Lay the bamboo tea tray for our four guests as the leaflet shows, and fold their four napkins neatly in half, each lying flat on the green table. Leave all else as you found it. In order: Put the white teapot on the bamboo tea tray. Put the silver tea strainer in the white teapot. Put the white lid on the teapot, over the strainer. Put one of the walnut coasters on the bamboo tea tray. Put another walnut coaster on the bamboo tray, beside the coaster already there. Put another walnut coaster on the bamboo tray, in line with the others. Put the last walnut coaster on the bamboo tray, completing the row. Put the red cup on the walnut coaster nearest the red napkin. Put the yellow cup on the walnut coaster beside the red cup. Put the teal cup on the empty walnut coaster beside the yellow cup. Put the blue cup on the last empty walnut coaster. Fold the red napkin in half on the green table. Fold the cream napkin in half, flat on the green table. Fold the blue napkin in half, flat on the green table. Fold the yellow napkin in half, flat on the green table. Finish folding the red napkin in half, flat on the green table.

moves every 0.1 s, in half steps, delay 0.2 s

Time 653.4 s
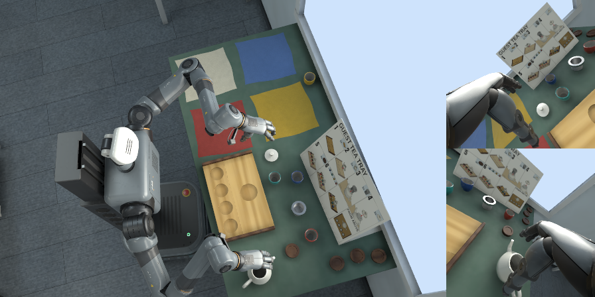C568 R489909302501600499600499509096t517487622i529606624m506607625r482607621e405923270 L496891416500600500400500492096t517513622i529394623m506393625r482393621e430878489

hold
R501502498500504500500
R502506497500508500500
R503510492500514500500
R506514489500522500500
R508518486500526500500
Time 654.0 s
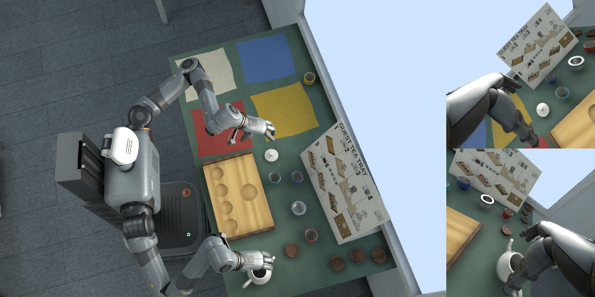C568 R489910301501600500600499505096t517487622i529606624m506607625r482607621e405923270 L496891416500600500400500492096t517513622i529394623m506393625r482393621e430878489

R508520486500528500500
R508520486500528500500
R509520484500530500500
R509520484499530502500
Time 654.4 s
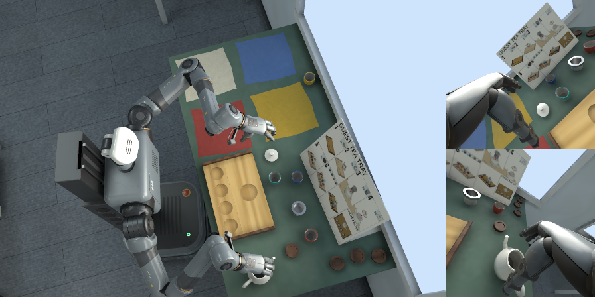C568 R491914299501600500599499486096t517487622i529606623m506607625r482607621e404923269 L496891416500600500400500492096t517513622i529394623m506393625r482393621e430878489

R508518486499530502500
R508518486500528500500
R508518486500526500500
R506516489500522500500
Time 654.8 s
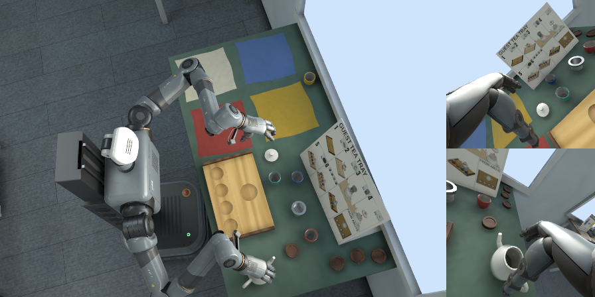C568 R493918295500600500593500464096t517487622i529606623m506607625r482607621e404923270 L496891416500600500400500492096t517513622i529394623m506393625r482393621e430878489

R503510492500516500500
R504506495500510500500
hold
hold
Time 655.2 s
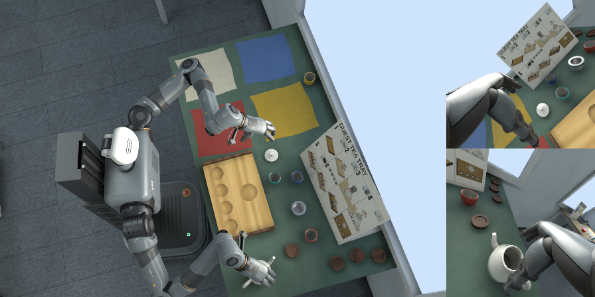C568 R494921293500600500587500451096t517487622i529606623m506607625r482607621e405923270 L496891416500600500400500492096t517513622i529394623m506393625r482393621e430878489

R500502500
R500512500
R500524500
R500532500
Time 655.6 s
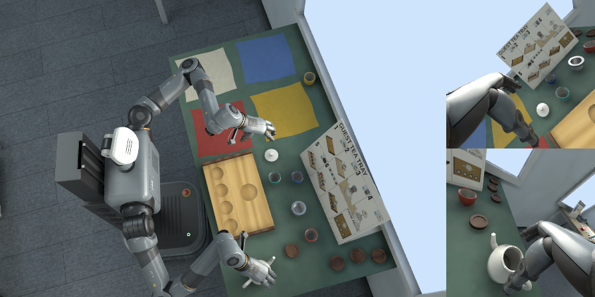C568 R495922293500600500587500450096t517487622i529606623m506607625r482607621e405923270 L496891416500600500400500492096t517513622i529394623m506393625r482393621e430878489

R498536499
R498532499
R499526502
R500522500
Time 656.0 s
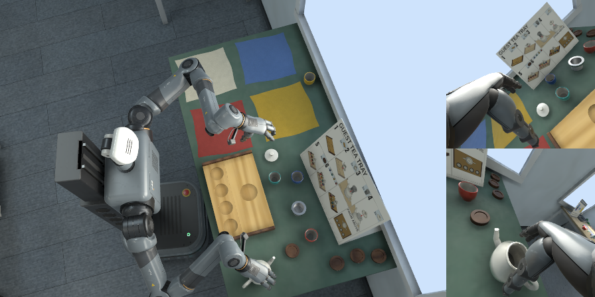C568 R494929293500600500587500450096t517487622i529606623m506607625r482607621e402925271 L496891416500600500400500492096t517513622i529394623m506393625r482393621e430878489

R500522500
R500524500
R500524500
R500522500
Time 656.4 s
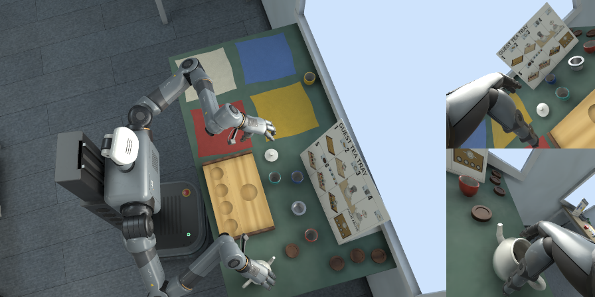C568 R495934293500600500587500450096t517487622i529606623m506607625r482607621e399927271 L496891416500600500400500492096t517513622i529394623m506393625r482393621e430878489

R499520502
R499514502
hold
hold
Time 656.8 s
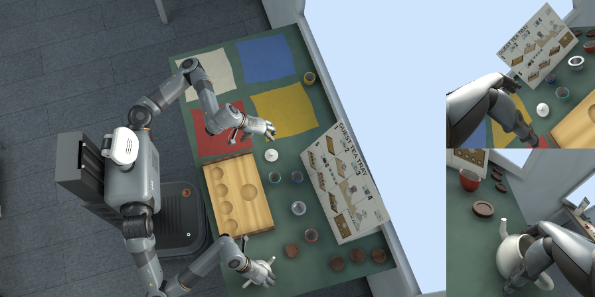C568 R494938293500600500587500450096t517487622i529606623m506607625r482607621e397929271 L496891416500600500400500492096t517513622i529394623m506393625r482393621e430878489

hold
Ri499495501m500494500r500495500
Ri499489501m500489500r501489500
Ri499494501m500488500r501488500
Rt500501500i500500501m500494500r501494500
Rt500512503i500496501m500501500
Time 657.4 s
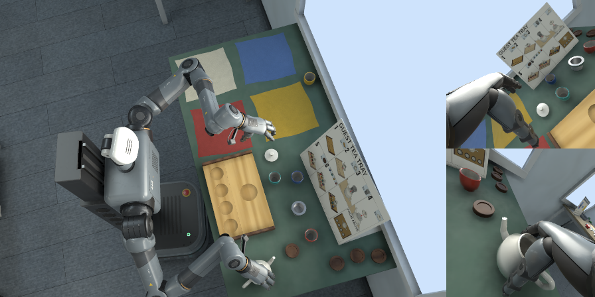C568 R494939293500600500587500450096t517487622i529601624m506601625r483601621e397929272 L496891416500600500400500492096t517513622i529394623m506393625r482393621e430878489

Rt500523504i499486502m500499500
R498500499t501530504i499481502m500494500
Ri499484502m500492500
Rt501530503i499479501m500487500r500496500
Rr500495500
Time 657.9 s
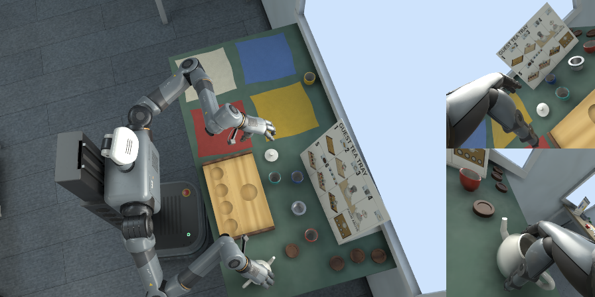C568 R494938293500600500587500450087t516494624i528598625m506597625r483595621e397929272 L496891417500600500400500492096t517513622i529394623m506393625r482393621e430878489

hold
R500500500
hold
R500494500
R500482500
R500468500
R500458500e516484492
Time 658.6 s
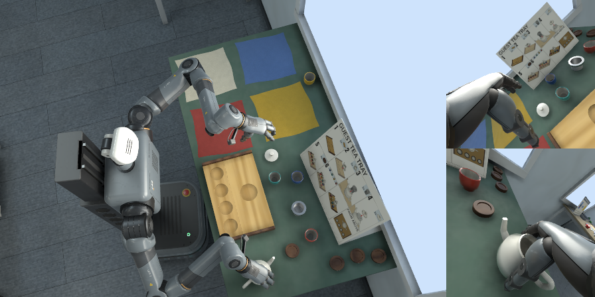C568 R495938293500600500587501450087t516493623i528596625m506596625r484590621e397929272 L496891416500600500400500492096t517513622i529394623m506393625r482393621e430878489

R499452502
R499452502
R500458507500498500500
R500466513500496500500t503530503i499481501
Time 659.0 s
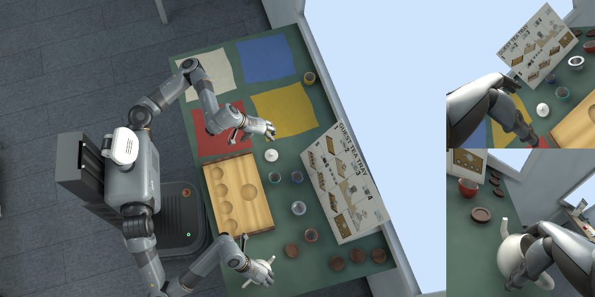C568 R494930293500600500587500450087t515493623i528596625m506596625r484590621e400926270 L496891416500600500400500492096t517513622i529394623m506393625r482393621e430878489

R497472523500492500500
R496478538500486500500
R493484555500480500500
R491492571500474500500
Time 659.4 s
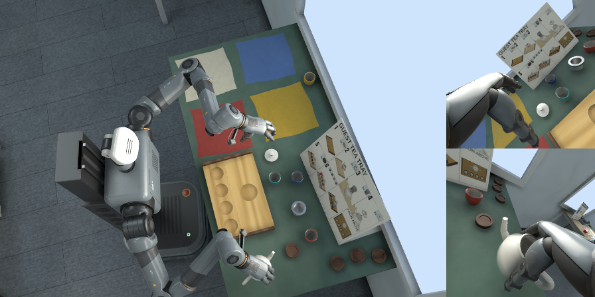C568 R494923296500600500589500454087t516493623i528596625m506596625r484590621e404924270 L496891416500600500400500492096t517513622i529394623m506393625r482393621e430878489

R491498581500470500500
R491498584500468500500
R491496584500468500500
R491496584502470501500
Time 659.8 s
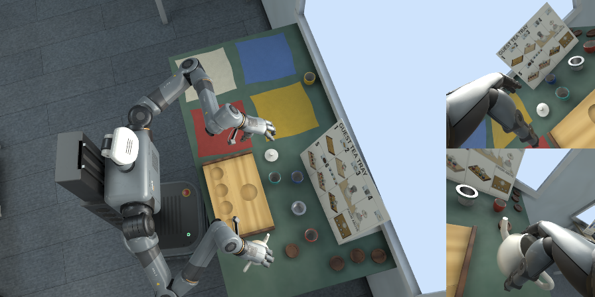C568 R492922312500600500596500473087t516493623i528597625m506596625r484590621e408924272 L496891416500600500400500492096t517513622i529394623m506393625r482393621e430878489

R492498582503470500500
R492498582501468498500t504529503
R491498584501468498500
R490496583500470500500e535494517
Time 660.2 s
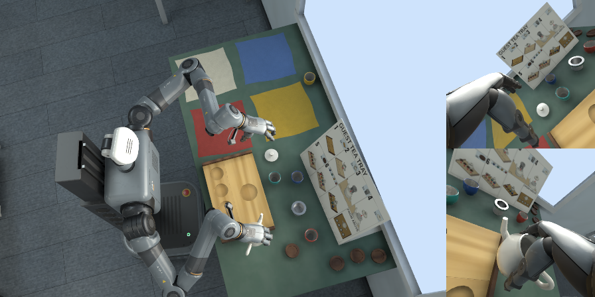C568 R491922330500600500600500495087t516493623i528596625m506596625r484590621e414925275 L496891416500600500400500492096t517513622i529394623m506393625r482393621e430878489

R490496583502470501500
R491496584502470501500
R491498584503468500500
R490498583501468498500t501529503m499489500
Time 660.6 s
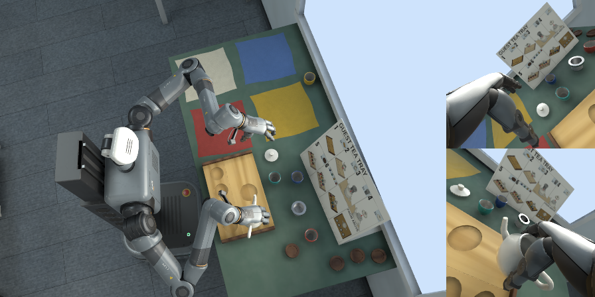C568 R489922348500600500598500518087t518493624i528597625m506596625r484590621e421924279 L496891416500600500400500492096t517513622i529394623m506393625r482393621e430878489

R490498583500470500500
R492498580502472501500
R493502568503474500500
R494506551501480498500
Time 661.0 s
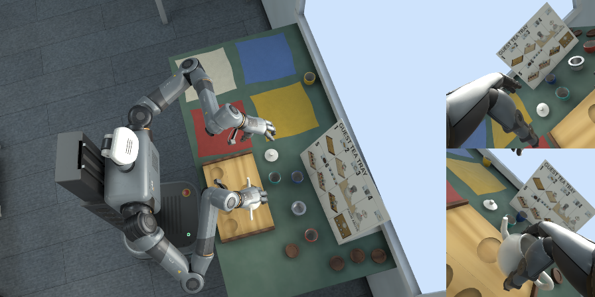C568 R487922365500600499592501540087t517493624i528597625m506596625r484590621e430924286 L496891416500600500400500492096t517513622i529394623m506393625r482393621e430878489

R494510534501488498500
R497514520500494500500
R499518512500496500500
R498522506
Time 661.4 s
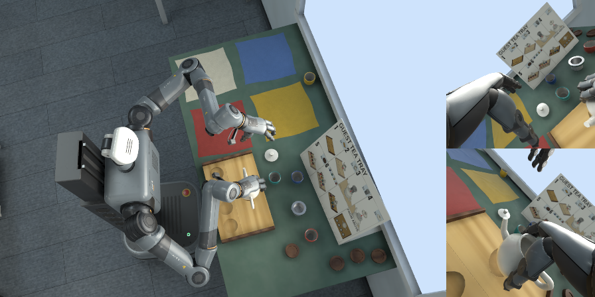C568 R485924375500600500586500552087t517493624i528597624m506596625r484590621e434924291 L496891416500600500400500492096t517513622i529394623m506393625r482393621e430878489

R498524503502498501500
R499522502
R499516502
R499508502
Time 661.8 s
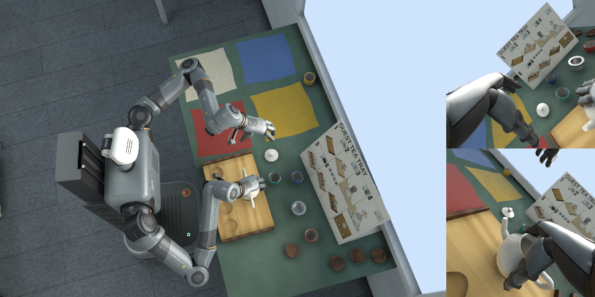C568 R485929377499600500585500553087t517493624i528597624m506596625r484590621e433926292 L496891416500600500400500492096t517513622i529394623m506393625r482393621e430878489

hold
Rt501528503i499480501m499489499
hold
R500500500498500499500
R498502499
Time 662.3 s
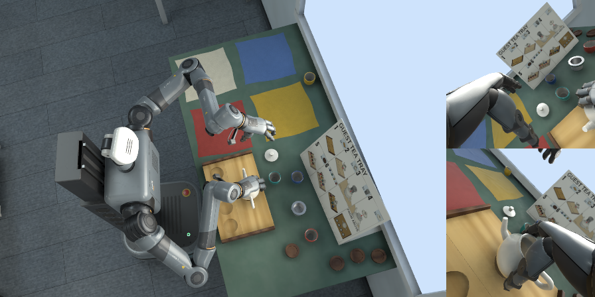C568 R485931377499600500585500553087t517493624i528597624m506596625r484590621e432927291 L496891416500600500400500492096t517513622i529394623m506393625r482393621e430878489

R498506499497498498500
R498506499
R498506499498500499500
R498506499498500499500
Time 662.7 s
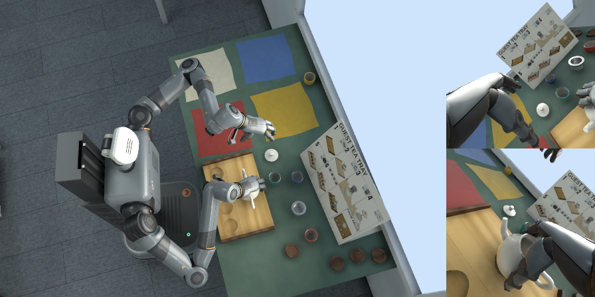C568 R485932377500600499584500554087t516493623i528596624m506596625r484590621e432927291 L496891416500600500400500492096t517513622i529394623m506393625r482393621e430878489

R500506500
R500506500
R500508500
R497508500
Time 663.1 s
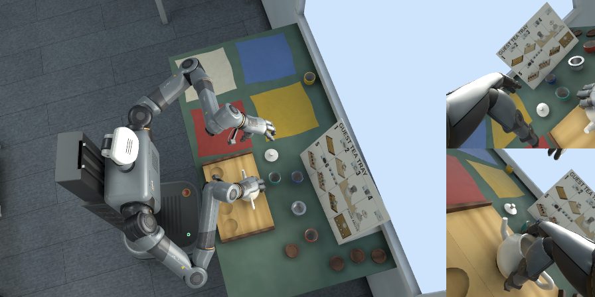C568 R485934376501600498584500554087t516493623i528596624m506596625r484590621e431927291 L496891416500600500400500492096t517513622i529394623m506393625r482393621e430878489

R497504500
R500500500
Rt502527503i499480501m499489500
hold
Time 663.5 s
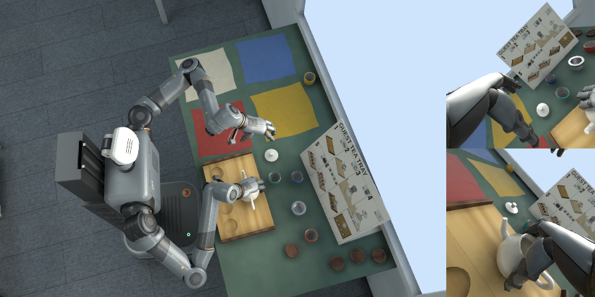C568 R485936377501600498584500554087t516493623i528596624m506596625r484590621e430928290 L496891416500600500400500492096t517513622i529394623m506393625r482393621e430878489

hold
R500500500t502526504i499482502m499489500
Rt501517503i500489502m499492500r501493499
Rt501508502i500499502m499500501r502475491
R500502500t501499500i501507499m500507500r503457470
Rt500496499m500509499r503458454
Ri501506498m500510499r502464453
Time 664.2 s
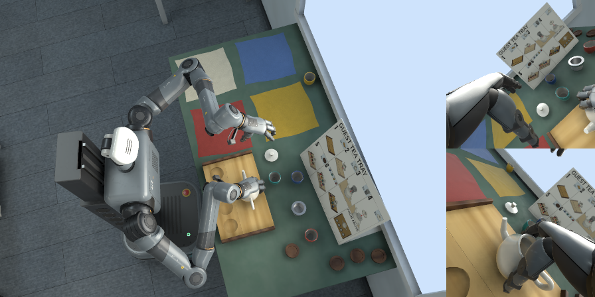C568 R485936377501600498584500554092t518489623i528599625m506596625r484580618e430927290 L496891416500600500400500492096t517513622i529394623m506393625r482393621e430878489

Ri500502500m500505500r501480463
Rt500505502r500497485
Rt501505502i500501500r500499493
R499496502r500500499
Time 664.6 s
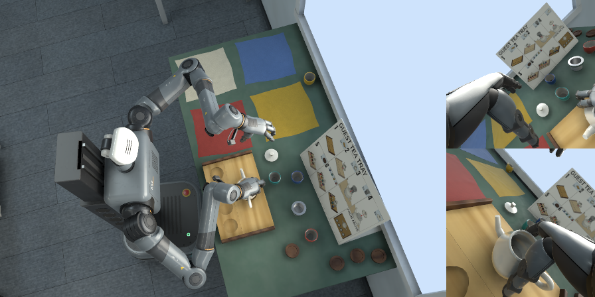C568 R485935376501600498584500554096t515484621i529605624m506607625r487541568e430927290 L496891416500600500400500492096t517513622i529394623m506393625r482393621e430878489

R499480502t502506502r500500502
R500460503500502500500t502505502r500500503
R500442503503502500500t501500500
R501436498t500497499
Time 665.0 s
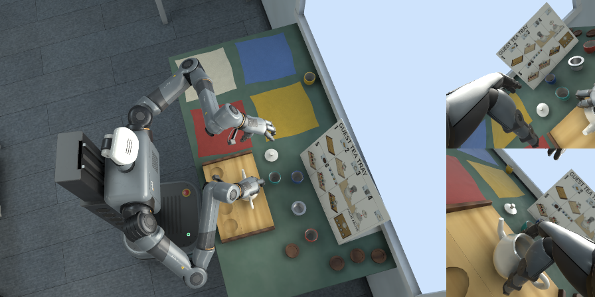C568 R485933376501600498584500554096t517490623i529606623m506607625r487540565e431927290 L496891416500600500400500492096t517513622i529394623m506393625r482393621e430878489

R502436497502500501500
R514444495
R530458490502502501500
R551476479502504501500
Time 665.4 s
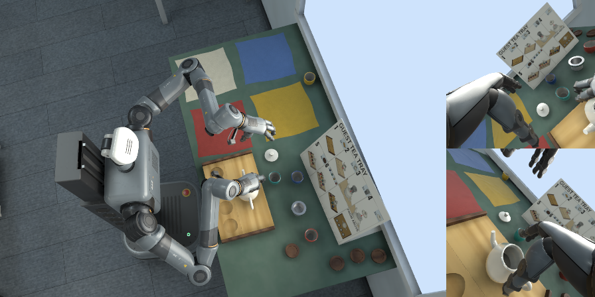C568 R486919376501600500584500554096t517487622i529606623m506607625r487540567e436923293 L496891417500600500400500492096t517513622i529394623m506393625r482393621e430878489

R574492469502506501500
R589500462500508500500
R592504462
R592504462500506500500
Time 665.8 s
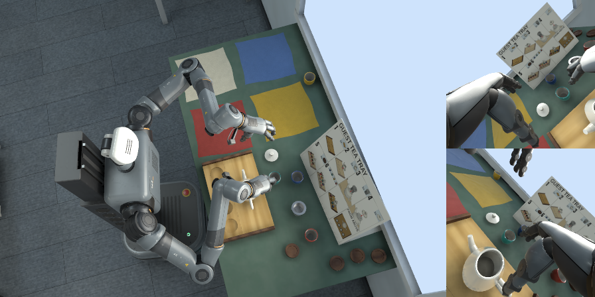C568 R498915371499600500586500551096t517487622i529606623m506607625r487540567e440919294 L496891416500600500400500492096t517513622i529394623m506393625r482393621e430878489

R594502463500508500500
R594502463500508497500
R592504462500506497500
R581510466500506497500
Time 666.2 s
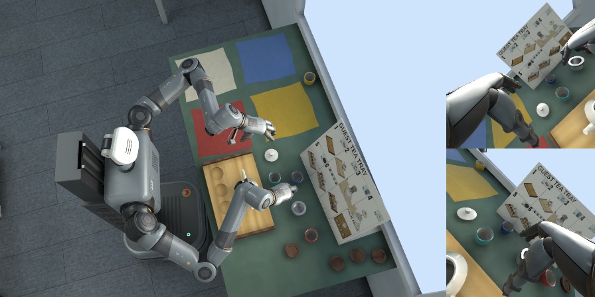C568 R518915363499600500589501546096t517487622i529606623m506607625r487540567e443915296 L496891416500600500400500492096t517513622i529394623m506393625r482393621e430878489

R562518475
R541528483500502497500
R524536491500502497500
R514540495
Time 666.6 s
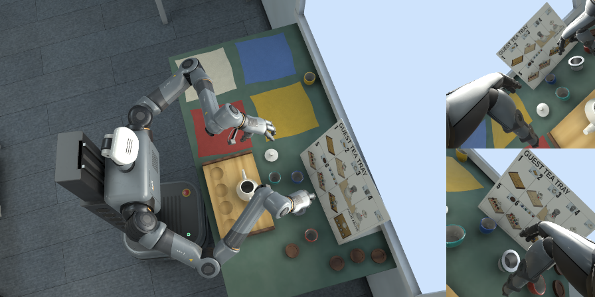C568 R534918357499600500590501543096t517487622i529606623m506607625r487540567e447911299 L496891416500600500400500492096t517513622i529394623m506393625r482393621e430878489

R505538496
R501528498
R498514499500500500500
R499502502
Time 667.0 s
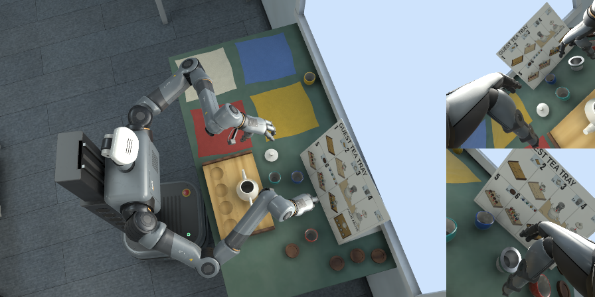C568 R537926356500600500590500543096t517487622i529606623m506607625r487540567e446913299 L496891416500600500400500492096t517513622i529394623m506393625r482393621e430878489

hold
hold
R500500500
hold
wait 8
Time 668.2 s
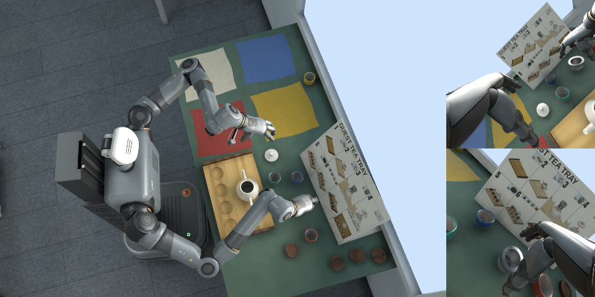C568 R537927356500600500590500543096t517487622i529606623m506607625r487540567e446914299 L496891416500600500400500492096t517513622i529394623m506393625r482393621e430878489

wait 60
R500508500t500511502i499495501m500495500
R500518500i499489501m500489500
R500524500t500509501i499493501m500489500
R500524500t500505500i500495500m500496500
R500524500t500501500i500499500
R500520500t500506501i500495500m500497500r500500499
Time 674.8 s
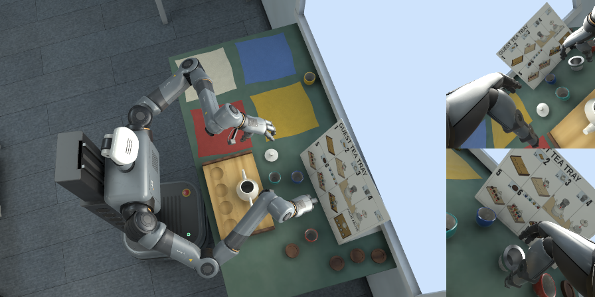C568 R537930356500600500590500543083t517498624i528597625m506597625r487540567e445915299 L496891416500600500400500492096t517513622i529394623m506393625r482393621e430878489

R500512500t500501500i500498500m500498500r500500501
Rt500504500r500500501
Rt500510500i500496501m500496500r500500498
Rt500498500i500500499m500499500r500500499
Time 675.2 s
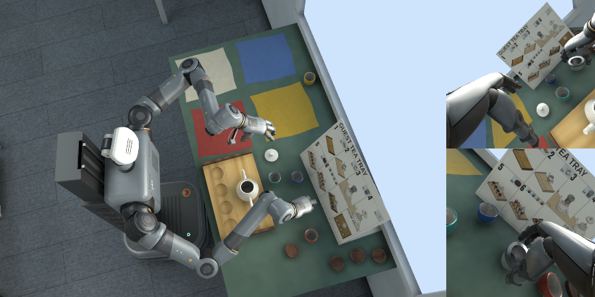C568 R537934356500600500590500543075t517502624i528593625m506595625r487540566e444917299 L496891416500600500400500492096t517513622i529394623m506393625r482393621e430878489

Rt500499500i500499500m500498500
Rt500503500i500495500m500494500r500500501
Rt500509499i499488500m500488500
Rt500509500m500488500
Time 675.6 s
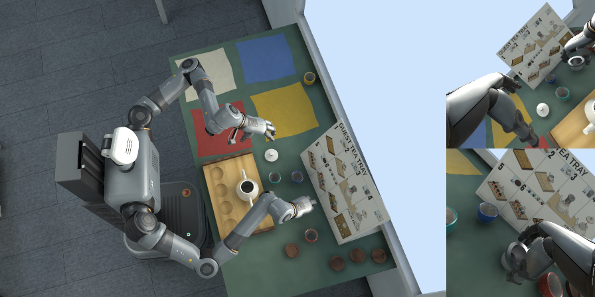C568 R537934356500600500590500543072t517504624i528592625m506593625r487540566e444917299 L496891416500600500400500492096t517513622i529394623m506393625r482393621e430878489

Rt500509500i499491500m500490500
Rt500502500i500499500m500500499
Rt500509499i500498500m500499499r500500497
Rt501515498i500495499m500496498
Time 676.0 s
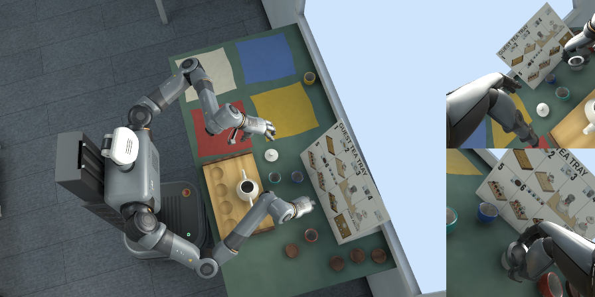C568 R537934356500600500590500543054t517511624i527582625m506580625r487540566e444917299 L496891416500600500400500492096t517513622i529394623m506393625r482393621e430878489

Rr500500497
Rt501515498i499489499m500491499r500500497
Rr500500497
Rm500491499r500500497
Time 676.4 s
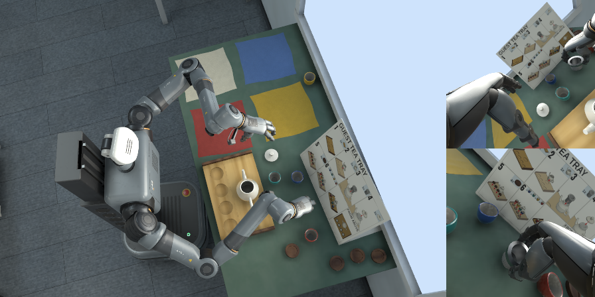C568 R537934356500600500590500543052t517513624i527583625m506582624r487540563e444917299 L496891416500600500400500492096t517513622i529394623m506393625r482393621e430878489

Rt501516498r500500497
R499498502
R500486500i499491499r500501498
R500470500
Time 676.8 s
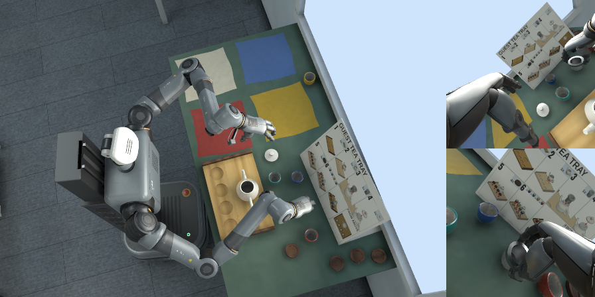C568 R537934356500600500590500543052t517513624i527581625m506580624r487540560e444917299 L496891416500600500400500492096t517513622i529394623m506393625r482393621e430878489

R500452500
R499440502r500501499
R497434500
R497434500
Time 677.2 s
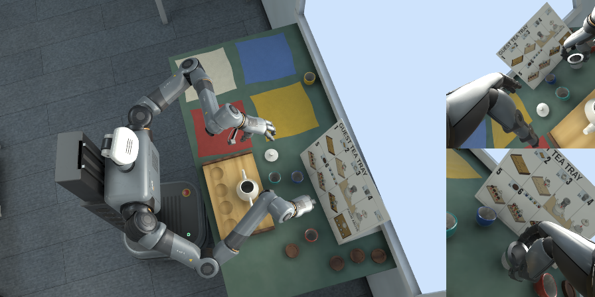C568 R537929356500600500590500543052t517513624i527581625m506580624r487541558e445915299 L496891416500600500400500492096t517513622i529394623m506393625r482393621e430878489

R492440504
R485448506
R474454511
R465462513e500488490
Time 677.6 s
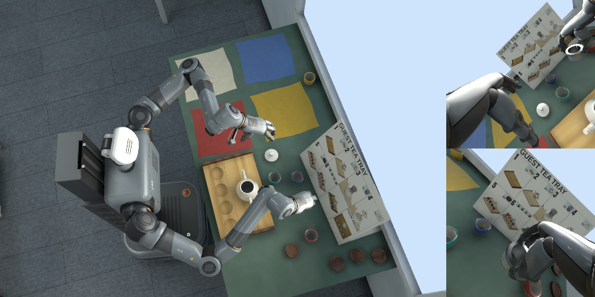C568 R536915357500600500590500543052t517513624i527581625m506580624r487542557e449909300 L496891416500600500400500492096t517513622i529394623m506393625r482393621e430878489

R449472521
R434480527
R424490530
R419498534
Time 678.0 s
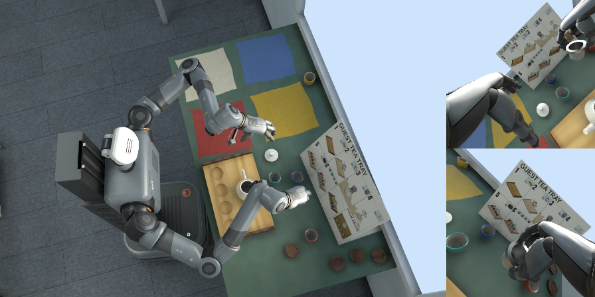C568 R528907360500600500590500543052t517513624i527581625m506580624r487542557e449907299 L496891416500600500400500492096t517513622i529394623m506393625r482393621e430878489

R416500534
R415500536
R415500536
R415500536
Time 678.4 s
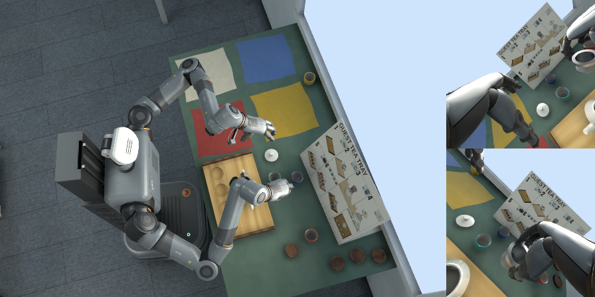C568 R511906366501600500591499542052t517513624i527581625m506580624r487542557e446911296 L496891416500600500400500492096t517513622i529394623m506393625r482393621e430878489

R420500532e497492488
R428500528e499482484
R446502521e501490496
R463506515
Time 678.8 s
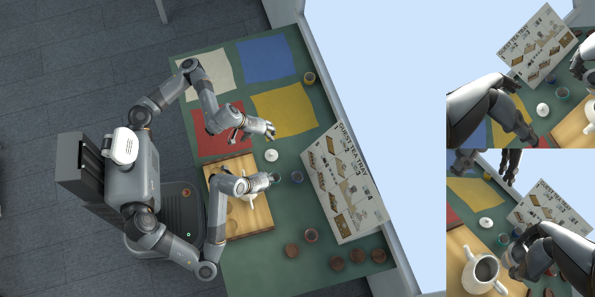C568 R493906374501600500591499543052t517513624i527581625m506580624r487542557e444913295 L496891417500600500400500492096t517513622i529394623m506393625r482393621e430878489

R480512510
R492516504
Rt502516498r500501499
R500504500
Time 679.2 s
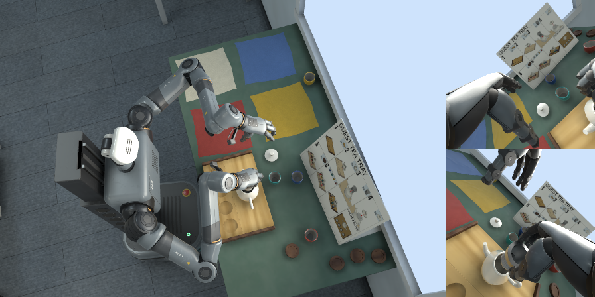C568 R485907377500600500590500543052t517513624i527581625m506580624r487542557e444913295 L496891416500600500400500492096t517513622i529394623m506393625r482393621e430878489

hold
hold
R500510500
R500520500
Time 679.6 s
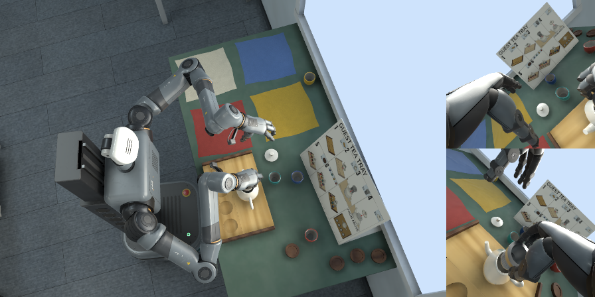C568 R484909377500600500590500543052t517513624i527581625m506580624r486543556e443913294 L496891416500600500400500492096t517513622i529394623m506393625r482393621e430878489

R498526499
R498528499
R499528502
R499526502
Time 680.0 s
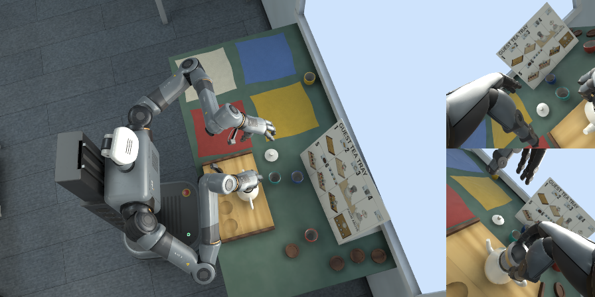C568 R484913377500600500590500543052t517513624i527581625m506580624r486543556e442915293 L496891416500600500400500492096t517513622i529394623m506393625r482393621e430878489

R500522500
R500518500
R498516499
R498516499
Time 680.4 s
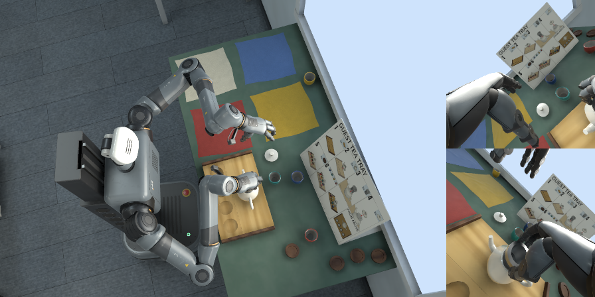C568 R484918377500600500590500543052t517513624i527581625m506580624r486543556e439917292 L496891416500600500400500492096t517513622i529394623m506393625r482393621e430878489

R500516500
R500514500
R500508500
hold
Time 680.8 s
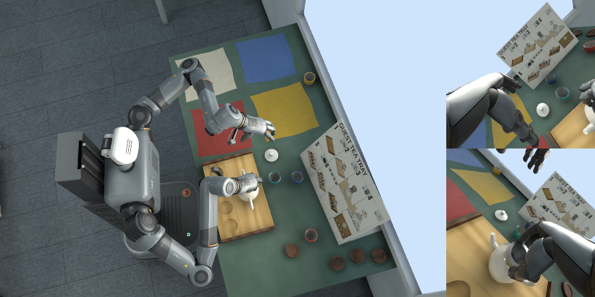C568 R484922377500600500590500543052t517513624i527581625m506580624r486543556e438919291 L496891416500600500400500492096t517513622i529394623m506393625r482393621e430878489

R500500500
hold
Rt501513499i500493500m500495499
Rt500504500i500498500m500498500
Rt500499500i500501500m500501500
Rt500499500i500501500m500501500
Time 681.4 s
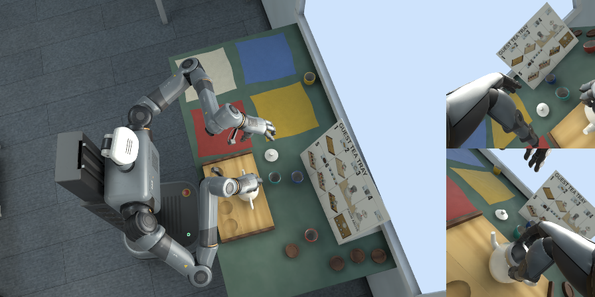C568 R484923377500600500590500543052t517512624i527582625m506580625r486543556e437919291 L496891416500600500400500492096t517513622i529394623m506393625r482393621e430878489

Rt500499500i500502500m500502500
Rt500498500i500502500m500502500
Rt500495500i500505500m500506500r500499502
Rt500491500i501508500m500510500r500499505
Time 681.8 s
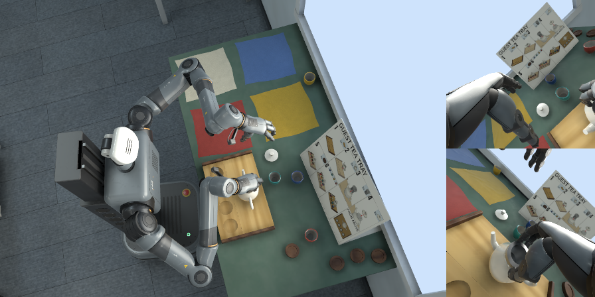C568 R484923377500600500590500543056t517510624i527584625m506582625r486543556e437919291 L496891416500600500400500492096t517513622i529394623m506393625r482393621e430878489

Rt500493500m500508500r500499505
Rr500499505
Rr500499505
Rr500499505
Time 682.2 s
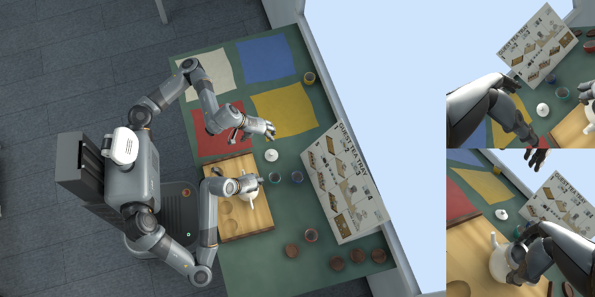C568 R484923377500600500590500543073t517502624i528591625m506592625r487542561e437919291 L496891416500600500400500492096t517513622i529394623m506393625r482393621e430878489

hold
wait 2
Lr501508501
Lr503537497
Lr505562472
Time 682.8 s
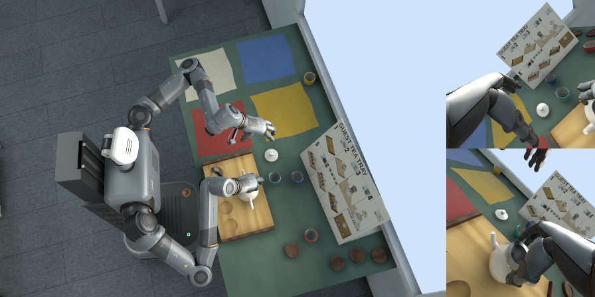C568 R484923377500600500590500543074t517501624i528592625m506592625r487541566e437919291 L496891416500600500400500492096t517513622i529394623m506393625r482393621e430878489

Lr504553453
Lr501525453
hold
hold
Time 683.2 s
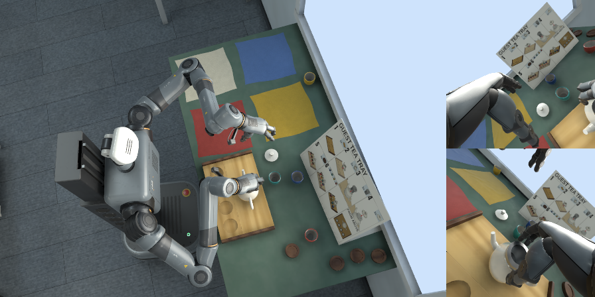C568 R484923377500600500590500543074t517501624i528592625m506592625r487541566e437919291 L496891416500600500400500492096t517513622i529394623m506393625r487455594e430878489

Lr500500497
R500492500 L500502500t500495501i499505501m500506500
R500478500 L504506501500502500500t500489502i499511501m500511500
R501464498 L506514502500504500500t500486502i499512501m500512500
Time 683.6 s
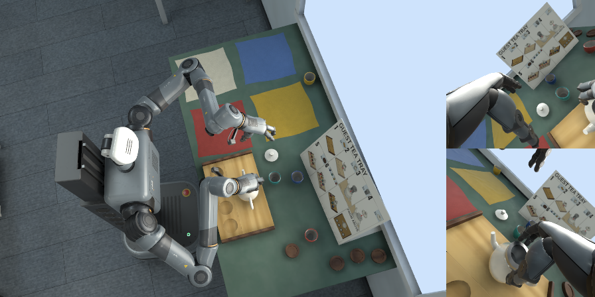C568 R484923377500600500590500543074t517501624i528592625m506592625r487541566e437919291 L496891416500600500400500492096t517513622i529394623m506393625r487460568e430878489

R504456495 L509520502500504500500t500489501i499512500m500512500
R511462486500502500500 L513526503500506500500i499511500m500512500
R522476469500504500500 L516530502500508500500i499511500m500512500
R536488447500504500500 L518534503500508500500t500496498i499511500m500512500
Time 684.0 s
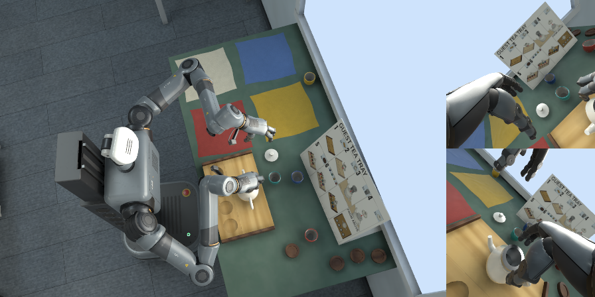C568 R485916377500600500590500543074t517501624i528592625m506592625r487541566e440917292 L497893417500600500400500494075t517499625i528408625m506407625r487460567e430879490

R548500431500504500500 L518538503500510500500t500492499i500505500m500505500
R554504423500506500500 L520540503500510500500t500490500i500505500m500505500
R555506419500508500500 L522540504500510500500t500499500i500501500m500501500
R556506417500508500500 L519542505500510500500t500493500i499506499m500506499r500500499
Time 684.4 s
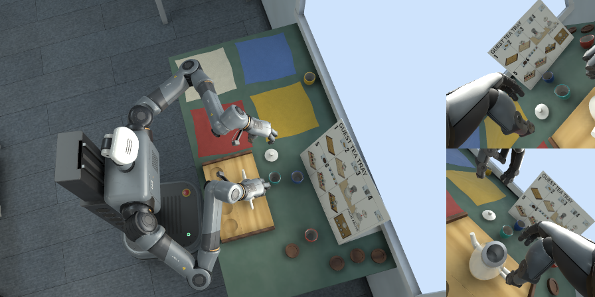C568 R492913367500600500592500540074t517501624i528592625m506592625r487541566e437915288 L501901417499600500400499500055t517493624i526421625m506421625r487460567e429883491

R556506420500506500500 L519542505500510497500t500499500i500501500m500502500r500499500
R556504420498506499500 L519540505498508499500t500495500r500499500
R555504419498506499500 L519540505500508500500t500495500i500501500m500501500r500501500
R554506420500508500500 L518540503500508500500t500485498i499507499m500506498r500500497
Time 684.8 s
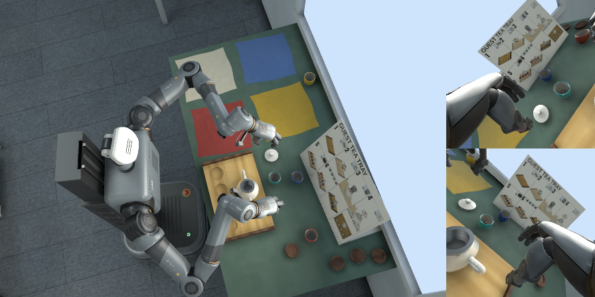C568 R504914349500600500593500535074t517501624i528592625m506592625r487541566e432914281 L505909418500600500400500508044t517486624i526426624m506425624r487460566e428887491

R555506419500508500500 L516540502500508500500t500499500i500500499m500499500r500501500
R555506421500506500500 L513536503500506500500t500502500i500497500r500500501
R554506423498506499500 L509530502500504500500
R548512431498506499500 L506528502
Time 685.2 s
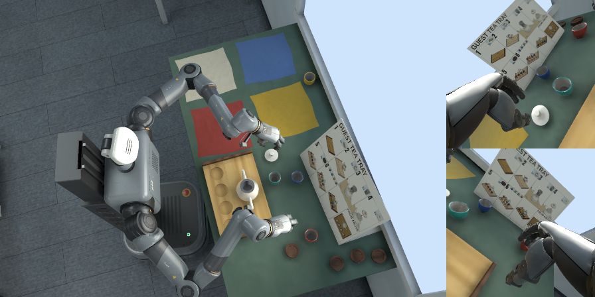C568 R516915332499600500595501531074t517501624i528592625m506592625r487541566e430912278 L509918419500600500401499514032t517477623i526429624m506428623r487460565e428891491

R536524447 L504528501500502497500t500501500
R524536465500504497500 L503528500e495506504
R513544480 L502528501500502500500
R506552489 L502524501
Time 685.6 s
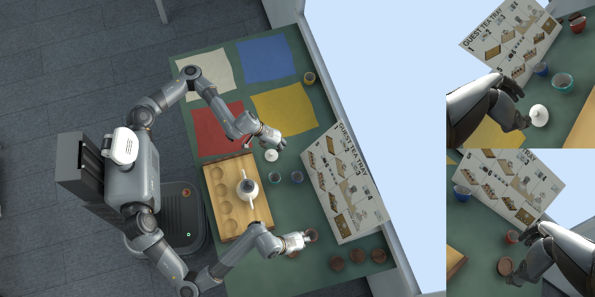C568 R526918317499600500596501527074t517501624i528592625m506592625r487541566e430911278 L511924419500600500401500516041t517482623i526424624m506424624r487460567e427894491

R502560497500500500500 L500526500
R500558500 L500524500
R500548500 L500518500
R499530502 L500512500
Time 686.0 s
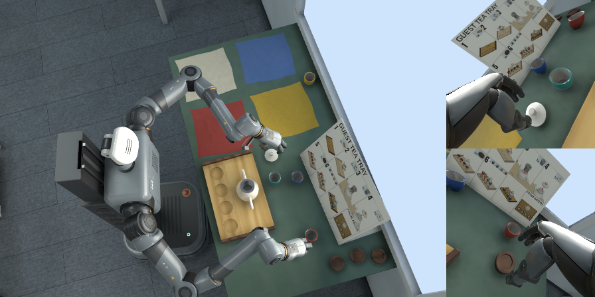C568 R528929315500600500597500526074t517501624i528592625m506592625r487541566e427915277 L511930419500600500401500517041t517482623i526424624m506424624r487460567e427896491

R498514499
hold
R500498500
hold
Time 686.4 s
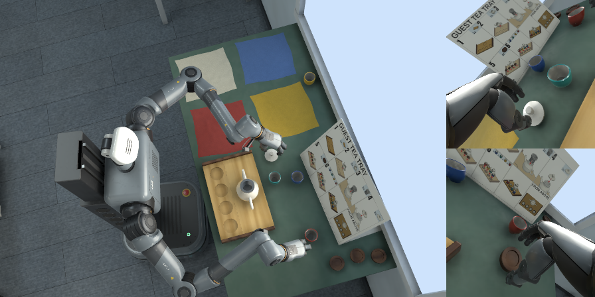C568 R528936315500600500596500526074t517501624i528592625m506592625r487541566e425918278 L511933419500600500401500517041t517482623i526424624m506424624r487460567e426897491

hold
L500508500t500497500i500502500m500503500
L500518500i500501500m500501500
L498522499t501488499i500505500m500505499r500500498
L498522499t499500500i500500501m500501500r500499500
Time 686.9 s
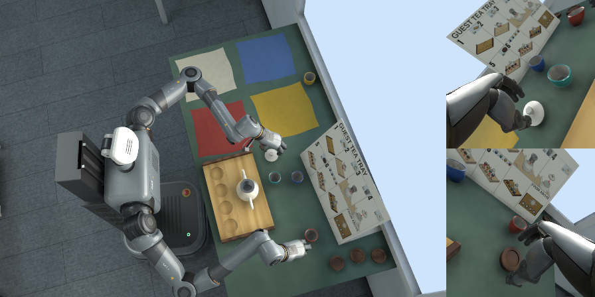C568 R528936315500600500597500526074t517501624i528592625m506592625r487541566e425917278 L511934419500600500401500517040t517482623i526425624m506425624r487460567e426897491

L498524499t500493498i500504499m500505499r500500499
L498522499t499503501i500501500m500500501r500500501
L498512499t500503501
L500504500
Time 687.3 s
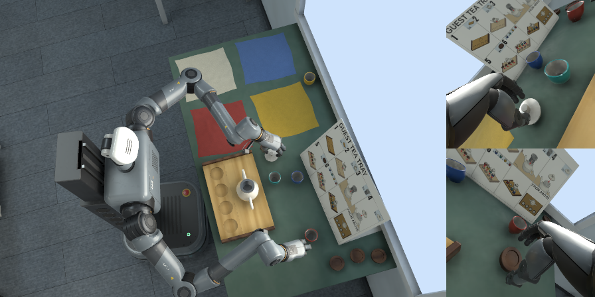C568 R528936315500600500597500526074t517501624i528592625m506592625r487541566e425917278 L511939419500600500401500517031t517476623i526428625m506428624r487459566e426900491

hold
hold
Lt500496500i500503500m500503500
Lt500494500i500505500m500506500
Lt500494500i500505500
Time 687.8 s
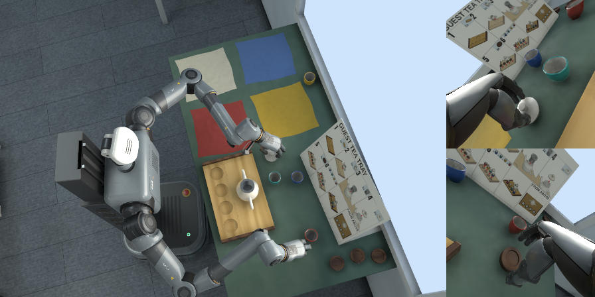C568 R528936315500600500597500526074t517501624i528592625m506592625r487541566e425917278 L511940419500600500401500517033t517478624i526428625m506428625r487460567e425900491

Lt500495500i500505500m500506500
Lt500496500i500505500m500506500
Lt500495500i500505500m500506500
Lt500495500i499505500m500506500
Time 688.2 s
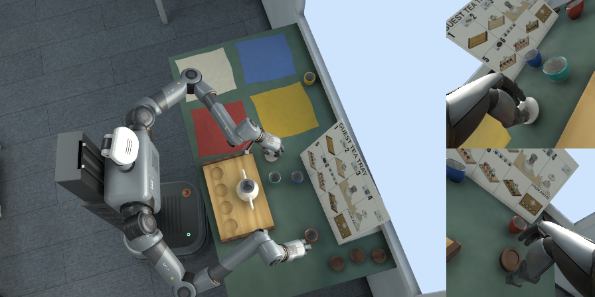C568 R528936315500600500597500526074t517501624i528592625m506592625r487541566e425917278 L511940419500600500401500517019t517471624i525435625m506435625r487460567e425900491

Lt500500499i499505500m500506500
Li500501500m500506500
hold
Lt501492499i500503499m500501499
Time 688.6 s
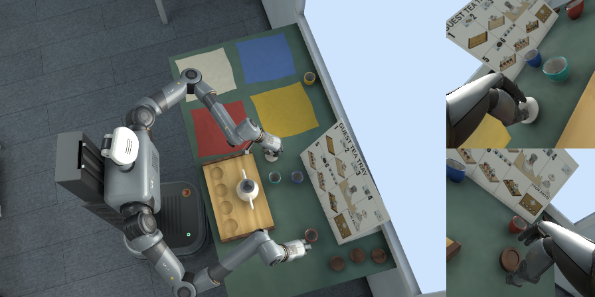C568 R528936315500600500597500526074t517501624i528592625m506592625r487541566e425917278 L511940419500600500401500517012t517470624i525440625m506443625r487460567e425900491

Lt501487497i500506498m500502497r500500497
Lt501489498m500502498
Lt501490497m500503498r500500497
Lt501491498i499507498r500500497
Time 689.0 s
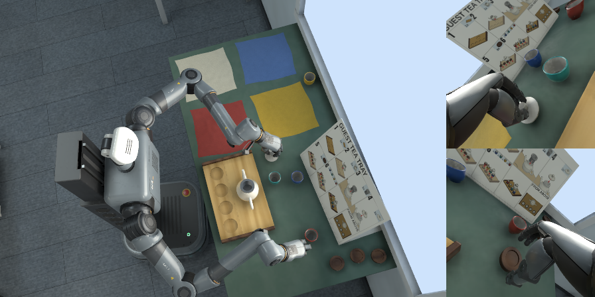C568 R528936315500600500597500526074t517501624i528592625m506592625r487541566e425917278 L511940419500600500401500517009t517468623i525440625m506444624r487460565e425900491

Lr500500497
Lr500500497
L500498500
L500488500r500499497
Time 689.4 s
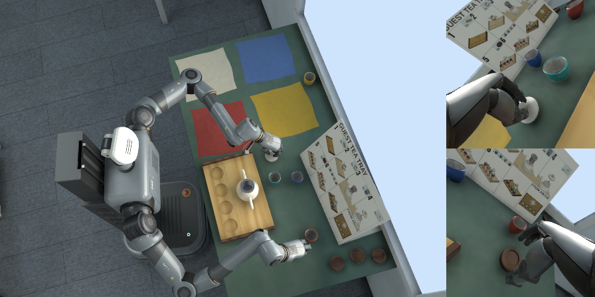C568 R528936315500600500597500526074t517501624i528592625m506592625r487541566e425917278 L511940419500600500401500517009t517468623i525440625m506444624r487460561e425900491

L500474500
L500454500
L500442500t501490497m500502499r500499498
L498434499
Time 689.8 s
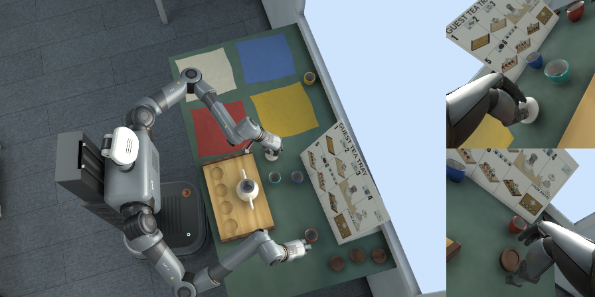C568 R528936315500600500597500526074t517501624i528592625m506592625r487541566e425917278 L511937419500600500401500517009t517467624i525440625m506444624r487459558e426899491

L497434498e507468500
L495438494e508468499
L493444487
L487452480
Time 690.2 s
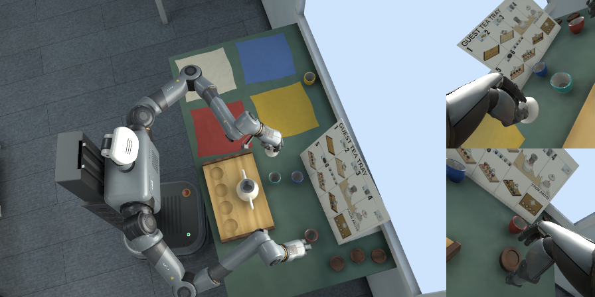C568 R528936315500600500597500526074t517501624i528592625m506592625r487541566e425917278 L511923419500600500401500517009t516467623i525439625m506444624r486458556e427894491

L484458475
L477464465t502490497i499508497m500503499r500499500
L471472453
L464482442
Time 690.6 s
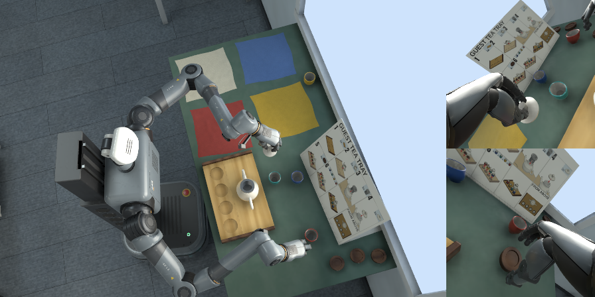C568 R528936315500600500597500526074t517501624i528592625m506592625r487541566e425918278 L508913414500600500401500517009t516467623i525439625m506444624r486458556e430889490

L458490433
L455496428t502489497
L453498426t502488496i499509497m500504498e527494465
L453500426t502487496
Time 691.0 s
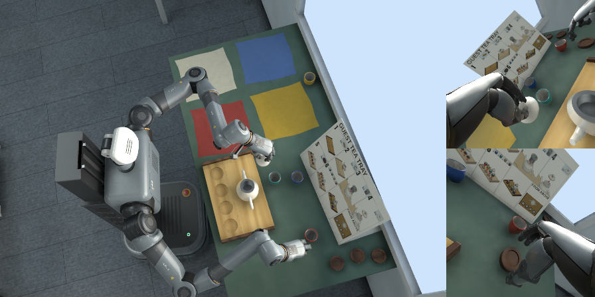C568 R528936315500600500597500526074t517501624i528592625m506592625r487541566e426918278 L500910401500600500401500517009t517467623i525440625m506444624r486457556e434888485

L453500426
L457500434i499510497
L464500442
L472504458
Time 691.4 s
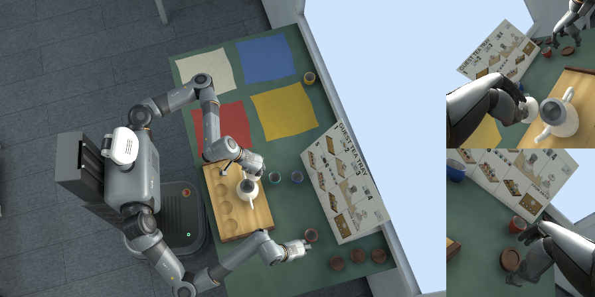C568 R528936315500600500597500526074t517501624i528592625m506592625r487541566e425917278 L490910386500600500401500517008t517467623i525440625m506444624r486457556e440888476

L482508474
L491512488
L496514495
L498510499
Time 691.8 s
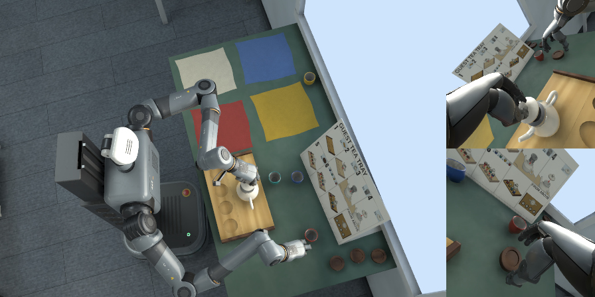C568 R528936314500600500597500526074t517501624i528592625m506592625r487541566e425917278 L485911378500600500401500517008t517467623i525440625m506444624r486457556e444888469

L500504500
hold
hold
L499502502497500500500
L498504503m500503499
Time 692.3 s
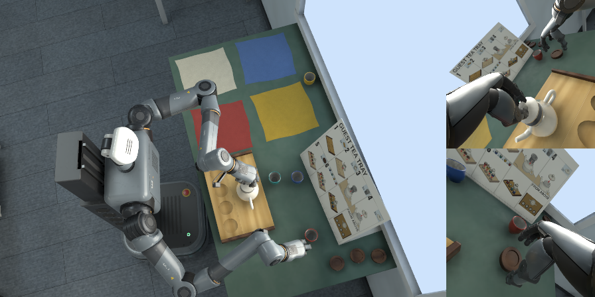C568 R528936315500600500597500526074t517501624i528592625m506592625r487541566e425917278 L484913377500600500401500517008t517467623i525440625m506444624r486457556e444889469

L498504503497500498500
L496504502
L497506500
L500508500
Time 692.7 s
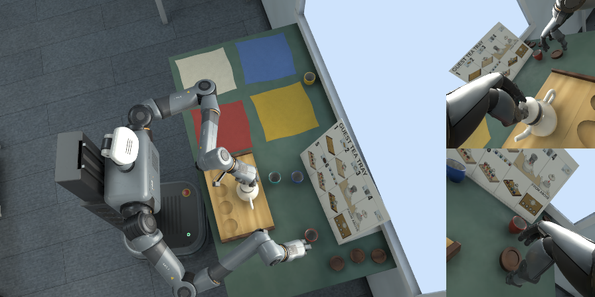C568 R528936315500600500597500526074t517501624i528592625m506592625r487541566e425917278 L484914378500600499401501517008t517467623i525440625m506444624r486457556e443890470

L500508500
L500508500
L500508500
L500508500
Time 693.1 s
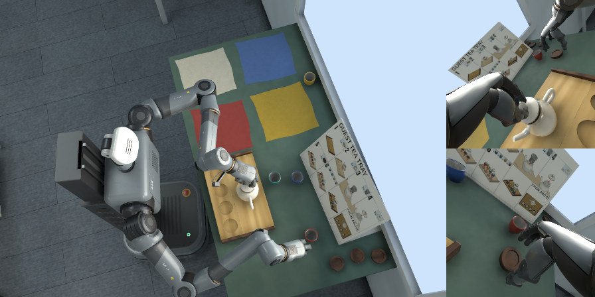C568 R528936315500600500597500526074t517501624i528592625m506592625r487541566e425917278 L484915378501600498401501517008t517467623i525440625m506444624r486457556e443891471

hold
hold
hold
Lt501494498i500505498m500501499
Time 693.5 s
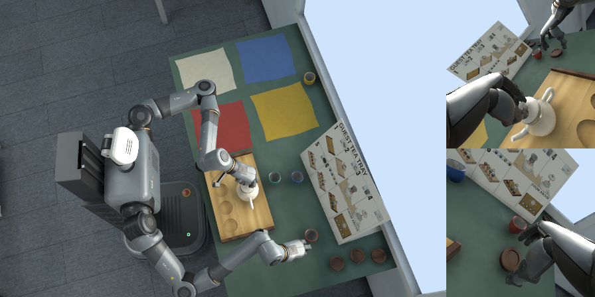C568 R528936315500600500597500526074t517501624i528592625m506592625r487541566e425917278 L484917378501600498401501517008t517467623i525440625m506444624r486457556e443892471

Lt500501500i500501500m500501500
Li500499500m500499500
Lt500501500i500498500m500498500
Lt500501500i500498500m500497500
Lt500502500i500497500m500497500
Lt500508500i501492500m500488500r500502504
Lt500513500i501488499m500484500r500503506
Lt500510500r500502507
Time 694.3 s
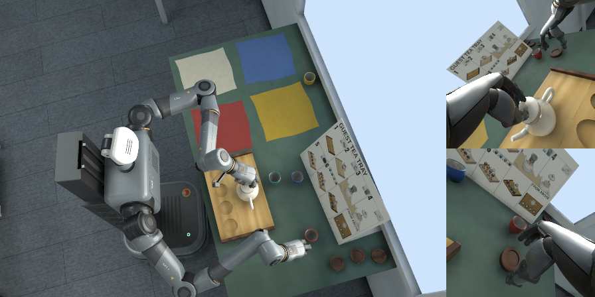C568 R528936315500600500597500526074t517501624i528592625m506592625r487541566e425917278 L484917378501600498401501517014t517470623i525436625m506441624r486457556e443892471

Lr500501506
Li500499500r500500504
hold
Lr500500501
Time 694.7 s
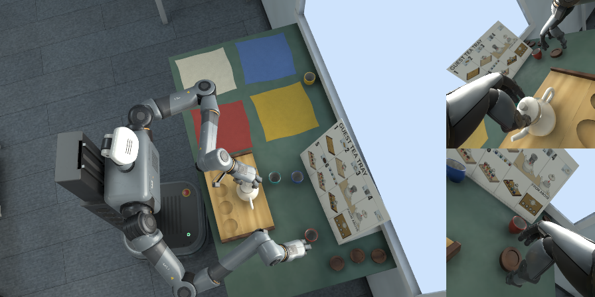C568 R528936315500600500597500526074t517501624i528592625m506592625r487541566e425917278 L484917378501600498401501517039t517481623i526425624m506426624r487460564e443892471

Lr500500501
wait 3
L500496500e499492504
L500492500e499488504
R500502500 L497488500e500488500
Re494488498 L497484500e499484502
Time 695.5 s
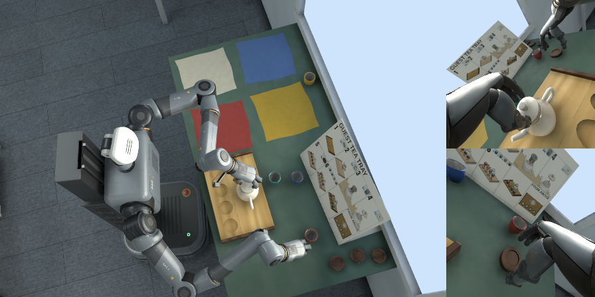C568 R528936315500600500597500526074t517501624i528592625m506592625r487541566e425917278 L484916378501600498401501517040t516482623i526425624m506425624r487460567e443891471

Re494484498 L500480500e499480502
Re493484500 L502478501e499476502
R497502500e493484502 L500474500e499474502
Re493482502 L500470500e500472500
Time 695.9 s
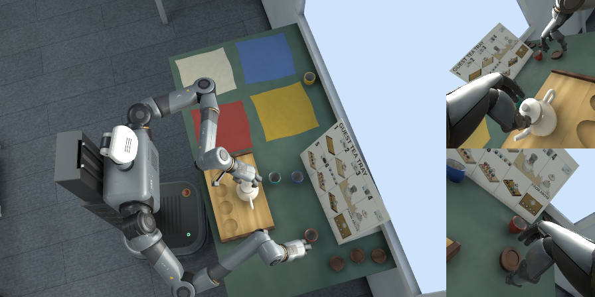C568 R528936314500600500597500526074t517501624i528592625m506592625r487541566e425915278 L484913378501600498401501517040t516482623i526425624m506425624r487460567e443887471

Re493480502 L500468500e500468500
Re492478504 L500466500e499466502
Re492476504 L500462500e499462502
Re492474504 L500460500e499460502
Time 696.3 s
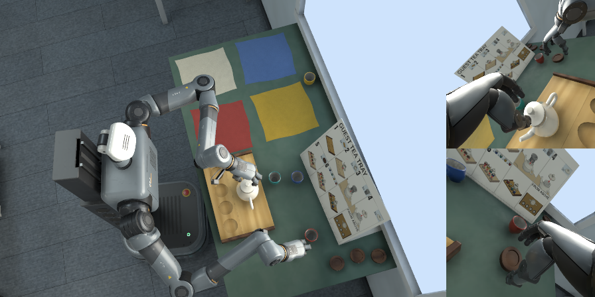C568 R528936314500600500597500526074t517501624i528592625m506592625r487541566e423911278 L484907378501600498401501517040t516482623i526425624m506425624r487460567e443881471

Re492474504 L500460500e499460502
Re494472505 L500456500e500460500
Re492472507 L500456500e500458500
Re492470507 L498454499e500456500
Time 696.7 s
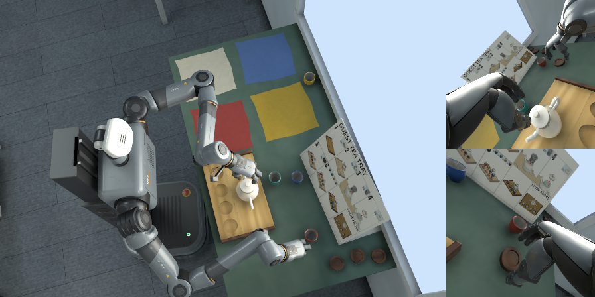C568 R528936315500600500597500526074t517501624i528592625m506592625r487541566e422905279 L484898378501600498401501517040t516482623i526425624m506425624r487460567e443873471

Re492470507 L497454500e499454502
Re492470507 L499454502e499456502
Re494470508 L500454500e499456502
Re494470508 L500454500e500456500
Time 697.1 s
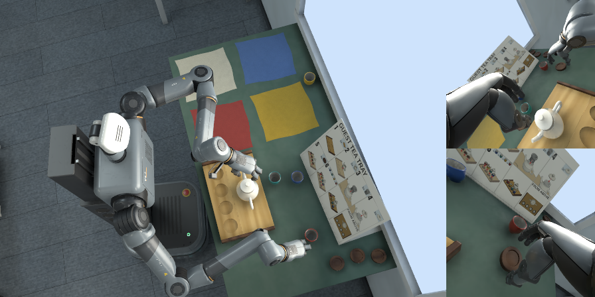C568 R528936314500600500597500526074t517501624i528592625m506592625r487541566e420899280 L484888378501600498401501517040t516482623i526425624m506425624r487460567e443863471

Re494470508 L500456500e500456500
Re496470509 L500456500e499456502
R497500500e496470509 L500458500e499456502
Re496470509 L500460500e499458502
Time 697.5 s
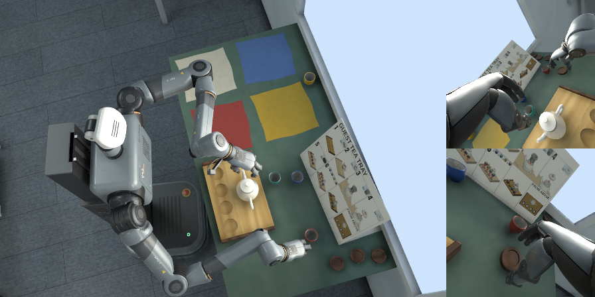C568 R528936314500600500597500526074t517501624i528592625m506592625r487541566e419892282 L484879378501600498401501517040t516482623i526425624m506425624r487460567e443854471

Re497470510 L500462500e499460502
Re499468512 L500464500e499462502
Re500472510 L500468500e499464502
Re500476507 L500470500e499470502
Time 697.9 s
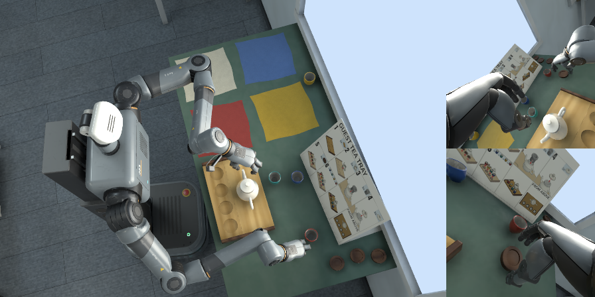C568 R528936315500600500597500526074t517501624i528592625m506592625r487541566e418886284 L484870378501600498401501517040t516482623i526425624m506425624r487460567e443844471

Re500480507 L500472500e499474502
R500496500e500482507 L500474500e499476502
Re501486506 L500478500e499480502
Re499488504 L500482500e500484500
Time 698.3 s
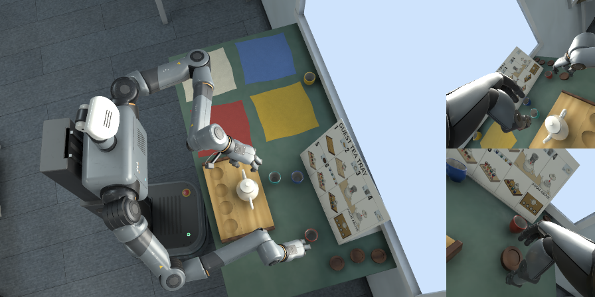C568 R528936315500600500597500526074t517501624i528592625m506592625r487541566e418880286 L484863378501600498401501517040t516482623i526425624m506425624r487460567e443838471

L500486500e500488500
L500490500e500494500
Le500498500
hold
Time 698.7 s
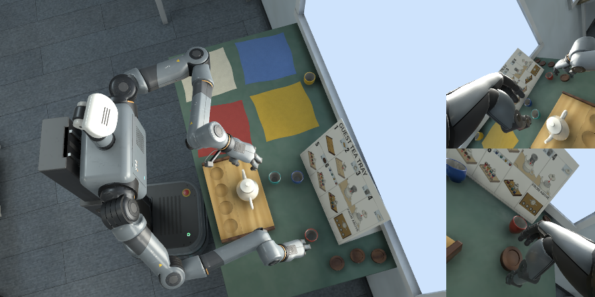C568 R528936315500600500597500526074t517501624i528592625m506592625r487541566e418878287 L484860378501600498401501517040t516482623i526425624m506425624r487460567e443834471

hold
R500500500
R500508500
R502518501
R502522501
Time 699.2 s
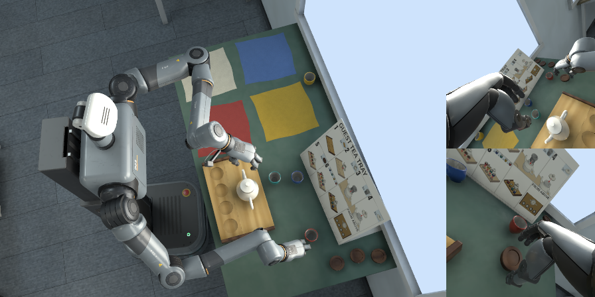C568 R528936314500600500597500526074t517501624i528592625m506592625r487541566e418877287 L484859378501600498401501517040t516482623i526425624m506425624r487460567e443834471

R502522501
R503522502
R502522501
R502512501
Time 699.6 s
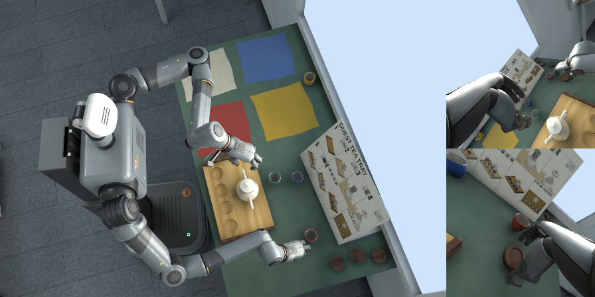C568 R529941315500600500597500526074t517501624i528592625m506592625r487541566e419878289 L484859378501600498401501517040t516482623i526425624m506425624r487460567e443834471

R500504500
hold
hold
Rt500505500i499495500m500495500
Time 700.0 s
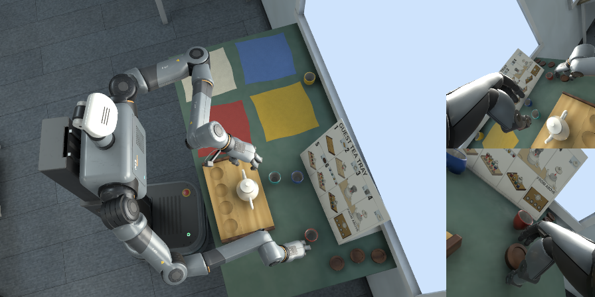C568 R529944315500600500597500526074t517501624i528592625m506592625r487541566e420879291 L484859378501600498401501517040t516482623i526425624m506425624r487460567e443834471

Rt500511500i499489500m500489500
Rt500512500i499488500m500488500
Rt500511500i499489500m500488500
Rt500503500i500495500m500495500
Rt500501500i500499500m500500499
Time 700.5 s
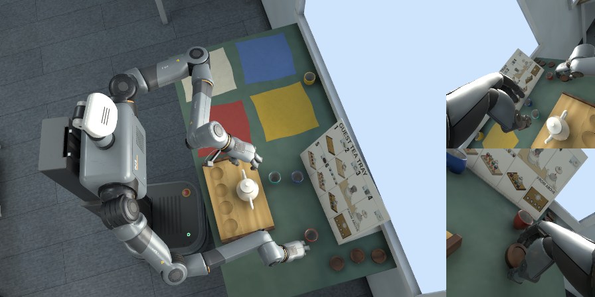C568 R529944315500600500597500526055t517510624i527582625m506582625r487541566e420879290 L484859378501600498401501517040t516482623i526425624m506425624r487460567e443834471

Rt501509500i500498500m500498499r500500498
Rt501516498i500495499m500495498r500500497
Rt501516498i500493499m500493499r500500497
Rt501516498i499490499m500491499r500500497
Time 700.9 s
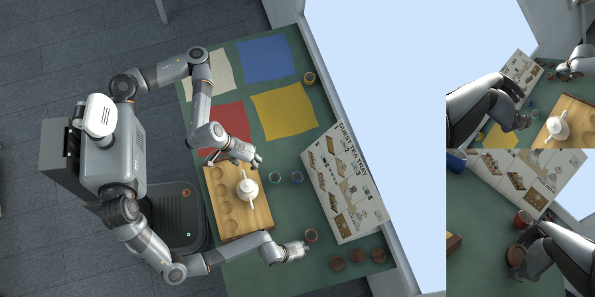C568 R529944315500600500597500526052t517512624i527580625m506580624r487541565e420879290 L484859378501600498401501517040t516482623i526425624m506425624r487460567e443834471

Rr500500497
Rm500491498r500500497
Rt501516498r500500497
R500492500
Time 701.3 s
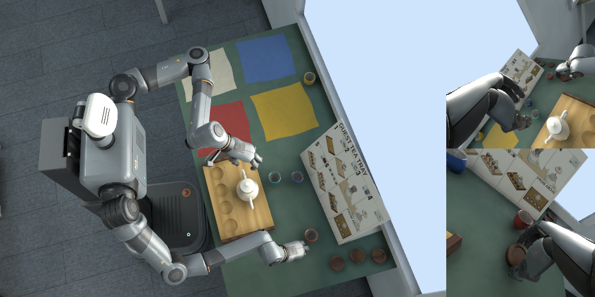C568 R529944315500600500597500526050t517513624i527580625m506579625r487541561e420879290 L484859378501600498401501517040t516482623i526425624m506425624r487460567e443834471

R500476500r500501497
R499462502
R496454502
R490454503r500501499
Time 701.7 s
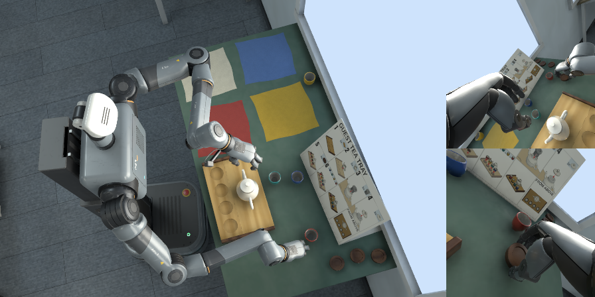C568 R529940315500600500597500526050t517512624i527579625m506579625r487541558e419879290 L484859378501600498401501517040t516482623i526425624m506425624r487460567e443834471

R481460505500498500500
R465472513500496500500
R443482522500492500500
R425492528499490502500
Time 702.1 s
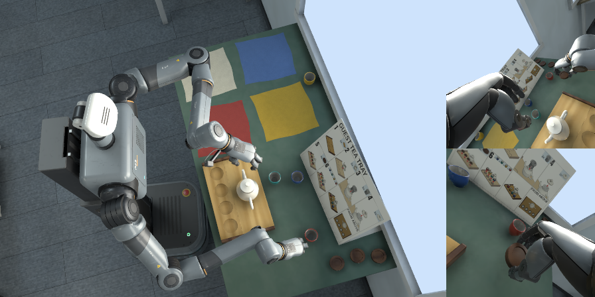C568 R526932316500600500596500527050t517512624i527579625m506579625r486542557e417877286 L484859378501600498401501517040t516482623i526425624m506425624r487460567e443834471

R416498531502490501500
R413500532502490501500
R413500534500490500500
R413500534499490502500
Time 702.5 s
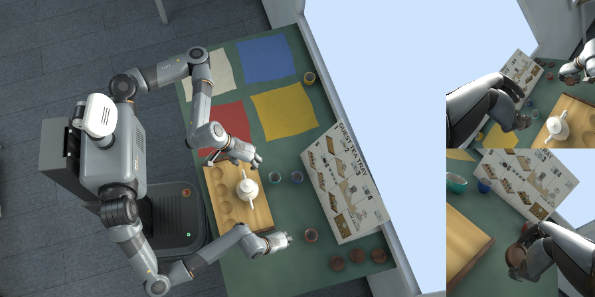C568 R510930322500600500594500533050t517512624i527579625m506579625r486542556e406878280 L484859378501600498401501517040t516482623i526425624m506425624r487460567e443834471

R412502533500490503500
R412502533502490501500
R412502533500488500500
R414500537500488500500
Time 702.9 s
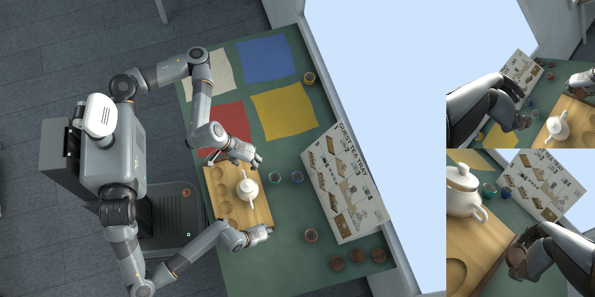C568 R491930329500600500592500540050t517512624i527579625m506579624r486542556e392878276 L484859378501600498401501517040t516482623i526425624m506425624r487460567e443834471

R420500542502490501500
R428502548500490503500
R435502556499490502500
R441502563500490500500
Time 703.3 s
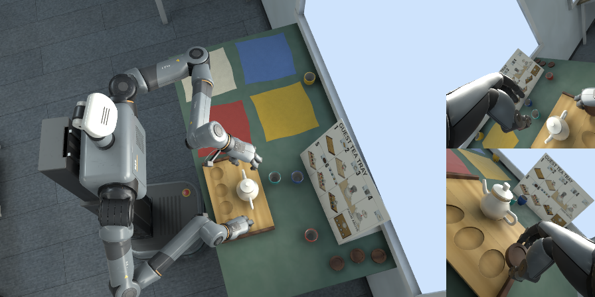C568 R473930337501600500588499547050t517512624i527579625m506579624r486542556e379877275 L484859378501600498401501517040t516482623i526425624m506425624r487460567e443834471

R449502570502490501500
R458502578502492501500
R466502584500492500500
R469502590500490500500
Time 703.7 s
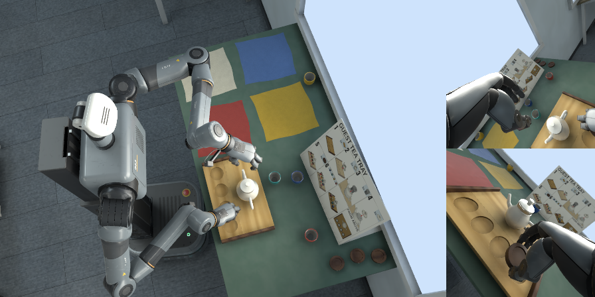C568 R461931351500600500584500554050t517512624i527579625m506579624r486542556e373880278 L484859378501600498401501517040t516482623i526425624m506425624r487460567e443834471

R471502591500490500500
R473502588502492501500
R480502583502492501500
R486504580500494500500
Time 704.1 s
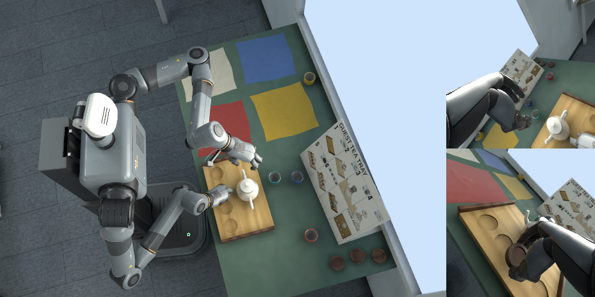C568 R454931370500600500581500559050t517512624i527579625m506579624r486542556e375888287 L484859378501600498401501517040t516482623i526425624m506425624r487460567e443834471

R492504580500494500500
R494504576500494500500
R495504572500494500500
R495508559
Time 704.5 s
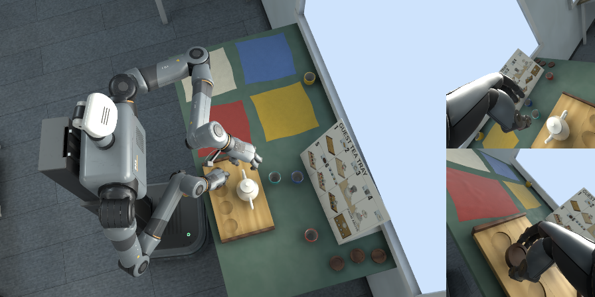C568 R451932387500600500578500563050t517512624i527579625m506579624r486542556e380895299 L484859378501600498401501517040t516482623i526425624m506425624r487460567e443834471

R498512536
R499516517
R500518507503498500500 L498500499
R499516502
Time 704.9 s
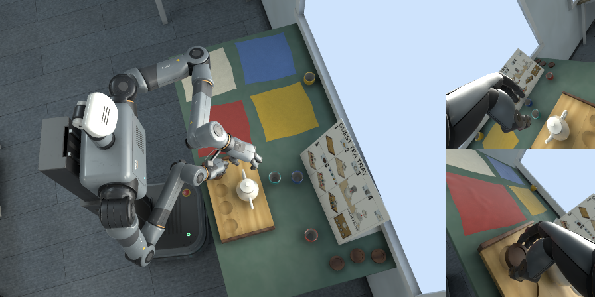C568 R451935398500600499577501564050t517512624i527579625m506579624r486542556e384898308 L484859378501600498401501517040t516482623i526425624m506425624r487460567e443834471

R498510499500500500500
hold
hold
hold
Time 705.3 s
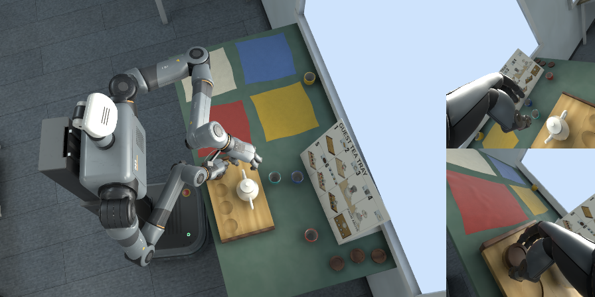C568 R451937398500600500576500564050t517512624i527579625m506579624r486542556e383898308 L484859378501600498401501517040t516482623i526425624m506425624r487460567e443834471

R500504500
R499508502
R499510502
R500508503
hold
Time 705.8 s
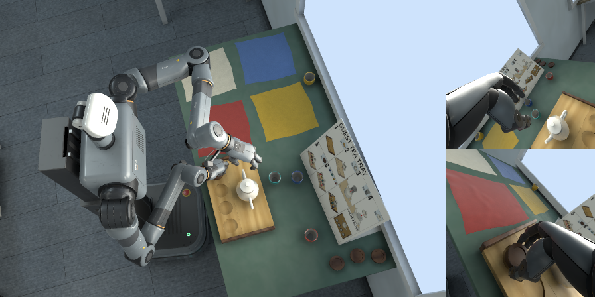C568 R451938398500600500577500564050t517512624i527579625m506579624r486542556e383898308 L484859378501600498401501517040t516482623i526425624m506425624r487460567e443834471

hold
hold
R498502499
R498504499
R500506500
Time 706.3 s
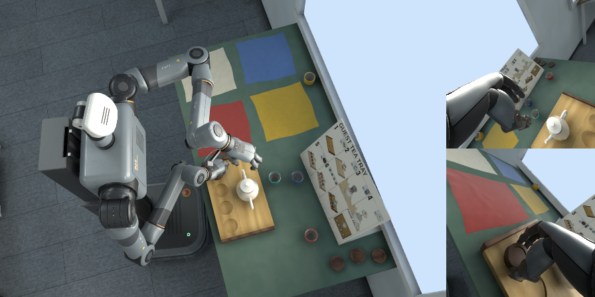C568 R451939399500600500577500564050t517512624i527579625m506579624r486542556e383898309 L484859378501600498401501517040t516482623i526425624m506425624r487460567e443834471

R500504500
R499504502
R499506502
Re506500495
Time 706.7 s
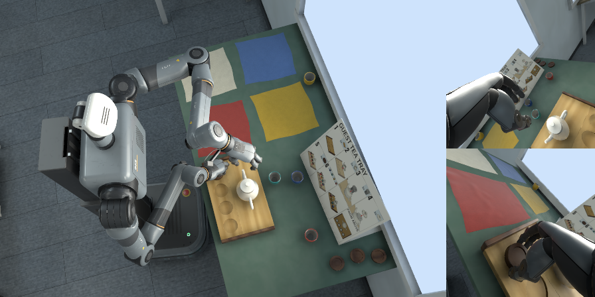C568 R451940399500600500577500564050t517512624i526579625m506579624r486542556e383898309 L484859378501600498401501517040t516482623i526425624m506425624r487460567e443834471

hold
hold
hold
R498502499t502513499i500494499m500495499
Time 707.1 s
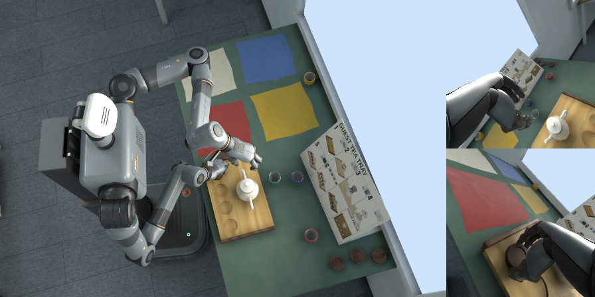C568 R451940399500600500577500564050t516512624i526579625m506578624r486542556e384898308 L484859378501600498401501517040t516482623i526425624m506425624r487460567e443834471

Rt501504500i500498500m500498500
Rt500499500i500501500m500501500
R500500500t499499500i500501500
Rt500499500i500502500m500502500
R500500500t500498500i500502500m500503500
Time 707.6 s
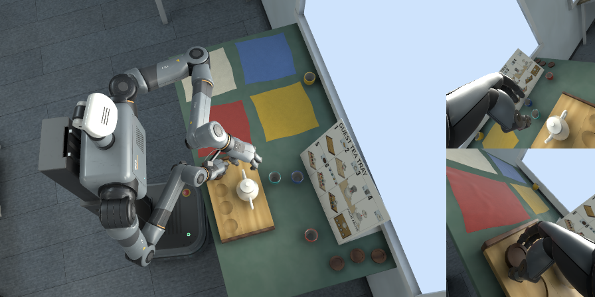C568 R451940399500600500577500564052t517510624i527580625m506579624r486542556e384898308 L484859378501600498401501517040t516482623i526425624m506425624r487460567e443834471

Rt500495500i501506500m500507500r500499502
Rt500494500i501509500m500511501r500499505
Rt500496500i501510500m500510501r500499505
Rt500499500m500508501r500499506
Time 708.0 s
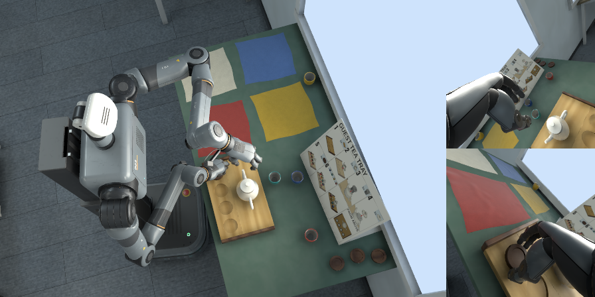C568 R450940399500600500577500564058t516508624i527581625m506582624r487542557e384898308 L484859378501600498401501517040t516482623i526425624m506425624r487460567e443834471

Ri500501500m500505500r500499505
Rr500499504
R500500500t501499500i500499500m500504500
R500486500m500503500r500500501
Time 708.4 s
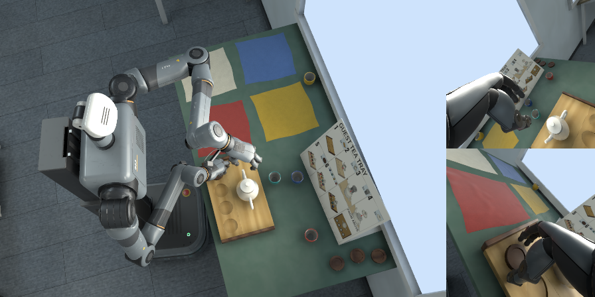C568 R450940399500600500577500564071t516504624i528591625m506592625r487540564e384898308 L484859378501600498401501517040t516482623i526425624m506425624r487460567e443834471

R501472498m500501500
R501460498i500501500m500497500
R500458493m500496500
R501466478500504500500
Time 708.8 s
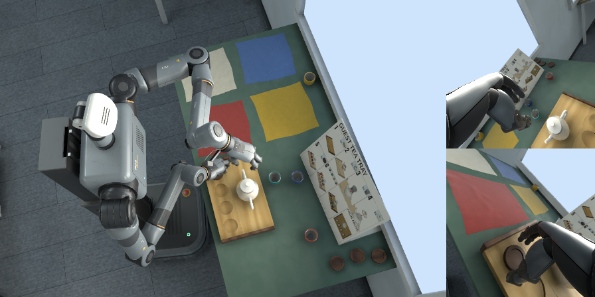C568 R451937399500600500577500564072t517503624i527590625m506595625r487540566e384898308 L484859378501600498401501517040t516482623i526425624m506425624r487460567e443834471

R503476460500506500500
R503488434500510500500
R506494414500514500500
R510498402500516500500
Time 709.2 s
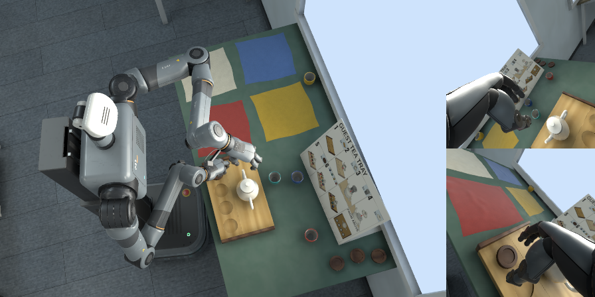C568 R451930394500600500578500563071t517503624i528591625m506591625r487540566e383897305 L484859378501600498401501517040t516482623i526425624m506425624r487460567e443834471

R515498401499516502500
R523500404499516502500
R530500405498516499500
R535500406498516499500
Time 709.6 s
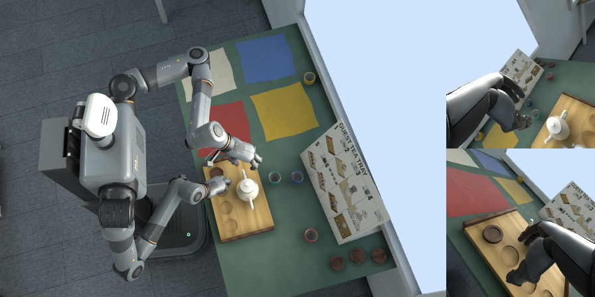C568 R453929374500600501584500554071t517503624i528591625m506591625r487540566e375892293 L484859377501600498401501517040t516482623i526425624m506425624r487460567e443834471

R536500407500516500500
R541502410500518500500
R546502414498518499500
R552504422497520500500
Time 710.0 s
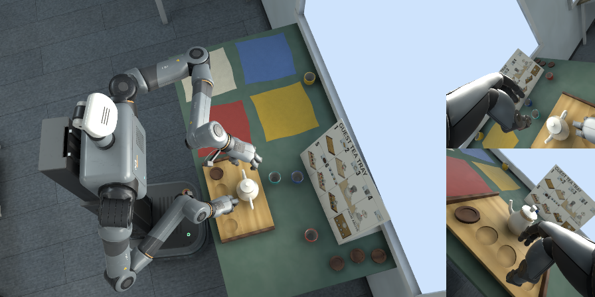C568 R460929354500600501590500544071t517503624i528591625m506591625r487540566e370885285 L484859378501600498401501517040t516482623i526425624m506425624r487460567e443834471

R559504427499520502500
R565504431500522500500
R570506435498522499500
R576508440498524499500
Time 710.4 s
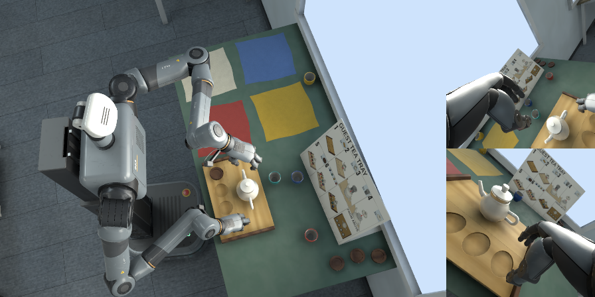C568 R471930337499600500595501530071t517503624i528591625m506591625r487540566e372883281 L484859378501600498401501517040t516482623i526425624m506425624r487460567e443834471

R581508444498524499500
R584506446498524499500e558508509
R584506446498524499500
R583508445498524499500
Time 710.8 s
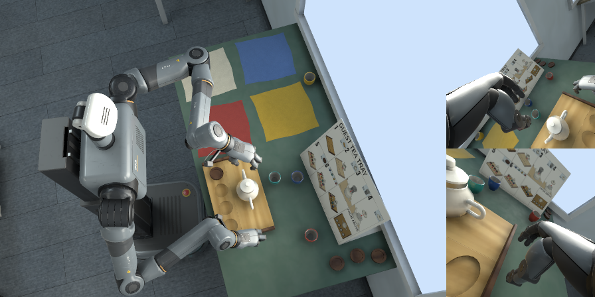C568 R487931324499600500599500514071t517503624i528591625m506591625r487540566e382885283 L484859378501600498401501517040t516482623i526425624m506425624r487460567e443834471

R581508446500524500500
R581508446500524500500
R581508446498524499500
R578508451498522499500
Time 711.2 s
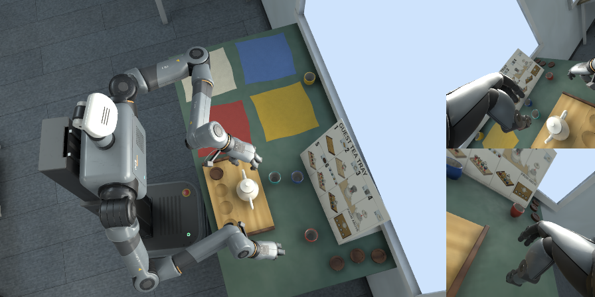C568 R506933312499600500600501496071t517503624i528591625m506591625r487540566e395886286 L484859378501600498401501517040t516482623i526425624m506425624r487460567e443834471

R568506457498520499500
R554504466498516499500
R535502477500510497500
R519502489
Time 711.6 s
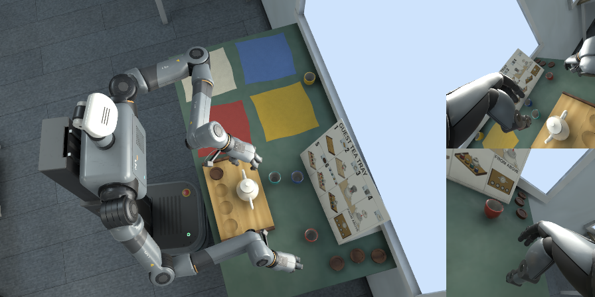C568 R522934301499600501598501479071t517503624i528591625m506591625r487540566e410885291 L484859378501600498401501517040t516482623i526425624m506425624r487460567e443834471

R505500496498502499500
hold
hold
B501500500
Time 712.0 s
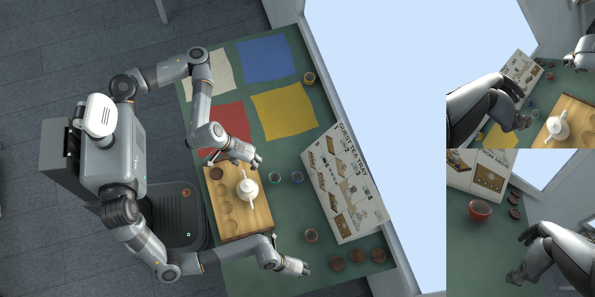C568 R527935298500600501597500474071t517503624i528591625m506591625r487540566e414884293 L484859378501600498401501517040t516482623i526425624m506425624r487460567e443834471

B508500500
B521500500
B535500500
B547500500
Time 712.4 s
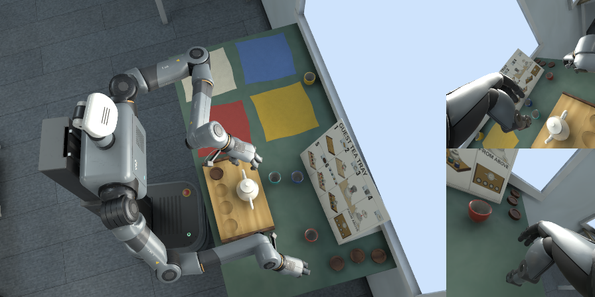C568 R528934298500600500597500474071t517503624i528591625m506591625r487540566e415884293 L484859378501600498401501517040t516482623i526425624m506425624r487460567e444834471

B555500500
B558500500
B557500500
B552500500
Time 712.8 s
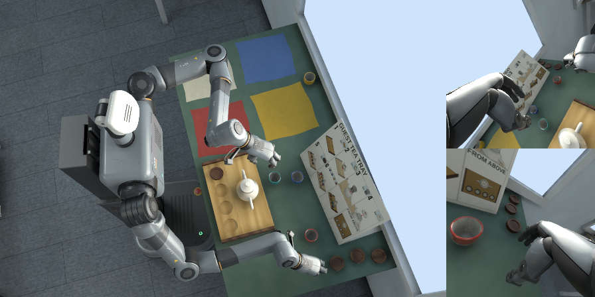C568 R547935300500600500597500474071t517503624i528591625m506591625r487540566e433884295 L504859379501600498401501517040t516482623i526425624m506425624r487460567e462834473

B542500500
B530500500
B515500500
hold
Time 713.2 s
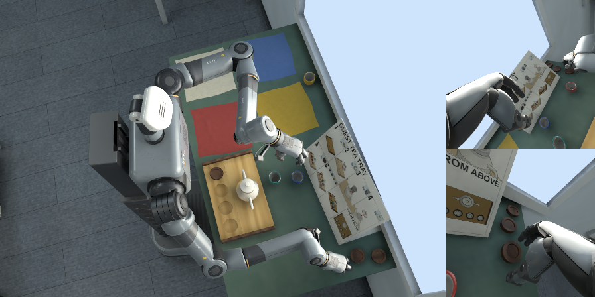C568 R569935302499600500597501474071t517503624i528591625m506591625r487540566e455884297 L526860381501600498401501517040t516482623i526425624m506425624r487460567e484834474

hold
hold
hold
hold
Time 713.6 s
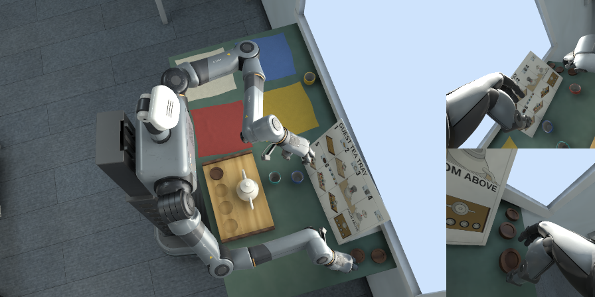C568 R572935302500600500597500474071t517503624i528591625m506591625r487540566e459884297 L529859382501600498401501517040t516482623i526425624m506425624r487460567e488834475

hold
hold
R497508500
R497520500
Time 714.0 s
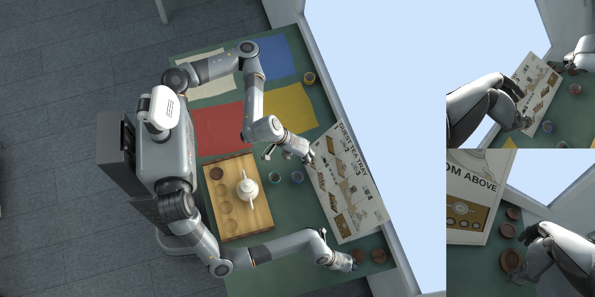C568 R573935302500600500597500474071t517503624i528591625m506591625r487540566e459884297 L530859382501600498401501517040t516482623i526425624m506425624r487460567e488834475

R499526502
R500526500
R500524500
R499520502
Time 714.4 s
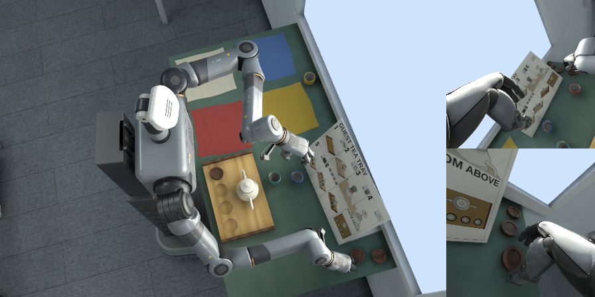C568 R572938302500600500597500474071t517503624i528591625m506591625r487540566e459885298 L529859382501600498401501517040t516482623i526425624m506425624r487460567e488834475

R499514502
hold
hold
hold
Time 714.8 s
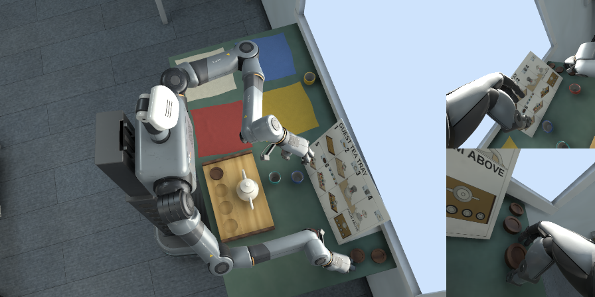C568 R572943302500600500597500474071t517503624i528591625m506591625r487540566e459885299 L529859382501600498401501517040t516482623i526425624m506425624r487460567e488834475

Rt500502500i500498500m500497500
Rt500508500i499493500m500492500
Rt500512500i499489500m500488500
Rt500511500i499489500m500488500
Rt499500500i500500499m500499500
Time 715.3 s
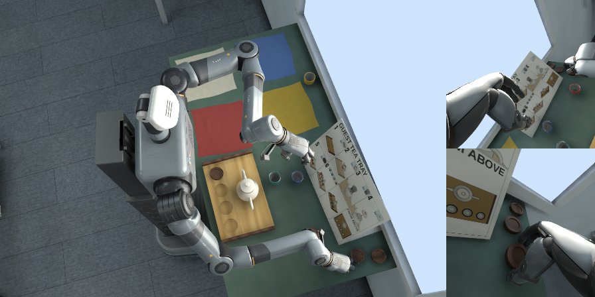C568 R572943302500600500597500474065t517506624i527588625m506588625r487540566e459885299 L529859382501600498401501517040t516482623i526425624m506425624r487460567e488834475

Rt500505500i500499500m500499500r500500499
Rt501512499i500497500m500497499r500500497
Rt501515498i500494500m500494498
Rr500500497
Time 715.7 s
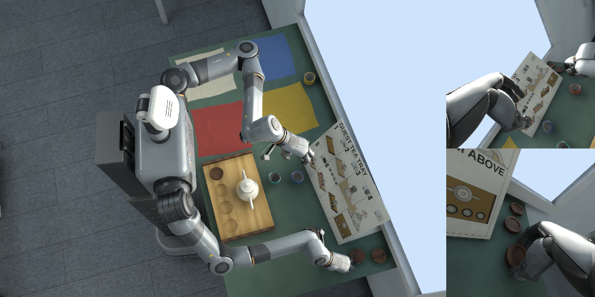C568 R572943302500600500597500474052t517513624i527582625m506581625r487540566e459885299 L529859382501600498401501517040t516482623i526425624m506425624r487460567e488834475

Rt501515498i499490499m500490498r500500497
Rr500500497
Rt501515498r500500497
Rr500500497
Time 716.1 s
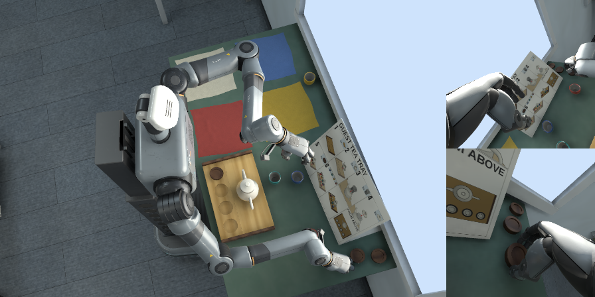C568 R572943302500600500597500474049t517515624i527581625m506580624r487540562e459885299 L529859382501600498401501517040t516482623i526425624m506425624r487460567e488834475

hold
R500496500r500501498
R500490500
R500486500
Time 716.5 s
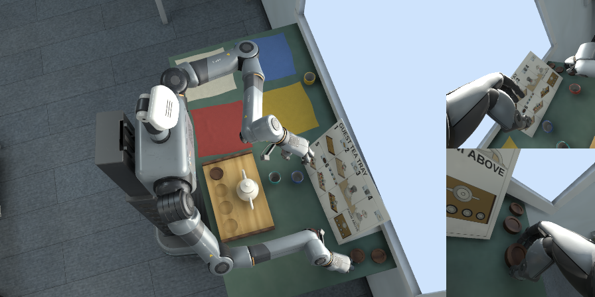C568 R572943302500600500597500474049t517514624i527581625m506580624r487540558e459885299 L529859382501600498401501517040t516482623i526425624m506425624r487460567e488834475

R500488500r500501499
R500492500
hold
hold
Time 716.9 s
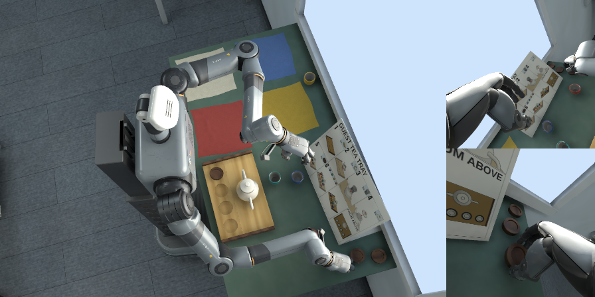C568 R572940302500600500597500474049t517514624i527580625m506580624r487542557e459885299 L529859382501600498401501517040t516482623i526425624m506425624r487460567e488834475

hold
R500484500
R497466500
R494456501500498500500
R486458502500494500500
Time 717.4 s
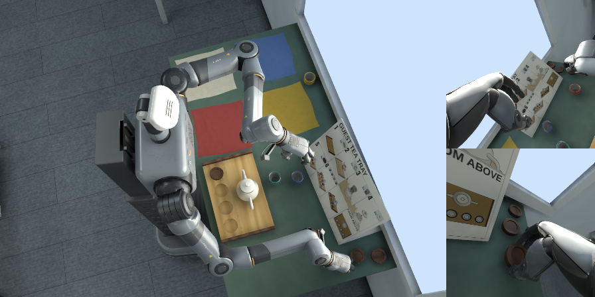C568 R572939302500600500597500474049t517514624i527580625m506580624r487542557e459885298 L529859382501600498401501517040t516482623i526425624m506425624r487460567e488834475

R473462502500490500500
R456472502500486500500
R431484505500480500500
R410496506500474500500
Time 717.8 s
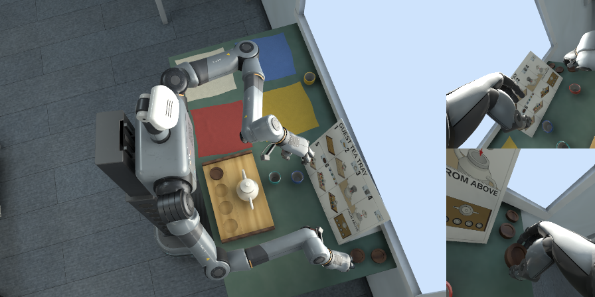C568 R569930303500600500598500478049t517514624i527580625m506580624r487542557e456884294 L529859382501600498401501517040t516482623i526425624m506425624r487460567e488834475

R397500507502470501500
R396502508502468501500e404474451
R397502509502468501500
R397502512502468501500
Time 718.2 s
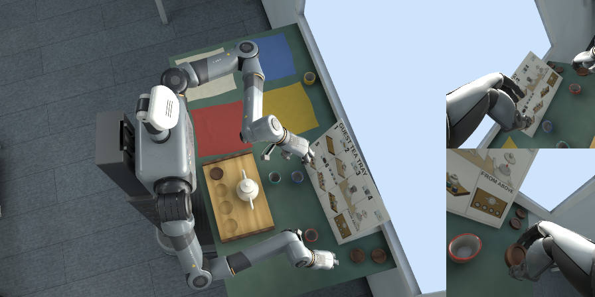C568 R551929304500600500600500496049t517514624i527580625m506580624r487542557e439883286 L529859382501600498401501517040t516482623i526425624m506425624r487460567e488834475

R398502518502470501500
R401502525502472501500
R401502530502472501500
R403502534500474500500
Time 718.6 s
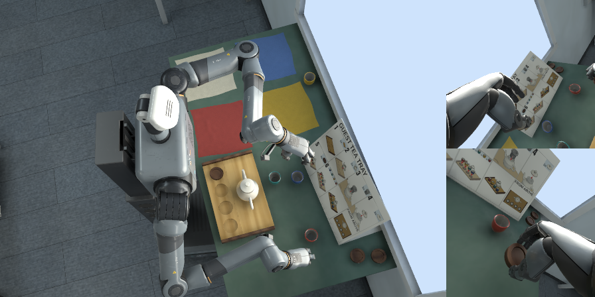C568 R529929306501600500598500519049t517514624i527580625m506580624r487542557e419876278 L529859381501600498401501517040t516482623i526425624m506425624r487460567e488834475

R406502541500476500500
R408502545500478503500
R410502549500478503500
R410504552502478501500
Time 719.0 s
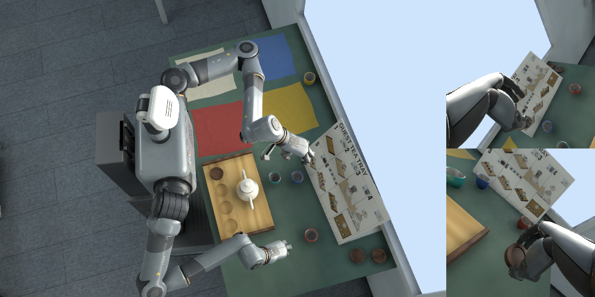C568 R509929314501600500593499538049t517514624i527580625m506580624r487542557e403867276 L529859382501600498401501517040t516482623i526425624m506425624r487460567e488834475

R408504551502478501500
R412502549500480500500e472430481
R424502547500482500500e531398443
R435502546502484501500e563398435
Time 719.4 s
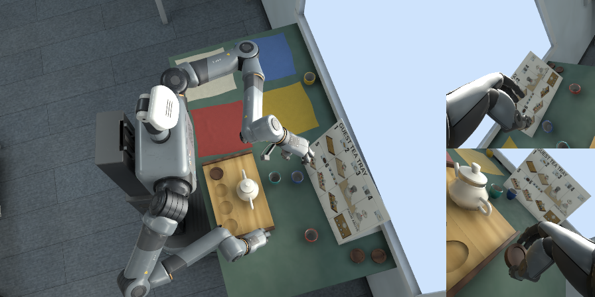C568 R489930325500600500585500552049t517514624i527580625m506580624r487542557e390858277 L529859382501600498401501517040t516482623i526425624m506425624r487460567e488834475

R441504548502484501500e565428454
R441504558502482501500e559458469
R446502564502484501500e565482477
R458502558502488501500e569494479
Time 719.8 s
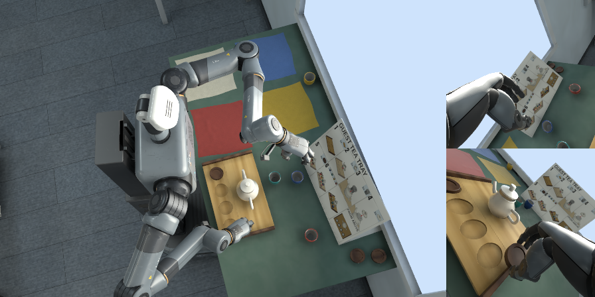C568 R474930335500600500578500562049t517514624i527580625m506579624r487542557e398839266 L529859381501600498401501517040t516482623i526425624m506425624r487460567e488834475

R470502550500490500500e575500482
R476504545502490501500e589502485
R484502538502492501500e594500489
R489502527502494501500e589494492
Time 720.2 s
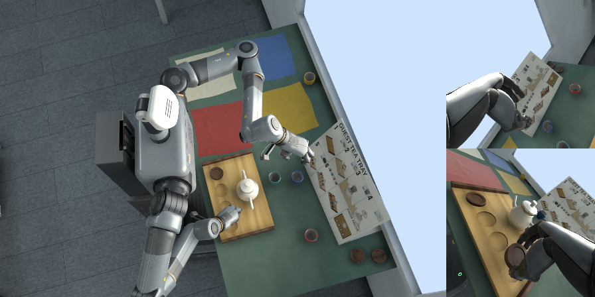C568 R464931347500600500572500570049t517514624i527580625m506579624r487542557e412838262 L529859382501600498401501517040t516482623i526425624m506425624r487460567e488834475

R491500526e585496497
R490500523500496500500e580500504
R491500521t502516498m500492499r500501500e565506507
R490502523500496500500e551514509
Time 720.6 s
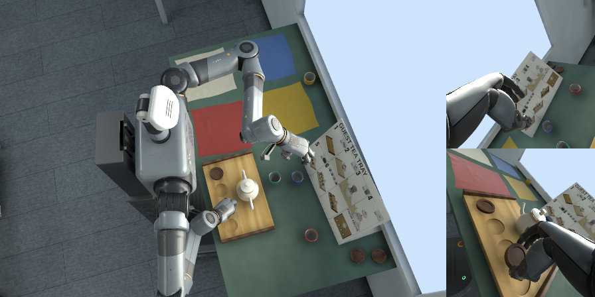C568 R460931354500600500569500573049t517514624i527580625m506579624r487542557e431838261 L529859382501600498401501517040t516482623i526425624m506425624r487460567e488834475

R489502524502494501500e543516510
R486502537500494500500e536536512
R482502557500494500500e534564521
R485504569
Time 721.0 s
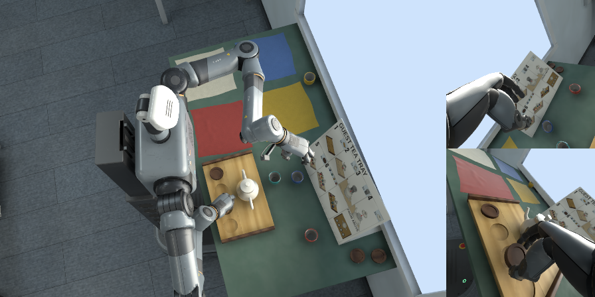C568 R458931359500600500566500575049t517514624i527580625m506579625r486543557e442840262 L529859382501600498401501517040t516482623i526425624m506425624r487460567e488834475

R494504571499496502500
R499506560
R500508546500500500500
R501512528
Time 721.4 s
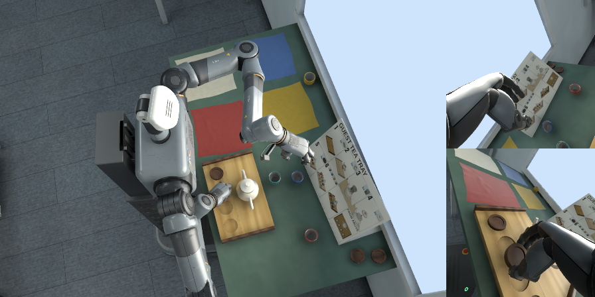C568 R456932372500600500564500577049t517514624i527580625m506579625r486543557e449856268 L529859382501600498401501517040t516482623i526425624m506425624r487460567e488834475

R500518513
R499516504
hold
hold
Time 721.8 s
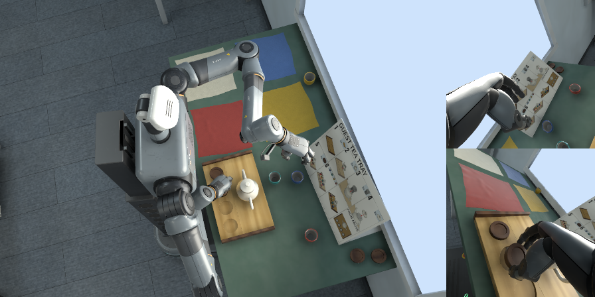C568 R456935379500600500564500577049t517514624i527580625m506579625r486543557e451864274 L529859382501600498401501517040t516482623i526425624m506425624r487460567e488834475

R499502502
R499506502
R498510503
R498510503e505506506
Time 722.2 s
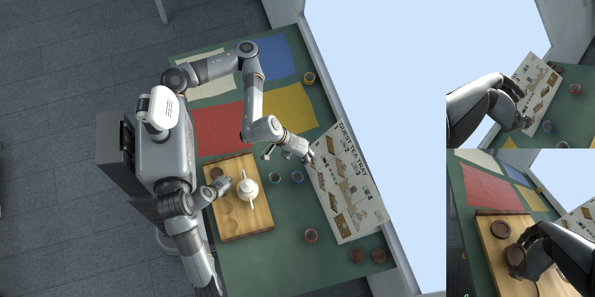C568 R456937379500600500564500577049t517514624i527580625m506579625r486543557e451865274 L529859382501600498401501517040t516482623i526425624m506425624r487460567e488834475

R499504502498500499500e506502505
hold
R500500500
hold
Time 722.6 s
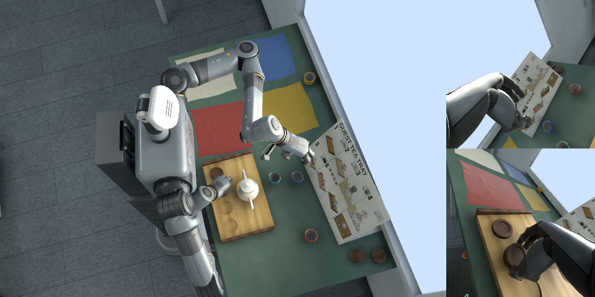C568 R455938379500600499564500577049t517514624i527580625m506579625r486543557e452866275 L529859382501600498401501517040t516482623i526425624m506425624r487460567e488834475

hold
R500502500
R502504501
R502506501
R500506500
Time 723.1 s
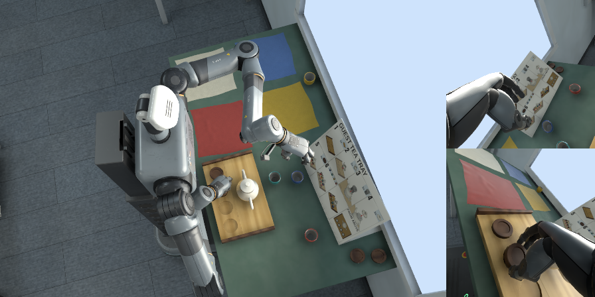C568 R455939379500600499564500577049t517514624i527580625m506579625r486543557e452866275 L529859382501600498401501517040t516482623i526425624m506425624r487460567e488834475

R500506500
R500504500
hold
hold
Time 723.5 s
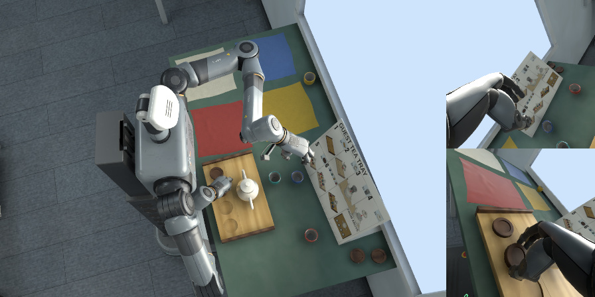C568 R456940379500600499564500577049t517514624i527580625m506579625r486543557e452867275 L529859382501600498401501517040t516482623i526425624m506425624r487460567e488834475

Rt500512498i500494499m500494499
Rt500504500i500498500m500498500
Rt500499500i500501500m500501500
Rt500499500i500501500m500501500
Rt500499500i500502500m500502500
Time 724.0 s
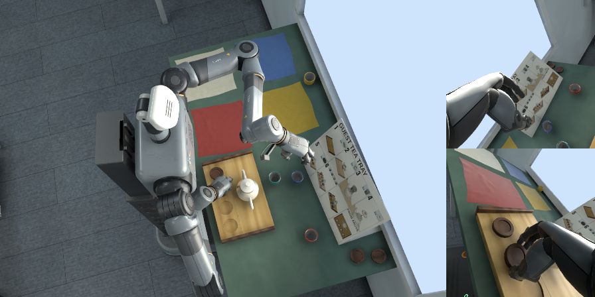C568 R456940379500600499564500577051t517513624i527581625m506580625r486543557e452867275 L529859382501600498401501517040t516482623i526425624m506425624r487460567e488834475

Rt500498500i500503500m500502500
Rt500494500i501505500m500505500r500499501
Rt500492500i501506500m500507500r500499505
Rt500494500r500497506
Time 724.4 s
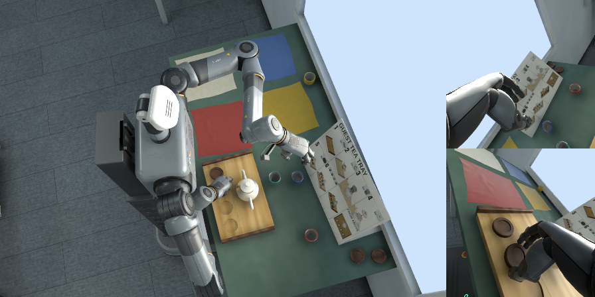C568 R456940379500600499564500577056t517511624i527584625m506582625r486543557e452867275 L529859382501600498401501517040t516482623i526425624m506425624r487460567e488834475

Rr500498507
Rr500499505
hold
hold
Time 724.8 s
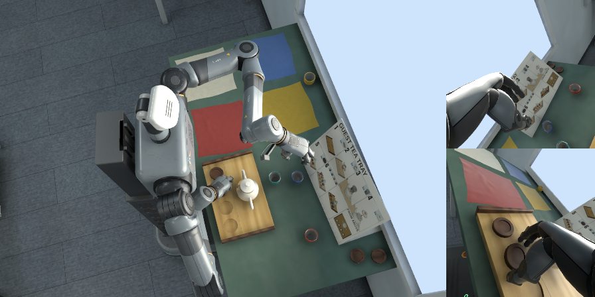C568 R456940379500600499564500577068t517504624i527589625m506589625r487540564e452867275 L529859382501600498401501517040t516482623i526425624m506425624r487460567e488834475

R499496502r500500501 L500496500
R499484502e500484500 L500484500e500484500
R500468500e500466500 L500468500e500466500
R500454500e501454498 L500454500e500456500
R498446499e500452497 L497446500e501452498
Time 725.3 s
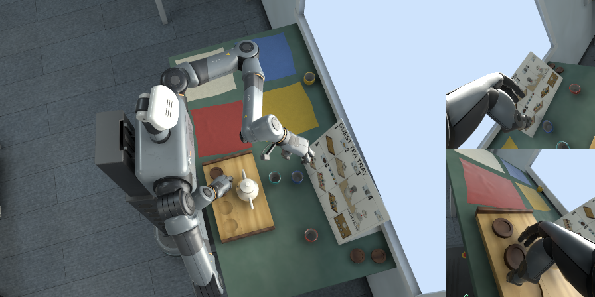C568 R456938380500600499564500577068t517504624i527589625m506589625r487540566e452866275 L529858382501600498401501517040t516482623i526425624m506425624r487460567e488832475

R500448500e500452497 L498446499e501452498
R500454500e500454500 L500454500e500454500
R500458500e500454500 L500458500e500456500
R500464500e500456500 L499464502e499458502
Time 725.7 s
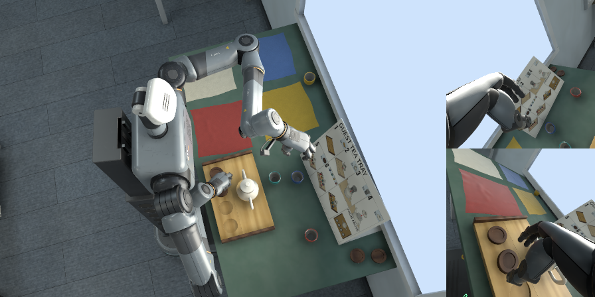C568 R456928379500600499564500577068t517504624i527589625m506589625r487540567e452856275 L529847381501600498401501517040t516482623i526425624m506425624r487460567e488822475

R500476500e500468503 L499476502e499470502
hold
hold
R500500500
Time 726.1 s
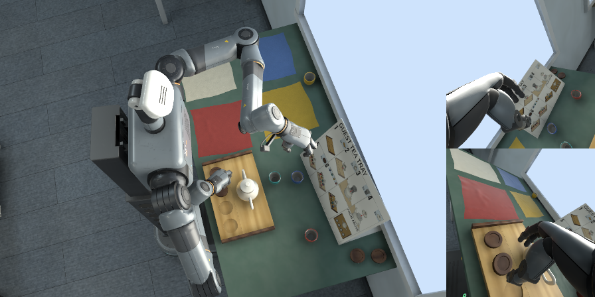C568 R456920379501600499564500577068t517504624i527589625m506589625r487540567e452847275 L529839382501600498401501517040t516482623i526425624m506425624r487460567e488814475

hold
hold
R501502486500502500500
R503506467500504500500
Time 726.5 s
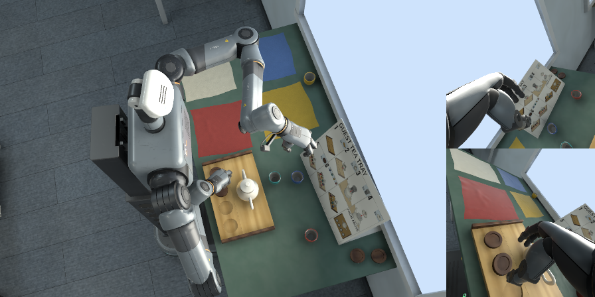C568 R456920379500600499564500577068t517504624i527589625m506589625r487540567e452847275 L529839382501600498401501517040t516482623i526425624m506425624r487460567e488814475

R507512442502506501500
R509516426502508501500
R517516415500512500500e478430460
R524516410500514500500
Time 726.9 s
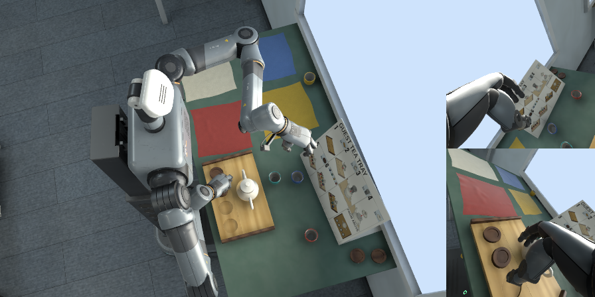C568 R456921373500600499566500575068t517504624i527589625m506589625r487540567e449841271 L529839382501600498401501517040t516482623i526425624m506425624r487460567e488814475

R536514410500514500500
R546512414500516500500
R552510416500516500500
R556508420500516500500
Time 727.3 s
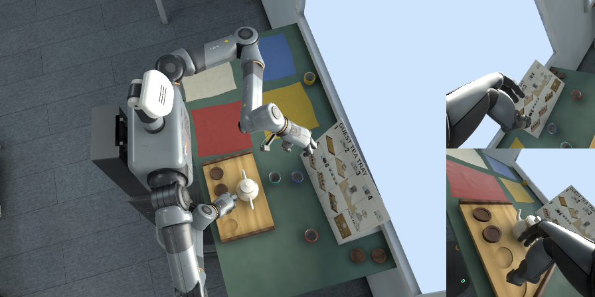C568 R462925354500600500573500569068t517504624i527589625m506589625r487540567e444826264 L529839382501600498401501517040t516482623i526425624m506425624r487460567e488814475

R563506425500514500500
R568506431500512500500
R574506436500508500500e512476501
R579504442500506500500
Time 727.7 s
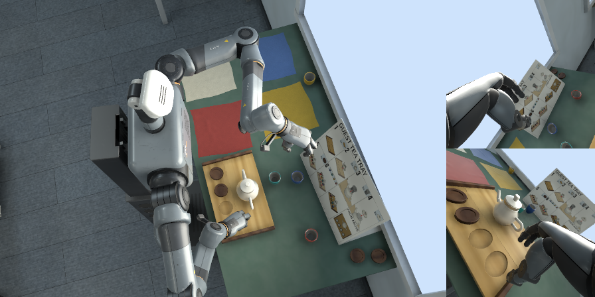C568 R474927337500600500580500560068t517504624i527589625m506589625r487540567e442815261 L529839382501600498401501517040t516482623i526425624m506425624r487460567e488814475

R584502446500506500500
R584502449500506500500
R584502449
R585502452501504498500
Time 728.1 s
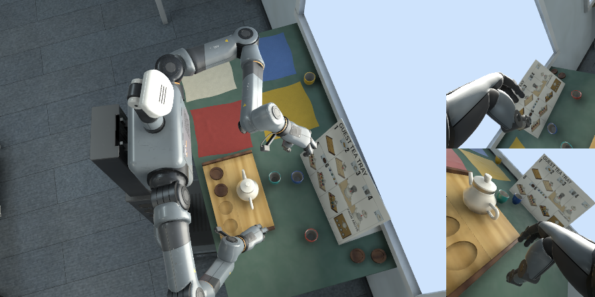C568 R490928324499600500583500556068t517504624i527589625m506589625r487540567e444812262 L529839382501600498401501517040t516482623i526425624m506425624r487460567e488814475

R585504452
R585504452498504499500
R587504456498504499500
R594502463e515552514
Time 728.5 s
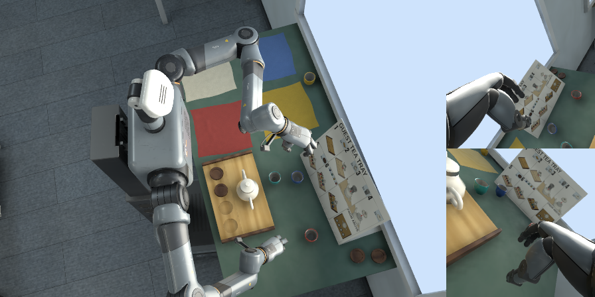C568 R509928314500600501584500554068t517504624i527589625m506589625r487540567e442818262 L529839382501600498401501517040t516482623i526425624m506425624r487460567e488814475

R593506470500500500500
R594506476500498500500
R596506483498496499500
R595506487498494499500 L500500500
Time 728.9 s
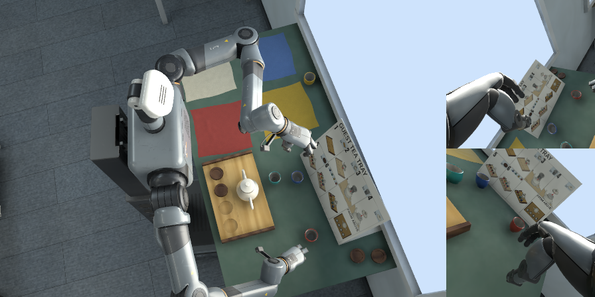C568 R528930306499600500585500552068t517504624i527589625m506589625r487540567e445829265 L529839382501600498401501517040t516482623i526425624m506425624r487460567e488814475

R590506491498494499500
R583506493498494499500
R564506496
R542504497498498499500
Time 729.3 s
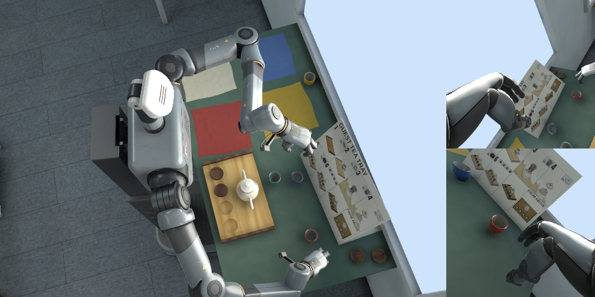C568 R548931302499600500583500556068t517504624i527589625m506589625r487540567e456839273 L529839382501600498401501517040t516482623i526425624m506425624r487460567e488814475

R521500499
hold
R500500497501500498500
R498500499
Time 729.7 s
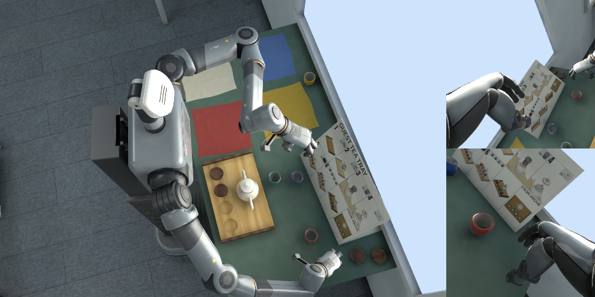C568 R559932302499600500582501558068t517504624i527589625m506589625r487540567e464843279 L529839382501600498401501517040t516482623i526425624m506425624r487460567e488814475

hold
B501500500
R500500500 B509500500
B523500500
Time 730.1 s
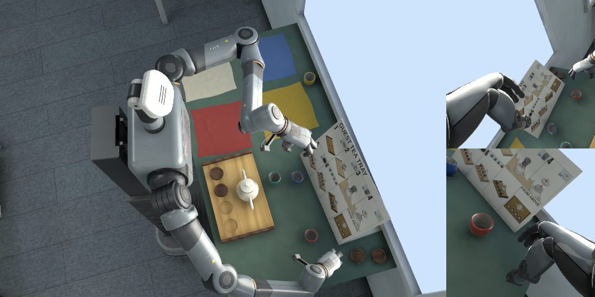C568 R559932302500600501582500558068t517504624i527589625m506589625r487540567e464844279 L529839382501600498401501517040t516482623i526425624m506425624r487460567e488814475

B538500500
B547500501
B549500501
B543500501
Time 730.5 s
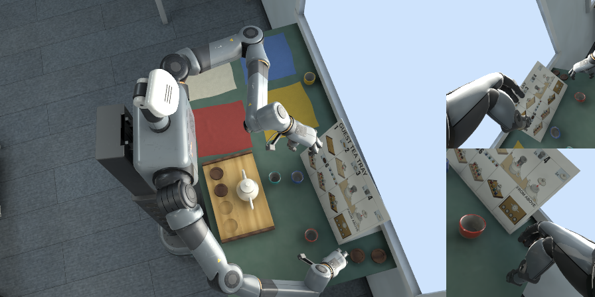C568 R566931302501600501582499557068t517504624i527589625m506589625r487540567e472844280 L536838382502600498401502517040t516482623i526425624m506425624r487460567e497814475

B532500500
B516500500
hold
hold
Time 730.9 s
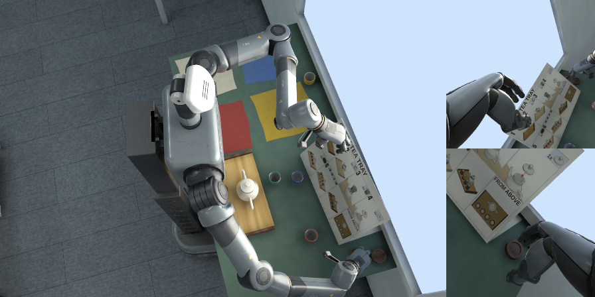C568 R587933304499600500582500558068t517504624i527589625m506589625r487540567e491844282 L558840384500600498401500517040t516482623i526425624m506425624r487460567e515814477

hold
hold
hold
R511510506
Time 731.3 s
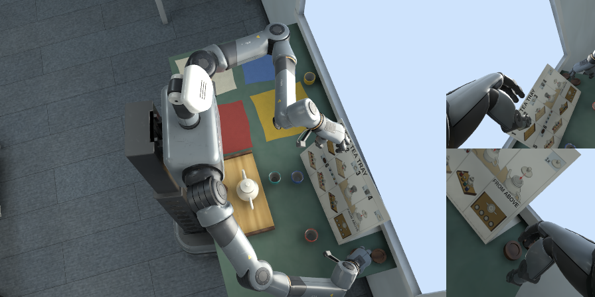C568 R586931304500600500582499558068t517504624i527589625m506589625r487540567e492844282 L556839384501600498401502517040t516482623i526425624m506425624r487460567e516814477

R515516514500498500500
R519520517
R524522518
R525524519497498500500
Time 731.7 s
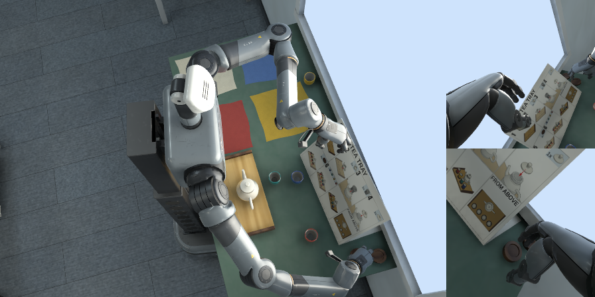C568 R588934306500600501581500558068t517504624i527589625m506589625r487540567e494845284 L557839384501600498401501517040t516482623i526425624m506425624r487460567e516814477

R522522517
R511512509
hold
R498498499
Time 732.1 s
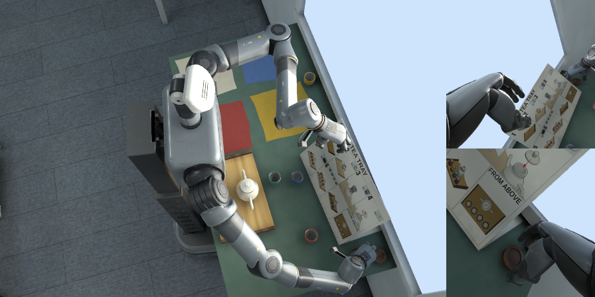C568 R593939309499600500581501559068t517504624i527589625m506589625r487540567e499849292 L557839384501600498401501517040t516482623i526425624m506425624r487460567e516814477

hold
R500502500
R498510499
R496516499501500498500
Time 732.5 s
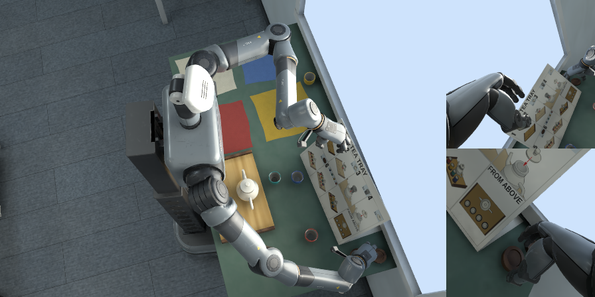C568 R594939309500600500581500559068t517504624i527589625m506589625r487540567e500850293 L557839384501600498401501517040t516482623i526425624m506425624r487460567e516814477

R496520499
R497518500
R500510500
R502504501
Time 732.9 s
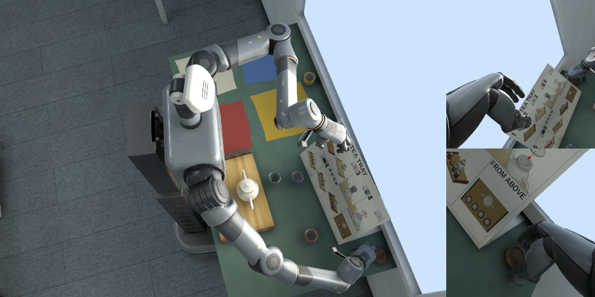C568 R593942309500600500581500559068t517504624i527589625m506589625r487540567e500852295 L557839384501600498401501517040t516482623i526425624m506425624r487460567e516814477

hold
hold
Rt500502500i500497500m500497500
Rt500508500i499492500m500492500
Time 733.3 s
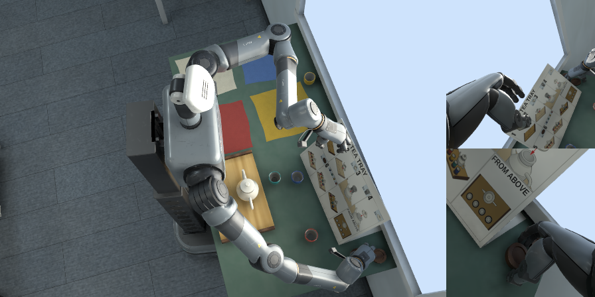C568 R593944309500600500581500559068t517504624i527589625m506589625r487540567e500853296 L557839384501600498401501517040t516482623i526425624m506425624r487460567e516814477

Rt500512500i499488500m500488500
Rt500511500i499490500m500490500
Rt500498500i500500499
Rt500504500i500499500m500498499
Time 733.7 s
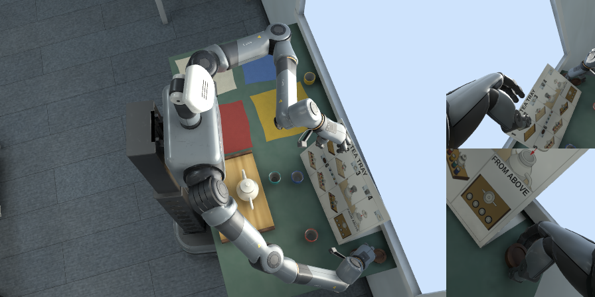C568 R593944309500600500581500559053t517511624i527580625m506580625r487540567e500853296 L557839384501600498401501517040t516482623i526425624m506425624r487460567e516814477

Rt501512499i500496500m500496499r500500497
Rt501518498i499492500m500494498
Rr500500497
Rt501517498i499490499m500491498r500500497
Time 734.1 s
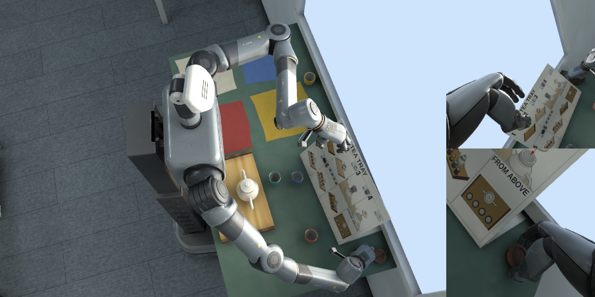C568 R593944309500600500581500559051t517511624i527580625m506579625r487540565e500852296 L557839384501600498401501517040t516482623i526425624m506425624r487460567e516814477

Rr500500497
Rr500500497
hold
R500498500r500501497
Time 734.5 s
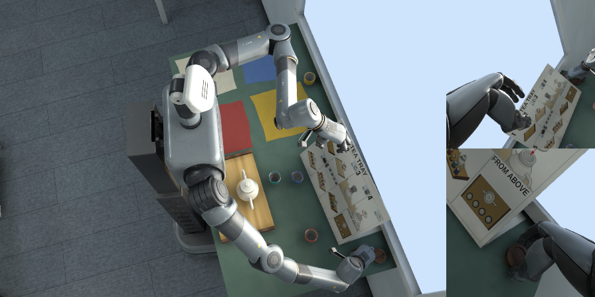C568 R593944309500600500581500559050t517512624i526579625m506579625r487540561e500852296 L557839384501600498401501517040t516482623i526425624m506425624r487460567e516814477

R498484499
R496470495
R493460492r500501499
R489458491
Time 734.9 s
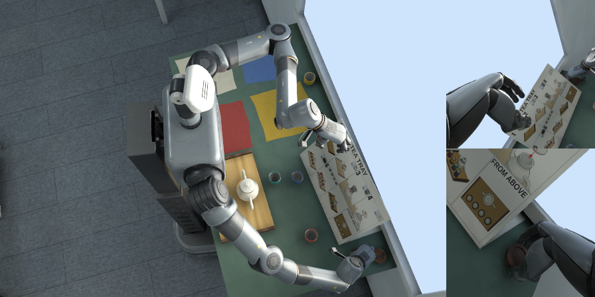C568 R593941309500600500581500559050t517512624i526579625m506579625r487541558e500852295 L557839384501600498401501517040t516482623i526425624m506425624r487460567e516814477

R483460489
R476468489500500503500
R458476486
R436482481
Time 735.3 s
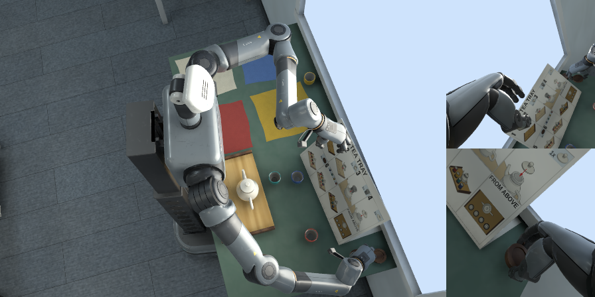C568 R590933307501600500581500559050t517512624i526579625m506579625r487542557e496846286 L557839384501600498401501517040t516482623i526425624m506425624r487460567e516814477

R417488480
R406494481
R401498487500498500500
R401498495500496500500
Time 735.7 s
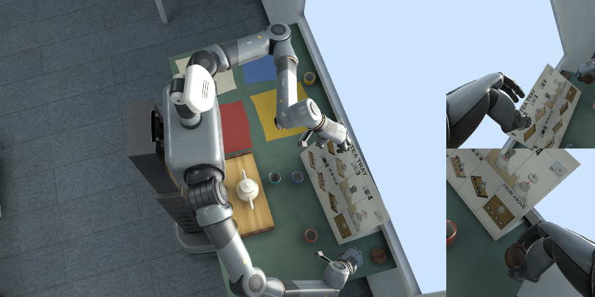C568 R576930303500600500581500559050t517512624i526579625m506579625r487542557e485839276 L557839384501600498401501517040t516482623i526425624m506425624r487460567e516814477

R400498502502496501500
R400500506502494501500
R400502509
R400502509500496500500
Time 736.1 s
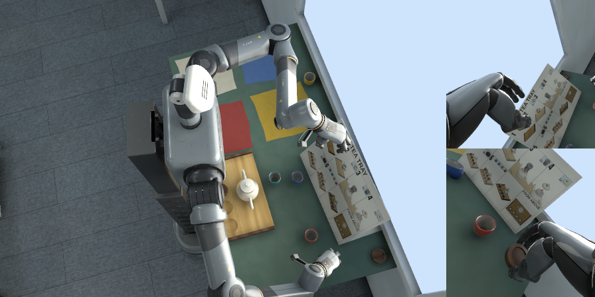C568 R554929302500600500579500561050t517512624i526579625m506579625r487542557e470831268 L557839384501600498401501517040t516482623i526425624m506425624r487460567e516814477

R400500512500494500500
R403500519502494501500
R405502525502494501500
R407504530500494500500
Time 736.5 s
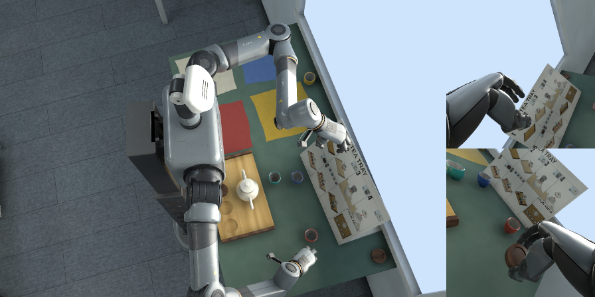C568 R533929305500600500577500564050t517512624i526579625m506579625r487542557e456825264 L557839384501600498401501517040t516482623i526425624m506425624r487460567e516814477

R408504535500492500500
R410502542500492500500
R412502546500492500500
R412502549499490502500
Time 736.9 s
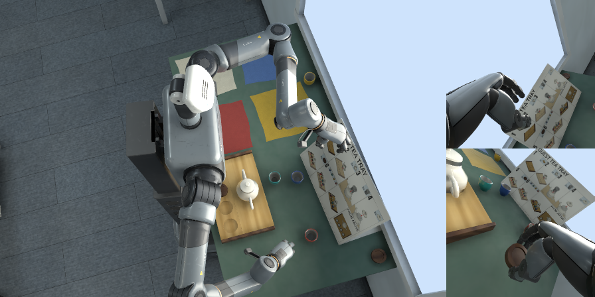C568 R513930312500600500574500568050t517512624i526579625m506579625r487542557e443821264 L557839384501600498401501517040t516482623i526425624m506425624r487460567e516814477

R413502552500490503500
R413504552502492501500
R414504553500492500500
R416502554500492500500
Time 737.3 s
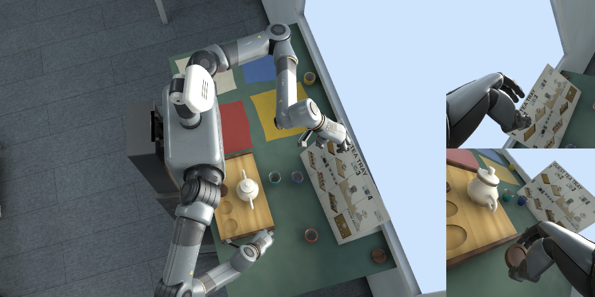C568 R494930322500600500569500572050t517512624i526579625m506579625r487542557e433819266 L557839384501600498401501517040t516482623i526425624m506425624r487460567e516814477

R425502556500492500500
R435504559502494501500
R445504561502496501500e510510497
R454504563e529518492
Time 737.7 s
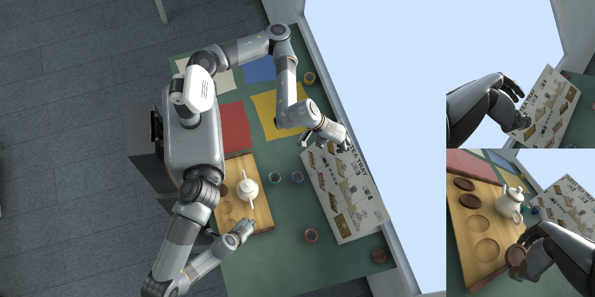C568 R477931334500600500565500576050t517512624i526579625m506579625r487542557e423819270 L557839384501600498401501517040t516482623i526425624m506425624r487460567e516814477

R461504564e530526493
R465502569e519536502
R465502569
R467504563500498500500
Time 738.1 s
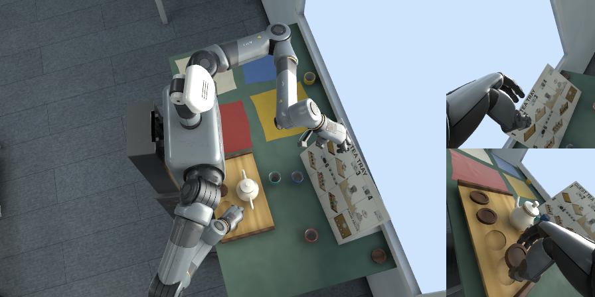C568 R467932348500600500564500577050t517512624i526579625m506579625r487542557e427823269 L557839384501600498401501517040t516482623i526425624m506425624r487460567e516814477

R476508547
R488514529
R495518514
R499520504
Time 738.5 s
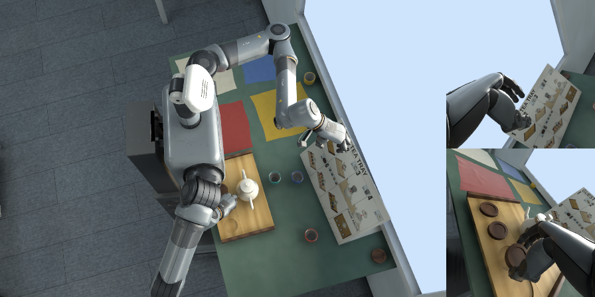C568 R462933359500600500564500577050t517512624i526579625m506579625r487542557e426832272 L557839384501600498401501517040t516482623i526425624m506425624r487460567e516814477

hold
R500504500
hold
hold
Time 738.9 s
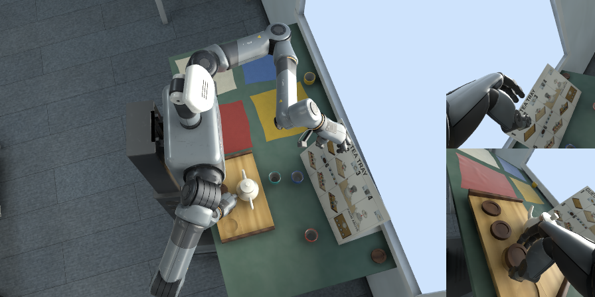C568 R461937360500600500564500577050t517512624i526579625m506579625r487542557e424835274 L557839384501600498401501517040t516482623i526425624m506425624r487460567e516814477

R499504502
R497508500
R497510500
R497510500
hold
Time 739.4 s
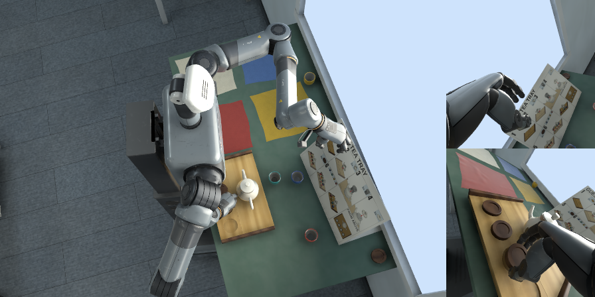C568 R461938360500600500564500577050t517512624i526579625m506579625r487542557e424836275 L557839384501600498401501517040t516482623i526425624m506425624r487460567e516814477

hold
hold
R500502500
R500504500
R500506500
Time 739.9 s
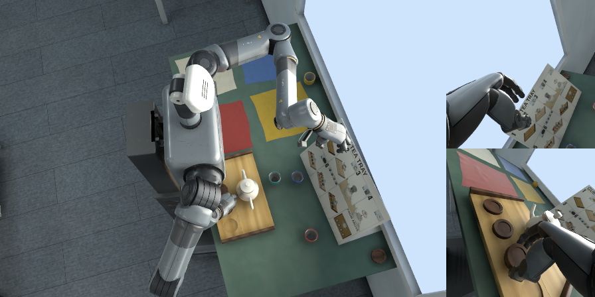C568 R461939360500600500564500577050t517512624i526579625m506579625r487542557e423837276 L557839384501600498401501517040t516482623i526425624m506425624r487460567e516814477

hold
R500502500
hold
hold
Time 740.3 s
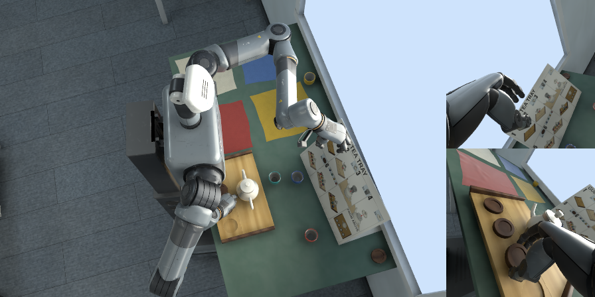C568 R461940360500600500564500577050t517512624i526579625m506579625r487542557e423837276 L557839384501600498401501517040t516482623i526425624m506425624r487460567e516814477

hold
Rt501509499i500495499m500496499
Rt499500500i500499500m500499500
Rt500499500i500501500m500501500
Rt500499500i500502500m500502500
Rt500499500i500503500m500503500
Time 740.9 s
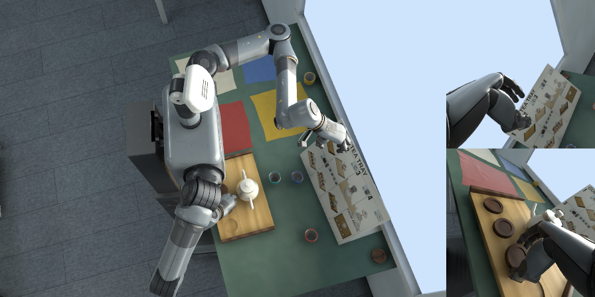C568 R461940360500600500564500577053t516510624i527580625m506579625r487542557e423837276 L557839384501600498401501517040t516482623i526425624m506425624r487460567e516814477

Rt500498500i500503500m500503500
Rt500493500i501508500m500509500r500499503
Rt501495500m500507500r500499505
Ri500504500r500498506
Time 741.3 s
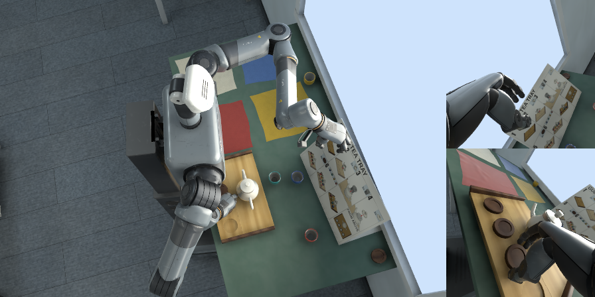C568 R461940360500600500564500577058t516508624i527583625m506583625r487542557e423837276 L557839384501600498401501517040t516482623i526425624m506425624r487460567e516814477

Rr500499506
hold
hold
R500486500r500500501
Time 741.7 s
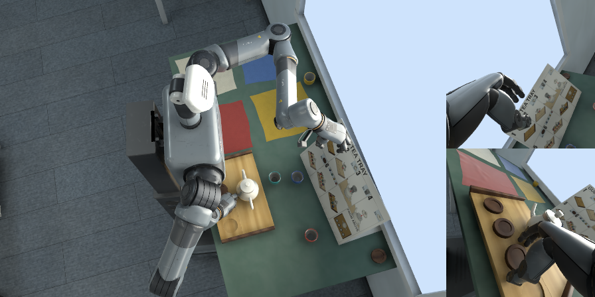C568 R461940360500600500564500577068t517504624i527589625m506589625r487540565e423837276 L557839384501600498401501517040t516482623i526425624m506425624r487460567e516814477

R500470500
R501462498
R506464489
R515472471500502500500e517464478
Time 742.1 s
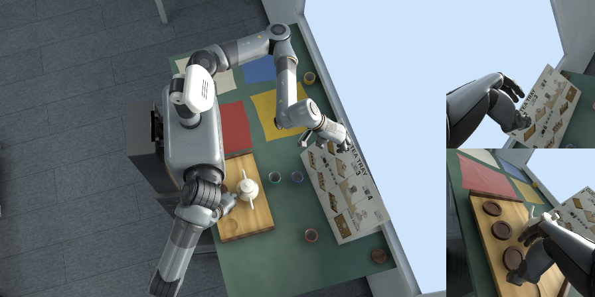C568 R461936360500600500564500577068t517504624i527589625m506589625r487540566e424835275 L557839384501600498401501517040t516482623i526425624m506425624r487460567e516814477

R525484448500504500500
R535492428500504500500
R542496416500506500500
R547498415500506500500
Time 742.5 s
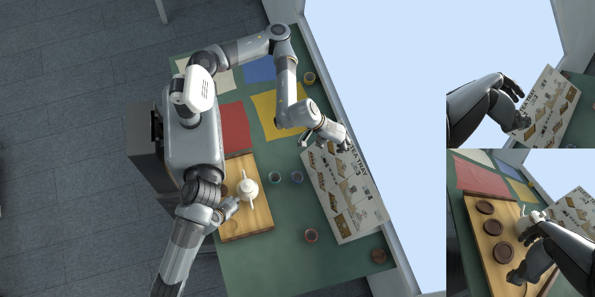C568 R465931353500600500565500576068t517504624i527589625m506589625r487540566e427828270 L557839384501600498401501517040t516482623i526425624m506425624r487460567e516814477

R552498419500508500500
R562498426498510499500
R571498433498512499500
R581500441498514499500
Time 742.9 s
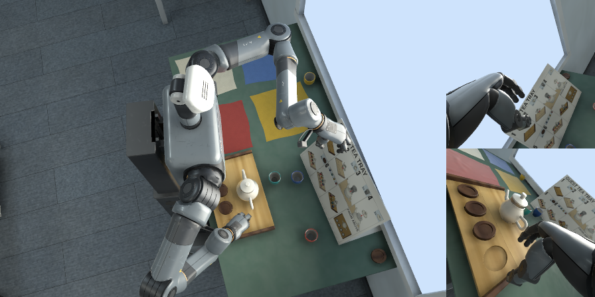C568 R475930335499600501569500573068t517504624i527589625m506589625r487540566e422819270 L557839384501600498401501517040t516482623i526425624m506425624r487460567e516814477

R587500446500514500500
R587500448500514500500
R586498450498516499500
R585498452498516499500
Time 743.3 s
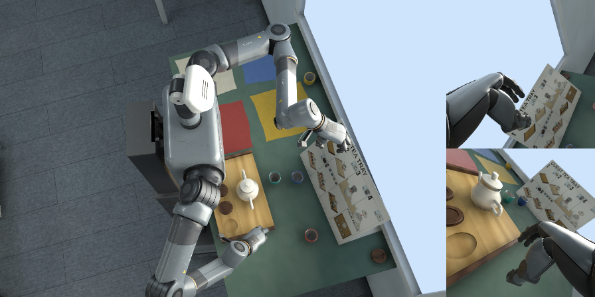C568 R493930323499600501576500566068t517504624i527589625m506589625r487540566e427819268 L557839384501600498401501517040t516482623i526425624m506425624r487460567e516814477

R586498453498514499500
R587500456500514500500
R590500458500514500500
R591500466498514499500
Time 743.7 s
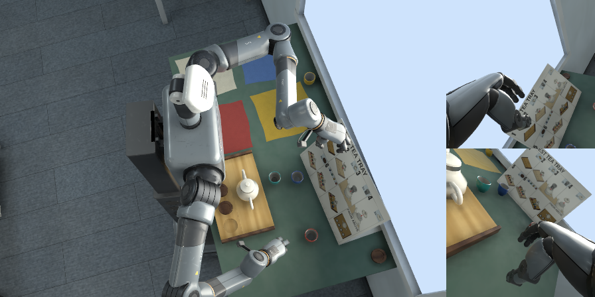C568 R511930312500600500582500557068t517504624i527589625m506589625r487540566e439819265 L557839384501600498401501517040t516482623i526425624m506425624r487460567e516814477

R592500472498516499500
R594500479500516500500
R596500483500514500500
R599500490498514499500
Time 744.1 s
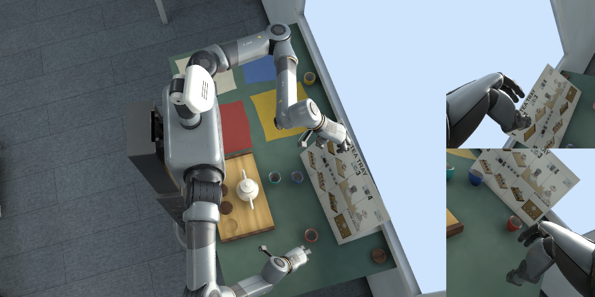C568 R531930305499600500588501547068t517504624i527589625m506589625r487540566e453820263 L557839384501600498401501517040t516482623i526425624m506425624r487460567e516814477

R600498494498514499500
R602498495498514499500
R600498494498514499500
R598500497500512497500
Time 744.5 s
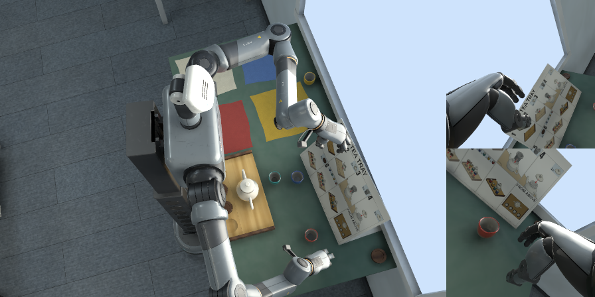C568 R552930303499600500593501537068t517504624i527589625m506589625r487540566e472820265 L557839384501600498401501517040t516482623i526425624m506425624r487460567e516814477

R597500499500512497500
R588502504500508500500
R584502506500506500500e560518536
R578504510e549530538
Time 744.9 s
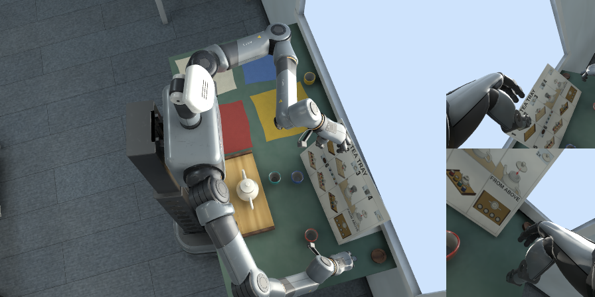C568 R573931302500600500596500528068t517504624i527589625m506589625r487540566e488822271 L557839384501600498401501517040t516482623i526425624m506425624r487460567e516814477

R576506510e545534540
R574506512e543536543
R574506512498500499500e541538549
R566506510
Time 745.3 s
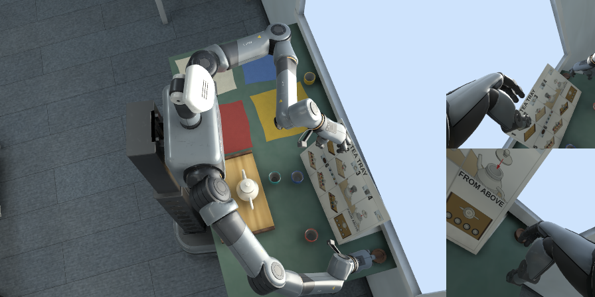C568 R590932304499600501596501527068t517504624i527589625m506589625r487540566e500828279 L557839384501600498401501517040t516482623i526425624m506425624r487460567e516814477

R556508510
R534516506
R516518502
R501514498
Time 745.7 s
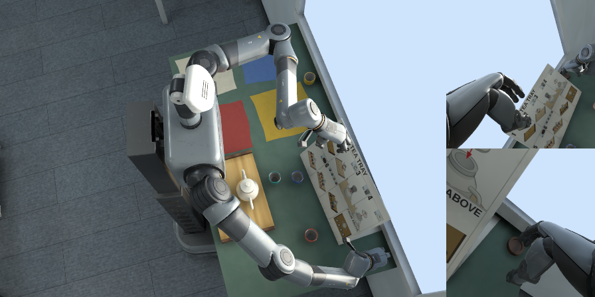C568 R603934306499600500596501527068t517504624i527589625m506589625r487540566e508836290 L557839384501600498401501517040t516482623i526425624m506425624r487460567e516814477

hold
R500500500
hold
hold
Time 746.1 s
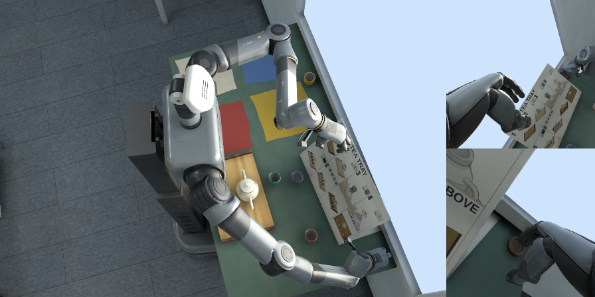C568 R604936306500600500596500527068t517504624i527589625m506589625r487540566e509840293 L557839384501600498401501517040t516482623i526425624m506425624r487460567e516814477

R500506500
R497514500
R497518500
R500516500
R499516502
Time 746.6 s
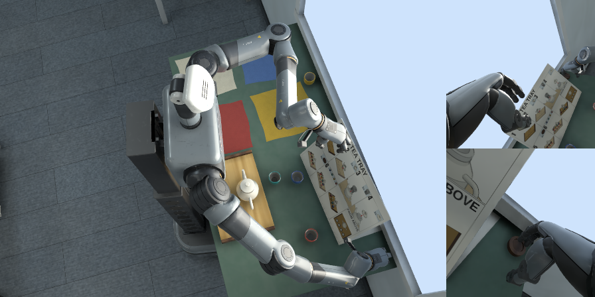C568 R604938306500600500596500527068t517504624i527589625m506589625r487540566e508841294 L557839384501600498401501517040t516482623i526425624m506425624r487460567e516814477

R497514500
R491510498
R484504495
R478500493
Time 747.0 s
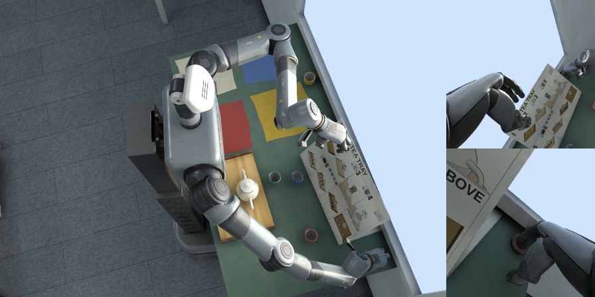C568 R603941306500600500596500527068t517504624i527589625m506589625r487540566e508844297 L557839384501600498401501517040t516482623i526425624m506425624r487460567e516814477

R475500493
R473500492
R475500493
R475500493
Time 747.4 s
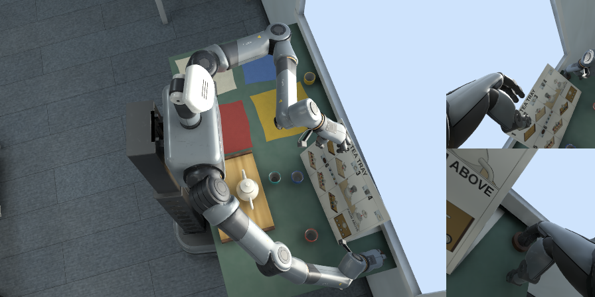C568 R599941305500600500596500526069t517504624i527589625m506589625r487540566e506843292 L557839384501600498401501517040t516482623i526425624m506425624r487460567e516814477

R476500495
R476500495
R478500496
R485500496
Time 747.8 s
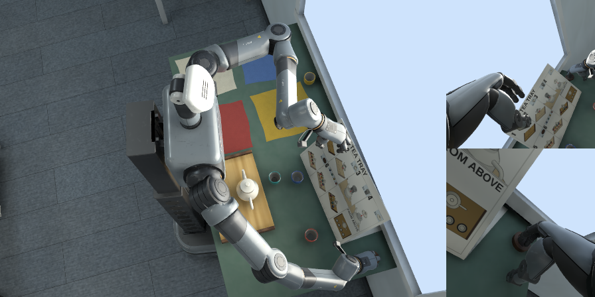C568 R594941304500600500596500527069t517504624i527589625m506589625r487540566e502840287 L557839384501600498401501517040t516482623i526425624m506425624r487460567e516814477

hold
hold
hold
R503490500
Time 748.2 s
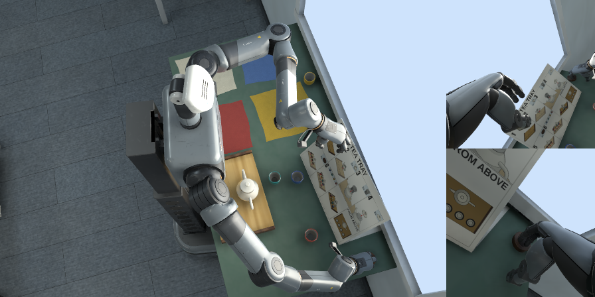C568 R591941303500600500596500527069t517504624i527589625m506589625r487540566e500839285 L557839384501600498401501517040t516482623i526425624m506425624r487460567e516814477

R507482500
R518482503
R526490509
R537496511
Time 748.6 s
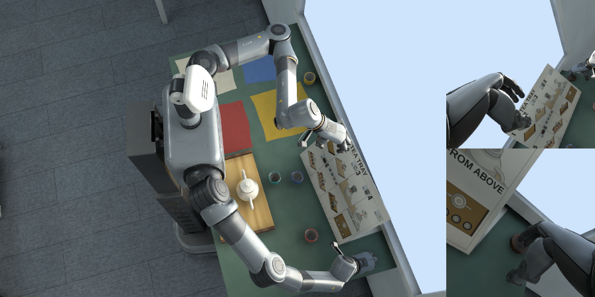C568 R592939303500600500596500527069t517504624i527589625m506589625r487540566e501838284 L557839384501600498401501517040t516482623i526425624m506425624r487460567e516814477

R541500512
R540500510
R532502507
R519500505
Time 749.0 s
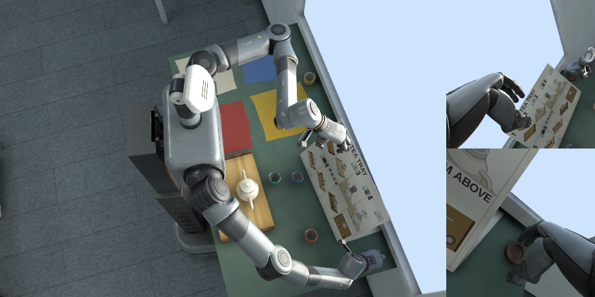C568 R600938305500600500596500527069t517504624i527589625m506589625r487540566e506839290 L557839384501600498401501517040t516482623i526425624m506425624r487460567e516814477

hold
hold
hold
R497508500
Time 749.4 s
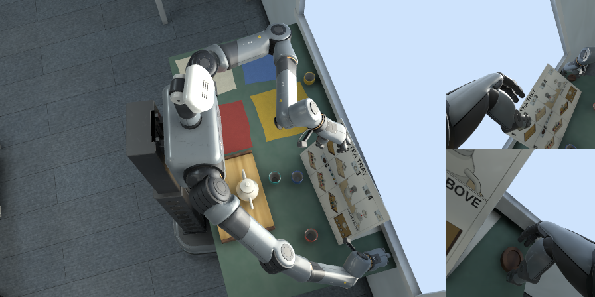C568 R604938306500600500596500527069t517504624i527589625m506589625r487540566e508842295 L557839384501600498401501517040t516482623i526425624m506425624r487460567e516814477

R497514500
R499516502
R500514500
R497514500
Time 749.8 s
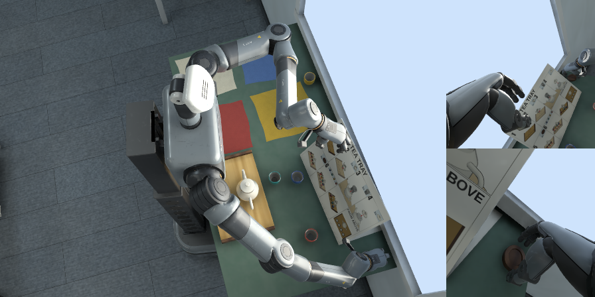C568 R603940306500600500596500527069t517504624i527589625m506589625r487540566e508843296 L557839384501600498401501517040t516482623i526425624m506425624r487460567e516814477

R498514499
hold
hold
R500500500
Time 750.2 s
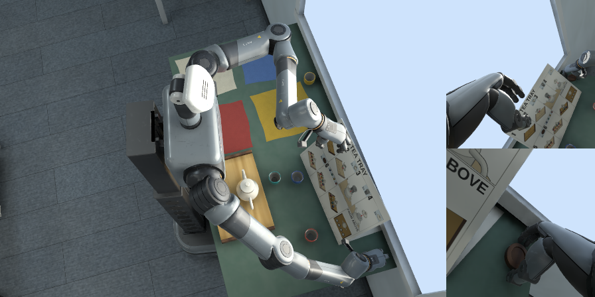C568 R603943306500600500596500527069t517504624i527589625m506589625r487540566e508846298 L557839384501600498401501517040t516482623i526425624m506425624r487460567e516814477

hold
Rt500503500i500498500m500497500
Rt500509500i499492500m500492500
Rt500512500i499489500m500488500
Rt500511500i499489500m500490500
Rt500502500i500500499m500499499
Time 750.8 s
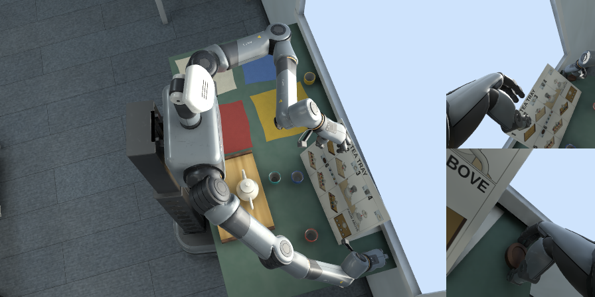C568 R603944306500600500596500527062t517507624i527586625m506586625r487540566e508847299 L557839384501600498401501517040t516482623i526425624m506425624r487460567e516814477

Rt500509499i500499499m500498498r500501498
Rt501515498i500496499m500495498r500500497
Rt501515498i500494500r500500497
Rt501516498i499491500m500490499r500500497
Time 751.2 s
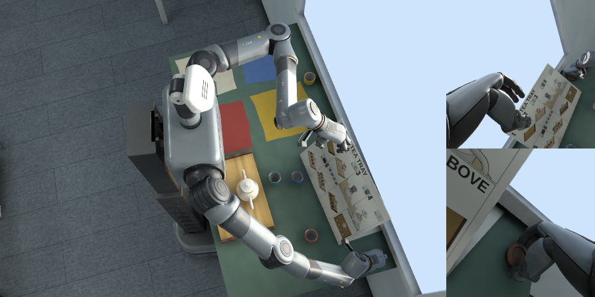C568 R603944306500600500596500527053t517512624i527581624m506581624r487540566e508847299 L557839384501600498401501517040t516482623i526425624m506425624r487460567e516814477

Rr500500497
Rr500500497
Rr500500497
hold
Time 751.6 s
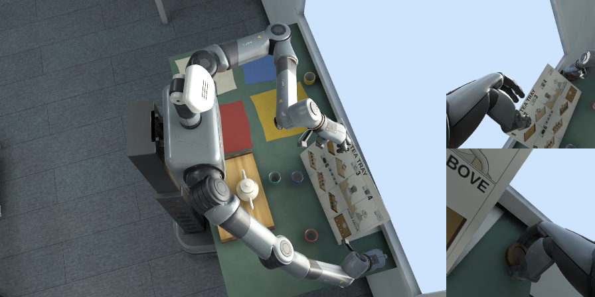C568 R603944306500600500596500527051t517514623i527581625m506581625r487540562e508847299 L557839384501600498401501517040t516482623i526425624m506425624r487460567e516814477

R500496500r500501498
R497484500
R494470498
R492460494r500501499
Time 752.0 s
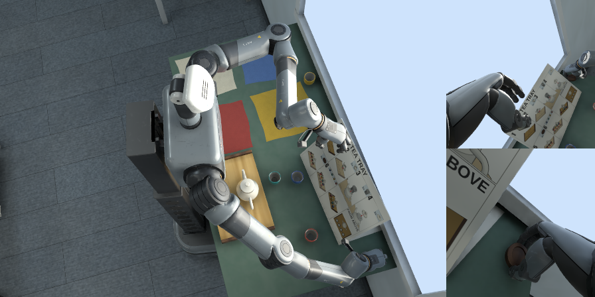C568 R603943306500600500596500527050t517514623i527580625m506580625r487541559e508846299 L557839384501600498401501517040t516482623i526425624m506425624r487460567e516814477

R486456495
R484460495
R476466495
R459474494502498501500
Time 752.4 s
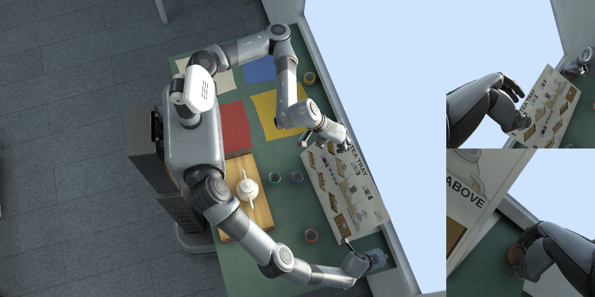C568 R601936305500600500596500526050t517514623i527580625m506580625r487542557e507838290 L557839384501600498401501517040t516482623i526425624m506425624r487460567e516814477

R440480492502494501500
R422488490500492500500
R407494490500492500500
R400498492502492501500
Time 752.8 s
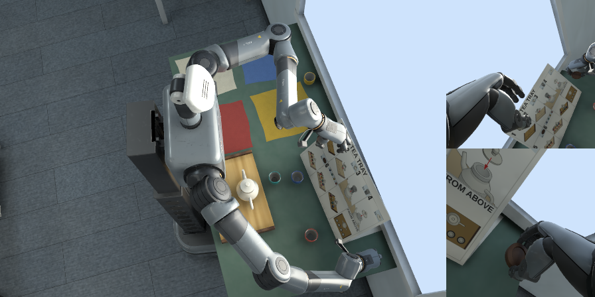C568 R593930304500600500596500528050t517514623i527580625m506580625r487542557e502828281 L557839384501600498401501517040t516482623i526425624m506425624r487460567e516814477

R401498495502492501500
R401498497502490501500
R402498500500490500500
R401500505500490500500
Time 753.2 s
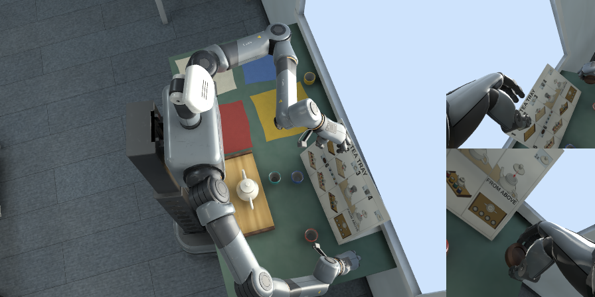C568 R572929302500600500594500534050t517514623i527580625m506580625r487542557e489823271 L557839384501600498401501517040t516482623i526425624m506425624r487460567e516814477

R401502510502490501500
R401502510502488501500
R401502510502488501500
R402502513499490502500
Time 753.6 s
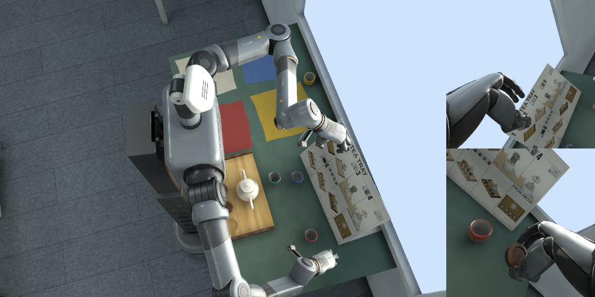C568 R551929303500600500591500541050t517514624i527580625m506580625r487542557e472820265 L557839384501600498401501517040t516482623i526425624m506425624r487460567e516814477

R403502519500492500500
R406502524500490500500
R405502528502490501500
R408502535502492501500
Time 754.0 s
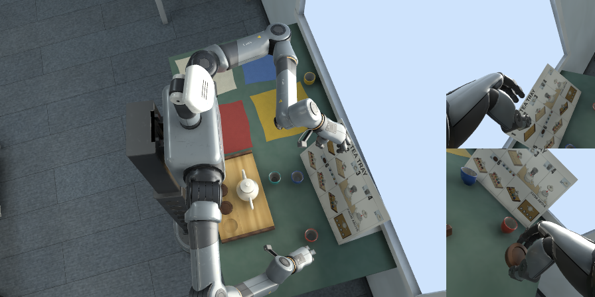C568 R531929307500600500588500548050t517514623i527580625m506580625r487542557e456819263 L557839384501600498401501517040t516482623i526425624m506425624r487460567e516814477

R410504539500492500500
R413504544500492500500
R414504547499492502500e456494509
R414502550499492502500e460494510
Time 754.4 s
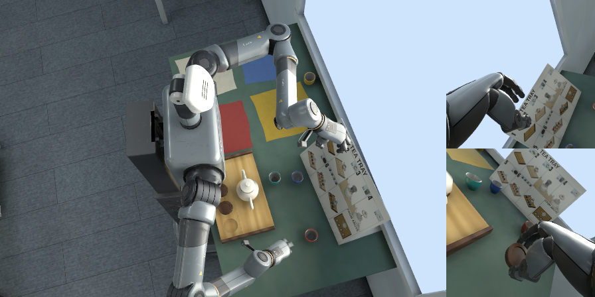C568 R511929314500600500584500554050t517514623i527580625m506580625r487542557e440819264 L557839384501600498401501517040t516482623i526425624m506425624r487460567e516814477

R413502552502492501500e456500514
R413502552502492501500e451502518
R414502550502492501500e446502521
R417502550500492500500e443502525
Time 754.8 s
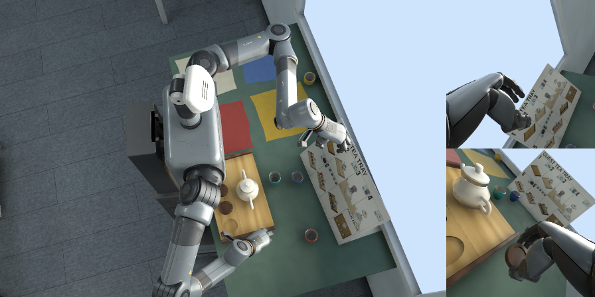C568 R492930324500600500581500559050t517514623i527580625m506580625r487542557e430818267 L557839384501600498401501517040t516482623i526425624m506425624r487460567e516814477

R421502548500492500500
R436504541502494501500
R452510534
R467516527e491514508
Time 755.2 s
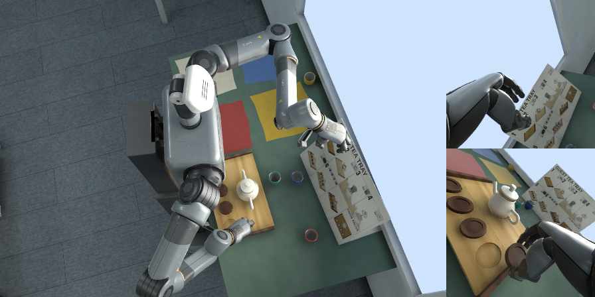C568 R474930334500600500577500563050t517514623i527580625m506580625r487542557e418818272 L557839384501600498401501517040t516482623i526425624m506425624r487460567e516814477

R477520523e518518493
R490522513e516520495
R496522505e510520500
R499514502
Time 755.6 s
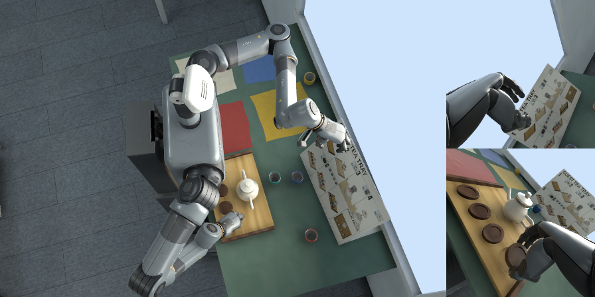C568 R466933341500600500577500564050t517514623i527580625m506580625r487542557e414822275 L557839384501600498401501517040t516482623i526425624m506425624r487460567e516814477

hold
R500500500500498500500
hold
hold
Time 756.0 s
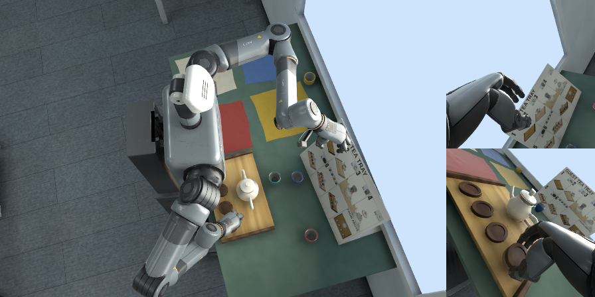C568 R466936341500600500577500564050t517514623i527580625m506580625r487542557e415824275 L557839384501600498401501517040t516482623i526425624m506425624r487460567e516814477

R500504497e508502496
R500510497e512506494
R500512500e514510495
R500510500e514508495
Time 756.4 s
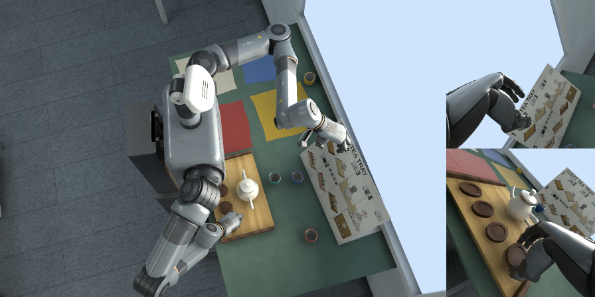C568 R466937341500600500576500565050t517514623i527580625m506580625r487542557e416824275 L557839384501600498401501517040t516482623i526425624m506425624r487460567e516814477

R498506499e511504496
hold
hold
hold
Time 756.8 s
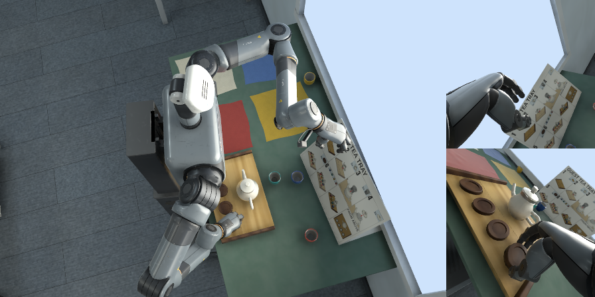C568 R466939341500600500576500565050t517514623i527580625m506580625r487542557e418826274 L557839384501600498401501517040t516482623i526425624m506425624r487460567e516814477

R500502500e503502500
Re512502494
R500504500e516502492
R502504501e515504494
Re510504497
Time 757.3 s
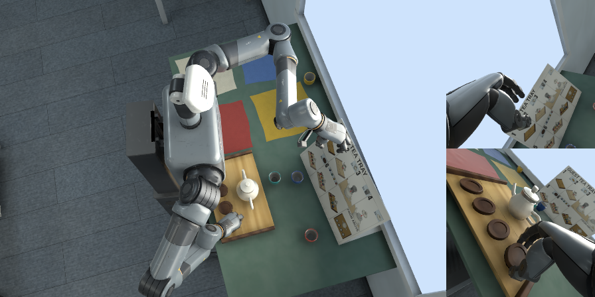C568 R466939341500600500576500565050t517514623i527580625m506580625r487542557e420826273 L557839384501600498401501517040t516482623i526425624m506425624r487460567e516814477

hold
hold
Rt501512499i500494500m500493499r500501499
Rt500504500i500498500m500498500r500501500
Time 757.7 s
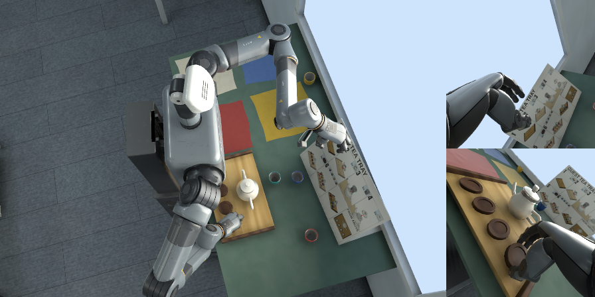C568 R466940341500600500576500565050t517514623i527580625m506580625r487542557e422827272 L557839384501600498401501517040t516482623i526425624m506425624r487460567e516814477

Rt500499500i500501500m500501500r500499500
Rt500499500m500501500r500499501
Rt500499500i500502500m500502500
Rt500498500i500503500m500502500
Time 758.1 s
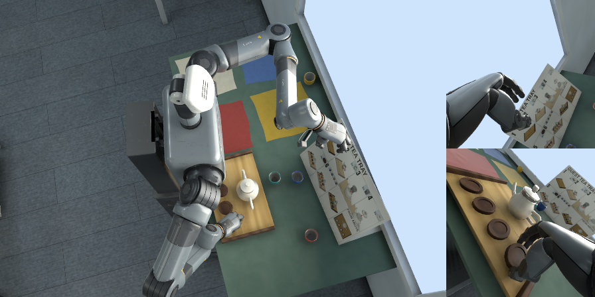C568 R466940341500600500576500565053t517512624i527581625m506582625r487542557e422827272 L557839384501600498401501517040t516482623i526425624m506425624r487460567e516814477

Rt500495500i501506500m500505500r500500501
Rt500494500m500505500r500499505
Rr500499505
Rt500498500r500499506
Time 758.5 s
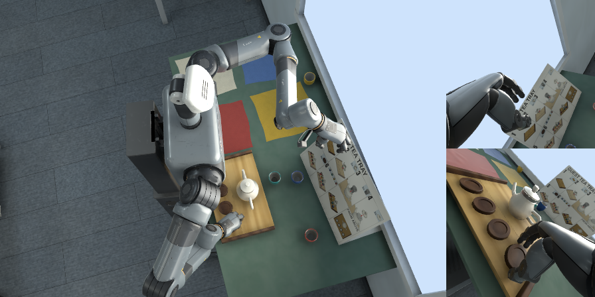C568 R466940341500600500576500565061t517508624i527586625m506586625r487542558e422827272 L557839384501600498401501517040t516482623i526425624m506425624r487460567e516814477

Rr500499504
Rr500500503
Rr500500502
hold
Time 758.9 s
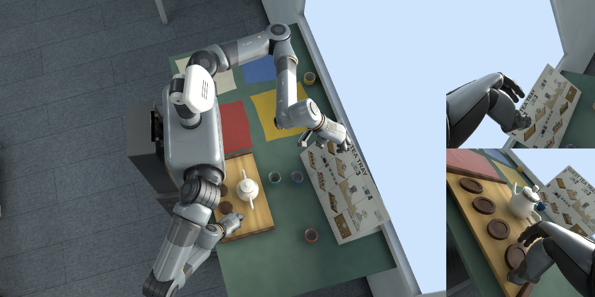C568 R466940341500600500576500565066t516505624i527588625m506588625r487540565e422827272 L557839384501600498401501517040t516482623i526425624m506425624r487460567e516814477

hold
R500490500t500501500m500499500e506492495 L496504515500496500500t500506500i501494500m500494500
R500480500t501506500i500498500m500497499r500500499e517484488 L494510534500492500500t500510500i501490500m500490500
R499472502t500502500i500499500m500499500r500500501e523476483 L491518558500486500500m500491500
R500468500t500503500i500499500m500498500r500500501e523472483 L487524576500480500500
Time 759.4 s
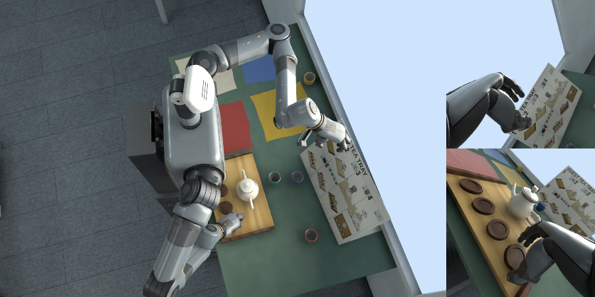C568 R466938341500600500576500565065t517506624i527588625m506587625r487540567e422826272 L557840386501600498401501515046t516485623i526422624m506422624r487460567e515814478

R503466500t500499500i500499500m500501500e528472483 L485528592502476501500
R508470499498502499500e535474481 L485532599502474501500
R519476495m500501500 L482534602502472501500
R529482489500504500500 L482534602502472501500
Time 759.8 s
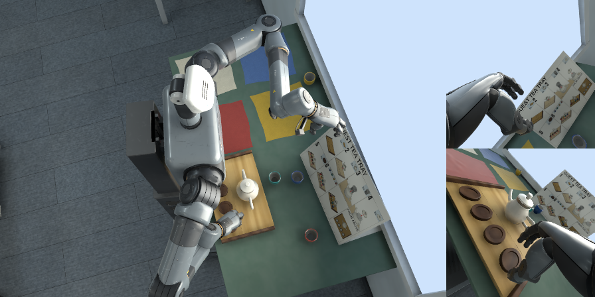C568 R466932341500600500576500565061t517508624i527586625m506586625r487540567e427820268 L554845403501600499400501500060t516492623i527415624m506415624r487460567e508817489

R543486483500506500500 L483534601502472501500
R559488479500508500500 L485532599502474501500
R567490478500508500500 L486534600502472501500e424508547
R569492475500508500500 L489538597502472501500e423538534
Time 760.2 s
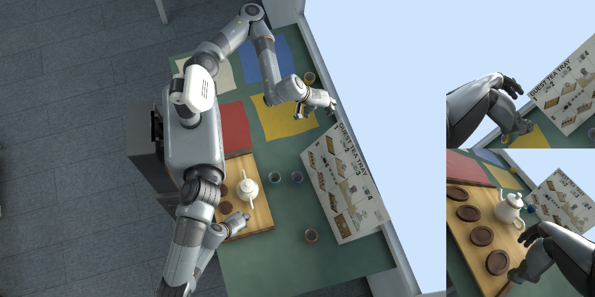C568 R474928338500600500579500562062t517508624i527586625m506587625r487540567e433816266 L550852425501600499402501479060t516492623i527415624m506415624r487460567e493818503

R569492475498508499500 L490542596502470501500e427536527
R569490475498508499500 L493544595502470501500
R570490478500508500500 L495546592502468501500
R571492479501508498500 L498548589502468501500
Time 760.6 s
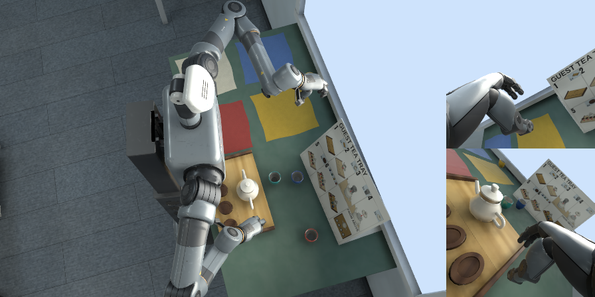C568 R488926333500600500582501557062t517508624i527586625m506587625r487540567e440815264 L548861446500600499409500459060t516492623i527415624m506415624r487460567e476823512

R570494481500508497500 L502552587500468500500
R571494483498508499500 L504554584501466498500
R571494489500508500500 L505556582503466500500
R573496493500506500500 L509560580502464501500
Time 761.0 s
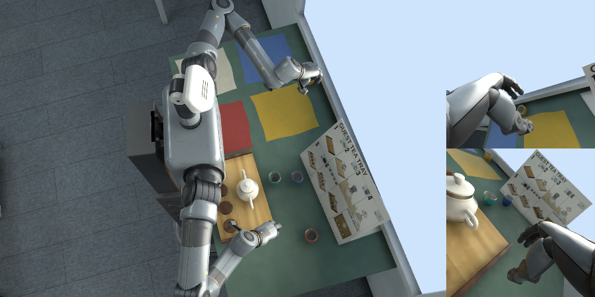C568 R503924329500600500585500552062t517508624i527586625m506587625r487540567e447815263 L548871465500600499421500438060t516492623i527415624m506415624r487460567e465820516

R574498496498506499500 L512562577500464500500e497512498
R574498499498506499500 L513564575500464500500
R573498503500504500500 L516564575501462498500
R573500503500504500500 L514568574501462498500
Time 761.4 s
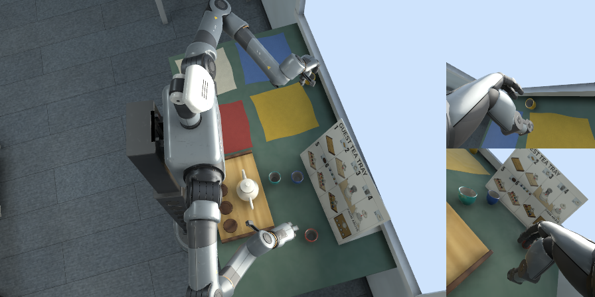C568 R519924328500600500588500548062t517508624i527586625m506587625r487540567e456817263 L550884482500600500440500420060t516492623i527415624m506415624r487460567e461822516

R575500504500504500500 L515568572501462498500
R573500503500504500500 L515568572500462500500
R568498504498504499500 L516566568500464500500
R560500503498504499500 L515564562500470500500
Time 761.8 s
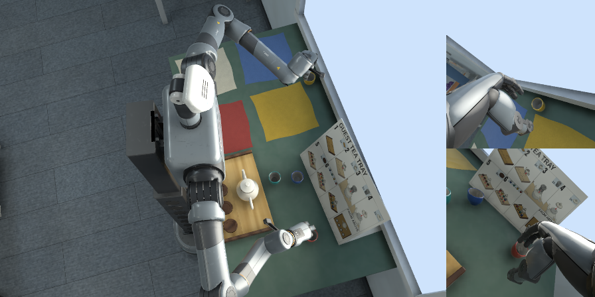C568 R535924328499600500589501545062t517508624i527586625m506587625r487540567e465821264 L553899498500600500465500406060t516492623i527415624m506415624r487460567e463830514

R544504501 L512558547503478500500
R528508503501502498500 L511550531503484500500e521522483
R514512501 L512548517501492498500
R507516500 L511548511501496498500
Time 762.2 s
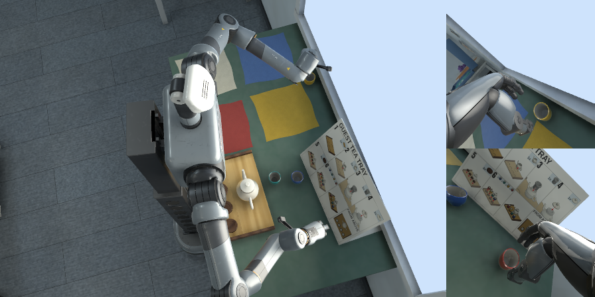C568 R547924329500600499590501543062t517508624i527586625m506587625r487540567e473825266 L556912510499600500485500401060t516492623i527415624m506415624r487460567e467838510

R504520498 L511544506
R500520500 L509536504
L503522502
L500508500
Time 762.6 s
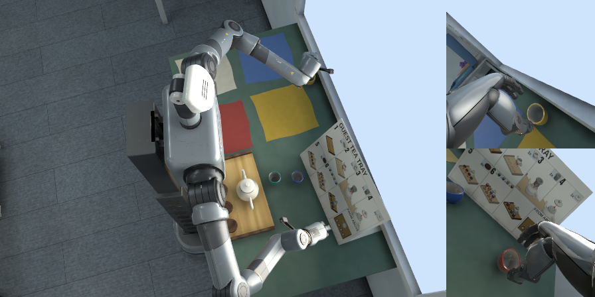C568 R548928329500600500590500543062t517508624i527586625m506587625r487540567e474828267 L559922512500600500488500401060t516492623i527415624m506415624r487460567e471842506

hold
hold
R499506502 L500510500
R499512502e503506502 L500520500
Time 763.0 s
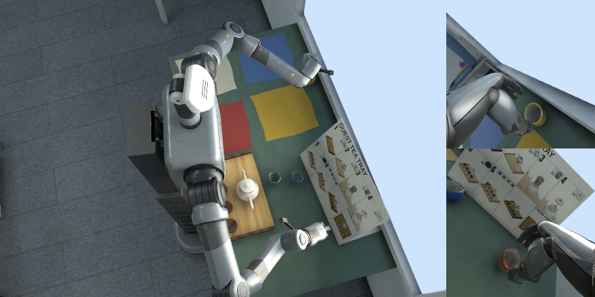C568 R548929329500600500590500543062t517508624i527586625m506587625r487540567e473830268 L559924512500600500488500401060t516492623i527415624m506415624r487460567e472844505

R499516502 L500526500
R500516500 L500526500
R499516502 L499526502
R499516502 L497526500
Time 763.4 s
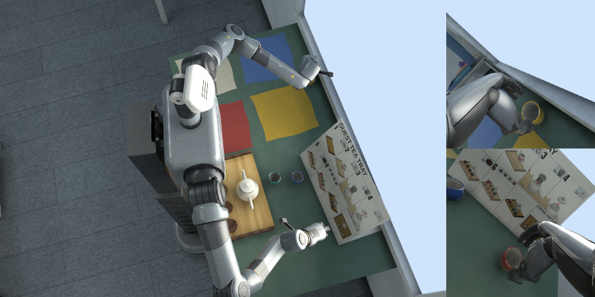C568 R548932329500600500590500543062t517508624i527586625m506587625r487540567e474831268 L559928512500600500488500401060t516492623i527415624m506415624r487460567e472845504

R499516502 L497524500
R500516500 L500524500
R500514500 L500522500
R498514499 L501520498
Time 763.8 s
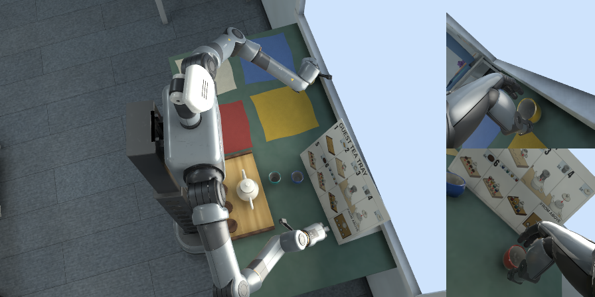C568 R548935329500600500590500543062t517508624i527586625m506587625r487540567e473834269 L559934513500600500488500401060t516492623i527415624m506415624r487460567e473848501

L500512500
L500504500
hold
hold
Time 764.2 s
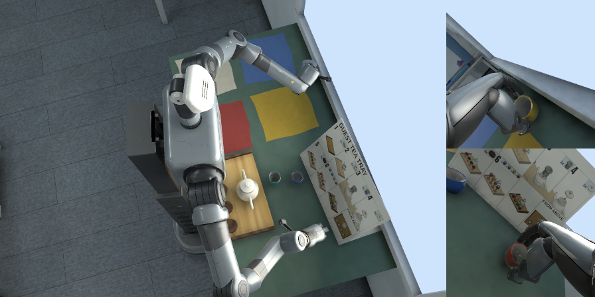C568 R548937329500600500590500543062t517508624i527586625m506587625r487540567e473836270 L559937512500600500488500401060t516492623i527415624m506415624r487460567e474850500

Rt500505500i500495500m500494500 Lt500493500i499506500m500506500
Rt500511500i499490500m500489500 Lt500487500i499512500m500511500
Rt500511500i499489500m500488500 Lt500487500i499512500m500512500
Rt500510500i499493500m500493500 Lt501498500i500501500m500500499
Rt500501499i500500499m500501499r500500499 Lt501494499i500501500m500499499r500500498
Rt501507499i500498499m500499499r500500497 Lt502488498i500503499m500502499r500500497
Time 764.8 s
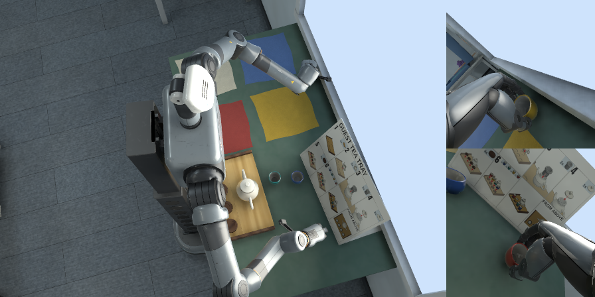C568 R548937329500600500590500543046t517515624i526578625m506577625r487540567e473836270 L559937512500600500488500401045t516485624i526423625m506423625r487460567e474850500

Rt501512498i500495499m500496498 Lt501488498i500506499m500504499r500500497
Rt501511499r500500497 Lt501487498i499509499m500507499r500500497
Rt501512498i499492499m500492499r500500497 Lr500500497
Rr500500497 Lr500500497
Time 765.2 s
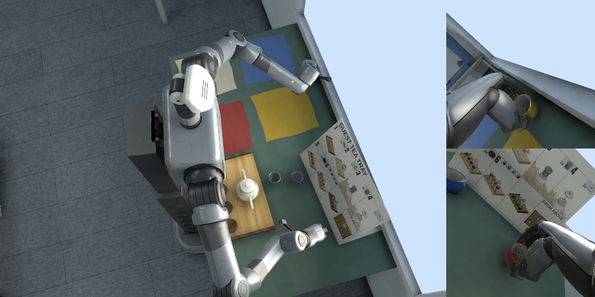C568 R548937329500600500590500543045t517516623i526578624m506578624r487540565e473836270 L559937512500600500488500401045t517483623i526421624m506422624r487460564e474850500

Rt501512498m500493499r500500497 Lr500500497
Rt501513498r500500497
Lr500499497
R500494500r500501497 L498492499
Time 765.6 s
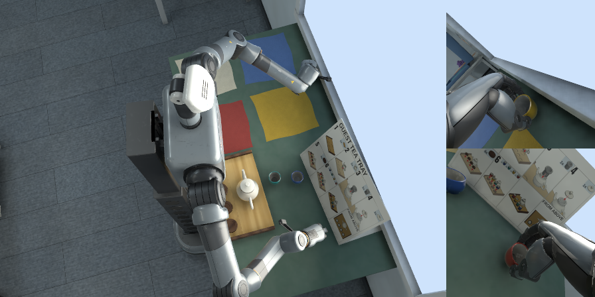C568 R548937329500600500590500543044t517516623i526577624m506576625r487540561e473836270 L559937512500600500488500401044t517483623i526422625m506423624r487460560e474850500

R500484500 L496480499e496486512
R500474500 L494472498r500499499e494480518
R500470500r500501499 L494470498500502500500
R497470500 L494472495499506502500
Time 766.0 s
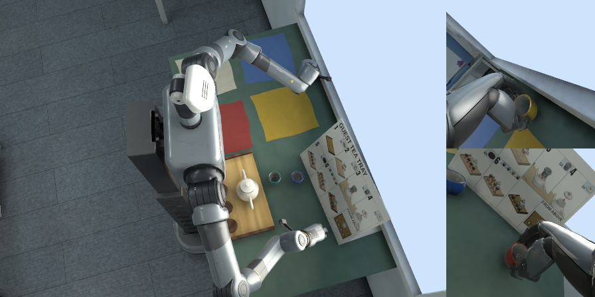C568 R548936329500600500590500543044t517516623i526577624m506576625r487541558e473835270 L558936512500600501488501401044t517483623i526422625m506423624r487459557e473849501

R498470499 L492474494499510502500
R497468498500498500500 L490476487500516500500
R494464495 L489478481500524500500
R491464496500496500500 L489478479500530500500
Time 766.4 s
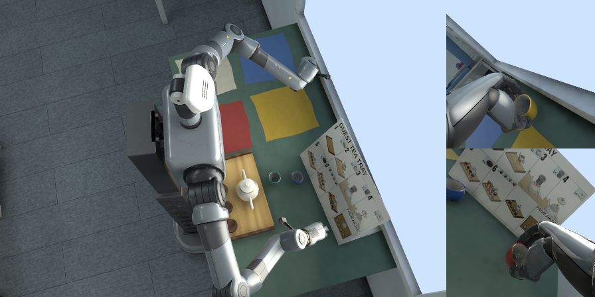C568 R548929329500600500590500543044t517516623i526577624m506576625r487542557e473830268 L557930511500600500484500401044t517483623i526422625m506423624r487458557e471845504

R491468496 L489478479500532500500
R492478497500496500500 L487480477498532499500
L489478479498530499500
R498498499 L487478477499530502500
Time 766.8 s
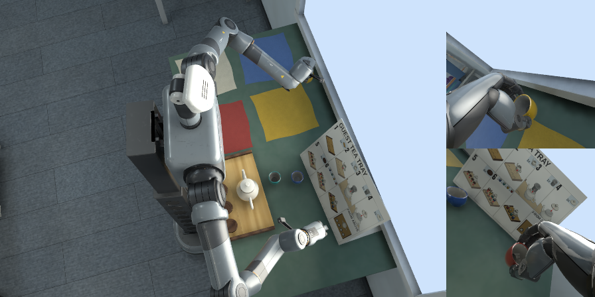C568 R546922328501600500589500545044t517516623i526577624m506576625r487542557e473823266 L555925507500600501464501407044t517483623i526422625m506423624r487458557e466840509

L487480477499532502500
L485482476500532500500
L484486475500530500500
L484488475500530500500e485468513
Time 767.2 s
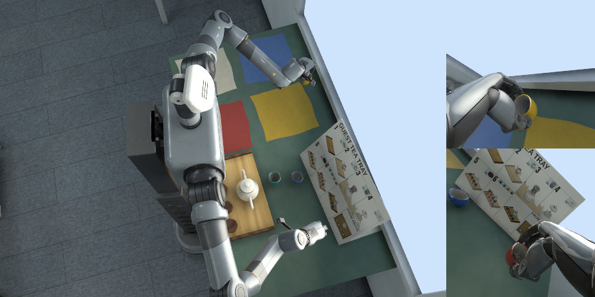C568 R545921328500600500589500546044t517516623i526577624m506576625r487542557e472821265 L552920502500600500444500417044t517483623i526422625m506423624r487458557e460835513

L479494474499532502500
L479494471499532502500
L479496471500530500500
L479496471498530499500
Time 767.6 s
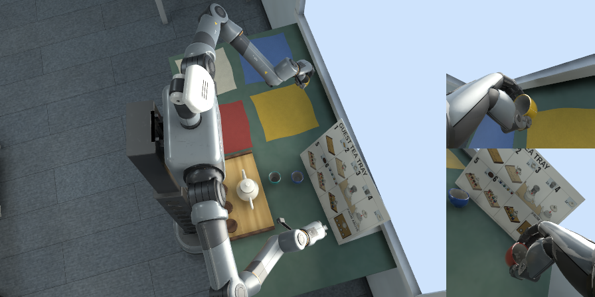C568 R545921328500600500589500546044t517516623i526577624m506576625r487542557e472821265 L548918497500600501426500433044t517483623i526422625m506423624r487458557e457828516

L477498470497532500500
L479496471500532500500
L479496471500532500500
L479496471500530500500
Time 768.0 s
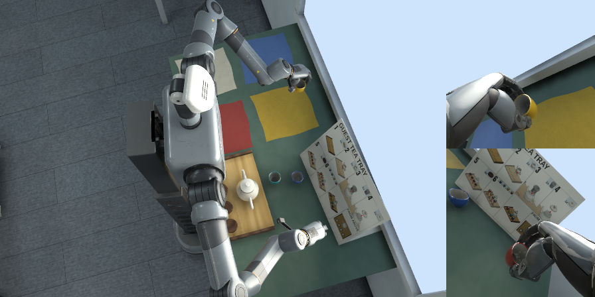C568 R545921328500600500589500546044t517516623i526577624m506576625r487542557e472821265 L544917491500600500412500452044t517483623i526422625m506423624r487458557e453824517

L479496471499530502500
L483496477499524502500
L488496483498518499500t500488498m500505499r500499500
L493498490500512500500
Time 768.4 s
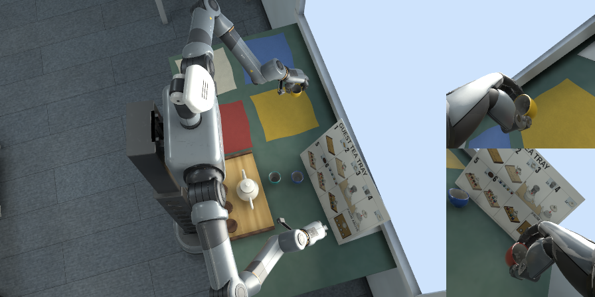C568 R545921328500600500589500546044t517516623i526577624m506576625r487542557e472821265 L539916484500600500404500473044t517483623i526422625m506423624r487458557e450820518

hold
hold
hold
B497500500
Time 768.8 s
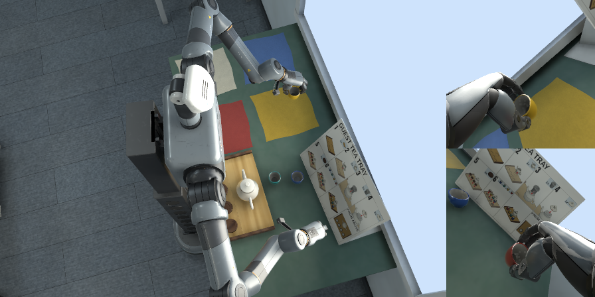C568 R545921328500600500589500546044t517516623i526577624m506576625r487542557e472821265 L538916482500600500402500482044t515483623i526422625m506423624r486457557e449818518

B487500500
B473500500
R493496500500500500500 B460500499
L488494499500500497500 B450500499
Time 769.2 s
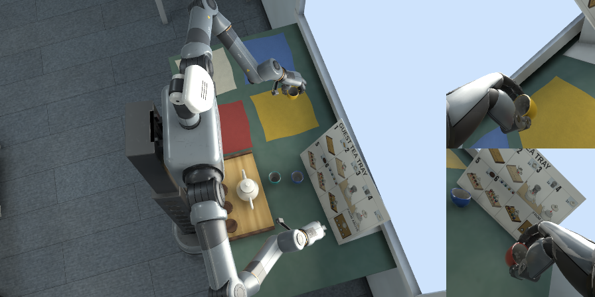C568 R543922328500600500589500546044t517516623i526577624m506576625r487542557e470821265 L535917482499600500402499482044t515483623i526422625m506423624r486457557e447818518

B443500499
Lt502487498 B438500499
B438500499
B441500499
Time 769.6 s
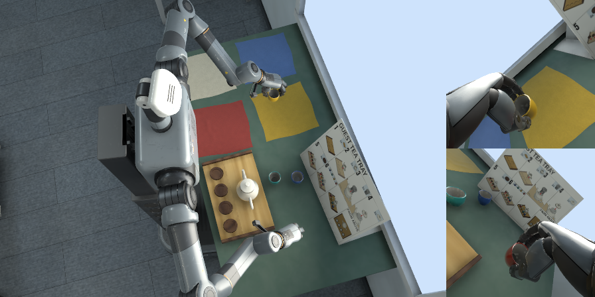C568 R520921326500600500589500546044t517516623i526577624m506576625r487542557e451821263 L512916480500600500402500482044t515483623i526422625m506423624r486457557e427818516

B447500499
B456500499
B468500500
B482500500
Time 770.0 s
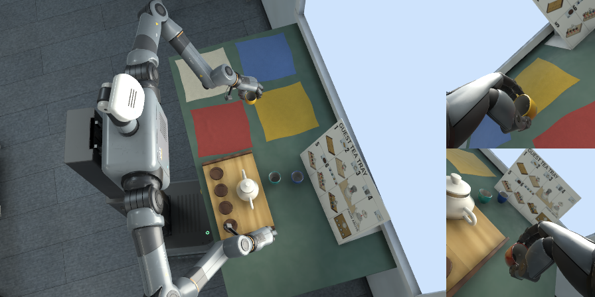C568 R495921323500600500589500546044t517516623i526577624m506576625r487542557e425821261 L487916477501600500402501482044t516483623i526422625m506423624r486457557e402818514

hold
hold
hold
hold
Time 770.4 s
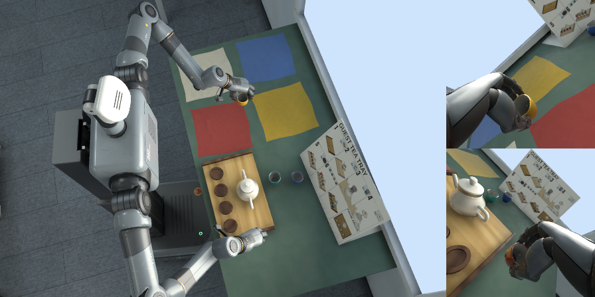C568 R489921322500600500589500545044t517516623i526577624m506576625r487542557e416821260 L481916476501600500402501482044t516483623i526422625m506423624r486457557e393818513

hold
Lt503487499
hold
hold
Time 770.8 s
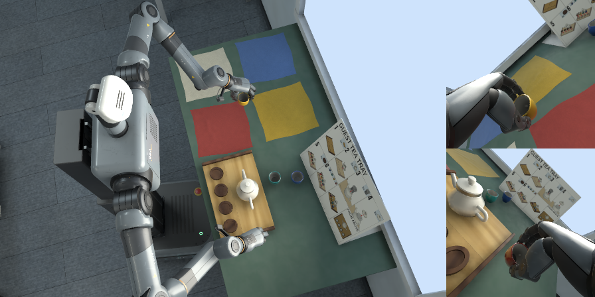C568 R489921323500600500589500546044t517516623i526577624m506576625r487542557e416821260 L481916476500600500402500482044t516483623i526422625m506423624r486457557e394818513

hold
hold
R484498511
R470498523500498500500
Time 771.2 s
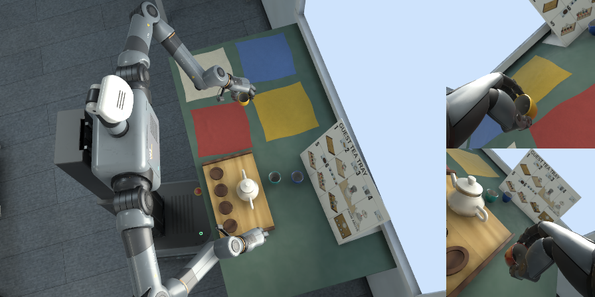C568 R489921323500600500589500546044t517516623i526577624m506576625r487542557e416821260 L482916477500600500402500482044t517483624i526422625m506423624r486457557e393818513

R452498536500496500500
R438498548500496500500
R429500557500496500500
R428500561500494500500
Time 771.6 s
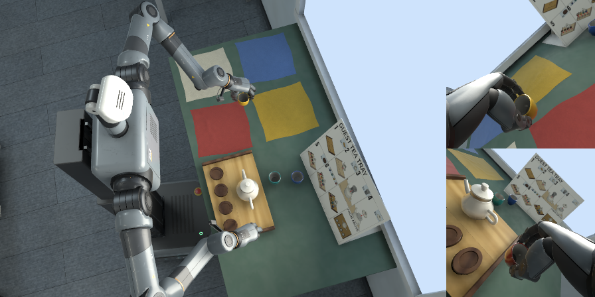C568 R482921328500600500588500547044t517516623i526577624m506576625r487542557e414822260 L482916477500600500402500482044t517483624i526422625m506423624r486457557e393818513

R433500567500494500500
R441500573500494500500 Lt500487498
R450500578502494501500e499550517
R457502583502492501500e506558522
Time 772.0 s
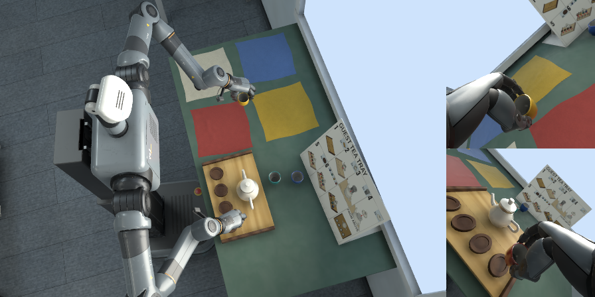C568 R467921342500600499586500550044t517516623i526577624m506576625r487542557e410828260 L481916477500600500402500482044t517483624i526422625m506423624r486457557e393818513

R462502586500492500500e510568530
R465502592500494500500e511574539
R467502593500494500500e512576547
R471502591500494500500e513574553
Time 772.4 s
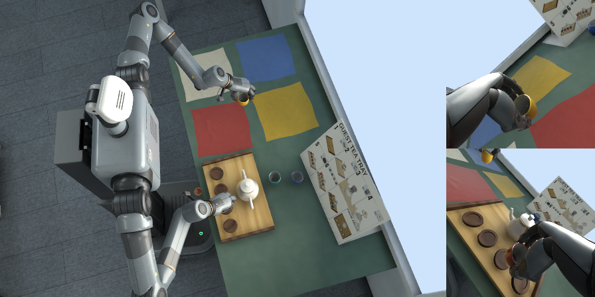C568 R458921360500600500584500555044t517516623i526577624m506576625r487542557e410840265 L482916476500600500402500482044t516483624i526422625m506423624r486457557e393818513

R476502587e515568557
R482502582502496501500
R488502581
R492504580
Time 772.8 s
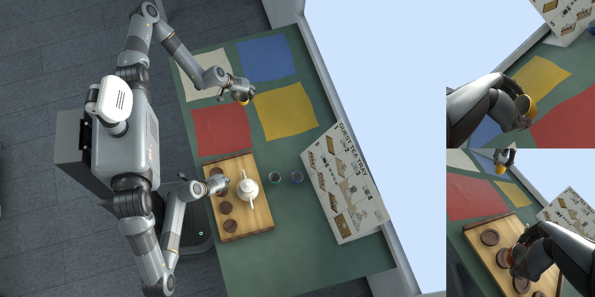C568 R452922379500600500582500557044t517516623i526577624m506576625r487542557e413856277 L482916477500600500402500482044t516483624i526422625m506423624r486457557e393818513

R492506570
R493508558
R496512538
R498516519
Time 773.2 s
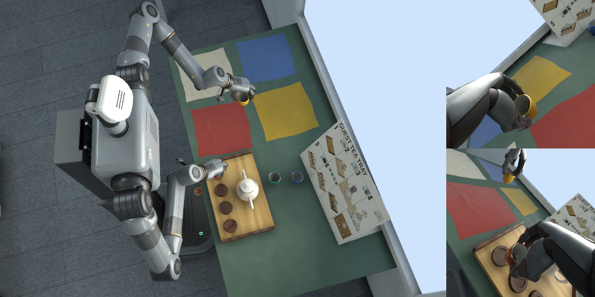C568 R450923395500600500581500558044t517516623i526577624m506576625r487542557e415867290 L482916477500600500402500482044t516483624i526422625m506423624r486457557e393818513

R498520506e504504508
R499522502 Lt503487498m500505500
R500514500
hold
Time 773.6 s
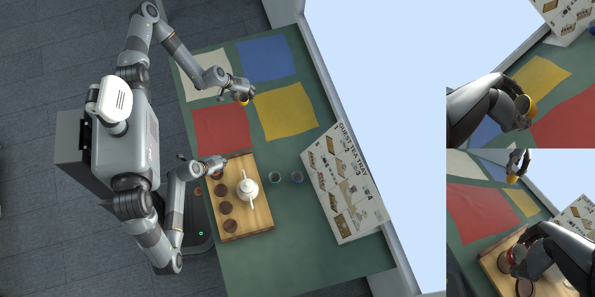C568 R450927399500600500581500558044t517516623i526577624m506576625r487542557e416871296 L482916477500600500402500482044t516483624i526422625m506423624r486457557e393818513

hold
hold
R501504498
R502506497
R501508496
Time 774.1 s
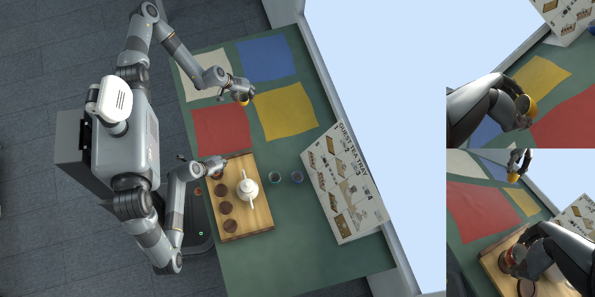C568 R450928399500600500581500558044t517516623i526577624m506576625r487542557e416871296 L482916477500600500402500482044t517483624i526422625m506423625r486457557e393818513

R500508497t500513498m500493498r500501500 Lt500487498
hold
R500500500
hold
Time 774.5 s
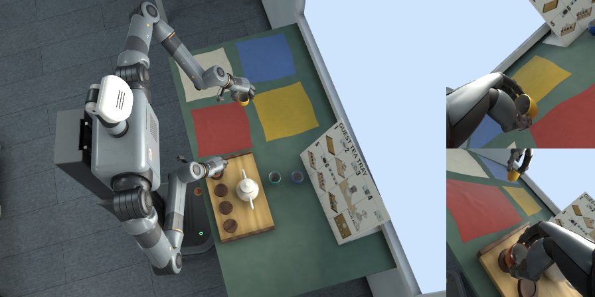C568 R450930398500600500581500558044t517516623i526577624m506576624r486542557e415871295 L482916477500600500402500482044t517483624i526422625m506423625r486457557e393818513

hold
R500502500
R500504500
R500504500
R500504500
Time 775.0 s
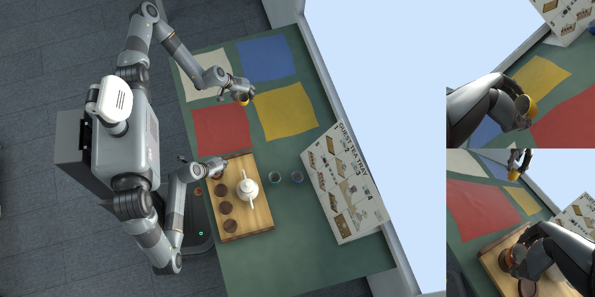C568 R450931398500600500581500558044t516516623i526577624m506576624r486543557e415871295 L482916477500600500402500482044t516483624i526422625m506423625r486457557e393818513

R500504500
R500504500
hold
hold
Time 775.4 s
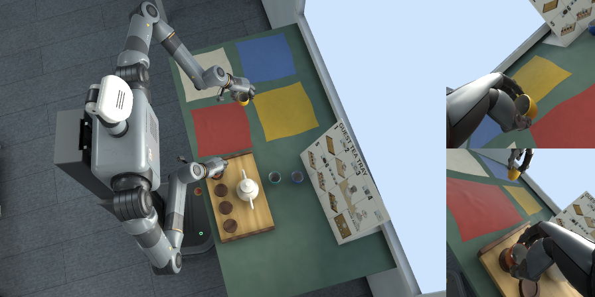C568 R450932398500600500581500558044t516516623i526577624m506576624r486543557e415871296 L482916477500600500402500482044t516483624i526422625m506423625r486457557e393818513

R501502498t501510499i500495500m500495499
Rt500503500i500498500m500498500
Rt500499500i500501500m500501500
Rt500499500
Rt500499500i500502500m500502500
Rt500498500i500503500m500503500
Rt500495500i501506500m500506500r500499501
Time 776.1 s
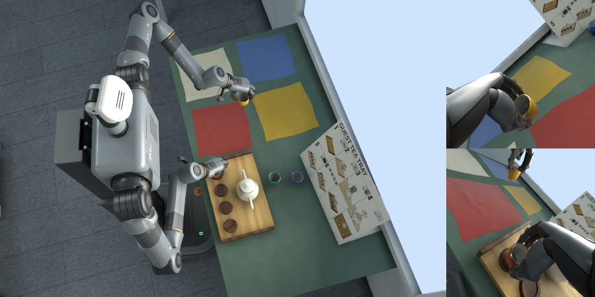C568 R450932398500600500581500558047t516514623i526578625m506577624r486543557e415871296 L482916477500600500402500482044t516483624i526422625m506423625r486457557e393818513

Rt500494500i501506500m500507500r500499505
Rr500497507
Ri500502500m500503500r500498507
Rt501499500r500499505
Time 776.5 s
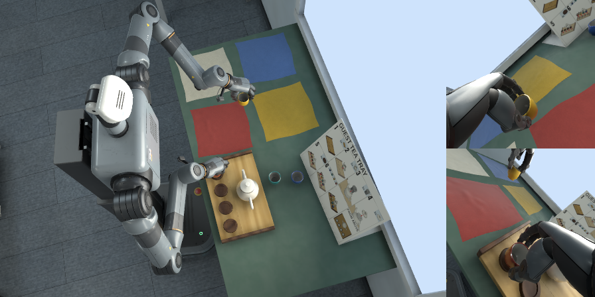C568 R450932398500600500581500558057t516510623i527584625m506583624r487542558e415871296 L482916477500600500402500482044t516483624i526422625m506423625r486457557e393818513

hold
hold
hold
R500486500
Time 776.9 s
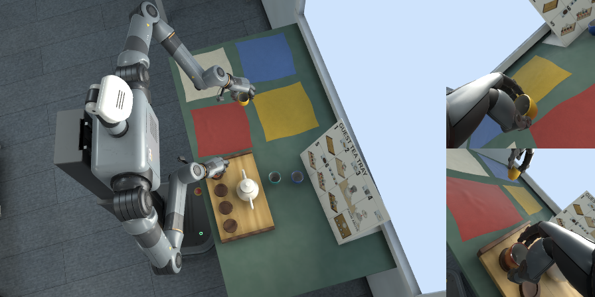C568 R450932398500600500581500558061t517508623i527585625m506586624r487540566e415871296 L482916477500600500402500482044t516483624i526422625m506423625r486457557e393818513

R500470500
R500458500
R500456500
R503456500498500499500e512496497
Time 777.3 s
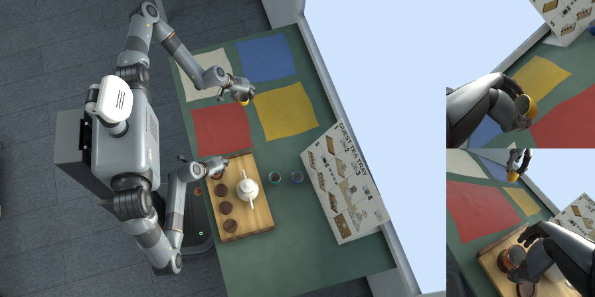C568 R450928398500600500581500558062t517508623i527586625m506586624r487540566e415871295 L482916477500600500402500482044t516483624i526422625m506423625r486457557e393818513

R507458500e516496499
R519464502500502500500e518496503
R536470502500504500500
R560476503500504500500
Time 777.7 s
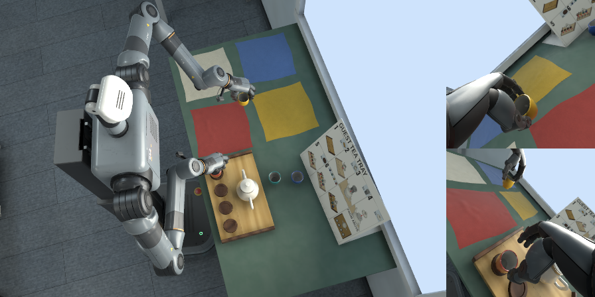C568 R451919398500600500582500558062t517508623i527586625m506586624r487540566e417870295 L482916477500600500402500482044t516483624i526422625m506423625r486457557e393818513

R579480505500506500500 Lt502487498m500505498
R592482505500506500500
R596482503500508500500e551488519
R596486500500508500500
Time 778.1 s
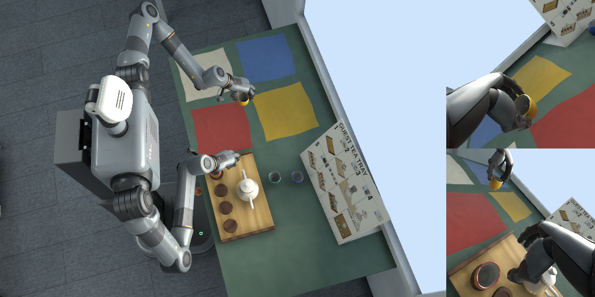C568 R465914399500600500584500555062t517508623i527586625m506586624r487540566e423869297 L482916477500600500402500482044t516483624i526422625m506423625r486457557e393818513

R593492493500508500500
R591500486500506500500
R592506482501508498500
R591512476501508498500e531484506
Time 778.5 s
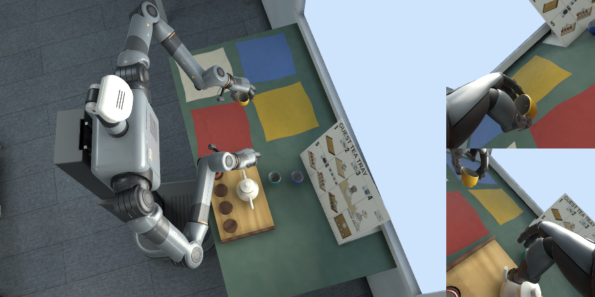C568 R486911399500600500587501550062t517508623i527586625m506586624r487540566e433867301 L482916477500600500402500482044t516483624i526422625m506423624r486457557e393818513

R589516472500508500500e530482503
R579520472500506500500
R564524479501506498500
R542528484
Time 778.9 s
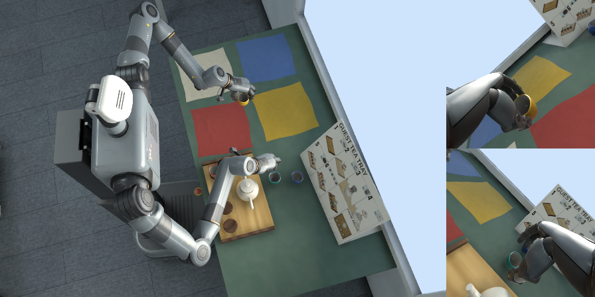C568 R505914394499600500589501545062t517508623i527586625m506586624r487540566e440863303 L482916477500600500402500482044t516483624i526422625m506423624r486457557e393818513

R524532491
R511538496498502499500
R504542498
R500540500
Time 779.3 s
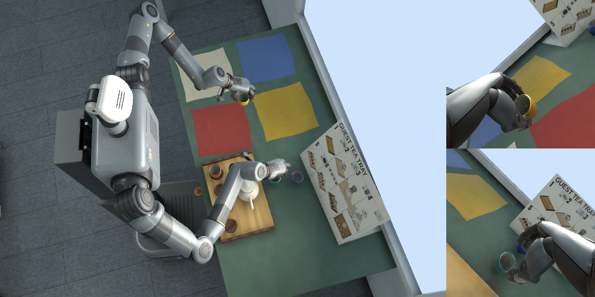C568 R514921391500600500590500543062t517508623i527586625m506586624r487540566e442863305 L482916477500600500402500482044t516483624i526422625m506423624r486457557e393818513

R500534500
R498520499
hold
hold
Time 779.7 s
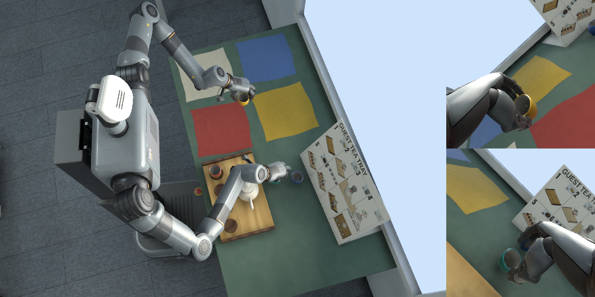C568 R514929391500600499590500543062t517508623i527586625m506586624r487540566e441865307 L482916477500600500402500482044t516483624i526422625m506423624r486457557e393818513

hold
L494498485500504500500
L486498469500506500500
L479498449500510500500
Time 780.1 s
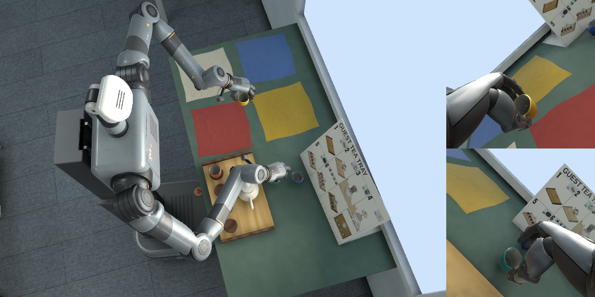C568 R514929391500600500590500543062t517508623i527586625m506586624r487540566e441865307 L481916476500600500402500483044t516483624i526422625m506423624r486457557e393818513

L471496433500514500500
L467496422500518500500
L465496418500518500500
L464496415500518500500
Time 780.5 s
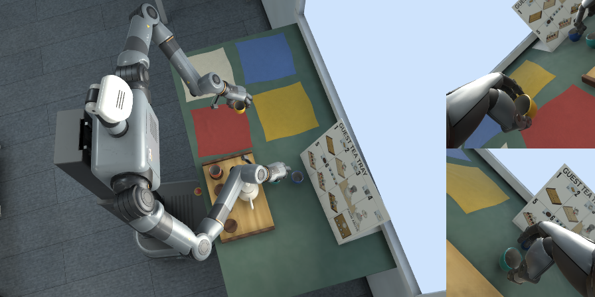C568 R514929391500600500590500543062t517508623i527586625m506586624r487540566e441865307 L476915464500600500400500491044t516483624i526422625m506423624r486457557e393820513

L464496415499518502500e508528493
L463496416499520502500e507532490
L464496415500520500500e509538489
L464498415500518500500e511544486
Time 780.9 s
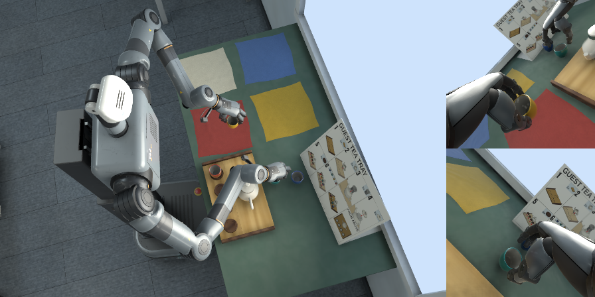C568 R514929391500600500590500543062t517508623i527586625m506586624r487540566e441865307 L469915446500600500400500505044t516483624i526422625m506423624r486457557e393826512

L467496414500518500500
L470498414499518502500
L473498414499518502500
L479498416500518500500
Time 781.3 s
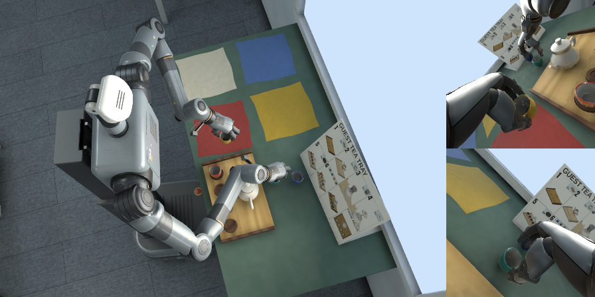C568 R514929391500600500590500543062t517508623i527586625m506586624r487540566e441865307 L462914428500600500402500519044t516483624i526422625m506423624r486457557e395836508

L483500414500518500500e532554464
L486502413499518502500e536552460
L490500414497516500500e537550455
L492502416498516499500
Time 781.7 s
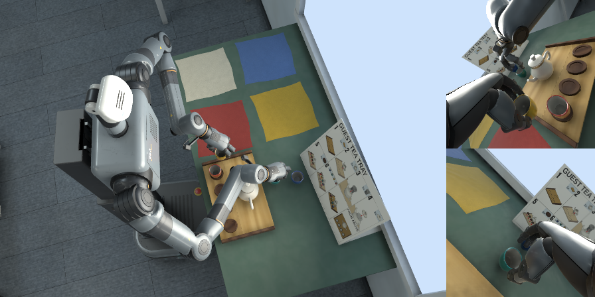C568 R514929391500600499590500543062t517508623i527586625m506586624r487540566e441865307 L457914409500600500405500532044t516483624i526422625m506423624r486457557e400848502

R500500500 L493502414500518500500
L493504417500516500500
L493508427500514500500
L497514448500510500500e526522462
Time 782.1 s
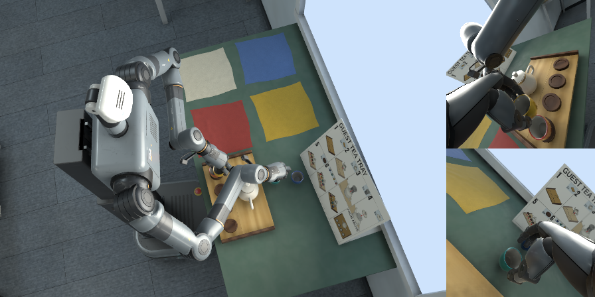C568 R514929391500600499590500543062t517508623i527586625m506586624r487540566e441865307 L455914391500600500410500543044t516483624i526422625m506423624r486457557e408859491

L500518467499506502500
L501524483
L500532490498502499500
L500536493
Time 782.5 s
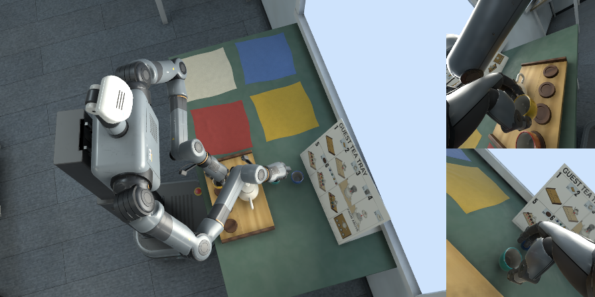C568 R514929391500600500590500543062t517508623i527586625m506586624r487540566e441865307 L455918381500600500413500549044t516483624i526422625m506423624r486457557e413864482

L500536493
L501536496
L501532498
L501518498
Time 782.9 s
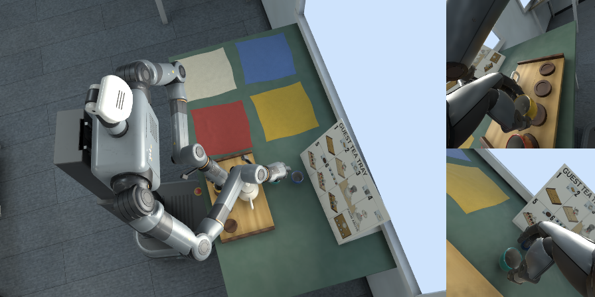C568 R514929391500600500590500543062t517508623i527586625m506586624r487540566e441865307 L455926379500600500413500550044t516483624i526422625m506423624r486457557e412867479

hold
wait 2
L500502503
L500504503
L500506503
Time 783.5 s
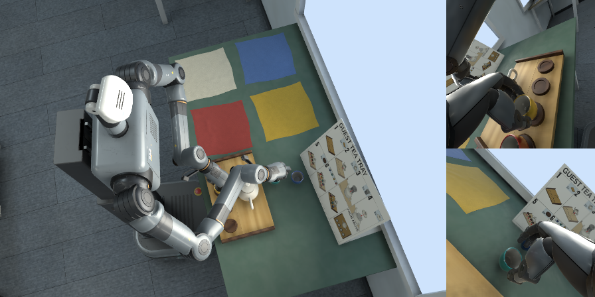C568 R514929391500600500590500543062t517508623i527586625m506586624r487540566e441865307 L455929379500600500413500550044t516483624i526422625m506423624r486457557e411868478

L499506502
L499504502
hold
hold
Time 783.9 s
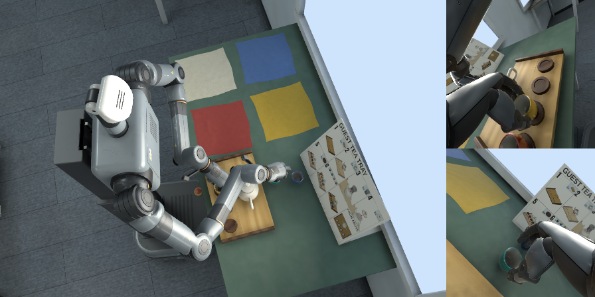C568 R514929391500600500590500543062t517508623i527586625m506586624r487540566e441865307 L455930379500600500413501550044t516483624i526422625m506423624r486457557e411868479

L500502500
L500504500
L500504500
L500504500e507498500
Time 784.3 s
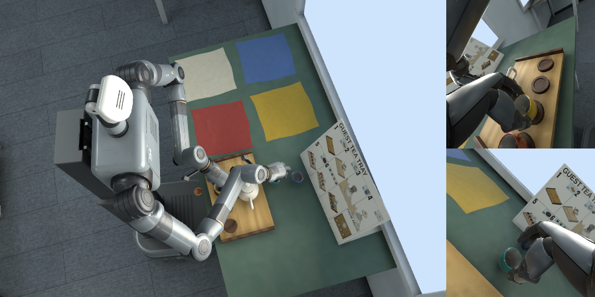C568 R514929391500600500590500543062t517508623i527586625m506586624r487540566e441865307 L455931380500600500413500550044t516483624i526422625m506423624r486457557e411868479

L500506500t501487498i500508499m500504500
L500508500
hold
hold
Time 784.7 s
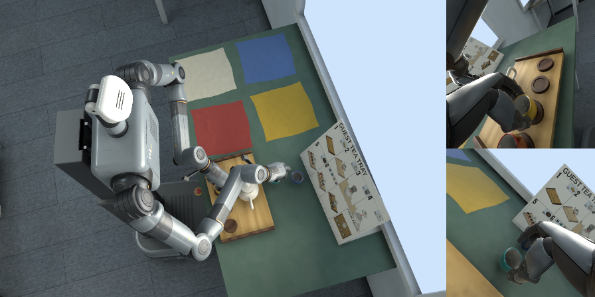C568 R514929391500600500590500543062t517508623i527586625m506586624r487540566e441865307 L455931380501600500413501550044t516483624i526423625m506423624r486457557e412867479

hold
L499502502t501490499i500506500m500503500
Lt500497500i500502500m500501500
Lt500501500i500499500m500499500
L500502500t500501500
Lt500502500i500498500m500498500
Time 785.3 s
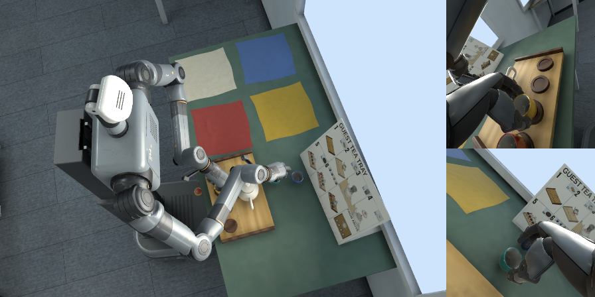C568 R514929391500600500590500543062t517508623i527586625m506586624r487540566e441865307 L455931380501600500413501550045t516484624i526422625m506423625r486457557e412867479

Lt500502500i500498500m500498500
Lt500506500i501495500m500494500r500501501
L500498500t501506500m500494500r500501505
Lr500503507
Lr500502507
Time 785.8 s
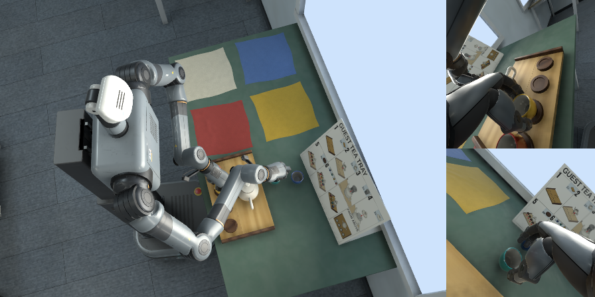C568 R514929391500600500590500543062t517508623i527586625m506586624r487540566e441865307 L455932380500600500413500550055t516489624i527417625m506418625r487458557e412867479

Li500499500
Lr500500503
L500498500
L500484500
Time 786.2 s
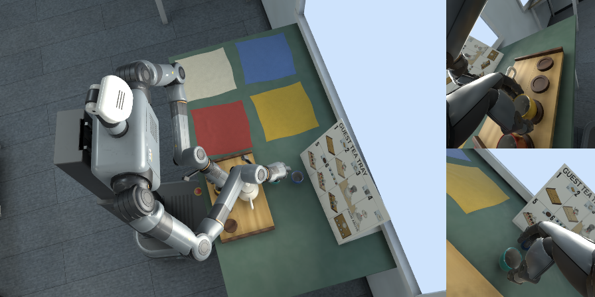C568 R514929391500600500590500543062t517508623i527586625m506586624r487540566e441865307 L455932380500600500413500550060t517492624i527415625m506415625r487460565e412867479

L500468500
L500458500
L500452503
L501454506502498501500
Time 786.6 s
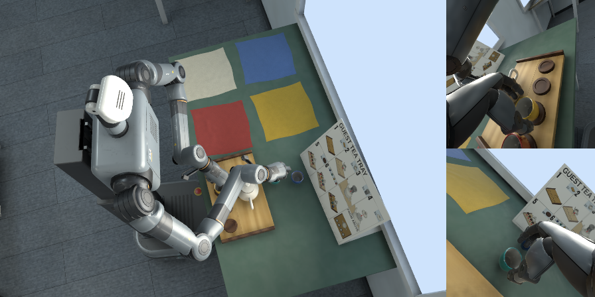C568 R514929391500600500590500543062t517508623i527586625m506586624r487540566e441865307 L455927380500600499413501550060t517492624i527415625m506415625r487460567e412867479

L500458513502496501500e506488512
L501462526500494500500e499482524
L502466544500490500500e488478536
L502472570500484500500e472470549
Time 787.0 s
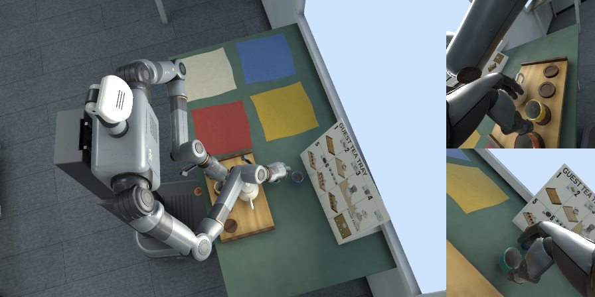C568 R514929391500600500590500543062t517508623i527586625m506586624r487540566e441865307 L455917382500600500412500548060t517492624i527415625m506415625r487460567e413865481

L504476591500478500500e458456561
L505476599500476500500e453446565
L503476601500476500500e454440560
R500500500 L506478600503476500500e456434557
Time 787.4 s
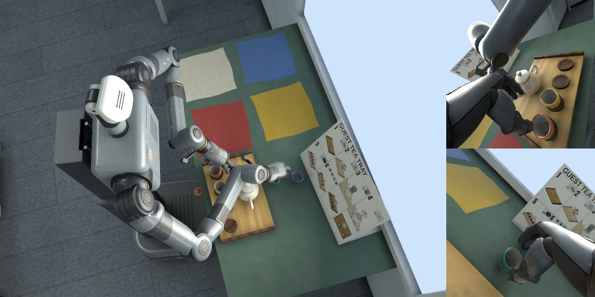C568 R514929391500600500590500543062t517508623i527586625m506586624r487540566e441865307 L456911398500600499407500536060t517492624i527415625m506415625r487460567e407858492

L508480602503476500500e457426553
L508484602500476500500e459418547
L508486602500476500500e460414542
L511488601500476500500e469410534
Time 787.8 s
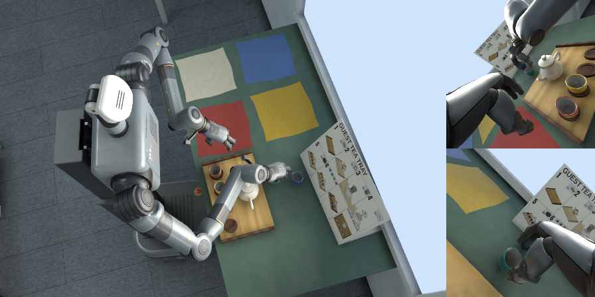C568 R514929391500600500590500543062t517508623i527586625m506586624r487540566e441865308 L458907420500600500402500519060t517492624i527415625m506415625r487460567e397843504

L513490601502478501500
L514492597502478501500
L512492587501480498500
L509494567501484498500
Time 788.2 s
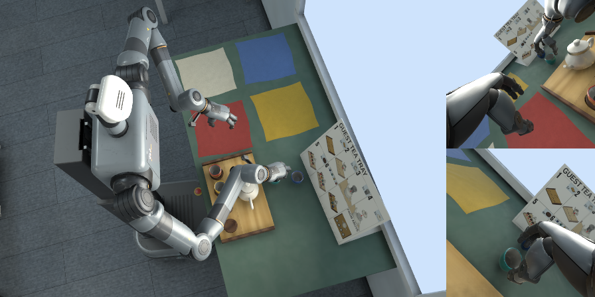C568 R514929391500600500590500543062t517508623i527586625m506586624r487540566e441865307 L460904442500600500400500502060t517492624i527415625m506415625r487460567e390824512

L506496548500490500500
L503498525500494500500
L501500508
hold
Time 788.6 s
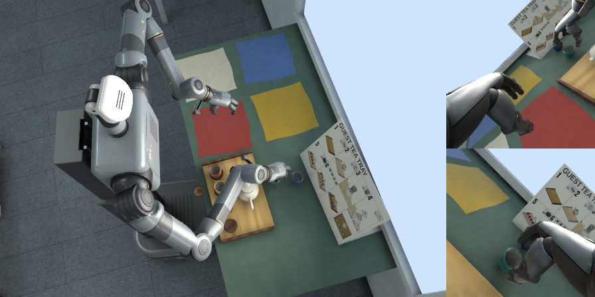C568 R514929391500600500590500543062t517508623i527586625m506586624r487540566e441865307 L462903455500600499400500491060t517492624i527415625m506415625r487460567e388810514

hold
R500510500
R500520500
R500526500
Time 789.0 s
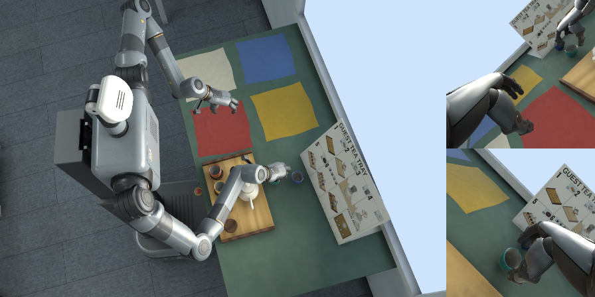C568 R514929391500600500590500543062t517508623i527586625m506586624r487540566e441865307 L462903455500600500400500491060t517492624i527415625m506415625r487460567e388810514

R500528500
R498526499
R498524499
R500514500
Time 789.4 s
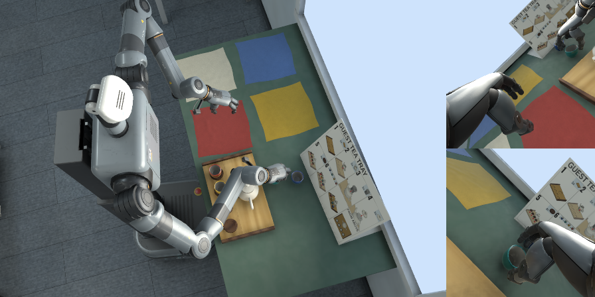C568 R514935391500600499590500543062t517508623i527586625m506586624r487540566e440867309 L462903455500600500400500491060t517492624i527415625m506415625r487460567e388810514

hold
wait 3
Rt500506500i499494500m500495500
Rt500512500i499489500m500489500
Rt500512500i499488500m500488500
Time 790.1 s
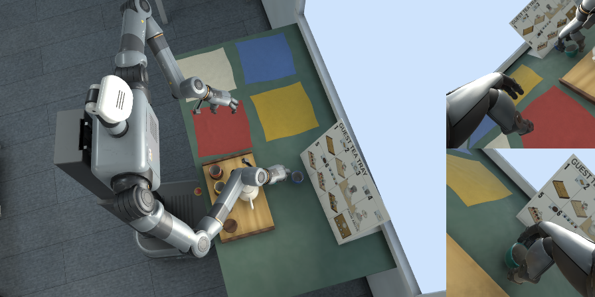C568 R514937391500600500590500543062t517508623i527586625m506586624r487540566e439867310 L462903455500600500400500491060t517492624i527415625m506415625r487460567e388810514

Rt500501500i500499500m500499500
Rt500504500i500499500m500501500r500500499
Rt501510499i500497499m500499499r500500497
Rt501512498i500495499m500496499
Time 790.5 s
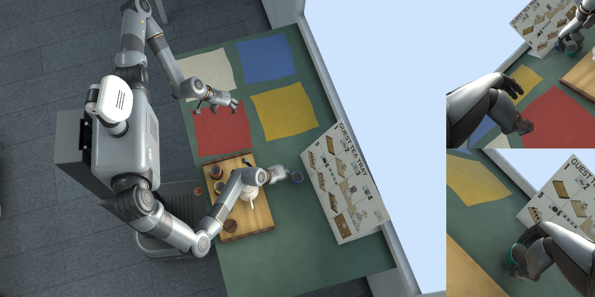C568 R514937391500600500590500543046t517515624i526577625m506577625r487540566e439867310 L462903455500600500400500491060t517492624i527415625m506415625r487460567e388810514

Rr500500497
Rt501512498i499491499m500493499r500500497
hold
Rr500500497
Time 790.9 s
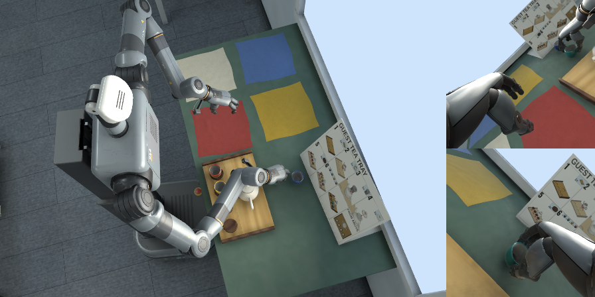C568 R514937391500600500590500543045t517517623i526578625m506578624r487540563e439867310 L462903455500600500400500491060t517492624i527415625m506415625r487460567e388810514

hold
Rr500501497
R500492500e505492494
R500478500
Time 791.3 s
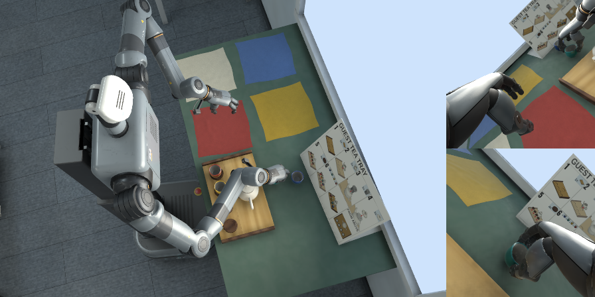C568 R514937391500600500590500543044t517517623i526578625m506577624r487540559e439867310 L462903455500600500400500491060t517492624i527415625m506415625r487460567e388810514

R501466498r500501499
R500462497
R499462492
R497464488500498500500
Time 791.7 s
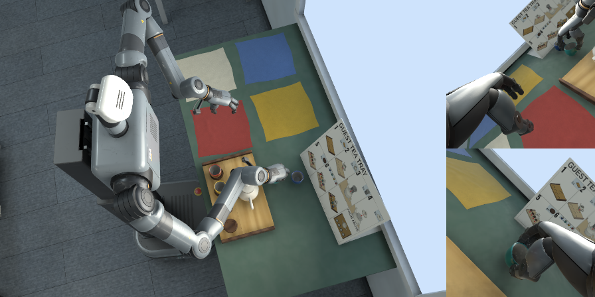C568 R514933391500600500590500543044t517517623i526577625m506577624r487542557e440866309 L462903455500600500400500491060t517492624i527415625m506415625r487460567e388810514

R495466476
R494466458502496501500
R493466440502494501500
R491468423500494500500e485464428
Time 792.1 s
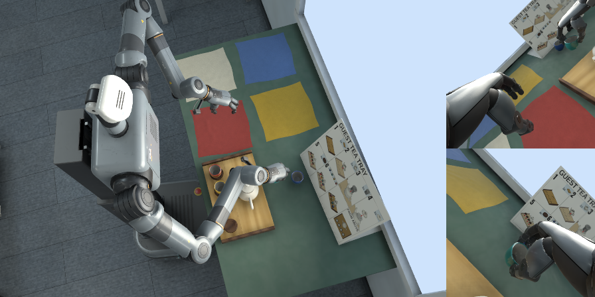C568 R513925388500600500590500543044t517517623i526577625m506577624r487542557e440864304 L462903455500600500400500491060t517492624i527415625m506415625r487460567e388810514

R487472415500494500500e480458424
R482474415499492502500e473456427
R473476424499492502500e469454431
R463480429500490500500
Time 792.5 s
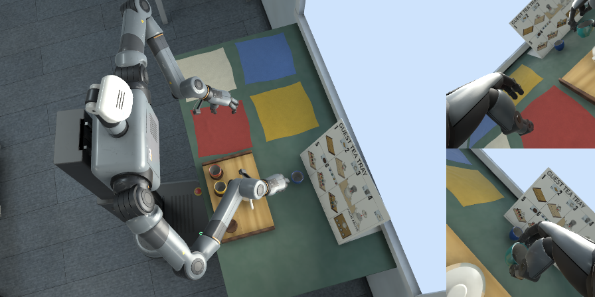C568 R511919373501600500588499547044t517517623i526577625m506577624r487542557e437857289 L462903455500600500400500491060t517492624i527415625m506415625r487460567e388810514

R451486435500490500500
R441490442502488501500
R430494449500486503500
R423498456499486502500
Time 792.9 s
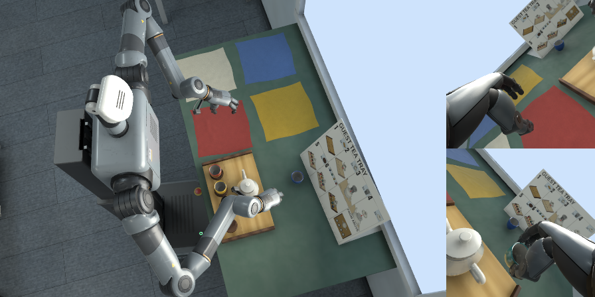C568 R504914357501600500584499553044t517517623i526577625m506577624r487542557e428847275 L462903455500600500400500491060t517492624i527415625m506415625r487460567e388810514

R423502469500486500500
R425504483500484500500
R428508498499484502500
R431510511499486502500
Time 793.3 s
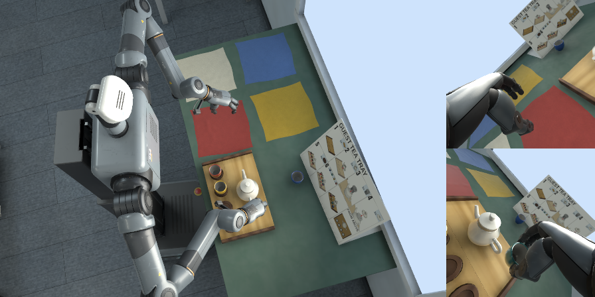C568 R488914348501600500578499562044t517517623i526577625m506577624r487542557e417837265 L462903455500600500400500491060t517492624i527415625m506415625r487460567e388810514

R435514523502486501500
R434516533502486501500
R441516538500486500500
R449518534500488500500
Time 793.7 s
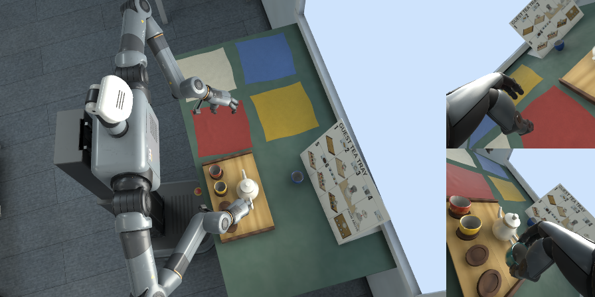C568 R473916349500600500571500570044t517517623i526577625m506577624r487542557e410834263 L462903455500600500400500491060t517492624i527415625m506415625r487460567e388810514

R462522526500492500500
R478524519499494502500
R489524514e503518510
R494526511e503518510
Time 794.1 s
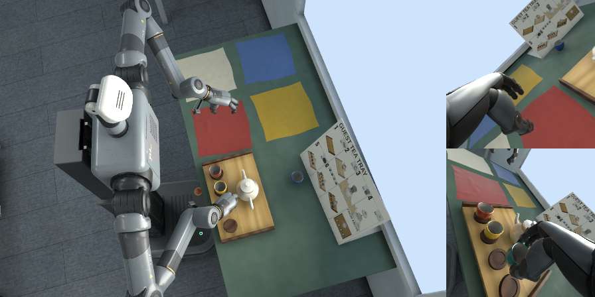C568 R462920356501600500565500576044t517517623i526577625m506577624r487542557e406840265 L462903455500600500400500491060t517492624i527415625m506415625r487460567e388810514

R498528509
R500528507
R500520507
hold
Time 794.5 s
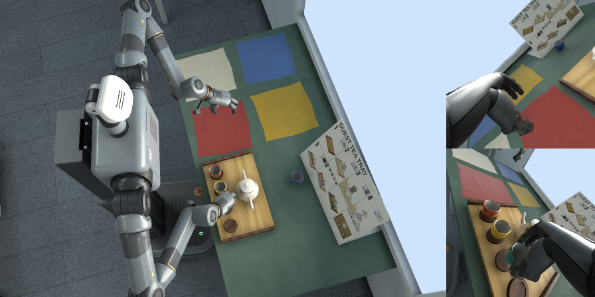C568 R461926359500600499564501577044t517517623i526577625m506577624r487542557e407844267 L462903455500600500400500491060t517492624i527415625m506415625r487460567e388810514

hold
hold
R500504500
R500506500
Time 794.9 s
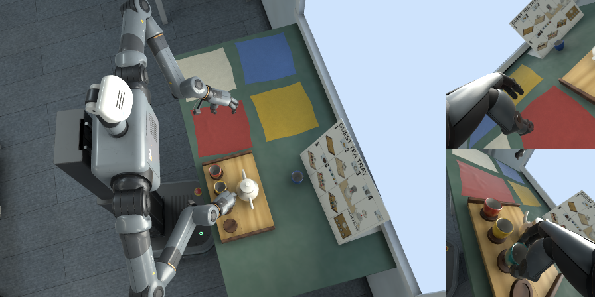C568 R461928360500600500564500577044t517517623i526577625m506577624r487542557e406846268 L462903455500600500400500491060t517492624i527415625m506415625r487460567e388810514

R500506500
R500506500
hold
hold
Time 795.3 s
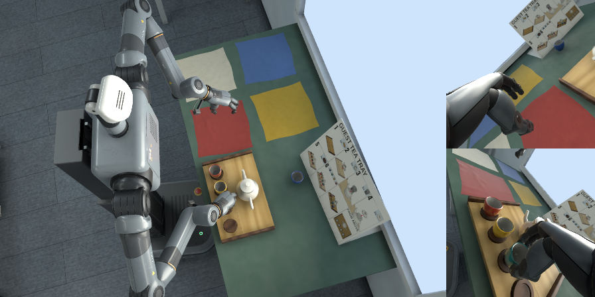C568 R461930360500600500564500577044t517517623i526577625m506577624r487542557e406847269 L462903455500600500400500491060t517492624i527415625m506415625r487460567e388810514

hold
R502502501
hold
R500504500
R500504500
R500504500
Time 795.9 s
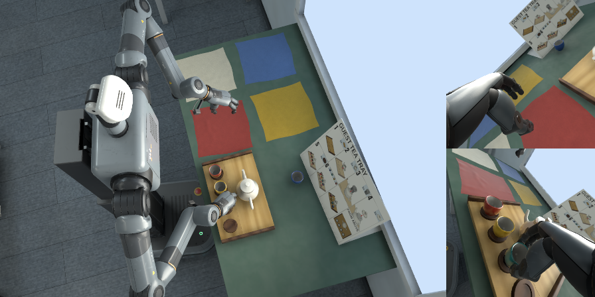C568 R461930360500600500564500577044t517517623i526577625m506577624r487542557e406848269 L462903455500600500400500491060t517492624i527415625m506415625r487460567e388810514

R500504500
hold
hold
hold
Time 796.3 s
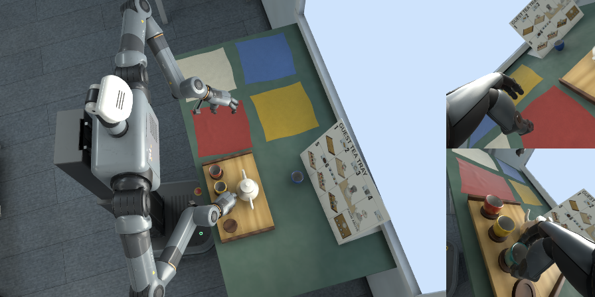C568 R461931360500600500564500577044t517517623i526577625m506577624r487542557e406848269 L462903455500600500400500491060t517492624i527415625m506415625r487460567e388810514

Rt500506500i500496500m500497500
Rt500499500i500499500m500499500
Ri500501500m500501500
Rt500499500i500502500m500502500
Rt500499500i500503500m500503500
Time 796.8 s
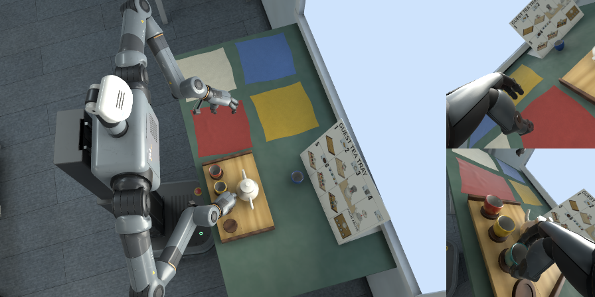C568 R461931360500600500564500577045t517515624i526578625m506577625r487542557e406848269 L462903455500600500400500491060t517492624i527415625m506415625r487460567e388810514

Rt500498500i500503500m500503500
Rt500495500i500504500m500505500r500499504
Rr500498506
Rt500497500i500502500r500498506
Rr500499505
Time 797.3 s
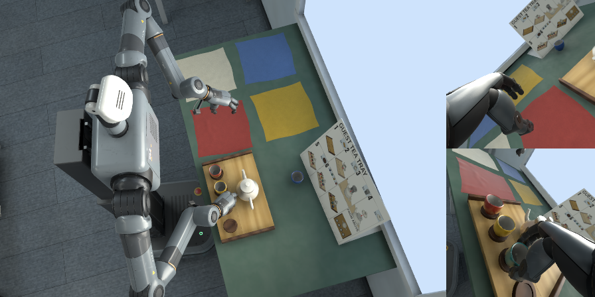C568 R461932360500600500564500577055t517511624i527582625m506582625r487541559e406848269 L462903455500600500400500491060t517492624i527415625m506415625r487460567e388810514

Rr500500504
hold
hold
R500484500t500499500i500501500m500501500
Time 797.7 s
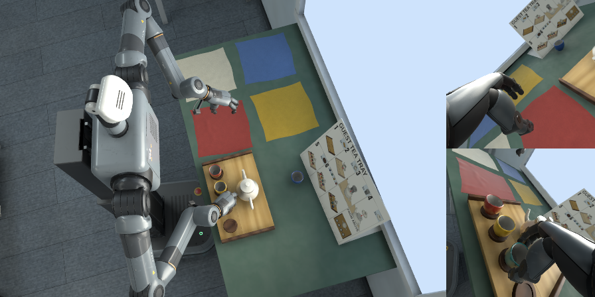C568 R461932360500600500564500577058t516509624i527583625m506584625r487540566e406848269 L462903455500600500400500491060t517492624i527415625m506415625r487460567e388810514

R500466500
R500446500i500501500m500501500
R502434501
R506430502
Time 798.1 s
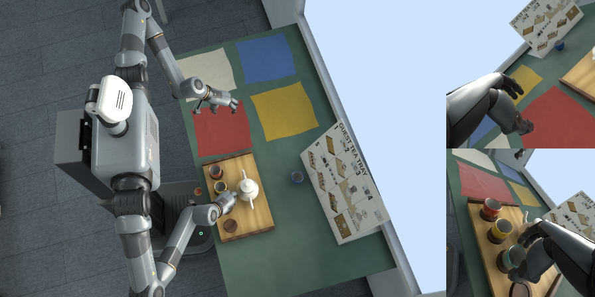C568 R461927360500600500564500577059t516509624i527584625m506584625r487540566e406846268 L462903455500600500400500491060t517492624i527415625m506415625r487460567e388810514

R515432504500502500500
R540444510500508500500
R565456520500512500500
R585468527500514500500
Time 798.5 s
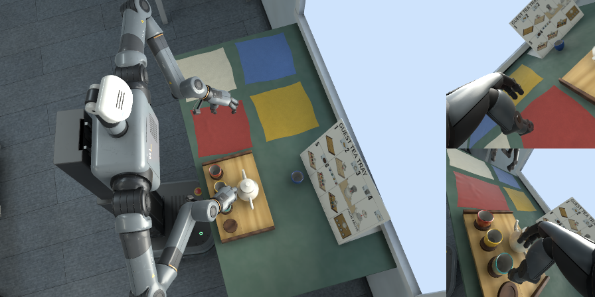C568 R463912360500600500565500576059t516509624i527584625m506585625r487540566e409839265 L462903455500600500400500491060t517492624i527415625m506415625r487460567e388810514

R595476530500516500500e566528533
R597486534500516500500e568532542
R598494537500516500500e565538550
R598500540501516498500e563538556
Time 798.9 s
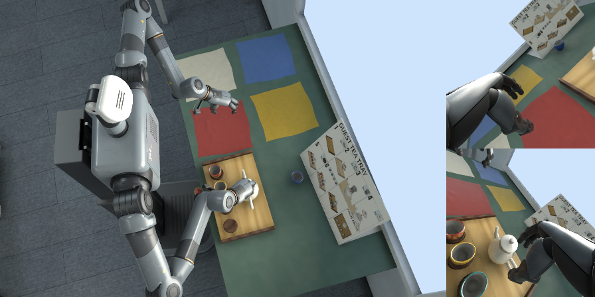C568 R481906366500600500573500569059t516509624i527584625m506585625r487540566e421843269 L462903455500600500400500491060t517492624i527415625m506415625r487460567e388810514

R597504541501516498500
R597506541500516500500
R597506541498516499500
R595512540500516497500
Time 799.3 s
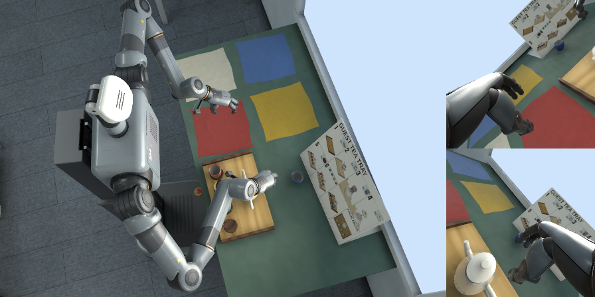C568 R502906375499600500580500559060t516509624i527584625m506585625r487540566e435851281 L462903455500600500400500491060t517492624i527415625m506415625r487460567e388810514

R592520540500516497500
R586534538501514498500
R580546536501512498500
R565550530500510497500
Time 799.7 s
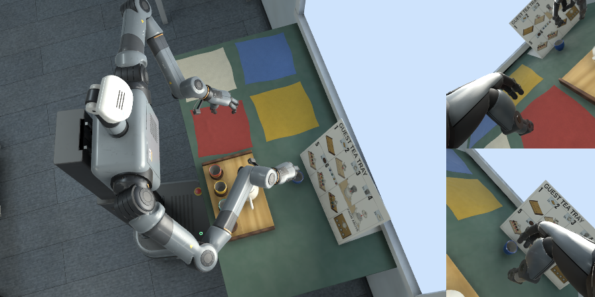C568 R523909384499600500587501550060t516509624i527585625m506585625r487540566e447855297 L462903455500600500400500491060t517492624i527415625m506415625r487460567e388810514

R550550523500508497500
R530552513500506497500
R515550507e501506531
R506546502e499506522
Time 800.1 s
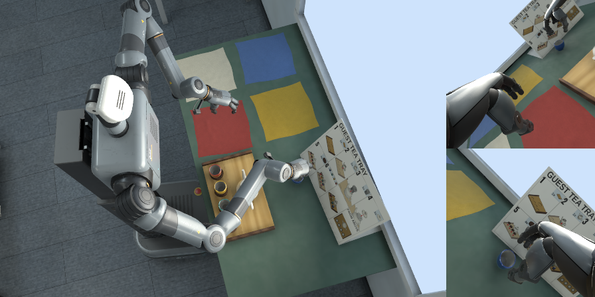C568 R536920390499600500590501544060t516509624i527585625m506585625r487540566e453857313 L462903455500600500400500491060t517492624i527415625m506415625r487460567e388810514

R504538501e497508518
R501524498e496506509
Re497502500
hold
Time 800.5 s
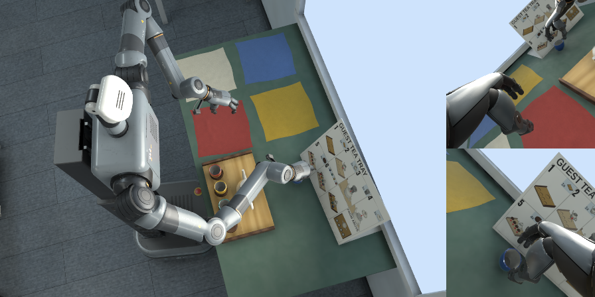C568 R538929391500600500590500543060t516509624i527585625m506585625r487540566e454858319 L462903455500600500400500491060t517492624i527415625m506415625r487460567e388810514

hold
R501512498
R501524498
R500528500
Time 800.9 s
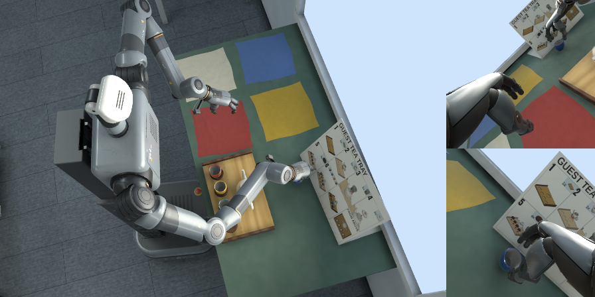C568 R538929391500600500590500543060t516509624i527585625m506585625r487540566e453859319 L462903455500600500400500491060t517492624i527415625m506415625r487460567e388810514

R500526500
R500524500
R500522500
R500514500
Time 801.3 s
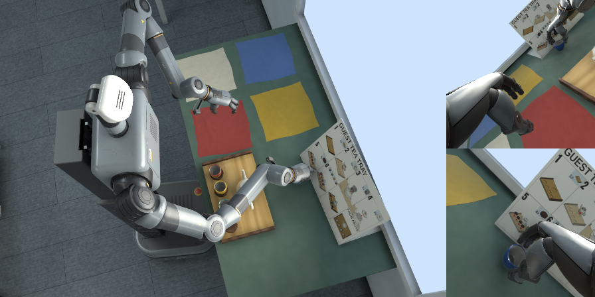C568 R538935391500600500590500543060t516509624i527585625m506585625r487540566e453860322 L462903455500600500400500491060t517492624i527415625m506415625r487460567e388810514

hold
R500500500
hold
Rt500503500i500497500m500497500
Rt500509500i499492500m500492500
Rt500512500i499488500m500488500
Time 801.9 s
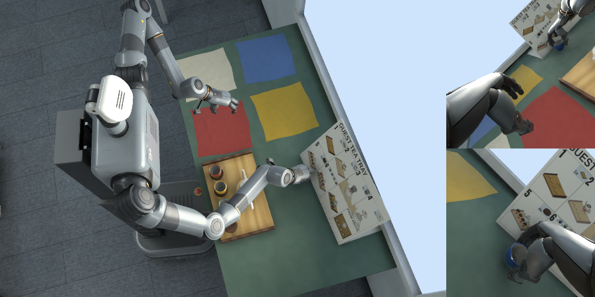C568 R538937391500600500590500543060t516509624i527585625m506585625r487540566e452860324 L462903455500600500400500491060t517492624i527415625m506415625r487460567e388810514

Rt500503500i500497500m500496500
Rt501503500
Rt501509499i500498499m500499499r500500497
Rt501513498i500495499m500496498
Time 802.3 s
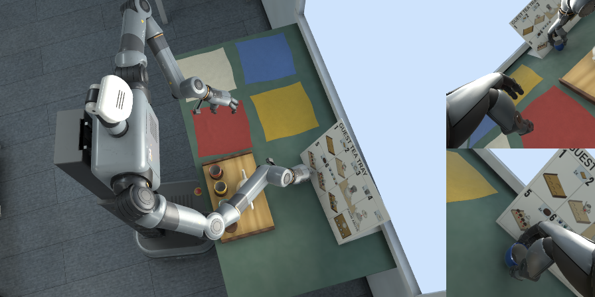C568 R538937391500600500590500543046t516515624i526577625m506576625r487540566e452860324 L462903455500600500400500491060t517492624i527415625m506415625r487460567e388810514

Ri500494499r500500497
Rt501512498i499491499m500493498r500500497
Rm500493499r500500497
Rr500500497
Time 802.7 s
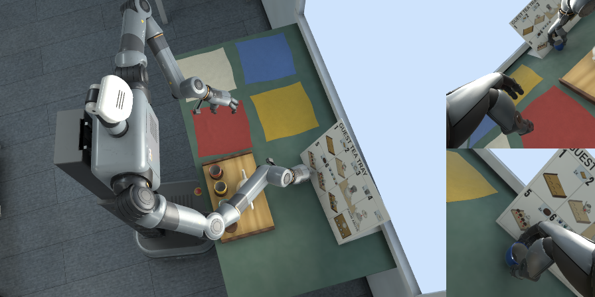C568 R538937391500600500590500543044t516517623i526578624m506578624r487540563e452860324 L462903455500600500400500491060t517492624i527415625m506415625r487460567e388810514

R500496500t501513498r500500497
R498482499
R498468496
R496454495i499493499r500501498
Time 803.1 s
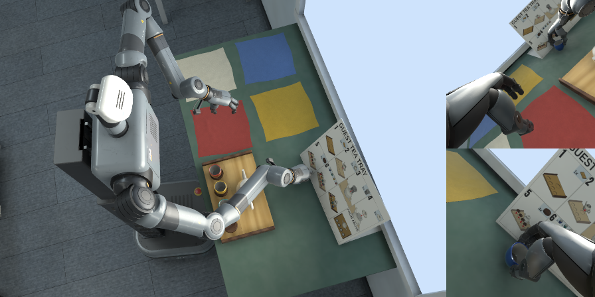C568 R538937391500600500590500543044t516517623i526577624m506576624r487540560e452860323 L462903455500600500400500491060t517492624i527415625m506415625r487460567e388810514

R495448494
R490450487
R481458475500498500500r500502499e495488451
R467464454
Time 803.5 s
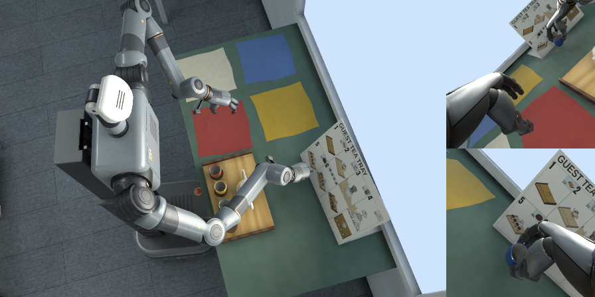C568 R537928390500600500590500543044t516517623i526577624m506576624r487541557e452859318 L462903455500600500400500491060t517492624i527415625m506415625r487460567e388810514

R454468435502496501500
R446470423502494501500
R441472419499492502500
R438478423499494502500
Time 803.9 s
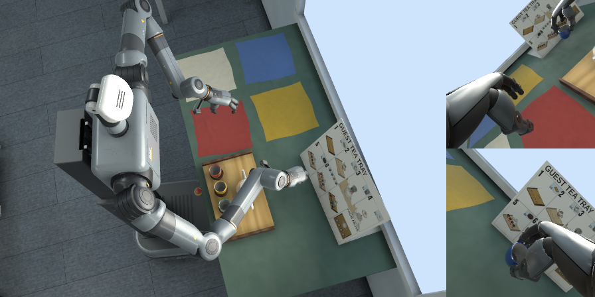C568 R531920381501600500590499545044t516517623i526577624m506576624r486543556e448857304 L462904455500600500400500491060t517492624i527415625m506415625r487460567e388810514

R436482426500494503500
R429488428500494503500e444464422
R424492432500494500500e440460427
R419496435500494500500
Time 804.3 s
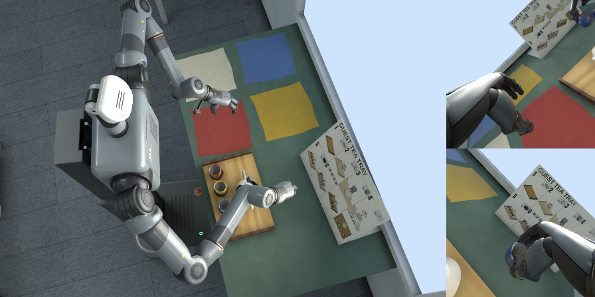C568 R517915364501600500587500549044t516517623i526577624m506576624r486543556e437853285 L462903455500600500400500491060t517492624i527415625m506415625r487460567e388810514

R417500437
R417502441500494503500
R415504447499494502500
R416508458500494500500
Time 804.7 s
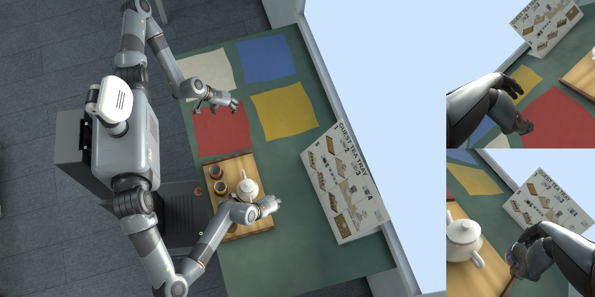C568 R501914350501600500585499552044t516517623i526577624m506576624r486543556e423844271 L462903455500600500400500491060t517492624i527415625m506415625r487460567e388810514

R416514471
R414518484499496502500
R415522493499496502500
R430524499
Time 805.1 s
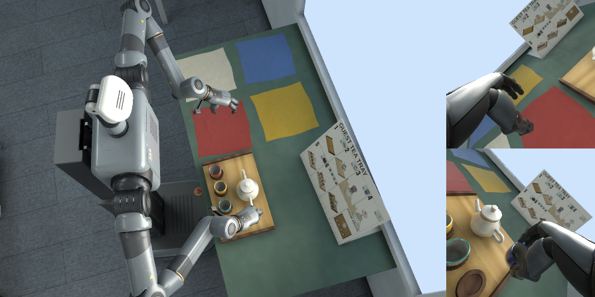C568 R483915341501600500583499555044t516517623i526577624m506576624r486543556e409835263 L462903455500600500400500491060t517492624i527415625m506415625r487460567e388810514

R447526500500498500500
R470530500
R486534499500498503500
R494536501
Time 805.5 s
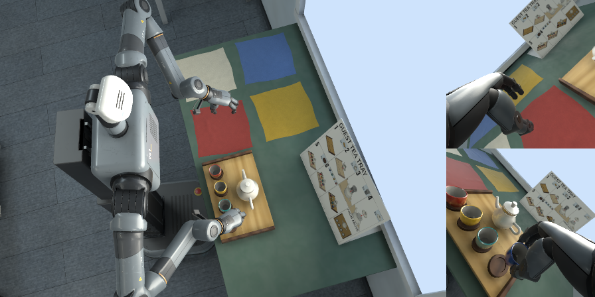C568 R467920340501600500582499557044t516517623i526577624m506576624r486543556e397835262 L462903455500600500400500491060t517492624i527415625m506415625r487460567e388810514

R498532499
R500520500
hold
hold
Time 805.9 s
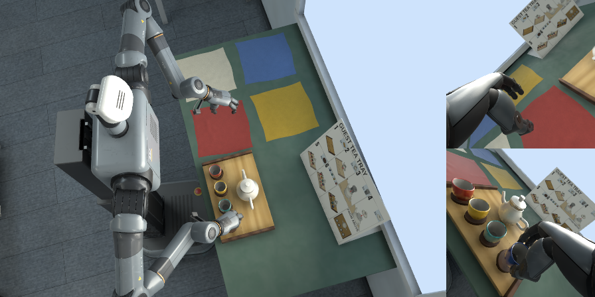C568 R465928340500600500581500558044t516517623i526577624m506576624r486543556e396839264 L462903455500600500400500491060t517492624i527415625m506415625r487460567e388810514

hold
R502502501
R502504501
R502506501
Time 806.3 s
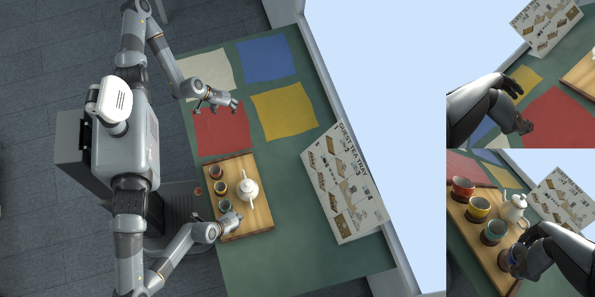C568 R465929340500600500581500558044t516517623i526577624m506576624r486543556e396840264 L462903455500600500400500491060t517492624i527415625m506415625r487460567e388810514

R503506502
hold
hold
hold
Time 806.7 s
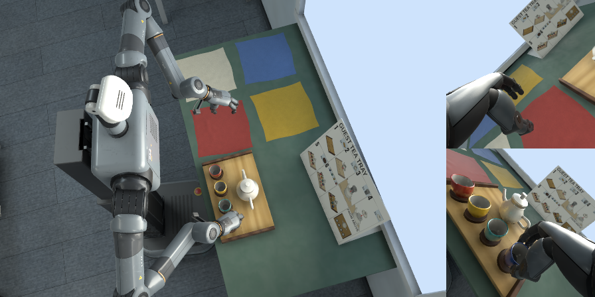C568 R466930341500600500581500558044t516517623i526577624m506576624r486543556e396841265 L462903455500600500400500491060t517492624i527415625m506415625r487460567e388810514

R498502499t503513498
R498504499
R498504499
R500504500
R500506500
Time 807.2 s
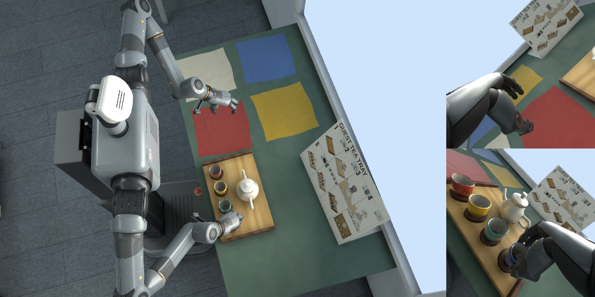C568 R466930340500600500581500558044t517517623i526577624m506576624r486543556e396841265 L462903455500600500400500491060t517492624i527415625m506415625r487460567e388810514

R500506500
Rt500513498
hold
hold
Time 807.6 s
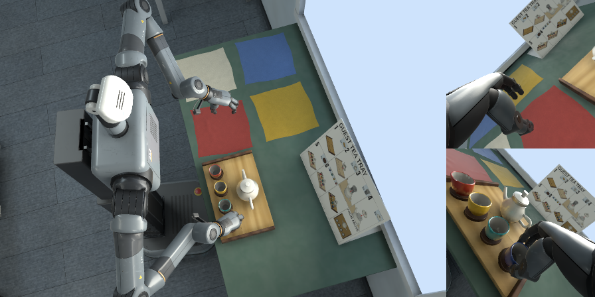C568 R466932340500600500581500558044t518517623i526577624m506576624r486543556e396842265 L462903455500600500400500491060t517492624i527415625m506415625r487460567e388810514

Rt501507500i500496500m500497500
Rt501500500i500500501m500499500
Rt501499500i500501500m500501500
Rt501499500i500502500m500502500
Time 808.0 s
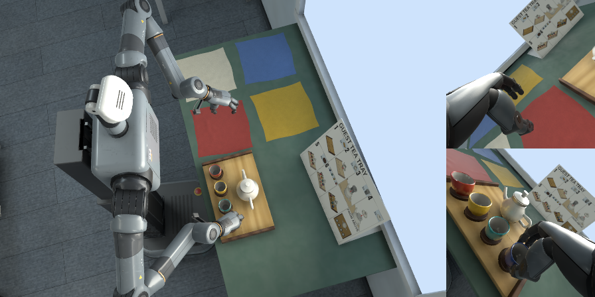C568 R466932340500600500581500558045t517516624i526578625m506577625r486543556e396842265 L462903455500600500400500491060t517492624i527415625m506415625r487460567e388810514

Rt500499500m500502500
Rt500498500i500503500m500503500
Rt500495500i500504500m500505500r500499504
Rr500497506
Ri500502500m500503500r500497507
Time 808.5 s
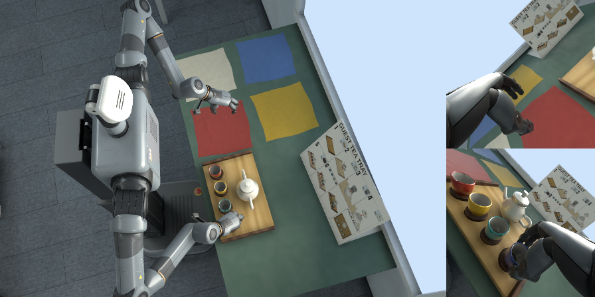C568 R466932340500600500581500558050t517514624i527580625m506579625r486543556e396842265 L462903455500600500400500491060t517492624i527415625m506415625r487460567e388810514

Rr500499505
Rr500500504
hold
Rr500500502
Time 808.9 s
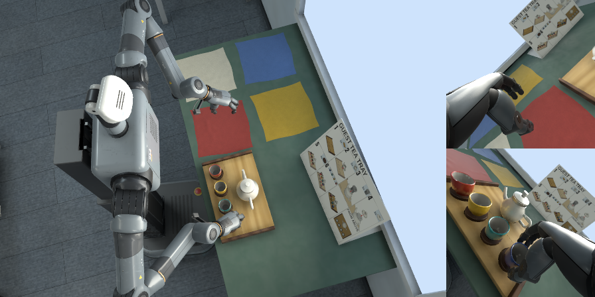C568 R466932340500600500581500558058t517510624i527583625m506584625r487540564e396842265 L462903455500600500400500491060t517492624i527415625m506415625r487460567e388810514

hold
hold
R500486500 L510494490
R500468500e507476488 L521488479
R501450498e511462483 L537478465500502500500
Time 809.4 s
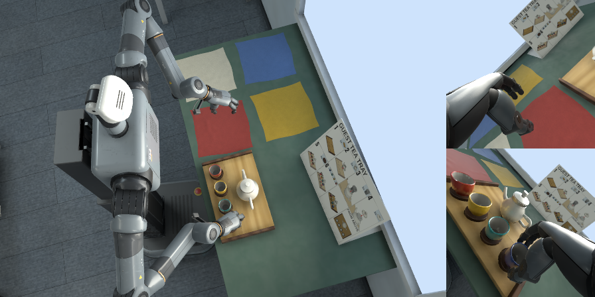C568 R466931340500600500581500558058t517509624i527583625m506584625r487540567e396842265 L462903455500600500400500491060t517492624i527415625m506415625r487460567e388810514

R503438500e512454481 L548472454
R507434500500502500500e515452481 L558468444500504500500
R513434500500504500500e517454485 L564466436
R526438499500510500500e522466491 L565468429500502500500
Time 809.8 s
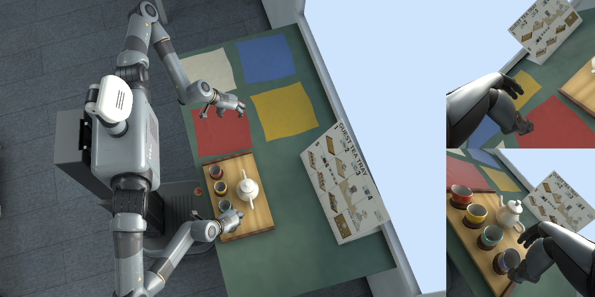C568 R466920340500600500582500558058t517509624i527583625m506584625r487540567e397835262 L470898446500600500400500492060t517492624i527415625m506415625r487460567e392818513

R541446499500516500500e523478493 L563474425501504498500
R564452499500522500500 L558484421e585562454
R581456499500528500500 L556488417500502500500
R591458499500534500500 L556492414500502500500
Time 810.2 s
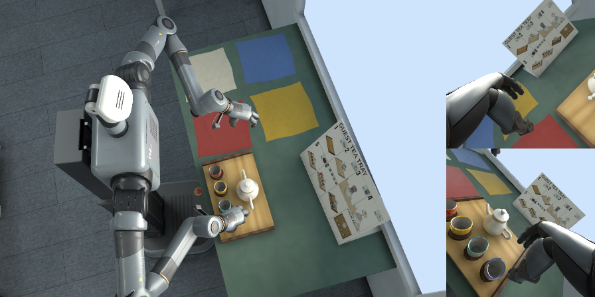C568 R473907340500600500586500550058t517509624i527583625m506584625r487540567e401827260 L484893431500600500400500495060t517492624i527415625m506415625r487460567e407833508

R592460498498536499500 L554494413
R592460498498534499500 L551494413498502499500
R590460498500534500500 L550494415498504499500e573520430
R581462499500530500500 L548494421
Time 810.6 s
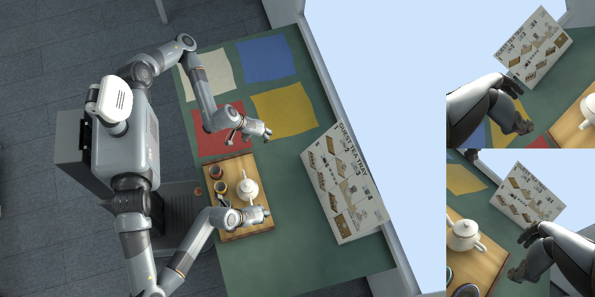C568 R492899340500600500596500527058t517509624i527583625m506584625r487540567e411834263 L496891413500600500400500496060t517492624i527415625m506415625r487460567e426844494

R571468499498526499500 L542494432
R556476500498520499500 L530496447498502499500
R536484500498514499500 L520498465
R517490501500508497500 L508498483
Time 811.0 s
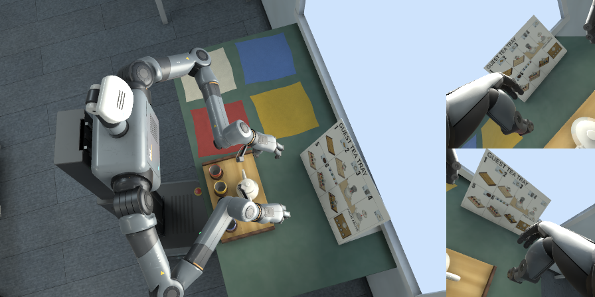C568 R509891340499600500600501506058t517509624i527583625m506584625r487540567e423841269 L505890397500600500400500498060t517492624i527415625m506415625r487460567e439848480

hold
hold
hold
hold
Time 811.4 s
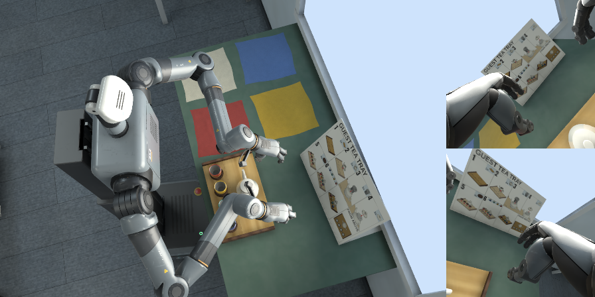C568 R512890340500600500600500501058t517509624i527583625m506584625r487540567e426843271 L507890393500600500400500498060t517492624i527415625m506415625r487460567e442849476

B500500495
B499500487
B498500476
L500498497 B497500466
R498500496 B496500457
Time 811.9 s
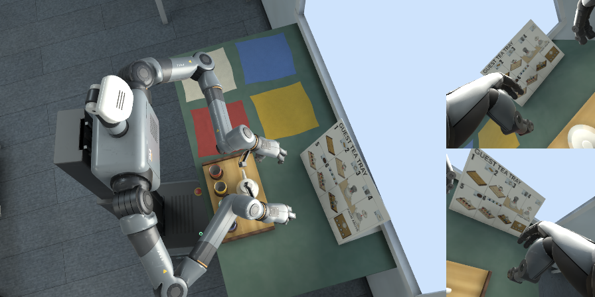C568 R512890338500600500600500500058t517509624i527583625m506584625r487540567e425843271 L507890392500600499400500500060t517492624i527415625m506415625r487460567e443849475

R498500496 B496500450
L500500497 B496500443
B495500436
B494500430
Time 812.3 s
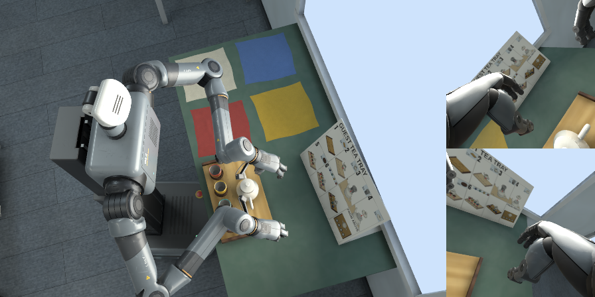C568 R504890322500600500599500488058t517509624i527583625m506584625r487540567e409843266 L506890376500600500401500512060t517492624i527415625m506415625r487460567e452849466

R498498499 B494500425
R497498498 B493500422
B493500418
B493501416
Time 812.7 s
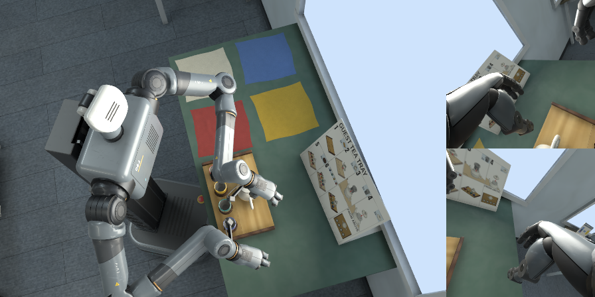C568 R487890298500600500595500469058t517509624i527583625m506584625r487540567e383843262 L499890350500600500405500531060t517492624i527415625m506415625r487460567e465849449

B493501415
L498500499 B493501416
B493501419
B494501422
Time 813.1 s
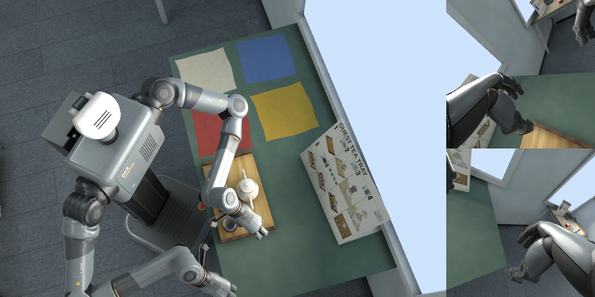C568 R459890274500600500585500447058t517509624i527583625m506584625r487540567e350843264 L484890322500600500415500553060t517492624i527415625m506415625r487460567e475849426

B494500426
B494500431
B495500437
B495500443
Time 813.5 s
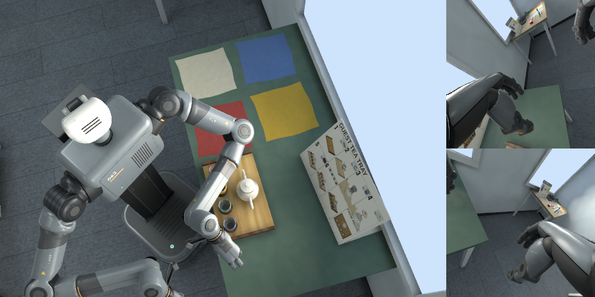C568 R428890258500600500570500428058t517509624i527583625m506584625r487540567e320843274 L464890298500600500430500572060t517492624i527415625m506415625r487460567e479849402

R502500501 L503500502 B496500451
B497500460
B498500469
R504500501 L502500501 B498500478
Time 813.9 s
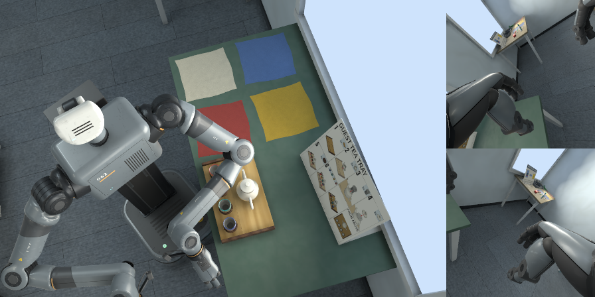C568 R404890251500600500556500417058t517509624i527583625m506584625r487540567e300843286 L446890285500600500443500582060t517492624i527415625m506415625r487460567e479849385

B498500487
L503500502 B497500496
B491500500
R502498501 B479500501
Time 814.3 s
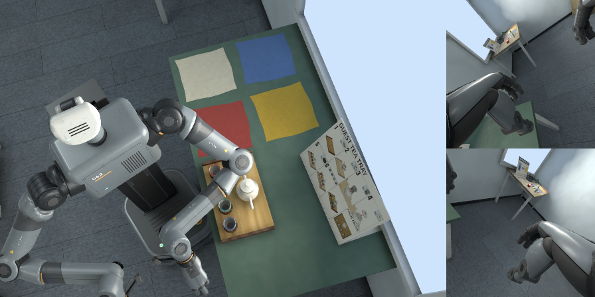C568 R394890250500600500550500414058t517509624i527583625m506584625r487540567e292843291 L438890280500600500450500586060t517492624i527415625m506415625r487460567e478849377

R499498504500500500500 B466500501
B455500500
B446500500
B440500500
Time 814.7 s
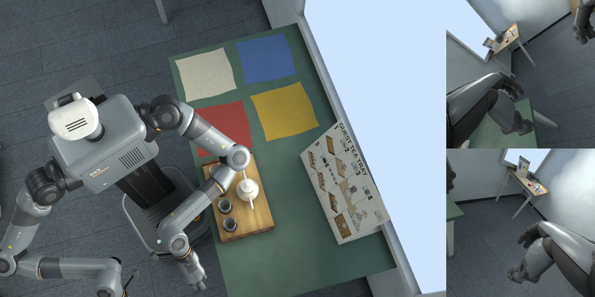C568 R390890256500600500550500414058t517509624i527583625m506584625r487540567e288843298 L435890286499600500449500586060t517492624i527415625m506415625r487460567e474849385

B436500500
B435500500
B436500500
B440500500
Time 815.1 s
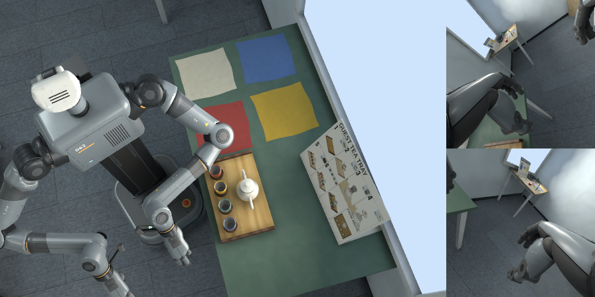C568 R376890277500600500551500414058t517509624i527583625m506584625r487540567e274843318 L420890308500600500449500586060t517492624i527415625m506415625r487460567e460849405

B447500500
B457500500
R504502495 B468500500
B480500500
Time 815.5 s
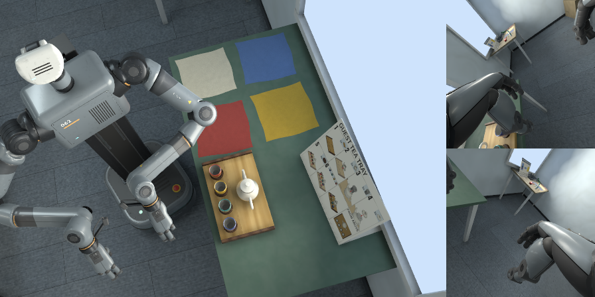C568 R361889299500600499550499414058t517509624i527583625m506584625r487540567e259843339 L405889330500600499449501586060t517492624i527415625m506415625r487460567e445849426

B492500501
B498500505
B500500513
L501500498 B499500523
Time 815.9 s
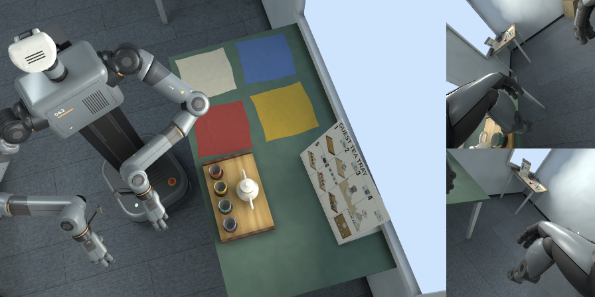C568 R355889307500600499550499414058t517509624i527583625m506584625r487540567e254843347 L399889338500600499449501586060t517492624i527415625m506415625r487460567e440849434

B498500532
R502498504 L501498506 B497500539
B497500546
B497500552
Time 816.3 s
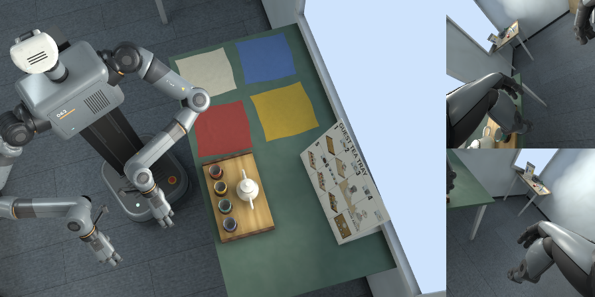C568 R363890308500600500555500417058t517509624i527583625m506584625r487540567e259843344 L406890341500600500445500583060t517492624i527415625m506415625r487460567e440849441

R503500500 B496500559
L502500501 B495500565
B495500571
B495500575
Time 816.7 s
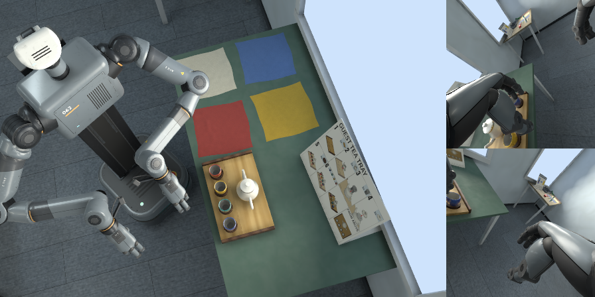C568 R383890316500600500567500426058t517509624i527583625m506584625r487540567e275843336 L420890356500600500433500574060t517492624i527415625m506415625r487460567e438849459

B495500579
B494500582
B494500584
B494500585
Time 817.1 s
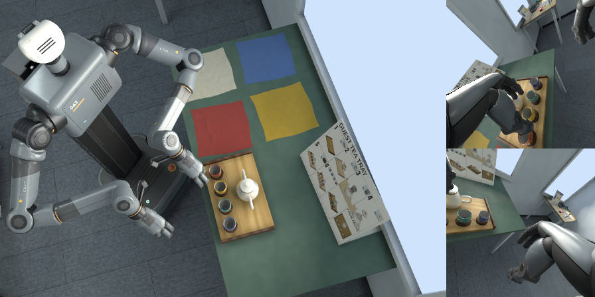C568 R408890333500600500582500442058t517509624i527583625m506584625r487540567e299843328 L435890380500600500418500558060t517492624i527415625m506415625r487460567e431849485

B494500585
B494500585
R500500500 B494500584
L500500500 B494500581
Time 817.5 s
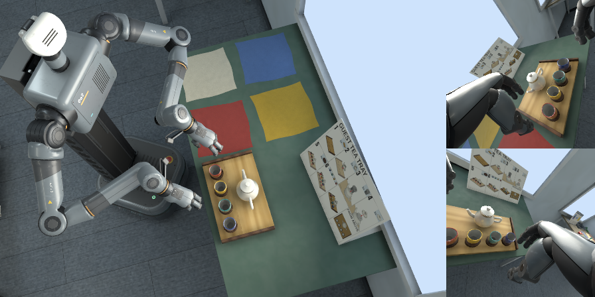C568 R432890358500600500593500464058t517509624i527583625m506584625r487540567e327843327 L447890410500600500407500536060t517492624i527415625m506415625r487460567e417849511

B495500578
B495500573
B495500569
B495500563
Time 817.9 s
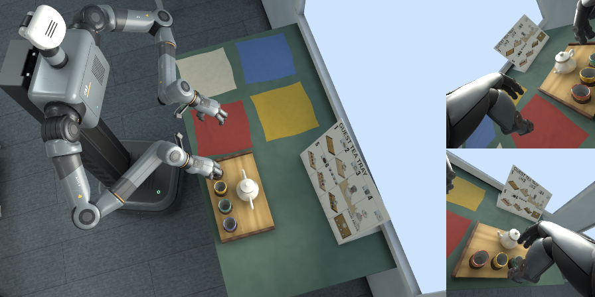C568 R448890387500600500599500487058t517509624i527583625m506584625r487540567e353843332 L450890441500600500401500513060t517492624i527415625m506415625r487460567e397849532

B496500557
B496500549
B497500541
R500500497 L500500497 B498500534
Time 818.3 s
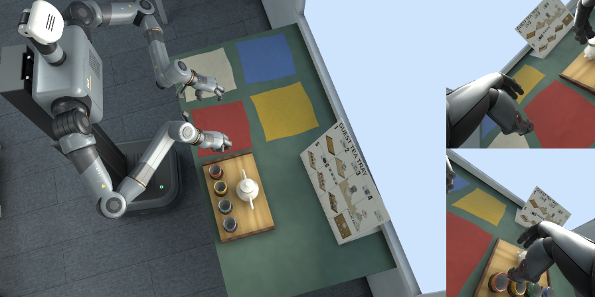C568 R455890413500600500600500507058t517509624i527583625m506584625r487540567e373843340 L447890466500600500400500493060t517492624i527415625m506415625r487460567e378849545

B498500526
R500500497 B498500517
Re501492496 L501498496 B499500508
hold
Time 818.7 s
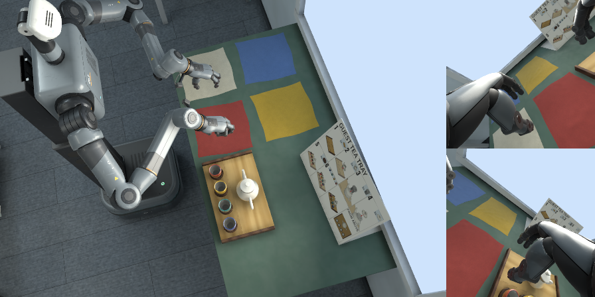C568 R458890427500600500599500517058t517509624i527583625m506584625r487540567e383843346 L444890479500600500401500483060t517492624i527415625m506415625r487460567e367849550

R501500498 L501500498
hold
hold
hold
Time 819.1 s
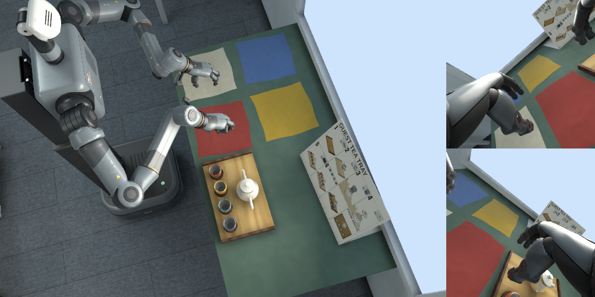C568 R458890429500600500598500519058t517509624i527583625m506584625r487540567e385842347 L443890481500600500402500481060t517492624i527415625m506415625r487460567e365849551

hold
R500508500e500510500 L500508500e500510500
R500524500e500524500 L500524500e500524500
R500540500e500538500 L500540500e500538500
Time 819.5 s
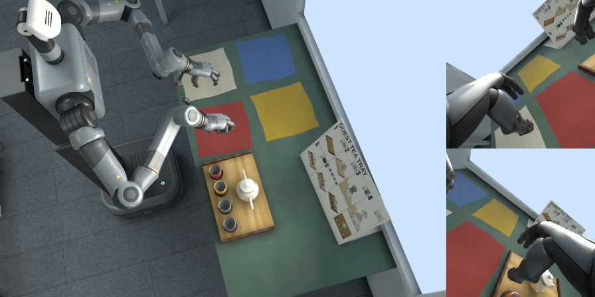C568 R458890429500600500598500519058t517509624i527583625m506584625r487540567e385842347 L443890481500600500402500481060t517492624i527415625m506415625r487460567e365849551

R500550500e499546502 L500550500e498544499
R500552500e499546502 L500552500e498546499
R500548500e499544502 L500548500e498544499
R500542500e500542500 L500542500e500542500
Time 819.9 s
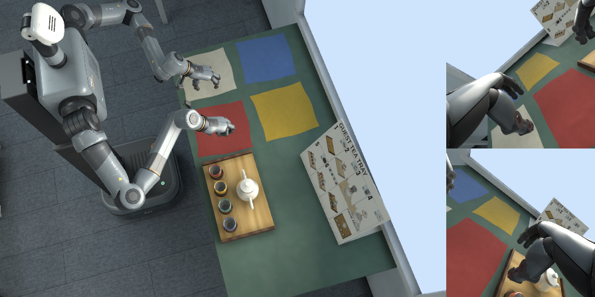C568 R458897429500600500598500519058t517509624i527583625m506584625r487540567e385850347 L443897481500600500402500481060t517492624i527415625m506415625r487460567e365856551

R499542502e500542500 L499542502e500542500
R499538502e500542500 L499540502e500542500
R500540500e500542500 L500540500e500542500
R500542500e500542500 L500540500e500542500
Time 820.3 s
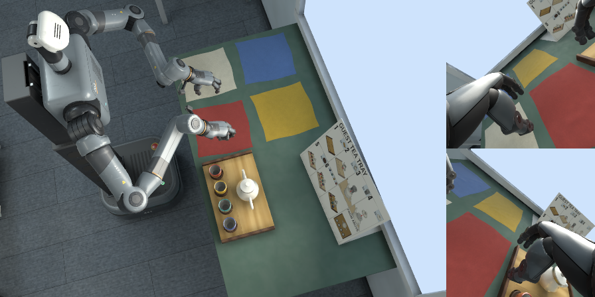C568 R458907429500600500598500519058t517509624i527583625m506584625r487540567e385859347 L443907481500600500402500481060t517492624i527415625m506415625r487460567e365865551

R500538500e501540498 L500538500e502540501
R500526500e504536498 L500528500e503536502
R500512500 Le502522501
hold
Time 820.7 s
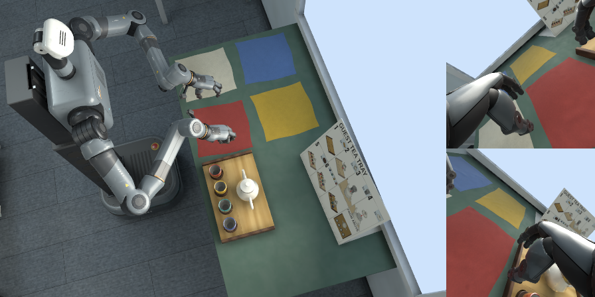C568 R458916429500600500598500519058t517509624i527583625m506584625r487540567e385868347 L443916481500600500402500481060t517492624i527415625m506415625r487460567e365874551

hold
hold
hold
R502516501t500503500i500498500m500498500 L506518499t500498500i500502500m500503500
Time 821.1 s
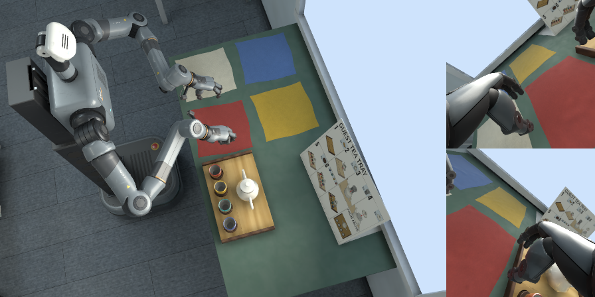C568 R458917429500600500598500519058t517509624i527583625m506584625r487540567e385870347 L443917481500600500402500481060t517492624i527415625m506415625r487460567e365877551

R502534504t500504500i500499500 L512534497i500501500m500501500
R502556507t500508500i500497500m500496500r500500498 L518554496501500498500t501494500i500503500m500503499r500500499
R504570511501498498500t500501500i500499500m500499500r500501500 L522568497t500497500i500503500r500500501
R504572511i500499500r500500501 L521572499t500496500m500503500r500500499e502516481
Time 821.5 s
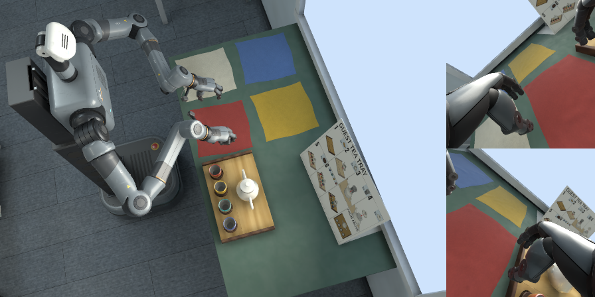C568 R458921429500600500598500518055t517511624i527582625m506582625r487540567e385872348 L445921481500600500402500481058t517491624i527416625m506416625r487460567e365878550

R504566508r500500501 L517568498t499500500m500501500r500500501e501514483
R500558503 L510560500t500501500e497514485
R499550502 L503552500t500501500e494514488
R497534500 L500534500e496510492
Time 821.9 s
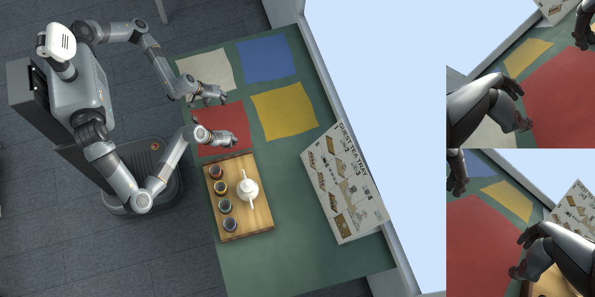C568 R459935431500600500598499519052t517513624i527581625m506581625r487540567e383879352 L449935480501600500402501481051t517487624i527419625m506419624r487460566e366881545

R500520500 L497522500e496508495
R500514500 L500514500e497504498
R500510500 L500512500e500504497
R500506500 Le498502499
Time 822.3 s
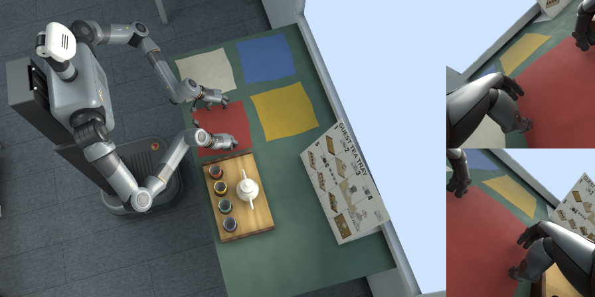C568 R459943431501600500598499519052t517513624i527581625m506581625r487540567e382881353 L450944480501600500402501481052t517487624i527419625m506419624r487460567e365883543

hold
hold
hold
R500506500t499500500 L500504500
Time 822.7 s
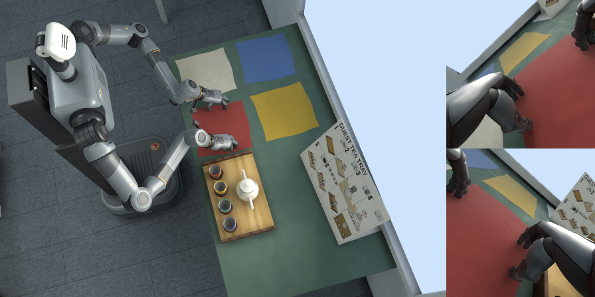C568 R459944431501600500598499519052t517512624i527581625m506581624r487540567e382882354 L449945480501600500402501481052t517487624i527419625m506419624r487460567e364884543

R500508500 L500506500
hold
Rt500501500
hold
Lt501501500
Rt500503500i500497500m500497500 Lt501498500i500503500m500502500
Rt500509500i499492500m500492500 Lt500492500i499508500m500508500
Rt500512500i499488500m500488500 Lt500488500i499512500m500512500
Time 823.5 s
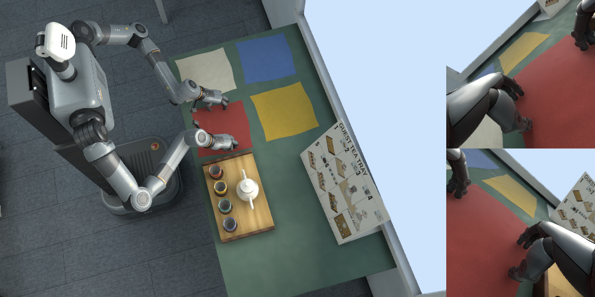C568 R459944432501600500598499519052t517512624i527581625m506581624r487540567e382882354 L449945480501600500402501481051t516487624i527419625m506419624r487460567e365884543

Rt500502500i500498500m500498500 Lt500492500i500504500m500507500
Rt501510499i500496499m500498499r500500499 L503506502501498498500t501490499i500503499m500502499r500500499
Rt502518497i499492498m500495498r500500497 Lt502482497i500506499m500504499r500500497
Rt502523496i499489498m500491498 Lt503477495i499510498m500507498
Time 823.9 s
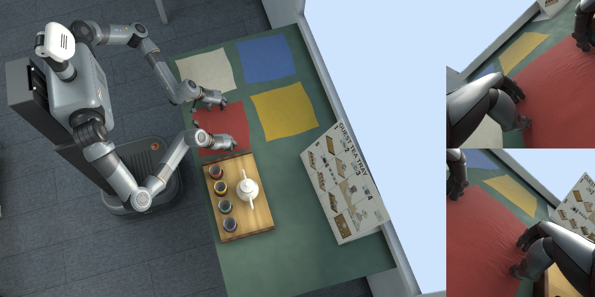C568 R459944432501600501598499519041t516516624i526574625m506572625r487540567e382882354 L449945480501600500402501481038t516483624i526429625m506429624r487460567e364884543

Rr500500497 Lt502480495i499509498m500508498r500500497
Rt502517496i500494499m500494499r500500497 Lt501487497i499507499m500507499r500500497
Rt501510497i500494499m500494499r500500497 Lt500495500m500504500r500500497
Rt500503500i500497500m500496500r500500497 L500502500t500502502i500501501m500501501r500500497
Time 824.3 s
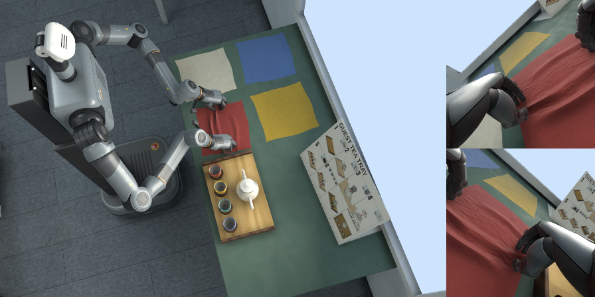C568 R459945432501600501598499519017t517532621i525565623m506566622r487540564e382882354 L449945480501600500402501481011t518464620i525437623m506435622r487460564e364884543

R497504498t499497502m500499501r500500497 Lt499504502i500501501m500500501r500500497
Rt499495503i500499501 Lt499505502i500500501
Rt499495502m500501501r500501498 Lt499504502r500499498
Rt499496502 Lt500504502m500500501
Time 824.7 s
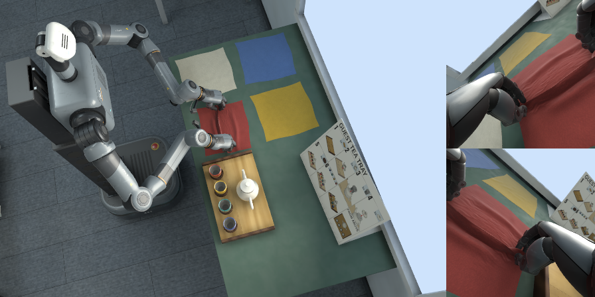C568 R459945432501600501598499519005t518540620i525562623m506561622r487540560e382882354 L450945480502600500402502481005t518461621i525440623m506439623r487460560e364884543

Rt500496501m500500501r500501500 Lt500503501r500499501
Rm500500501r500500502 Lr500500503
R500502497t500493501i500503501m500503501r500500503 L500500500t500507501i500496501m500497501
R500494497t499484502i501513502m500513502r500499505 L502492501t499517502i501486502m500487502r500501504
R506490499t499476501i502521501m500521501r500499506 L506488502t499525501i502478501m500479501r500501505
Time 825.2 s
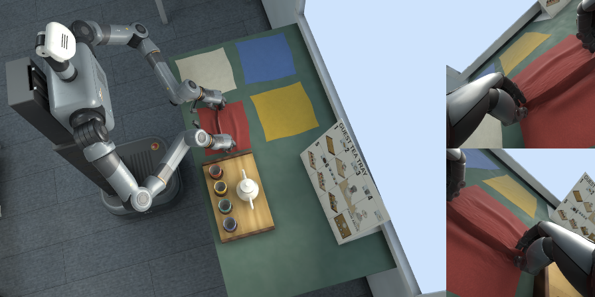C568 R459945432502600501598498519010t517535622i525562624m506562624r487541559e382882354 L450945480502600500402502481008t517464622i525440624m506439624r487459560e364884543

R512490501t500479501i502520500m500520500r500499505 L512488501t500521500i502479500m500480500r500501505
R515492504499500502500t500487500r500500503 L515492504499500502500m500488499r500500503
R516494505 L515494504
R512496504 L510496503t500502500
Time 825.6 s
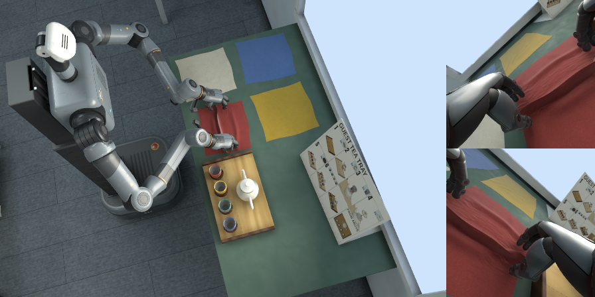C568 R460943431501600501598499519052t517513624i527581625m506581625r487540565e383882354 L451943480501600500402501481051t517487624i527419625m506419625r487460566e365883543

L504498501
hold
hold
hold
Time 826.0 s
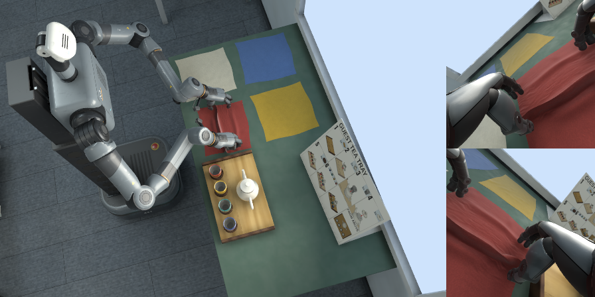C568 R463942432500600500598500519062t517507624i527586625m506586625r487540566e384881355 L453943481501600500402500481062t517492624i527414625m506414625r487460567e366883542

hold
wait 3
R501504498 L501506498
R502510497 L504510498
R502512497 L504512498
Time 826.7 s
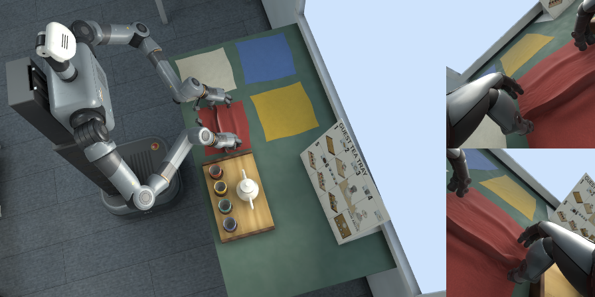C568 R463942432500600500598500519062t517507624i527586625m506586625r487540566e384881355 L453943481501600500402501481062t517492624i527414625m506414625r487460567e366883542

R501510498 L502510497
R500508500 L500508497
R498508499 L500508500
hold
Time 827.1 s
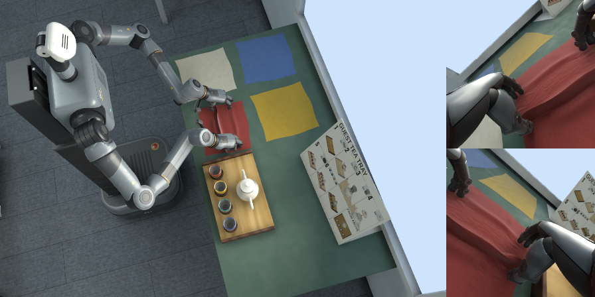C568 R463944432500600500598500519062t517507624i527586625m506586625r487540566e384882356 L454945480501600500402501481062t517492624i527414625m506414625r487460567e366883541

Rm500499500 L500506500500500503500
Rt500504500i500498500m500497500r500500499
Rt501507500i500497500m500496500r500500497
Rt501509500i500496500m500495500 Lt500497500i500501500m500503500
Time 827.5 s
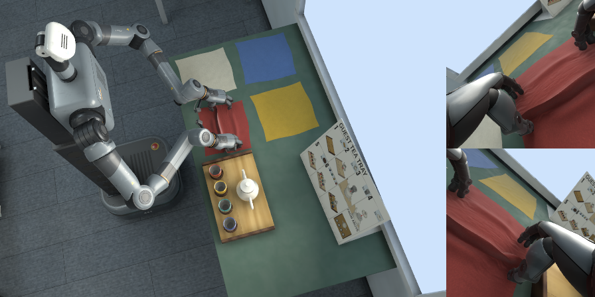C568 R463944432501600500598499519062t517507624i527586625m506586624r487540566e384882356 L454945480500600500402500481062t517492624i527414625m506414624r487460567e367883541

Rt501516499i499493500m500491499r500500497 Lt500495500i500504500m500505500
Rt501520498i499491500m500489499r500500497
Rt501520497i499489499m500491499r500500497 Lt500495500i500504500m500505500
Rt501516497i499486499m500491499r500500497 Lt500495500i500504500m500505500
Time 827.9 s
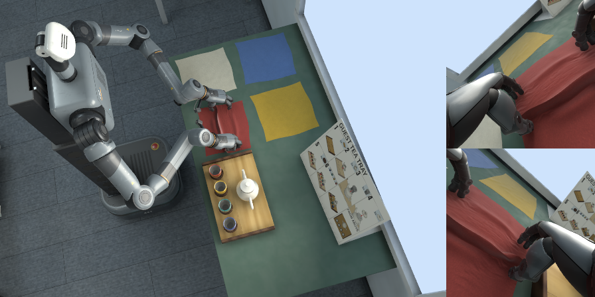C568 R463944432500600500598500519050t517515624i527583625m506579624r487540563e384882356 L454945480501600500402501481059t517491624i527415625m506416624r487460567e367883541

Rt501511497i499485498m500491498r500500497 Li500504500m500505500
Rt501508498i499486498m500491499 Lt500495500i500504500m500505500
Rt500506499i499488498m500493499r500501498 Li500505500m500505500
Rt500505499i499490498m500494499 Lt500496500m500505500
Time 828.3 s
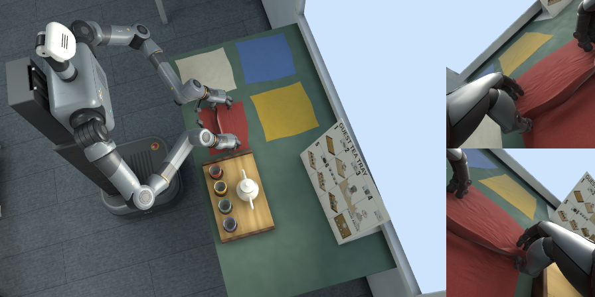C568 R463944432501600500598499519018t518536620i526572624m506567622r487540559e384882356 L454945480500600500402500481053t517488624i527418625m506419625r487460567e367883541

Rt500505499i499492499m500495500r500501499 Lt500496500i500505500m500505500
Rt500505499i499493499m500496500r500501499 Lt500496500i500505500m500505500
Rt500505499i499494499m500496500r500501499 Lt500496500i500505500m500505500
Rt500504499i499494499m500496499 Lt500496500i499506500m500506500
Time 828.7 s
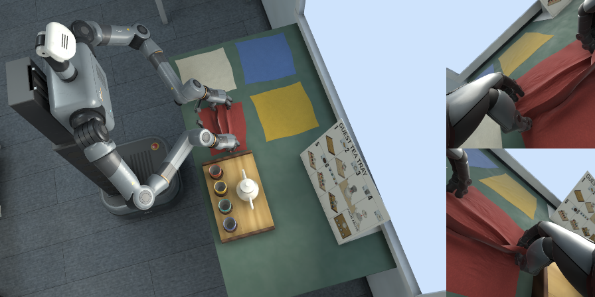C568 R463945432501600500598499519004t518542619i525563623m506560622r487542557e384882356 L454945480501600500402501481047t516486624i526421625m506423625r487460567e367883541

Rt500505499i499494499m500495499 Lt500495500i499506500
R500504500i499494499 L496506502i499507500m500506500
Rt500506498i499493498m500495498 Lt500495500i499507500m500506500
Rt501507497i499493498m500494498 Lt500495500i499508499m500506500
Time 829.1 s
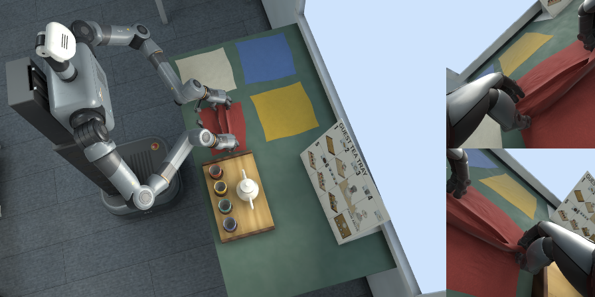C568 R463945432501600500598499519000t518543620i525560623m506558622r486542556e384882356 L454945480501600500402501481039t516482624i526424625m506427625r487460567e367883541

Lt500495500i500503499m500506500
Lt500495500m500506499
Ri499493498 Lt500494500m500502499
Rt501508497 Lt500494500
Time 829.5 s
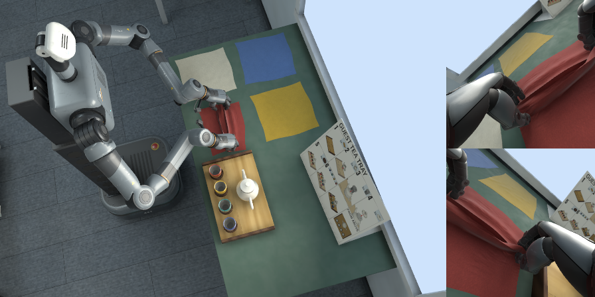C568 R463945432501600500598499519000t518543620i525559623m506556622r486542556e384882356 L454945480501600500402501481029t516477624i526429625m506432625r487460567e367883541

Lt500494500
Ri499492498 Lt500493499
Lt501496499i500501500
Rm500495498 Lt501489497i500505499m500504499r500500499
R498506499t501509497 Lt502482495i499508499m500508498r500500497
Rm500495498 Lt502478493i499509498m500509497
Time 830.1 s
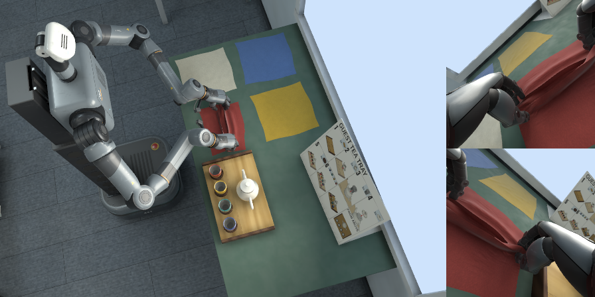C568 R463944432501600500598499519000t518543620i525559624m506556622r486542556e384882356 L453945480500600500402499481025t516473624i526429625m506434624r487460567e367883541

Rm500494498 Li499508498r500500497
Ri499492497 Lt501492497i499507498m500505498r500500497
Rt501510497 L499504502r500500497
Lt501494498r500500497
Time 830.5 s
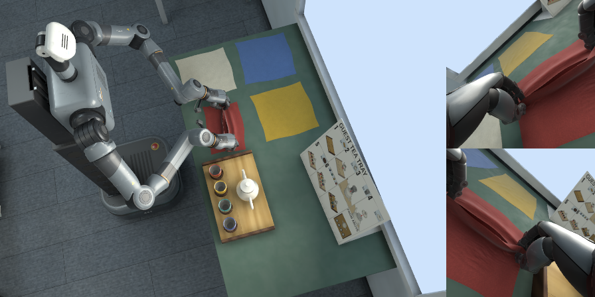C568 R463944432501600500598499519000t518542620i525559624m506556623r486542556e384882356 L454945480500600500402500481000t518455619i525436623m506441622r487460564e367883541

Ri499491497 Lt501493498i500506499m500505499r500500497
Rt501511496m500493497 L500504500
Lm500505498r500499498
Lt501491497i499507498m500506498
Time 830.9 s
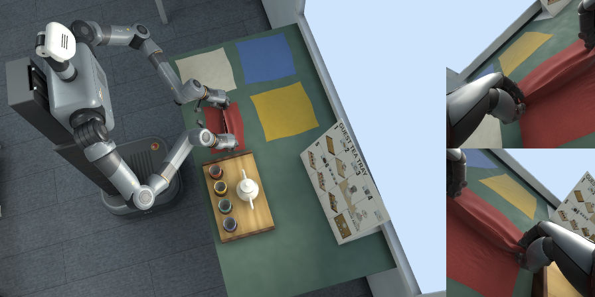C568 R463944432501600500598499519000t518543621i525559624m506556623r486542556e384882356 L454945480500600500402500481000t518455620i525437623m506442622r487460560e367883541

Lr500499499
R500504497 L500502500r500499499
R501498498 L500496500r500499499
R503490500 L503488500m500507497r500499499e505490506
R504478501 L504478501
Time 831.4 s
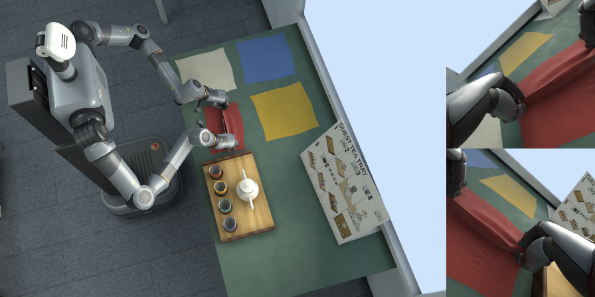C568 R463944432500600500598500519000t518543621i525559624m506556623r486542556e384882356 L454945480500600500402500481000t518455620i525438624m506442623r487458557e367883541

R504470501i499491497 L504470501t501490496
R504470501e512484494 L504470501
R509470502 L508470503
R513468503 L513468503
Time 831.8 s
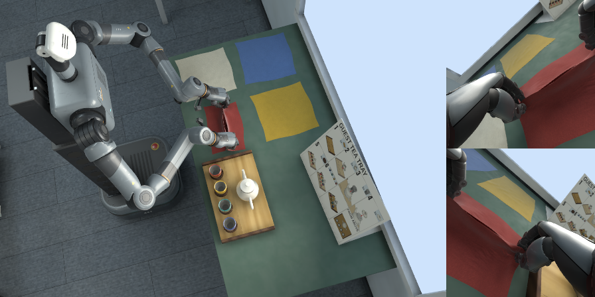C568 R464940432500600500598500519000t518543621i525558624m506555623r486542556e385881355 L454940480500600500402500481000t518456621i525438623m506442623r486457556e368882542

R516464505 L516464502i499507498
R519460505 L519460505
R525458504 L525458507
R529458505 L528458506
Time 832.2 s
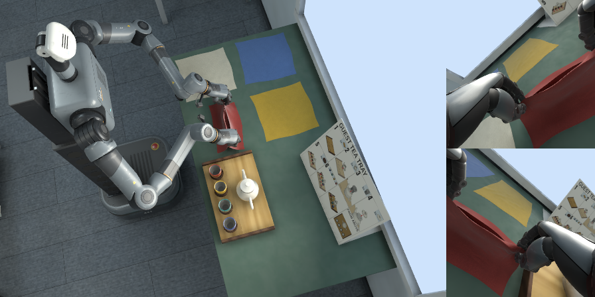C568 R467933433500600500598500519000t518543621i525558624m506555623r486542556e388878355 L457933481500600500402500481000t518456621i525439624m506442623r486457556e370879542

R531460506 L528460506e520476500
R531462506 L532462507
R534466506 L535466507
R538468506 L536470505
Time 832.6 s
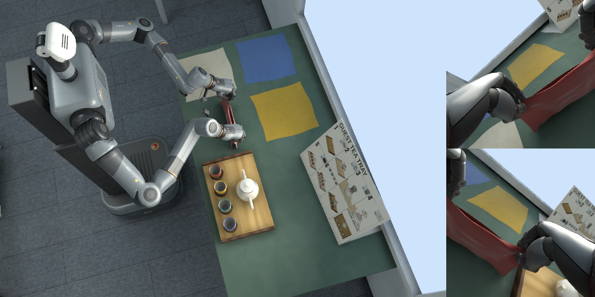C568 R473924434500600500598500519000t518543621i525558624m506555623r486542556e392875356 L463924482500600500402500481000t518456621i525439624m506442623r486457556e373875542

R540472508 L540470508
R538478509 L538476509
R537482508 L537482508
R528486506 L528486506
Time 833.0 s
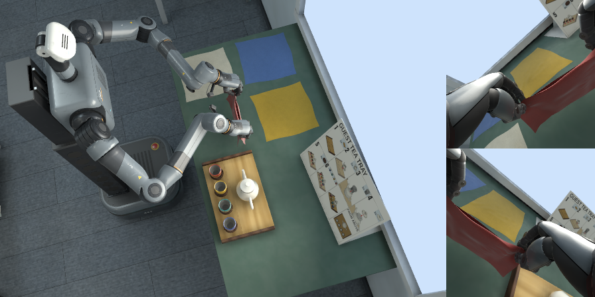C568 R481917435500600500598500519000t518543621i525558624m506555623r486542556e398873360 L471918484500600500402500481000t518456621i525439624m506442623r486457556e378871540

R519490502 L519490502
R508496499
L503498500
hold
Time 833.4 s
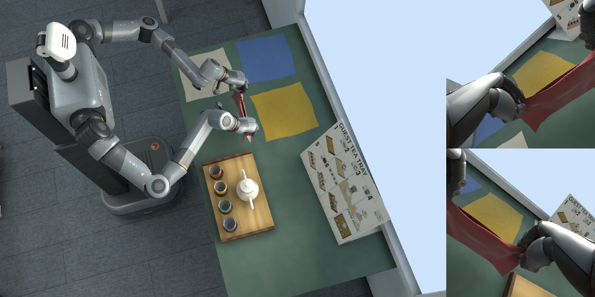C568 R486915436500600500598500519000t518543621i525558624m506555623r486542556e401872363 L477915485499600500402499481000t518456621i525439624m506442623r486457556e381869538

hold
hold
hold
L499500502
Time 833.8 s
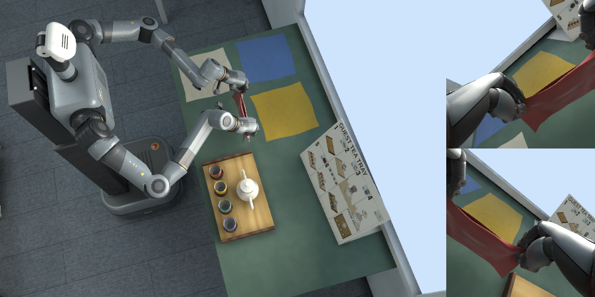C568 R486915436500600500598500519000t518543621i525558624m506555623r486542556e402872363 L477915485500600500402500481000t518456621i525439624m506442623r486457556e381868537

hold
L499500502
hold
hold
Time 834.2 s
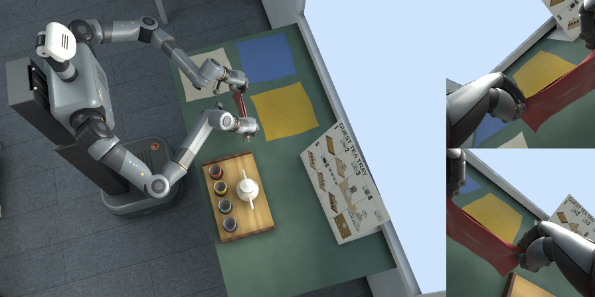C568 R486915436500600500598500519000t518543621i525558624m506555623r486542556e402872363 L477915485500600500402500481000t518456621i525439624m506442623r486457556e381868537

hold
hold
hold
hold
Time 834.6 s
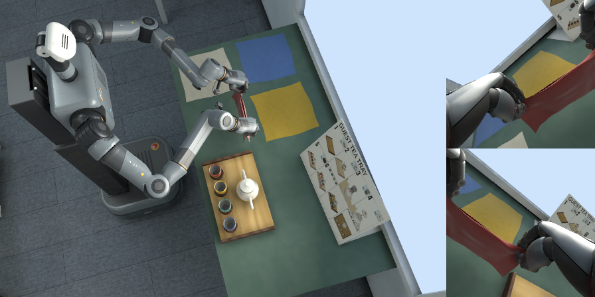C568 R486915436500600500598500519000t518543621i525558624m506555623r486542556e402872363 L477915485500600500402500481000t518456621i525439624m506442623r486457556e381868537

hold
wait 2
R499500502500500497500 L500500500501500496500
R497504500502500494500 L497504500500500493500
R496508499503500490500e489504489 L494508501501500488500
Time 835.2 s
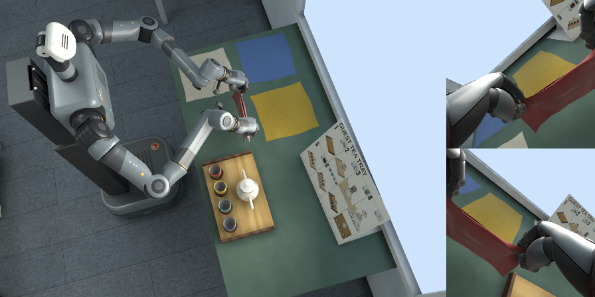C568 R486915436500600500598500519000t518543621i525558624m506555623r486542556e402872363 L477915485500600500402500481000t518456621i525439624m506442623r486457556e381868537

R497508498502500484500e484506485 L496508499504500485500
R494510498503500482500 L494510498503500482500
R493510500505500481500 L494510498505500481500
R494512498503500480500 L494512501503500480500
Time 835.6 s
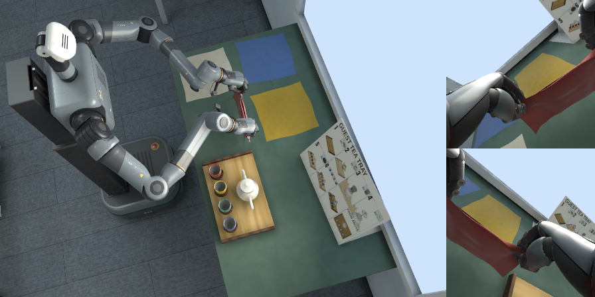C568 R486916436508600501598492519000t518543621i525558624m506555623r486542556e399873361 L477917485508600502402508481000t518456621i525439624m506442623r486457556e379871539

R496512499503500480500 L496510499503500480500e484512511
R494512501505500481500 L493514500505500481500
R494512501505500481500 L496512499505500481500
R496512499503500480500 L494514498503502480500
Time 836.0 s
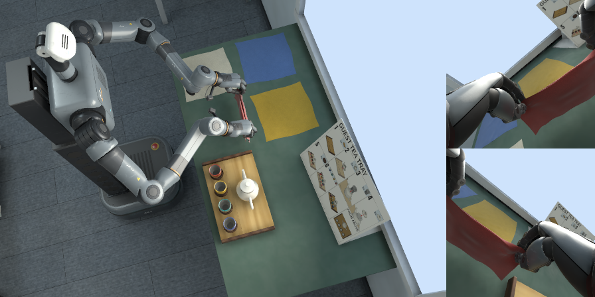C568 R486918436522597504596478519000t518543621i525558624m506555623r486542556e394877359 L476919485522597504404522481000t518456621i525439624m506442623r486457556e375874541

R494512498503500480500 L493512500503502480500
R485516496503500482500 L486514499502500484500
R476518495503500487500 L477516497503500487500
R468520493503500490500 L466520494503500490500
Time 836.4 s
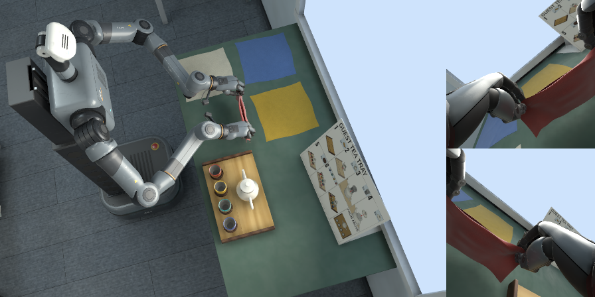C568 R485921436536593506591464518000t518543621i525558624m506555623r486542556e388882358 L475921484536593507409537483000t518456621i525439624m506442623r486457556e372878542

R460522492503500492500 L460522492502500491500
R459522491502500494500e463510486 L459524491e480514507
R460522492501500496500e466508489 L460522492501500496500e482510507
R462524494501500496500e467508490 L465522493
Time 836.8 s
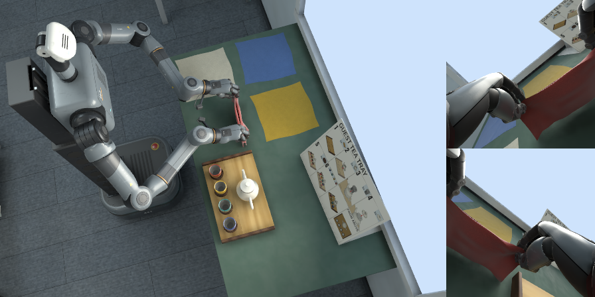C568 R479925435543590508588456517000t518543621i525558624m506555623r486542556e379886356 L469925483544590508412545483000t518456621i525439624m506442623r486457556e367882543

R465524493 L465524493500500497500
R466522494 L464524495
R465522496 L465524496
R465524496 L466522494
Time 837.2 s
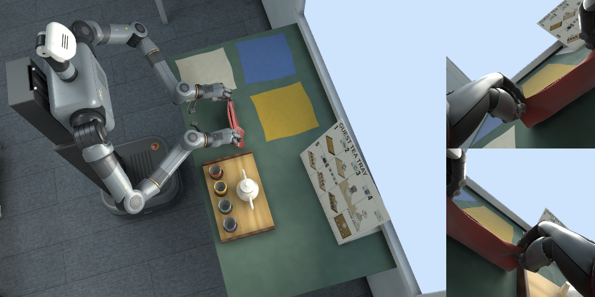C568 R471930433546588509587453517000t518543621i525558624m506555623r486542556e372888354 L461930482546588509413547483000t518456621i525439624m506442623r486457556e362885544

R468524493 L468522493
R466522492 L468522493e487508500
R466522492 L466524492e489506501
R466524492 L465524493
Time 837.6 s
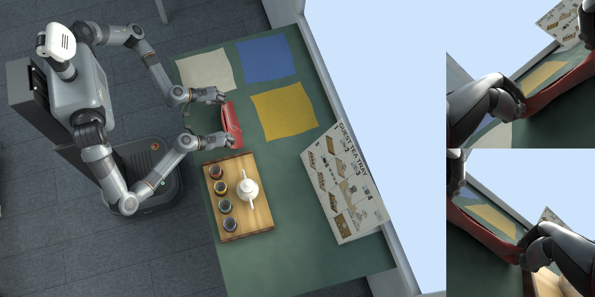C568 R463934432546588509587453517000t518543621i525558624m506555623r486542556e366889353 L454935481546588508413547483000t518456621i525439624m506442623r486457556e358887545

R468522493 L466522494
R472518497 L474518495
R480514497 L481512495
R490508497 L490508497
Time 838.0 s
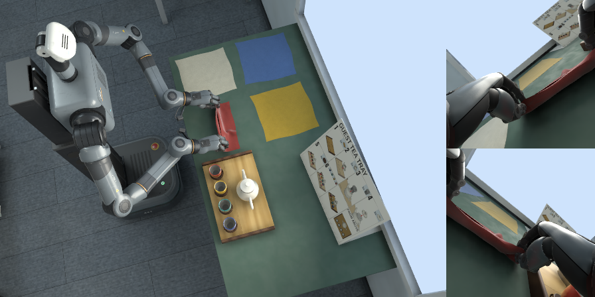C568 R456939430546588509587453517000t518543621i525558624m506555623r486542556e360890352 L447940479546588508413547483000t518456621i525439624m506442623r486457556e355889545

hold
R500500500
hold
Lm500507497
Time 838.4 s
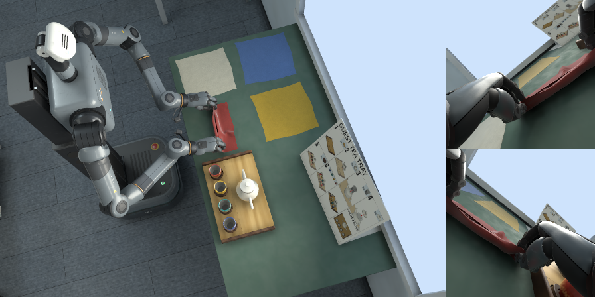C568 R454941430546588509587453517000t518543621i525558624m506555623r486542556e358890351 L444942478546588508413547483000t518456621i525439624m506442623r486457556e353890545

Rt500504498i500496498m500499499r500500502 Lt500497498i500503499m500503498r500501502
Rt499491502i500505500m500508501r500498506 Lt499511502i500496501m500494501r500501505
Rt499482502i501511500m500514501r500499507 Lt499520503i501492501m500488501r500503507
Rt499481502i501512501m500514501r500499506 Lt499519503i501491501r500502507
Rt499488501m500508501r500499505 Lr500500505
hold
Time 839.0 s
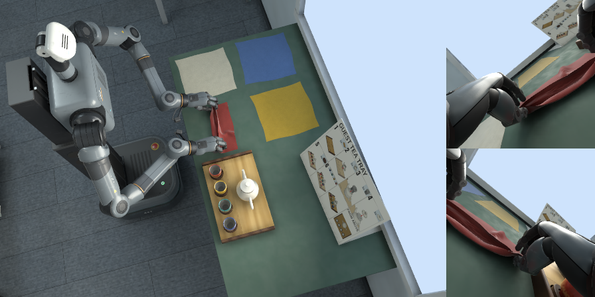C568 R454941430546588509587453517018t517531623i525565624m506565624r487541563e358890351 L444942478546588508413547483019t517469623i525433624m506434624r487460563e353890545

Rt500499500
Lr500500501
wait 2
R491498498t500497501i500503500m500503500e499494494 L488498499t500502500i500498500m500497500
R480496497t500493501i501507500m500508500e491492488 L480496497t500507500i501493500m500492500
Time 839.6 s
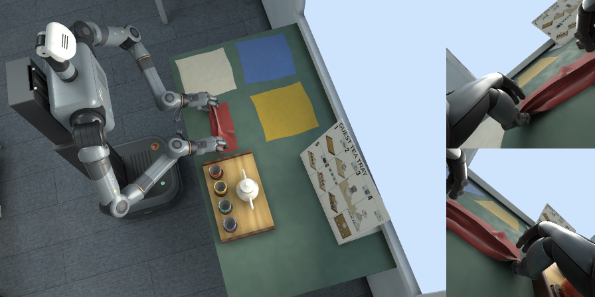C568 R454941430546588509587453517030t517523623i526570625m506570625r487540567e358890351 L444942478546588508413547483030t516477624i526430625m506430624r487460567e353890545

R469494494t500493500m500507500e481492488 L469494494
R463492492e475490486 L464492495
R463490492e478488486 L465492493
R469490494499500502500 L469490494500498503500
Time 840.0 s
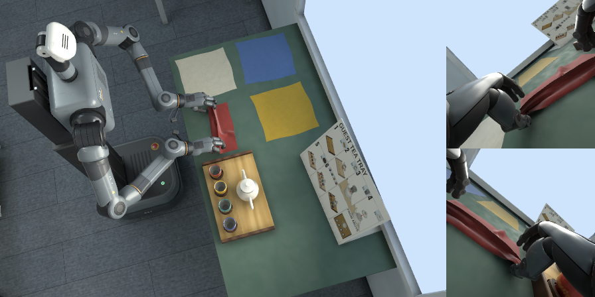C568 R449940429546588509587453517043t517517624i526577625m506577625r487540567e356889350 L439941477546588508413547483043t516482624i526423625m506423624r487460567e352891546

R481484495498500509500 L478484496500498510500
R488476499496500515500 L488476499498500516500
R496468502495500519500 L497468500495500519500e510486510
R499464502496500522500 L500464500496500522500
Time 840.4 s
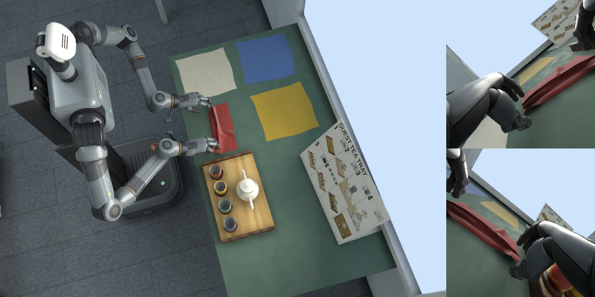C568 R443937428542590508589457517045t516516623i526577625m506578625r487540567e352886346 L433938476542590508411543483044t516483624i526423625m506422624r487460567e349891547

R503462500496500522500 L500462500496500522500
R501462498495500524500 L500464500496500522500
R500464500496500522500 L501464498496500522500
R500468500495500519500 L501468498497500520500
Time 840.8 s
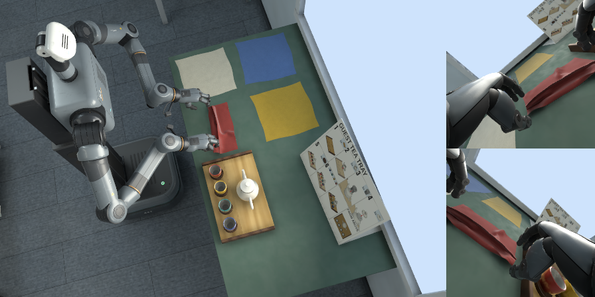C568 R442930428528596506594472519045t517516623i526577625m506578625r487540567e358881343 L432930476528596505406528482044t516483624i526423625m506422624r487460567e351889549

R500476500496500515500 L500476500499500514500
R500484500497500510500 L500484500498500509500
R500492503 L500490500499500504500
hold
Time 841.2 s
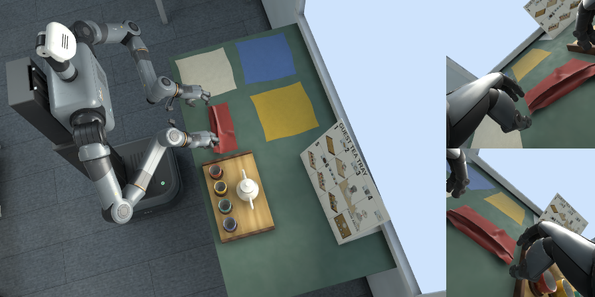C568 R442924427515599503597485519045t517516623i526577625m506578625r487540567e365877342 L432925476515599503403515481044t516483624i526423625m506422624r487460567e354887549

R500498500
hold
R500502500502500501500 L501502498
R509510504500498503500 L512508497500504503500
R520520507498494506500 L525518494498508506500e520490497
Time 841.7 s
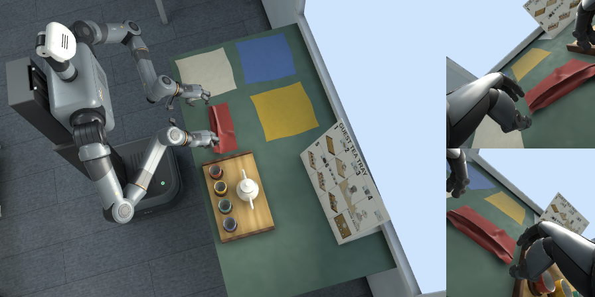C568 R442923428514599502597486519045t517516623i526577625m506578625r487540567e366877342 L432924476514599503403514481044t516483624i526423625m506422624r487460567e354887549

R534532511498490509500e537500514 L543530490498512509500
R543540516499488512500 L554540489499518512500
R549544518497486513500 L561542486499520512500
R547544518496486512500 L558540487499518512500
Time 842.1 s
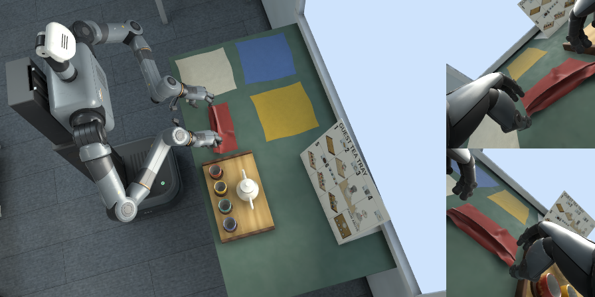C568 R445928429510600502597490523045t517516623i526577625m506578625r487540567e371878344 L437928475510599502401510486044t516483624i526423625m506422624r487460567e358885548

R534538511498488509500 L547538488498514509500
R521532509499492504500 L533534493498512506500
R510530503 L518532496
R506526502500500500500 L510530500
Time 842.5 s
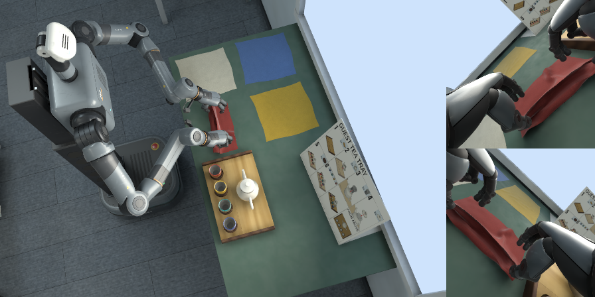C568 R455937432501600500594499533045t517516623i526577625m506578625r487540567e380879350 L449937472501600501400501499044t516483624i526423625m506422624r487460567e365883543

R504522501 L506526499500500500500
R504516501 L504520501
R503512500 L503514502
R502508501 L502510501
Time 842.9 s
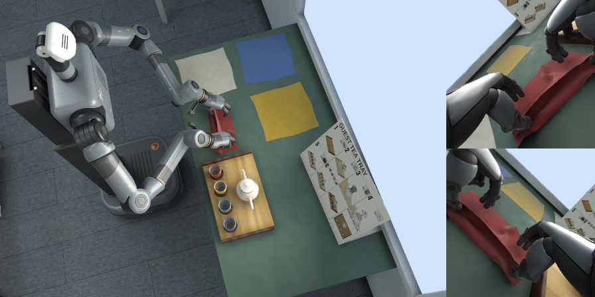C568 R457943433500600500594500534045t517516623i526577625m506578625r487540567e381881352 L452943471500600500400500502044t516483624i526423625m506422624r487460567e367884540

R500506500 L500506500
hold
Lt501501500
Ri500501500 Li500499500
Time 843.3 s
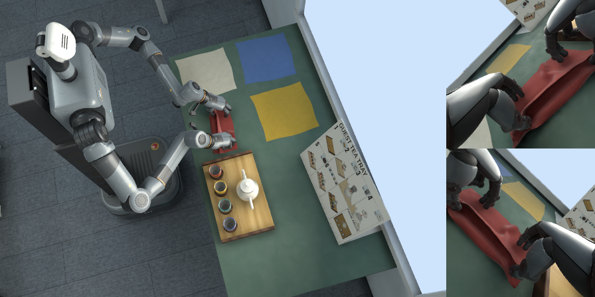C568 R457944433500600500594500534045t517516623i526577625m506577624r487540567e381882353 L452945472500600500400500502044t516483624i526423625m506423624r487460567e366885539

R499504502t500498500i500503500m500503500 Lt501503500i500497500m500498500
R496504499t500491500i501510500m500510500 L497504500500498500500t501509500i501491500m500491500
R494504498t501484500i502517500m500518500 L494504501500496500500t501516499i502483499m500484500
R495504496t501479499i502522499m500522499 L493504502500496500500t501522499i502478499m500479500
R494504498499502502500t501482498i502518498m500519499 L492504504500494500500t500520498i502482498m500482499
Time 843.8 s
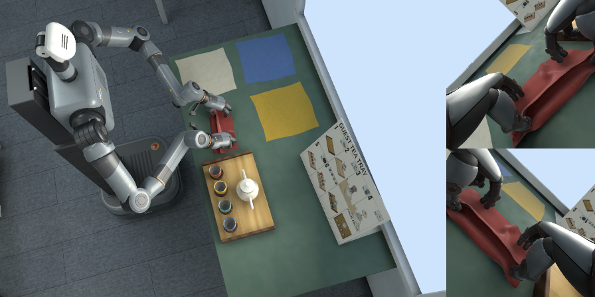C568 R457944433501600500594500534050t516513623i527580625m506580624r487540567e380882353 L452945472500600500400500502049t517486624i527420625m506420624r487460567e366885539

R493504500t501486498i500504499m500513499 L492504504500494503500t499507500i500496500m500486499
R493504500t500492499i500495501 L493504502500494503500t499497500i500505501e499498502
R494504498502502501500t500507501m500497501 L493502502500494500500t500494501m500497500e499498502
R494504498t500517503i500494502m500490502r500501498 L493502502500494500500t500496501i500504501m500501501
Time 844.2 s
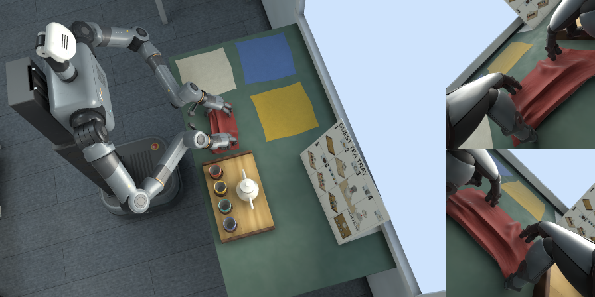C568 R456944433500600500594500533093t517492622i529601623m506602623r487540567e379882352 L450945472500600500400500498093t517508622i529399623m506399623r487460567e365886539

R492504497t500507501i500498500m500492501r500501500 L493502502m500503501
R490504497499502502500i500499500m500493501r500500501 L493502502502496501500t500499500i500503500m500505501
R491504496t500503500i500499500m500497501r500500501 L490502503502494501500m500507501
R492504497t500511501i500495501m500494501r500500497 L492504501499494502500i500502500m500508501
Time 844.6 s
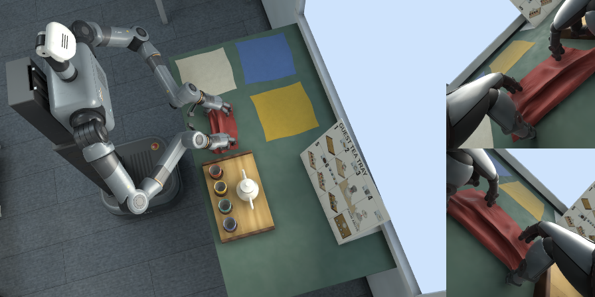C568 R454944433501600501595499533079t517502624i528595625m506600624r487541566e378882352 L449945472501600500400501494086t517502624i528404625m506396624r487460567e364886540

Rt500498500i500500499m500495501r500499500 Lm500508501
R497506498i500502499m500494500r500500501 Li500499500m500509500
Rr500500502 Lm500509500
Ri500501500m500495500
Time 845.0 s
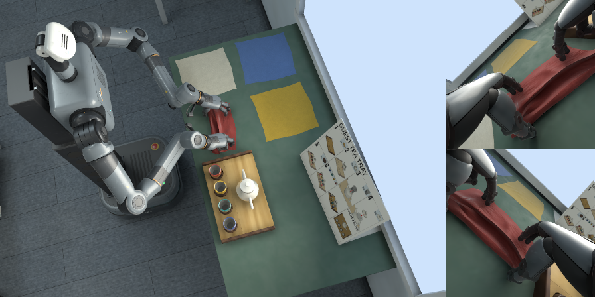C568 R453944432501600500595499532073t517506625i528592625m506598624r487540565e377882351 L448945473501600500400501491082t517502623i528406625m506400624r487460567e364887540

Rm500495501 L498504499m500506501
hold
Lm500505501
hold
R498500499t500503499i499494500m500494500 L498500499m500504501
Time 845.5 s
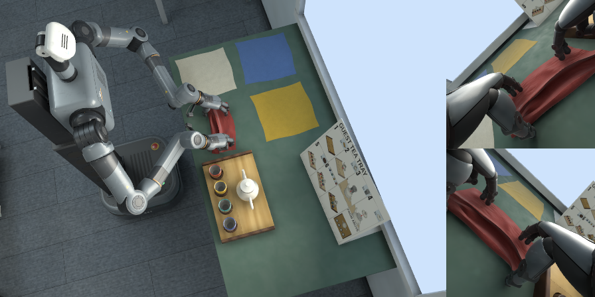C568 R453944432501600500595499532080t517499624i528595624m506596624r487540567e377882351 L448945473501600500400501491079t517502623i528405625m506406624r487460567e364887540

R498484499t500509500i499489500m500489500 L498488499
R500470500499502502500t500511500i499487500m500488500 L499474502m500502501
R503462510t500512500i499494500m500489500 L501462506m500498500
R505468524499504502500t500504500i499495500m500495500 L499462517500498500500m500496499
R510482546500508503500t500503500m500497500e532516534 L498468542500494500500
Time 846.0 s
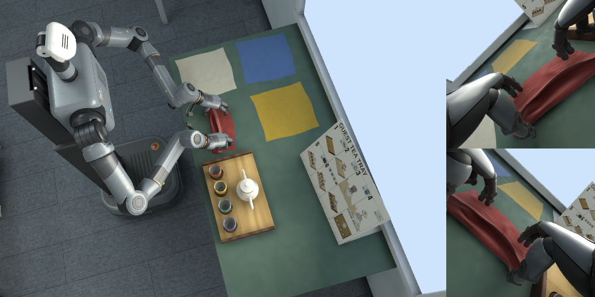C568 R453941432500600500595500531062t517507624i527584624m506586625r487540567e378881351 L448942473500600500400500491078t517502623i528405625m506409625r487460567e364886540

R514494564500512503500t499500500i500499500e537526554 L497476560500492500500
R517500571499512502500t500506499i500497500m500496499r500500499 L498480572500492500500m500499500
R513502565499510502500t500502500i500499500m500499500r500500499 L497480573500494500500e478478546
R509508547499508502500t500505500i500497500m500498500 L497480570502494501500
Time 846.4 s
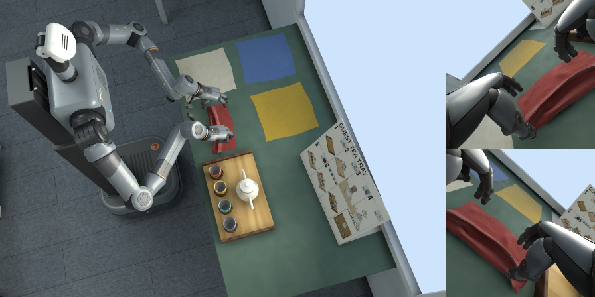C568 R455937440499600500597501526051t517512624i527580624m506580625r487540567e383884357 L447936480501600500401500487080t517502623i528405625m506406624r487460567e361884546

R507514528499506502500t500499500i500501500m500501500r500500501 L498482559502492501500
R506522512i500501500m500501500r500500501 L498488542
R504526505 L499492527500496500500
R503524500 L499496514
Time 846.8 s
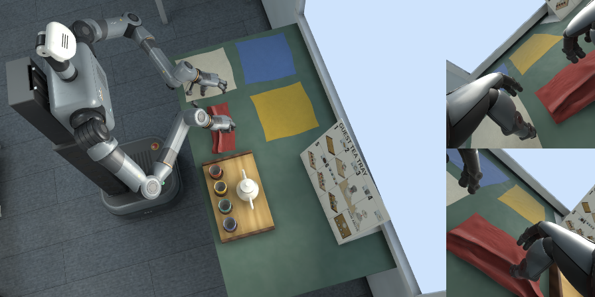C568 R457939451497600499598503520045t517516623i526578624m506578624r487540566e388889368 L447931495500600500402500482080t517502623i528405625m506405625r487460567e357880555

R502520501
R502514501
R500510500
hold
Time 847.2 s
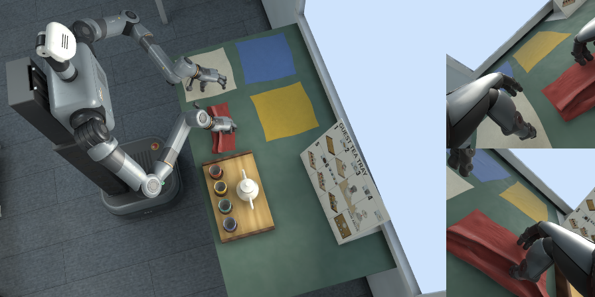C568 R458944452497600499598503519048t517514623i526579624m506579624r487540567e388890370 L446930499500600500402500481080t517502623i528405625m506405625r487460567e355879557

R500508500
Rm500501501
hold
Ri500502501m500502501 L502500501
hold
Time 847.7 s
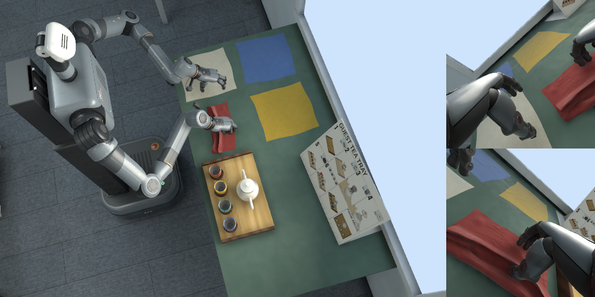C568 R458944452498600499598502519047t517514623i526578625m506578624r487540567e388890370 L446930499500600500402500481080t517502623i528405625m506405625r487460567e355879556

Ri500503501m500503501
L503500500
R498508499500500503500
L503502500
Ri500504500m500503500
Rt500499500i500505500m500504500
R497508500t500493500i501511499m500510500
R494508498t500488500i502518499m500517500
R492508497t500484500i502524498m500523499
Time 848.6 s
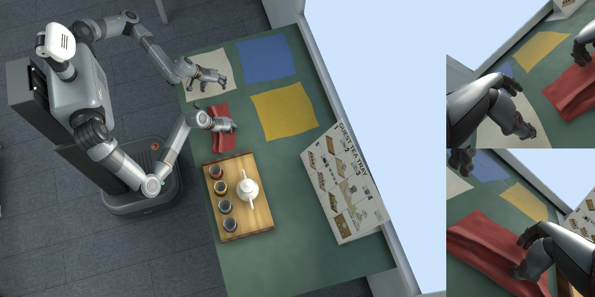C568 R458944452498600500598502519049t517514623i526579625m506580624r487540567e387891370 L447930499500600500402500481080t517502623i528405625m506405625r487460567e355879556

R492508497i502520497m500522498
R494506495i500504500m500518499
R494506495i499494501m500512499
R495506496i499492502m500507500
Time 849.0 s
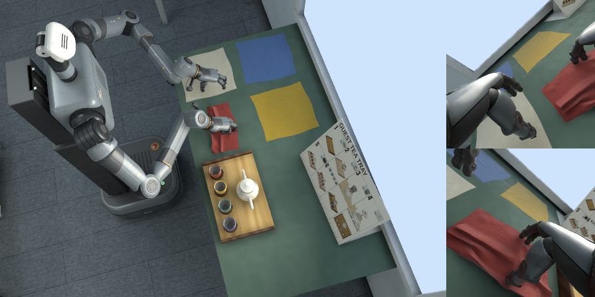C568 R457944452498600500598502519086t517499623i529604623m506598623r487540567e387891369 L447930499500600500402500481080t517502623i528405625m506405625r487460567e355879556

R494504498m500504500
R494504498i500498501m500501501
R492504497i500498501m500499501
R492504497t500501501m500502501
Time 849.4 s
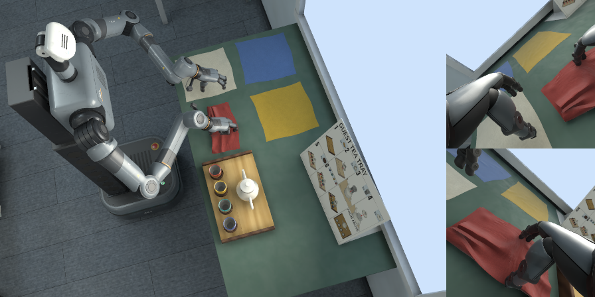C568 R455944452498600500598502519089t517497623i528599624m506606623r487540567e386891369 L447930499500600500402500481080t517502623i528405625m506405625r487460567e355879556

R491506496t500506501i500496501m500496501r500500499
R492506497t500510501i500494501m500491501r500500497
Rt500516501i499491501m500487502
Rt501516500i499490501m500487501r500500497
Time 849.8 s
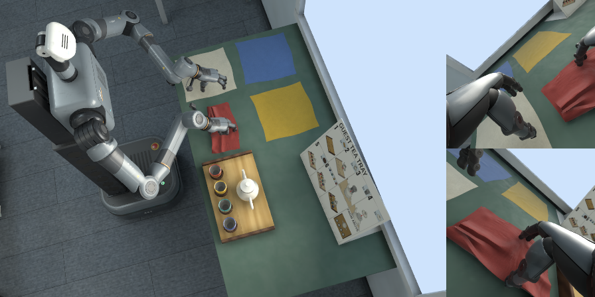C568 R454944451498600500598502519089t517498624i528598625m506608624r487540567e385891368 L447931499500600500402500481080t517502623i528405625m506405625r487460567e355879556

Rt500509500m500491501r500500497
Rt500503499i500495500m500492500r500500497
Rt500502499i499493499m500492500r500500497
Rt500500499r500500497
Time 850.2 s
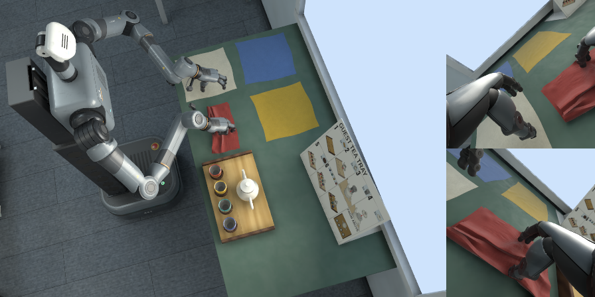C568 R454944451499600500598501519064t517514625i528591626m506598625r487540563e385891368 L447931499500600500402500481080t517502623i528405625m506405625r487460567e355879556

Rr500501498
Ri500497500m500494500
Rr500501500
Rr500500501
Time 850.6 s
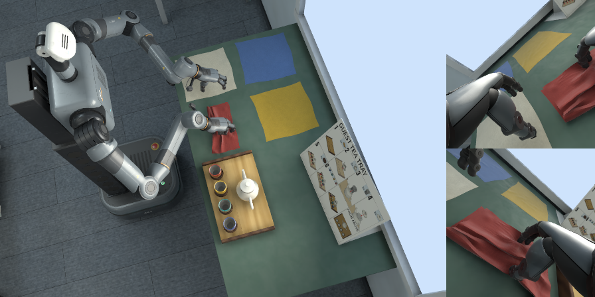C568 R454944451499600500598501519059t517515624i527585625m506594624r487541559e385891368 L447931499500600500402500481080t517502623i528405625m506405625r487460567e355879556

Rr500500502
Rt500499500r500500503
R496504499t500501500i500498500m500495500 L501500498t500496500i500504500m500503500
R496494499t500507499i500495500m500491500 L506502492t500490500i499510500m500509500
R497482498t501515498i499491499m500488499r500500499 L513502483500502500500t500487500i499513500m500512500
R504472495t501518497i499489499m500489499r500500497e509488492 L519504475t500488500i499513500m500512500
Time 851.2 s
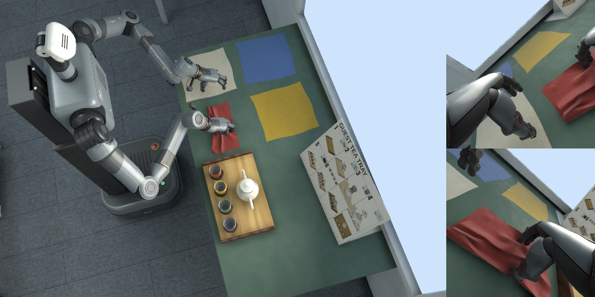C568 R454944451498600500598502519058t517514624i527584625m506593624r487541562e385891368 L447931499500600500402500481078t517501623i528406624m506406625r487460567e355879556

R509472492500500500500t501516497i499489499m500490499e511484489 L523504470500502500500t500489500i499507500m500512500
R519476482500498500500t499491502i500500501m500499501r500499506 L524506468500504500500t500496500i500502500m500502500r500500499
R529480472m500497501 L524504468t500501500i500502500m500501500r500501500
R538484464501496498500 L524506468500502500500t500498500i500503500m500502500r500501500
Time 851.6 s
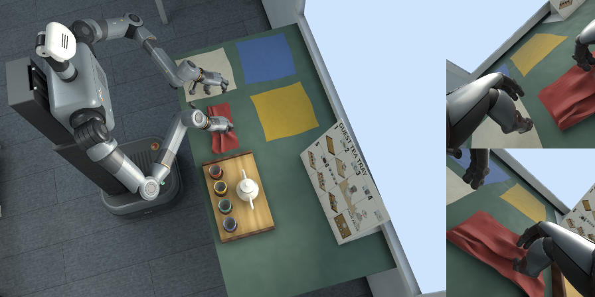C568 R454939450498600500598502519026t518533621i526572624m506578623r487541559e386889366 L451931494500600500402500482048t517486624i526421625m506421625r487460567e359880552

R538488464i500501500 L523506470500502500500t500494499i500503500m500505499r500500499
R523492477 L515502481t500497500i500502500m500503500r500499500
R507496490 Lt500495500i500503500m500503500r500499500
Lt500501500i500501500m500500501r500500501
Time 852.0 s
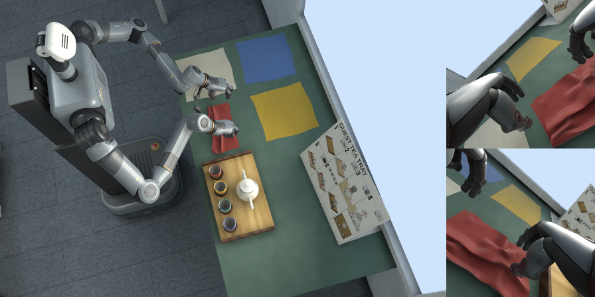C568 R462936444498600500598502522040t517519624i526575625m506576624r487540566e388885362 L456933487500600500401500484042t517483623i526424625m506424624r487460566e365881546

Lm500499500
Li500499500m500499500
R501500498t500499500i500501500m500501500 Lt500502500i500498500m500498500
R509504492500498500500t500497500i500503500m500503500 L506508492t500503500i500497500m500497500
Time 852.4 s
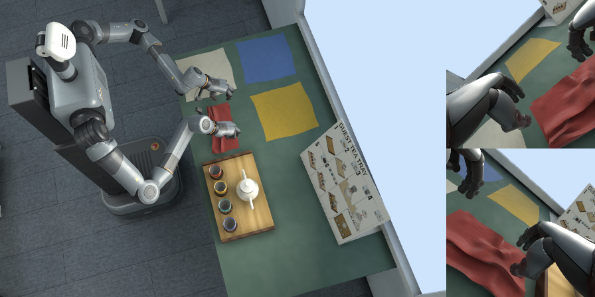C568 R463935442498600500598502522040t517519624i526575625m506575624r487540566e388885362 L456933486500600500401500484039t517481623i526426625m506425625r487460567e365881545

R521510483500496500500t500497500 L512518481500502500500i500497500
R532516474500496500500 L519528472499504502500
R537518471500496500500 L523534467499506502500
R527522478500496500500 L517534475
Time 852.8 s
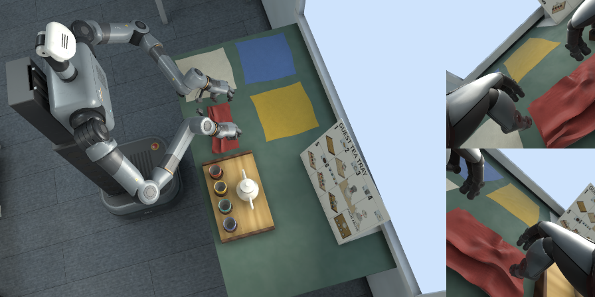C568 R465936441498600500597502523044t517517624i526577625m506578624r487540566e388884361 L458934485500600500401500485044t517484623i526423625m506423625r487460567e367882543

R511526489 L507532488500502500500
R502524497 L501526498
R500518500 L499520502
R500514500 L498514499
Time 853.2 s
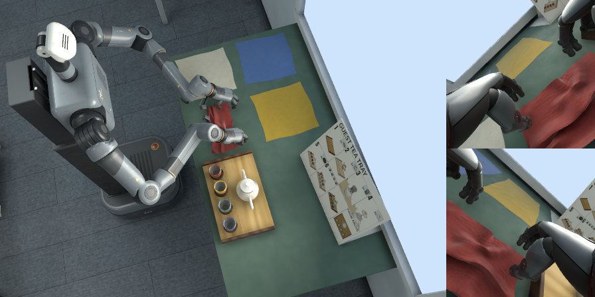C568 R470941436498600500597502526046t517516624i526578625m506578624r487540566e389883361 L461942479499600500401499488046t517484623i526422625m506422625r487460567e369883537

R499512502 L500510500
L500506500
Ri500501500
hold
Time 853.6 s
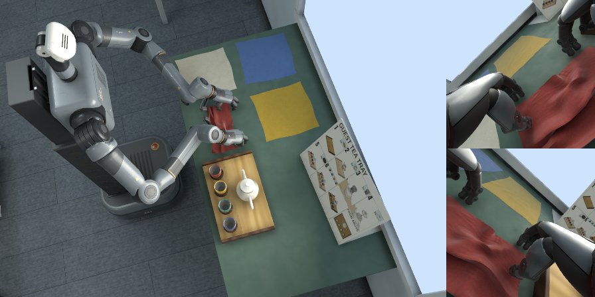C568 R471944436498600500597502526045t517516624i526577625m506578624r487540566e388884362 L461945479499600500401499488046t517484623i526422625m506422625r487460567e369884536

hold
R500504500t500505500i500496500m500496500 L502502501t500495500i500504500m500504500
Ri500495500m500495500 Li500505500m500505500
R500504500t500505500 L503502502t500495500m500505500
R500504500t500505500i500495500m500495500 L503502502t500496500i500505500m500505500
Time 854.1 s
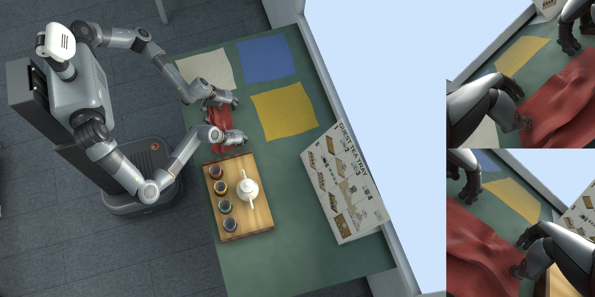C568 R471944436499600500597501526044t517517624i526577625m506577624r487540566e388885362 L461945479499600500401499488044t517483623i526422625m506423625r487460567e369884536

R500504500t500505500i499495500m500496500 L503502502i500505500m500505500
R501504498t500505500i499494500m500495500 Lt500497500i500505500m500505500
R503504500t500505500i499494500m500495501 L504504501t500497500i499506500m500505500
Rt500505499i499493499m500495500 Lt500497500m500505500
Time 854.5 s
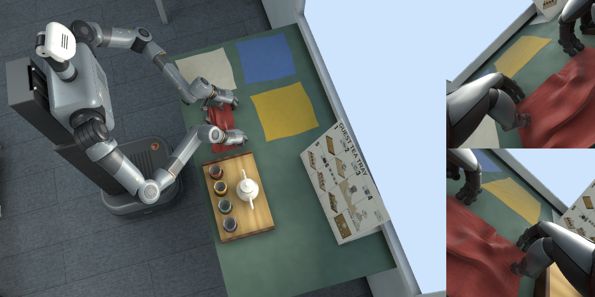C568 R471944436499600500597501526034t517522624i526574625m506571624r487540566e389884362 L462945480499600500401499488034t517478623i526426625m506430625r487460567e369884536

Rt500505500i499493500m500495500 L502504501t500497500i499506500m500505500
R500504500t500504500i499494500m500494500 L502504501t500496500i499507499m500505500
Rt500504500i499495500 L502504501i499507499m500505500
R501504498t500505500i499493500m500494500 L502504501t500496500i499507499m500505500
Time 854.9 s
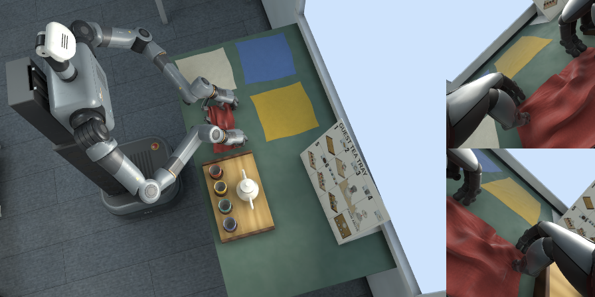C568 R472944437499600500597501526022t517528624i525567625m506567625r487540566e389884363 L463945480499600499401499488026t517475623i526430625m506436625r487460567e369884536

Rt500505500i499494500m500494500 L503504502t500496500i500505500m500505500
R503504500t500505499i499493499m500493499 Lt500495500i500504500m500505500
Rt500506499i499493499m500493499 L504504501t500495500i500504500m500505500
R503504500500500500500t500506500i499494500m500494500 L506504502t500494500i500505500m500505500
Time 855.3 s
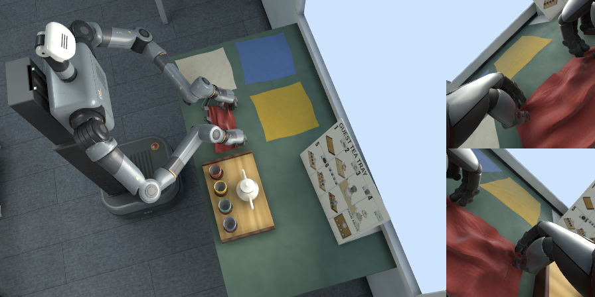C568 R472944437499600500597501526012t517532624i525560625m506561625r487540566e389884363 L463945480499600500401499488016t517473624i525438624m506442625r487460567e370884535

R503504500i500495500m500495500 Lt500493500i500505500m500506500
Rt500505500i499494499m500495500 Lt500492500i500505500m500506500
Rt500507499m500494499 Lt500497499i500505500
Rt500505498i500498499m500498499 Li500505500
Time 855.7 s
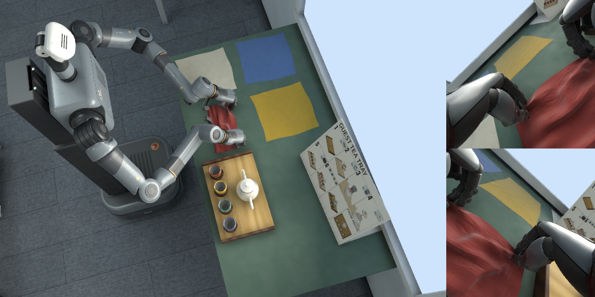C568 R472944437499600500597501526000t517536624i524552625m506553625r487540566e389884363 L463945480499600500401499488007t517470624i524444625m506449625r487460567e370883535

Rt501510497i500496499m500497498r500500499 Li499506499
Rt501513496i500494498m500496497r500500497 Lt500494499i500501499m500502499
Lt501490498i500502499m500503498r500500498
Rr500500497 Lt501488498i500501499m500504498r500500497
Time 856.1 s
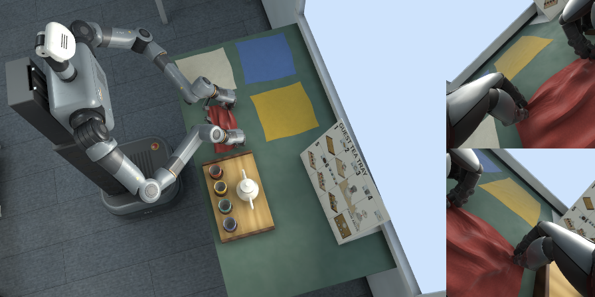C568 R472944437499600500597501526000t517537624i524551625m506551625r487540566e389884363 L464945480499600500401499488001t517468624i524449625m506452625r487460567e370883535

Rr500500497 Lt501489497r500500497
Rr500500497 Lm500505497r500500497
Rr500500497 Li500503499r500500497
Rr500500497 Lr500500497
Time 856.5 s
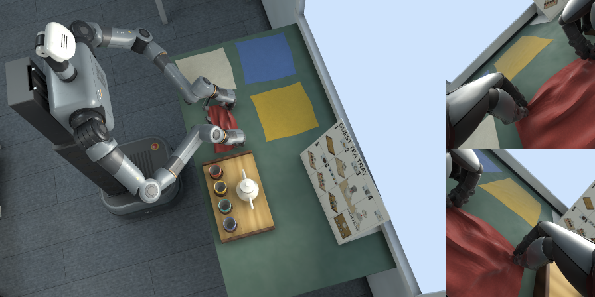C568 R472944437499600500597501526000t516537624i524550625m506551624r487541562e389884363 L464945480499600500401499488000t517465624i524449624m506452625r487460564e370883535

Lr500500497
Rr500501498 Lr500500497
hold
Rr500501499 Lr500499498
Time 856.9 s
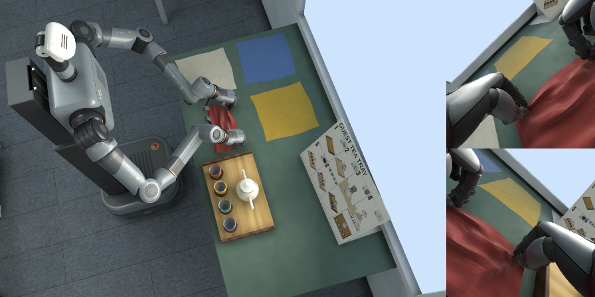C568 R472944437499600500597501526000t516537624i524550625m506551624r487541559e389884363 L464945480499600500401499488000t517465624i524449624m506451625r487460560e370884535

Rr500501499
Rr500501499 Lr500499499
R501504498 Lr500499499
R501498498 L500498503r500499499
R501490498 L500490503r500499499
R501480498500502500500 L500480503500498500500
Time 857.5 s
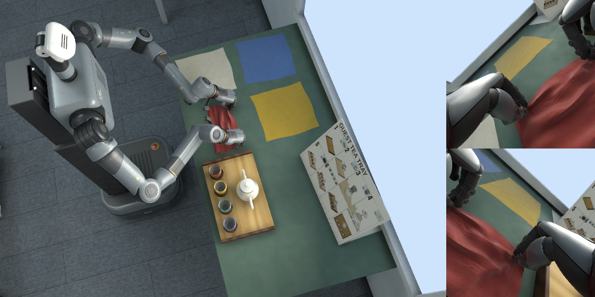C568 R472944437499600500597501526000t516537624i524550625m506551624r486543557e389884363 L464945480499600500401499488000t517465624i524449624m506451625r487458557e370884535

R501470498 L500470503e504488511
R501466498501502498500m500495498 L500466503501498498500e506486512
R500466500500502497500 L499466502501496498500
R500470500498504499500 L499468502
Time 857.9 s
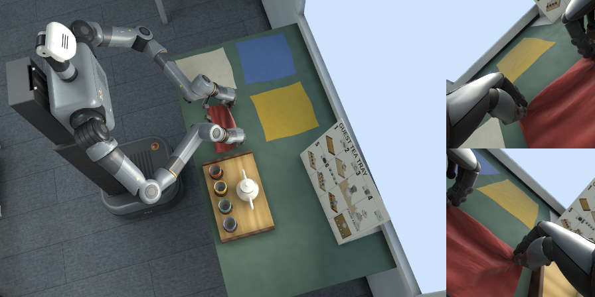C568 R473939436499600500597501525000t516539624i524550625m506551624r486543557e390883362 L464940481499600500401499487000t517464623i524449625m506452625r486457556e370882537

R501470498 L499470504500498500500
R501474498 L500474503
R498480499 L499482502
L500490500
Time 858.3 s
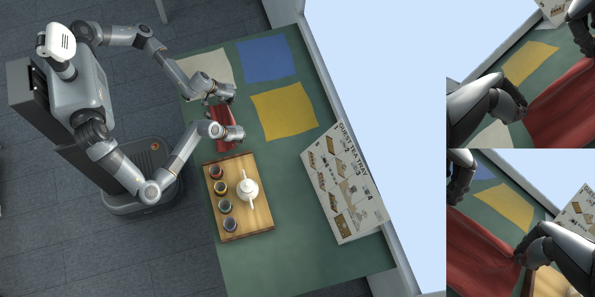C568 R473933436500600500597500523000t516539624i524550625m506551625r486543557e390882361 L464933481500600500401500485000t517464623i524449625m506452625r486457556e371881538

R500498500
Re502494497
hold
hold
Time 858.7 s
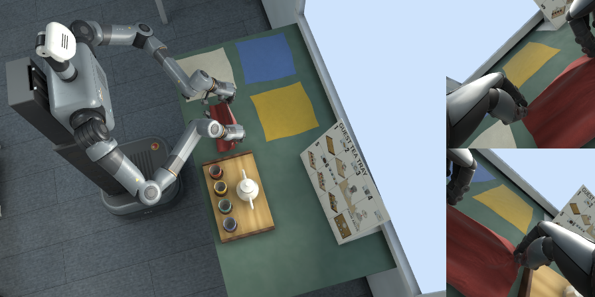C568 R473931436500600500597500523000t516540624i524549625m506551625r486543557e391881360 L464932481500600500401500485000t517464623i524449625m506452625r486457556e371880539

hold
hold
L498500499
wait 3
R494494498500502500500 L493494500
R487490497 L488490499
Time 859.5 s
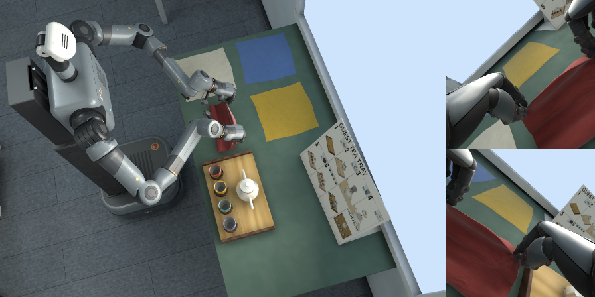C568 R473931436500600500597500523000t516540624i524550625m506551625r486543557e391880360 L463932481500600500401500485000t517464623i524449625m506452625r486457556e371880539

R478484496 L481482498
R472480494 L476478499
R468474493500502500500 L470472500
R465472493 L468470498500498500500
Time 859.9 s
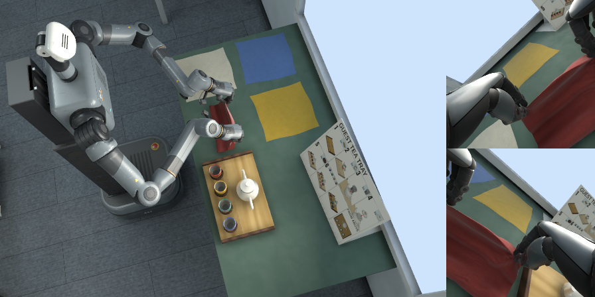C568 R470929435500600500598500522000t516540624i524549625m506551625r486543557e390880358 L461930481500600500401500485000t517464623i524449625m506452625r486457556e370880540

R463472492500502500500 L467468497
R462472491500502500500 L465472496e491496518
R463476492 L465478496
R463484492 L465486496
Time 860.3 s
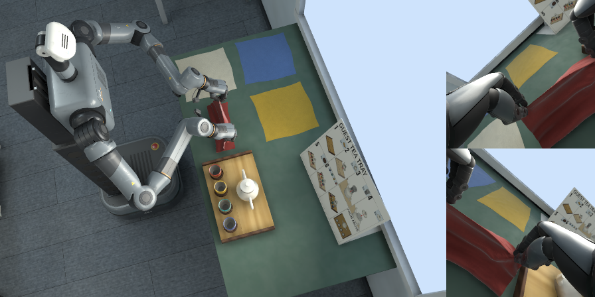C568 R463923434500600500598500521000t516540624i524549624m506551625r486543557e386879354 L455923480500600500401500484000t517464623i524449625m506452625r486457556e368880544

R463494492499502502500 L465496496
R463502492 L465502496
R465510493e479496484 L465510496
R464516495e479496484 L466518494
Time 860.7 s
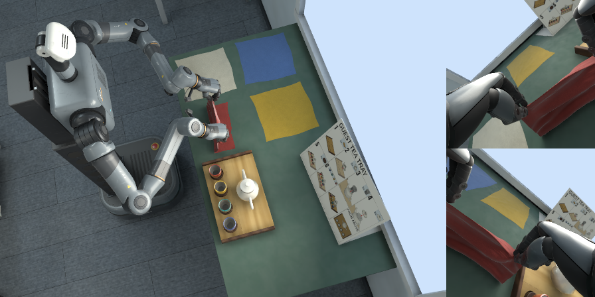C568 R455920432500600500598500520000t516540624i524549624m506551625r486543557e382877350 L447920479500600500401500484000t517464623i524449625m506452625r486457556e365881546

R464520495 L466522494
R465522493 L465522493
R465522493 L466520494
R466520494 L469518494
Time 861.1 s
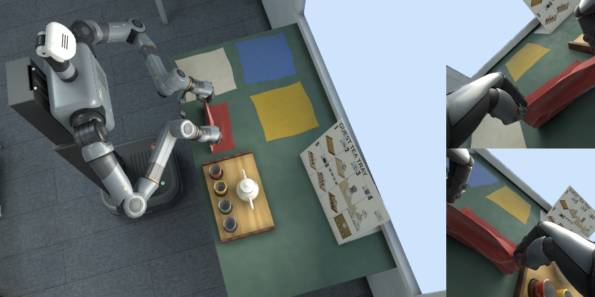C568 R447923431500600500598500519000t516540624i524549624m506551625r486543557e377877347 L440923478500600500401500484000t517464623i524449625m506452625r486457556e361883548

R475516496 L477514497
R484512498 L484510498
R491506498 L493506500
Le502494504
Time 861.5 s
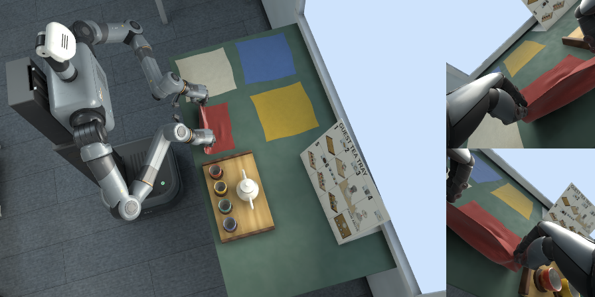C568 R440927430500600500598500520000t516540624i524549624m506551625r486543557e372878345 L433927477500600500401500484000t517464623i524449625m506452625r486457556e357886548

hold
hold
hold
R507494500 L507492500
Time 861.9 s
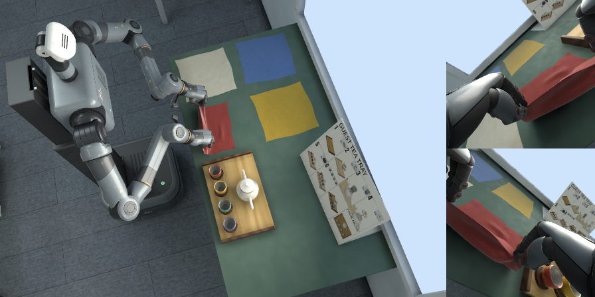C568 R439927430500600500598500520000t516540624i524549624m506551625r486543557e371878345 L432928477500600500401500484000t517464623i524449625m506452625r486457556e357885549

R516486502 L514486501
R525478504 L525478504
R534470506 L532470507
R542460507 L541460509
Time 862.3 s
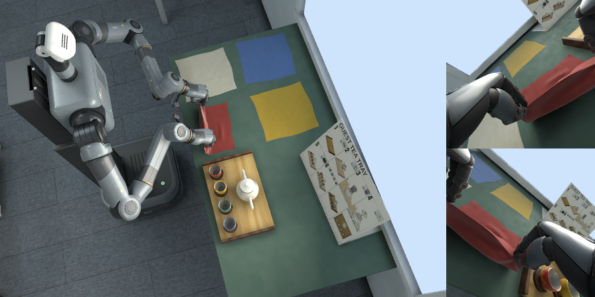C568 R441925430500600500598500520000t516540624i524549624m506551625r486543557e373877345 L434926477500600500401500484000t517464623i524449625m506452625r486457556e358885549

R548454509 L548454509
R551452509 L553450510
R554450509e545484514 L554450509
R552450507 L552450507
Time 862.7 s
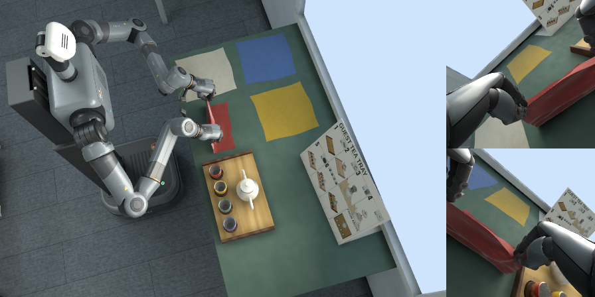C568 R451917432500600500598500520000t516540624i524549624m506551625r486543557e380876348 L444917479500600500401500484000t517464623i524449625m506452625r486457556e363881547

R550452508 L551452509e533470493
R544458508 L544456508e529470495
R537464508 L535464507
R528474503 L526474505
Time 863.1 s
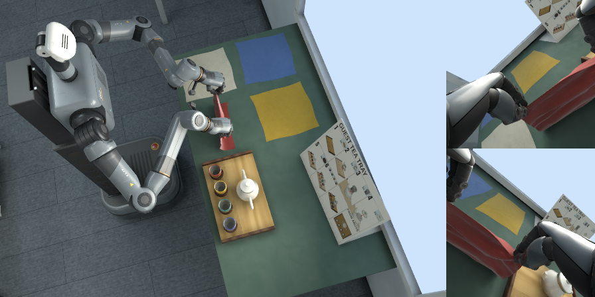C568 R462907433500600500598500520000t516540624i524549624m506551625r486543557e389873352 L455907481500600500401500484000t517464623i524449625m506452625r486457556e370876545

R519482502 L519482505
R510490500 L509490502
hold
hold
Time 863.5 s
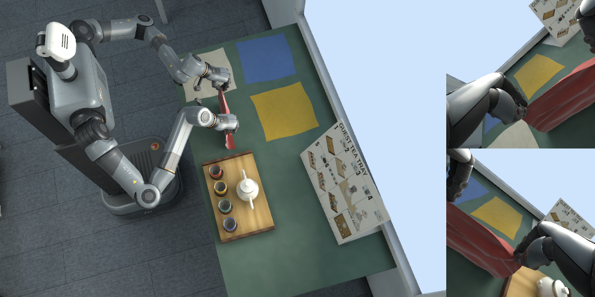C568 R467902434500600500598500520000t516540624i524549624m506551625r486543557e394872354 L460902482500600500401500484000t517464623i524449625m506452625r486457556e375872544

hold
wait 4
R493504500 L496504499
R488510499 L488510499
R482516497 L481516498
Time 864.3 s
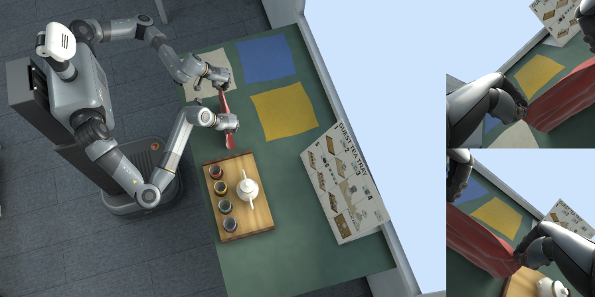C568 R467902434500600500598500520000t516540624i524549624m506551625r486543556e394872355 L460902482500600500401500484000t517464623i524449625m506452625r486457556e375872544

R475522496 L475522496
R468528493 L468526496
R462532494 L464532495
R462534494 L462534494
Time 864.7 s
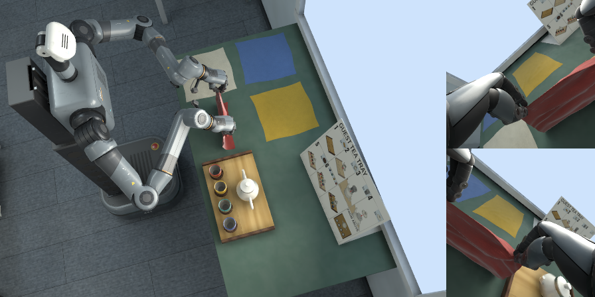C568 R463906434500600500598500520000t516540624i524549624m506551625r486543557e391873353 L456906481500600500401500484000t517464623i524449625m506452625r486457556e372874545

R462534494 L460534492
R462534494 L462534494
R462534494 L462534494
R462534494 L462536494e477512510
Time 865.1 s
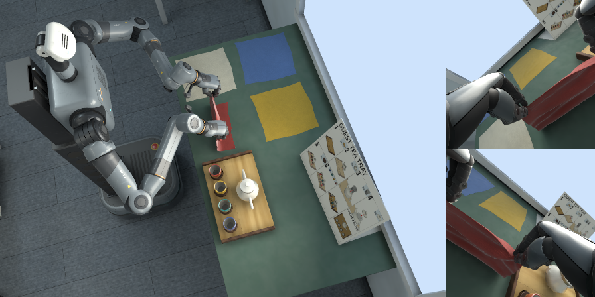C568 R455913432500600500598500520000t516540624i524549625m506551625r486543557e385875350 L448913479500600500401500484000t517464623i524449625m506452625r486457556e367879546

R460534492 L462534494
R462534494 L462534494
R462534494 L462534494
R466530494 L468530496
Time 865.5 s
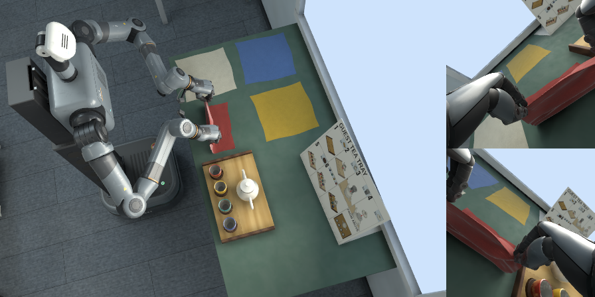C568 R446920431500600500598500520000t516540624i524549625m506551625r486543557e378876347 L440921478500600500401500484000t517464623i524449625m506452625r486457556e362882548

R471526495e480500490 L472526497
R480518497e488498493 L480518497
R487514497e491500496 L484512498
R494506498 L493506500
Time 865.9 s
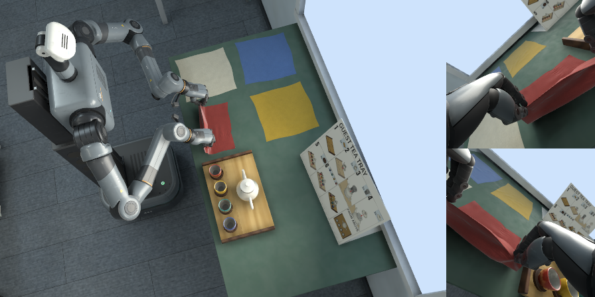C568 R440926430500600500598500520000t516540624i524549625m506551625r486543557e373877345 L433927477500600500401500484000t517464623i524449625m506452625r486457556e357885549

R498502499
R500500500 L500500500
hold
hold
hold
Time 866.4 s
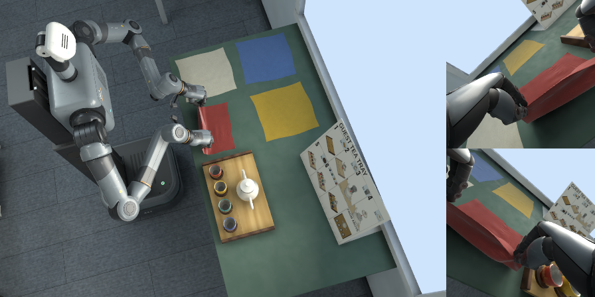C568 R438928429500600500598500520000t516540624i524549625m506551625r486543557e371877344 L432928477500600500401500484000t517464623i524449625m506452625r486457556e356886549

R504500501500500497500 L504500501500500497500
R509500502502500494500 L510500503502500494500
R516502502502500491500 L516502505502500491500
R520502503501500488500 L522502504501502488500
R525504504503500487500 L526504505503500487500
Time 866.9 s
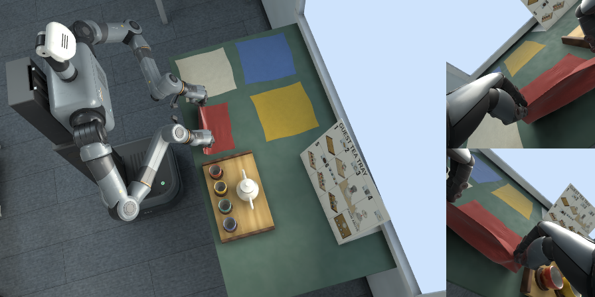C568 R440928430503600501598497520000t516540624i524549625m506551625r486543557e371878344 L433928477503600501401503484000t517464623i524449625m506452625r486457556e356886549

R526508502504500485500 L530506507502500484500
R526512505504500485500 L528510506502500484500
R526514505504500485500 L528516506503500487500e503498500
R526516505503500487500 L526518505503500487500e504498498
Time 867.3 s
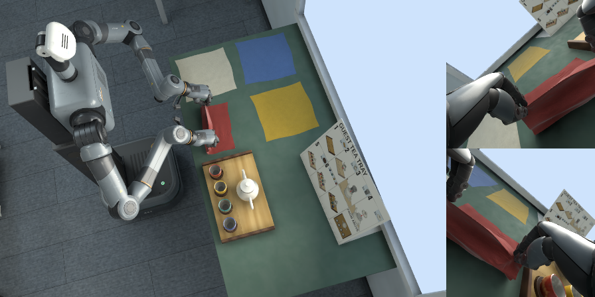C568 R446929431512599503597487519000t516540624i524549625m506551625r486543557e370880346 L439929478513599502402513484000t517464623i524449625m506452625r486457556e356886548

R525522504503500487500 L528520506501500486500
R528522503501500486500 L526522505501500486500
R526522502503500487500 L526522505503500487500
R523520503503500487500 L522522504501500488500
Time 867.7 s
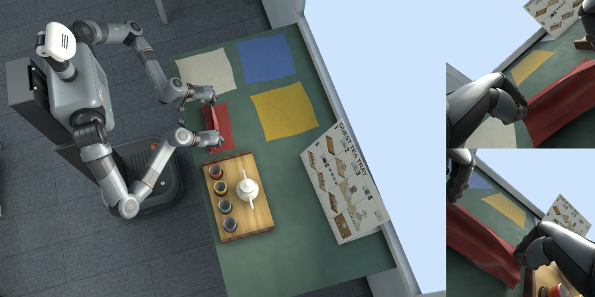C568 R452933432522597504596478519000t516541624i524549625m506551625r486543557e369883348 L446933480522597504404523484000t517464623i524449625m506452625r486457556e357886547

R519522502503500490500 L518520503501500488500
R516522502502500491500 L515520504502500491500
R513520503502500491500 L513520503500502493500
R509518502 L509520502501500496500
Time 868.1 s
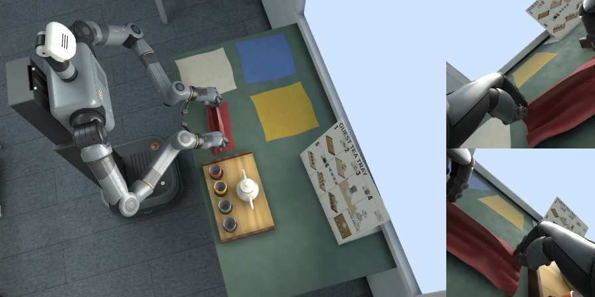C568 R457937433530595506593469519000t516541624i524549625m506551625r486543557e368887351 L451937480531595505406531485000t517464623i524449625m506452625r486457556e357888545

R504516501e502504504 L504516501
R501514498501500498500e502502501 L502514501500500497500
R501512498 L499512502
L499508502500500500500
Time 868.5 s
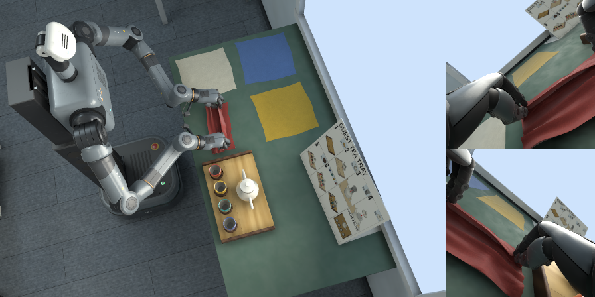C568 R459941433533594507592466519000t516540624i524549625m506551625r486543557e368889353 L453941481533594506407534485000t517464623i524449625m506452625r486457556e357889544

hold
R500502500
hold
hold
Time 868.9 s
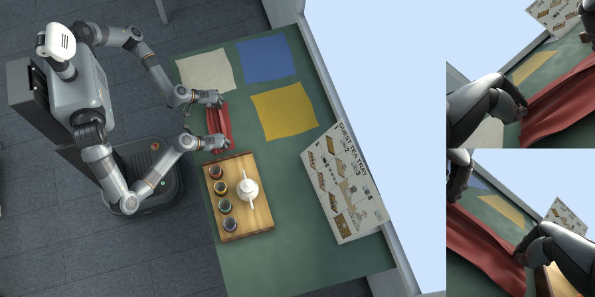C568 R459942433534594507592466518000t516541624i524549625m506551625r486543556e367889354 L453943481534594506407534485000t517464623i524449625m506452625r486457556e356889543

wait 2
R496494499499500502500 L496494499500500503500
R491486498498500506500 L491488498499500504500
R487476497498500509500 L487478497498500509500e503488512
R482468497499500512500 L480470497499500512500e506486515
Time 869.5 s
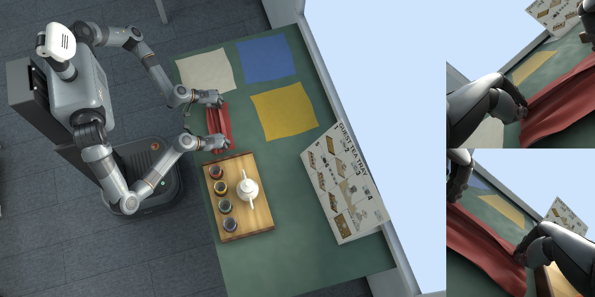C568 R458942433533594507592466518000t516541624i524549625m506551625r486543557e367889354 L452942481533594506407533485000t517464623i524449625m506452625r486457556e356889543

R478460496496500515500 L475460496499500514500
R474456495497500518500 L472456494497500518500
R469460494497500518500 L468458493497500518500
R465468493495500516500 L463466492498500516500
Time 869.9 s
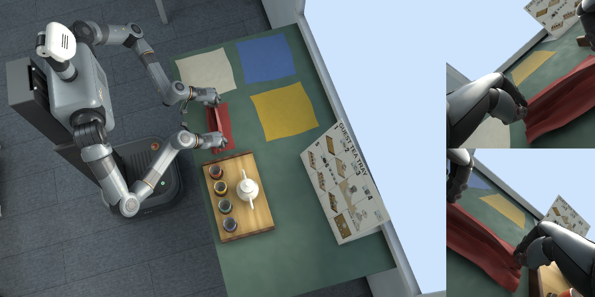C568 R454936432525597505595474519000t516541624i524549625m506551625r486543557e369885350 L448936480526597504405526485000t517464623i524449625m506452625r486457556e357887546

R460478492496500515500 L460478492499500514500
R458488493497500513500e495482484 L458488493499500512500e494498508
R455500493498500509500e488486486 L455500493500500510500e490500507
R452506494498500506500e481490485 L453508492498500509500e484506505
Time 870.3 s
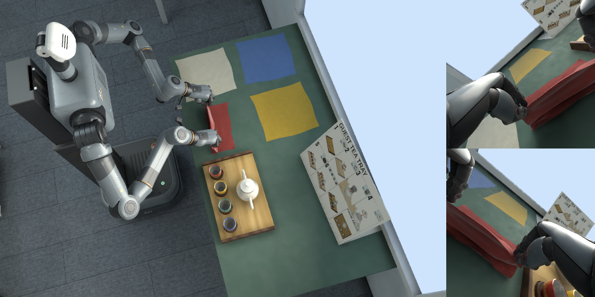C568 R447929431514599503597486520000t516541624i524550625m506551625r486543556e370881346 L440929478514599502402514484000t517464623i524449625m506452625r486457556e356886548

R458512493498500506500 L456512492500500507500e482508504
R463514492 L462514494e483508502
R468516496 L468516496500500503500e483508502
R471518495499500502500 L470518497e483508502
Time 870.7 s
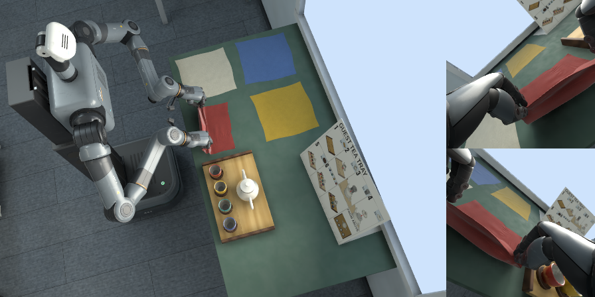C568 R437930429508600502598492520000t516541624i524550625m506551625r486543556e367878343 L430930476508600501402508484000t517464623i524449625m506452625r486457556e353887550

R471520495 L471518495e483506502
R471520495 L471522495e483508502
R471520495 L471522495e483508502
R474520495 L474520495
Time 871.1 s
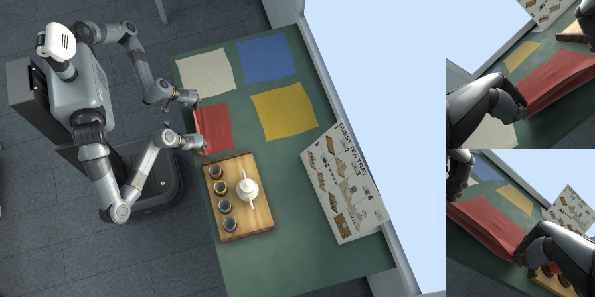C568 R430934428507600501598493520000t516541624i524550625m506551625r486543556e362878342 L423934475507600501402507484000t517464623i524449625m506452625r486457556e350888550

R480516497 L478516496
R484512498 L484512498
R491506498 L493506500
hold
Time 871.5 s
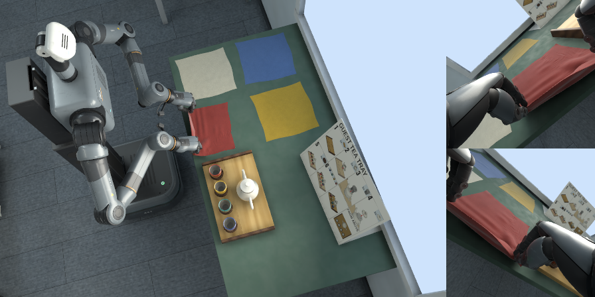C568 R425938427507600501598493520000t516541624i524550625m506551625r486543556e358878341 L418938474507600501402507484000t517464623i524449625m506452625r486457556e346890550

hold
hold
hold
R500500500
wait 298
R504498501 L504498501
R512496501501500498500 L512496501500500497500
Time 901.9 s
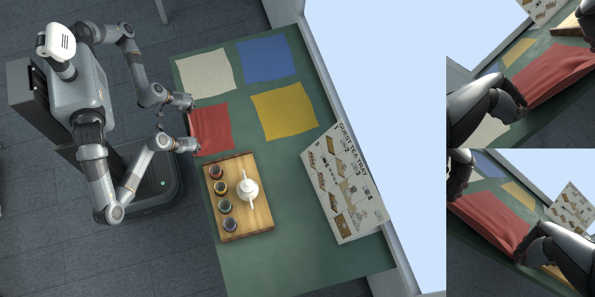C568 R424938427507600501598493520000t516541624i524550625m506551625r486543556e357878341 L417939474507600501401507484000t517464623i524449625m506452625r486457556e346890550

R520494503 L520494503
R525492504501500496500 L525492504501500496500
R528492503501500496500 L528492506501500496500
R529494505501500496500 L528494506501500496500
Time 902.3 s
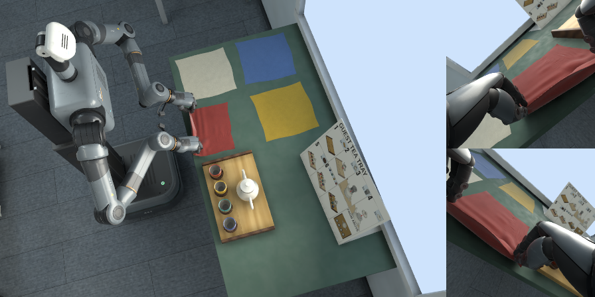C568 R427937427508600502598492520000t516541624i524550625m506551625r486543556e358878341 L420938475508600501402508484000t517464623i524449625m506452625r486457556e347890550

R529498505502500494500 L529498505502500494500
R529500505500500493500 L531500506500500493500e513494500
R529502505500500493500 L530500507500500493500e514492501
R529502505500500493500 L530502507502500494500
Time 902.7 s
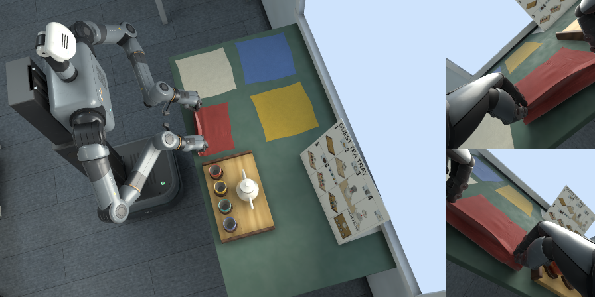C568 R433937428512599502597488520000t516541624i524550625m506551625r486543556e361880343 L426937476512599502402512484000t517464623i524449625m506452625r486457556e349890549

R529502505503500492500 L529504505500500493500
R529504505503502492500 L530504507500500493500
R529504505500500493500 L528502506500500493500
R528504503500500493500e514504508 L528502506500500493500
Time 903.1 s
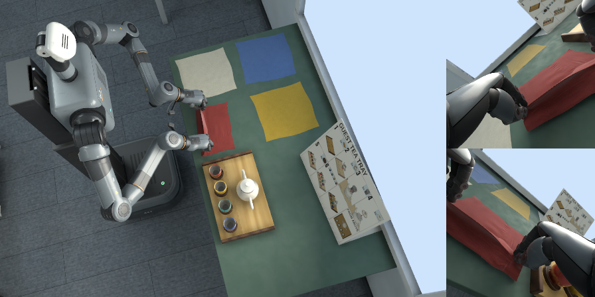C568 R439937430517598504597483519000t516541624i524550625m506551625r486543556e362882345 L433938477517599503403517484000t517464623i524449625m506452625r486457556e351889549

R525504504 L526504505
R520504503501500496500 L523504503501500496500
R519504505502500494500 L520506503502500494500
R519506505502500494500t502505499i500498499m500499500 L519506505500500493500
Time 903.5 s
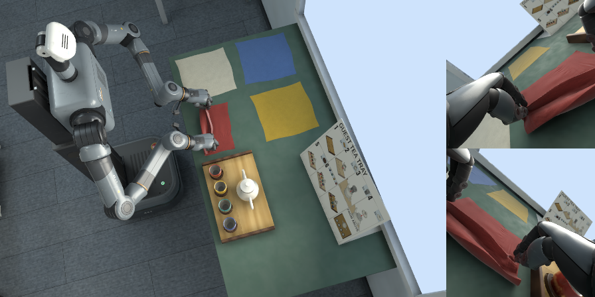C568 R445938430521598504596479519000t516541623i524550625m506549624r486543556e365883347 L439938478521598503404521484000t517464623i524449625m506452625r486457556e353888548

R520506503501500496500r500499502 L519506505499500494500
R520506503501500496500i500498499m500499499r500499503 L520506503501500496500
R520506503502500494500t501502499i500499499m500500499r500499504 L522504501502500494500
R520506503502500494500r500499504 L520506503e510496497
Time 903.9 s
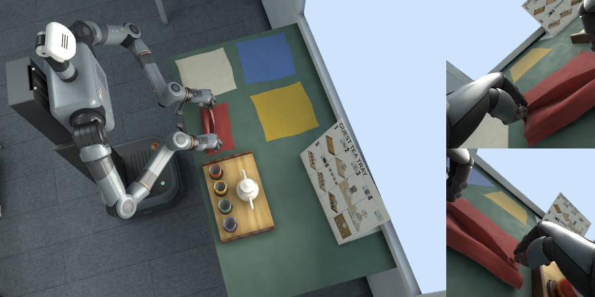C568 R450939431524597505595475519000t516541624i524551625m506550625r487542558e366885349 L443940479525597504404525484000t517464623i524449625m506452625r486457556e354889547

R520506503499500494500t501503499i500498499r500499504 L519506505499500494500e510494497
R519506505501500496500t501504499i500497499r500500502 L519506505499500494500
R516506505501500496500r500501500 L518506503501500496500
R513504503r500500499 L513504503501500496500
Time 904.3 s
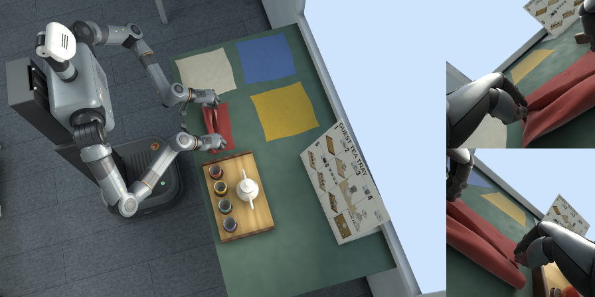C568 R454941432528596505594471519000t516541623i524552625m506551624r487541563e367887351 L448941480529596505406529484000t517464623i524449625m506452625r486457556e356888546

Rt501503499i500498499r500500499 L507502500
Rm500498499r500500499
R500500500501500498500
hold
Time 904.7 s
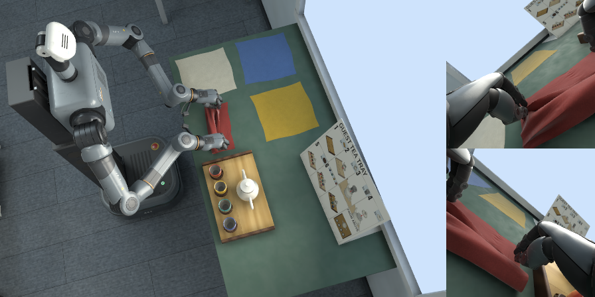C568 R457941433530595506593470519000t516542623i524552625m506551624r487541562e368888353 L451942480531595505406531485000t517464623i524449625m506452625r486457556e357888545

hold
R503492500499500504500t501502499m500499500 L496498499
R504488501498500509500t500495500i500505501m500506501r500500501 L491498498
R506484502497498510500t500482501i501515502m500516501r500499503 L487496497
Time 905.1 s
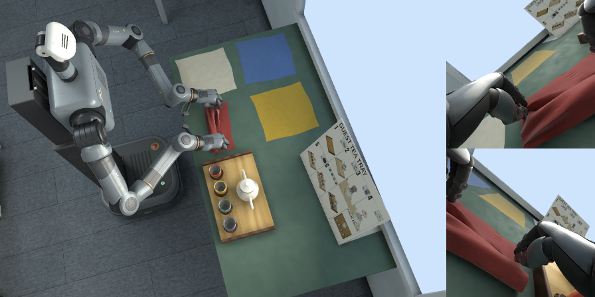C568 R457941432530595506593469518000t516542623i524552625m506550624r487541561e368888353 L451942480531595505406531485000t517464623i524449625m506452625r486457556e357888545

R506486502496498512500t500475501i502522501m500527502r500499505 L484496498
R507484500499500512500t500478500i502523500m500518500 L484496498
R507484500499500512500t500488499i501513498m500513499 L487496497
R507484500496498512500m500505499 L487496497
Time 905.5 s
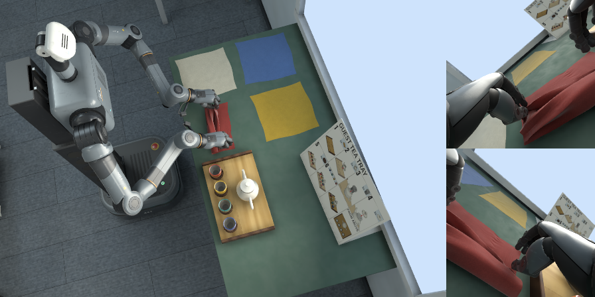C568 R458938433522597505595477520032t516522624i526570626m506571626r487540565e372886352 L448941480531595505406531485000t517464623i524449625m506452625r486457556e355889545

R506484502496498512500i500501499 L487496497
R506486502499500512500 L487496497
R504486501498500509500e522484497 L488496499
R503492500498500506500
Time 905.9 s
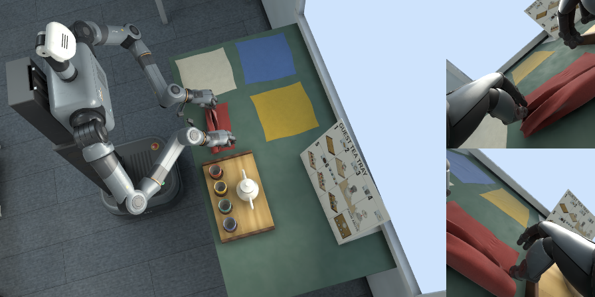C568 R459935433514599503597486521048t516514623i526579624m506579625r487540566e377883352 L445940479531595505406531485000t517464623i524449625m506452625r486457556e354889546

L497500500
hold
hold
hold
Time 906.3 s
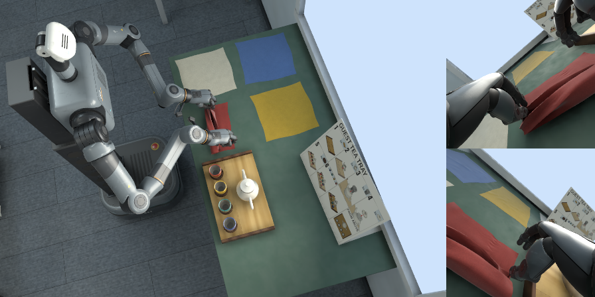C568 R459934433510599502597490521048t516514623i526579624m506579625r487540566e380881352 L444940479531595505406531485000t517464623i524449625m506452625r486457556e353889546

Lt500497499i500498500m500498499r500501502
Lt500506500i501488501m500487500r500501505
Lt500512500i501484501m500478501r500502509
Li501486500m500483500r500501508
Lt500508500i501491499m500490500
Lt500503500r500500502
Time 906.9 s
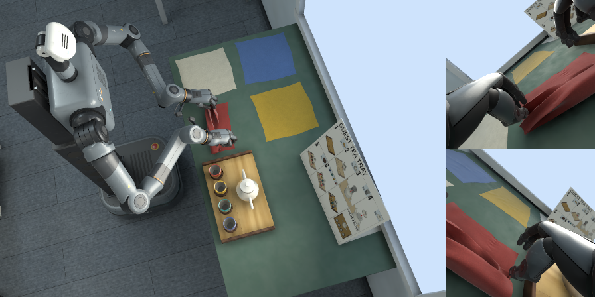C568 R459934433510599502597490521048t516514623i526579624m506579625r487540566e380881352 L444940479531595505406531485013t517469623i525439625m506440625r487459562e353889546

Li500498500
hold
hold
R502498501 L503494500499500504500t500503500i500497500m500497500
R506500502500500503500 L504486501500500510500t500508500i501492500m500492500
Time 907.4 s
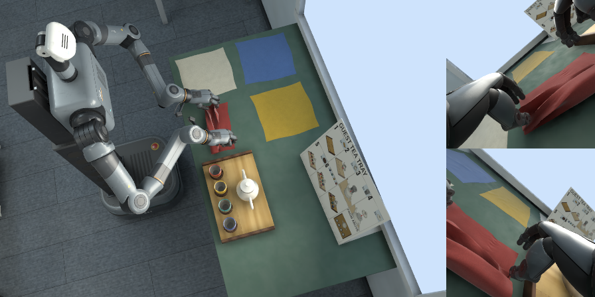C568 R459934433510599502597490521048t516514623i526579624m506579625r487540566e380881352 L444940479531595505406531485030t517476623i526430625m506430625r487460567e353889546

R508500503498500506500 L504482501499502512500t500509500i501492500m500492500
R509500504498500506500 L506482502497502513500e518484506
R511500506500500507500 L509482502496500515500
R512500504500500507500 L513484503498500516500
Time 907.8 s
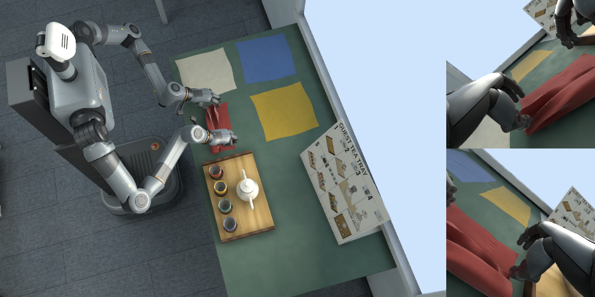C568 R460934433508600502598492521048t516514623i526579624m506579625r487540566e381881352 L444937479525597504405526485043t517483623i526423625m506423625r487460567e355888547

R513500503498500506500 L526490502498502516500
R512500504498500506500 L539496505498502519500
R512500504500502507500 L547500508498502519500
R510500503498502506500 L548500509498500519500
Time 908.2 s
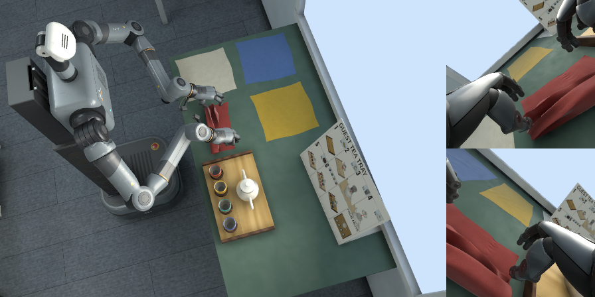C568 R463934434503600501598497521048t516514623i526579624m506579625r487540566e385881354 L447935480514599502402515485048t517486623i526421625m506421625r487460567e359885547

R509500504499500504500 L541500506498500516500
R506500502499500504500 L530498503499500512500
L516498502498500506500
hold
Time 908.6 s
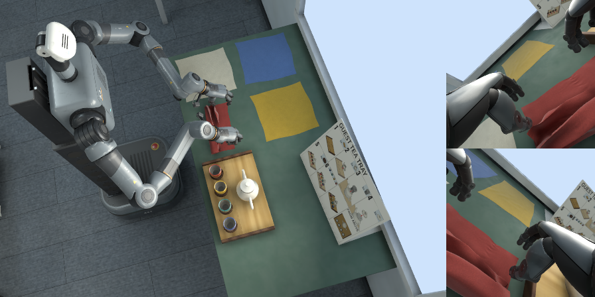C568 R465934435499600500598501520048t516514623i526579624m506579625r487540566e388880357 L456935481500600501401501486048t517486623i526421625m506421625r487460567e367881543

hold
R500500500
R500502500t501503500i500497500m500497499 L500502500t500496500i500503500m500503500
R497512500t501505500i500495500m500495499 L497512500t500494500i500505500m500505500
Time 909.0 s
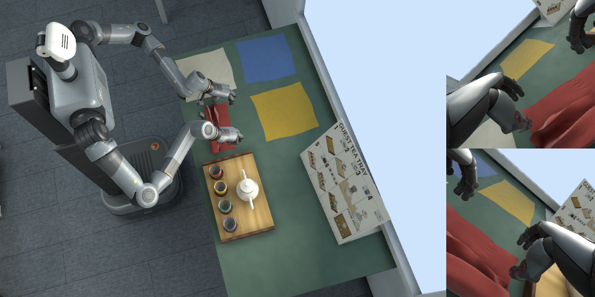C568 R465934435498600499598502520048t516514623i526579624m506579625r487540566e388880357 L458935481498600500401498486048t517486623i526421625m506421625r487460567e369881542

R493522500500502500500t500505500m500495500 L493522500i500505500m500505500e496502502
R488528499t500504500i500496500m500496500 L490528500t500499500i500501500m500501500
R488528499500502500500t500501500i500500501m500501500 L490528500t500497500i500502500m500502500r500500499
R490526497500502500500t500505500i500498500m500499500r500500499 L490526500t500499500i500502500r500501500
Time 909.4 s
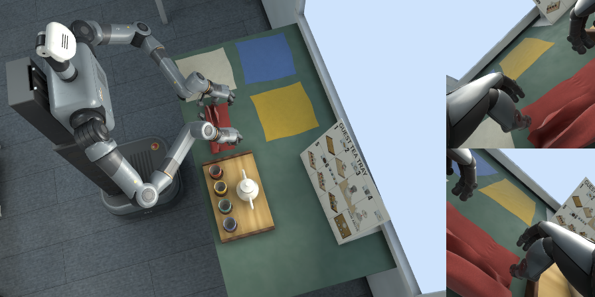C568 R465937435498600499598502519040t517518623i526575624m506574624r487540566e387881357 L457937481498600500401498486039t517481623i526426625m506426625r487460567e368881542

R491520498t500499500i500499500m500501500r500500501 L492520501r500501500
R493516500t500503500i500497500m500497500r500500499 L493516500t500495499i500503499m500504499r500500499
R496514499t500500501i500499500m500499500r500500501 L494514498t500499500i500501500m500501500r500499500
R498512499t500503500i500499500r500500499 L497512498
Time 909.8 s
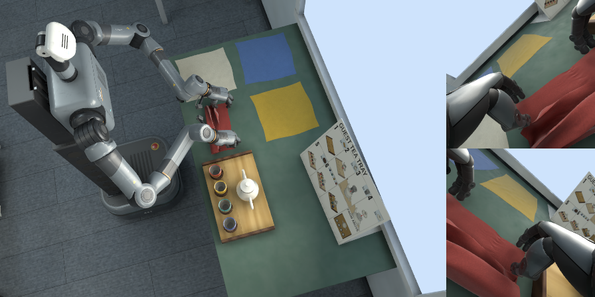C568 R462942435498600499598502518035t517521623i526573625m506573624r487540566e385883358 L455942481498600500401498486035t517479623i526428625m506427625r487460567e367883541

R498510499t500499500r500500501 L498508499i500499500r500500501
Rt500499500i500501500 L500504500m500499500
Rt500499500 Li500499500
hold
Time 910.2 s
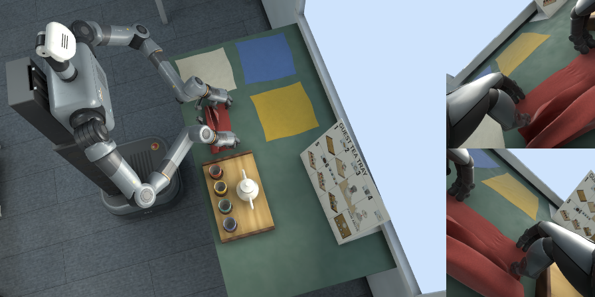C568 R462944435498600500598502518033t517523624i526571625m506572624r487540566e384884358 L455945481498600500401498486033t517478623i526429624m506429625r487460567e366884541

hold
R503504500t500503500i500498500m500498500 L502504501t500498500i500501500m500502500
R504504501t500505500i500496500m500496500 L504504501t500496500i500504500m500505500
R504504501t500505500i500496500m500496500 L506504502t500496500
R504504501t500504500i500496500m500496500 L506502502t500496500i500503500m500505500
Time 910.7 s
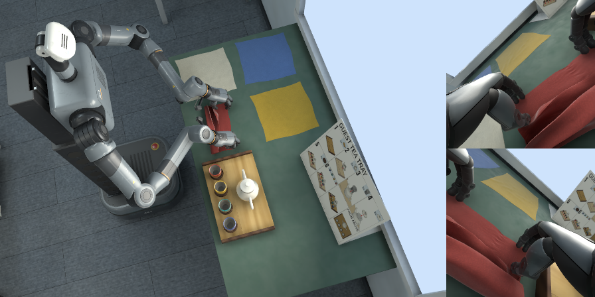C568 R462944435498600500598502518031t517523624i526570624m506571624r487540567e384884358 L455945481498600500401498486031t517477623i526429624m506430624r487460567e366884541

R504504501t500504500i500496500m500496500 L504502501t500496500i500503500m500505500
R504504501t500504500i500496500m500496500 L506502502i500503500m500505500
R504504501t500504500i500496500m500496500 L506502502t500497500i500503500m500505500
R506504499t500504500i500496500m500496500 L506502502t500496500i500503500m500505500
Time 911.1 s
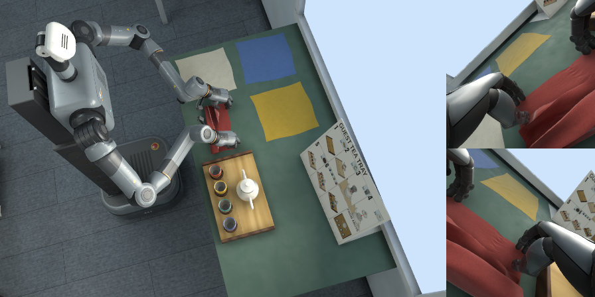C568 R463944435498600500598502518021t517529624i525566624m506566624r487540567e385884359 L456945481498600500401498486021t517472623i525434624m506435625r487460567e367884540

Rt500504500i500496500m500496500 L506502502i500503501m500505500
R504502498t500504500i500496500m500496500 Lt500496500i500503501m500505500
R506502499t500504500i500495500m500496500 L505504504t500496500i500504500m500505500
R506504499t500504500i500495500m500496500 L505504504t500496500i499505500m500505500
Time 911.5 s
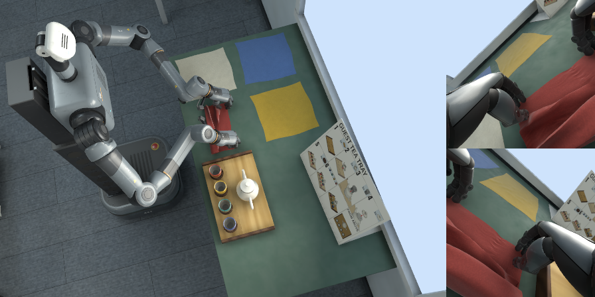C568 R464944435498600500598502518011t517534624i525562625m506561624r487540567e386884359 L457945481498600500401498486012t517468623i525438625m506440625r487460567e367883540

Rt500504500i500495500m500495500 L505504504t500496500i500505500m500506500
Rt500504500i500495500m500495500 Lt500496500i500505500m500506500
Rt500505500i499494500m500495500 Lt500496500i499506500m500506500
R498504499t500505500i499493499m500495500 Lt500496500i499506500m500505499
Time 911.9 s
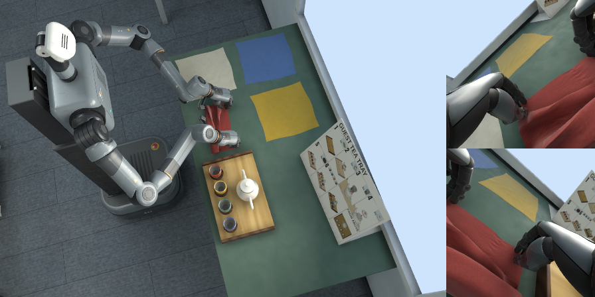C568 R465944435498600500598502518001t517538624i524557625m506555624r487540567e386884360 L458945482498600500401498486002t517464623i524443625m506447625r487460567e368883539

Rt500505500i499492498m500495500 L497504500t500496500i499507499m500502499
Ri500495499m500499500 Lt500495500
Rt501509497i499492498m500497498r500500498 Lt500495500
Rt501515494i499489496m500493496r500500497 Lt500494500
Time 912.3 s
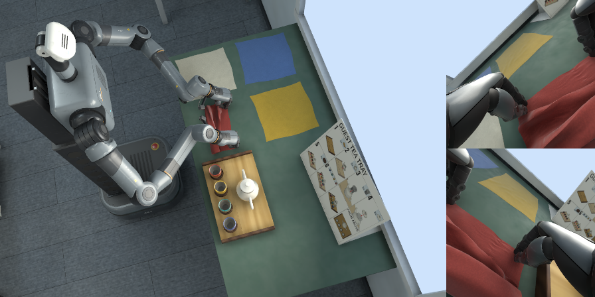C568 R466944435498600500598502518000t517541625i524553626m506551625r487540567e386884360 L458945482498600500401498486000t517460624i524448625m506450625r487460567e368883539

Rt502518493i499487496m500491496r500500497 Lt500494498i500505498m500504499r500500499
Rm500492496r500500497 Lt501488495i499509497m500507497r500500497
Rr500500497 Lt502482492i499513495m500510495
Rr500500497 Lr500500497
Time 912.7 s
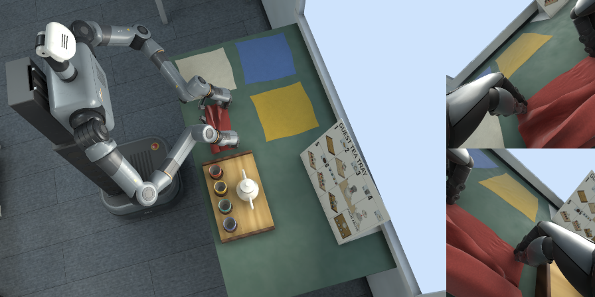C568 R465944435498600500598502518000t516543624i524552625m506549624r487540564e386884360 L458945481498600500401498486000t517458625i524449625m506451625r487460566e368883539

R498502499t502515494i499491497m500495497 Lt502485495i499509497m500505497
R497500498500500503500t501500498i500504500m500507500r500500502 L497500500500500503500t501500498i500496500m500492500r500500501
R496498499499500504500t501483501i502519501m500519502r500500505 L496498499499500504500t501517500i502482501m500479501r500500503
R494496498498500506500t501477501i502520500m500521501r500500505 L496496499499500504500t501520501i502474500m500474502r500500504
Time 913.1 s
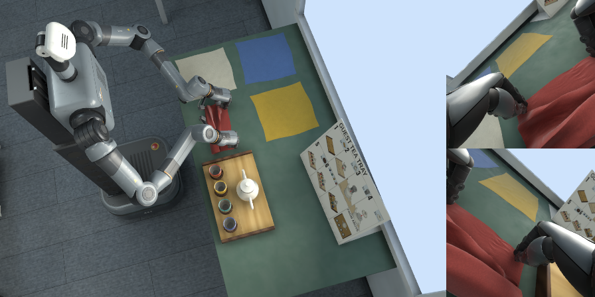C568 R465944435498600500598502518000t516543624i524552625m506549624r487540561e386884360 L458945482498600500401498486000t516458624i524449625m506452624r487460563e368883539

R496496499t500477500i502523499m500520500 L496496499499500504500t500522500i502474498m500482500
R498496499499500504500i502518498m500513499 L497494498499500504500i502480497m500489499r500500501
R497494498499500504500i501507499m500506499r500500501 L495494496499500504500i501494499
R496492499499500504500i500499500m500502500 L494494498499500504500i500501501
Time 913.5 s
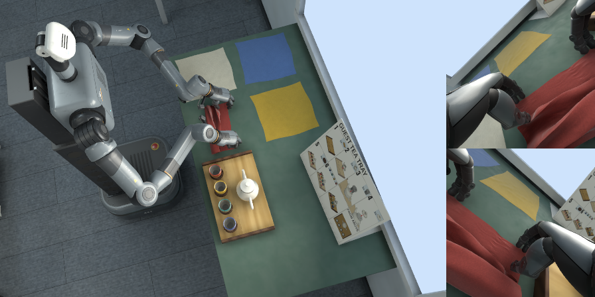C568 R464944435494600499598506518037t517521624i526575625m506573625r487540566e387884359 L457944481494600499401494486037t517479624i526424624m506427625r487460567e368883540

R496494499499500504500 L494494498499500504500
R496496499499500504500 L494496498501500506500
R496496499500500507500 L496496499501500506500
R496496499498500509500 L496498499500500507500
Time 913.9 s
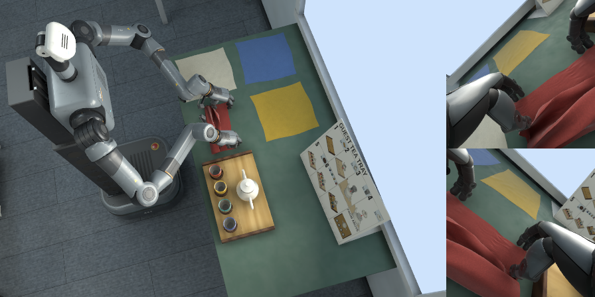C568 R463942434491600498598509518044t517517623i526577624m506577625r487540567e387883359 L455943481491600499401491486044t517483623i526422625m506423624r487460567e368882540

R497498500498500509500 L497498500498500509500
R497498500497500510500 L497498500497500510500
R496498499499500512500e516490502 L498496499499500512500
R496498499499500512500 L498498499499500512500e512488497
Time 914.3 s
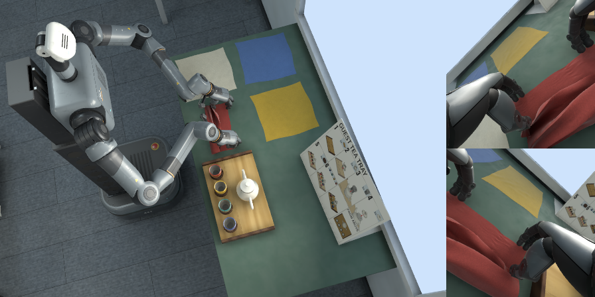C568 R462942434485599497597515518044t517517623i526577624m506577625r487540567e389882360 L454943481485599498402485486044t517483623i526423625m506423624r487460567e369882539

R496500499499500512500 L496498499499500512500
R497498500497500510500 L497498500500500510500
R497498500497500510500 L497498500498500509500
R497498498499500512500 L497498500497500510500
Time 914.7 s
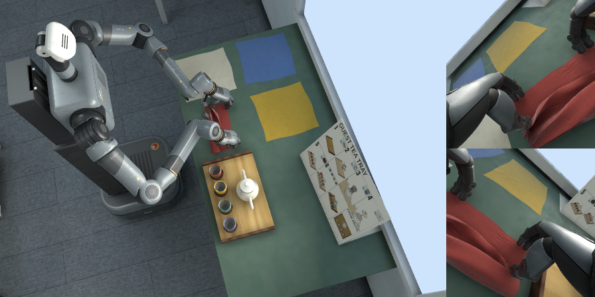C568 R461942434476597496596524518044t517517623i526577624m506577625r487540567e391880360 L453942480477597497404477486044t517483623i526423625m506423624r487460567e371880539

R496498499499500512500 L496500499499500512500
R496498499498500509500 L496498499499500512500
R488500499498500506500 L490498500498500509500
R475500496499500504500 L481500498499500504500
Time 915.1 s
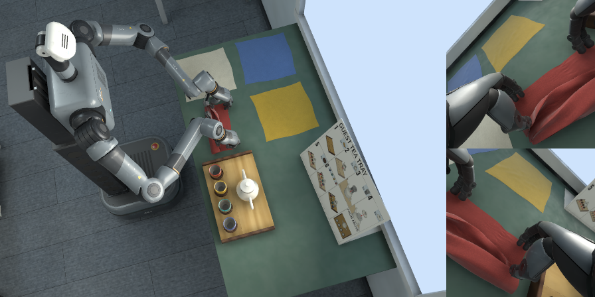C568 R460941434469595494593532517044t517517623i526577624m506577625r487540567e394879362 L452942480469595496406469487044t517483623i526423625m506423624r487460567e373879537

R466500494 L472500497
R465500493 L466500494
R465500493 L464500495
R465500493 L464502495
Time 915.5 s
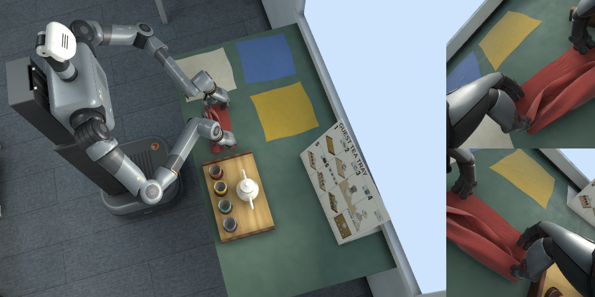C568 R454941433466594494592534517044t517517623i526577624m506577625r487540567e392879360 L448942480467594495407466487044t517483623i526423625m506423624r487460567e372879538

R465500493 L465502496
R464500495 L466500494
R466500494 L466500494
R474500495 L472500497
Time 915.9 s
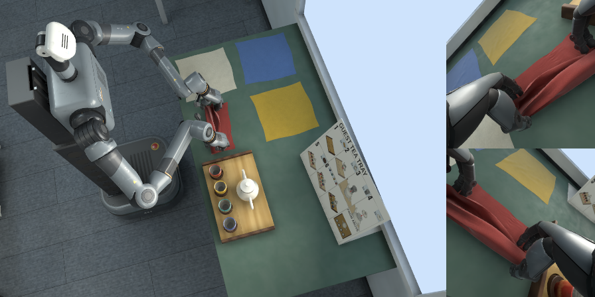C568 R447941431467594494593534517044t517517623i526577624m506577625r487540567e388879356 L440942479467594495407466487044t517483623i526423625m506423624r487460567e368882541

R482500497 L481500498e496498509
hold
R497500500
hold
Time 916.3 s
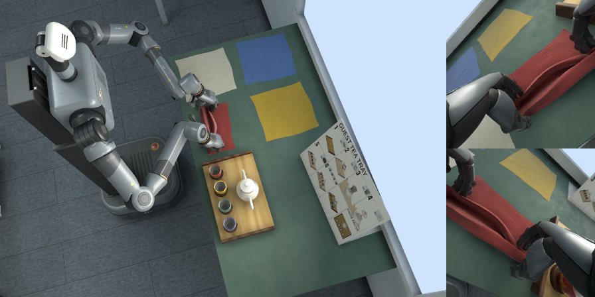C568 R442941430467594494593534517044t517517623i526577624m506577625r487540567e385879353 L435942478467594495407466487044t517483623i526423625m506423624r487460567e365883544

hold
R506486502 L504488501
R513474503 L512476501
R520474503501500496500 L519472502501500496500
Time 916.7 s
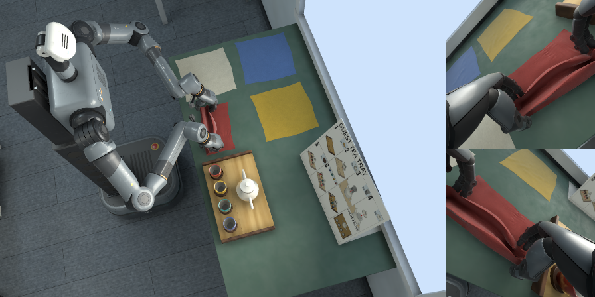C568 R442941431466594494592534517044t517517623i526577624m506577625r487540567e384879353 L435942478466594495407466487044t517483623i526423625m506423624r487460567e365882544

R520482503502500491500 L522478504502500491500
R525490504503500487500 L524488505503500487500
R526498505503500482500 L526498505503500482500
R528502506503500480500 L526504505503500480500
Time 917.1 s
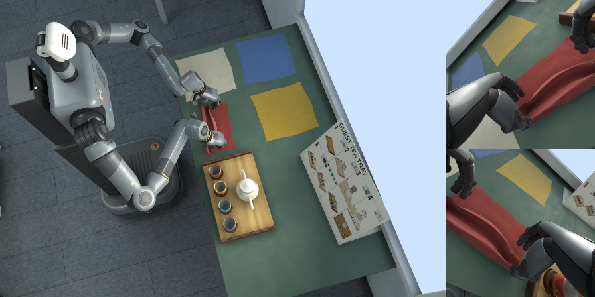C568 R446936431470595495594530517044t517517623i526577624m506577625r487540567e386878354 L440937479470595496405470487044t517483623i526423625m506423624r487460567e367881544

R528504506503502480500 L526504505503500480500
R525504507503500480500 L526504505503500480500
R525504507503500480500 L526504505503500480500
R526504505503500480500 L525504504502500481500
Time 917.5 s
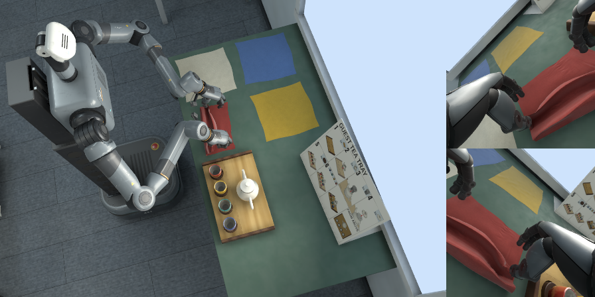C568 R453937433484599497597516517044t517517623i526577624m506577625r487540567e385880354 L446937480484599498402484486044t517483623i526423625m506423624r487460567e366881544

R525506504503500482500e496504502 L525504504502500481500
R518510503503500487500e497504500 L516510502501500486500
R509514502502500491500 L506516502500500493500
R500520500 L500522500
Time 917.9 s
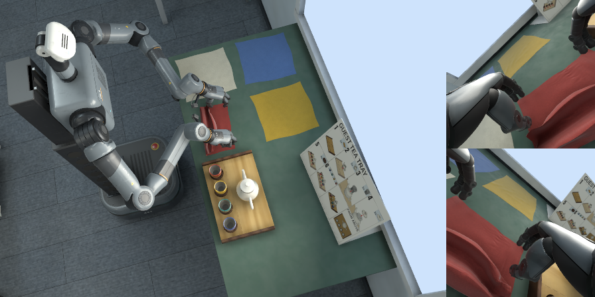C568 R459938434498600499598502518044t517517623i526577624m506577625r487540567e384881355 L452938481498600500401498486044t517483623i526423625m506423624r487460567e366882544

R497524500 L498522499
R497522500 L498520499
R498518499 L499516502
R498514499 L499514502
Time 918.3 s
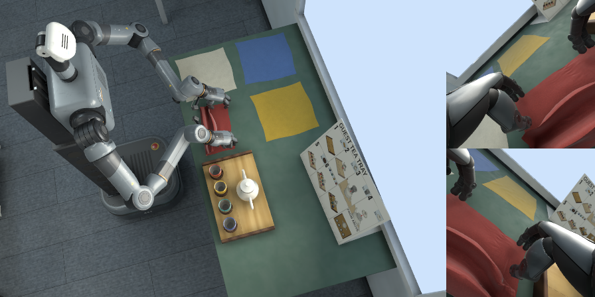C568 R459942434500600500598500518044t517517623i526577624m506577625r487540567e383883356 L452943481500600500401500486044t517483623i526423625m506423624r487460567e365884543

R499510502 L500512500
R500506500
L498506499
Ri500501500 L498506499500500500500
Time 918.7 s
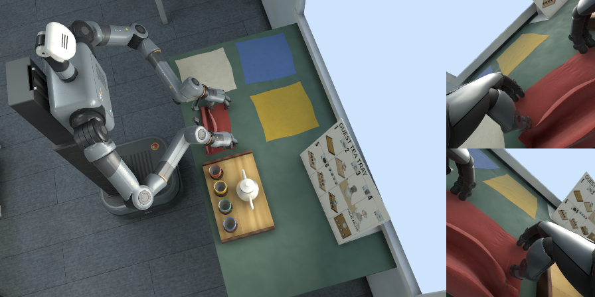C568 R459944434501600500598499517044t517517623i526576624m506577624r487540567e382884356 L452945481500600500401500486044t517483623i526423625m506423624r487460567e364885542

hold
hold
Rt500503500i500498500m500497500 Lt500497500i500503500m500503500
Rt500505500i500496500m500495500 Lt500495500i500505500m500505500
hold
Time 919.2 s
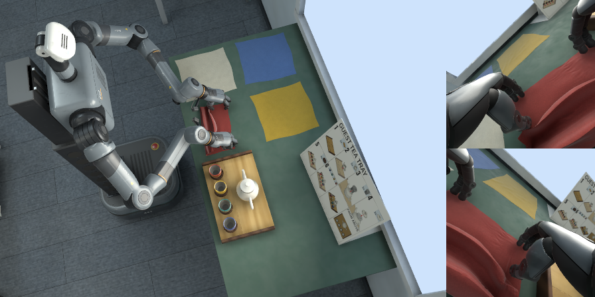C568 R459944434501600500598499518044t517517623i526576624m506577624r487540567e382884356 L452945481501600500401501486044t517483623i526423625m506423624r487460567e364885542

R497506500t500504500i500496500m500495500 Li499505500m500505500
Rt500504500i500496500m500495500 Lt501496500i499506500m500505500
Ri500495500m500495500 Li500503499m500505500
Rt500504500m500495500 L497506500t500496500i500501499m500505500
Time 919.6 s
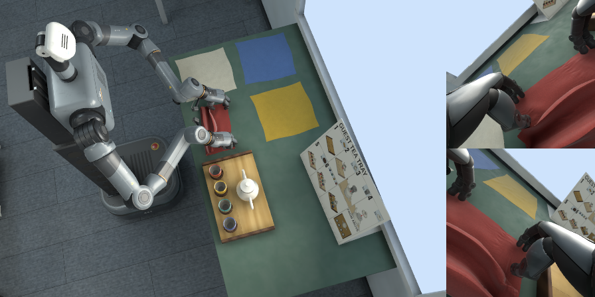C568 R459944434501600500598499518037t516520623i526574625m506572625r487540567e382884356 L452945481501600500401501486036t516480623i526424625m506429624r487460567e364885542

Rt500504500i500499500m500495500 Lt500496500m500505500
Rt500504500m500495500 Lm500505500
Rt500504500m500495500 Lt500496500m500505500
Rt500505500m500495500 Lt500496500m500505500
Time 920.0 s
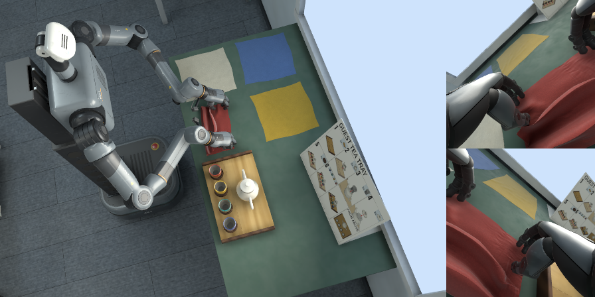C568 R459944434501600500598499517030t516524624i526574625m506566625r487540567e382884356 L452945480500600500401500486029t516477623i526426624m506435625r487460567e364885542

Rm500495500 Lt501495500m500505500
Rt500506500m500495500 Lt501494500m500505500
Rt501506500m500495500 Lm500505500
Rt501502500i500499500m500495500 Lt501496500m500506500
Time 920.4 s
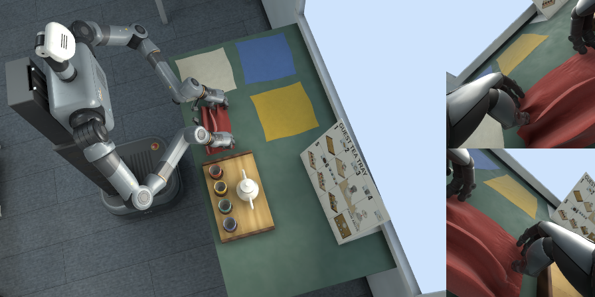C568 R459944434501600500598499517025t516526624i526575625m506560625r487540567e382884356 L452945480500600500401500486025t516475624i526426624m506441625r487460567e364885542

Rt501501499m500494500 Lt501498499i500499500m500506499
Rm500494500 Lm500506499
Rm500494500 Lm500505500
Rt500502500i500499500m500498500 Lt501494499i500501500m500500499
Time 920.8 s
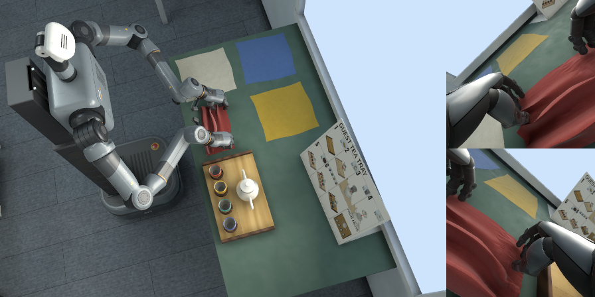C568 R459944434500600500598500518021t516527624i526573625m506554625r487540567e382884356 L452945480500600500401500486022t516475624i526425624m506448624r487460567e364885542

Rt501508498i500495499m500497497r500500499 Lt501486497i500505500m500502498r500500498
Rt501516496i499491498m500493495r500500497 Lt502478494i499508499m500505496r500500497
Rt502519494i499489498m500491495 Lt502480494i499508499m500506497r500500497
Rm500494497r500500497 Lt501488496i499508498m500506497r500500497
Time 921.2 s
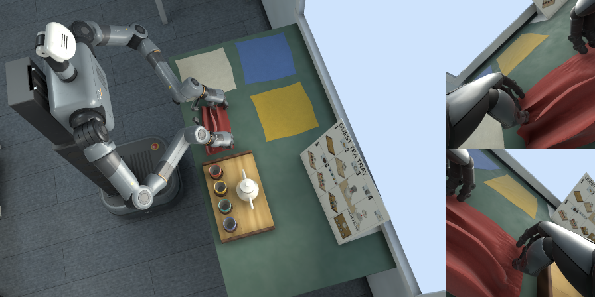C568 R459944434501600500598499518012t517533623i526572625m506549623r487540566e382884356 L452945481500600500401500486012t517468622i526427624m506452623r487460566e364885542

Ri499492498m500495498r500500497 Lt501490497r500500497
Rt498492504i500505501m500502503r500500503 Li500505499m500508497r500500497
Rt498491505 Lt500490497r500500497
Rt498494504 Li500505499m500509496r500500497
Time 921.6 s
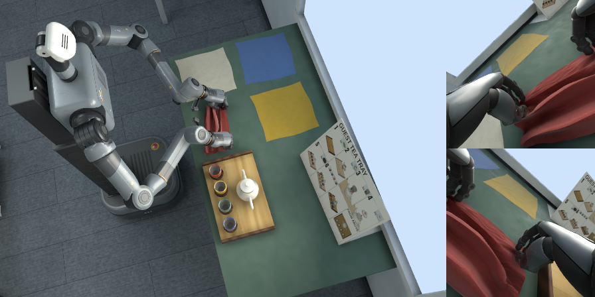C568 R459945434501600500598499518000t519546619i525564623m506544621r487540562e382884356 L452945481501600500401500486001t518460621i525433623m506452623r487460562e364885542

Rt498499501 Lt500489496
R502500501500500500500t498501501 L502500501m500510496r500499498
Lt500489496i500503500
Rt499502501 L500502500t500488496i500503500m500510495r500499499
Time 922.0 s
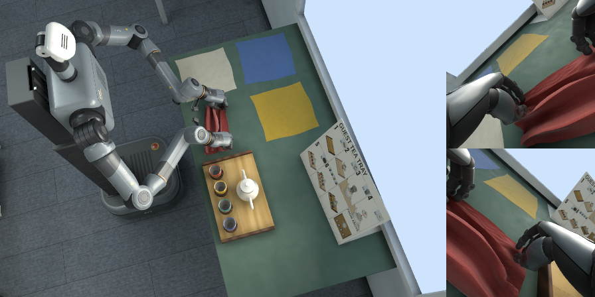C568 R459944434501600500598499518000t518541623i525567624m506546624r487540567e382884356 L452945480501600500401501486000t519459621i525436623m506452624r487460558e364885542

R501502498t499503500 Li500503500r500499499
Rt499504500 Lt500487496r500499499
Rt499505498i500498500m500497499 Lt500487495r500499499
Rt500512495i499493499m500494497r500500497 Li500502499
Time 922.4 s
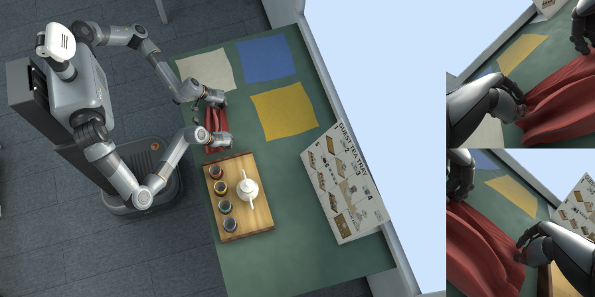C568 R458944434501600500598499518000t518543624i526570625m506547625r487540567e382884356 L452945480500600500401500486000t519459621i525439623m506453625r487458557e364885542

Rt501518492i499490498m500491495 Li500502500
Rt501517493m500491495r500500497
Rt500511495r500500497
Rr500500497 Lt500487495i500502499
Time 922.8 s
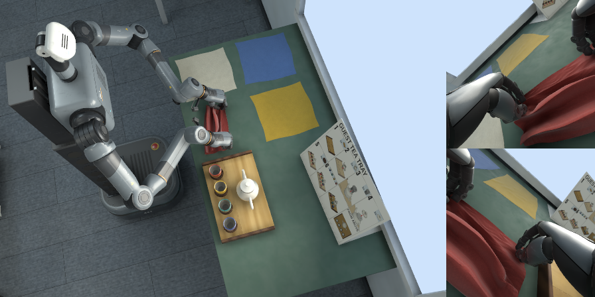C568 R459944434501600500598499518000t519553620i525564624m506543623r487540564e382884356 L452945480500600500401500486000t519458622i525440623m506453625r486457556e364885542

Ri500495498r500500497
Rr500500497
hold
Ri500495499r500501498
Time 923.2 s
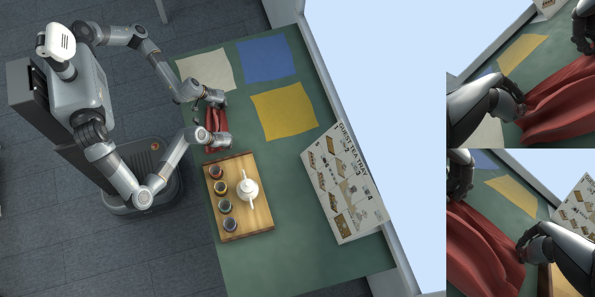C568 R459945434501600500598499518000t519554620i525564623m506542622r487540560e382884356 L452945480500600500401500486000t519457621i525440622m506452625r486457556e364885542

R500494500t500502498i500497499m500501499r500501500
R500486500t498485502i500502500m500516503r500500504
R500480500t498473504i501507501m500527504r500500507
R500480503t498469504i501508501m500530504r500499506
R500484500t498477503m500518501r500500504
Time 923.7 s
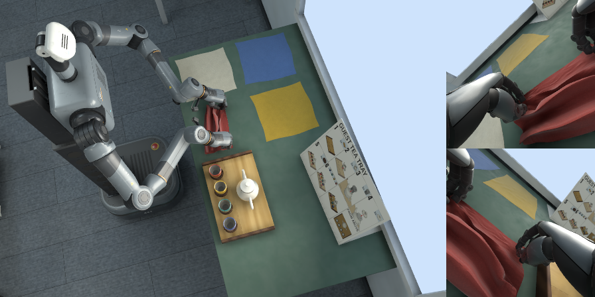C568 R459943434501600500598499518000t519553619i525565623m506544621r487541560e382884356 L452945480500600500401500486000t519457622i525440622m506452625r486457556e364885542

R498490499499500502500
Rt500496500r500500501
R497498500500500503500
R497500500499500504500
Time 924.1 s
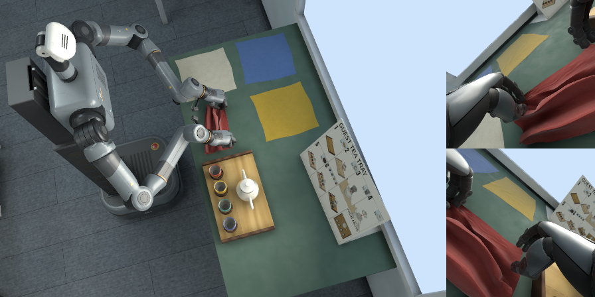C568 R458940434500600500598500518035t517522624i526573624m506573625r487541566e382883355 L452945480500600500401500486000t519457622i525440622m506452625r486457556e364885542

R496502499
R498504499
R498508499500500503500
R498512499
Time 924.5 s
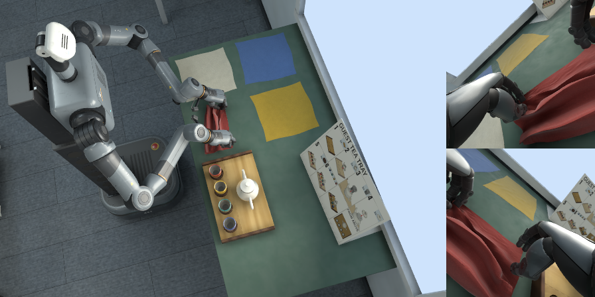C568 R457940434498600499598502518036t517521623i526573624m506573625r487540566e383882355 L452945480500600500401500486000t519457622i525440622m506452625r486457556e364885542

R500514500
R500514500
R499512502
R500512500
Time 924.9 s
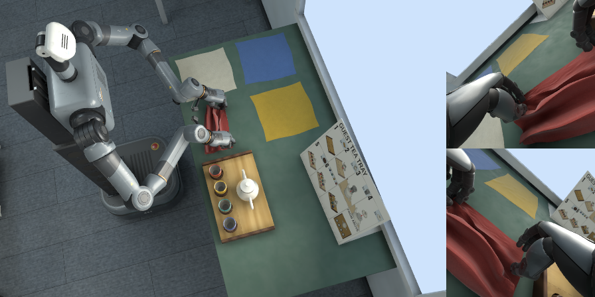C568 R457942434497600500598503518036t517521623i526573624m506573625r487540566e383883355 L452945480500600500401500486000t519457622i525440622m506452625r486457556e364885542

R500510500
R500506500
hold
hold
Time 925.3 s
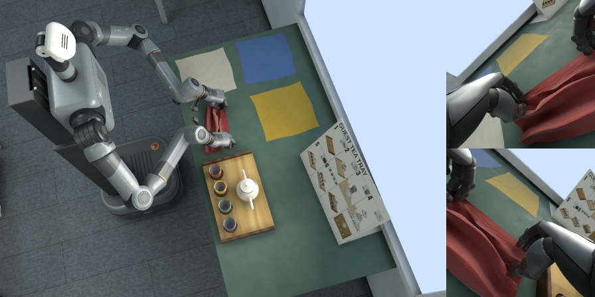C568 R457944434497600500598503518036t517521623i526573624m506573625r487540566e382884356 L452945480500600500401500486000t519457622i525440622m506452625r486457556e364885542

R497504500t500504500i500497500m500496500
R496504499500500500500t500505500i500496500m500495500
R494504501t500505500
R493504500t500504500i500496500m500495500
R494504498500500500500t500504500i500496500m500495500
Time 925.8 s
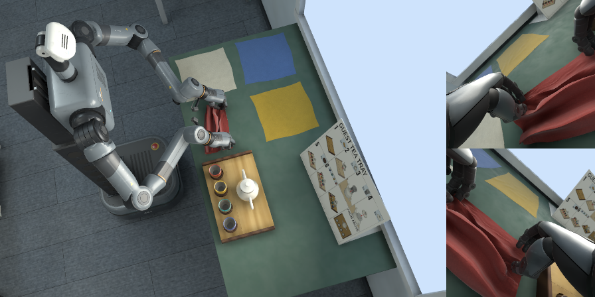C568 R457944434498600500598502518029t517524623i526570624m506571625r487540566e382884356 L452945480500600500401500486000t519457622i525440622m506452625r486457556e364885542

R494504498i500496500m500495500
R494504498t500503500i500496500m500494500
R494504498t500504500i500496500m500494500
R494504498500500500500i500496500m500494499
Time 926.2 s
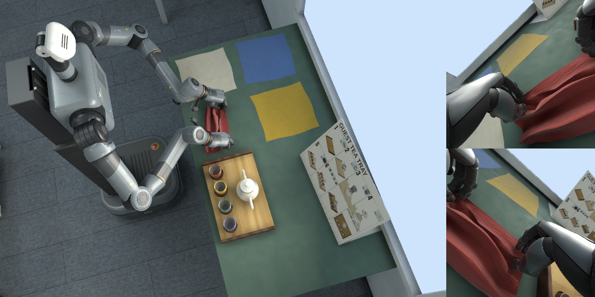C568 R456944434499600500598501518021t517529623i525565624m506567625r487540566e381884355 L452945480500600500401500486000t519457622i525440622m506452625r486457556e364885542

R491504498t500504500i500496500m500494499
Rt500504500i500496500m500494499
R494502498t500504500i500496500m500495500
Rt500504500i499495500m500496500
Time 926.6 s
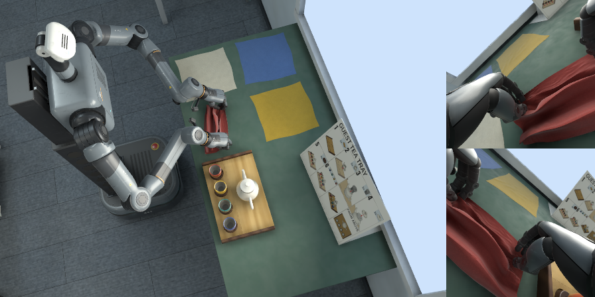C568 R455944433499600500598501518011t517533623i525561625m506561624r487540566e380884355 L452945480500600500401500486000t519457622i525440622m506452625r486457556e364885542

Rt500504500i499494500m500496500
Rt500504500i499493499m500495500
Rt500504500i499492499m500495500
Rt500504500i499493499m500495500
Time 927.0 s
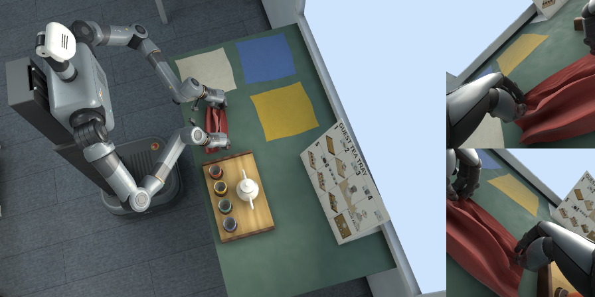C568 R454944433499600500598501518002t517538624i524558626m506555624r487540566e380884354 L452945480500600500401500486000t519457622i525440622m506452625r486457556e364885542

Rt500505500i500498499m500495500
R500500500t500507500m500495500 L502500501t500489495i500501500
R500496500t500506499i500495499m500498499 L502494501t500489496m500509495
R503488500t501510496i499491498m500496497r500500499 L502488501t500490496
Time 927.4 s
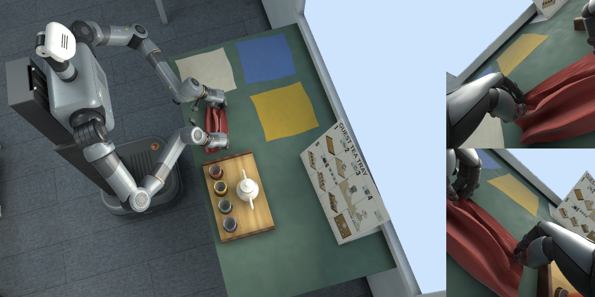C568 R454944433499600500598501518000t517540625i524555625m506550625r487540566e380884354 L452945480500600500401500486000t519457622i525440622m506452625r486457556e364885542

R504480501t502515494i499488497m500492496r500500497 L500480500
R504474501500500497500t502518493i499488496m500491496 L500476500m500508495
R503474500t502518493i499488496m500492496r500500497 L500474500t499492497i500501500
R503476500r500500497e509488494 L500474500
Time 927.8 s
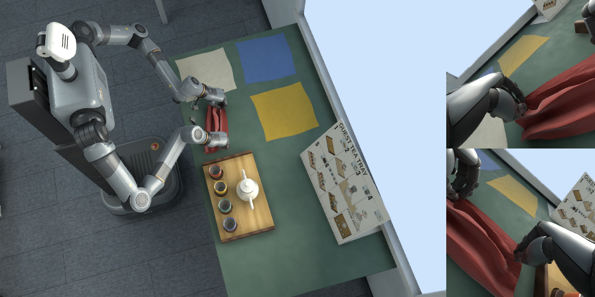C568 R455941433499600500598501518000t517542624i524551625m506548625r487540564e380883354 L452942481500600500401500486000t519456621i525440623m506452625r486457556e364884543

R503476502m500493496r500500497 L501474498
R503478502t501501499i500501500m500504500r500500497 L501480498i500501500
R503484500r500501501 L500484500
R503490500r500500503 L499490502
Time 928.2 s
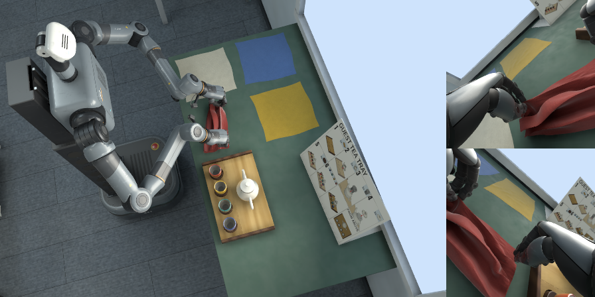C568 R455936433500600500598500518000t516542624i524550625m506547624r487540561e382881353 L452937481500600500401500486000t519456621i525440623m506452625r486457556e365883544

Rr500500505
L500500500
Rm500499500
Ri500502500r500500501
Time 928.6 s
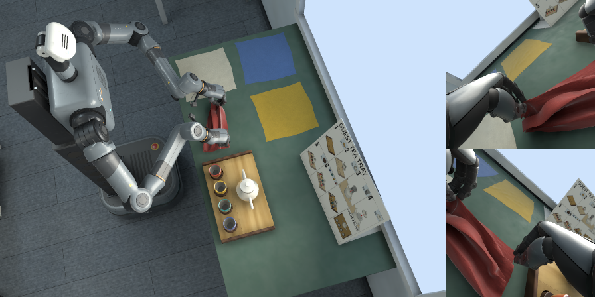C568 R456934433500600500598500518000t516539624i524550625m506551624r487540564e382881353 L452935481500600500401500486000t519456621i525440623m506452625r486457556e365883544

Ri500502500
Rt500503499
Ri500502500
hold
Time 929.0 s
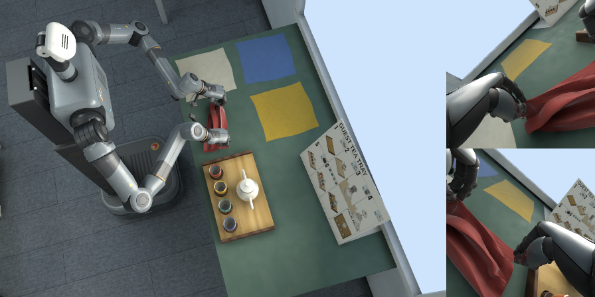C568 R456934433500600500598500518000t516539624i524550625m506550624r487541566e382881353 L452935481500600500401500486000t519456621i525440623m506452625r486457556e365883544

Rt501504499
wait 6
Rt501503499
Ri500503500
hold
Rt501504499i500502500
Ri500502500
hold
hold
Ri500503500
Ri500503500
Ri500503500
hold
hold
hold
Ri500503500
Ri500503500
Ri500503500
Ri500503500
Rt500503499i500503500
Ri500503500
Ri500503500
Ri500502500
hold
Rt501504499
hold
Rr500500499
hold
Ri500503500
Ri500503500
Ri500503500
Rt501503499i500503500
Ri500503500
Ri500503500
Rt501504499i500502500
hold
hold
Ri500503500
Ri500503500
Ri500503500
Ri500503500
Ri500503500
Ri500503500
Ri500503500
Ri500503500
Ri500503500
Ri500503500
Ri500503500
Ri500503500
Ri500503500
Ri500503500
Ri500503500
Ri500503500
Rt500503499i500503500
Ri500503500
Ri500503500
Ri500503500
Ri500503500
Rt501504499i500502500
hold
hold
Ri500503500
Ri500503500
Ri500503500
Ri500503500
Ri500503500
Ri500503500
Ri500503500
Ri500503500
Ri500503500
Ri500503500
Ri500503500
Ri500503500
Rt501503499i500503500
Ri500503500
Ri500503500
Rt501504499i500502500
hold
Ri500505501
R499504502t500498500i501509502m500505501
R498508503501502498500t500487500i502517501m500516501r500500501
R499510504t500479500i502521501m500519500r500500502
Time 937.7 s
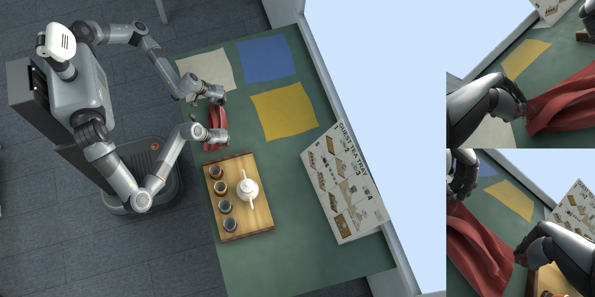C568 R456934433500600500598500518000t515539624i524550625m506550624r487541565e382881353 L452935481500600500401500486000t519456621i525440623m506452625r486457556e365883544

R500510503i502518498m500517499
R500510503500502500500t501490500
R499510502t501497500
R498510503498502499500i500501500
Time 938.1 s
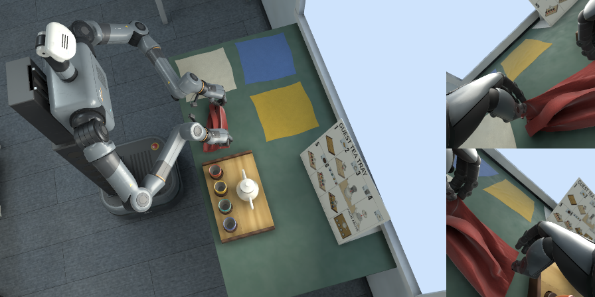C568 R456936434500600500599499517031t515522624i526570626m506569625r487540566e382882354 L452935481500600500401500486000t519456621i525440623m506452625r486457556e365883544

R499510504500502497500
R499510504t500501500
R499510502i500499500
R498514499
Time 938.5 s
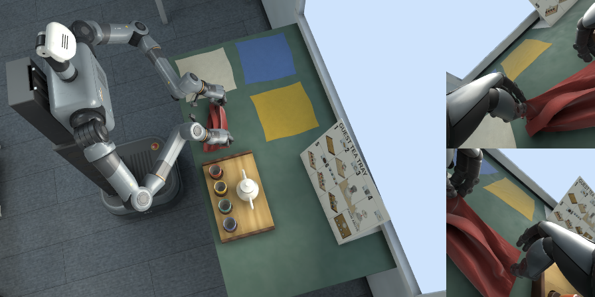C568 R456938435501600500599499515039t516519624i526574625m506574624r487541567e381883355 L452935481500600500401500486000t519456621i525440623m506452625r486457556e365883544

R498516499500502500500
R497516500
R498516503
R499514502
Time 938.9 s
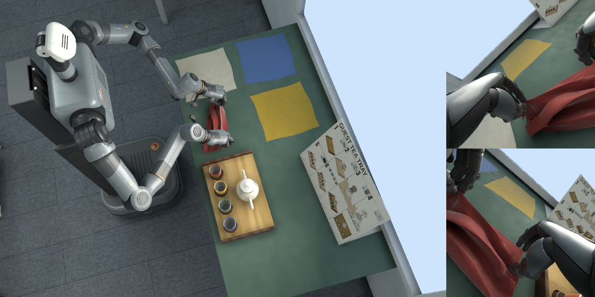C568 R455941435502600500599499515038t516520624i526574625m506574624r487541567e381885356 L452935481500600500401500486000t519456621i525440623m506452625r486457556e365883544

R498510499
R498508499
R500508500
Rt501500500
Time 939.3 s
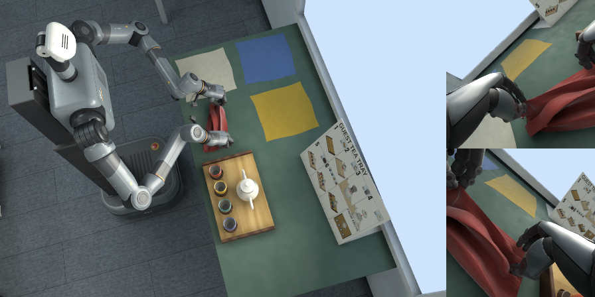C568 R455944435502600500599498514037t516520624i526574625m506574624r487541567e380886356 L452935481500600500401500486000t519456621i525440623m506452625r486457556e365883544

hold
hold
R501508498t501505500i499494500m500496500
R503508500
R506508499i499494500m500496500
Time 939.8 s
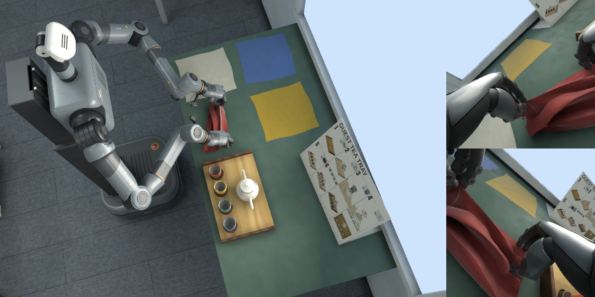C568 R455944435501600500599499514038t516520624i526574625m506574624r487541567e380886357 L452935481500600500401500486000t519456621i525440623m506452625r486457556e365883544

R506508499t501501500i499494500m500496500
R507508500i499494500m500496501
R507508500i499494500m500496501
R506506499i499494500m500495500
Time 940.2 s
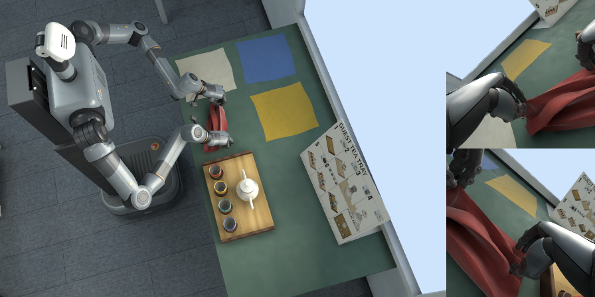C568 R456944435501600500599499515032t516519624i525566625m506569624r487541567e380886357 L452935481500600500401500486000t519456621i525440623m506452625r486457556e365883544

R506506499i499494500m500494500
R506506499i499493500m500494500
R506506499i499493500m500494500
R507506500i499492499m500494499
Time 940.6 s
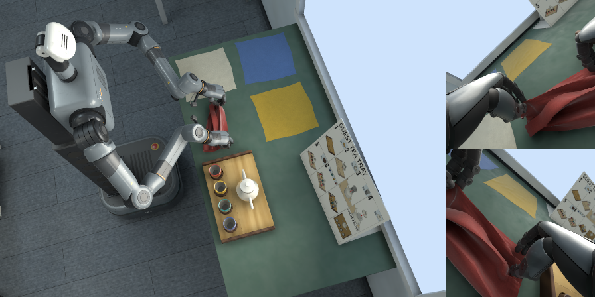C568 R457944436501600500599499514028t516517624i525559625m506562625r487541567e381886357 L452935481500600500401500486000t519456621i525440623m506452625r486457556e365883544

Ri499492498m500494499
Rm500494500
R503506500i500498499m500495500
Rm500495500
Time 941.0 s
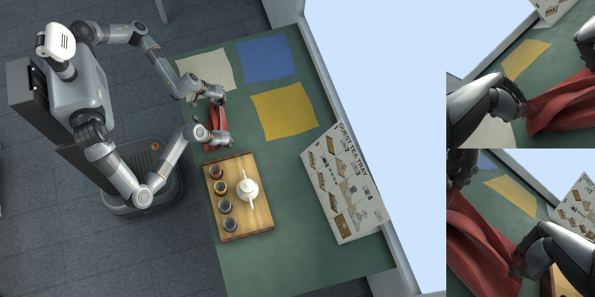C568 R458944436501600500599499514019t516517624i524550625m506555624r487541567e382886358 L452935481500600500401500486000t519456621i525440623m506452625r486457556e365883544

Rt501510499i500499500m500499499
Rt501517498i500498500m500497498r500500498
Rt502523496i500496499m500494497r500500497
Rt501506500i500503501m500498501r500500501
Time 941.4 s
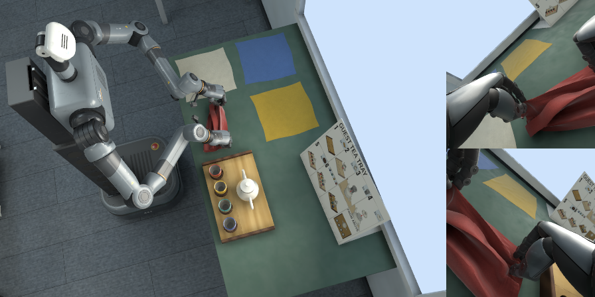C568 R458944436501600500599499514014t516517624i523544623m506549624r487541567e382886358 L452935481500600500401500486000t519456621i525440623m506452625r486457556e365883544

Rt501507499i500502500m500500501r500500501
Rt501512497i500498499m500499499r500500498
Rt502518496i500494498m500496497
Rr500500497
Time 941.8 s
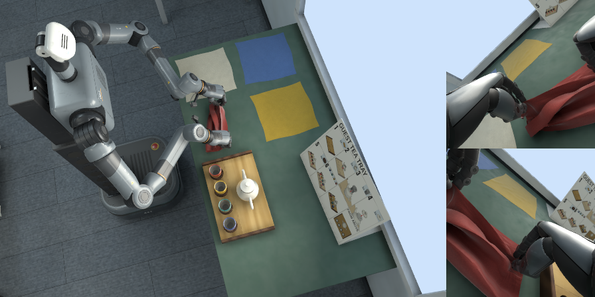C568 R458944436501600500599499514003t517527623i523545623m506546624r487540566e382886358 L452935481500600500401500486000t519456621i525440623m506452625r486457556e365883544

Rm500497498r500500497
Rt502515496m500495498
Rr500500497
R503506500t502520493i499491496m500493496
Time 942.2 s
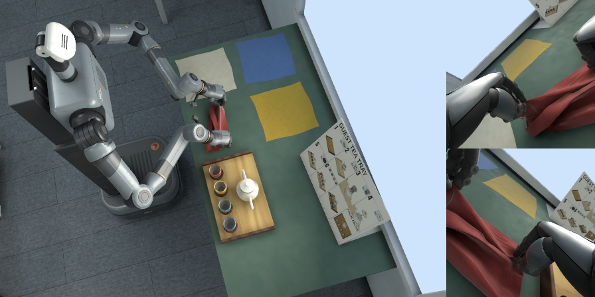C568 R458944436501600500599499514000t517532623i523546623m506545622r487541562e381886358 L452935481500600500401500486000t519456621i525440623m506452625r486457556e365883544

R506506499t503524491i499489495m500491495r500501497
R507504500t503525491
R510504500
R510504500r500501499
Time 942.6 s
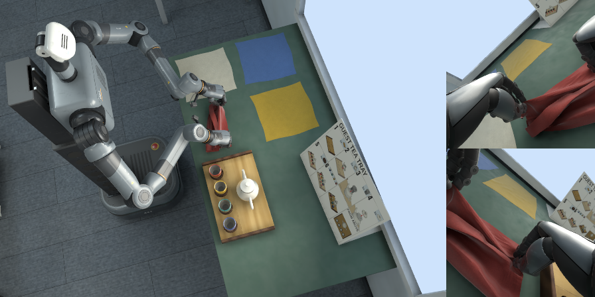C568 R458944436501600500599499514000t516532623i523545623m506544622r487541559e382886358 L452935481500600500401500486000t519456621i525440623m506452625r486457556e365883544

R508504499t504525490
R508504499r500501499
hold
hold
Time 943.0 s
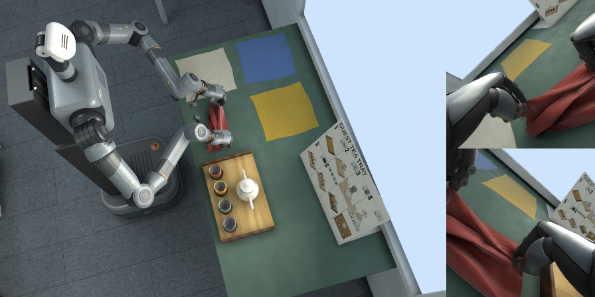C568 R459944436501600500599499514000t516532623i523544623m506544623r487542557e382886359 L452935481500600500401500486000t519456621i525440623m506452625r486457556e365883544

hold
R501498498t503523491m500492495
R502492497t503521493i499492496m500493496e506490495
R502484497t503519494i499493497m500494497
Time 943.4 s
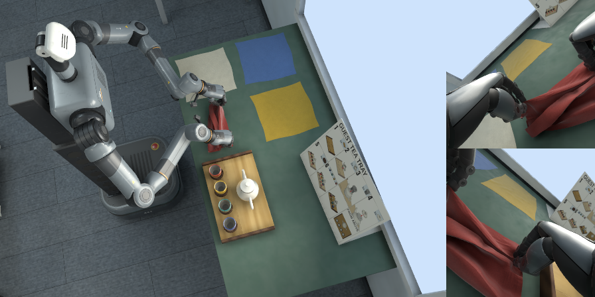C568 R460944436501600500599499514000t516533623i523544623m506544623r486543556e383886359 L452935481500600500401500486000t519456621i525440623m506452625r486457556e365883544

R501478498t503518494m500495497
R501476498500500503500t502517495i500494498
R500474497t502516495
R500474497i500494497m500496497
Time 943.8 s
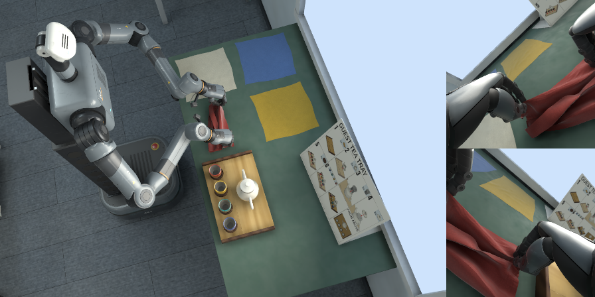C568 R460941436501600500599499514000t516533623i523544623m506544623r486543556e384884358 L452935481500600500401500486000t519456621i525440623m506452625r486457556e365883544

R501478498t502515495
R501482498i500495498
R501486498
R500492500
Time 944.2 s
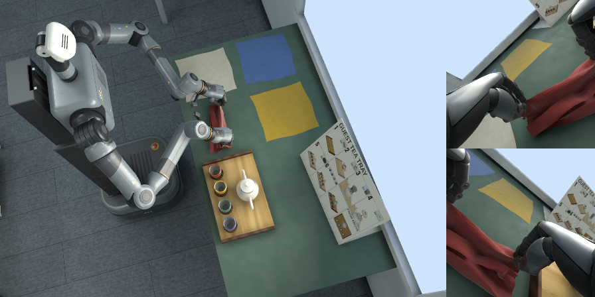C568 R460936435500600500599500514000t516534623i523545623m506544623r486543556e385883356 L452935481500600500401500486000t519456621i525440623m506452625r486457556e365883544

hold
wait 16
R500498500 L500498500
R500492500 L500494500
R501486498 L502486501
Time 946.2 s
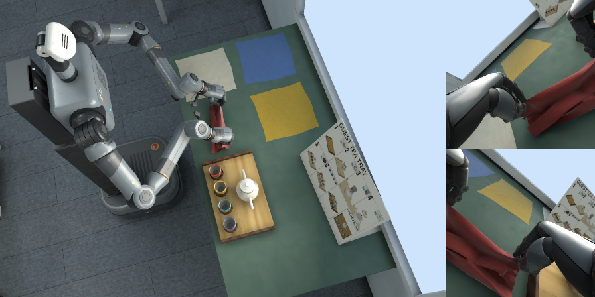C568 R460934435500600500599500514000t516534623i523545623m506544623r486543556e385882356 L452935481500600500401500486000t519456621i525440623m506452625r486457556e365883544

R503476500 L502476501
R504466501 L503466500
R504456501 L503456500e511482509
R503448502 L504450501
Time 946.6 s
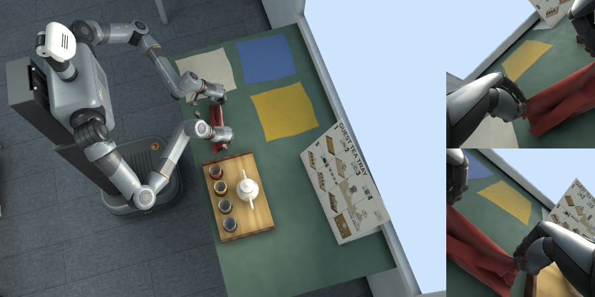C568 R461932435500600500599500514000t516534623i523545623m506544623r486543556e385881356 L452932481500600500401500486000t519456621i525440623m506452625r486457556e365882544

R506442502 L507442500
R507440500 L507440500
R512438501e524476498 L509438502
R513438503 L513440503
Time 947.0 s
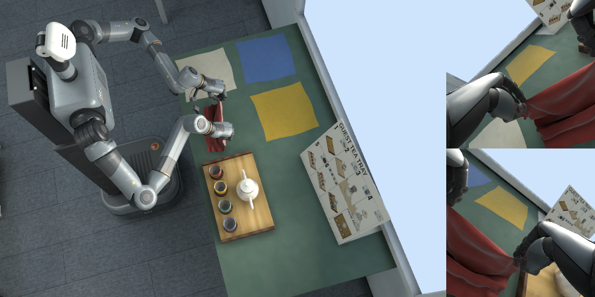C568 R462921435500600500599500514000t516534623i523545623m506544623r486543556e388878355 L453922481500600500401500486000t519456621i525440623m506452625r486457556e368878546

R519440502 L518440503
R523444503499498502500 L520442503e523472500
R528446503 L525444504
R532448504500498500500 L531446506
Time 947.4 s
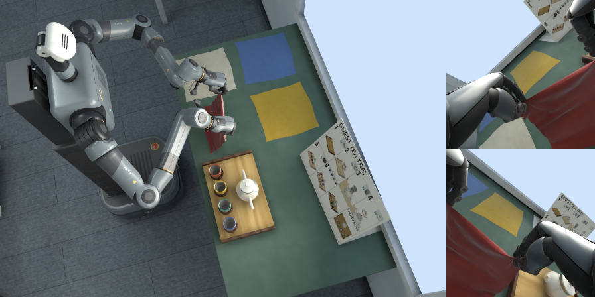C568 R465908436500600500599500514000t516534623i523545623m506544623r486543556e392874355 L456909481500600500401500486000t519456621i525440623m506452625r486457556e371874546

R535452504 L531450506
R535456504500498500500 L529456505
R529462502500496500500 L528462503
R523468503 L523470503
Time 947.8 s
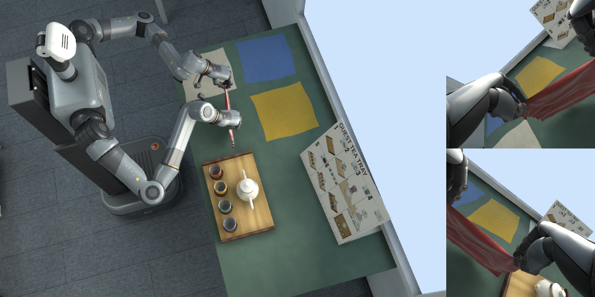C568 R471897436500600500599500516000t516534623i523545623m506544623r486543556e398870358 L462897482500600500401500486000t519456621i525440623m506452625r486457556e376868545

R516478502 L515478504
R512486501 L510484503
L506492502
R502496501
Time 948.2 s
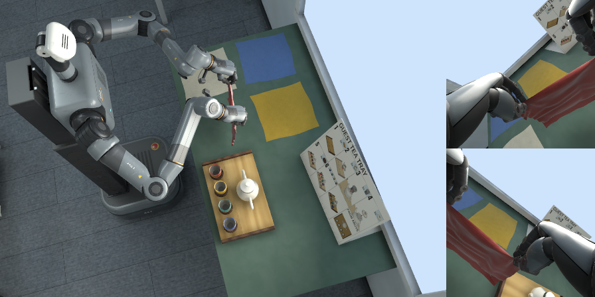C568 R476890437500600500598500518000t516534623i523545623m506544623r486543556e402867360 L467891483500600500401500486000t519456621i525440623m506452625r486457556e380865543

R500498500
hold
hold
hold
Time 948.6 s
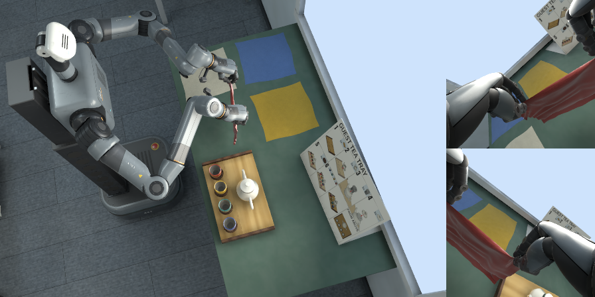C568 R477889437500600500598500518000t516534623i523545623m506544623r486543556e403867361 L468890483500600500401500486000t519456621i525440623m506452625r486457556e380864543

hold
hold
hold
hold
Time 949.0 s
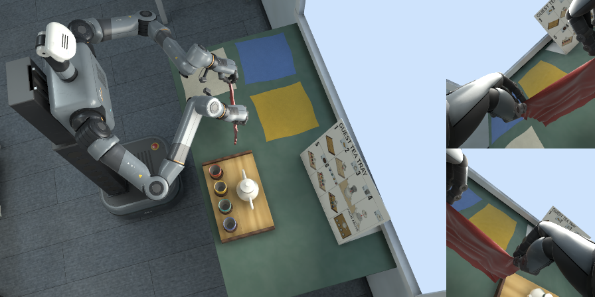C568 R477889437500600500598500518000t516534623i523545623m506544623r486543556e403867361 L468890483500600500401500486000t519456621i525440623m506452625r486457556e380864543

hold
hold
hold
hold
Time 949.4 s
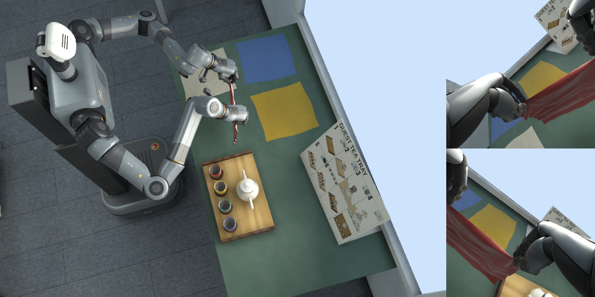C568 R477889437500600500598500518000t516534623i523545623m506544623r486543556e403867361 L468890483500600500401500486000t519456621i525440623m506452625r486457556e380864543

hold
hold
hold
hold
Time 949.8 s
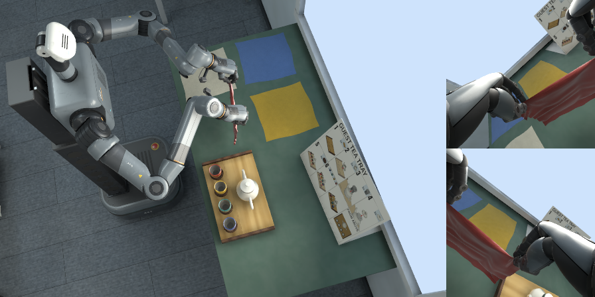C568 R477889437500600500598500518000t516534623i523545623m506544623r486543556e403867361 L468890483500600500401500486000t519456621i525440623m506452625r486457556e380864543

hold
hold
R493502500 L493500500
R486506499 L484502498
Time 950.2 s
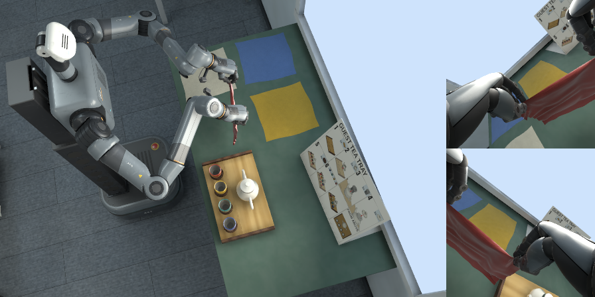C568 R477889437500600500598500518000t516534623i523545623m506544623r486543556e403867361 L468890483500600500401500486000t519456621i525440623m506452625r486457556e380864543

R475508496500498500500 L472504497500498500500
R468510493 L464506495
R462512494500496500500 L458506493500498500500e486508515
R456514494e477500475 L453508492500496500500
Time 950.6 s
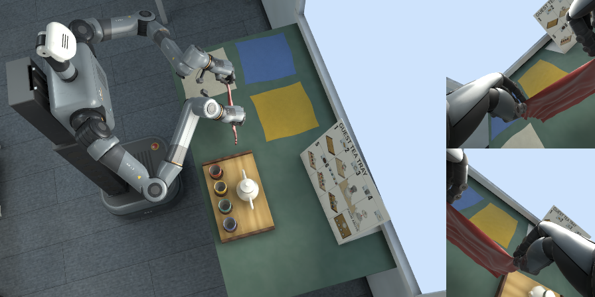C568 R473891437500600500598500518000t516534623i523545623m506544623r486543556e401868359 L464890483500600500401500485000t519456621i525440623m506452625r486457556e379866544

R456514494 L453508492
R456514494500498500500 L453508492500498500500
R458516493500496500500 L452508491499498502500
R458516493 L453508492499496502500
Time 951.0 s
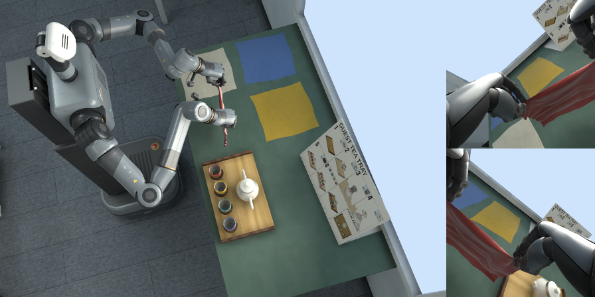C568 R465894435500600500598500520000t516534623i523545623m506544623r486543556e396868354 L454892481501600500401501483000t519456621i525440623m506452625r486457556e375868547

R456516494500496503500 L453508492
R459516494 L456510494502498501500
R474516498 L472510497502498501500
R490516500 L490514500
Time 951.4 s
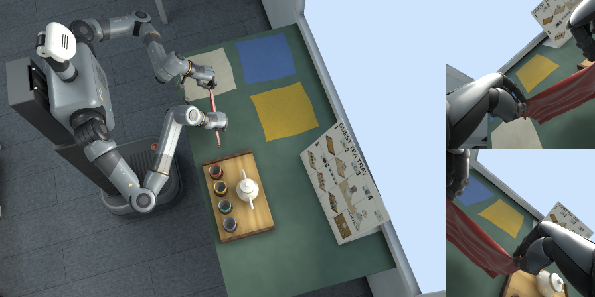C568 R455897434500600500597500523000t516534623i523545623m506544623r486543556e390869350 L444894479501600500402500481000t519456621i525440623m506452625r486457556e372872548

R508520503500498500500 L508518503
R521522506 L521520506
R527520508 L528520506
R528520506 L527520508
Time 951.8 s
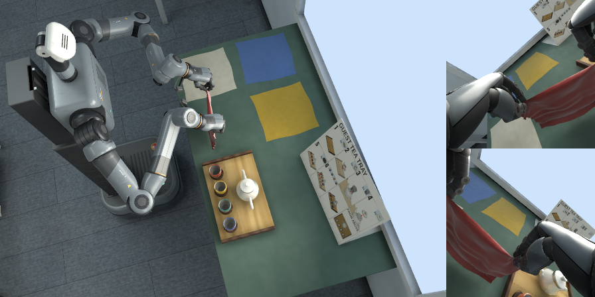C568 R454901434500600500597500524000t516534623i523545623m506544623r486543556e388870349 L442897479500600500402500480000t519456621i525440623m506452625r486457556e370873549

R526520505 L527520508e503496500
R525520507 L527520508e504494501
R525520507 L528520509
R525522507 L527522508
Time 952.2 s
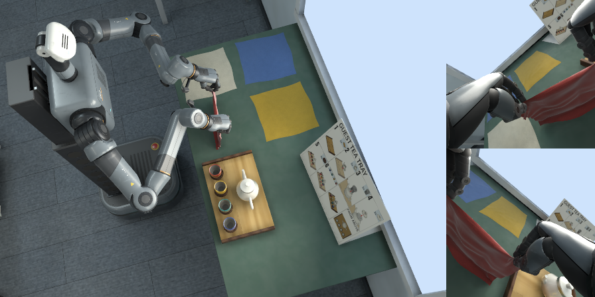C568 R460905435500600500597500524000t516534623i523545623m506544623r486543556e390872352 L448902481500600500402500480000t519456621i525440623m506452625r486457556e371873548

R525520507 L527522508
R525520507 L525524507
R524522505 L525524507
R524522505 L525522507
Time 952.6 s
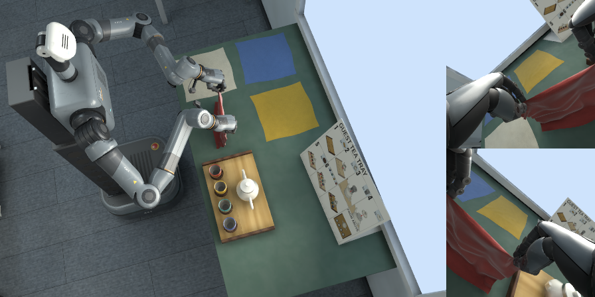C568 R466910437499600500597500524000t516534623i523545623m506544623r486543556e392874355 L454906482500600500402500480000t519456621i525440623m506452625r486457556e372873547

R522522507 L525522507
R522522507 L525524507
R524522505 L524524508
R524522505 L525522507
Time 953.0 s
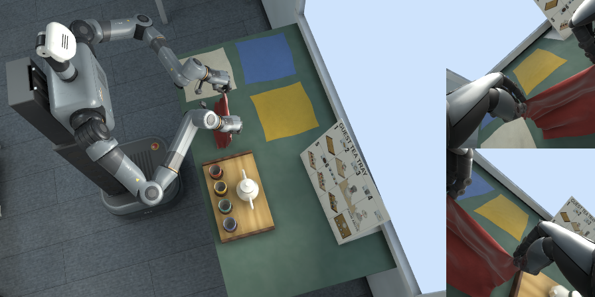C568 R471915438499600500597501524000t516534623i523545623m506544623r486543556e394876358 L460912484500600500402500480000t519456621i525440623m506452625r486457556e373874545

R524522505 L525522507
R524522505 L526524509
R522522507 L524524508
R524520505 L525522507
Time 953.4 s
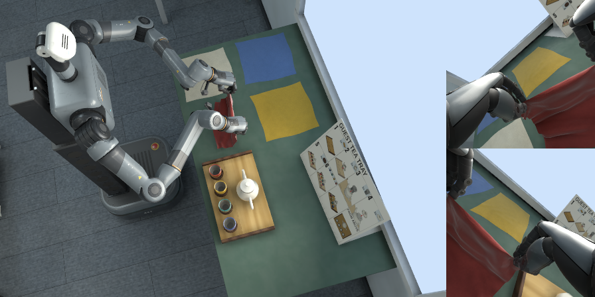C568 R476919440499600500597501524000t516534623i523545623m506544623r486543556e396877362 L465917485500600500402500480000t519456621i525440623m506452625r486457556e374874543

R524522505 L525522507
R524522505e512500517 L525524507
R522522507e512498517 L525524507
R524520508 L526522509
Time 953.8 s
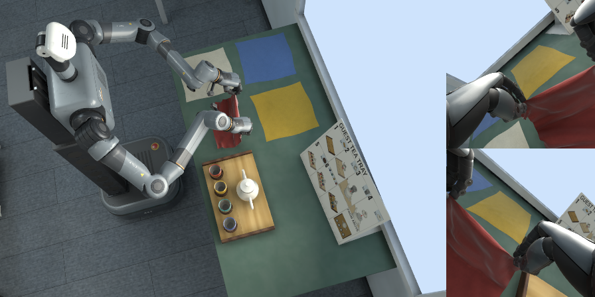C568 R481924441499600500597501524000t516534623i523545623m506544623r486543556e398878366 L471922487500600500402500480000t519456621i525440623m506452625r486457556e375874540

R522522507 L524522508
R522520504 L522522507
R518516503 L519518505
R513512503498500499500 L513512503
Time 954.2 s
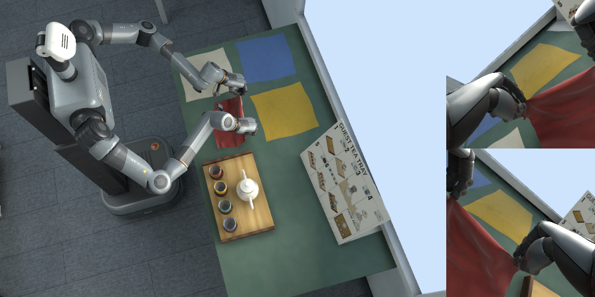C568 R486929443499600500597500524000t516534623i523545623m506544623r486543556e400879370 L476927488500600500402500480000t519456621i525440623m506452625r486457556e377874537

R506506502 L508506503
L502502501
hold
hold
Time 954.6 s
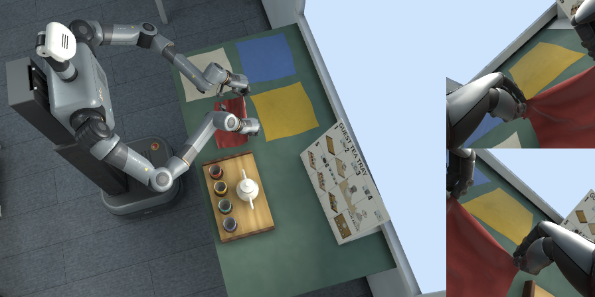C568 R489931443500600500597500523000t516534623i523545623m506544623r486543556e402879372 L479929489500600500402500480000t519456621i525440623m506452625r486457556e378874535

hold
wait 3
R496504499 L497504500
R491508498500502500500 L496510499500502500500
R485510496500504500500 L494514498
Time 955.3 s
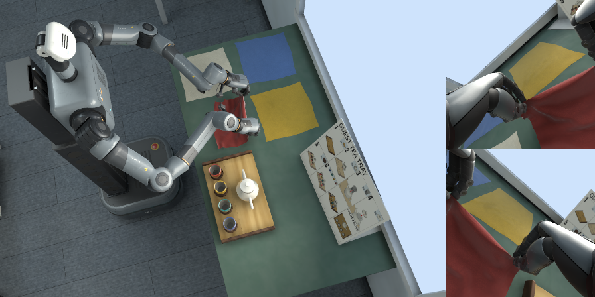C568 R489931443500600500597500523000t516534623i523545623m506544623r486543556e402879372 L479929489500600500402500480000t519456621i525440623m506452625r486457556e378874535

R481512495500504500500 L491516498500504500500e498502506
R479512494500504500500 L490516497
R478510496500504500500 L487512497500504500500
R476506495 L482510497500504500500
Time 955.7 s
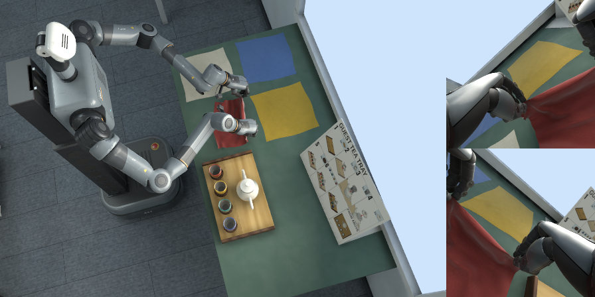C568 R486933443500600500598500521000t516534623i523545623m506544623r486543556e400881371 L478932488500600500402500482000t519456621i525440623m506452625r486457556e378875535

R475504496500502500500 L480506497
R475502496500504500500 L478504499500504500500
R475502496500504500500 L477502497
R475502496500504500500 L480502497500504500500
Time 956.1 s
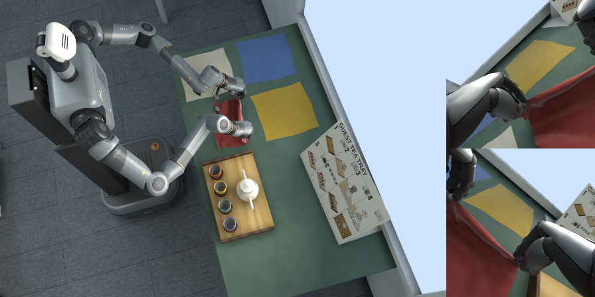C568 R481935442500600500598500519000t516534623i523545623m506544623r486543556e397882369 L474934488500600500401500484000t519456621i525440623m506452625r486457556e376877537

R475504496 L480504497
R476506495500502500500 L478508496500502500500
R478508496500502500500 L477510497500502500500
R477508497500502500500 L478512499500502500500
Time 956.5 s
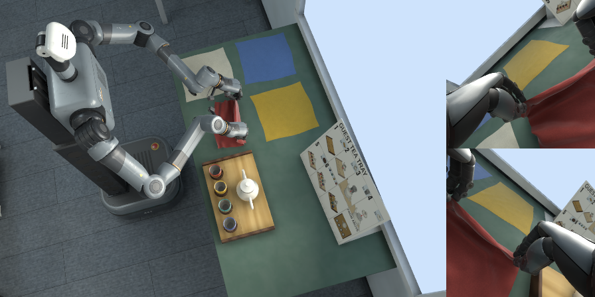C568 R476935441500600500599500516000t516534623i523545623m506544623r486543556e393884367 L470935487500600500401500487000t519456621i525440623m506452625r486457556e373878540

R477510497499502502500 L478512499500504500500
R477512497e492500491 L480512497
R478512499500502500500 L480514497
R482510497 L484512498
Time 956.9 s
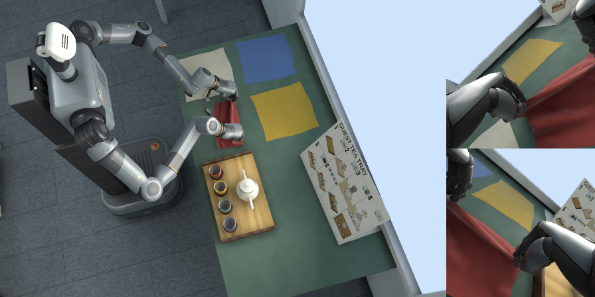C568 R471937440500600500599500515000t516534623i523545623m506544623r486543556e390885365 L465937487500600500401500489000t519456621i525440623m506452625r486457556e370880542

R488506499500502500500 L488508499500502500500
L493504500
R497500500
hold
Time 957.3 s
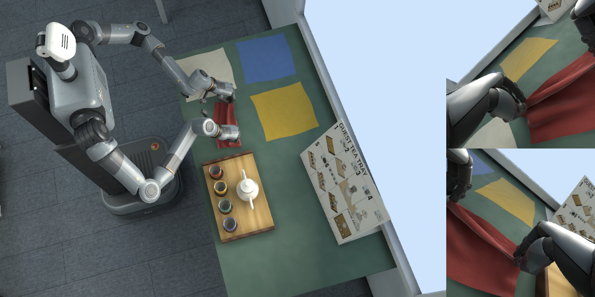C568 R467939439500600500599500513000t516534623i523545623m506544623r486543556e388886363 L462940486500600500401500490000t519456621i525440623m506452625r486457556e368881543

hold
hold
R504502501 L504500501
R507502500 L507502500
R509502502 L510502500
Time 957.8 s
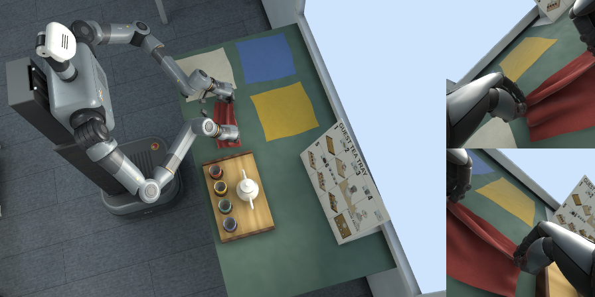C568 R467939440500600500599500513000t516534623i523545623m506544623r486543556e388886363 L461940486500600500400500490000t519456621i525440623m506452625r486457556e367881543

R512502501 L512502501e510492497
R512504501 L512502504
R512504501 L510502503
R512502501 L510502500
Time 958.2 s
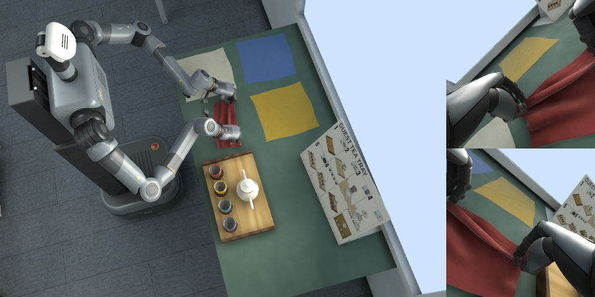C568 R469940440500600500599500513000t516534623i523545623m506544623r486543556e389886364 L463941486500600500400500490000t519456621i525440623m506452625r486457556e369881542

R510502500 L509500502
L504500501
hold
L500500500
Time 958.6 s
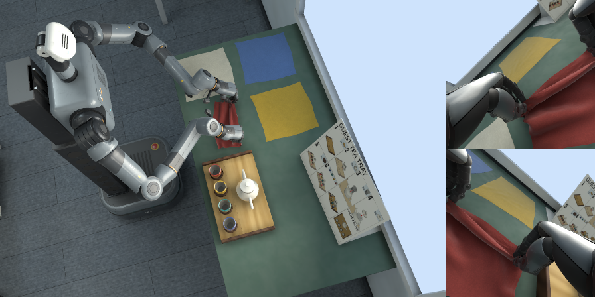C568 R471941440500600500599500513000t516534623i523545623m506544623r486543556e390886366 L466941487500600500400500490000t519456621i525440623m506452625r486457556e370880541

hold
Rt502514496m500496498 Lt499493497m500508496
R498500499t502509497i500501500m500502499r500499502 Lt499499499i500499500m500501498r500501502
R497498500t501500499i501512502m500514501r500499505 L497498500t498509502i500496501m500489500r500501505
R496498499t501493501i502520502m500516501r500497507 L494498501t497517502i501494501m500482500r500500507
R494498501t500491501i502519500m500519502r500498507 L494498501t497519503m500482500r500500507
R494498501m500511501r500499505 L494498498r500501505
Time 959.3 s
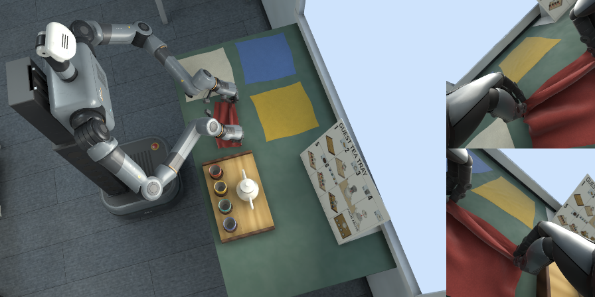C568 R471941440500600500599500513000t517535622i524549624m506549623r487542559e390886366 L465941487500600500400500490000t520456621i525438624m506450624r487458558e370880541

R496498499i500505499 Lt500504500m500496500r500502503
R496500499i500501500 L496500499r500501502
R496500499r500500501 Lm500501500
L497498500
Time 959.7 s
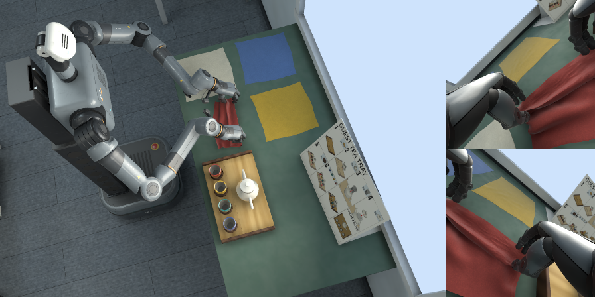C568 R470940440500600500599500513024t517527623i525567624m506567624r487540566e390886365 L464941486500600500400500490024t517474624i525433624m506432624r487459566e369880541

R500498500
hold
hold
R497492500501500498500 L498494499
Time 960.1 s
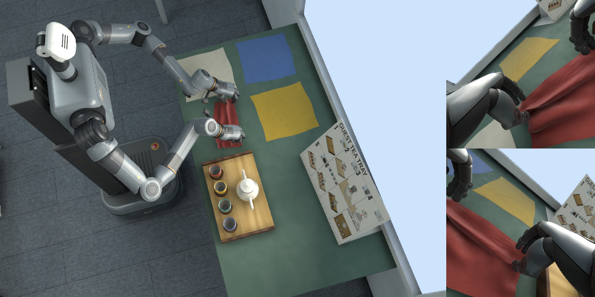C568 R470940440500600500599500513024t517526623i525567625m506567624r487540567e389886365 L464940486500600500400500490024t517474623i525433624m506433624r487460567e369880542

R496486499501500496500 L496486499500500497500
R494478498499500494500 L493478500500500493500
R493474500500500493500 L491476498502500491500
R489478501502500491500 L492478497500500490500
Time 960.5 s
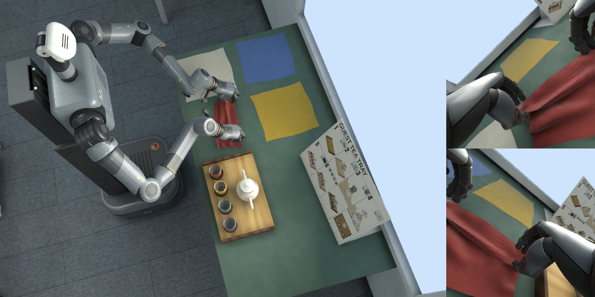C568 R469938440502600500599498513024t517526623i525567625m506567624r487540567e389886364 L463939486502600500400502490024t517474623i525433624m506433624r487460567e369880542

R488484499501500488500 L491484498501500488500
R488486499503500487500 L491486498503500487500
R490486500503500487500 L491486496500500487500
R490488500501500488500 L492488497500500490500
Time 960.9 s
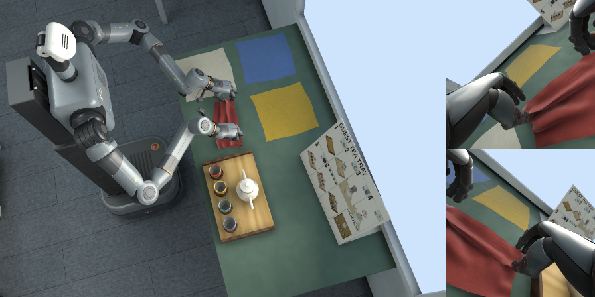C568 R467934440509600501599491513024t517526623i525567625m506567624r487540567e387886362 L462934486510599501401510490024t517474623i525433624m506433624r487460567e366881545

R492490501502500491500 L494492498502500491500
L497496500
R500498500
hold
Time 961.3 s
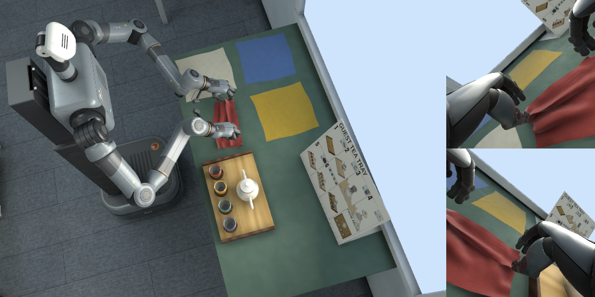C568 R466931440517599503598483513024t517526623i525567625m506567624r487540567e383886360 L461932485517598502402518490024t517474623i525433624m506433624r487460567e363882546

hold
R501500498499500502500t500494500i501506500m500506500
R503498500499500504500t500489500i501511500m500512500
R506498499498500506500t500484500i501515500m500516500
R506498499500500507500t500483500i502517500m500517500e516490499
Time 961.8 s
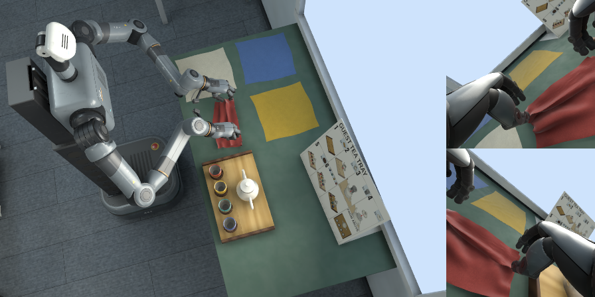C568 R466931440516599502598484513031t517523623i526571625m506570624r487540567e383886360 L461932486517598502402518490024t517474623i525433624m506433624r487460567e363882546

R503498500500500507500t500482500i502517500m500517500
R504498498500500507500t500482500i501515500m500517500
R504498498500500507500t501483499i502516499m500517500
R504498498498500509500t501489498m500512500
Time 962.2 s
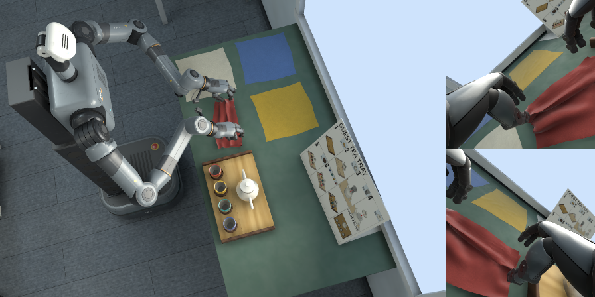C568 R467931440511599502599489513074t516502624i528592625m506592625r487540567e386885360 L461932486517598502402518490024t517474623i525433624m506433624r487460567e363882546

R506498499498500509500
R506498499498500506500
R504498498498500506500
R503498500500500507500
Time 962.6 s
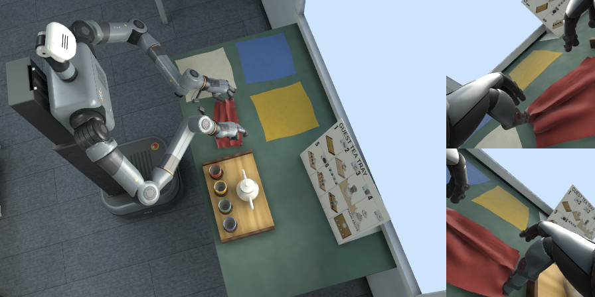C568 R468930439505600501599495513096t517488622i529605624m506607625r487540567e388884361 L461932486517598502402518490024t517474623i525433624m506433624r487460567e363882546

R504498501500500507500
R506498499500500507500
R504498498500500507500
R504500498500500507500
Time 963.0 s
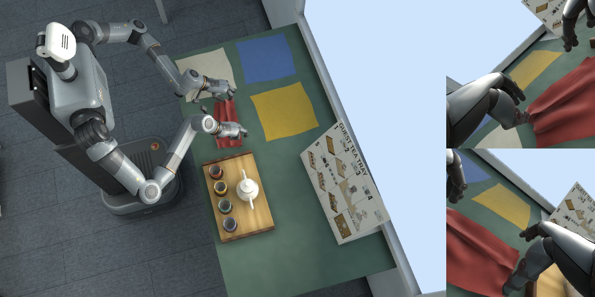C568 R468930439500600500599500513096t517487622i529605624m506607625r487540567e390883362 L461932486517598502402518490024t517474623i525433624m506433624r487460567e363882546

R506498499500500507500
R506498499500500507500
R504498498500500507500
R504498498497500508500
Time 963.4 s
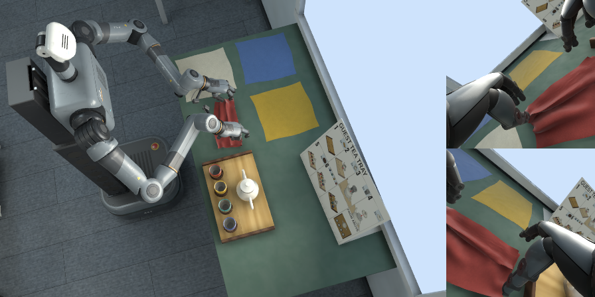C568 R469930439495600500599505513096t517487622i529605624m506607625r487540567e392882363 L461932486517598502402518490024t517474623i525433624m506433624r487460567e363882546

R506498499498500506500
R504498501500500507500
R503498500500500507500
R504498498500500507500
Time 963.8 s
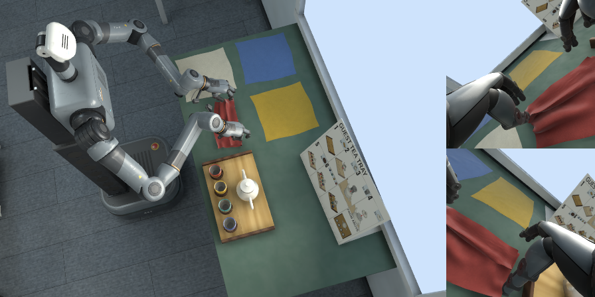C568 R470930438489599498599511513096t517487622i529605624m506607625r487540567e394881364 L461932486517598502402518490024t517474623i525433624m506433624r487460567e363882546

R506498499500500507500
R506500499500500507500
R503502500500500507500
R501502498498500506500
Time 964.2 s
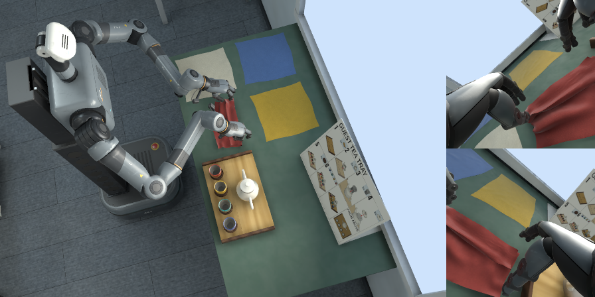C568 R471929438484599498598516513096t517487622i529605624m506607625r487540567e396880365 L461932486517598502402518490024t517474623i525433624m506433624r487460567e363882546

R501504498499500504500
R501510498
R498514499499500502500
R496518499
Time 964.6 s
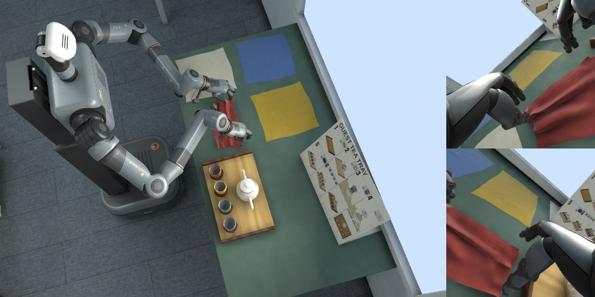C568 R471930438480598497597520513096t517487622i529605624m506607625r487540567e397880367 L461932486517598502402518490024t517474623i525433624m506433624r487460567e363882546

R494520501
R494520501
R496520499
R496520499
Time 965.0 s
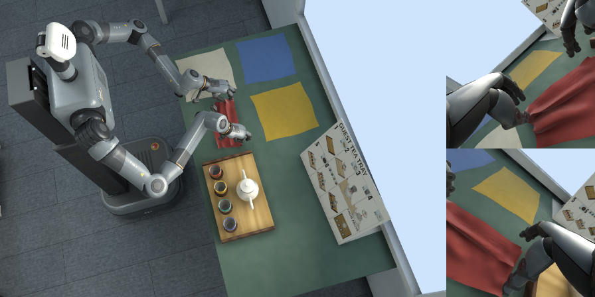C568 R470934438479598497597521513096t517487622i529605624m506607625r487540567e397881367 L461932486517598502402518490024t517474623i525433624m506433624r487460567e363882546

R493516500
R490510500
R488504499
R488500499
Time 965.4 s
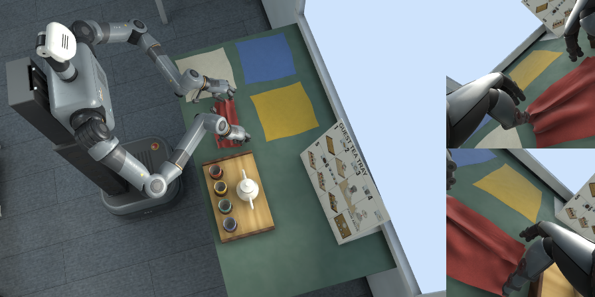C568 R469938438479598497597521513096t517487622i529605624m506607625r487540567e395882367 L461932486517598502402518490024t517474623i525433624m506433624r487460567e363882546

hold
R497500500
R498500499
hold
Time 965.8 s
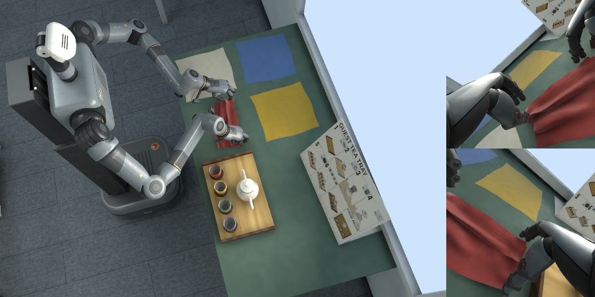C568 R467938438479598497597521513096t517487622i529605624m506607625r487540567e394883366 L461932486517598502402518490024t517474623i525433624m506433624r487460567e363882546

hold
R493500500
R486500499
R480500500
R480498500
R480500500e494496488
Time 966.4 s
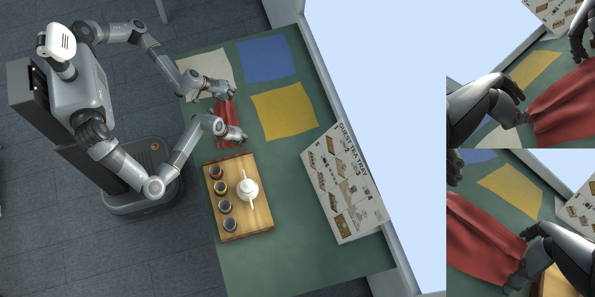C568 R466938437479598497597521513096t517487622i529605624m506607625r487540567e393883365 L461932486517598502402518490024t517474623i525433624m506433624r487460567e363882546

R480502500
R478502499
R478502499
R481502498
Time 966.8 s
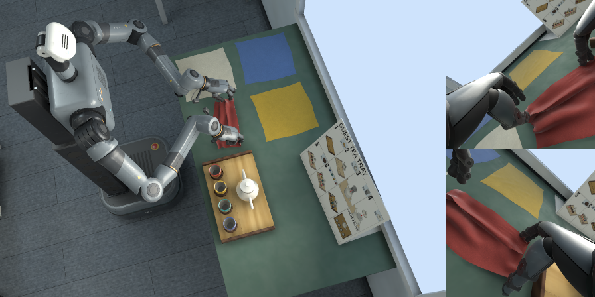C568 R461939437480598497597521513096t517487622i529605624m506607625r487540567e392883363 L461932486517598502402518490024t517474623i525433624m506433624r487460567e363882546

R484502501
R490502500
hold
hold
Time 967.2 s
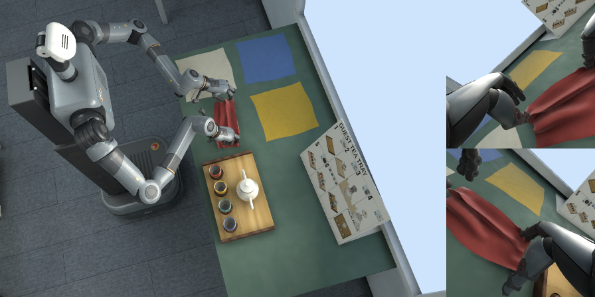C568 R457939437480598497597521513096t517487622i529605624m506607625r487540567e389883362 L461932486517598502402518490024t517474623i525433624m506433624r487460567e363882546

hold
hold
R503488502t500503501i500497501m500497500 L497498508499498502500t500504500i500495500m500496500
R504478505501500498500t500508502i499491501m500491500 L493496515t500508500i501492500m500492500e497490513
R504470508501498496500t500511502i499489501m500489500 L491494521499498504500
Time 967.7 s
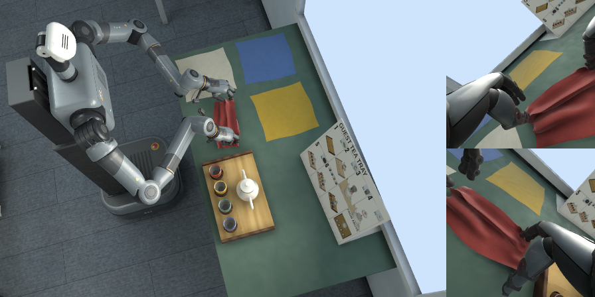C568 R457939437479598497597521513096t517487622i529605624m506607625r487540567e389884361 L461932486517598502402517490024t517474623i525433624m506433624r487460567e363882546

R503468512501498496500t500511501i499490500m500489500 L489492524499498504500
R500472520501498496500t499511500i499491500m500489500 L485494529499496504500
R494480531501498496500t499509500i499491500m500488500 L482498537499496504500
R491490548501496496500t500509500i499491500m500488500 L476498547499496504500
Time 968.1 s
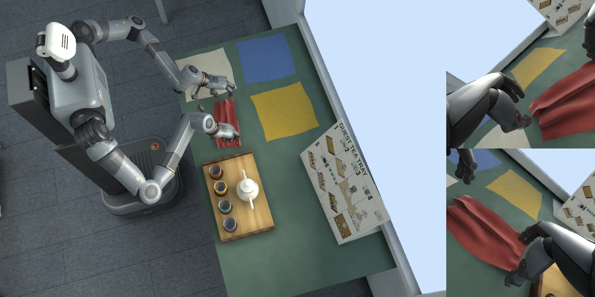C568 R458933439482598497597518514076t517500624i528591625m506594625r487540567e390882361 L459931490515599501402515488039t517481623i526426624m506425624r487460567e362880550

R486496565501496496500t500509500i499491500m500488500 L471500558499496504500
R481496571500496493500t500509499i499491499m500495499 L469500564499496504500
R480498573500496493500t500508499i500496499m500495499 L469500564501494506500e464478540
R481498571502496494500t500499500i500497500 L470498563
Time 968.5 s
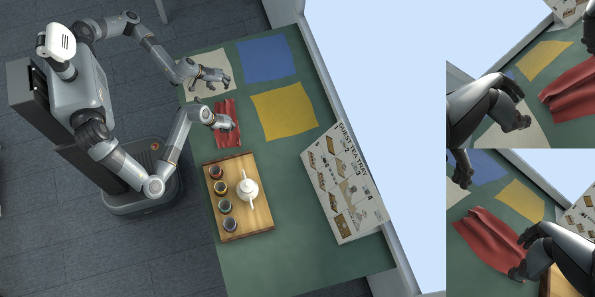C568 R456931450485599498598515517051t517512624i526579625m506579625r487540567e393885367 L453930501512599501402512485039t517481623i526425624m506425624r487460567e356879556

R483498572502496494500t500503500i500495500m500494500r500501498 L470500563499496504500
R483498572502496494500i500499500m500499500r500501500e516508548 L469500564499494504500
R481498574502496494500t500507499i500498499m500498500r500500499 L469500564499494504500
R481498571502496494500t500501500i500502500m500502500r500500501 L469500564499496504500
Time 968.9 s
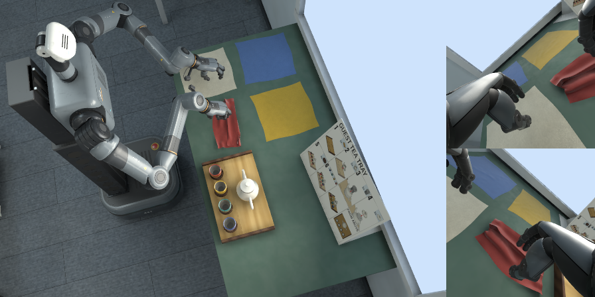C568 R452930466490599498598510520041t517516624i526573625m506574624r487540566e395888377 L446930515508600501402509481039t517481623i526425624m506425624r487460567e347875564

R481498571500496493500 L469500564499496504500
R481498571500496493500r500500501 L469500564501496506500e464464528
R480498573502494494500 L470500565501494506500e465460526
R483498572502494494500 L469500564498494506500
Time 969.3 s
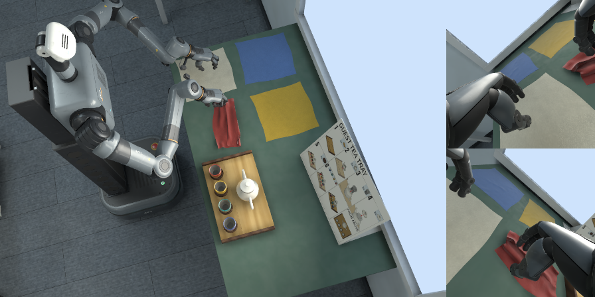C568 R448930481495600499597505522040t517519623i526575625m506575624r487541567e398890388 L439930529506600501403506478039t517481623i526425624m506425624r487460567e338869571

R482498569502496494500 L470500563498496506500
R483502562502496494500 L473504555499496504500
R485508552e504498541 L479508547
R490516540e502498534 L485516539
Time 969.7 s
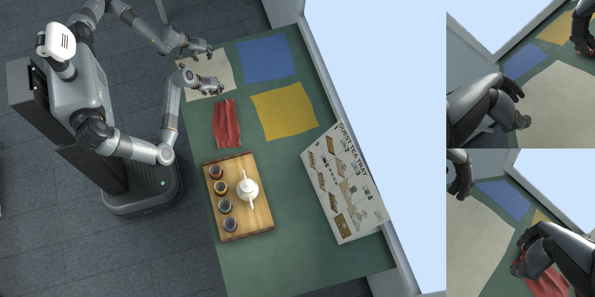C568 R444930496499600499597501526040t517518624i526575625m506575624r487540567e399890401 L433930542502600500403502475039t517481623i526425624m506425624r487460567e330861576

R492522534e498500529 L490522533
R493522525 L491524526
R494518518 L493520520
R496510509 L496510512
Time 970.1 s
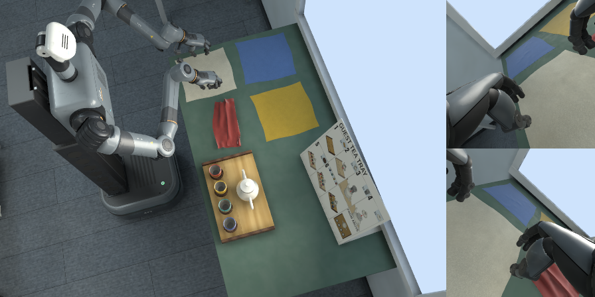C568 R442934505500600500596500527040t517518624i526575625m506575624r487540567e399890409 L430934550501600500403501474039t517481623i526425624m506425624r487460567e325858577

hold
R500500500
hold
hold
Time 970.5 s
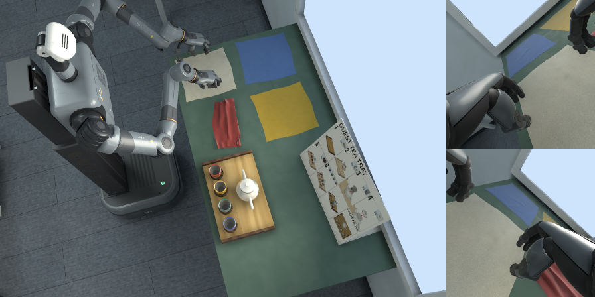C568 R441935507500600500596500527040t517518624i526575625m506575624r487540567e398890411 L429936552501600500404501474039t517481623i526425624m506425624r487460567e324859577

hold
R500506500 L501506498
R501512498 L501512498
R500520500 L500520500500498503500
R500524500 L500524500
R498526499501500498500 L500522500
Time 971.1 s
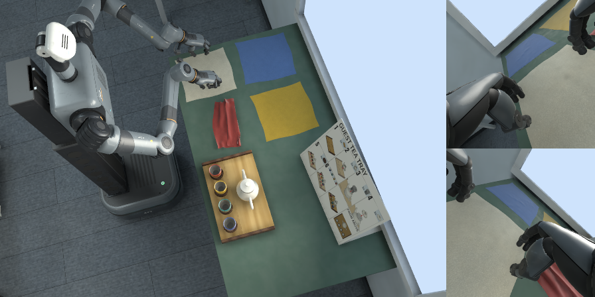C568 R441937507500600500596500527040t517518624i526575625m506575624r487540567e398890411 L429938552501600500403501474039t517481623i526425624m506425624r487460567e325860577

R498522499 L499520502
R500516500 L500516500
R500510500 L501510498
R500508500 L500508500
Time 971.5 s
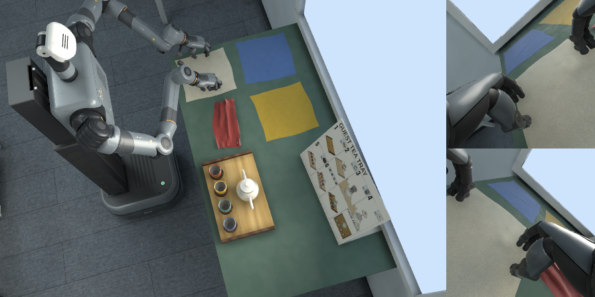C568 R441942507501600500596499527040t517518624i526575625m506575624r487540567e397891411 L429942552500600500404500473039t517481623i526425624m506425624r487460567e325863576

R500506500 L500508500
R500506500 L498506499
R500506500 L498506499
hold
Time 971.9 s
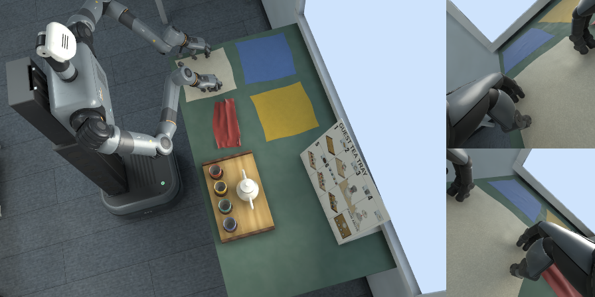C568 R441944507501600500596499527040t517518624i526575625m506575624r487540567e396892411 L429944552500600500404500473039t517481623i526425624m506425624r487460567e326864575

hold
hold
R502502501t500505500i500495500m500496500 L502500501t500495500i500504500m500504500
R504502501 L504500501500500497500
R504502501i500495500m500496500 L506502502i500504500m500504500
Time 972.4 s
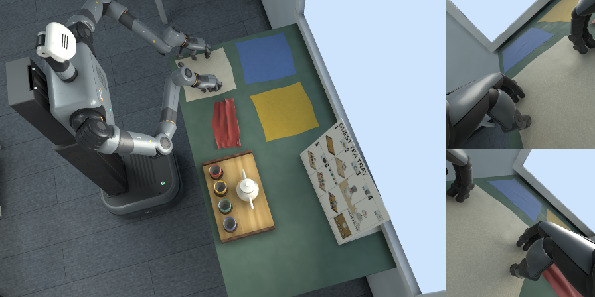C568 R441944507501600500596499527040t517518624i526575625m506575624r487540567e396892412 L429945552500600500404500473039t517481623i526426624m506425624r487460567e326865575

R504502501t500505500i499494500m500496501 L506502502t500497500i500504500m500504500
R506502502t500505500m500496501 Lt500496500i500504500m500504500
R507502500t500505500i499494500m500495500 L506502502i500504500m500504500
R506502499t500505500i499493500m500494500 L506502502t500495500i500504500m500504500
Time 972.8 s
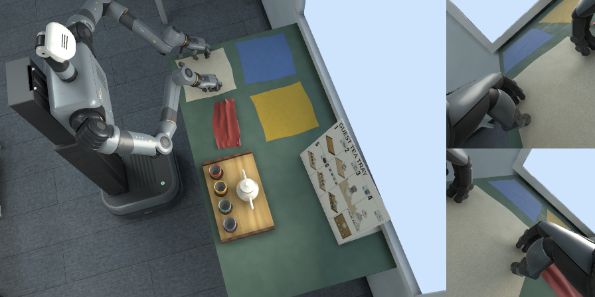C568 R442944507501600500596499527030t516523624i526570625m506570625r487540567e396892412 L430945552501600500404501473030t517478623i526431624m506431624r487460567e326865575

R506504502498500499500t500505500i499493500m500494500 L506502502t500494500i500504500m500504500
R506504502t500505500i499492499m500495500 L506502502i500504500m500504500
R504504501t500505500i499492499m500494500 L508502503t500493499i500504500m500504500
R504504501t500505500i499492499m500494500 L508502503t500492499i500504500m500504500
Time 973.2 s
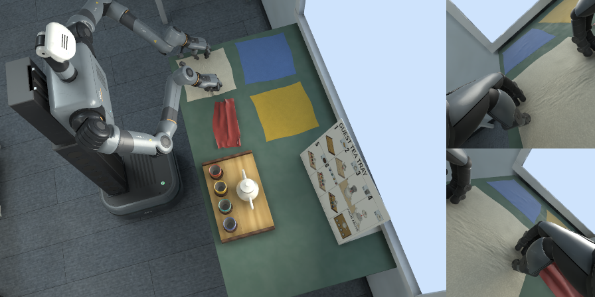C568 R443944508501600500596499527018t517529624i525563626m506563625r487540567e397891413 L431945553501600500404501473024t517476624i525436624m506436624r487460567e326865575

R506504499t500506500i499494500m500494500 L508502503i500504500m500504500
R507504500t501508499i500495500m500494499 L506502502t500495500i500504500m500504500
R507504500t501510499i499494500m500494500 L506502502t500495500i500505500m500504500
R506504499t501510499i499494499m500494500 Lt500494500i500505500m500505500
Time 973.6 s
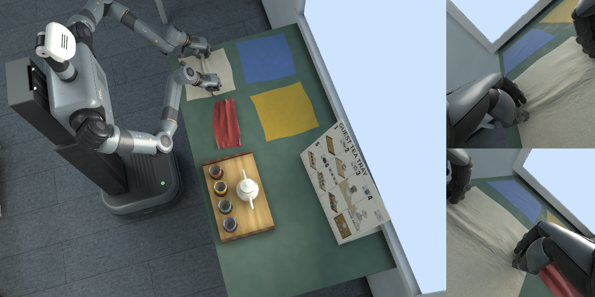C568 R444944508501600500596499527008t516530625i524555625m506555625r487540567e397891413 L432945553501600500404501473013t517471624i525441625m506441624r487460567e327866574

Rt500505499m500495500 Lt500493499i500505500m500505500
Rt501509497i500495498m500496497r500500499 Lt500497499i499506500m500505500
Rt502517494i499491497m500492495r500500497 Li499506499m500505500
Rt503524491i499489495m500490494 Li499506499m500505500
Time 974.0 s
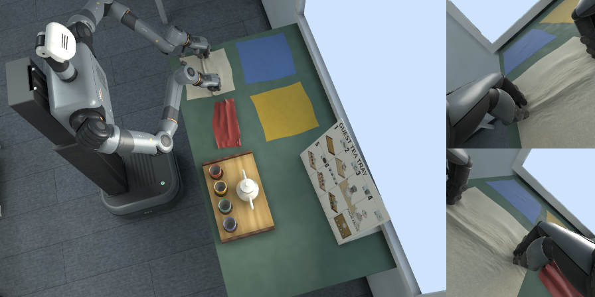C568 R445944508501600500596499527000t517536624i524550625m506550626r487540567e397891414 L433945553501600500404501473004t516467624i524445625m506447624r487460567e328866574

Rr500500497 Lt501494499i500503499m500501499r500500499
Rt502519493r500500497 Lt501487496i500505498m500503497r500500497
Rr500500497 Lt502480494i499508497m500506496
Rr500500497 Lt502482493m500506496r500500497
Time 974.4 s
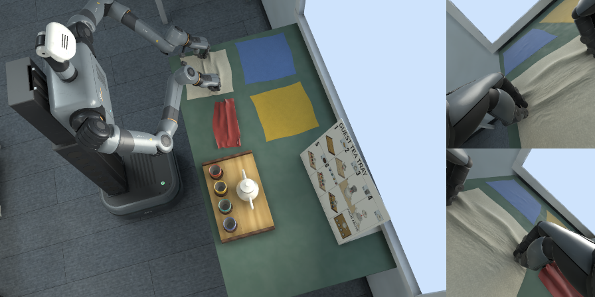C568 R445944508501600500596499527000t516541623i524548624m506548624r487541563e397891413 L433945553501600500404501473000t517465623i524452624m506451624r487460566e328866574

Rr500500497 Li499509496r500500497
Lt503484494i499510495m500506497r500500497
Rr500501498 Li499510496r500500497
Rr500501498 Lr500500497
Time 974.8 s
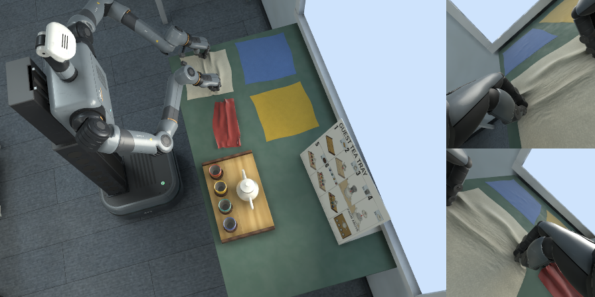C568 R445944508501600500596499527000t516542623i524549624m506548624r487541559e397891413 L433945553501600500404501473000t516460622i524451624m506453622r487460562e328866574

R501498498 L500494500
R501492498r500501499 L500488500r500499498
R500488500 L500486500i499510496r500499498
R500486500 L500486500
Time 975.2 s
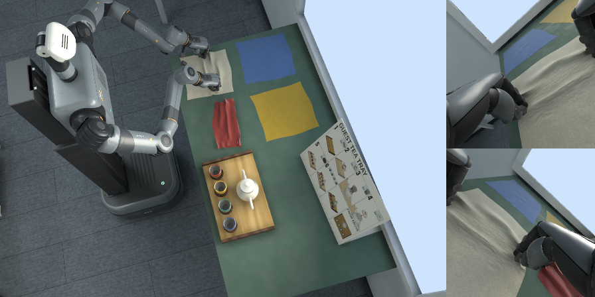C568 R445944508501600500596499527000t516542623i524550624m506547623r487542557e397891413 L433945553501600500404501473000t516460622i524452624m506454622r487460559e328866574

R500484500 L500484500r500499499e504484505
R500486500r500501500 L500486500
R500492500 L500492500i499507496m500504497r500499499
Li499507496
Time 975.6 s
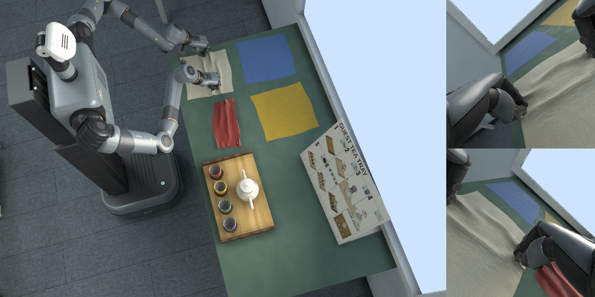C568 R445941508501600500596499527000t516542623i524550625m506547623r486542557e398890413 L433941553501600500404501473000t516460622i524452624m506454622r487458557e327863575

Li499507496
Rt502511496i500495497m500498498r500499500 Lt502491497i500502498m500501500r500499498
Rr500499501 Lt501499500i500498500m500497502
Rt501506497i500497498m500500499r500501498 Lt500500499i500497501m500497502r500500501
Rt500500499i500499500m500502501r500501498 Lt500500499i500497500r500501504
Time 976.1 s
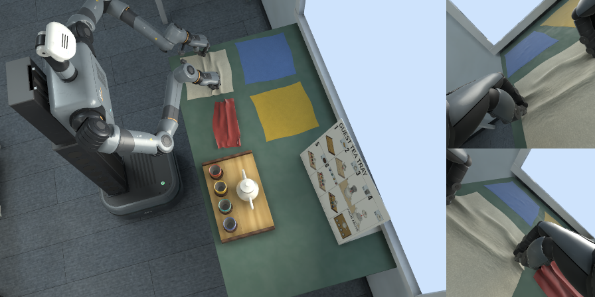C568 R445940508501600500596499527000t516542623i524550625m506547623r486543557e398890413 L433941553501600500404501473000t516460622i524452624m506453622r486457556e328862576

Rt500499499i500499500m500503501r500500499 Li501494501m500498500
R496500499500502500500t500493501i501506501m500509502r500498504 L501500498500502500500t500505500i501491501m500492501r500501504
R494500498500504500500t500484501i501514501m500514501r500498507 L501500498500504500500t500512501i502483502m500483501r500501505
R494500498500504500500t500481501i502519500m500518500r500499507 L503500500500504500500t500516501i502477501m500483500r500501505
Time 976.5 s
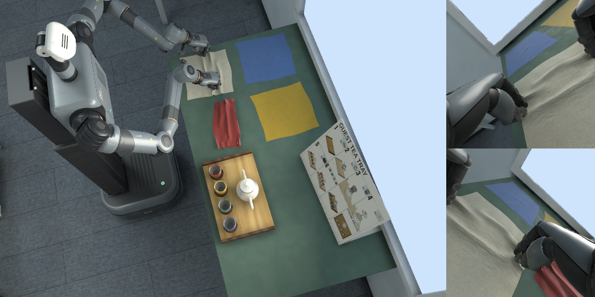C568 R445940508501600500596499527000t516541622i524552625m506550624r486543555e398890413 L433941553501600500404501473000t516463622i524451624m506450624r487458558e328862576

R494500498500504500500t500486500i501515500m500515500r500499506 L503500500500504500500i502484500m500486500r500501505
R492500497500504500500i501508499r500499505 L501500498500506500500t501506500i501491498r500501504
R492500497500504500500
R494498498500504500500 L500498500502504501500i500499499
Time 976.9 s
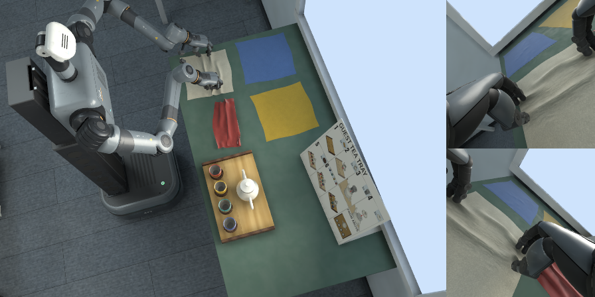C568 R444940508501600500597499524030t516523623i526570625m506569625r487541563e397890413 L433941553501600500403501476029t516477623i526430626m506432624r487459564e328862576

R494498498500504500500t501501500i500499500m500499500 L503500500500504503500t500499501i500501500
R495500496500506500500 L503500500499506502500i500501500
R495504496 L501502498t500499500
R496506499e503498500 L500506500
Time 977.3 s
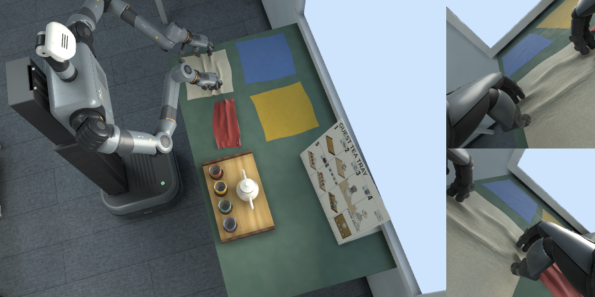C568 R442940507501600500598499521035t516521623i526572625m506572625r487540567e396891413 L433941553500600500402500479034t516479623i526428625m506428625r487460567e329861576

R497510500 L500510497500502500500
R500512500 L501512498
R500514500 L500514500
R500510500 L500512500
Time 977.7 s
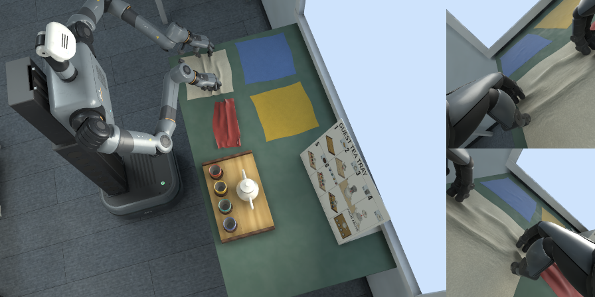C568 R442941507501600500598499519033t517522623i526571625m506571625r487540567e396891413 L434942553500600500402500481032t517478623i526429625m506428625r487460567e329862576

R500508500 L500508500
R498506499 L500506500
R498506499 L500506500
R500504500
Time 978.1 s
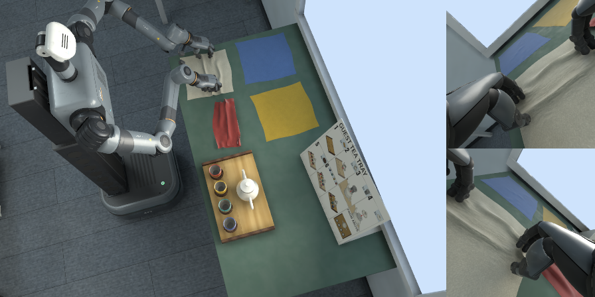C568 R442944507501600500598499519033t517522623i526571625m506571625r487540567e396892413 L434945553500600500402500482033t517478623i526429625m506428625r487460567e329863575

hold
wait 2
R503502500t500500501i500499500m500499500 L503502500i500501500m500501500
R504502501t500504501i500495500m500495500 L504502501t500496500i500505500m500505500
R507502500m500495500 L507502500
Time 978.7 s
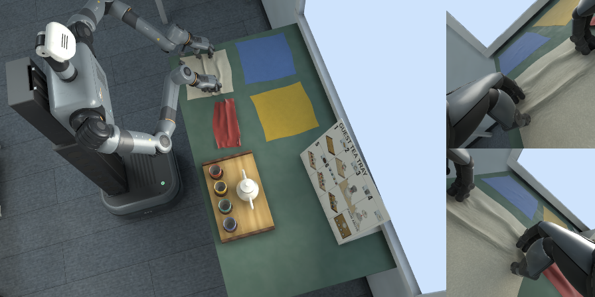C568 R442945507501600500598499519033t517522623i526571625m506571625r487540567e395892413 L434945553501600500402500482033t517478623i526429625m506428625r487460567e329864575

R509502502501502498500t500507500i500495500m500494500 L507502500t500496500i500505500m500505500
R510504500t500509499i500495500m500494500 L507502500t500496500i500505500m500505500
R510504500i500495500m500494500 L507502500t500496500i500505500m500505500
R510504500t501504499i500495500m500494500 L506502502t500496500i499505500m500505500
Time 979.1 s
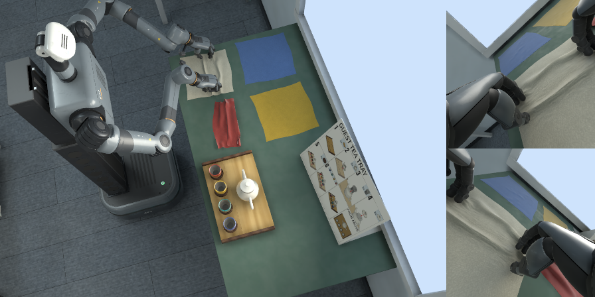C568 R442944507501600500598499519028t516522625i525566625m506566625r487540567e396891414 L435945553501600500402500482025t517475623i525433625m506433625r487460567e330864575

R510504500i500495500m500494500 L506502502t500496500i499506500m500505500
R510504500i500495500m500494500 L508502503t500496500i499506500m500505500
R510504500i499495500m500494500 L508502503t500496500i499506500m500505500
R509504502i499495500m500494500 L508502503t500495500i499507499m500505500
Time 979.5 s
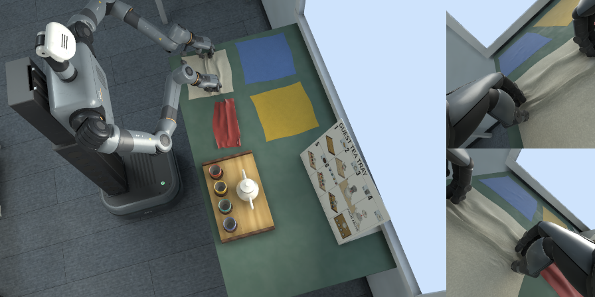C568 R444944507501600501598498518018t516524624i525560625m506558625r487540567e396891414 L436945553501600500402501482014t517470624i525439625m506440625r487460567e331864574

R509504502i499494500m500494500 L506502502t500495500i499507500m500505500
Ri499494500m500495500 L504502501t500495500i499507500m500506500
Ri499494499 Lt500494500i499506499m500506500
R501504498t501510498i500496498m500496497r500500499 Lt500493500m500506500
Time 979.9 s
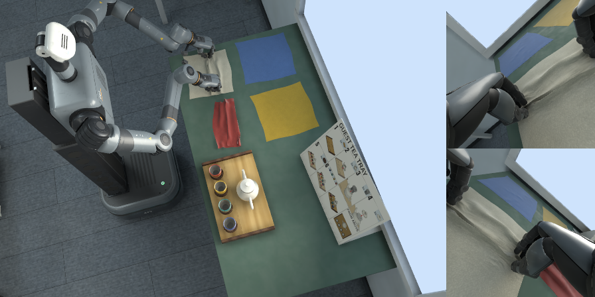C568 R445944508502600501598498518012t516524624i524554625m506551625r487540567e396891415 L438945553500600500402500482003t517466624i524446625m506446625r487460567e332864574

Rt501517496i499493497m500493496r500500497 Lt500495499i500502499m500502499
Rt502522494i499492497m500491495 Lt501488496i500506498m500506497r500500499
Rr500500497 Lt503481493i499510496m500509495r500500497
Rt502519494i499492497m500491495r500500497 Lt504476491i499513495m500512494
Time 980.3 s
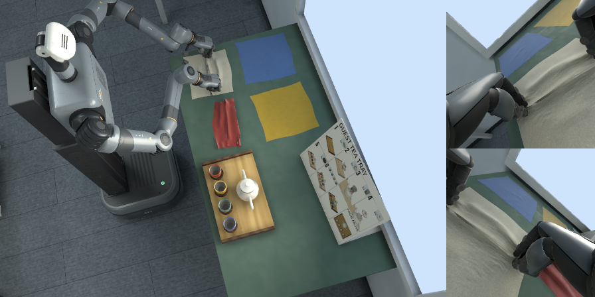C568 R446945508502600501598498518000t517531623i524548624m506547624r487540565e396891415 L438945554500600500402500482000t516464625i524450625m506450626r487460567e332864574

Rt502521493i499491496r500500497 Lr500500497
Ri499491496r500500497 Lr500500497
Rr500500497 L499506502500500500500r500500497
Lr500500497
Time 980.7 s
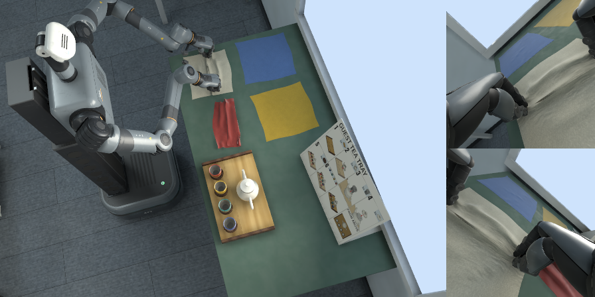C568 R446944508502600501598498518000t517531623i523547624m506547624r487540561e396891415 L438945554501600500402501482000t516463624i524451624m506453625r487460563e332864574

Rr500501498 Lr500500497
hold
Rr500501499 Lr500499498
Rr500501499
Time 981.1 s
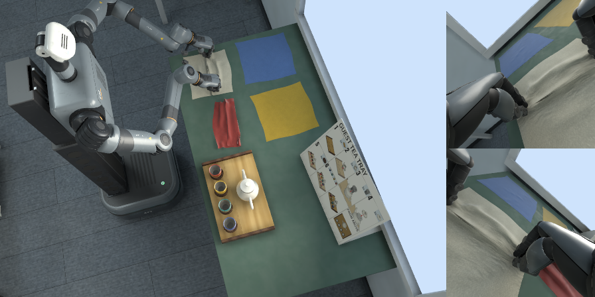C568 R446944508502600501598498518000t517532623i524548624m506547624r487541558e396891415 L438945554501600500402501482000t516463624i524452624m506453625r487460559e332865574

R501498498r500501499 L500500500r500499499
R501492498r500501499 L500494500r500499499
R502488501 L499490502r500499499
R502486501 L499486502r500499499
R500486500 L500486500
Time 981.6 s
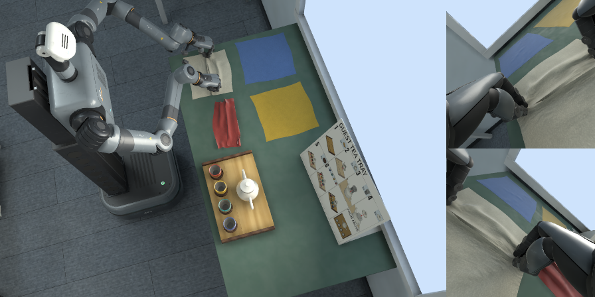C568 R446944507502600500598498518000t517532623i524548624m506547624r486543556e396891415 L438944553501600500402500482000t516462624i523453624m506453625r487458557e332864574

R498486499 L500486500
R500486500 L502486501
R500488500 L502486501
R500492500
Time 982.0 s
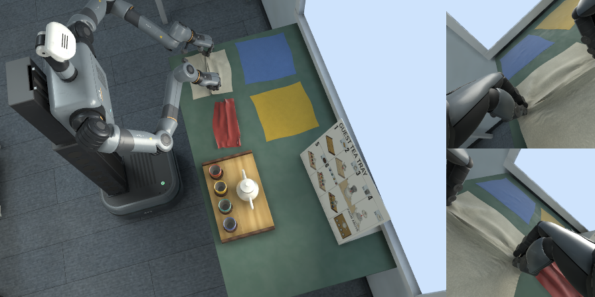C568 R446941508502600501598498518000t517532623i524548624m506547624r486543556e397890415 L438941554501600500402501482000t516462624i523453624m506453625r486457556e332863575

hold
hold
hold
hold
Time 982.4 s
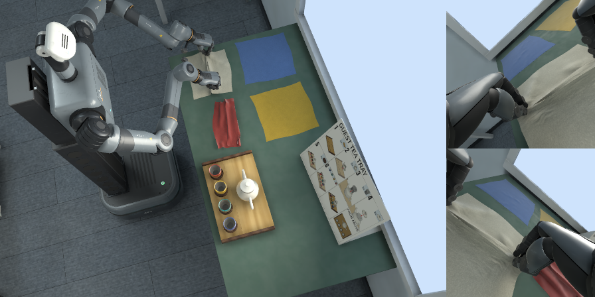C568 R446939508502600501598498518000t517532623i524548624m506547624r486543556e397890415 L438940554501600500402501482000t516462624i523453624m506453625r486457556e332862575

hold
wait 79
R501494498 L500494500
R501488498 L500486500
R503480500 L502478501
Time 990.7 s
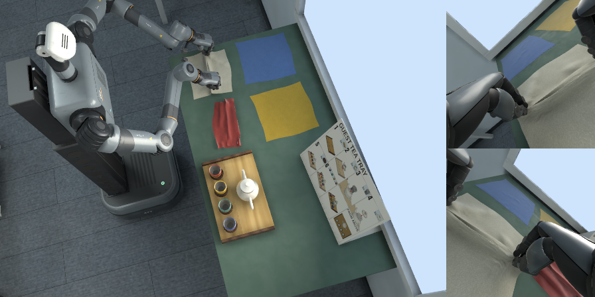C568 R446939508502600500598498518000t517532623i524548624m506547624r486543556e397890415 L438940554501600500402501482000t516462624i523453624m506453625r486457556e332862575

R503474500e511490499 L502474501
R503470500 L502472501
R503470500 L504470501
R503470500 L504470501
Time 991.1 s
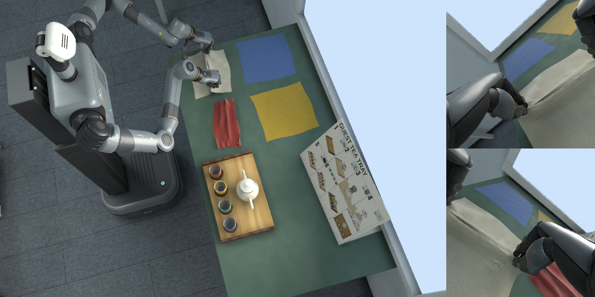C568 R446935508502600501598498518000t517532623i524548624m506547624r486543556e398889414 L438935554501600500402501482000t516462624i523453624m506453625r486457556e331859576

R504468501 L503468500
R504470501 L503468500
R504470501 L506470502
R509470502 L509470502
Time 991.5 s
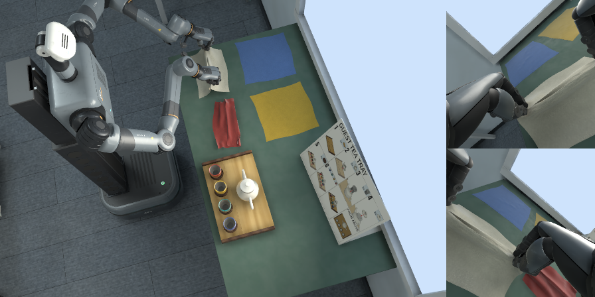C568 R447928508502600501598498518000t517532623i524548624m506547624r486543556e400888414 L439929554501600500402501482000t516462624i523453624m506453625r486457556e331856577

R512470501 L512470501e509480504
R516470502 L516470502
R519470502 L518470503
R519472502 L519470505
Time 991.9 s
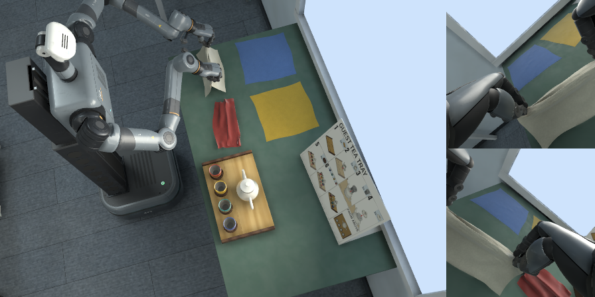C568 R449922508502600501598498518000t517532623i524548624m506547624r486543556e401886415 L441922554501600500402501482000t516461624i523453624m506453625r486457556e332852578

R518472503 L519472505
R519470505e517480508 L519472505
R520472503 L519470505
R519474502 L518472503
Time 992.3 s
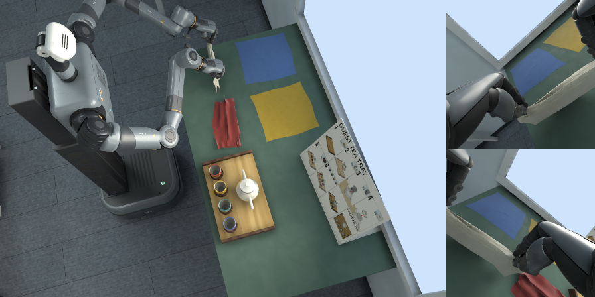C568 R453915509502600501598498518000t517532623i524548624m506547624r486543556e404884417 L445916555501600500402500482000t516461624i523453624m506453625r486457556e335850578

R516476502 L516474502
R512480501 L512480501
R507486500 L509486502
R504492501
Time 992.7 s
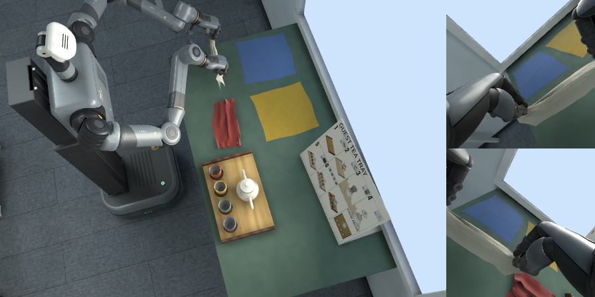C568 R457910510502600501598498518000t517532623i524548624m506547624r486543556e406880419 L449911556500600500402500482000t516461624i523453624m506453625r486457556e338849578

hold
hold
hold
hold
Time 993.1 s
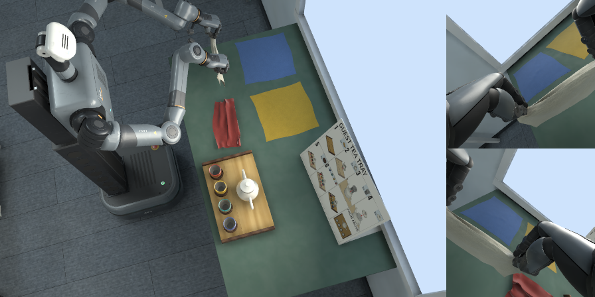C568 R458909510502600500598498518000t517532623i524548624m506547624r486543556e407879419 L450909556501600500402500482000t516461624i523453624m506453625r486457556e339848578

hold
hold
hold
hold
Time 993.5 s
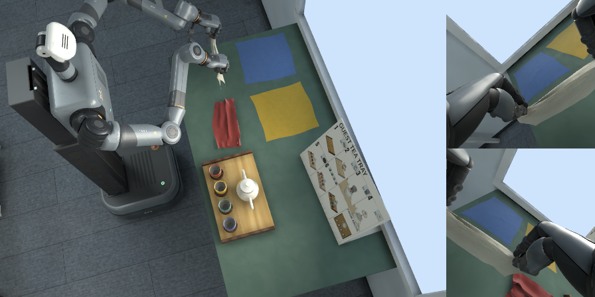C568 R458909510502600500598498518000t517532623i524548624m506547624r486543556e407879419 L450909556501600500402501482000t516461624i523453624m506453625r486457556e339848578

hold
hold
hold
hold
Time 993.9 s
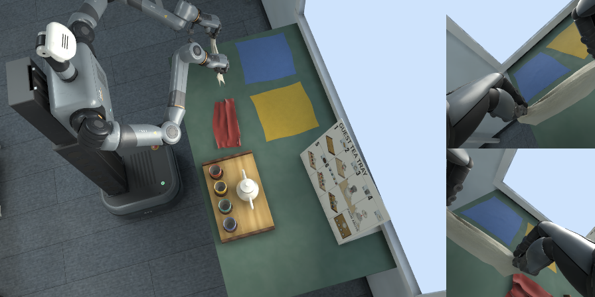C568 R458909510502600500598498518000t517532623i524548624m506547624r486543556e407879419 L450909556501600500402501482000t516461624i523453624m506453625r486457556e339848578

hold
hold
hold
hold
hold
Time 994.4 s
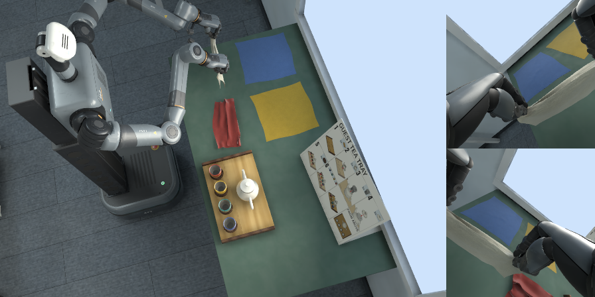C568 R458909510502600500598498518000t517532623i524548624m506547624r486543556e407879419 L450909556501600500402501482000t516461624i523453624m506453625r486457556e339848578

hold
hold
hold
hold
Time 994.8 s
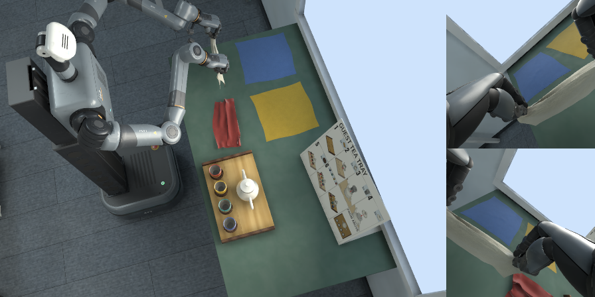C568 R458909510502600500598498518000t517532623i524548624m506547624r486543556e407879419 L450909556501600500402501482000t516461624i523453624m506453625r486457556e339848578

hold
hold
hold
hold
hold
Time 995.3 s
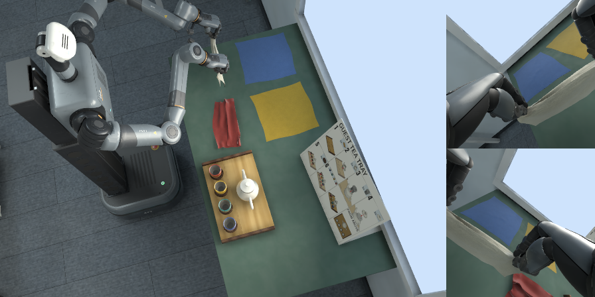C568 R458909510502600500598498518000t517532623i524548624m506547624r486543556e407879419 L450909556501600500402501482000t516461624i523453624m506453625r486457556e339848578

hold
hold
hold
hold
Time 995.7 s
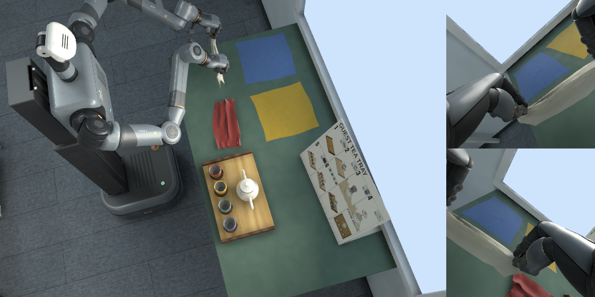C568 R458909510502600500598498518000t517532623i524548624m506547624r486543556e407879419 L450909556501600500402501482000t516461624i523453624m506453625r486457556e339848578

hold
hold
hold
hold
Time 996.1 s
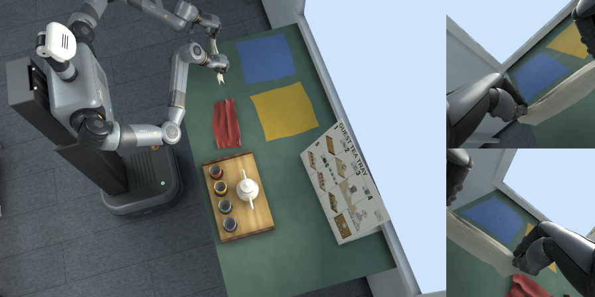C568 R458909510502600500598498518000t517532623i524548624m506547624r486543556e407879419 L450909556501600500402501482000t516461624i523453624m506453625r486457556e339848578

hold
hold
hold
hold
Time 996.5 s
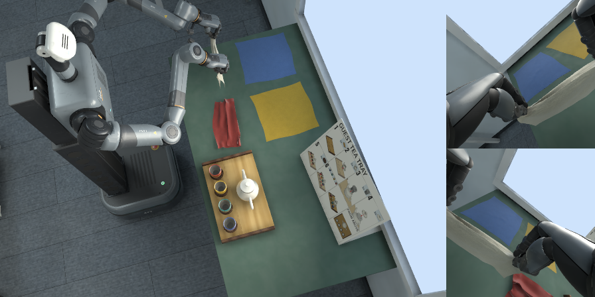C568 R458909510502600500598498518000t517532623i524548624m506547624r486543556e407879419 L450909556501600500402501482000t516461624i523453624m506453625r486457556e339848578

hold
hold
hold
hold
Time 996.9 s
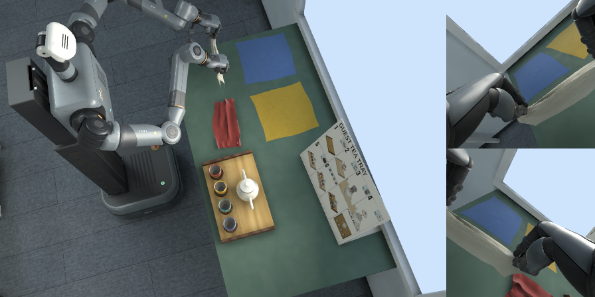C568 R458909510502600500598498518000t517532623i524548624m506547624r486543556e407879419 L450909556501600500402501482000t516461624i523453624m506453625r486457556e339848578

hold
hold
hold
hold
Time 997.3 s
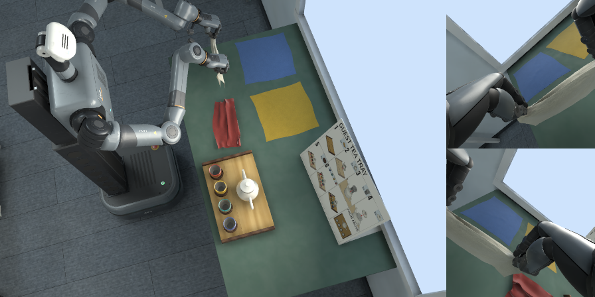C568 R458909510502600500598498518000t517532623i524548624m506547624r486543556e407879419 L450909556501600500402501482000t516461624i523453624m506453625r486457556e339848578

hold
hold
hold
hold
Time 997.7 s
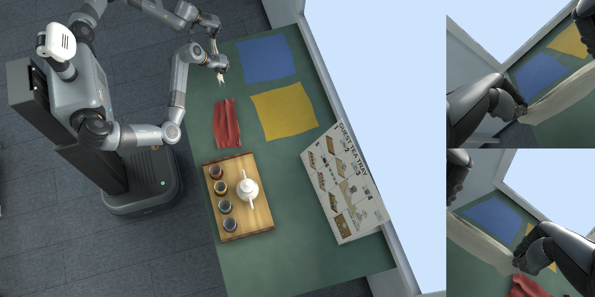C568 R458909510502600500598498518000t517532623i524548624m506547624r486543556e407879419 L450909556501600500402501482000t516461624i523453624m506453625r486457556e339848578

hold
hold
hold
hold
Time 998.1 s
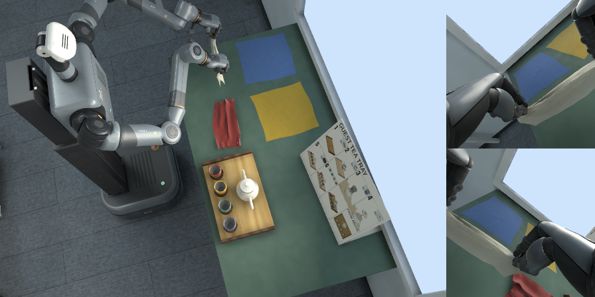C568 R458909510502600500598498518000t517532623i524548624m506547624r486543556e407879419 L450909556501600500402501482000t516461624i523453624m506453625r486457556e339848578

hold
hold
hold
hold
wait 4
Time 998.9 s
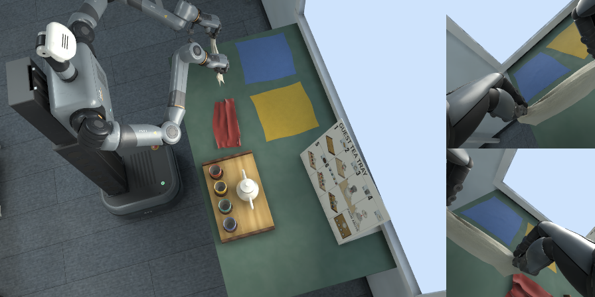C568 R458909510502600500598498518000t517532623i524548624m506547624r486543556e407879419 L450909556501600500402501482000t516461624i523453624m506453625r486457556e339848578

hold
hold
hold
hold
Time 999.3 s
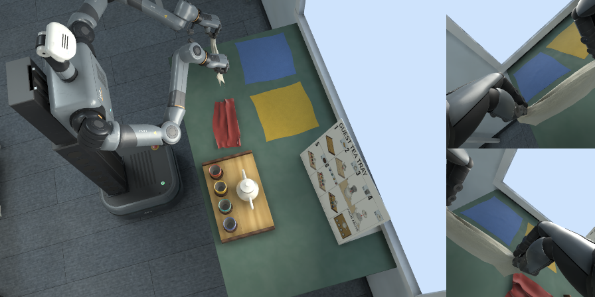C568 R458909510502600500598498518000t517532623i524548624m506547624r486543556e407879419 L450909556501600500402501482000t516461624i523453624m506453625r486457556e339848578

hold
hold
hold
hold
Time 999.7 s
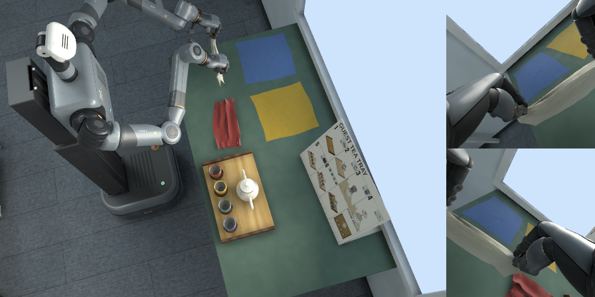C568 R458909510502600500598498518000t517532623i524548624m506547624r486543556e407879419 L450909556501600500402501482000t516461624i523453624m506453625r486457556e339848578

hold
hold
hold
hold
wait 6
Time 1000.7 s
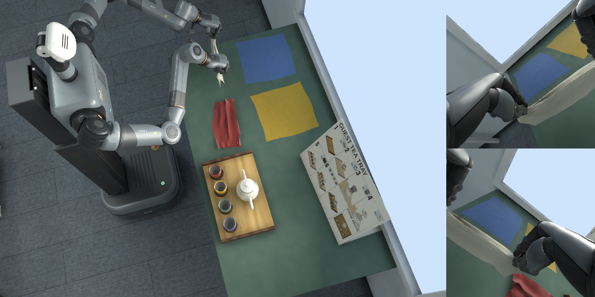C568 R458909510502600500598498518000t517532623i524548624m506547624r486543556e407879419 L450909556501600500402501482000t516461624i523453624m506453625r486457556e339848578

hold
hold
hold
hold
hold
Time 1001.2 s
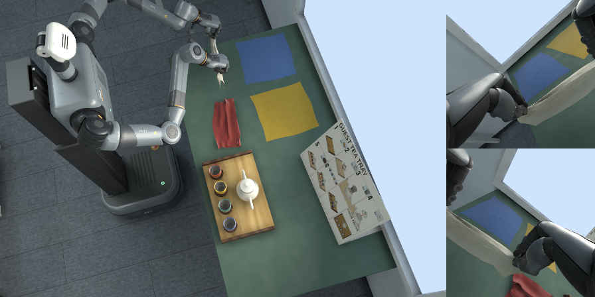C568 R458909510502600500598498518000t517532623i524548624m506547624r486543556e407879419 L450909556501600500402501482000t516461624i523453624m506453625r486457556e339848578

hold
hold
hold
hold
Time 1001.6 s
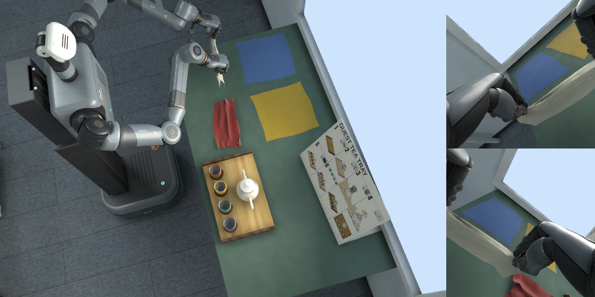C568 R458909510502600500598498518000t517532623i524548624m506547624r486543556e407879419 L450909556501600500402501482000t516461624i523453624m506453625r486457556e339848578

hold
hold
hold
hold
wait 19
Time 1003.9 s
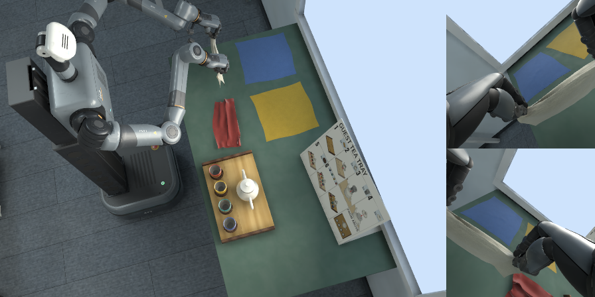C568 R458909510502600500598498518000t517532623i524548624m506547624r486543556e407879419 L450909556501600500402501482000t516461624i523453624m506453625r486457556e339848578

hold
hold
hold
hold
hold
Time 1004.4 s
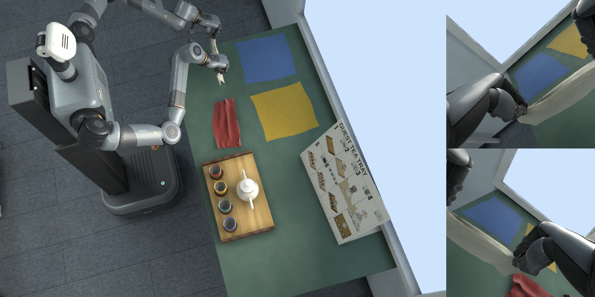C568 R458909510502600500598498518000t517532623i524548624m506547624r486543556e407879419 L450909556501600500402501482000t516461624i523453624m506453625r486457556e339848578

hold
hold
hold
hold
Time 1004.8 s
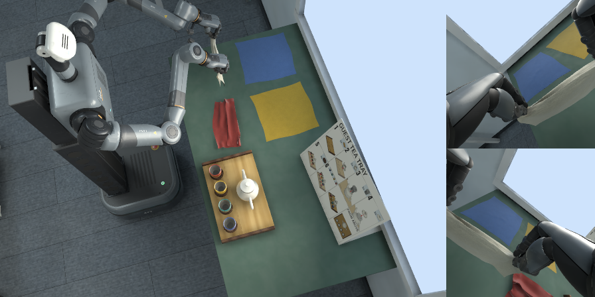C568 R458909510502600500598498518000t517532623i524548624m506547624r486543556e407879419 L450909556501600500402501482000t516461624i523453624m506453625r486457556e339848578

hold
hold
hold
hold
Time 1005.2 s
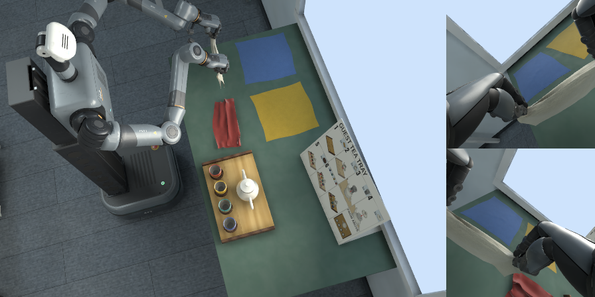C568 R458909510502600500598498518000t517532623i524548624m506547624r486543556e407879419 L450909556501600500402501482000t516461624i523453624m506453625r486457556e339848578

hold
hold
hold
hold
hold
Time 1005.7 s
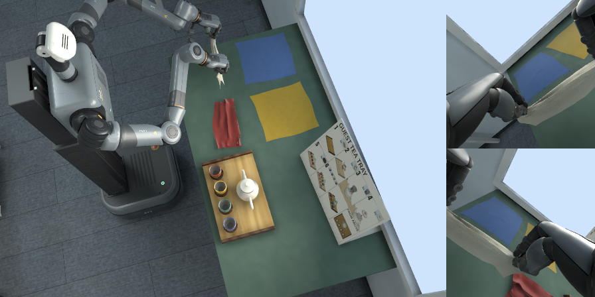C568 R458909510502600500598498518000t517532623i524548624m506547624r486543556e407879419 L450909556501600500402501482000t516461624i523453624m506453625r486457556e339848578

hold
hold
hold
hold
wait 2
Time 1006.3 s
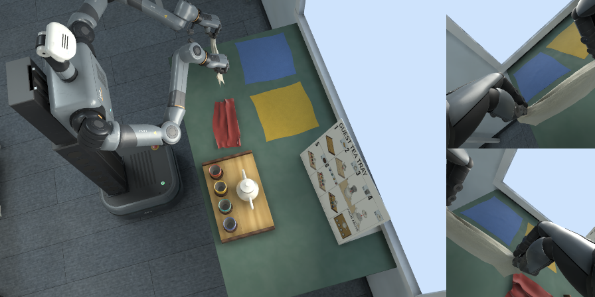C568 R458909510502600500598498518000t517532623i524548624m506547624r486543556e407879419 L450909556501600500402501482000t516461624i523453624m506453625r486457556e339848578

hold
hold
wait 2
R501506498500498500500 L498504499501498498500
R504512498500496497500 L497510498501496496500
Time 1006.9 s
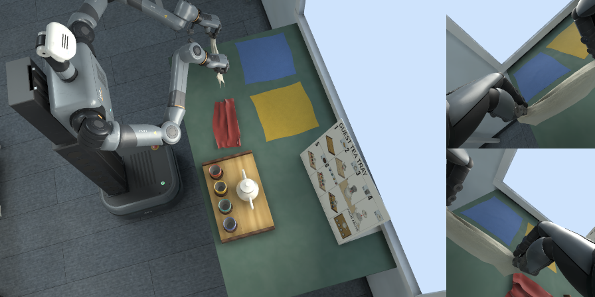C568 R458909510502600500598498518000t517532623i524548624m506547624r486543556e407879419 L450909556501600500402501482000t516461624i523453624m506453625r486457556e339848578

R504520498501492496500 L494518498501492496500
R504524498501490496500 L491522498502490494500
R501528498502492494500 L490526497502492491500
R498526499502492494500 L486524495502492491500
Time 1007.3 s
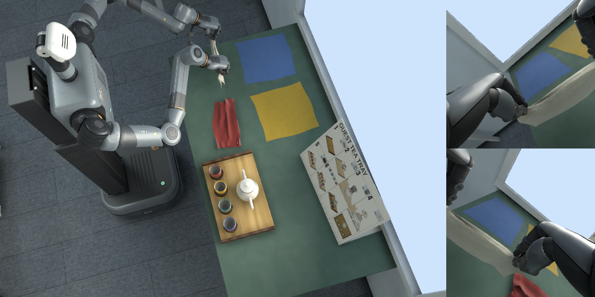C568 R458912510504600501597496522000t517532623i524548624m506547624r486543556e407880418 L449912556503600501403503478000t516461624i523453624m506453625r486457556e338850578

R490524497502494491500 L482522494502496491500
R482520494503498490500 L478520493503498490500
R476518492503500490500 L474520495503500490500
R473518492502500491500 L472520494502500491500
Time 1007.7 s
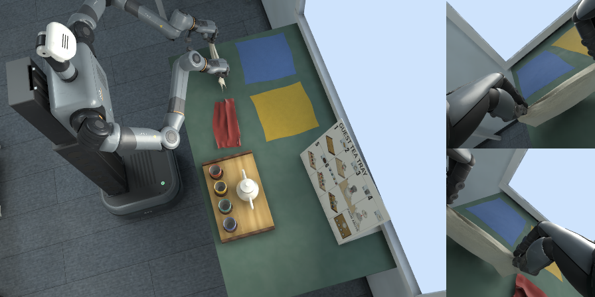C568 R457917509509600502596490527000t517532623i524548624m506547624r486543556e405882415 L446917555510600502404510473000t516461624i523453624m506453625r486457556e334854578

R473518492503500490500 L473518492503500492500
R475520493503500490500 L475518493504500491500
R476518495503500492500 L476520495503500490500
R476518495503500492500 L476520495502500491500e476506499
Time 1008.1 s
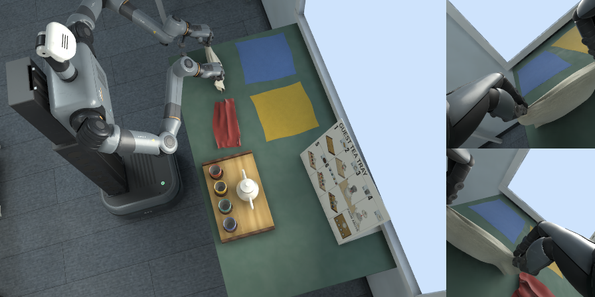C568 R452921508517598504595483527000t517532623i524548624m506547625r486543556e402886411 L440921553516599505405517474000t516461624i523453624m506453625r486457556e328856578

R478518493502500491500 L478518493502500491500
R478518493502500491500 L479518494503500492500
R479516494503500492500e494506488 L479520494503502492500
R479516494503500492500 L481518495502502491500
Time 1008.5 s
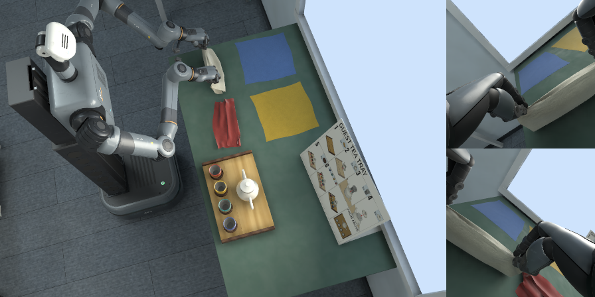C568 R448925507523597506594476526000t517532623i524548624m506547624r486543556e400889408 L436925552523597506407524474000t516461624i523453624m506453625r486457556e322858577

R482516494502500491500 L479520494500500493500t504479492
R481518495500500493500 L479520494502500491500m500506496
R479518494500500493500 L479518494502500491500
R479518494503500492500 L479518494503500492500t501499500i500498501m500493501r500500501
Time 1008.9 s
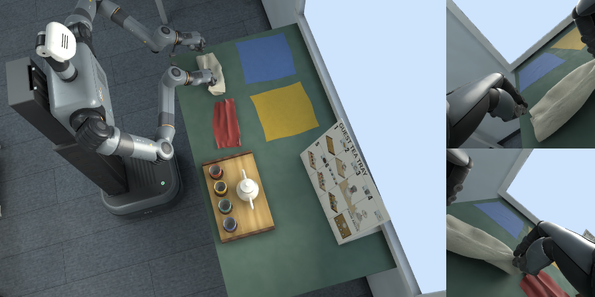C568 R443929506529595508592470526000t517532623i524548624m506547624r486543556e398891405 L432929551529595508408530475000t515460624i523453624m506456623r486457556e317862576

R479518494503500492500 L482518494503500492500i500496501r500501504
R479518494502500491500 L480518493502500491500r500502507
R481516495502500491500 L479520494502500491500t502493498i500501499m500501500
R481516495503500492500 L478518496502500491500t502493498i500500499m500502499r500500501
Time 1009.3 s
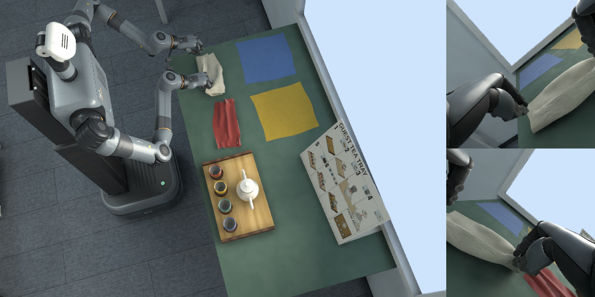C568 R439932504534594509590465525000t517533623i524548624m506547625r486543556e395893403 L428933550534593510410536475000t516461624i524451625m506450624r487458559e312866574

R481516495502500494500 L479516494502500494500t502497499i500498500m500501500
R481514495502500494500 L482514494502500494500t501498499i500497500m500499500r500500501
R482510497502500494500 L484514495501500496500r500501503
R481510495501500496500 L484514495501500496500t501496499m500500499
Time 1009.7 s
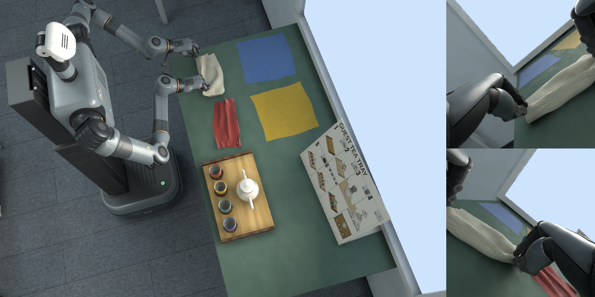C568 R435936503539591511588459524000t517533623i524548624m506547625r486543556e393895402 L423936549540591511412541476000t515461624i524452624m506450624r487459562e306870571

R484510495501500496500 L484510495502500494500i500498500m500501500
R484510495501500496500 L482512494502500494500t502491498i500504499m500507499r500500499e485504493
R484512495501500496500 L484512495501500496500t503484494i499507497m500510497r500500498e486504495
R484510495502500494500e500502497 L482512497501500496500t504478492i499511496m500511495r500500497
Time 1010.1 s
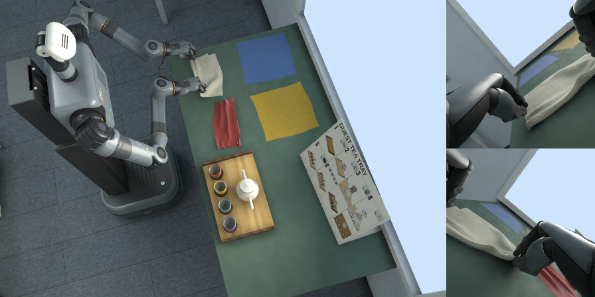C568 R432938503543590512586456524000t517533623i524548624m506547624r486543556e391896401 L420939548543589512414545476000t515461624i524452624m506450624r487460565e302873568

R484510495502500494500 L482512497501500496500t502494498i500499500m500499499r500500497
R484510495501500496500 L484510495501500496500t501499499i500497500m500497500r500499498
R485510496501500496500 L486508495501500496500t501500500i500495501m500496501r500500501
R487508497 L488508496501500496500t501498499i500497500m500499500r500500503
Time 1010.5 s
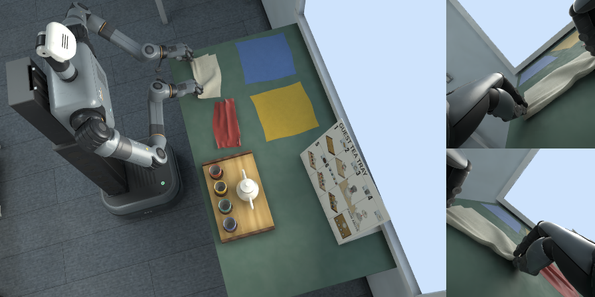C568 R428940502546588513585452523000t517533623i524548624m506547624r486543556e390897400 L416941547546588513415548476000t515461624i524452624m506451624r487460561e299874567

Lt501496499i500497500
L497502500i500497500m500501499
Li500497500
Li500497500
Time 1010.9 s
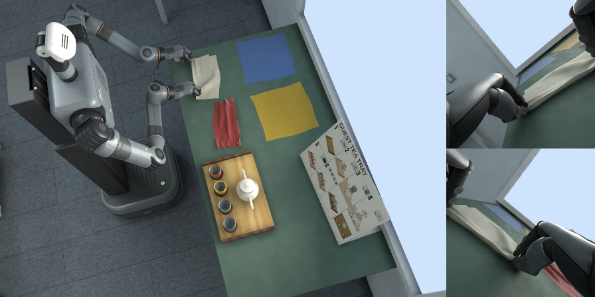C568 R426941501548587513584451523000t517533623i524548624m506547624r486543556e389898400 L414943546548587513417550477000t515461624i524451624m506449624r487459564e297875565

Li500497500r500500499
Li500497500
Li500497500
Li500497500
Li500497500
Li500497500
Li500497500
Li500497500
Li500497500
Li500497500
Li500497500
Li500497500
Li500497500
Li500497500
Li500497500
Li500497500
Li500496500
Lt501497498i500496500
Li500497500
Li500497500m500501500
Li500497500r500500499
R498498499t501514496i500496498m500497497r500499502 L498498499t501501500i501494500m500497500r500500501
R496498499t500502499i501511502m500511500r500498506 Lt501510501i502483502m500488501r500500502
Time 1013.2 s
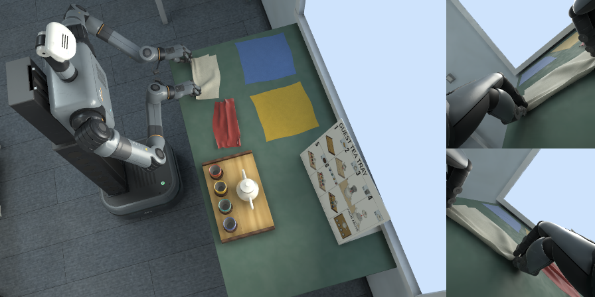C568 R426941501548587513584451523000t517533623i524548624m506547624r486543556e389898400 L414943546548587513417550477000t515462623i524451624m506450624r487459563e297875565

R494496498t499492500i502518501m500518500r500499506 L496496499t501516501i502480501m500483501r500500504
R494496498499500502500t499488501i502520500m500521501r500499506 L496496499499500502500t500514500i502483500m500485500
R497496498i501513499r500499505 L496496499t500508500
R498496499500500503500m500506500 L497494498500500503500i500497499
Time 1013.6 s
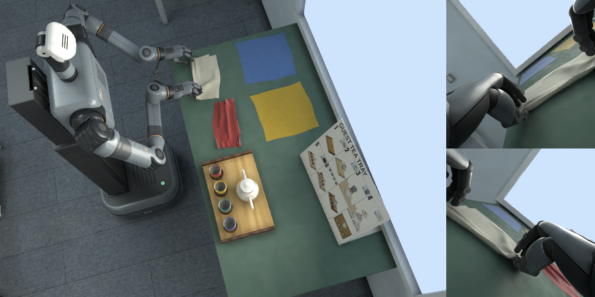C568 R425941501547587513584451523014t517530623i525561625m506561624r487541562e389898400 L414942546548587513417550477021t516473624i525434626m506436625r487459566e296874565

R498492499499500504500t500499500i500501500r500500502 L498490499499500504500t501501500
R497486500497500508500 L498484499497500508500t501500500m500499500
R498480499497500510500 L500478500497500510500t501499500
R498476499497500513500 L500476500497500513500i500501500
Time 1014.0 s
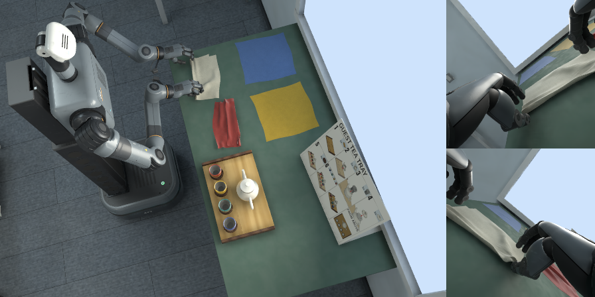C568 R425939501545588512585453524031t516523623i526570625m506570625r487540566e388898400 L413941546545588513415547476031t516478623i526429625m506431624r487459567e296873566

R501476498496500515500 L500474500496500515500
R504478501495500514500 L503476500496500515500
R510480503495500514500 L510478503496500515500
R518480506495500516500 L518482506495500516500
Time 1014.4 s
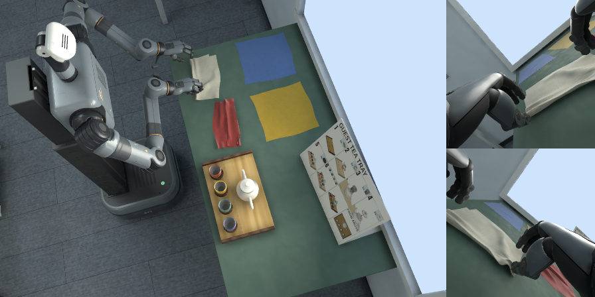C568 R425935500536593510589462525030t516523623i526570625m506570625r487540567e389898399 L413935546537592510411538475031t517477623i526430625m506430624r487459567e298866570

R530484507495500519500e519486515 L528484509495500519500
R540486510494500521500 L540484510496500522500
R546486512495500524500 L546486512495500524500
R546486512493500525500 L546486512493500525500
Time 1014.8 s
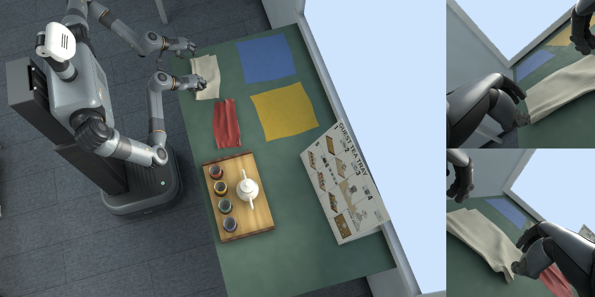C568 R429931502524597506593475526030t516523623i526570625m506570625r487540567e391896401 L417932547525597507407526474031t517477623i526430625m506430624r487459567e305860575

R544488511493500522500 L543486513493500522500
R540488510494500521500 L540488510494498521500
R531490509496500515500 L531490509495498516500
R521492506497500510500 L522492504496500512500
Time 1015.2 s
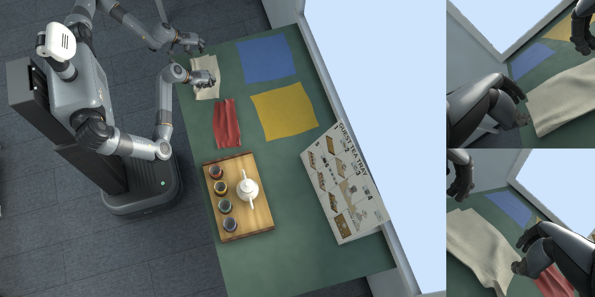C568 R438929504507600501596493527030t516523623i526570625m506570625r487540567e395893407 L426929550508600502404508474030t517477623i526430625m506430624r487459567e318857578

R510496503
L502498501
R500498497500500500500
hold
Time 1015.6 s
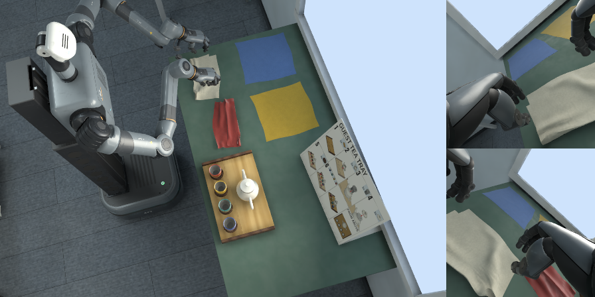C568 R442928505500600500596500527030t516523623i526570625m506570625r487540567e398890411 L430928550500600500404500473030t517477623i526430625m506430624r487459567e325856578

R500500500 L501500498
L506506499
R500500500 L511514499501502498500
L518524496502506494500
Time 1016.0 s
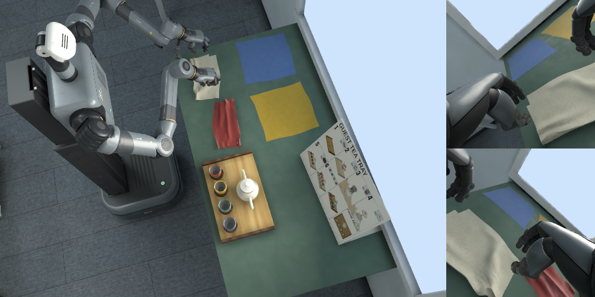C568 R442927505500600500596500527030t516523623i526570625m506570625r487540567e398890410 L430928550501600500404501473030t517477623i526430625m506430624r487459567e325856578

L525532494502506491500e513528490
L528536493502506491500e515534487
L528536493503506490500e514534485
L522534494502506491500e511532486
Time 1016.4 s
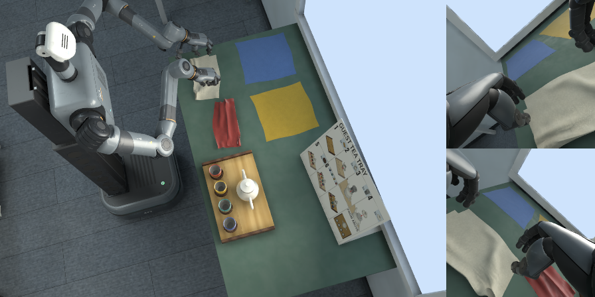C568 R442927505500600500596500527030t516523623i526570625m506570625r487540567e398890410 L435934550505600501403505477030t517477623i526430625m506430624r487459567e327860576

L518526496502504494500
L510520497501502496500
L503516500
L500514500
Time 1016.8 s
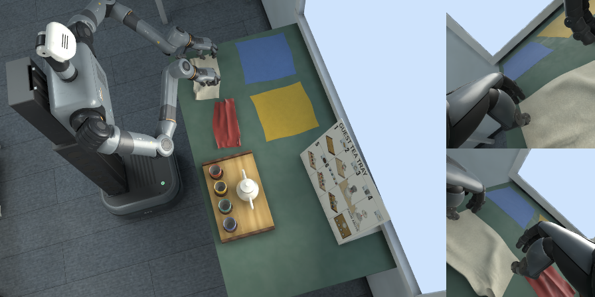C568 R442928505500600500596500527030t516523623i526570625m506570625r487540567e398891410 L439941549510600502402510480030t517477623i526430625m506430624r487459567e330867574

L500512500
L500510500
L500508500
R500500500
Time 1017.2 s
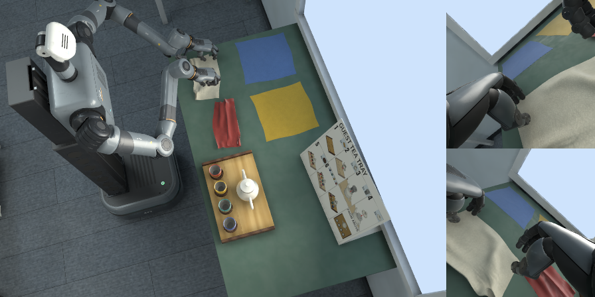C568 R442927505500600500596500527030t516523623i526570625m506570625r487540567e398891410 L440944549511599502403511481030t517477623i526430625m506430624r487459567e330869572

hold
hold
L496500499
L490500500
L487500500
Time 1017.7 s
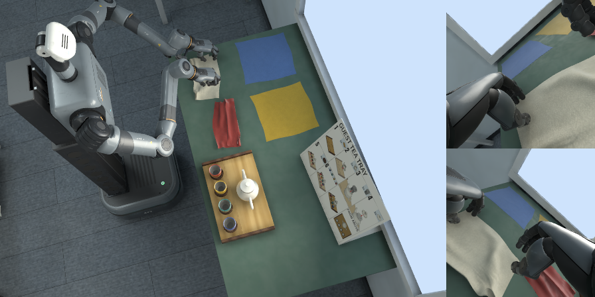C568 R442928505500600500596500527030t516523623i526570625m506570625r487540567e398891410 L440944549511599502403511481030t517477623i526430625m506430624r487459567e330870572

L487500500
L488500499
L489500501
L489500501
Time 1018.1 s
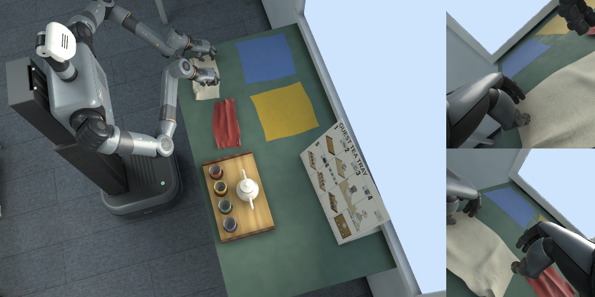C568 R442927505500600500596500527030t516523623i526570625m506570625r487540567e398891410 L437944549511599502403511480030t517477623i526430625m506430624r487459567e328869572

L487500500
L487500500
L487500500
L487500500
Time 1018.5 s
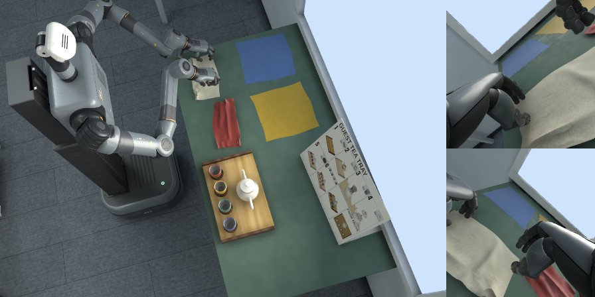C568 R442927505500600500596500527030t516523623i526570625m506570625r487540567e398891410 L434944549511599502403511480030t517477623i526430625m506430624r487459567e326869573

L490500500
L494500501
L497500500
hold
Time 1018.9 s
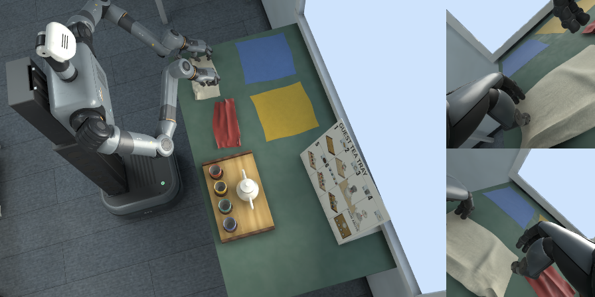C568 R442927505500600500596500527030t516523623i526570625m506570625r487540567e398891410 L432944549511599502403511480030t517477623i526430625m506430624r487459567e323868573

hold
L500500500498500509500
L503500500497500518500
L506500499496500522500
L504500501496500522500
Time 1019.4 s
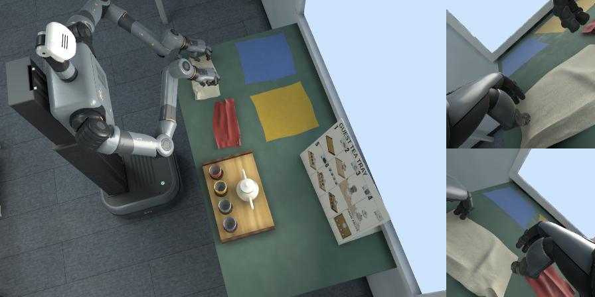C568 R442927505500600500596500527030t516523623i526570625m506570625r487540567e398891410 L432944549508600501402508480030t517476623i526430625m506430624r487459567e324867574

L502500501497500513500
hold
hold
hold
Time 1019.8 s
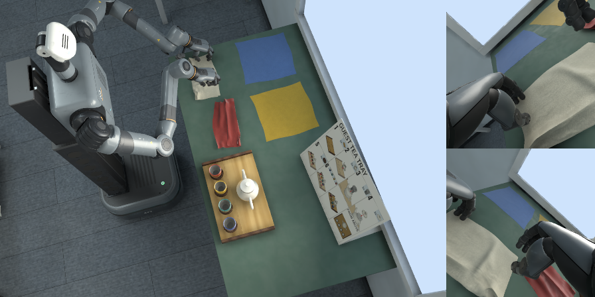C568 R442928505500600500596500527030t516523623i526570625m506570625r487540567e398891410 L432945549495600499402495481030t517477623i526430625m506430624r487459567e330864575

L498500499t500503500i500497500m500497500
L496500499t500509500i501490500m500491500
L493500500t500514500i502482500m500486500
L493500500t500517500i502476499m500483500
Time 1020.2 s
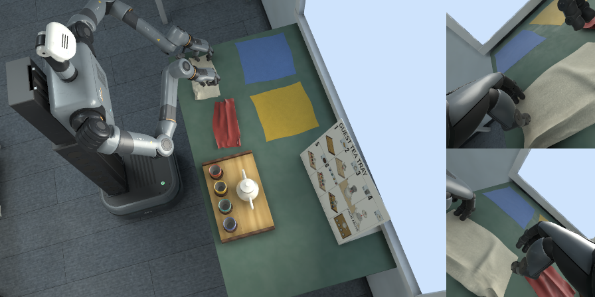C568 R442928505500600500596500527030t516523623i526570625m506570625r487540567e398891410 L432945549495600499402494480033t517478623i526428625m506428624r487459567e330864575

L494500498501500498500t500518500i503474497m500479499
L494502498t500517500i502484499m500474498
L494500498t500517498m500475498
L494500498i500500501m500481498
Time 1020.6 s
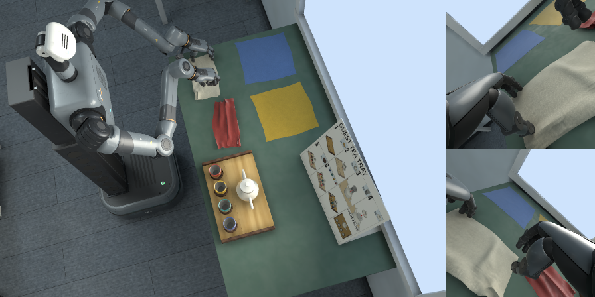C568 R442927505500600500596500527030t516523623i526570625m506570625r487540567e398891410 L430945549495600499402495480080t517499624i529399623m506405624r487459567e329863575

L494500498i500499500m500495500
L494500498m500506502
L494500498500500497500m500508502
L493500500m500506501
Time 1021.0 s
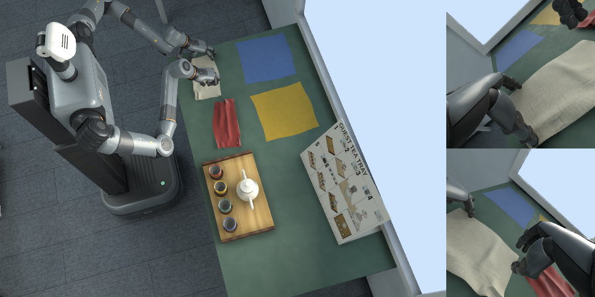C568 R442928505500600500596500527030t516523623i526570625m506570625r487540567e398891410 L429945548495600499402495480096t517512622i529395623m506385623r487459567e328863575

L493500500e498492503
L494500498
L494500498
L494500498
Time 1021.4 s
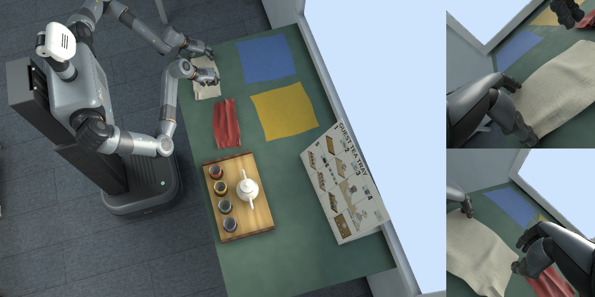C568 R442927505500600500596500527030t516523623i526570625m506570625r487540567e398891410 L428945548497600499402497480096t517513622i529394623m506392624r487459567e327863576

L493500500501500498500
L493500500
L494500498
L494500498
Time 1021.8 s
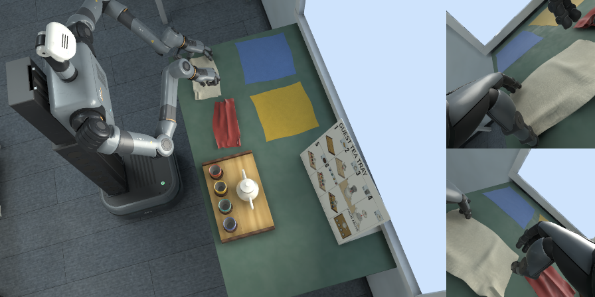C568 R442928505500600500596500527030t516523623i526570625m506570625r487540567e398891410 L426945548497600500402497480096t517513622i529394623m506393624r487459567e326862576

L494500498
L494500498500500497500
L494500498
L491502498
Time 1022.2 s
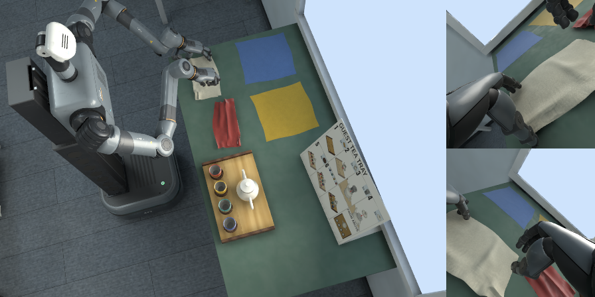C568 R442928505500600500596500527030t516523623i526570625m506570625r487540567e398891410 L425945548498600500402498480096t517513622i529394623m506393624r487459567e325862576

L493500500
L494500498
hold
hold
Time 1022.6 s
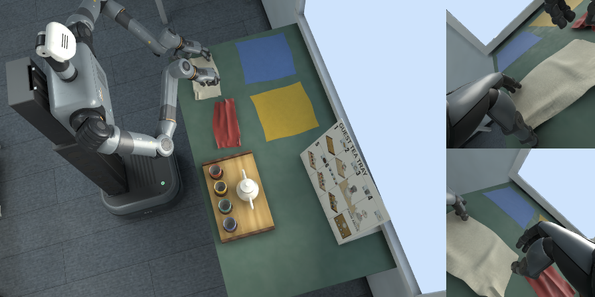C568 R442927505500600500596500527030t516523623i526570625m506570625r487540567e398891410 L424945547499600499402499480096t517513622i529394623m506393624r487459567e323862576

hold
hold
hold
hold
hold
hold
hold
Lm500501501
hold
hold
hold
Lm500501500
hold
hold
hold
Lm500501500
hold
hold
hold
hold
Lm500501500
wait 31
Lm500501501
hold
hold
hold
hold
Lm500501500
hold
hold
hold
hold
Lm500501499
hold
hold
hold
hold
Lm500501501
L500496500t500488502i499509502m500507501
L500488500t500483502i499515502m500512501
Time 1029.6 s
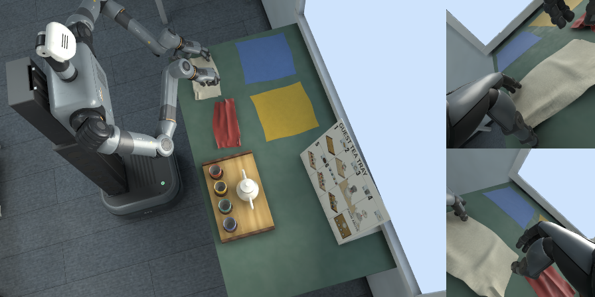C568 R442927505500600500596500527030t516523623i526570625m506570625r487540567e398891410 L424945547499600499402499480096t517513622i529394623m506393624r487459567e323862576

L500480500t500484501i499514501m500512500
L502474501t500490500i499510500m500511500
L506472502i500503500m500510500
L512472507501498498500i500503500m500505500
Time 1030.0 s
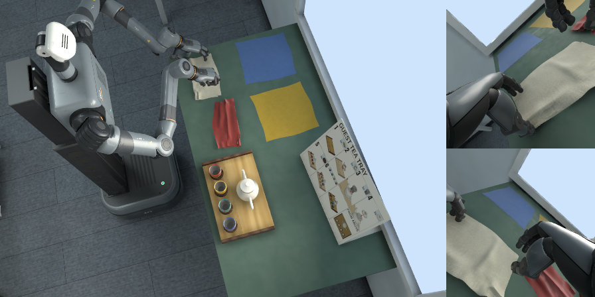C568 R442928505500600500596500527030t516523623i526570625m506570625r487540567e398891410 L423942547499600499402499480071t517496624i528409625m506406625r487459567e322861577

L518470509501496498500t500497500i500499500m500499500
L524468511500494500500t500494500i500501500m500499500r500500499
L529466515500494500500t500501500i500502500m500502500r500501500
L529468515501494498500t500498500i500501500
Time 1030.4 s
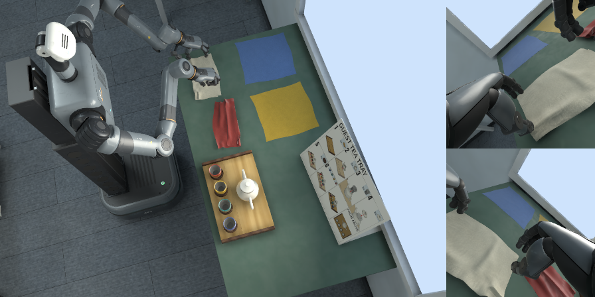C568 R442927505500600500596500527030t516523623i526570625m506570625r487540567e398891410 L426936549499600500402499478063t517492624i527412625m506411625r487459567e323858577

L526472512501494498500t500503500i500501500r500500501
L518480509
L511486506500498500500
hold
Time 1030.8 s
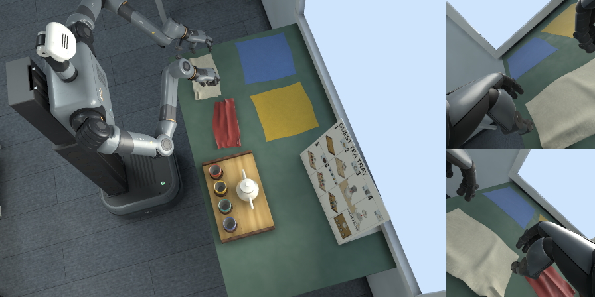C568 R442928505500600500596500527030t516523623i526570625m506570625r487540567e398891410 L432930552500600500403500474061t517491624i527413625m506414625r487460567e327856578

L502498501
hold
hold
B503500500
B512500500
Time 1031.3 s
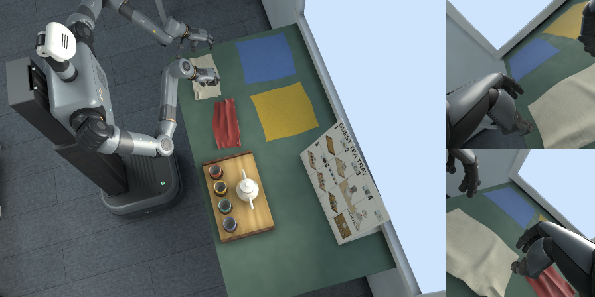C568 R442927505500600500596500527030t516523623i526570625m506570625r487540567e398891410 L433928553500600500404500473062t517492624i527413625m506414625r487460567e328856578

B526500500
B540500500
B551500500
B557500500
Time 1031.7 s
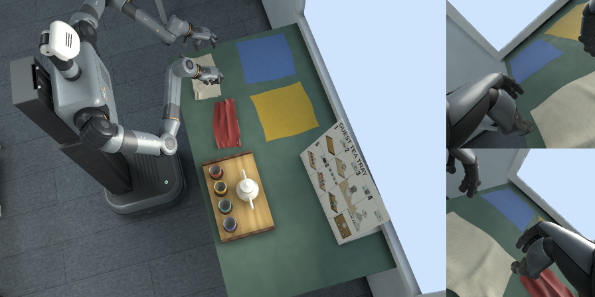C568 R448927507501600500596500527030t516523623i526570625m506570625r487540567e403891412 L439928554501600500404501473062t517492624i527414625m506414625r487460567e332856579

B560500500
B559500500
B554500500
B544500500
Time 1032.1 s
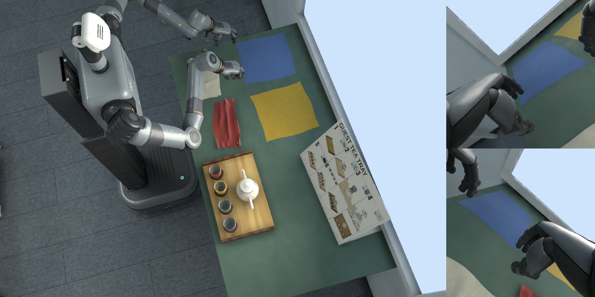C568 R473928513500600500596500527030t516523623i526570625m506570625r487540567e425891418 L464928561500600500404500473062t517492624i527413625m506414625r487460567e355856585

B532500501
B518500501
hold
hold
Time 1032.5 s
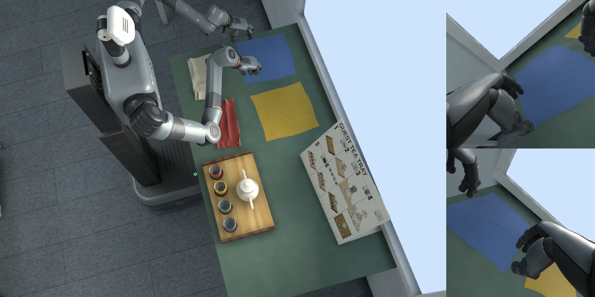C568 R490928518499600499596501527030t516523623i526570625m506570625r487540567e444890423 L481929566499600500404499473062t517492624i527413625m506414625r487460567e374856590

hold
hold
hold
hold
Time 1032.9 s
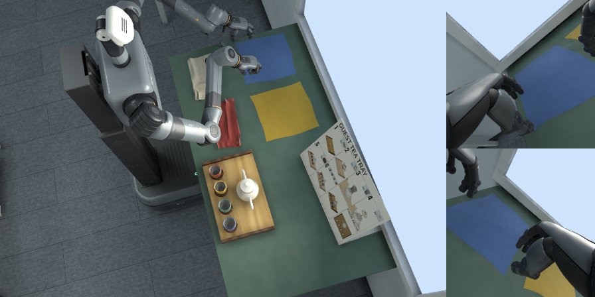C568 R489927518500600500596500527030t516523623i526570625m506570625r487540567e446890423 L481928565500600500404500473062t517492624i527414625m506414625r487460567e375856591

hold
hold
R509502502t500495500i501506500m500505500 L508502503t500499500i500499500m500501500
R519506505500502500500t500489500i501511500m500511500 L518506506500502500500t500494500i500501500m500503500r500500499
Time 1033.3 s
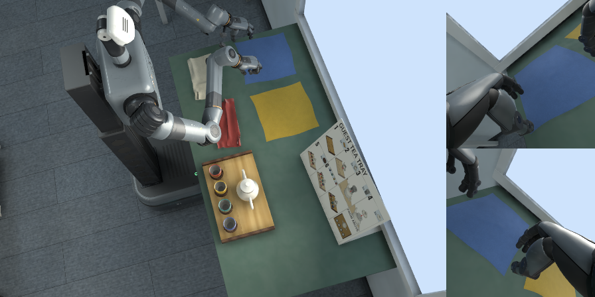C568 R489927518500600500596500527030t516523623i526570625m506570625r487540567e446891423 L481928566500600500404500473062t517492624i527414625m506414625r487460567e375856591

R531510509t500486500i501514500m500514500 L528510509t500499500m500501500
R537514511501504498500i501509500 L536512512500504500500t500498500i500500499m500501500
R541514512501504498500 L542514514t500502500i500501500m500499500
R545514514501504498500 L543514516501504498500i500501500
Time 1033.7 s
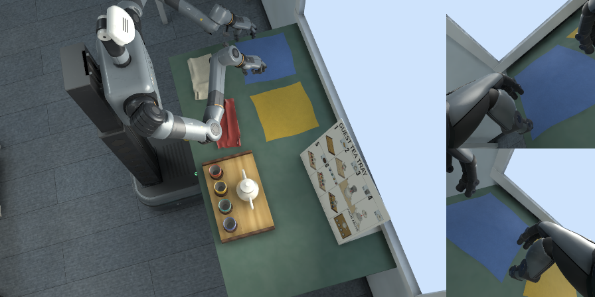C568 R494929519500600499597500526054t516512624i527582625m506582625r487540567e446890425 L485930567500600500403500475058t517490624i527414625m506416625r487460566e378857590

R546516512 L543514516501504498500r500500501
R543516513501504498500 L543514516501504498500
R544516511 L542514514
R541516512501504498500 L537516514498504499500
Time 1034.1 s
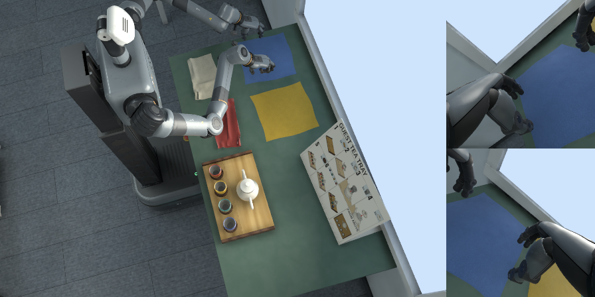C568 R504932522501600500597499523060t516509623i527585625m506585624r487540567e448887430 L495933570500600500403500478059t517491624i527415625m506415625r487460567e385861588

R531520509 L529520512
R520522507 L520522507
R512526501 L512526501501500498500
R507526500 L509526502
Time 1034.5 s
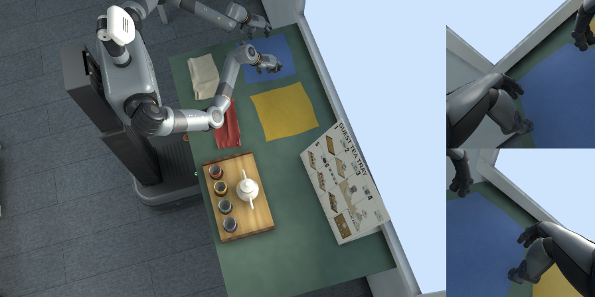C568 R512937525501600500598499521060t516509623i527585625m506585624r487540567e449884436 L502937573500600500402500480059t517491624i527415625m506415625r487460567e391864585

R507524500 L506526502
R507520500 L504522501
R503514500 L503514500
R499510502 L500510500
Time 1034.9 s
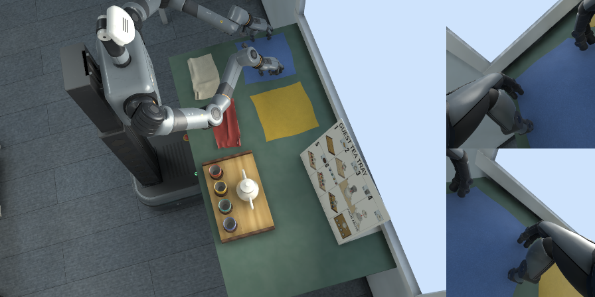C568 R514942525501600500598499521060t516509623i527585625m506585624r487540567e448883439 L504943573501600500402501480059t517491624i527415625m506415625r487460567e394867582

R497508500 L500508500
R498506499 L500508500
R501504498
hold
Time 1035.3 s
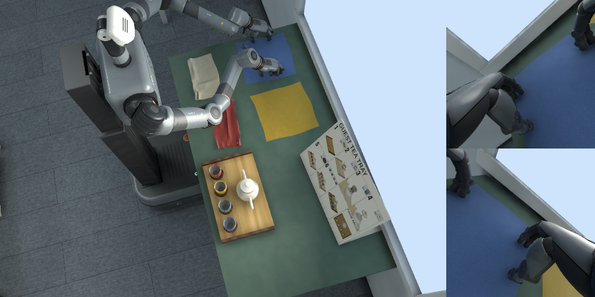C568 R513944525501600500598499521060t516509623i527585625m506585624r487540567e447884440 L504945574501600500402501480059t517491624i527415625m506415625r487460567e394869581

hold
R503502500t500504500i500498500m500497500 L502502501t500497500i500502500m500503500
R504502501t500507500i500496500m500495500 L504502501t500495500i500504500m500505500
R507502500499500502500i500495500m500495500 L506502502i500504500m500505500
R509502502i500495500m500495500 L507502500t500495500i500505500m500505500
R507502500t500504500i500496500m500496500 L507502500t500495500i500505500m500504500
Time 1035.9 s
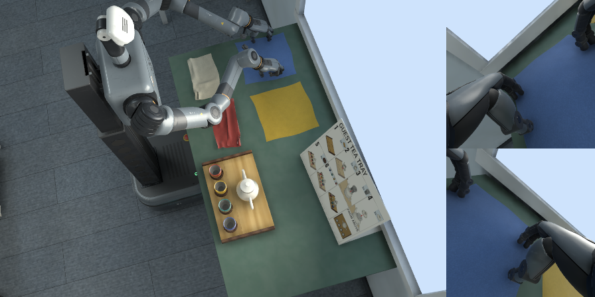C568 R514944525501600500598499521057t516510623i527583625m506583625r487540567e447883440 L505945574501600500402501480057t517490624i527417625m506417625r487460567e395869581

R504502501t501508499i500496499m500496499r500500499 L506502502
R504502501t501517498i499492499m500492499r500500497 L504502501
Rt502520497i499490499m500491498 Lt501495500i500503500m500503500r500500499
Rt501512498r500500497 Lt501486499i499507499m500507499r500500497
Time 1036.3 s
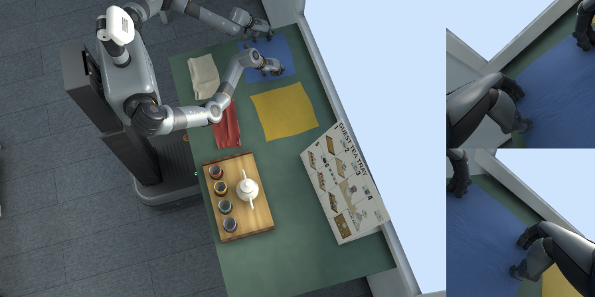C568 R515944525501600500598499521045t517516623i526577625m506578624r487540566e448882441 L506945574501600500402501480049t516488624i526423625m506422625r487460567e396869580

Rt500503500m500496500r500500497 Lt502479497i499510498m500510497
Rt499497501r500500497 L503502500500500500500t501482497m500508498r500500497
Rt499496501m500499501r500500497 Lt500506501i501493501m500494501r500500502
Lt499513502
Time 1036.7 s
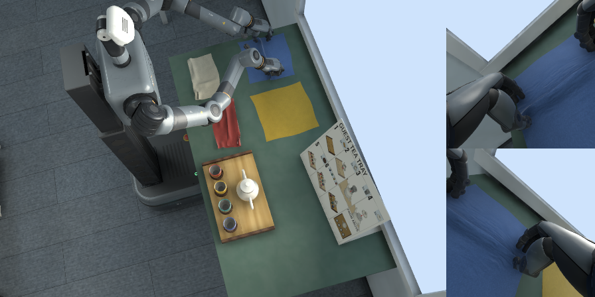C568 R516945526501600500598499521019t518533621i525568624m506569623r487540562e448882442 L506945574501600500402501480032t517478623i526430624m506429623r487460565e396869580

Rt500498501i500499501r500501499 Lt499513501i501490501
Rt500498501 Lt499508500i501495500
Rr500501501 Lt500506500i500496500
Rm500499501r500500502 Li500498500
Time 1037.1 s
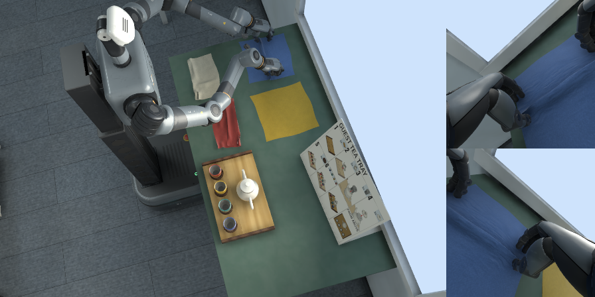C568 R516945526501600500598499521023t517529622i525568624m506568624r487541560e448882442 L506945574501600500402501480041t517481623i526424625m506423624r487460566e397869580

Rr500500502 Li500501500
Rt500505499i500497499m500497499r500499502 Lt500495500i500505500m500505500
Rt501513497i499493498m500494498r500500501
Rt502520494i499489497m500490497r500501498 Li500505500m500505500
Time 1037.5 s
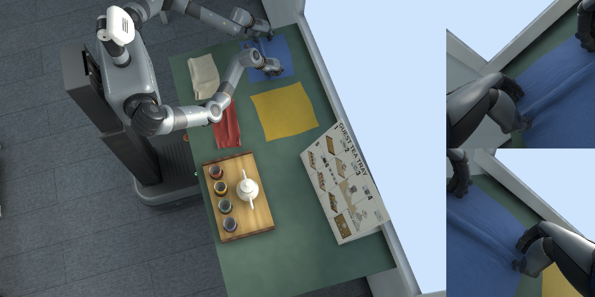C568 R516944526501600500598499521023t517527623i525568625m506567624r487541561e448882442 L506945574501600500402501480046t517485623i526422625m506423624r487460567e396869580

Rt502517494i499490497m500492497r500500497 Lt500495500i500505500m500505500
Rt501511496i499493498m500493498r500500497 Li500505500m500505500
Rt500506498i500495499m500496499r500501497 Lt500496500i500505500m500505500
Rt498488506i500504503m500503504r500499507 Lt500495500i500505500m500505500
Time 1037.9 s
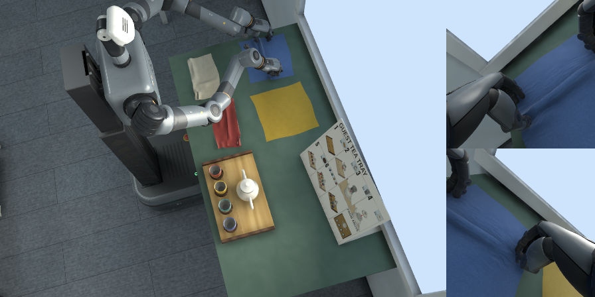C568 R516945526501600500598499521000t519546618i525558622m506557621r487541560e448882442 L506945574501600500402501480036t517482623i526428625m506430624r487460567e396869580

Rt499490506i500503503m500502504 Lt500495500i500505500m500505500
Rt499494504i500500502m500500503r500499507 Lt500494500i500505500m500505500
Rt500502501i500497500m500496500 Lt500494500i500505500m500505500
Rt500503501i499495500m500495500 Lt500493500i500505500m500505500
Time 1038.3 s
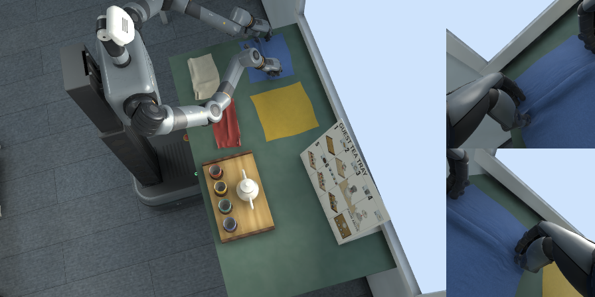C568 R516944526501600500598499521004t517538623i525560625m506558624r487540565e448882442 L506945574501600500402501480027t516479624i525434625m506436625r487460567e396869580

Rt500504500i499494500m500495500 L502502501t500492500i499505500m500505500
Rt500505500i500495500m500495500 Lt501492499i499506500m500505500
Rt500506500i499494500m500495500 Lt501491499i499506500m500505500
Rt500506499m500499499 Lt500492500i499506500m500505500
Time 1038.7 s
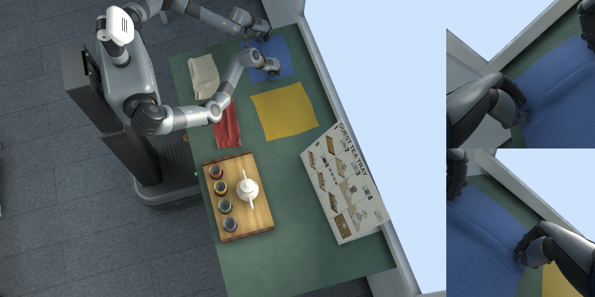C568 R515944526501600500598499521000t517541624i524554625m506552625r487540567e448882442 L506945574501600500402501480017t516474624i525440625m506443625r487460567e396869580

Rt501514495i499492497m500494497r500500498 Lt500495500i499507500m500505500
Rt503523490i499487495m500489494r500500497 Lt500495500i499507499m500505500
R500500500t504527488i499485494m500487493r500500497 L500500500t500494500i499508498m500505500
Rr500500497 Lt500494500
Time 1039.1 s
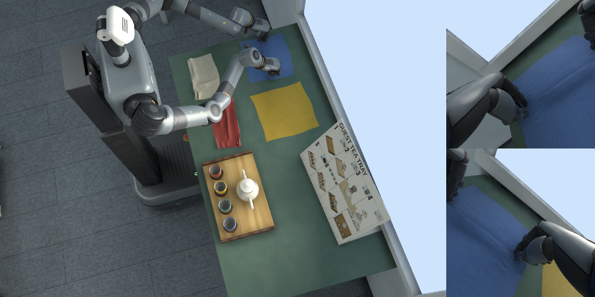C568 R515944526501600500598499521000t516543624i524552625m506550625r487540566e448882442 L506945574501600500402501480002t517466624i524446626m506449625r487460567e396869580

R502500501t504525489m500489494r500500497 Lt500493499
Rr500500497 Lt500492499
Rr500500497 Lt500492499
Lt501492499m500501499
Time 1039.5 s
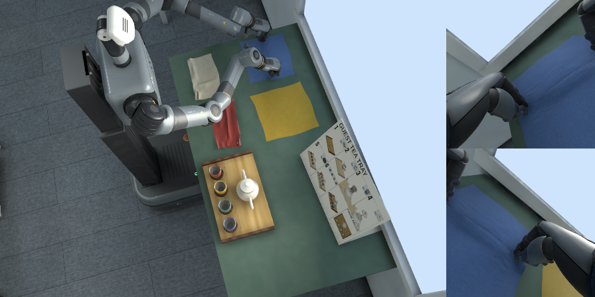C568 R516944526501600500598500521000t516544624i524552625m506548624r487540561e448882442 L506945574501600500402501480000t516462624i524451624m506452625r487460567e396869580

Rr500501497 Lt502486495i499507497m500505496r500500499
Lt503478491i499512495m500510494r500500497
R500496500 L502498501t504473488i499515494m500512493
R500490500r500501499 L500492500m500511494r500500497
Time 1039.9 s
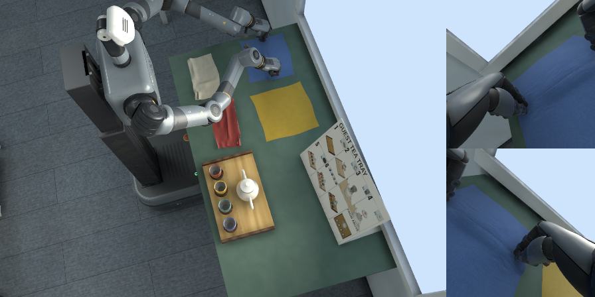C568 R516944526501600500598499521000t516544624i524552625m506548624r487541558e448882442 L506945574501600500402501480000t516459625i524450625m506453624r487460566e396869580

R500488500 L500488500t504475489r500500497
R500488500r500501499 L500488500r500500497
R500488500 L500486500r500500497
R501488498t501500500i500498500m500503501r500501500 L500486500r500500497
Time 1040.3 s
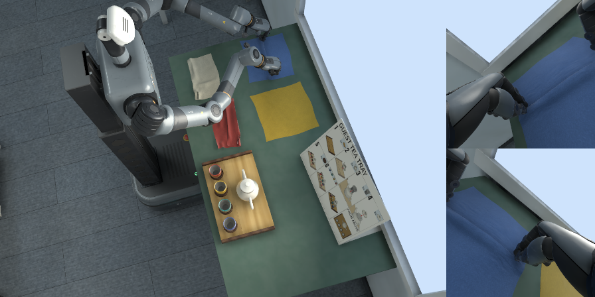C568 R515942526501600500598499521000t516544624i524552625m506548624r487542557e448882441 L506943574501600500402501480000t516459624i524451624m506454624r487460562e396868581

R501488498t501498500i500499500r500499504 L500488500
R500490500i500499499r500498507 L500490500t501499499i500499500m500495500r500499498
R500492500t500501499m500501500r500498507 L500492500i500497500r500499502
Rr500499505 Lt500499499i500497500m500495501r500500505
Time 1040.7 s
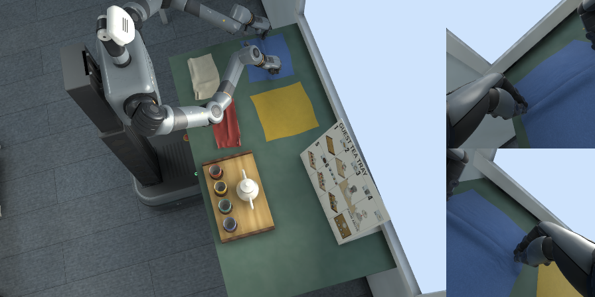C568 R516940526501600500598499521000t517541624i524552625m506550625r487542559e449882441 L506941574501600500402501480000t516459624i524451624m506454624r487459558e396867581

Rt500504499i500498499m500500499 Lt500495498i500501499m500499500
Lm500501500r500500502
Lt501495499
Rm500499500 Lt501496499r500500499
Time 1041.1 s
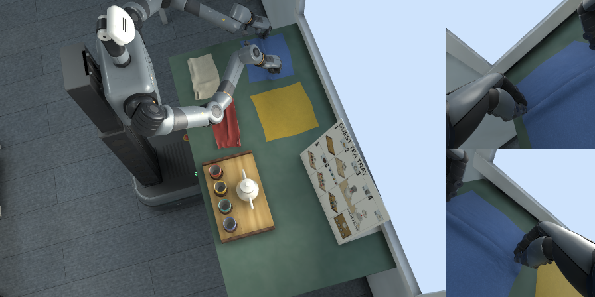C568 R516939526501600500598499521000t516542624i524553625m506551624r487540565e449882440 L506940574501600500402501480000t516458623i524448625m506449624r487459563e396866582

hold
Lr500500499
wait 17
Li500502499
hold
Lt500497498
Lt500497499i500502500
Lt500497499
hold
hold
hold
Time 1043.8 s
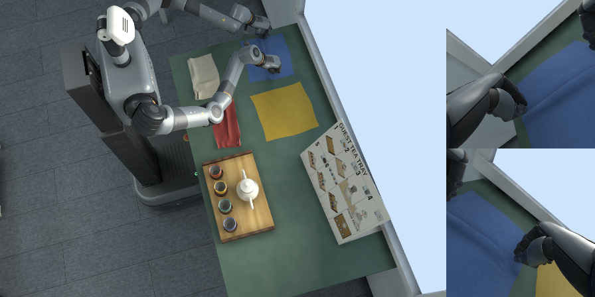C568 R516939526501600500598499521000t516542624i524553625m506551625r487540565e449882440 L506940574501600500402501480000t516459623i524448625m506449624r487459562e396866582

hold
hold
Rt500502499
hold
hold
Rt501503499 Li500502499
Rt501504499i500497499r500500499
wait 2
Rt500503499i500498500
hold
Ri500498499
Lt501496499
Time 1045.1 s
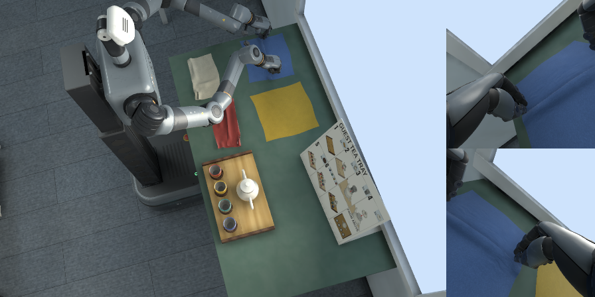C568 R516939526501600500598499521000t516542624i524553625m506550624r487540564e449882440 L506940574501600500402501480000t516459623i524448625m506449624r487459562e396866582

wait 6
Rr500500499
Rt501504499i500497499
hold
hold
Rt500503499i500498499
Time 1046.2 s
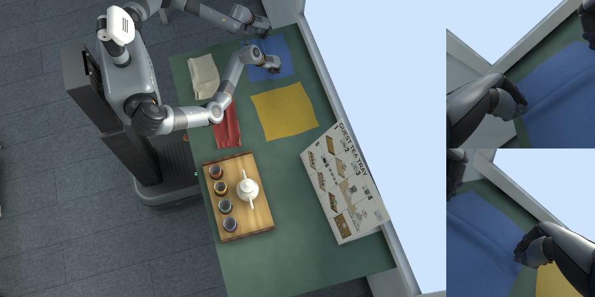C568 R516939526501600500598499521000t516542624i524553625m506550625r487540563e449882440 L506940574501600500402501480000t516458623i524448625m506449624r487459562e396866582

hold
hold
hold
hold
hold
hold
hold
Rt501504499
hold
hold
Rt500503499
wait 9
Li500501499
hold
Lt500497499
Li500502500
hold
hold
hold
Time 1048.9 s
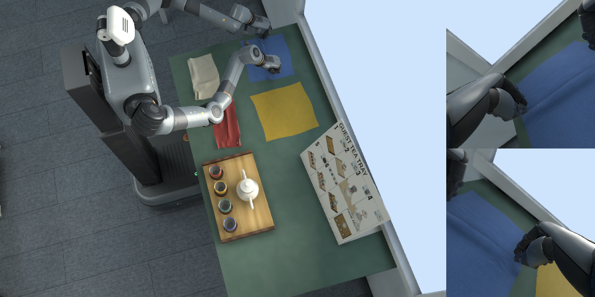C568 R516939526501600500598499521000t516542624i524553625m506550625r487540563e449882440 L506940574501600500402501480000t516458623i524447625m506449624r487459562e396866582

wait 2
Li500502499
Lt500496499
hold
R498500499 Lt500497499
R496502499t500499500i500501500m500503500r500500501 L498502499t500501499i500498500m500497500r500500501
R494504498t500492500i501507500m500510500r500500502 L497504498t500509500i501490501m500490500r500501503
R494506498t500488500i501514501m500513500r500500503 L497506498t500513500i501490500m500487500r500501505
R494506498500502500500t500489500i501510500 L497504498i501490500
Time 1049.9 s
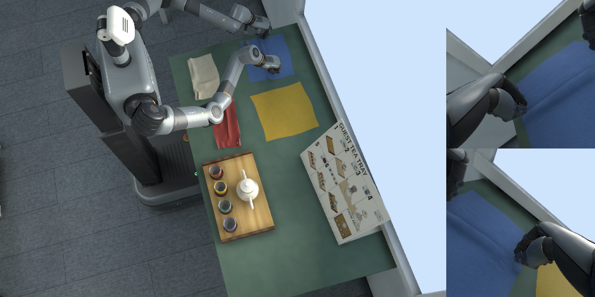C568 R515939526501600500598499521000t516541624i524554625m506552624r487540564e449882440 L506940574501600500402501480000t516459623i524446625m506448624r487459562e396867582

R493506500 L496504499
R493506500m500502500 L496504499
R496506499 L496506499
R497506498 L497506498t501500500i500501499
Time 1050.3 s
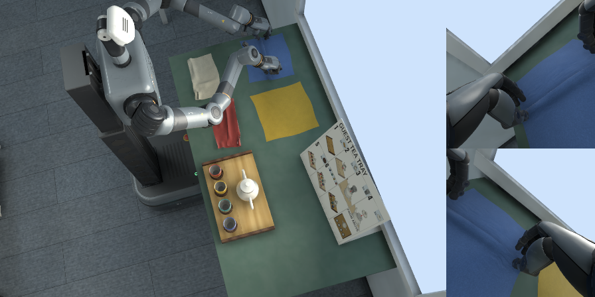C568 R514941525501600500598499520018t516530624i525565625m506564624r487540566e448883440 L505941574501600500402501480019t516471623i525435625m506436624r487460567e395867582

R498510499 L498510499
R498512499 L500512500i500501500
R499510502 L500512500
R500508500 L500508500
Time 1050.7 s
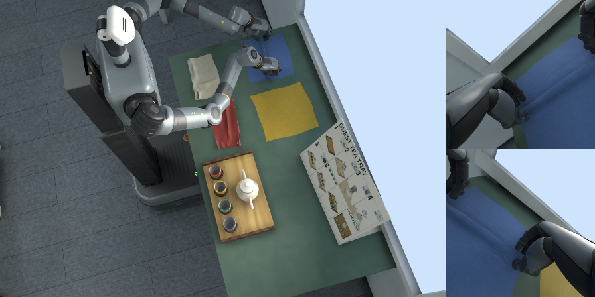C568 R513943525501600500598499520019t516529624i525565625m506565624r487540566e447883440 L505943574501600500402501480019t517471623i525436624m506436624r487460567e395868581

R500508500 L500508500
L500506500
R500504500
Rt501500500
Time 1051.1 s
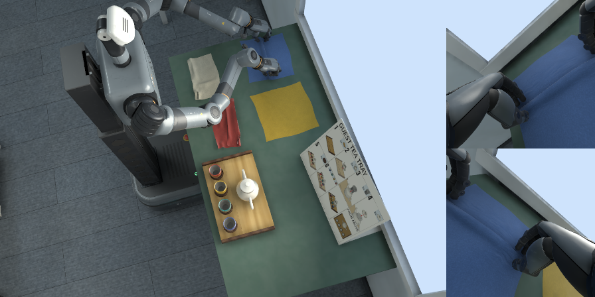C568 R513944525501600500598499520019t516529624i525565625m506565624r487540566e447884440 L505945574501600500402501480019t517471623i525436625m506436624r487460567e395869580

R500504500500502500500 Lt500500501
hold
hold
R498504499t501496500i500503500m500504500 L497504500t500504500i500496500m500496500
R496504499t501490500i501508500m500508500 L496504499t500509500i501492500m500492500
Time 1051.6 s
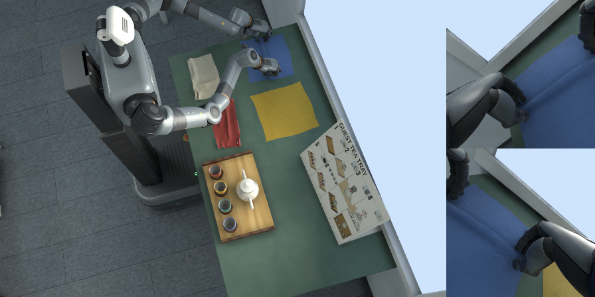C568 R513944525501600500598499519019t516529623i525565625m506565624r487540566e447884441 L505945573501600500402501480018t517471624i525436625m506436624r487460567e395869580

R494504498t501489500i501509500 L494504498t500511500
R494502498t501489500i501509500m500504500 L493502500t500511500
R494502498 L493502500t501509500
R494502498i500504500 L494502501t501507500
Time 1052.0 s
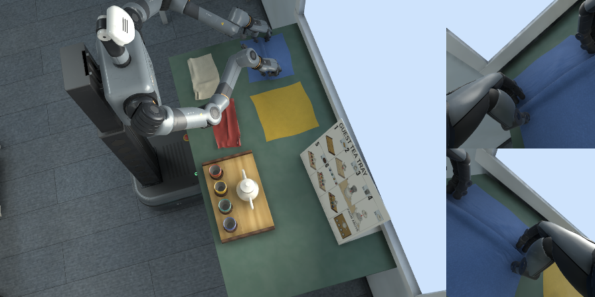C568 R512944525501600500598499519033t517522623i526571624m506571624r487540566e447884440 L504945573501600500402501480031t517476623i526429625m506429624r487460567e395869581

Rt500504500i500500501m500499500
Rt500511499i500495500m500496499r500500498 L497502500t500501500
Rt500518497i499491499m500492498r500500497 Lt500493500i500503500m500502500r500500499
Rt501519496i499490498m500492498r500500497 Lt500486499i500506499m500505499r500500497
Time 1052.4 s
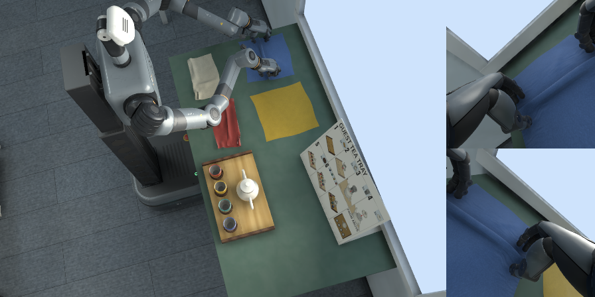C568 R511944525501600500598499520038t518520623i526576625m506572624r487540566e446885439 L503945573501600500402501480039t518483623i526427625m506428624r487460567e394869581

Rt500510498r500500497 Lt501481497i499509498m500508498
Rt500503500m500497500r500500497 Li499508498m500507498r500500497
Rt499498501i500498500r500500497 Lt500491498r500500497
Rr500500497 Lt499498500i500503500m500502500r500500497
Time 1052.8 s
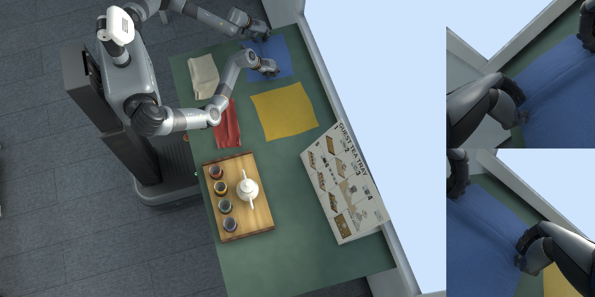C568 R511945525501600500598499519011t518538620i525566623m506564622r487540562e446885439 L503945573501600500402501480018t518469622i525434623m506434623r487460564e393869581

R500500500t500502500i500497500m500498500 Lt500497500i500504500m500503500r500500497
Rt501511497i499493499m500494498r500501498 L503500500t501489497i499508499m500507499r500500497
R502500501t502514495i499491498m500492497 Lt501487496i499508499m500508498
R503500500t501512496i499493498m500493498r500501499 Lt501489496i499507498m500507498r500499498
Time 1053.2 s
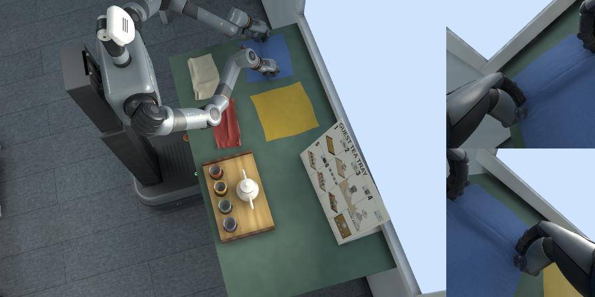C568 R511945525501600500598499519009t518538621i525564623m506562623r487540559e446885439 L503945573501600500402501480007t518462621i525438623m506439622r487460560e393869581

R503500500i500495499m500495499r500501499 L502498501t501493498i500506499m500506499
R503500500i500494499r500501499 L502500501t501493498m500505499r500499499
Rt501506498i499494499m500496500r500501499 Lt501493498i499506499m500505499r500499499
R502500501t501507497i499493498 L502502501t501492497i499508497m500505498r500499499
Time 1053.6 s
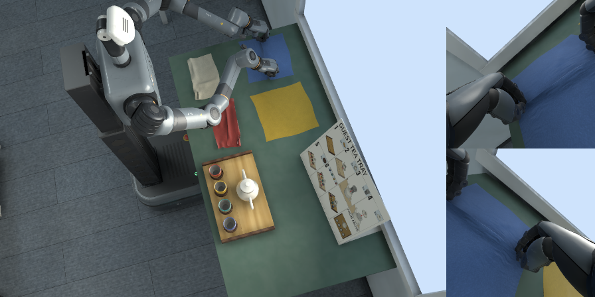C568 R512945525501600500598499519000t518548618i525558623m506554621r487542557e446885440 L504945573501600500402501480000t519453618i524444623m506446621r487459558e394869581

Rt501508497m500496499 Lt501492497i499509497r500499499
Rt501507498i499493498m500496499 L500500500m500504499
hold
Rt501508497i499492497m500496498 Lt502491496i499510497
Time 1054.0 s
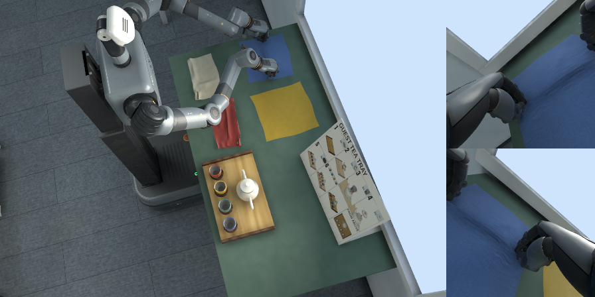C568 R512945525501600500598499519000t518549618i524557623m506552621r486543557e446884440 L504945573501600500402501480000t518452619i524444623m506450621r486458556e394869581

Rt501509497i499491497m500495498 Lm500504498
Rt501509496i499490497 Lt501490496
Li499510496
Rt501510495m500494497
R500498500t501505498i500494498m500498499r500500501 L500498500t501495498i499506497m500499500r500500501
R501492498501500498500t499489502i500504499m500509501r500499505 L500490500t500510503i500495500m500489503r500501505
R503486500t499475504i501512500m500519502r500498507 L503484500501500498500t499524504i501488500m500479503r500501505
R501484498t499473504i501513500r500499505 L503482500t499526504i501487501m500483503r500502507
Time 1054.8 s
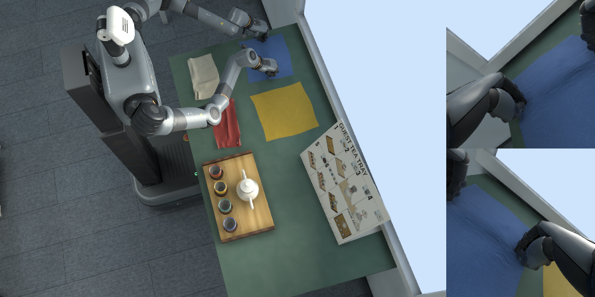C568 R512944525501600500598499519000t518549619i524557624m506552622r486543557e446884440 L504945573501600500402501480000t517452619i524444624m506450621r486458557e394869581

R500486500i501511501m500513501r500499505 L503488500i501488501m500487501r500501506
R502492501r500499504 L503492500498500499500
R503496502 L506496499t500503500r500500502
R503498500i500501500
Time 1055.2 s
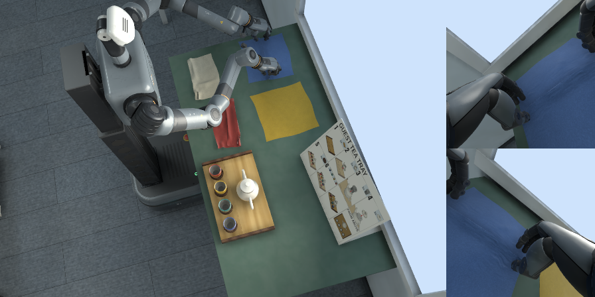C568 R512942525502600501598498520031t517523623i526570624m506571624r487541564e447884439 L504942573502600501402502480029t517477623i526430625m506431624r487460565e394868582

R503496500 L506498499
R503496500 L506498499
R503498500
hold
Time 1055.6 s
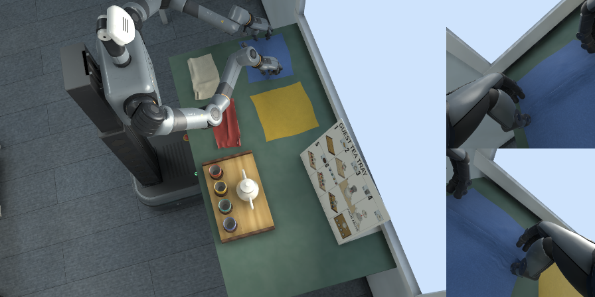C568 R513941525501600500598499519036t517521623i526573624m506573624r487540567e447884439 L505942574502600500402502480035t517479623i526427625m506427624r487460566e394868581

L500498500
hold
hold
L500500500
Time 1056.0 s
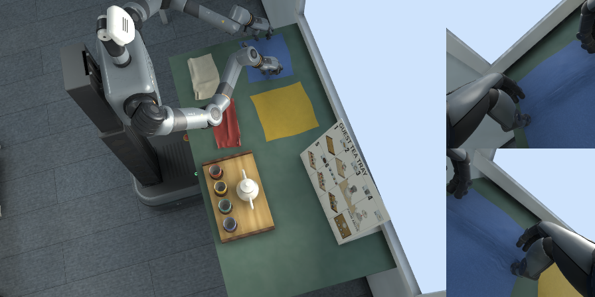C568 R514941525501600500598499519036t517521623i526573624m506573624r487540567e447884439 L506941573502600500402502480035t517479623i526427625m506427624r487460567e395868581

L500502500
R500506500 L500506500
R498510499 L498510499
R497512500 L497512500
R498512499 L497512500
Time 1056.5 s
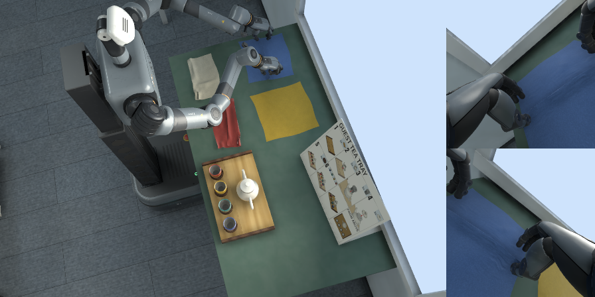C568 R514941525501600500598498519036t517521623i526573624m506573624r487540567e447884439 L506942573502600500402502480035t517479623i526427625m506427624r487460566e395868581

R498512499 L499512502
R500510500 L500510500
R500506500 L500508500
R500504500 L498506499
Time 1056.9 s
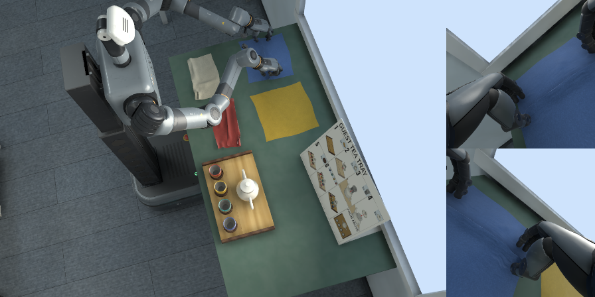C568 R513944525501600500598498519036t517521623i526573624m506573624r487540567e447884440 L506944574502600500402502480035t517479623i526427625m506427624r487460567e395869580

L498504499
R500504500
hold
hold
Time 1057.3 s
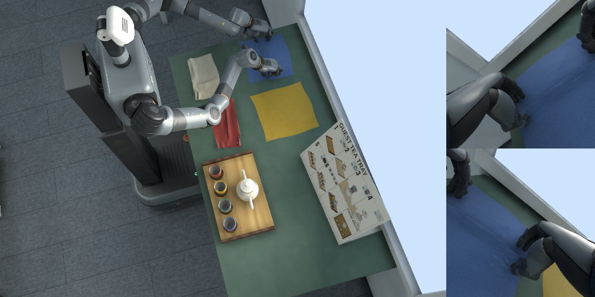C568 R513944525501600501598498520036t516521623i526573624m506573624r487540567e446884440 L506945573502600500402502480035t517479623i526427625m506427624r487460567e395870580

R498504499t501495500i500504500m500504500 L498504499t500505500i500496499m500497500
R494504498t501488500i501510500m500510500 L496504499500500503500t500512500i501491499m500491500
R494504498t501481500i501513500m500513500 L493504500t501519500i501487500m500487500
R491504498t501480500 L491502498500500500500t500520499
R491504498t500483499 L491502498t500516499m500492500
R491504498t500488499 L491502498t500510499i500498500m500495500
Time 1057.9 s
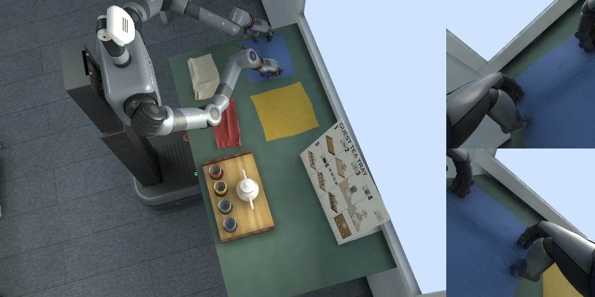C568 R513944525501600501598498519052t517514623i527582625m506583624r487540567e446885440 L505945573501600500402501480051t517487623i527419624m506419624r487460567e395870580

R492502497 L493502500t500501500m500496500
R493502500t500504501i500498500m500497500 L496502499t500494501i500502500m500502500
R493502500t500515501i500495500m500494500r500500498 L494502498t500485501i500506500m500507500r500500498
R493502500t500523500i499491500m500490499r500500497 L493502500t501479501i499509500m500511500r500500497
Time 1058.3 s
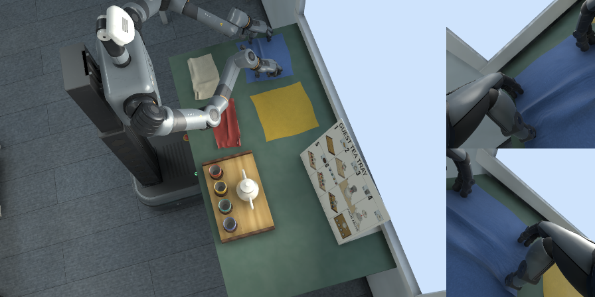C568 R511945525502600501598498519073t518498623i527587625m506589624r487540567e446886438 L503945573501600500402501480073t517502623i527413625m506411624r487460567e393870581

Rt501524499i499491500m500491499r500500497 Lt501479500i499509500m500510499r500500497
R501504498t500498500i501505500m500504501r500500502 Lt501486499r500500497
Rt500489500 Lt500507500i501491500m500492501r500500503
Rt499485500 Lt500512500
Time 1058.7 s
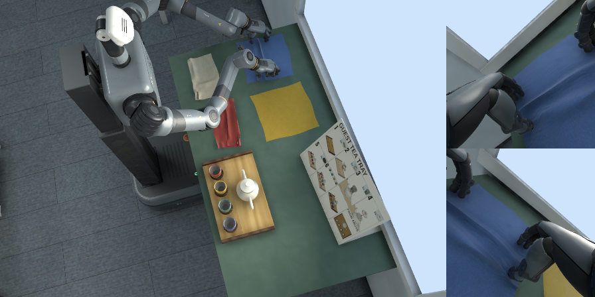C568 R509944524501600501598498520046t517516623i526578625m506579623r487540564e445886438 L502945573501600500402501480049t517487624i526422625m506421624r487460564e392870581

Rt499487500 Lt500513500i501492500m500492501
Rt499489499i500501500m500502500 Lt499512499
Rm500503500 Lm500498500
hold
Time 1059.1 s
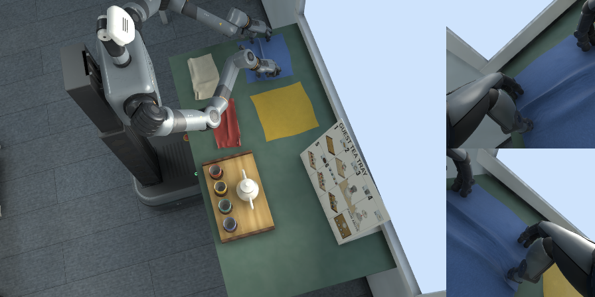C568 R510944524501600501598499519062t517507624i527586625m506585625r487540567e446886438 L503945573501600500402501480060t517491624i527414625m506415625r487460566e393869581

Rt500498500 Lt500498500
Rt500499500 Lt500495501
Rt500500501
Lt501495500m500499500
R503502502t500501500m500502500 L503502500t501495500
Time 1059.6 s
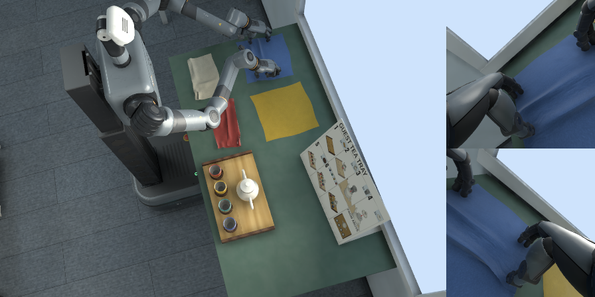C568 R510944524502600501598498519067t517503623i527587625m506586624r487540567e445886438 L502945573501600500402501480068t516497623i527413625m506413624r487460567e392870581

R504504501t500501500m500502500 L504502501t501495500
R504504501t500502500 L506502502t500496500
R504502501t500503500 L506502502
R504502501500500497500t500504500e507494498 L506502499501500498500t500496501
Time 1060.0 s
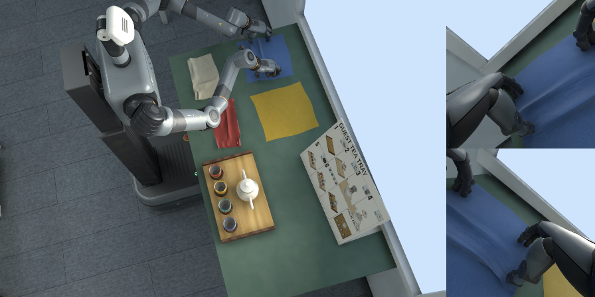C568 R510944524501600501598499519068t516503623i527587625m506587624r487540567e445886438 L502945573501600500402501480065t517495623i527413625m506413624r487460567e392870581

R506502502t501504500e505494496 L504502501
R507504500t501505500 L504502501
Rt501506500m500499500 L506504502t501496500
R507502500 L506504502500500497500
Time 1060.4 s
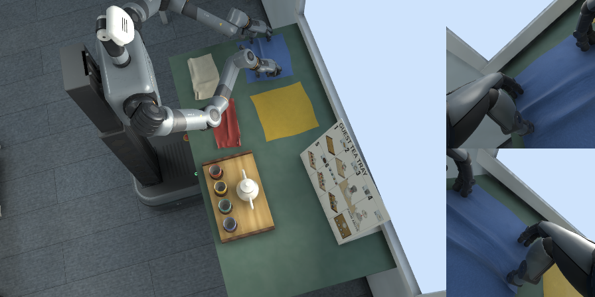C568 R511944525502600500598498519068t516503623i527587625m506589624r487540567e446885438 L503945573502600501402502480064t517494624i527413625m506413624r487460567e393870581

R507502500501500498500t501507500
R506504502t501507500m500499500 L504504501
R504504501 L506504502
R506504502t501506501
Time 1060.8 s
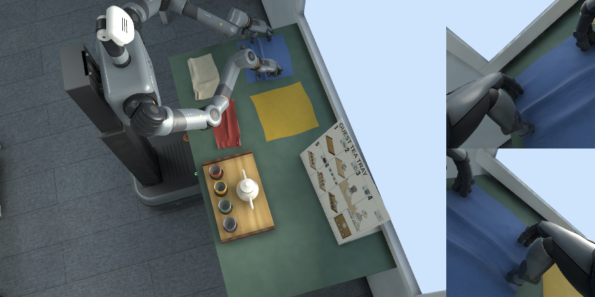C568 R512944525502600501598497520066t517505623i527587625m506588624r487540567e447885439 L504945573502600500402502480065t517495624i527413625m506413624r487460567e393870581

R506504502500500497500 L506504502
R506504502t501506501 L506504502500500497500t500495500
hold
R507504500502500497500t501507500 L504504501501500496500t500494499
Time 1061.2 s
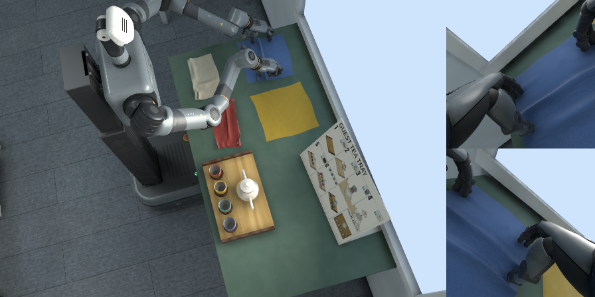C568 R512944525503600501598497520065t517505624i527587625m506587625r487540567e447885439 L504945573502600500402502480065t517494624i527413625m506413624r487460567e394870580

R507504500501500496500 L506504502
R506506499501500496500t501507500 L506504502501500496500
R507506500501500496500 L506504502501500496500
R507506500501500496500 L504506501501500496500t501496501
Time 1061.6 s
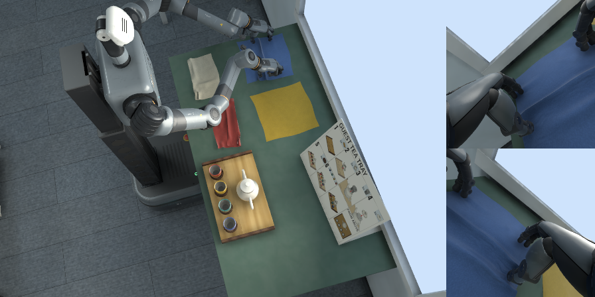C568 R513944525505600501598495520064t517506624i527587625m506587625r487540567e447884439 L505945573504600501402504480063t517492623i527413625m506413624r487460567e394871580

R507506500501500496500 L506506502
R507508500 L506506502e503498500
Rt501507500 Le503498500
Rt501508500
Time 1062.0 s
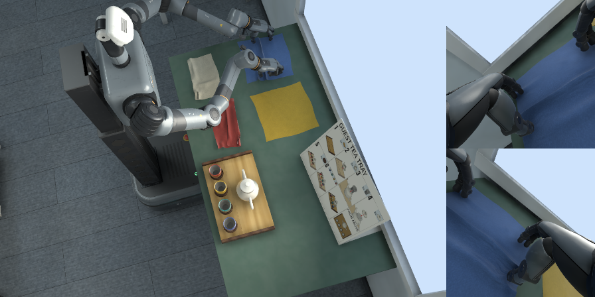C568 R513944525506600502598493520065t517506624i527587625m506587625r487540567e447885439 L506945574506600501402506480064t517494623i527413625m506413624r487460567e393871580

L504508501
hold
Rt501509500
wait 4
Rt501509501 Lt501494500
hold
Lt501493500
hold
Rt502509500
hold
hold
Lt501493501
Rt502509499
hold
hold
Lt501492500
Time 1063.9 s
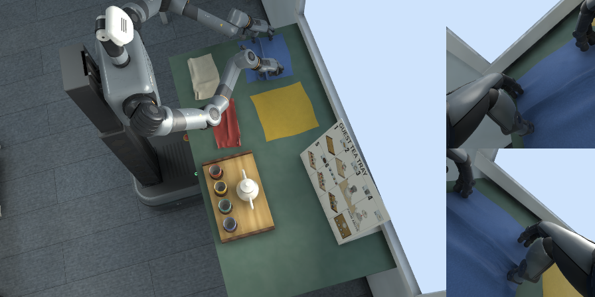C568 R513944525506600502598493520063t517508624i527587625m506587625r487540567e447884439 L506945574506600501402506480064t517494624i527413625m506413624r487460567e394871580

Rt501507500
Rt501506500
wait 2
Rt500505501
Lt501492499
hold
Rt500504500
hold
Lt501494500
hold
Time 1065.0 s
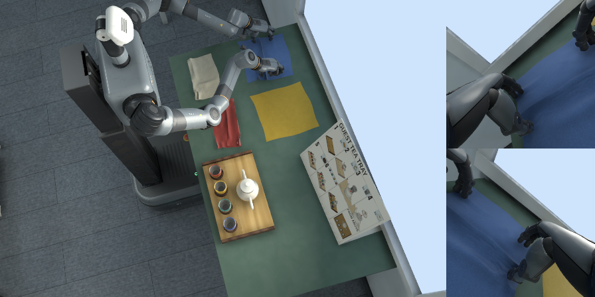C568 R514944525507600502598493520063t517508624i527587625m506587625r487540567e447884439 L506945574506600501402506480063t517492623i527413625m506413624r487460567e394871580

Rt500503500
Lt501495501
hold
hold
Rt500503500
Rt500502500 Lt501495500
hold
Lt501496500
hold
hold
Rt500502500
Lt501496500
Rt500501500
hold
Lt501497500
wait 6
Rt500501501
Lt501497501
hold
hold
hold
Rt500500499
hold
Lt501498500
hold
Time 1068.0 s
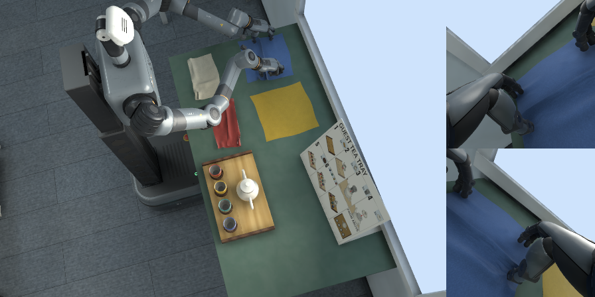C568 R514944525507600502598493520064t517507624i527587625m506587625r487540567e447884439 L506944574506600501402506480064t517493624i527413625m506413624r487460567e394870580

Lt501498499
hold
hold
Rt500500501
hold
hold
Lt501497501
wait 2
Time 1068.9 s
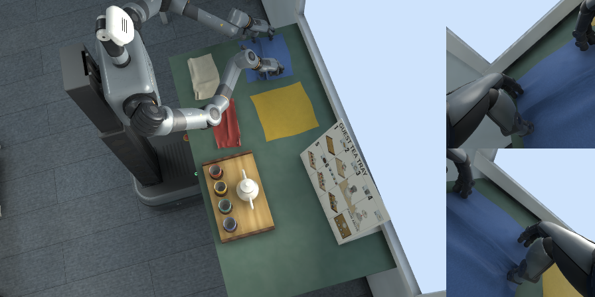C568 R514944526507600502598493520064t517507624i527587625m506587625r487540567e447884439 L506945574506600501402506480064t517494623i527413625m506413624r487460567e394871580

hold
hold
hold
Rt500500499
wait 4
Lt501498500
Rt499500501
hold
hold
R501508498
hold
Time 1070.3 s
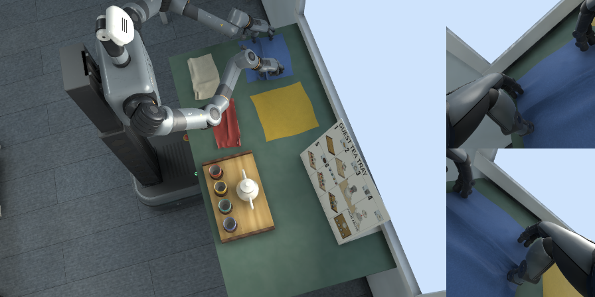C568 R514944526507600502598493520064t517507624i527587625m506587625r487540567e447884439 L506945574506600501402506480064t517494624i527413625m506413624r487460567e394871580

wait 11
R501506498t500504500i499495500m500495500 L502506501500500500500t500494500i500504500m500505500
R501504498499500502500t500509500i499489500m500489500 L502502501499500502500t500489500i499510500m500511500
R501502498498500503500t500511500i499488500m500488500 L502500501500500503500t500488500i499511500m500512500
R503498500498500503500t500511500i499489500m500488500 L503498500500500503500t500489500i499512500m500512500
R501496498500500503500t500510500i500495500m500495500 L501496498499500504500t500491500i499505500m500505500
R497496500500500503500t500501500i500499500m500499500 L498496499t500498500i500504500m500504500
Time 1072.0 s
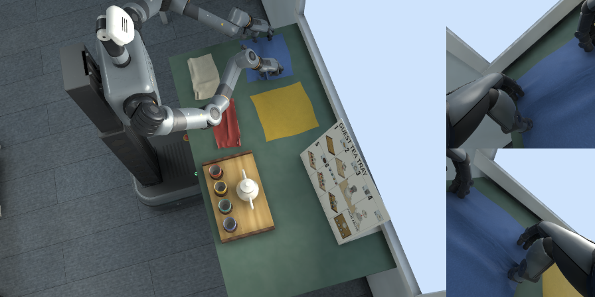C568 R514944525505600501598495520050t517511624i526577625m506577625r487540567e447884439 L506945574505600501402505480046t517485624i526422625m506422624r487460567e394870580

R496498499t500504499i500496499m500497499r500500499 L496496499t500497500i500502500m500502500
R493498500t500501500i500498500m500498500r500500499 L493498500t500499500i500503500
R491500498t500502500i500499500m500499500 L493500500t500492499i500505499m500504499r500500498
R491500498t501509498i500497499m500497499r500500499 L491502498t500499500i500501500m500501500r500500501
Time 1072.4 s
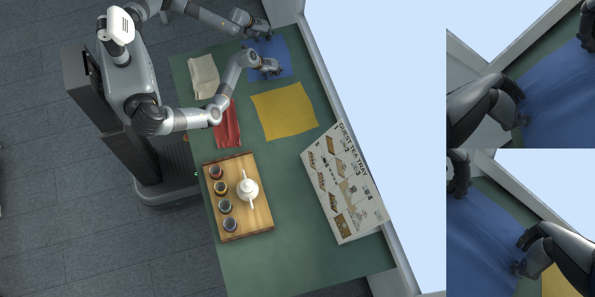C568 R514943525503600501598497520036t517519624i526571624m506572624r487540567e447884439 L506944573503600501402503480033t517479624i526429625m506429624r487460567e395869580

R493500500t500503500i500501500m500499500r500500501 L491500498i500499500r500500501
R493500500t500504500i500499500m500498500r500500501 L493500500r500500501
R491500498t500507499i500496500m500496499r500501498 L494500498t500501500m500499500
R491500498t500499500i500501500m500501500r500501500 L492500497
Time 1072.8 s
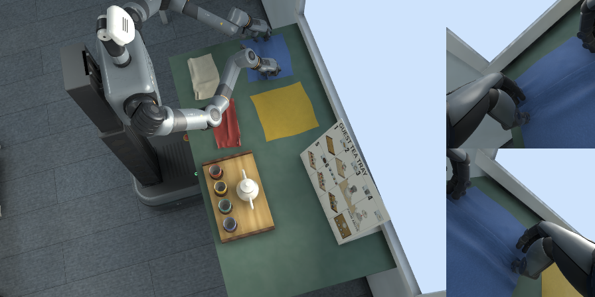C568 R512943525503600501598497520027t517525623i525568624m506569624r487540566e447885438 L504944573503600501402503480028t517476623i525431625m506431624r487460567e393869581

R493500500m500503501r500500501 L492500497
R494500498 L493500500
R492502497 L493500500
R491502498 L493500500
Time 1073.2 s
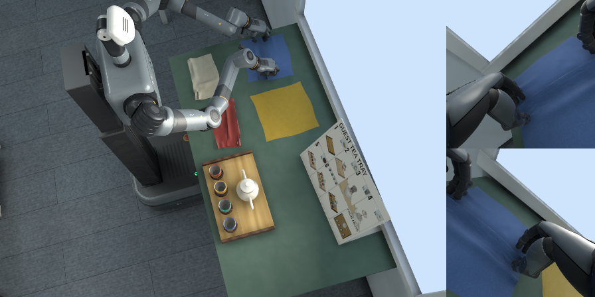C568 R510943525503600501598497520027t517526623i526569624m506569624r487541566e446886437 L503944573503600501402503480030t517477624i526430625m506430624r487460567e392869582

L496502499
R497502500 L497504500
R498506499 L498506499
hold
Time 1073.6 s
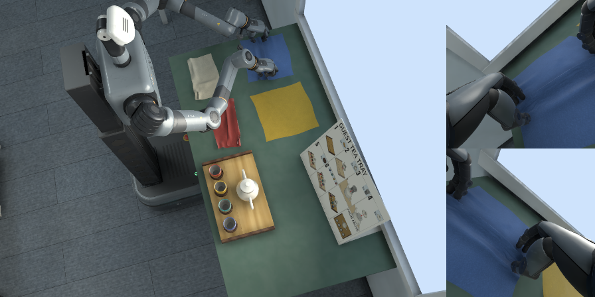C568 R509944525503600501598497520030t517524623i526570624m506570625r487540567e446886437 L501944573503600501402503480030t517477624i526430625m506430624r487460567e391869582

R500502500 L498502499
L500502500
L500502500
Rt499499501
Rt499502501i500499501m500497500 Lt500497500i500503500m500502500
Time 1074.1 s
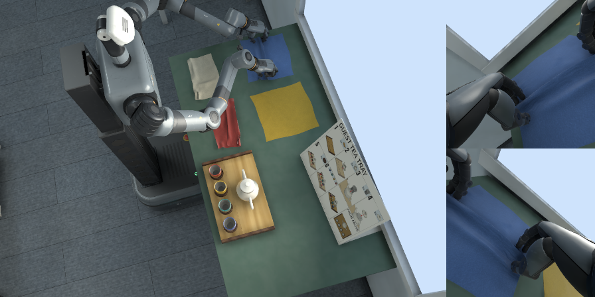C568 R509944524503600501598497520029t517524623i526570624m506570625r487540567e445886437 L501945573503600501402503480030t517477623i526430625m506430624r487460567e391869582

R500500500t500505500i500497500m500495500 L500500500t500495500i500505500m500504500
R503498500500500497500i500496500m500495500 L503498500501500498500m500504500
R504498501i500498499m500499499 L504496501t500496499m500501499
R504498501t500508498i500496499m500497498r500500498 L506496502t501489497i500505498m500505498r500500497
R504498501t500499500i500501500m500499500r500500499 L506498502t502483495i499508497m500508497
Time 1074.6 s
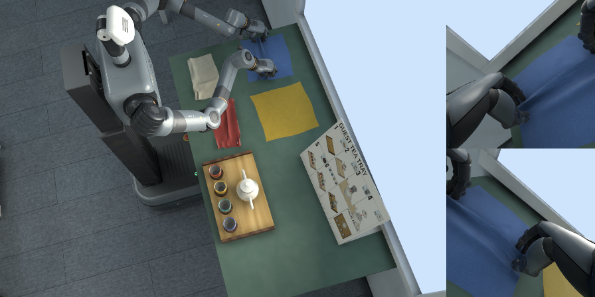C568 R509944525504600501598496520022t517528624i525567624m506565625r487540567e446886437 L501945573503600501402503480021t517472623i525435625m506434624r487460567e391869582

R504500501t500504499i500499500m500497500r500500499 L507500500t500503501i500499500m500500501r500500501
R503502500t501508498i500496500m500495499r500500497 L506502499t499505502i500498501m500498502r500500502
R501504498t501512497i500494499m500494498 L503504500t499510503i500495502m500496502
R500504500t500495501i500502501m500503501r500500502 L498504499m500499501
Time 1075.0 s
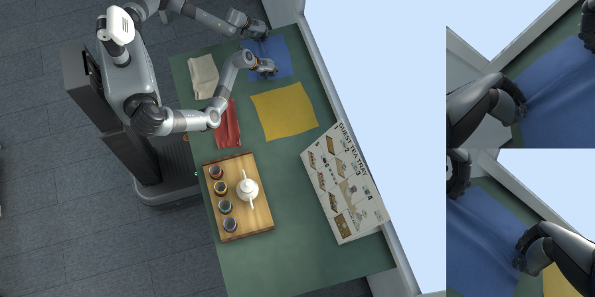C568 R510944525504600501598496520016t517532623i525566624m506563624r487540565e446886437 L503945573503600501402503480010t518465622i525438623m506437623r487460566e392870581

Ri500502501 L498502499
Ri500502501
Rt499495501 Lt500503501
Rt499496501
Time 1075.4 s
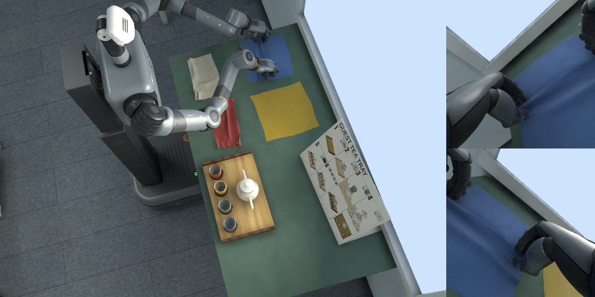C568 R510944525504600501598496520016t517532623i525565625m506564624r487540566e446886438 L503945573503600501402504480017t517469623i525435625m506435625r487460567e392870581

Rt499502501i499495500m500495500 L500502500498500499500t500497501i500505500m500505500
R501502498501500498500 L502502501500500497500t500496500
R503502500t500504500i499494500m500495500 L503502502t500495500i499506500m500506500
R506502499t500505500i499494500m500495500 L506504502t500493500i499506500m500506500
R509504502t500505500i499494500m500495500 L509504502i499506500m500506500
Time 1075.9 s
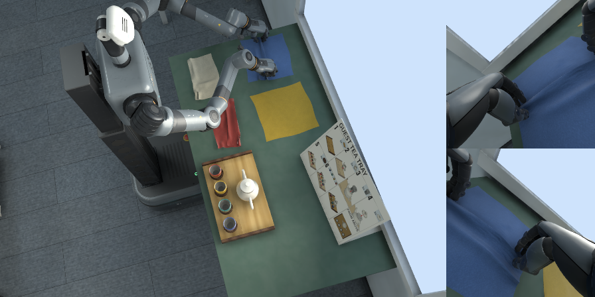C568 R510944525505600501598495520012t517532624i525560625m506560625r487540567e446886437 L503945573504600501402504480012t517468624i525440625m506440625r487460567e392870581

R509504502t500505500i499494500m500495500 L506504502t500492499i499506500m500506500
R507504500t500507500i499493500m500495500 L508504503t501489499i499506500m500506500
R507504500t501508499i499493499m500495500 L508504503i499507499m500506500
R507504500t501509499m500495500 L506504502t501494499i500504499m500502499
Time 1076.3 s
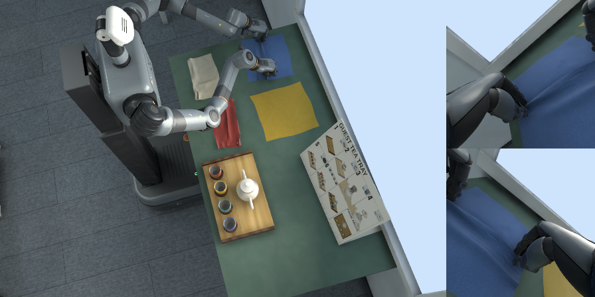C568 R511944525505600501598495520003t516534625i524553625m506554625r487540567e446886438 L504945573504600501402505480001t516464625i524446625m506447625r487460567e392870581

Rt501509498m500498499 Lt502484495i499509497m500507496r500500499
Rt502519494i499492497m500494496r500500498 L503506502t503474490i499512495m500511494r500500497
Rt503527490i499487495m500490494r500500497 Lt504469487i499515494m500514493
Rt504530488i499485494m500488494r500500497 Lr500500497
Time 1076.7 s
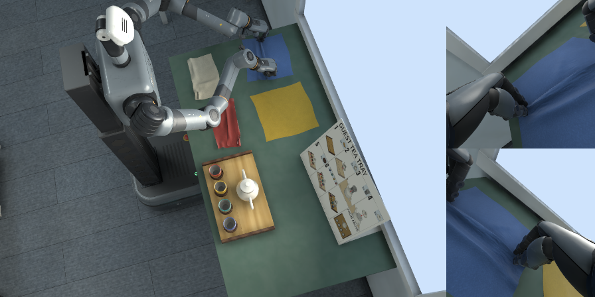C568 R511944525505600501598495520000t516536625i524551625m506551625r487540567e446885438 L505945573505600501402505480000t516463625i524450625m506450625r487460566e393870580

Rm500489494r500500497 Lm500512493r500500497
Rr500500497 Lr500500497
Rr500500497 Lr500500497
Rr500500497 Lr500500497
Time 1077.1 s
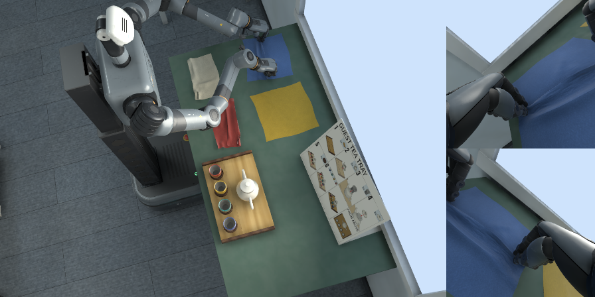C568 R511944525505600502598495520000t516537625i524550625m506549624r487541563e446885438 L505944573505600501402505480000t516463625i524450625m506451625r487460562e393870580

hold
Rr500501497 Lr500499498
hold
Lr500499499
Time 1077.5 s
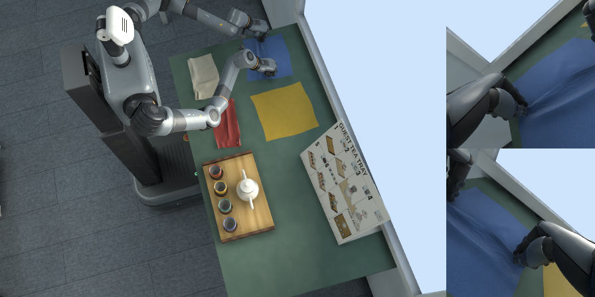C568 R511944525505600502598495520000t516538625i524550625m506549624r487541559e446885438 L505944573505600501402505480000t516463625i524450625m506451625r487460559e393870580

R504500498r500501499 L499500502r500499499
R504494498 L499496502r500499499
R503488500r500501499 L500490503r500499499
R500484500 L502486501
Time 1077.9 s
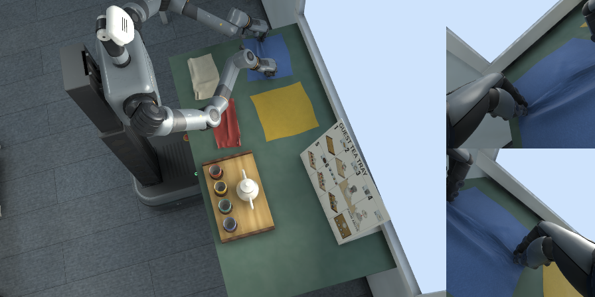C568 R512944525505600501598495520000t516538625i524550625m506549624r487542557e446885438 L505944573505600501402505480000t516463625i524450625m506451625r487458557e393870581

R498484499 L500484500
R500486497 L500484500
R501486498 L499484502
R501488498 L499486502
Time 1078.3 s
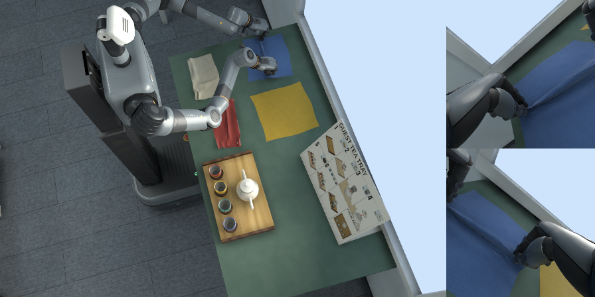C568 R512941525505600501598495520000t516538625i524550625m506549624r486543556e447885438 L505942573505600501402505480000t516462625i524452624m506451625r486457556e393869581

R500492500
hold
hold
hold
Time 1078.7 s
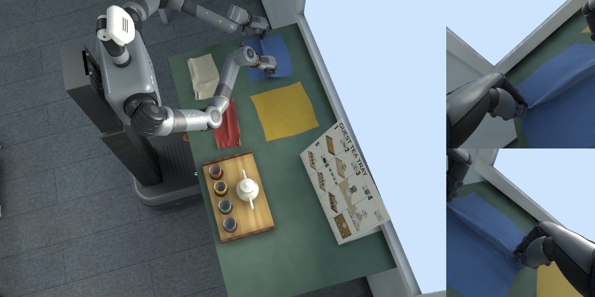C568 R512939525505600501598495520000t516538625i524550625m506549624r486543556e447885437 L505939573505600501402505480000t516462625i524452624m506451625r486457556e392868582

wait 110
R500492497 L500492500
R498484496 L498484499
R497476498 L497474498e499480512
R497470498 L496470499
R497468498499500502500e512492491 L496466499
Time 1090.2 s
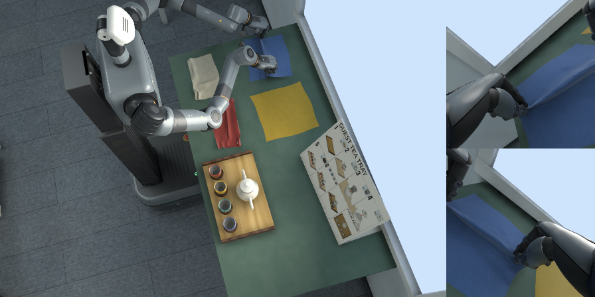C568 R512937525505600501598495520000t516538625i524550625m506549624r486543556e447885436 L505938573505600501402505480000t516462625i524452624m506451625r486457556e392867583

R495468496 L497466498
R495468496499500502500 L496468499499500502500
R495470496 L494468498
R494470498 L492468497500500503500
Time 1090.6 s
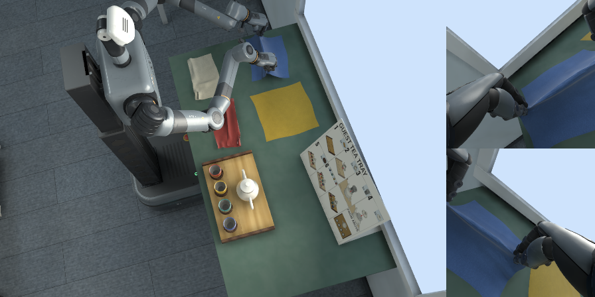C568 R511930525505600501598495520000t516538625i524550625m506549624r486543556e449884435 L504931573505600501402505480000t516462625i524452624m506451625r486457556e391863585

R492468497499500502500 L492468497
R491470496 L491468496
R489472494500500503500 L488470496
R489472494 L486472495500500503500
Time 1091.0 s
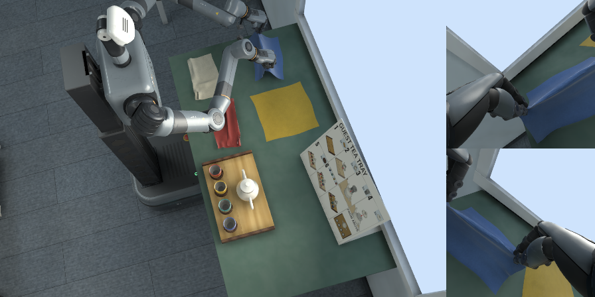C568 R509924524503600501598496520000t516538625i524550625m506549624r486543556e450883434 L502925572503600501402503479000t516462625i524452624m506451625r486457556e390859587

R489470494499500502500e516488489 L486470495
R488470496e524480485 L486470495
R489470494499500502500e517484488 L488472496499500502500
R488472493e508492493 L488472496
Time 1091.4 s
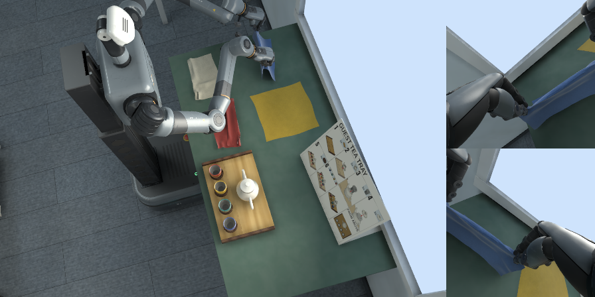C568 R507918523502600501598498520000t516538625i524550625m506549624r486543556e451883432 L500918571502600501402502479000t516462625i524452624m506451625r486457556e387856589

R486472495500500503500e512488491 L486470495
R488470496e520480490 L486472495500500503500
R489470494499500502500e516482492 L488472496
R492478494 L491476496
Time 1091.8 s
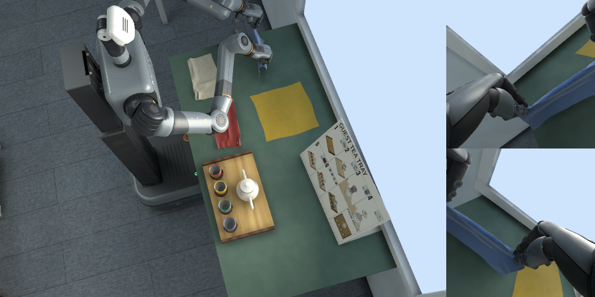C568 R504912522501600501598499520000t516538625i524550625m506549624r486543556e455880430 L497912570502600500402502479000t516462625i524452624m506451625r486457556e385852590

R492482497 L491482498
L494490498499502502500
hold
hold
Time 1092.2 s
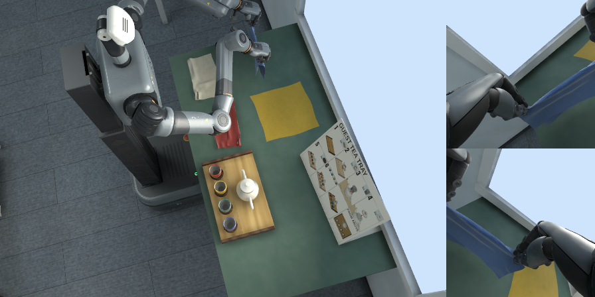C568 R502907521500600500598500520000t516538625i524550625m506549624r486543556e457878429 L495907569501600500402501479000t516462625i524452624m506451625r486457556e384849591

hold
hold
hold
hold
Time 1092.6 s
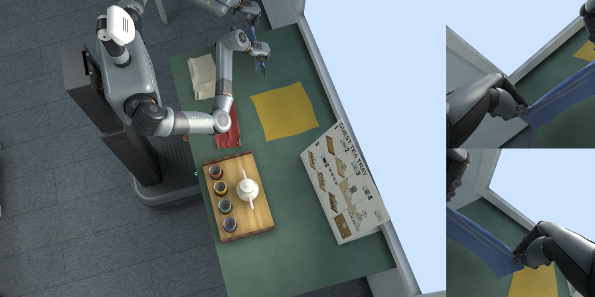C568 R502906521500600500598500520000t516538625i524550625m506549624r486543556e457877429 L494907569500600500402500480000t516462625i524452624m506451625r486457556e384848591

hold
hold
hold
hold
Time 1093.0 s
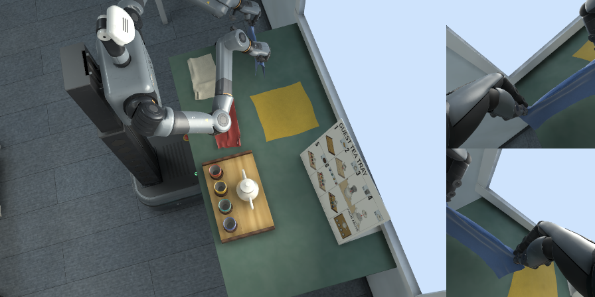C568 R502906521500600500598500520000t516538625i524550625m506549624r486543556e457877429 L494907569500600500402500480000t516462625i524452624m506451625r486457556e384848591

hold
hold
hold
hold
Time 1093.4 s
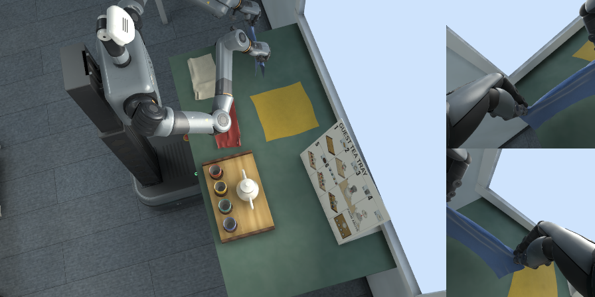C568 R502906521500600500598500520000t516538625i524550625m506549624r486543556e457877429 L494907569500600500402500480000t516462625i524452624m506451625r486457556e384848591

hold
hold
hold
hold
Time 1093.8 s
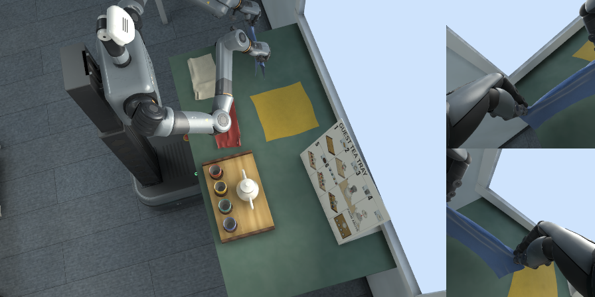C568 R502906521500600500598500520000t516538625i524550625m506549624r486543556e457877429 L494907569500600500402500480000t516462625i524452624m506451625r486457556e384848591

hold
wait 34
R496500499500498500500 L493500500500498500500
R491500496500496500500 L485502496500496500500
R485502493500496500500 L478502493500496500500
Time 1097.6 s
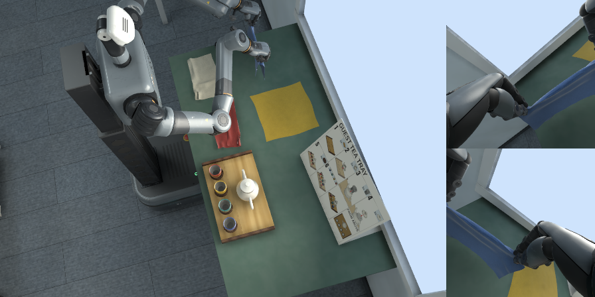C568 R502906521500600500598500520000t516538625i524550625m506549624r486543556e457877429 L494907569500600500402500480000t516462625i524452624m506451625r486457556e384848591

R483502492500496500500 L472502491500496500500
R482502491499494502500 L470502490500496500500
R480502493499494502500 L470502490500494500500
R482504494500494500500 L472502491500494500500
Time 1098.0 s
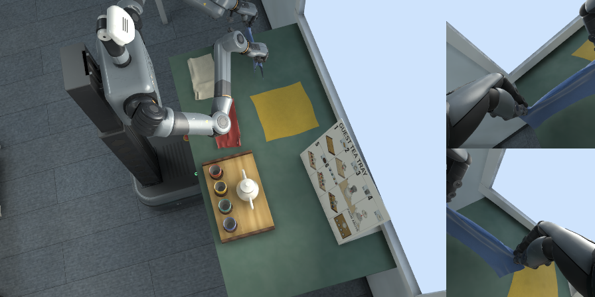C568 R499907520500600500597500523000t516538625i524550625m506549624r486543556e456879427 L490907568500600500403500477000t516462625i524452624m506451625r486457556e380847592

R484504495500494500500 L472506494500494500500
R489510494 L479510494
R495516496500498503500 L488516496500498503500
R503524500499498504500 L498524499499498504500
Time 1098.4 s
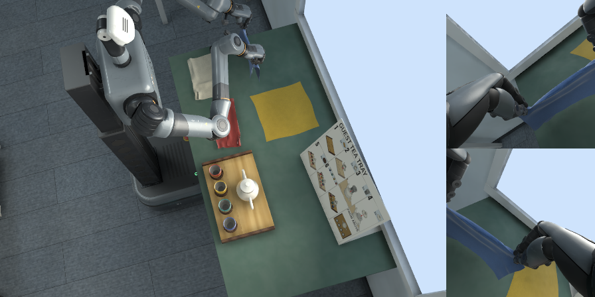C568 R496907519500600500596500527000t516538625i524550625m506549624r486543556e455880425 L484908566500600500404500473000t516462625i524452624m506451625r486457556e376846593

R509526502498500506500 L508528503498500506500
R513526503 L515526504
R518524503500500503500 L518524506500500503500
R519522505 L521522506500500503500
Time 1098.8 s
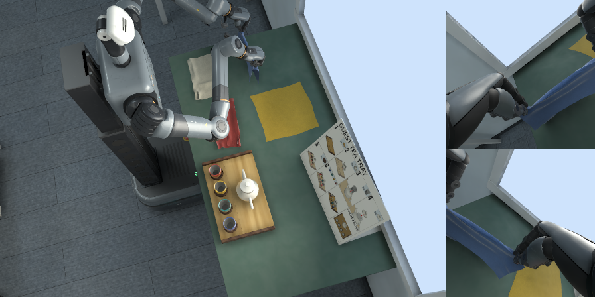C568 R496912518497600499596503528000t516538625i524550625m506549624r486543556e455881424 L483913566498600499404497472000t516462625i524452624m506451625r486457556e376848592

R522518507499500502500 L524518505500500503500
R524520505498500503500 L524518505499500502500
R525520507 L522520507499500502500
R524520505500500503500e507490508 L522520507e523508493
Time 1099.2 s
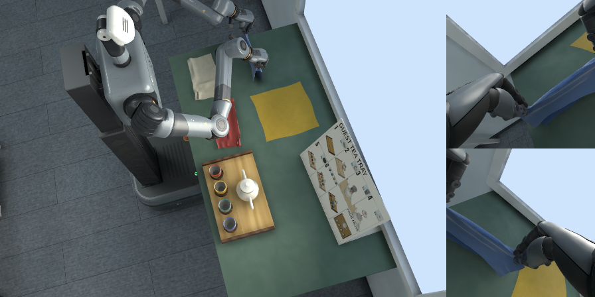C568 R500917520495600499596505528000t516538625i524550625m506549624r486543556e455881426 L487917567495600499404495472000t516462625i524452624m506451625r486457556e381853591

R522518504 L522520507500500503500
R520518503499500502500 L521518506
R519520505 L518518506500500503500
R518520503500500503500 L516518505499500502500
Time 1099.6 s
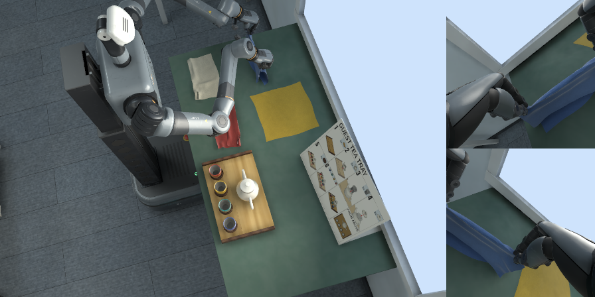C568 R505921521493600498596507528000t516538625i524550625m506549624r486543556e456879428 L492922568494600498404493472000t516462625i524452624m506451625r486457556e386855589

R518518503500500503500 L516520505499500502500
R518518503500500503500 L516520505500500503500
R518520503 L518518506499500504500
R518520503499500502500 L516520505
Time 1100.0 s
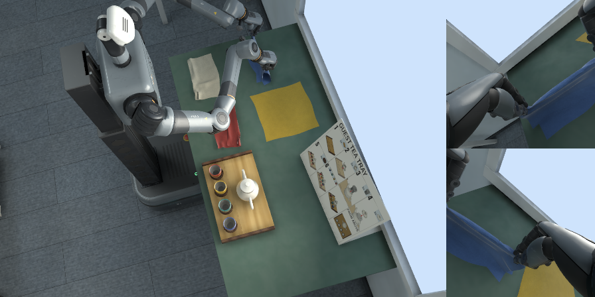C568 R509925522491600498596509528000t516538625i524550625m506549624r486543556e455878431 L496926569492600497404491472000t516462625i524452624m506451625r486457556e390858587

R518520503498500503500 L516520505499500502500
R516520505499500504500 L516520505500500503500
R518520503 L516518505500500503500
R518518503500500503500 L516518505500500503500
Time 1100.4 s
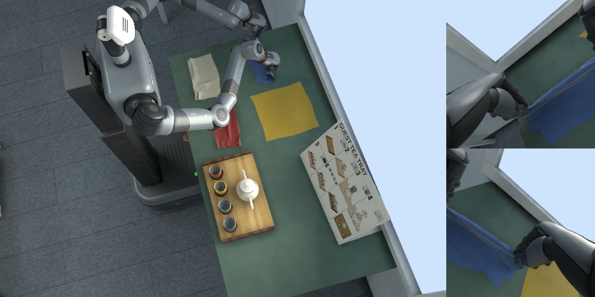C568 R512930523489599497595512528000t516538625i524550625m506549624r486543556e455877435 L500930570489599496405488472000t516462625i524452624m506451625r486457556e394860585

R516518502 L515518504
R513516503499500502500 L514518505499500502500
R513514503 L514516505499500502500
R513514503499500502500 L514514505
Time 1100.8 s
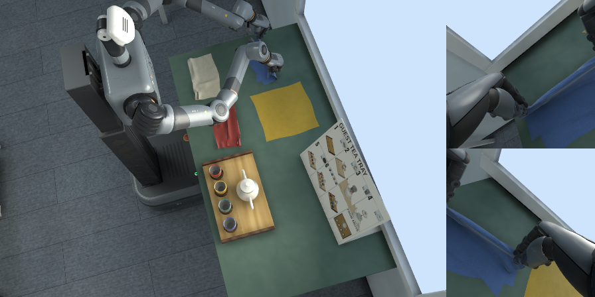C568 R516934524486599496595514528000t516538625i524550625m506549624r486543556e455875439 L503935571487599496405486472000t516462625i524452624m506451625r486457556e399862582

R513516503 L513514503499500502500
R513516503 L512514504500500503500
R513516503499500502500 L512514504
R512516501 L512514504
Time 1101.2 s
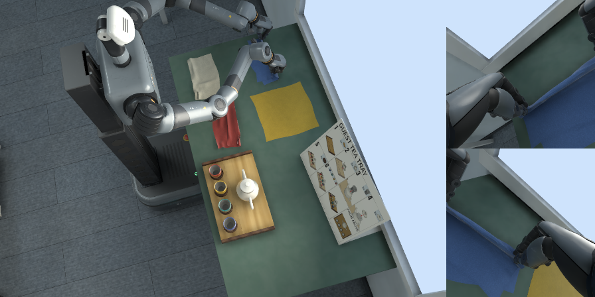C568 R519937525485599496595516528000t516539625i524550625m506549624r486543556e454874444 L506938572485599495405485472000t516462625i524452624m506451625r486457556e402864580

R512514501e500484520 L512516501499500502500
R512514501500500500500e500482520 L510514503
R512510501e497484523 L510512503
Re497494513
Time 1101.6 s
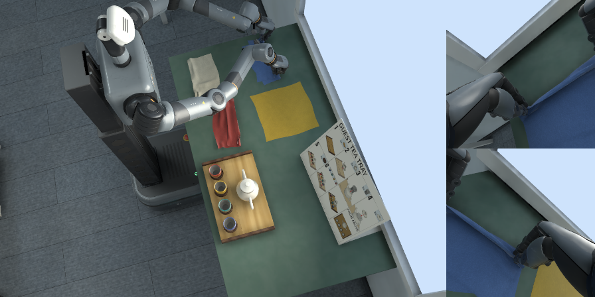C568 R521941526484599495595517528000t516539625i524550625m506549624r486543556e453871449 L509941573484599495405483472000t516462625i524452624m506451625r486457556e406865577

R503500500500500500500
hold
hold
hold
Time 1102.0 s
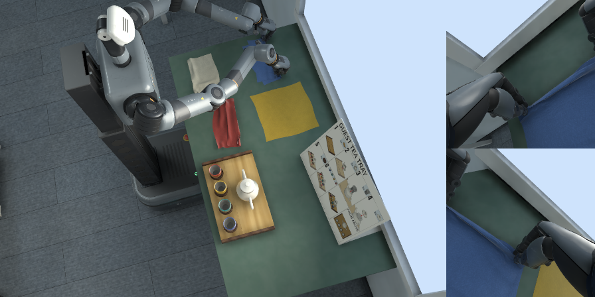C568 R523942526484599495594517528000t516539625i524550625m506549624r486543556e452869452 L510943573484599495405483472000t516462625i524452624m506451625r486457556e407866575

Lt503476491i499507497m500507496r500500501
Lt501501500i501484504m500485502r500501504
Lt500531501i504457503m500464502r500502508
Lt501538501i504456500m500461501r500500507
Lt500537498i503470497m500474499r500501505
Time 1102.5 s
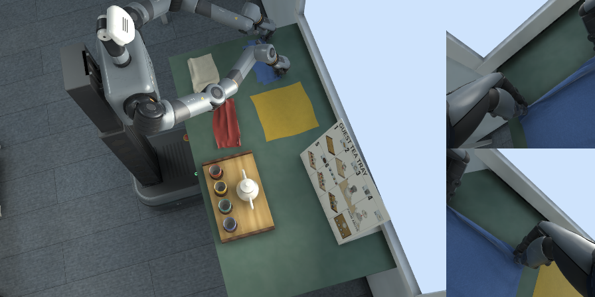C568 R523942526484599495595517528000t516539625i524550625m506549624r486543556e452869452 L510943573484599495405483472000t517460624i524448625m506447625r487458558e407866576

Lt500519497i501485496m500484497r500501503
Li501492497r500501502
Li501495497m500495499
Li500498499
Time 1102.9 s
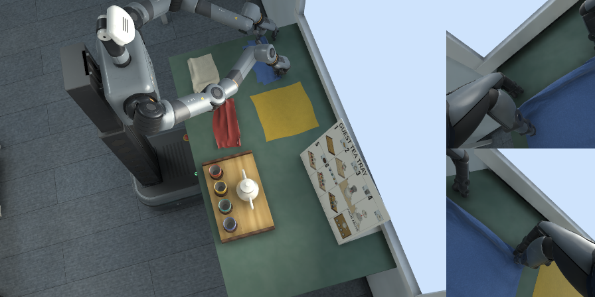C568 R523942526484599495595517528000t516539625i524550625m506549624r486543556e452869452 L510943573484599495405483472077t517501624i528407627m506408626r487459566e407866576

hold
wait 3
L500498500
L500496500501500498500
hold
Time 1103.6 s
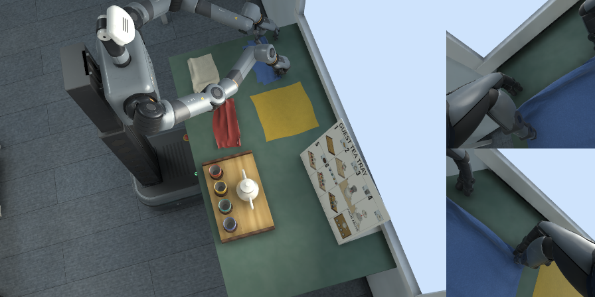C568 R523942526484599495594517528000t516539625i524550625m506549624r486543556e452869452 L510943573484599495405483472084t517503624i528403625m506403625r487460567e407866576

L498496499501500498500
L498496499
L500496500500500497500
L500496500500500497500
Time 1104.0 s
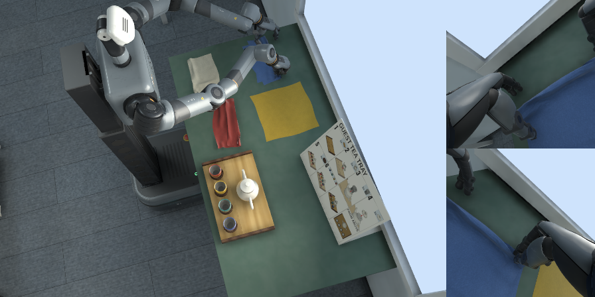C568 R523942526484599495594517528000t516539625i524550625m506549624r486543556e452869452 L510942573485599496405484472084t517503624i528403625m506403625r487460567e407866576

L497496500502500497500
L497492500502500497500
L496490499501500496500
L497488498500498493500
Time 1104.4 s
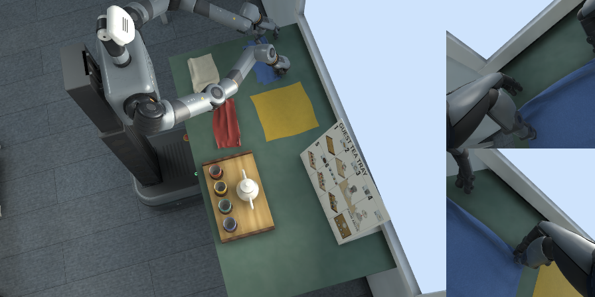C568 R523942526484599495594517528000t516539625i524550625m506549624r486543556e452869452 L510941573487599497405487472084t517503624i528403625m506403625r487460567e406866577

L497488498502498494500
L497488498502500494500
L495488496501500496500
L495490496501498496500
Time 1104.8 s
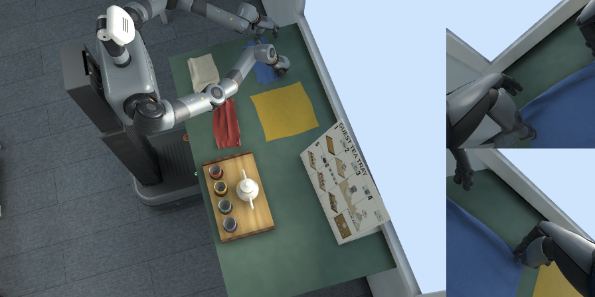C568 R523942526484599495594517528000t516539625i524550625m506549624r486543556e452869452 L510938573491600498405491471084t517503624i528403625m506403625r487460567e403866578

L493492492502498494500
L487498490502498494500
L483500487502496494500
L482502484502496494500
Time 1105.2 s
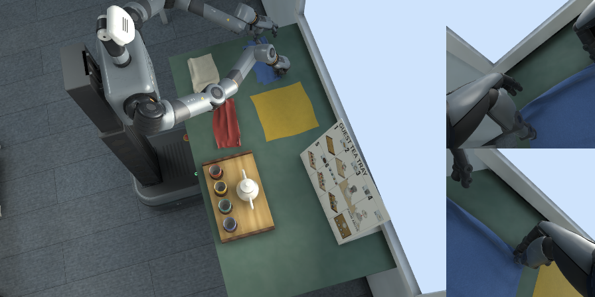C568 R523942526484599495594517528000t516539625i524550625m506549624r486543556e452869452 L508937571495600499405495470084t517503624i528403625m506403625r487460567e400866580

L481506483501496496500e482504507
L479506484501496496500
L479506484502496494500
L481504483502496494500
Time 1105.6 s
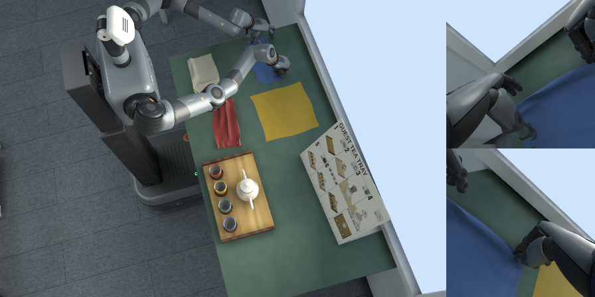C568 R523942526484599495594517528000t516539625i524550625m506549624r486543556e452869452 L505937568500600500406499467084t517503624i528403625m506403625r487460567e396867581

L479504481502496494500
L481504483
L485504486502498497500
hold
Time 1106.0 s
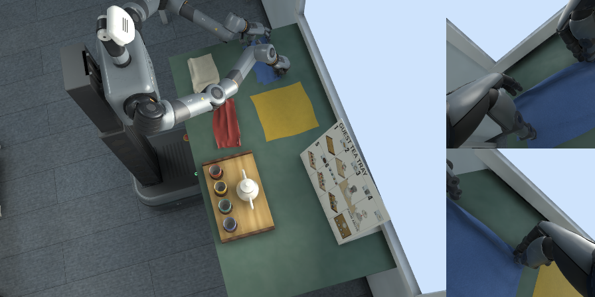C568 R523942526484599495594517528000t516539625i524550625m506549624r486543556e452869452 L500938565504600501407504464084t517503624i528403625m506403625r487460567e391869582

hold
hold
hold
hold
hold
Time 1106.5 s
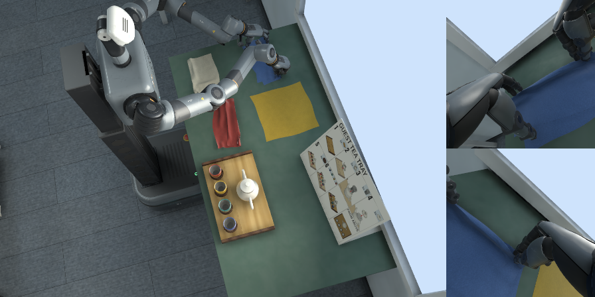C568 R523942526484599495594517528000t516539625i524550625m506549624r486543556e452869452 L499939564505600502407505464084t517503624i528403625m506403625r487460567e390870582

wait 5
L498500499500500497500
L498500499502500494500
L497502500503500492500
L498504499503500492500
L498504499503500492500
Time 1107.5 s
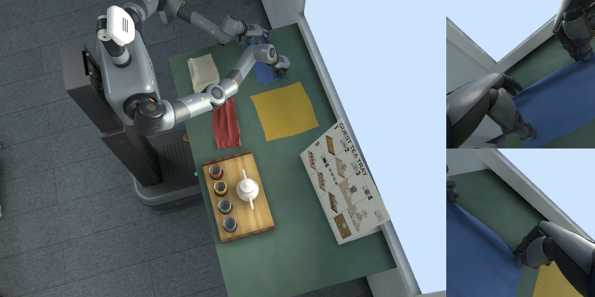C568 R523942526484599495594517528000t516539625i524550625m506549624r486543556e452869452 L499939564508600503407508464084t517503624i528403625m506403625r487460567e389871582

L498504499503500492500
L497504498502500491500
L498502499502500491500
L498502499503500492500
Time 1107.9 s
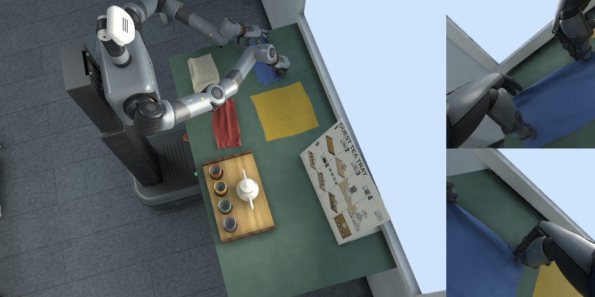C568 R523942526484599495594517528000t516539625i524550625m506549624r486543556e452869452 L499940563513599506408514464084t517503624i528403625m506403625r487460567e387873581

L498502499503500492500
L498504499502500494500
L497504500502500494500
L500506500
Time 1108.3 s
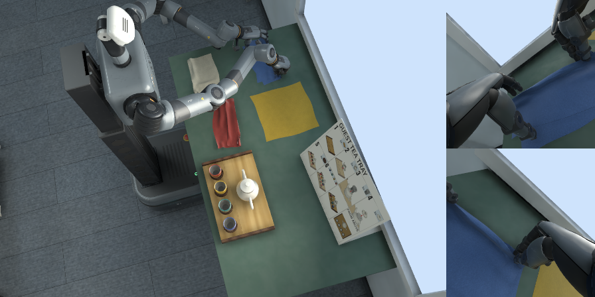C568 R523942526484599495594517528000t516539625i524550625m506549624r486543556e452869452 L499940563519598507409520464084t517503624i528403625m506403625r487460567e384875580

L500508500
L500508500
L498508499
L498506499
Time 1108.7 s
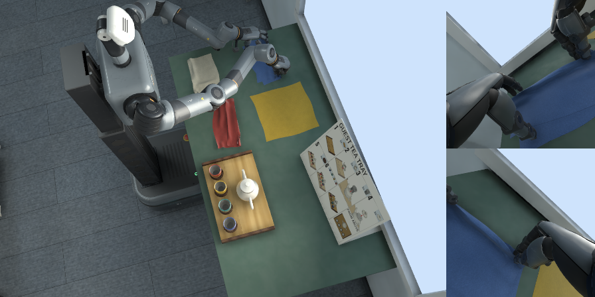C568 R523942526484599495594517528000t516539625i524550625m506549624r486543556e452869452 L499941563521597508409522464084t517503624i528403625m506403625r487460567e383877580

hold
hold
L500502500
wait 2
R503500500
R506500499501500498500
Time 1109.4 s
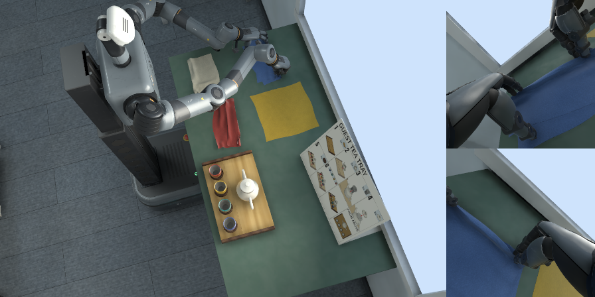C568 R523942526484599495594517528000t516539625i524550625m506549624r486543556e452869452 L499942563521597508409522464084t517503624i528403625m506403625r487460567e383877579

R506500499501498496500e510496487
R505502496502498494500 L500502500
R508500496
R507500498502500497500
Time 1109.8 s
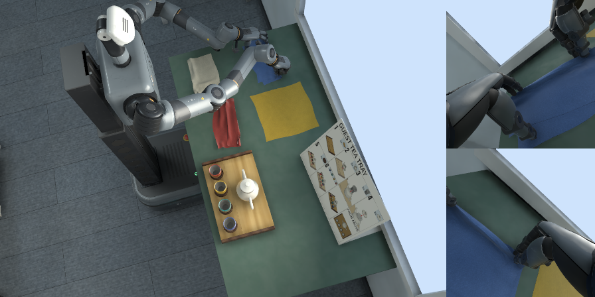C568 R524942526486599495595515529000t516539625i524550625m506549624r486543556e453868451 L499942563521598508409522464084t517503624i528403625m506403625r487460567e383877579

R506500499501500496500
R507502498501498496500
R506500499502498494500
R507500498
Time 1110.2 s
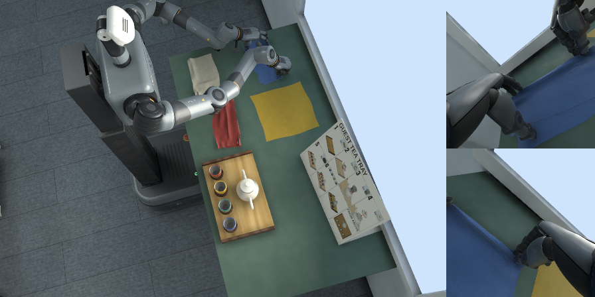C568 R525942525489599497595512529000t516539625i524550625m506549624r486543556e454869449 L499942563521598508409522464084t517503624i528403625m506403625r487460567e383877579

R506500499501498496500
R507500498501498496500
R507502498502500494500
R507500498
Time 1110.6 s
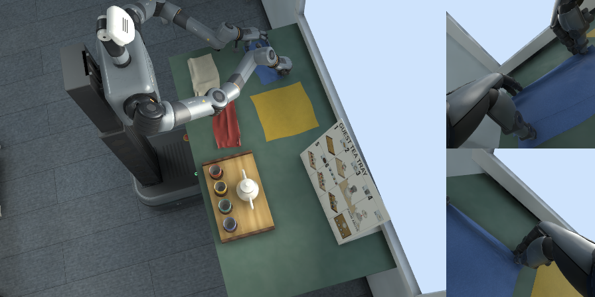C568 R526942525492600497595508531000t516539625i524550625m506549624r486543556e454870448 L499942563521598508409522464084t517503624i528403625m506403625r487460567e383877579

R506500499501498496500
R506500499501498496500
R506500499501498496500 Lt500501500
R507500498504498495500
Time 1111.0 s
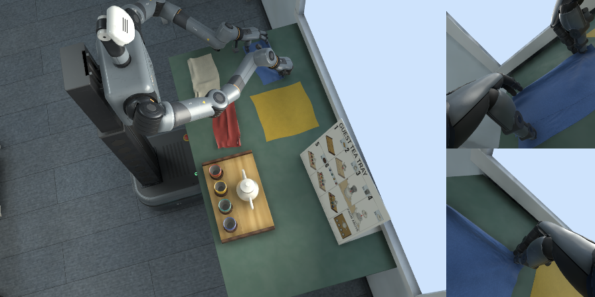C568 R528942525496600498595505531000t516539625i524550625m506549624r486543556e455870446 L499942563521598508409522464084t517503624i528403625m506403625r487460567e383877579

R507502498504498495500
R505502496501500496500
R507500498501500496500
R507500498501500496500
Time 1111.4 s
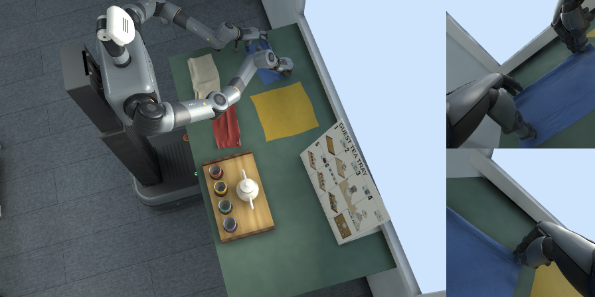C568 R529942524499600500595501533000t516539625i524550625m506549624r486543556e455871445 L499942563521598508409522464084t517503624i528403625m506403625r487460567e383877579

R507500498501498496500
R506500499501498496500
hold
R501500498501500498500
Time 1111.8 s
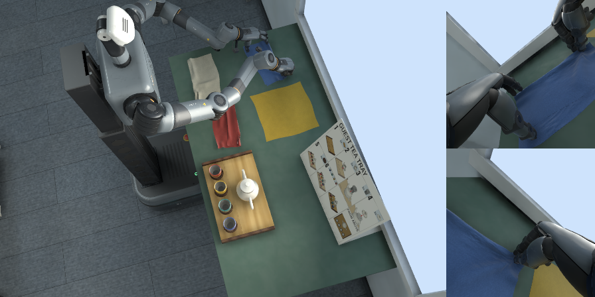C568 R531942524502600501594498533000t516539625i524550625m506549624r486543556e455872444 L499942563521598508409522464084t517503624i528403625m506403625r487460567e383877579

hold
hold
hold
hold
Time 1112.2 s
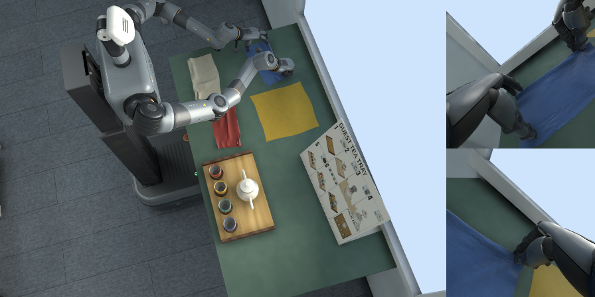C568 R531942524503600501594496533000t516539625i524550625m506549624r486543556e455872443 L499942563521598508409522464084t517503624i528403625m506403625r487460567e383877579

Rt504527488m500491495
Rt502512496i500500499m500504501r500499502
Rt501482501i502527503m500529503r500499505
Rt501462500i504544501m500540502r500498509
Rt501459500i503535500m500538500r500499508
Rt500473498i502520497m500522498r500499505
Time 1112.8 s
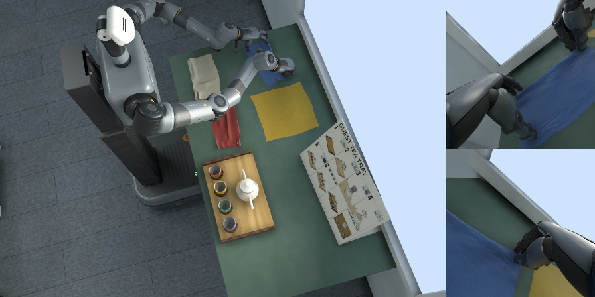C568 R531942524503600501594496533017t517532625i525565627m506566626r487541560e455872443 L499942563521598508409522464084t517503624i528403625m506403625r487460567e383877579

Ri501509498m500510498
Lt500501499
hold
hold
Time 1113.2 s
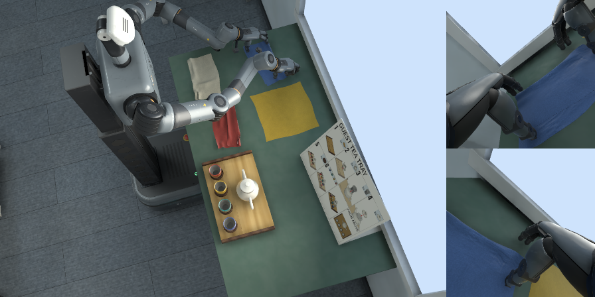C568 R531942524503600501594496533082t517497624i528596625m506596625r487540566e455872443 L499942563521598508409522464084t517504624i528403625m506403625r487460567e383877579

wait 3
R499498502 L500498500t500500501
R498496503 L500494500500498500500
R496494502 L500492500
R496492502 L500490500501498498500
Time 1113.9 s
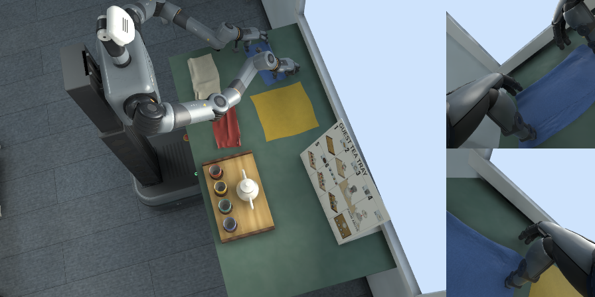C568 R531942524503600501594496533084t517496624i528597625m506597624r487540566e455872443 L499942563521598508409522464084t517504623i528403625m506403625r487460567e383877579

R496488499501498498500 L500490500501496498500
R496484499502498497500 L500492500e505492504
R497484498501498496500 L504492501e506490505
R496484499501496496500 L506492505500498500500
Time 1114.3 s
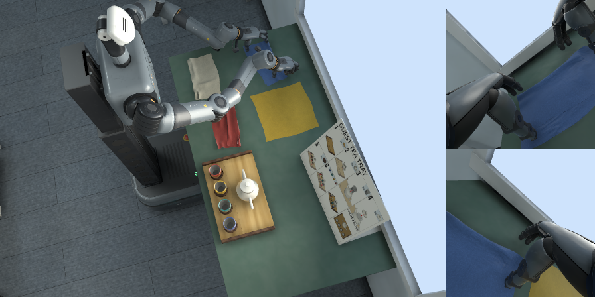C568 R530940524504600502594496534084t517496624i528597625m506597624r487540566e456872441 L498941564521597509410523462084t517504624i528403625m506403625r487460567e383877579

R494486501501496496500 L508492509
R492488501502496494500 L510494510
R486494502502496494500 L511494511
R480498503504494495500 L511494509
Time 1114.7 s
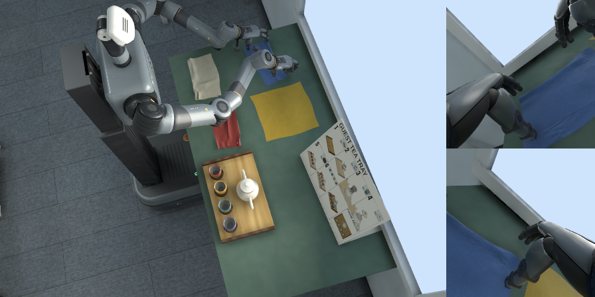C568 R529937524507600503593492536084t517496624i528597625m506597624r487540566e458873437 L500939564521597509411523461084t517504624i528403625m506403625r487460567e384876580

R478502503504494495500e504506475 L511494509
R476502502503494492500e503506477 L511494511
R476500502503494492500 L511494511
R478502503502494494500 L510496510
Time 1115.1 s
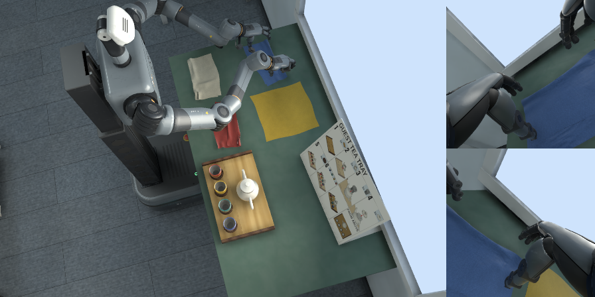C568 R526936525511599505591488539084t517496624i528597625m506597624r487540566e458874432 L502938567521597509411523461084t517504624i528403625m506403625r487460567e386875580

R486502502 L506498505
L502498501
hold
hold
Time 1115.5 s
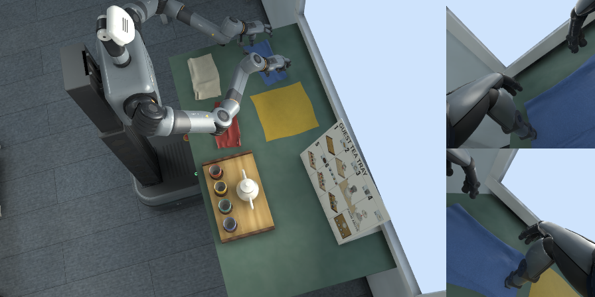C568 R521937525516598507589483542084t517496624i528597625m506597624r487540566e458876429 L504937569521597509411523461084t517504624i528403625m506403625r487460567e387874580

hold
L503502490
L507506480
L509508474
L510508477
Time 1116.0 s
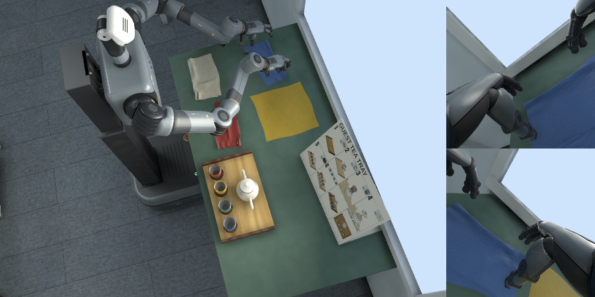C568 R521937525516599507589483542084t517496624i528597625m506597624r487540566e458876429 L504937568521597509411523461084t517504624i528403625m506403625r487460567e388875580

L510508477
L509508479
L504508485
L500506493
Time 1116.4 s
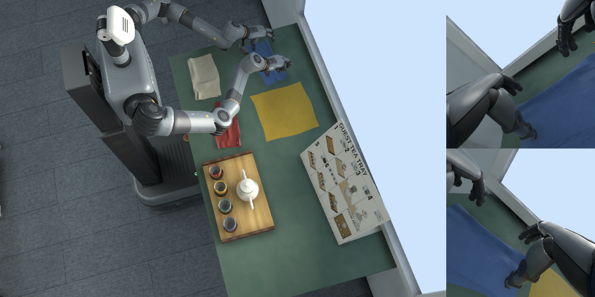C568 R521937525515599507589483542084t517496624i528597625m506597624r487540566e458876429 L506939563521597509411523461084t517504624i528403625m506403625r487460567e390877577

L500506497
L500508500
L500508500
L500508500
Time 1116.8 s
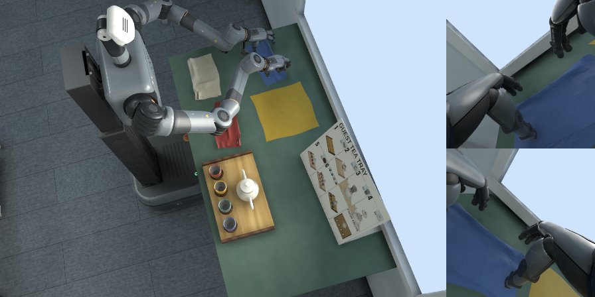C568 R521937525516599507589483542084t517496624i528597625m506597624r487540566e458876429 L507941561521597509411523461084t517504624i528403625m506403625r487460567e391878576

hold
hold
hold
L496500499
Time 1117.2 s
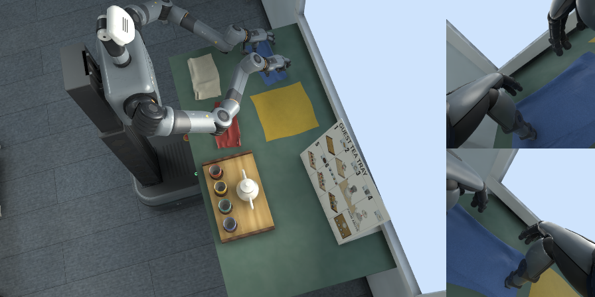C568 R521937525516599507589483542084t517496624i528597625m506597624r487540566e458876429 L507942561521597509411523461084t517504624i528403625m506403625r487460567e391879575

L492500501
L490500500
L490500500t500500499
L492500501
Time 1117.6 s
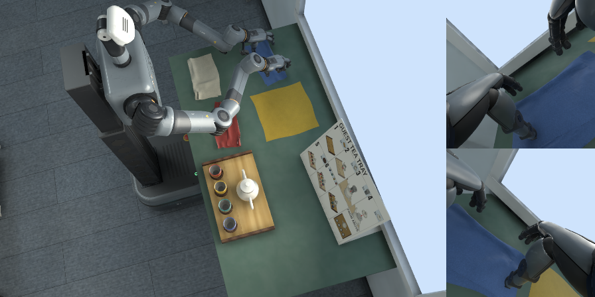C568 R521937525515599507589483542084t517496624i528597625m506597624r487540566e458876429 L506942561521597509411522461084t517504624i528403625m506403625r487460567e391879575

L490500503
L490500503
L492500501
Lt500500501
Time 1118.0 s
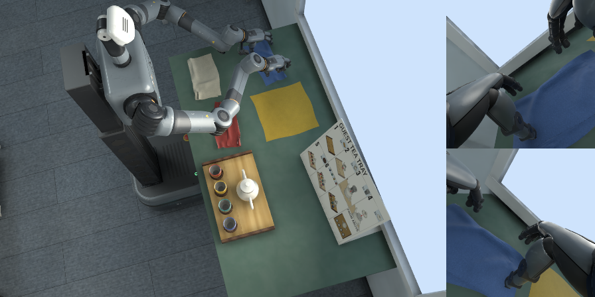C568 R521937525515599507589483542084t517496624i528597625m506597624r487540566e458876429 L504942561521597509411523461083t517503623i528403625m506403625r487460567e389879576

hold
L500500500
Lt500501500
hold
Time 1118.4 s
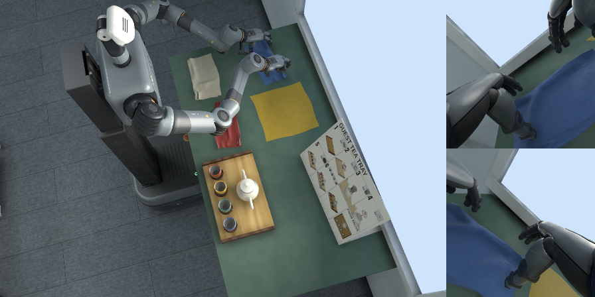C568 R521937525515599507589483542084t517496624i528597625m506597624r487540566e458876429 L503942561521597509411523461083t517503624i528403625m506403625r487460567e388879577

L498496499
L498492499
L500490500
L502488501
L503482502e504486511
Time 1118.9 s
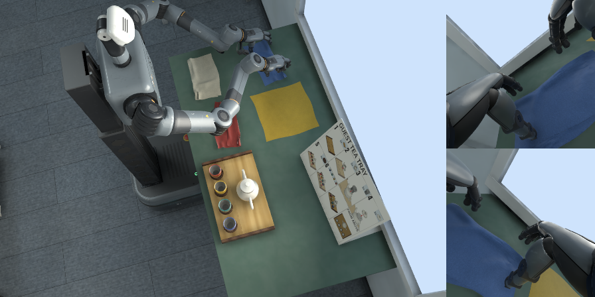C568 R521937525515599507589483542084t517496624i528597625m506597624r487540566e458876429 L503941561521597509411522461084t517504624i528403625m506403625r487460567e388879577

L506478505
L507478508
L505478506
L502486504
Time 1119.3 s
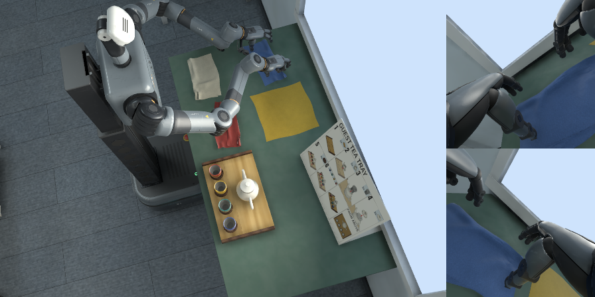C568 R521937525515599507589483542084t517496624i528597625m506597624r487540566e458876429 L504938562521597509411523461084t517504624i528403625m506403625r487460567e388876579

hold
L500500500
hold
R500500497t500502500i500498500m500497500 L501500498t500498500i500503500m500503500
R503496487t500508500i499493500m500491500 L503498490499502502500t500493500i499508500m500508500
R507492470500502503500t500511500i499489500m500489500 L505494476498502503500t500489500i499511500m500511500
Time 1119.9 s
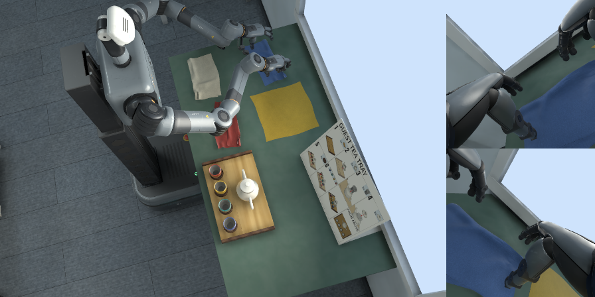C568 R521937525515599507589483542084t517496624i528597625m506597624r487540566e458876429 L504935563521597509411523461084t517504624i528403625m506403625r487460567e389875579

R510490454499504504500t500505500i500499500m500498500 L510492460499502504500i500504500m500505500
R511488443499506504500t500499500i500501500m500499500 L513490450498502506500t500497500i500504500m500504500
R512486439499506504500t500502500i500497500m500498500 L515490444498504506500t500501500i500501500m500501500
R513488437496504505500t500508500i500495500m500495500r500500499e510488447 L515492444498504506500t500496500i500504500m500504500r500500499
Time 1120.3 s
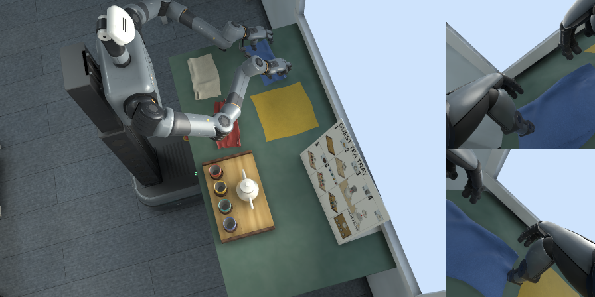C568 R523935518514599507590485541068t517505624i528590625m506589624r487540566e459876424 L506934557518598508410520462064t517493624i527412625m506413625r487460567e391876578

R511492436496504505500t500500499i500501500m500498500r500500501e507486448 L515496444498504506500t500500499i500501500m500501500r500500501
R514496433498504506500t500499500i500501500e503490447 L517498442498504506500t500498500i500502500m500502500r500501500
R513502430498504506500t500499500i500498500r500500501e500492447 L518500441498504506500i500499500m500499500r500500501
R515502428499504504500 L517504438497502508500
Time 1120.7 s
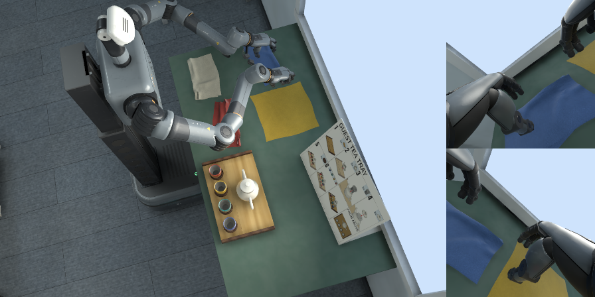C568 R525933504511599505592488538063t517508624i527588625m506585624r487540567e461874412 L509933545514599506408515465060t517492624i527415625m506415625r487460567e397877574

R515504428499504504500 L519504436498502506500e539504469
R515504428498504506500 L517504438498504506500t500501500
R513504430496504505500 L516504439498504506500
R513504430498504503500 L517504438498504506500
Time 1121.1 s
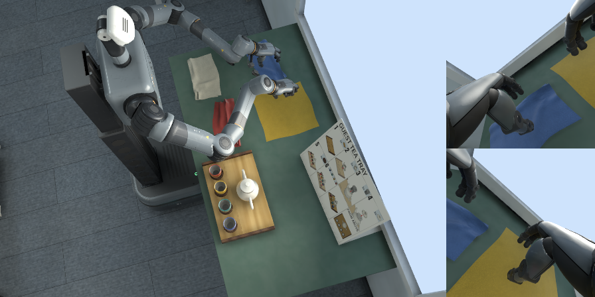C568 R529933489508600504593492535061t517508624i527586625m506586624r487540567e460873400 L513934531509599504406510466060t517491624i527415625m506415625r487460567e406878568

R515504428499504504500 L516504437498502506500
R515504428499504504500e494480455 L517504438499502504500
R515504428499504504500 L516504439498504503500
R513504430498504506500 L515504444496504505500
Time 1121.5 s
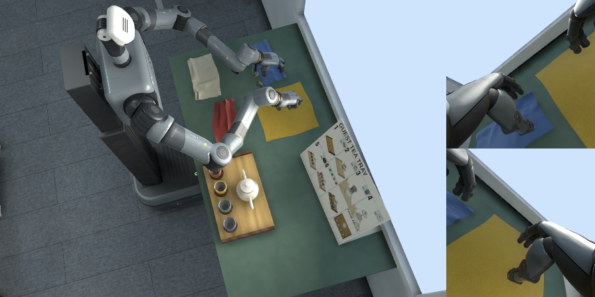C568 R532934474505600502594495532061t517508624i527585625m506586624r487540567e458871390 L516935518505600502405505468061t517492624i527415625m506415625r487460567e413880560

R511504440 L514504453e527494468
R509504452499502502500 L511504463499502502500
R508506460499502502500 L507506470
R507508468 L504506475
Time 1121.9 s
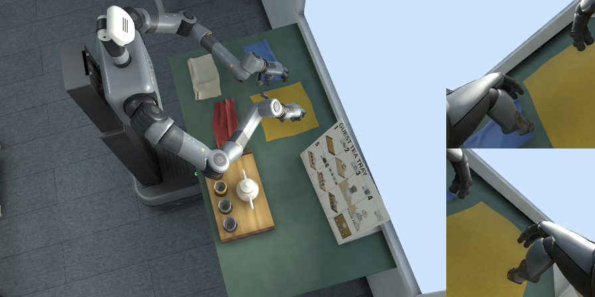C568 R534935460502600501595498530061t517508624i527585625m506586624r487540567e456867382 L520936506502600500404502471061t517492624i527415625m506415625r487460567e419880552

R505508474 L504506475500500500500
R504506475 L505506481
R502504484 L503504487
hold
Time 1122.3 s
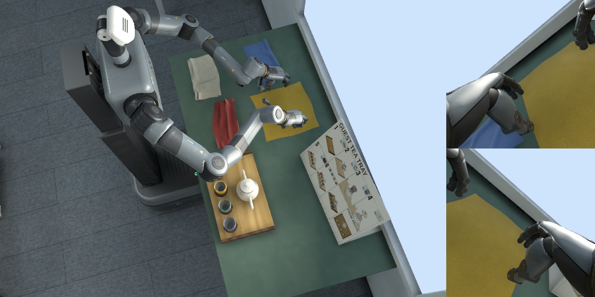C568 R535937453501600501596499530061t517508624i527585625m506586624r487540567e455866379 L521937501501600500404501471061t517492624i527415625m506415625r487460567e422880547

hold
hold
R499508502 L500510497
R499518502500502500500 L501518496500502500500
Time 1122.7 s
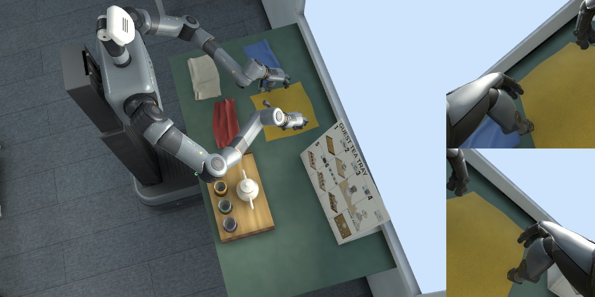C568 R536937452501600501595499530061t517508624i527585625m506586624r487540567e454866378 L521938500502600500404502471061t517492624i527415625m506415625r487460567e422880546

R498524503 L502524494
R498524503500502500500 L501522496500504500500
R499518502 L500518497
R499512502 L500514497
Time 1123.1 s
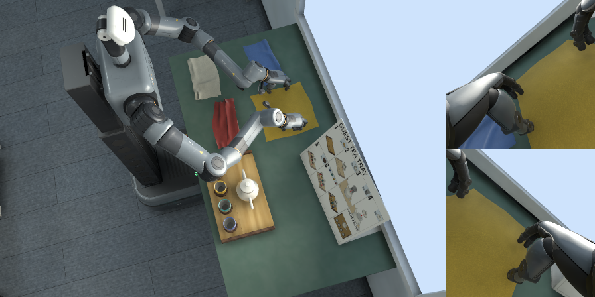C568 R535941452501600501596499529061t517508624i527585625m506586624r487540567e454868379 L521941499502600500404502472061t517492624i527415625m506415625r487460567e422881544

R500508500 L500510497
R500506500 L498508499
R500504500 L499506502
R499504502 L499506502
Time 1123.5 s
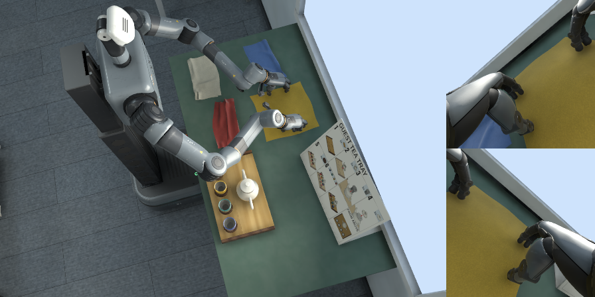C568 R535944452501600501596499528061t517508624i527585625m506586624r487540567e453870380 L521944499502600500404502473061t517492624i527415625m506415625r487460567e422882543

R497504500
hold
L500502500
Lt499500500
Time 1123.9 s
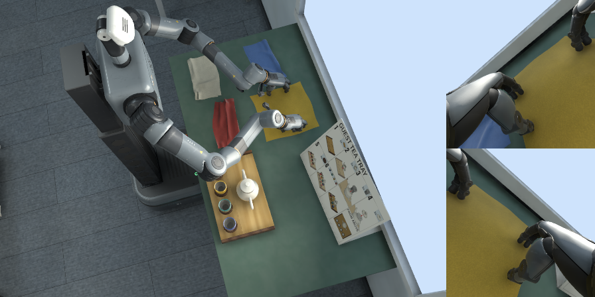C568 R535944452501600501596499528061t517508624i527585625m506586624r487540567e453870380 L521945499502600500404502473061t517492624i527415625m506415625r487460567e422882543

Rt500502500m500497500 Lt500498500i500502500m500503500
Rt500504500i500497500m500495500 Lt500496500i500505500m500505500
Rm500495500 Lm500505500
Rt500504500i500497500m500495500 Lt500496500i500505500m500505500
Rt500504500i500496500m500495500 Lt500496500i500505500m500505500
Rt500504500m500495500 Li500505500m500505500
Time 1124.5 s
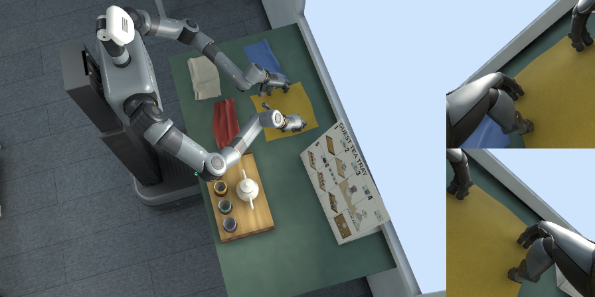C568 R535944452501600501596499528056t517510624i527583625m506582625r487540567e453870380 L521945498501600500404501473056t517491624i527419625m506419625r487460567e422882543

R503502500500500497500t500504500i500495500m500495500 L502502501501500498500t500501500i500505500m500505500
Rt500505500i500495500m500495500 Li499505500m500505500
Ri499494500m500495500 Li499506500m500505500
Rt500505500i499494500m500495500 Li499505500m500505500
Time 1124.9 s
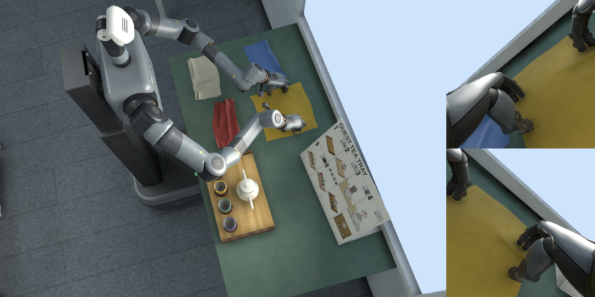C568 R535944452502600501596498528050t517511624i526579625m506576625r487540567e453870380 L521945499502600500404502473050t517491624i526424625m506425625r487460567e422882543

Rt500505500i499493500m500495500 Li499506500m500505500
Rt500506500i499493500m500495500 Li499506500m500505500
Ri499493500m500495500 L500502500500500497500i499506500m500505500
R502502501501500498500t500507499i499493499m500495500 Li499506500m500505500
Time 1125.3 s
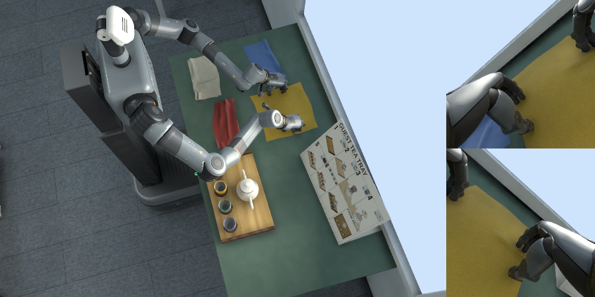C568 R535944452502600501596498528041t517513624i526571625m506569625r487540567e453870380 L521945499502600501404502473043t517491624i525431625m506432625r487460567e422882543

Ri499493499m500495500 Li499506500m500505500
Rt500507500i499493500m500495500 Li499506500m500505500
R500502500500500497500t500506500m500495500 L500502500501500498500i499506500m500505500
Rt500507500i499494500m500495500 Li499507500m500505500
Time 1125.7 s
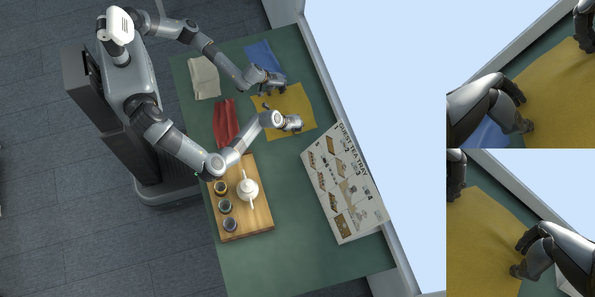C568 R535944452502600501596497528029t516517623i525562625m506563625r487540567e453871380 L521945499503600500404503473036t517491624i525439625m506438625r487460567e422882543

Rt501508500i499493500m500495500 Li499507500m500506500
R503504500501500498500t501508500i499493500m500495500 L500504500501500498500i499507499m500506500
R503504500502500497500t501504500i499493499m500495500 L500504500501500496500i500506499m500506500
R501504498501500496500m500494499 Lm500506500
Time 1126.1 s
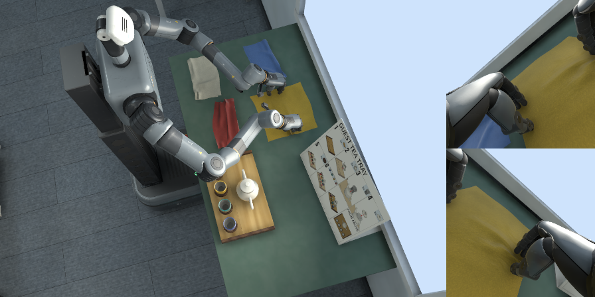C568 R535944452503600501596497528019t516520624i524555625m506557625r487540567e453871380 L521945499503600501404504473029t517491624i524447626m506444625r487460567e422882543

R503504500501502496500i500497499m500494500 L500504500501500496500t500488499i500503499m500503498r500500499
Rt501511498m500498499r500500499 Lt501476497i499507497m500507496r500500497
R503506500501500498500t502522496i499494498m500495497r500500497 Lt502467494i499511495m500510494
Rt503529491i499489495m500492494 L504504501t502470493i499510495m500511494r500500497
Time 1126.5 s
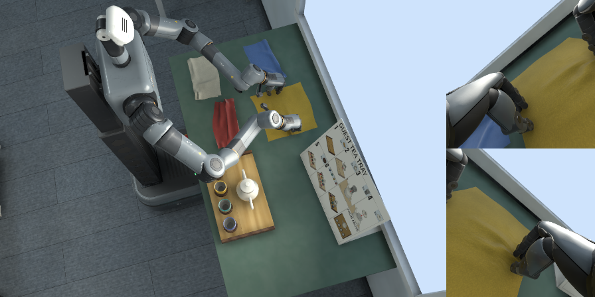C568 R535944452505600502596494528012t516521624i524548624m506550625r487540567e452871379 L521944498506600501404506473021t517490624i523454624m506452625r487460567e421883543

Rt503526491i499488495m500491495r500500497 Lt502481495r500500497
Rt503523491m500493496r500500497 Lt500501502i500494502m500493505r500500503
Rm500492496r500500497 Lt500499502
Rt503524491r500500497 Lt500497502
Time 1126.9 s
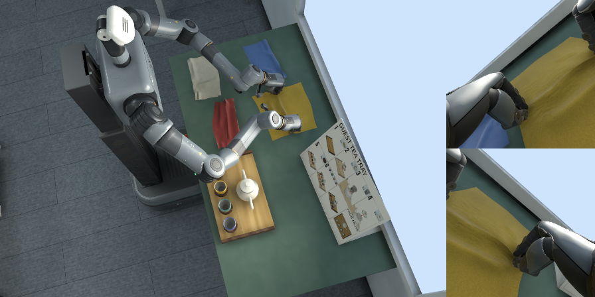C568 R535944452506600502596494528000t517533622i523546623m506545621r487540564e452872379 L521945499507600502404507473000t517467621i523457622m506460619r487460563e421883543

Rm500492496r500500497 Lt500495501
Lt500494500
Rt503524491m500492496r500501498 Lt500493500
Rr500501498 Lt500492499i500501500
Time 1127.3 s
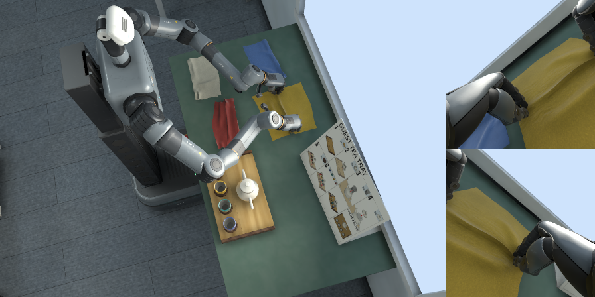C568 R535944452506600502596494528000t517534623i523546623m506544622r487540560e452872379 L521945498507600501404507473000t516466624i524452624m506453624r487460567e421883543

Lt501491499i500500501
Rt503525491r500501499 Lt501491499i500499500
Lt502487496i500504498m500504497r500500499
Rm500492495r500501499 Lt503477491i499510496m500509495r500500497
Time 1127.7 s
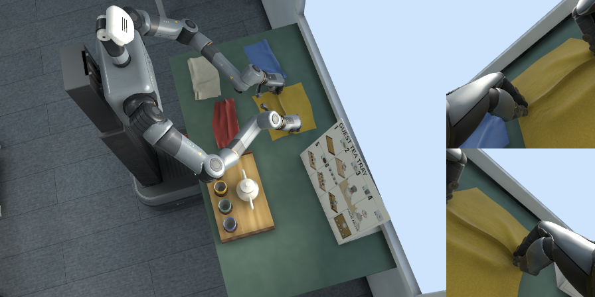C568 R535944452506600502596493528000t517534623i523546623m506543622r487541558e452872379 L521944498507600501404507473000t516463625i524450625m506452625r487460567e421883543

Rr500501499 Lt504468486i499514494m500513493
Lm500512493r500500497
Lt505470487r500500497
Lr500500497
R501502498 Lt505472488i499512495m500510494
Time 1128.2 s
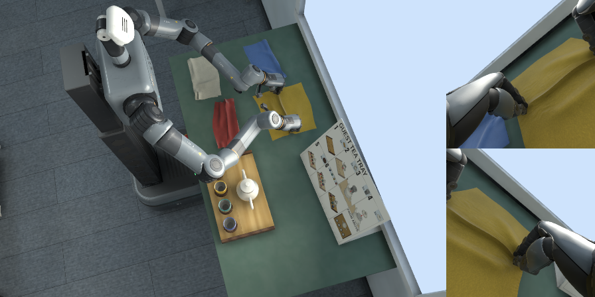C568 R535944452506600502596494528000t517534623i523546623m506544622r486543556e452872379 L521945498507600501404507473000t515460624i523453624m506454624r487460563e421883543

R501496498 L502500501500500503500t503486494i500500499m500498498r500500501
R503492500 L503496502t502510499i502481502m500480501r500500504
R502488501 L502492501500500503500t502522500i502473501m500467502r500500505
R500486500 L500488500499500504500t500527501i503473500m500476501r500500504
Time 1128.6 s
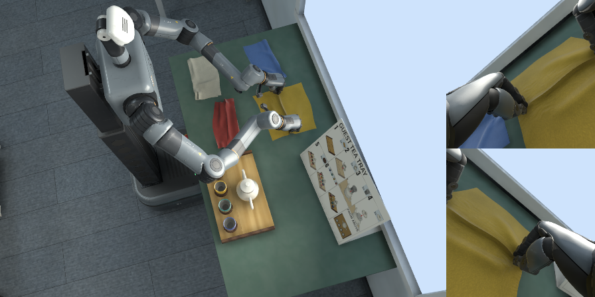C568 R535944452506600502596494528000t517534623i523546623m506544622r486543556e452872379 L521945498505600502404506473000t516459624i524449625m506451624r487460562e421883543

R500486500e505488496 L500488500t499519500m500485499
R500488500e505488496 L500488500498500503500m500494499
R500490500 L500490500498500503500
R500490500 L500492500499500504500
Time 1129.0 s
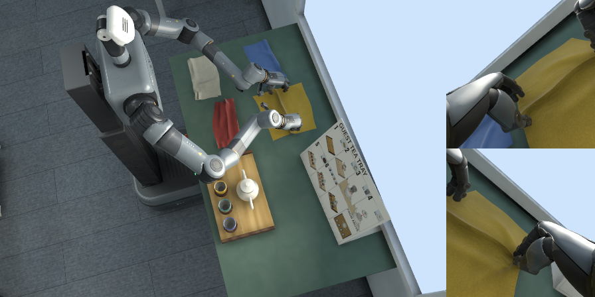C568 R535941452506600502596493528000t517534623i523546623m506544622r486543556e452870378 L521942499503600501404503473046t517484624i526421625m506422624r487460567e422882543

R500492500 L500496500
L500498500
hold
hold
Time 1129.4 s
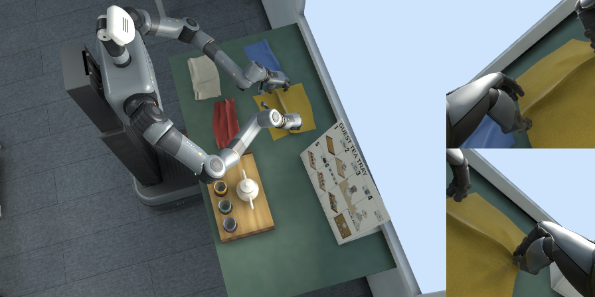C568 R535940452506600502596494528000t517534623i523546623m506544622r486543556e452869377 L521941499501600500404501473049t516486623i527420625m506420624r487460567e422881544

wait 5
L502504494
L503508490
L504510488500498500500
L504510491
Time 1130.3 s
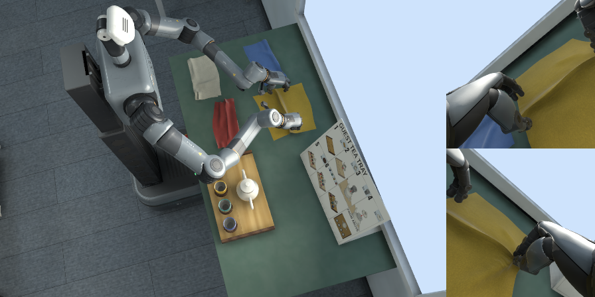C568 R535939452506600502596493528000t517534623i523546623m506544622r486543556e452869377 L521942498501600500404501473049t516486623i527420625m506420624r487460567e423881543

L503508492
L501506496
L500504500
L500504500
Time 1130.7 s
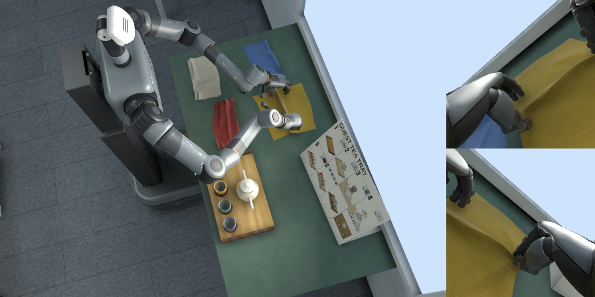C568 R535940452506600502596494528000t517534623i523546623m506544622r486543556e452869377 L522944496501600500404501472049t516486623i527420625m506420624r487460567e423881540

L500506500
L500506500
hold
hold
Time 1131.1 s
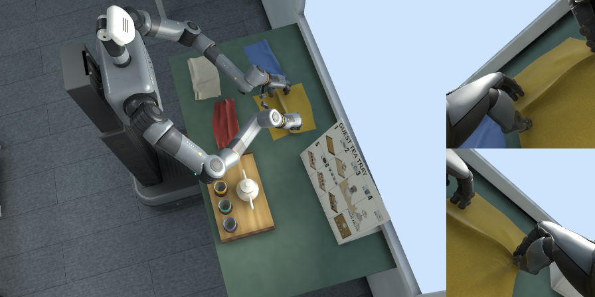C568 R535940452506600502596494528000t517534623i523546623m506544622r486543556e452869377 L522945496501600500404501472049t516486623i527420625m506420624r487460567e423882540

Lt501496500i500503500m500503500
Lt501494500i500505500m500505500
Lm500505500
L499502502501500498500t500495500i499505500m500505500
Lt500496500i499506500m500505500e501498506
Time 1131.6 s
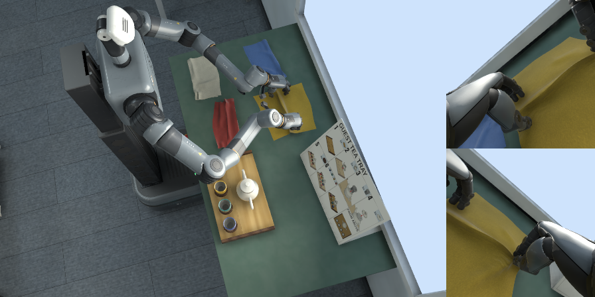C568 R535939452506600502596493528000t517534623i523546623m506544622r486543556e452869377 L522945496501600500404501472043t517483624i526423625m506424624r487460567e423882540

L500502500500500497500t500496500i499506500m500505500
Lt500496500i499506500m500505500
Lt500495500i499506500m500505500
Lt500494500i499506500m500505500
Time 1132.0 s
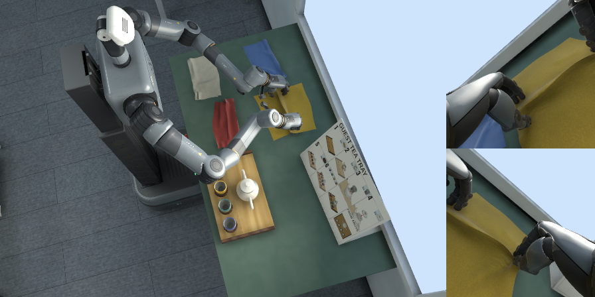C568 R535939452506600502596493528000t517534623i523546623m506544622r486543556e452869377 L522945496502600500404502472035t516482624i526430625m506430624r487460567e423882540

L500502503501500498500t500493500i499506500m500505500
Lt501492499i499506499m500505500
L502504501501500498500t501492499i499507499m500505500
Lt500492499m500505500
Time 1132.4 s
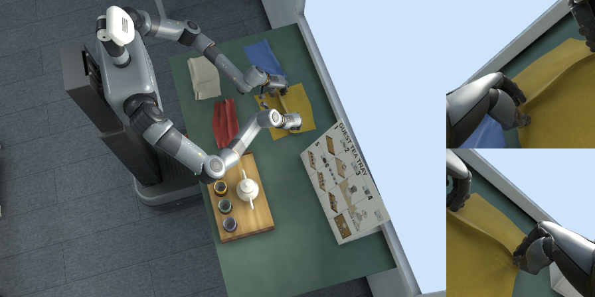C568 R535939452506600502596493528000t517534623i523546623m506544622r486543556e452869377 L522945496502600500404502472025t516479624i525438625m506436624r487460567e423882541

L500504500501500496500i500504500m500505500
Lt500493500i500504500m500505500
L499504502501500496500t501493500i500504500m500505500
Lt501492500i500504500m500505500
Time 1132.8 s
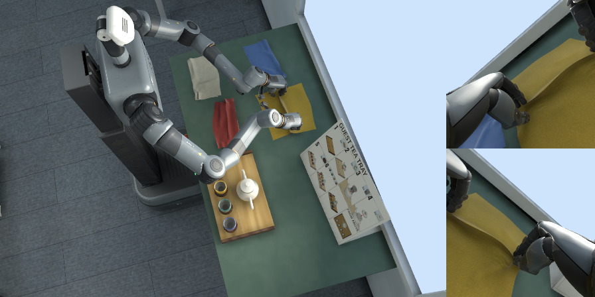C568 R535939452506600502596493528000t517534623i523546623m506544622r486543556e452869377 L522945496504600501404504472014t516474624i524444624m506442625r487460567e423882541

Lt501491499i500504500m500505500
R502500501 Lt501490499i500504500m500505500
Lt501490499i500504499m500505500
Lt500491499
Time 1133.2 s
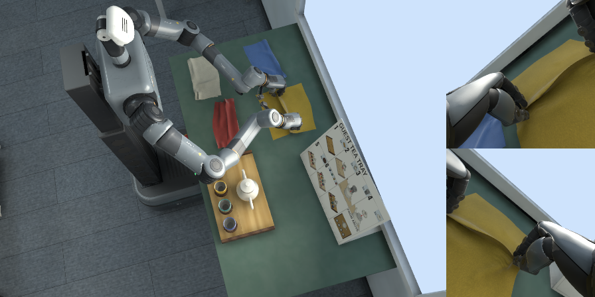C568 R535939452506600502596493528000t517534623i523546623m506544622r486543556e452869377 L522945496505600501404506472004t516470624i524449625m506449625r487460567e422882541

L502504501t500491499
Lt500494499
Lt502486496i500503499m500506497r500500499
Lt503477491i499509497m500511494r500500497
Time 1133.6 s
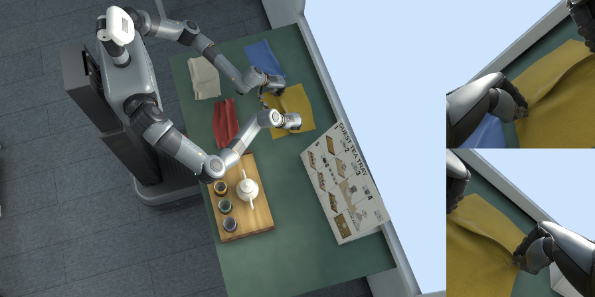C568 R535939452506600502596493528000t517534623i523546623m506544622r486543556e452869377 L522944496506600501404506472000t516465625i524452624m506451625r487460567e422882541

Lt504470487i499513495m500514492
Lr500500497
Lr500500497
Lr500500497
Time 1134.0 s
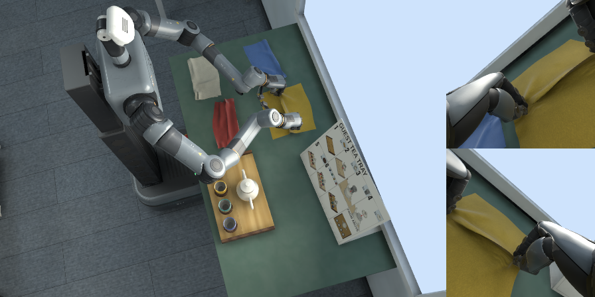C568 R535939452506600502596493528000t517534623i523546623m506544622r486543556e452869377 L522944496506600501404506472000t517462624i523453624m506452625r487460564e423882541

L500500500r500500497
L500496500r500500497
L502492501
L500488500r500499498
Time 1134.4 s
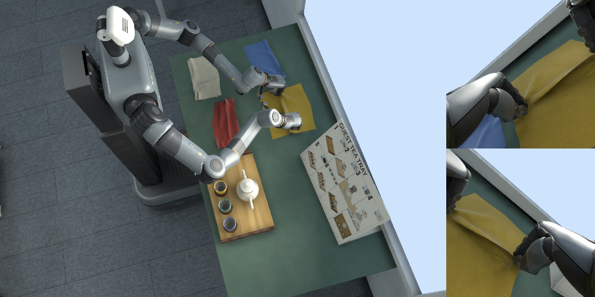C568 R535939452506600502596493528000t517534623i523546623m506544622r486543556e452869377 L522944496506600501404506472000t516461624i523453624m506452625r487460560e422882541

L500486500r500499498
L500486500
L500486500r500499499
L500488500
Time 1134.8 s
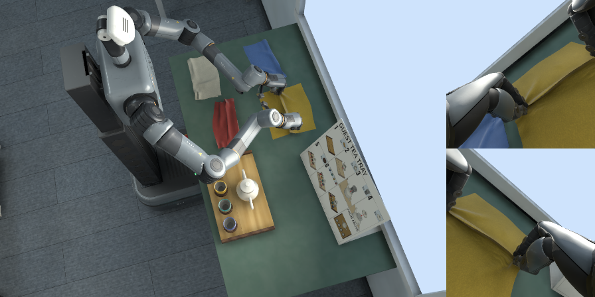C568 R535939452506600502596494528000t517534623i523546623m506544622r486543556e452869377 L522942496506600501404506472000t516461624i523453624m506452625r487459557e423882542

L500492500r500499499
hold
hold
hold
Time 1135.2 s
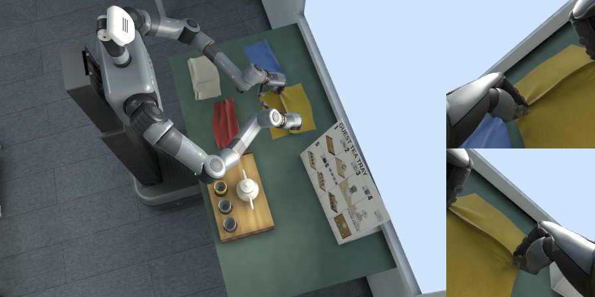C568 R535939452506600502596494528000t517534623i523546623m506544622r486543556e452869377 L522940496506600501404506472000t516461624i523453624m506452625r486458556e423881543

hold
hold
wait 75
Lm500510493
hold
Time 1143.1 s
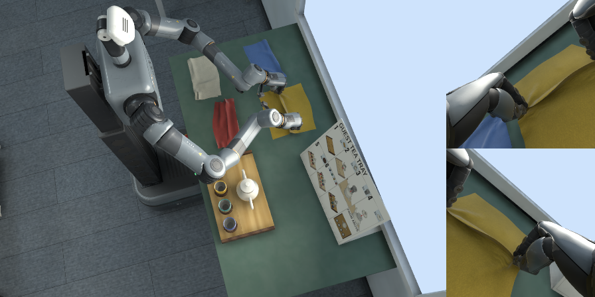C568 R535939452506600502596494528000t517534623i523546623m506544622r486543556e452869377 L522940496506600501404506472000t516459623i524452624m506455624r486457556e423881542

L500498500t502496499i500499500m500496500r500500502
R500492500 L500492500m500496500r500501504
R500484500499500502500 L500484500t502489496i500504498m500500498r500502505
R498476499 L499478502500500503500t502484494i499508496m500505496r500500499
R497474500499500502500 L500474500t502490496i500505497m500503498
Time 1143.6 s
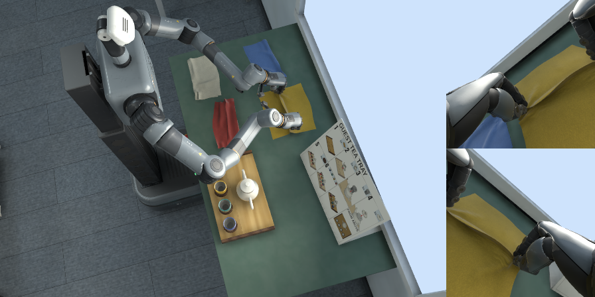C568 R535938452506600502596494528000t517534623i523546623m506544622r486543556e453869377 L522939496506600501404506472000t516459623i524449625m506451624r487458559e423881543

R497472500499500502500 L500472500t501499500i500501500m500499501
R500472500499500504500 L500472500499500502500i500501500m500498501e506488509
R500476500 L500476500t500499499r500500501e507488508
R499480502 L500482500r500501502
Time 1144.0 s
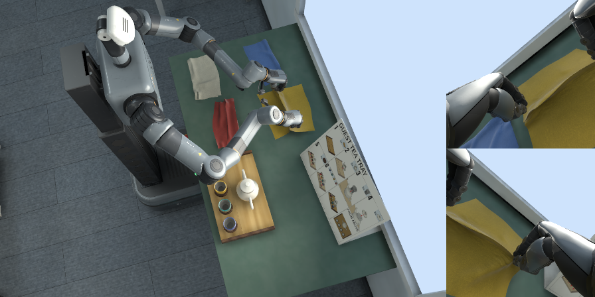C568 R535933452505600501596495528000t517535623i523546623m506544622r486543556e453866376 L522933496504600501404504472000t517459623i524448625m506451624r487458557e423880544

L500490500r500501503
Li500501499
R501500498
Lr500500501
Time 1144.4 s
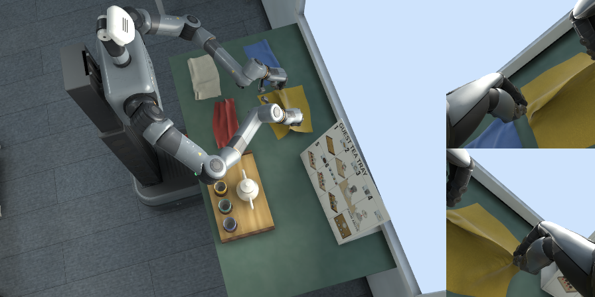C568 R535930452503600501596496528000t517535623i523546623m506544622r486543556e454864375 L522930496504600501404504472000t516459622i524448625m506450624r487459560e424878545

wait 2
Lt500499500
Lt500504501i500496501m500495501r500500501
Lt500516502i501484502m500487501r500501503
Lt500526501i502476501m500476502r500501505
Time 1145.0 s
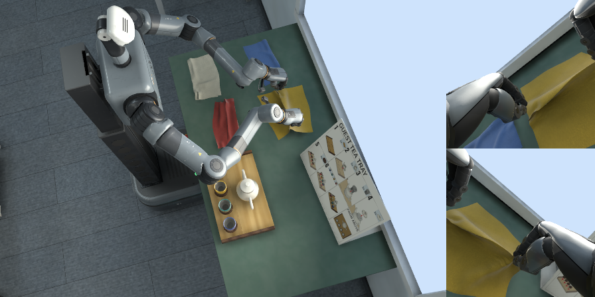C568 R535930452503600501596496528000t517535623i523546623m506544622r486543556e454864375 L522930496504600501404504472000t516459623i524448624m506450624r487459561e424878545

Lt500523500i502476500m500476500
Li501486499r500500503
hold
Lt500501500i500499499m500497500
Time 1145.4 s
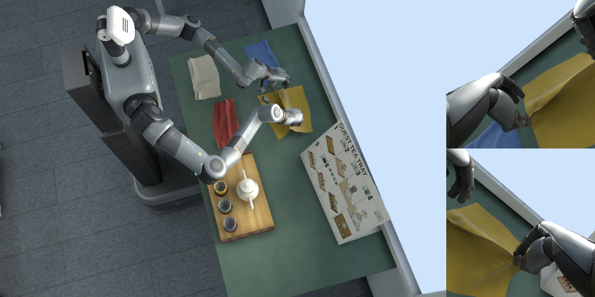C568 R535930452503600501596496528000t517535623i523546623m506544622r486543556e454864375 L522930496504600501404504472044t516484624i526422626m506424625r487460566e424878545

Lm500499500
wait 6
L500504500499500502500
L503510500
L506512499500500503500
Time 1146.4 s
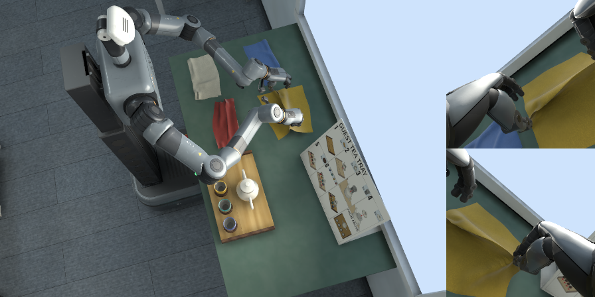C568 R535930452503600501596496528000t517535623i523546623m506544622r486543556e454864375 L522930496504600501404504472050t516486624i527420625m506420625r487460567e424878545

L507514500499500504500
L506514502
L504514501499500502500
L503514500
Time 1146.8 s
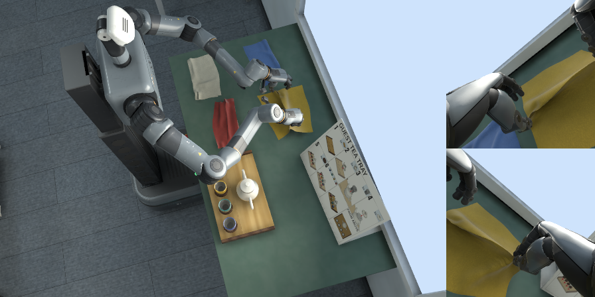C568 R535930452503600501596496528000t517535623i523546623m506544622r486543556e454864375 L523933496501600500404501472050t516486624i527420625m506420625r487460567e425878543

L504514501499500502500
L502516501
L502516501
L500518500
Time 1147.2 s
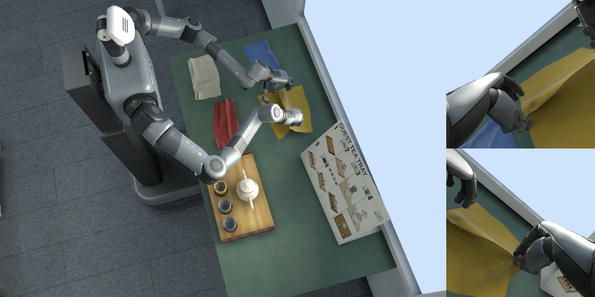C568 R535930452503600501596496528000t517535623i523546623m506544622r486543556e454864375 L524936496500600500404500472050t516486624i527420625m506420625r487460567e425878542

L501516498
L500516500
L502516501
L502516501
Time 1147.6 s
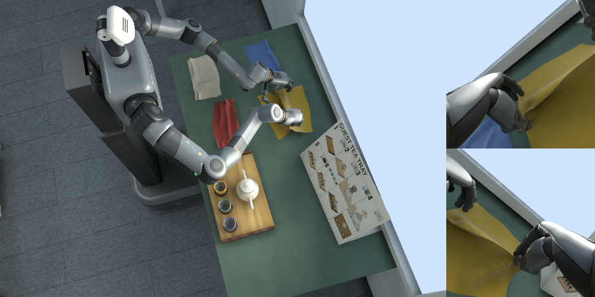C568 R535930452503600501596496528000t517535623i523546623m506544622r486543556e454864375 L524939496500600499404500472050t516486624i527420625m506420625r487460567e425879540

L502514501
L502510501
L503506500
L504504501
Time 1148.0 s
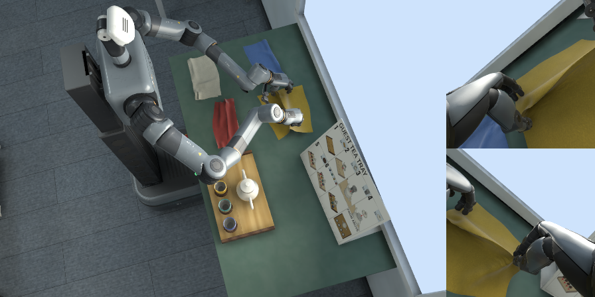C568 R535930452503600501596496528000t517535623i523546623m506544622r486543556e454864375 L525943496500600500404500472050t516486624i527420625m506420625r487460567e425880539

L504504501
L503504502
L503504502
hold
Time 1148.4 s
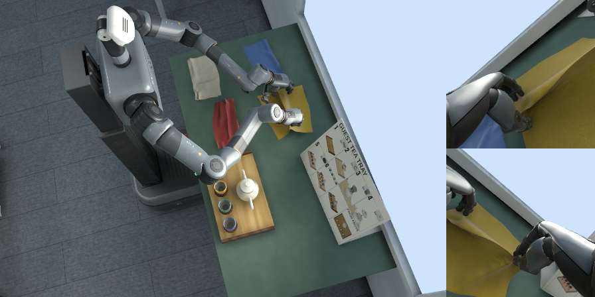C568 R535930452503600501596496528000t517535623i523546623m506544622r486543556e454864375 L526944496500600499404500472050t516486624i527420625m506420625r487460567e425880538

hold
hold
L500500500t501496500i500504500m500504500
Lt501495500i500505500m500505500
L500500500501500498500t500495500i500505500m500505500
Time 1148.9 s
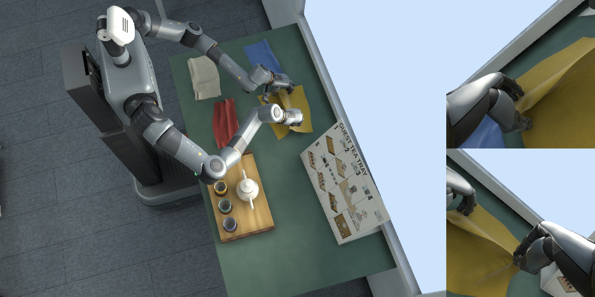C568 R535930452503600501596496528000t517535623i523546623m506544622r486543556e454864375 L526945497500600499404500472050t516486624i527420625m506420625r487460567e426880537

Lt500496500i500505500m500505500
L498500499t500496500i500505500m500505500
L498500499501500498500t500496500i500505500m500505500
Lt500496500i500505500m500505500
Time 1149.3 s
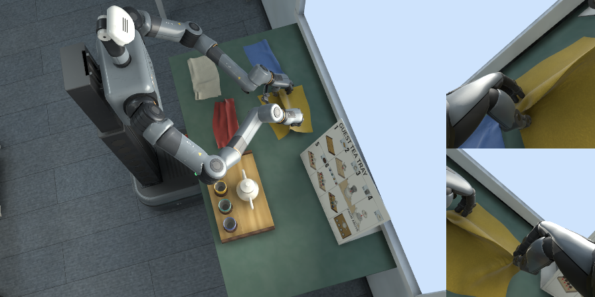C568 R535930452503600501596496528000t517535623i523546623m506544622r486543556e454864375 L526945497501600500404501472037t517481624i526426625m506427625r487460567e426880537

Lt500495500i500505500m500505500
Lt500495500i500505500m500505500
L499500502t500495500i500505500m500505500
Lt500494500i500505500m500506500
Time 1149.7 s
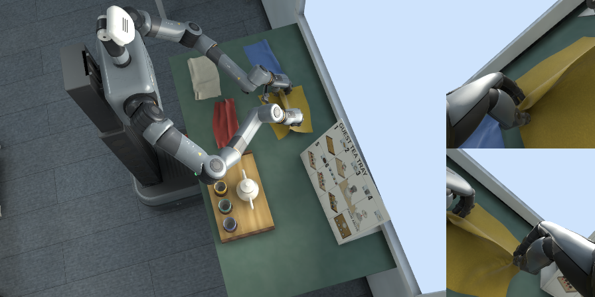C568 R535930452503600501596496528000t517535623i523546623m506544622r486543556e454864375 L526945497501600500404501472026t517476624i525433625m506433625r487460567e425880537

Lt500494500i500505500m500506500
L500500500500500497500t500494500i500505500m500506500
Lt500494500i499505500m500506500
L498500499t500494500i499506500m500506500
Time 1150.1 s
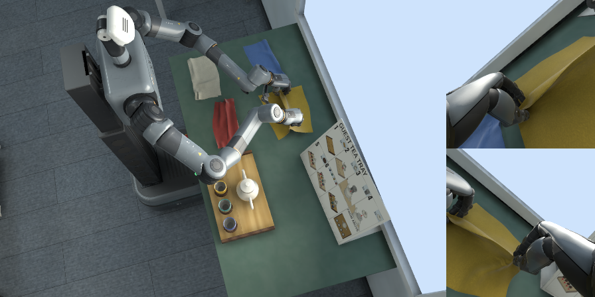C568 R535930452503600501596496528000t517535623i523546623m506544622r486543556e454864375 L526945497501600500404501472013t517470624i525439625m506441625r487460567e425880538

L497500500501500498500t500494500i499506500m500506500
Lt500494500i499506500m500506500
Lt500493499i499506499m500506499
Lt500492499i499506498
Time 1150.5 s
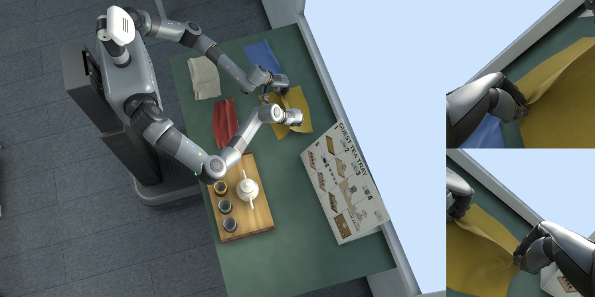C568 R535930452503600501596496528000t517535623i523546623m506544622r486543556e454864375 L526945497503600501404503472000t517463624i524446625m506448625r487460567e425881538

Lt500491498m500504498
Lt502480493i499511496m500510495r500500498
Lt504470487i499516494m500515492r500500497
Lt504467484i498518492m500516490r500500497
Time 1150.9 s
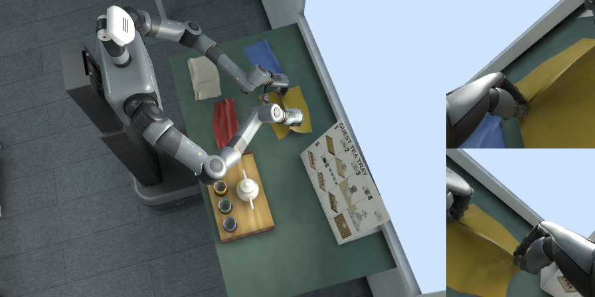C568 R535930452503600501596496528000t517535623i523547624m506544622r486543556e454864375 L526945497503600501404503472000t517462625i524447625m506449626r487460567e425881538

Lm500516490r500500497
Li499518492r500500497
Lr500500497
Lr500500497
Lr500500497
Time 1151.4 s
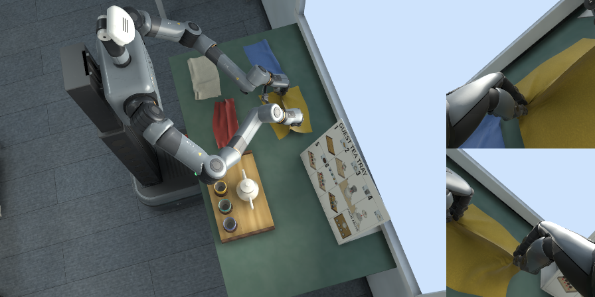C568 R535930452503600501596496528000t517535623i523547624m506544622r486543556e454864375 L526945497503600501404503472000t516462625i524448625m506451625r487460562e425881538

hold
Lr500499498
L500498500
L500492500r500499499
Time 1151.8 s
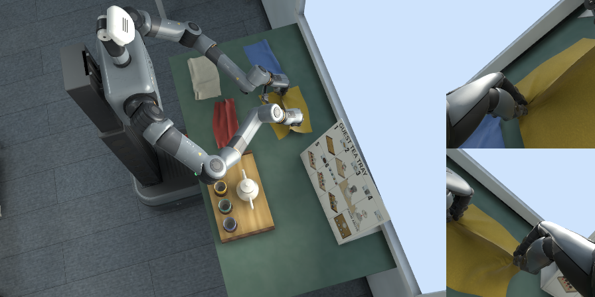C568 R535930452503600501596496528000t517535623i523547624m506544622r486543556e454864375 L526945497503600501404503472000t516462625i524448625m506451625r487460558e425881538

L499484502r500499499
L497480500r500499499e503492512
L497480500r500499499
L497480500
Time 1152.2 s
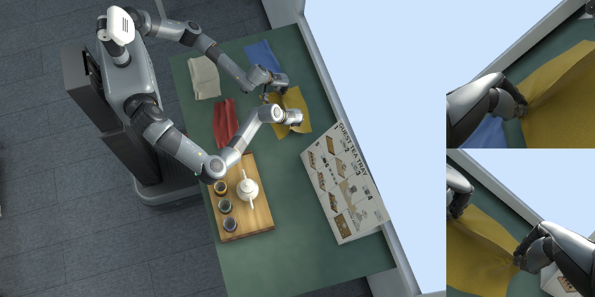C568 R535930452503600501596496528000t517535623i523547624m506544622r486543556e454864375 L525942497503600501404503472000t516462625i524448625m506451625r487458557e425881539

L497478500
L496476499
L497474500
L496472502
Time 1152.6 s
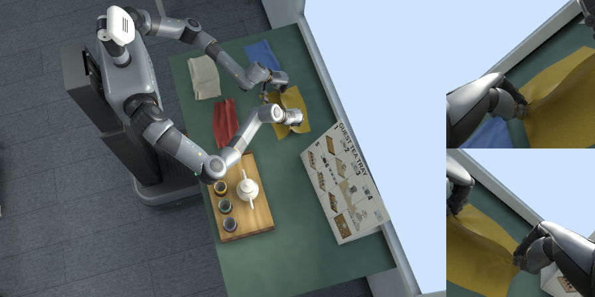C568 R535930452503600501596496528000t517535623i523547624m506544622r486543556e454864375 L525938497503600501404503472000t516462625i524448625m506451625r486457556e425879541

L494472501
L494474501
L496478499
L497486500
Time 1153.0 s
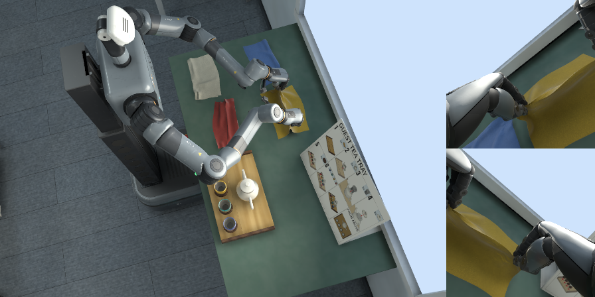C568 R535930452503600501596496528000t517535623i523547624m506544622r486543556e454864375 L524932497503600501404503472000t516462625i524448625m506451625r486457556e425878544

hold
hold
hold
L500500500
hold
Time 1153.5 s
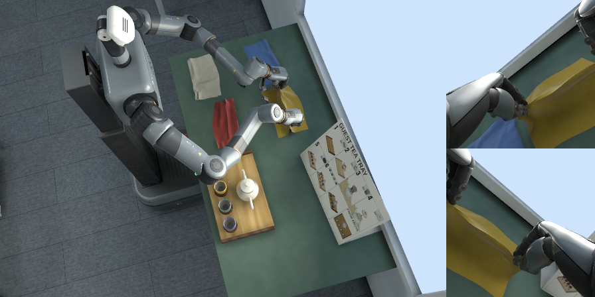C568 R535930452503600501596496528000t517535623i523547624m506544622r486543556e454864375 L523930497503600501404503472000t516462625i524448625m506451625r486457556e425878545

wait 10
R502492501 L502494501
R504486501 L506486502
R509478502 L509478502
R512474501 L509476502
R513472503 L510472503
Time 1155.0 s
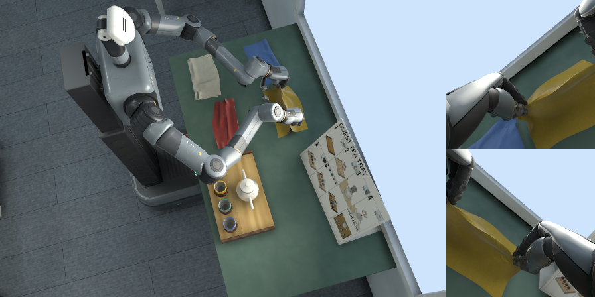C568 R536928452503600501596496528000t517535623i523547624m506544622r486543556e454863375 L524928497503600501404503472000t516462625i524448625m506451625r486457556e425877545

R510474503 L510470503e509484504
R510472503 L510472503e511482506
R513472503 L510474503
R515474504e511482506 L513474503
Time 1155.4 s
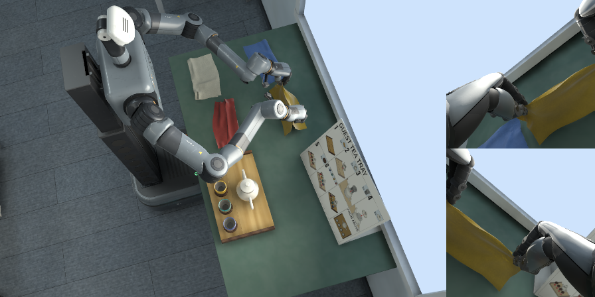C568 R538922453503600501596496528000t517535623i523547624m506544622r486543556e456861376 L526922498503600501404503472000t516462625i524448625m506451625r486457556e427875545

R516476505 L516476505
R519480505 L518478506
R521482506 L521480506
R522482507 L524482505
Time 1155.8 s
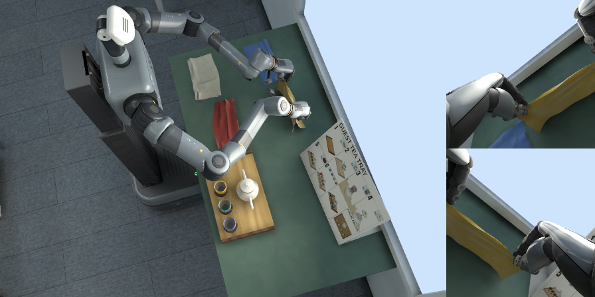C568 R541917454503600501596496528000t517535623i523547624m506544622r486543556e458858377 L529917499503600501404503472000t516462625i524448625m506451625r486457556e429872545

R525482507 L524484508
R525484507 L524484508
R524484505 L524484505
R522484507 L524482505
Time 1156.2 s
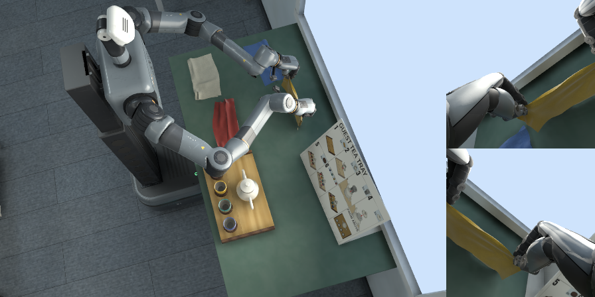C568 R547913455503600501596496528000t517535623i523547624m506544622r486543556e460856380 L534914500503600501404503472000t516462625i524448625m506451625r486457556e432869543

R524484505 L522484507
R521486506 L521486506
R515490504 L515490504
hold
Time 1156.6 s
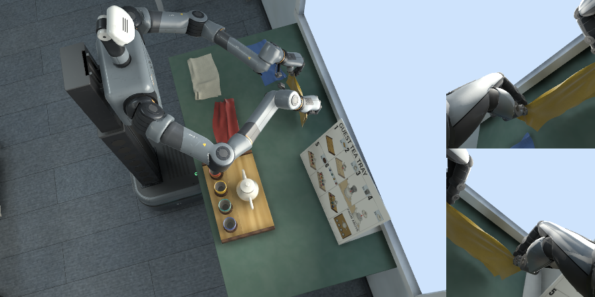C568 R552910456503600501596496528000t517535623i523547624m506544622r486543556e462855384 L539910502503600501404503472000t516462625i524448625m506451625r486457556e434866540

L502498501
hold
hold
hold
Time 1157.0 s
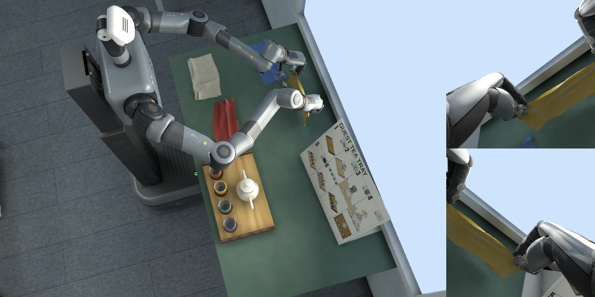C568 R553909457503600501596496528000t517535623i523547624m506544622r486543556e463855385 L541909502503600501404503472000t516462625i524448625m506451625r486457556e435864539

hold
R500498500
hold
hold
hold
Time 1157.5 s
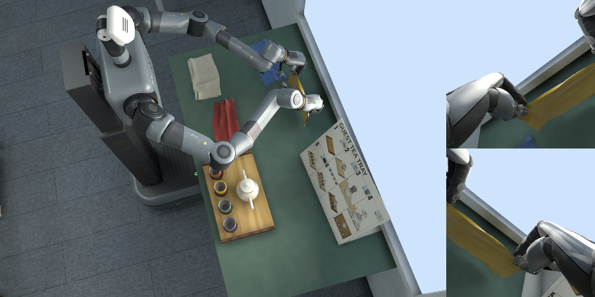C568 R553909457503600501596496528000t517535623i523547624m506544622r486543556e463855385 L541909502503600501404503472000t516462625i524448625m506451625r486457556e435864539

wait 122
R497508500 L498506499500500497500
R496514499501500498500 L496512499
R494522498501500496500 L493520500501500496500
R491526498501500496500 L491522498
R487528497502500494500t503525490 L486526495502500494500
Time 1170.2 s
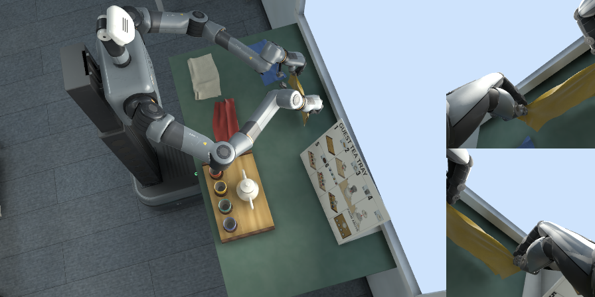C568 R553910457504600502596496528000t517535623i523547624m506544622r486543556e463856385 L541911502504600501404504472000t516462625i524448625m506451625r486457556e435865539

R484526495502500491500 L484522495503500492500
R479524494503500490500 L479524494503500490500
R476522495503500490500 L479522494503500490500
R476522495503500490500 L476524495503500490500
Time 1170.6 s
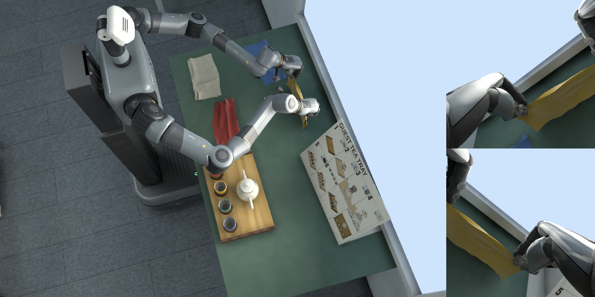C568 R550916456509600503596491528000t517534623i523546623m506544622r486543556e460859383 L538916501508600503404509472000t516462625i524448625m506451625r486457556e432869541

R478522493503500490500 L476522495503500490500
R478522493504498491500e482514481 L478522493502500491500e483516515
R479522494503498492500 L479522494502500491500
R479522494502500491500 L481520495503500490500
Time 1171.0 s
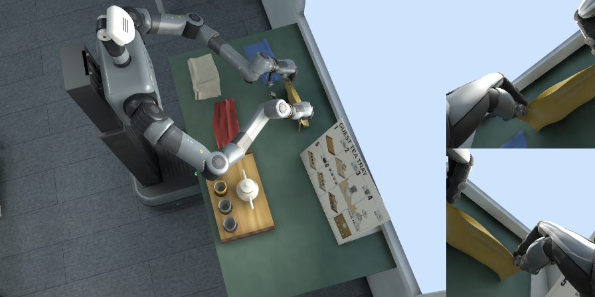C568 R546921455516599505595483527000t517534623i523546623m506544622r486543556e456864378 L534920500516599505405517473000t516462625i524448625m506451625r486457556e428874544

R481520495502502491500 L479522494503500492500
R481520495503500490500 L481520495503500492500
R481520495503500490500 L481520495502500491500
R481520495503500492500 L481520495502500491500
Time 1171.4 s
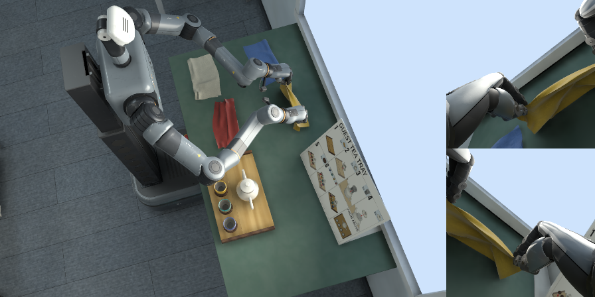C568 R542925454522597506593477527000t517534623i523546623m506544622r486543556e452867375 L530925499523597507407524473000t516462625i524448625m506451625r486457556e424878546

R481518495503500492500 L481522495503500492500
R482518494502500491500 L482520497503500490500
R481520495502500491500 L481520495503500490500
R481520495503500490500 L481520495502500491500
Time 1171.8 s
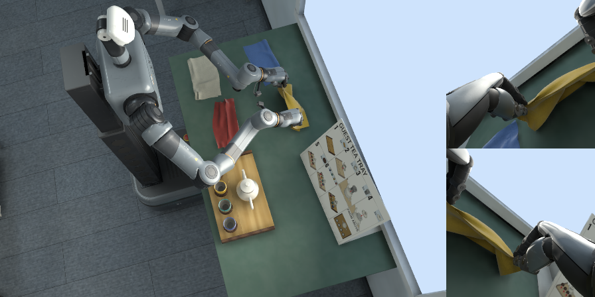C568 R538929453529595509592470527000t517534623i523546623m506544622r486543556e447872373 L526929498529595508408530473000t516462625i524448625m506451625r486457556e421881547

R481520495503500490500 L481520495503500492500
R482520494503500492500 L481520495503500492500
R482518494503500492500 L482520494502500491500
R481516495503500492500 L484518495502500491500e490506503
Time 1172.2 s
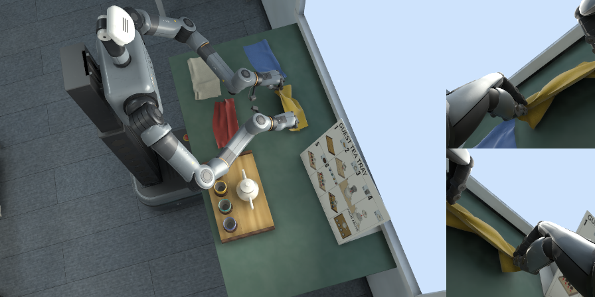C568 R534933452535593510589463526000t517534623i523546623m506544622r486543556e441877371 L522933497535593510411537474000t516462625i524448625m506451625r486457556e417885547

R482514497502500494500 L484514495502500494500
R485512496502500494500e485508496 L482512497502500494500
R485512496502500494500 L484514495501500496500
R484512495500500493500 L485514496502500494500
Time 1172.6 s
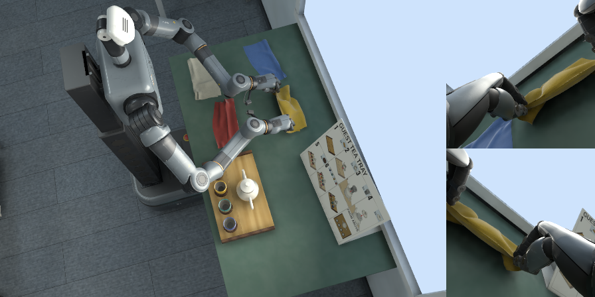C568 R531936451540591512587458525000t517534623i523546623m506544622r486543556e436881370 L519937496541591512413542475000t516462625i524448625m506451625r486457556e415886547

R484512495502500494500 L484512495502500494500
R484512495502500494500 L482512497502500494500
R484512498502500494500 L484512495502500494500
R484512498502500494500 L485512496501500496500
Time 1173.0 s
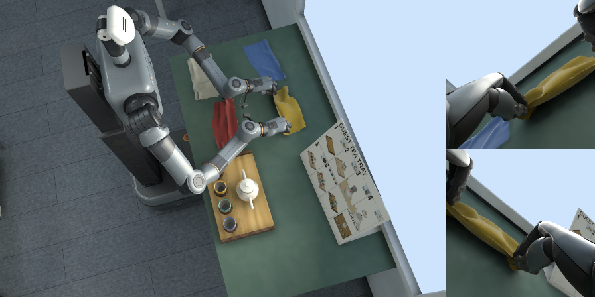C568 R527939450544589513585454525000t517534623i523546623m506544622r486543556e432883370 L515940495544589513415546475000t516462625i524448625m506451625r486457556e413888547

R488510496501500496500 L488510496501500496500
L493506500
hold
hold
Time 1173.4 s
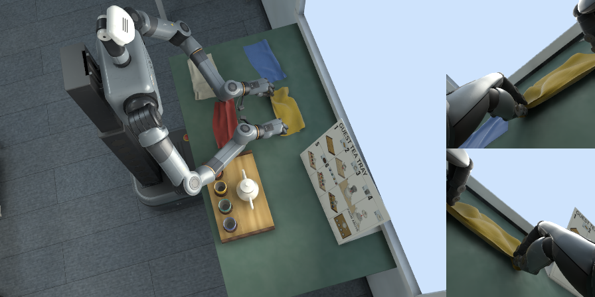C568 R524941449548587514583450524000t517534623i523546623m506544622r486543556e428886370 L512942494548587514417550475000t516462625i524448625m506451625r486457556e411890547

hold
L500500500
R500496500 L500498500
R500490500499500504500 L500492500499500504500
R500484500498500506500 L500484500497500508500
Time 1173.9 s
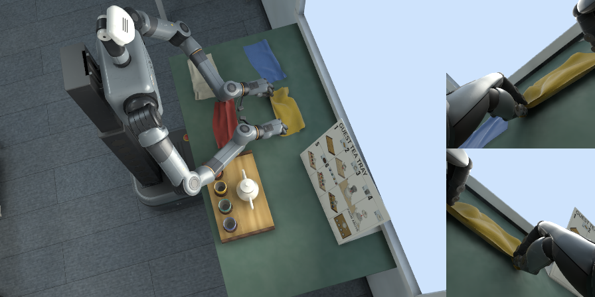C568 R524942449548587514583450524000t517534623i523546623m506544622r486543556e428886370 L512942494548587514417550475000t516462625i524448625m506451625r486457556e410890547

R500476500497500510500 L500474500497500510500
R500472500497500513500 L500472500496500512500
R500470500495500514500 L502470501496500512500
R500474500495500514500 L502470501496500515500e511486511
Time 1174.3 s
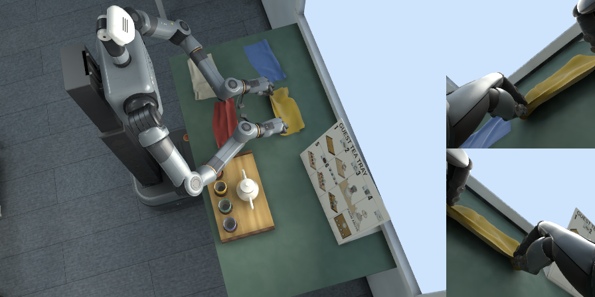C568 R524938449543590513586456525000t517534623i523546623m506544622r486543556e430883368 L512939494543590512414544475000t516462625i524448625m506451625r486457556e411889548

R500472500495500514500 L500470500496500515500
R500470500496500515500 L500470500497500513500
R500470500497500513500 L498470499497500513500
R500470500497500513500 L500468500496500515500
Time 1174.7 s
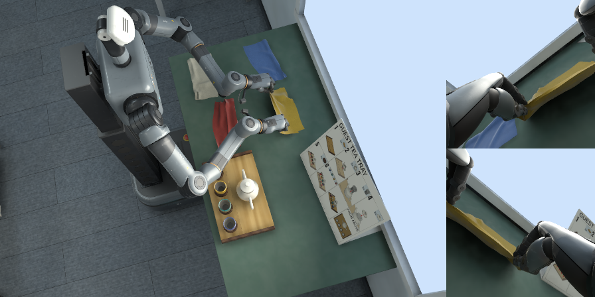C568 R524932449533594510590465527000t517534623i523546623m506544622r486543556e435876365 L512933494533594509410535474000t516462625i524448625m506451625r486457556e412887550

R500468500495500514500 L500468500496500515500
R500464500495500514500e526460495 L500466500496500512500
R499464502496500515500e525460497 L499464502496500512500
R500462500496500515500e521466499 L499464502496500515500
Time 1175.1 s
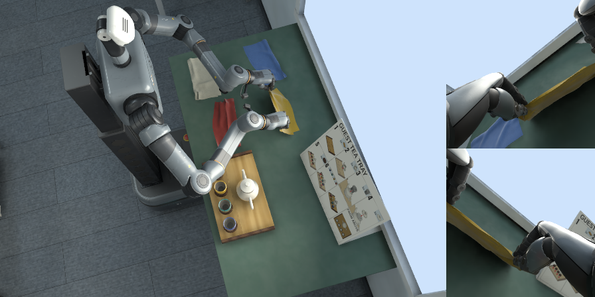C568 R523925449524597507593475528000t517534623i523546623m506544622r486543556e440870364 L511926494524597507407525473000t516462625i524448625m506451625r486457556e414885551

R500462500495500514500e520468500 L500462500496500515500
R500464500495500514500e520466500 L498462499497500513500
R500464500496500515500 L500462500497500513500
R499464502496500515500 L500464500495498514500
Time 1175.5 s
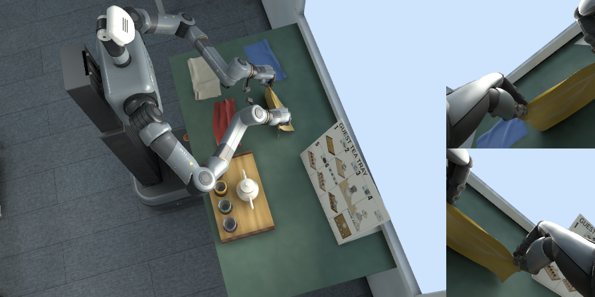C568 R523918449514599504595485528000t517535623i523546623m506544622r486543556e444862363 L511918494514599504405514473000t516462625i524448625m506451625r486457556e417882552

R500462500496500512500 L500464500495500514500e518480499
R500466500496500512500 L500466500497500513500
R500472500497500510500 L500474500498500509500
R500482500498500506500 L498484499498500506500
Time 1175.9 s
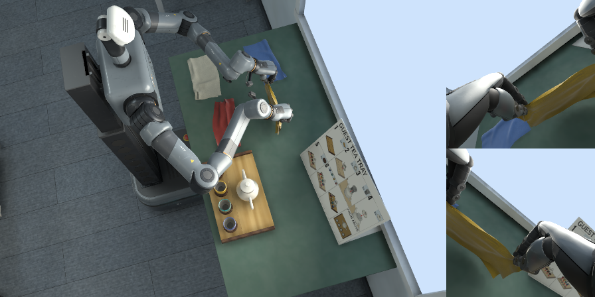C568 R522910448504600501596495528000t517535623i523546623m506544622r486543556e448856364 L510910494504600501404504472000t516461624i524448625m506451625r486457556e420879551

R498492499 L500492500
R499498502499500502500 L500496500
hold
R500500500
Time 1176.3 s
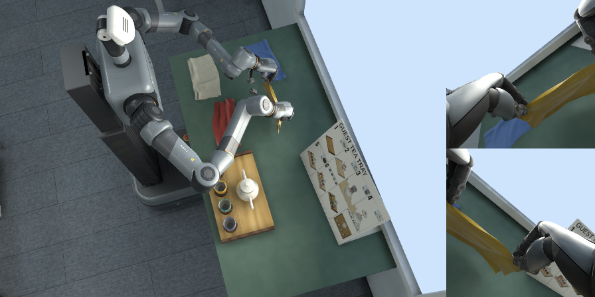C568 R522907448500600500596500528000t517535623i523546623m506544623r486543556e449853364 L510908494500600500404500472000t516461624i524448625m506451625r486457556e422877551

hold
hold
hold
hold
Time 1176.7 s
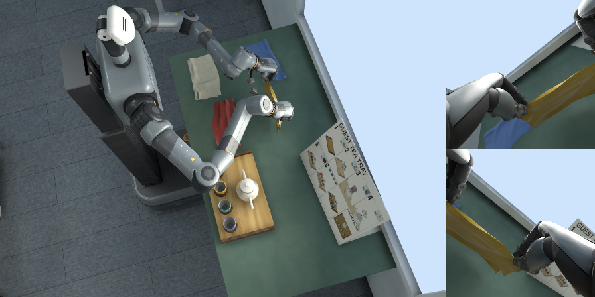C568 R522907448500600500596500528000t517535623i523546623m506544623r486543556e450853365 L510908494500600500404500472000t516461624i524448625m506451625r486457556e422877551

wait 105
Le509478514
Le520450530
L502498501e524434534
Le524430531
Le523428525
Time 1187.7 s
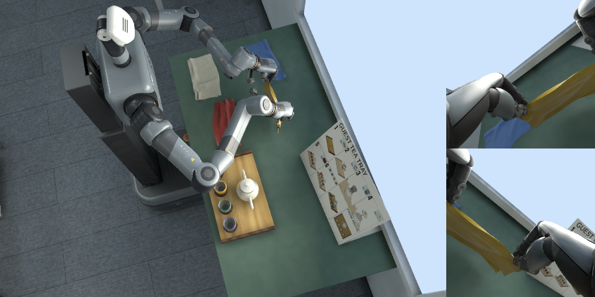C568 R522907448500600500596500528000t517535623i523546623m506544623r486543556e450853365 L510908493501600500404501472000t516461624i524448625m506451625r486457556e424872554

Le521428519
R500500500 L500500500e517438511
R504508501 L502508501499500502500e510466503
R506516502500500503500 L506516502498500503500e505492496
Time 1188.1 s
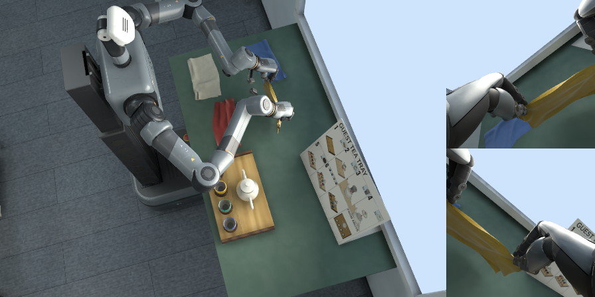C568 R522907448500600500596500528000t517535623i523546623m506544623r486543556e450853365 L510908494501600500404501472000t516461624i524448625m506451625r486457556e429857559

R510522503499500504500 L510522503499500504500
R514526505499500504500 L515524504499500504500
R516526505 L516524505498500503500
R519522505499500502500 L519522505499500502500
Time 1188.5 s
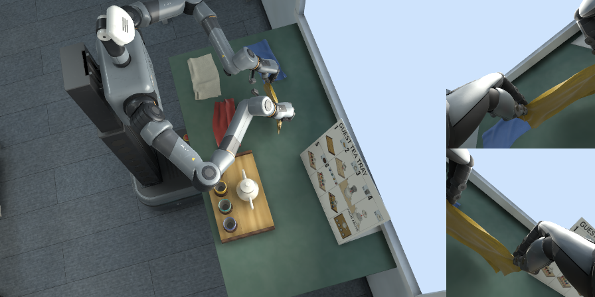C568 R523910449498600499596502528000t517535623i523546623m506544623r486543556e450854366 L511911494499600500404499472000t516461624i524448625m506451625r486457556e431853559

R522518504499500502500 L521520506
R522518507 L524518508
R524518508 L525518507
R525518507 L525518507499500502500
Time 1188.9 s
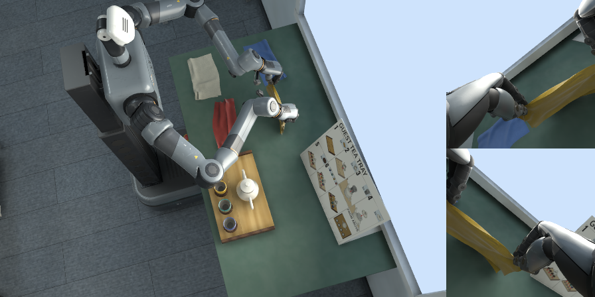C568 R528915450496600499596504528000t517535623i523546623m506544623r486543556e453857370 L515916495497600499404496472000t516461624i524448625m506451625r486457556e432855556

R525516507 L525516507
R524516505 L525516507
R522518507500500500500 L522518507
R521518506 L521518506
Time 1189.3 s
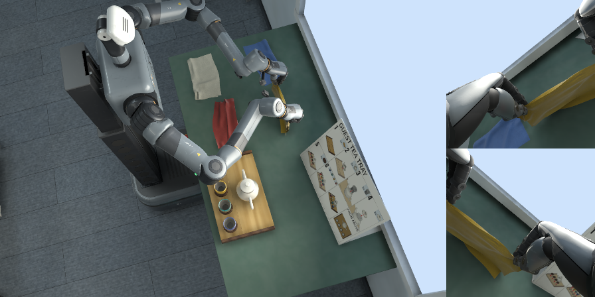C568 R533919451496600499596504528000t517535623i523546623m506544623r486543556e455860374 L521919496496600498404495472000t516461624i524448625m506451625r486457556e433856553

R519518505 L520518507500500500500
R519518505499500502500 L518518506
R518520506 L516518505500500500500
R516518505 L516520505
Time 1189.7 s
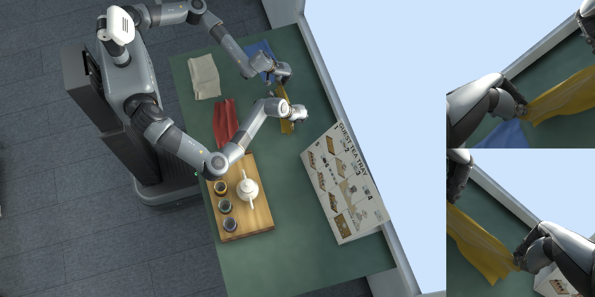C568 R538923453496600499596504528000t517535623i523546623m506544623r486543556e457862378 L526923498495600498404495472000t516461624i524448625m506451625r486457556e434858550

R518518503500500500500 L518520503
R518518503 L518518503499500502500
R516520505 L516518505e509500482
R516522505499500502500e510502520 L518520506
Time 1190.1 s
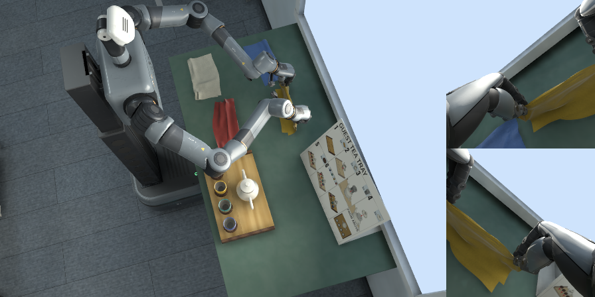C568 R542927454495600498596506528000t517535623i523546623m506544623r486543556e458864382 L529928499495600498404495472000t516461624i524448625m506451625r486457556e435859546

R516520505 L519520505500500500500
R518516506 L516520505
R515518504 L515516504500500500500
R515518504500500500500 L515516504
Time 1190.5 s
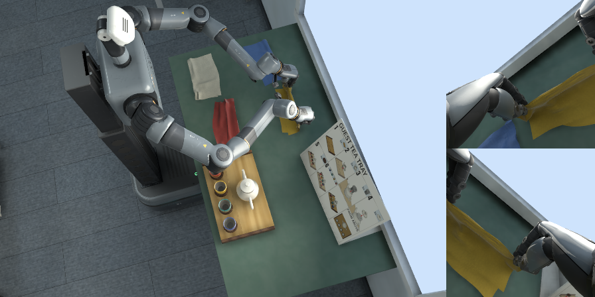C568 R545931455494600498596507528000t517535623i523546623m506544623r486543556e460864387 L533932500494600498404493472000t516461624i524448625m506451625r486457556e437860541

R514516505 L515514504500500500500
R513514503 L512516504
R513514503499500502500 L514516505500500500500
R513514503 L512516504
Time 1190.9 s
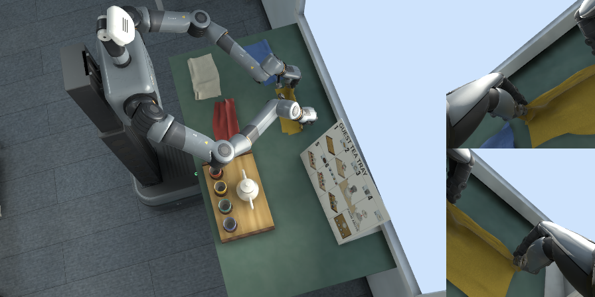C568 R549935456493600498596507528000t517535623i523546623m506544623r486543556e461866391 L537936501493600498404493472000t516461624i524448625m506451625r486457556e438861536

R512514504 L513514503499500502500
R513514503 L515514504
R512514504 L515514504
R512512504500500500500 L506522499500500503500e501498446
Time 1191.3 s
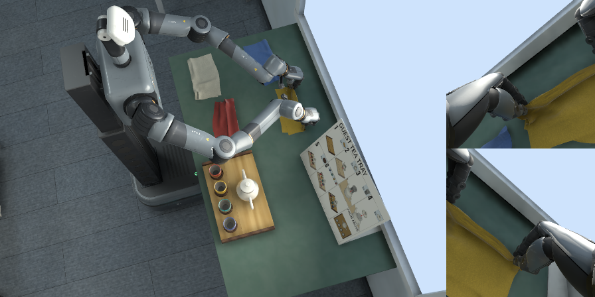C568 R551939456492600498596508528000t517535623i523546623m506544623r486543556e462867396 L539939502492600497404492472000t516461624i524448625m506451625r486457556e438863529

R510512503 L494530495501502506500e505490444
R509510502 L503514502502500501500e506480446
R506506502 L516492509501498496500e506480462
R503502500 L514486508
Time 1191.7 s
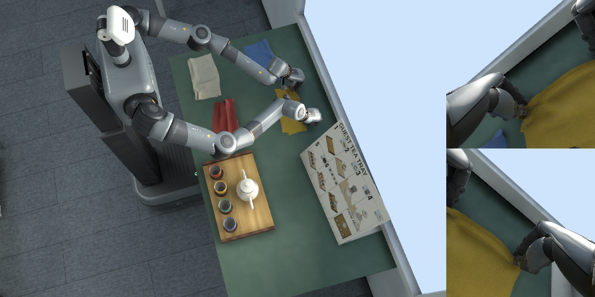C568 R554941457492600498596508528000t517535623i523546623m506544623r486543556e463867401 L540944501490599497404489473000t516461624i524448625m506451625r486457556e439862518

hold
hold
hold
R500500500
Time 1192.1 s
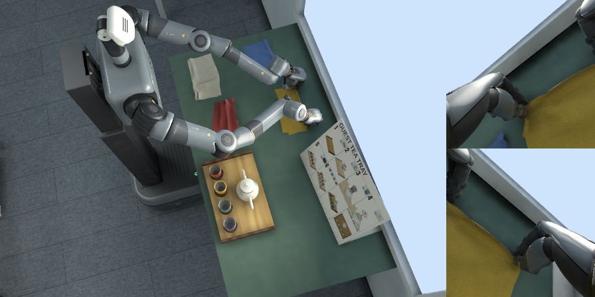C568 R555942457492600498596508528000t517535623i523546623m506544623r486543556e463868402 L543943502492600497404491472000t516461624i524448625m506451625r486457556e440859514

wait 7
Lt504468486i499517493m500515491
Lt502484494i500503499m500501498r500501502
Lt500516501i502476503m500473502r500501505
Lt501538500i504460501m500456500r500502509
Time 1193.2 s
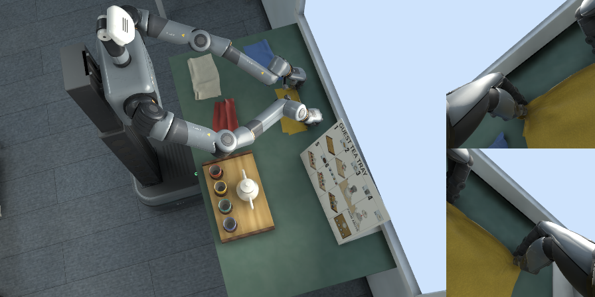C568 R555942457492600498596508528000t517535623i523546623m506544623r486543556e463868402 L543943503492600497404491472000t516461625i524448625m506450625r486457556e440859514

Lt500543500i504460498m500462499r500501508
Lm500478497r500501505
Lm500491498
Li500498499
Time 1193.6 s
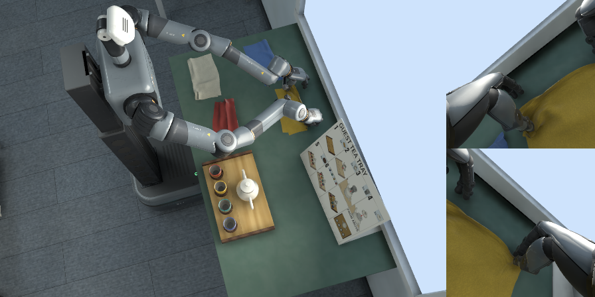C568 R555942457492600498596508528000t517535623i523546623m506544623r486543556e463868402 L543943503492600497404491472072t517497625i528408626m506409626r487459566e440859514

hold
hold
hold
hold
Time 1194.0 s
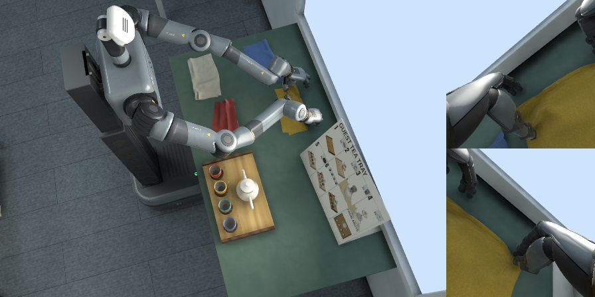C568 R555942457492600498596508528000t517535623i523546623m506544623r486543556e463868402 L543943503492600497404491472084t517504624i528403625m506403624r487460567e440859514

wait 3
L500498500
L501496498501500498500
L501494498
L500492500500500497500e509486534
L500490500500500497500e506484538
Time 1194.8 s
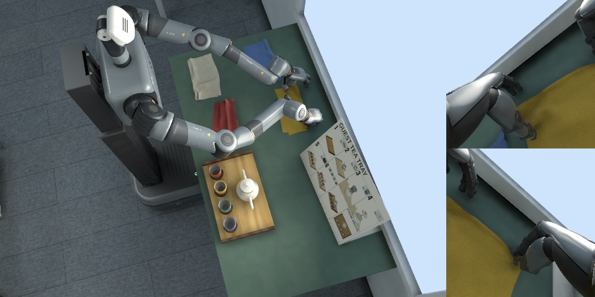C568 R555942457492600498596508528000t517535623i523546623m506544623r486543556e463868402 L543942502492600498404492472084t517504624i528403625m506403624r487460567e440859515

L499488502501500496500
L497486500502500494500
L497482500
L496484499501500496500
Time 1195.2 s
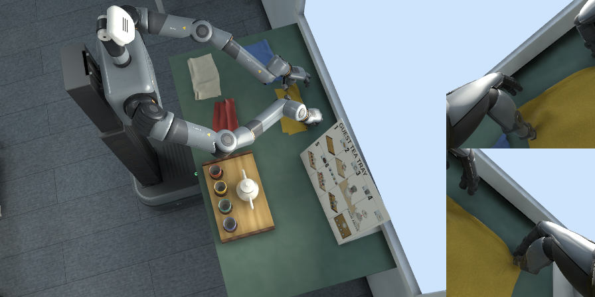C568 R555942457492600498596508528000t517535623i523546623m506544623r486543556e463868402 L543940503495600499404495472084t517504624i528403625m506403624r487460567e442855522

L496484499502500494500
L494486501502500494500
L494486501501502496500
L493490502500502493500
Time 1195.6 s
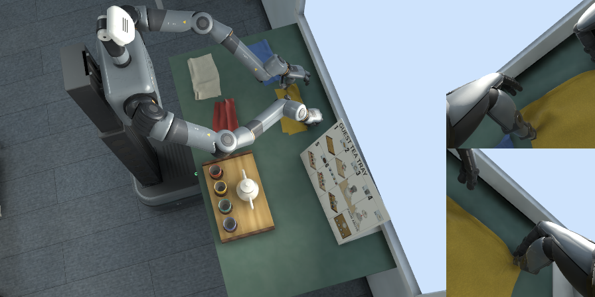C568 R555942457492600498596508528000t517535623i523546623m506544623r486543556e463868402 L542937502499600500404499472084t517504624i528403625m506403624r487460567e443850528

L489494501502502491500
L486498502502502491500
L486496505502504491500
L486496505502504491500
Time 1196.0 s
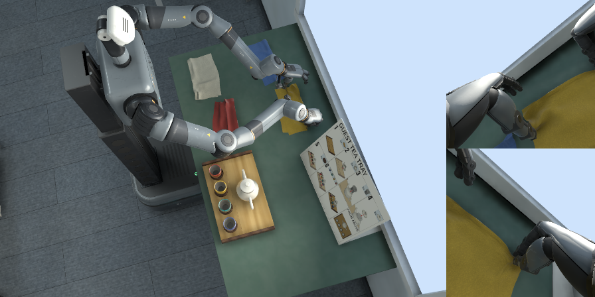C568 R555942457492600498596508528000t517535623i523546623m506544623r486543556e463868402 L540935503505600501404505473084t517504624i528403625m506403624r487460567e443846533

L488498503502502491500e497486518
L488498503502502494500e499492514
L488498503503504492500e495496519
L485500503502504491500e496500522
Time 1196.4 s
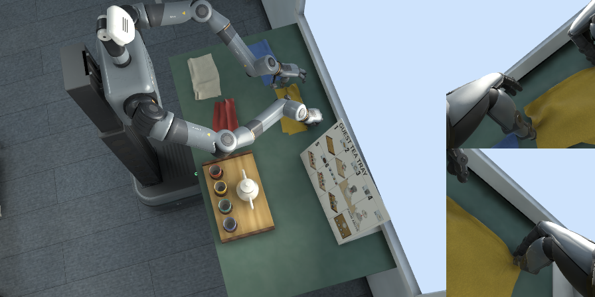C568 R555942457492600498596508528000t517535623i523546623m506544623r486543556e463868402 L538934504511599503404512475084t517504624i528403625m506403624r487460567e442843538

L488498503500502493500e494494518
L493498502
hold
hold
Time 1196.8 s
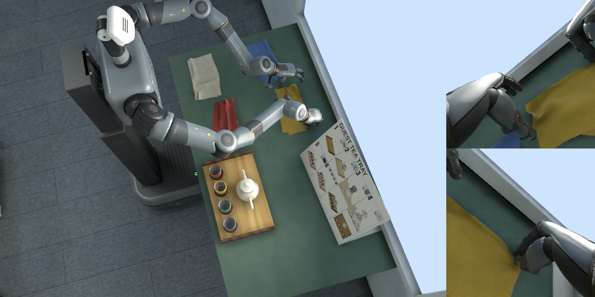C568 R555942457492600498596508528000t517535623i523546623m506544623r486543556e463868402 L536934504517599504404517477084t517504624i528403625m506403624r487460567e441843542

hold
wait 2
L500500500500504500500t500497500i500504500m500504500
L500500500500506500500t500492500i499510500m500509500
L500502503500506500500t500489500i499513500m500512500
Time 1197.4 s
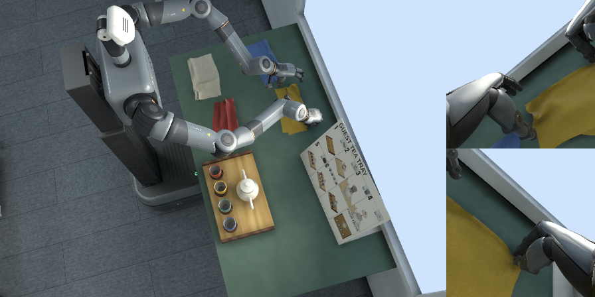C568 R555942457492600498596508528000t517535623i523546623m506544623r486543556e463868402 L536934504517599504404517477084t517504624i528403625m506403624r487460567e441842542

L500502503500506500500t500489500i499513500m500512500
L500502503500508500500t500490500i499512500m500512500
L500500500500508500500t500490500i500505500m500511500
L499500502500506500500t500491500i500505500m500505500
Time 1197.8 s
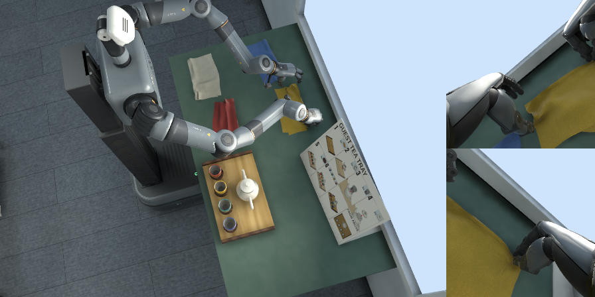C568 R555942457492600498596508528000t517535623i523546623m506544623r486543556e463868402 L536934505517599503403517481060t517493624i527417625m506415624r487460567e441842543

L499502502499506502500t500502500i500501500m500501500
L502502501499508502500t500495499i499506499m500504499r500500499
L502500501500508500500t500499500i500501500m500502500r500500501
L500500503500506500500t500495499i500502500m500502500r500499500
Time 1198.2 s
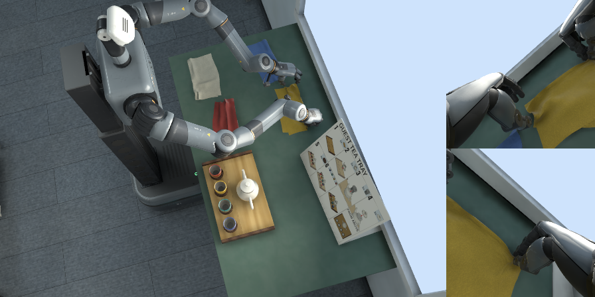C568 R555942457492600498596508528000t517535623i523546623m506544623r486543556e463868402 L536934505516599502402517487043t517484624i526425625m506424624r487460567e440842544

L500502503500506500500t501488498i500505499m500505499r500500498
L502502501500508500500t500499500i500499500m500499500r500501500
L500502500502508501500r500500501
L499500502500506503500m500497501
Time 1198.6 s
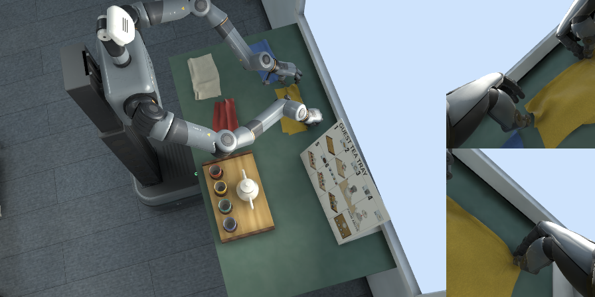C568 R555942457492600498596508528000t517535623i523546623m506544623r486543556e463868402 L536935505516599501402516492033t517478623i526428624m506428624r487459566e440843545

L500500500499506502500
L502500501500506500500
L500502500500508500500
L500502503500508500500
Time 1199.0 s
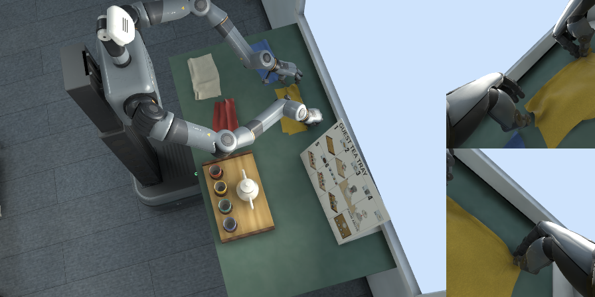C568 R555942457492600498596508528000t517535623i523546623m506544623r486543556e463868402 L536935505515599501401515497038t517480623i526426624m506426625r487460567e440842546

L500502503500506500500
L500500503500506500500
L500500500499508502500
L500500500499508502500
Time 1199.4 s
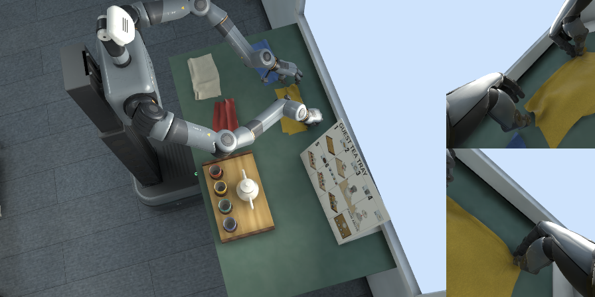C568 R555942457492600498596508528000t517535623i523546623m506544623r486543556e463868402 L536935506515599500401515502038t517480624i526426624m506426625r487459567e440843546

L502500501500506500500
L500502503500506500500
L499502502500506500500
L500500503500508500500
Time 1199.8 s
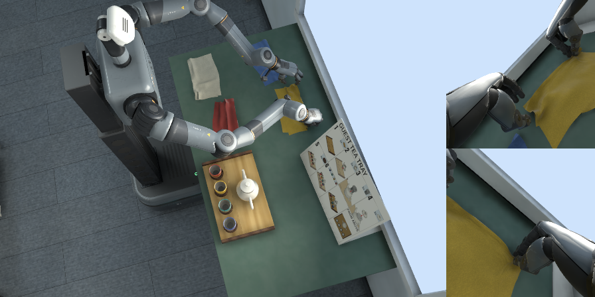C568 R555942457492600498596508528000t517535623i523546623m506544623r486543556e463868402 L536935506515599499401515507038t517480624i526426624m506426625r487459567e439843547

L502500501500508500500
L502502501499506502500
L500504500499506502500
L502506501
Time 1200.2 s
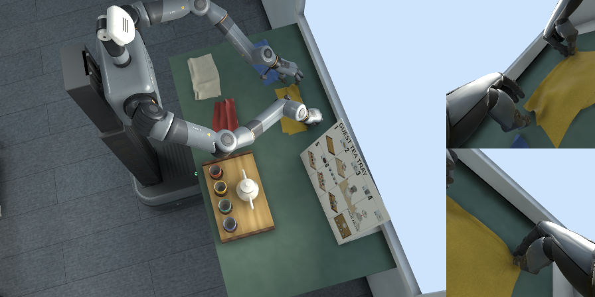C568 R555942457492600498596508528000t517535623i523546623m506544623r486543556e463868402 L536936506514599498402515513038t517480624i526426624m506426625r487459567e439844548

L502508501
L500510500
L500512500
L500514500
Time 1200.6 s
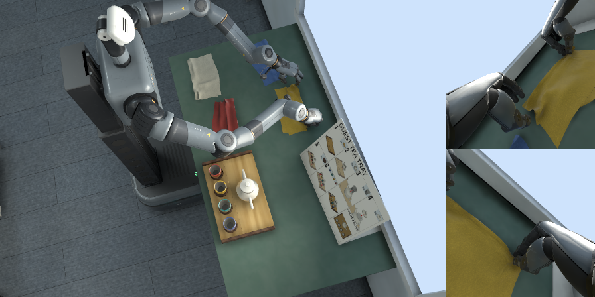C568 R555942457492600498596508528000t517535623i523546623m506544623r486543556e463868402 L537937506514599497402514515038t517480624i526426624m506426625r487459567e439845547

L503514500
L503512500
L502512501
L500508500
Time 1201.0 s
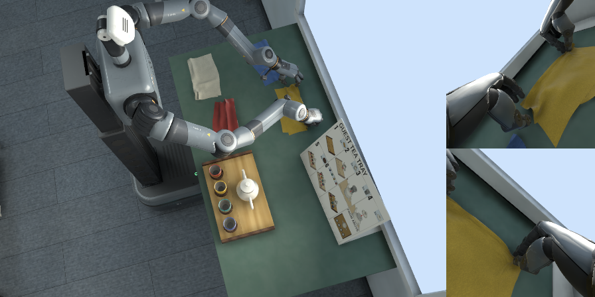C568 R555942457492600498596508528000t517535623i523546623m506544623r486543556e463868402 L537940506514599497402514515038t517480624i526426624m506426625r487459567e439848546

L498502499500502500500
L500498500
hold
hold
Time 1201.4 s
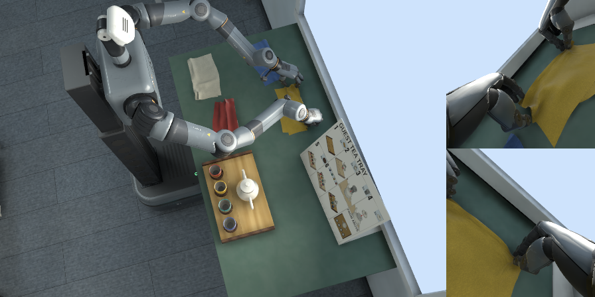C568 R555942457492600498596508528000t517535623i523546623m506544623r486543556e463868402 L537942506514599497402514516038t517480624i526426624m506426625r487459567e439849545

hold
L500500500501494498500t500497500i500504500m500504500
L499498502501488498500t500494499i500502500m500503499r500500499
L497498500500484500500t500497500m500502500r500501500e504492495
L499498502501484498500t500497500i500501500m500501500
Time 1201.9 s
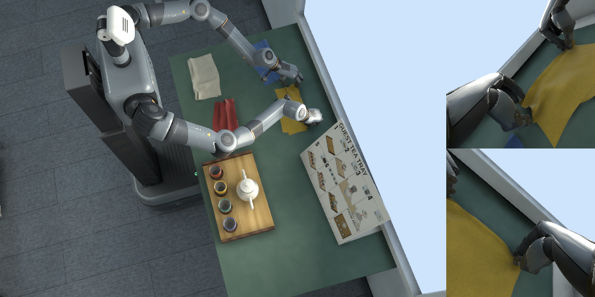C568 R555942457492600498596508528000t517535623i523546623m506544623r486543556e463868402 L537942507514599498402514513034t517479623i526428624m506428625r487459567e439849545

L499500502501482498500t501492498i500504499m500504499r500500498
L496500502500482497500t500499500i500501500m500501500r500499500
L497498500500482497500t500503501
L498498503501482498500m500498501r500500501
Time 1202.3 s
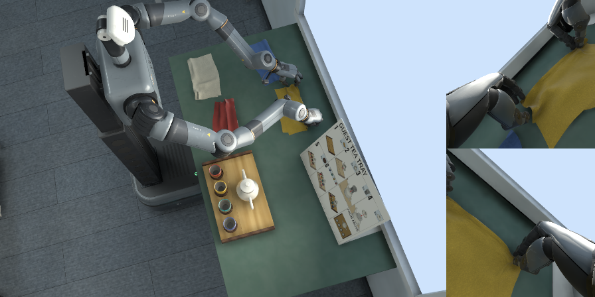C568 R555942457492600498596508528000t517535623i523546623m506544623r486543556e463868402 L537941507515599500401515501025t517472622i526430624m506431624r487460566e439849545

L499500502500482500500
L499498502501484498500
L499498502501484498500e506500489
L497500500500482497500
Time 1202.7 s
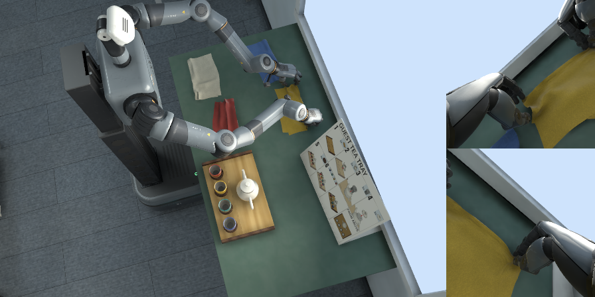C568 R555942457492600498596508528000t517535623i523546623m506544623r486543556e463868402 L537941507516599502402516488030t517476624i526429624m506430625r487460567e439849544

L499500502500482497500
L497500500500484500500
L500500500
L502502501500496503500
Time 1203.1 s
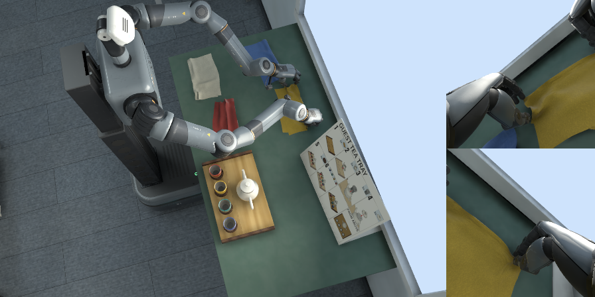C568 R555942457492600498596508528000t517535623i523546623m506544623r486543556e463868402 L536941508517598504405518475030t517476624i526429624m506429625r487460567e439850542

L502504501499498504500
L500504500498500506500
L500504500498500506500
L503504500499500504500
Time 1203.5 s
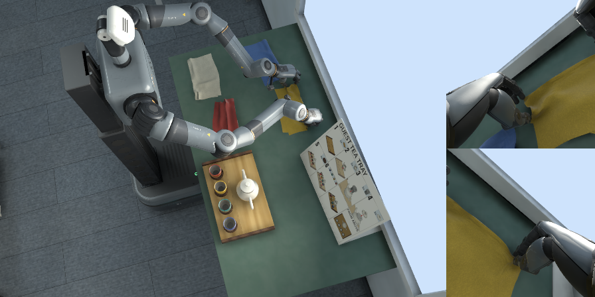C568 R555942457492600498596508528000t517535623i523546623m506544623r486543556e463868402 L536942508515599504405515472030t517476624i526429624m506429625r487460567e440850541

L501504498499500504500
L500506500498500506500
L502504501498500506500
L502504501498500506500
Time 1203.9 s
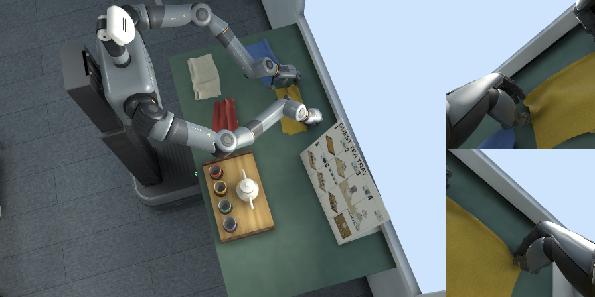C568 R555942457492600498596508528000t517535623i523546623m506544623r486543556e463868402 L536943508511599503405511472030t517476624i526429624m506429625r487460567e440851540

L500504500499500504500e506496489
L500506500499500504500
L500506500
hold
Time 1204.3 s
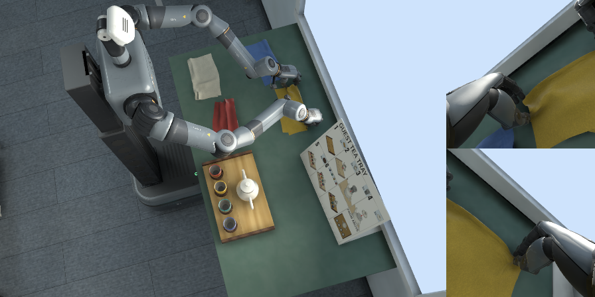C568 R555942457492600498596508528000t517535623i523546623m506544623r486543556e463868402 L536944508507600502404507472030t517476624i526429624m506429625r487460567e441851538

L500502500
hold
Lt500501500
hold
hold
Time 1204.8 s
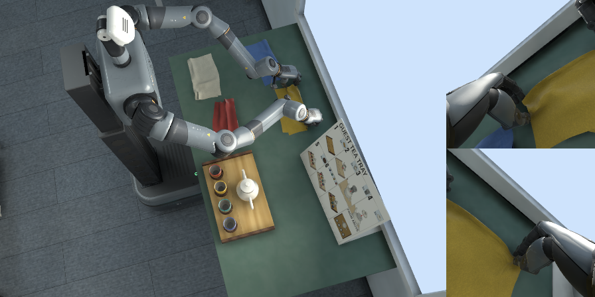C568 R555942457492600498596508528000t517535623i523546623m506544623r486543556e463868402 L537945508506600502404506472031t517477624i526429624m506429625r487460567e441851537

L497502500500502500500t500506500i500496501m500495500
L494502501501504498500t500513499i501490500m500490500
L493500500501504498500t500519499i501488500m500488500
L493500500500504500500t499518499
L493500500498504499500t499514499
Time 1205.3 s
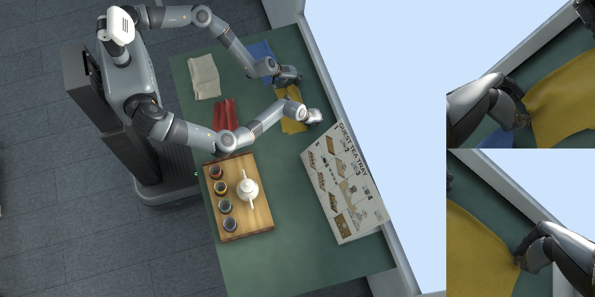C568 R555942457492600498596508528000t517535623i523546623m506544623r486543556e463868402 L536945508506600502404507474044t517483623i526422625m506422625r487460567e441851538

L493500500500504497500
L494500501501504498500t500503500
L494500501500504500500t500500501
L493500500500504500500t500494502i500503500m500503500
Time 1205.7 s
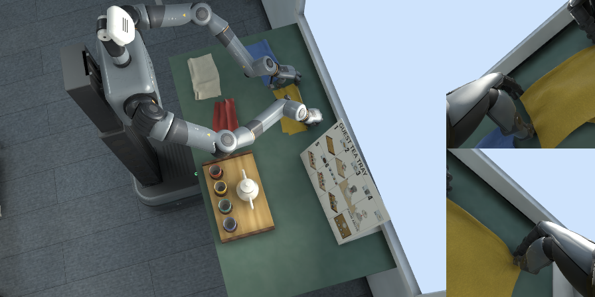C568 R555942457492600498596508528000t517535623i523546623m506544623r486543556e463868402 L535945508507600502403508476065t516498622i527417625m506416625r487460567e440850540

L493500500500504500500t501484501i499508500m500508499r500500497
L494500501501504498500t501478499i499511499m500511498
L496500502500504497500r500500497
Li499508499m500507499r500500497
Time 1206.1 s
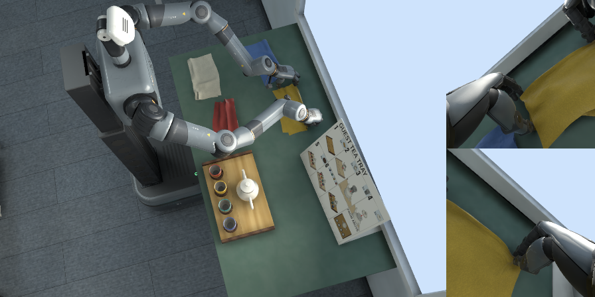C568 R555942457492600498596508528000t517535623i523546623m506544623r486543556e463868402 L533944508507600502402507479051t517489624i526422625m506422624r487460565e440849542

L498500499t500498500m500506501r500500497
Lt499512501i501491501m500491502r500500504
Lt499515501i501485501m500485501
hold
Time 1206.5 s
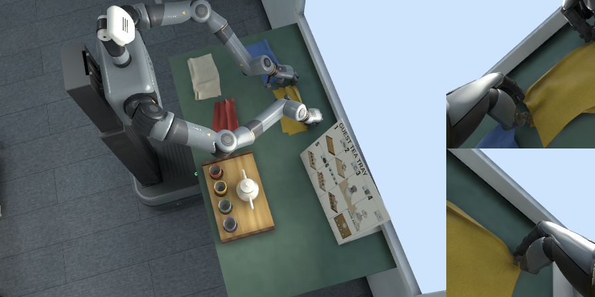C568 R555942457492600498596508528000t517535623i523546623m506544623r486543556e463868402 L533945508508600501402508481028t518476623i526431624m506431624r487460561e440849543

Lt500509500
Lt500507500m500499500
Lt500506500
hold
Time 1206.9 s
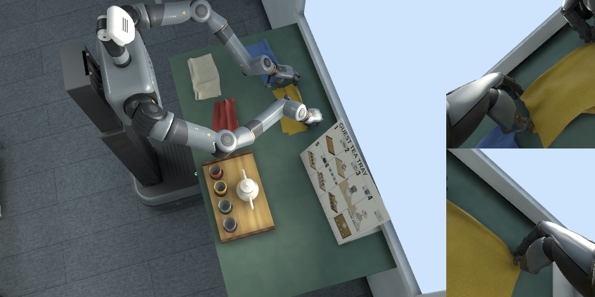C568 R555942457492600498596508528000t517535623i523546623m506544623r486543556e463868402 L533944508508600501402508481056t517489624i527416625m506416624r487460567e440849543

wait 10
Lt499502499
hold
hold
Lt500502500
hold
L502500501500500503500t500501501
L502502501499498504500
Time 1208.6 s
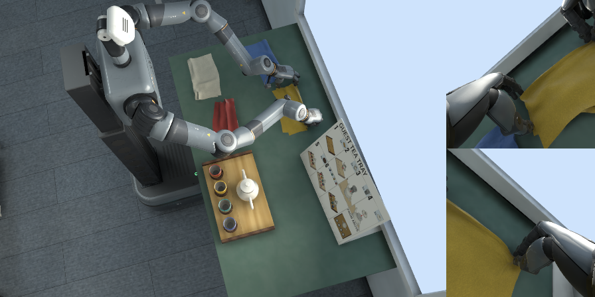C568 R555942457492600498596508528000t517535623i523546623m506544623r486543556e463868402 L533944508508600501402508481059t516492623i527416625m506416624r487460567e440849543

L500502500498498506500
L500502500500498507500t500500501
hold
Lt501500500
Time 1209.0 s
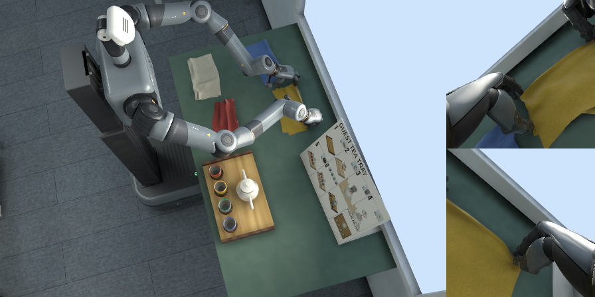C568 R555942457492600498596508528000t517535623i523546623m506544623r486543556e463868402 L533945508505600501402505480059t516491624i527416625m506416624r487460567e440849542

Lt500500499
L500502500
hold
Lt500505500i500495500m500495500
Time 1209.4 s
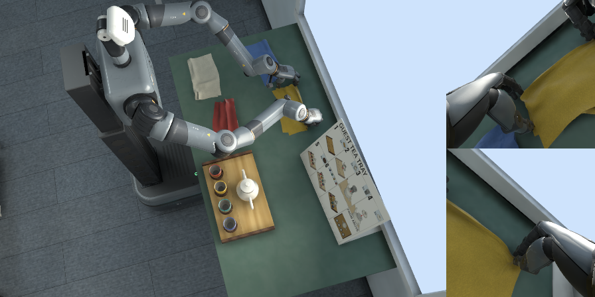C568 R555942457492600498596508528000t517535623i523546623m506544623r486543556e463868402 L533945508503600501402503479058t517491624i527416625m506416624r487460567e440848541

L497500500t501512500i501489500m500489500
L493500500500502500500t501520499i501485500m500485500
L493500500t501524495i501485499m500483500
L494500501t501520493i501489499m500488500
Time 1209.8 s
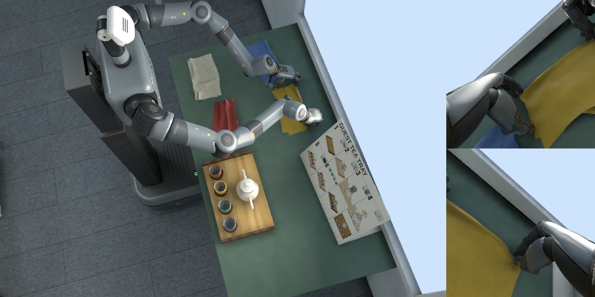C568 R555942457492600498596508528000t517535623i523546623m506544623r486543556e463868402 L532945508503600501402503479074t517499624i528408625m506408625r487460567e440848541

L493500500t500508496m500493500
L493500500500502500500t500497502
L494500498t499493504
L494500498t499494503
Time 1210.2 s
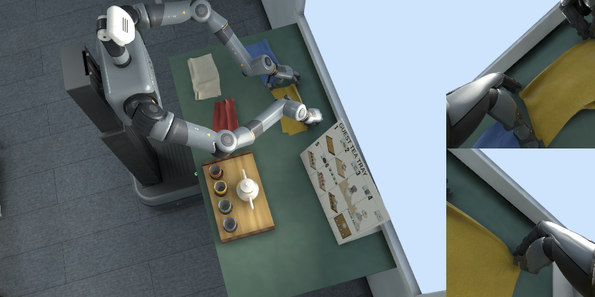C568 R555942457492600498596508528000t517535623i523546623m506544623r486543556e463868402 L531945508503600501402503480096t518520618i529395624m506393625r487460567e440848543

L493500500
L493500500499502502500
L494500501
L496498499
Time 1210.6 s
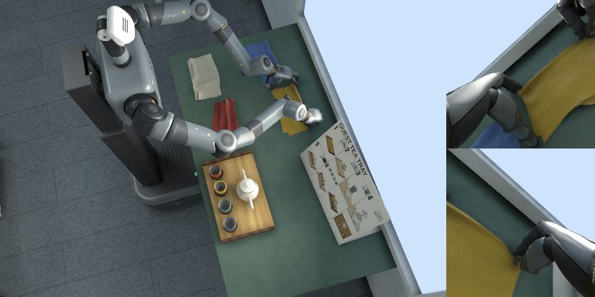C568 R555942457492600498596508528000t517535623i523546623m506544623r486543556e463868402 L529945507503600501402503481096t517513622i529396624m506393625r487460567e440848544

L498498499500500497500
L500498500501500496500
L500500500
L501500498501502496500
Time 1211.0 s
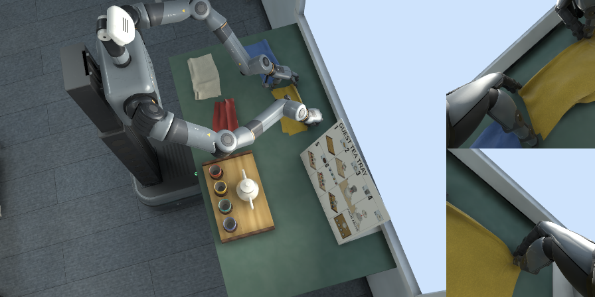C568 R555942457492600498596508528000t517535623i523546623m506544623r486543556e463868402 L529945507504600500402504482096t517513622i529396624m506393625r487460567e439847545

L503500500e501500498
L502500501500500497500e501496498
hold
hold
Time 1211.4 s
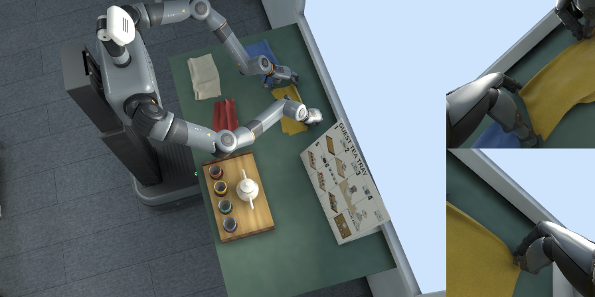C568 R555942457492600498596508528000t517535623i523546623m506544623r486543556e463868402 L529945507506600501402506483096t517513622i529396624m506393625r487460567e439848545

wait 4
Rt502515495i500499499m500502499r500500502
Rt500489502i502525505m500528505r500499505
Rt500466501i504545502m500543503r500498509
Rt500461501i504544499m500542501r500498507
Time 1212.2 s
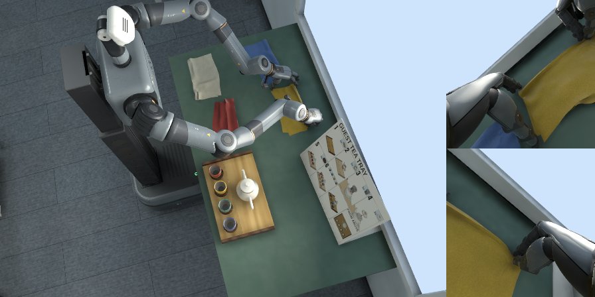C568 R555942457492600498596508528000t517535623i524547624m506545623r486543557e463868402 L529945507507600501402507482096t517513622i529396624m506393625r487460567e439847545

Rt500473499r500499505
Ri501510498m500513498
Rt500496499
hold
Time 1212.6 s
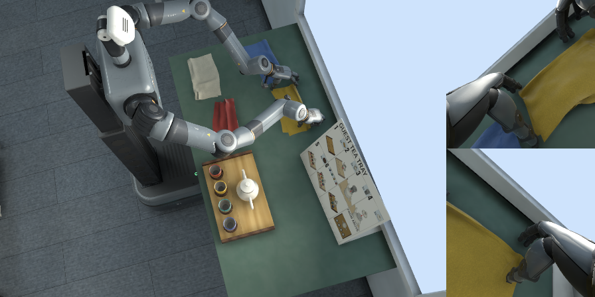C568 R555942457492600498596508528076t517501624i528594625m506591626r487540566e463868402 L529945507507600501402507482096t517513622i529396624m506393625r487460567e439847545

hold
hold
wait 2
R500498500 L500496500501500498500
R500496500 L500494500
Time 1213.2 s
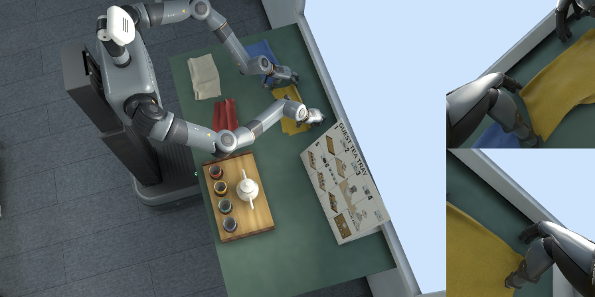C568 R555942457492600498596508528084t517497623i528597625m506597624r487540566e463868402 L529945507507600501402507482096t517513622i529396624m506393625r487460567e439847545

L500492500
R500496500501500498500 L500492500500500497500
R497492500501500496500 L500492500
R496488499501500496500 L497492500
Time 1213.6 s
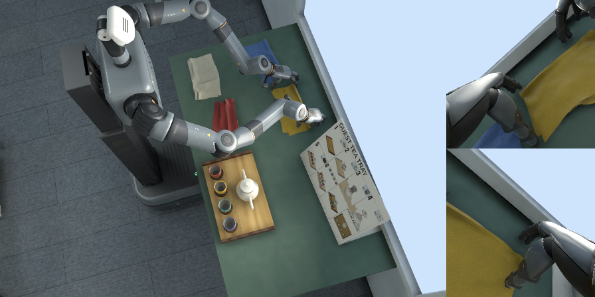C568 R555942457492600498596508528084t517497623i528597625m506597624r487540566e463868402 L529944507508600501402508483096t517513622i529396624m506393625r487460567e439847545

R496486499501500496500 L498492499501500498500
R496482499502500494500 L500492500
R496482499502500494500 L499492502500500497500
R494484498502500494500 L497490500500498497500
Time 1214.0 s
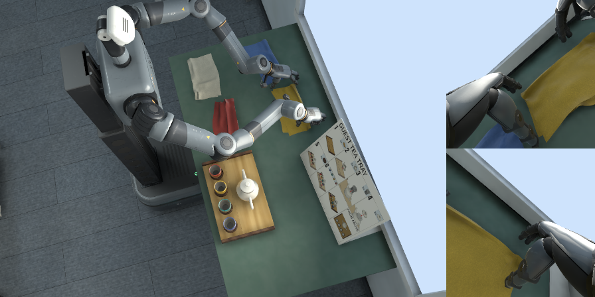C568 R554939457496600499596504528084t517497623i528597625m506597624r487540566e463868399 L529942507509600502402509482096t517513622i529396624m506393625r487460567e439846546

R488488499503500492500 L493490500500498497500
R484492498502502491500 L493486500501498496500
R481496495502502491500 L490486503
R478500496503502490500 L492486501501498498500
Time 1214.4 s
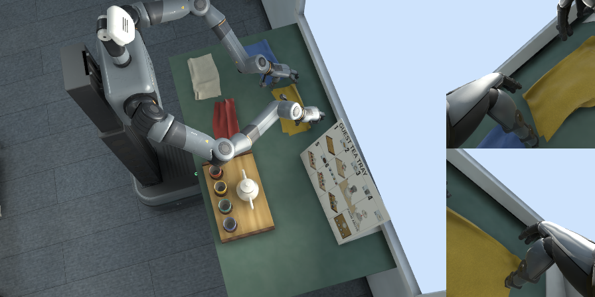C568 R553936457501600500596499528084t517497623i528597625m506597624r487540567e461868394 L529940507511599502402512481096t517513622i529396624m506393625r487460567e439845548

R475502496503502490500 L490486503501498498500
R475504496503502490500e482508474 L492486501500498497500
R475502496503502490500 L490486500500498497500
R475502496503502490500 L490486503501496496500
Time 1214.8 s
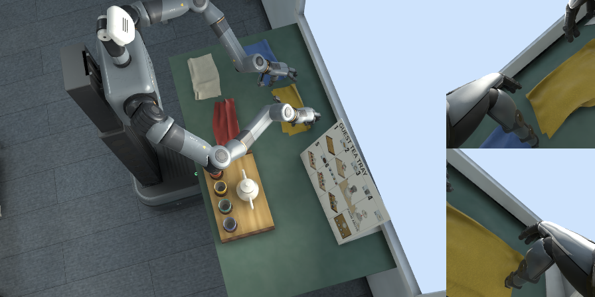C568 R548936456509600502596491526084t517497623i528597625m506597624r487540567e457871388 L527937508513599503403514480096t517513622i529396624m506393625r487460567e438843550

R475502496503502490500 L490486503
R476502495503502490500 L492486501501498498500
R476504495503502492500 L492486501501498498500
R478504496503502492500 L492486501500498497500
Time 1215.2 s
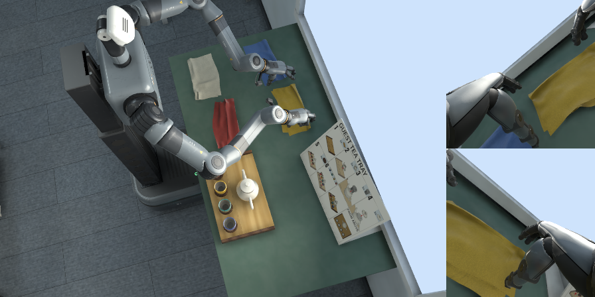C568 R543936455517598504595483525084t517497623i528597625m506597624r487540567e453873383 L525934508516599503404516478096t517513622i529396624m506393625r487460567e437841553

R486502499502502494500
R494500501
L500500500
hold
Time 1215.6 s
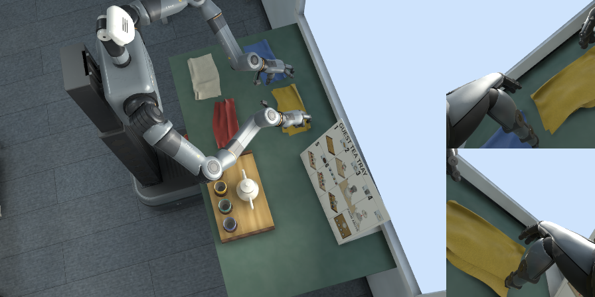C568 R540937455522597505595477523084t517497623i528597625m506597624r487540567e449876379 L524932508517598503404517477096t517513622i529396624m506393625r487460567e436840555

hold
hold
R496508502
R495516504
R495518504
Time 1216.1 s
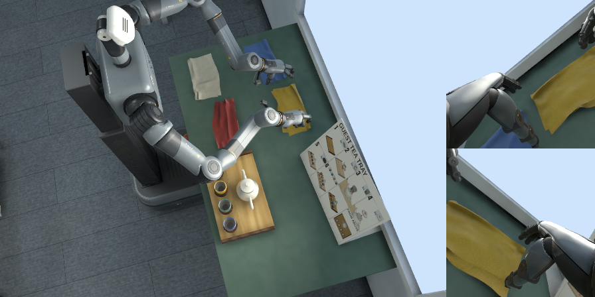C568 R540937455522597505595478523084t517497623i528597625m506597624r487540567e449876379 L524932508517598503404517477096t517513622i529396624m506393625r487460567e436840555

R497516500
R497512500
R499508502
R500508500
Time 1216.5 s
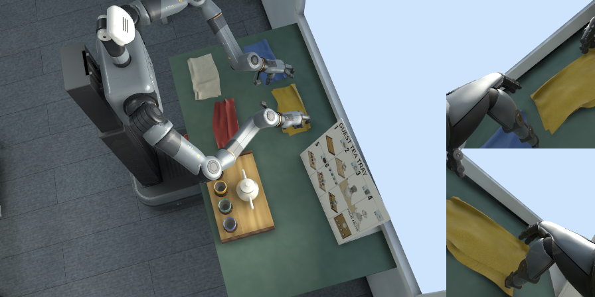C568 R539940455522597505595478523084t517497623i528597625m506597624r487540567e448878380 L524932508517598503404517477096t517513622i529396624m506393625r487460567e436840555

R500508500
hold
hold
R499502494
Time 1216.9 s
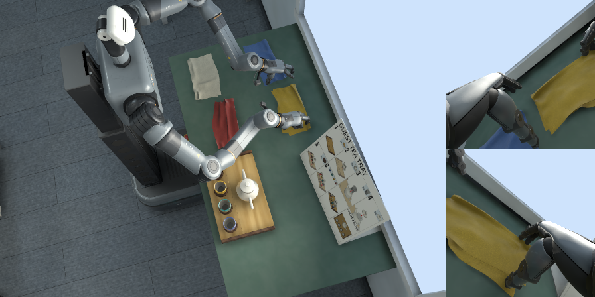C568 R539942455522597505595478523084t517497623i528597625m506597624r487540567e448879381 L524932508517598503404517477096t517513622i529396624m506393625r487460567e436840555

R500502490
R500502487
R498502486t499499500
R500502487
R501502486t498498500
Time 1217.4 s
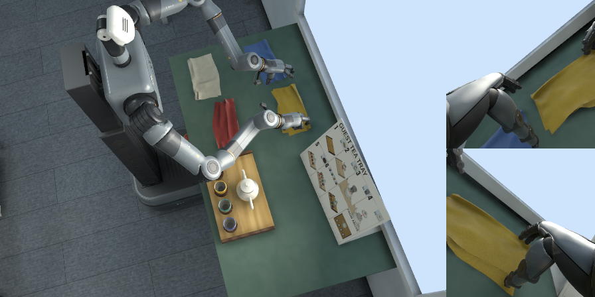C568 R539942454521598505595478523083t518497624i528597625m506597624r487540567e447878380 L524932508517598503404517477096t517513622i529396624m506393625r487460567e436840555

R501502486
R501502486
hold
Rt497499499
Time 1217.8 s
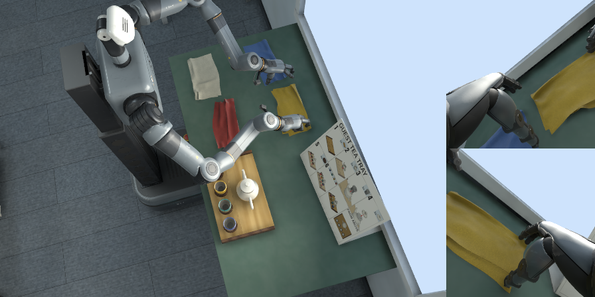C568 R539942452521598505595478523084t518497624i528597625m506597624r487540567e446878379 L524932508517598503404517477096t517513622i529396624m506393625r487460567e436840555

hold
hold
hold
R501496498
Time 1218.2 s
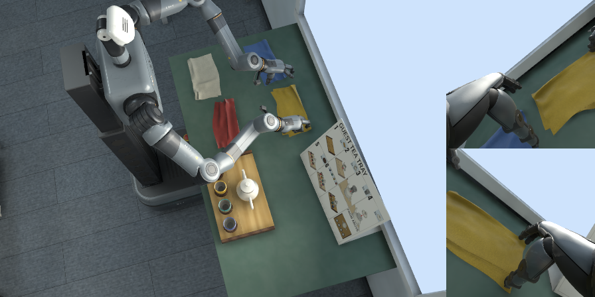C568 R539942451521598505595478523084t517496623i528597625m506597624r487540567e446878378 L524932508517598503404517477096t517513622i529396624m506393625r487460567e436840555

R501492498e505492496
R507488500500500497500e507492498
R514488501501500496500t501500500 Le502494497
R522492501502500494500
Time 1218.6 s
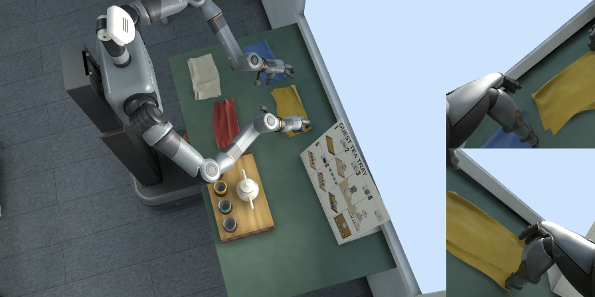C568 R539941450522598505595478522084t515496623i528597625m506597624r487540567e446877378 L524932508517598503404517477096t517513622i529396624m506393625r487460567e436840555

R526494502502500494500
R524498501501500496500
R519500502501500496500
R509504502
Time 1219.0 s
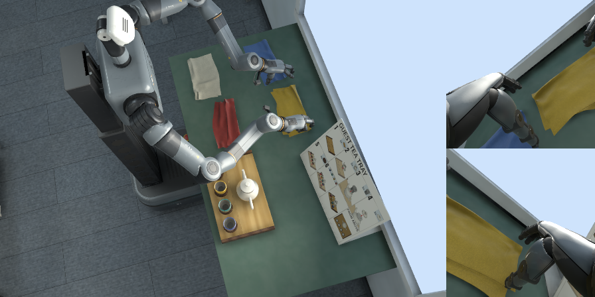C568 R544939451525597506594474522084t516496623i528597625m506597624r487540567e448877379 L524932508517598504404517477096t517513622i529396624m506393625r487460567e436839554

R503506500
R500506500
R498508499
hold
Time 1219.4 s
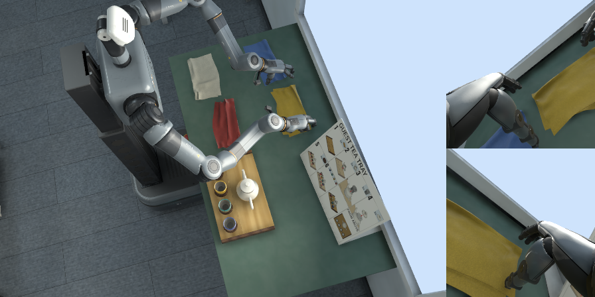C568 R546940451527596506594473522084t516496623i528597625m506597624r487540567e448878381 L524932508517598503404517477096t517513622i529396624m506393625r487460567e436839554

hold
R500502500t501500501
hold
R496502502
R490502503t501500500
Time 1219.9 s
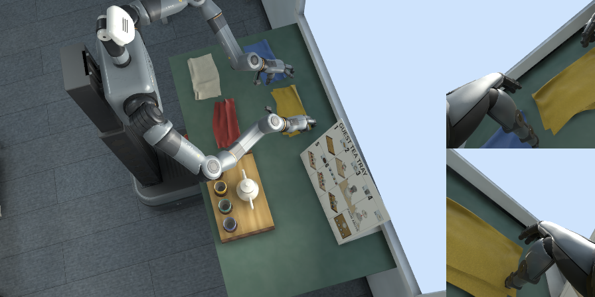C568 R546941451527596506594473522084t516496623i528597625m506597624r487540567e448878381 L524932508517598503404517477096t517513622i529396624m506393625r487460567e436839554

R489502504
R488502506
R488502506t501498499
R488502506
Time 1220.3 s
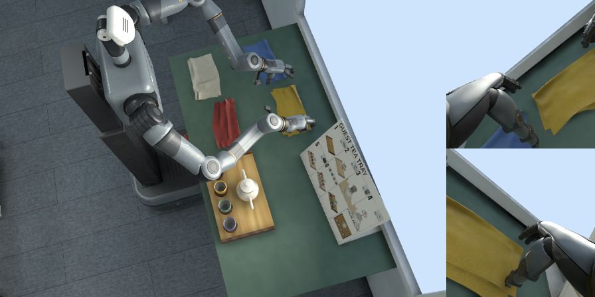C568 R545941451527596506594473522082t516498624i528597625m506597624r487540567e447879381 L524932508517598503404517477096t517513622i529396624m506393625r487460567e436839554

R489502504t501497499
R488502506
R488502506
R488502506
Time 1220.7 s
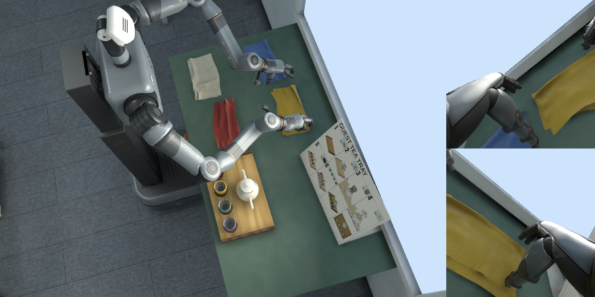C568 R542941452527596506594473522083t517498623i528597625m506597624r487540567e447879380 L524932508517598503404517477096t517513622i529396624m506393625r487460567e436839554

R489502504t501498500
R489502504
hold
hold
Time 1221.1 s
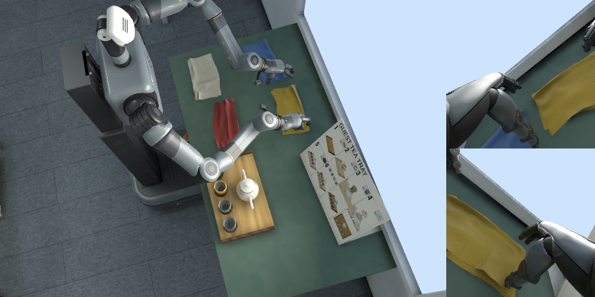C568 R540941453527596506594473522084t517497623i528597625m506597624r487540567e446880380 L524932508517598503404517477096t517513622i529396624m506393625r487460567e436839554

hold
R500498500
R500492500
R500488500t500498500
R497484500500500500500t499500500
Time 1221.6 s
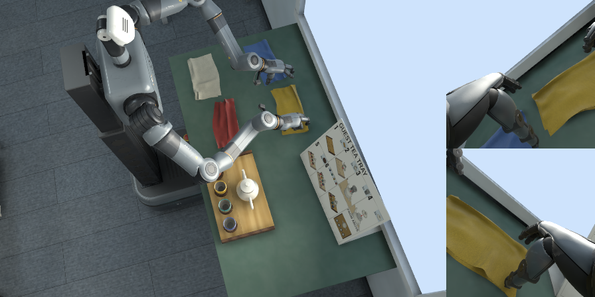C568 R539941454526596506594473522084t517496623i528597625m506597624r487540567e445880379 L524932508517598503404517477096t517513622i529396624m506393625r487460567e436839554

R494478501500500503500t499502500
R493472500498500506500e511476486
R493470500498500506500t500501500e513472487
R491474498498500506500
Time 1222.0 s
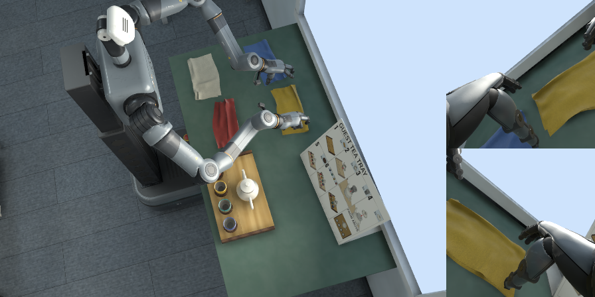C568 R538938454526596506594474522085t517496623i528597625m506597624r487540567e446878378 L524932508517598503404517477096t517513622i529396624m506393625r487460567e436839554

R494484501
hold
hold
R485498496500500503500t500504500i500498500m500497500 L488498496t500497501i500502501m500503500
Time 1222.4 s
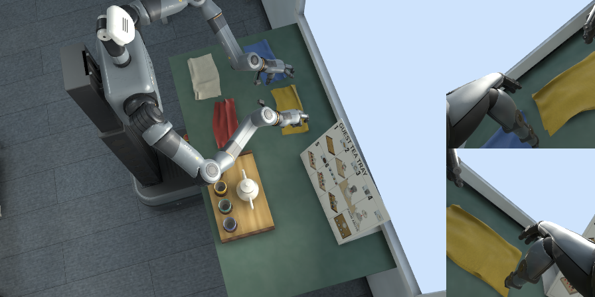C568 R537933454522597505595477522084t517497623i528597625m506597624r487540567e447874376 L524932508517598503404517477096t517513622i529396624m506393625r487460567e436839554

R468496493t500509500i499492500m500491500 L473496492502502501500t500492502i499508501m500508500
R453492489499502504500t500513500i499489500m500488500 L459492488500504503500t500489502i499511501m500512500
R444490487498502506500t500506500i499489500m500489500 L448492485499504504500t500489501i499511500m500512500
R437492487498502506500t500505500i500496500m500495500 L443494482499504504500t500489500i499509499m500512500e493484515
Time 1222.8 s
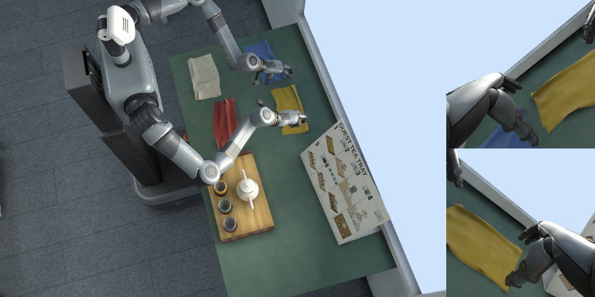C568 R533932453521598505595479522076t517501624i528593625m506593624r487540567e446874374 L521931507517599504404517478095t517510623i528400625m506397625r487460567e436839555

R435498486498502506500t500501500i500501500m500499500 L442498481499506504500t500491499i499509499m500512500e491480516
R433502486498502506500t500507500i500498500m500498500r500500499 L441500482499506504500t500491500i500503500m500505500e489486517
R431502485499502504500t500502500i500498500m500499500r500500501e473488469 L437506480499506504500t500496500i500504500m500505500e491496516
R428506485499502504500t500504500m500497500r500500499 L435508480500506503500i500502500m500501500e493504512
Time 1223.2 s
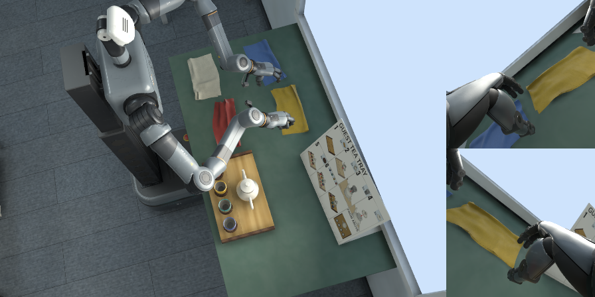C568 R520931450517598504596483521059t517509624i527585625m506584624r487540567e441872367 L509930504514599503403514481065t517495624i527414625m506413625r487460567e434835559

R430504487499500504500t500499500i500499500m500500501r500500501 L436506479499506504500t500492500i500506500m500505499r500500498e490502513
R428508485498500506500m500501500 L437508480499506504500t500501500i500501500m500501500r500501500e493504510
R429506484498502506500m500501500 L437508480500506503500t500493500i500504500m500504500r500500499e496502505
R429510484498502506500 L435512480499508504500t500502500i500498500m500499500r500500501e496506505
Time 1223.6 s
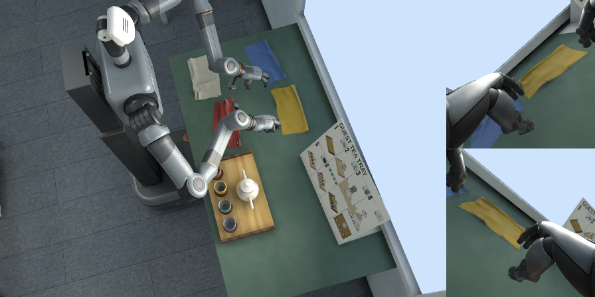C568 R505932447514599503597485520053t517513624i527583625m506582625r487540566e434870361 L495931499512599502402512485055t517489624i527418625m506417624r487460566e432835563

R430504487499502504500 L437506480499508504500m500499500e495506506
R428506485499502504500 L437506480499506504500e496506505
R428506485499502504500 L435508480499506504500e498506503
R431506485499500504500 L437506480500506503500
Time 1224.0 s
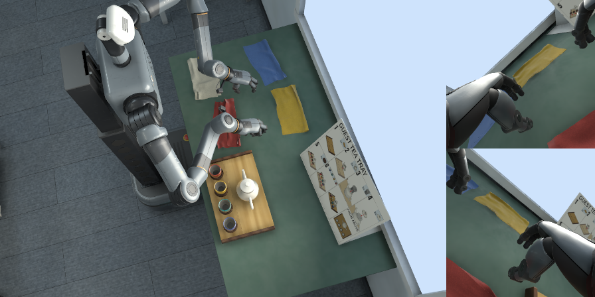C568 R490933443511599502598489519055t517511624i527583625m506583625r487540567e428868355 L482933495510600501401510491053t517488624i527418625m506418624r487460566e430836564

R433508486498500506500 L442508481500506503500
R441508488 L451508485500504503500
R452506491500502503500 L462508491500502503500
R462508491 L470508493e502506497
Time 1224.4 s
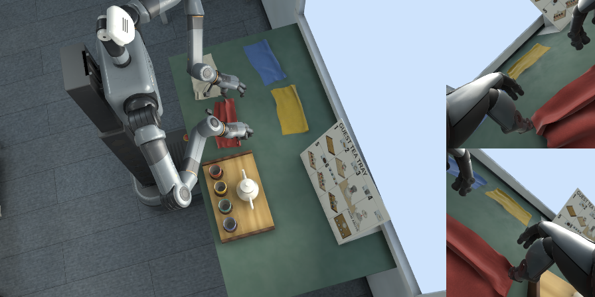C568 R475934440508600501598492518055t517511624i527583625m506583625r487540567e421866351 L469934491507600500400507495055t517489624i527417625m506418624r487460567e430838565

R469510494 L473508492e504506495
R474510495499500502500 L475508493
R476510495 L478510496
R485506496 L487506497
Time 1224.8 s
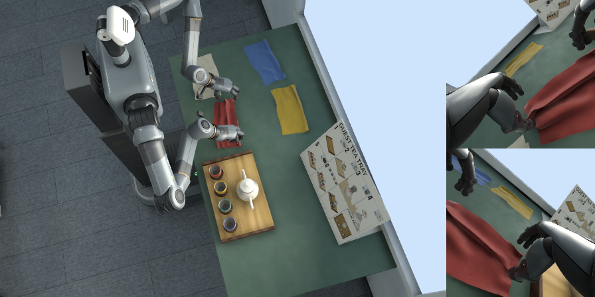C568 R466936438507600501598493517055t517511624i527582625m506583625r487540567e416865349 L461936489506600500400506496055t517489624i527417625m506418624r487460567e430841564

L496502499
R500500500
hold
R500502500 L500502500
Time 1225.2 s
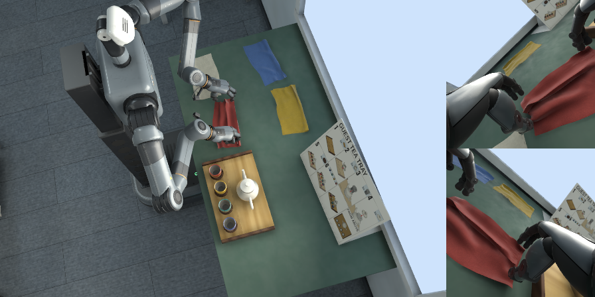C568 R463937438506600501598494518055t517511624i527582625m506583625r487540567e414865348 L458937488506600500400506496055t517489624i527417625m506418624r487460567e430843564

R500508500 L500508500500502500500
R498516499 L500518500499502502500
R498522499500500503500e505504504 L501522498499502502500
R499522502 L500522497500502503500
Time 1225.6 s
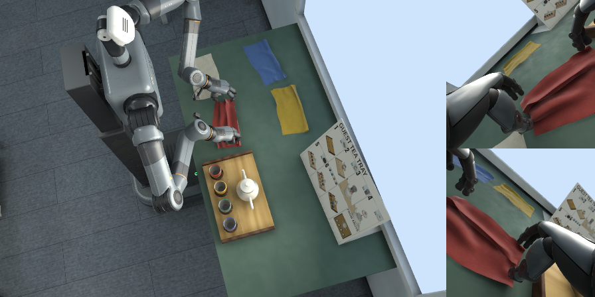C568 R463938437506600501598494517055t517511624i527582625m506583625r487540567e414865349 L458938488506600500400506496055t517489624i527417625m506418624r487460567e430843564

R500518500499498502500 L500520497
R498512499 L498514499
R498508499 L500510500
R500506500 L500508500e504500495
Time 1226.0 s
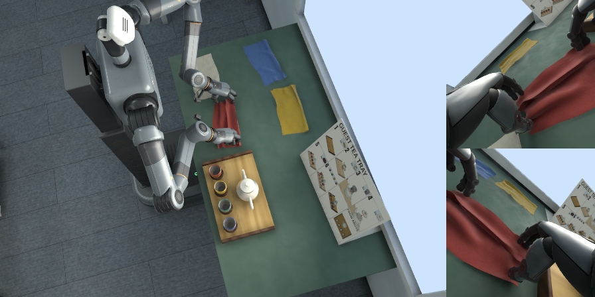C568 R462943437505600501598495518055t517511624i527582625m506583625r487540567e415867349 L458943488504600500400504498055t517489624i527417625m506418624r487460567e430846563

R500506500 L500506500
R500506500 L500504500
hold
hold
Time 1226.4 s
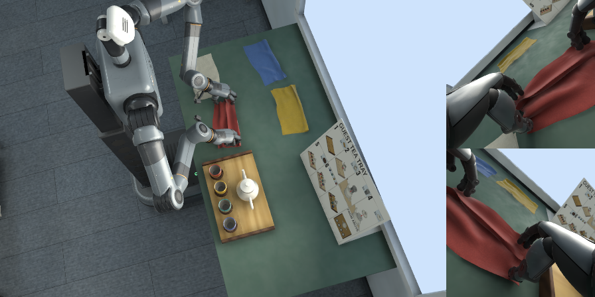C568 R462944437505600500598495518055t517511624i527582625m506583625r487540567e415867350 L458945488505600500400505498055t517489624i527417625m506418624r487460567e431847562

R500504500500500503500 L500504500499500502500
Rt500499500 L500504500500500503500
L500504500500500503500
Lt500500499
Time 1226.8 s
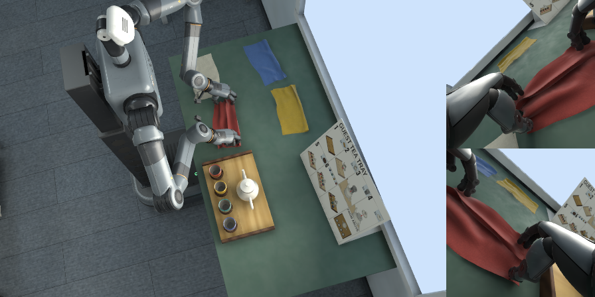C568 R462944437504600501598496518054t517512623i527582625m506583625r487540567e415867350 L458945488504600500400504498055t517489624i527417625m506418624r487460567e430847562

hold
hold
R497502500499502502500t500493500i500505500m500506500 L497502500t500506500i500495500m500494500
R494502498t501485500i501511500m500513500 L494502501t500513500i501489500m500486500
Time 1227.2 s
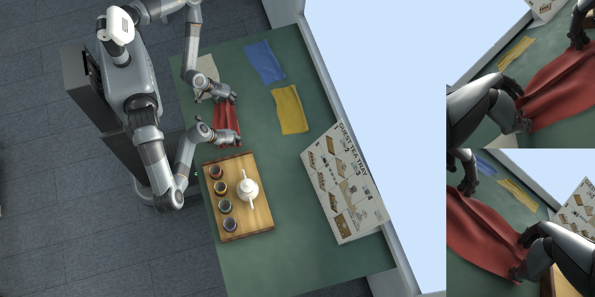C568 R462944437503600501598497518055t517512623i527582625m506583625r487540567e415867350 L458945488503600500400503498055t517489623i527417625m506418624r487460567e431846562

R493502500t501478499i501514500m500520499 L493502500t500521499i501485500m500479499
R493502500t501474495i501513500m500525498 L493502500499498502500t501524497i501487500m500476498
R493502500i501510499m500524497 L491500498t501523493i501490499m500487499
R494500498t500495499i501507499m500516497 L493500500t501513496i501494499m500497501
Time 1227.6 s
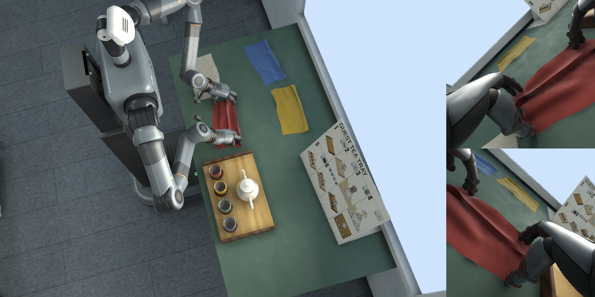C568 R461944437503600500598497518088t517493623i528596625m506599624r487540567e415868350 L457945488503600500400503497086t517505623i528403625m506400624r487460567e430847562

R494500498500502500500t499503502i501505499m500499501 L493500500t500499501i500495499
R493500500m500491502 L493500500t499493503
R493500500m500491502 L493500500500498500500
R493500500t500502501m500495501 L494500501t500496502
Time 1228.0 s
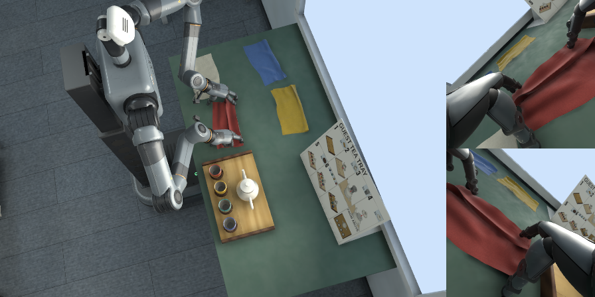C568 R460945437503600500599497517096t517484621i529606624m506614623r487540567e414868349 L456945487502600499400502497096t518519620i529395624m506392625r487460567e430847562

R493500500500500503500 L494500498t500498501
R493500500 L494500498
R494500498500500503500 L493500500502500501500
R494500498 L494500501500498503500
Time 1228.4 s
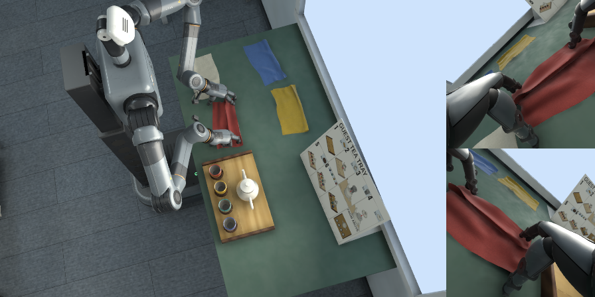C568 R458945437502600500599498517096t517487622i529604624m506608624r487540567e413868349 L454945487502600499400502496096t517513622i529395624m506393625r487460567e430848562

R493500500499500504500 L496498499
R493500500m500498500 L494498498500500503500
Rm500497501 L493498500499500504500
R496500499499500502500
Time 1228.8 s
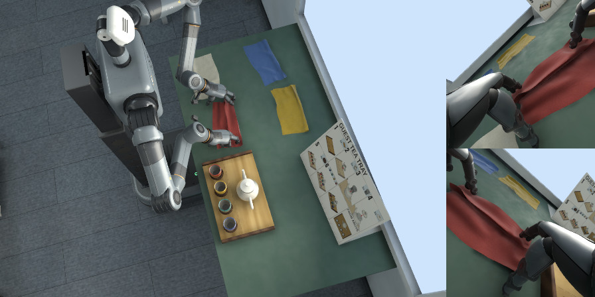C568 R457944437500600500599500517096t517487622i529604624m506609624r487540567e413867349 L453945487501600500400501495096t517513622i529395624m506392625r487460567e430848562

L497500500500500503500m500501500
R497502500500502503500 Le505496494
R500502500 L500500500
hold
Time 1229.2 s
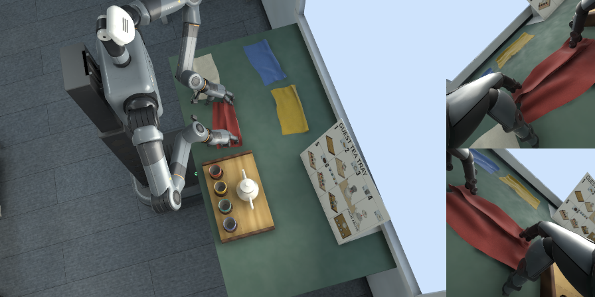C568 R456944436499600500599501517096t517487622i529604624m506608625r487540567e413867349 L452945487499600500400499495096t517513622i529395624m506392624r487460567e430848563

Rm500497500 Lm500502500
hold
Rm500497501
hold
R496502499 L496500499
R491502498 L491500498
R488502499 L488500499
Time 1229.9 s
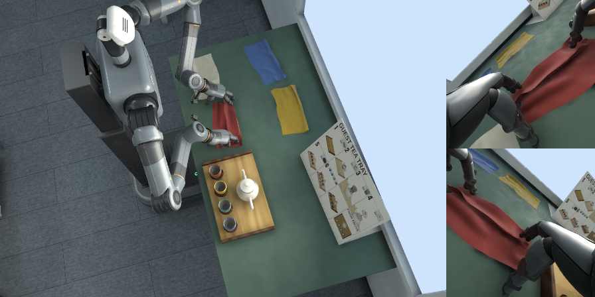C568 R456944437499600500599501516096t517487622i529604624m506607625r487540567e413867349 L452945487499600500400499495096t517513622i529395624m506393624r487460567e430847562

R488502499 L486500499
R488502499 L486502499m500501501
R488502499m500496500 L488502499
R488502499 L488500499
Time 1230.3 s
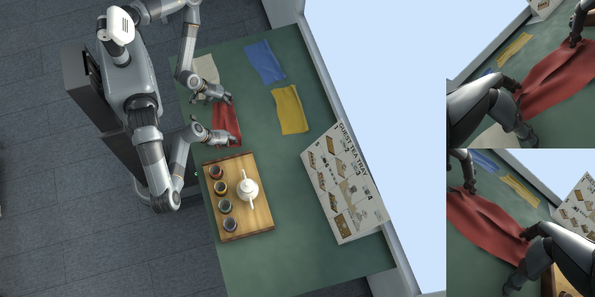C568 R455944436499600500599501516096t517487622i529604624m506608625r487540567e412867349 L450945487499600500400499495096t517513622i529395624m506393624r487460567e430848563

R488502499 L488500499
R488502499 L488500499
R488502499 L488502499e502500497
Rm500498501 L491502498
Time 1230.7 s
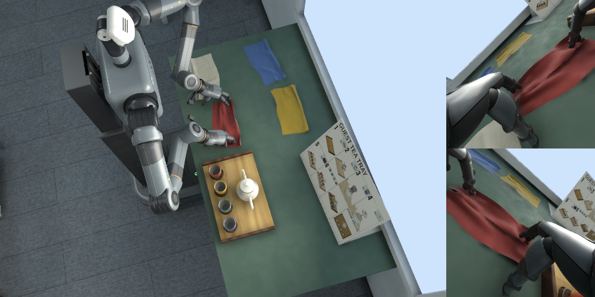C568 R452944436499600500599501516096t517487622i529604624m506606624r487540567e411867348 L447945487499600500400499495096t517513622i529395624m506393625r487460567e429849563

L496500499m500501500
R498502499
Rm500498501
Lm500501500
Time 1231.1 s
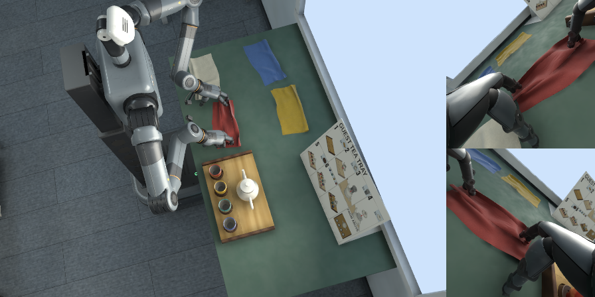C568 R451944436499600500599501516096t517487622i529604624m506607624r487540567e410867348 L446945486499600500400499495096t517513622i529395624m506393625r487460567e430849562

hold
R500502500
R504502501
R507502500
R508502499
R508502499m500500501
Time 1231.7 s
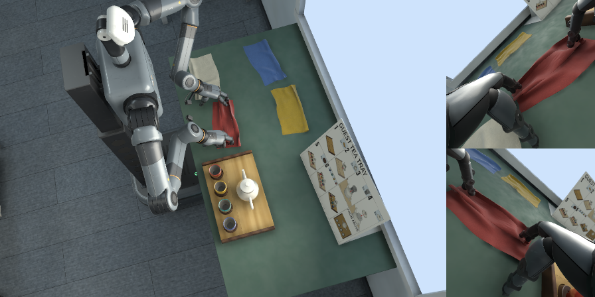C568 R451944436499600500599501516096t517487622i529604624m506605625r487540567e410867348 L446945487499600500400499495096t517513622i529395624m506393625r487460567e430849562

Rm500502500
hold
Rm500504499
hold
R503500500t500505502i500495501m500496500 L500498500t500495502i500505501m500505500
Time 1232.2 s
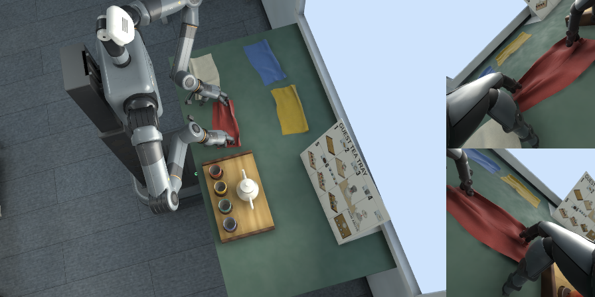C568 R452944436499600500599501516096t517487622i529604624m506605625r487540567e411867348 L446945487499600500400499495096t517513622i529395624m506393625r487460567e430849562

R503492500t500510502i499490501m500490500 L500492500t500490502i499511501m500510500
R504486501t500511501i499490500m500488500 L500486500t500489501i499510500m500512500
R503484502t500511500i499493499m500489500 L500484500t500489500i499508499m500512500
R506484502t500511500i499493499m500488500e511490499 L503484500t500489500i499508499m500512500
R510486503t500512500i499490500m500488500 L510486500500498500500t500488500i499511500m500512500
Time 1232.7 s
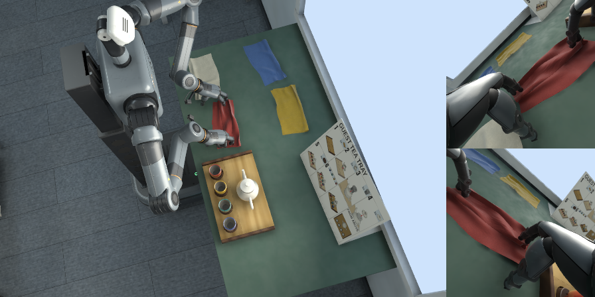C568 R453943436498600500599502516082t517496624i528593626m506597625r487540567e411866348 L446943487498600500400498495082t517503624i528407626m506403625r487460567e429848563

R516490505t500513500i499489500m500488500 L516488499501496498500t500487500i499511500m500512500
R521492506t500511500i499489500m500488500 L520492497501496498500t500489500i499511500m500512500
R525492507500500497500t500510500i499489500m500488500 L522492497500496500500t500490500i499512500m500512500
R525492507t500509500i499489500m500495500 L522492497498496499500t500491500i499507500m500505500
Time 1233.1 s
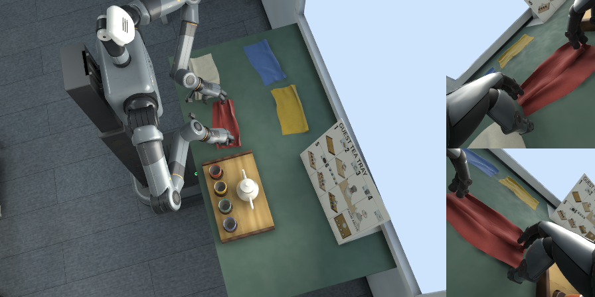C568 R455940437498600500599502516055t517511624i527582625m506582625r487540567e413865348 L447940486499600500400499494054t517489624i527418625m506418625r487460567e430846563

R522492507t500508500i499494500m500495500 L522492497t500492500i499506500m500505500e507490490
R522492507t500500499i500497499m500497499r500500499 L522492497500496500500t500497499i500504499m500504499
R522492507500502500500t500508498i499494498m500492498r500500498 L522490497500496500500t499500500i500502500m500502500
R525492507t500502500i500499500m500498500r500500499 L522492497501496498500t500499500i500502500m500501500
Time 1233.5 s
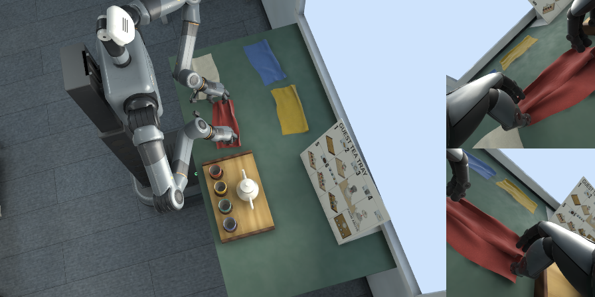C568 R460938438499600500599501516032t517523624i526570625m506571625r487540567e415866349 L452939486500600499400500491032t517477624i526429625m506429625r487460567e431845562

R522492507t500506500i500497500m500498500 L522494497501496498500t500490498i500505499m500504499r500500498
R522494507t500498501i500502501m500502501r500500501 L522494497500496500500t500499500i500501500m500501500r500500501
R524496505501500498500t500499500 L524494498500494500500t500501500i500498500r500500501
R525498504 L524498498500494500500r500500501
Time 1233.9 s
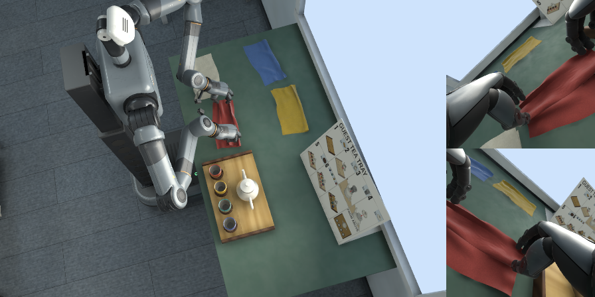C568 R465937440499600500599501515023t517527623i525567624m506566624r487540566e418867351 L457937485500600500401500488024t517474623i525434624m506432624r487460566e432844561

R525498504 L522500497498494499500
R525500504e518498506 L521500499
R519500505 L518498499500496500500
L510498500
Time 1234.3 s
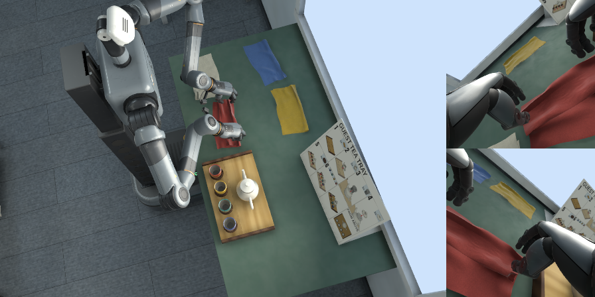C568 R470936441500600500599500515025t517526623i525568625m506568625r487540567e420868352 L462936485500600500401500484026t517475623i525432624m506432624r487460567e432844560

hold
hold
R500500500
hold
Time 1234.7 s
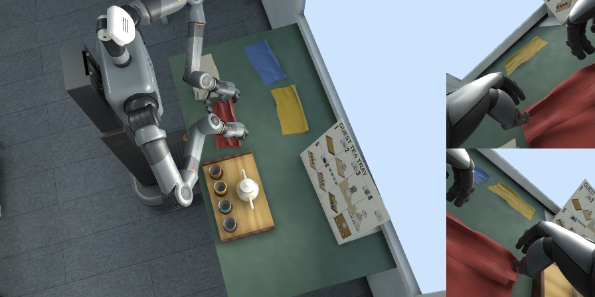C568 R473936441500600500599500515025t517526623i525568625m506568625r487540567e422868352 L465936485500600500402500482026t517475623i525432624m506432624r487460567e433844560

hold
hold
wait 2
R504506505500500497500i500499500m500499500 L508508496501500498500t500496500i500504500m500503500
R510512510499500494500t500505499i500496499m500497499r500500499 L515514494501500496500t500494499i500503499m500503499r500500499e509504484
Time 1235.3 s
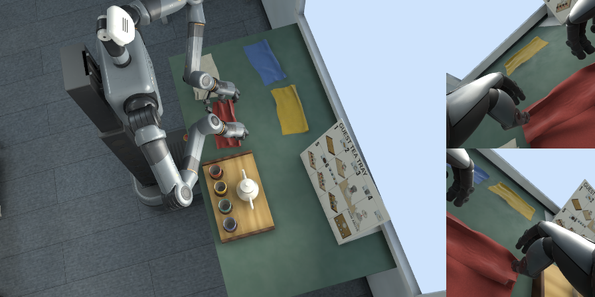C568 R473936441500600500599500515025t517526623i525568625m506568625r487540567e422868352 L465936485500600500402500482026t517475623i525432624m506432624r487460567e433844560

R513516510500500493500t500501501i500497500m500498500r500500501 L519516492501500496500t500499500i500501500m500502500r500500499e509510482
R510516507t500503500i500498500m500498500r500500499 L518514493501500496500t500498500i500501500m500502500e505512486
R504516505501500496500t501511497i500494498m500494498r500500498 L509516494t501490497i500505499m500505498r500500498e503512490
R501516506500500497500t500501500i500499500m500499500r500499500 L504516498t500501500i500499500m500501500r500500501
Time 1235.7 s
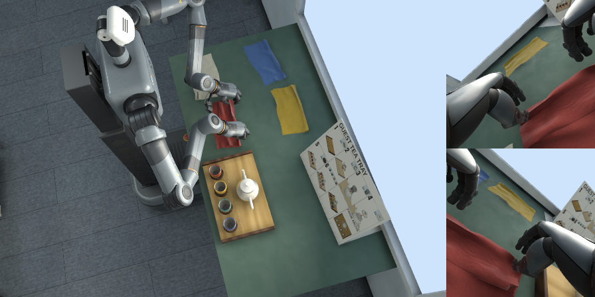C568 R475938443503600500599497515021t517528623i525565624m506566624r487540566e423871354 L467939484502600500402502482019t517471623i525435624m506435624r487460566e434845557

R499516502t500505499i500497499m500498499r500500499 L501516498501498498500t500495499i500502499m500503499r500500499
R500516500t499495502i500503501m500502501r500500501 L501518498t499505502i500498501m500497501r500500501
R500512500m500502501 L500516500t500499500i500501500m500501500
R500508500 L500512500t500504501i500499501m500498501
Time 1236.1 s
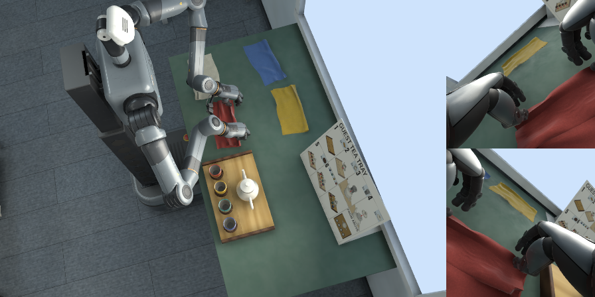C568 R475942443505600501599495516013t517533622i525562624m506563624r487540566e422872355 L469942483504600499402504483014t517468622i525436624m506438624r487460566e434848556

R499506502 L500508500r500500501
R499506502 L498506499m500498501
L498504499
L500502500
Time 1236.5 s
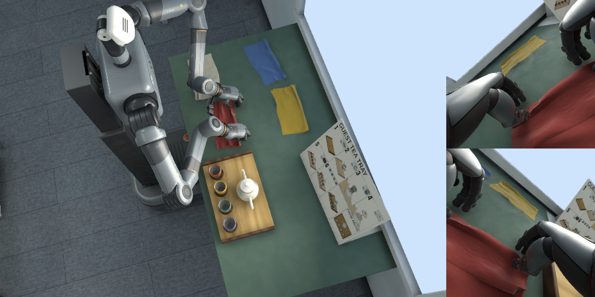C568 R476944443505600501599495516018t517530624i525564624m506565624r487540566e421874356 L469945483504600499402504483017t517470623i525435625m506436624r487460566e434849556

hold
Rt501499500
Rt501503500i500498500m500497500 Lt500498501i500503500m500503500
Rt500505500i500496500m500495500 L500502500t500496500i500505500m500505500
Ri500495500m500495500 Lt500495500i500505500m500506500
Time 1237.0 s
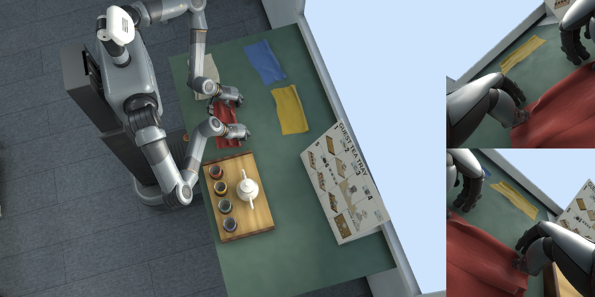C568 R476944443505600501599495516018t516530624i525564624m506565625r487540566e421874356 L469945483504600499402504483018t517471623i525435625m506436625r487460567e434850556

Rt500505500i500495500m500495500 L500502500t500494500i499505500m500506500
Rt500505500i500495500m500495500 Lt500495500i499505500m500506500
Rt501506500i500495500m500495500 Lt500495500i499506500m500506500
Rt501506500i500495500m500495500 Lt500494500i499506500m500506500
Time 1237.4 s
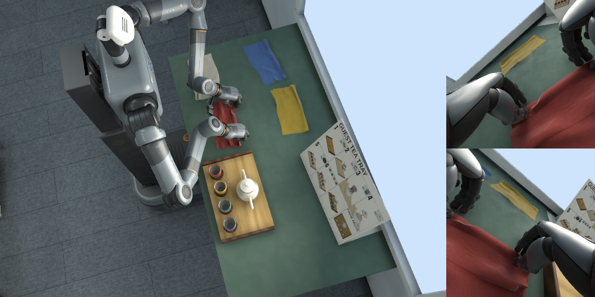C568 R475944444505600502599495516008t516534624i525559625m506558625r487540566e421874356 L469945483504600499402504483007t517466624i525442625m506443625r487460567e434850556

Rt500506500i500495500m500495500 Lt500493500i499506500m500506500
Rt500507500i499494500m500495500 Lt500492499i499506499m500505499
Rt500508499i499494499m500494499 Lt500490499
Rt501511497m500495498 Lt501493498m500503499
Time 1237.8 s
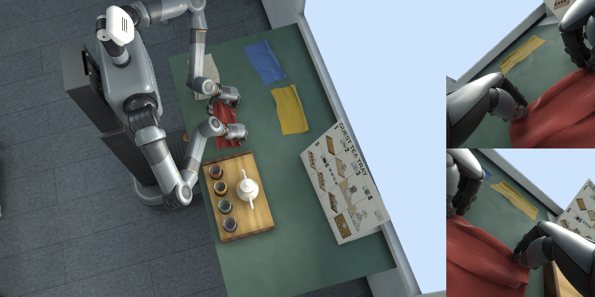C568 R475944444505600502599495516000t516538625i524554625m506553626r487540566e421874355 L468945483504600499402504483000t517463625i524448625m506450625r487460567e434850556

Rt502522492i499489496m500489494r500500498 Lt502484494i499508497m500507497r500500498
Rt504531487i499484494m500485492r500500497 Lt503475490i499513495m500511494r500500497
Rt504534486i499483493m500484491r500500497 Lt504470486i499516493m500513492r500500497
Rr500500497 Lt504471487r500500497
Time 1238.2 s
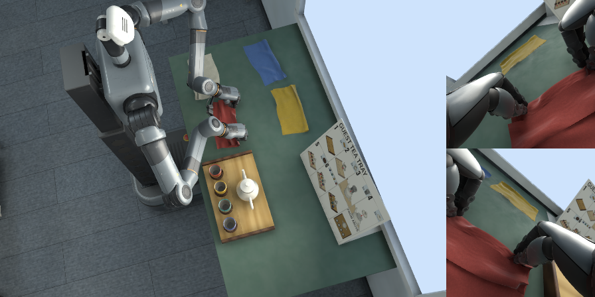C568 R475944444505600502599494516000t516538625i524553626m506552626r487540565e421874355 L469945483504600499402504483000t517459624i524450625m506453625r487460566e434850556

Rr500500497 L500502500r500500497
Rr500500497 Lr500500497
R501506498498502499500r500500497 L498502499504498498500r500500497
Lr500500497
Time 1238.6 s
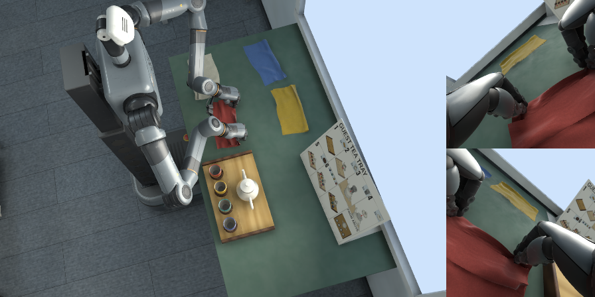C568 R475944444505600502599494516000t516539625i524551625m506551626r487540561e421874355 L469945483504600499402504483000t516458624i524450625m506454624r487460562e434850556

R500506497497502498500r500501498 L498502499
L498502499504500498500r500499498
Rr500501499
Rr500501499 Lr500499499
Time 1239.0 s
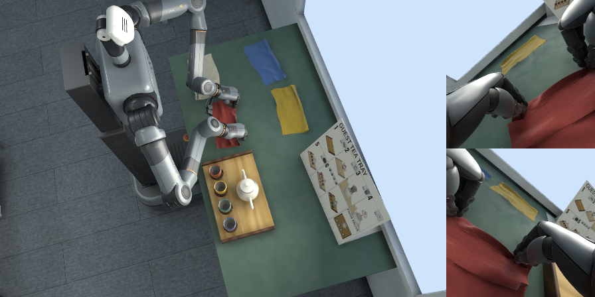C568 R475944444507600502598493516000t516539625i524551625m506551626r487541558e421874355 L468945483505600499402505483000t516457624i524450625m506454624r487460558e434850556

Rr500501499 Lr500499499
Rr500501499 Lr500499499
Rr500501499 Lr500499499
hold
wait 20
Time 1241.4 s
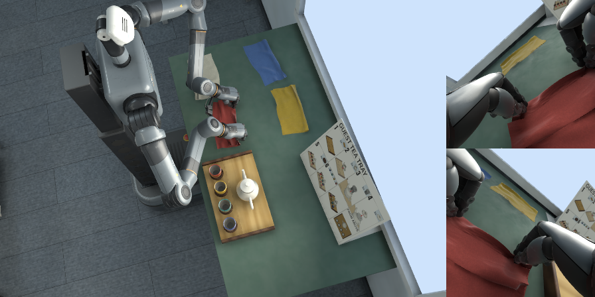C568 R475944444507600502598493516000t516539625i524551625m506551626r486543556e421874355 L468945483506600500402506483000t516457624i524449625m506454624r486457556e434850556

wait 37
Lm500510494
hold
hold
hold
hold
hold
hold
hold
hold
hold
R501502498 L501496498
R501496498 L501490498
R502492497 L501486498
R501488498 L500486500
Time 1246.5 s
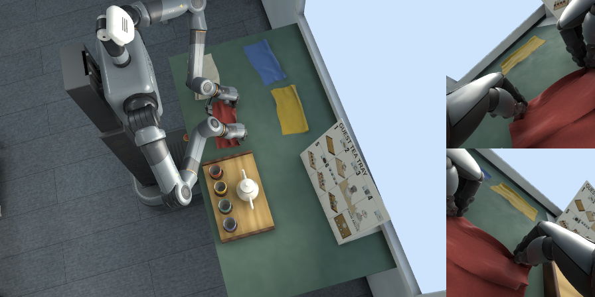C568 R475943444507600502598493516000t516539625i524551625m506551626r486543556e421874355 L468945483506600500402506483000t516456624i524449625m506455623r486457556e434850556

R500486500 L500486500
R500486500 L500486500e505488496
R500488500 L500488500e505488496
R502488501 L501490498t501501500i500500499m500494501r500500501e504490498
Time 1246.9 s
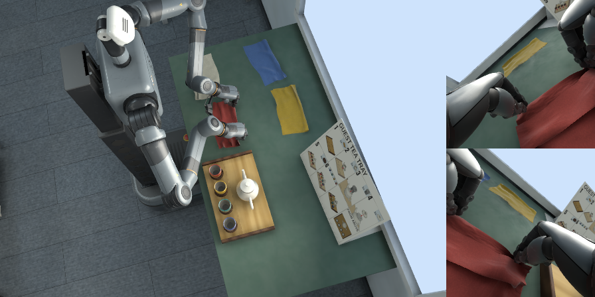C568 R475941443507600502598493516000t516540625i523547624m506552626r486543556e421873355 L468942483506600500402506483000t516456624i524449625m506455623r486457556e434849556

L501492498r500501505
Lt500501500r500502507
Lt501492497i500506498m500501499r500501504
Lt501491497m500502499r500499497
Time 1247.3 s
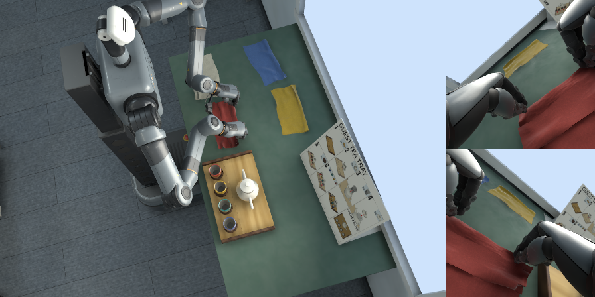C568 R476939444507600502598493516000t515540625i523547624m506552626r486543556e421872354 L468940483506600500402506483000t517457624i524447625m506451624r487458559e434847557

Lt500496499i500504499m500501500r500500497
Lt500500499i500502499m500498501r500500498
Lr500501502
Lr500501504
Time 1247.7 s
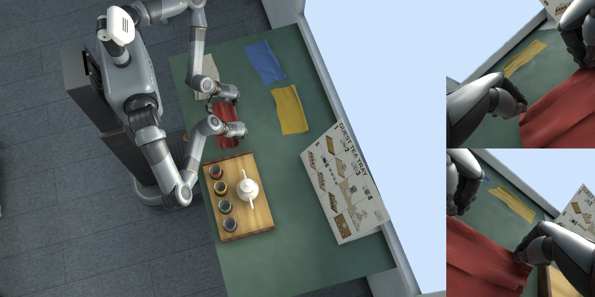C568 R476939444507600502598493516000t515540625i523547624m506552626r486543556e421872354 L468940483506600500402506483000t517457624i524447625m506451624r487459559e434847557

Lt500497499i500503499m500499500r500500503
hold
Lr500500499
Lr500500499
Lt500498499
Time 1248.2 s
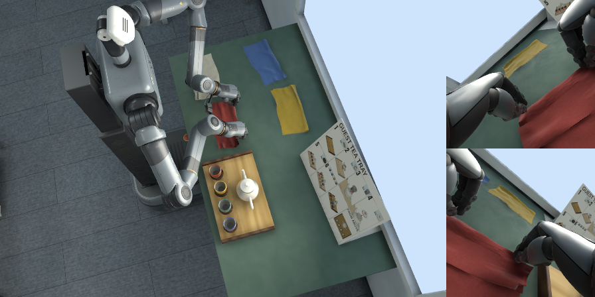C568 R476939443507600502598493516000t515540625i523547624m506552626r486543556e421872354 L468940483506600500402506483000t517457623i524447625m506450623r487459562e434847556

hold
Li500502499
hold
Lm500499501
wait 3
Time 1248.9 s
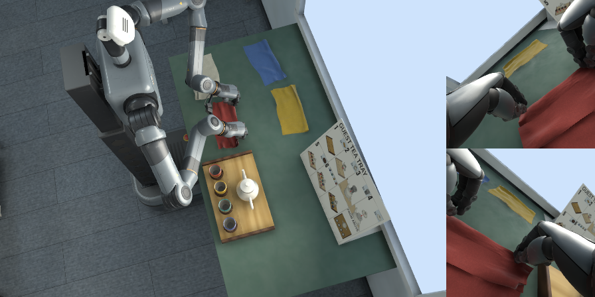C568 R476939443507600502598493516000t515540625i523547624m506552626r486543556e421872354 L468940483506600500402506483000t517457623i524446625m506450623r487459562e434847556

hold
Lt499499499
Li500502500
hold
hold
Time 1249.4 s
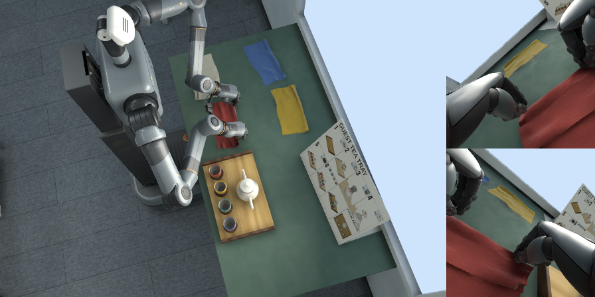C568 R476939443507600502598493516000t515540625i523547624m506552626r486543556e421872354 L468940483506600500402506483000t517457623i524446625m506450624r487459562e434847556

Lt500498499
hold
hold
hold
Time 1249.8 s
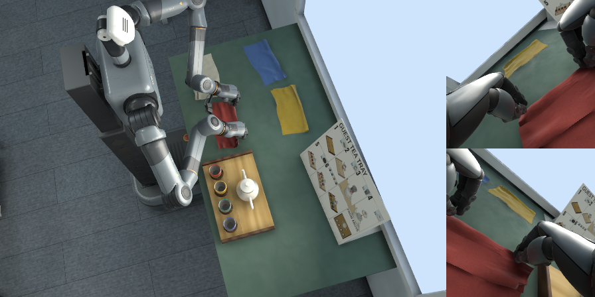C568 R476939443507600502598493516000t515540625i524547624m506553626r486543556e421872354 L468940483506600500402506483000t517458622i524447625m506450624r487459562e434847557

hold
hold
hold
hold
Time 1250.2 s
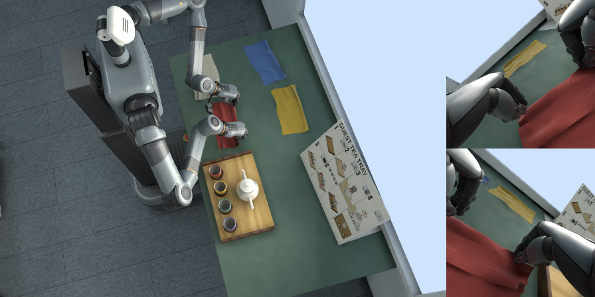C568 R476939443507600502598493516000t515540625i524547624m506553626r486543556e421872354 L468940483506600500402506483000t517458622i524447625m506450624r487459562e434847557

hold
hold
hold
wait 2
L500500500
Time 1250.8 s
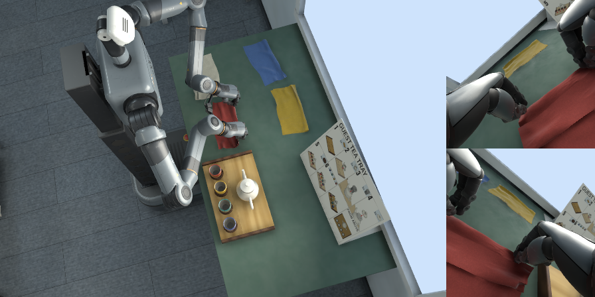C568 R476939443507600502598493516000t515540625i523547624m506553626r486543556e421872354 L468940483506600500402506483000t517458622i524447625m506450624r487459562e434847557

hold
hold
Li500502499
hold
hold
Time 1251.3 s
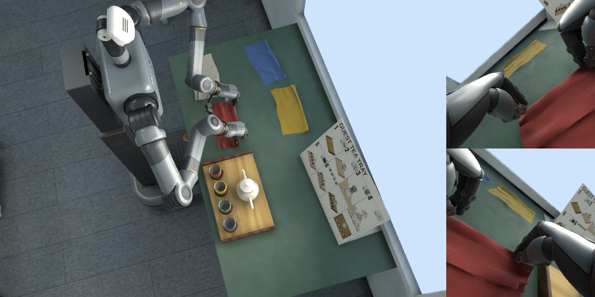C568 R476939443507600502598493516000t515541625i523547624m506553626r486543556e421872354 L468940483506600500402506483000t517458622i524447625m506450624r487459562e434847557

hold
hold
hold
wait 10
Li500501500
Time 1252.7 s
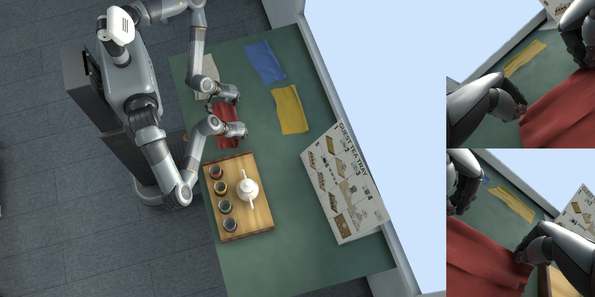C568 R476939443507600502598493516000t515541625i523547624m506553626r486543556e421872354 L468940483506600500402506483000t517458622i524447625m506450624r487459562e434847557

hold
Lt500499499
Li500502499
hold
hold
Lt500498500
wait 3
L501500496502496501500t500498499
L503500492502494504500t500501500i500499500m500497500
L506498489501494506500t500508501i501492501m500490501r500500503
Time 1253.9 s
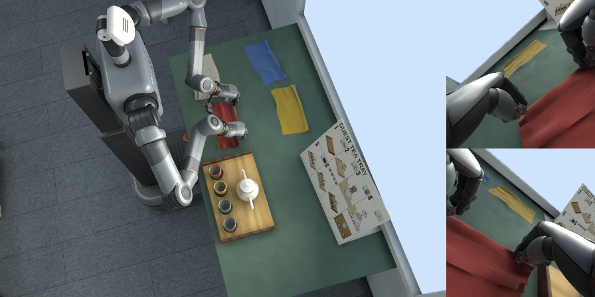C568 R476939443507600502598493516000t514541625i523547624m506553627r486543556e421872354 L468940483506600500402506483000t517458622i524447625m506450624r487459562e434847557

L507498488502492507500t500515501i501487501m500486501r500501505
L507498488t500515500i501487500m500487500
L508498486505490506500t500509500m500492500
L507498488507490508500i500497499
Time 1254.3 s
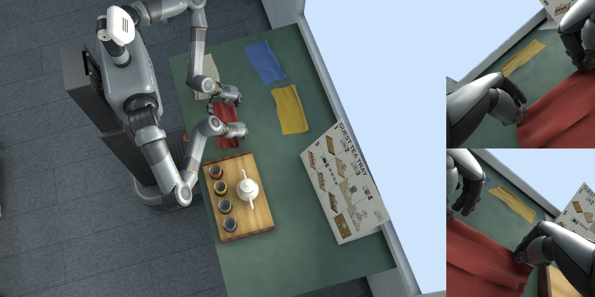C568 R476939443505600504598494517000t514541625i523547624m506553627r486543556e421871354 L469940481504600497402503482014t517469623i525437626m506438625r487460565e434847556

R498498503 L505498486507490508500m500499500
L503504490t500499500
L501508496506494502500
L500512497
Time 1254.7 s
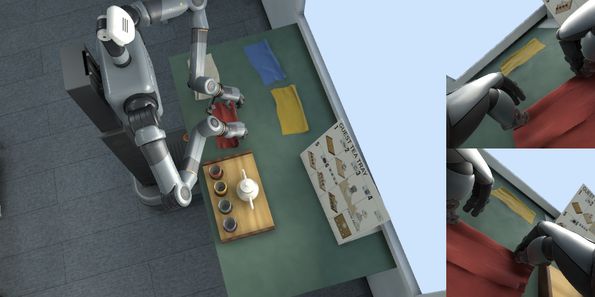C568 R475939443507600503598493517000t514541625i523547624m506554627r486543556e421871353 L470939478500600497402499479025t517475623i525433625m506433625r487460566e435847555

L500514500t500499501i500501500
L499514502
L499516502
L499516502e504506488
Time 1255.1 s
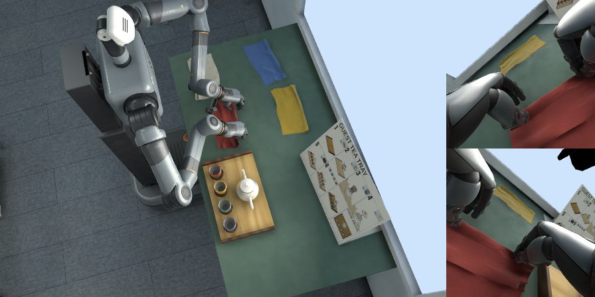C568 R475939443508600501598492516000t514541625i523547624m506554627r486543556e421872354 L470942478498600498403498477024t517473624i525433624m506433625r487460566e436849553

L497516500
hold
Rm500482490 L497504500502502497500
R500500500501502506500
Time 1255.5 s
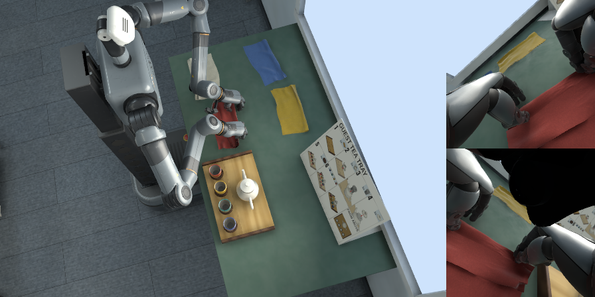C568 R475939443509600500598491516000t514541625i523547624m506554627r486543556e421873355 L470945478497600499403497476023t517473624i525433624m506433625r487460566e436850551

hold
hold
hold
hold
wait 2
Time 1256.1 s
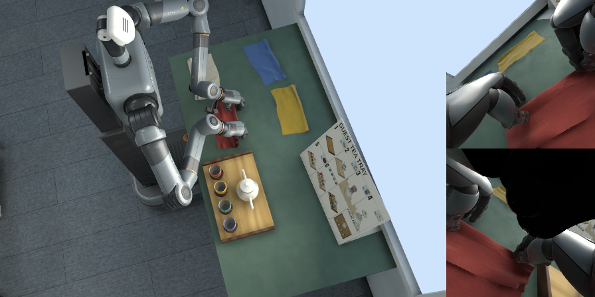C568 R475939444508600501598492516000t514541625i523547624m506554627r486543556e421873355 L470945478497600499403497476023t517473624i525433624m506433625r487460566e436850551

hold
hold
hold
hold
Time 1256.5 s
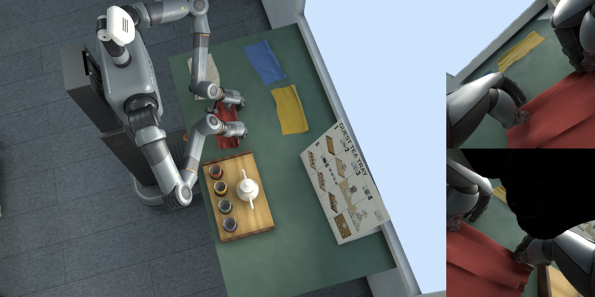C568 R475939444508600501598492516000t514541625i523547624m506554627r486543556e421873355 L470945478497600499403497476023t517473624i525433624m506433625r487460566e436850551

hold
hold
hold
hold
hold
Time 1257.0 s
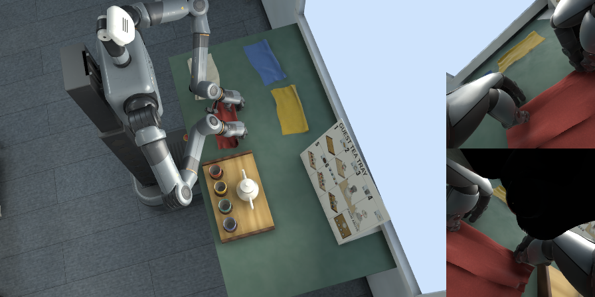C568 R475939444508600501598492516000t514541625i523547624m506554627r486543556e421873355 L470945478497600499403497476023t517473624i525433624m506433625r487460566e436850551

hold
hold
hold
hold
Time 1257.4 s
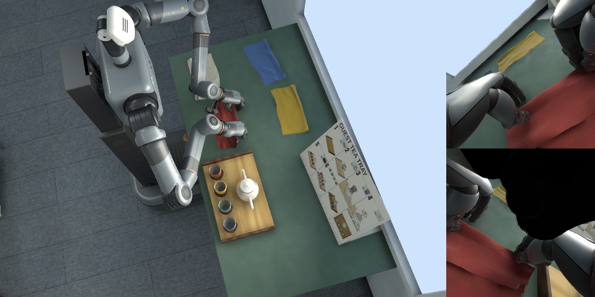C568 R475939444508600501598492516000t514541625i523547624m506554627r486543556e421873355 L470945478497600499403497476023t517473624i525433624m506433625r487460566e436850551

hold
hold
hold
hold
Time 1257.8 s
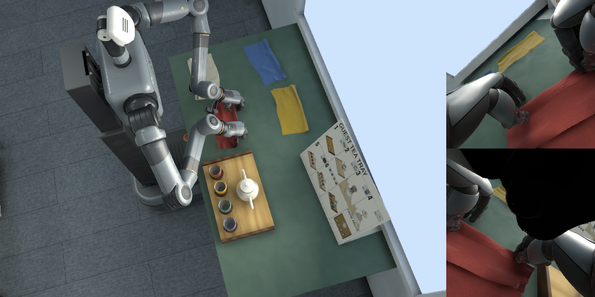C568 R475939444508600501598492516000t514541625i523547624m506554627r486543556e421873355 L470945478497600499403497476023t517473624i525433624m506433625r487460566e436850551

hold
hold
hold
hold
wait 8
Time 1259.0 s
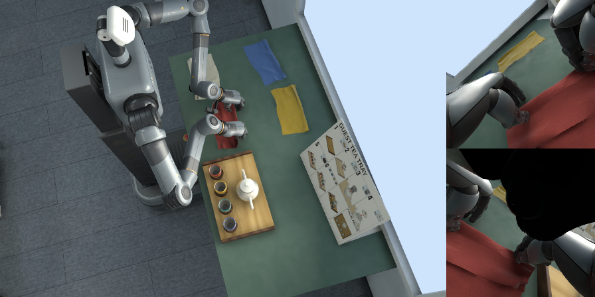C568 R475939444508600501598492516000t514541625i523547624m506554627r486543556e421873355 L470945478497600499403497476023t517473624i525433624m506433625r487460566e436850551

hold
hold
hold
hold
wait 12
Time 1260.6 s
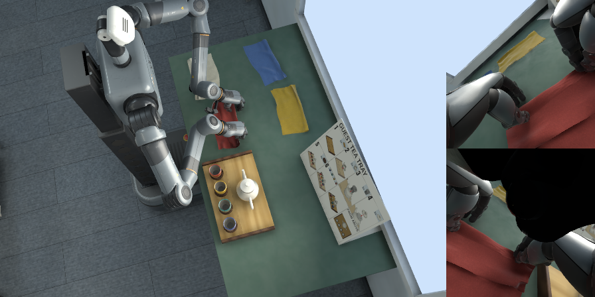C568 R475939444508600501598492516000t514541625i523547624m506554627r486543556e421873355 L470945478497600499403497476023t517473624i525433624m506433625r487460566e436850551

hold
hold
hold
hold
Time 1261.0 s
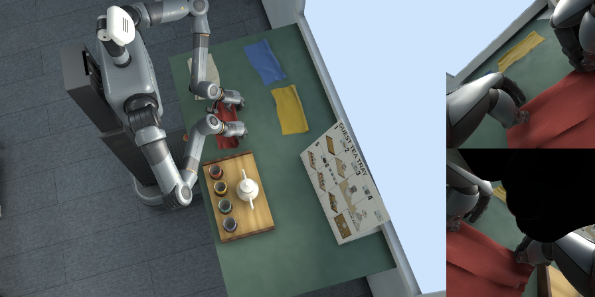C568 R475939444508600501598492516000t514541625i523547624m506554627r486543556e421873355 L470945478497600499403497476023t517473624i525433624m506433625r487460566e436850551

hold
hold
hold
hold
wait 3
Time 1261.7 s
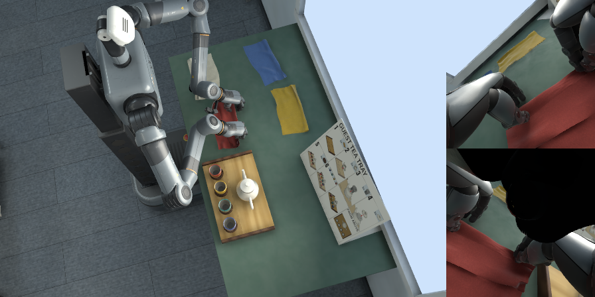C568 R475939444508600501598492516000t514541625i523547624m506554627r486543556e421873355 L470945478497600499403497476023t517473624i525433624m506433625r487460566e436850551

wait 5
Lt500496500i500502500m500503500
L497500500t500494500i500504500m500505500
L497502500t500494500i500504500m500505500
L496502499500502493500t500494500i500505500m500505500
Lt500494500i500505500m500505500
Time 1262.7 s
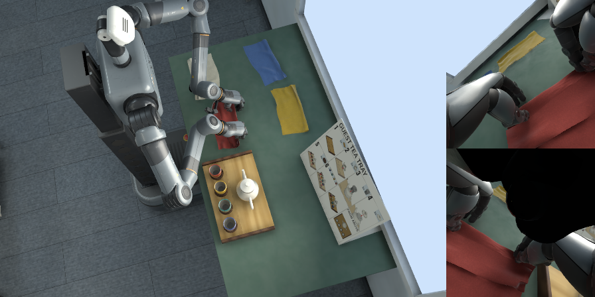C568 R475939444508600501598492516000t514541625i523547624m506554627r486543556e421873355 L470945478497600499403497476018t517470624i525435625m506436625r487460566e436850551

L496500499t500494500i500505500m500505500
Lt500494500i500505500m500505500
L496500499t500494500i500505500m500505500
L496500499t500494500i500505500m500505500
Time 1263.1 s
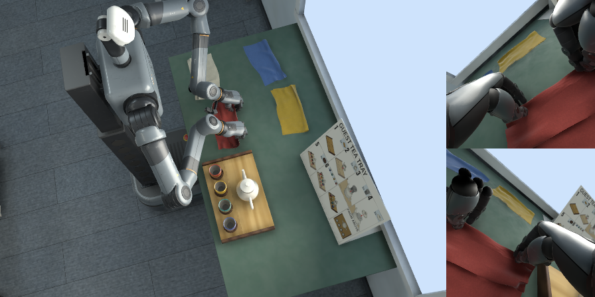C568 R475939444509600501598491516000t514541625i523547624m506554627r486543556e421873355 L469945478497600500403497475004t517463624i525441625m506442625r487460566e436851551

Lt500494499i499506500m500506500
Li499507499m500506499
Li500505499m500503499
Lt502483495i499508497m500507496r500500499
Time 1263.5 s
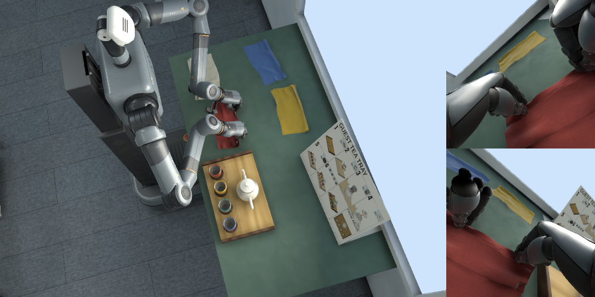C568 R475939444509600501598491516000t514541625i523547624m506554627r486543556e421873355 L469945478498600500403498475000t516459625i524445626m506446626r487460566e436851551

Lt503473490i499513494m500511493r500500497
Lt505467486i499516493m500514492
Lr500500497
Lm500511494r500500497
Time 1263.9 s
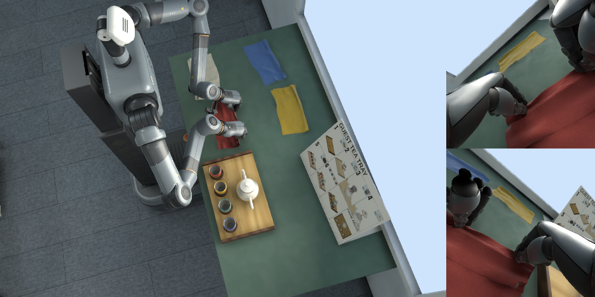C568 R475939444509600501598491516000t514541625i523547624m506554627r486543556e421873354 L469945478498600500403498475000t516458625i524446626m506448625r487460565e436851551

Lr500500497
Lr500500497
Lr500500497
hold
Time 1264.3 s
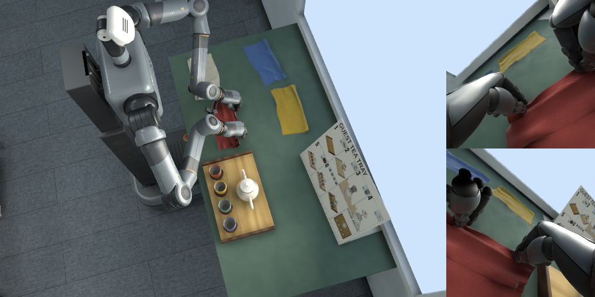C568 R475939444509600501598491516000t514541625i523547624m506553627r486543556e421872354 L469945478498600500403498475000t516457625i524445626m506450624r487460561e436851551

Lr500499498
hold
Lr500499499
Lr500499499
Lr500499499
Lr500498499
hold
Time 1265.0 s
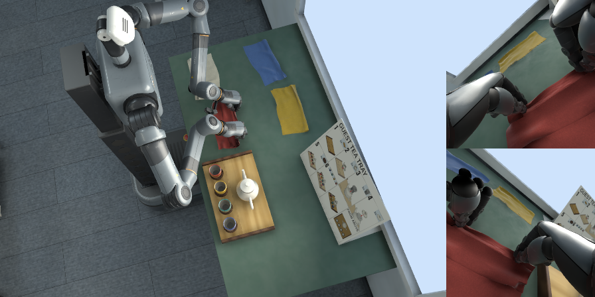C568 R475939444509600501598491516000t514541625i523547624m506553627r486543556e421872354 L469945478498600500403498475000t516457625i524445626m506450624r487458557e436851551

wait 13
R504498498 L496500499
R504496498 L496494499
R504494498 L496488499
R502492497 L496482499
R502490497 L496478499
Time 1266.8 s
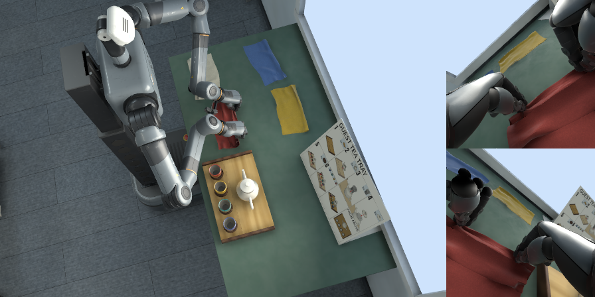C568 R475938444509600501598491516000t514541625i523547624m506553627r486543556e421872354 L469944478497600500403497475000t516453623i524446626m506451624r486457556e436851551

R502490497 L497476498
R504490498 L498474496498506493500
R504490498 L498474496t504475488
R505490496 L497474498e500482507
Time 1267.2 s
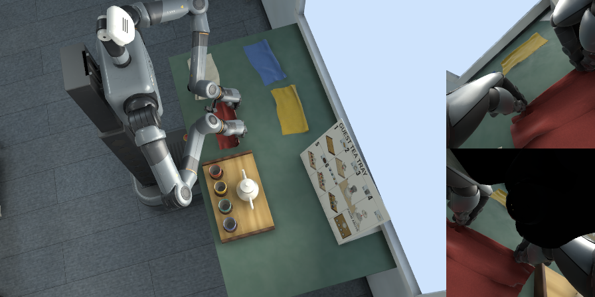C568 R475935444508600502598491516000t514541625i523547624m506553627r486543556e421871354 L469940478497600501403498474000t516453623i524446626m506452623r486457556e436849551

R504490495 L497476498
R502488497 L497476498
R501488498 L498476499
R503488500 L498478499
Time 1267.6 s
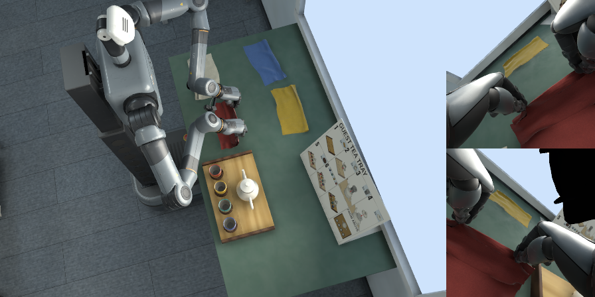C568 R475933444509600501598491516000t514541625i523547624m506553627r486543556e422870353 L469935478497600501403498475000t516452623i524446626m506452623r486457556e436846552

R503490500 L500480500
R501492498 L500484500
R501492498 L500488500
L499492502
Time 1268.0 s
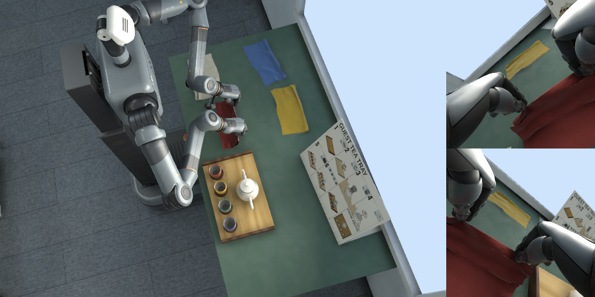C568 R475930444508600500598492515000t514541625i523547624m506553627r486543556e422869353 L469931478498600500403498476000t516452623i524446626m506452623r486457556e436843553

hold
hold
hold
hold
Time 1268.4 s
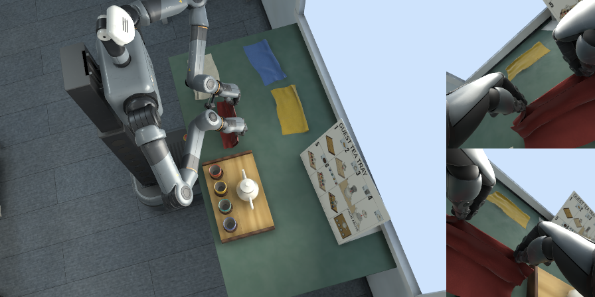C568 R475929443508600500598492515000t514541625i523547624m506553626r486543556e422869353 L469930478499600500403499476000t516452623i524446626m506452623r486457556e436842554

hold
hold
hold
hold
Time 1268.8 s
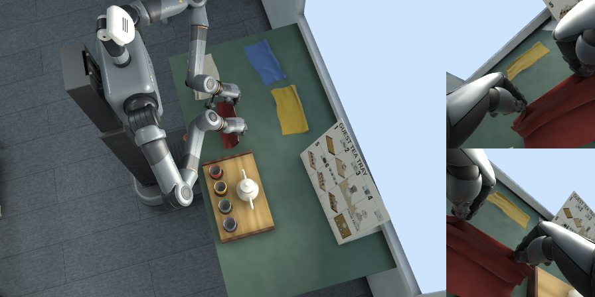C568 R475929443508600500598492515000t514541625i523547624m506553626r486543556e422869353 L469930478499600500403499476000t516452623i524446626m506452623r486457556e436842554

hold
hold
hold
hold
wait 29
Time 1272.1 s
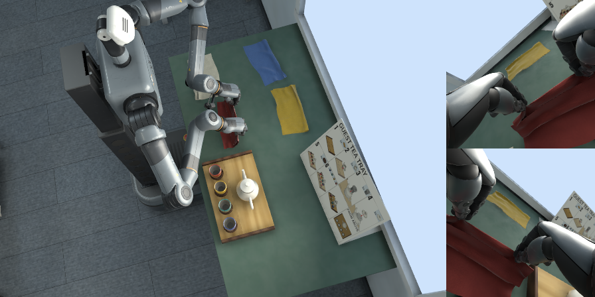C568 R476929443508600500598492515000t514541625i523547624m506553626r486543556e422869353 L469930478499600500403499476000t516452623i524446626m506452623r486457556e436842554

hold
hold
hold
hold
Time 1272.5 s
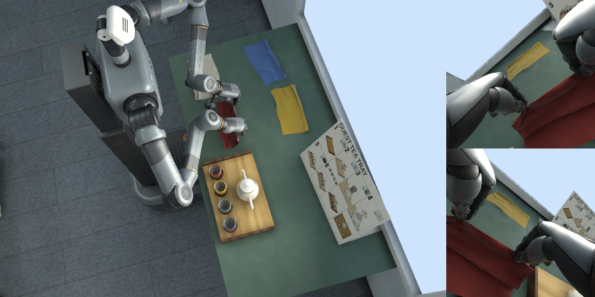C568 R476929443508600500598492515000t514542625i523547624m506553626r486543556e422869353 L469930478499600500403499476000t516452623i524446626m506452623r486457556e436842554

hold
hold
hold
hold
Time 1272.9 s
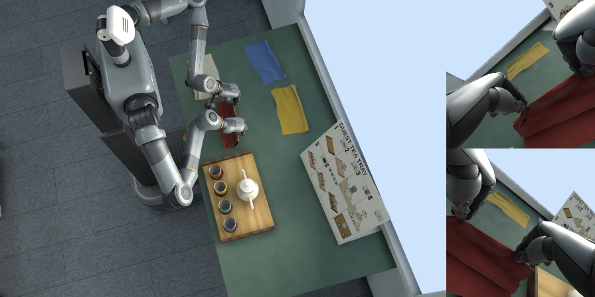C568 R476929443508600500598492515000t514542625i523547624m506553626r486543556e422869353 L469930478499600500403499476000t516452623i524446626m506452623r486457556e436842554

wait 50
R500494500502500504500 L500496500
R500488500502498504500e511484496 L500490500500504497500
R500480500501498506500 L500482500501506496500e500486503
R502474501501496506500 L500476500501506496500e500478507
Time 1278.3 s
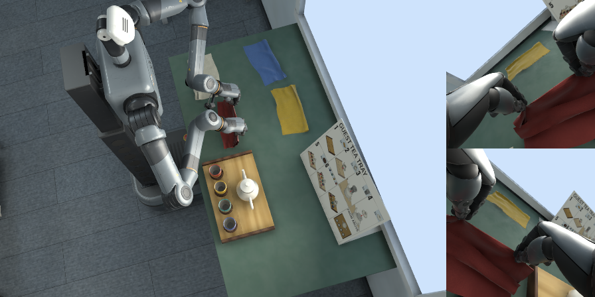C568 R475929443508600500598492515000t514542625i523547624m506553626r486543556e422869353 L469929478499600500403499476000t516452623i524446626m506452623r486457556e436842554

R503470500502496507500 L497472500500508497500e497476510
R503468500502496507500 L497470500500510497500e496476512
R500466503501494508500e496490492 L497470500499510494500
R500466507503494510500e442568513 L500472500499510494500
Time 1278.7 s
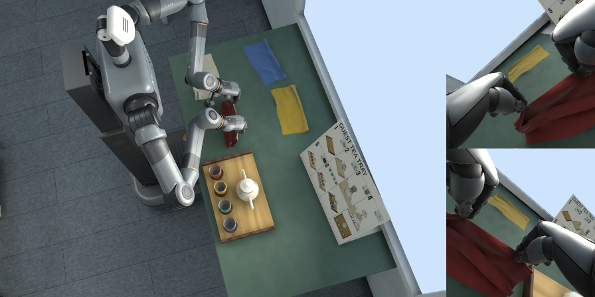C568 R476924443508600500598493518000t514542625i523547624m506553626r486543556e424865352 L469924478498600500402498478000t516452623i524446626m506452623r486457556e436838555

R501466506503494510500e385640548 L497472500499510494500
R501468496e365662591 L496472502502508494500
R500468493500498510500e379644629 L497472500503508492500
R501468496501498511500e406616649 L500472500503510492500
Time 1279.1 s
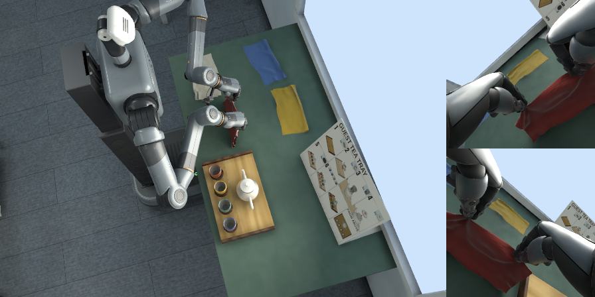C568 R476918445506600500597494523000t514542625i523547624m506553626r486543556e412878356 L469918478497600499402497483000t516452623i524446626m506452623r486457556e435833558

R502470501501498511500e436584653 L502472501502510491500
R502474501501498511500e462560645 L500474500502508491500
R499478502500498510500e485536612 L500480500503506492500
R497484500498500509500e500518573 L500486500
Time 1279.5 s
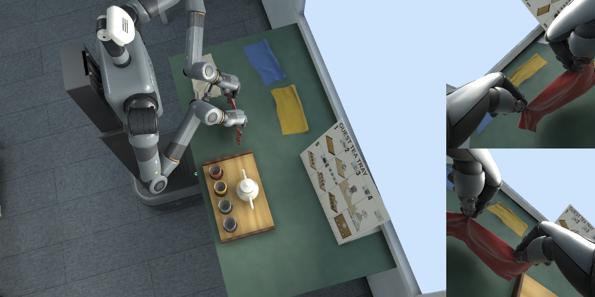C568 R476911443505600500597495526000t514542625i523547624m506553626r486543556e389903383 L469911478497600498401497488000t516452623i524446626m506452623r486457556e433829560

Re508508539 L501492498504502495500
L501496498
hold
hold
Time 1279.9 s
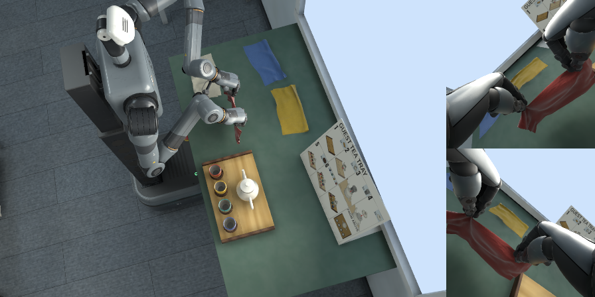C568 R475908443501600501596499527000t514542625i523547624m506553626r486543556e386907399 L469908478499600499400499491000t516452623i524446626m506452623r486457556e433827561

hold
hold
hold
hold
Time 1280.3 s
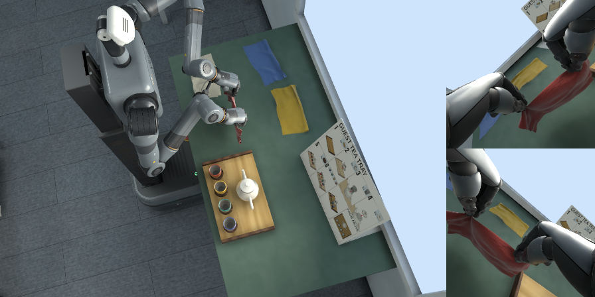C568 R475908443501600501596499527000t514542625i523547624m506553626r486543556e386907399 L469908478500600499400500491000t516452623i524446626m506452623r486457556e432827561

hold
hold
hold
hold
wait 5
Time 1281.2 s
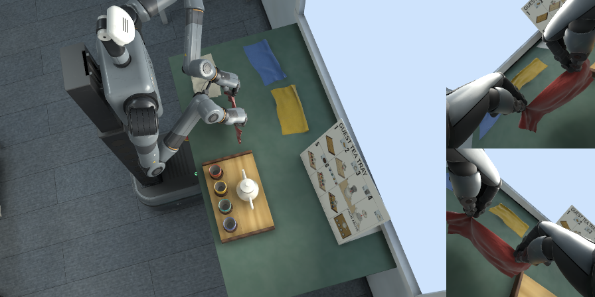C568 R475908443501600501596499527000t514542625i523547624m506553626r486543556e386907399 L469908478500600499400500491000t516452623i524446626m506452623r486457556e432827561

hold
hold
hold
hold
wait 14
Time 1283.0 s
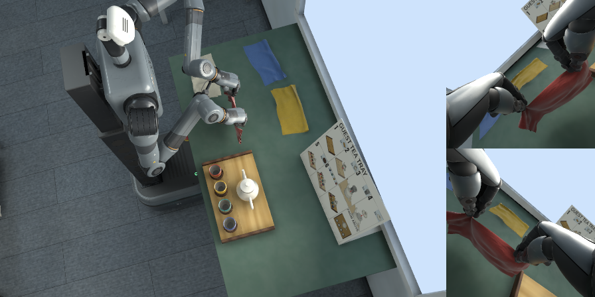C568 R475908443501600501596499527000t514541625i523547624m506553626r486543556e386907399 L469908478500600499400500491000t516452623i524446626m506452623r486457556e432827561

hold
hold
hold
hold
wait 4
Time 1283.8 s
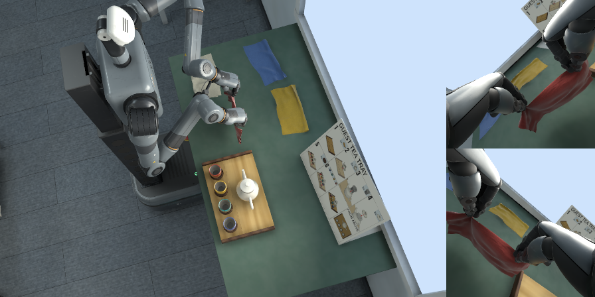C568 R475908443501600501596499527000t514541625i523547624m506553626r486543556e386907399 L469908478500600499400500491000t516452623i524446626m506452623r486457556e432827561

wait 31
R506504502e512500497 L504506501502500501500
R512510504498502503500e523500490 L510512503
R516516505496500505500e528500486 L516516505503498502500
R519518505496500505500e530500487 L519520505503498502500
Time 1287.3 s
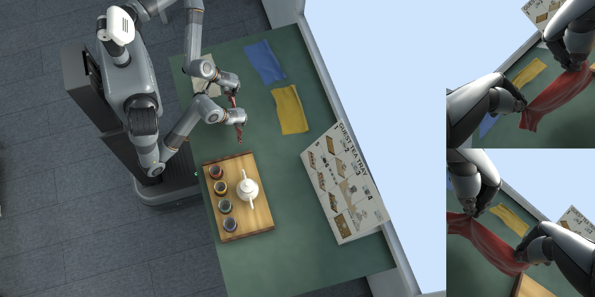C568 R476908444500600501596499527000t514542625i523547624m506553626r486543556e387907399 L469908478500600499400499491000t516452623i524446626m506452623r486457556e432827561

R522518504496502505500e526500495 L522520504502498504500
R524518505 L524520505502498504500
R524516508498502503500 L525516507503498502500
R526516509498502503500 L527516508503498502500
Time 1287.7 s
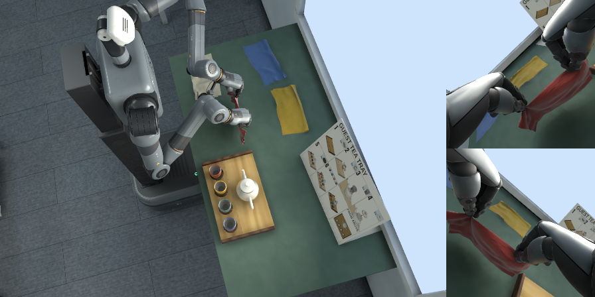C568 R480912444497600500596503527000t514542625i523547624m506553626r486543556e392907396 L473912479497600498400497491000t516452623i524446626m506452623r486457556e433828561

R528514509498502503500 L528516506503498502500
R527516508498502503500 L528516506503498502500
R527514508496502502500 L528516506503496502500
R528514509496502502500 L527516508503496502500
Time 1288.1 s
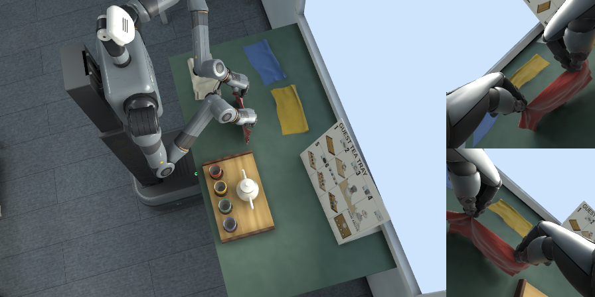C568 R485915446495600500596505527000t514542625i523547624m506553626r486543556e397908398 L479916481495600498401495491000t516452623i524446626m506452623r486457556e433830561

R528514509496502502500 L527516508503496502500
R527516508496502502500 L528516506505496504500
R524516508496504502500 L526516505e512502481
R522516507496504502500 L522516504503498502500e512502484
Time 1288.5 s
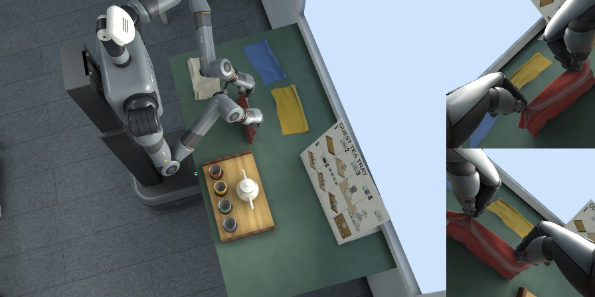C568 R491919448493600499596507527000t514542625i523547624m506553626r486543556e402908400 L484919482493600497401492490000t516452623i524446626m506452623r486457556e433832560

R520518507 L519518505
R518518506496502502500 L519520505506496502500
R518520506 L520520503
R520518507496502502500 L520520503503496502500
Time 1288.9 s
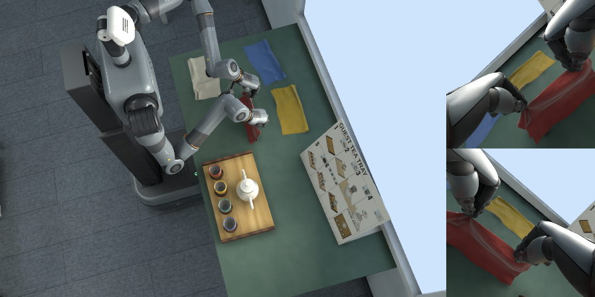C568 R496922449491600499596509526000t514542625i523547624m506553626r486543556e406908402 L489923484491600497401490490000t516452623i524446626m506452623r486457556e434834559

R520518507 L519520505505496504500
R520518507494504501500 L519520505
R518518506 L519520505506496502500
R518518506494504501500 L519520502505496504500
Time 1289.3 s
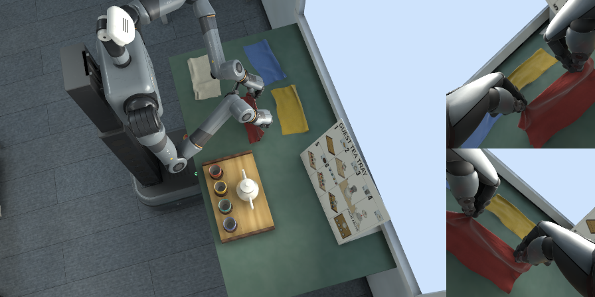C568 R500927450488599499596512526000t514542625i523547624m506553626r486543556e410908403 L494927485489599496401489490000t516452623i524446626m506452623r486457556e435836557

R517520508 L519520502
R517520508494502501500 L518520503506496502500
R517518508494502501500e518494499 L518518503506496502500e512502474
R515516507e520492493 L516516502506496502500e512502474
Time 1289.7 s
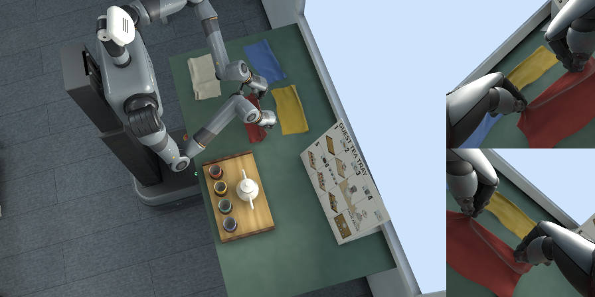C568 R504931451487599499596513525000t514542625i523547624m506553626r486543556e412907404 L498931486488599496401487489000t516452623i524446626m506452623r486457556e436839555

R514514505494504501500e518494496 L514514501506496502500
R514514505 L513516500
R512516507 L514516501508496503500
R512516507494504501500 L513516503508496503500
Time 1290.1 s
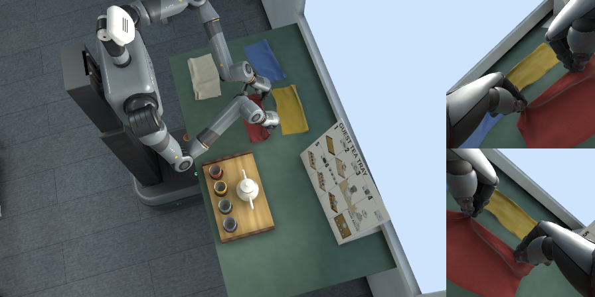C568 R508935452485599498596515525000t514542625i523547624m506553626r486543556e416906404 L501935487486599495402486489000t516452623i524446626m506452623r486457556e437841553

R512514507 L514516501
R514514505 L513516500506496502500
R512516507493502500500 L512516501
R511514506493504502500 L513514500508496503500
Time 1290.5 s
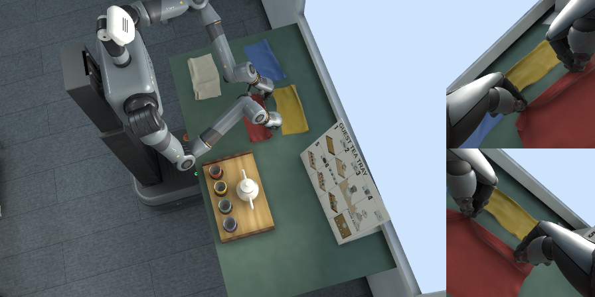C568 R511938453484599499596516524000t514541625i523547624m506553626r486543556e418905405 L504938487485599495402485489000t516452623i524446626m506452623r486457556e438843551

R511514506 L511514499
R510512507e517494498 L510512500508496503500
R504508505 L506508499
hold
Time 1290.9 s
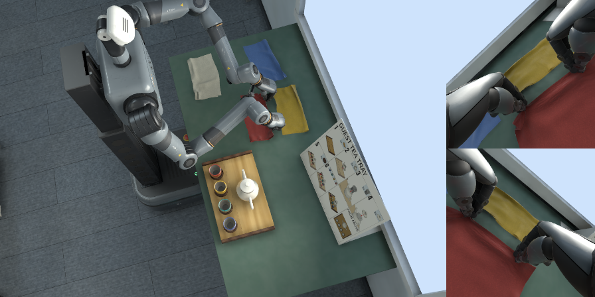C568 R514941453483598499596517524000t514541625i523547624m506553626r486543556e421905406 L507942488484599495402483488000t516452623i524446626m506452623r486457556e438845549

L500500497507496500500
hold
hold
hold
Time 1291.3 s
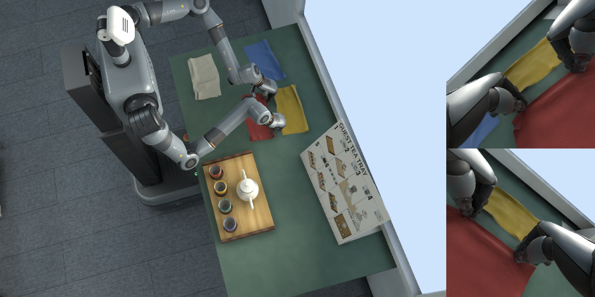C568 R514942453482598499596517524000t514541625i523547624m506553626r486543556e422904405 L508943488484598495402483488000t516452623i524446626m506452623r486457556e438846548

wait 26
Rt506529487i499490495m500484491 Lt504476489i499516493m500509495
Rt504517493i500498499m500493495r500499503 Lt502489494i500506497m500501497r500502503
Rt503498498i501510502m500505498r500498507 Lt501508499i500496498m500490500r500501505
Rt502489499i502517501m500512499r500499507 Lt501516501i501490500m500484502r500502507
Rt502485499i502517500m500512499r500499506 Lt500518501i501490500m500486502
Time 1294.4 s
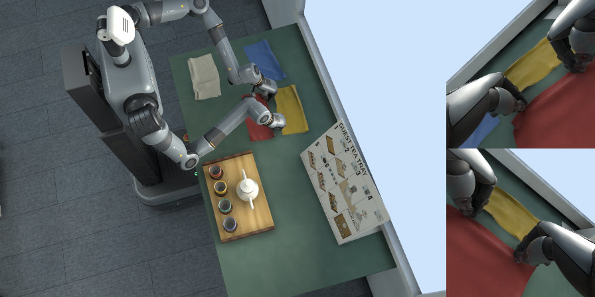C568 R514942453482598499596517524000t515542624i524548624m506554626r487542558e422904405 L508943489484599494402483488000t517452623i524444626m506450623r487458558e438846548

Rt501488500m500508500r500499504 Lt499514501i501494500r500501505
Rt500495500i500504500m500502500r500499503 Lr500501504
hold
Ri500499500 Lr500500501
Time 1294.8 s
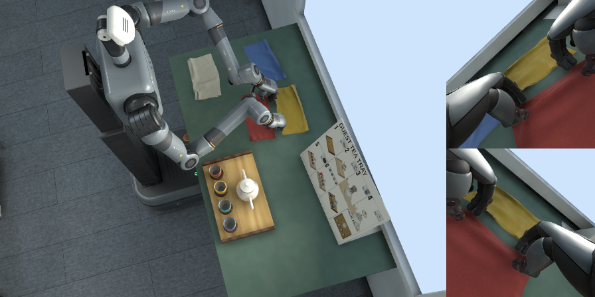C568 R514942453482598499596517523021t517528623i525566624m506566624r487540566e422904405 L508943489484599495402483488018t517470623i525435625m506435624r487460565e438846548

Ri500499500
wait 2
R500498503
R502498504 L501498496
R502496504 L504498495
R502496504 L504496495
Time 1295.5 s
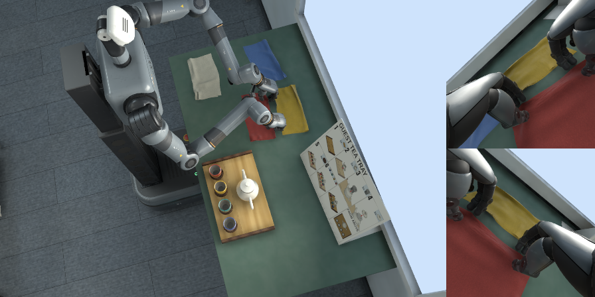C568 R515942453483598499596517524021t517528623i525565625m506565624r487540567e422904405 L508943489484598495402483488020t516471623i525435625m506435624r487460567e438846548

R500494503 L502494497507496500500
R499486502494502495500 L500488497508496499500
R497480500495502494500 L498482499508498496500
R497478500495502494500 L497478500508498496500
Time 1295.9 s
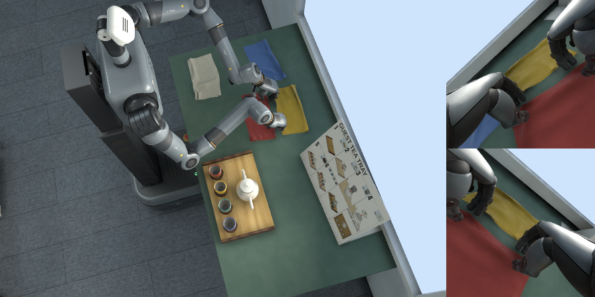C568 R515942453483598499596517524021t517528623i525565625m506565624r487540567e423904405 L508942489484599494402483488020t516471623i525435625m506435624r487460567e438846548

R496478499495502494500 L496478502508498496500
R496478499496502492500 L497478500506498495500
R497478498498500493500 L497480500506498495500e503482500
R498478499498500493500 L497478500505498496500
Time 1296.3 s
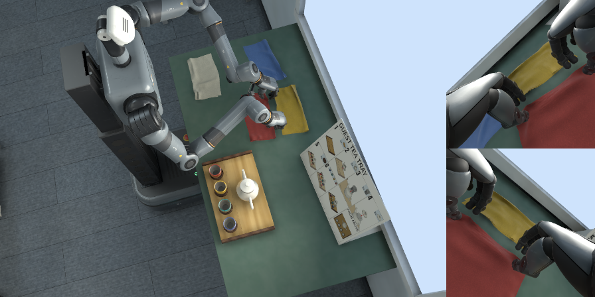C568 R515937453487599499596513523021t517528623i525565625m506565624r487540567e422904404 L508938489488599496402487488020t516471623i525435625m506435624r487460567e438844550

R497480498 L499478502504498495500
R497482498499502494500 L498478503504500495500
R498482496499500494500 L498482503504500495500
L499490502
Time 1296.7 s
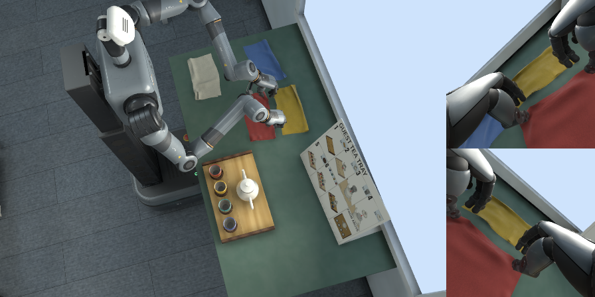C568 R514933453491600499597509523021t517528623i525565625m506565624r487540567e420905403 L508933489492600498401492487020t516471623i525435625m506435624r487460567e438841552

hold
R500500500
hold
hold
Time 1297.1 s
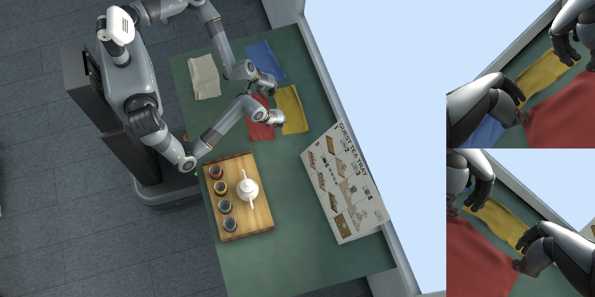C568 R514931452493600498597507524021t517528623i525565625m506565624r487540567e420905402 L507931490493600499401493487020t516471623i525435625m506435624r487460567e437840553

R497484498500502497500t500496500i500505500m500505500 L491498506500500497500
R495468494501502496500t500490500i501510500m500510500 L483496509501498496500
R493458490502502494500t500485500i501515500m500515500 L477498513501498496500
R491454488502504494500t500483500i502517500m500517500 L477498513499498494500
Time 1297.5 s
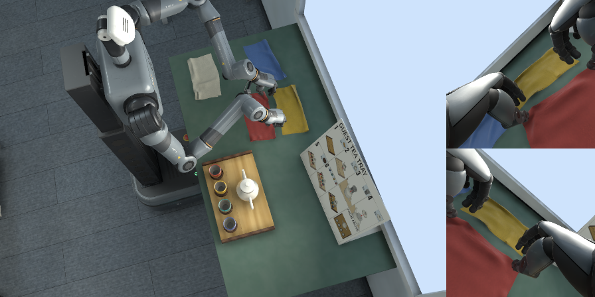C568 R514929452494600498597506523026t517526623i525568625m506568624r487540567e420905402 L506931490495600499401495487020t516471623i525435625m506435624r487460567e437840553

R490452487502504494500t500482500i502517500m500517500 L477498513500498493500
R489454484500504493500t500482500i502516500m500517500 L476498515502498494500
R485456473499504494500t500482500i502517500m500517500 L476500515502500494500e489496517
R481460465501504496500t500485498i501514499m500515500 L476498515502500494500e489494517
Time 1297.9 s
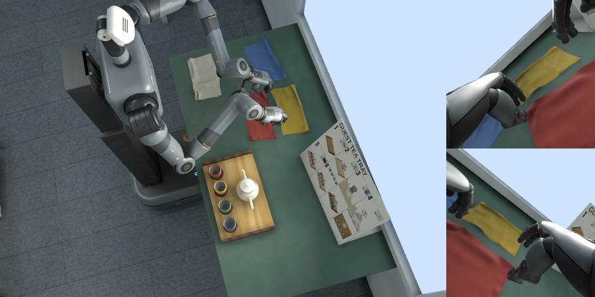C568 R512919449499600500598501521068t517505624i527589625m506589625r487540567e418905401 L502931493499600500401499486020t516471623i525435625m506435624r487460567e434840558

R478464460502504494500 L477498513500498493500e489496517
R478466456500506493500 L475498513499498494500e488500519
R477466455499506494500e474500475 L476496512501498496500e485502519
R475466453501504496500 L477496513502498494500e487504517
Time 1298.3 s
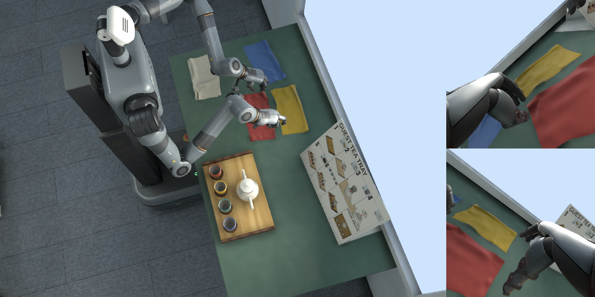C568 R508911442504600501598496517096t516488622i529605624m506606625r487540567e414905398 L497931496504600501401504485020t516471623i525435625m506435624r487460567e432839562

R475466453502504494500 L477498513500498493500e488500516
R475468453500506493500 L476500515500498493500e487500517
R477468455500506493500 L477498513e484504518
R477470455499504494500 L476500515501498496500e485504516
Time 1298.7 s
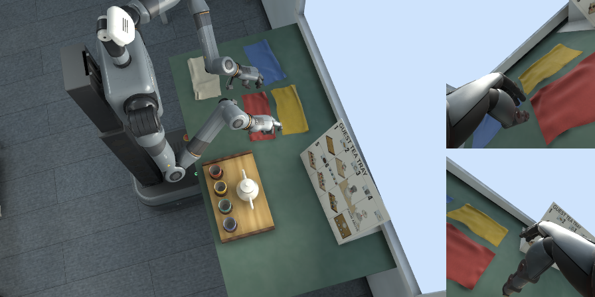C568 R503903432509600501599491513096t516487622i529604624m506607625r487540567e409906393 L492930499509600501402509483020t516471623i525435625m506435624r487460567e429840566

R479472461501504496500 L477498513502498494500
R485480471500504497500 L481498511502498494500
R492488484 L491498506
hold
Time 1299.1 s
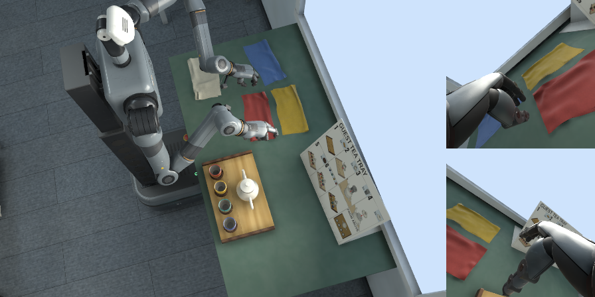C568 R499897423513599502599487510096t516487622i529604624m506607625r487540567e402905389 L487929502513599502402513482020t516471623i525435625m506435624r487460567e426840569

R500500500500500500500
L500500500
hold
hold
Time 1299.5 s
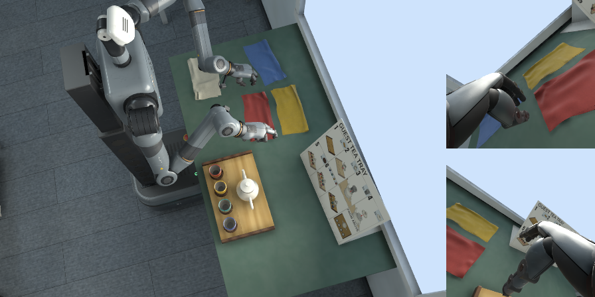C568 R498896422514599501599486510096t516487622i529604624m506607625r487540567e402905388 L487929502514599503403514482020t516471623i525435625m506435624r487460567e425840570

hold
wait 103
L495502516498506499500
L490502536500510497500
L486504555500512497500
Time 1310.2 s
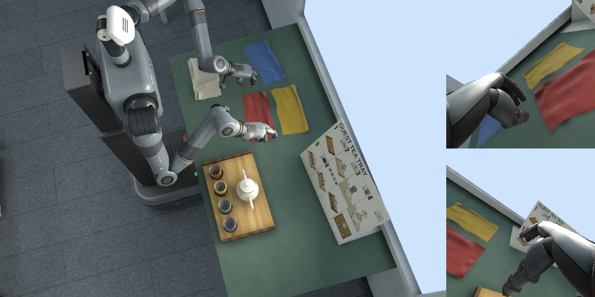C568 R498896422514599501599486510096t516487622i529604624m506607625r487540567e402905388 L487929503514599502403514482020t516471623i525435625m506435624r487460567e425840570

L484504563501516496500e453482542
L483506568501518496500
L485506566498518496500
L483506568498516496500
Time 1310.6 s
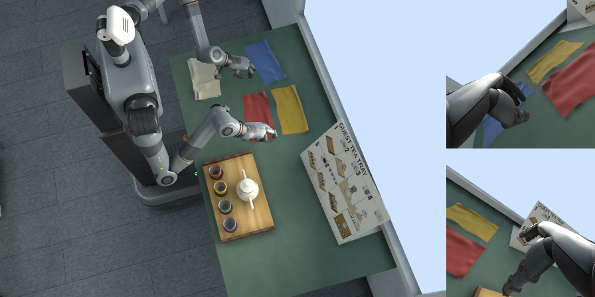C568 R498896422514599501599486510096t516487622i529604624m506607625r487540567e402905388 L484930514517599501402517493020t516471623i525435625m506435624r487460567e417838578

L483504568499516494500e436486534
L483504568501518496500e443490529
R500500500 L483506568501518496500e441492525
L483506568498518496500
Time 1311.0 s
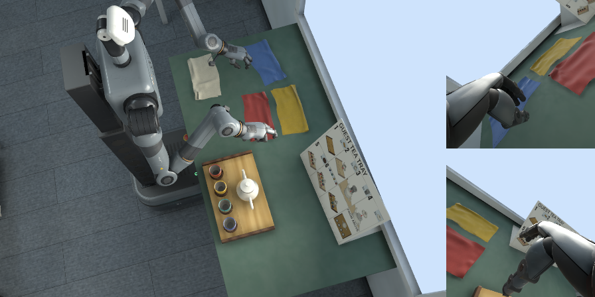C568 R498896422514599501599486510096t516487622i529604624m506607625r487540567e402905388 L481931529521598498402521505020t516471623i525435625m506435624r487460567e404835586

L485504566498516496500
L486504557500514497500
L490504543500510497500
L495502524500506500500
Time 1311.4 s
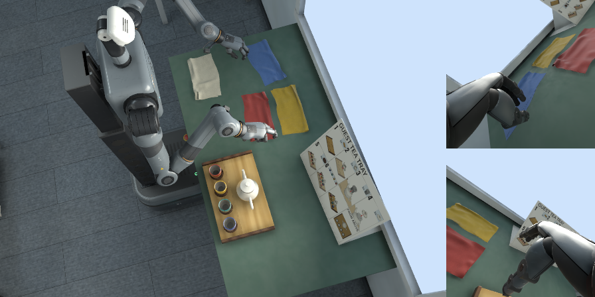C568 R498896422514599501599486510096t516487622i529604624m506607625r487540567e402905388 L477932543523597495404524518020t516471623i525435625m506435624r487460567e390835591

L498502509500502500500
hold
hold
hold
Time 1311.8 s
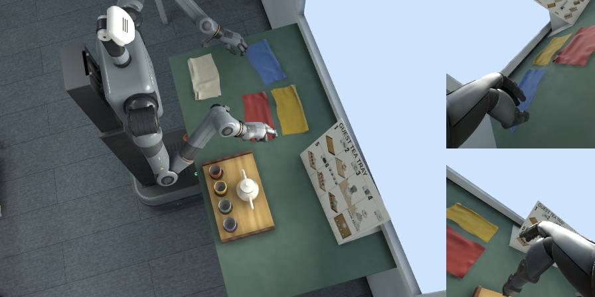C568 R498896422514599501599486510096t516487622i529604624m506607625r487540567e402905388 L476933547524597495405524521020t516471623i525435625m506435624r487460567e384836592

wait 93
L494484501t500504500i500496500m500496500
L490468503500498503500t500510500i501490500m500490500
L489458504t500515500i501486500m500485500
L488454506500496503500t500517500i502484500m500483500
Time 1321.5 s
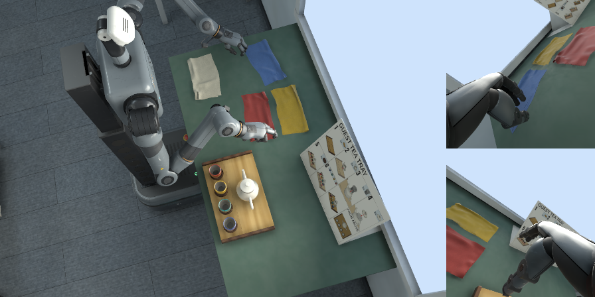C568 R498896422514599501599486510096t516487622i529604624m506607625r487540567e402905388 L476931547524597495405524521022t516472623i525434625m506434624r487460567e383835593

L485454506499496504500t500518500i502483500m500483500e480452500
L485452506500496503500t500518500i502483500m500483500e482450497
L486452505500498503500t501517500i502483500m500483500e478458496
L486452505500498503500t501515498i501488499m500484500e474464495
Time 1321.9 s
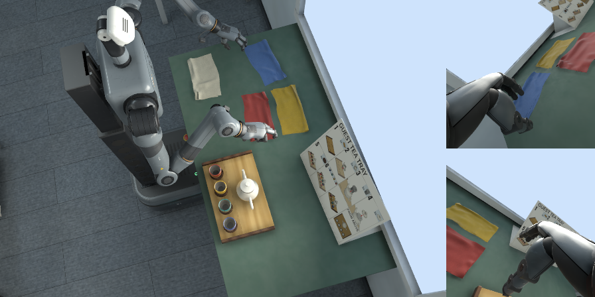C568 R498896422514599501599486510096t516487622i529604624m506607625r487540567e402905388 L473922548521598495404522519061t516492624i527414625m506414625r487460567e380826593

L487452507502496504500i501492498m500490500e465468496
L487452507502496504500e464474495
L485454506499496504500e462480494
L487452507500496503500e456484494
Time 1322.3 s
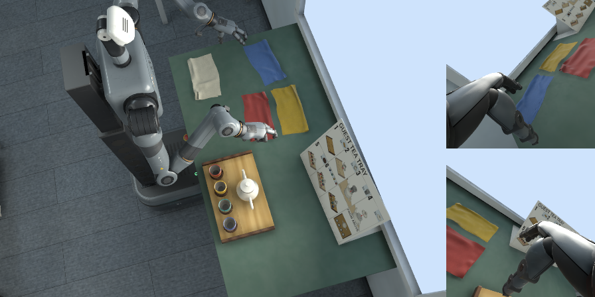C568 R498896422514599501599486510096t516487622i529604624m506607625r487540567e402905388 L470912550520598496403520516096t517511622i529398625m506394625r487460567e374818592

L487452507502498504500
L485454506502498504500
L486454505500496503500
L488454506500496503500
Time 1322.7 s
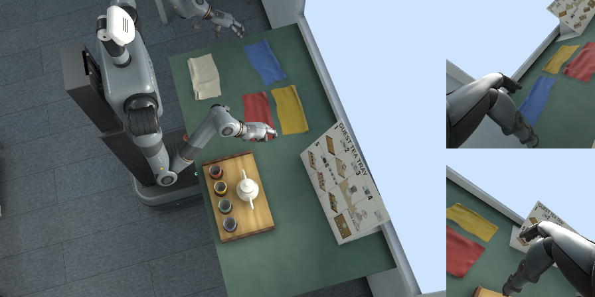C568 R498896422514599501599486510096t516487622i529604624m506607625r487540567e402905388 L467901551517599497403517514096t517513622i529397624m506393625r487460567e365814590

L488458506502496504500
L489464504
L493478502
hold
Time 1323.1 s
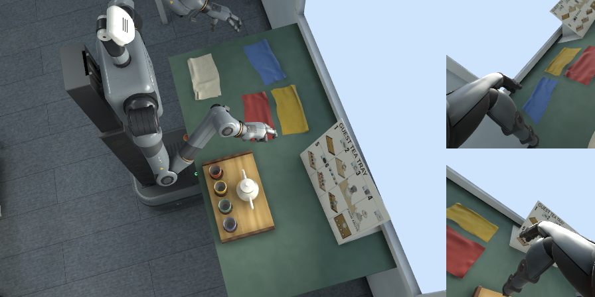C568 R498896422514599501599486510096t516487622i529604624m506607625r487540567e402905388 L464892553515599498402515512096t517513622i529396624m506393625r487460567e356814589

hold
hold
hold
hold
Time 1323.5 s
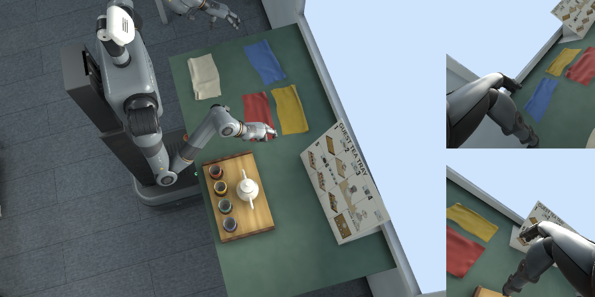C568 R498896422514599501599486510096t516487622i529604624m506607625r487540567e402905388 L463889553514599498402514511096t517513622i529396624m506393625r487460567e353814588

L500500500
hold
hold
hold
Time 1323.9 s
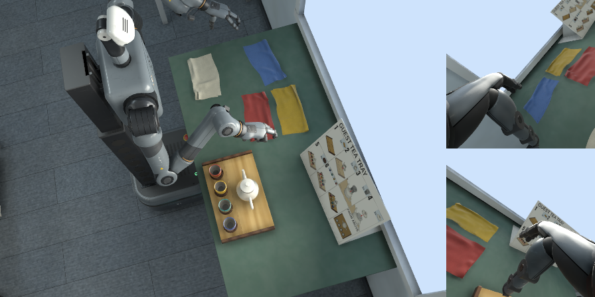C568 R498896422514599501599486510096t516487622i529604624m506607625r487540567e402905388 L463889553514599498402514511096t517513622i529396624m506393625r487460567e353814588

hold
hold
hold
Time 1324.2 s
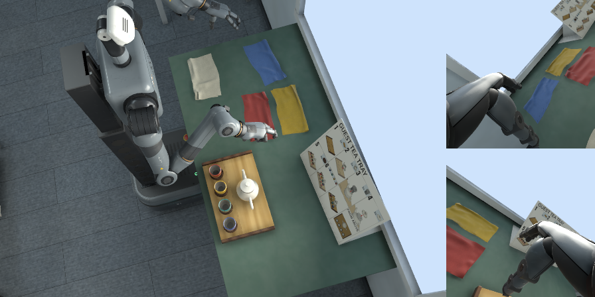C568 R498896422514599501599486510096t516487622i529604624m506607625r487540567e402905388 L463889553514599498402514511096t517513622i529396624m506393625r487460567e354814588

hold
hold
hold
hold
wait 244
done
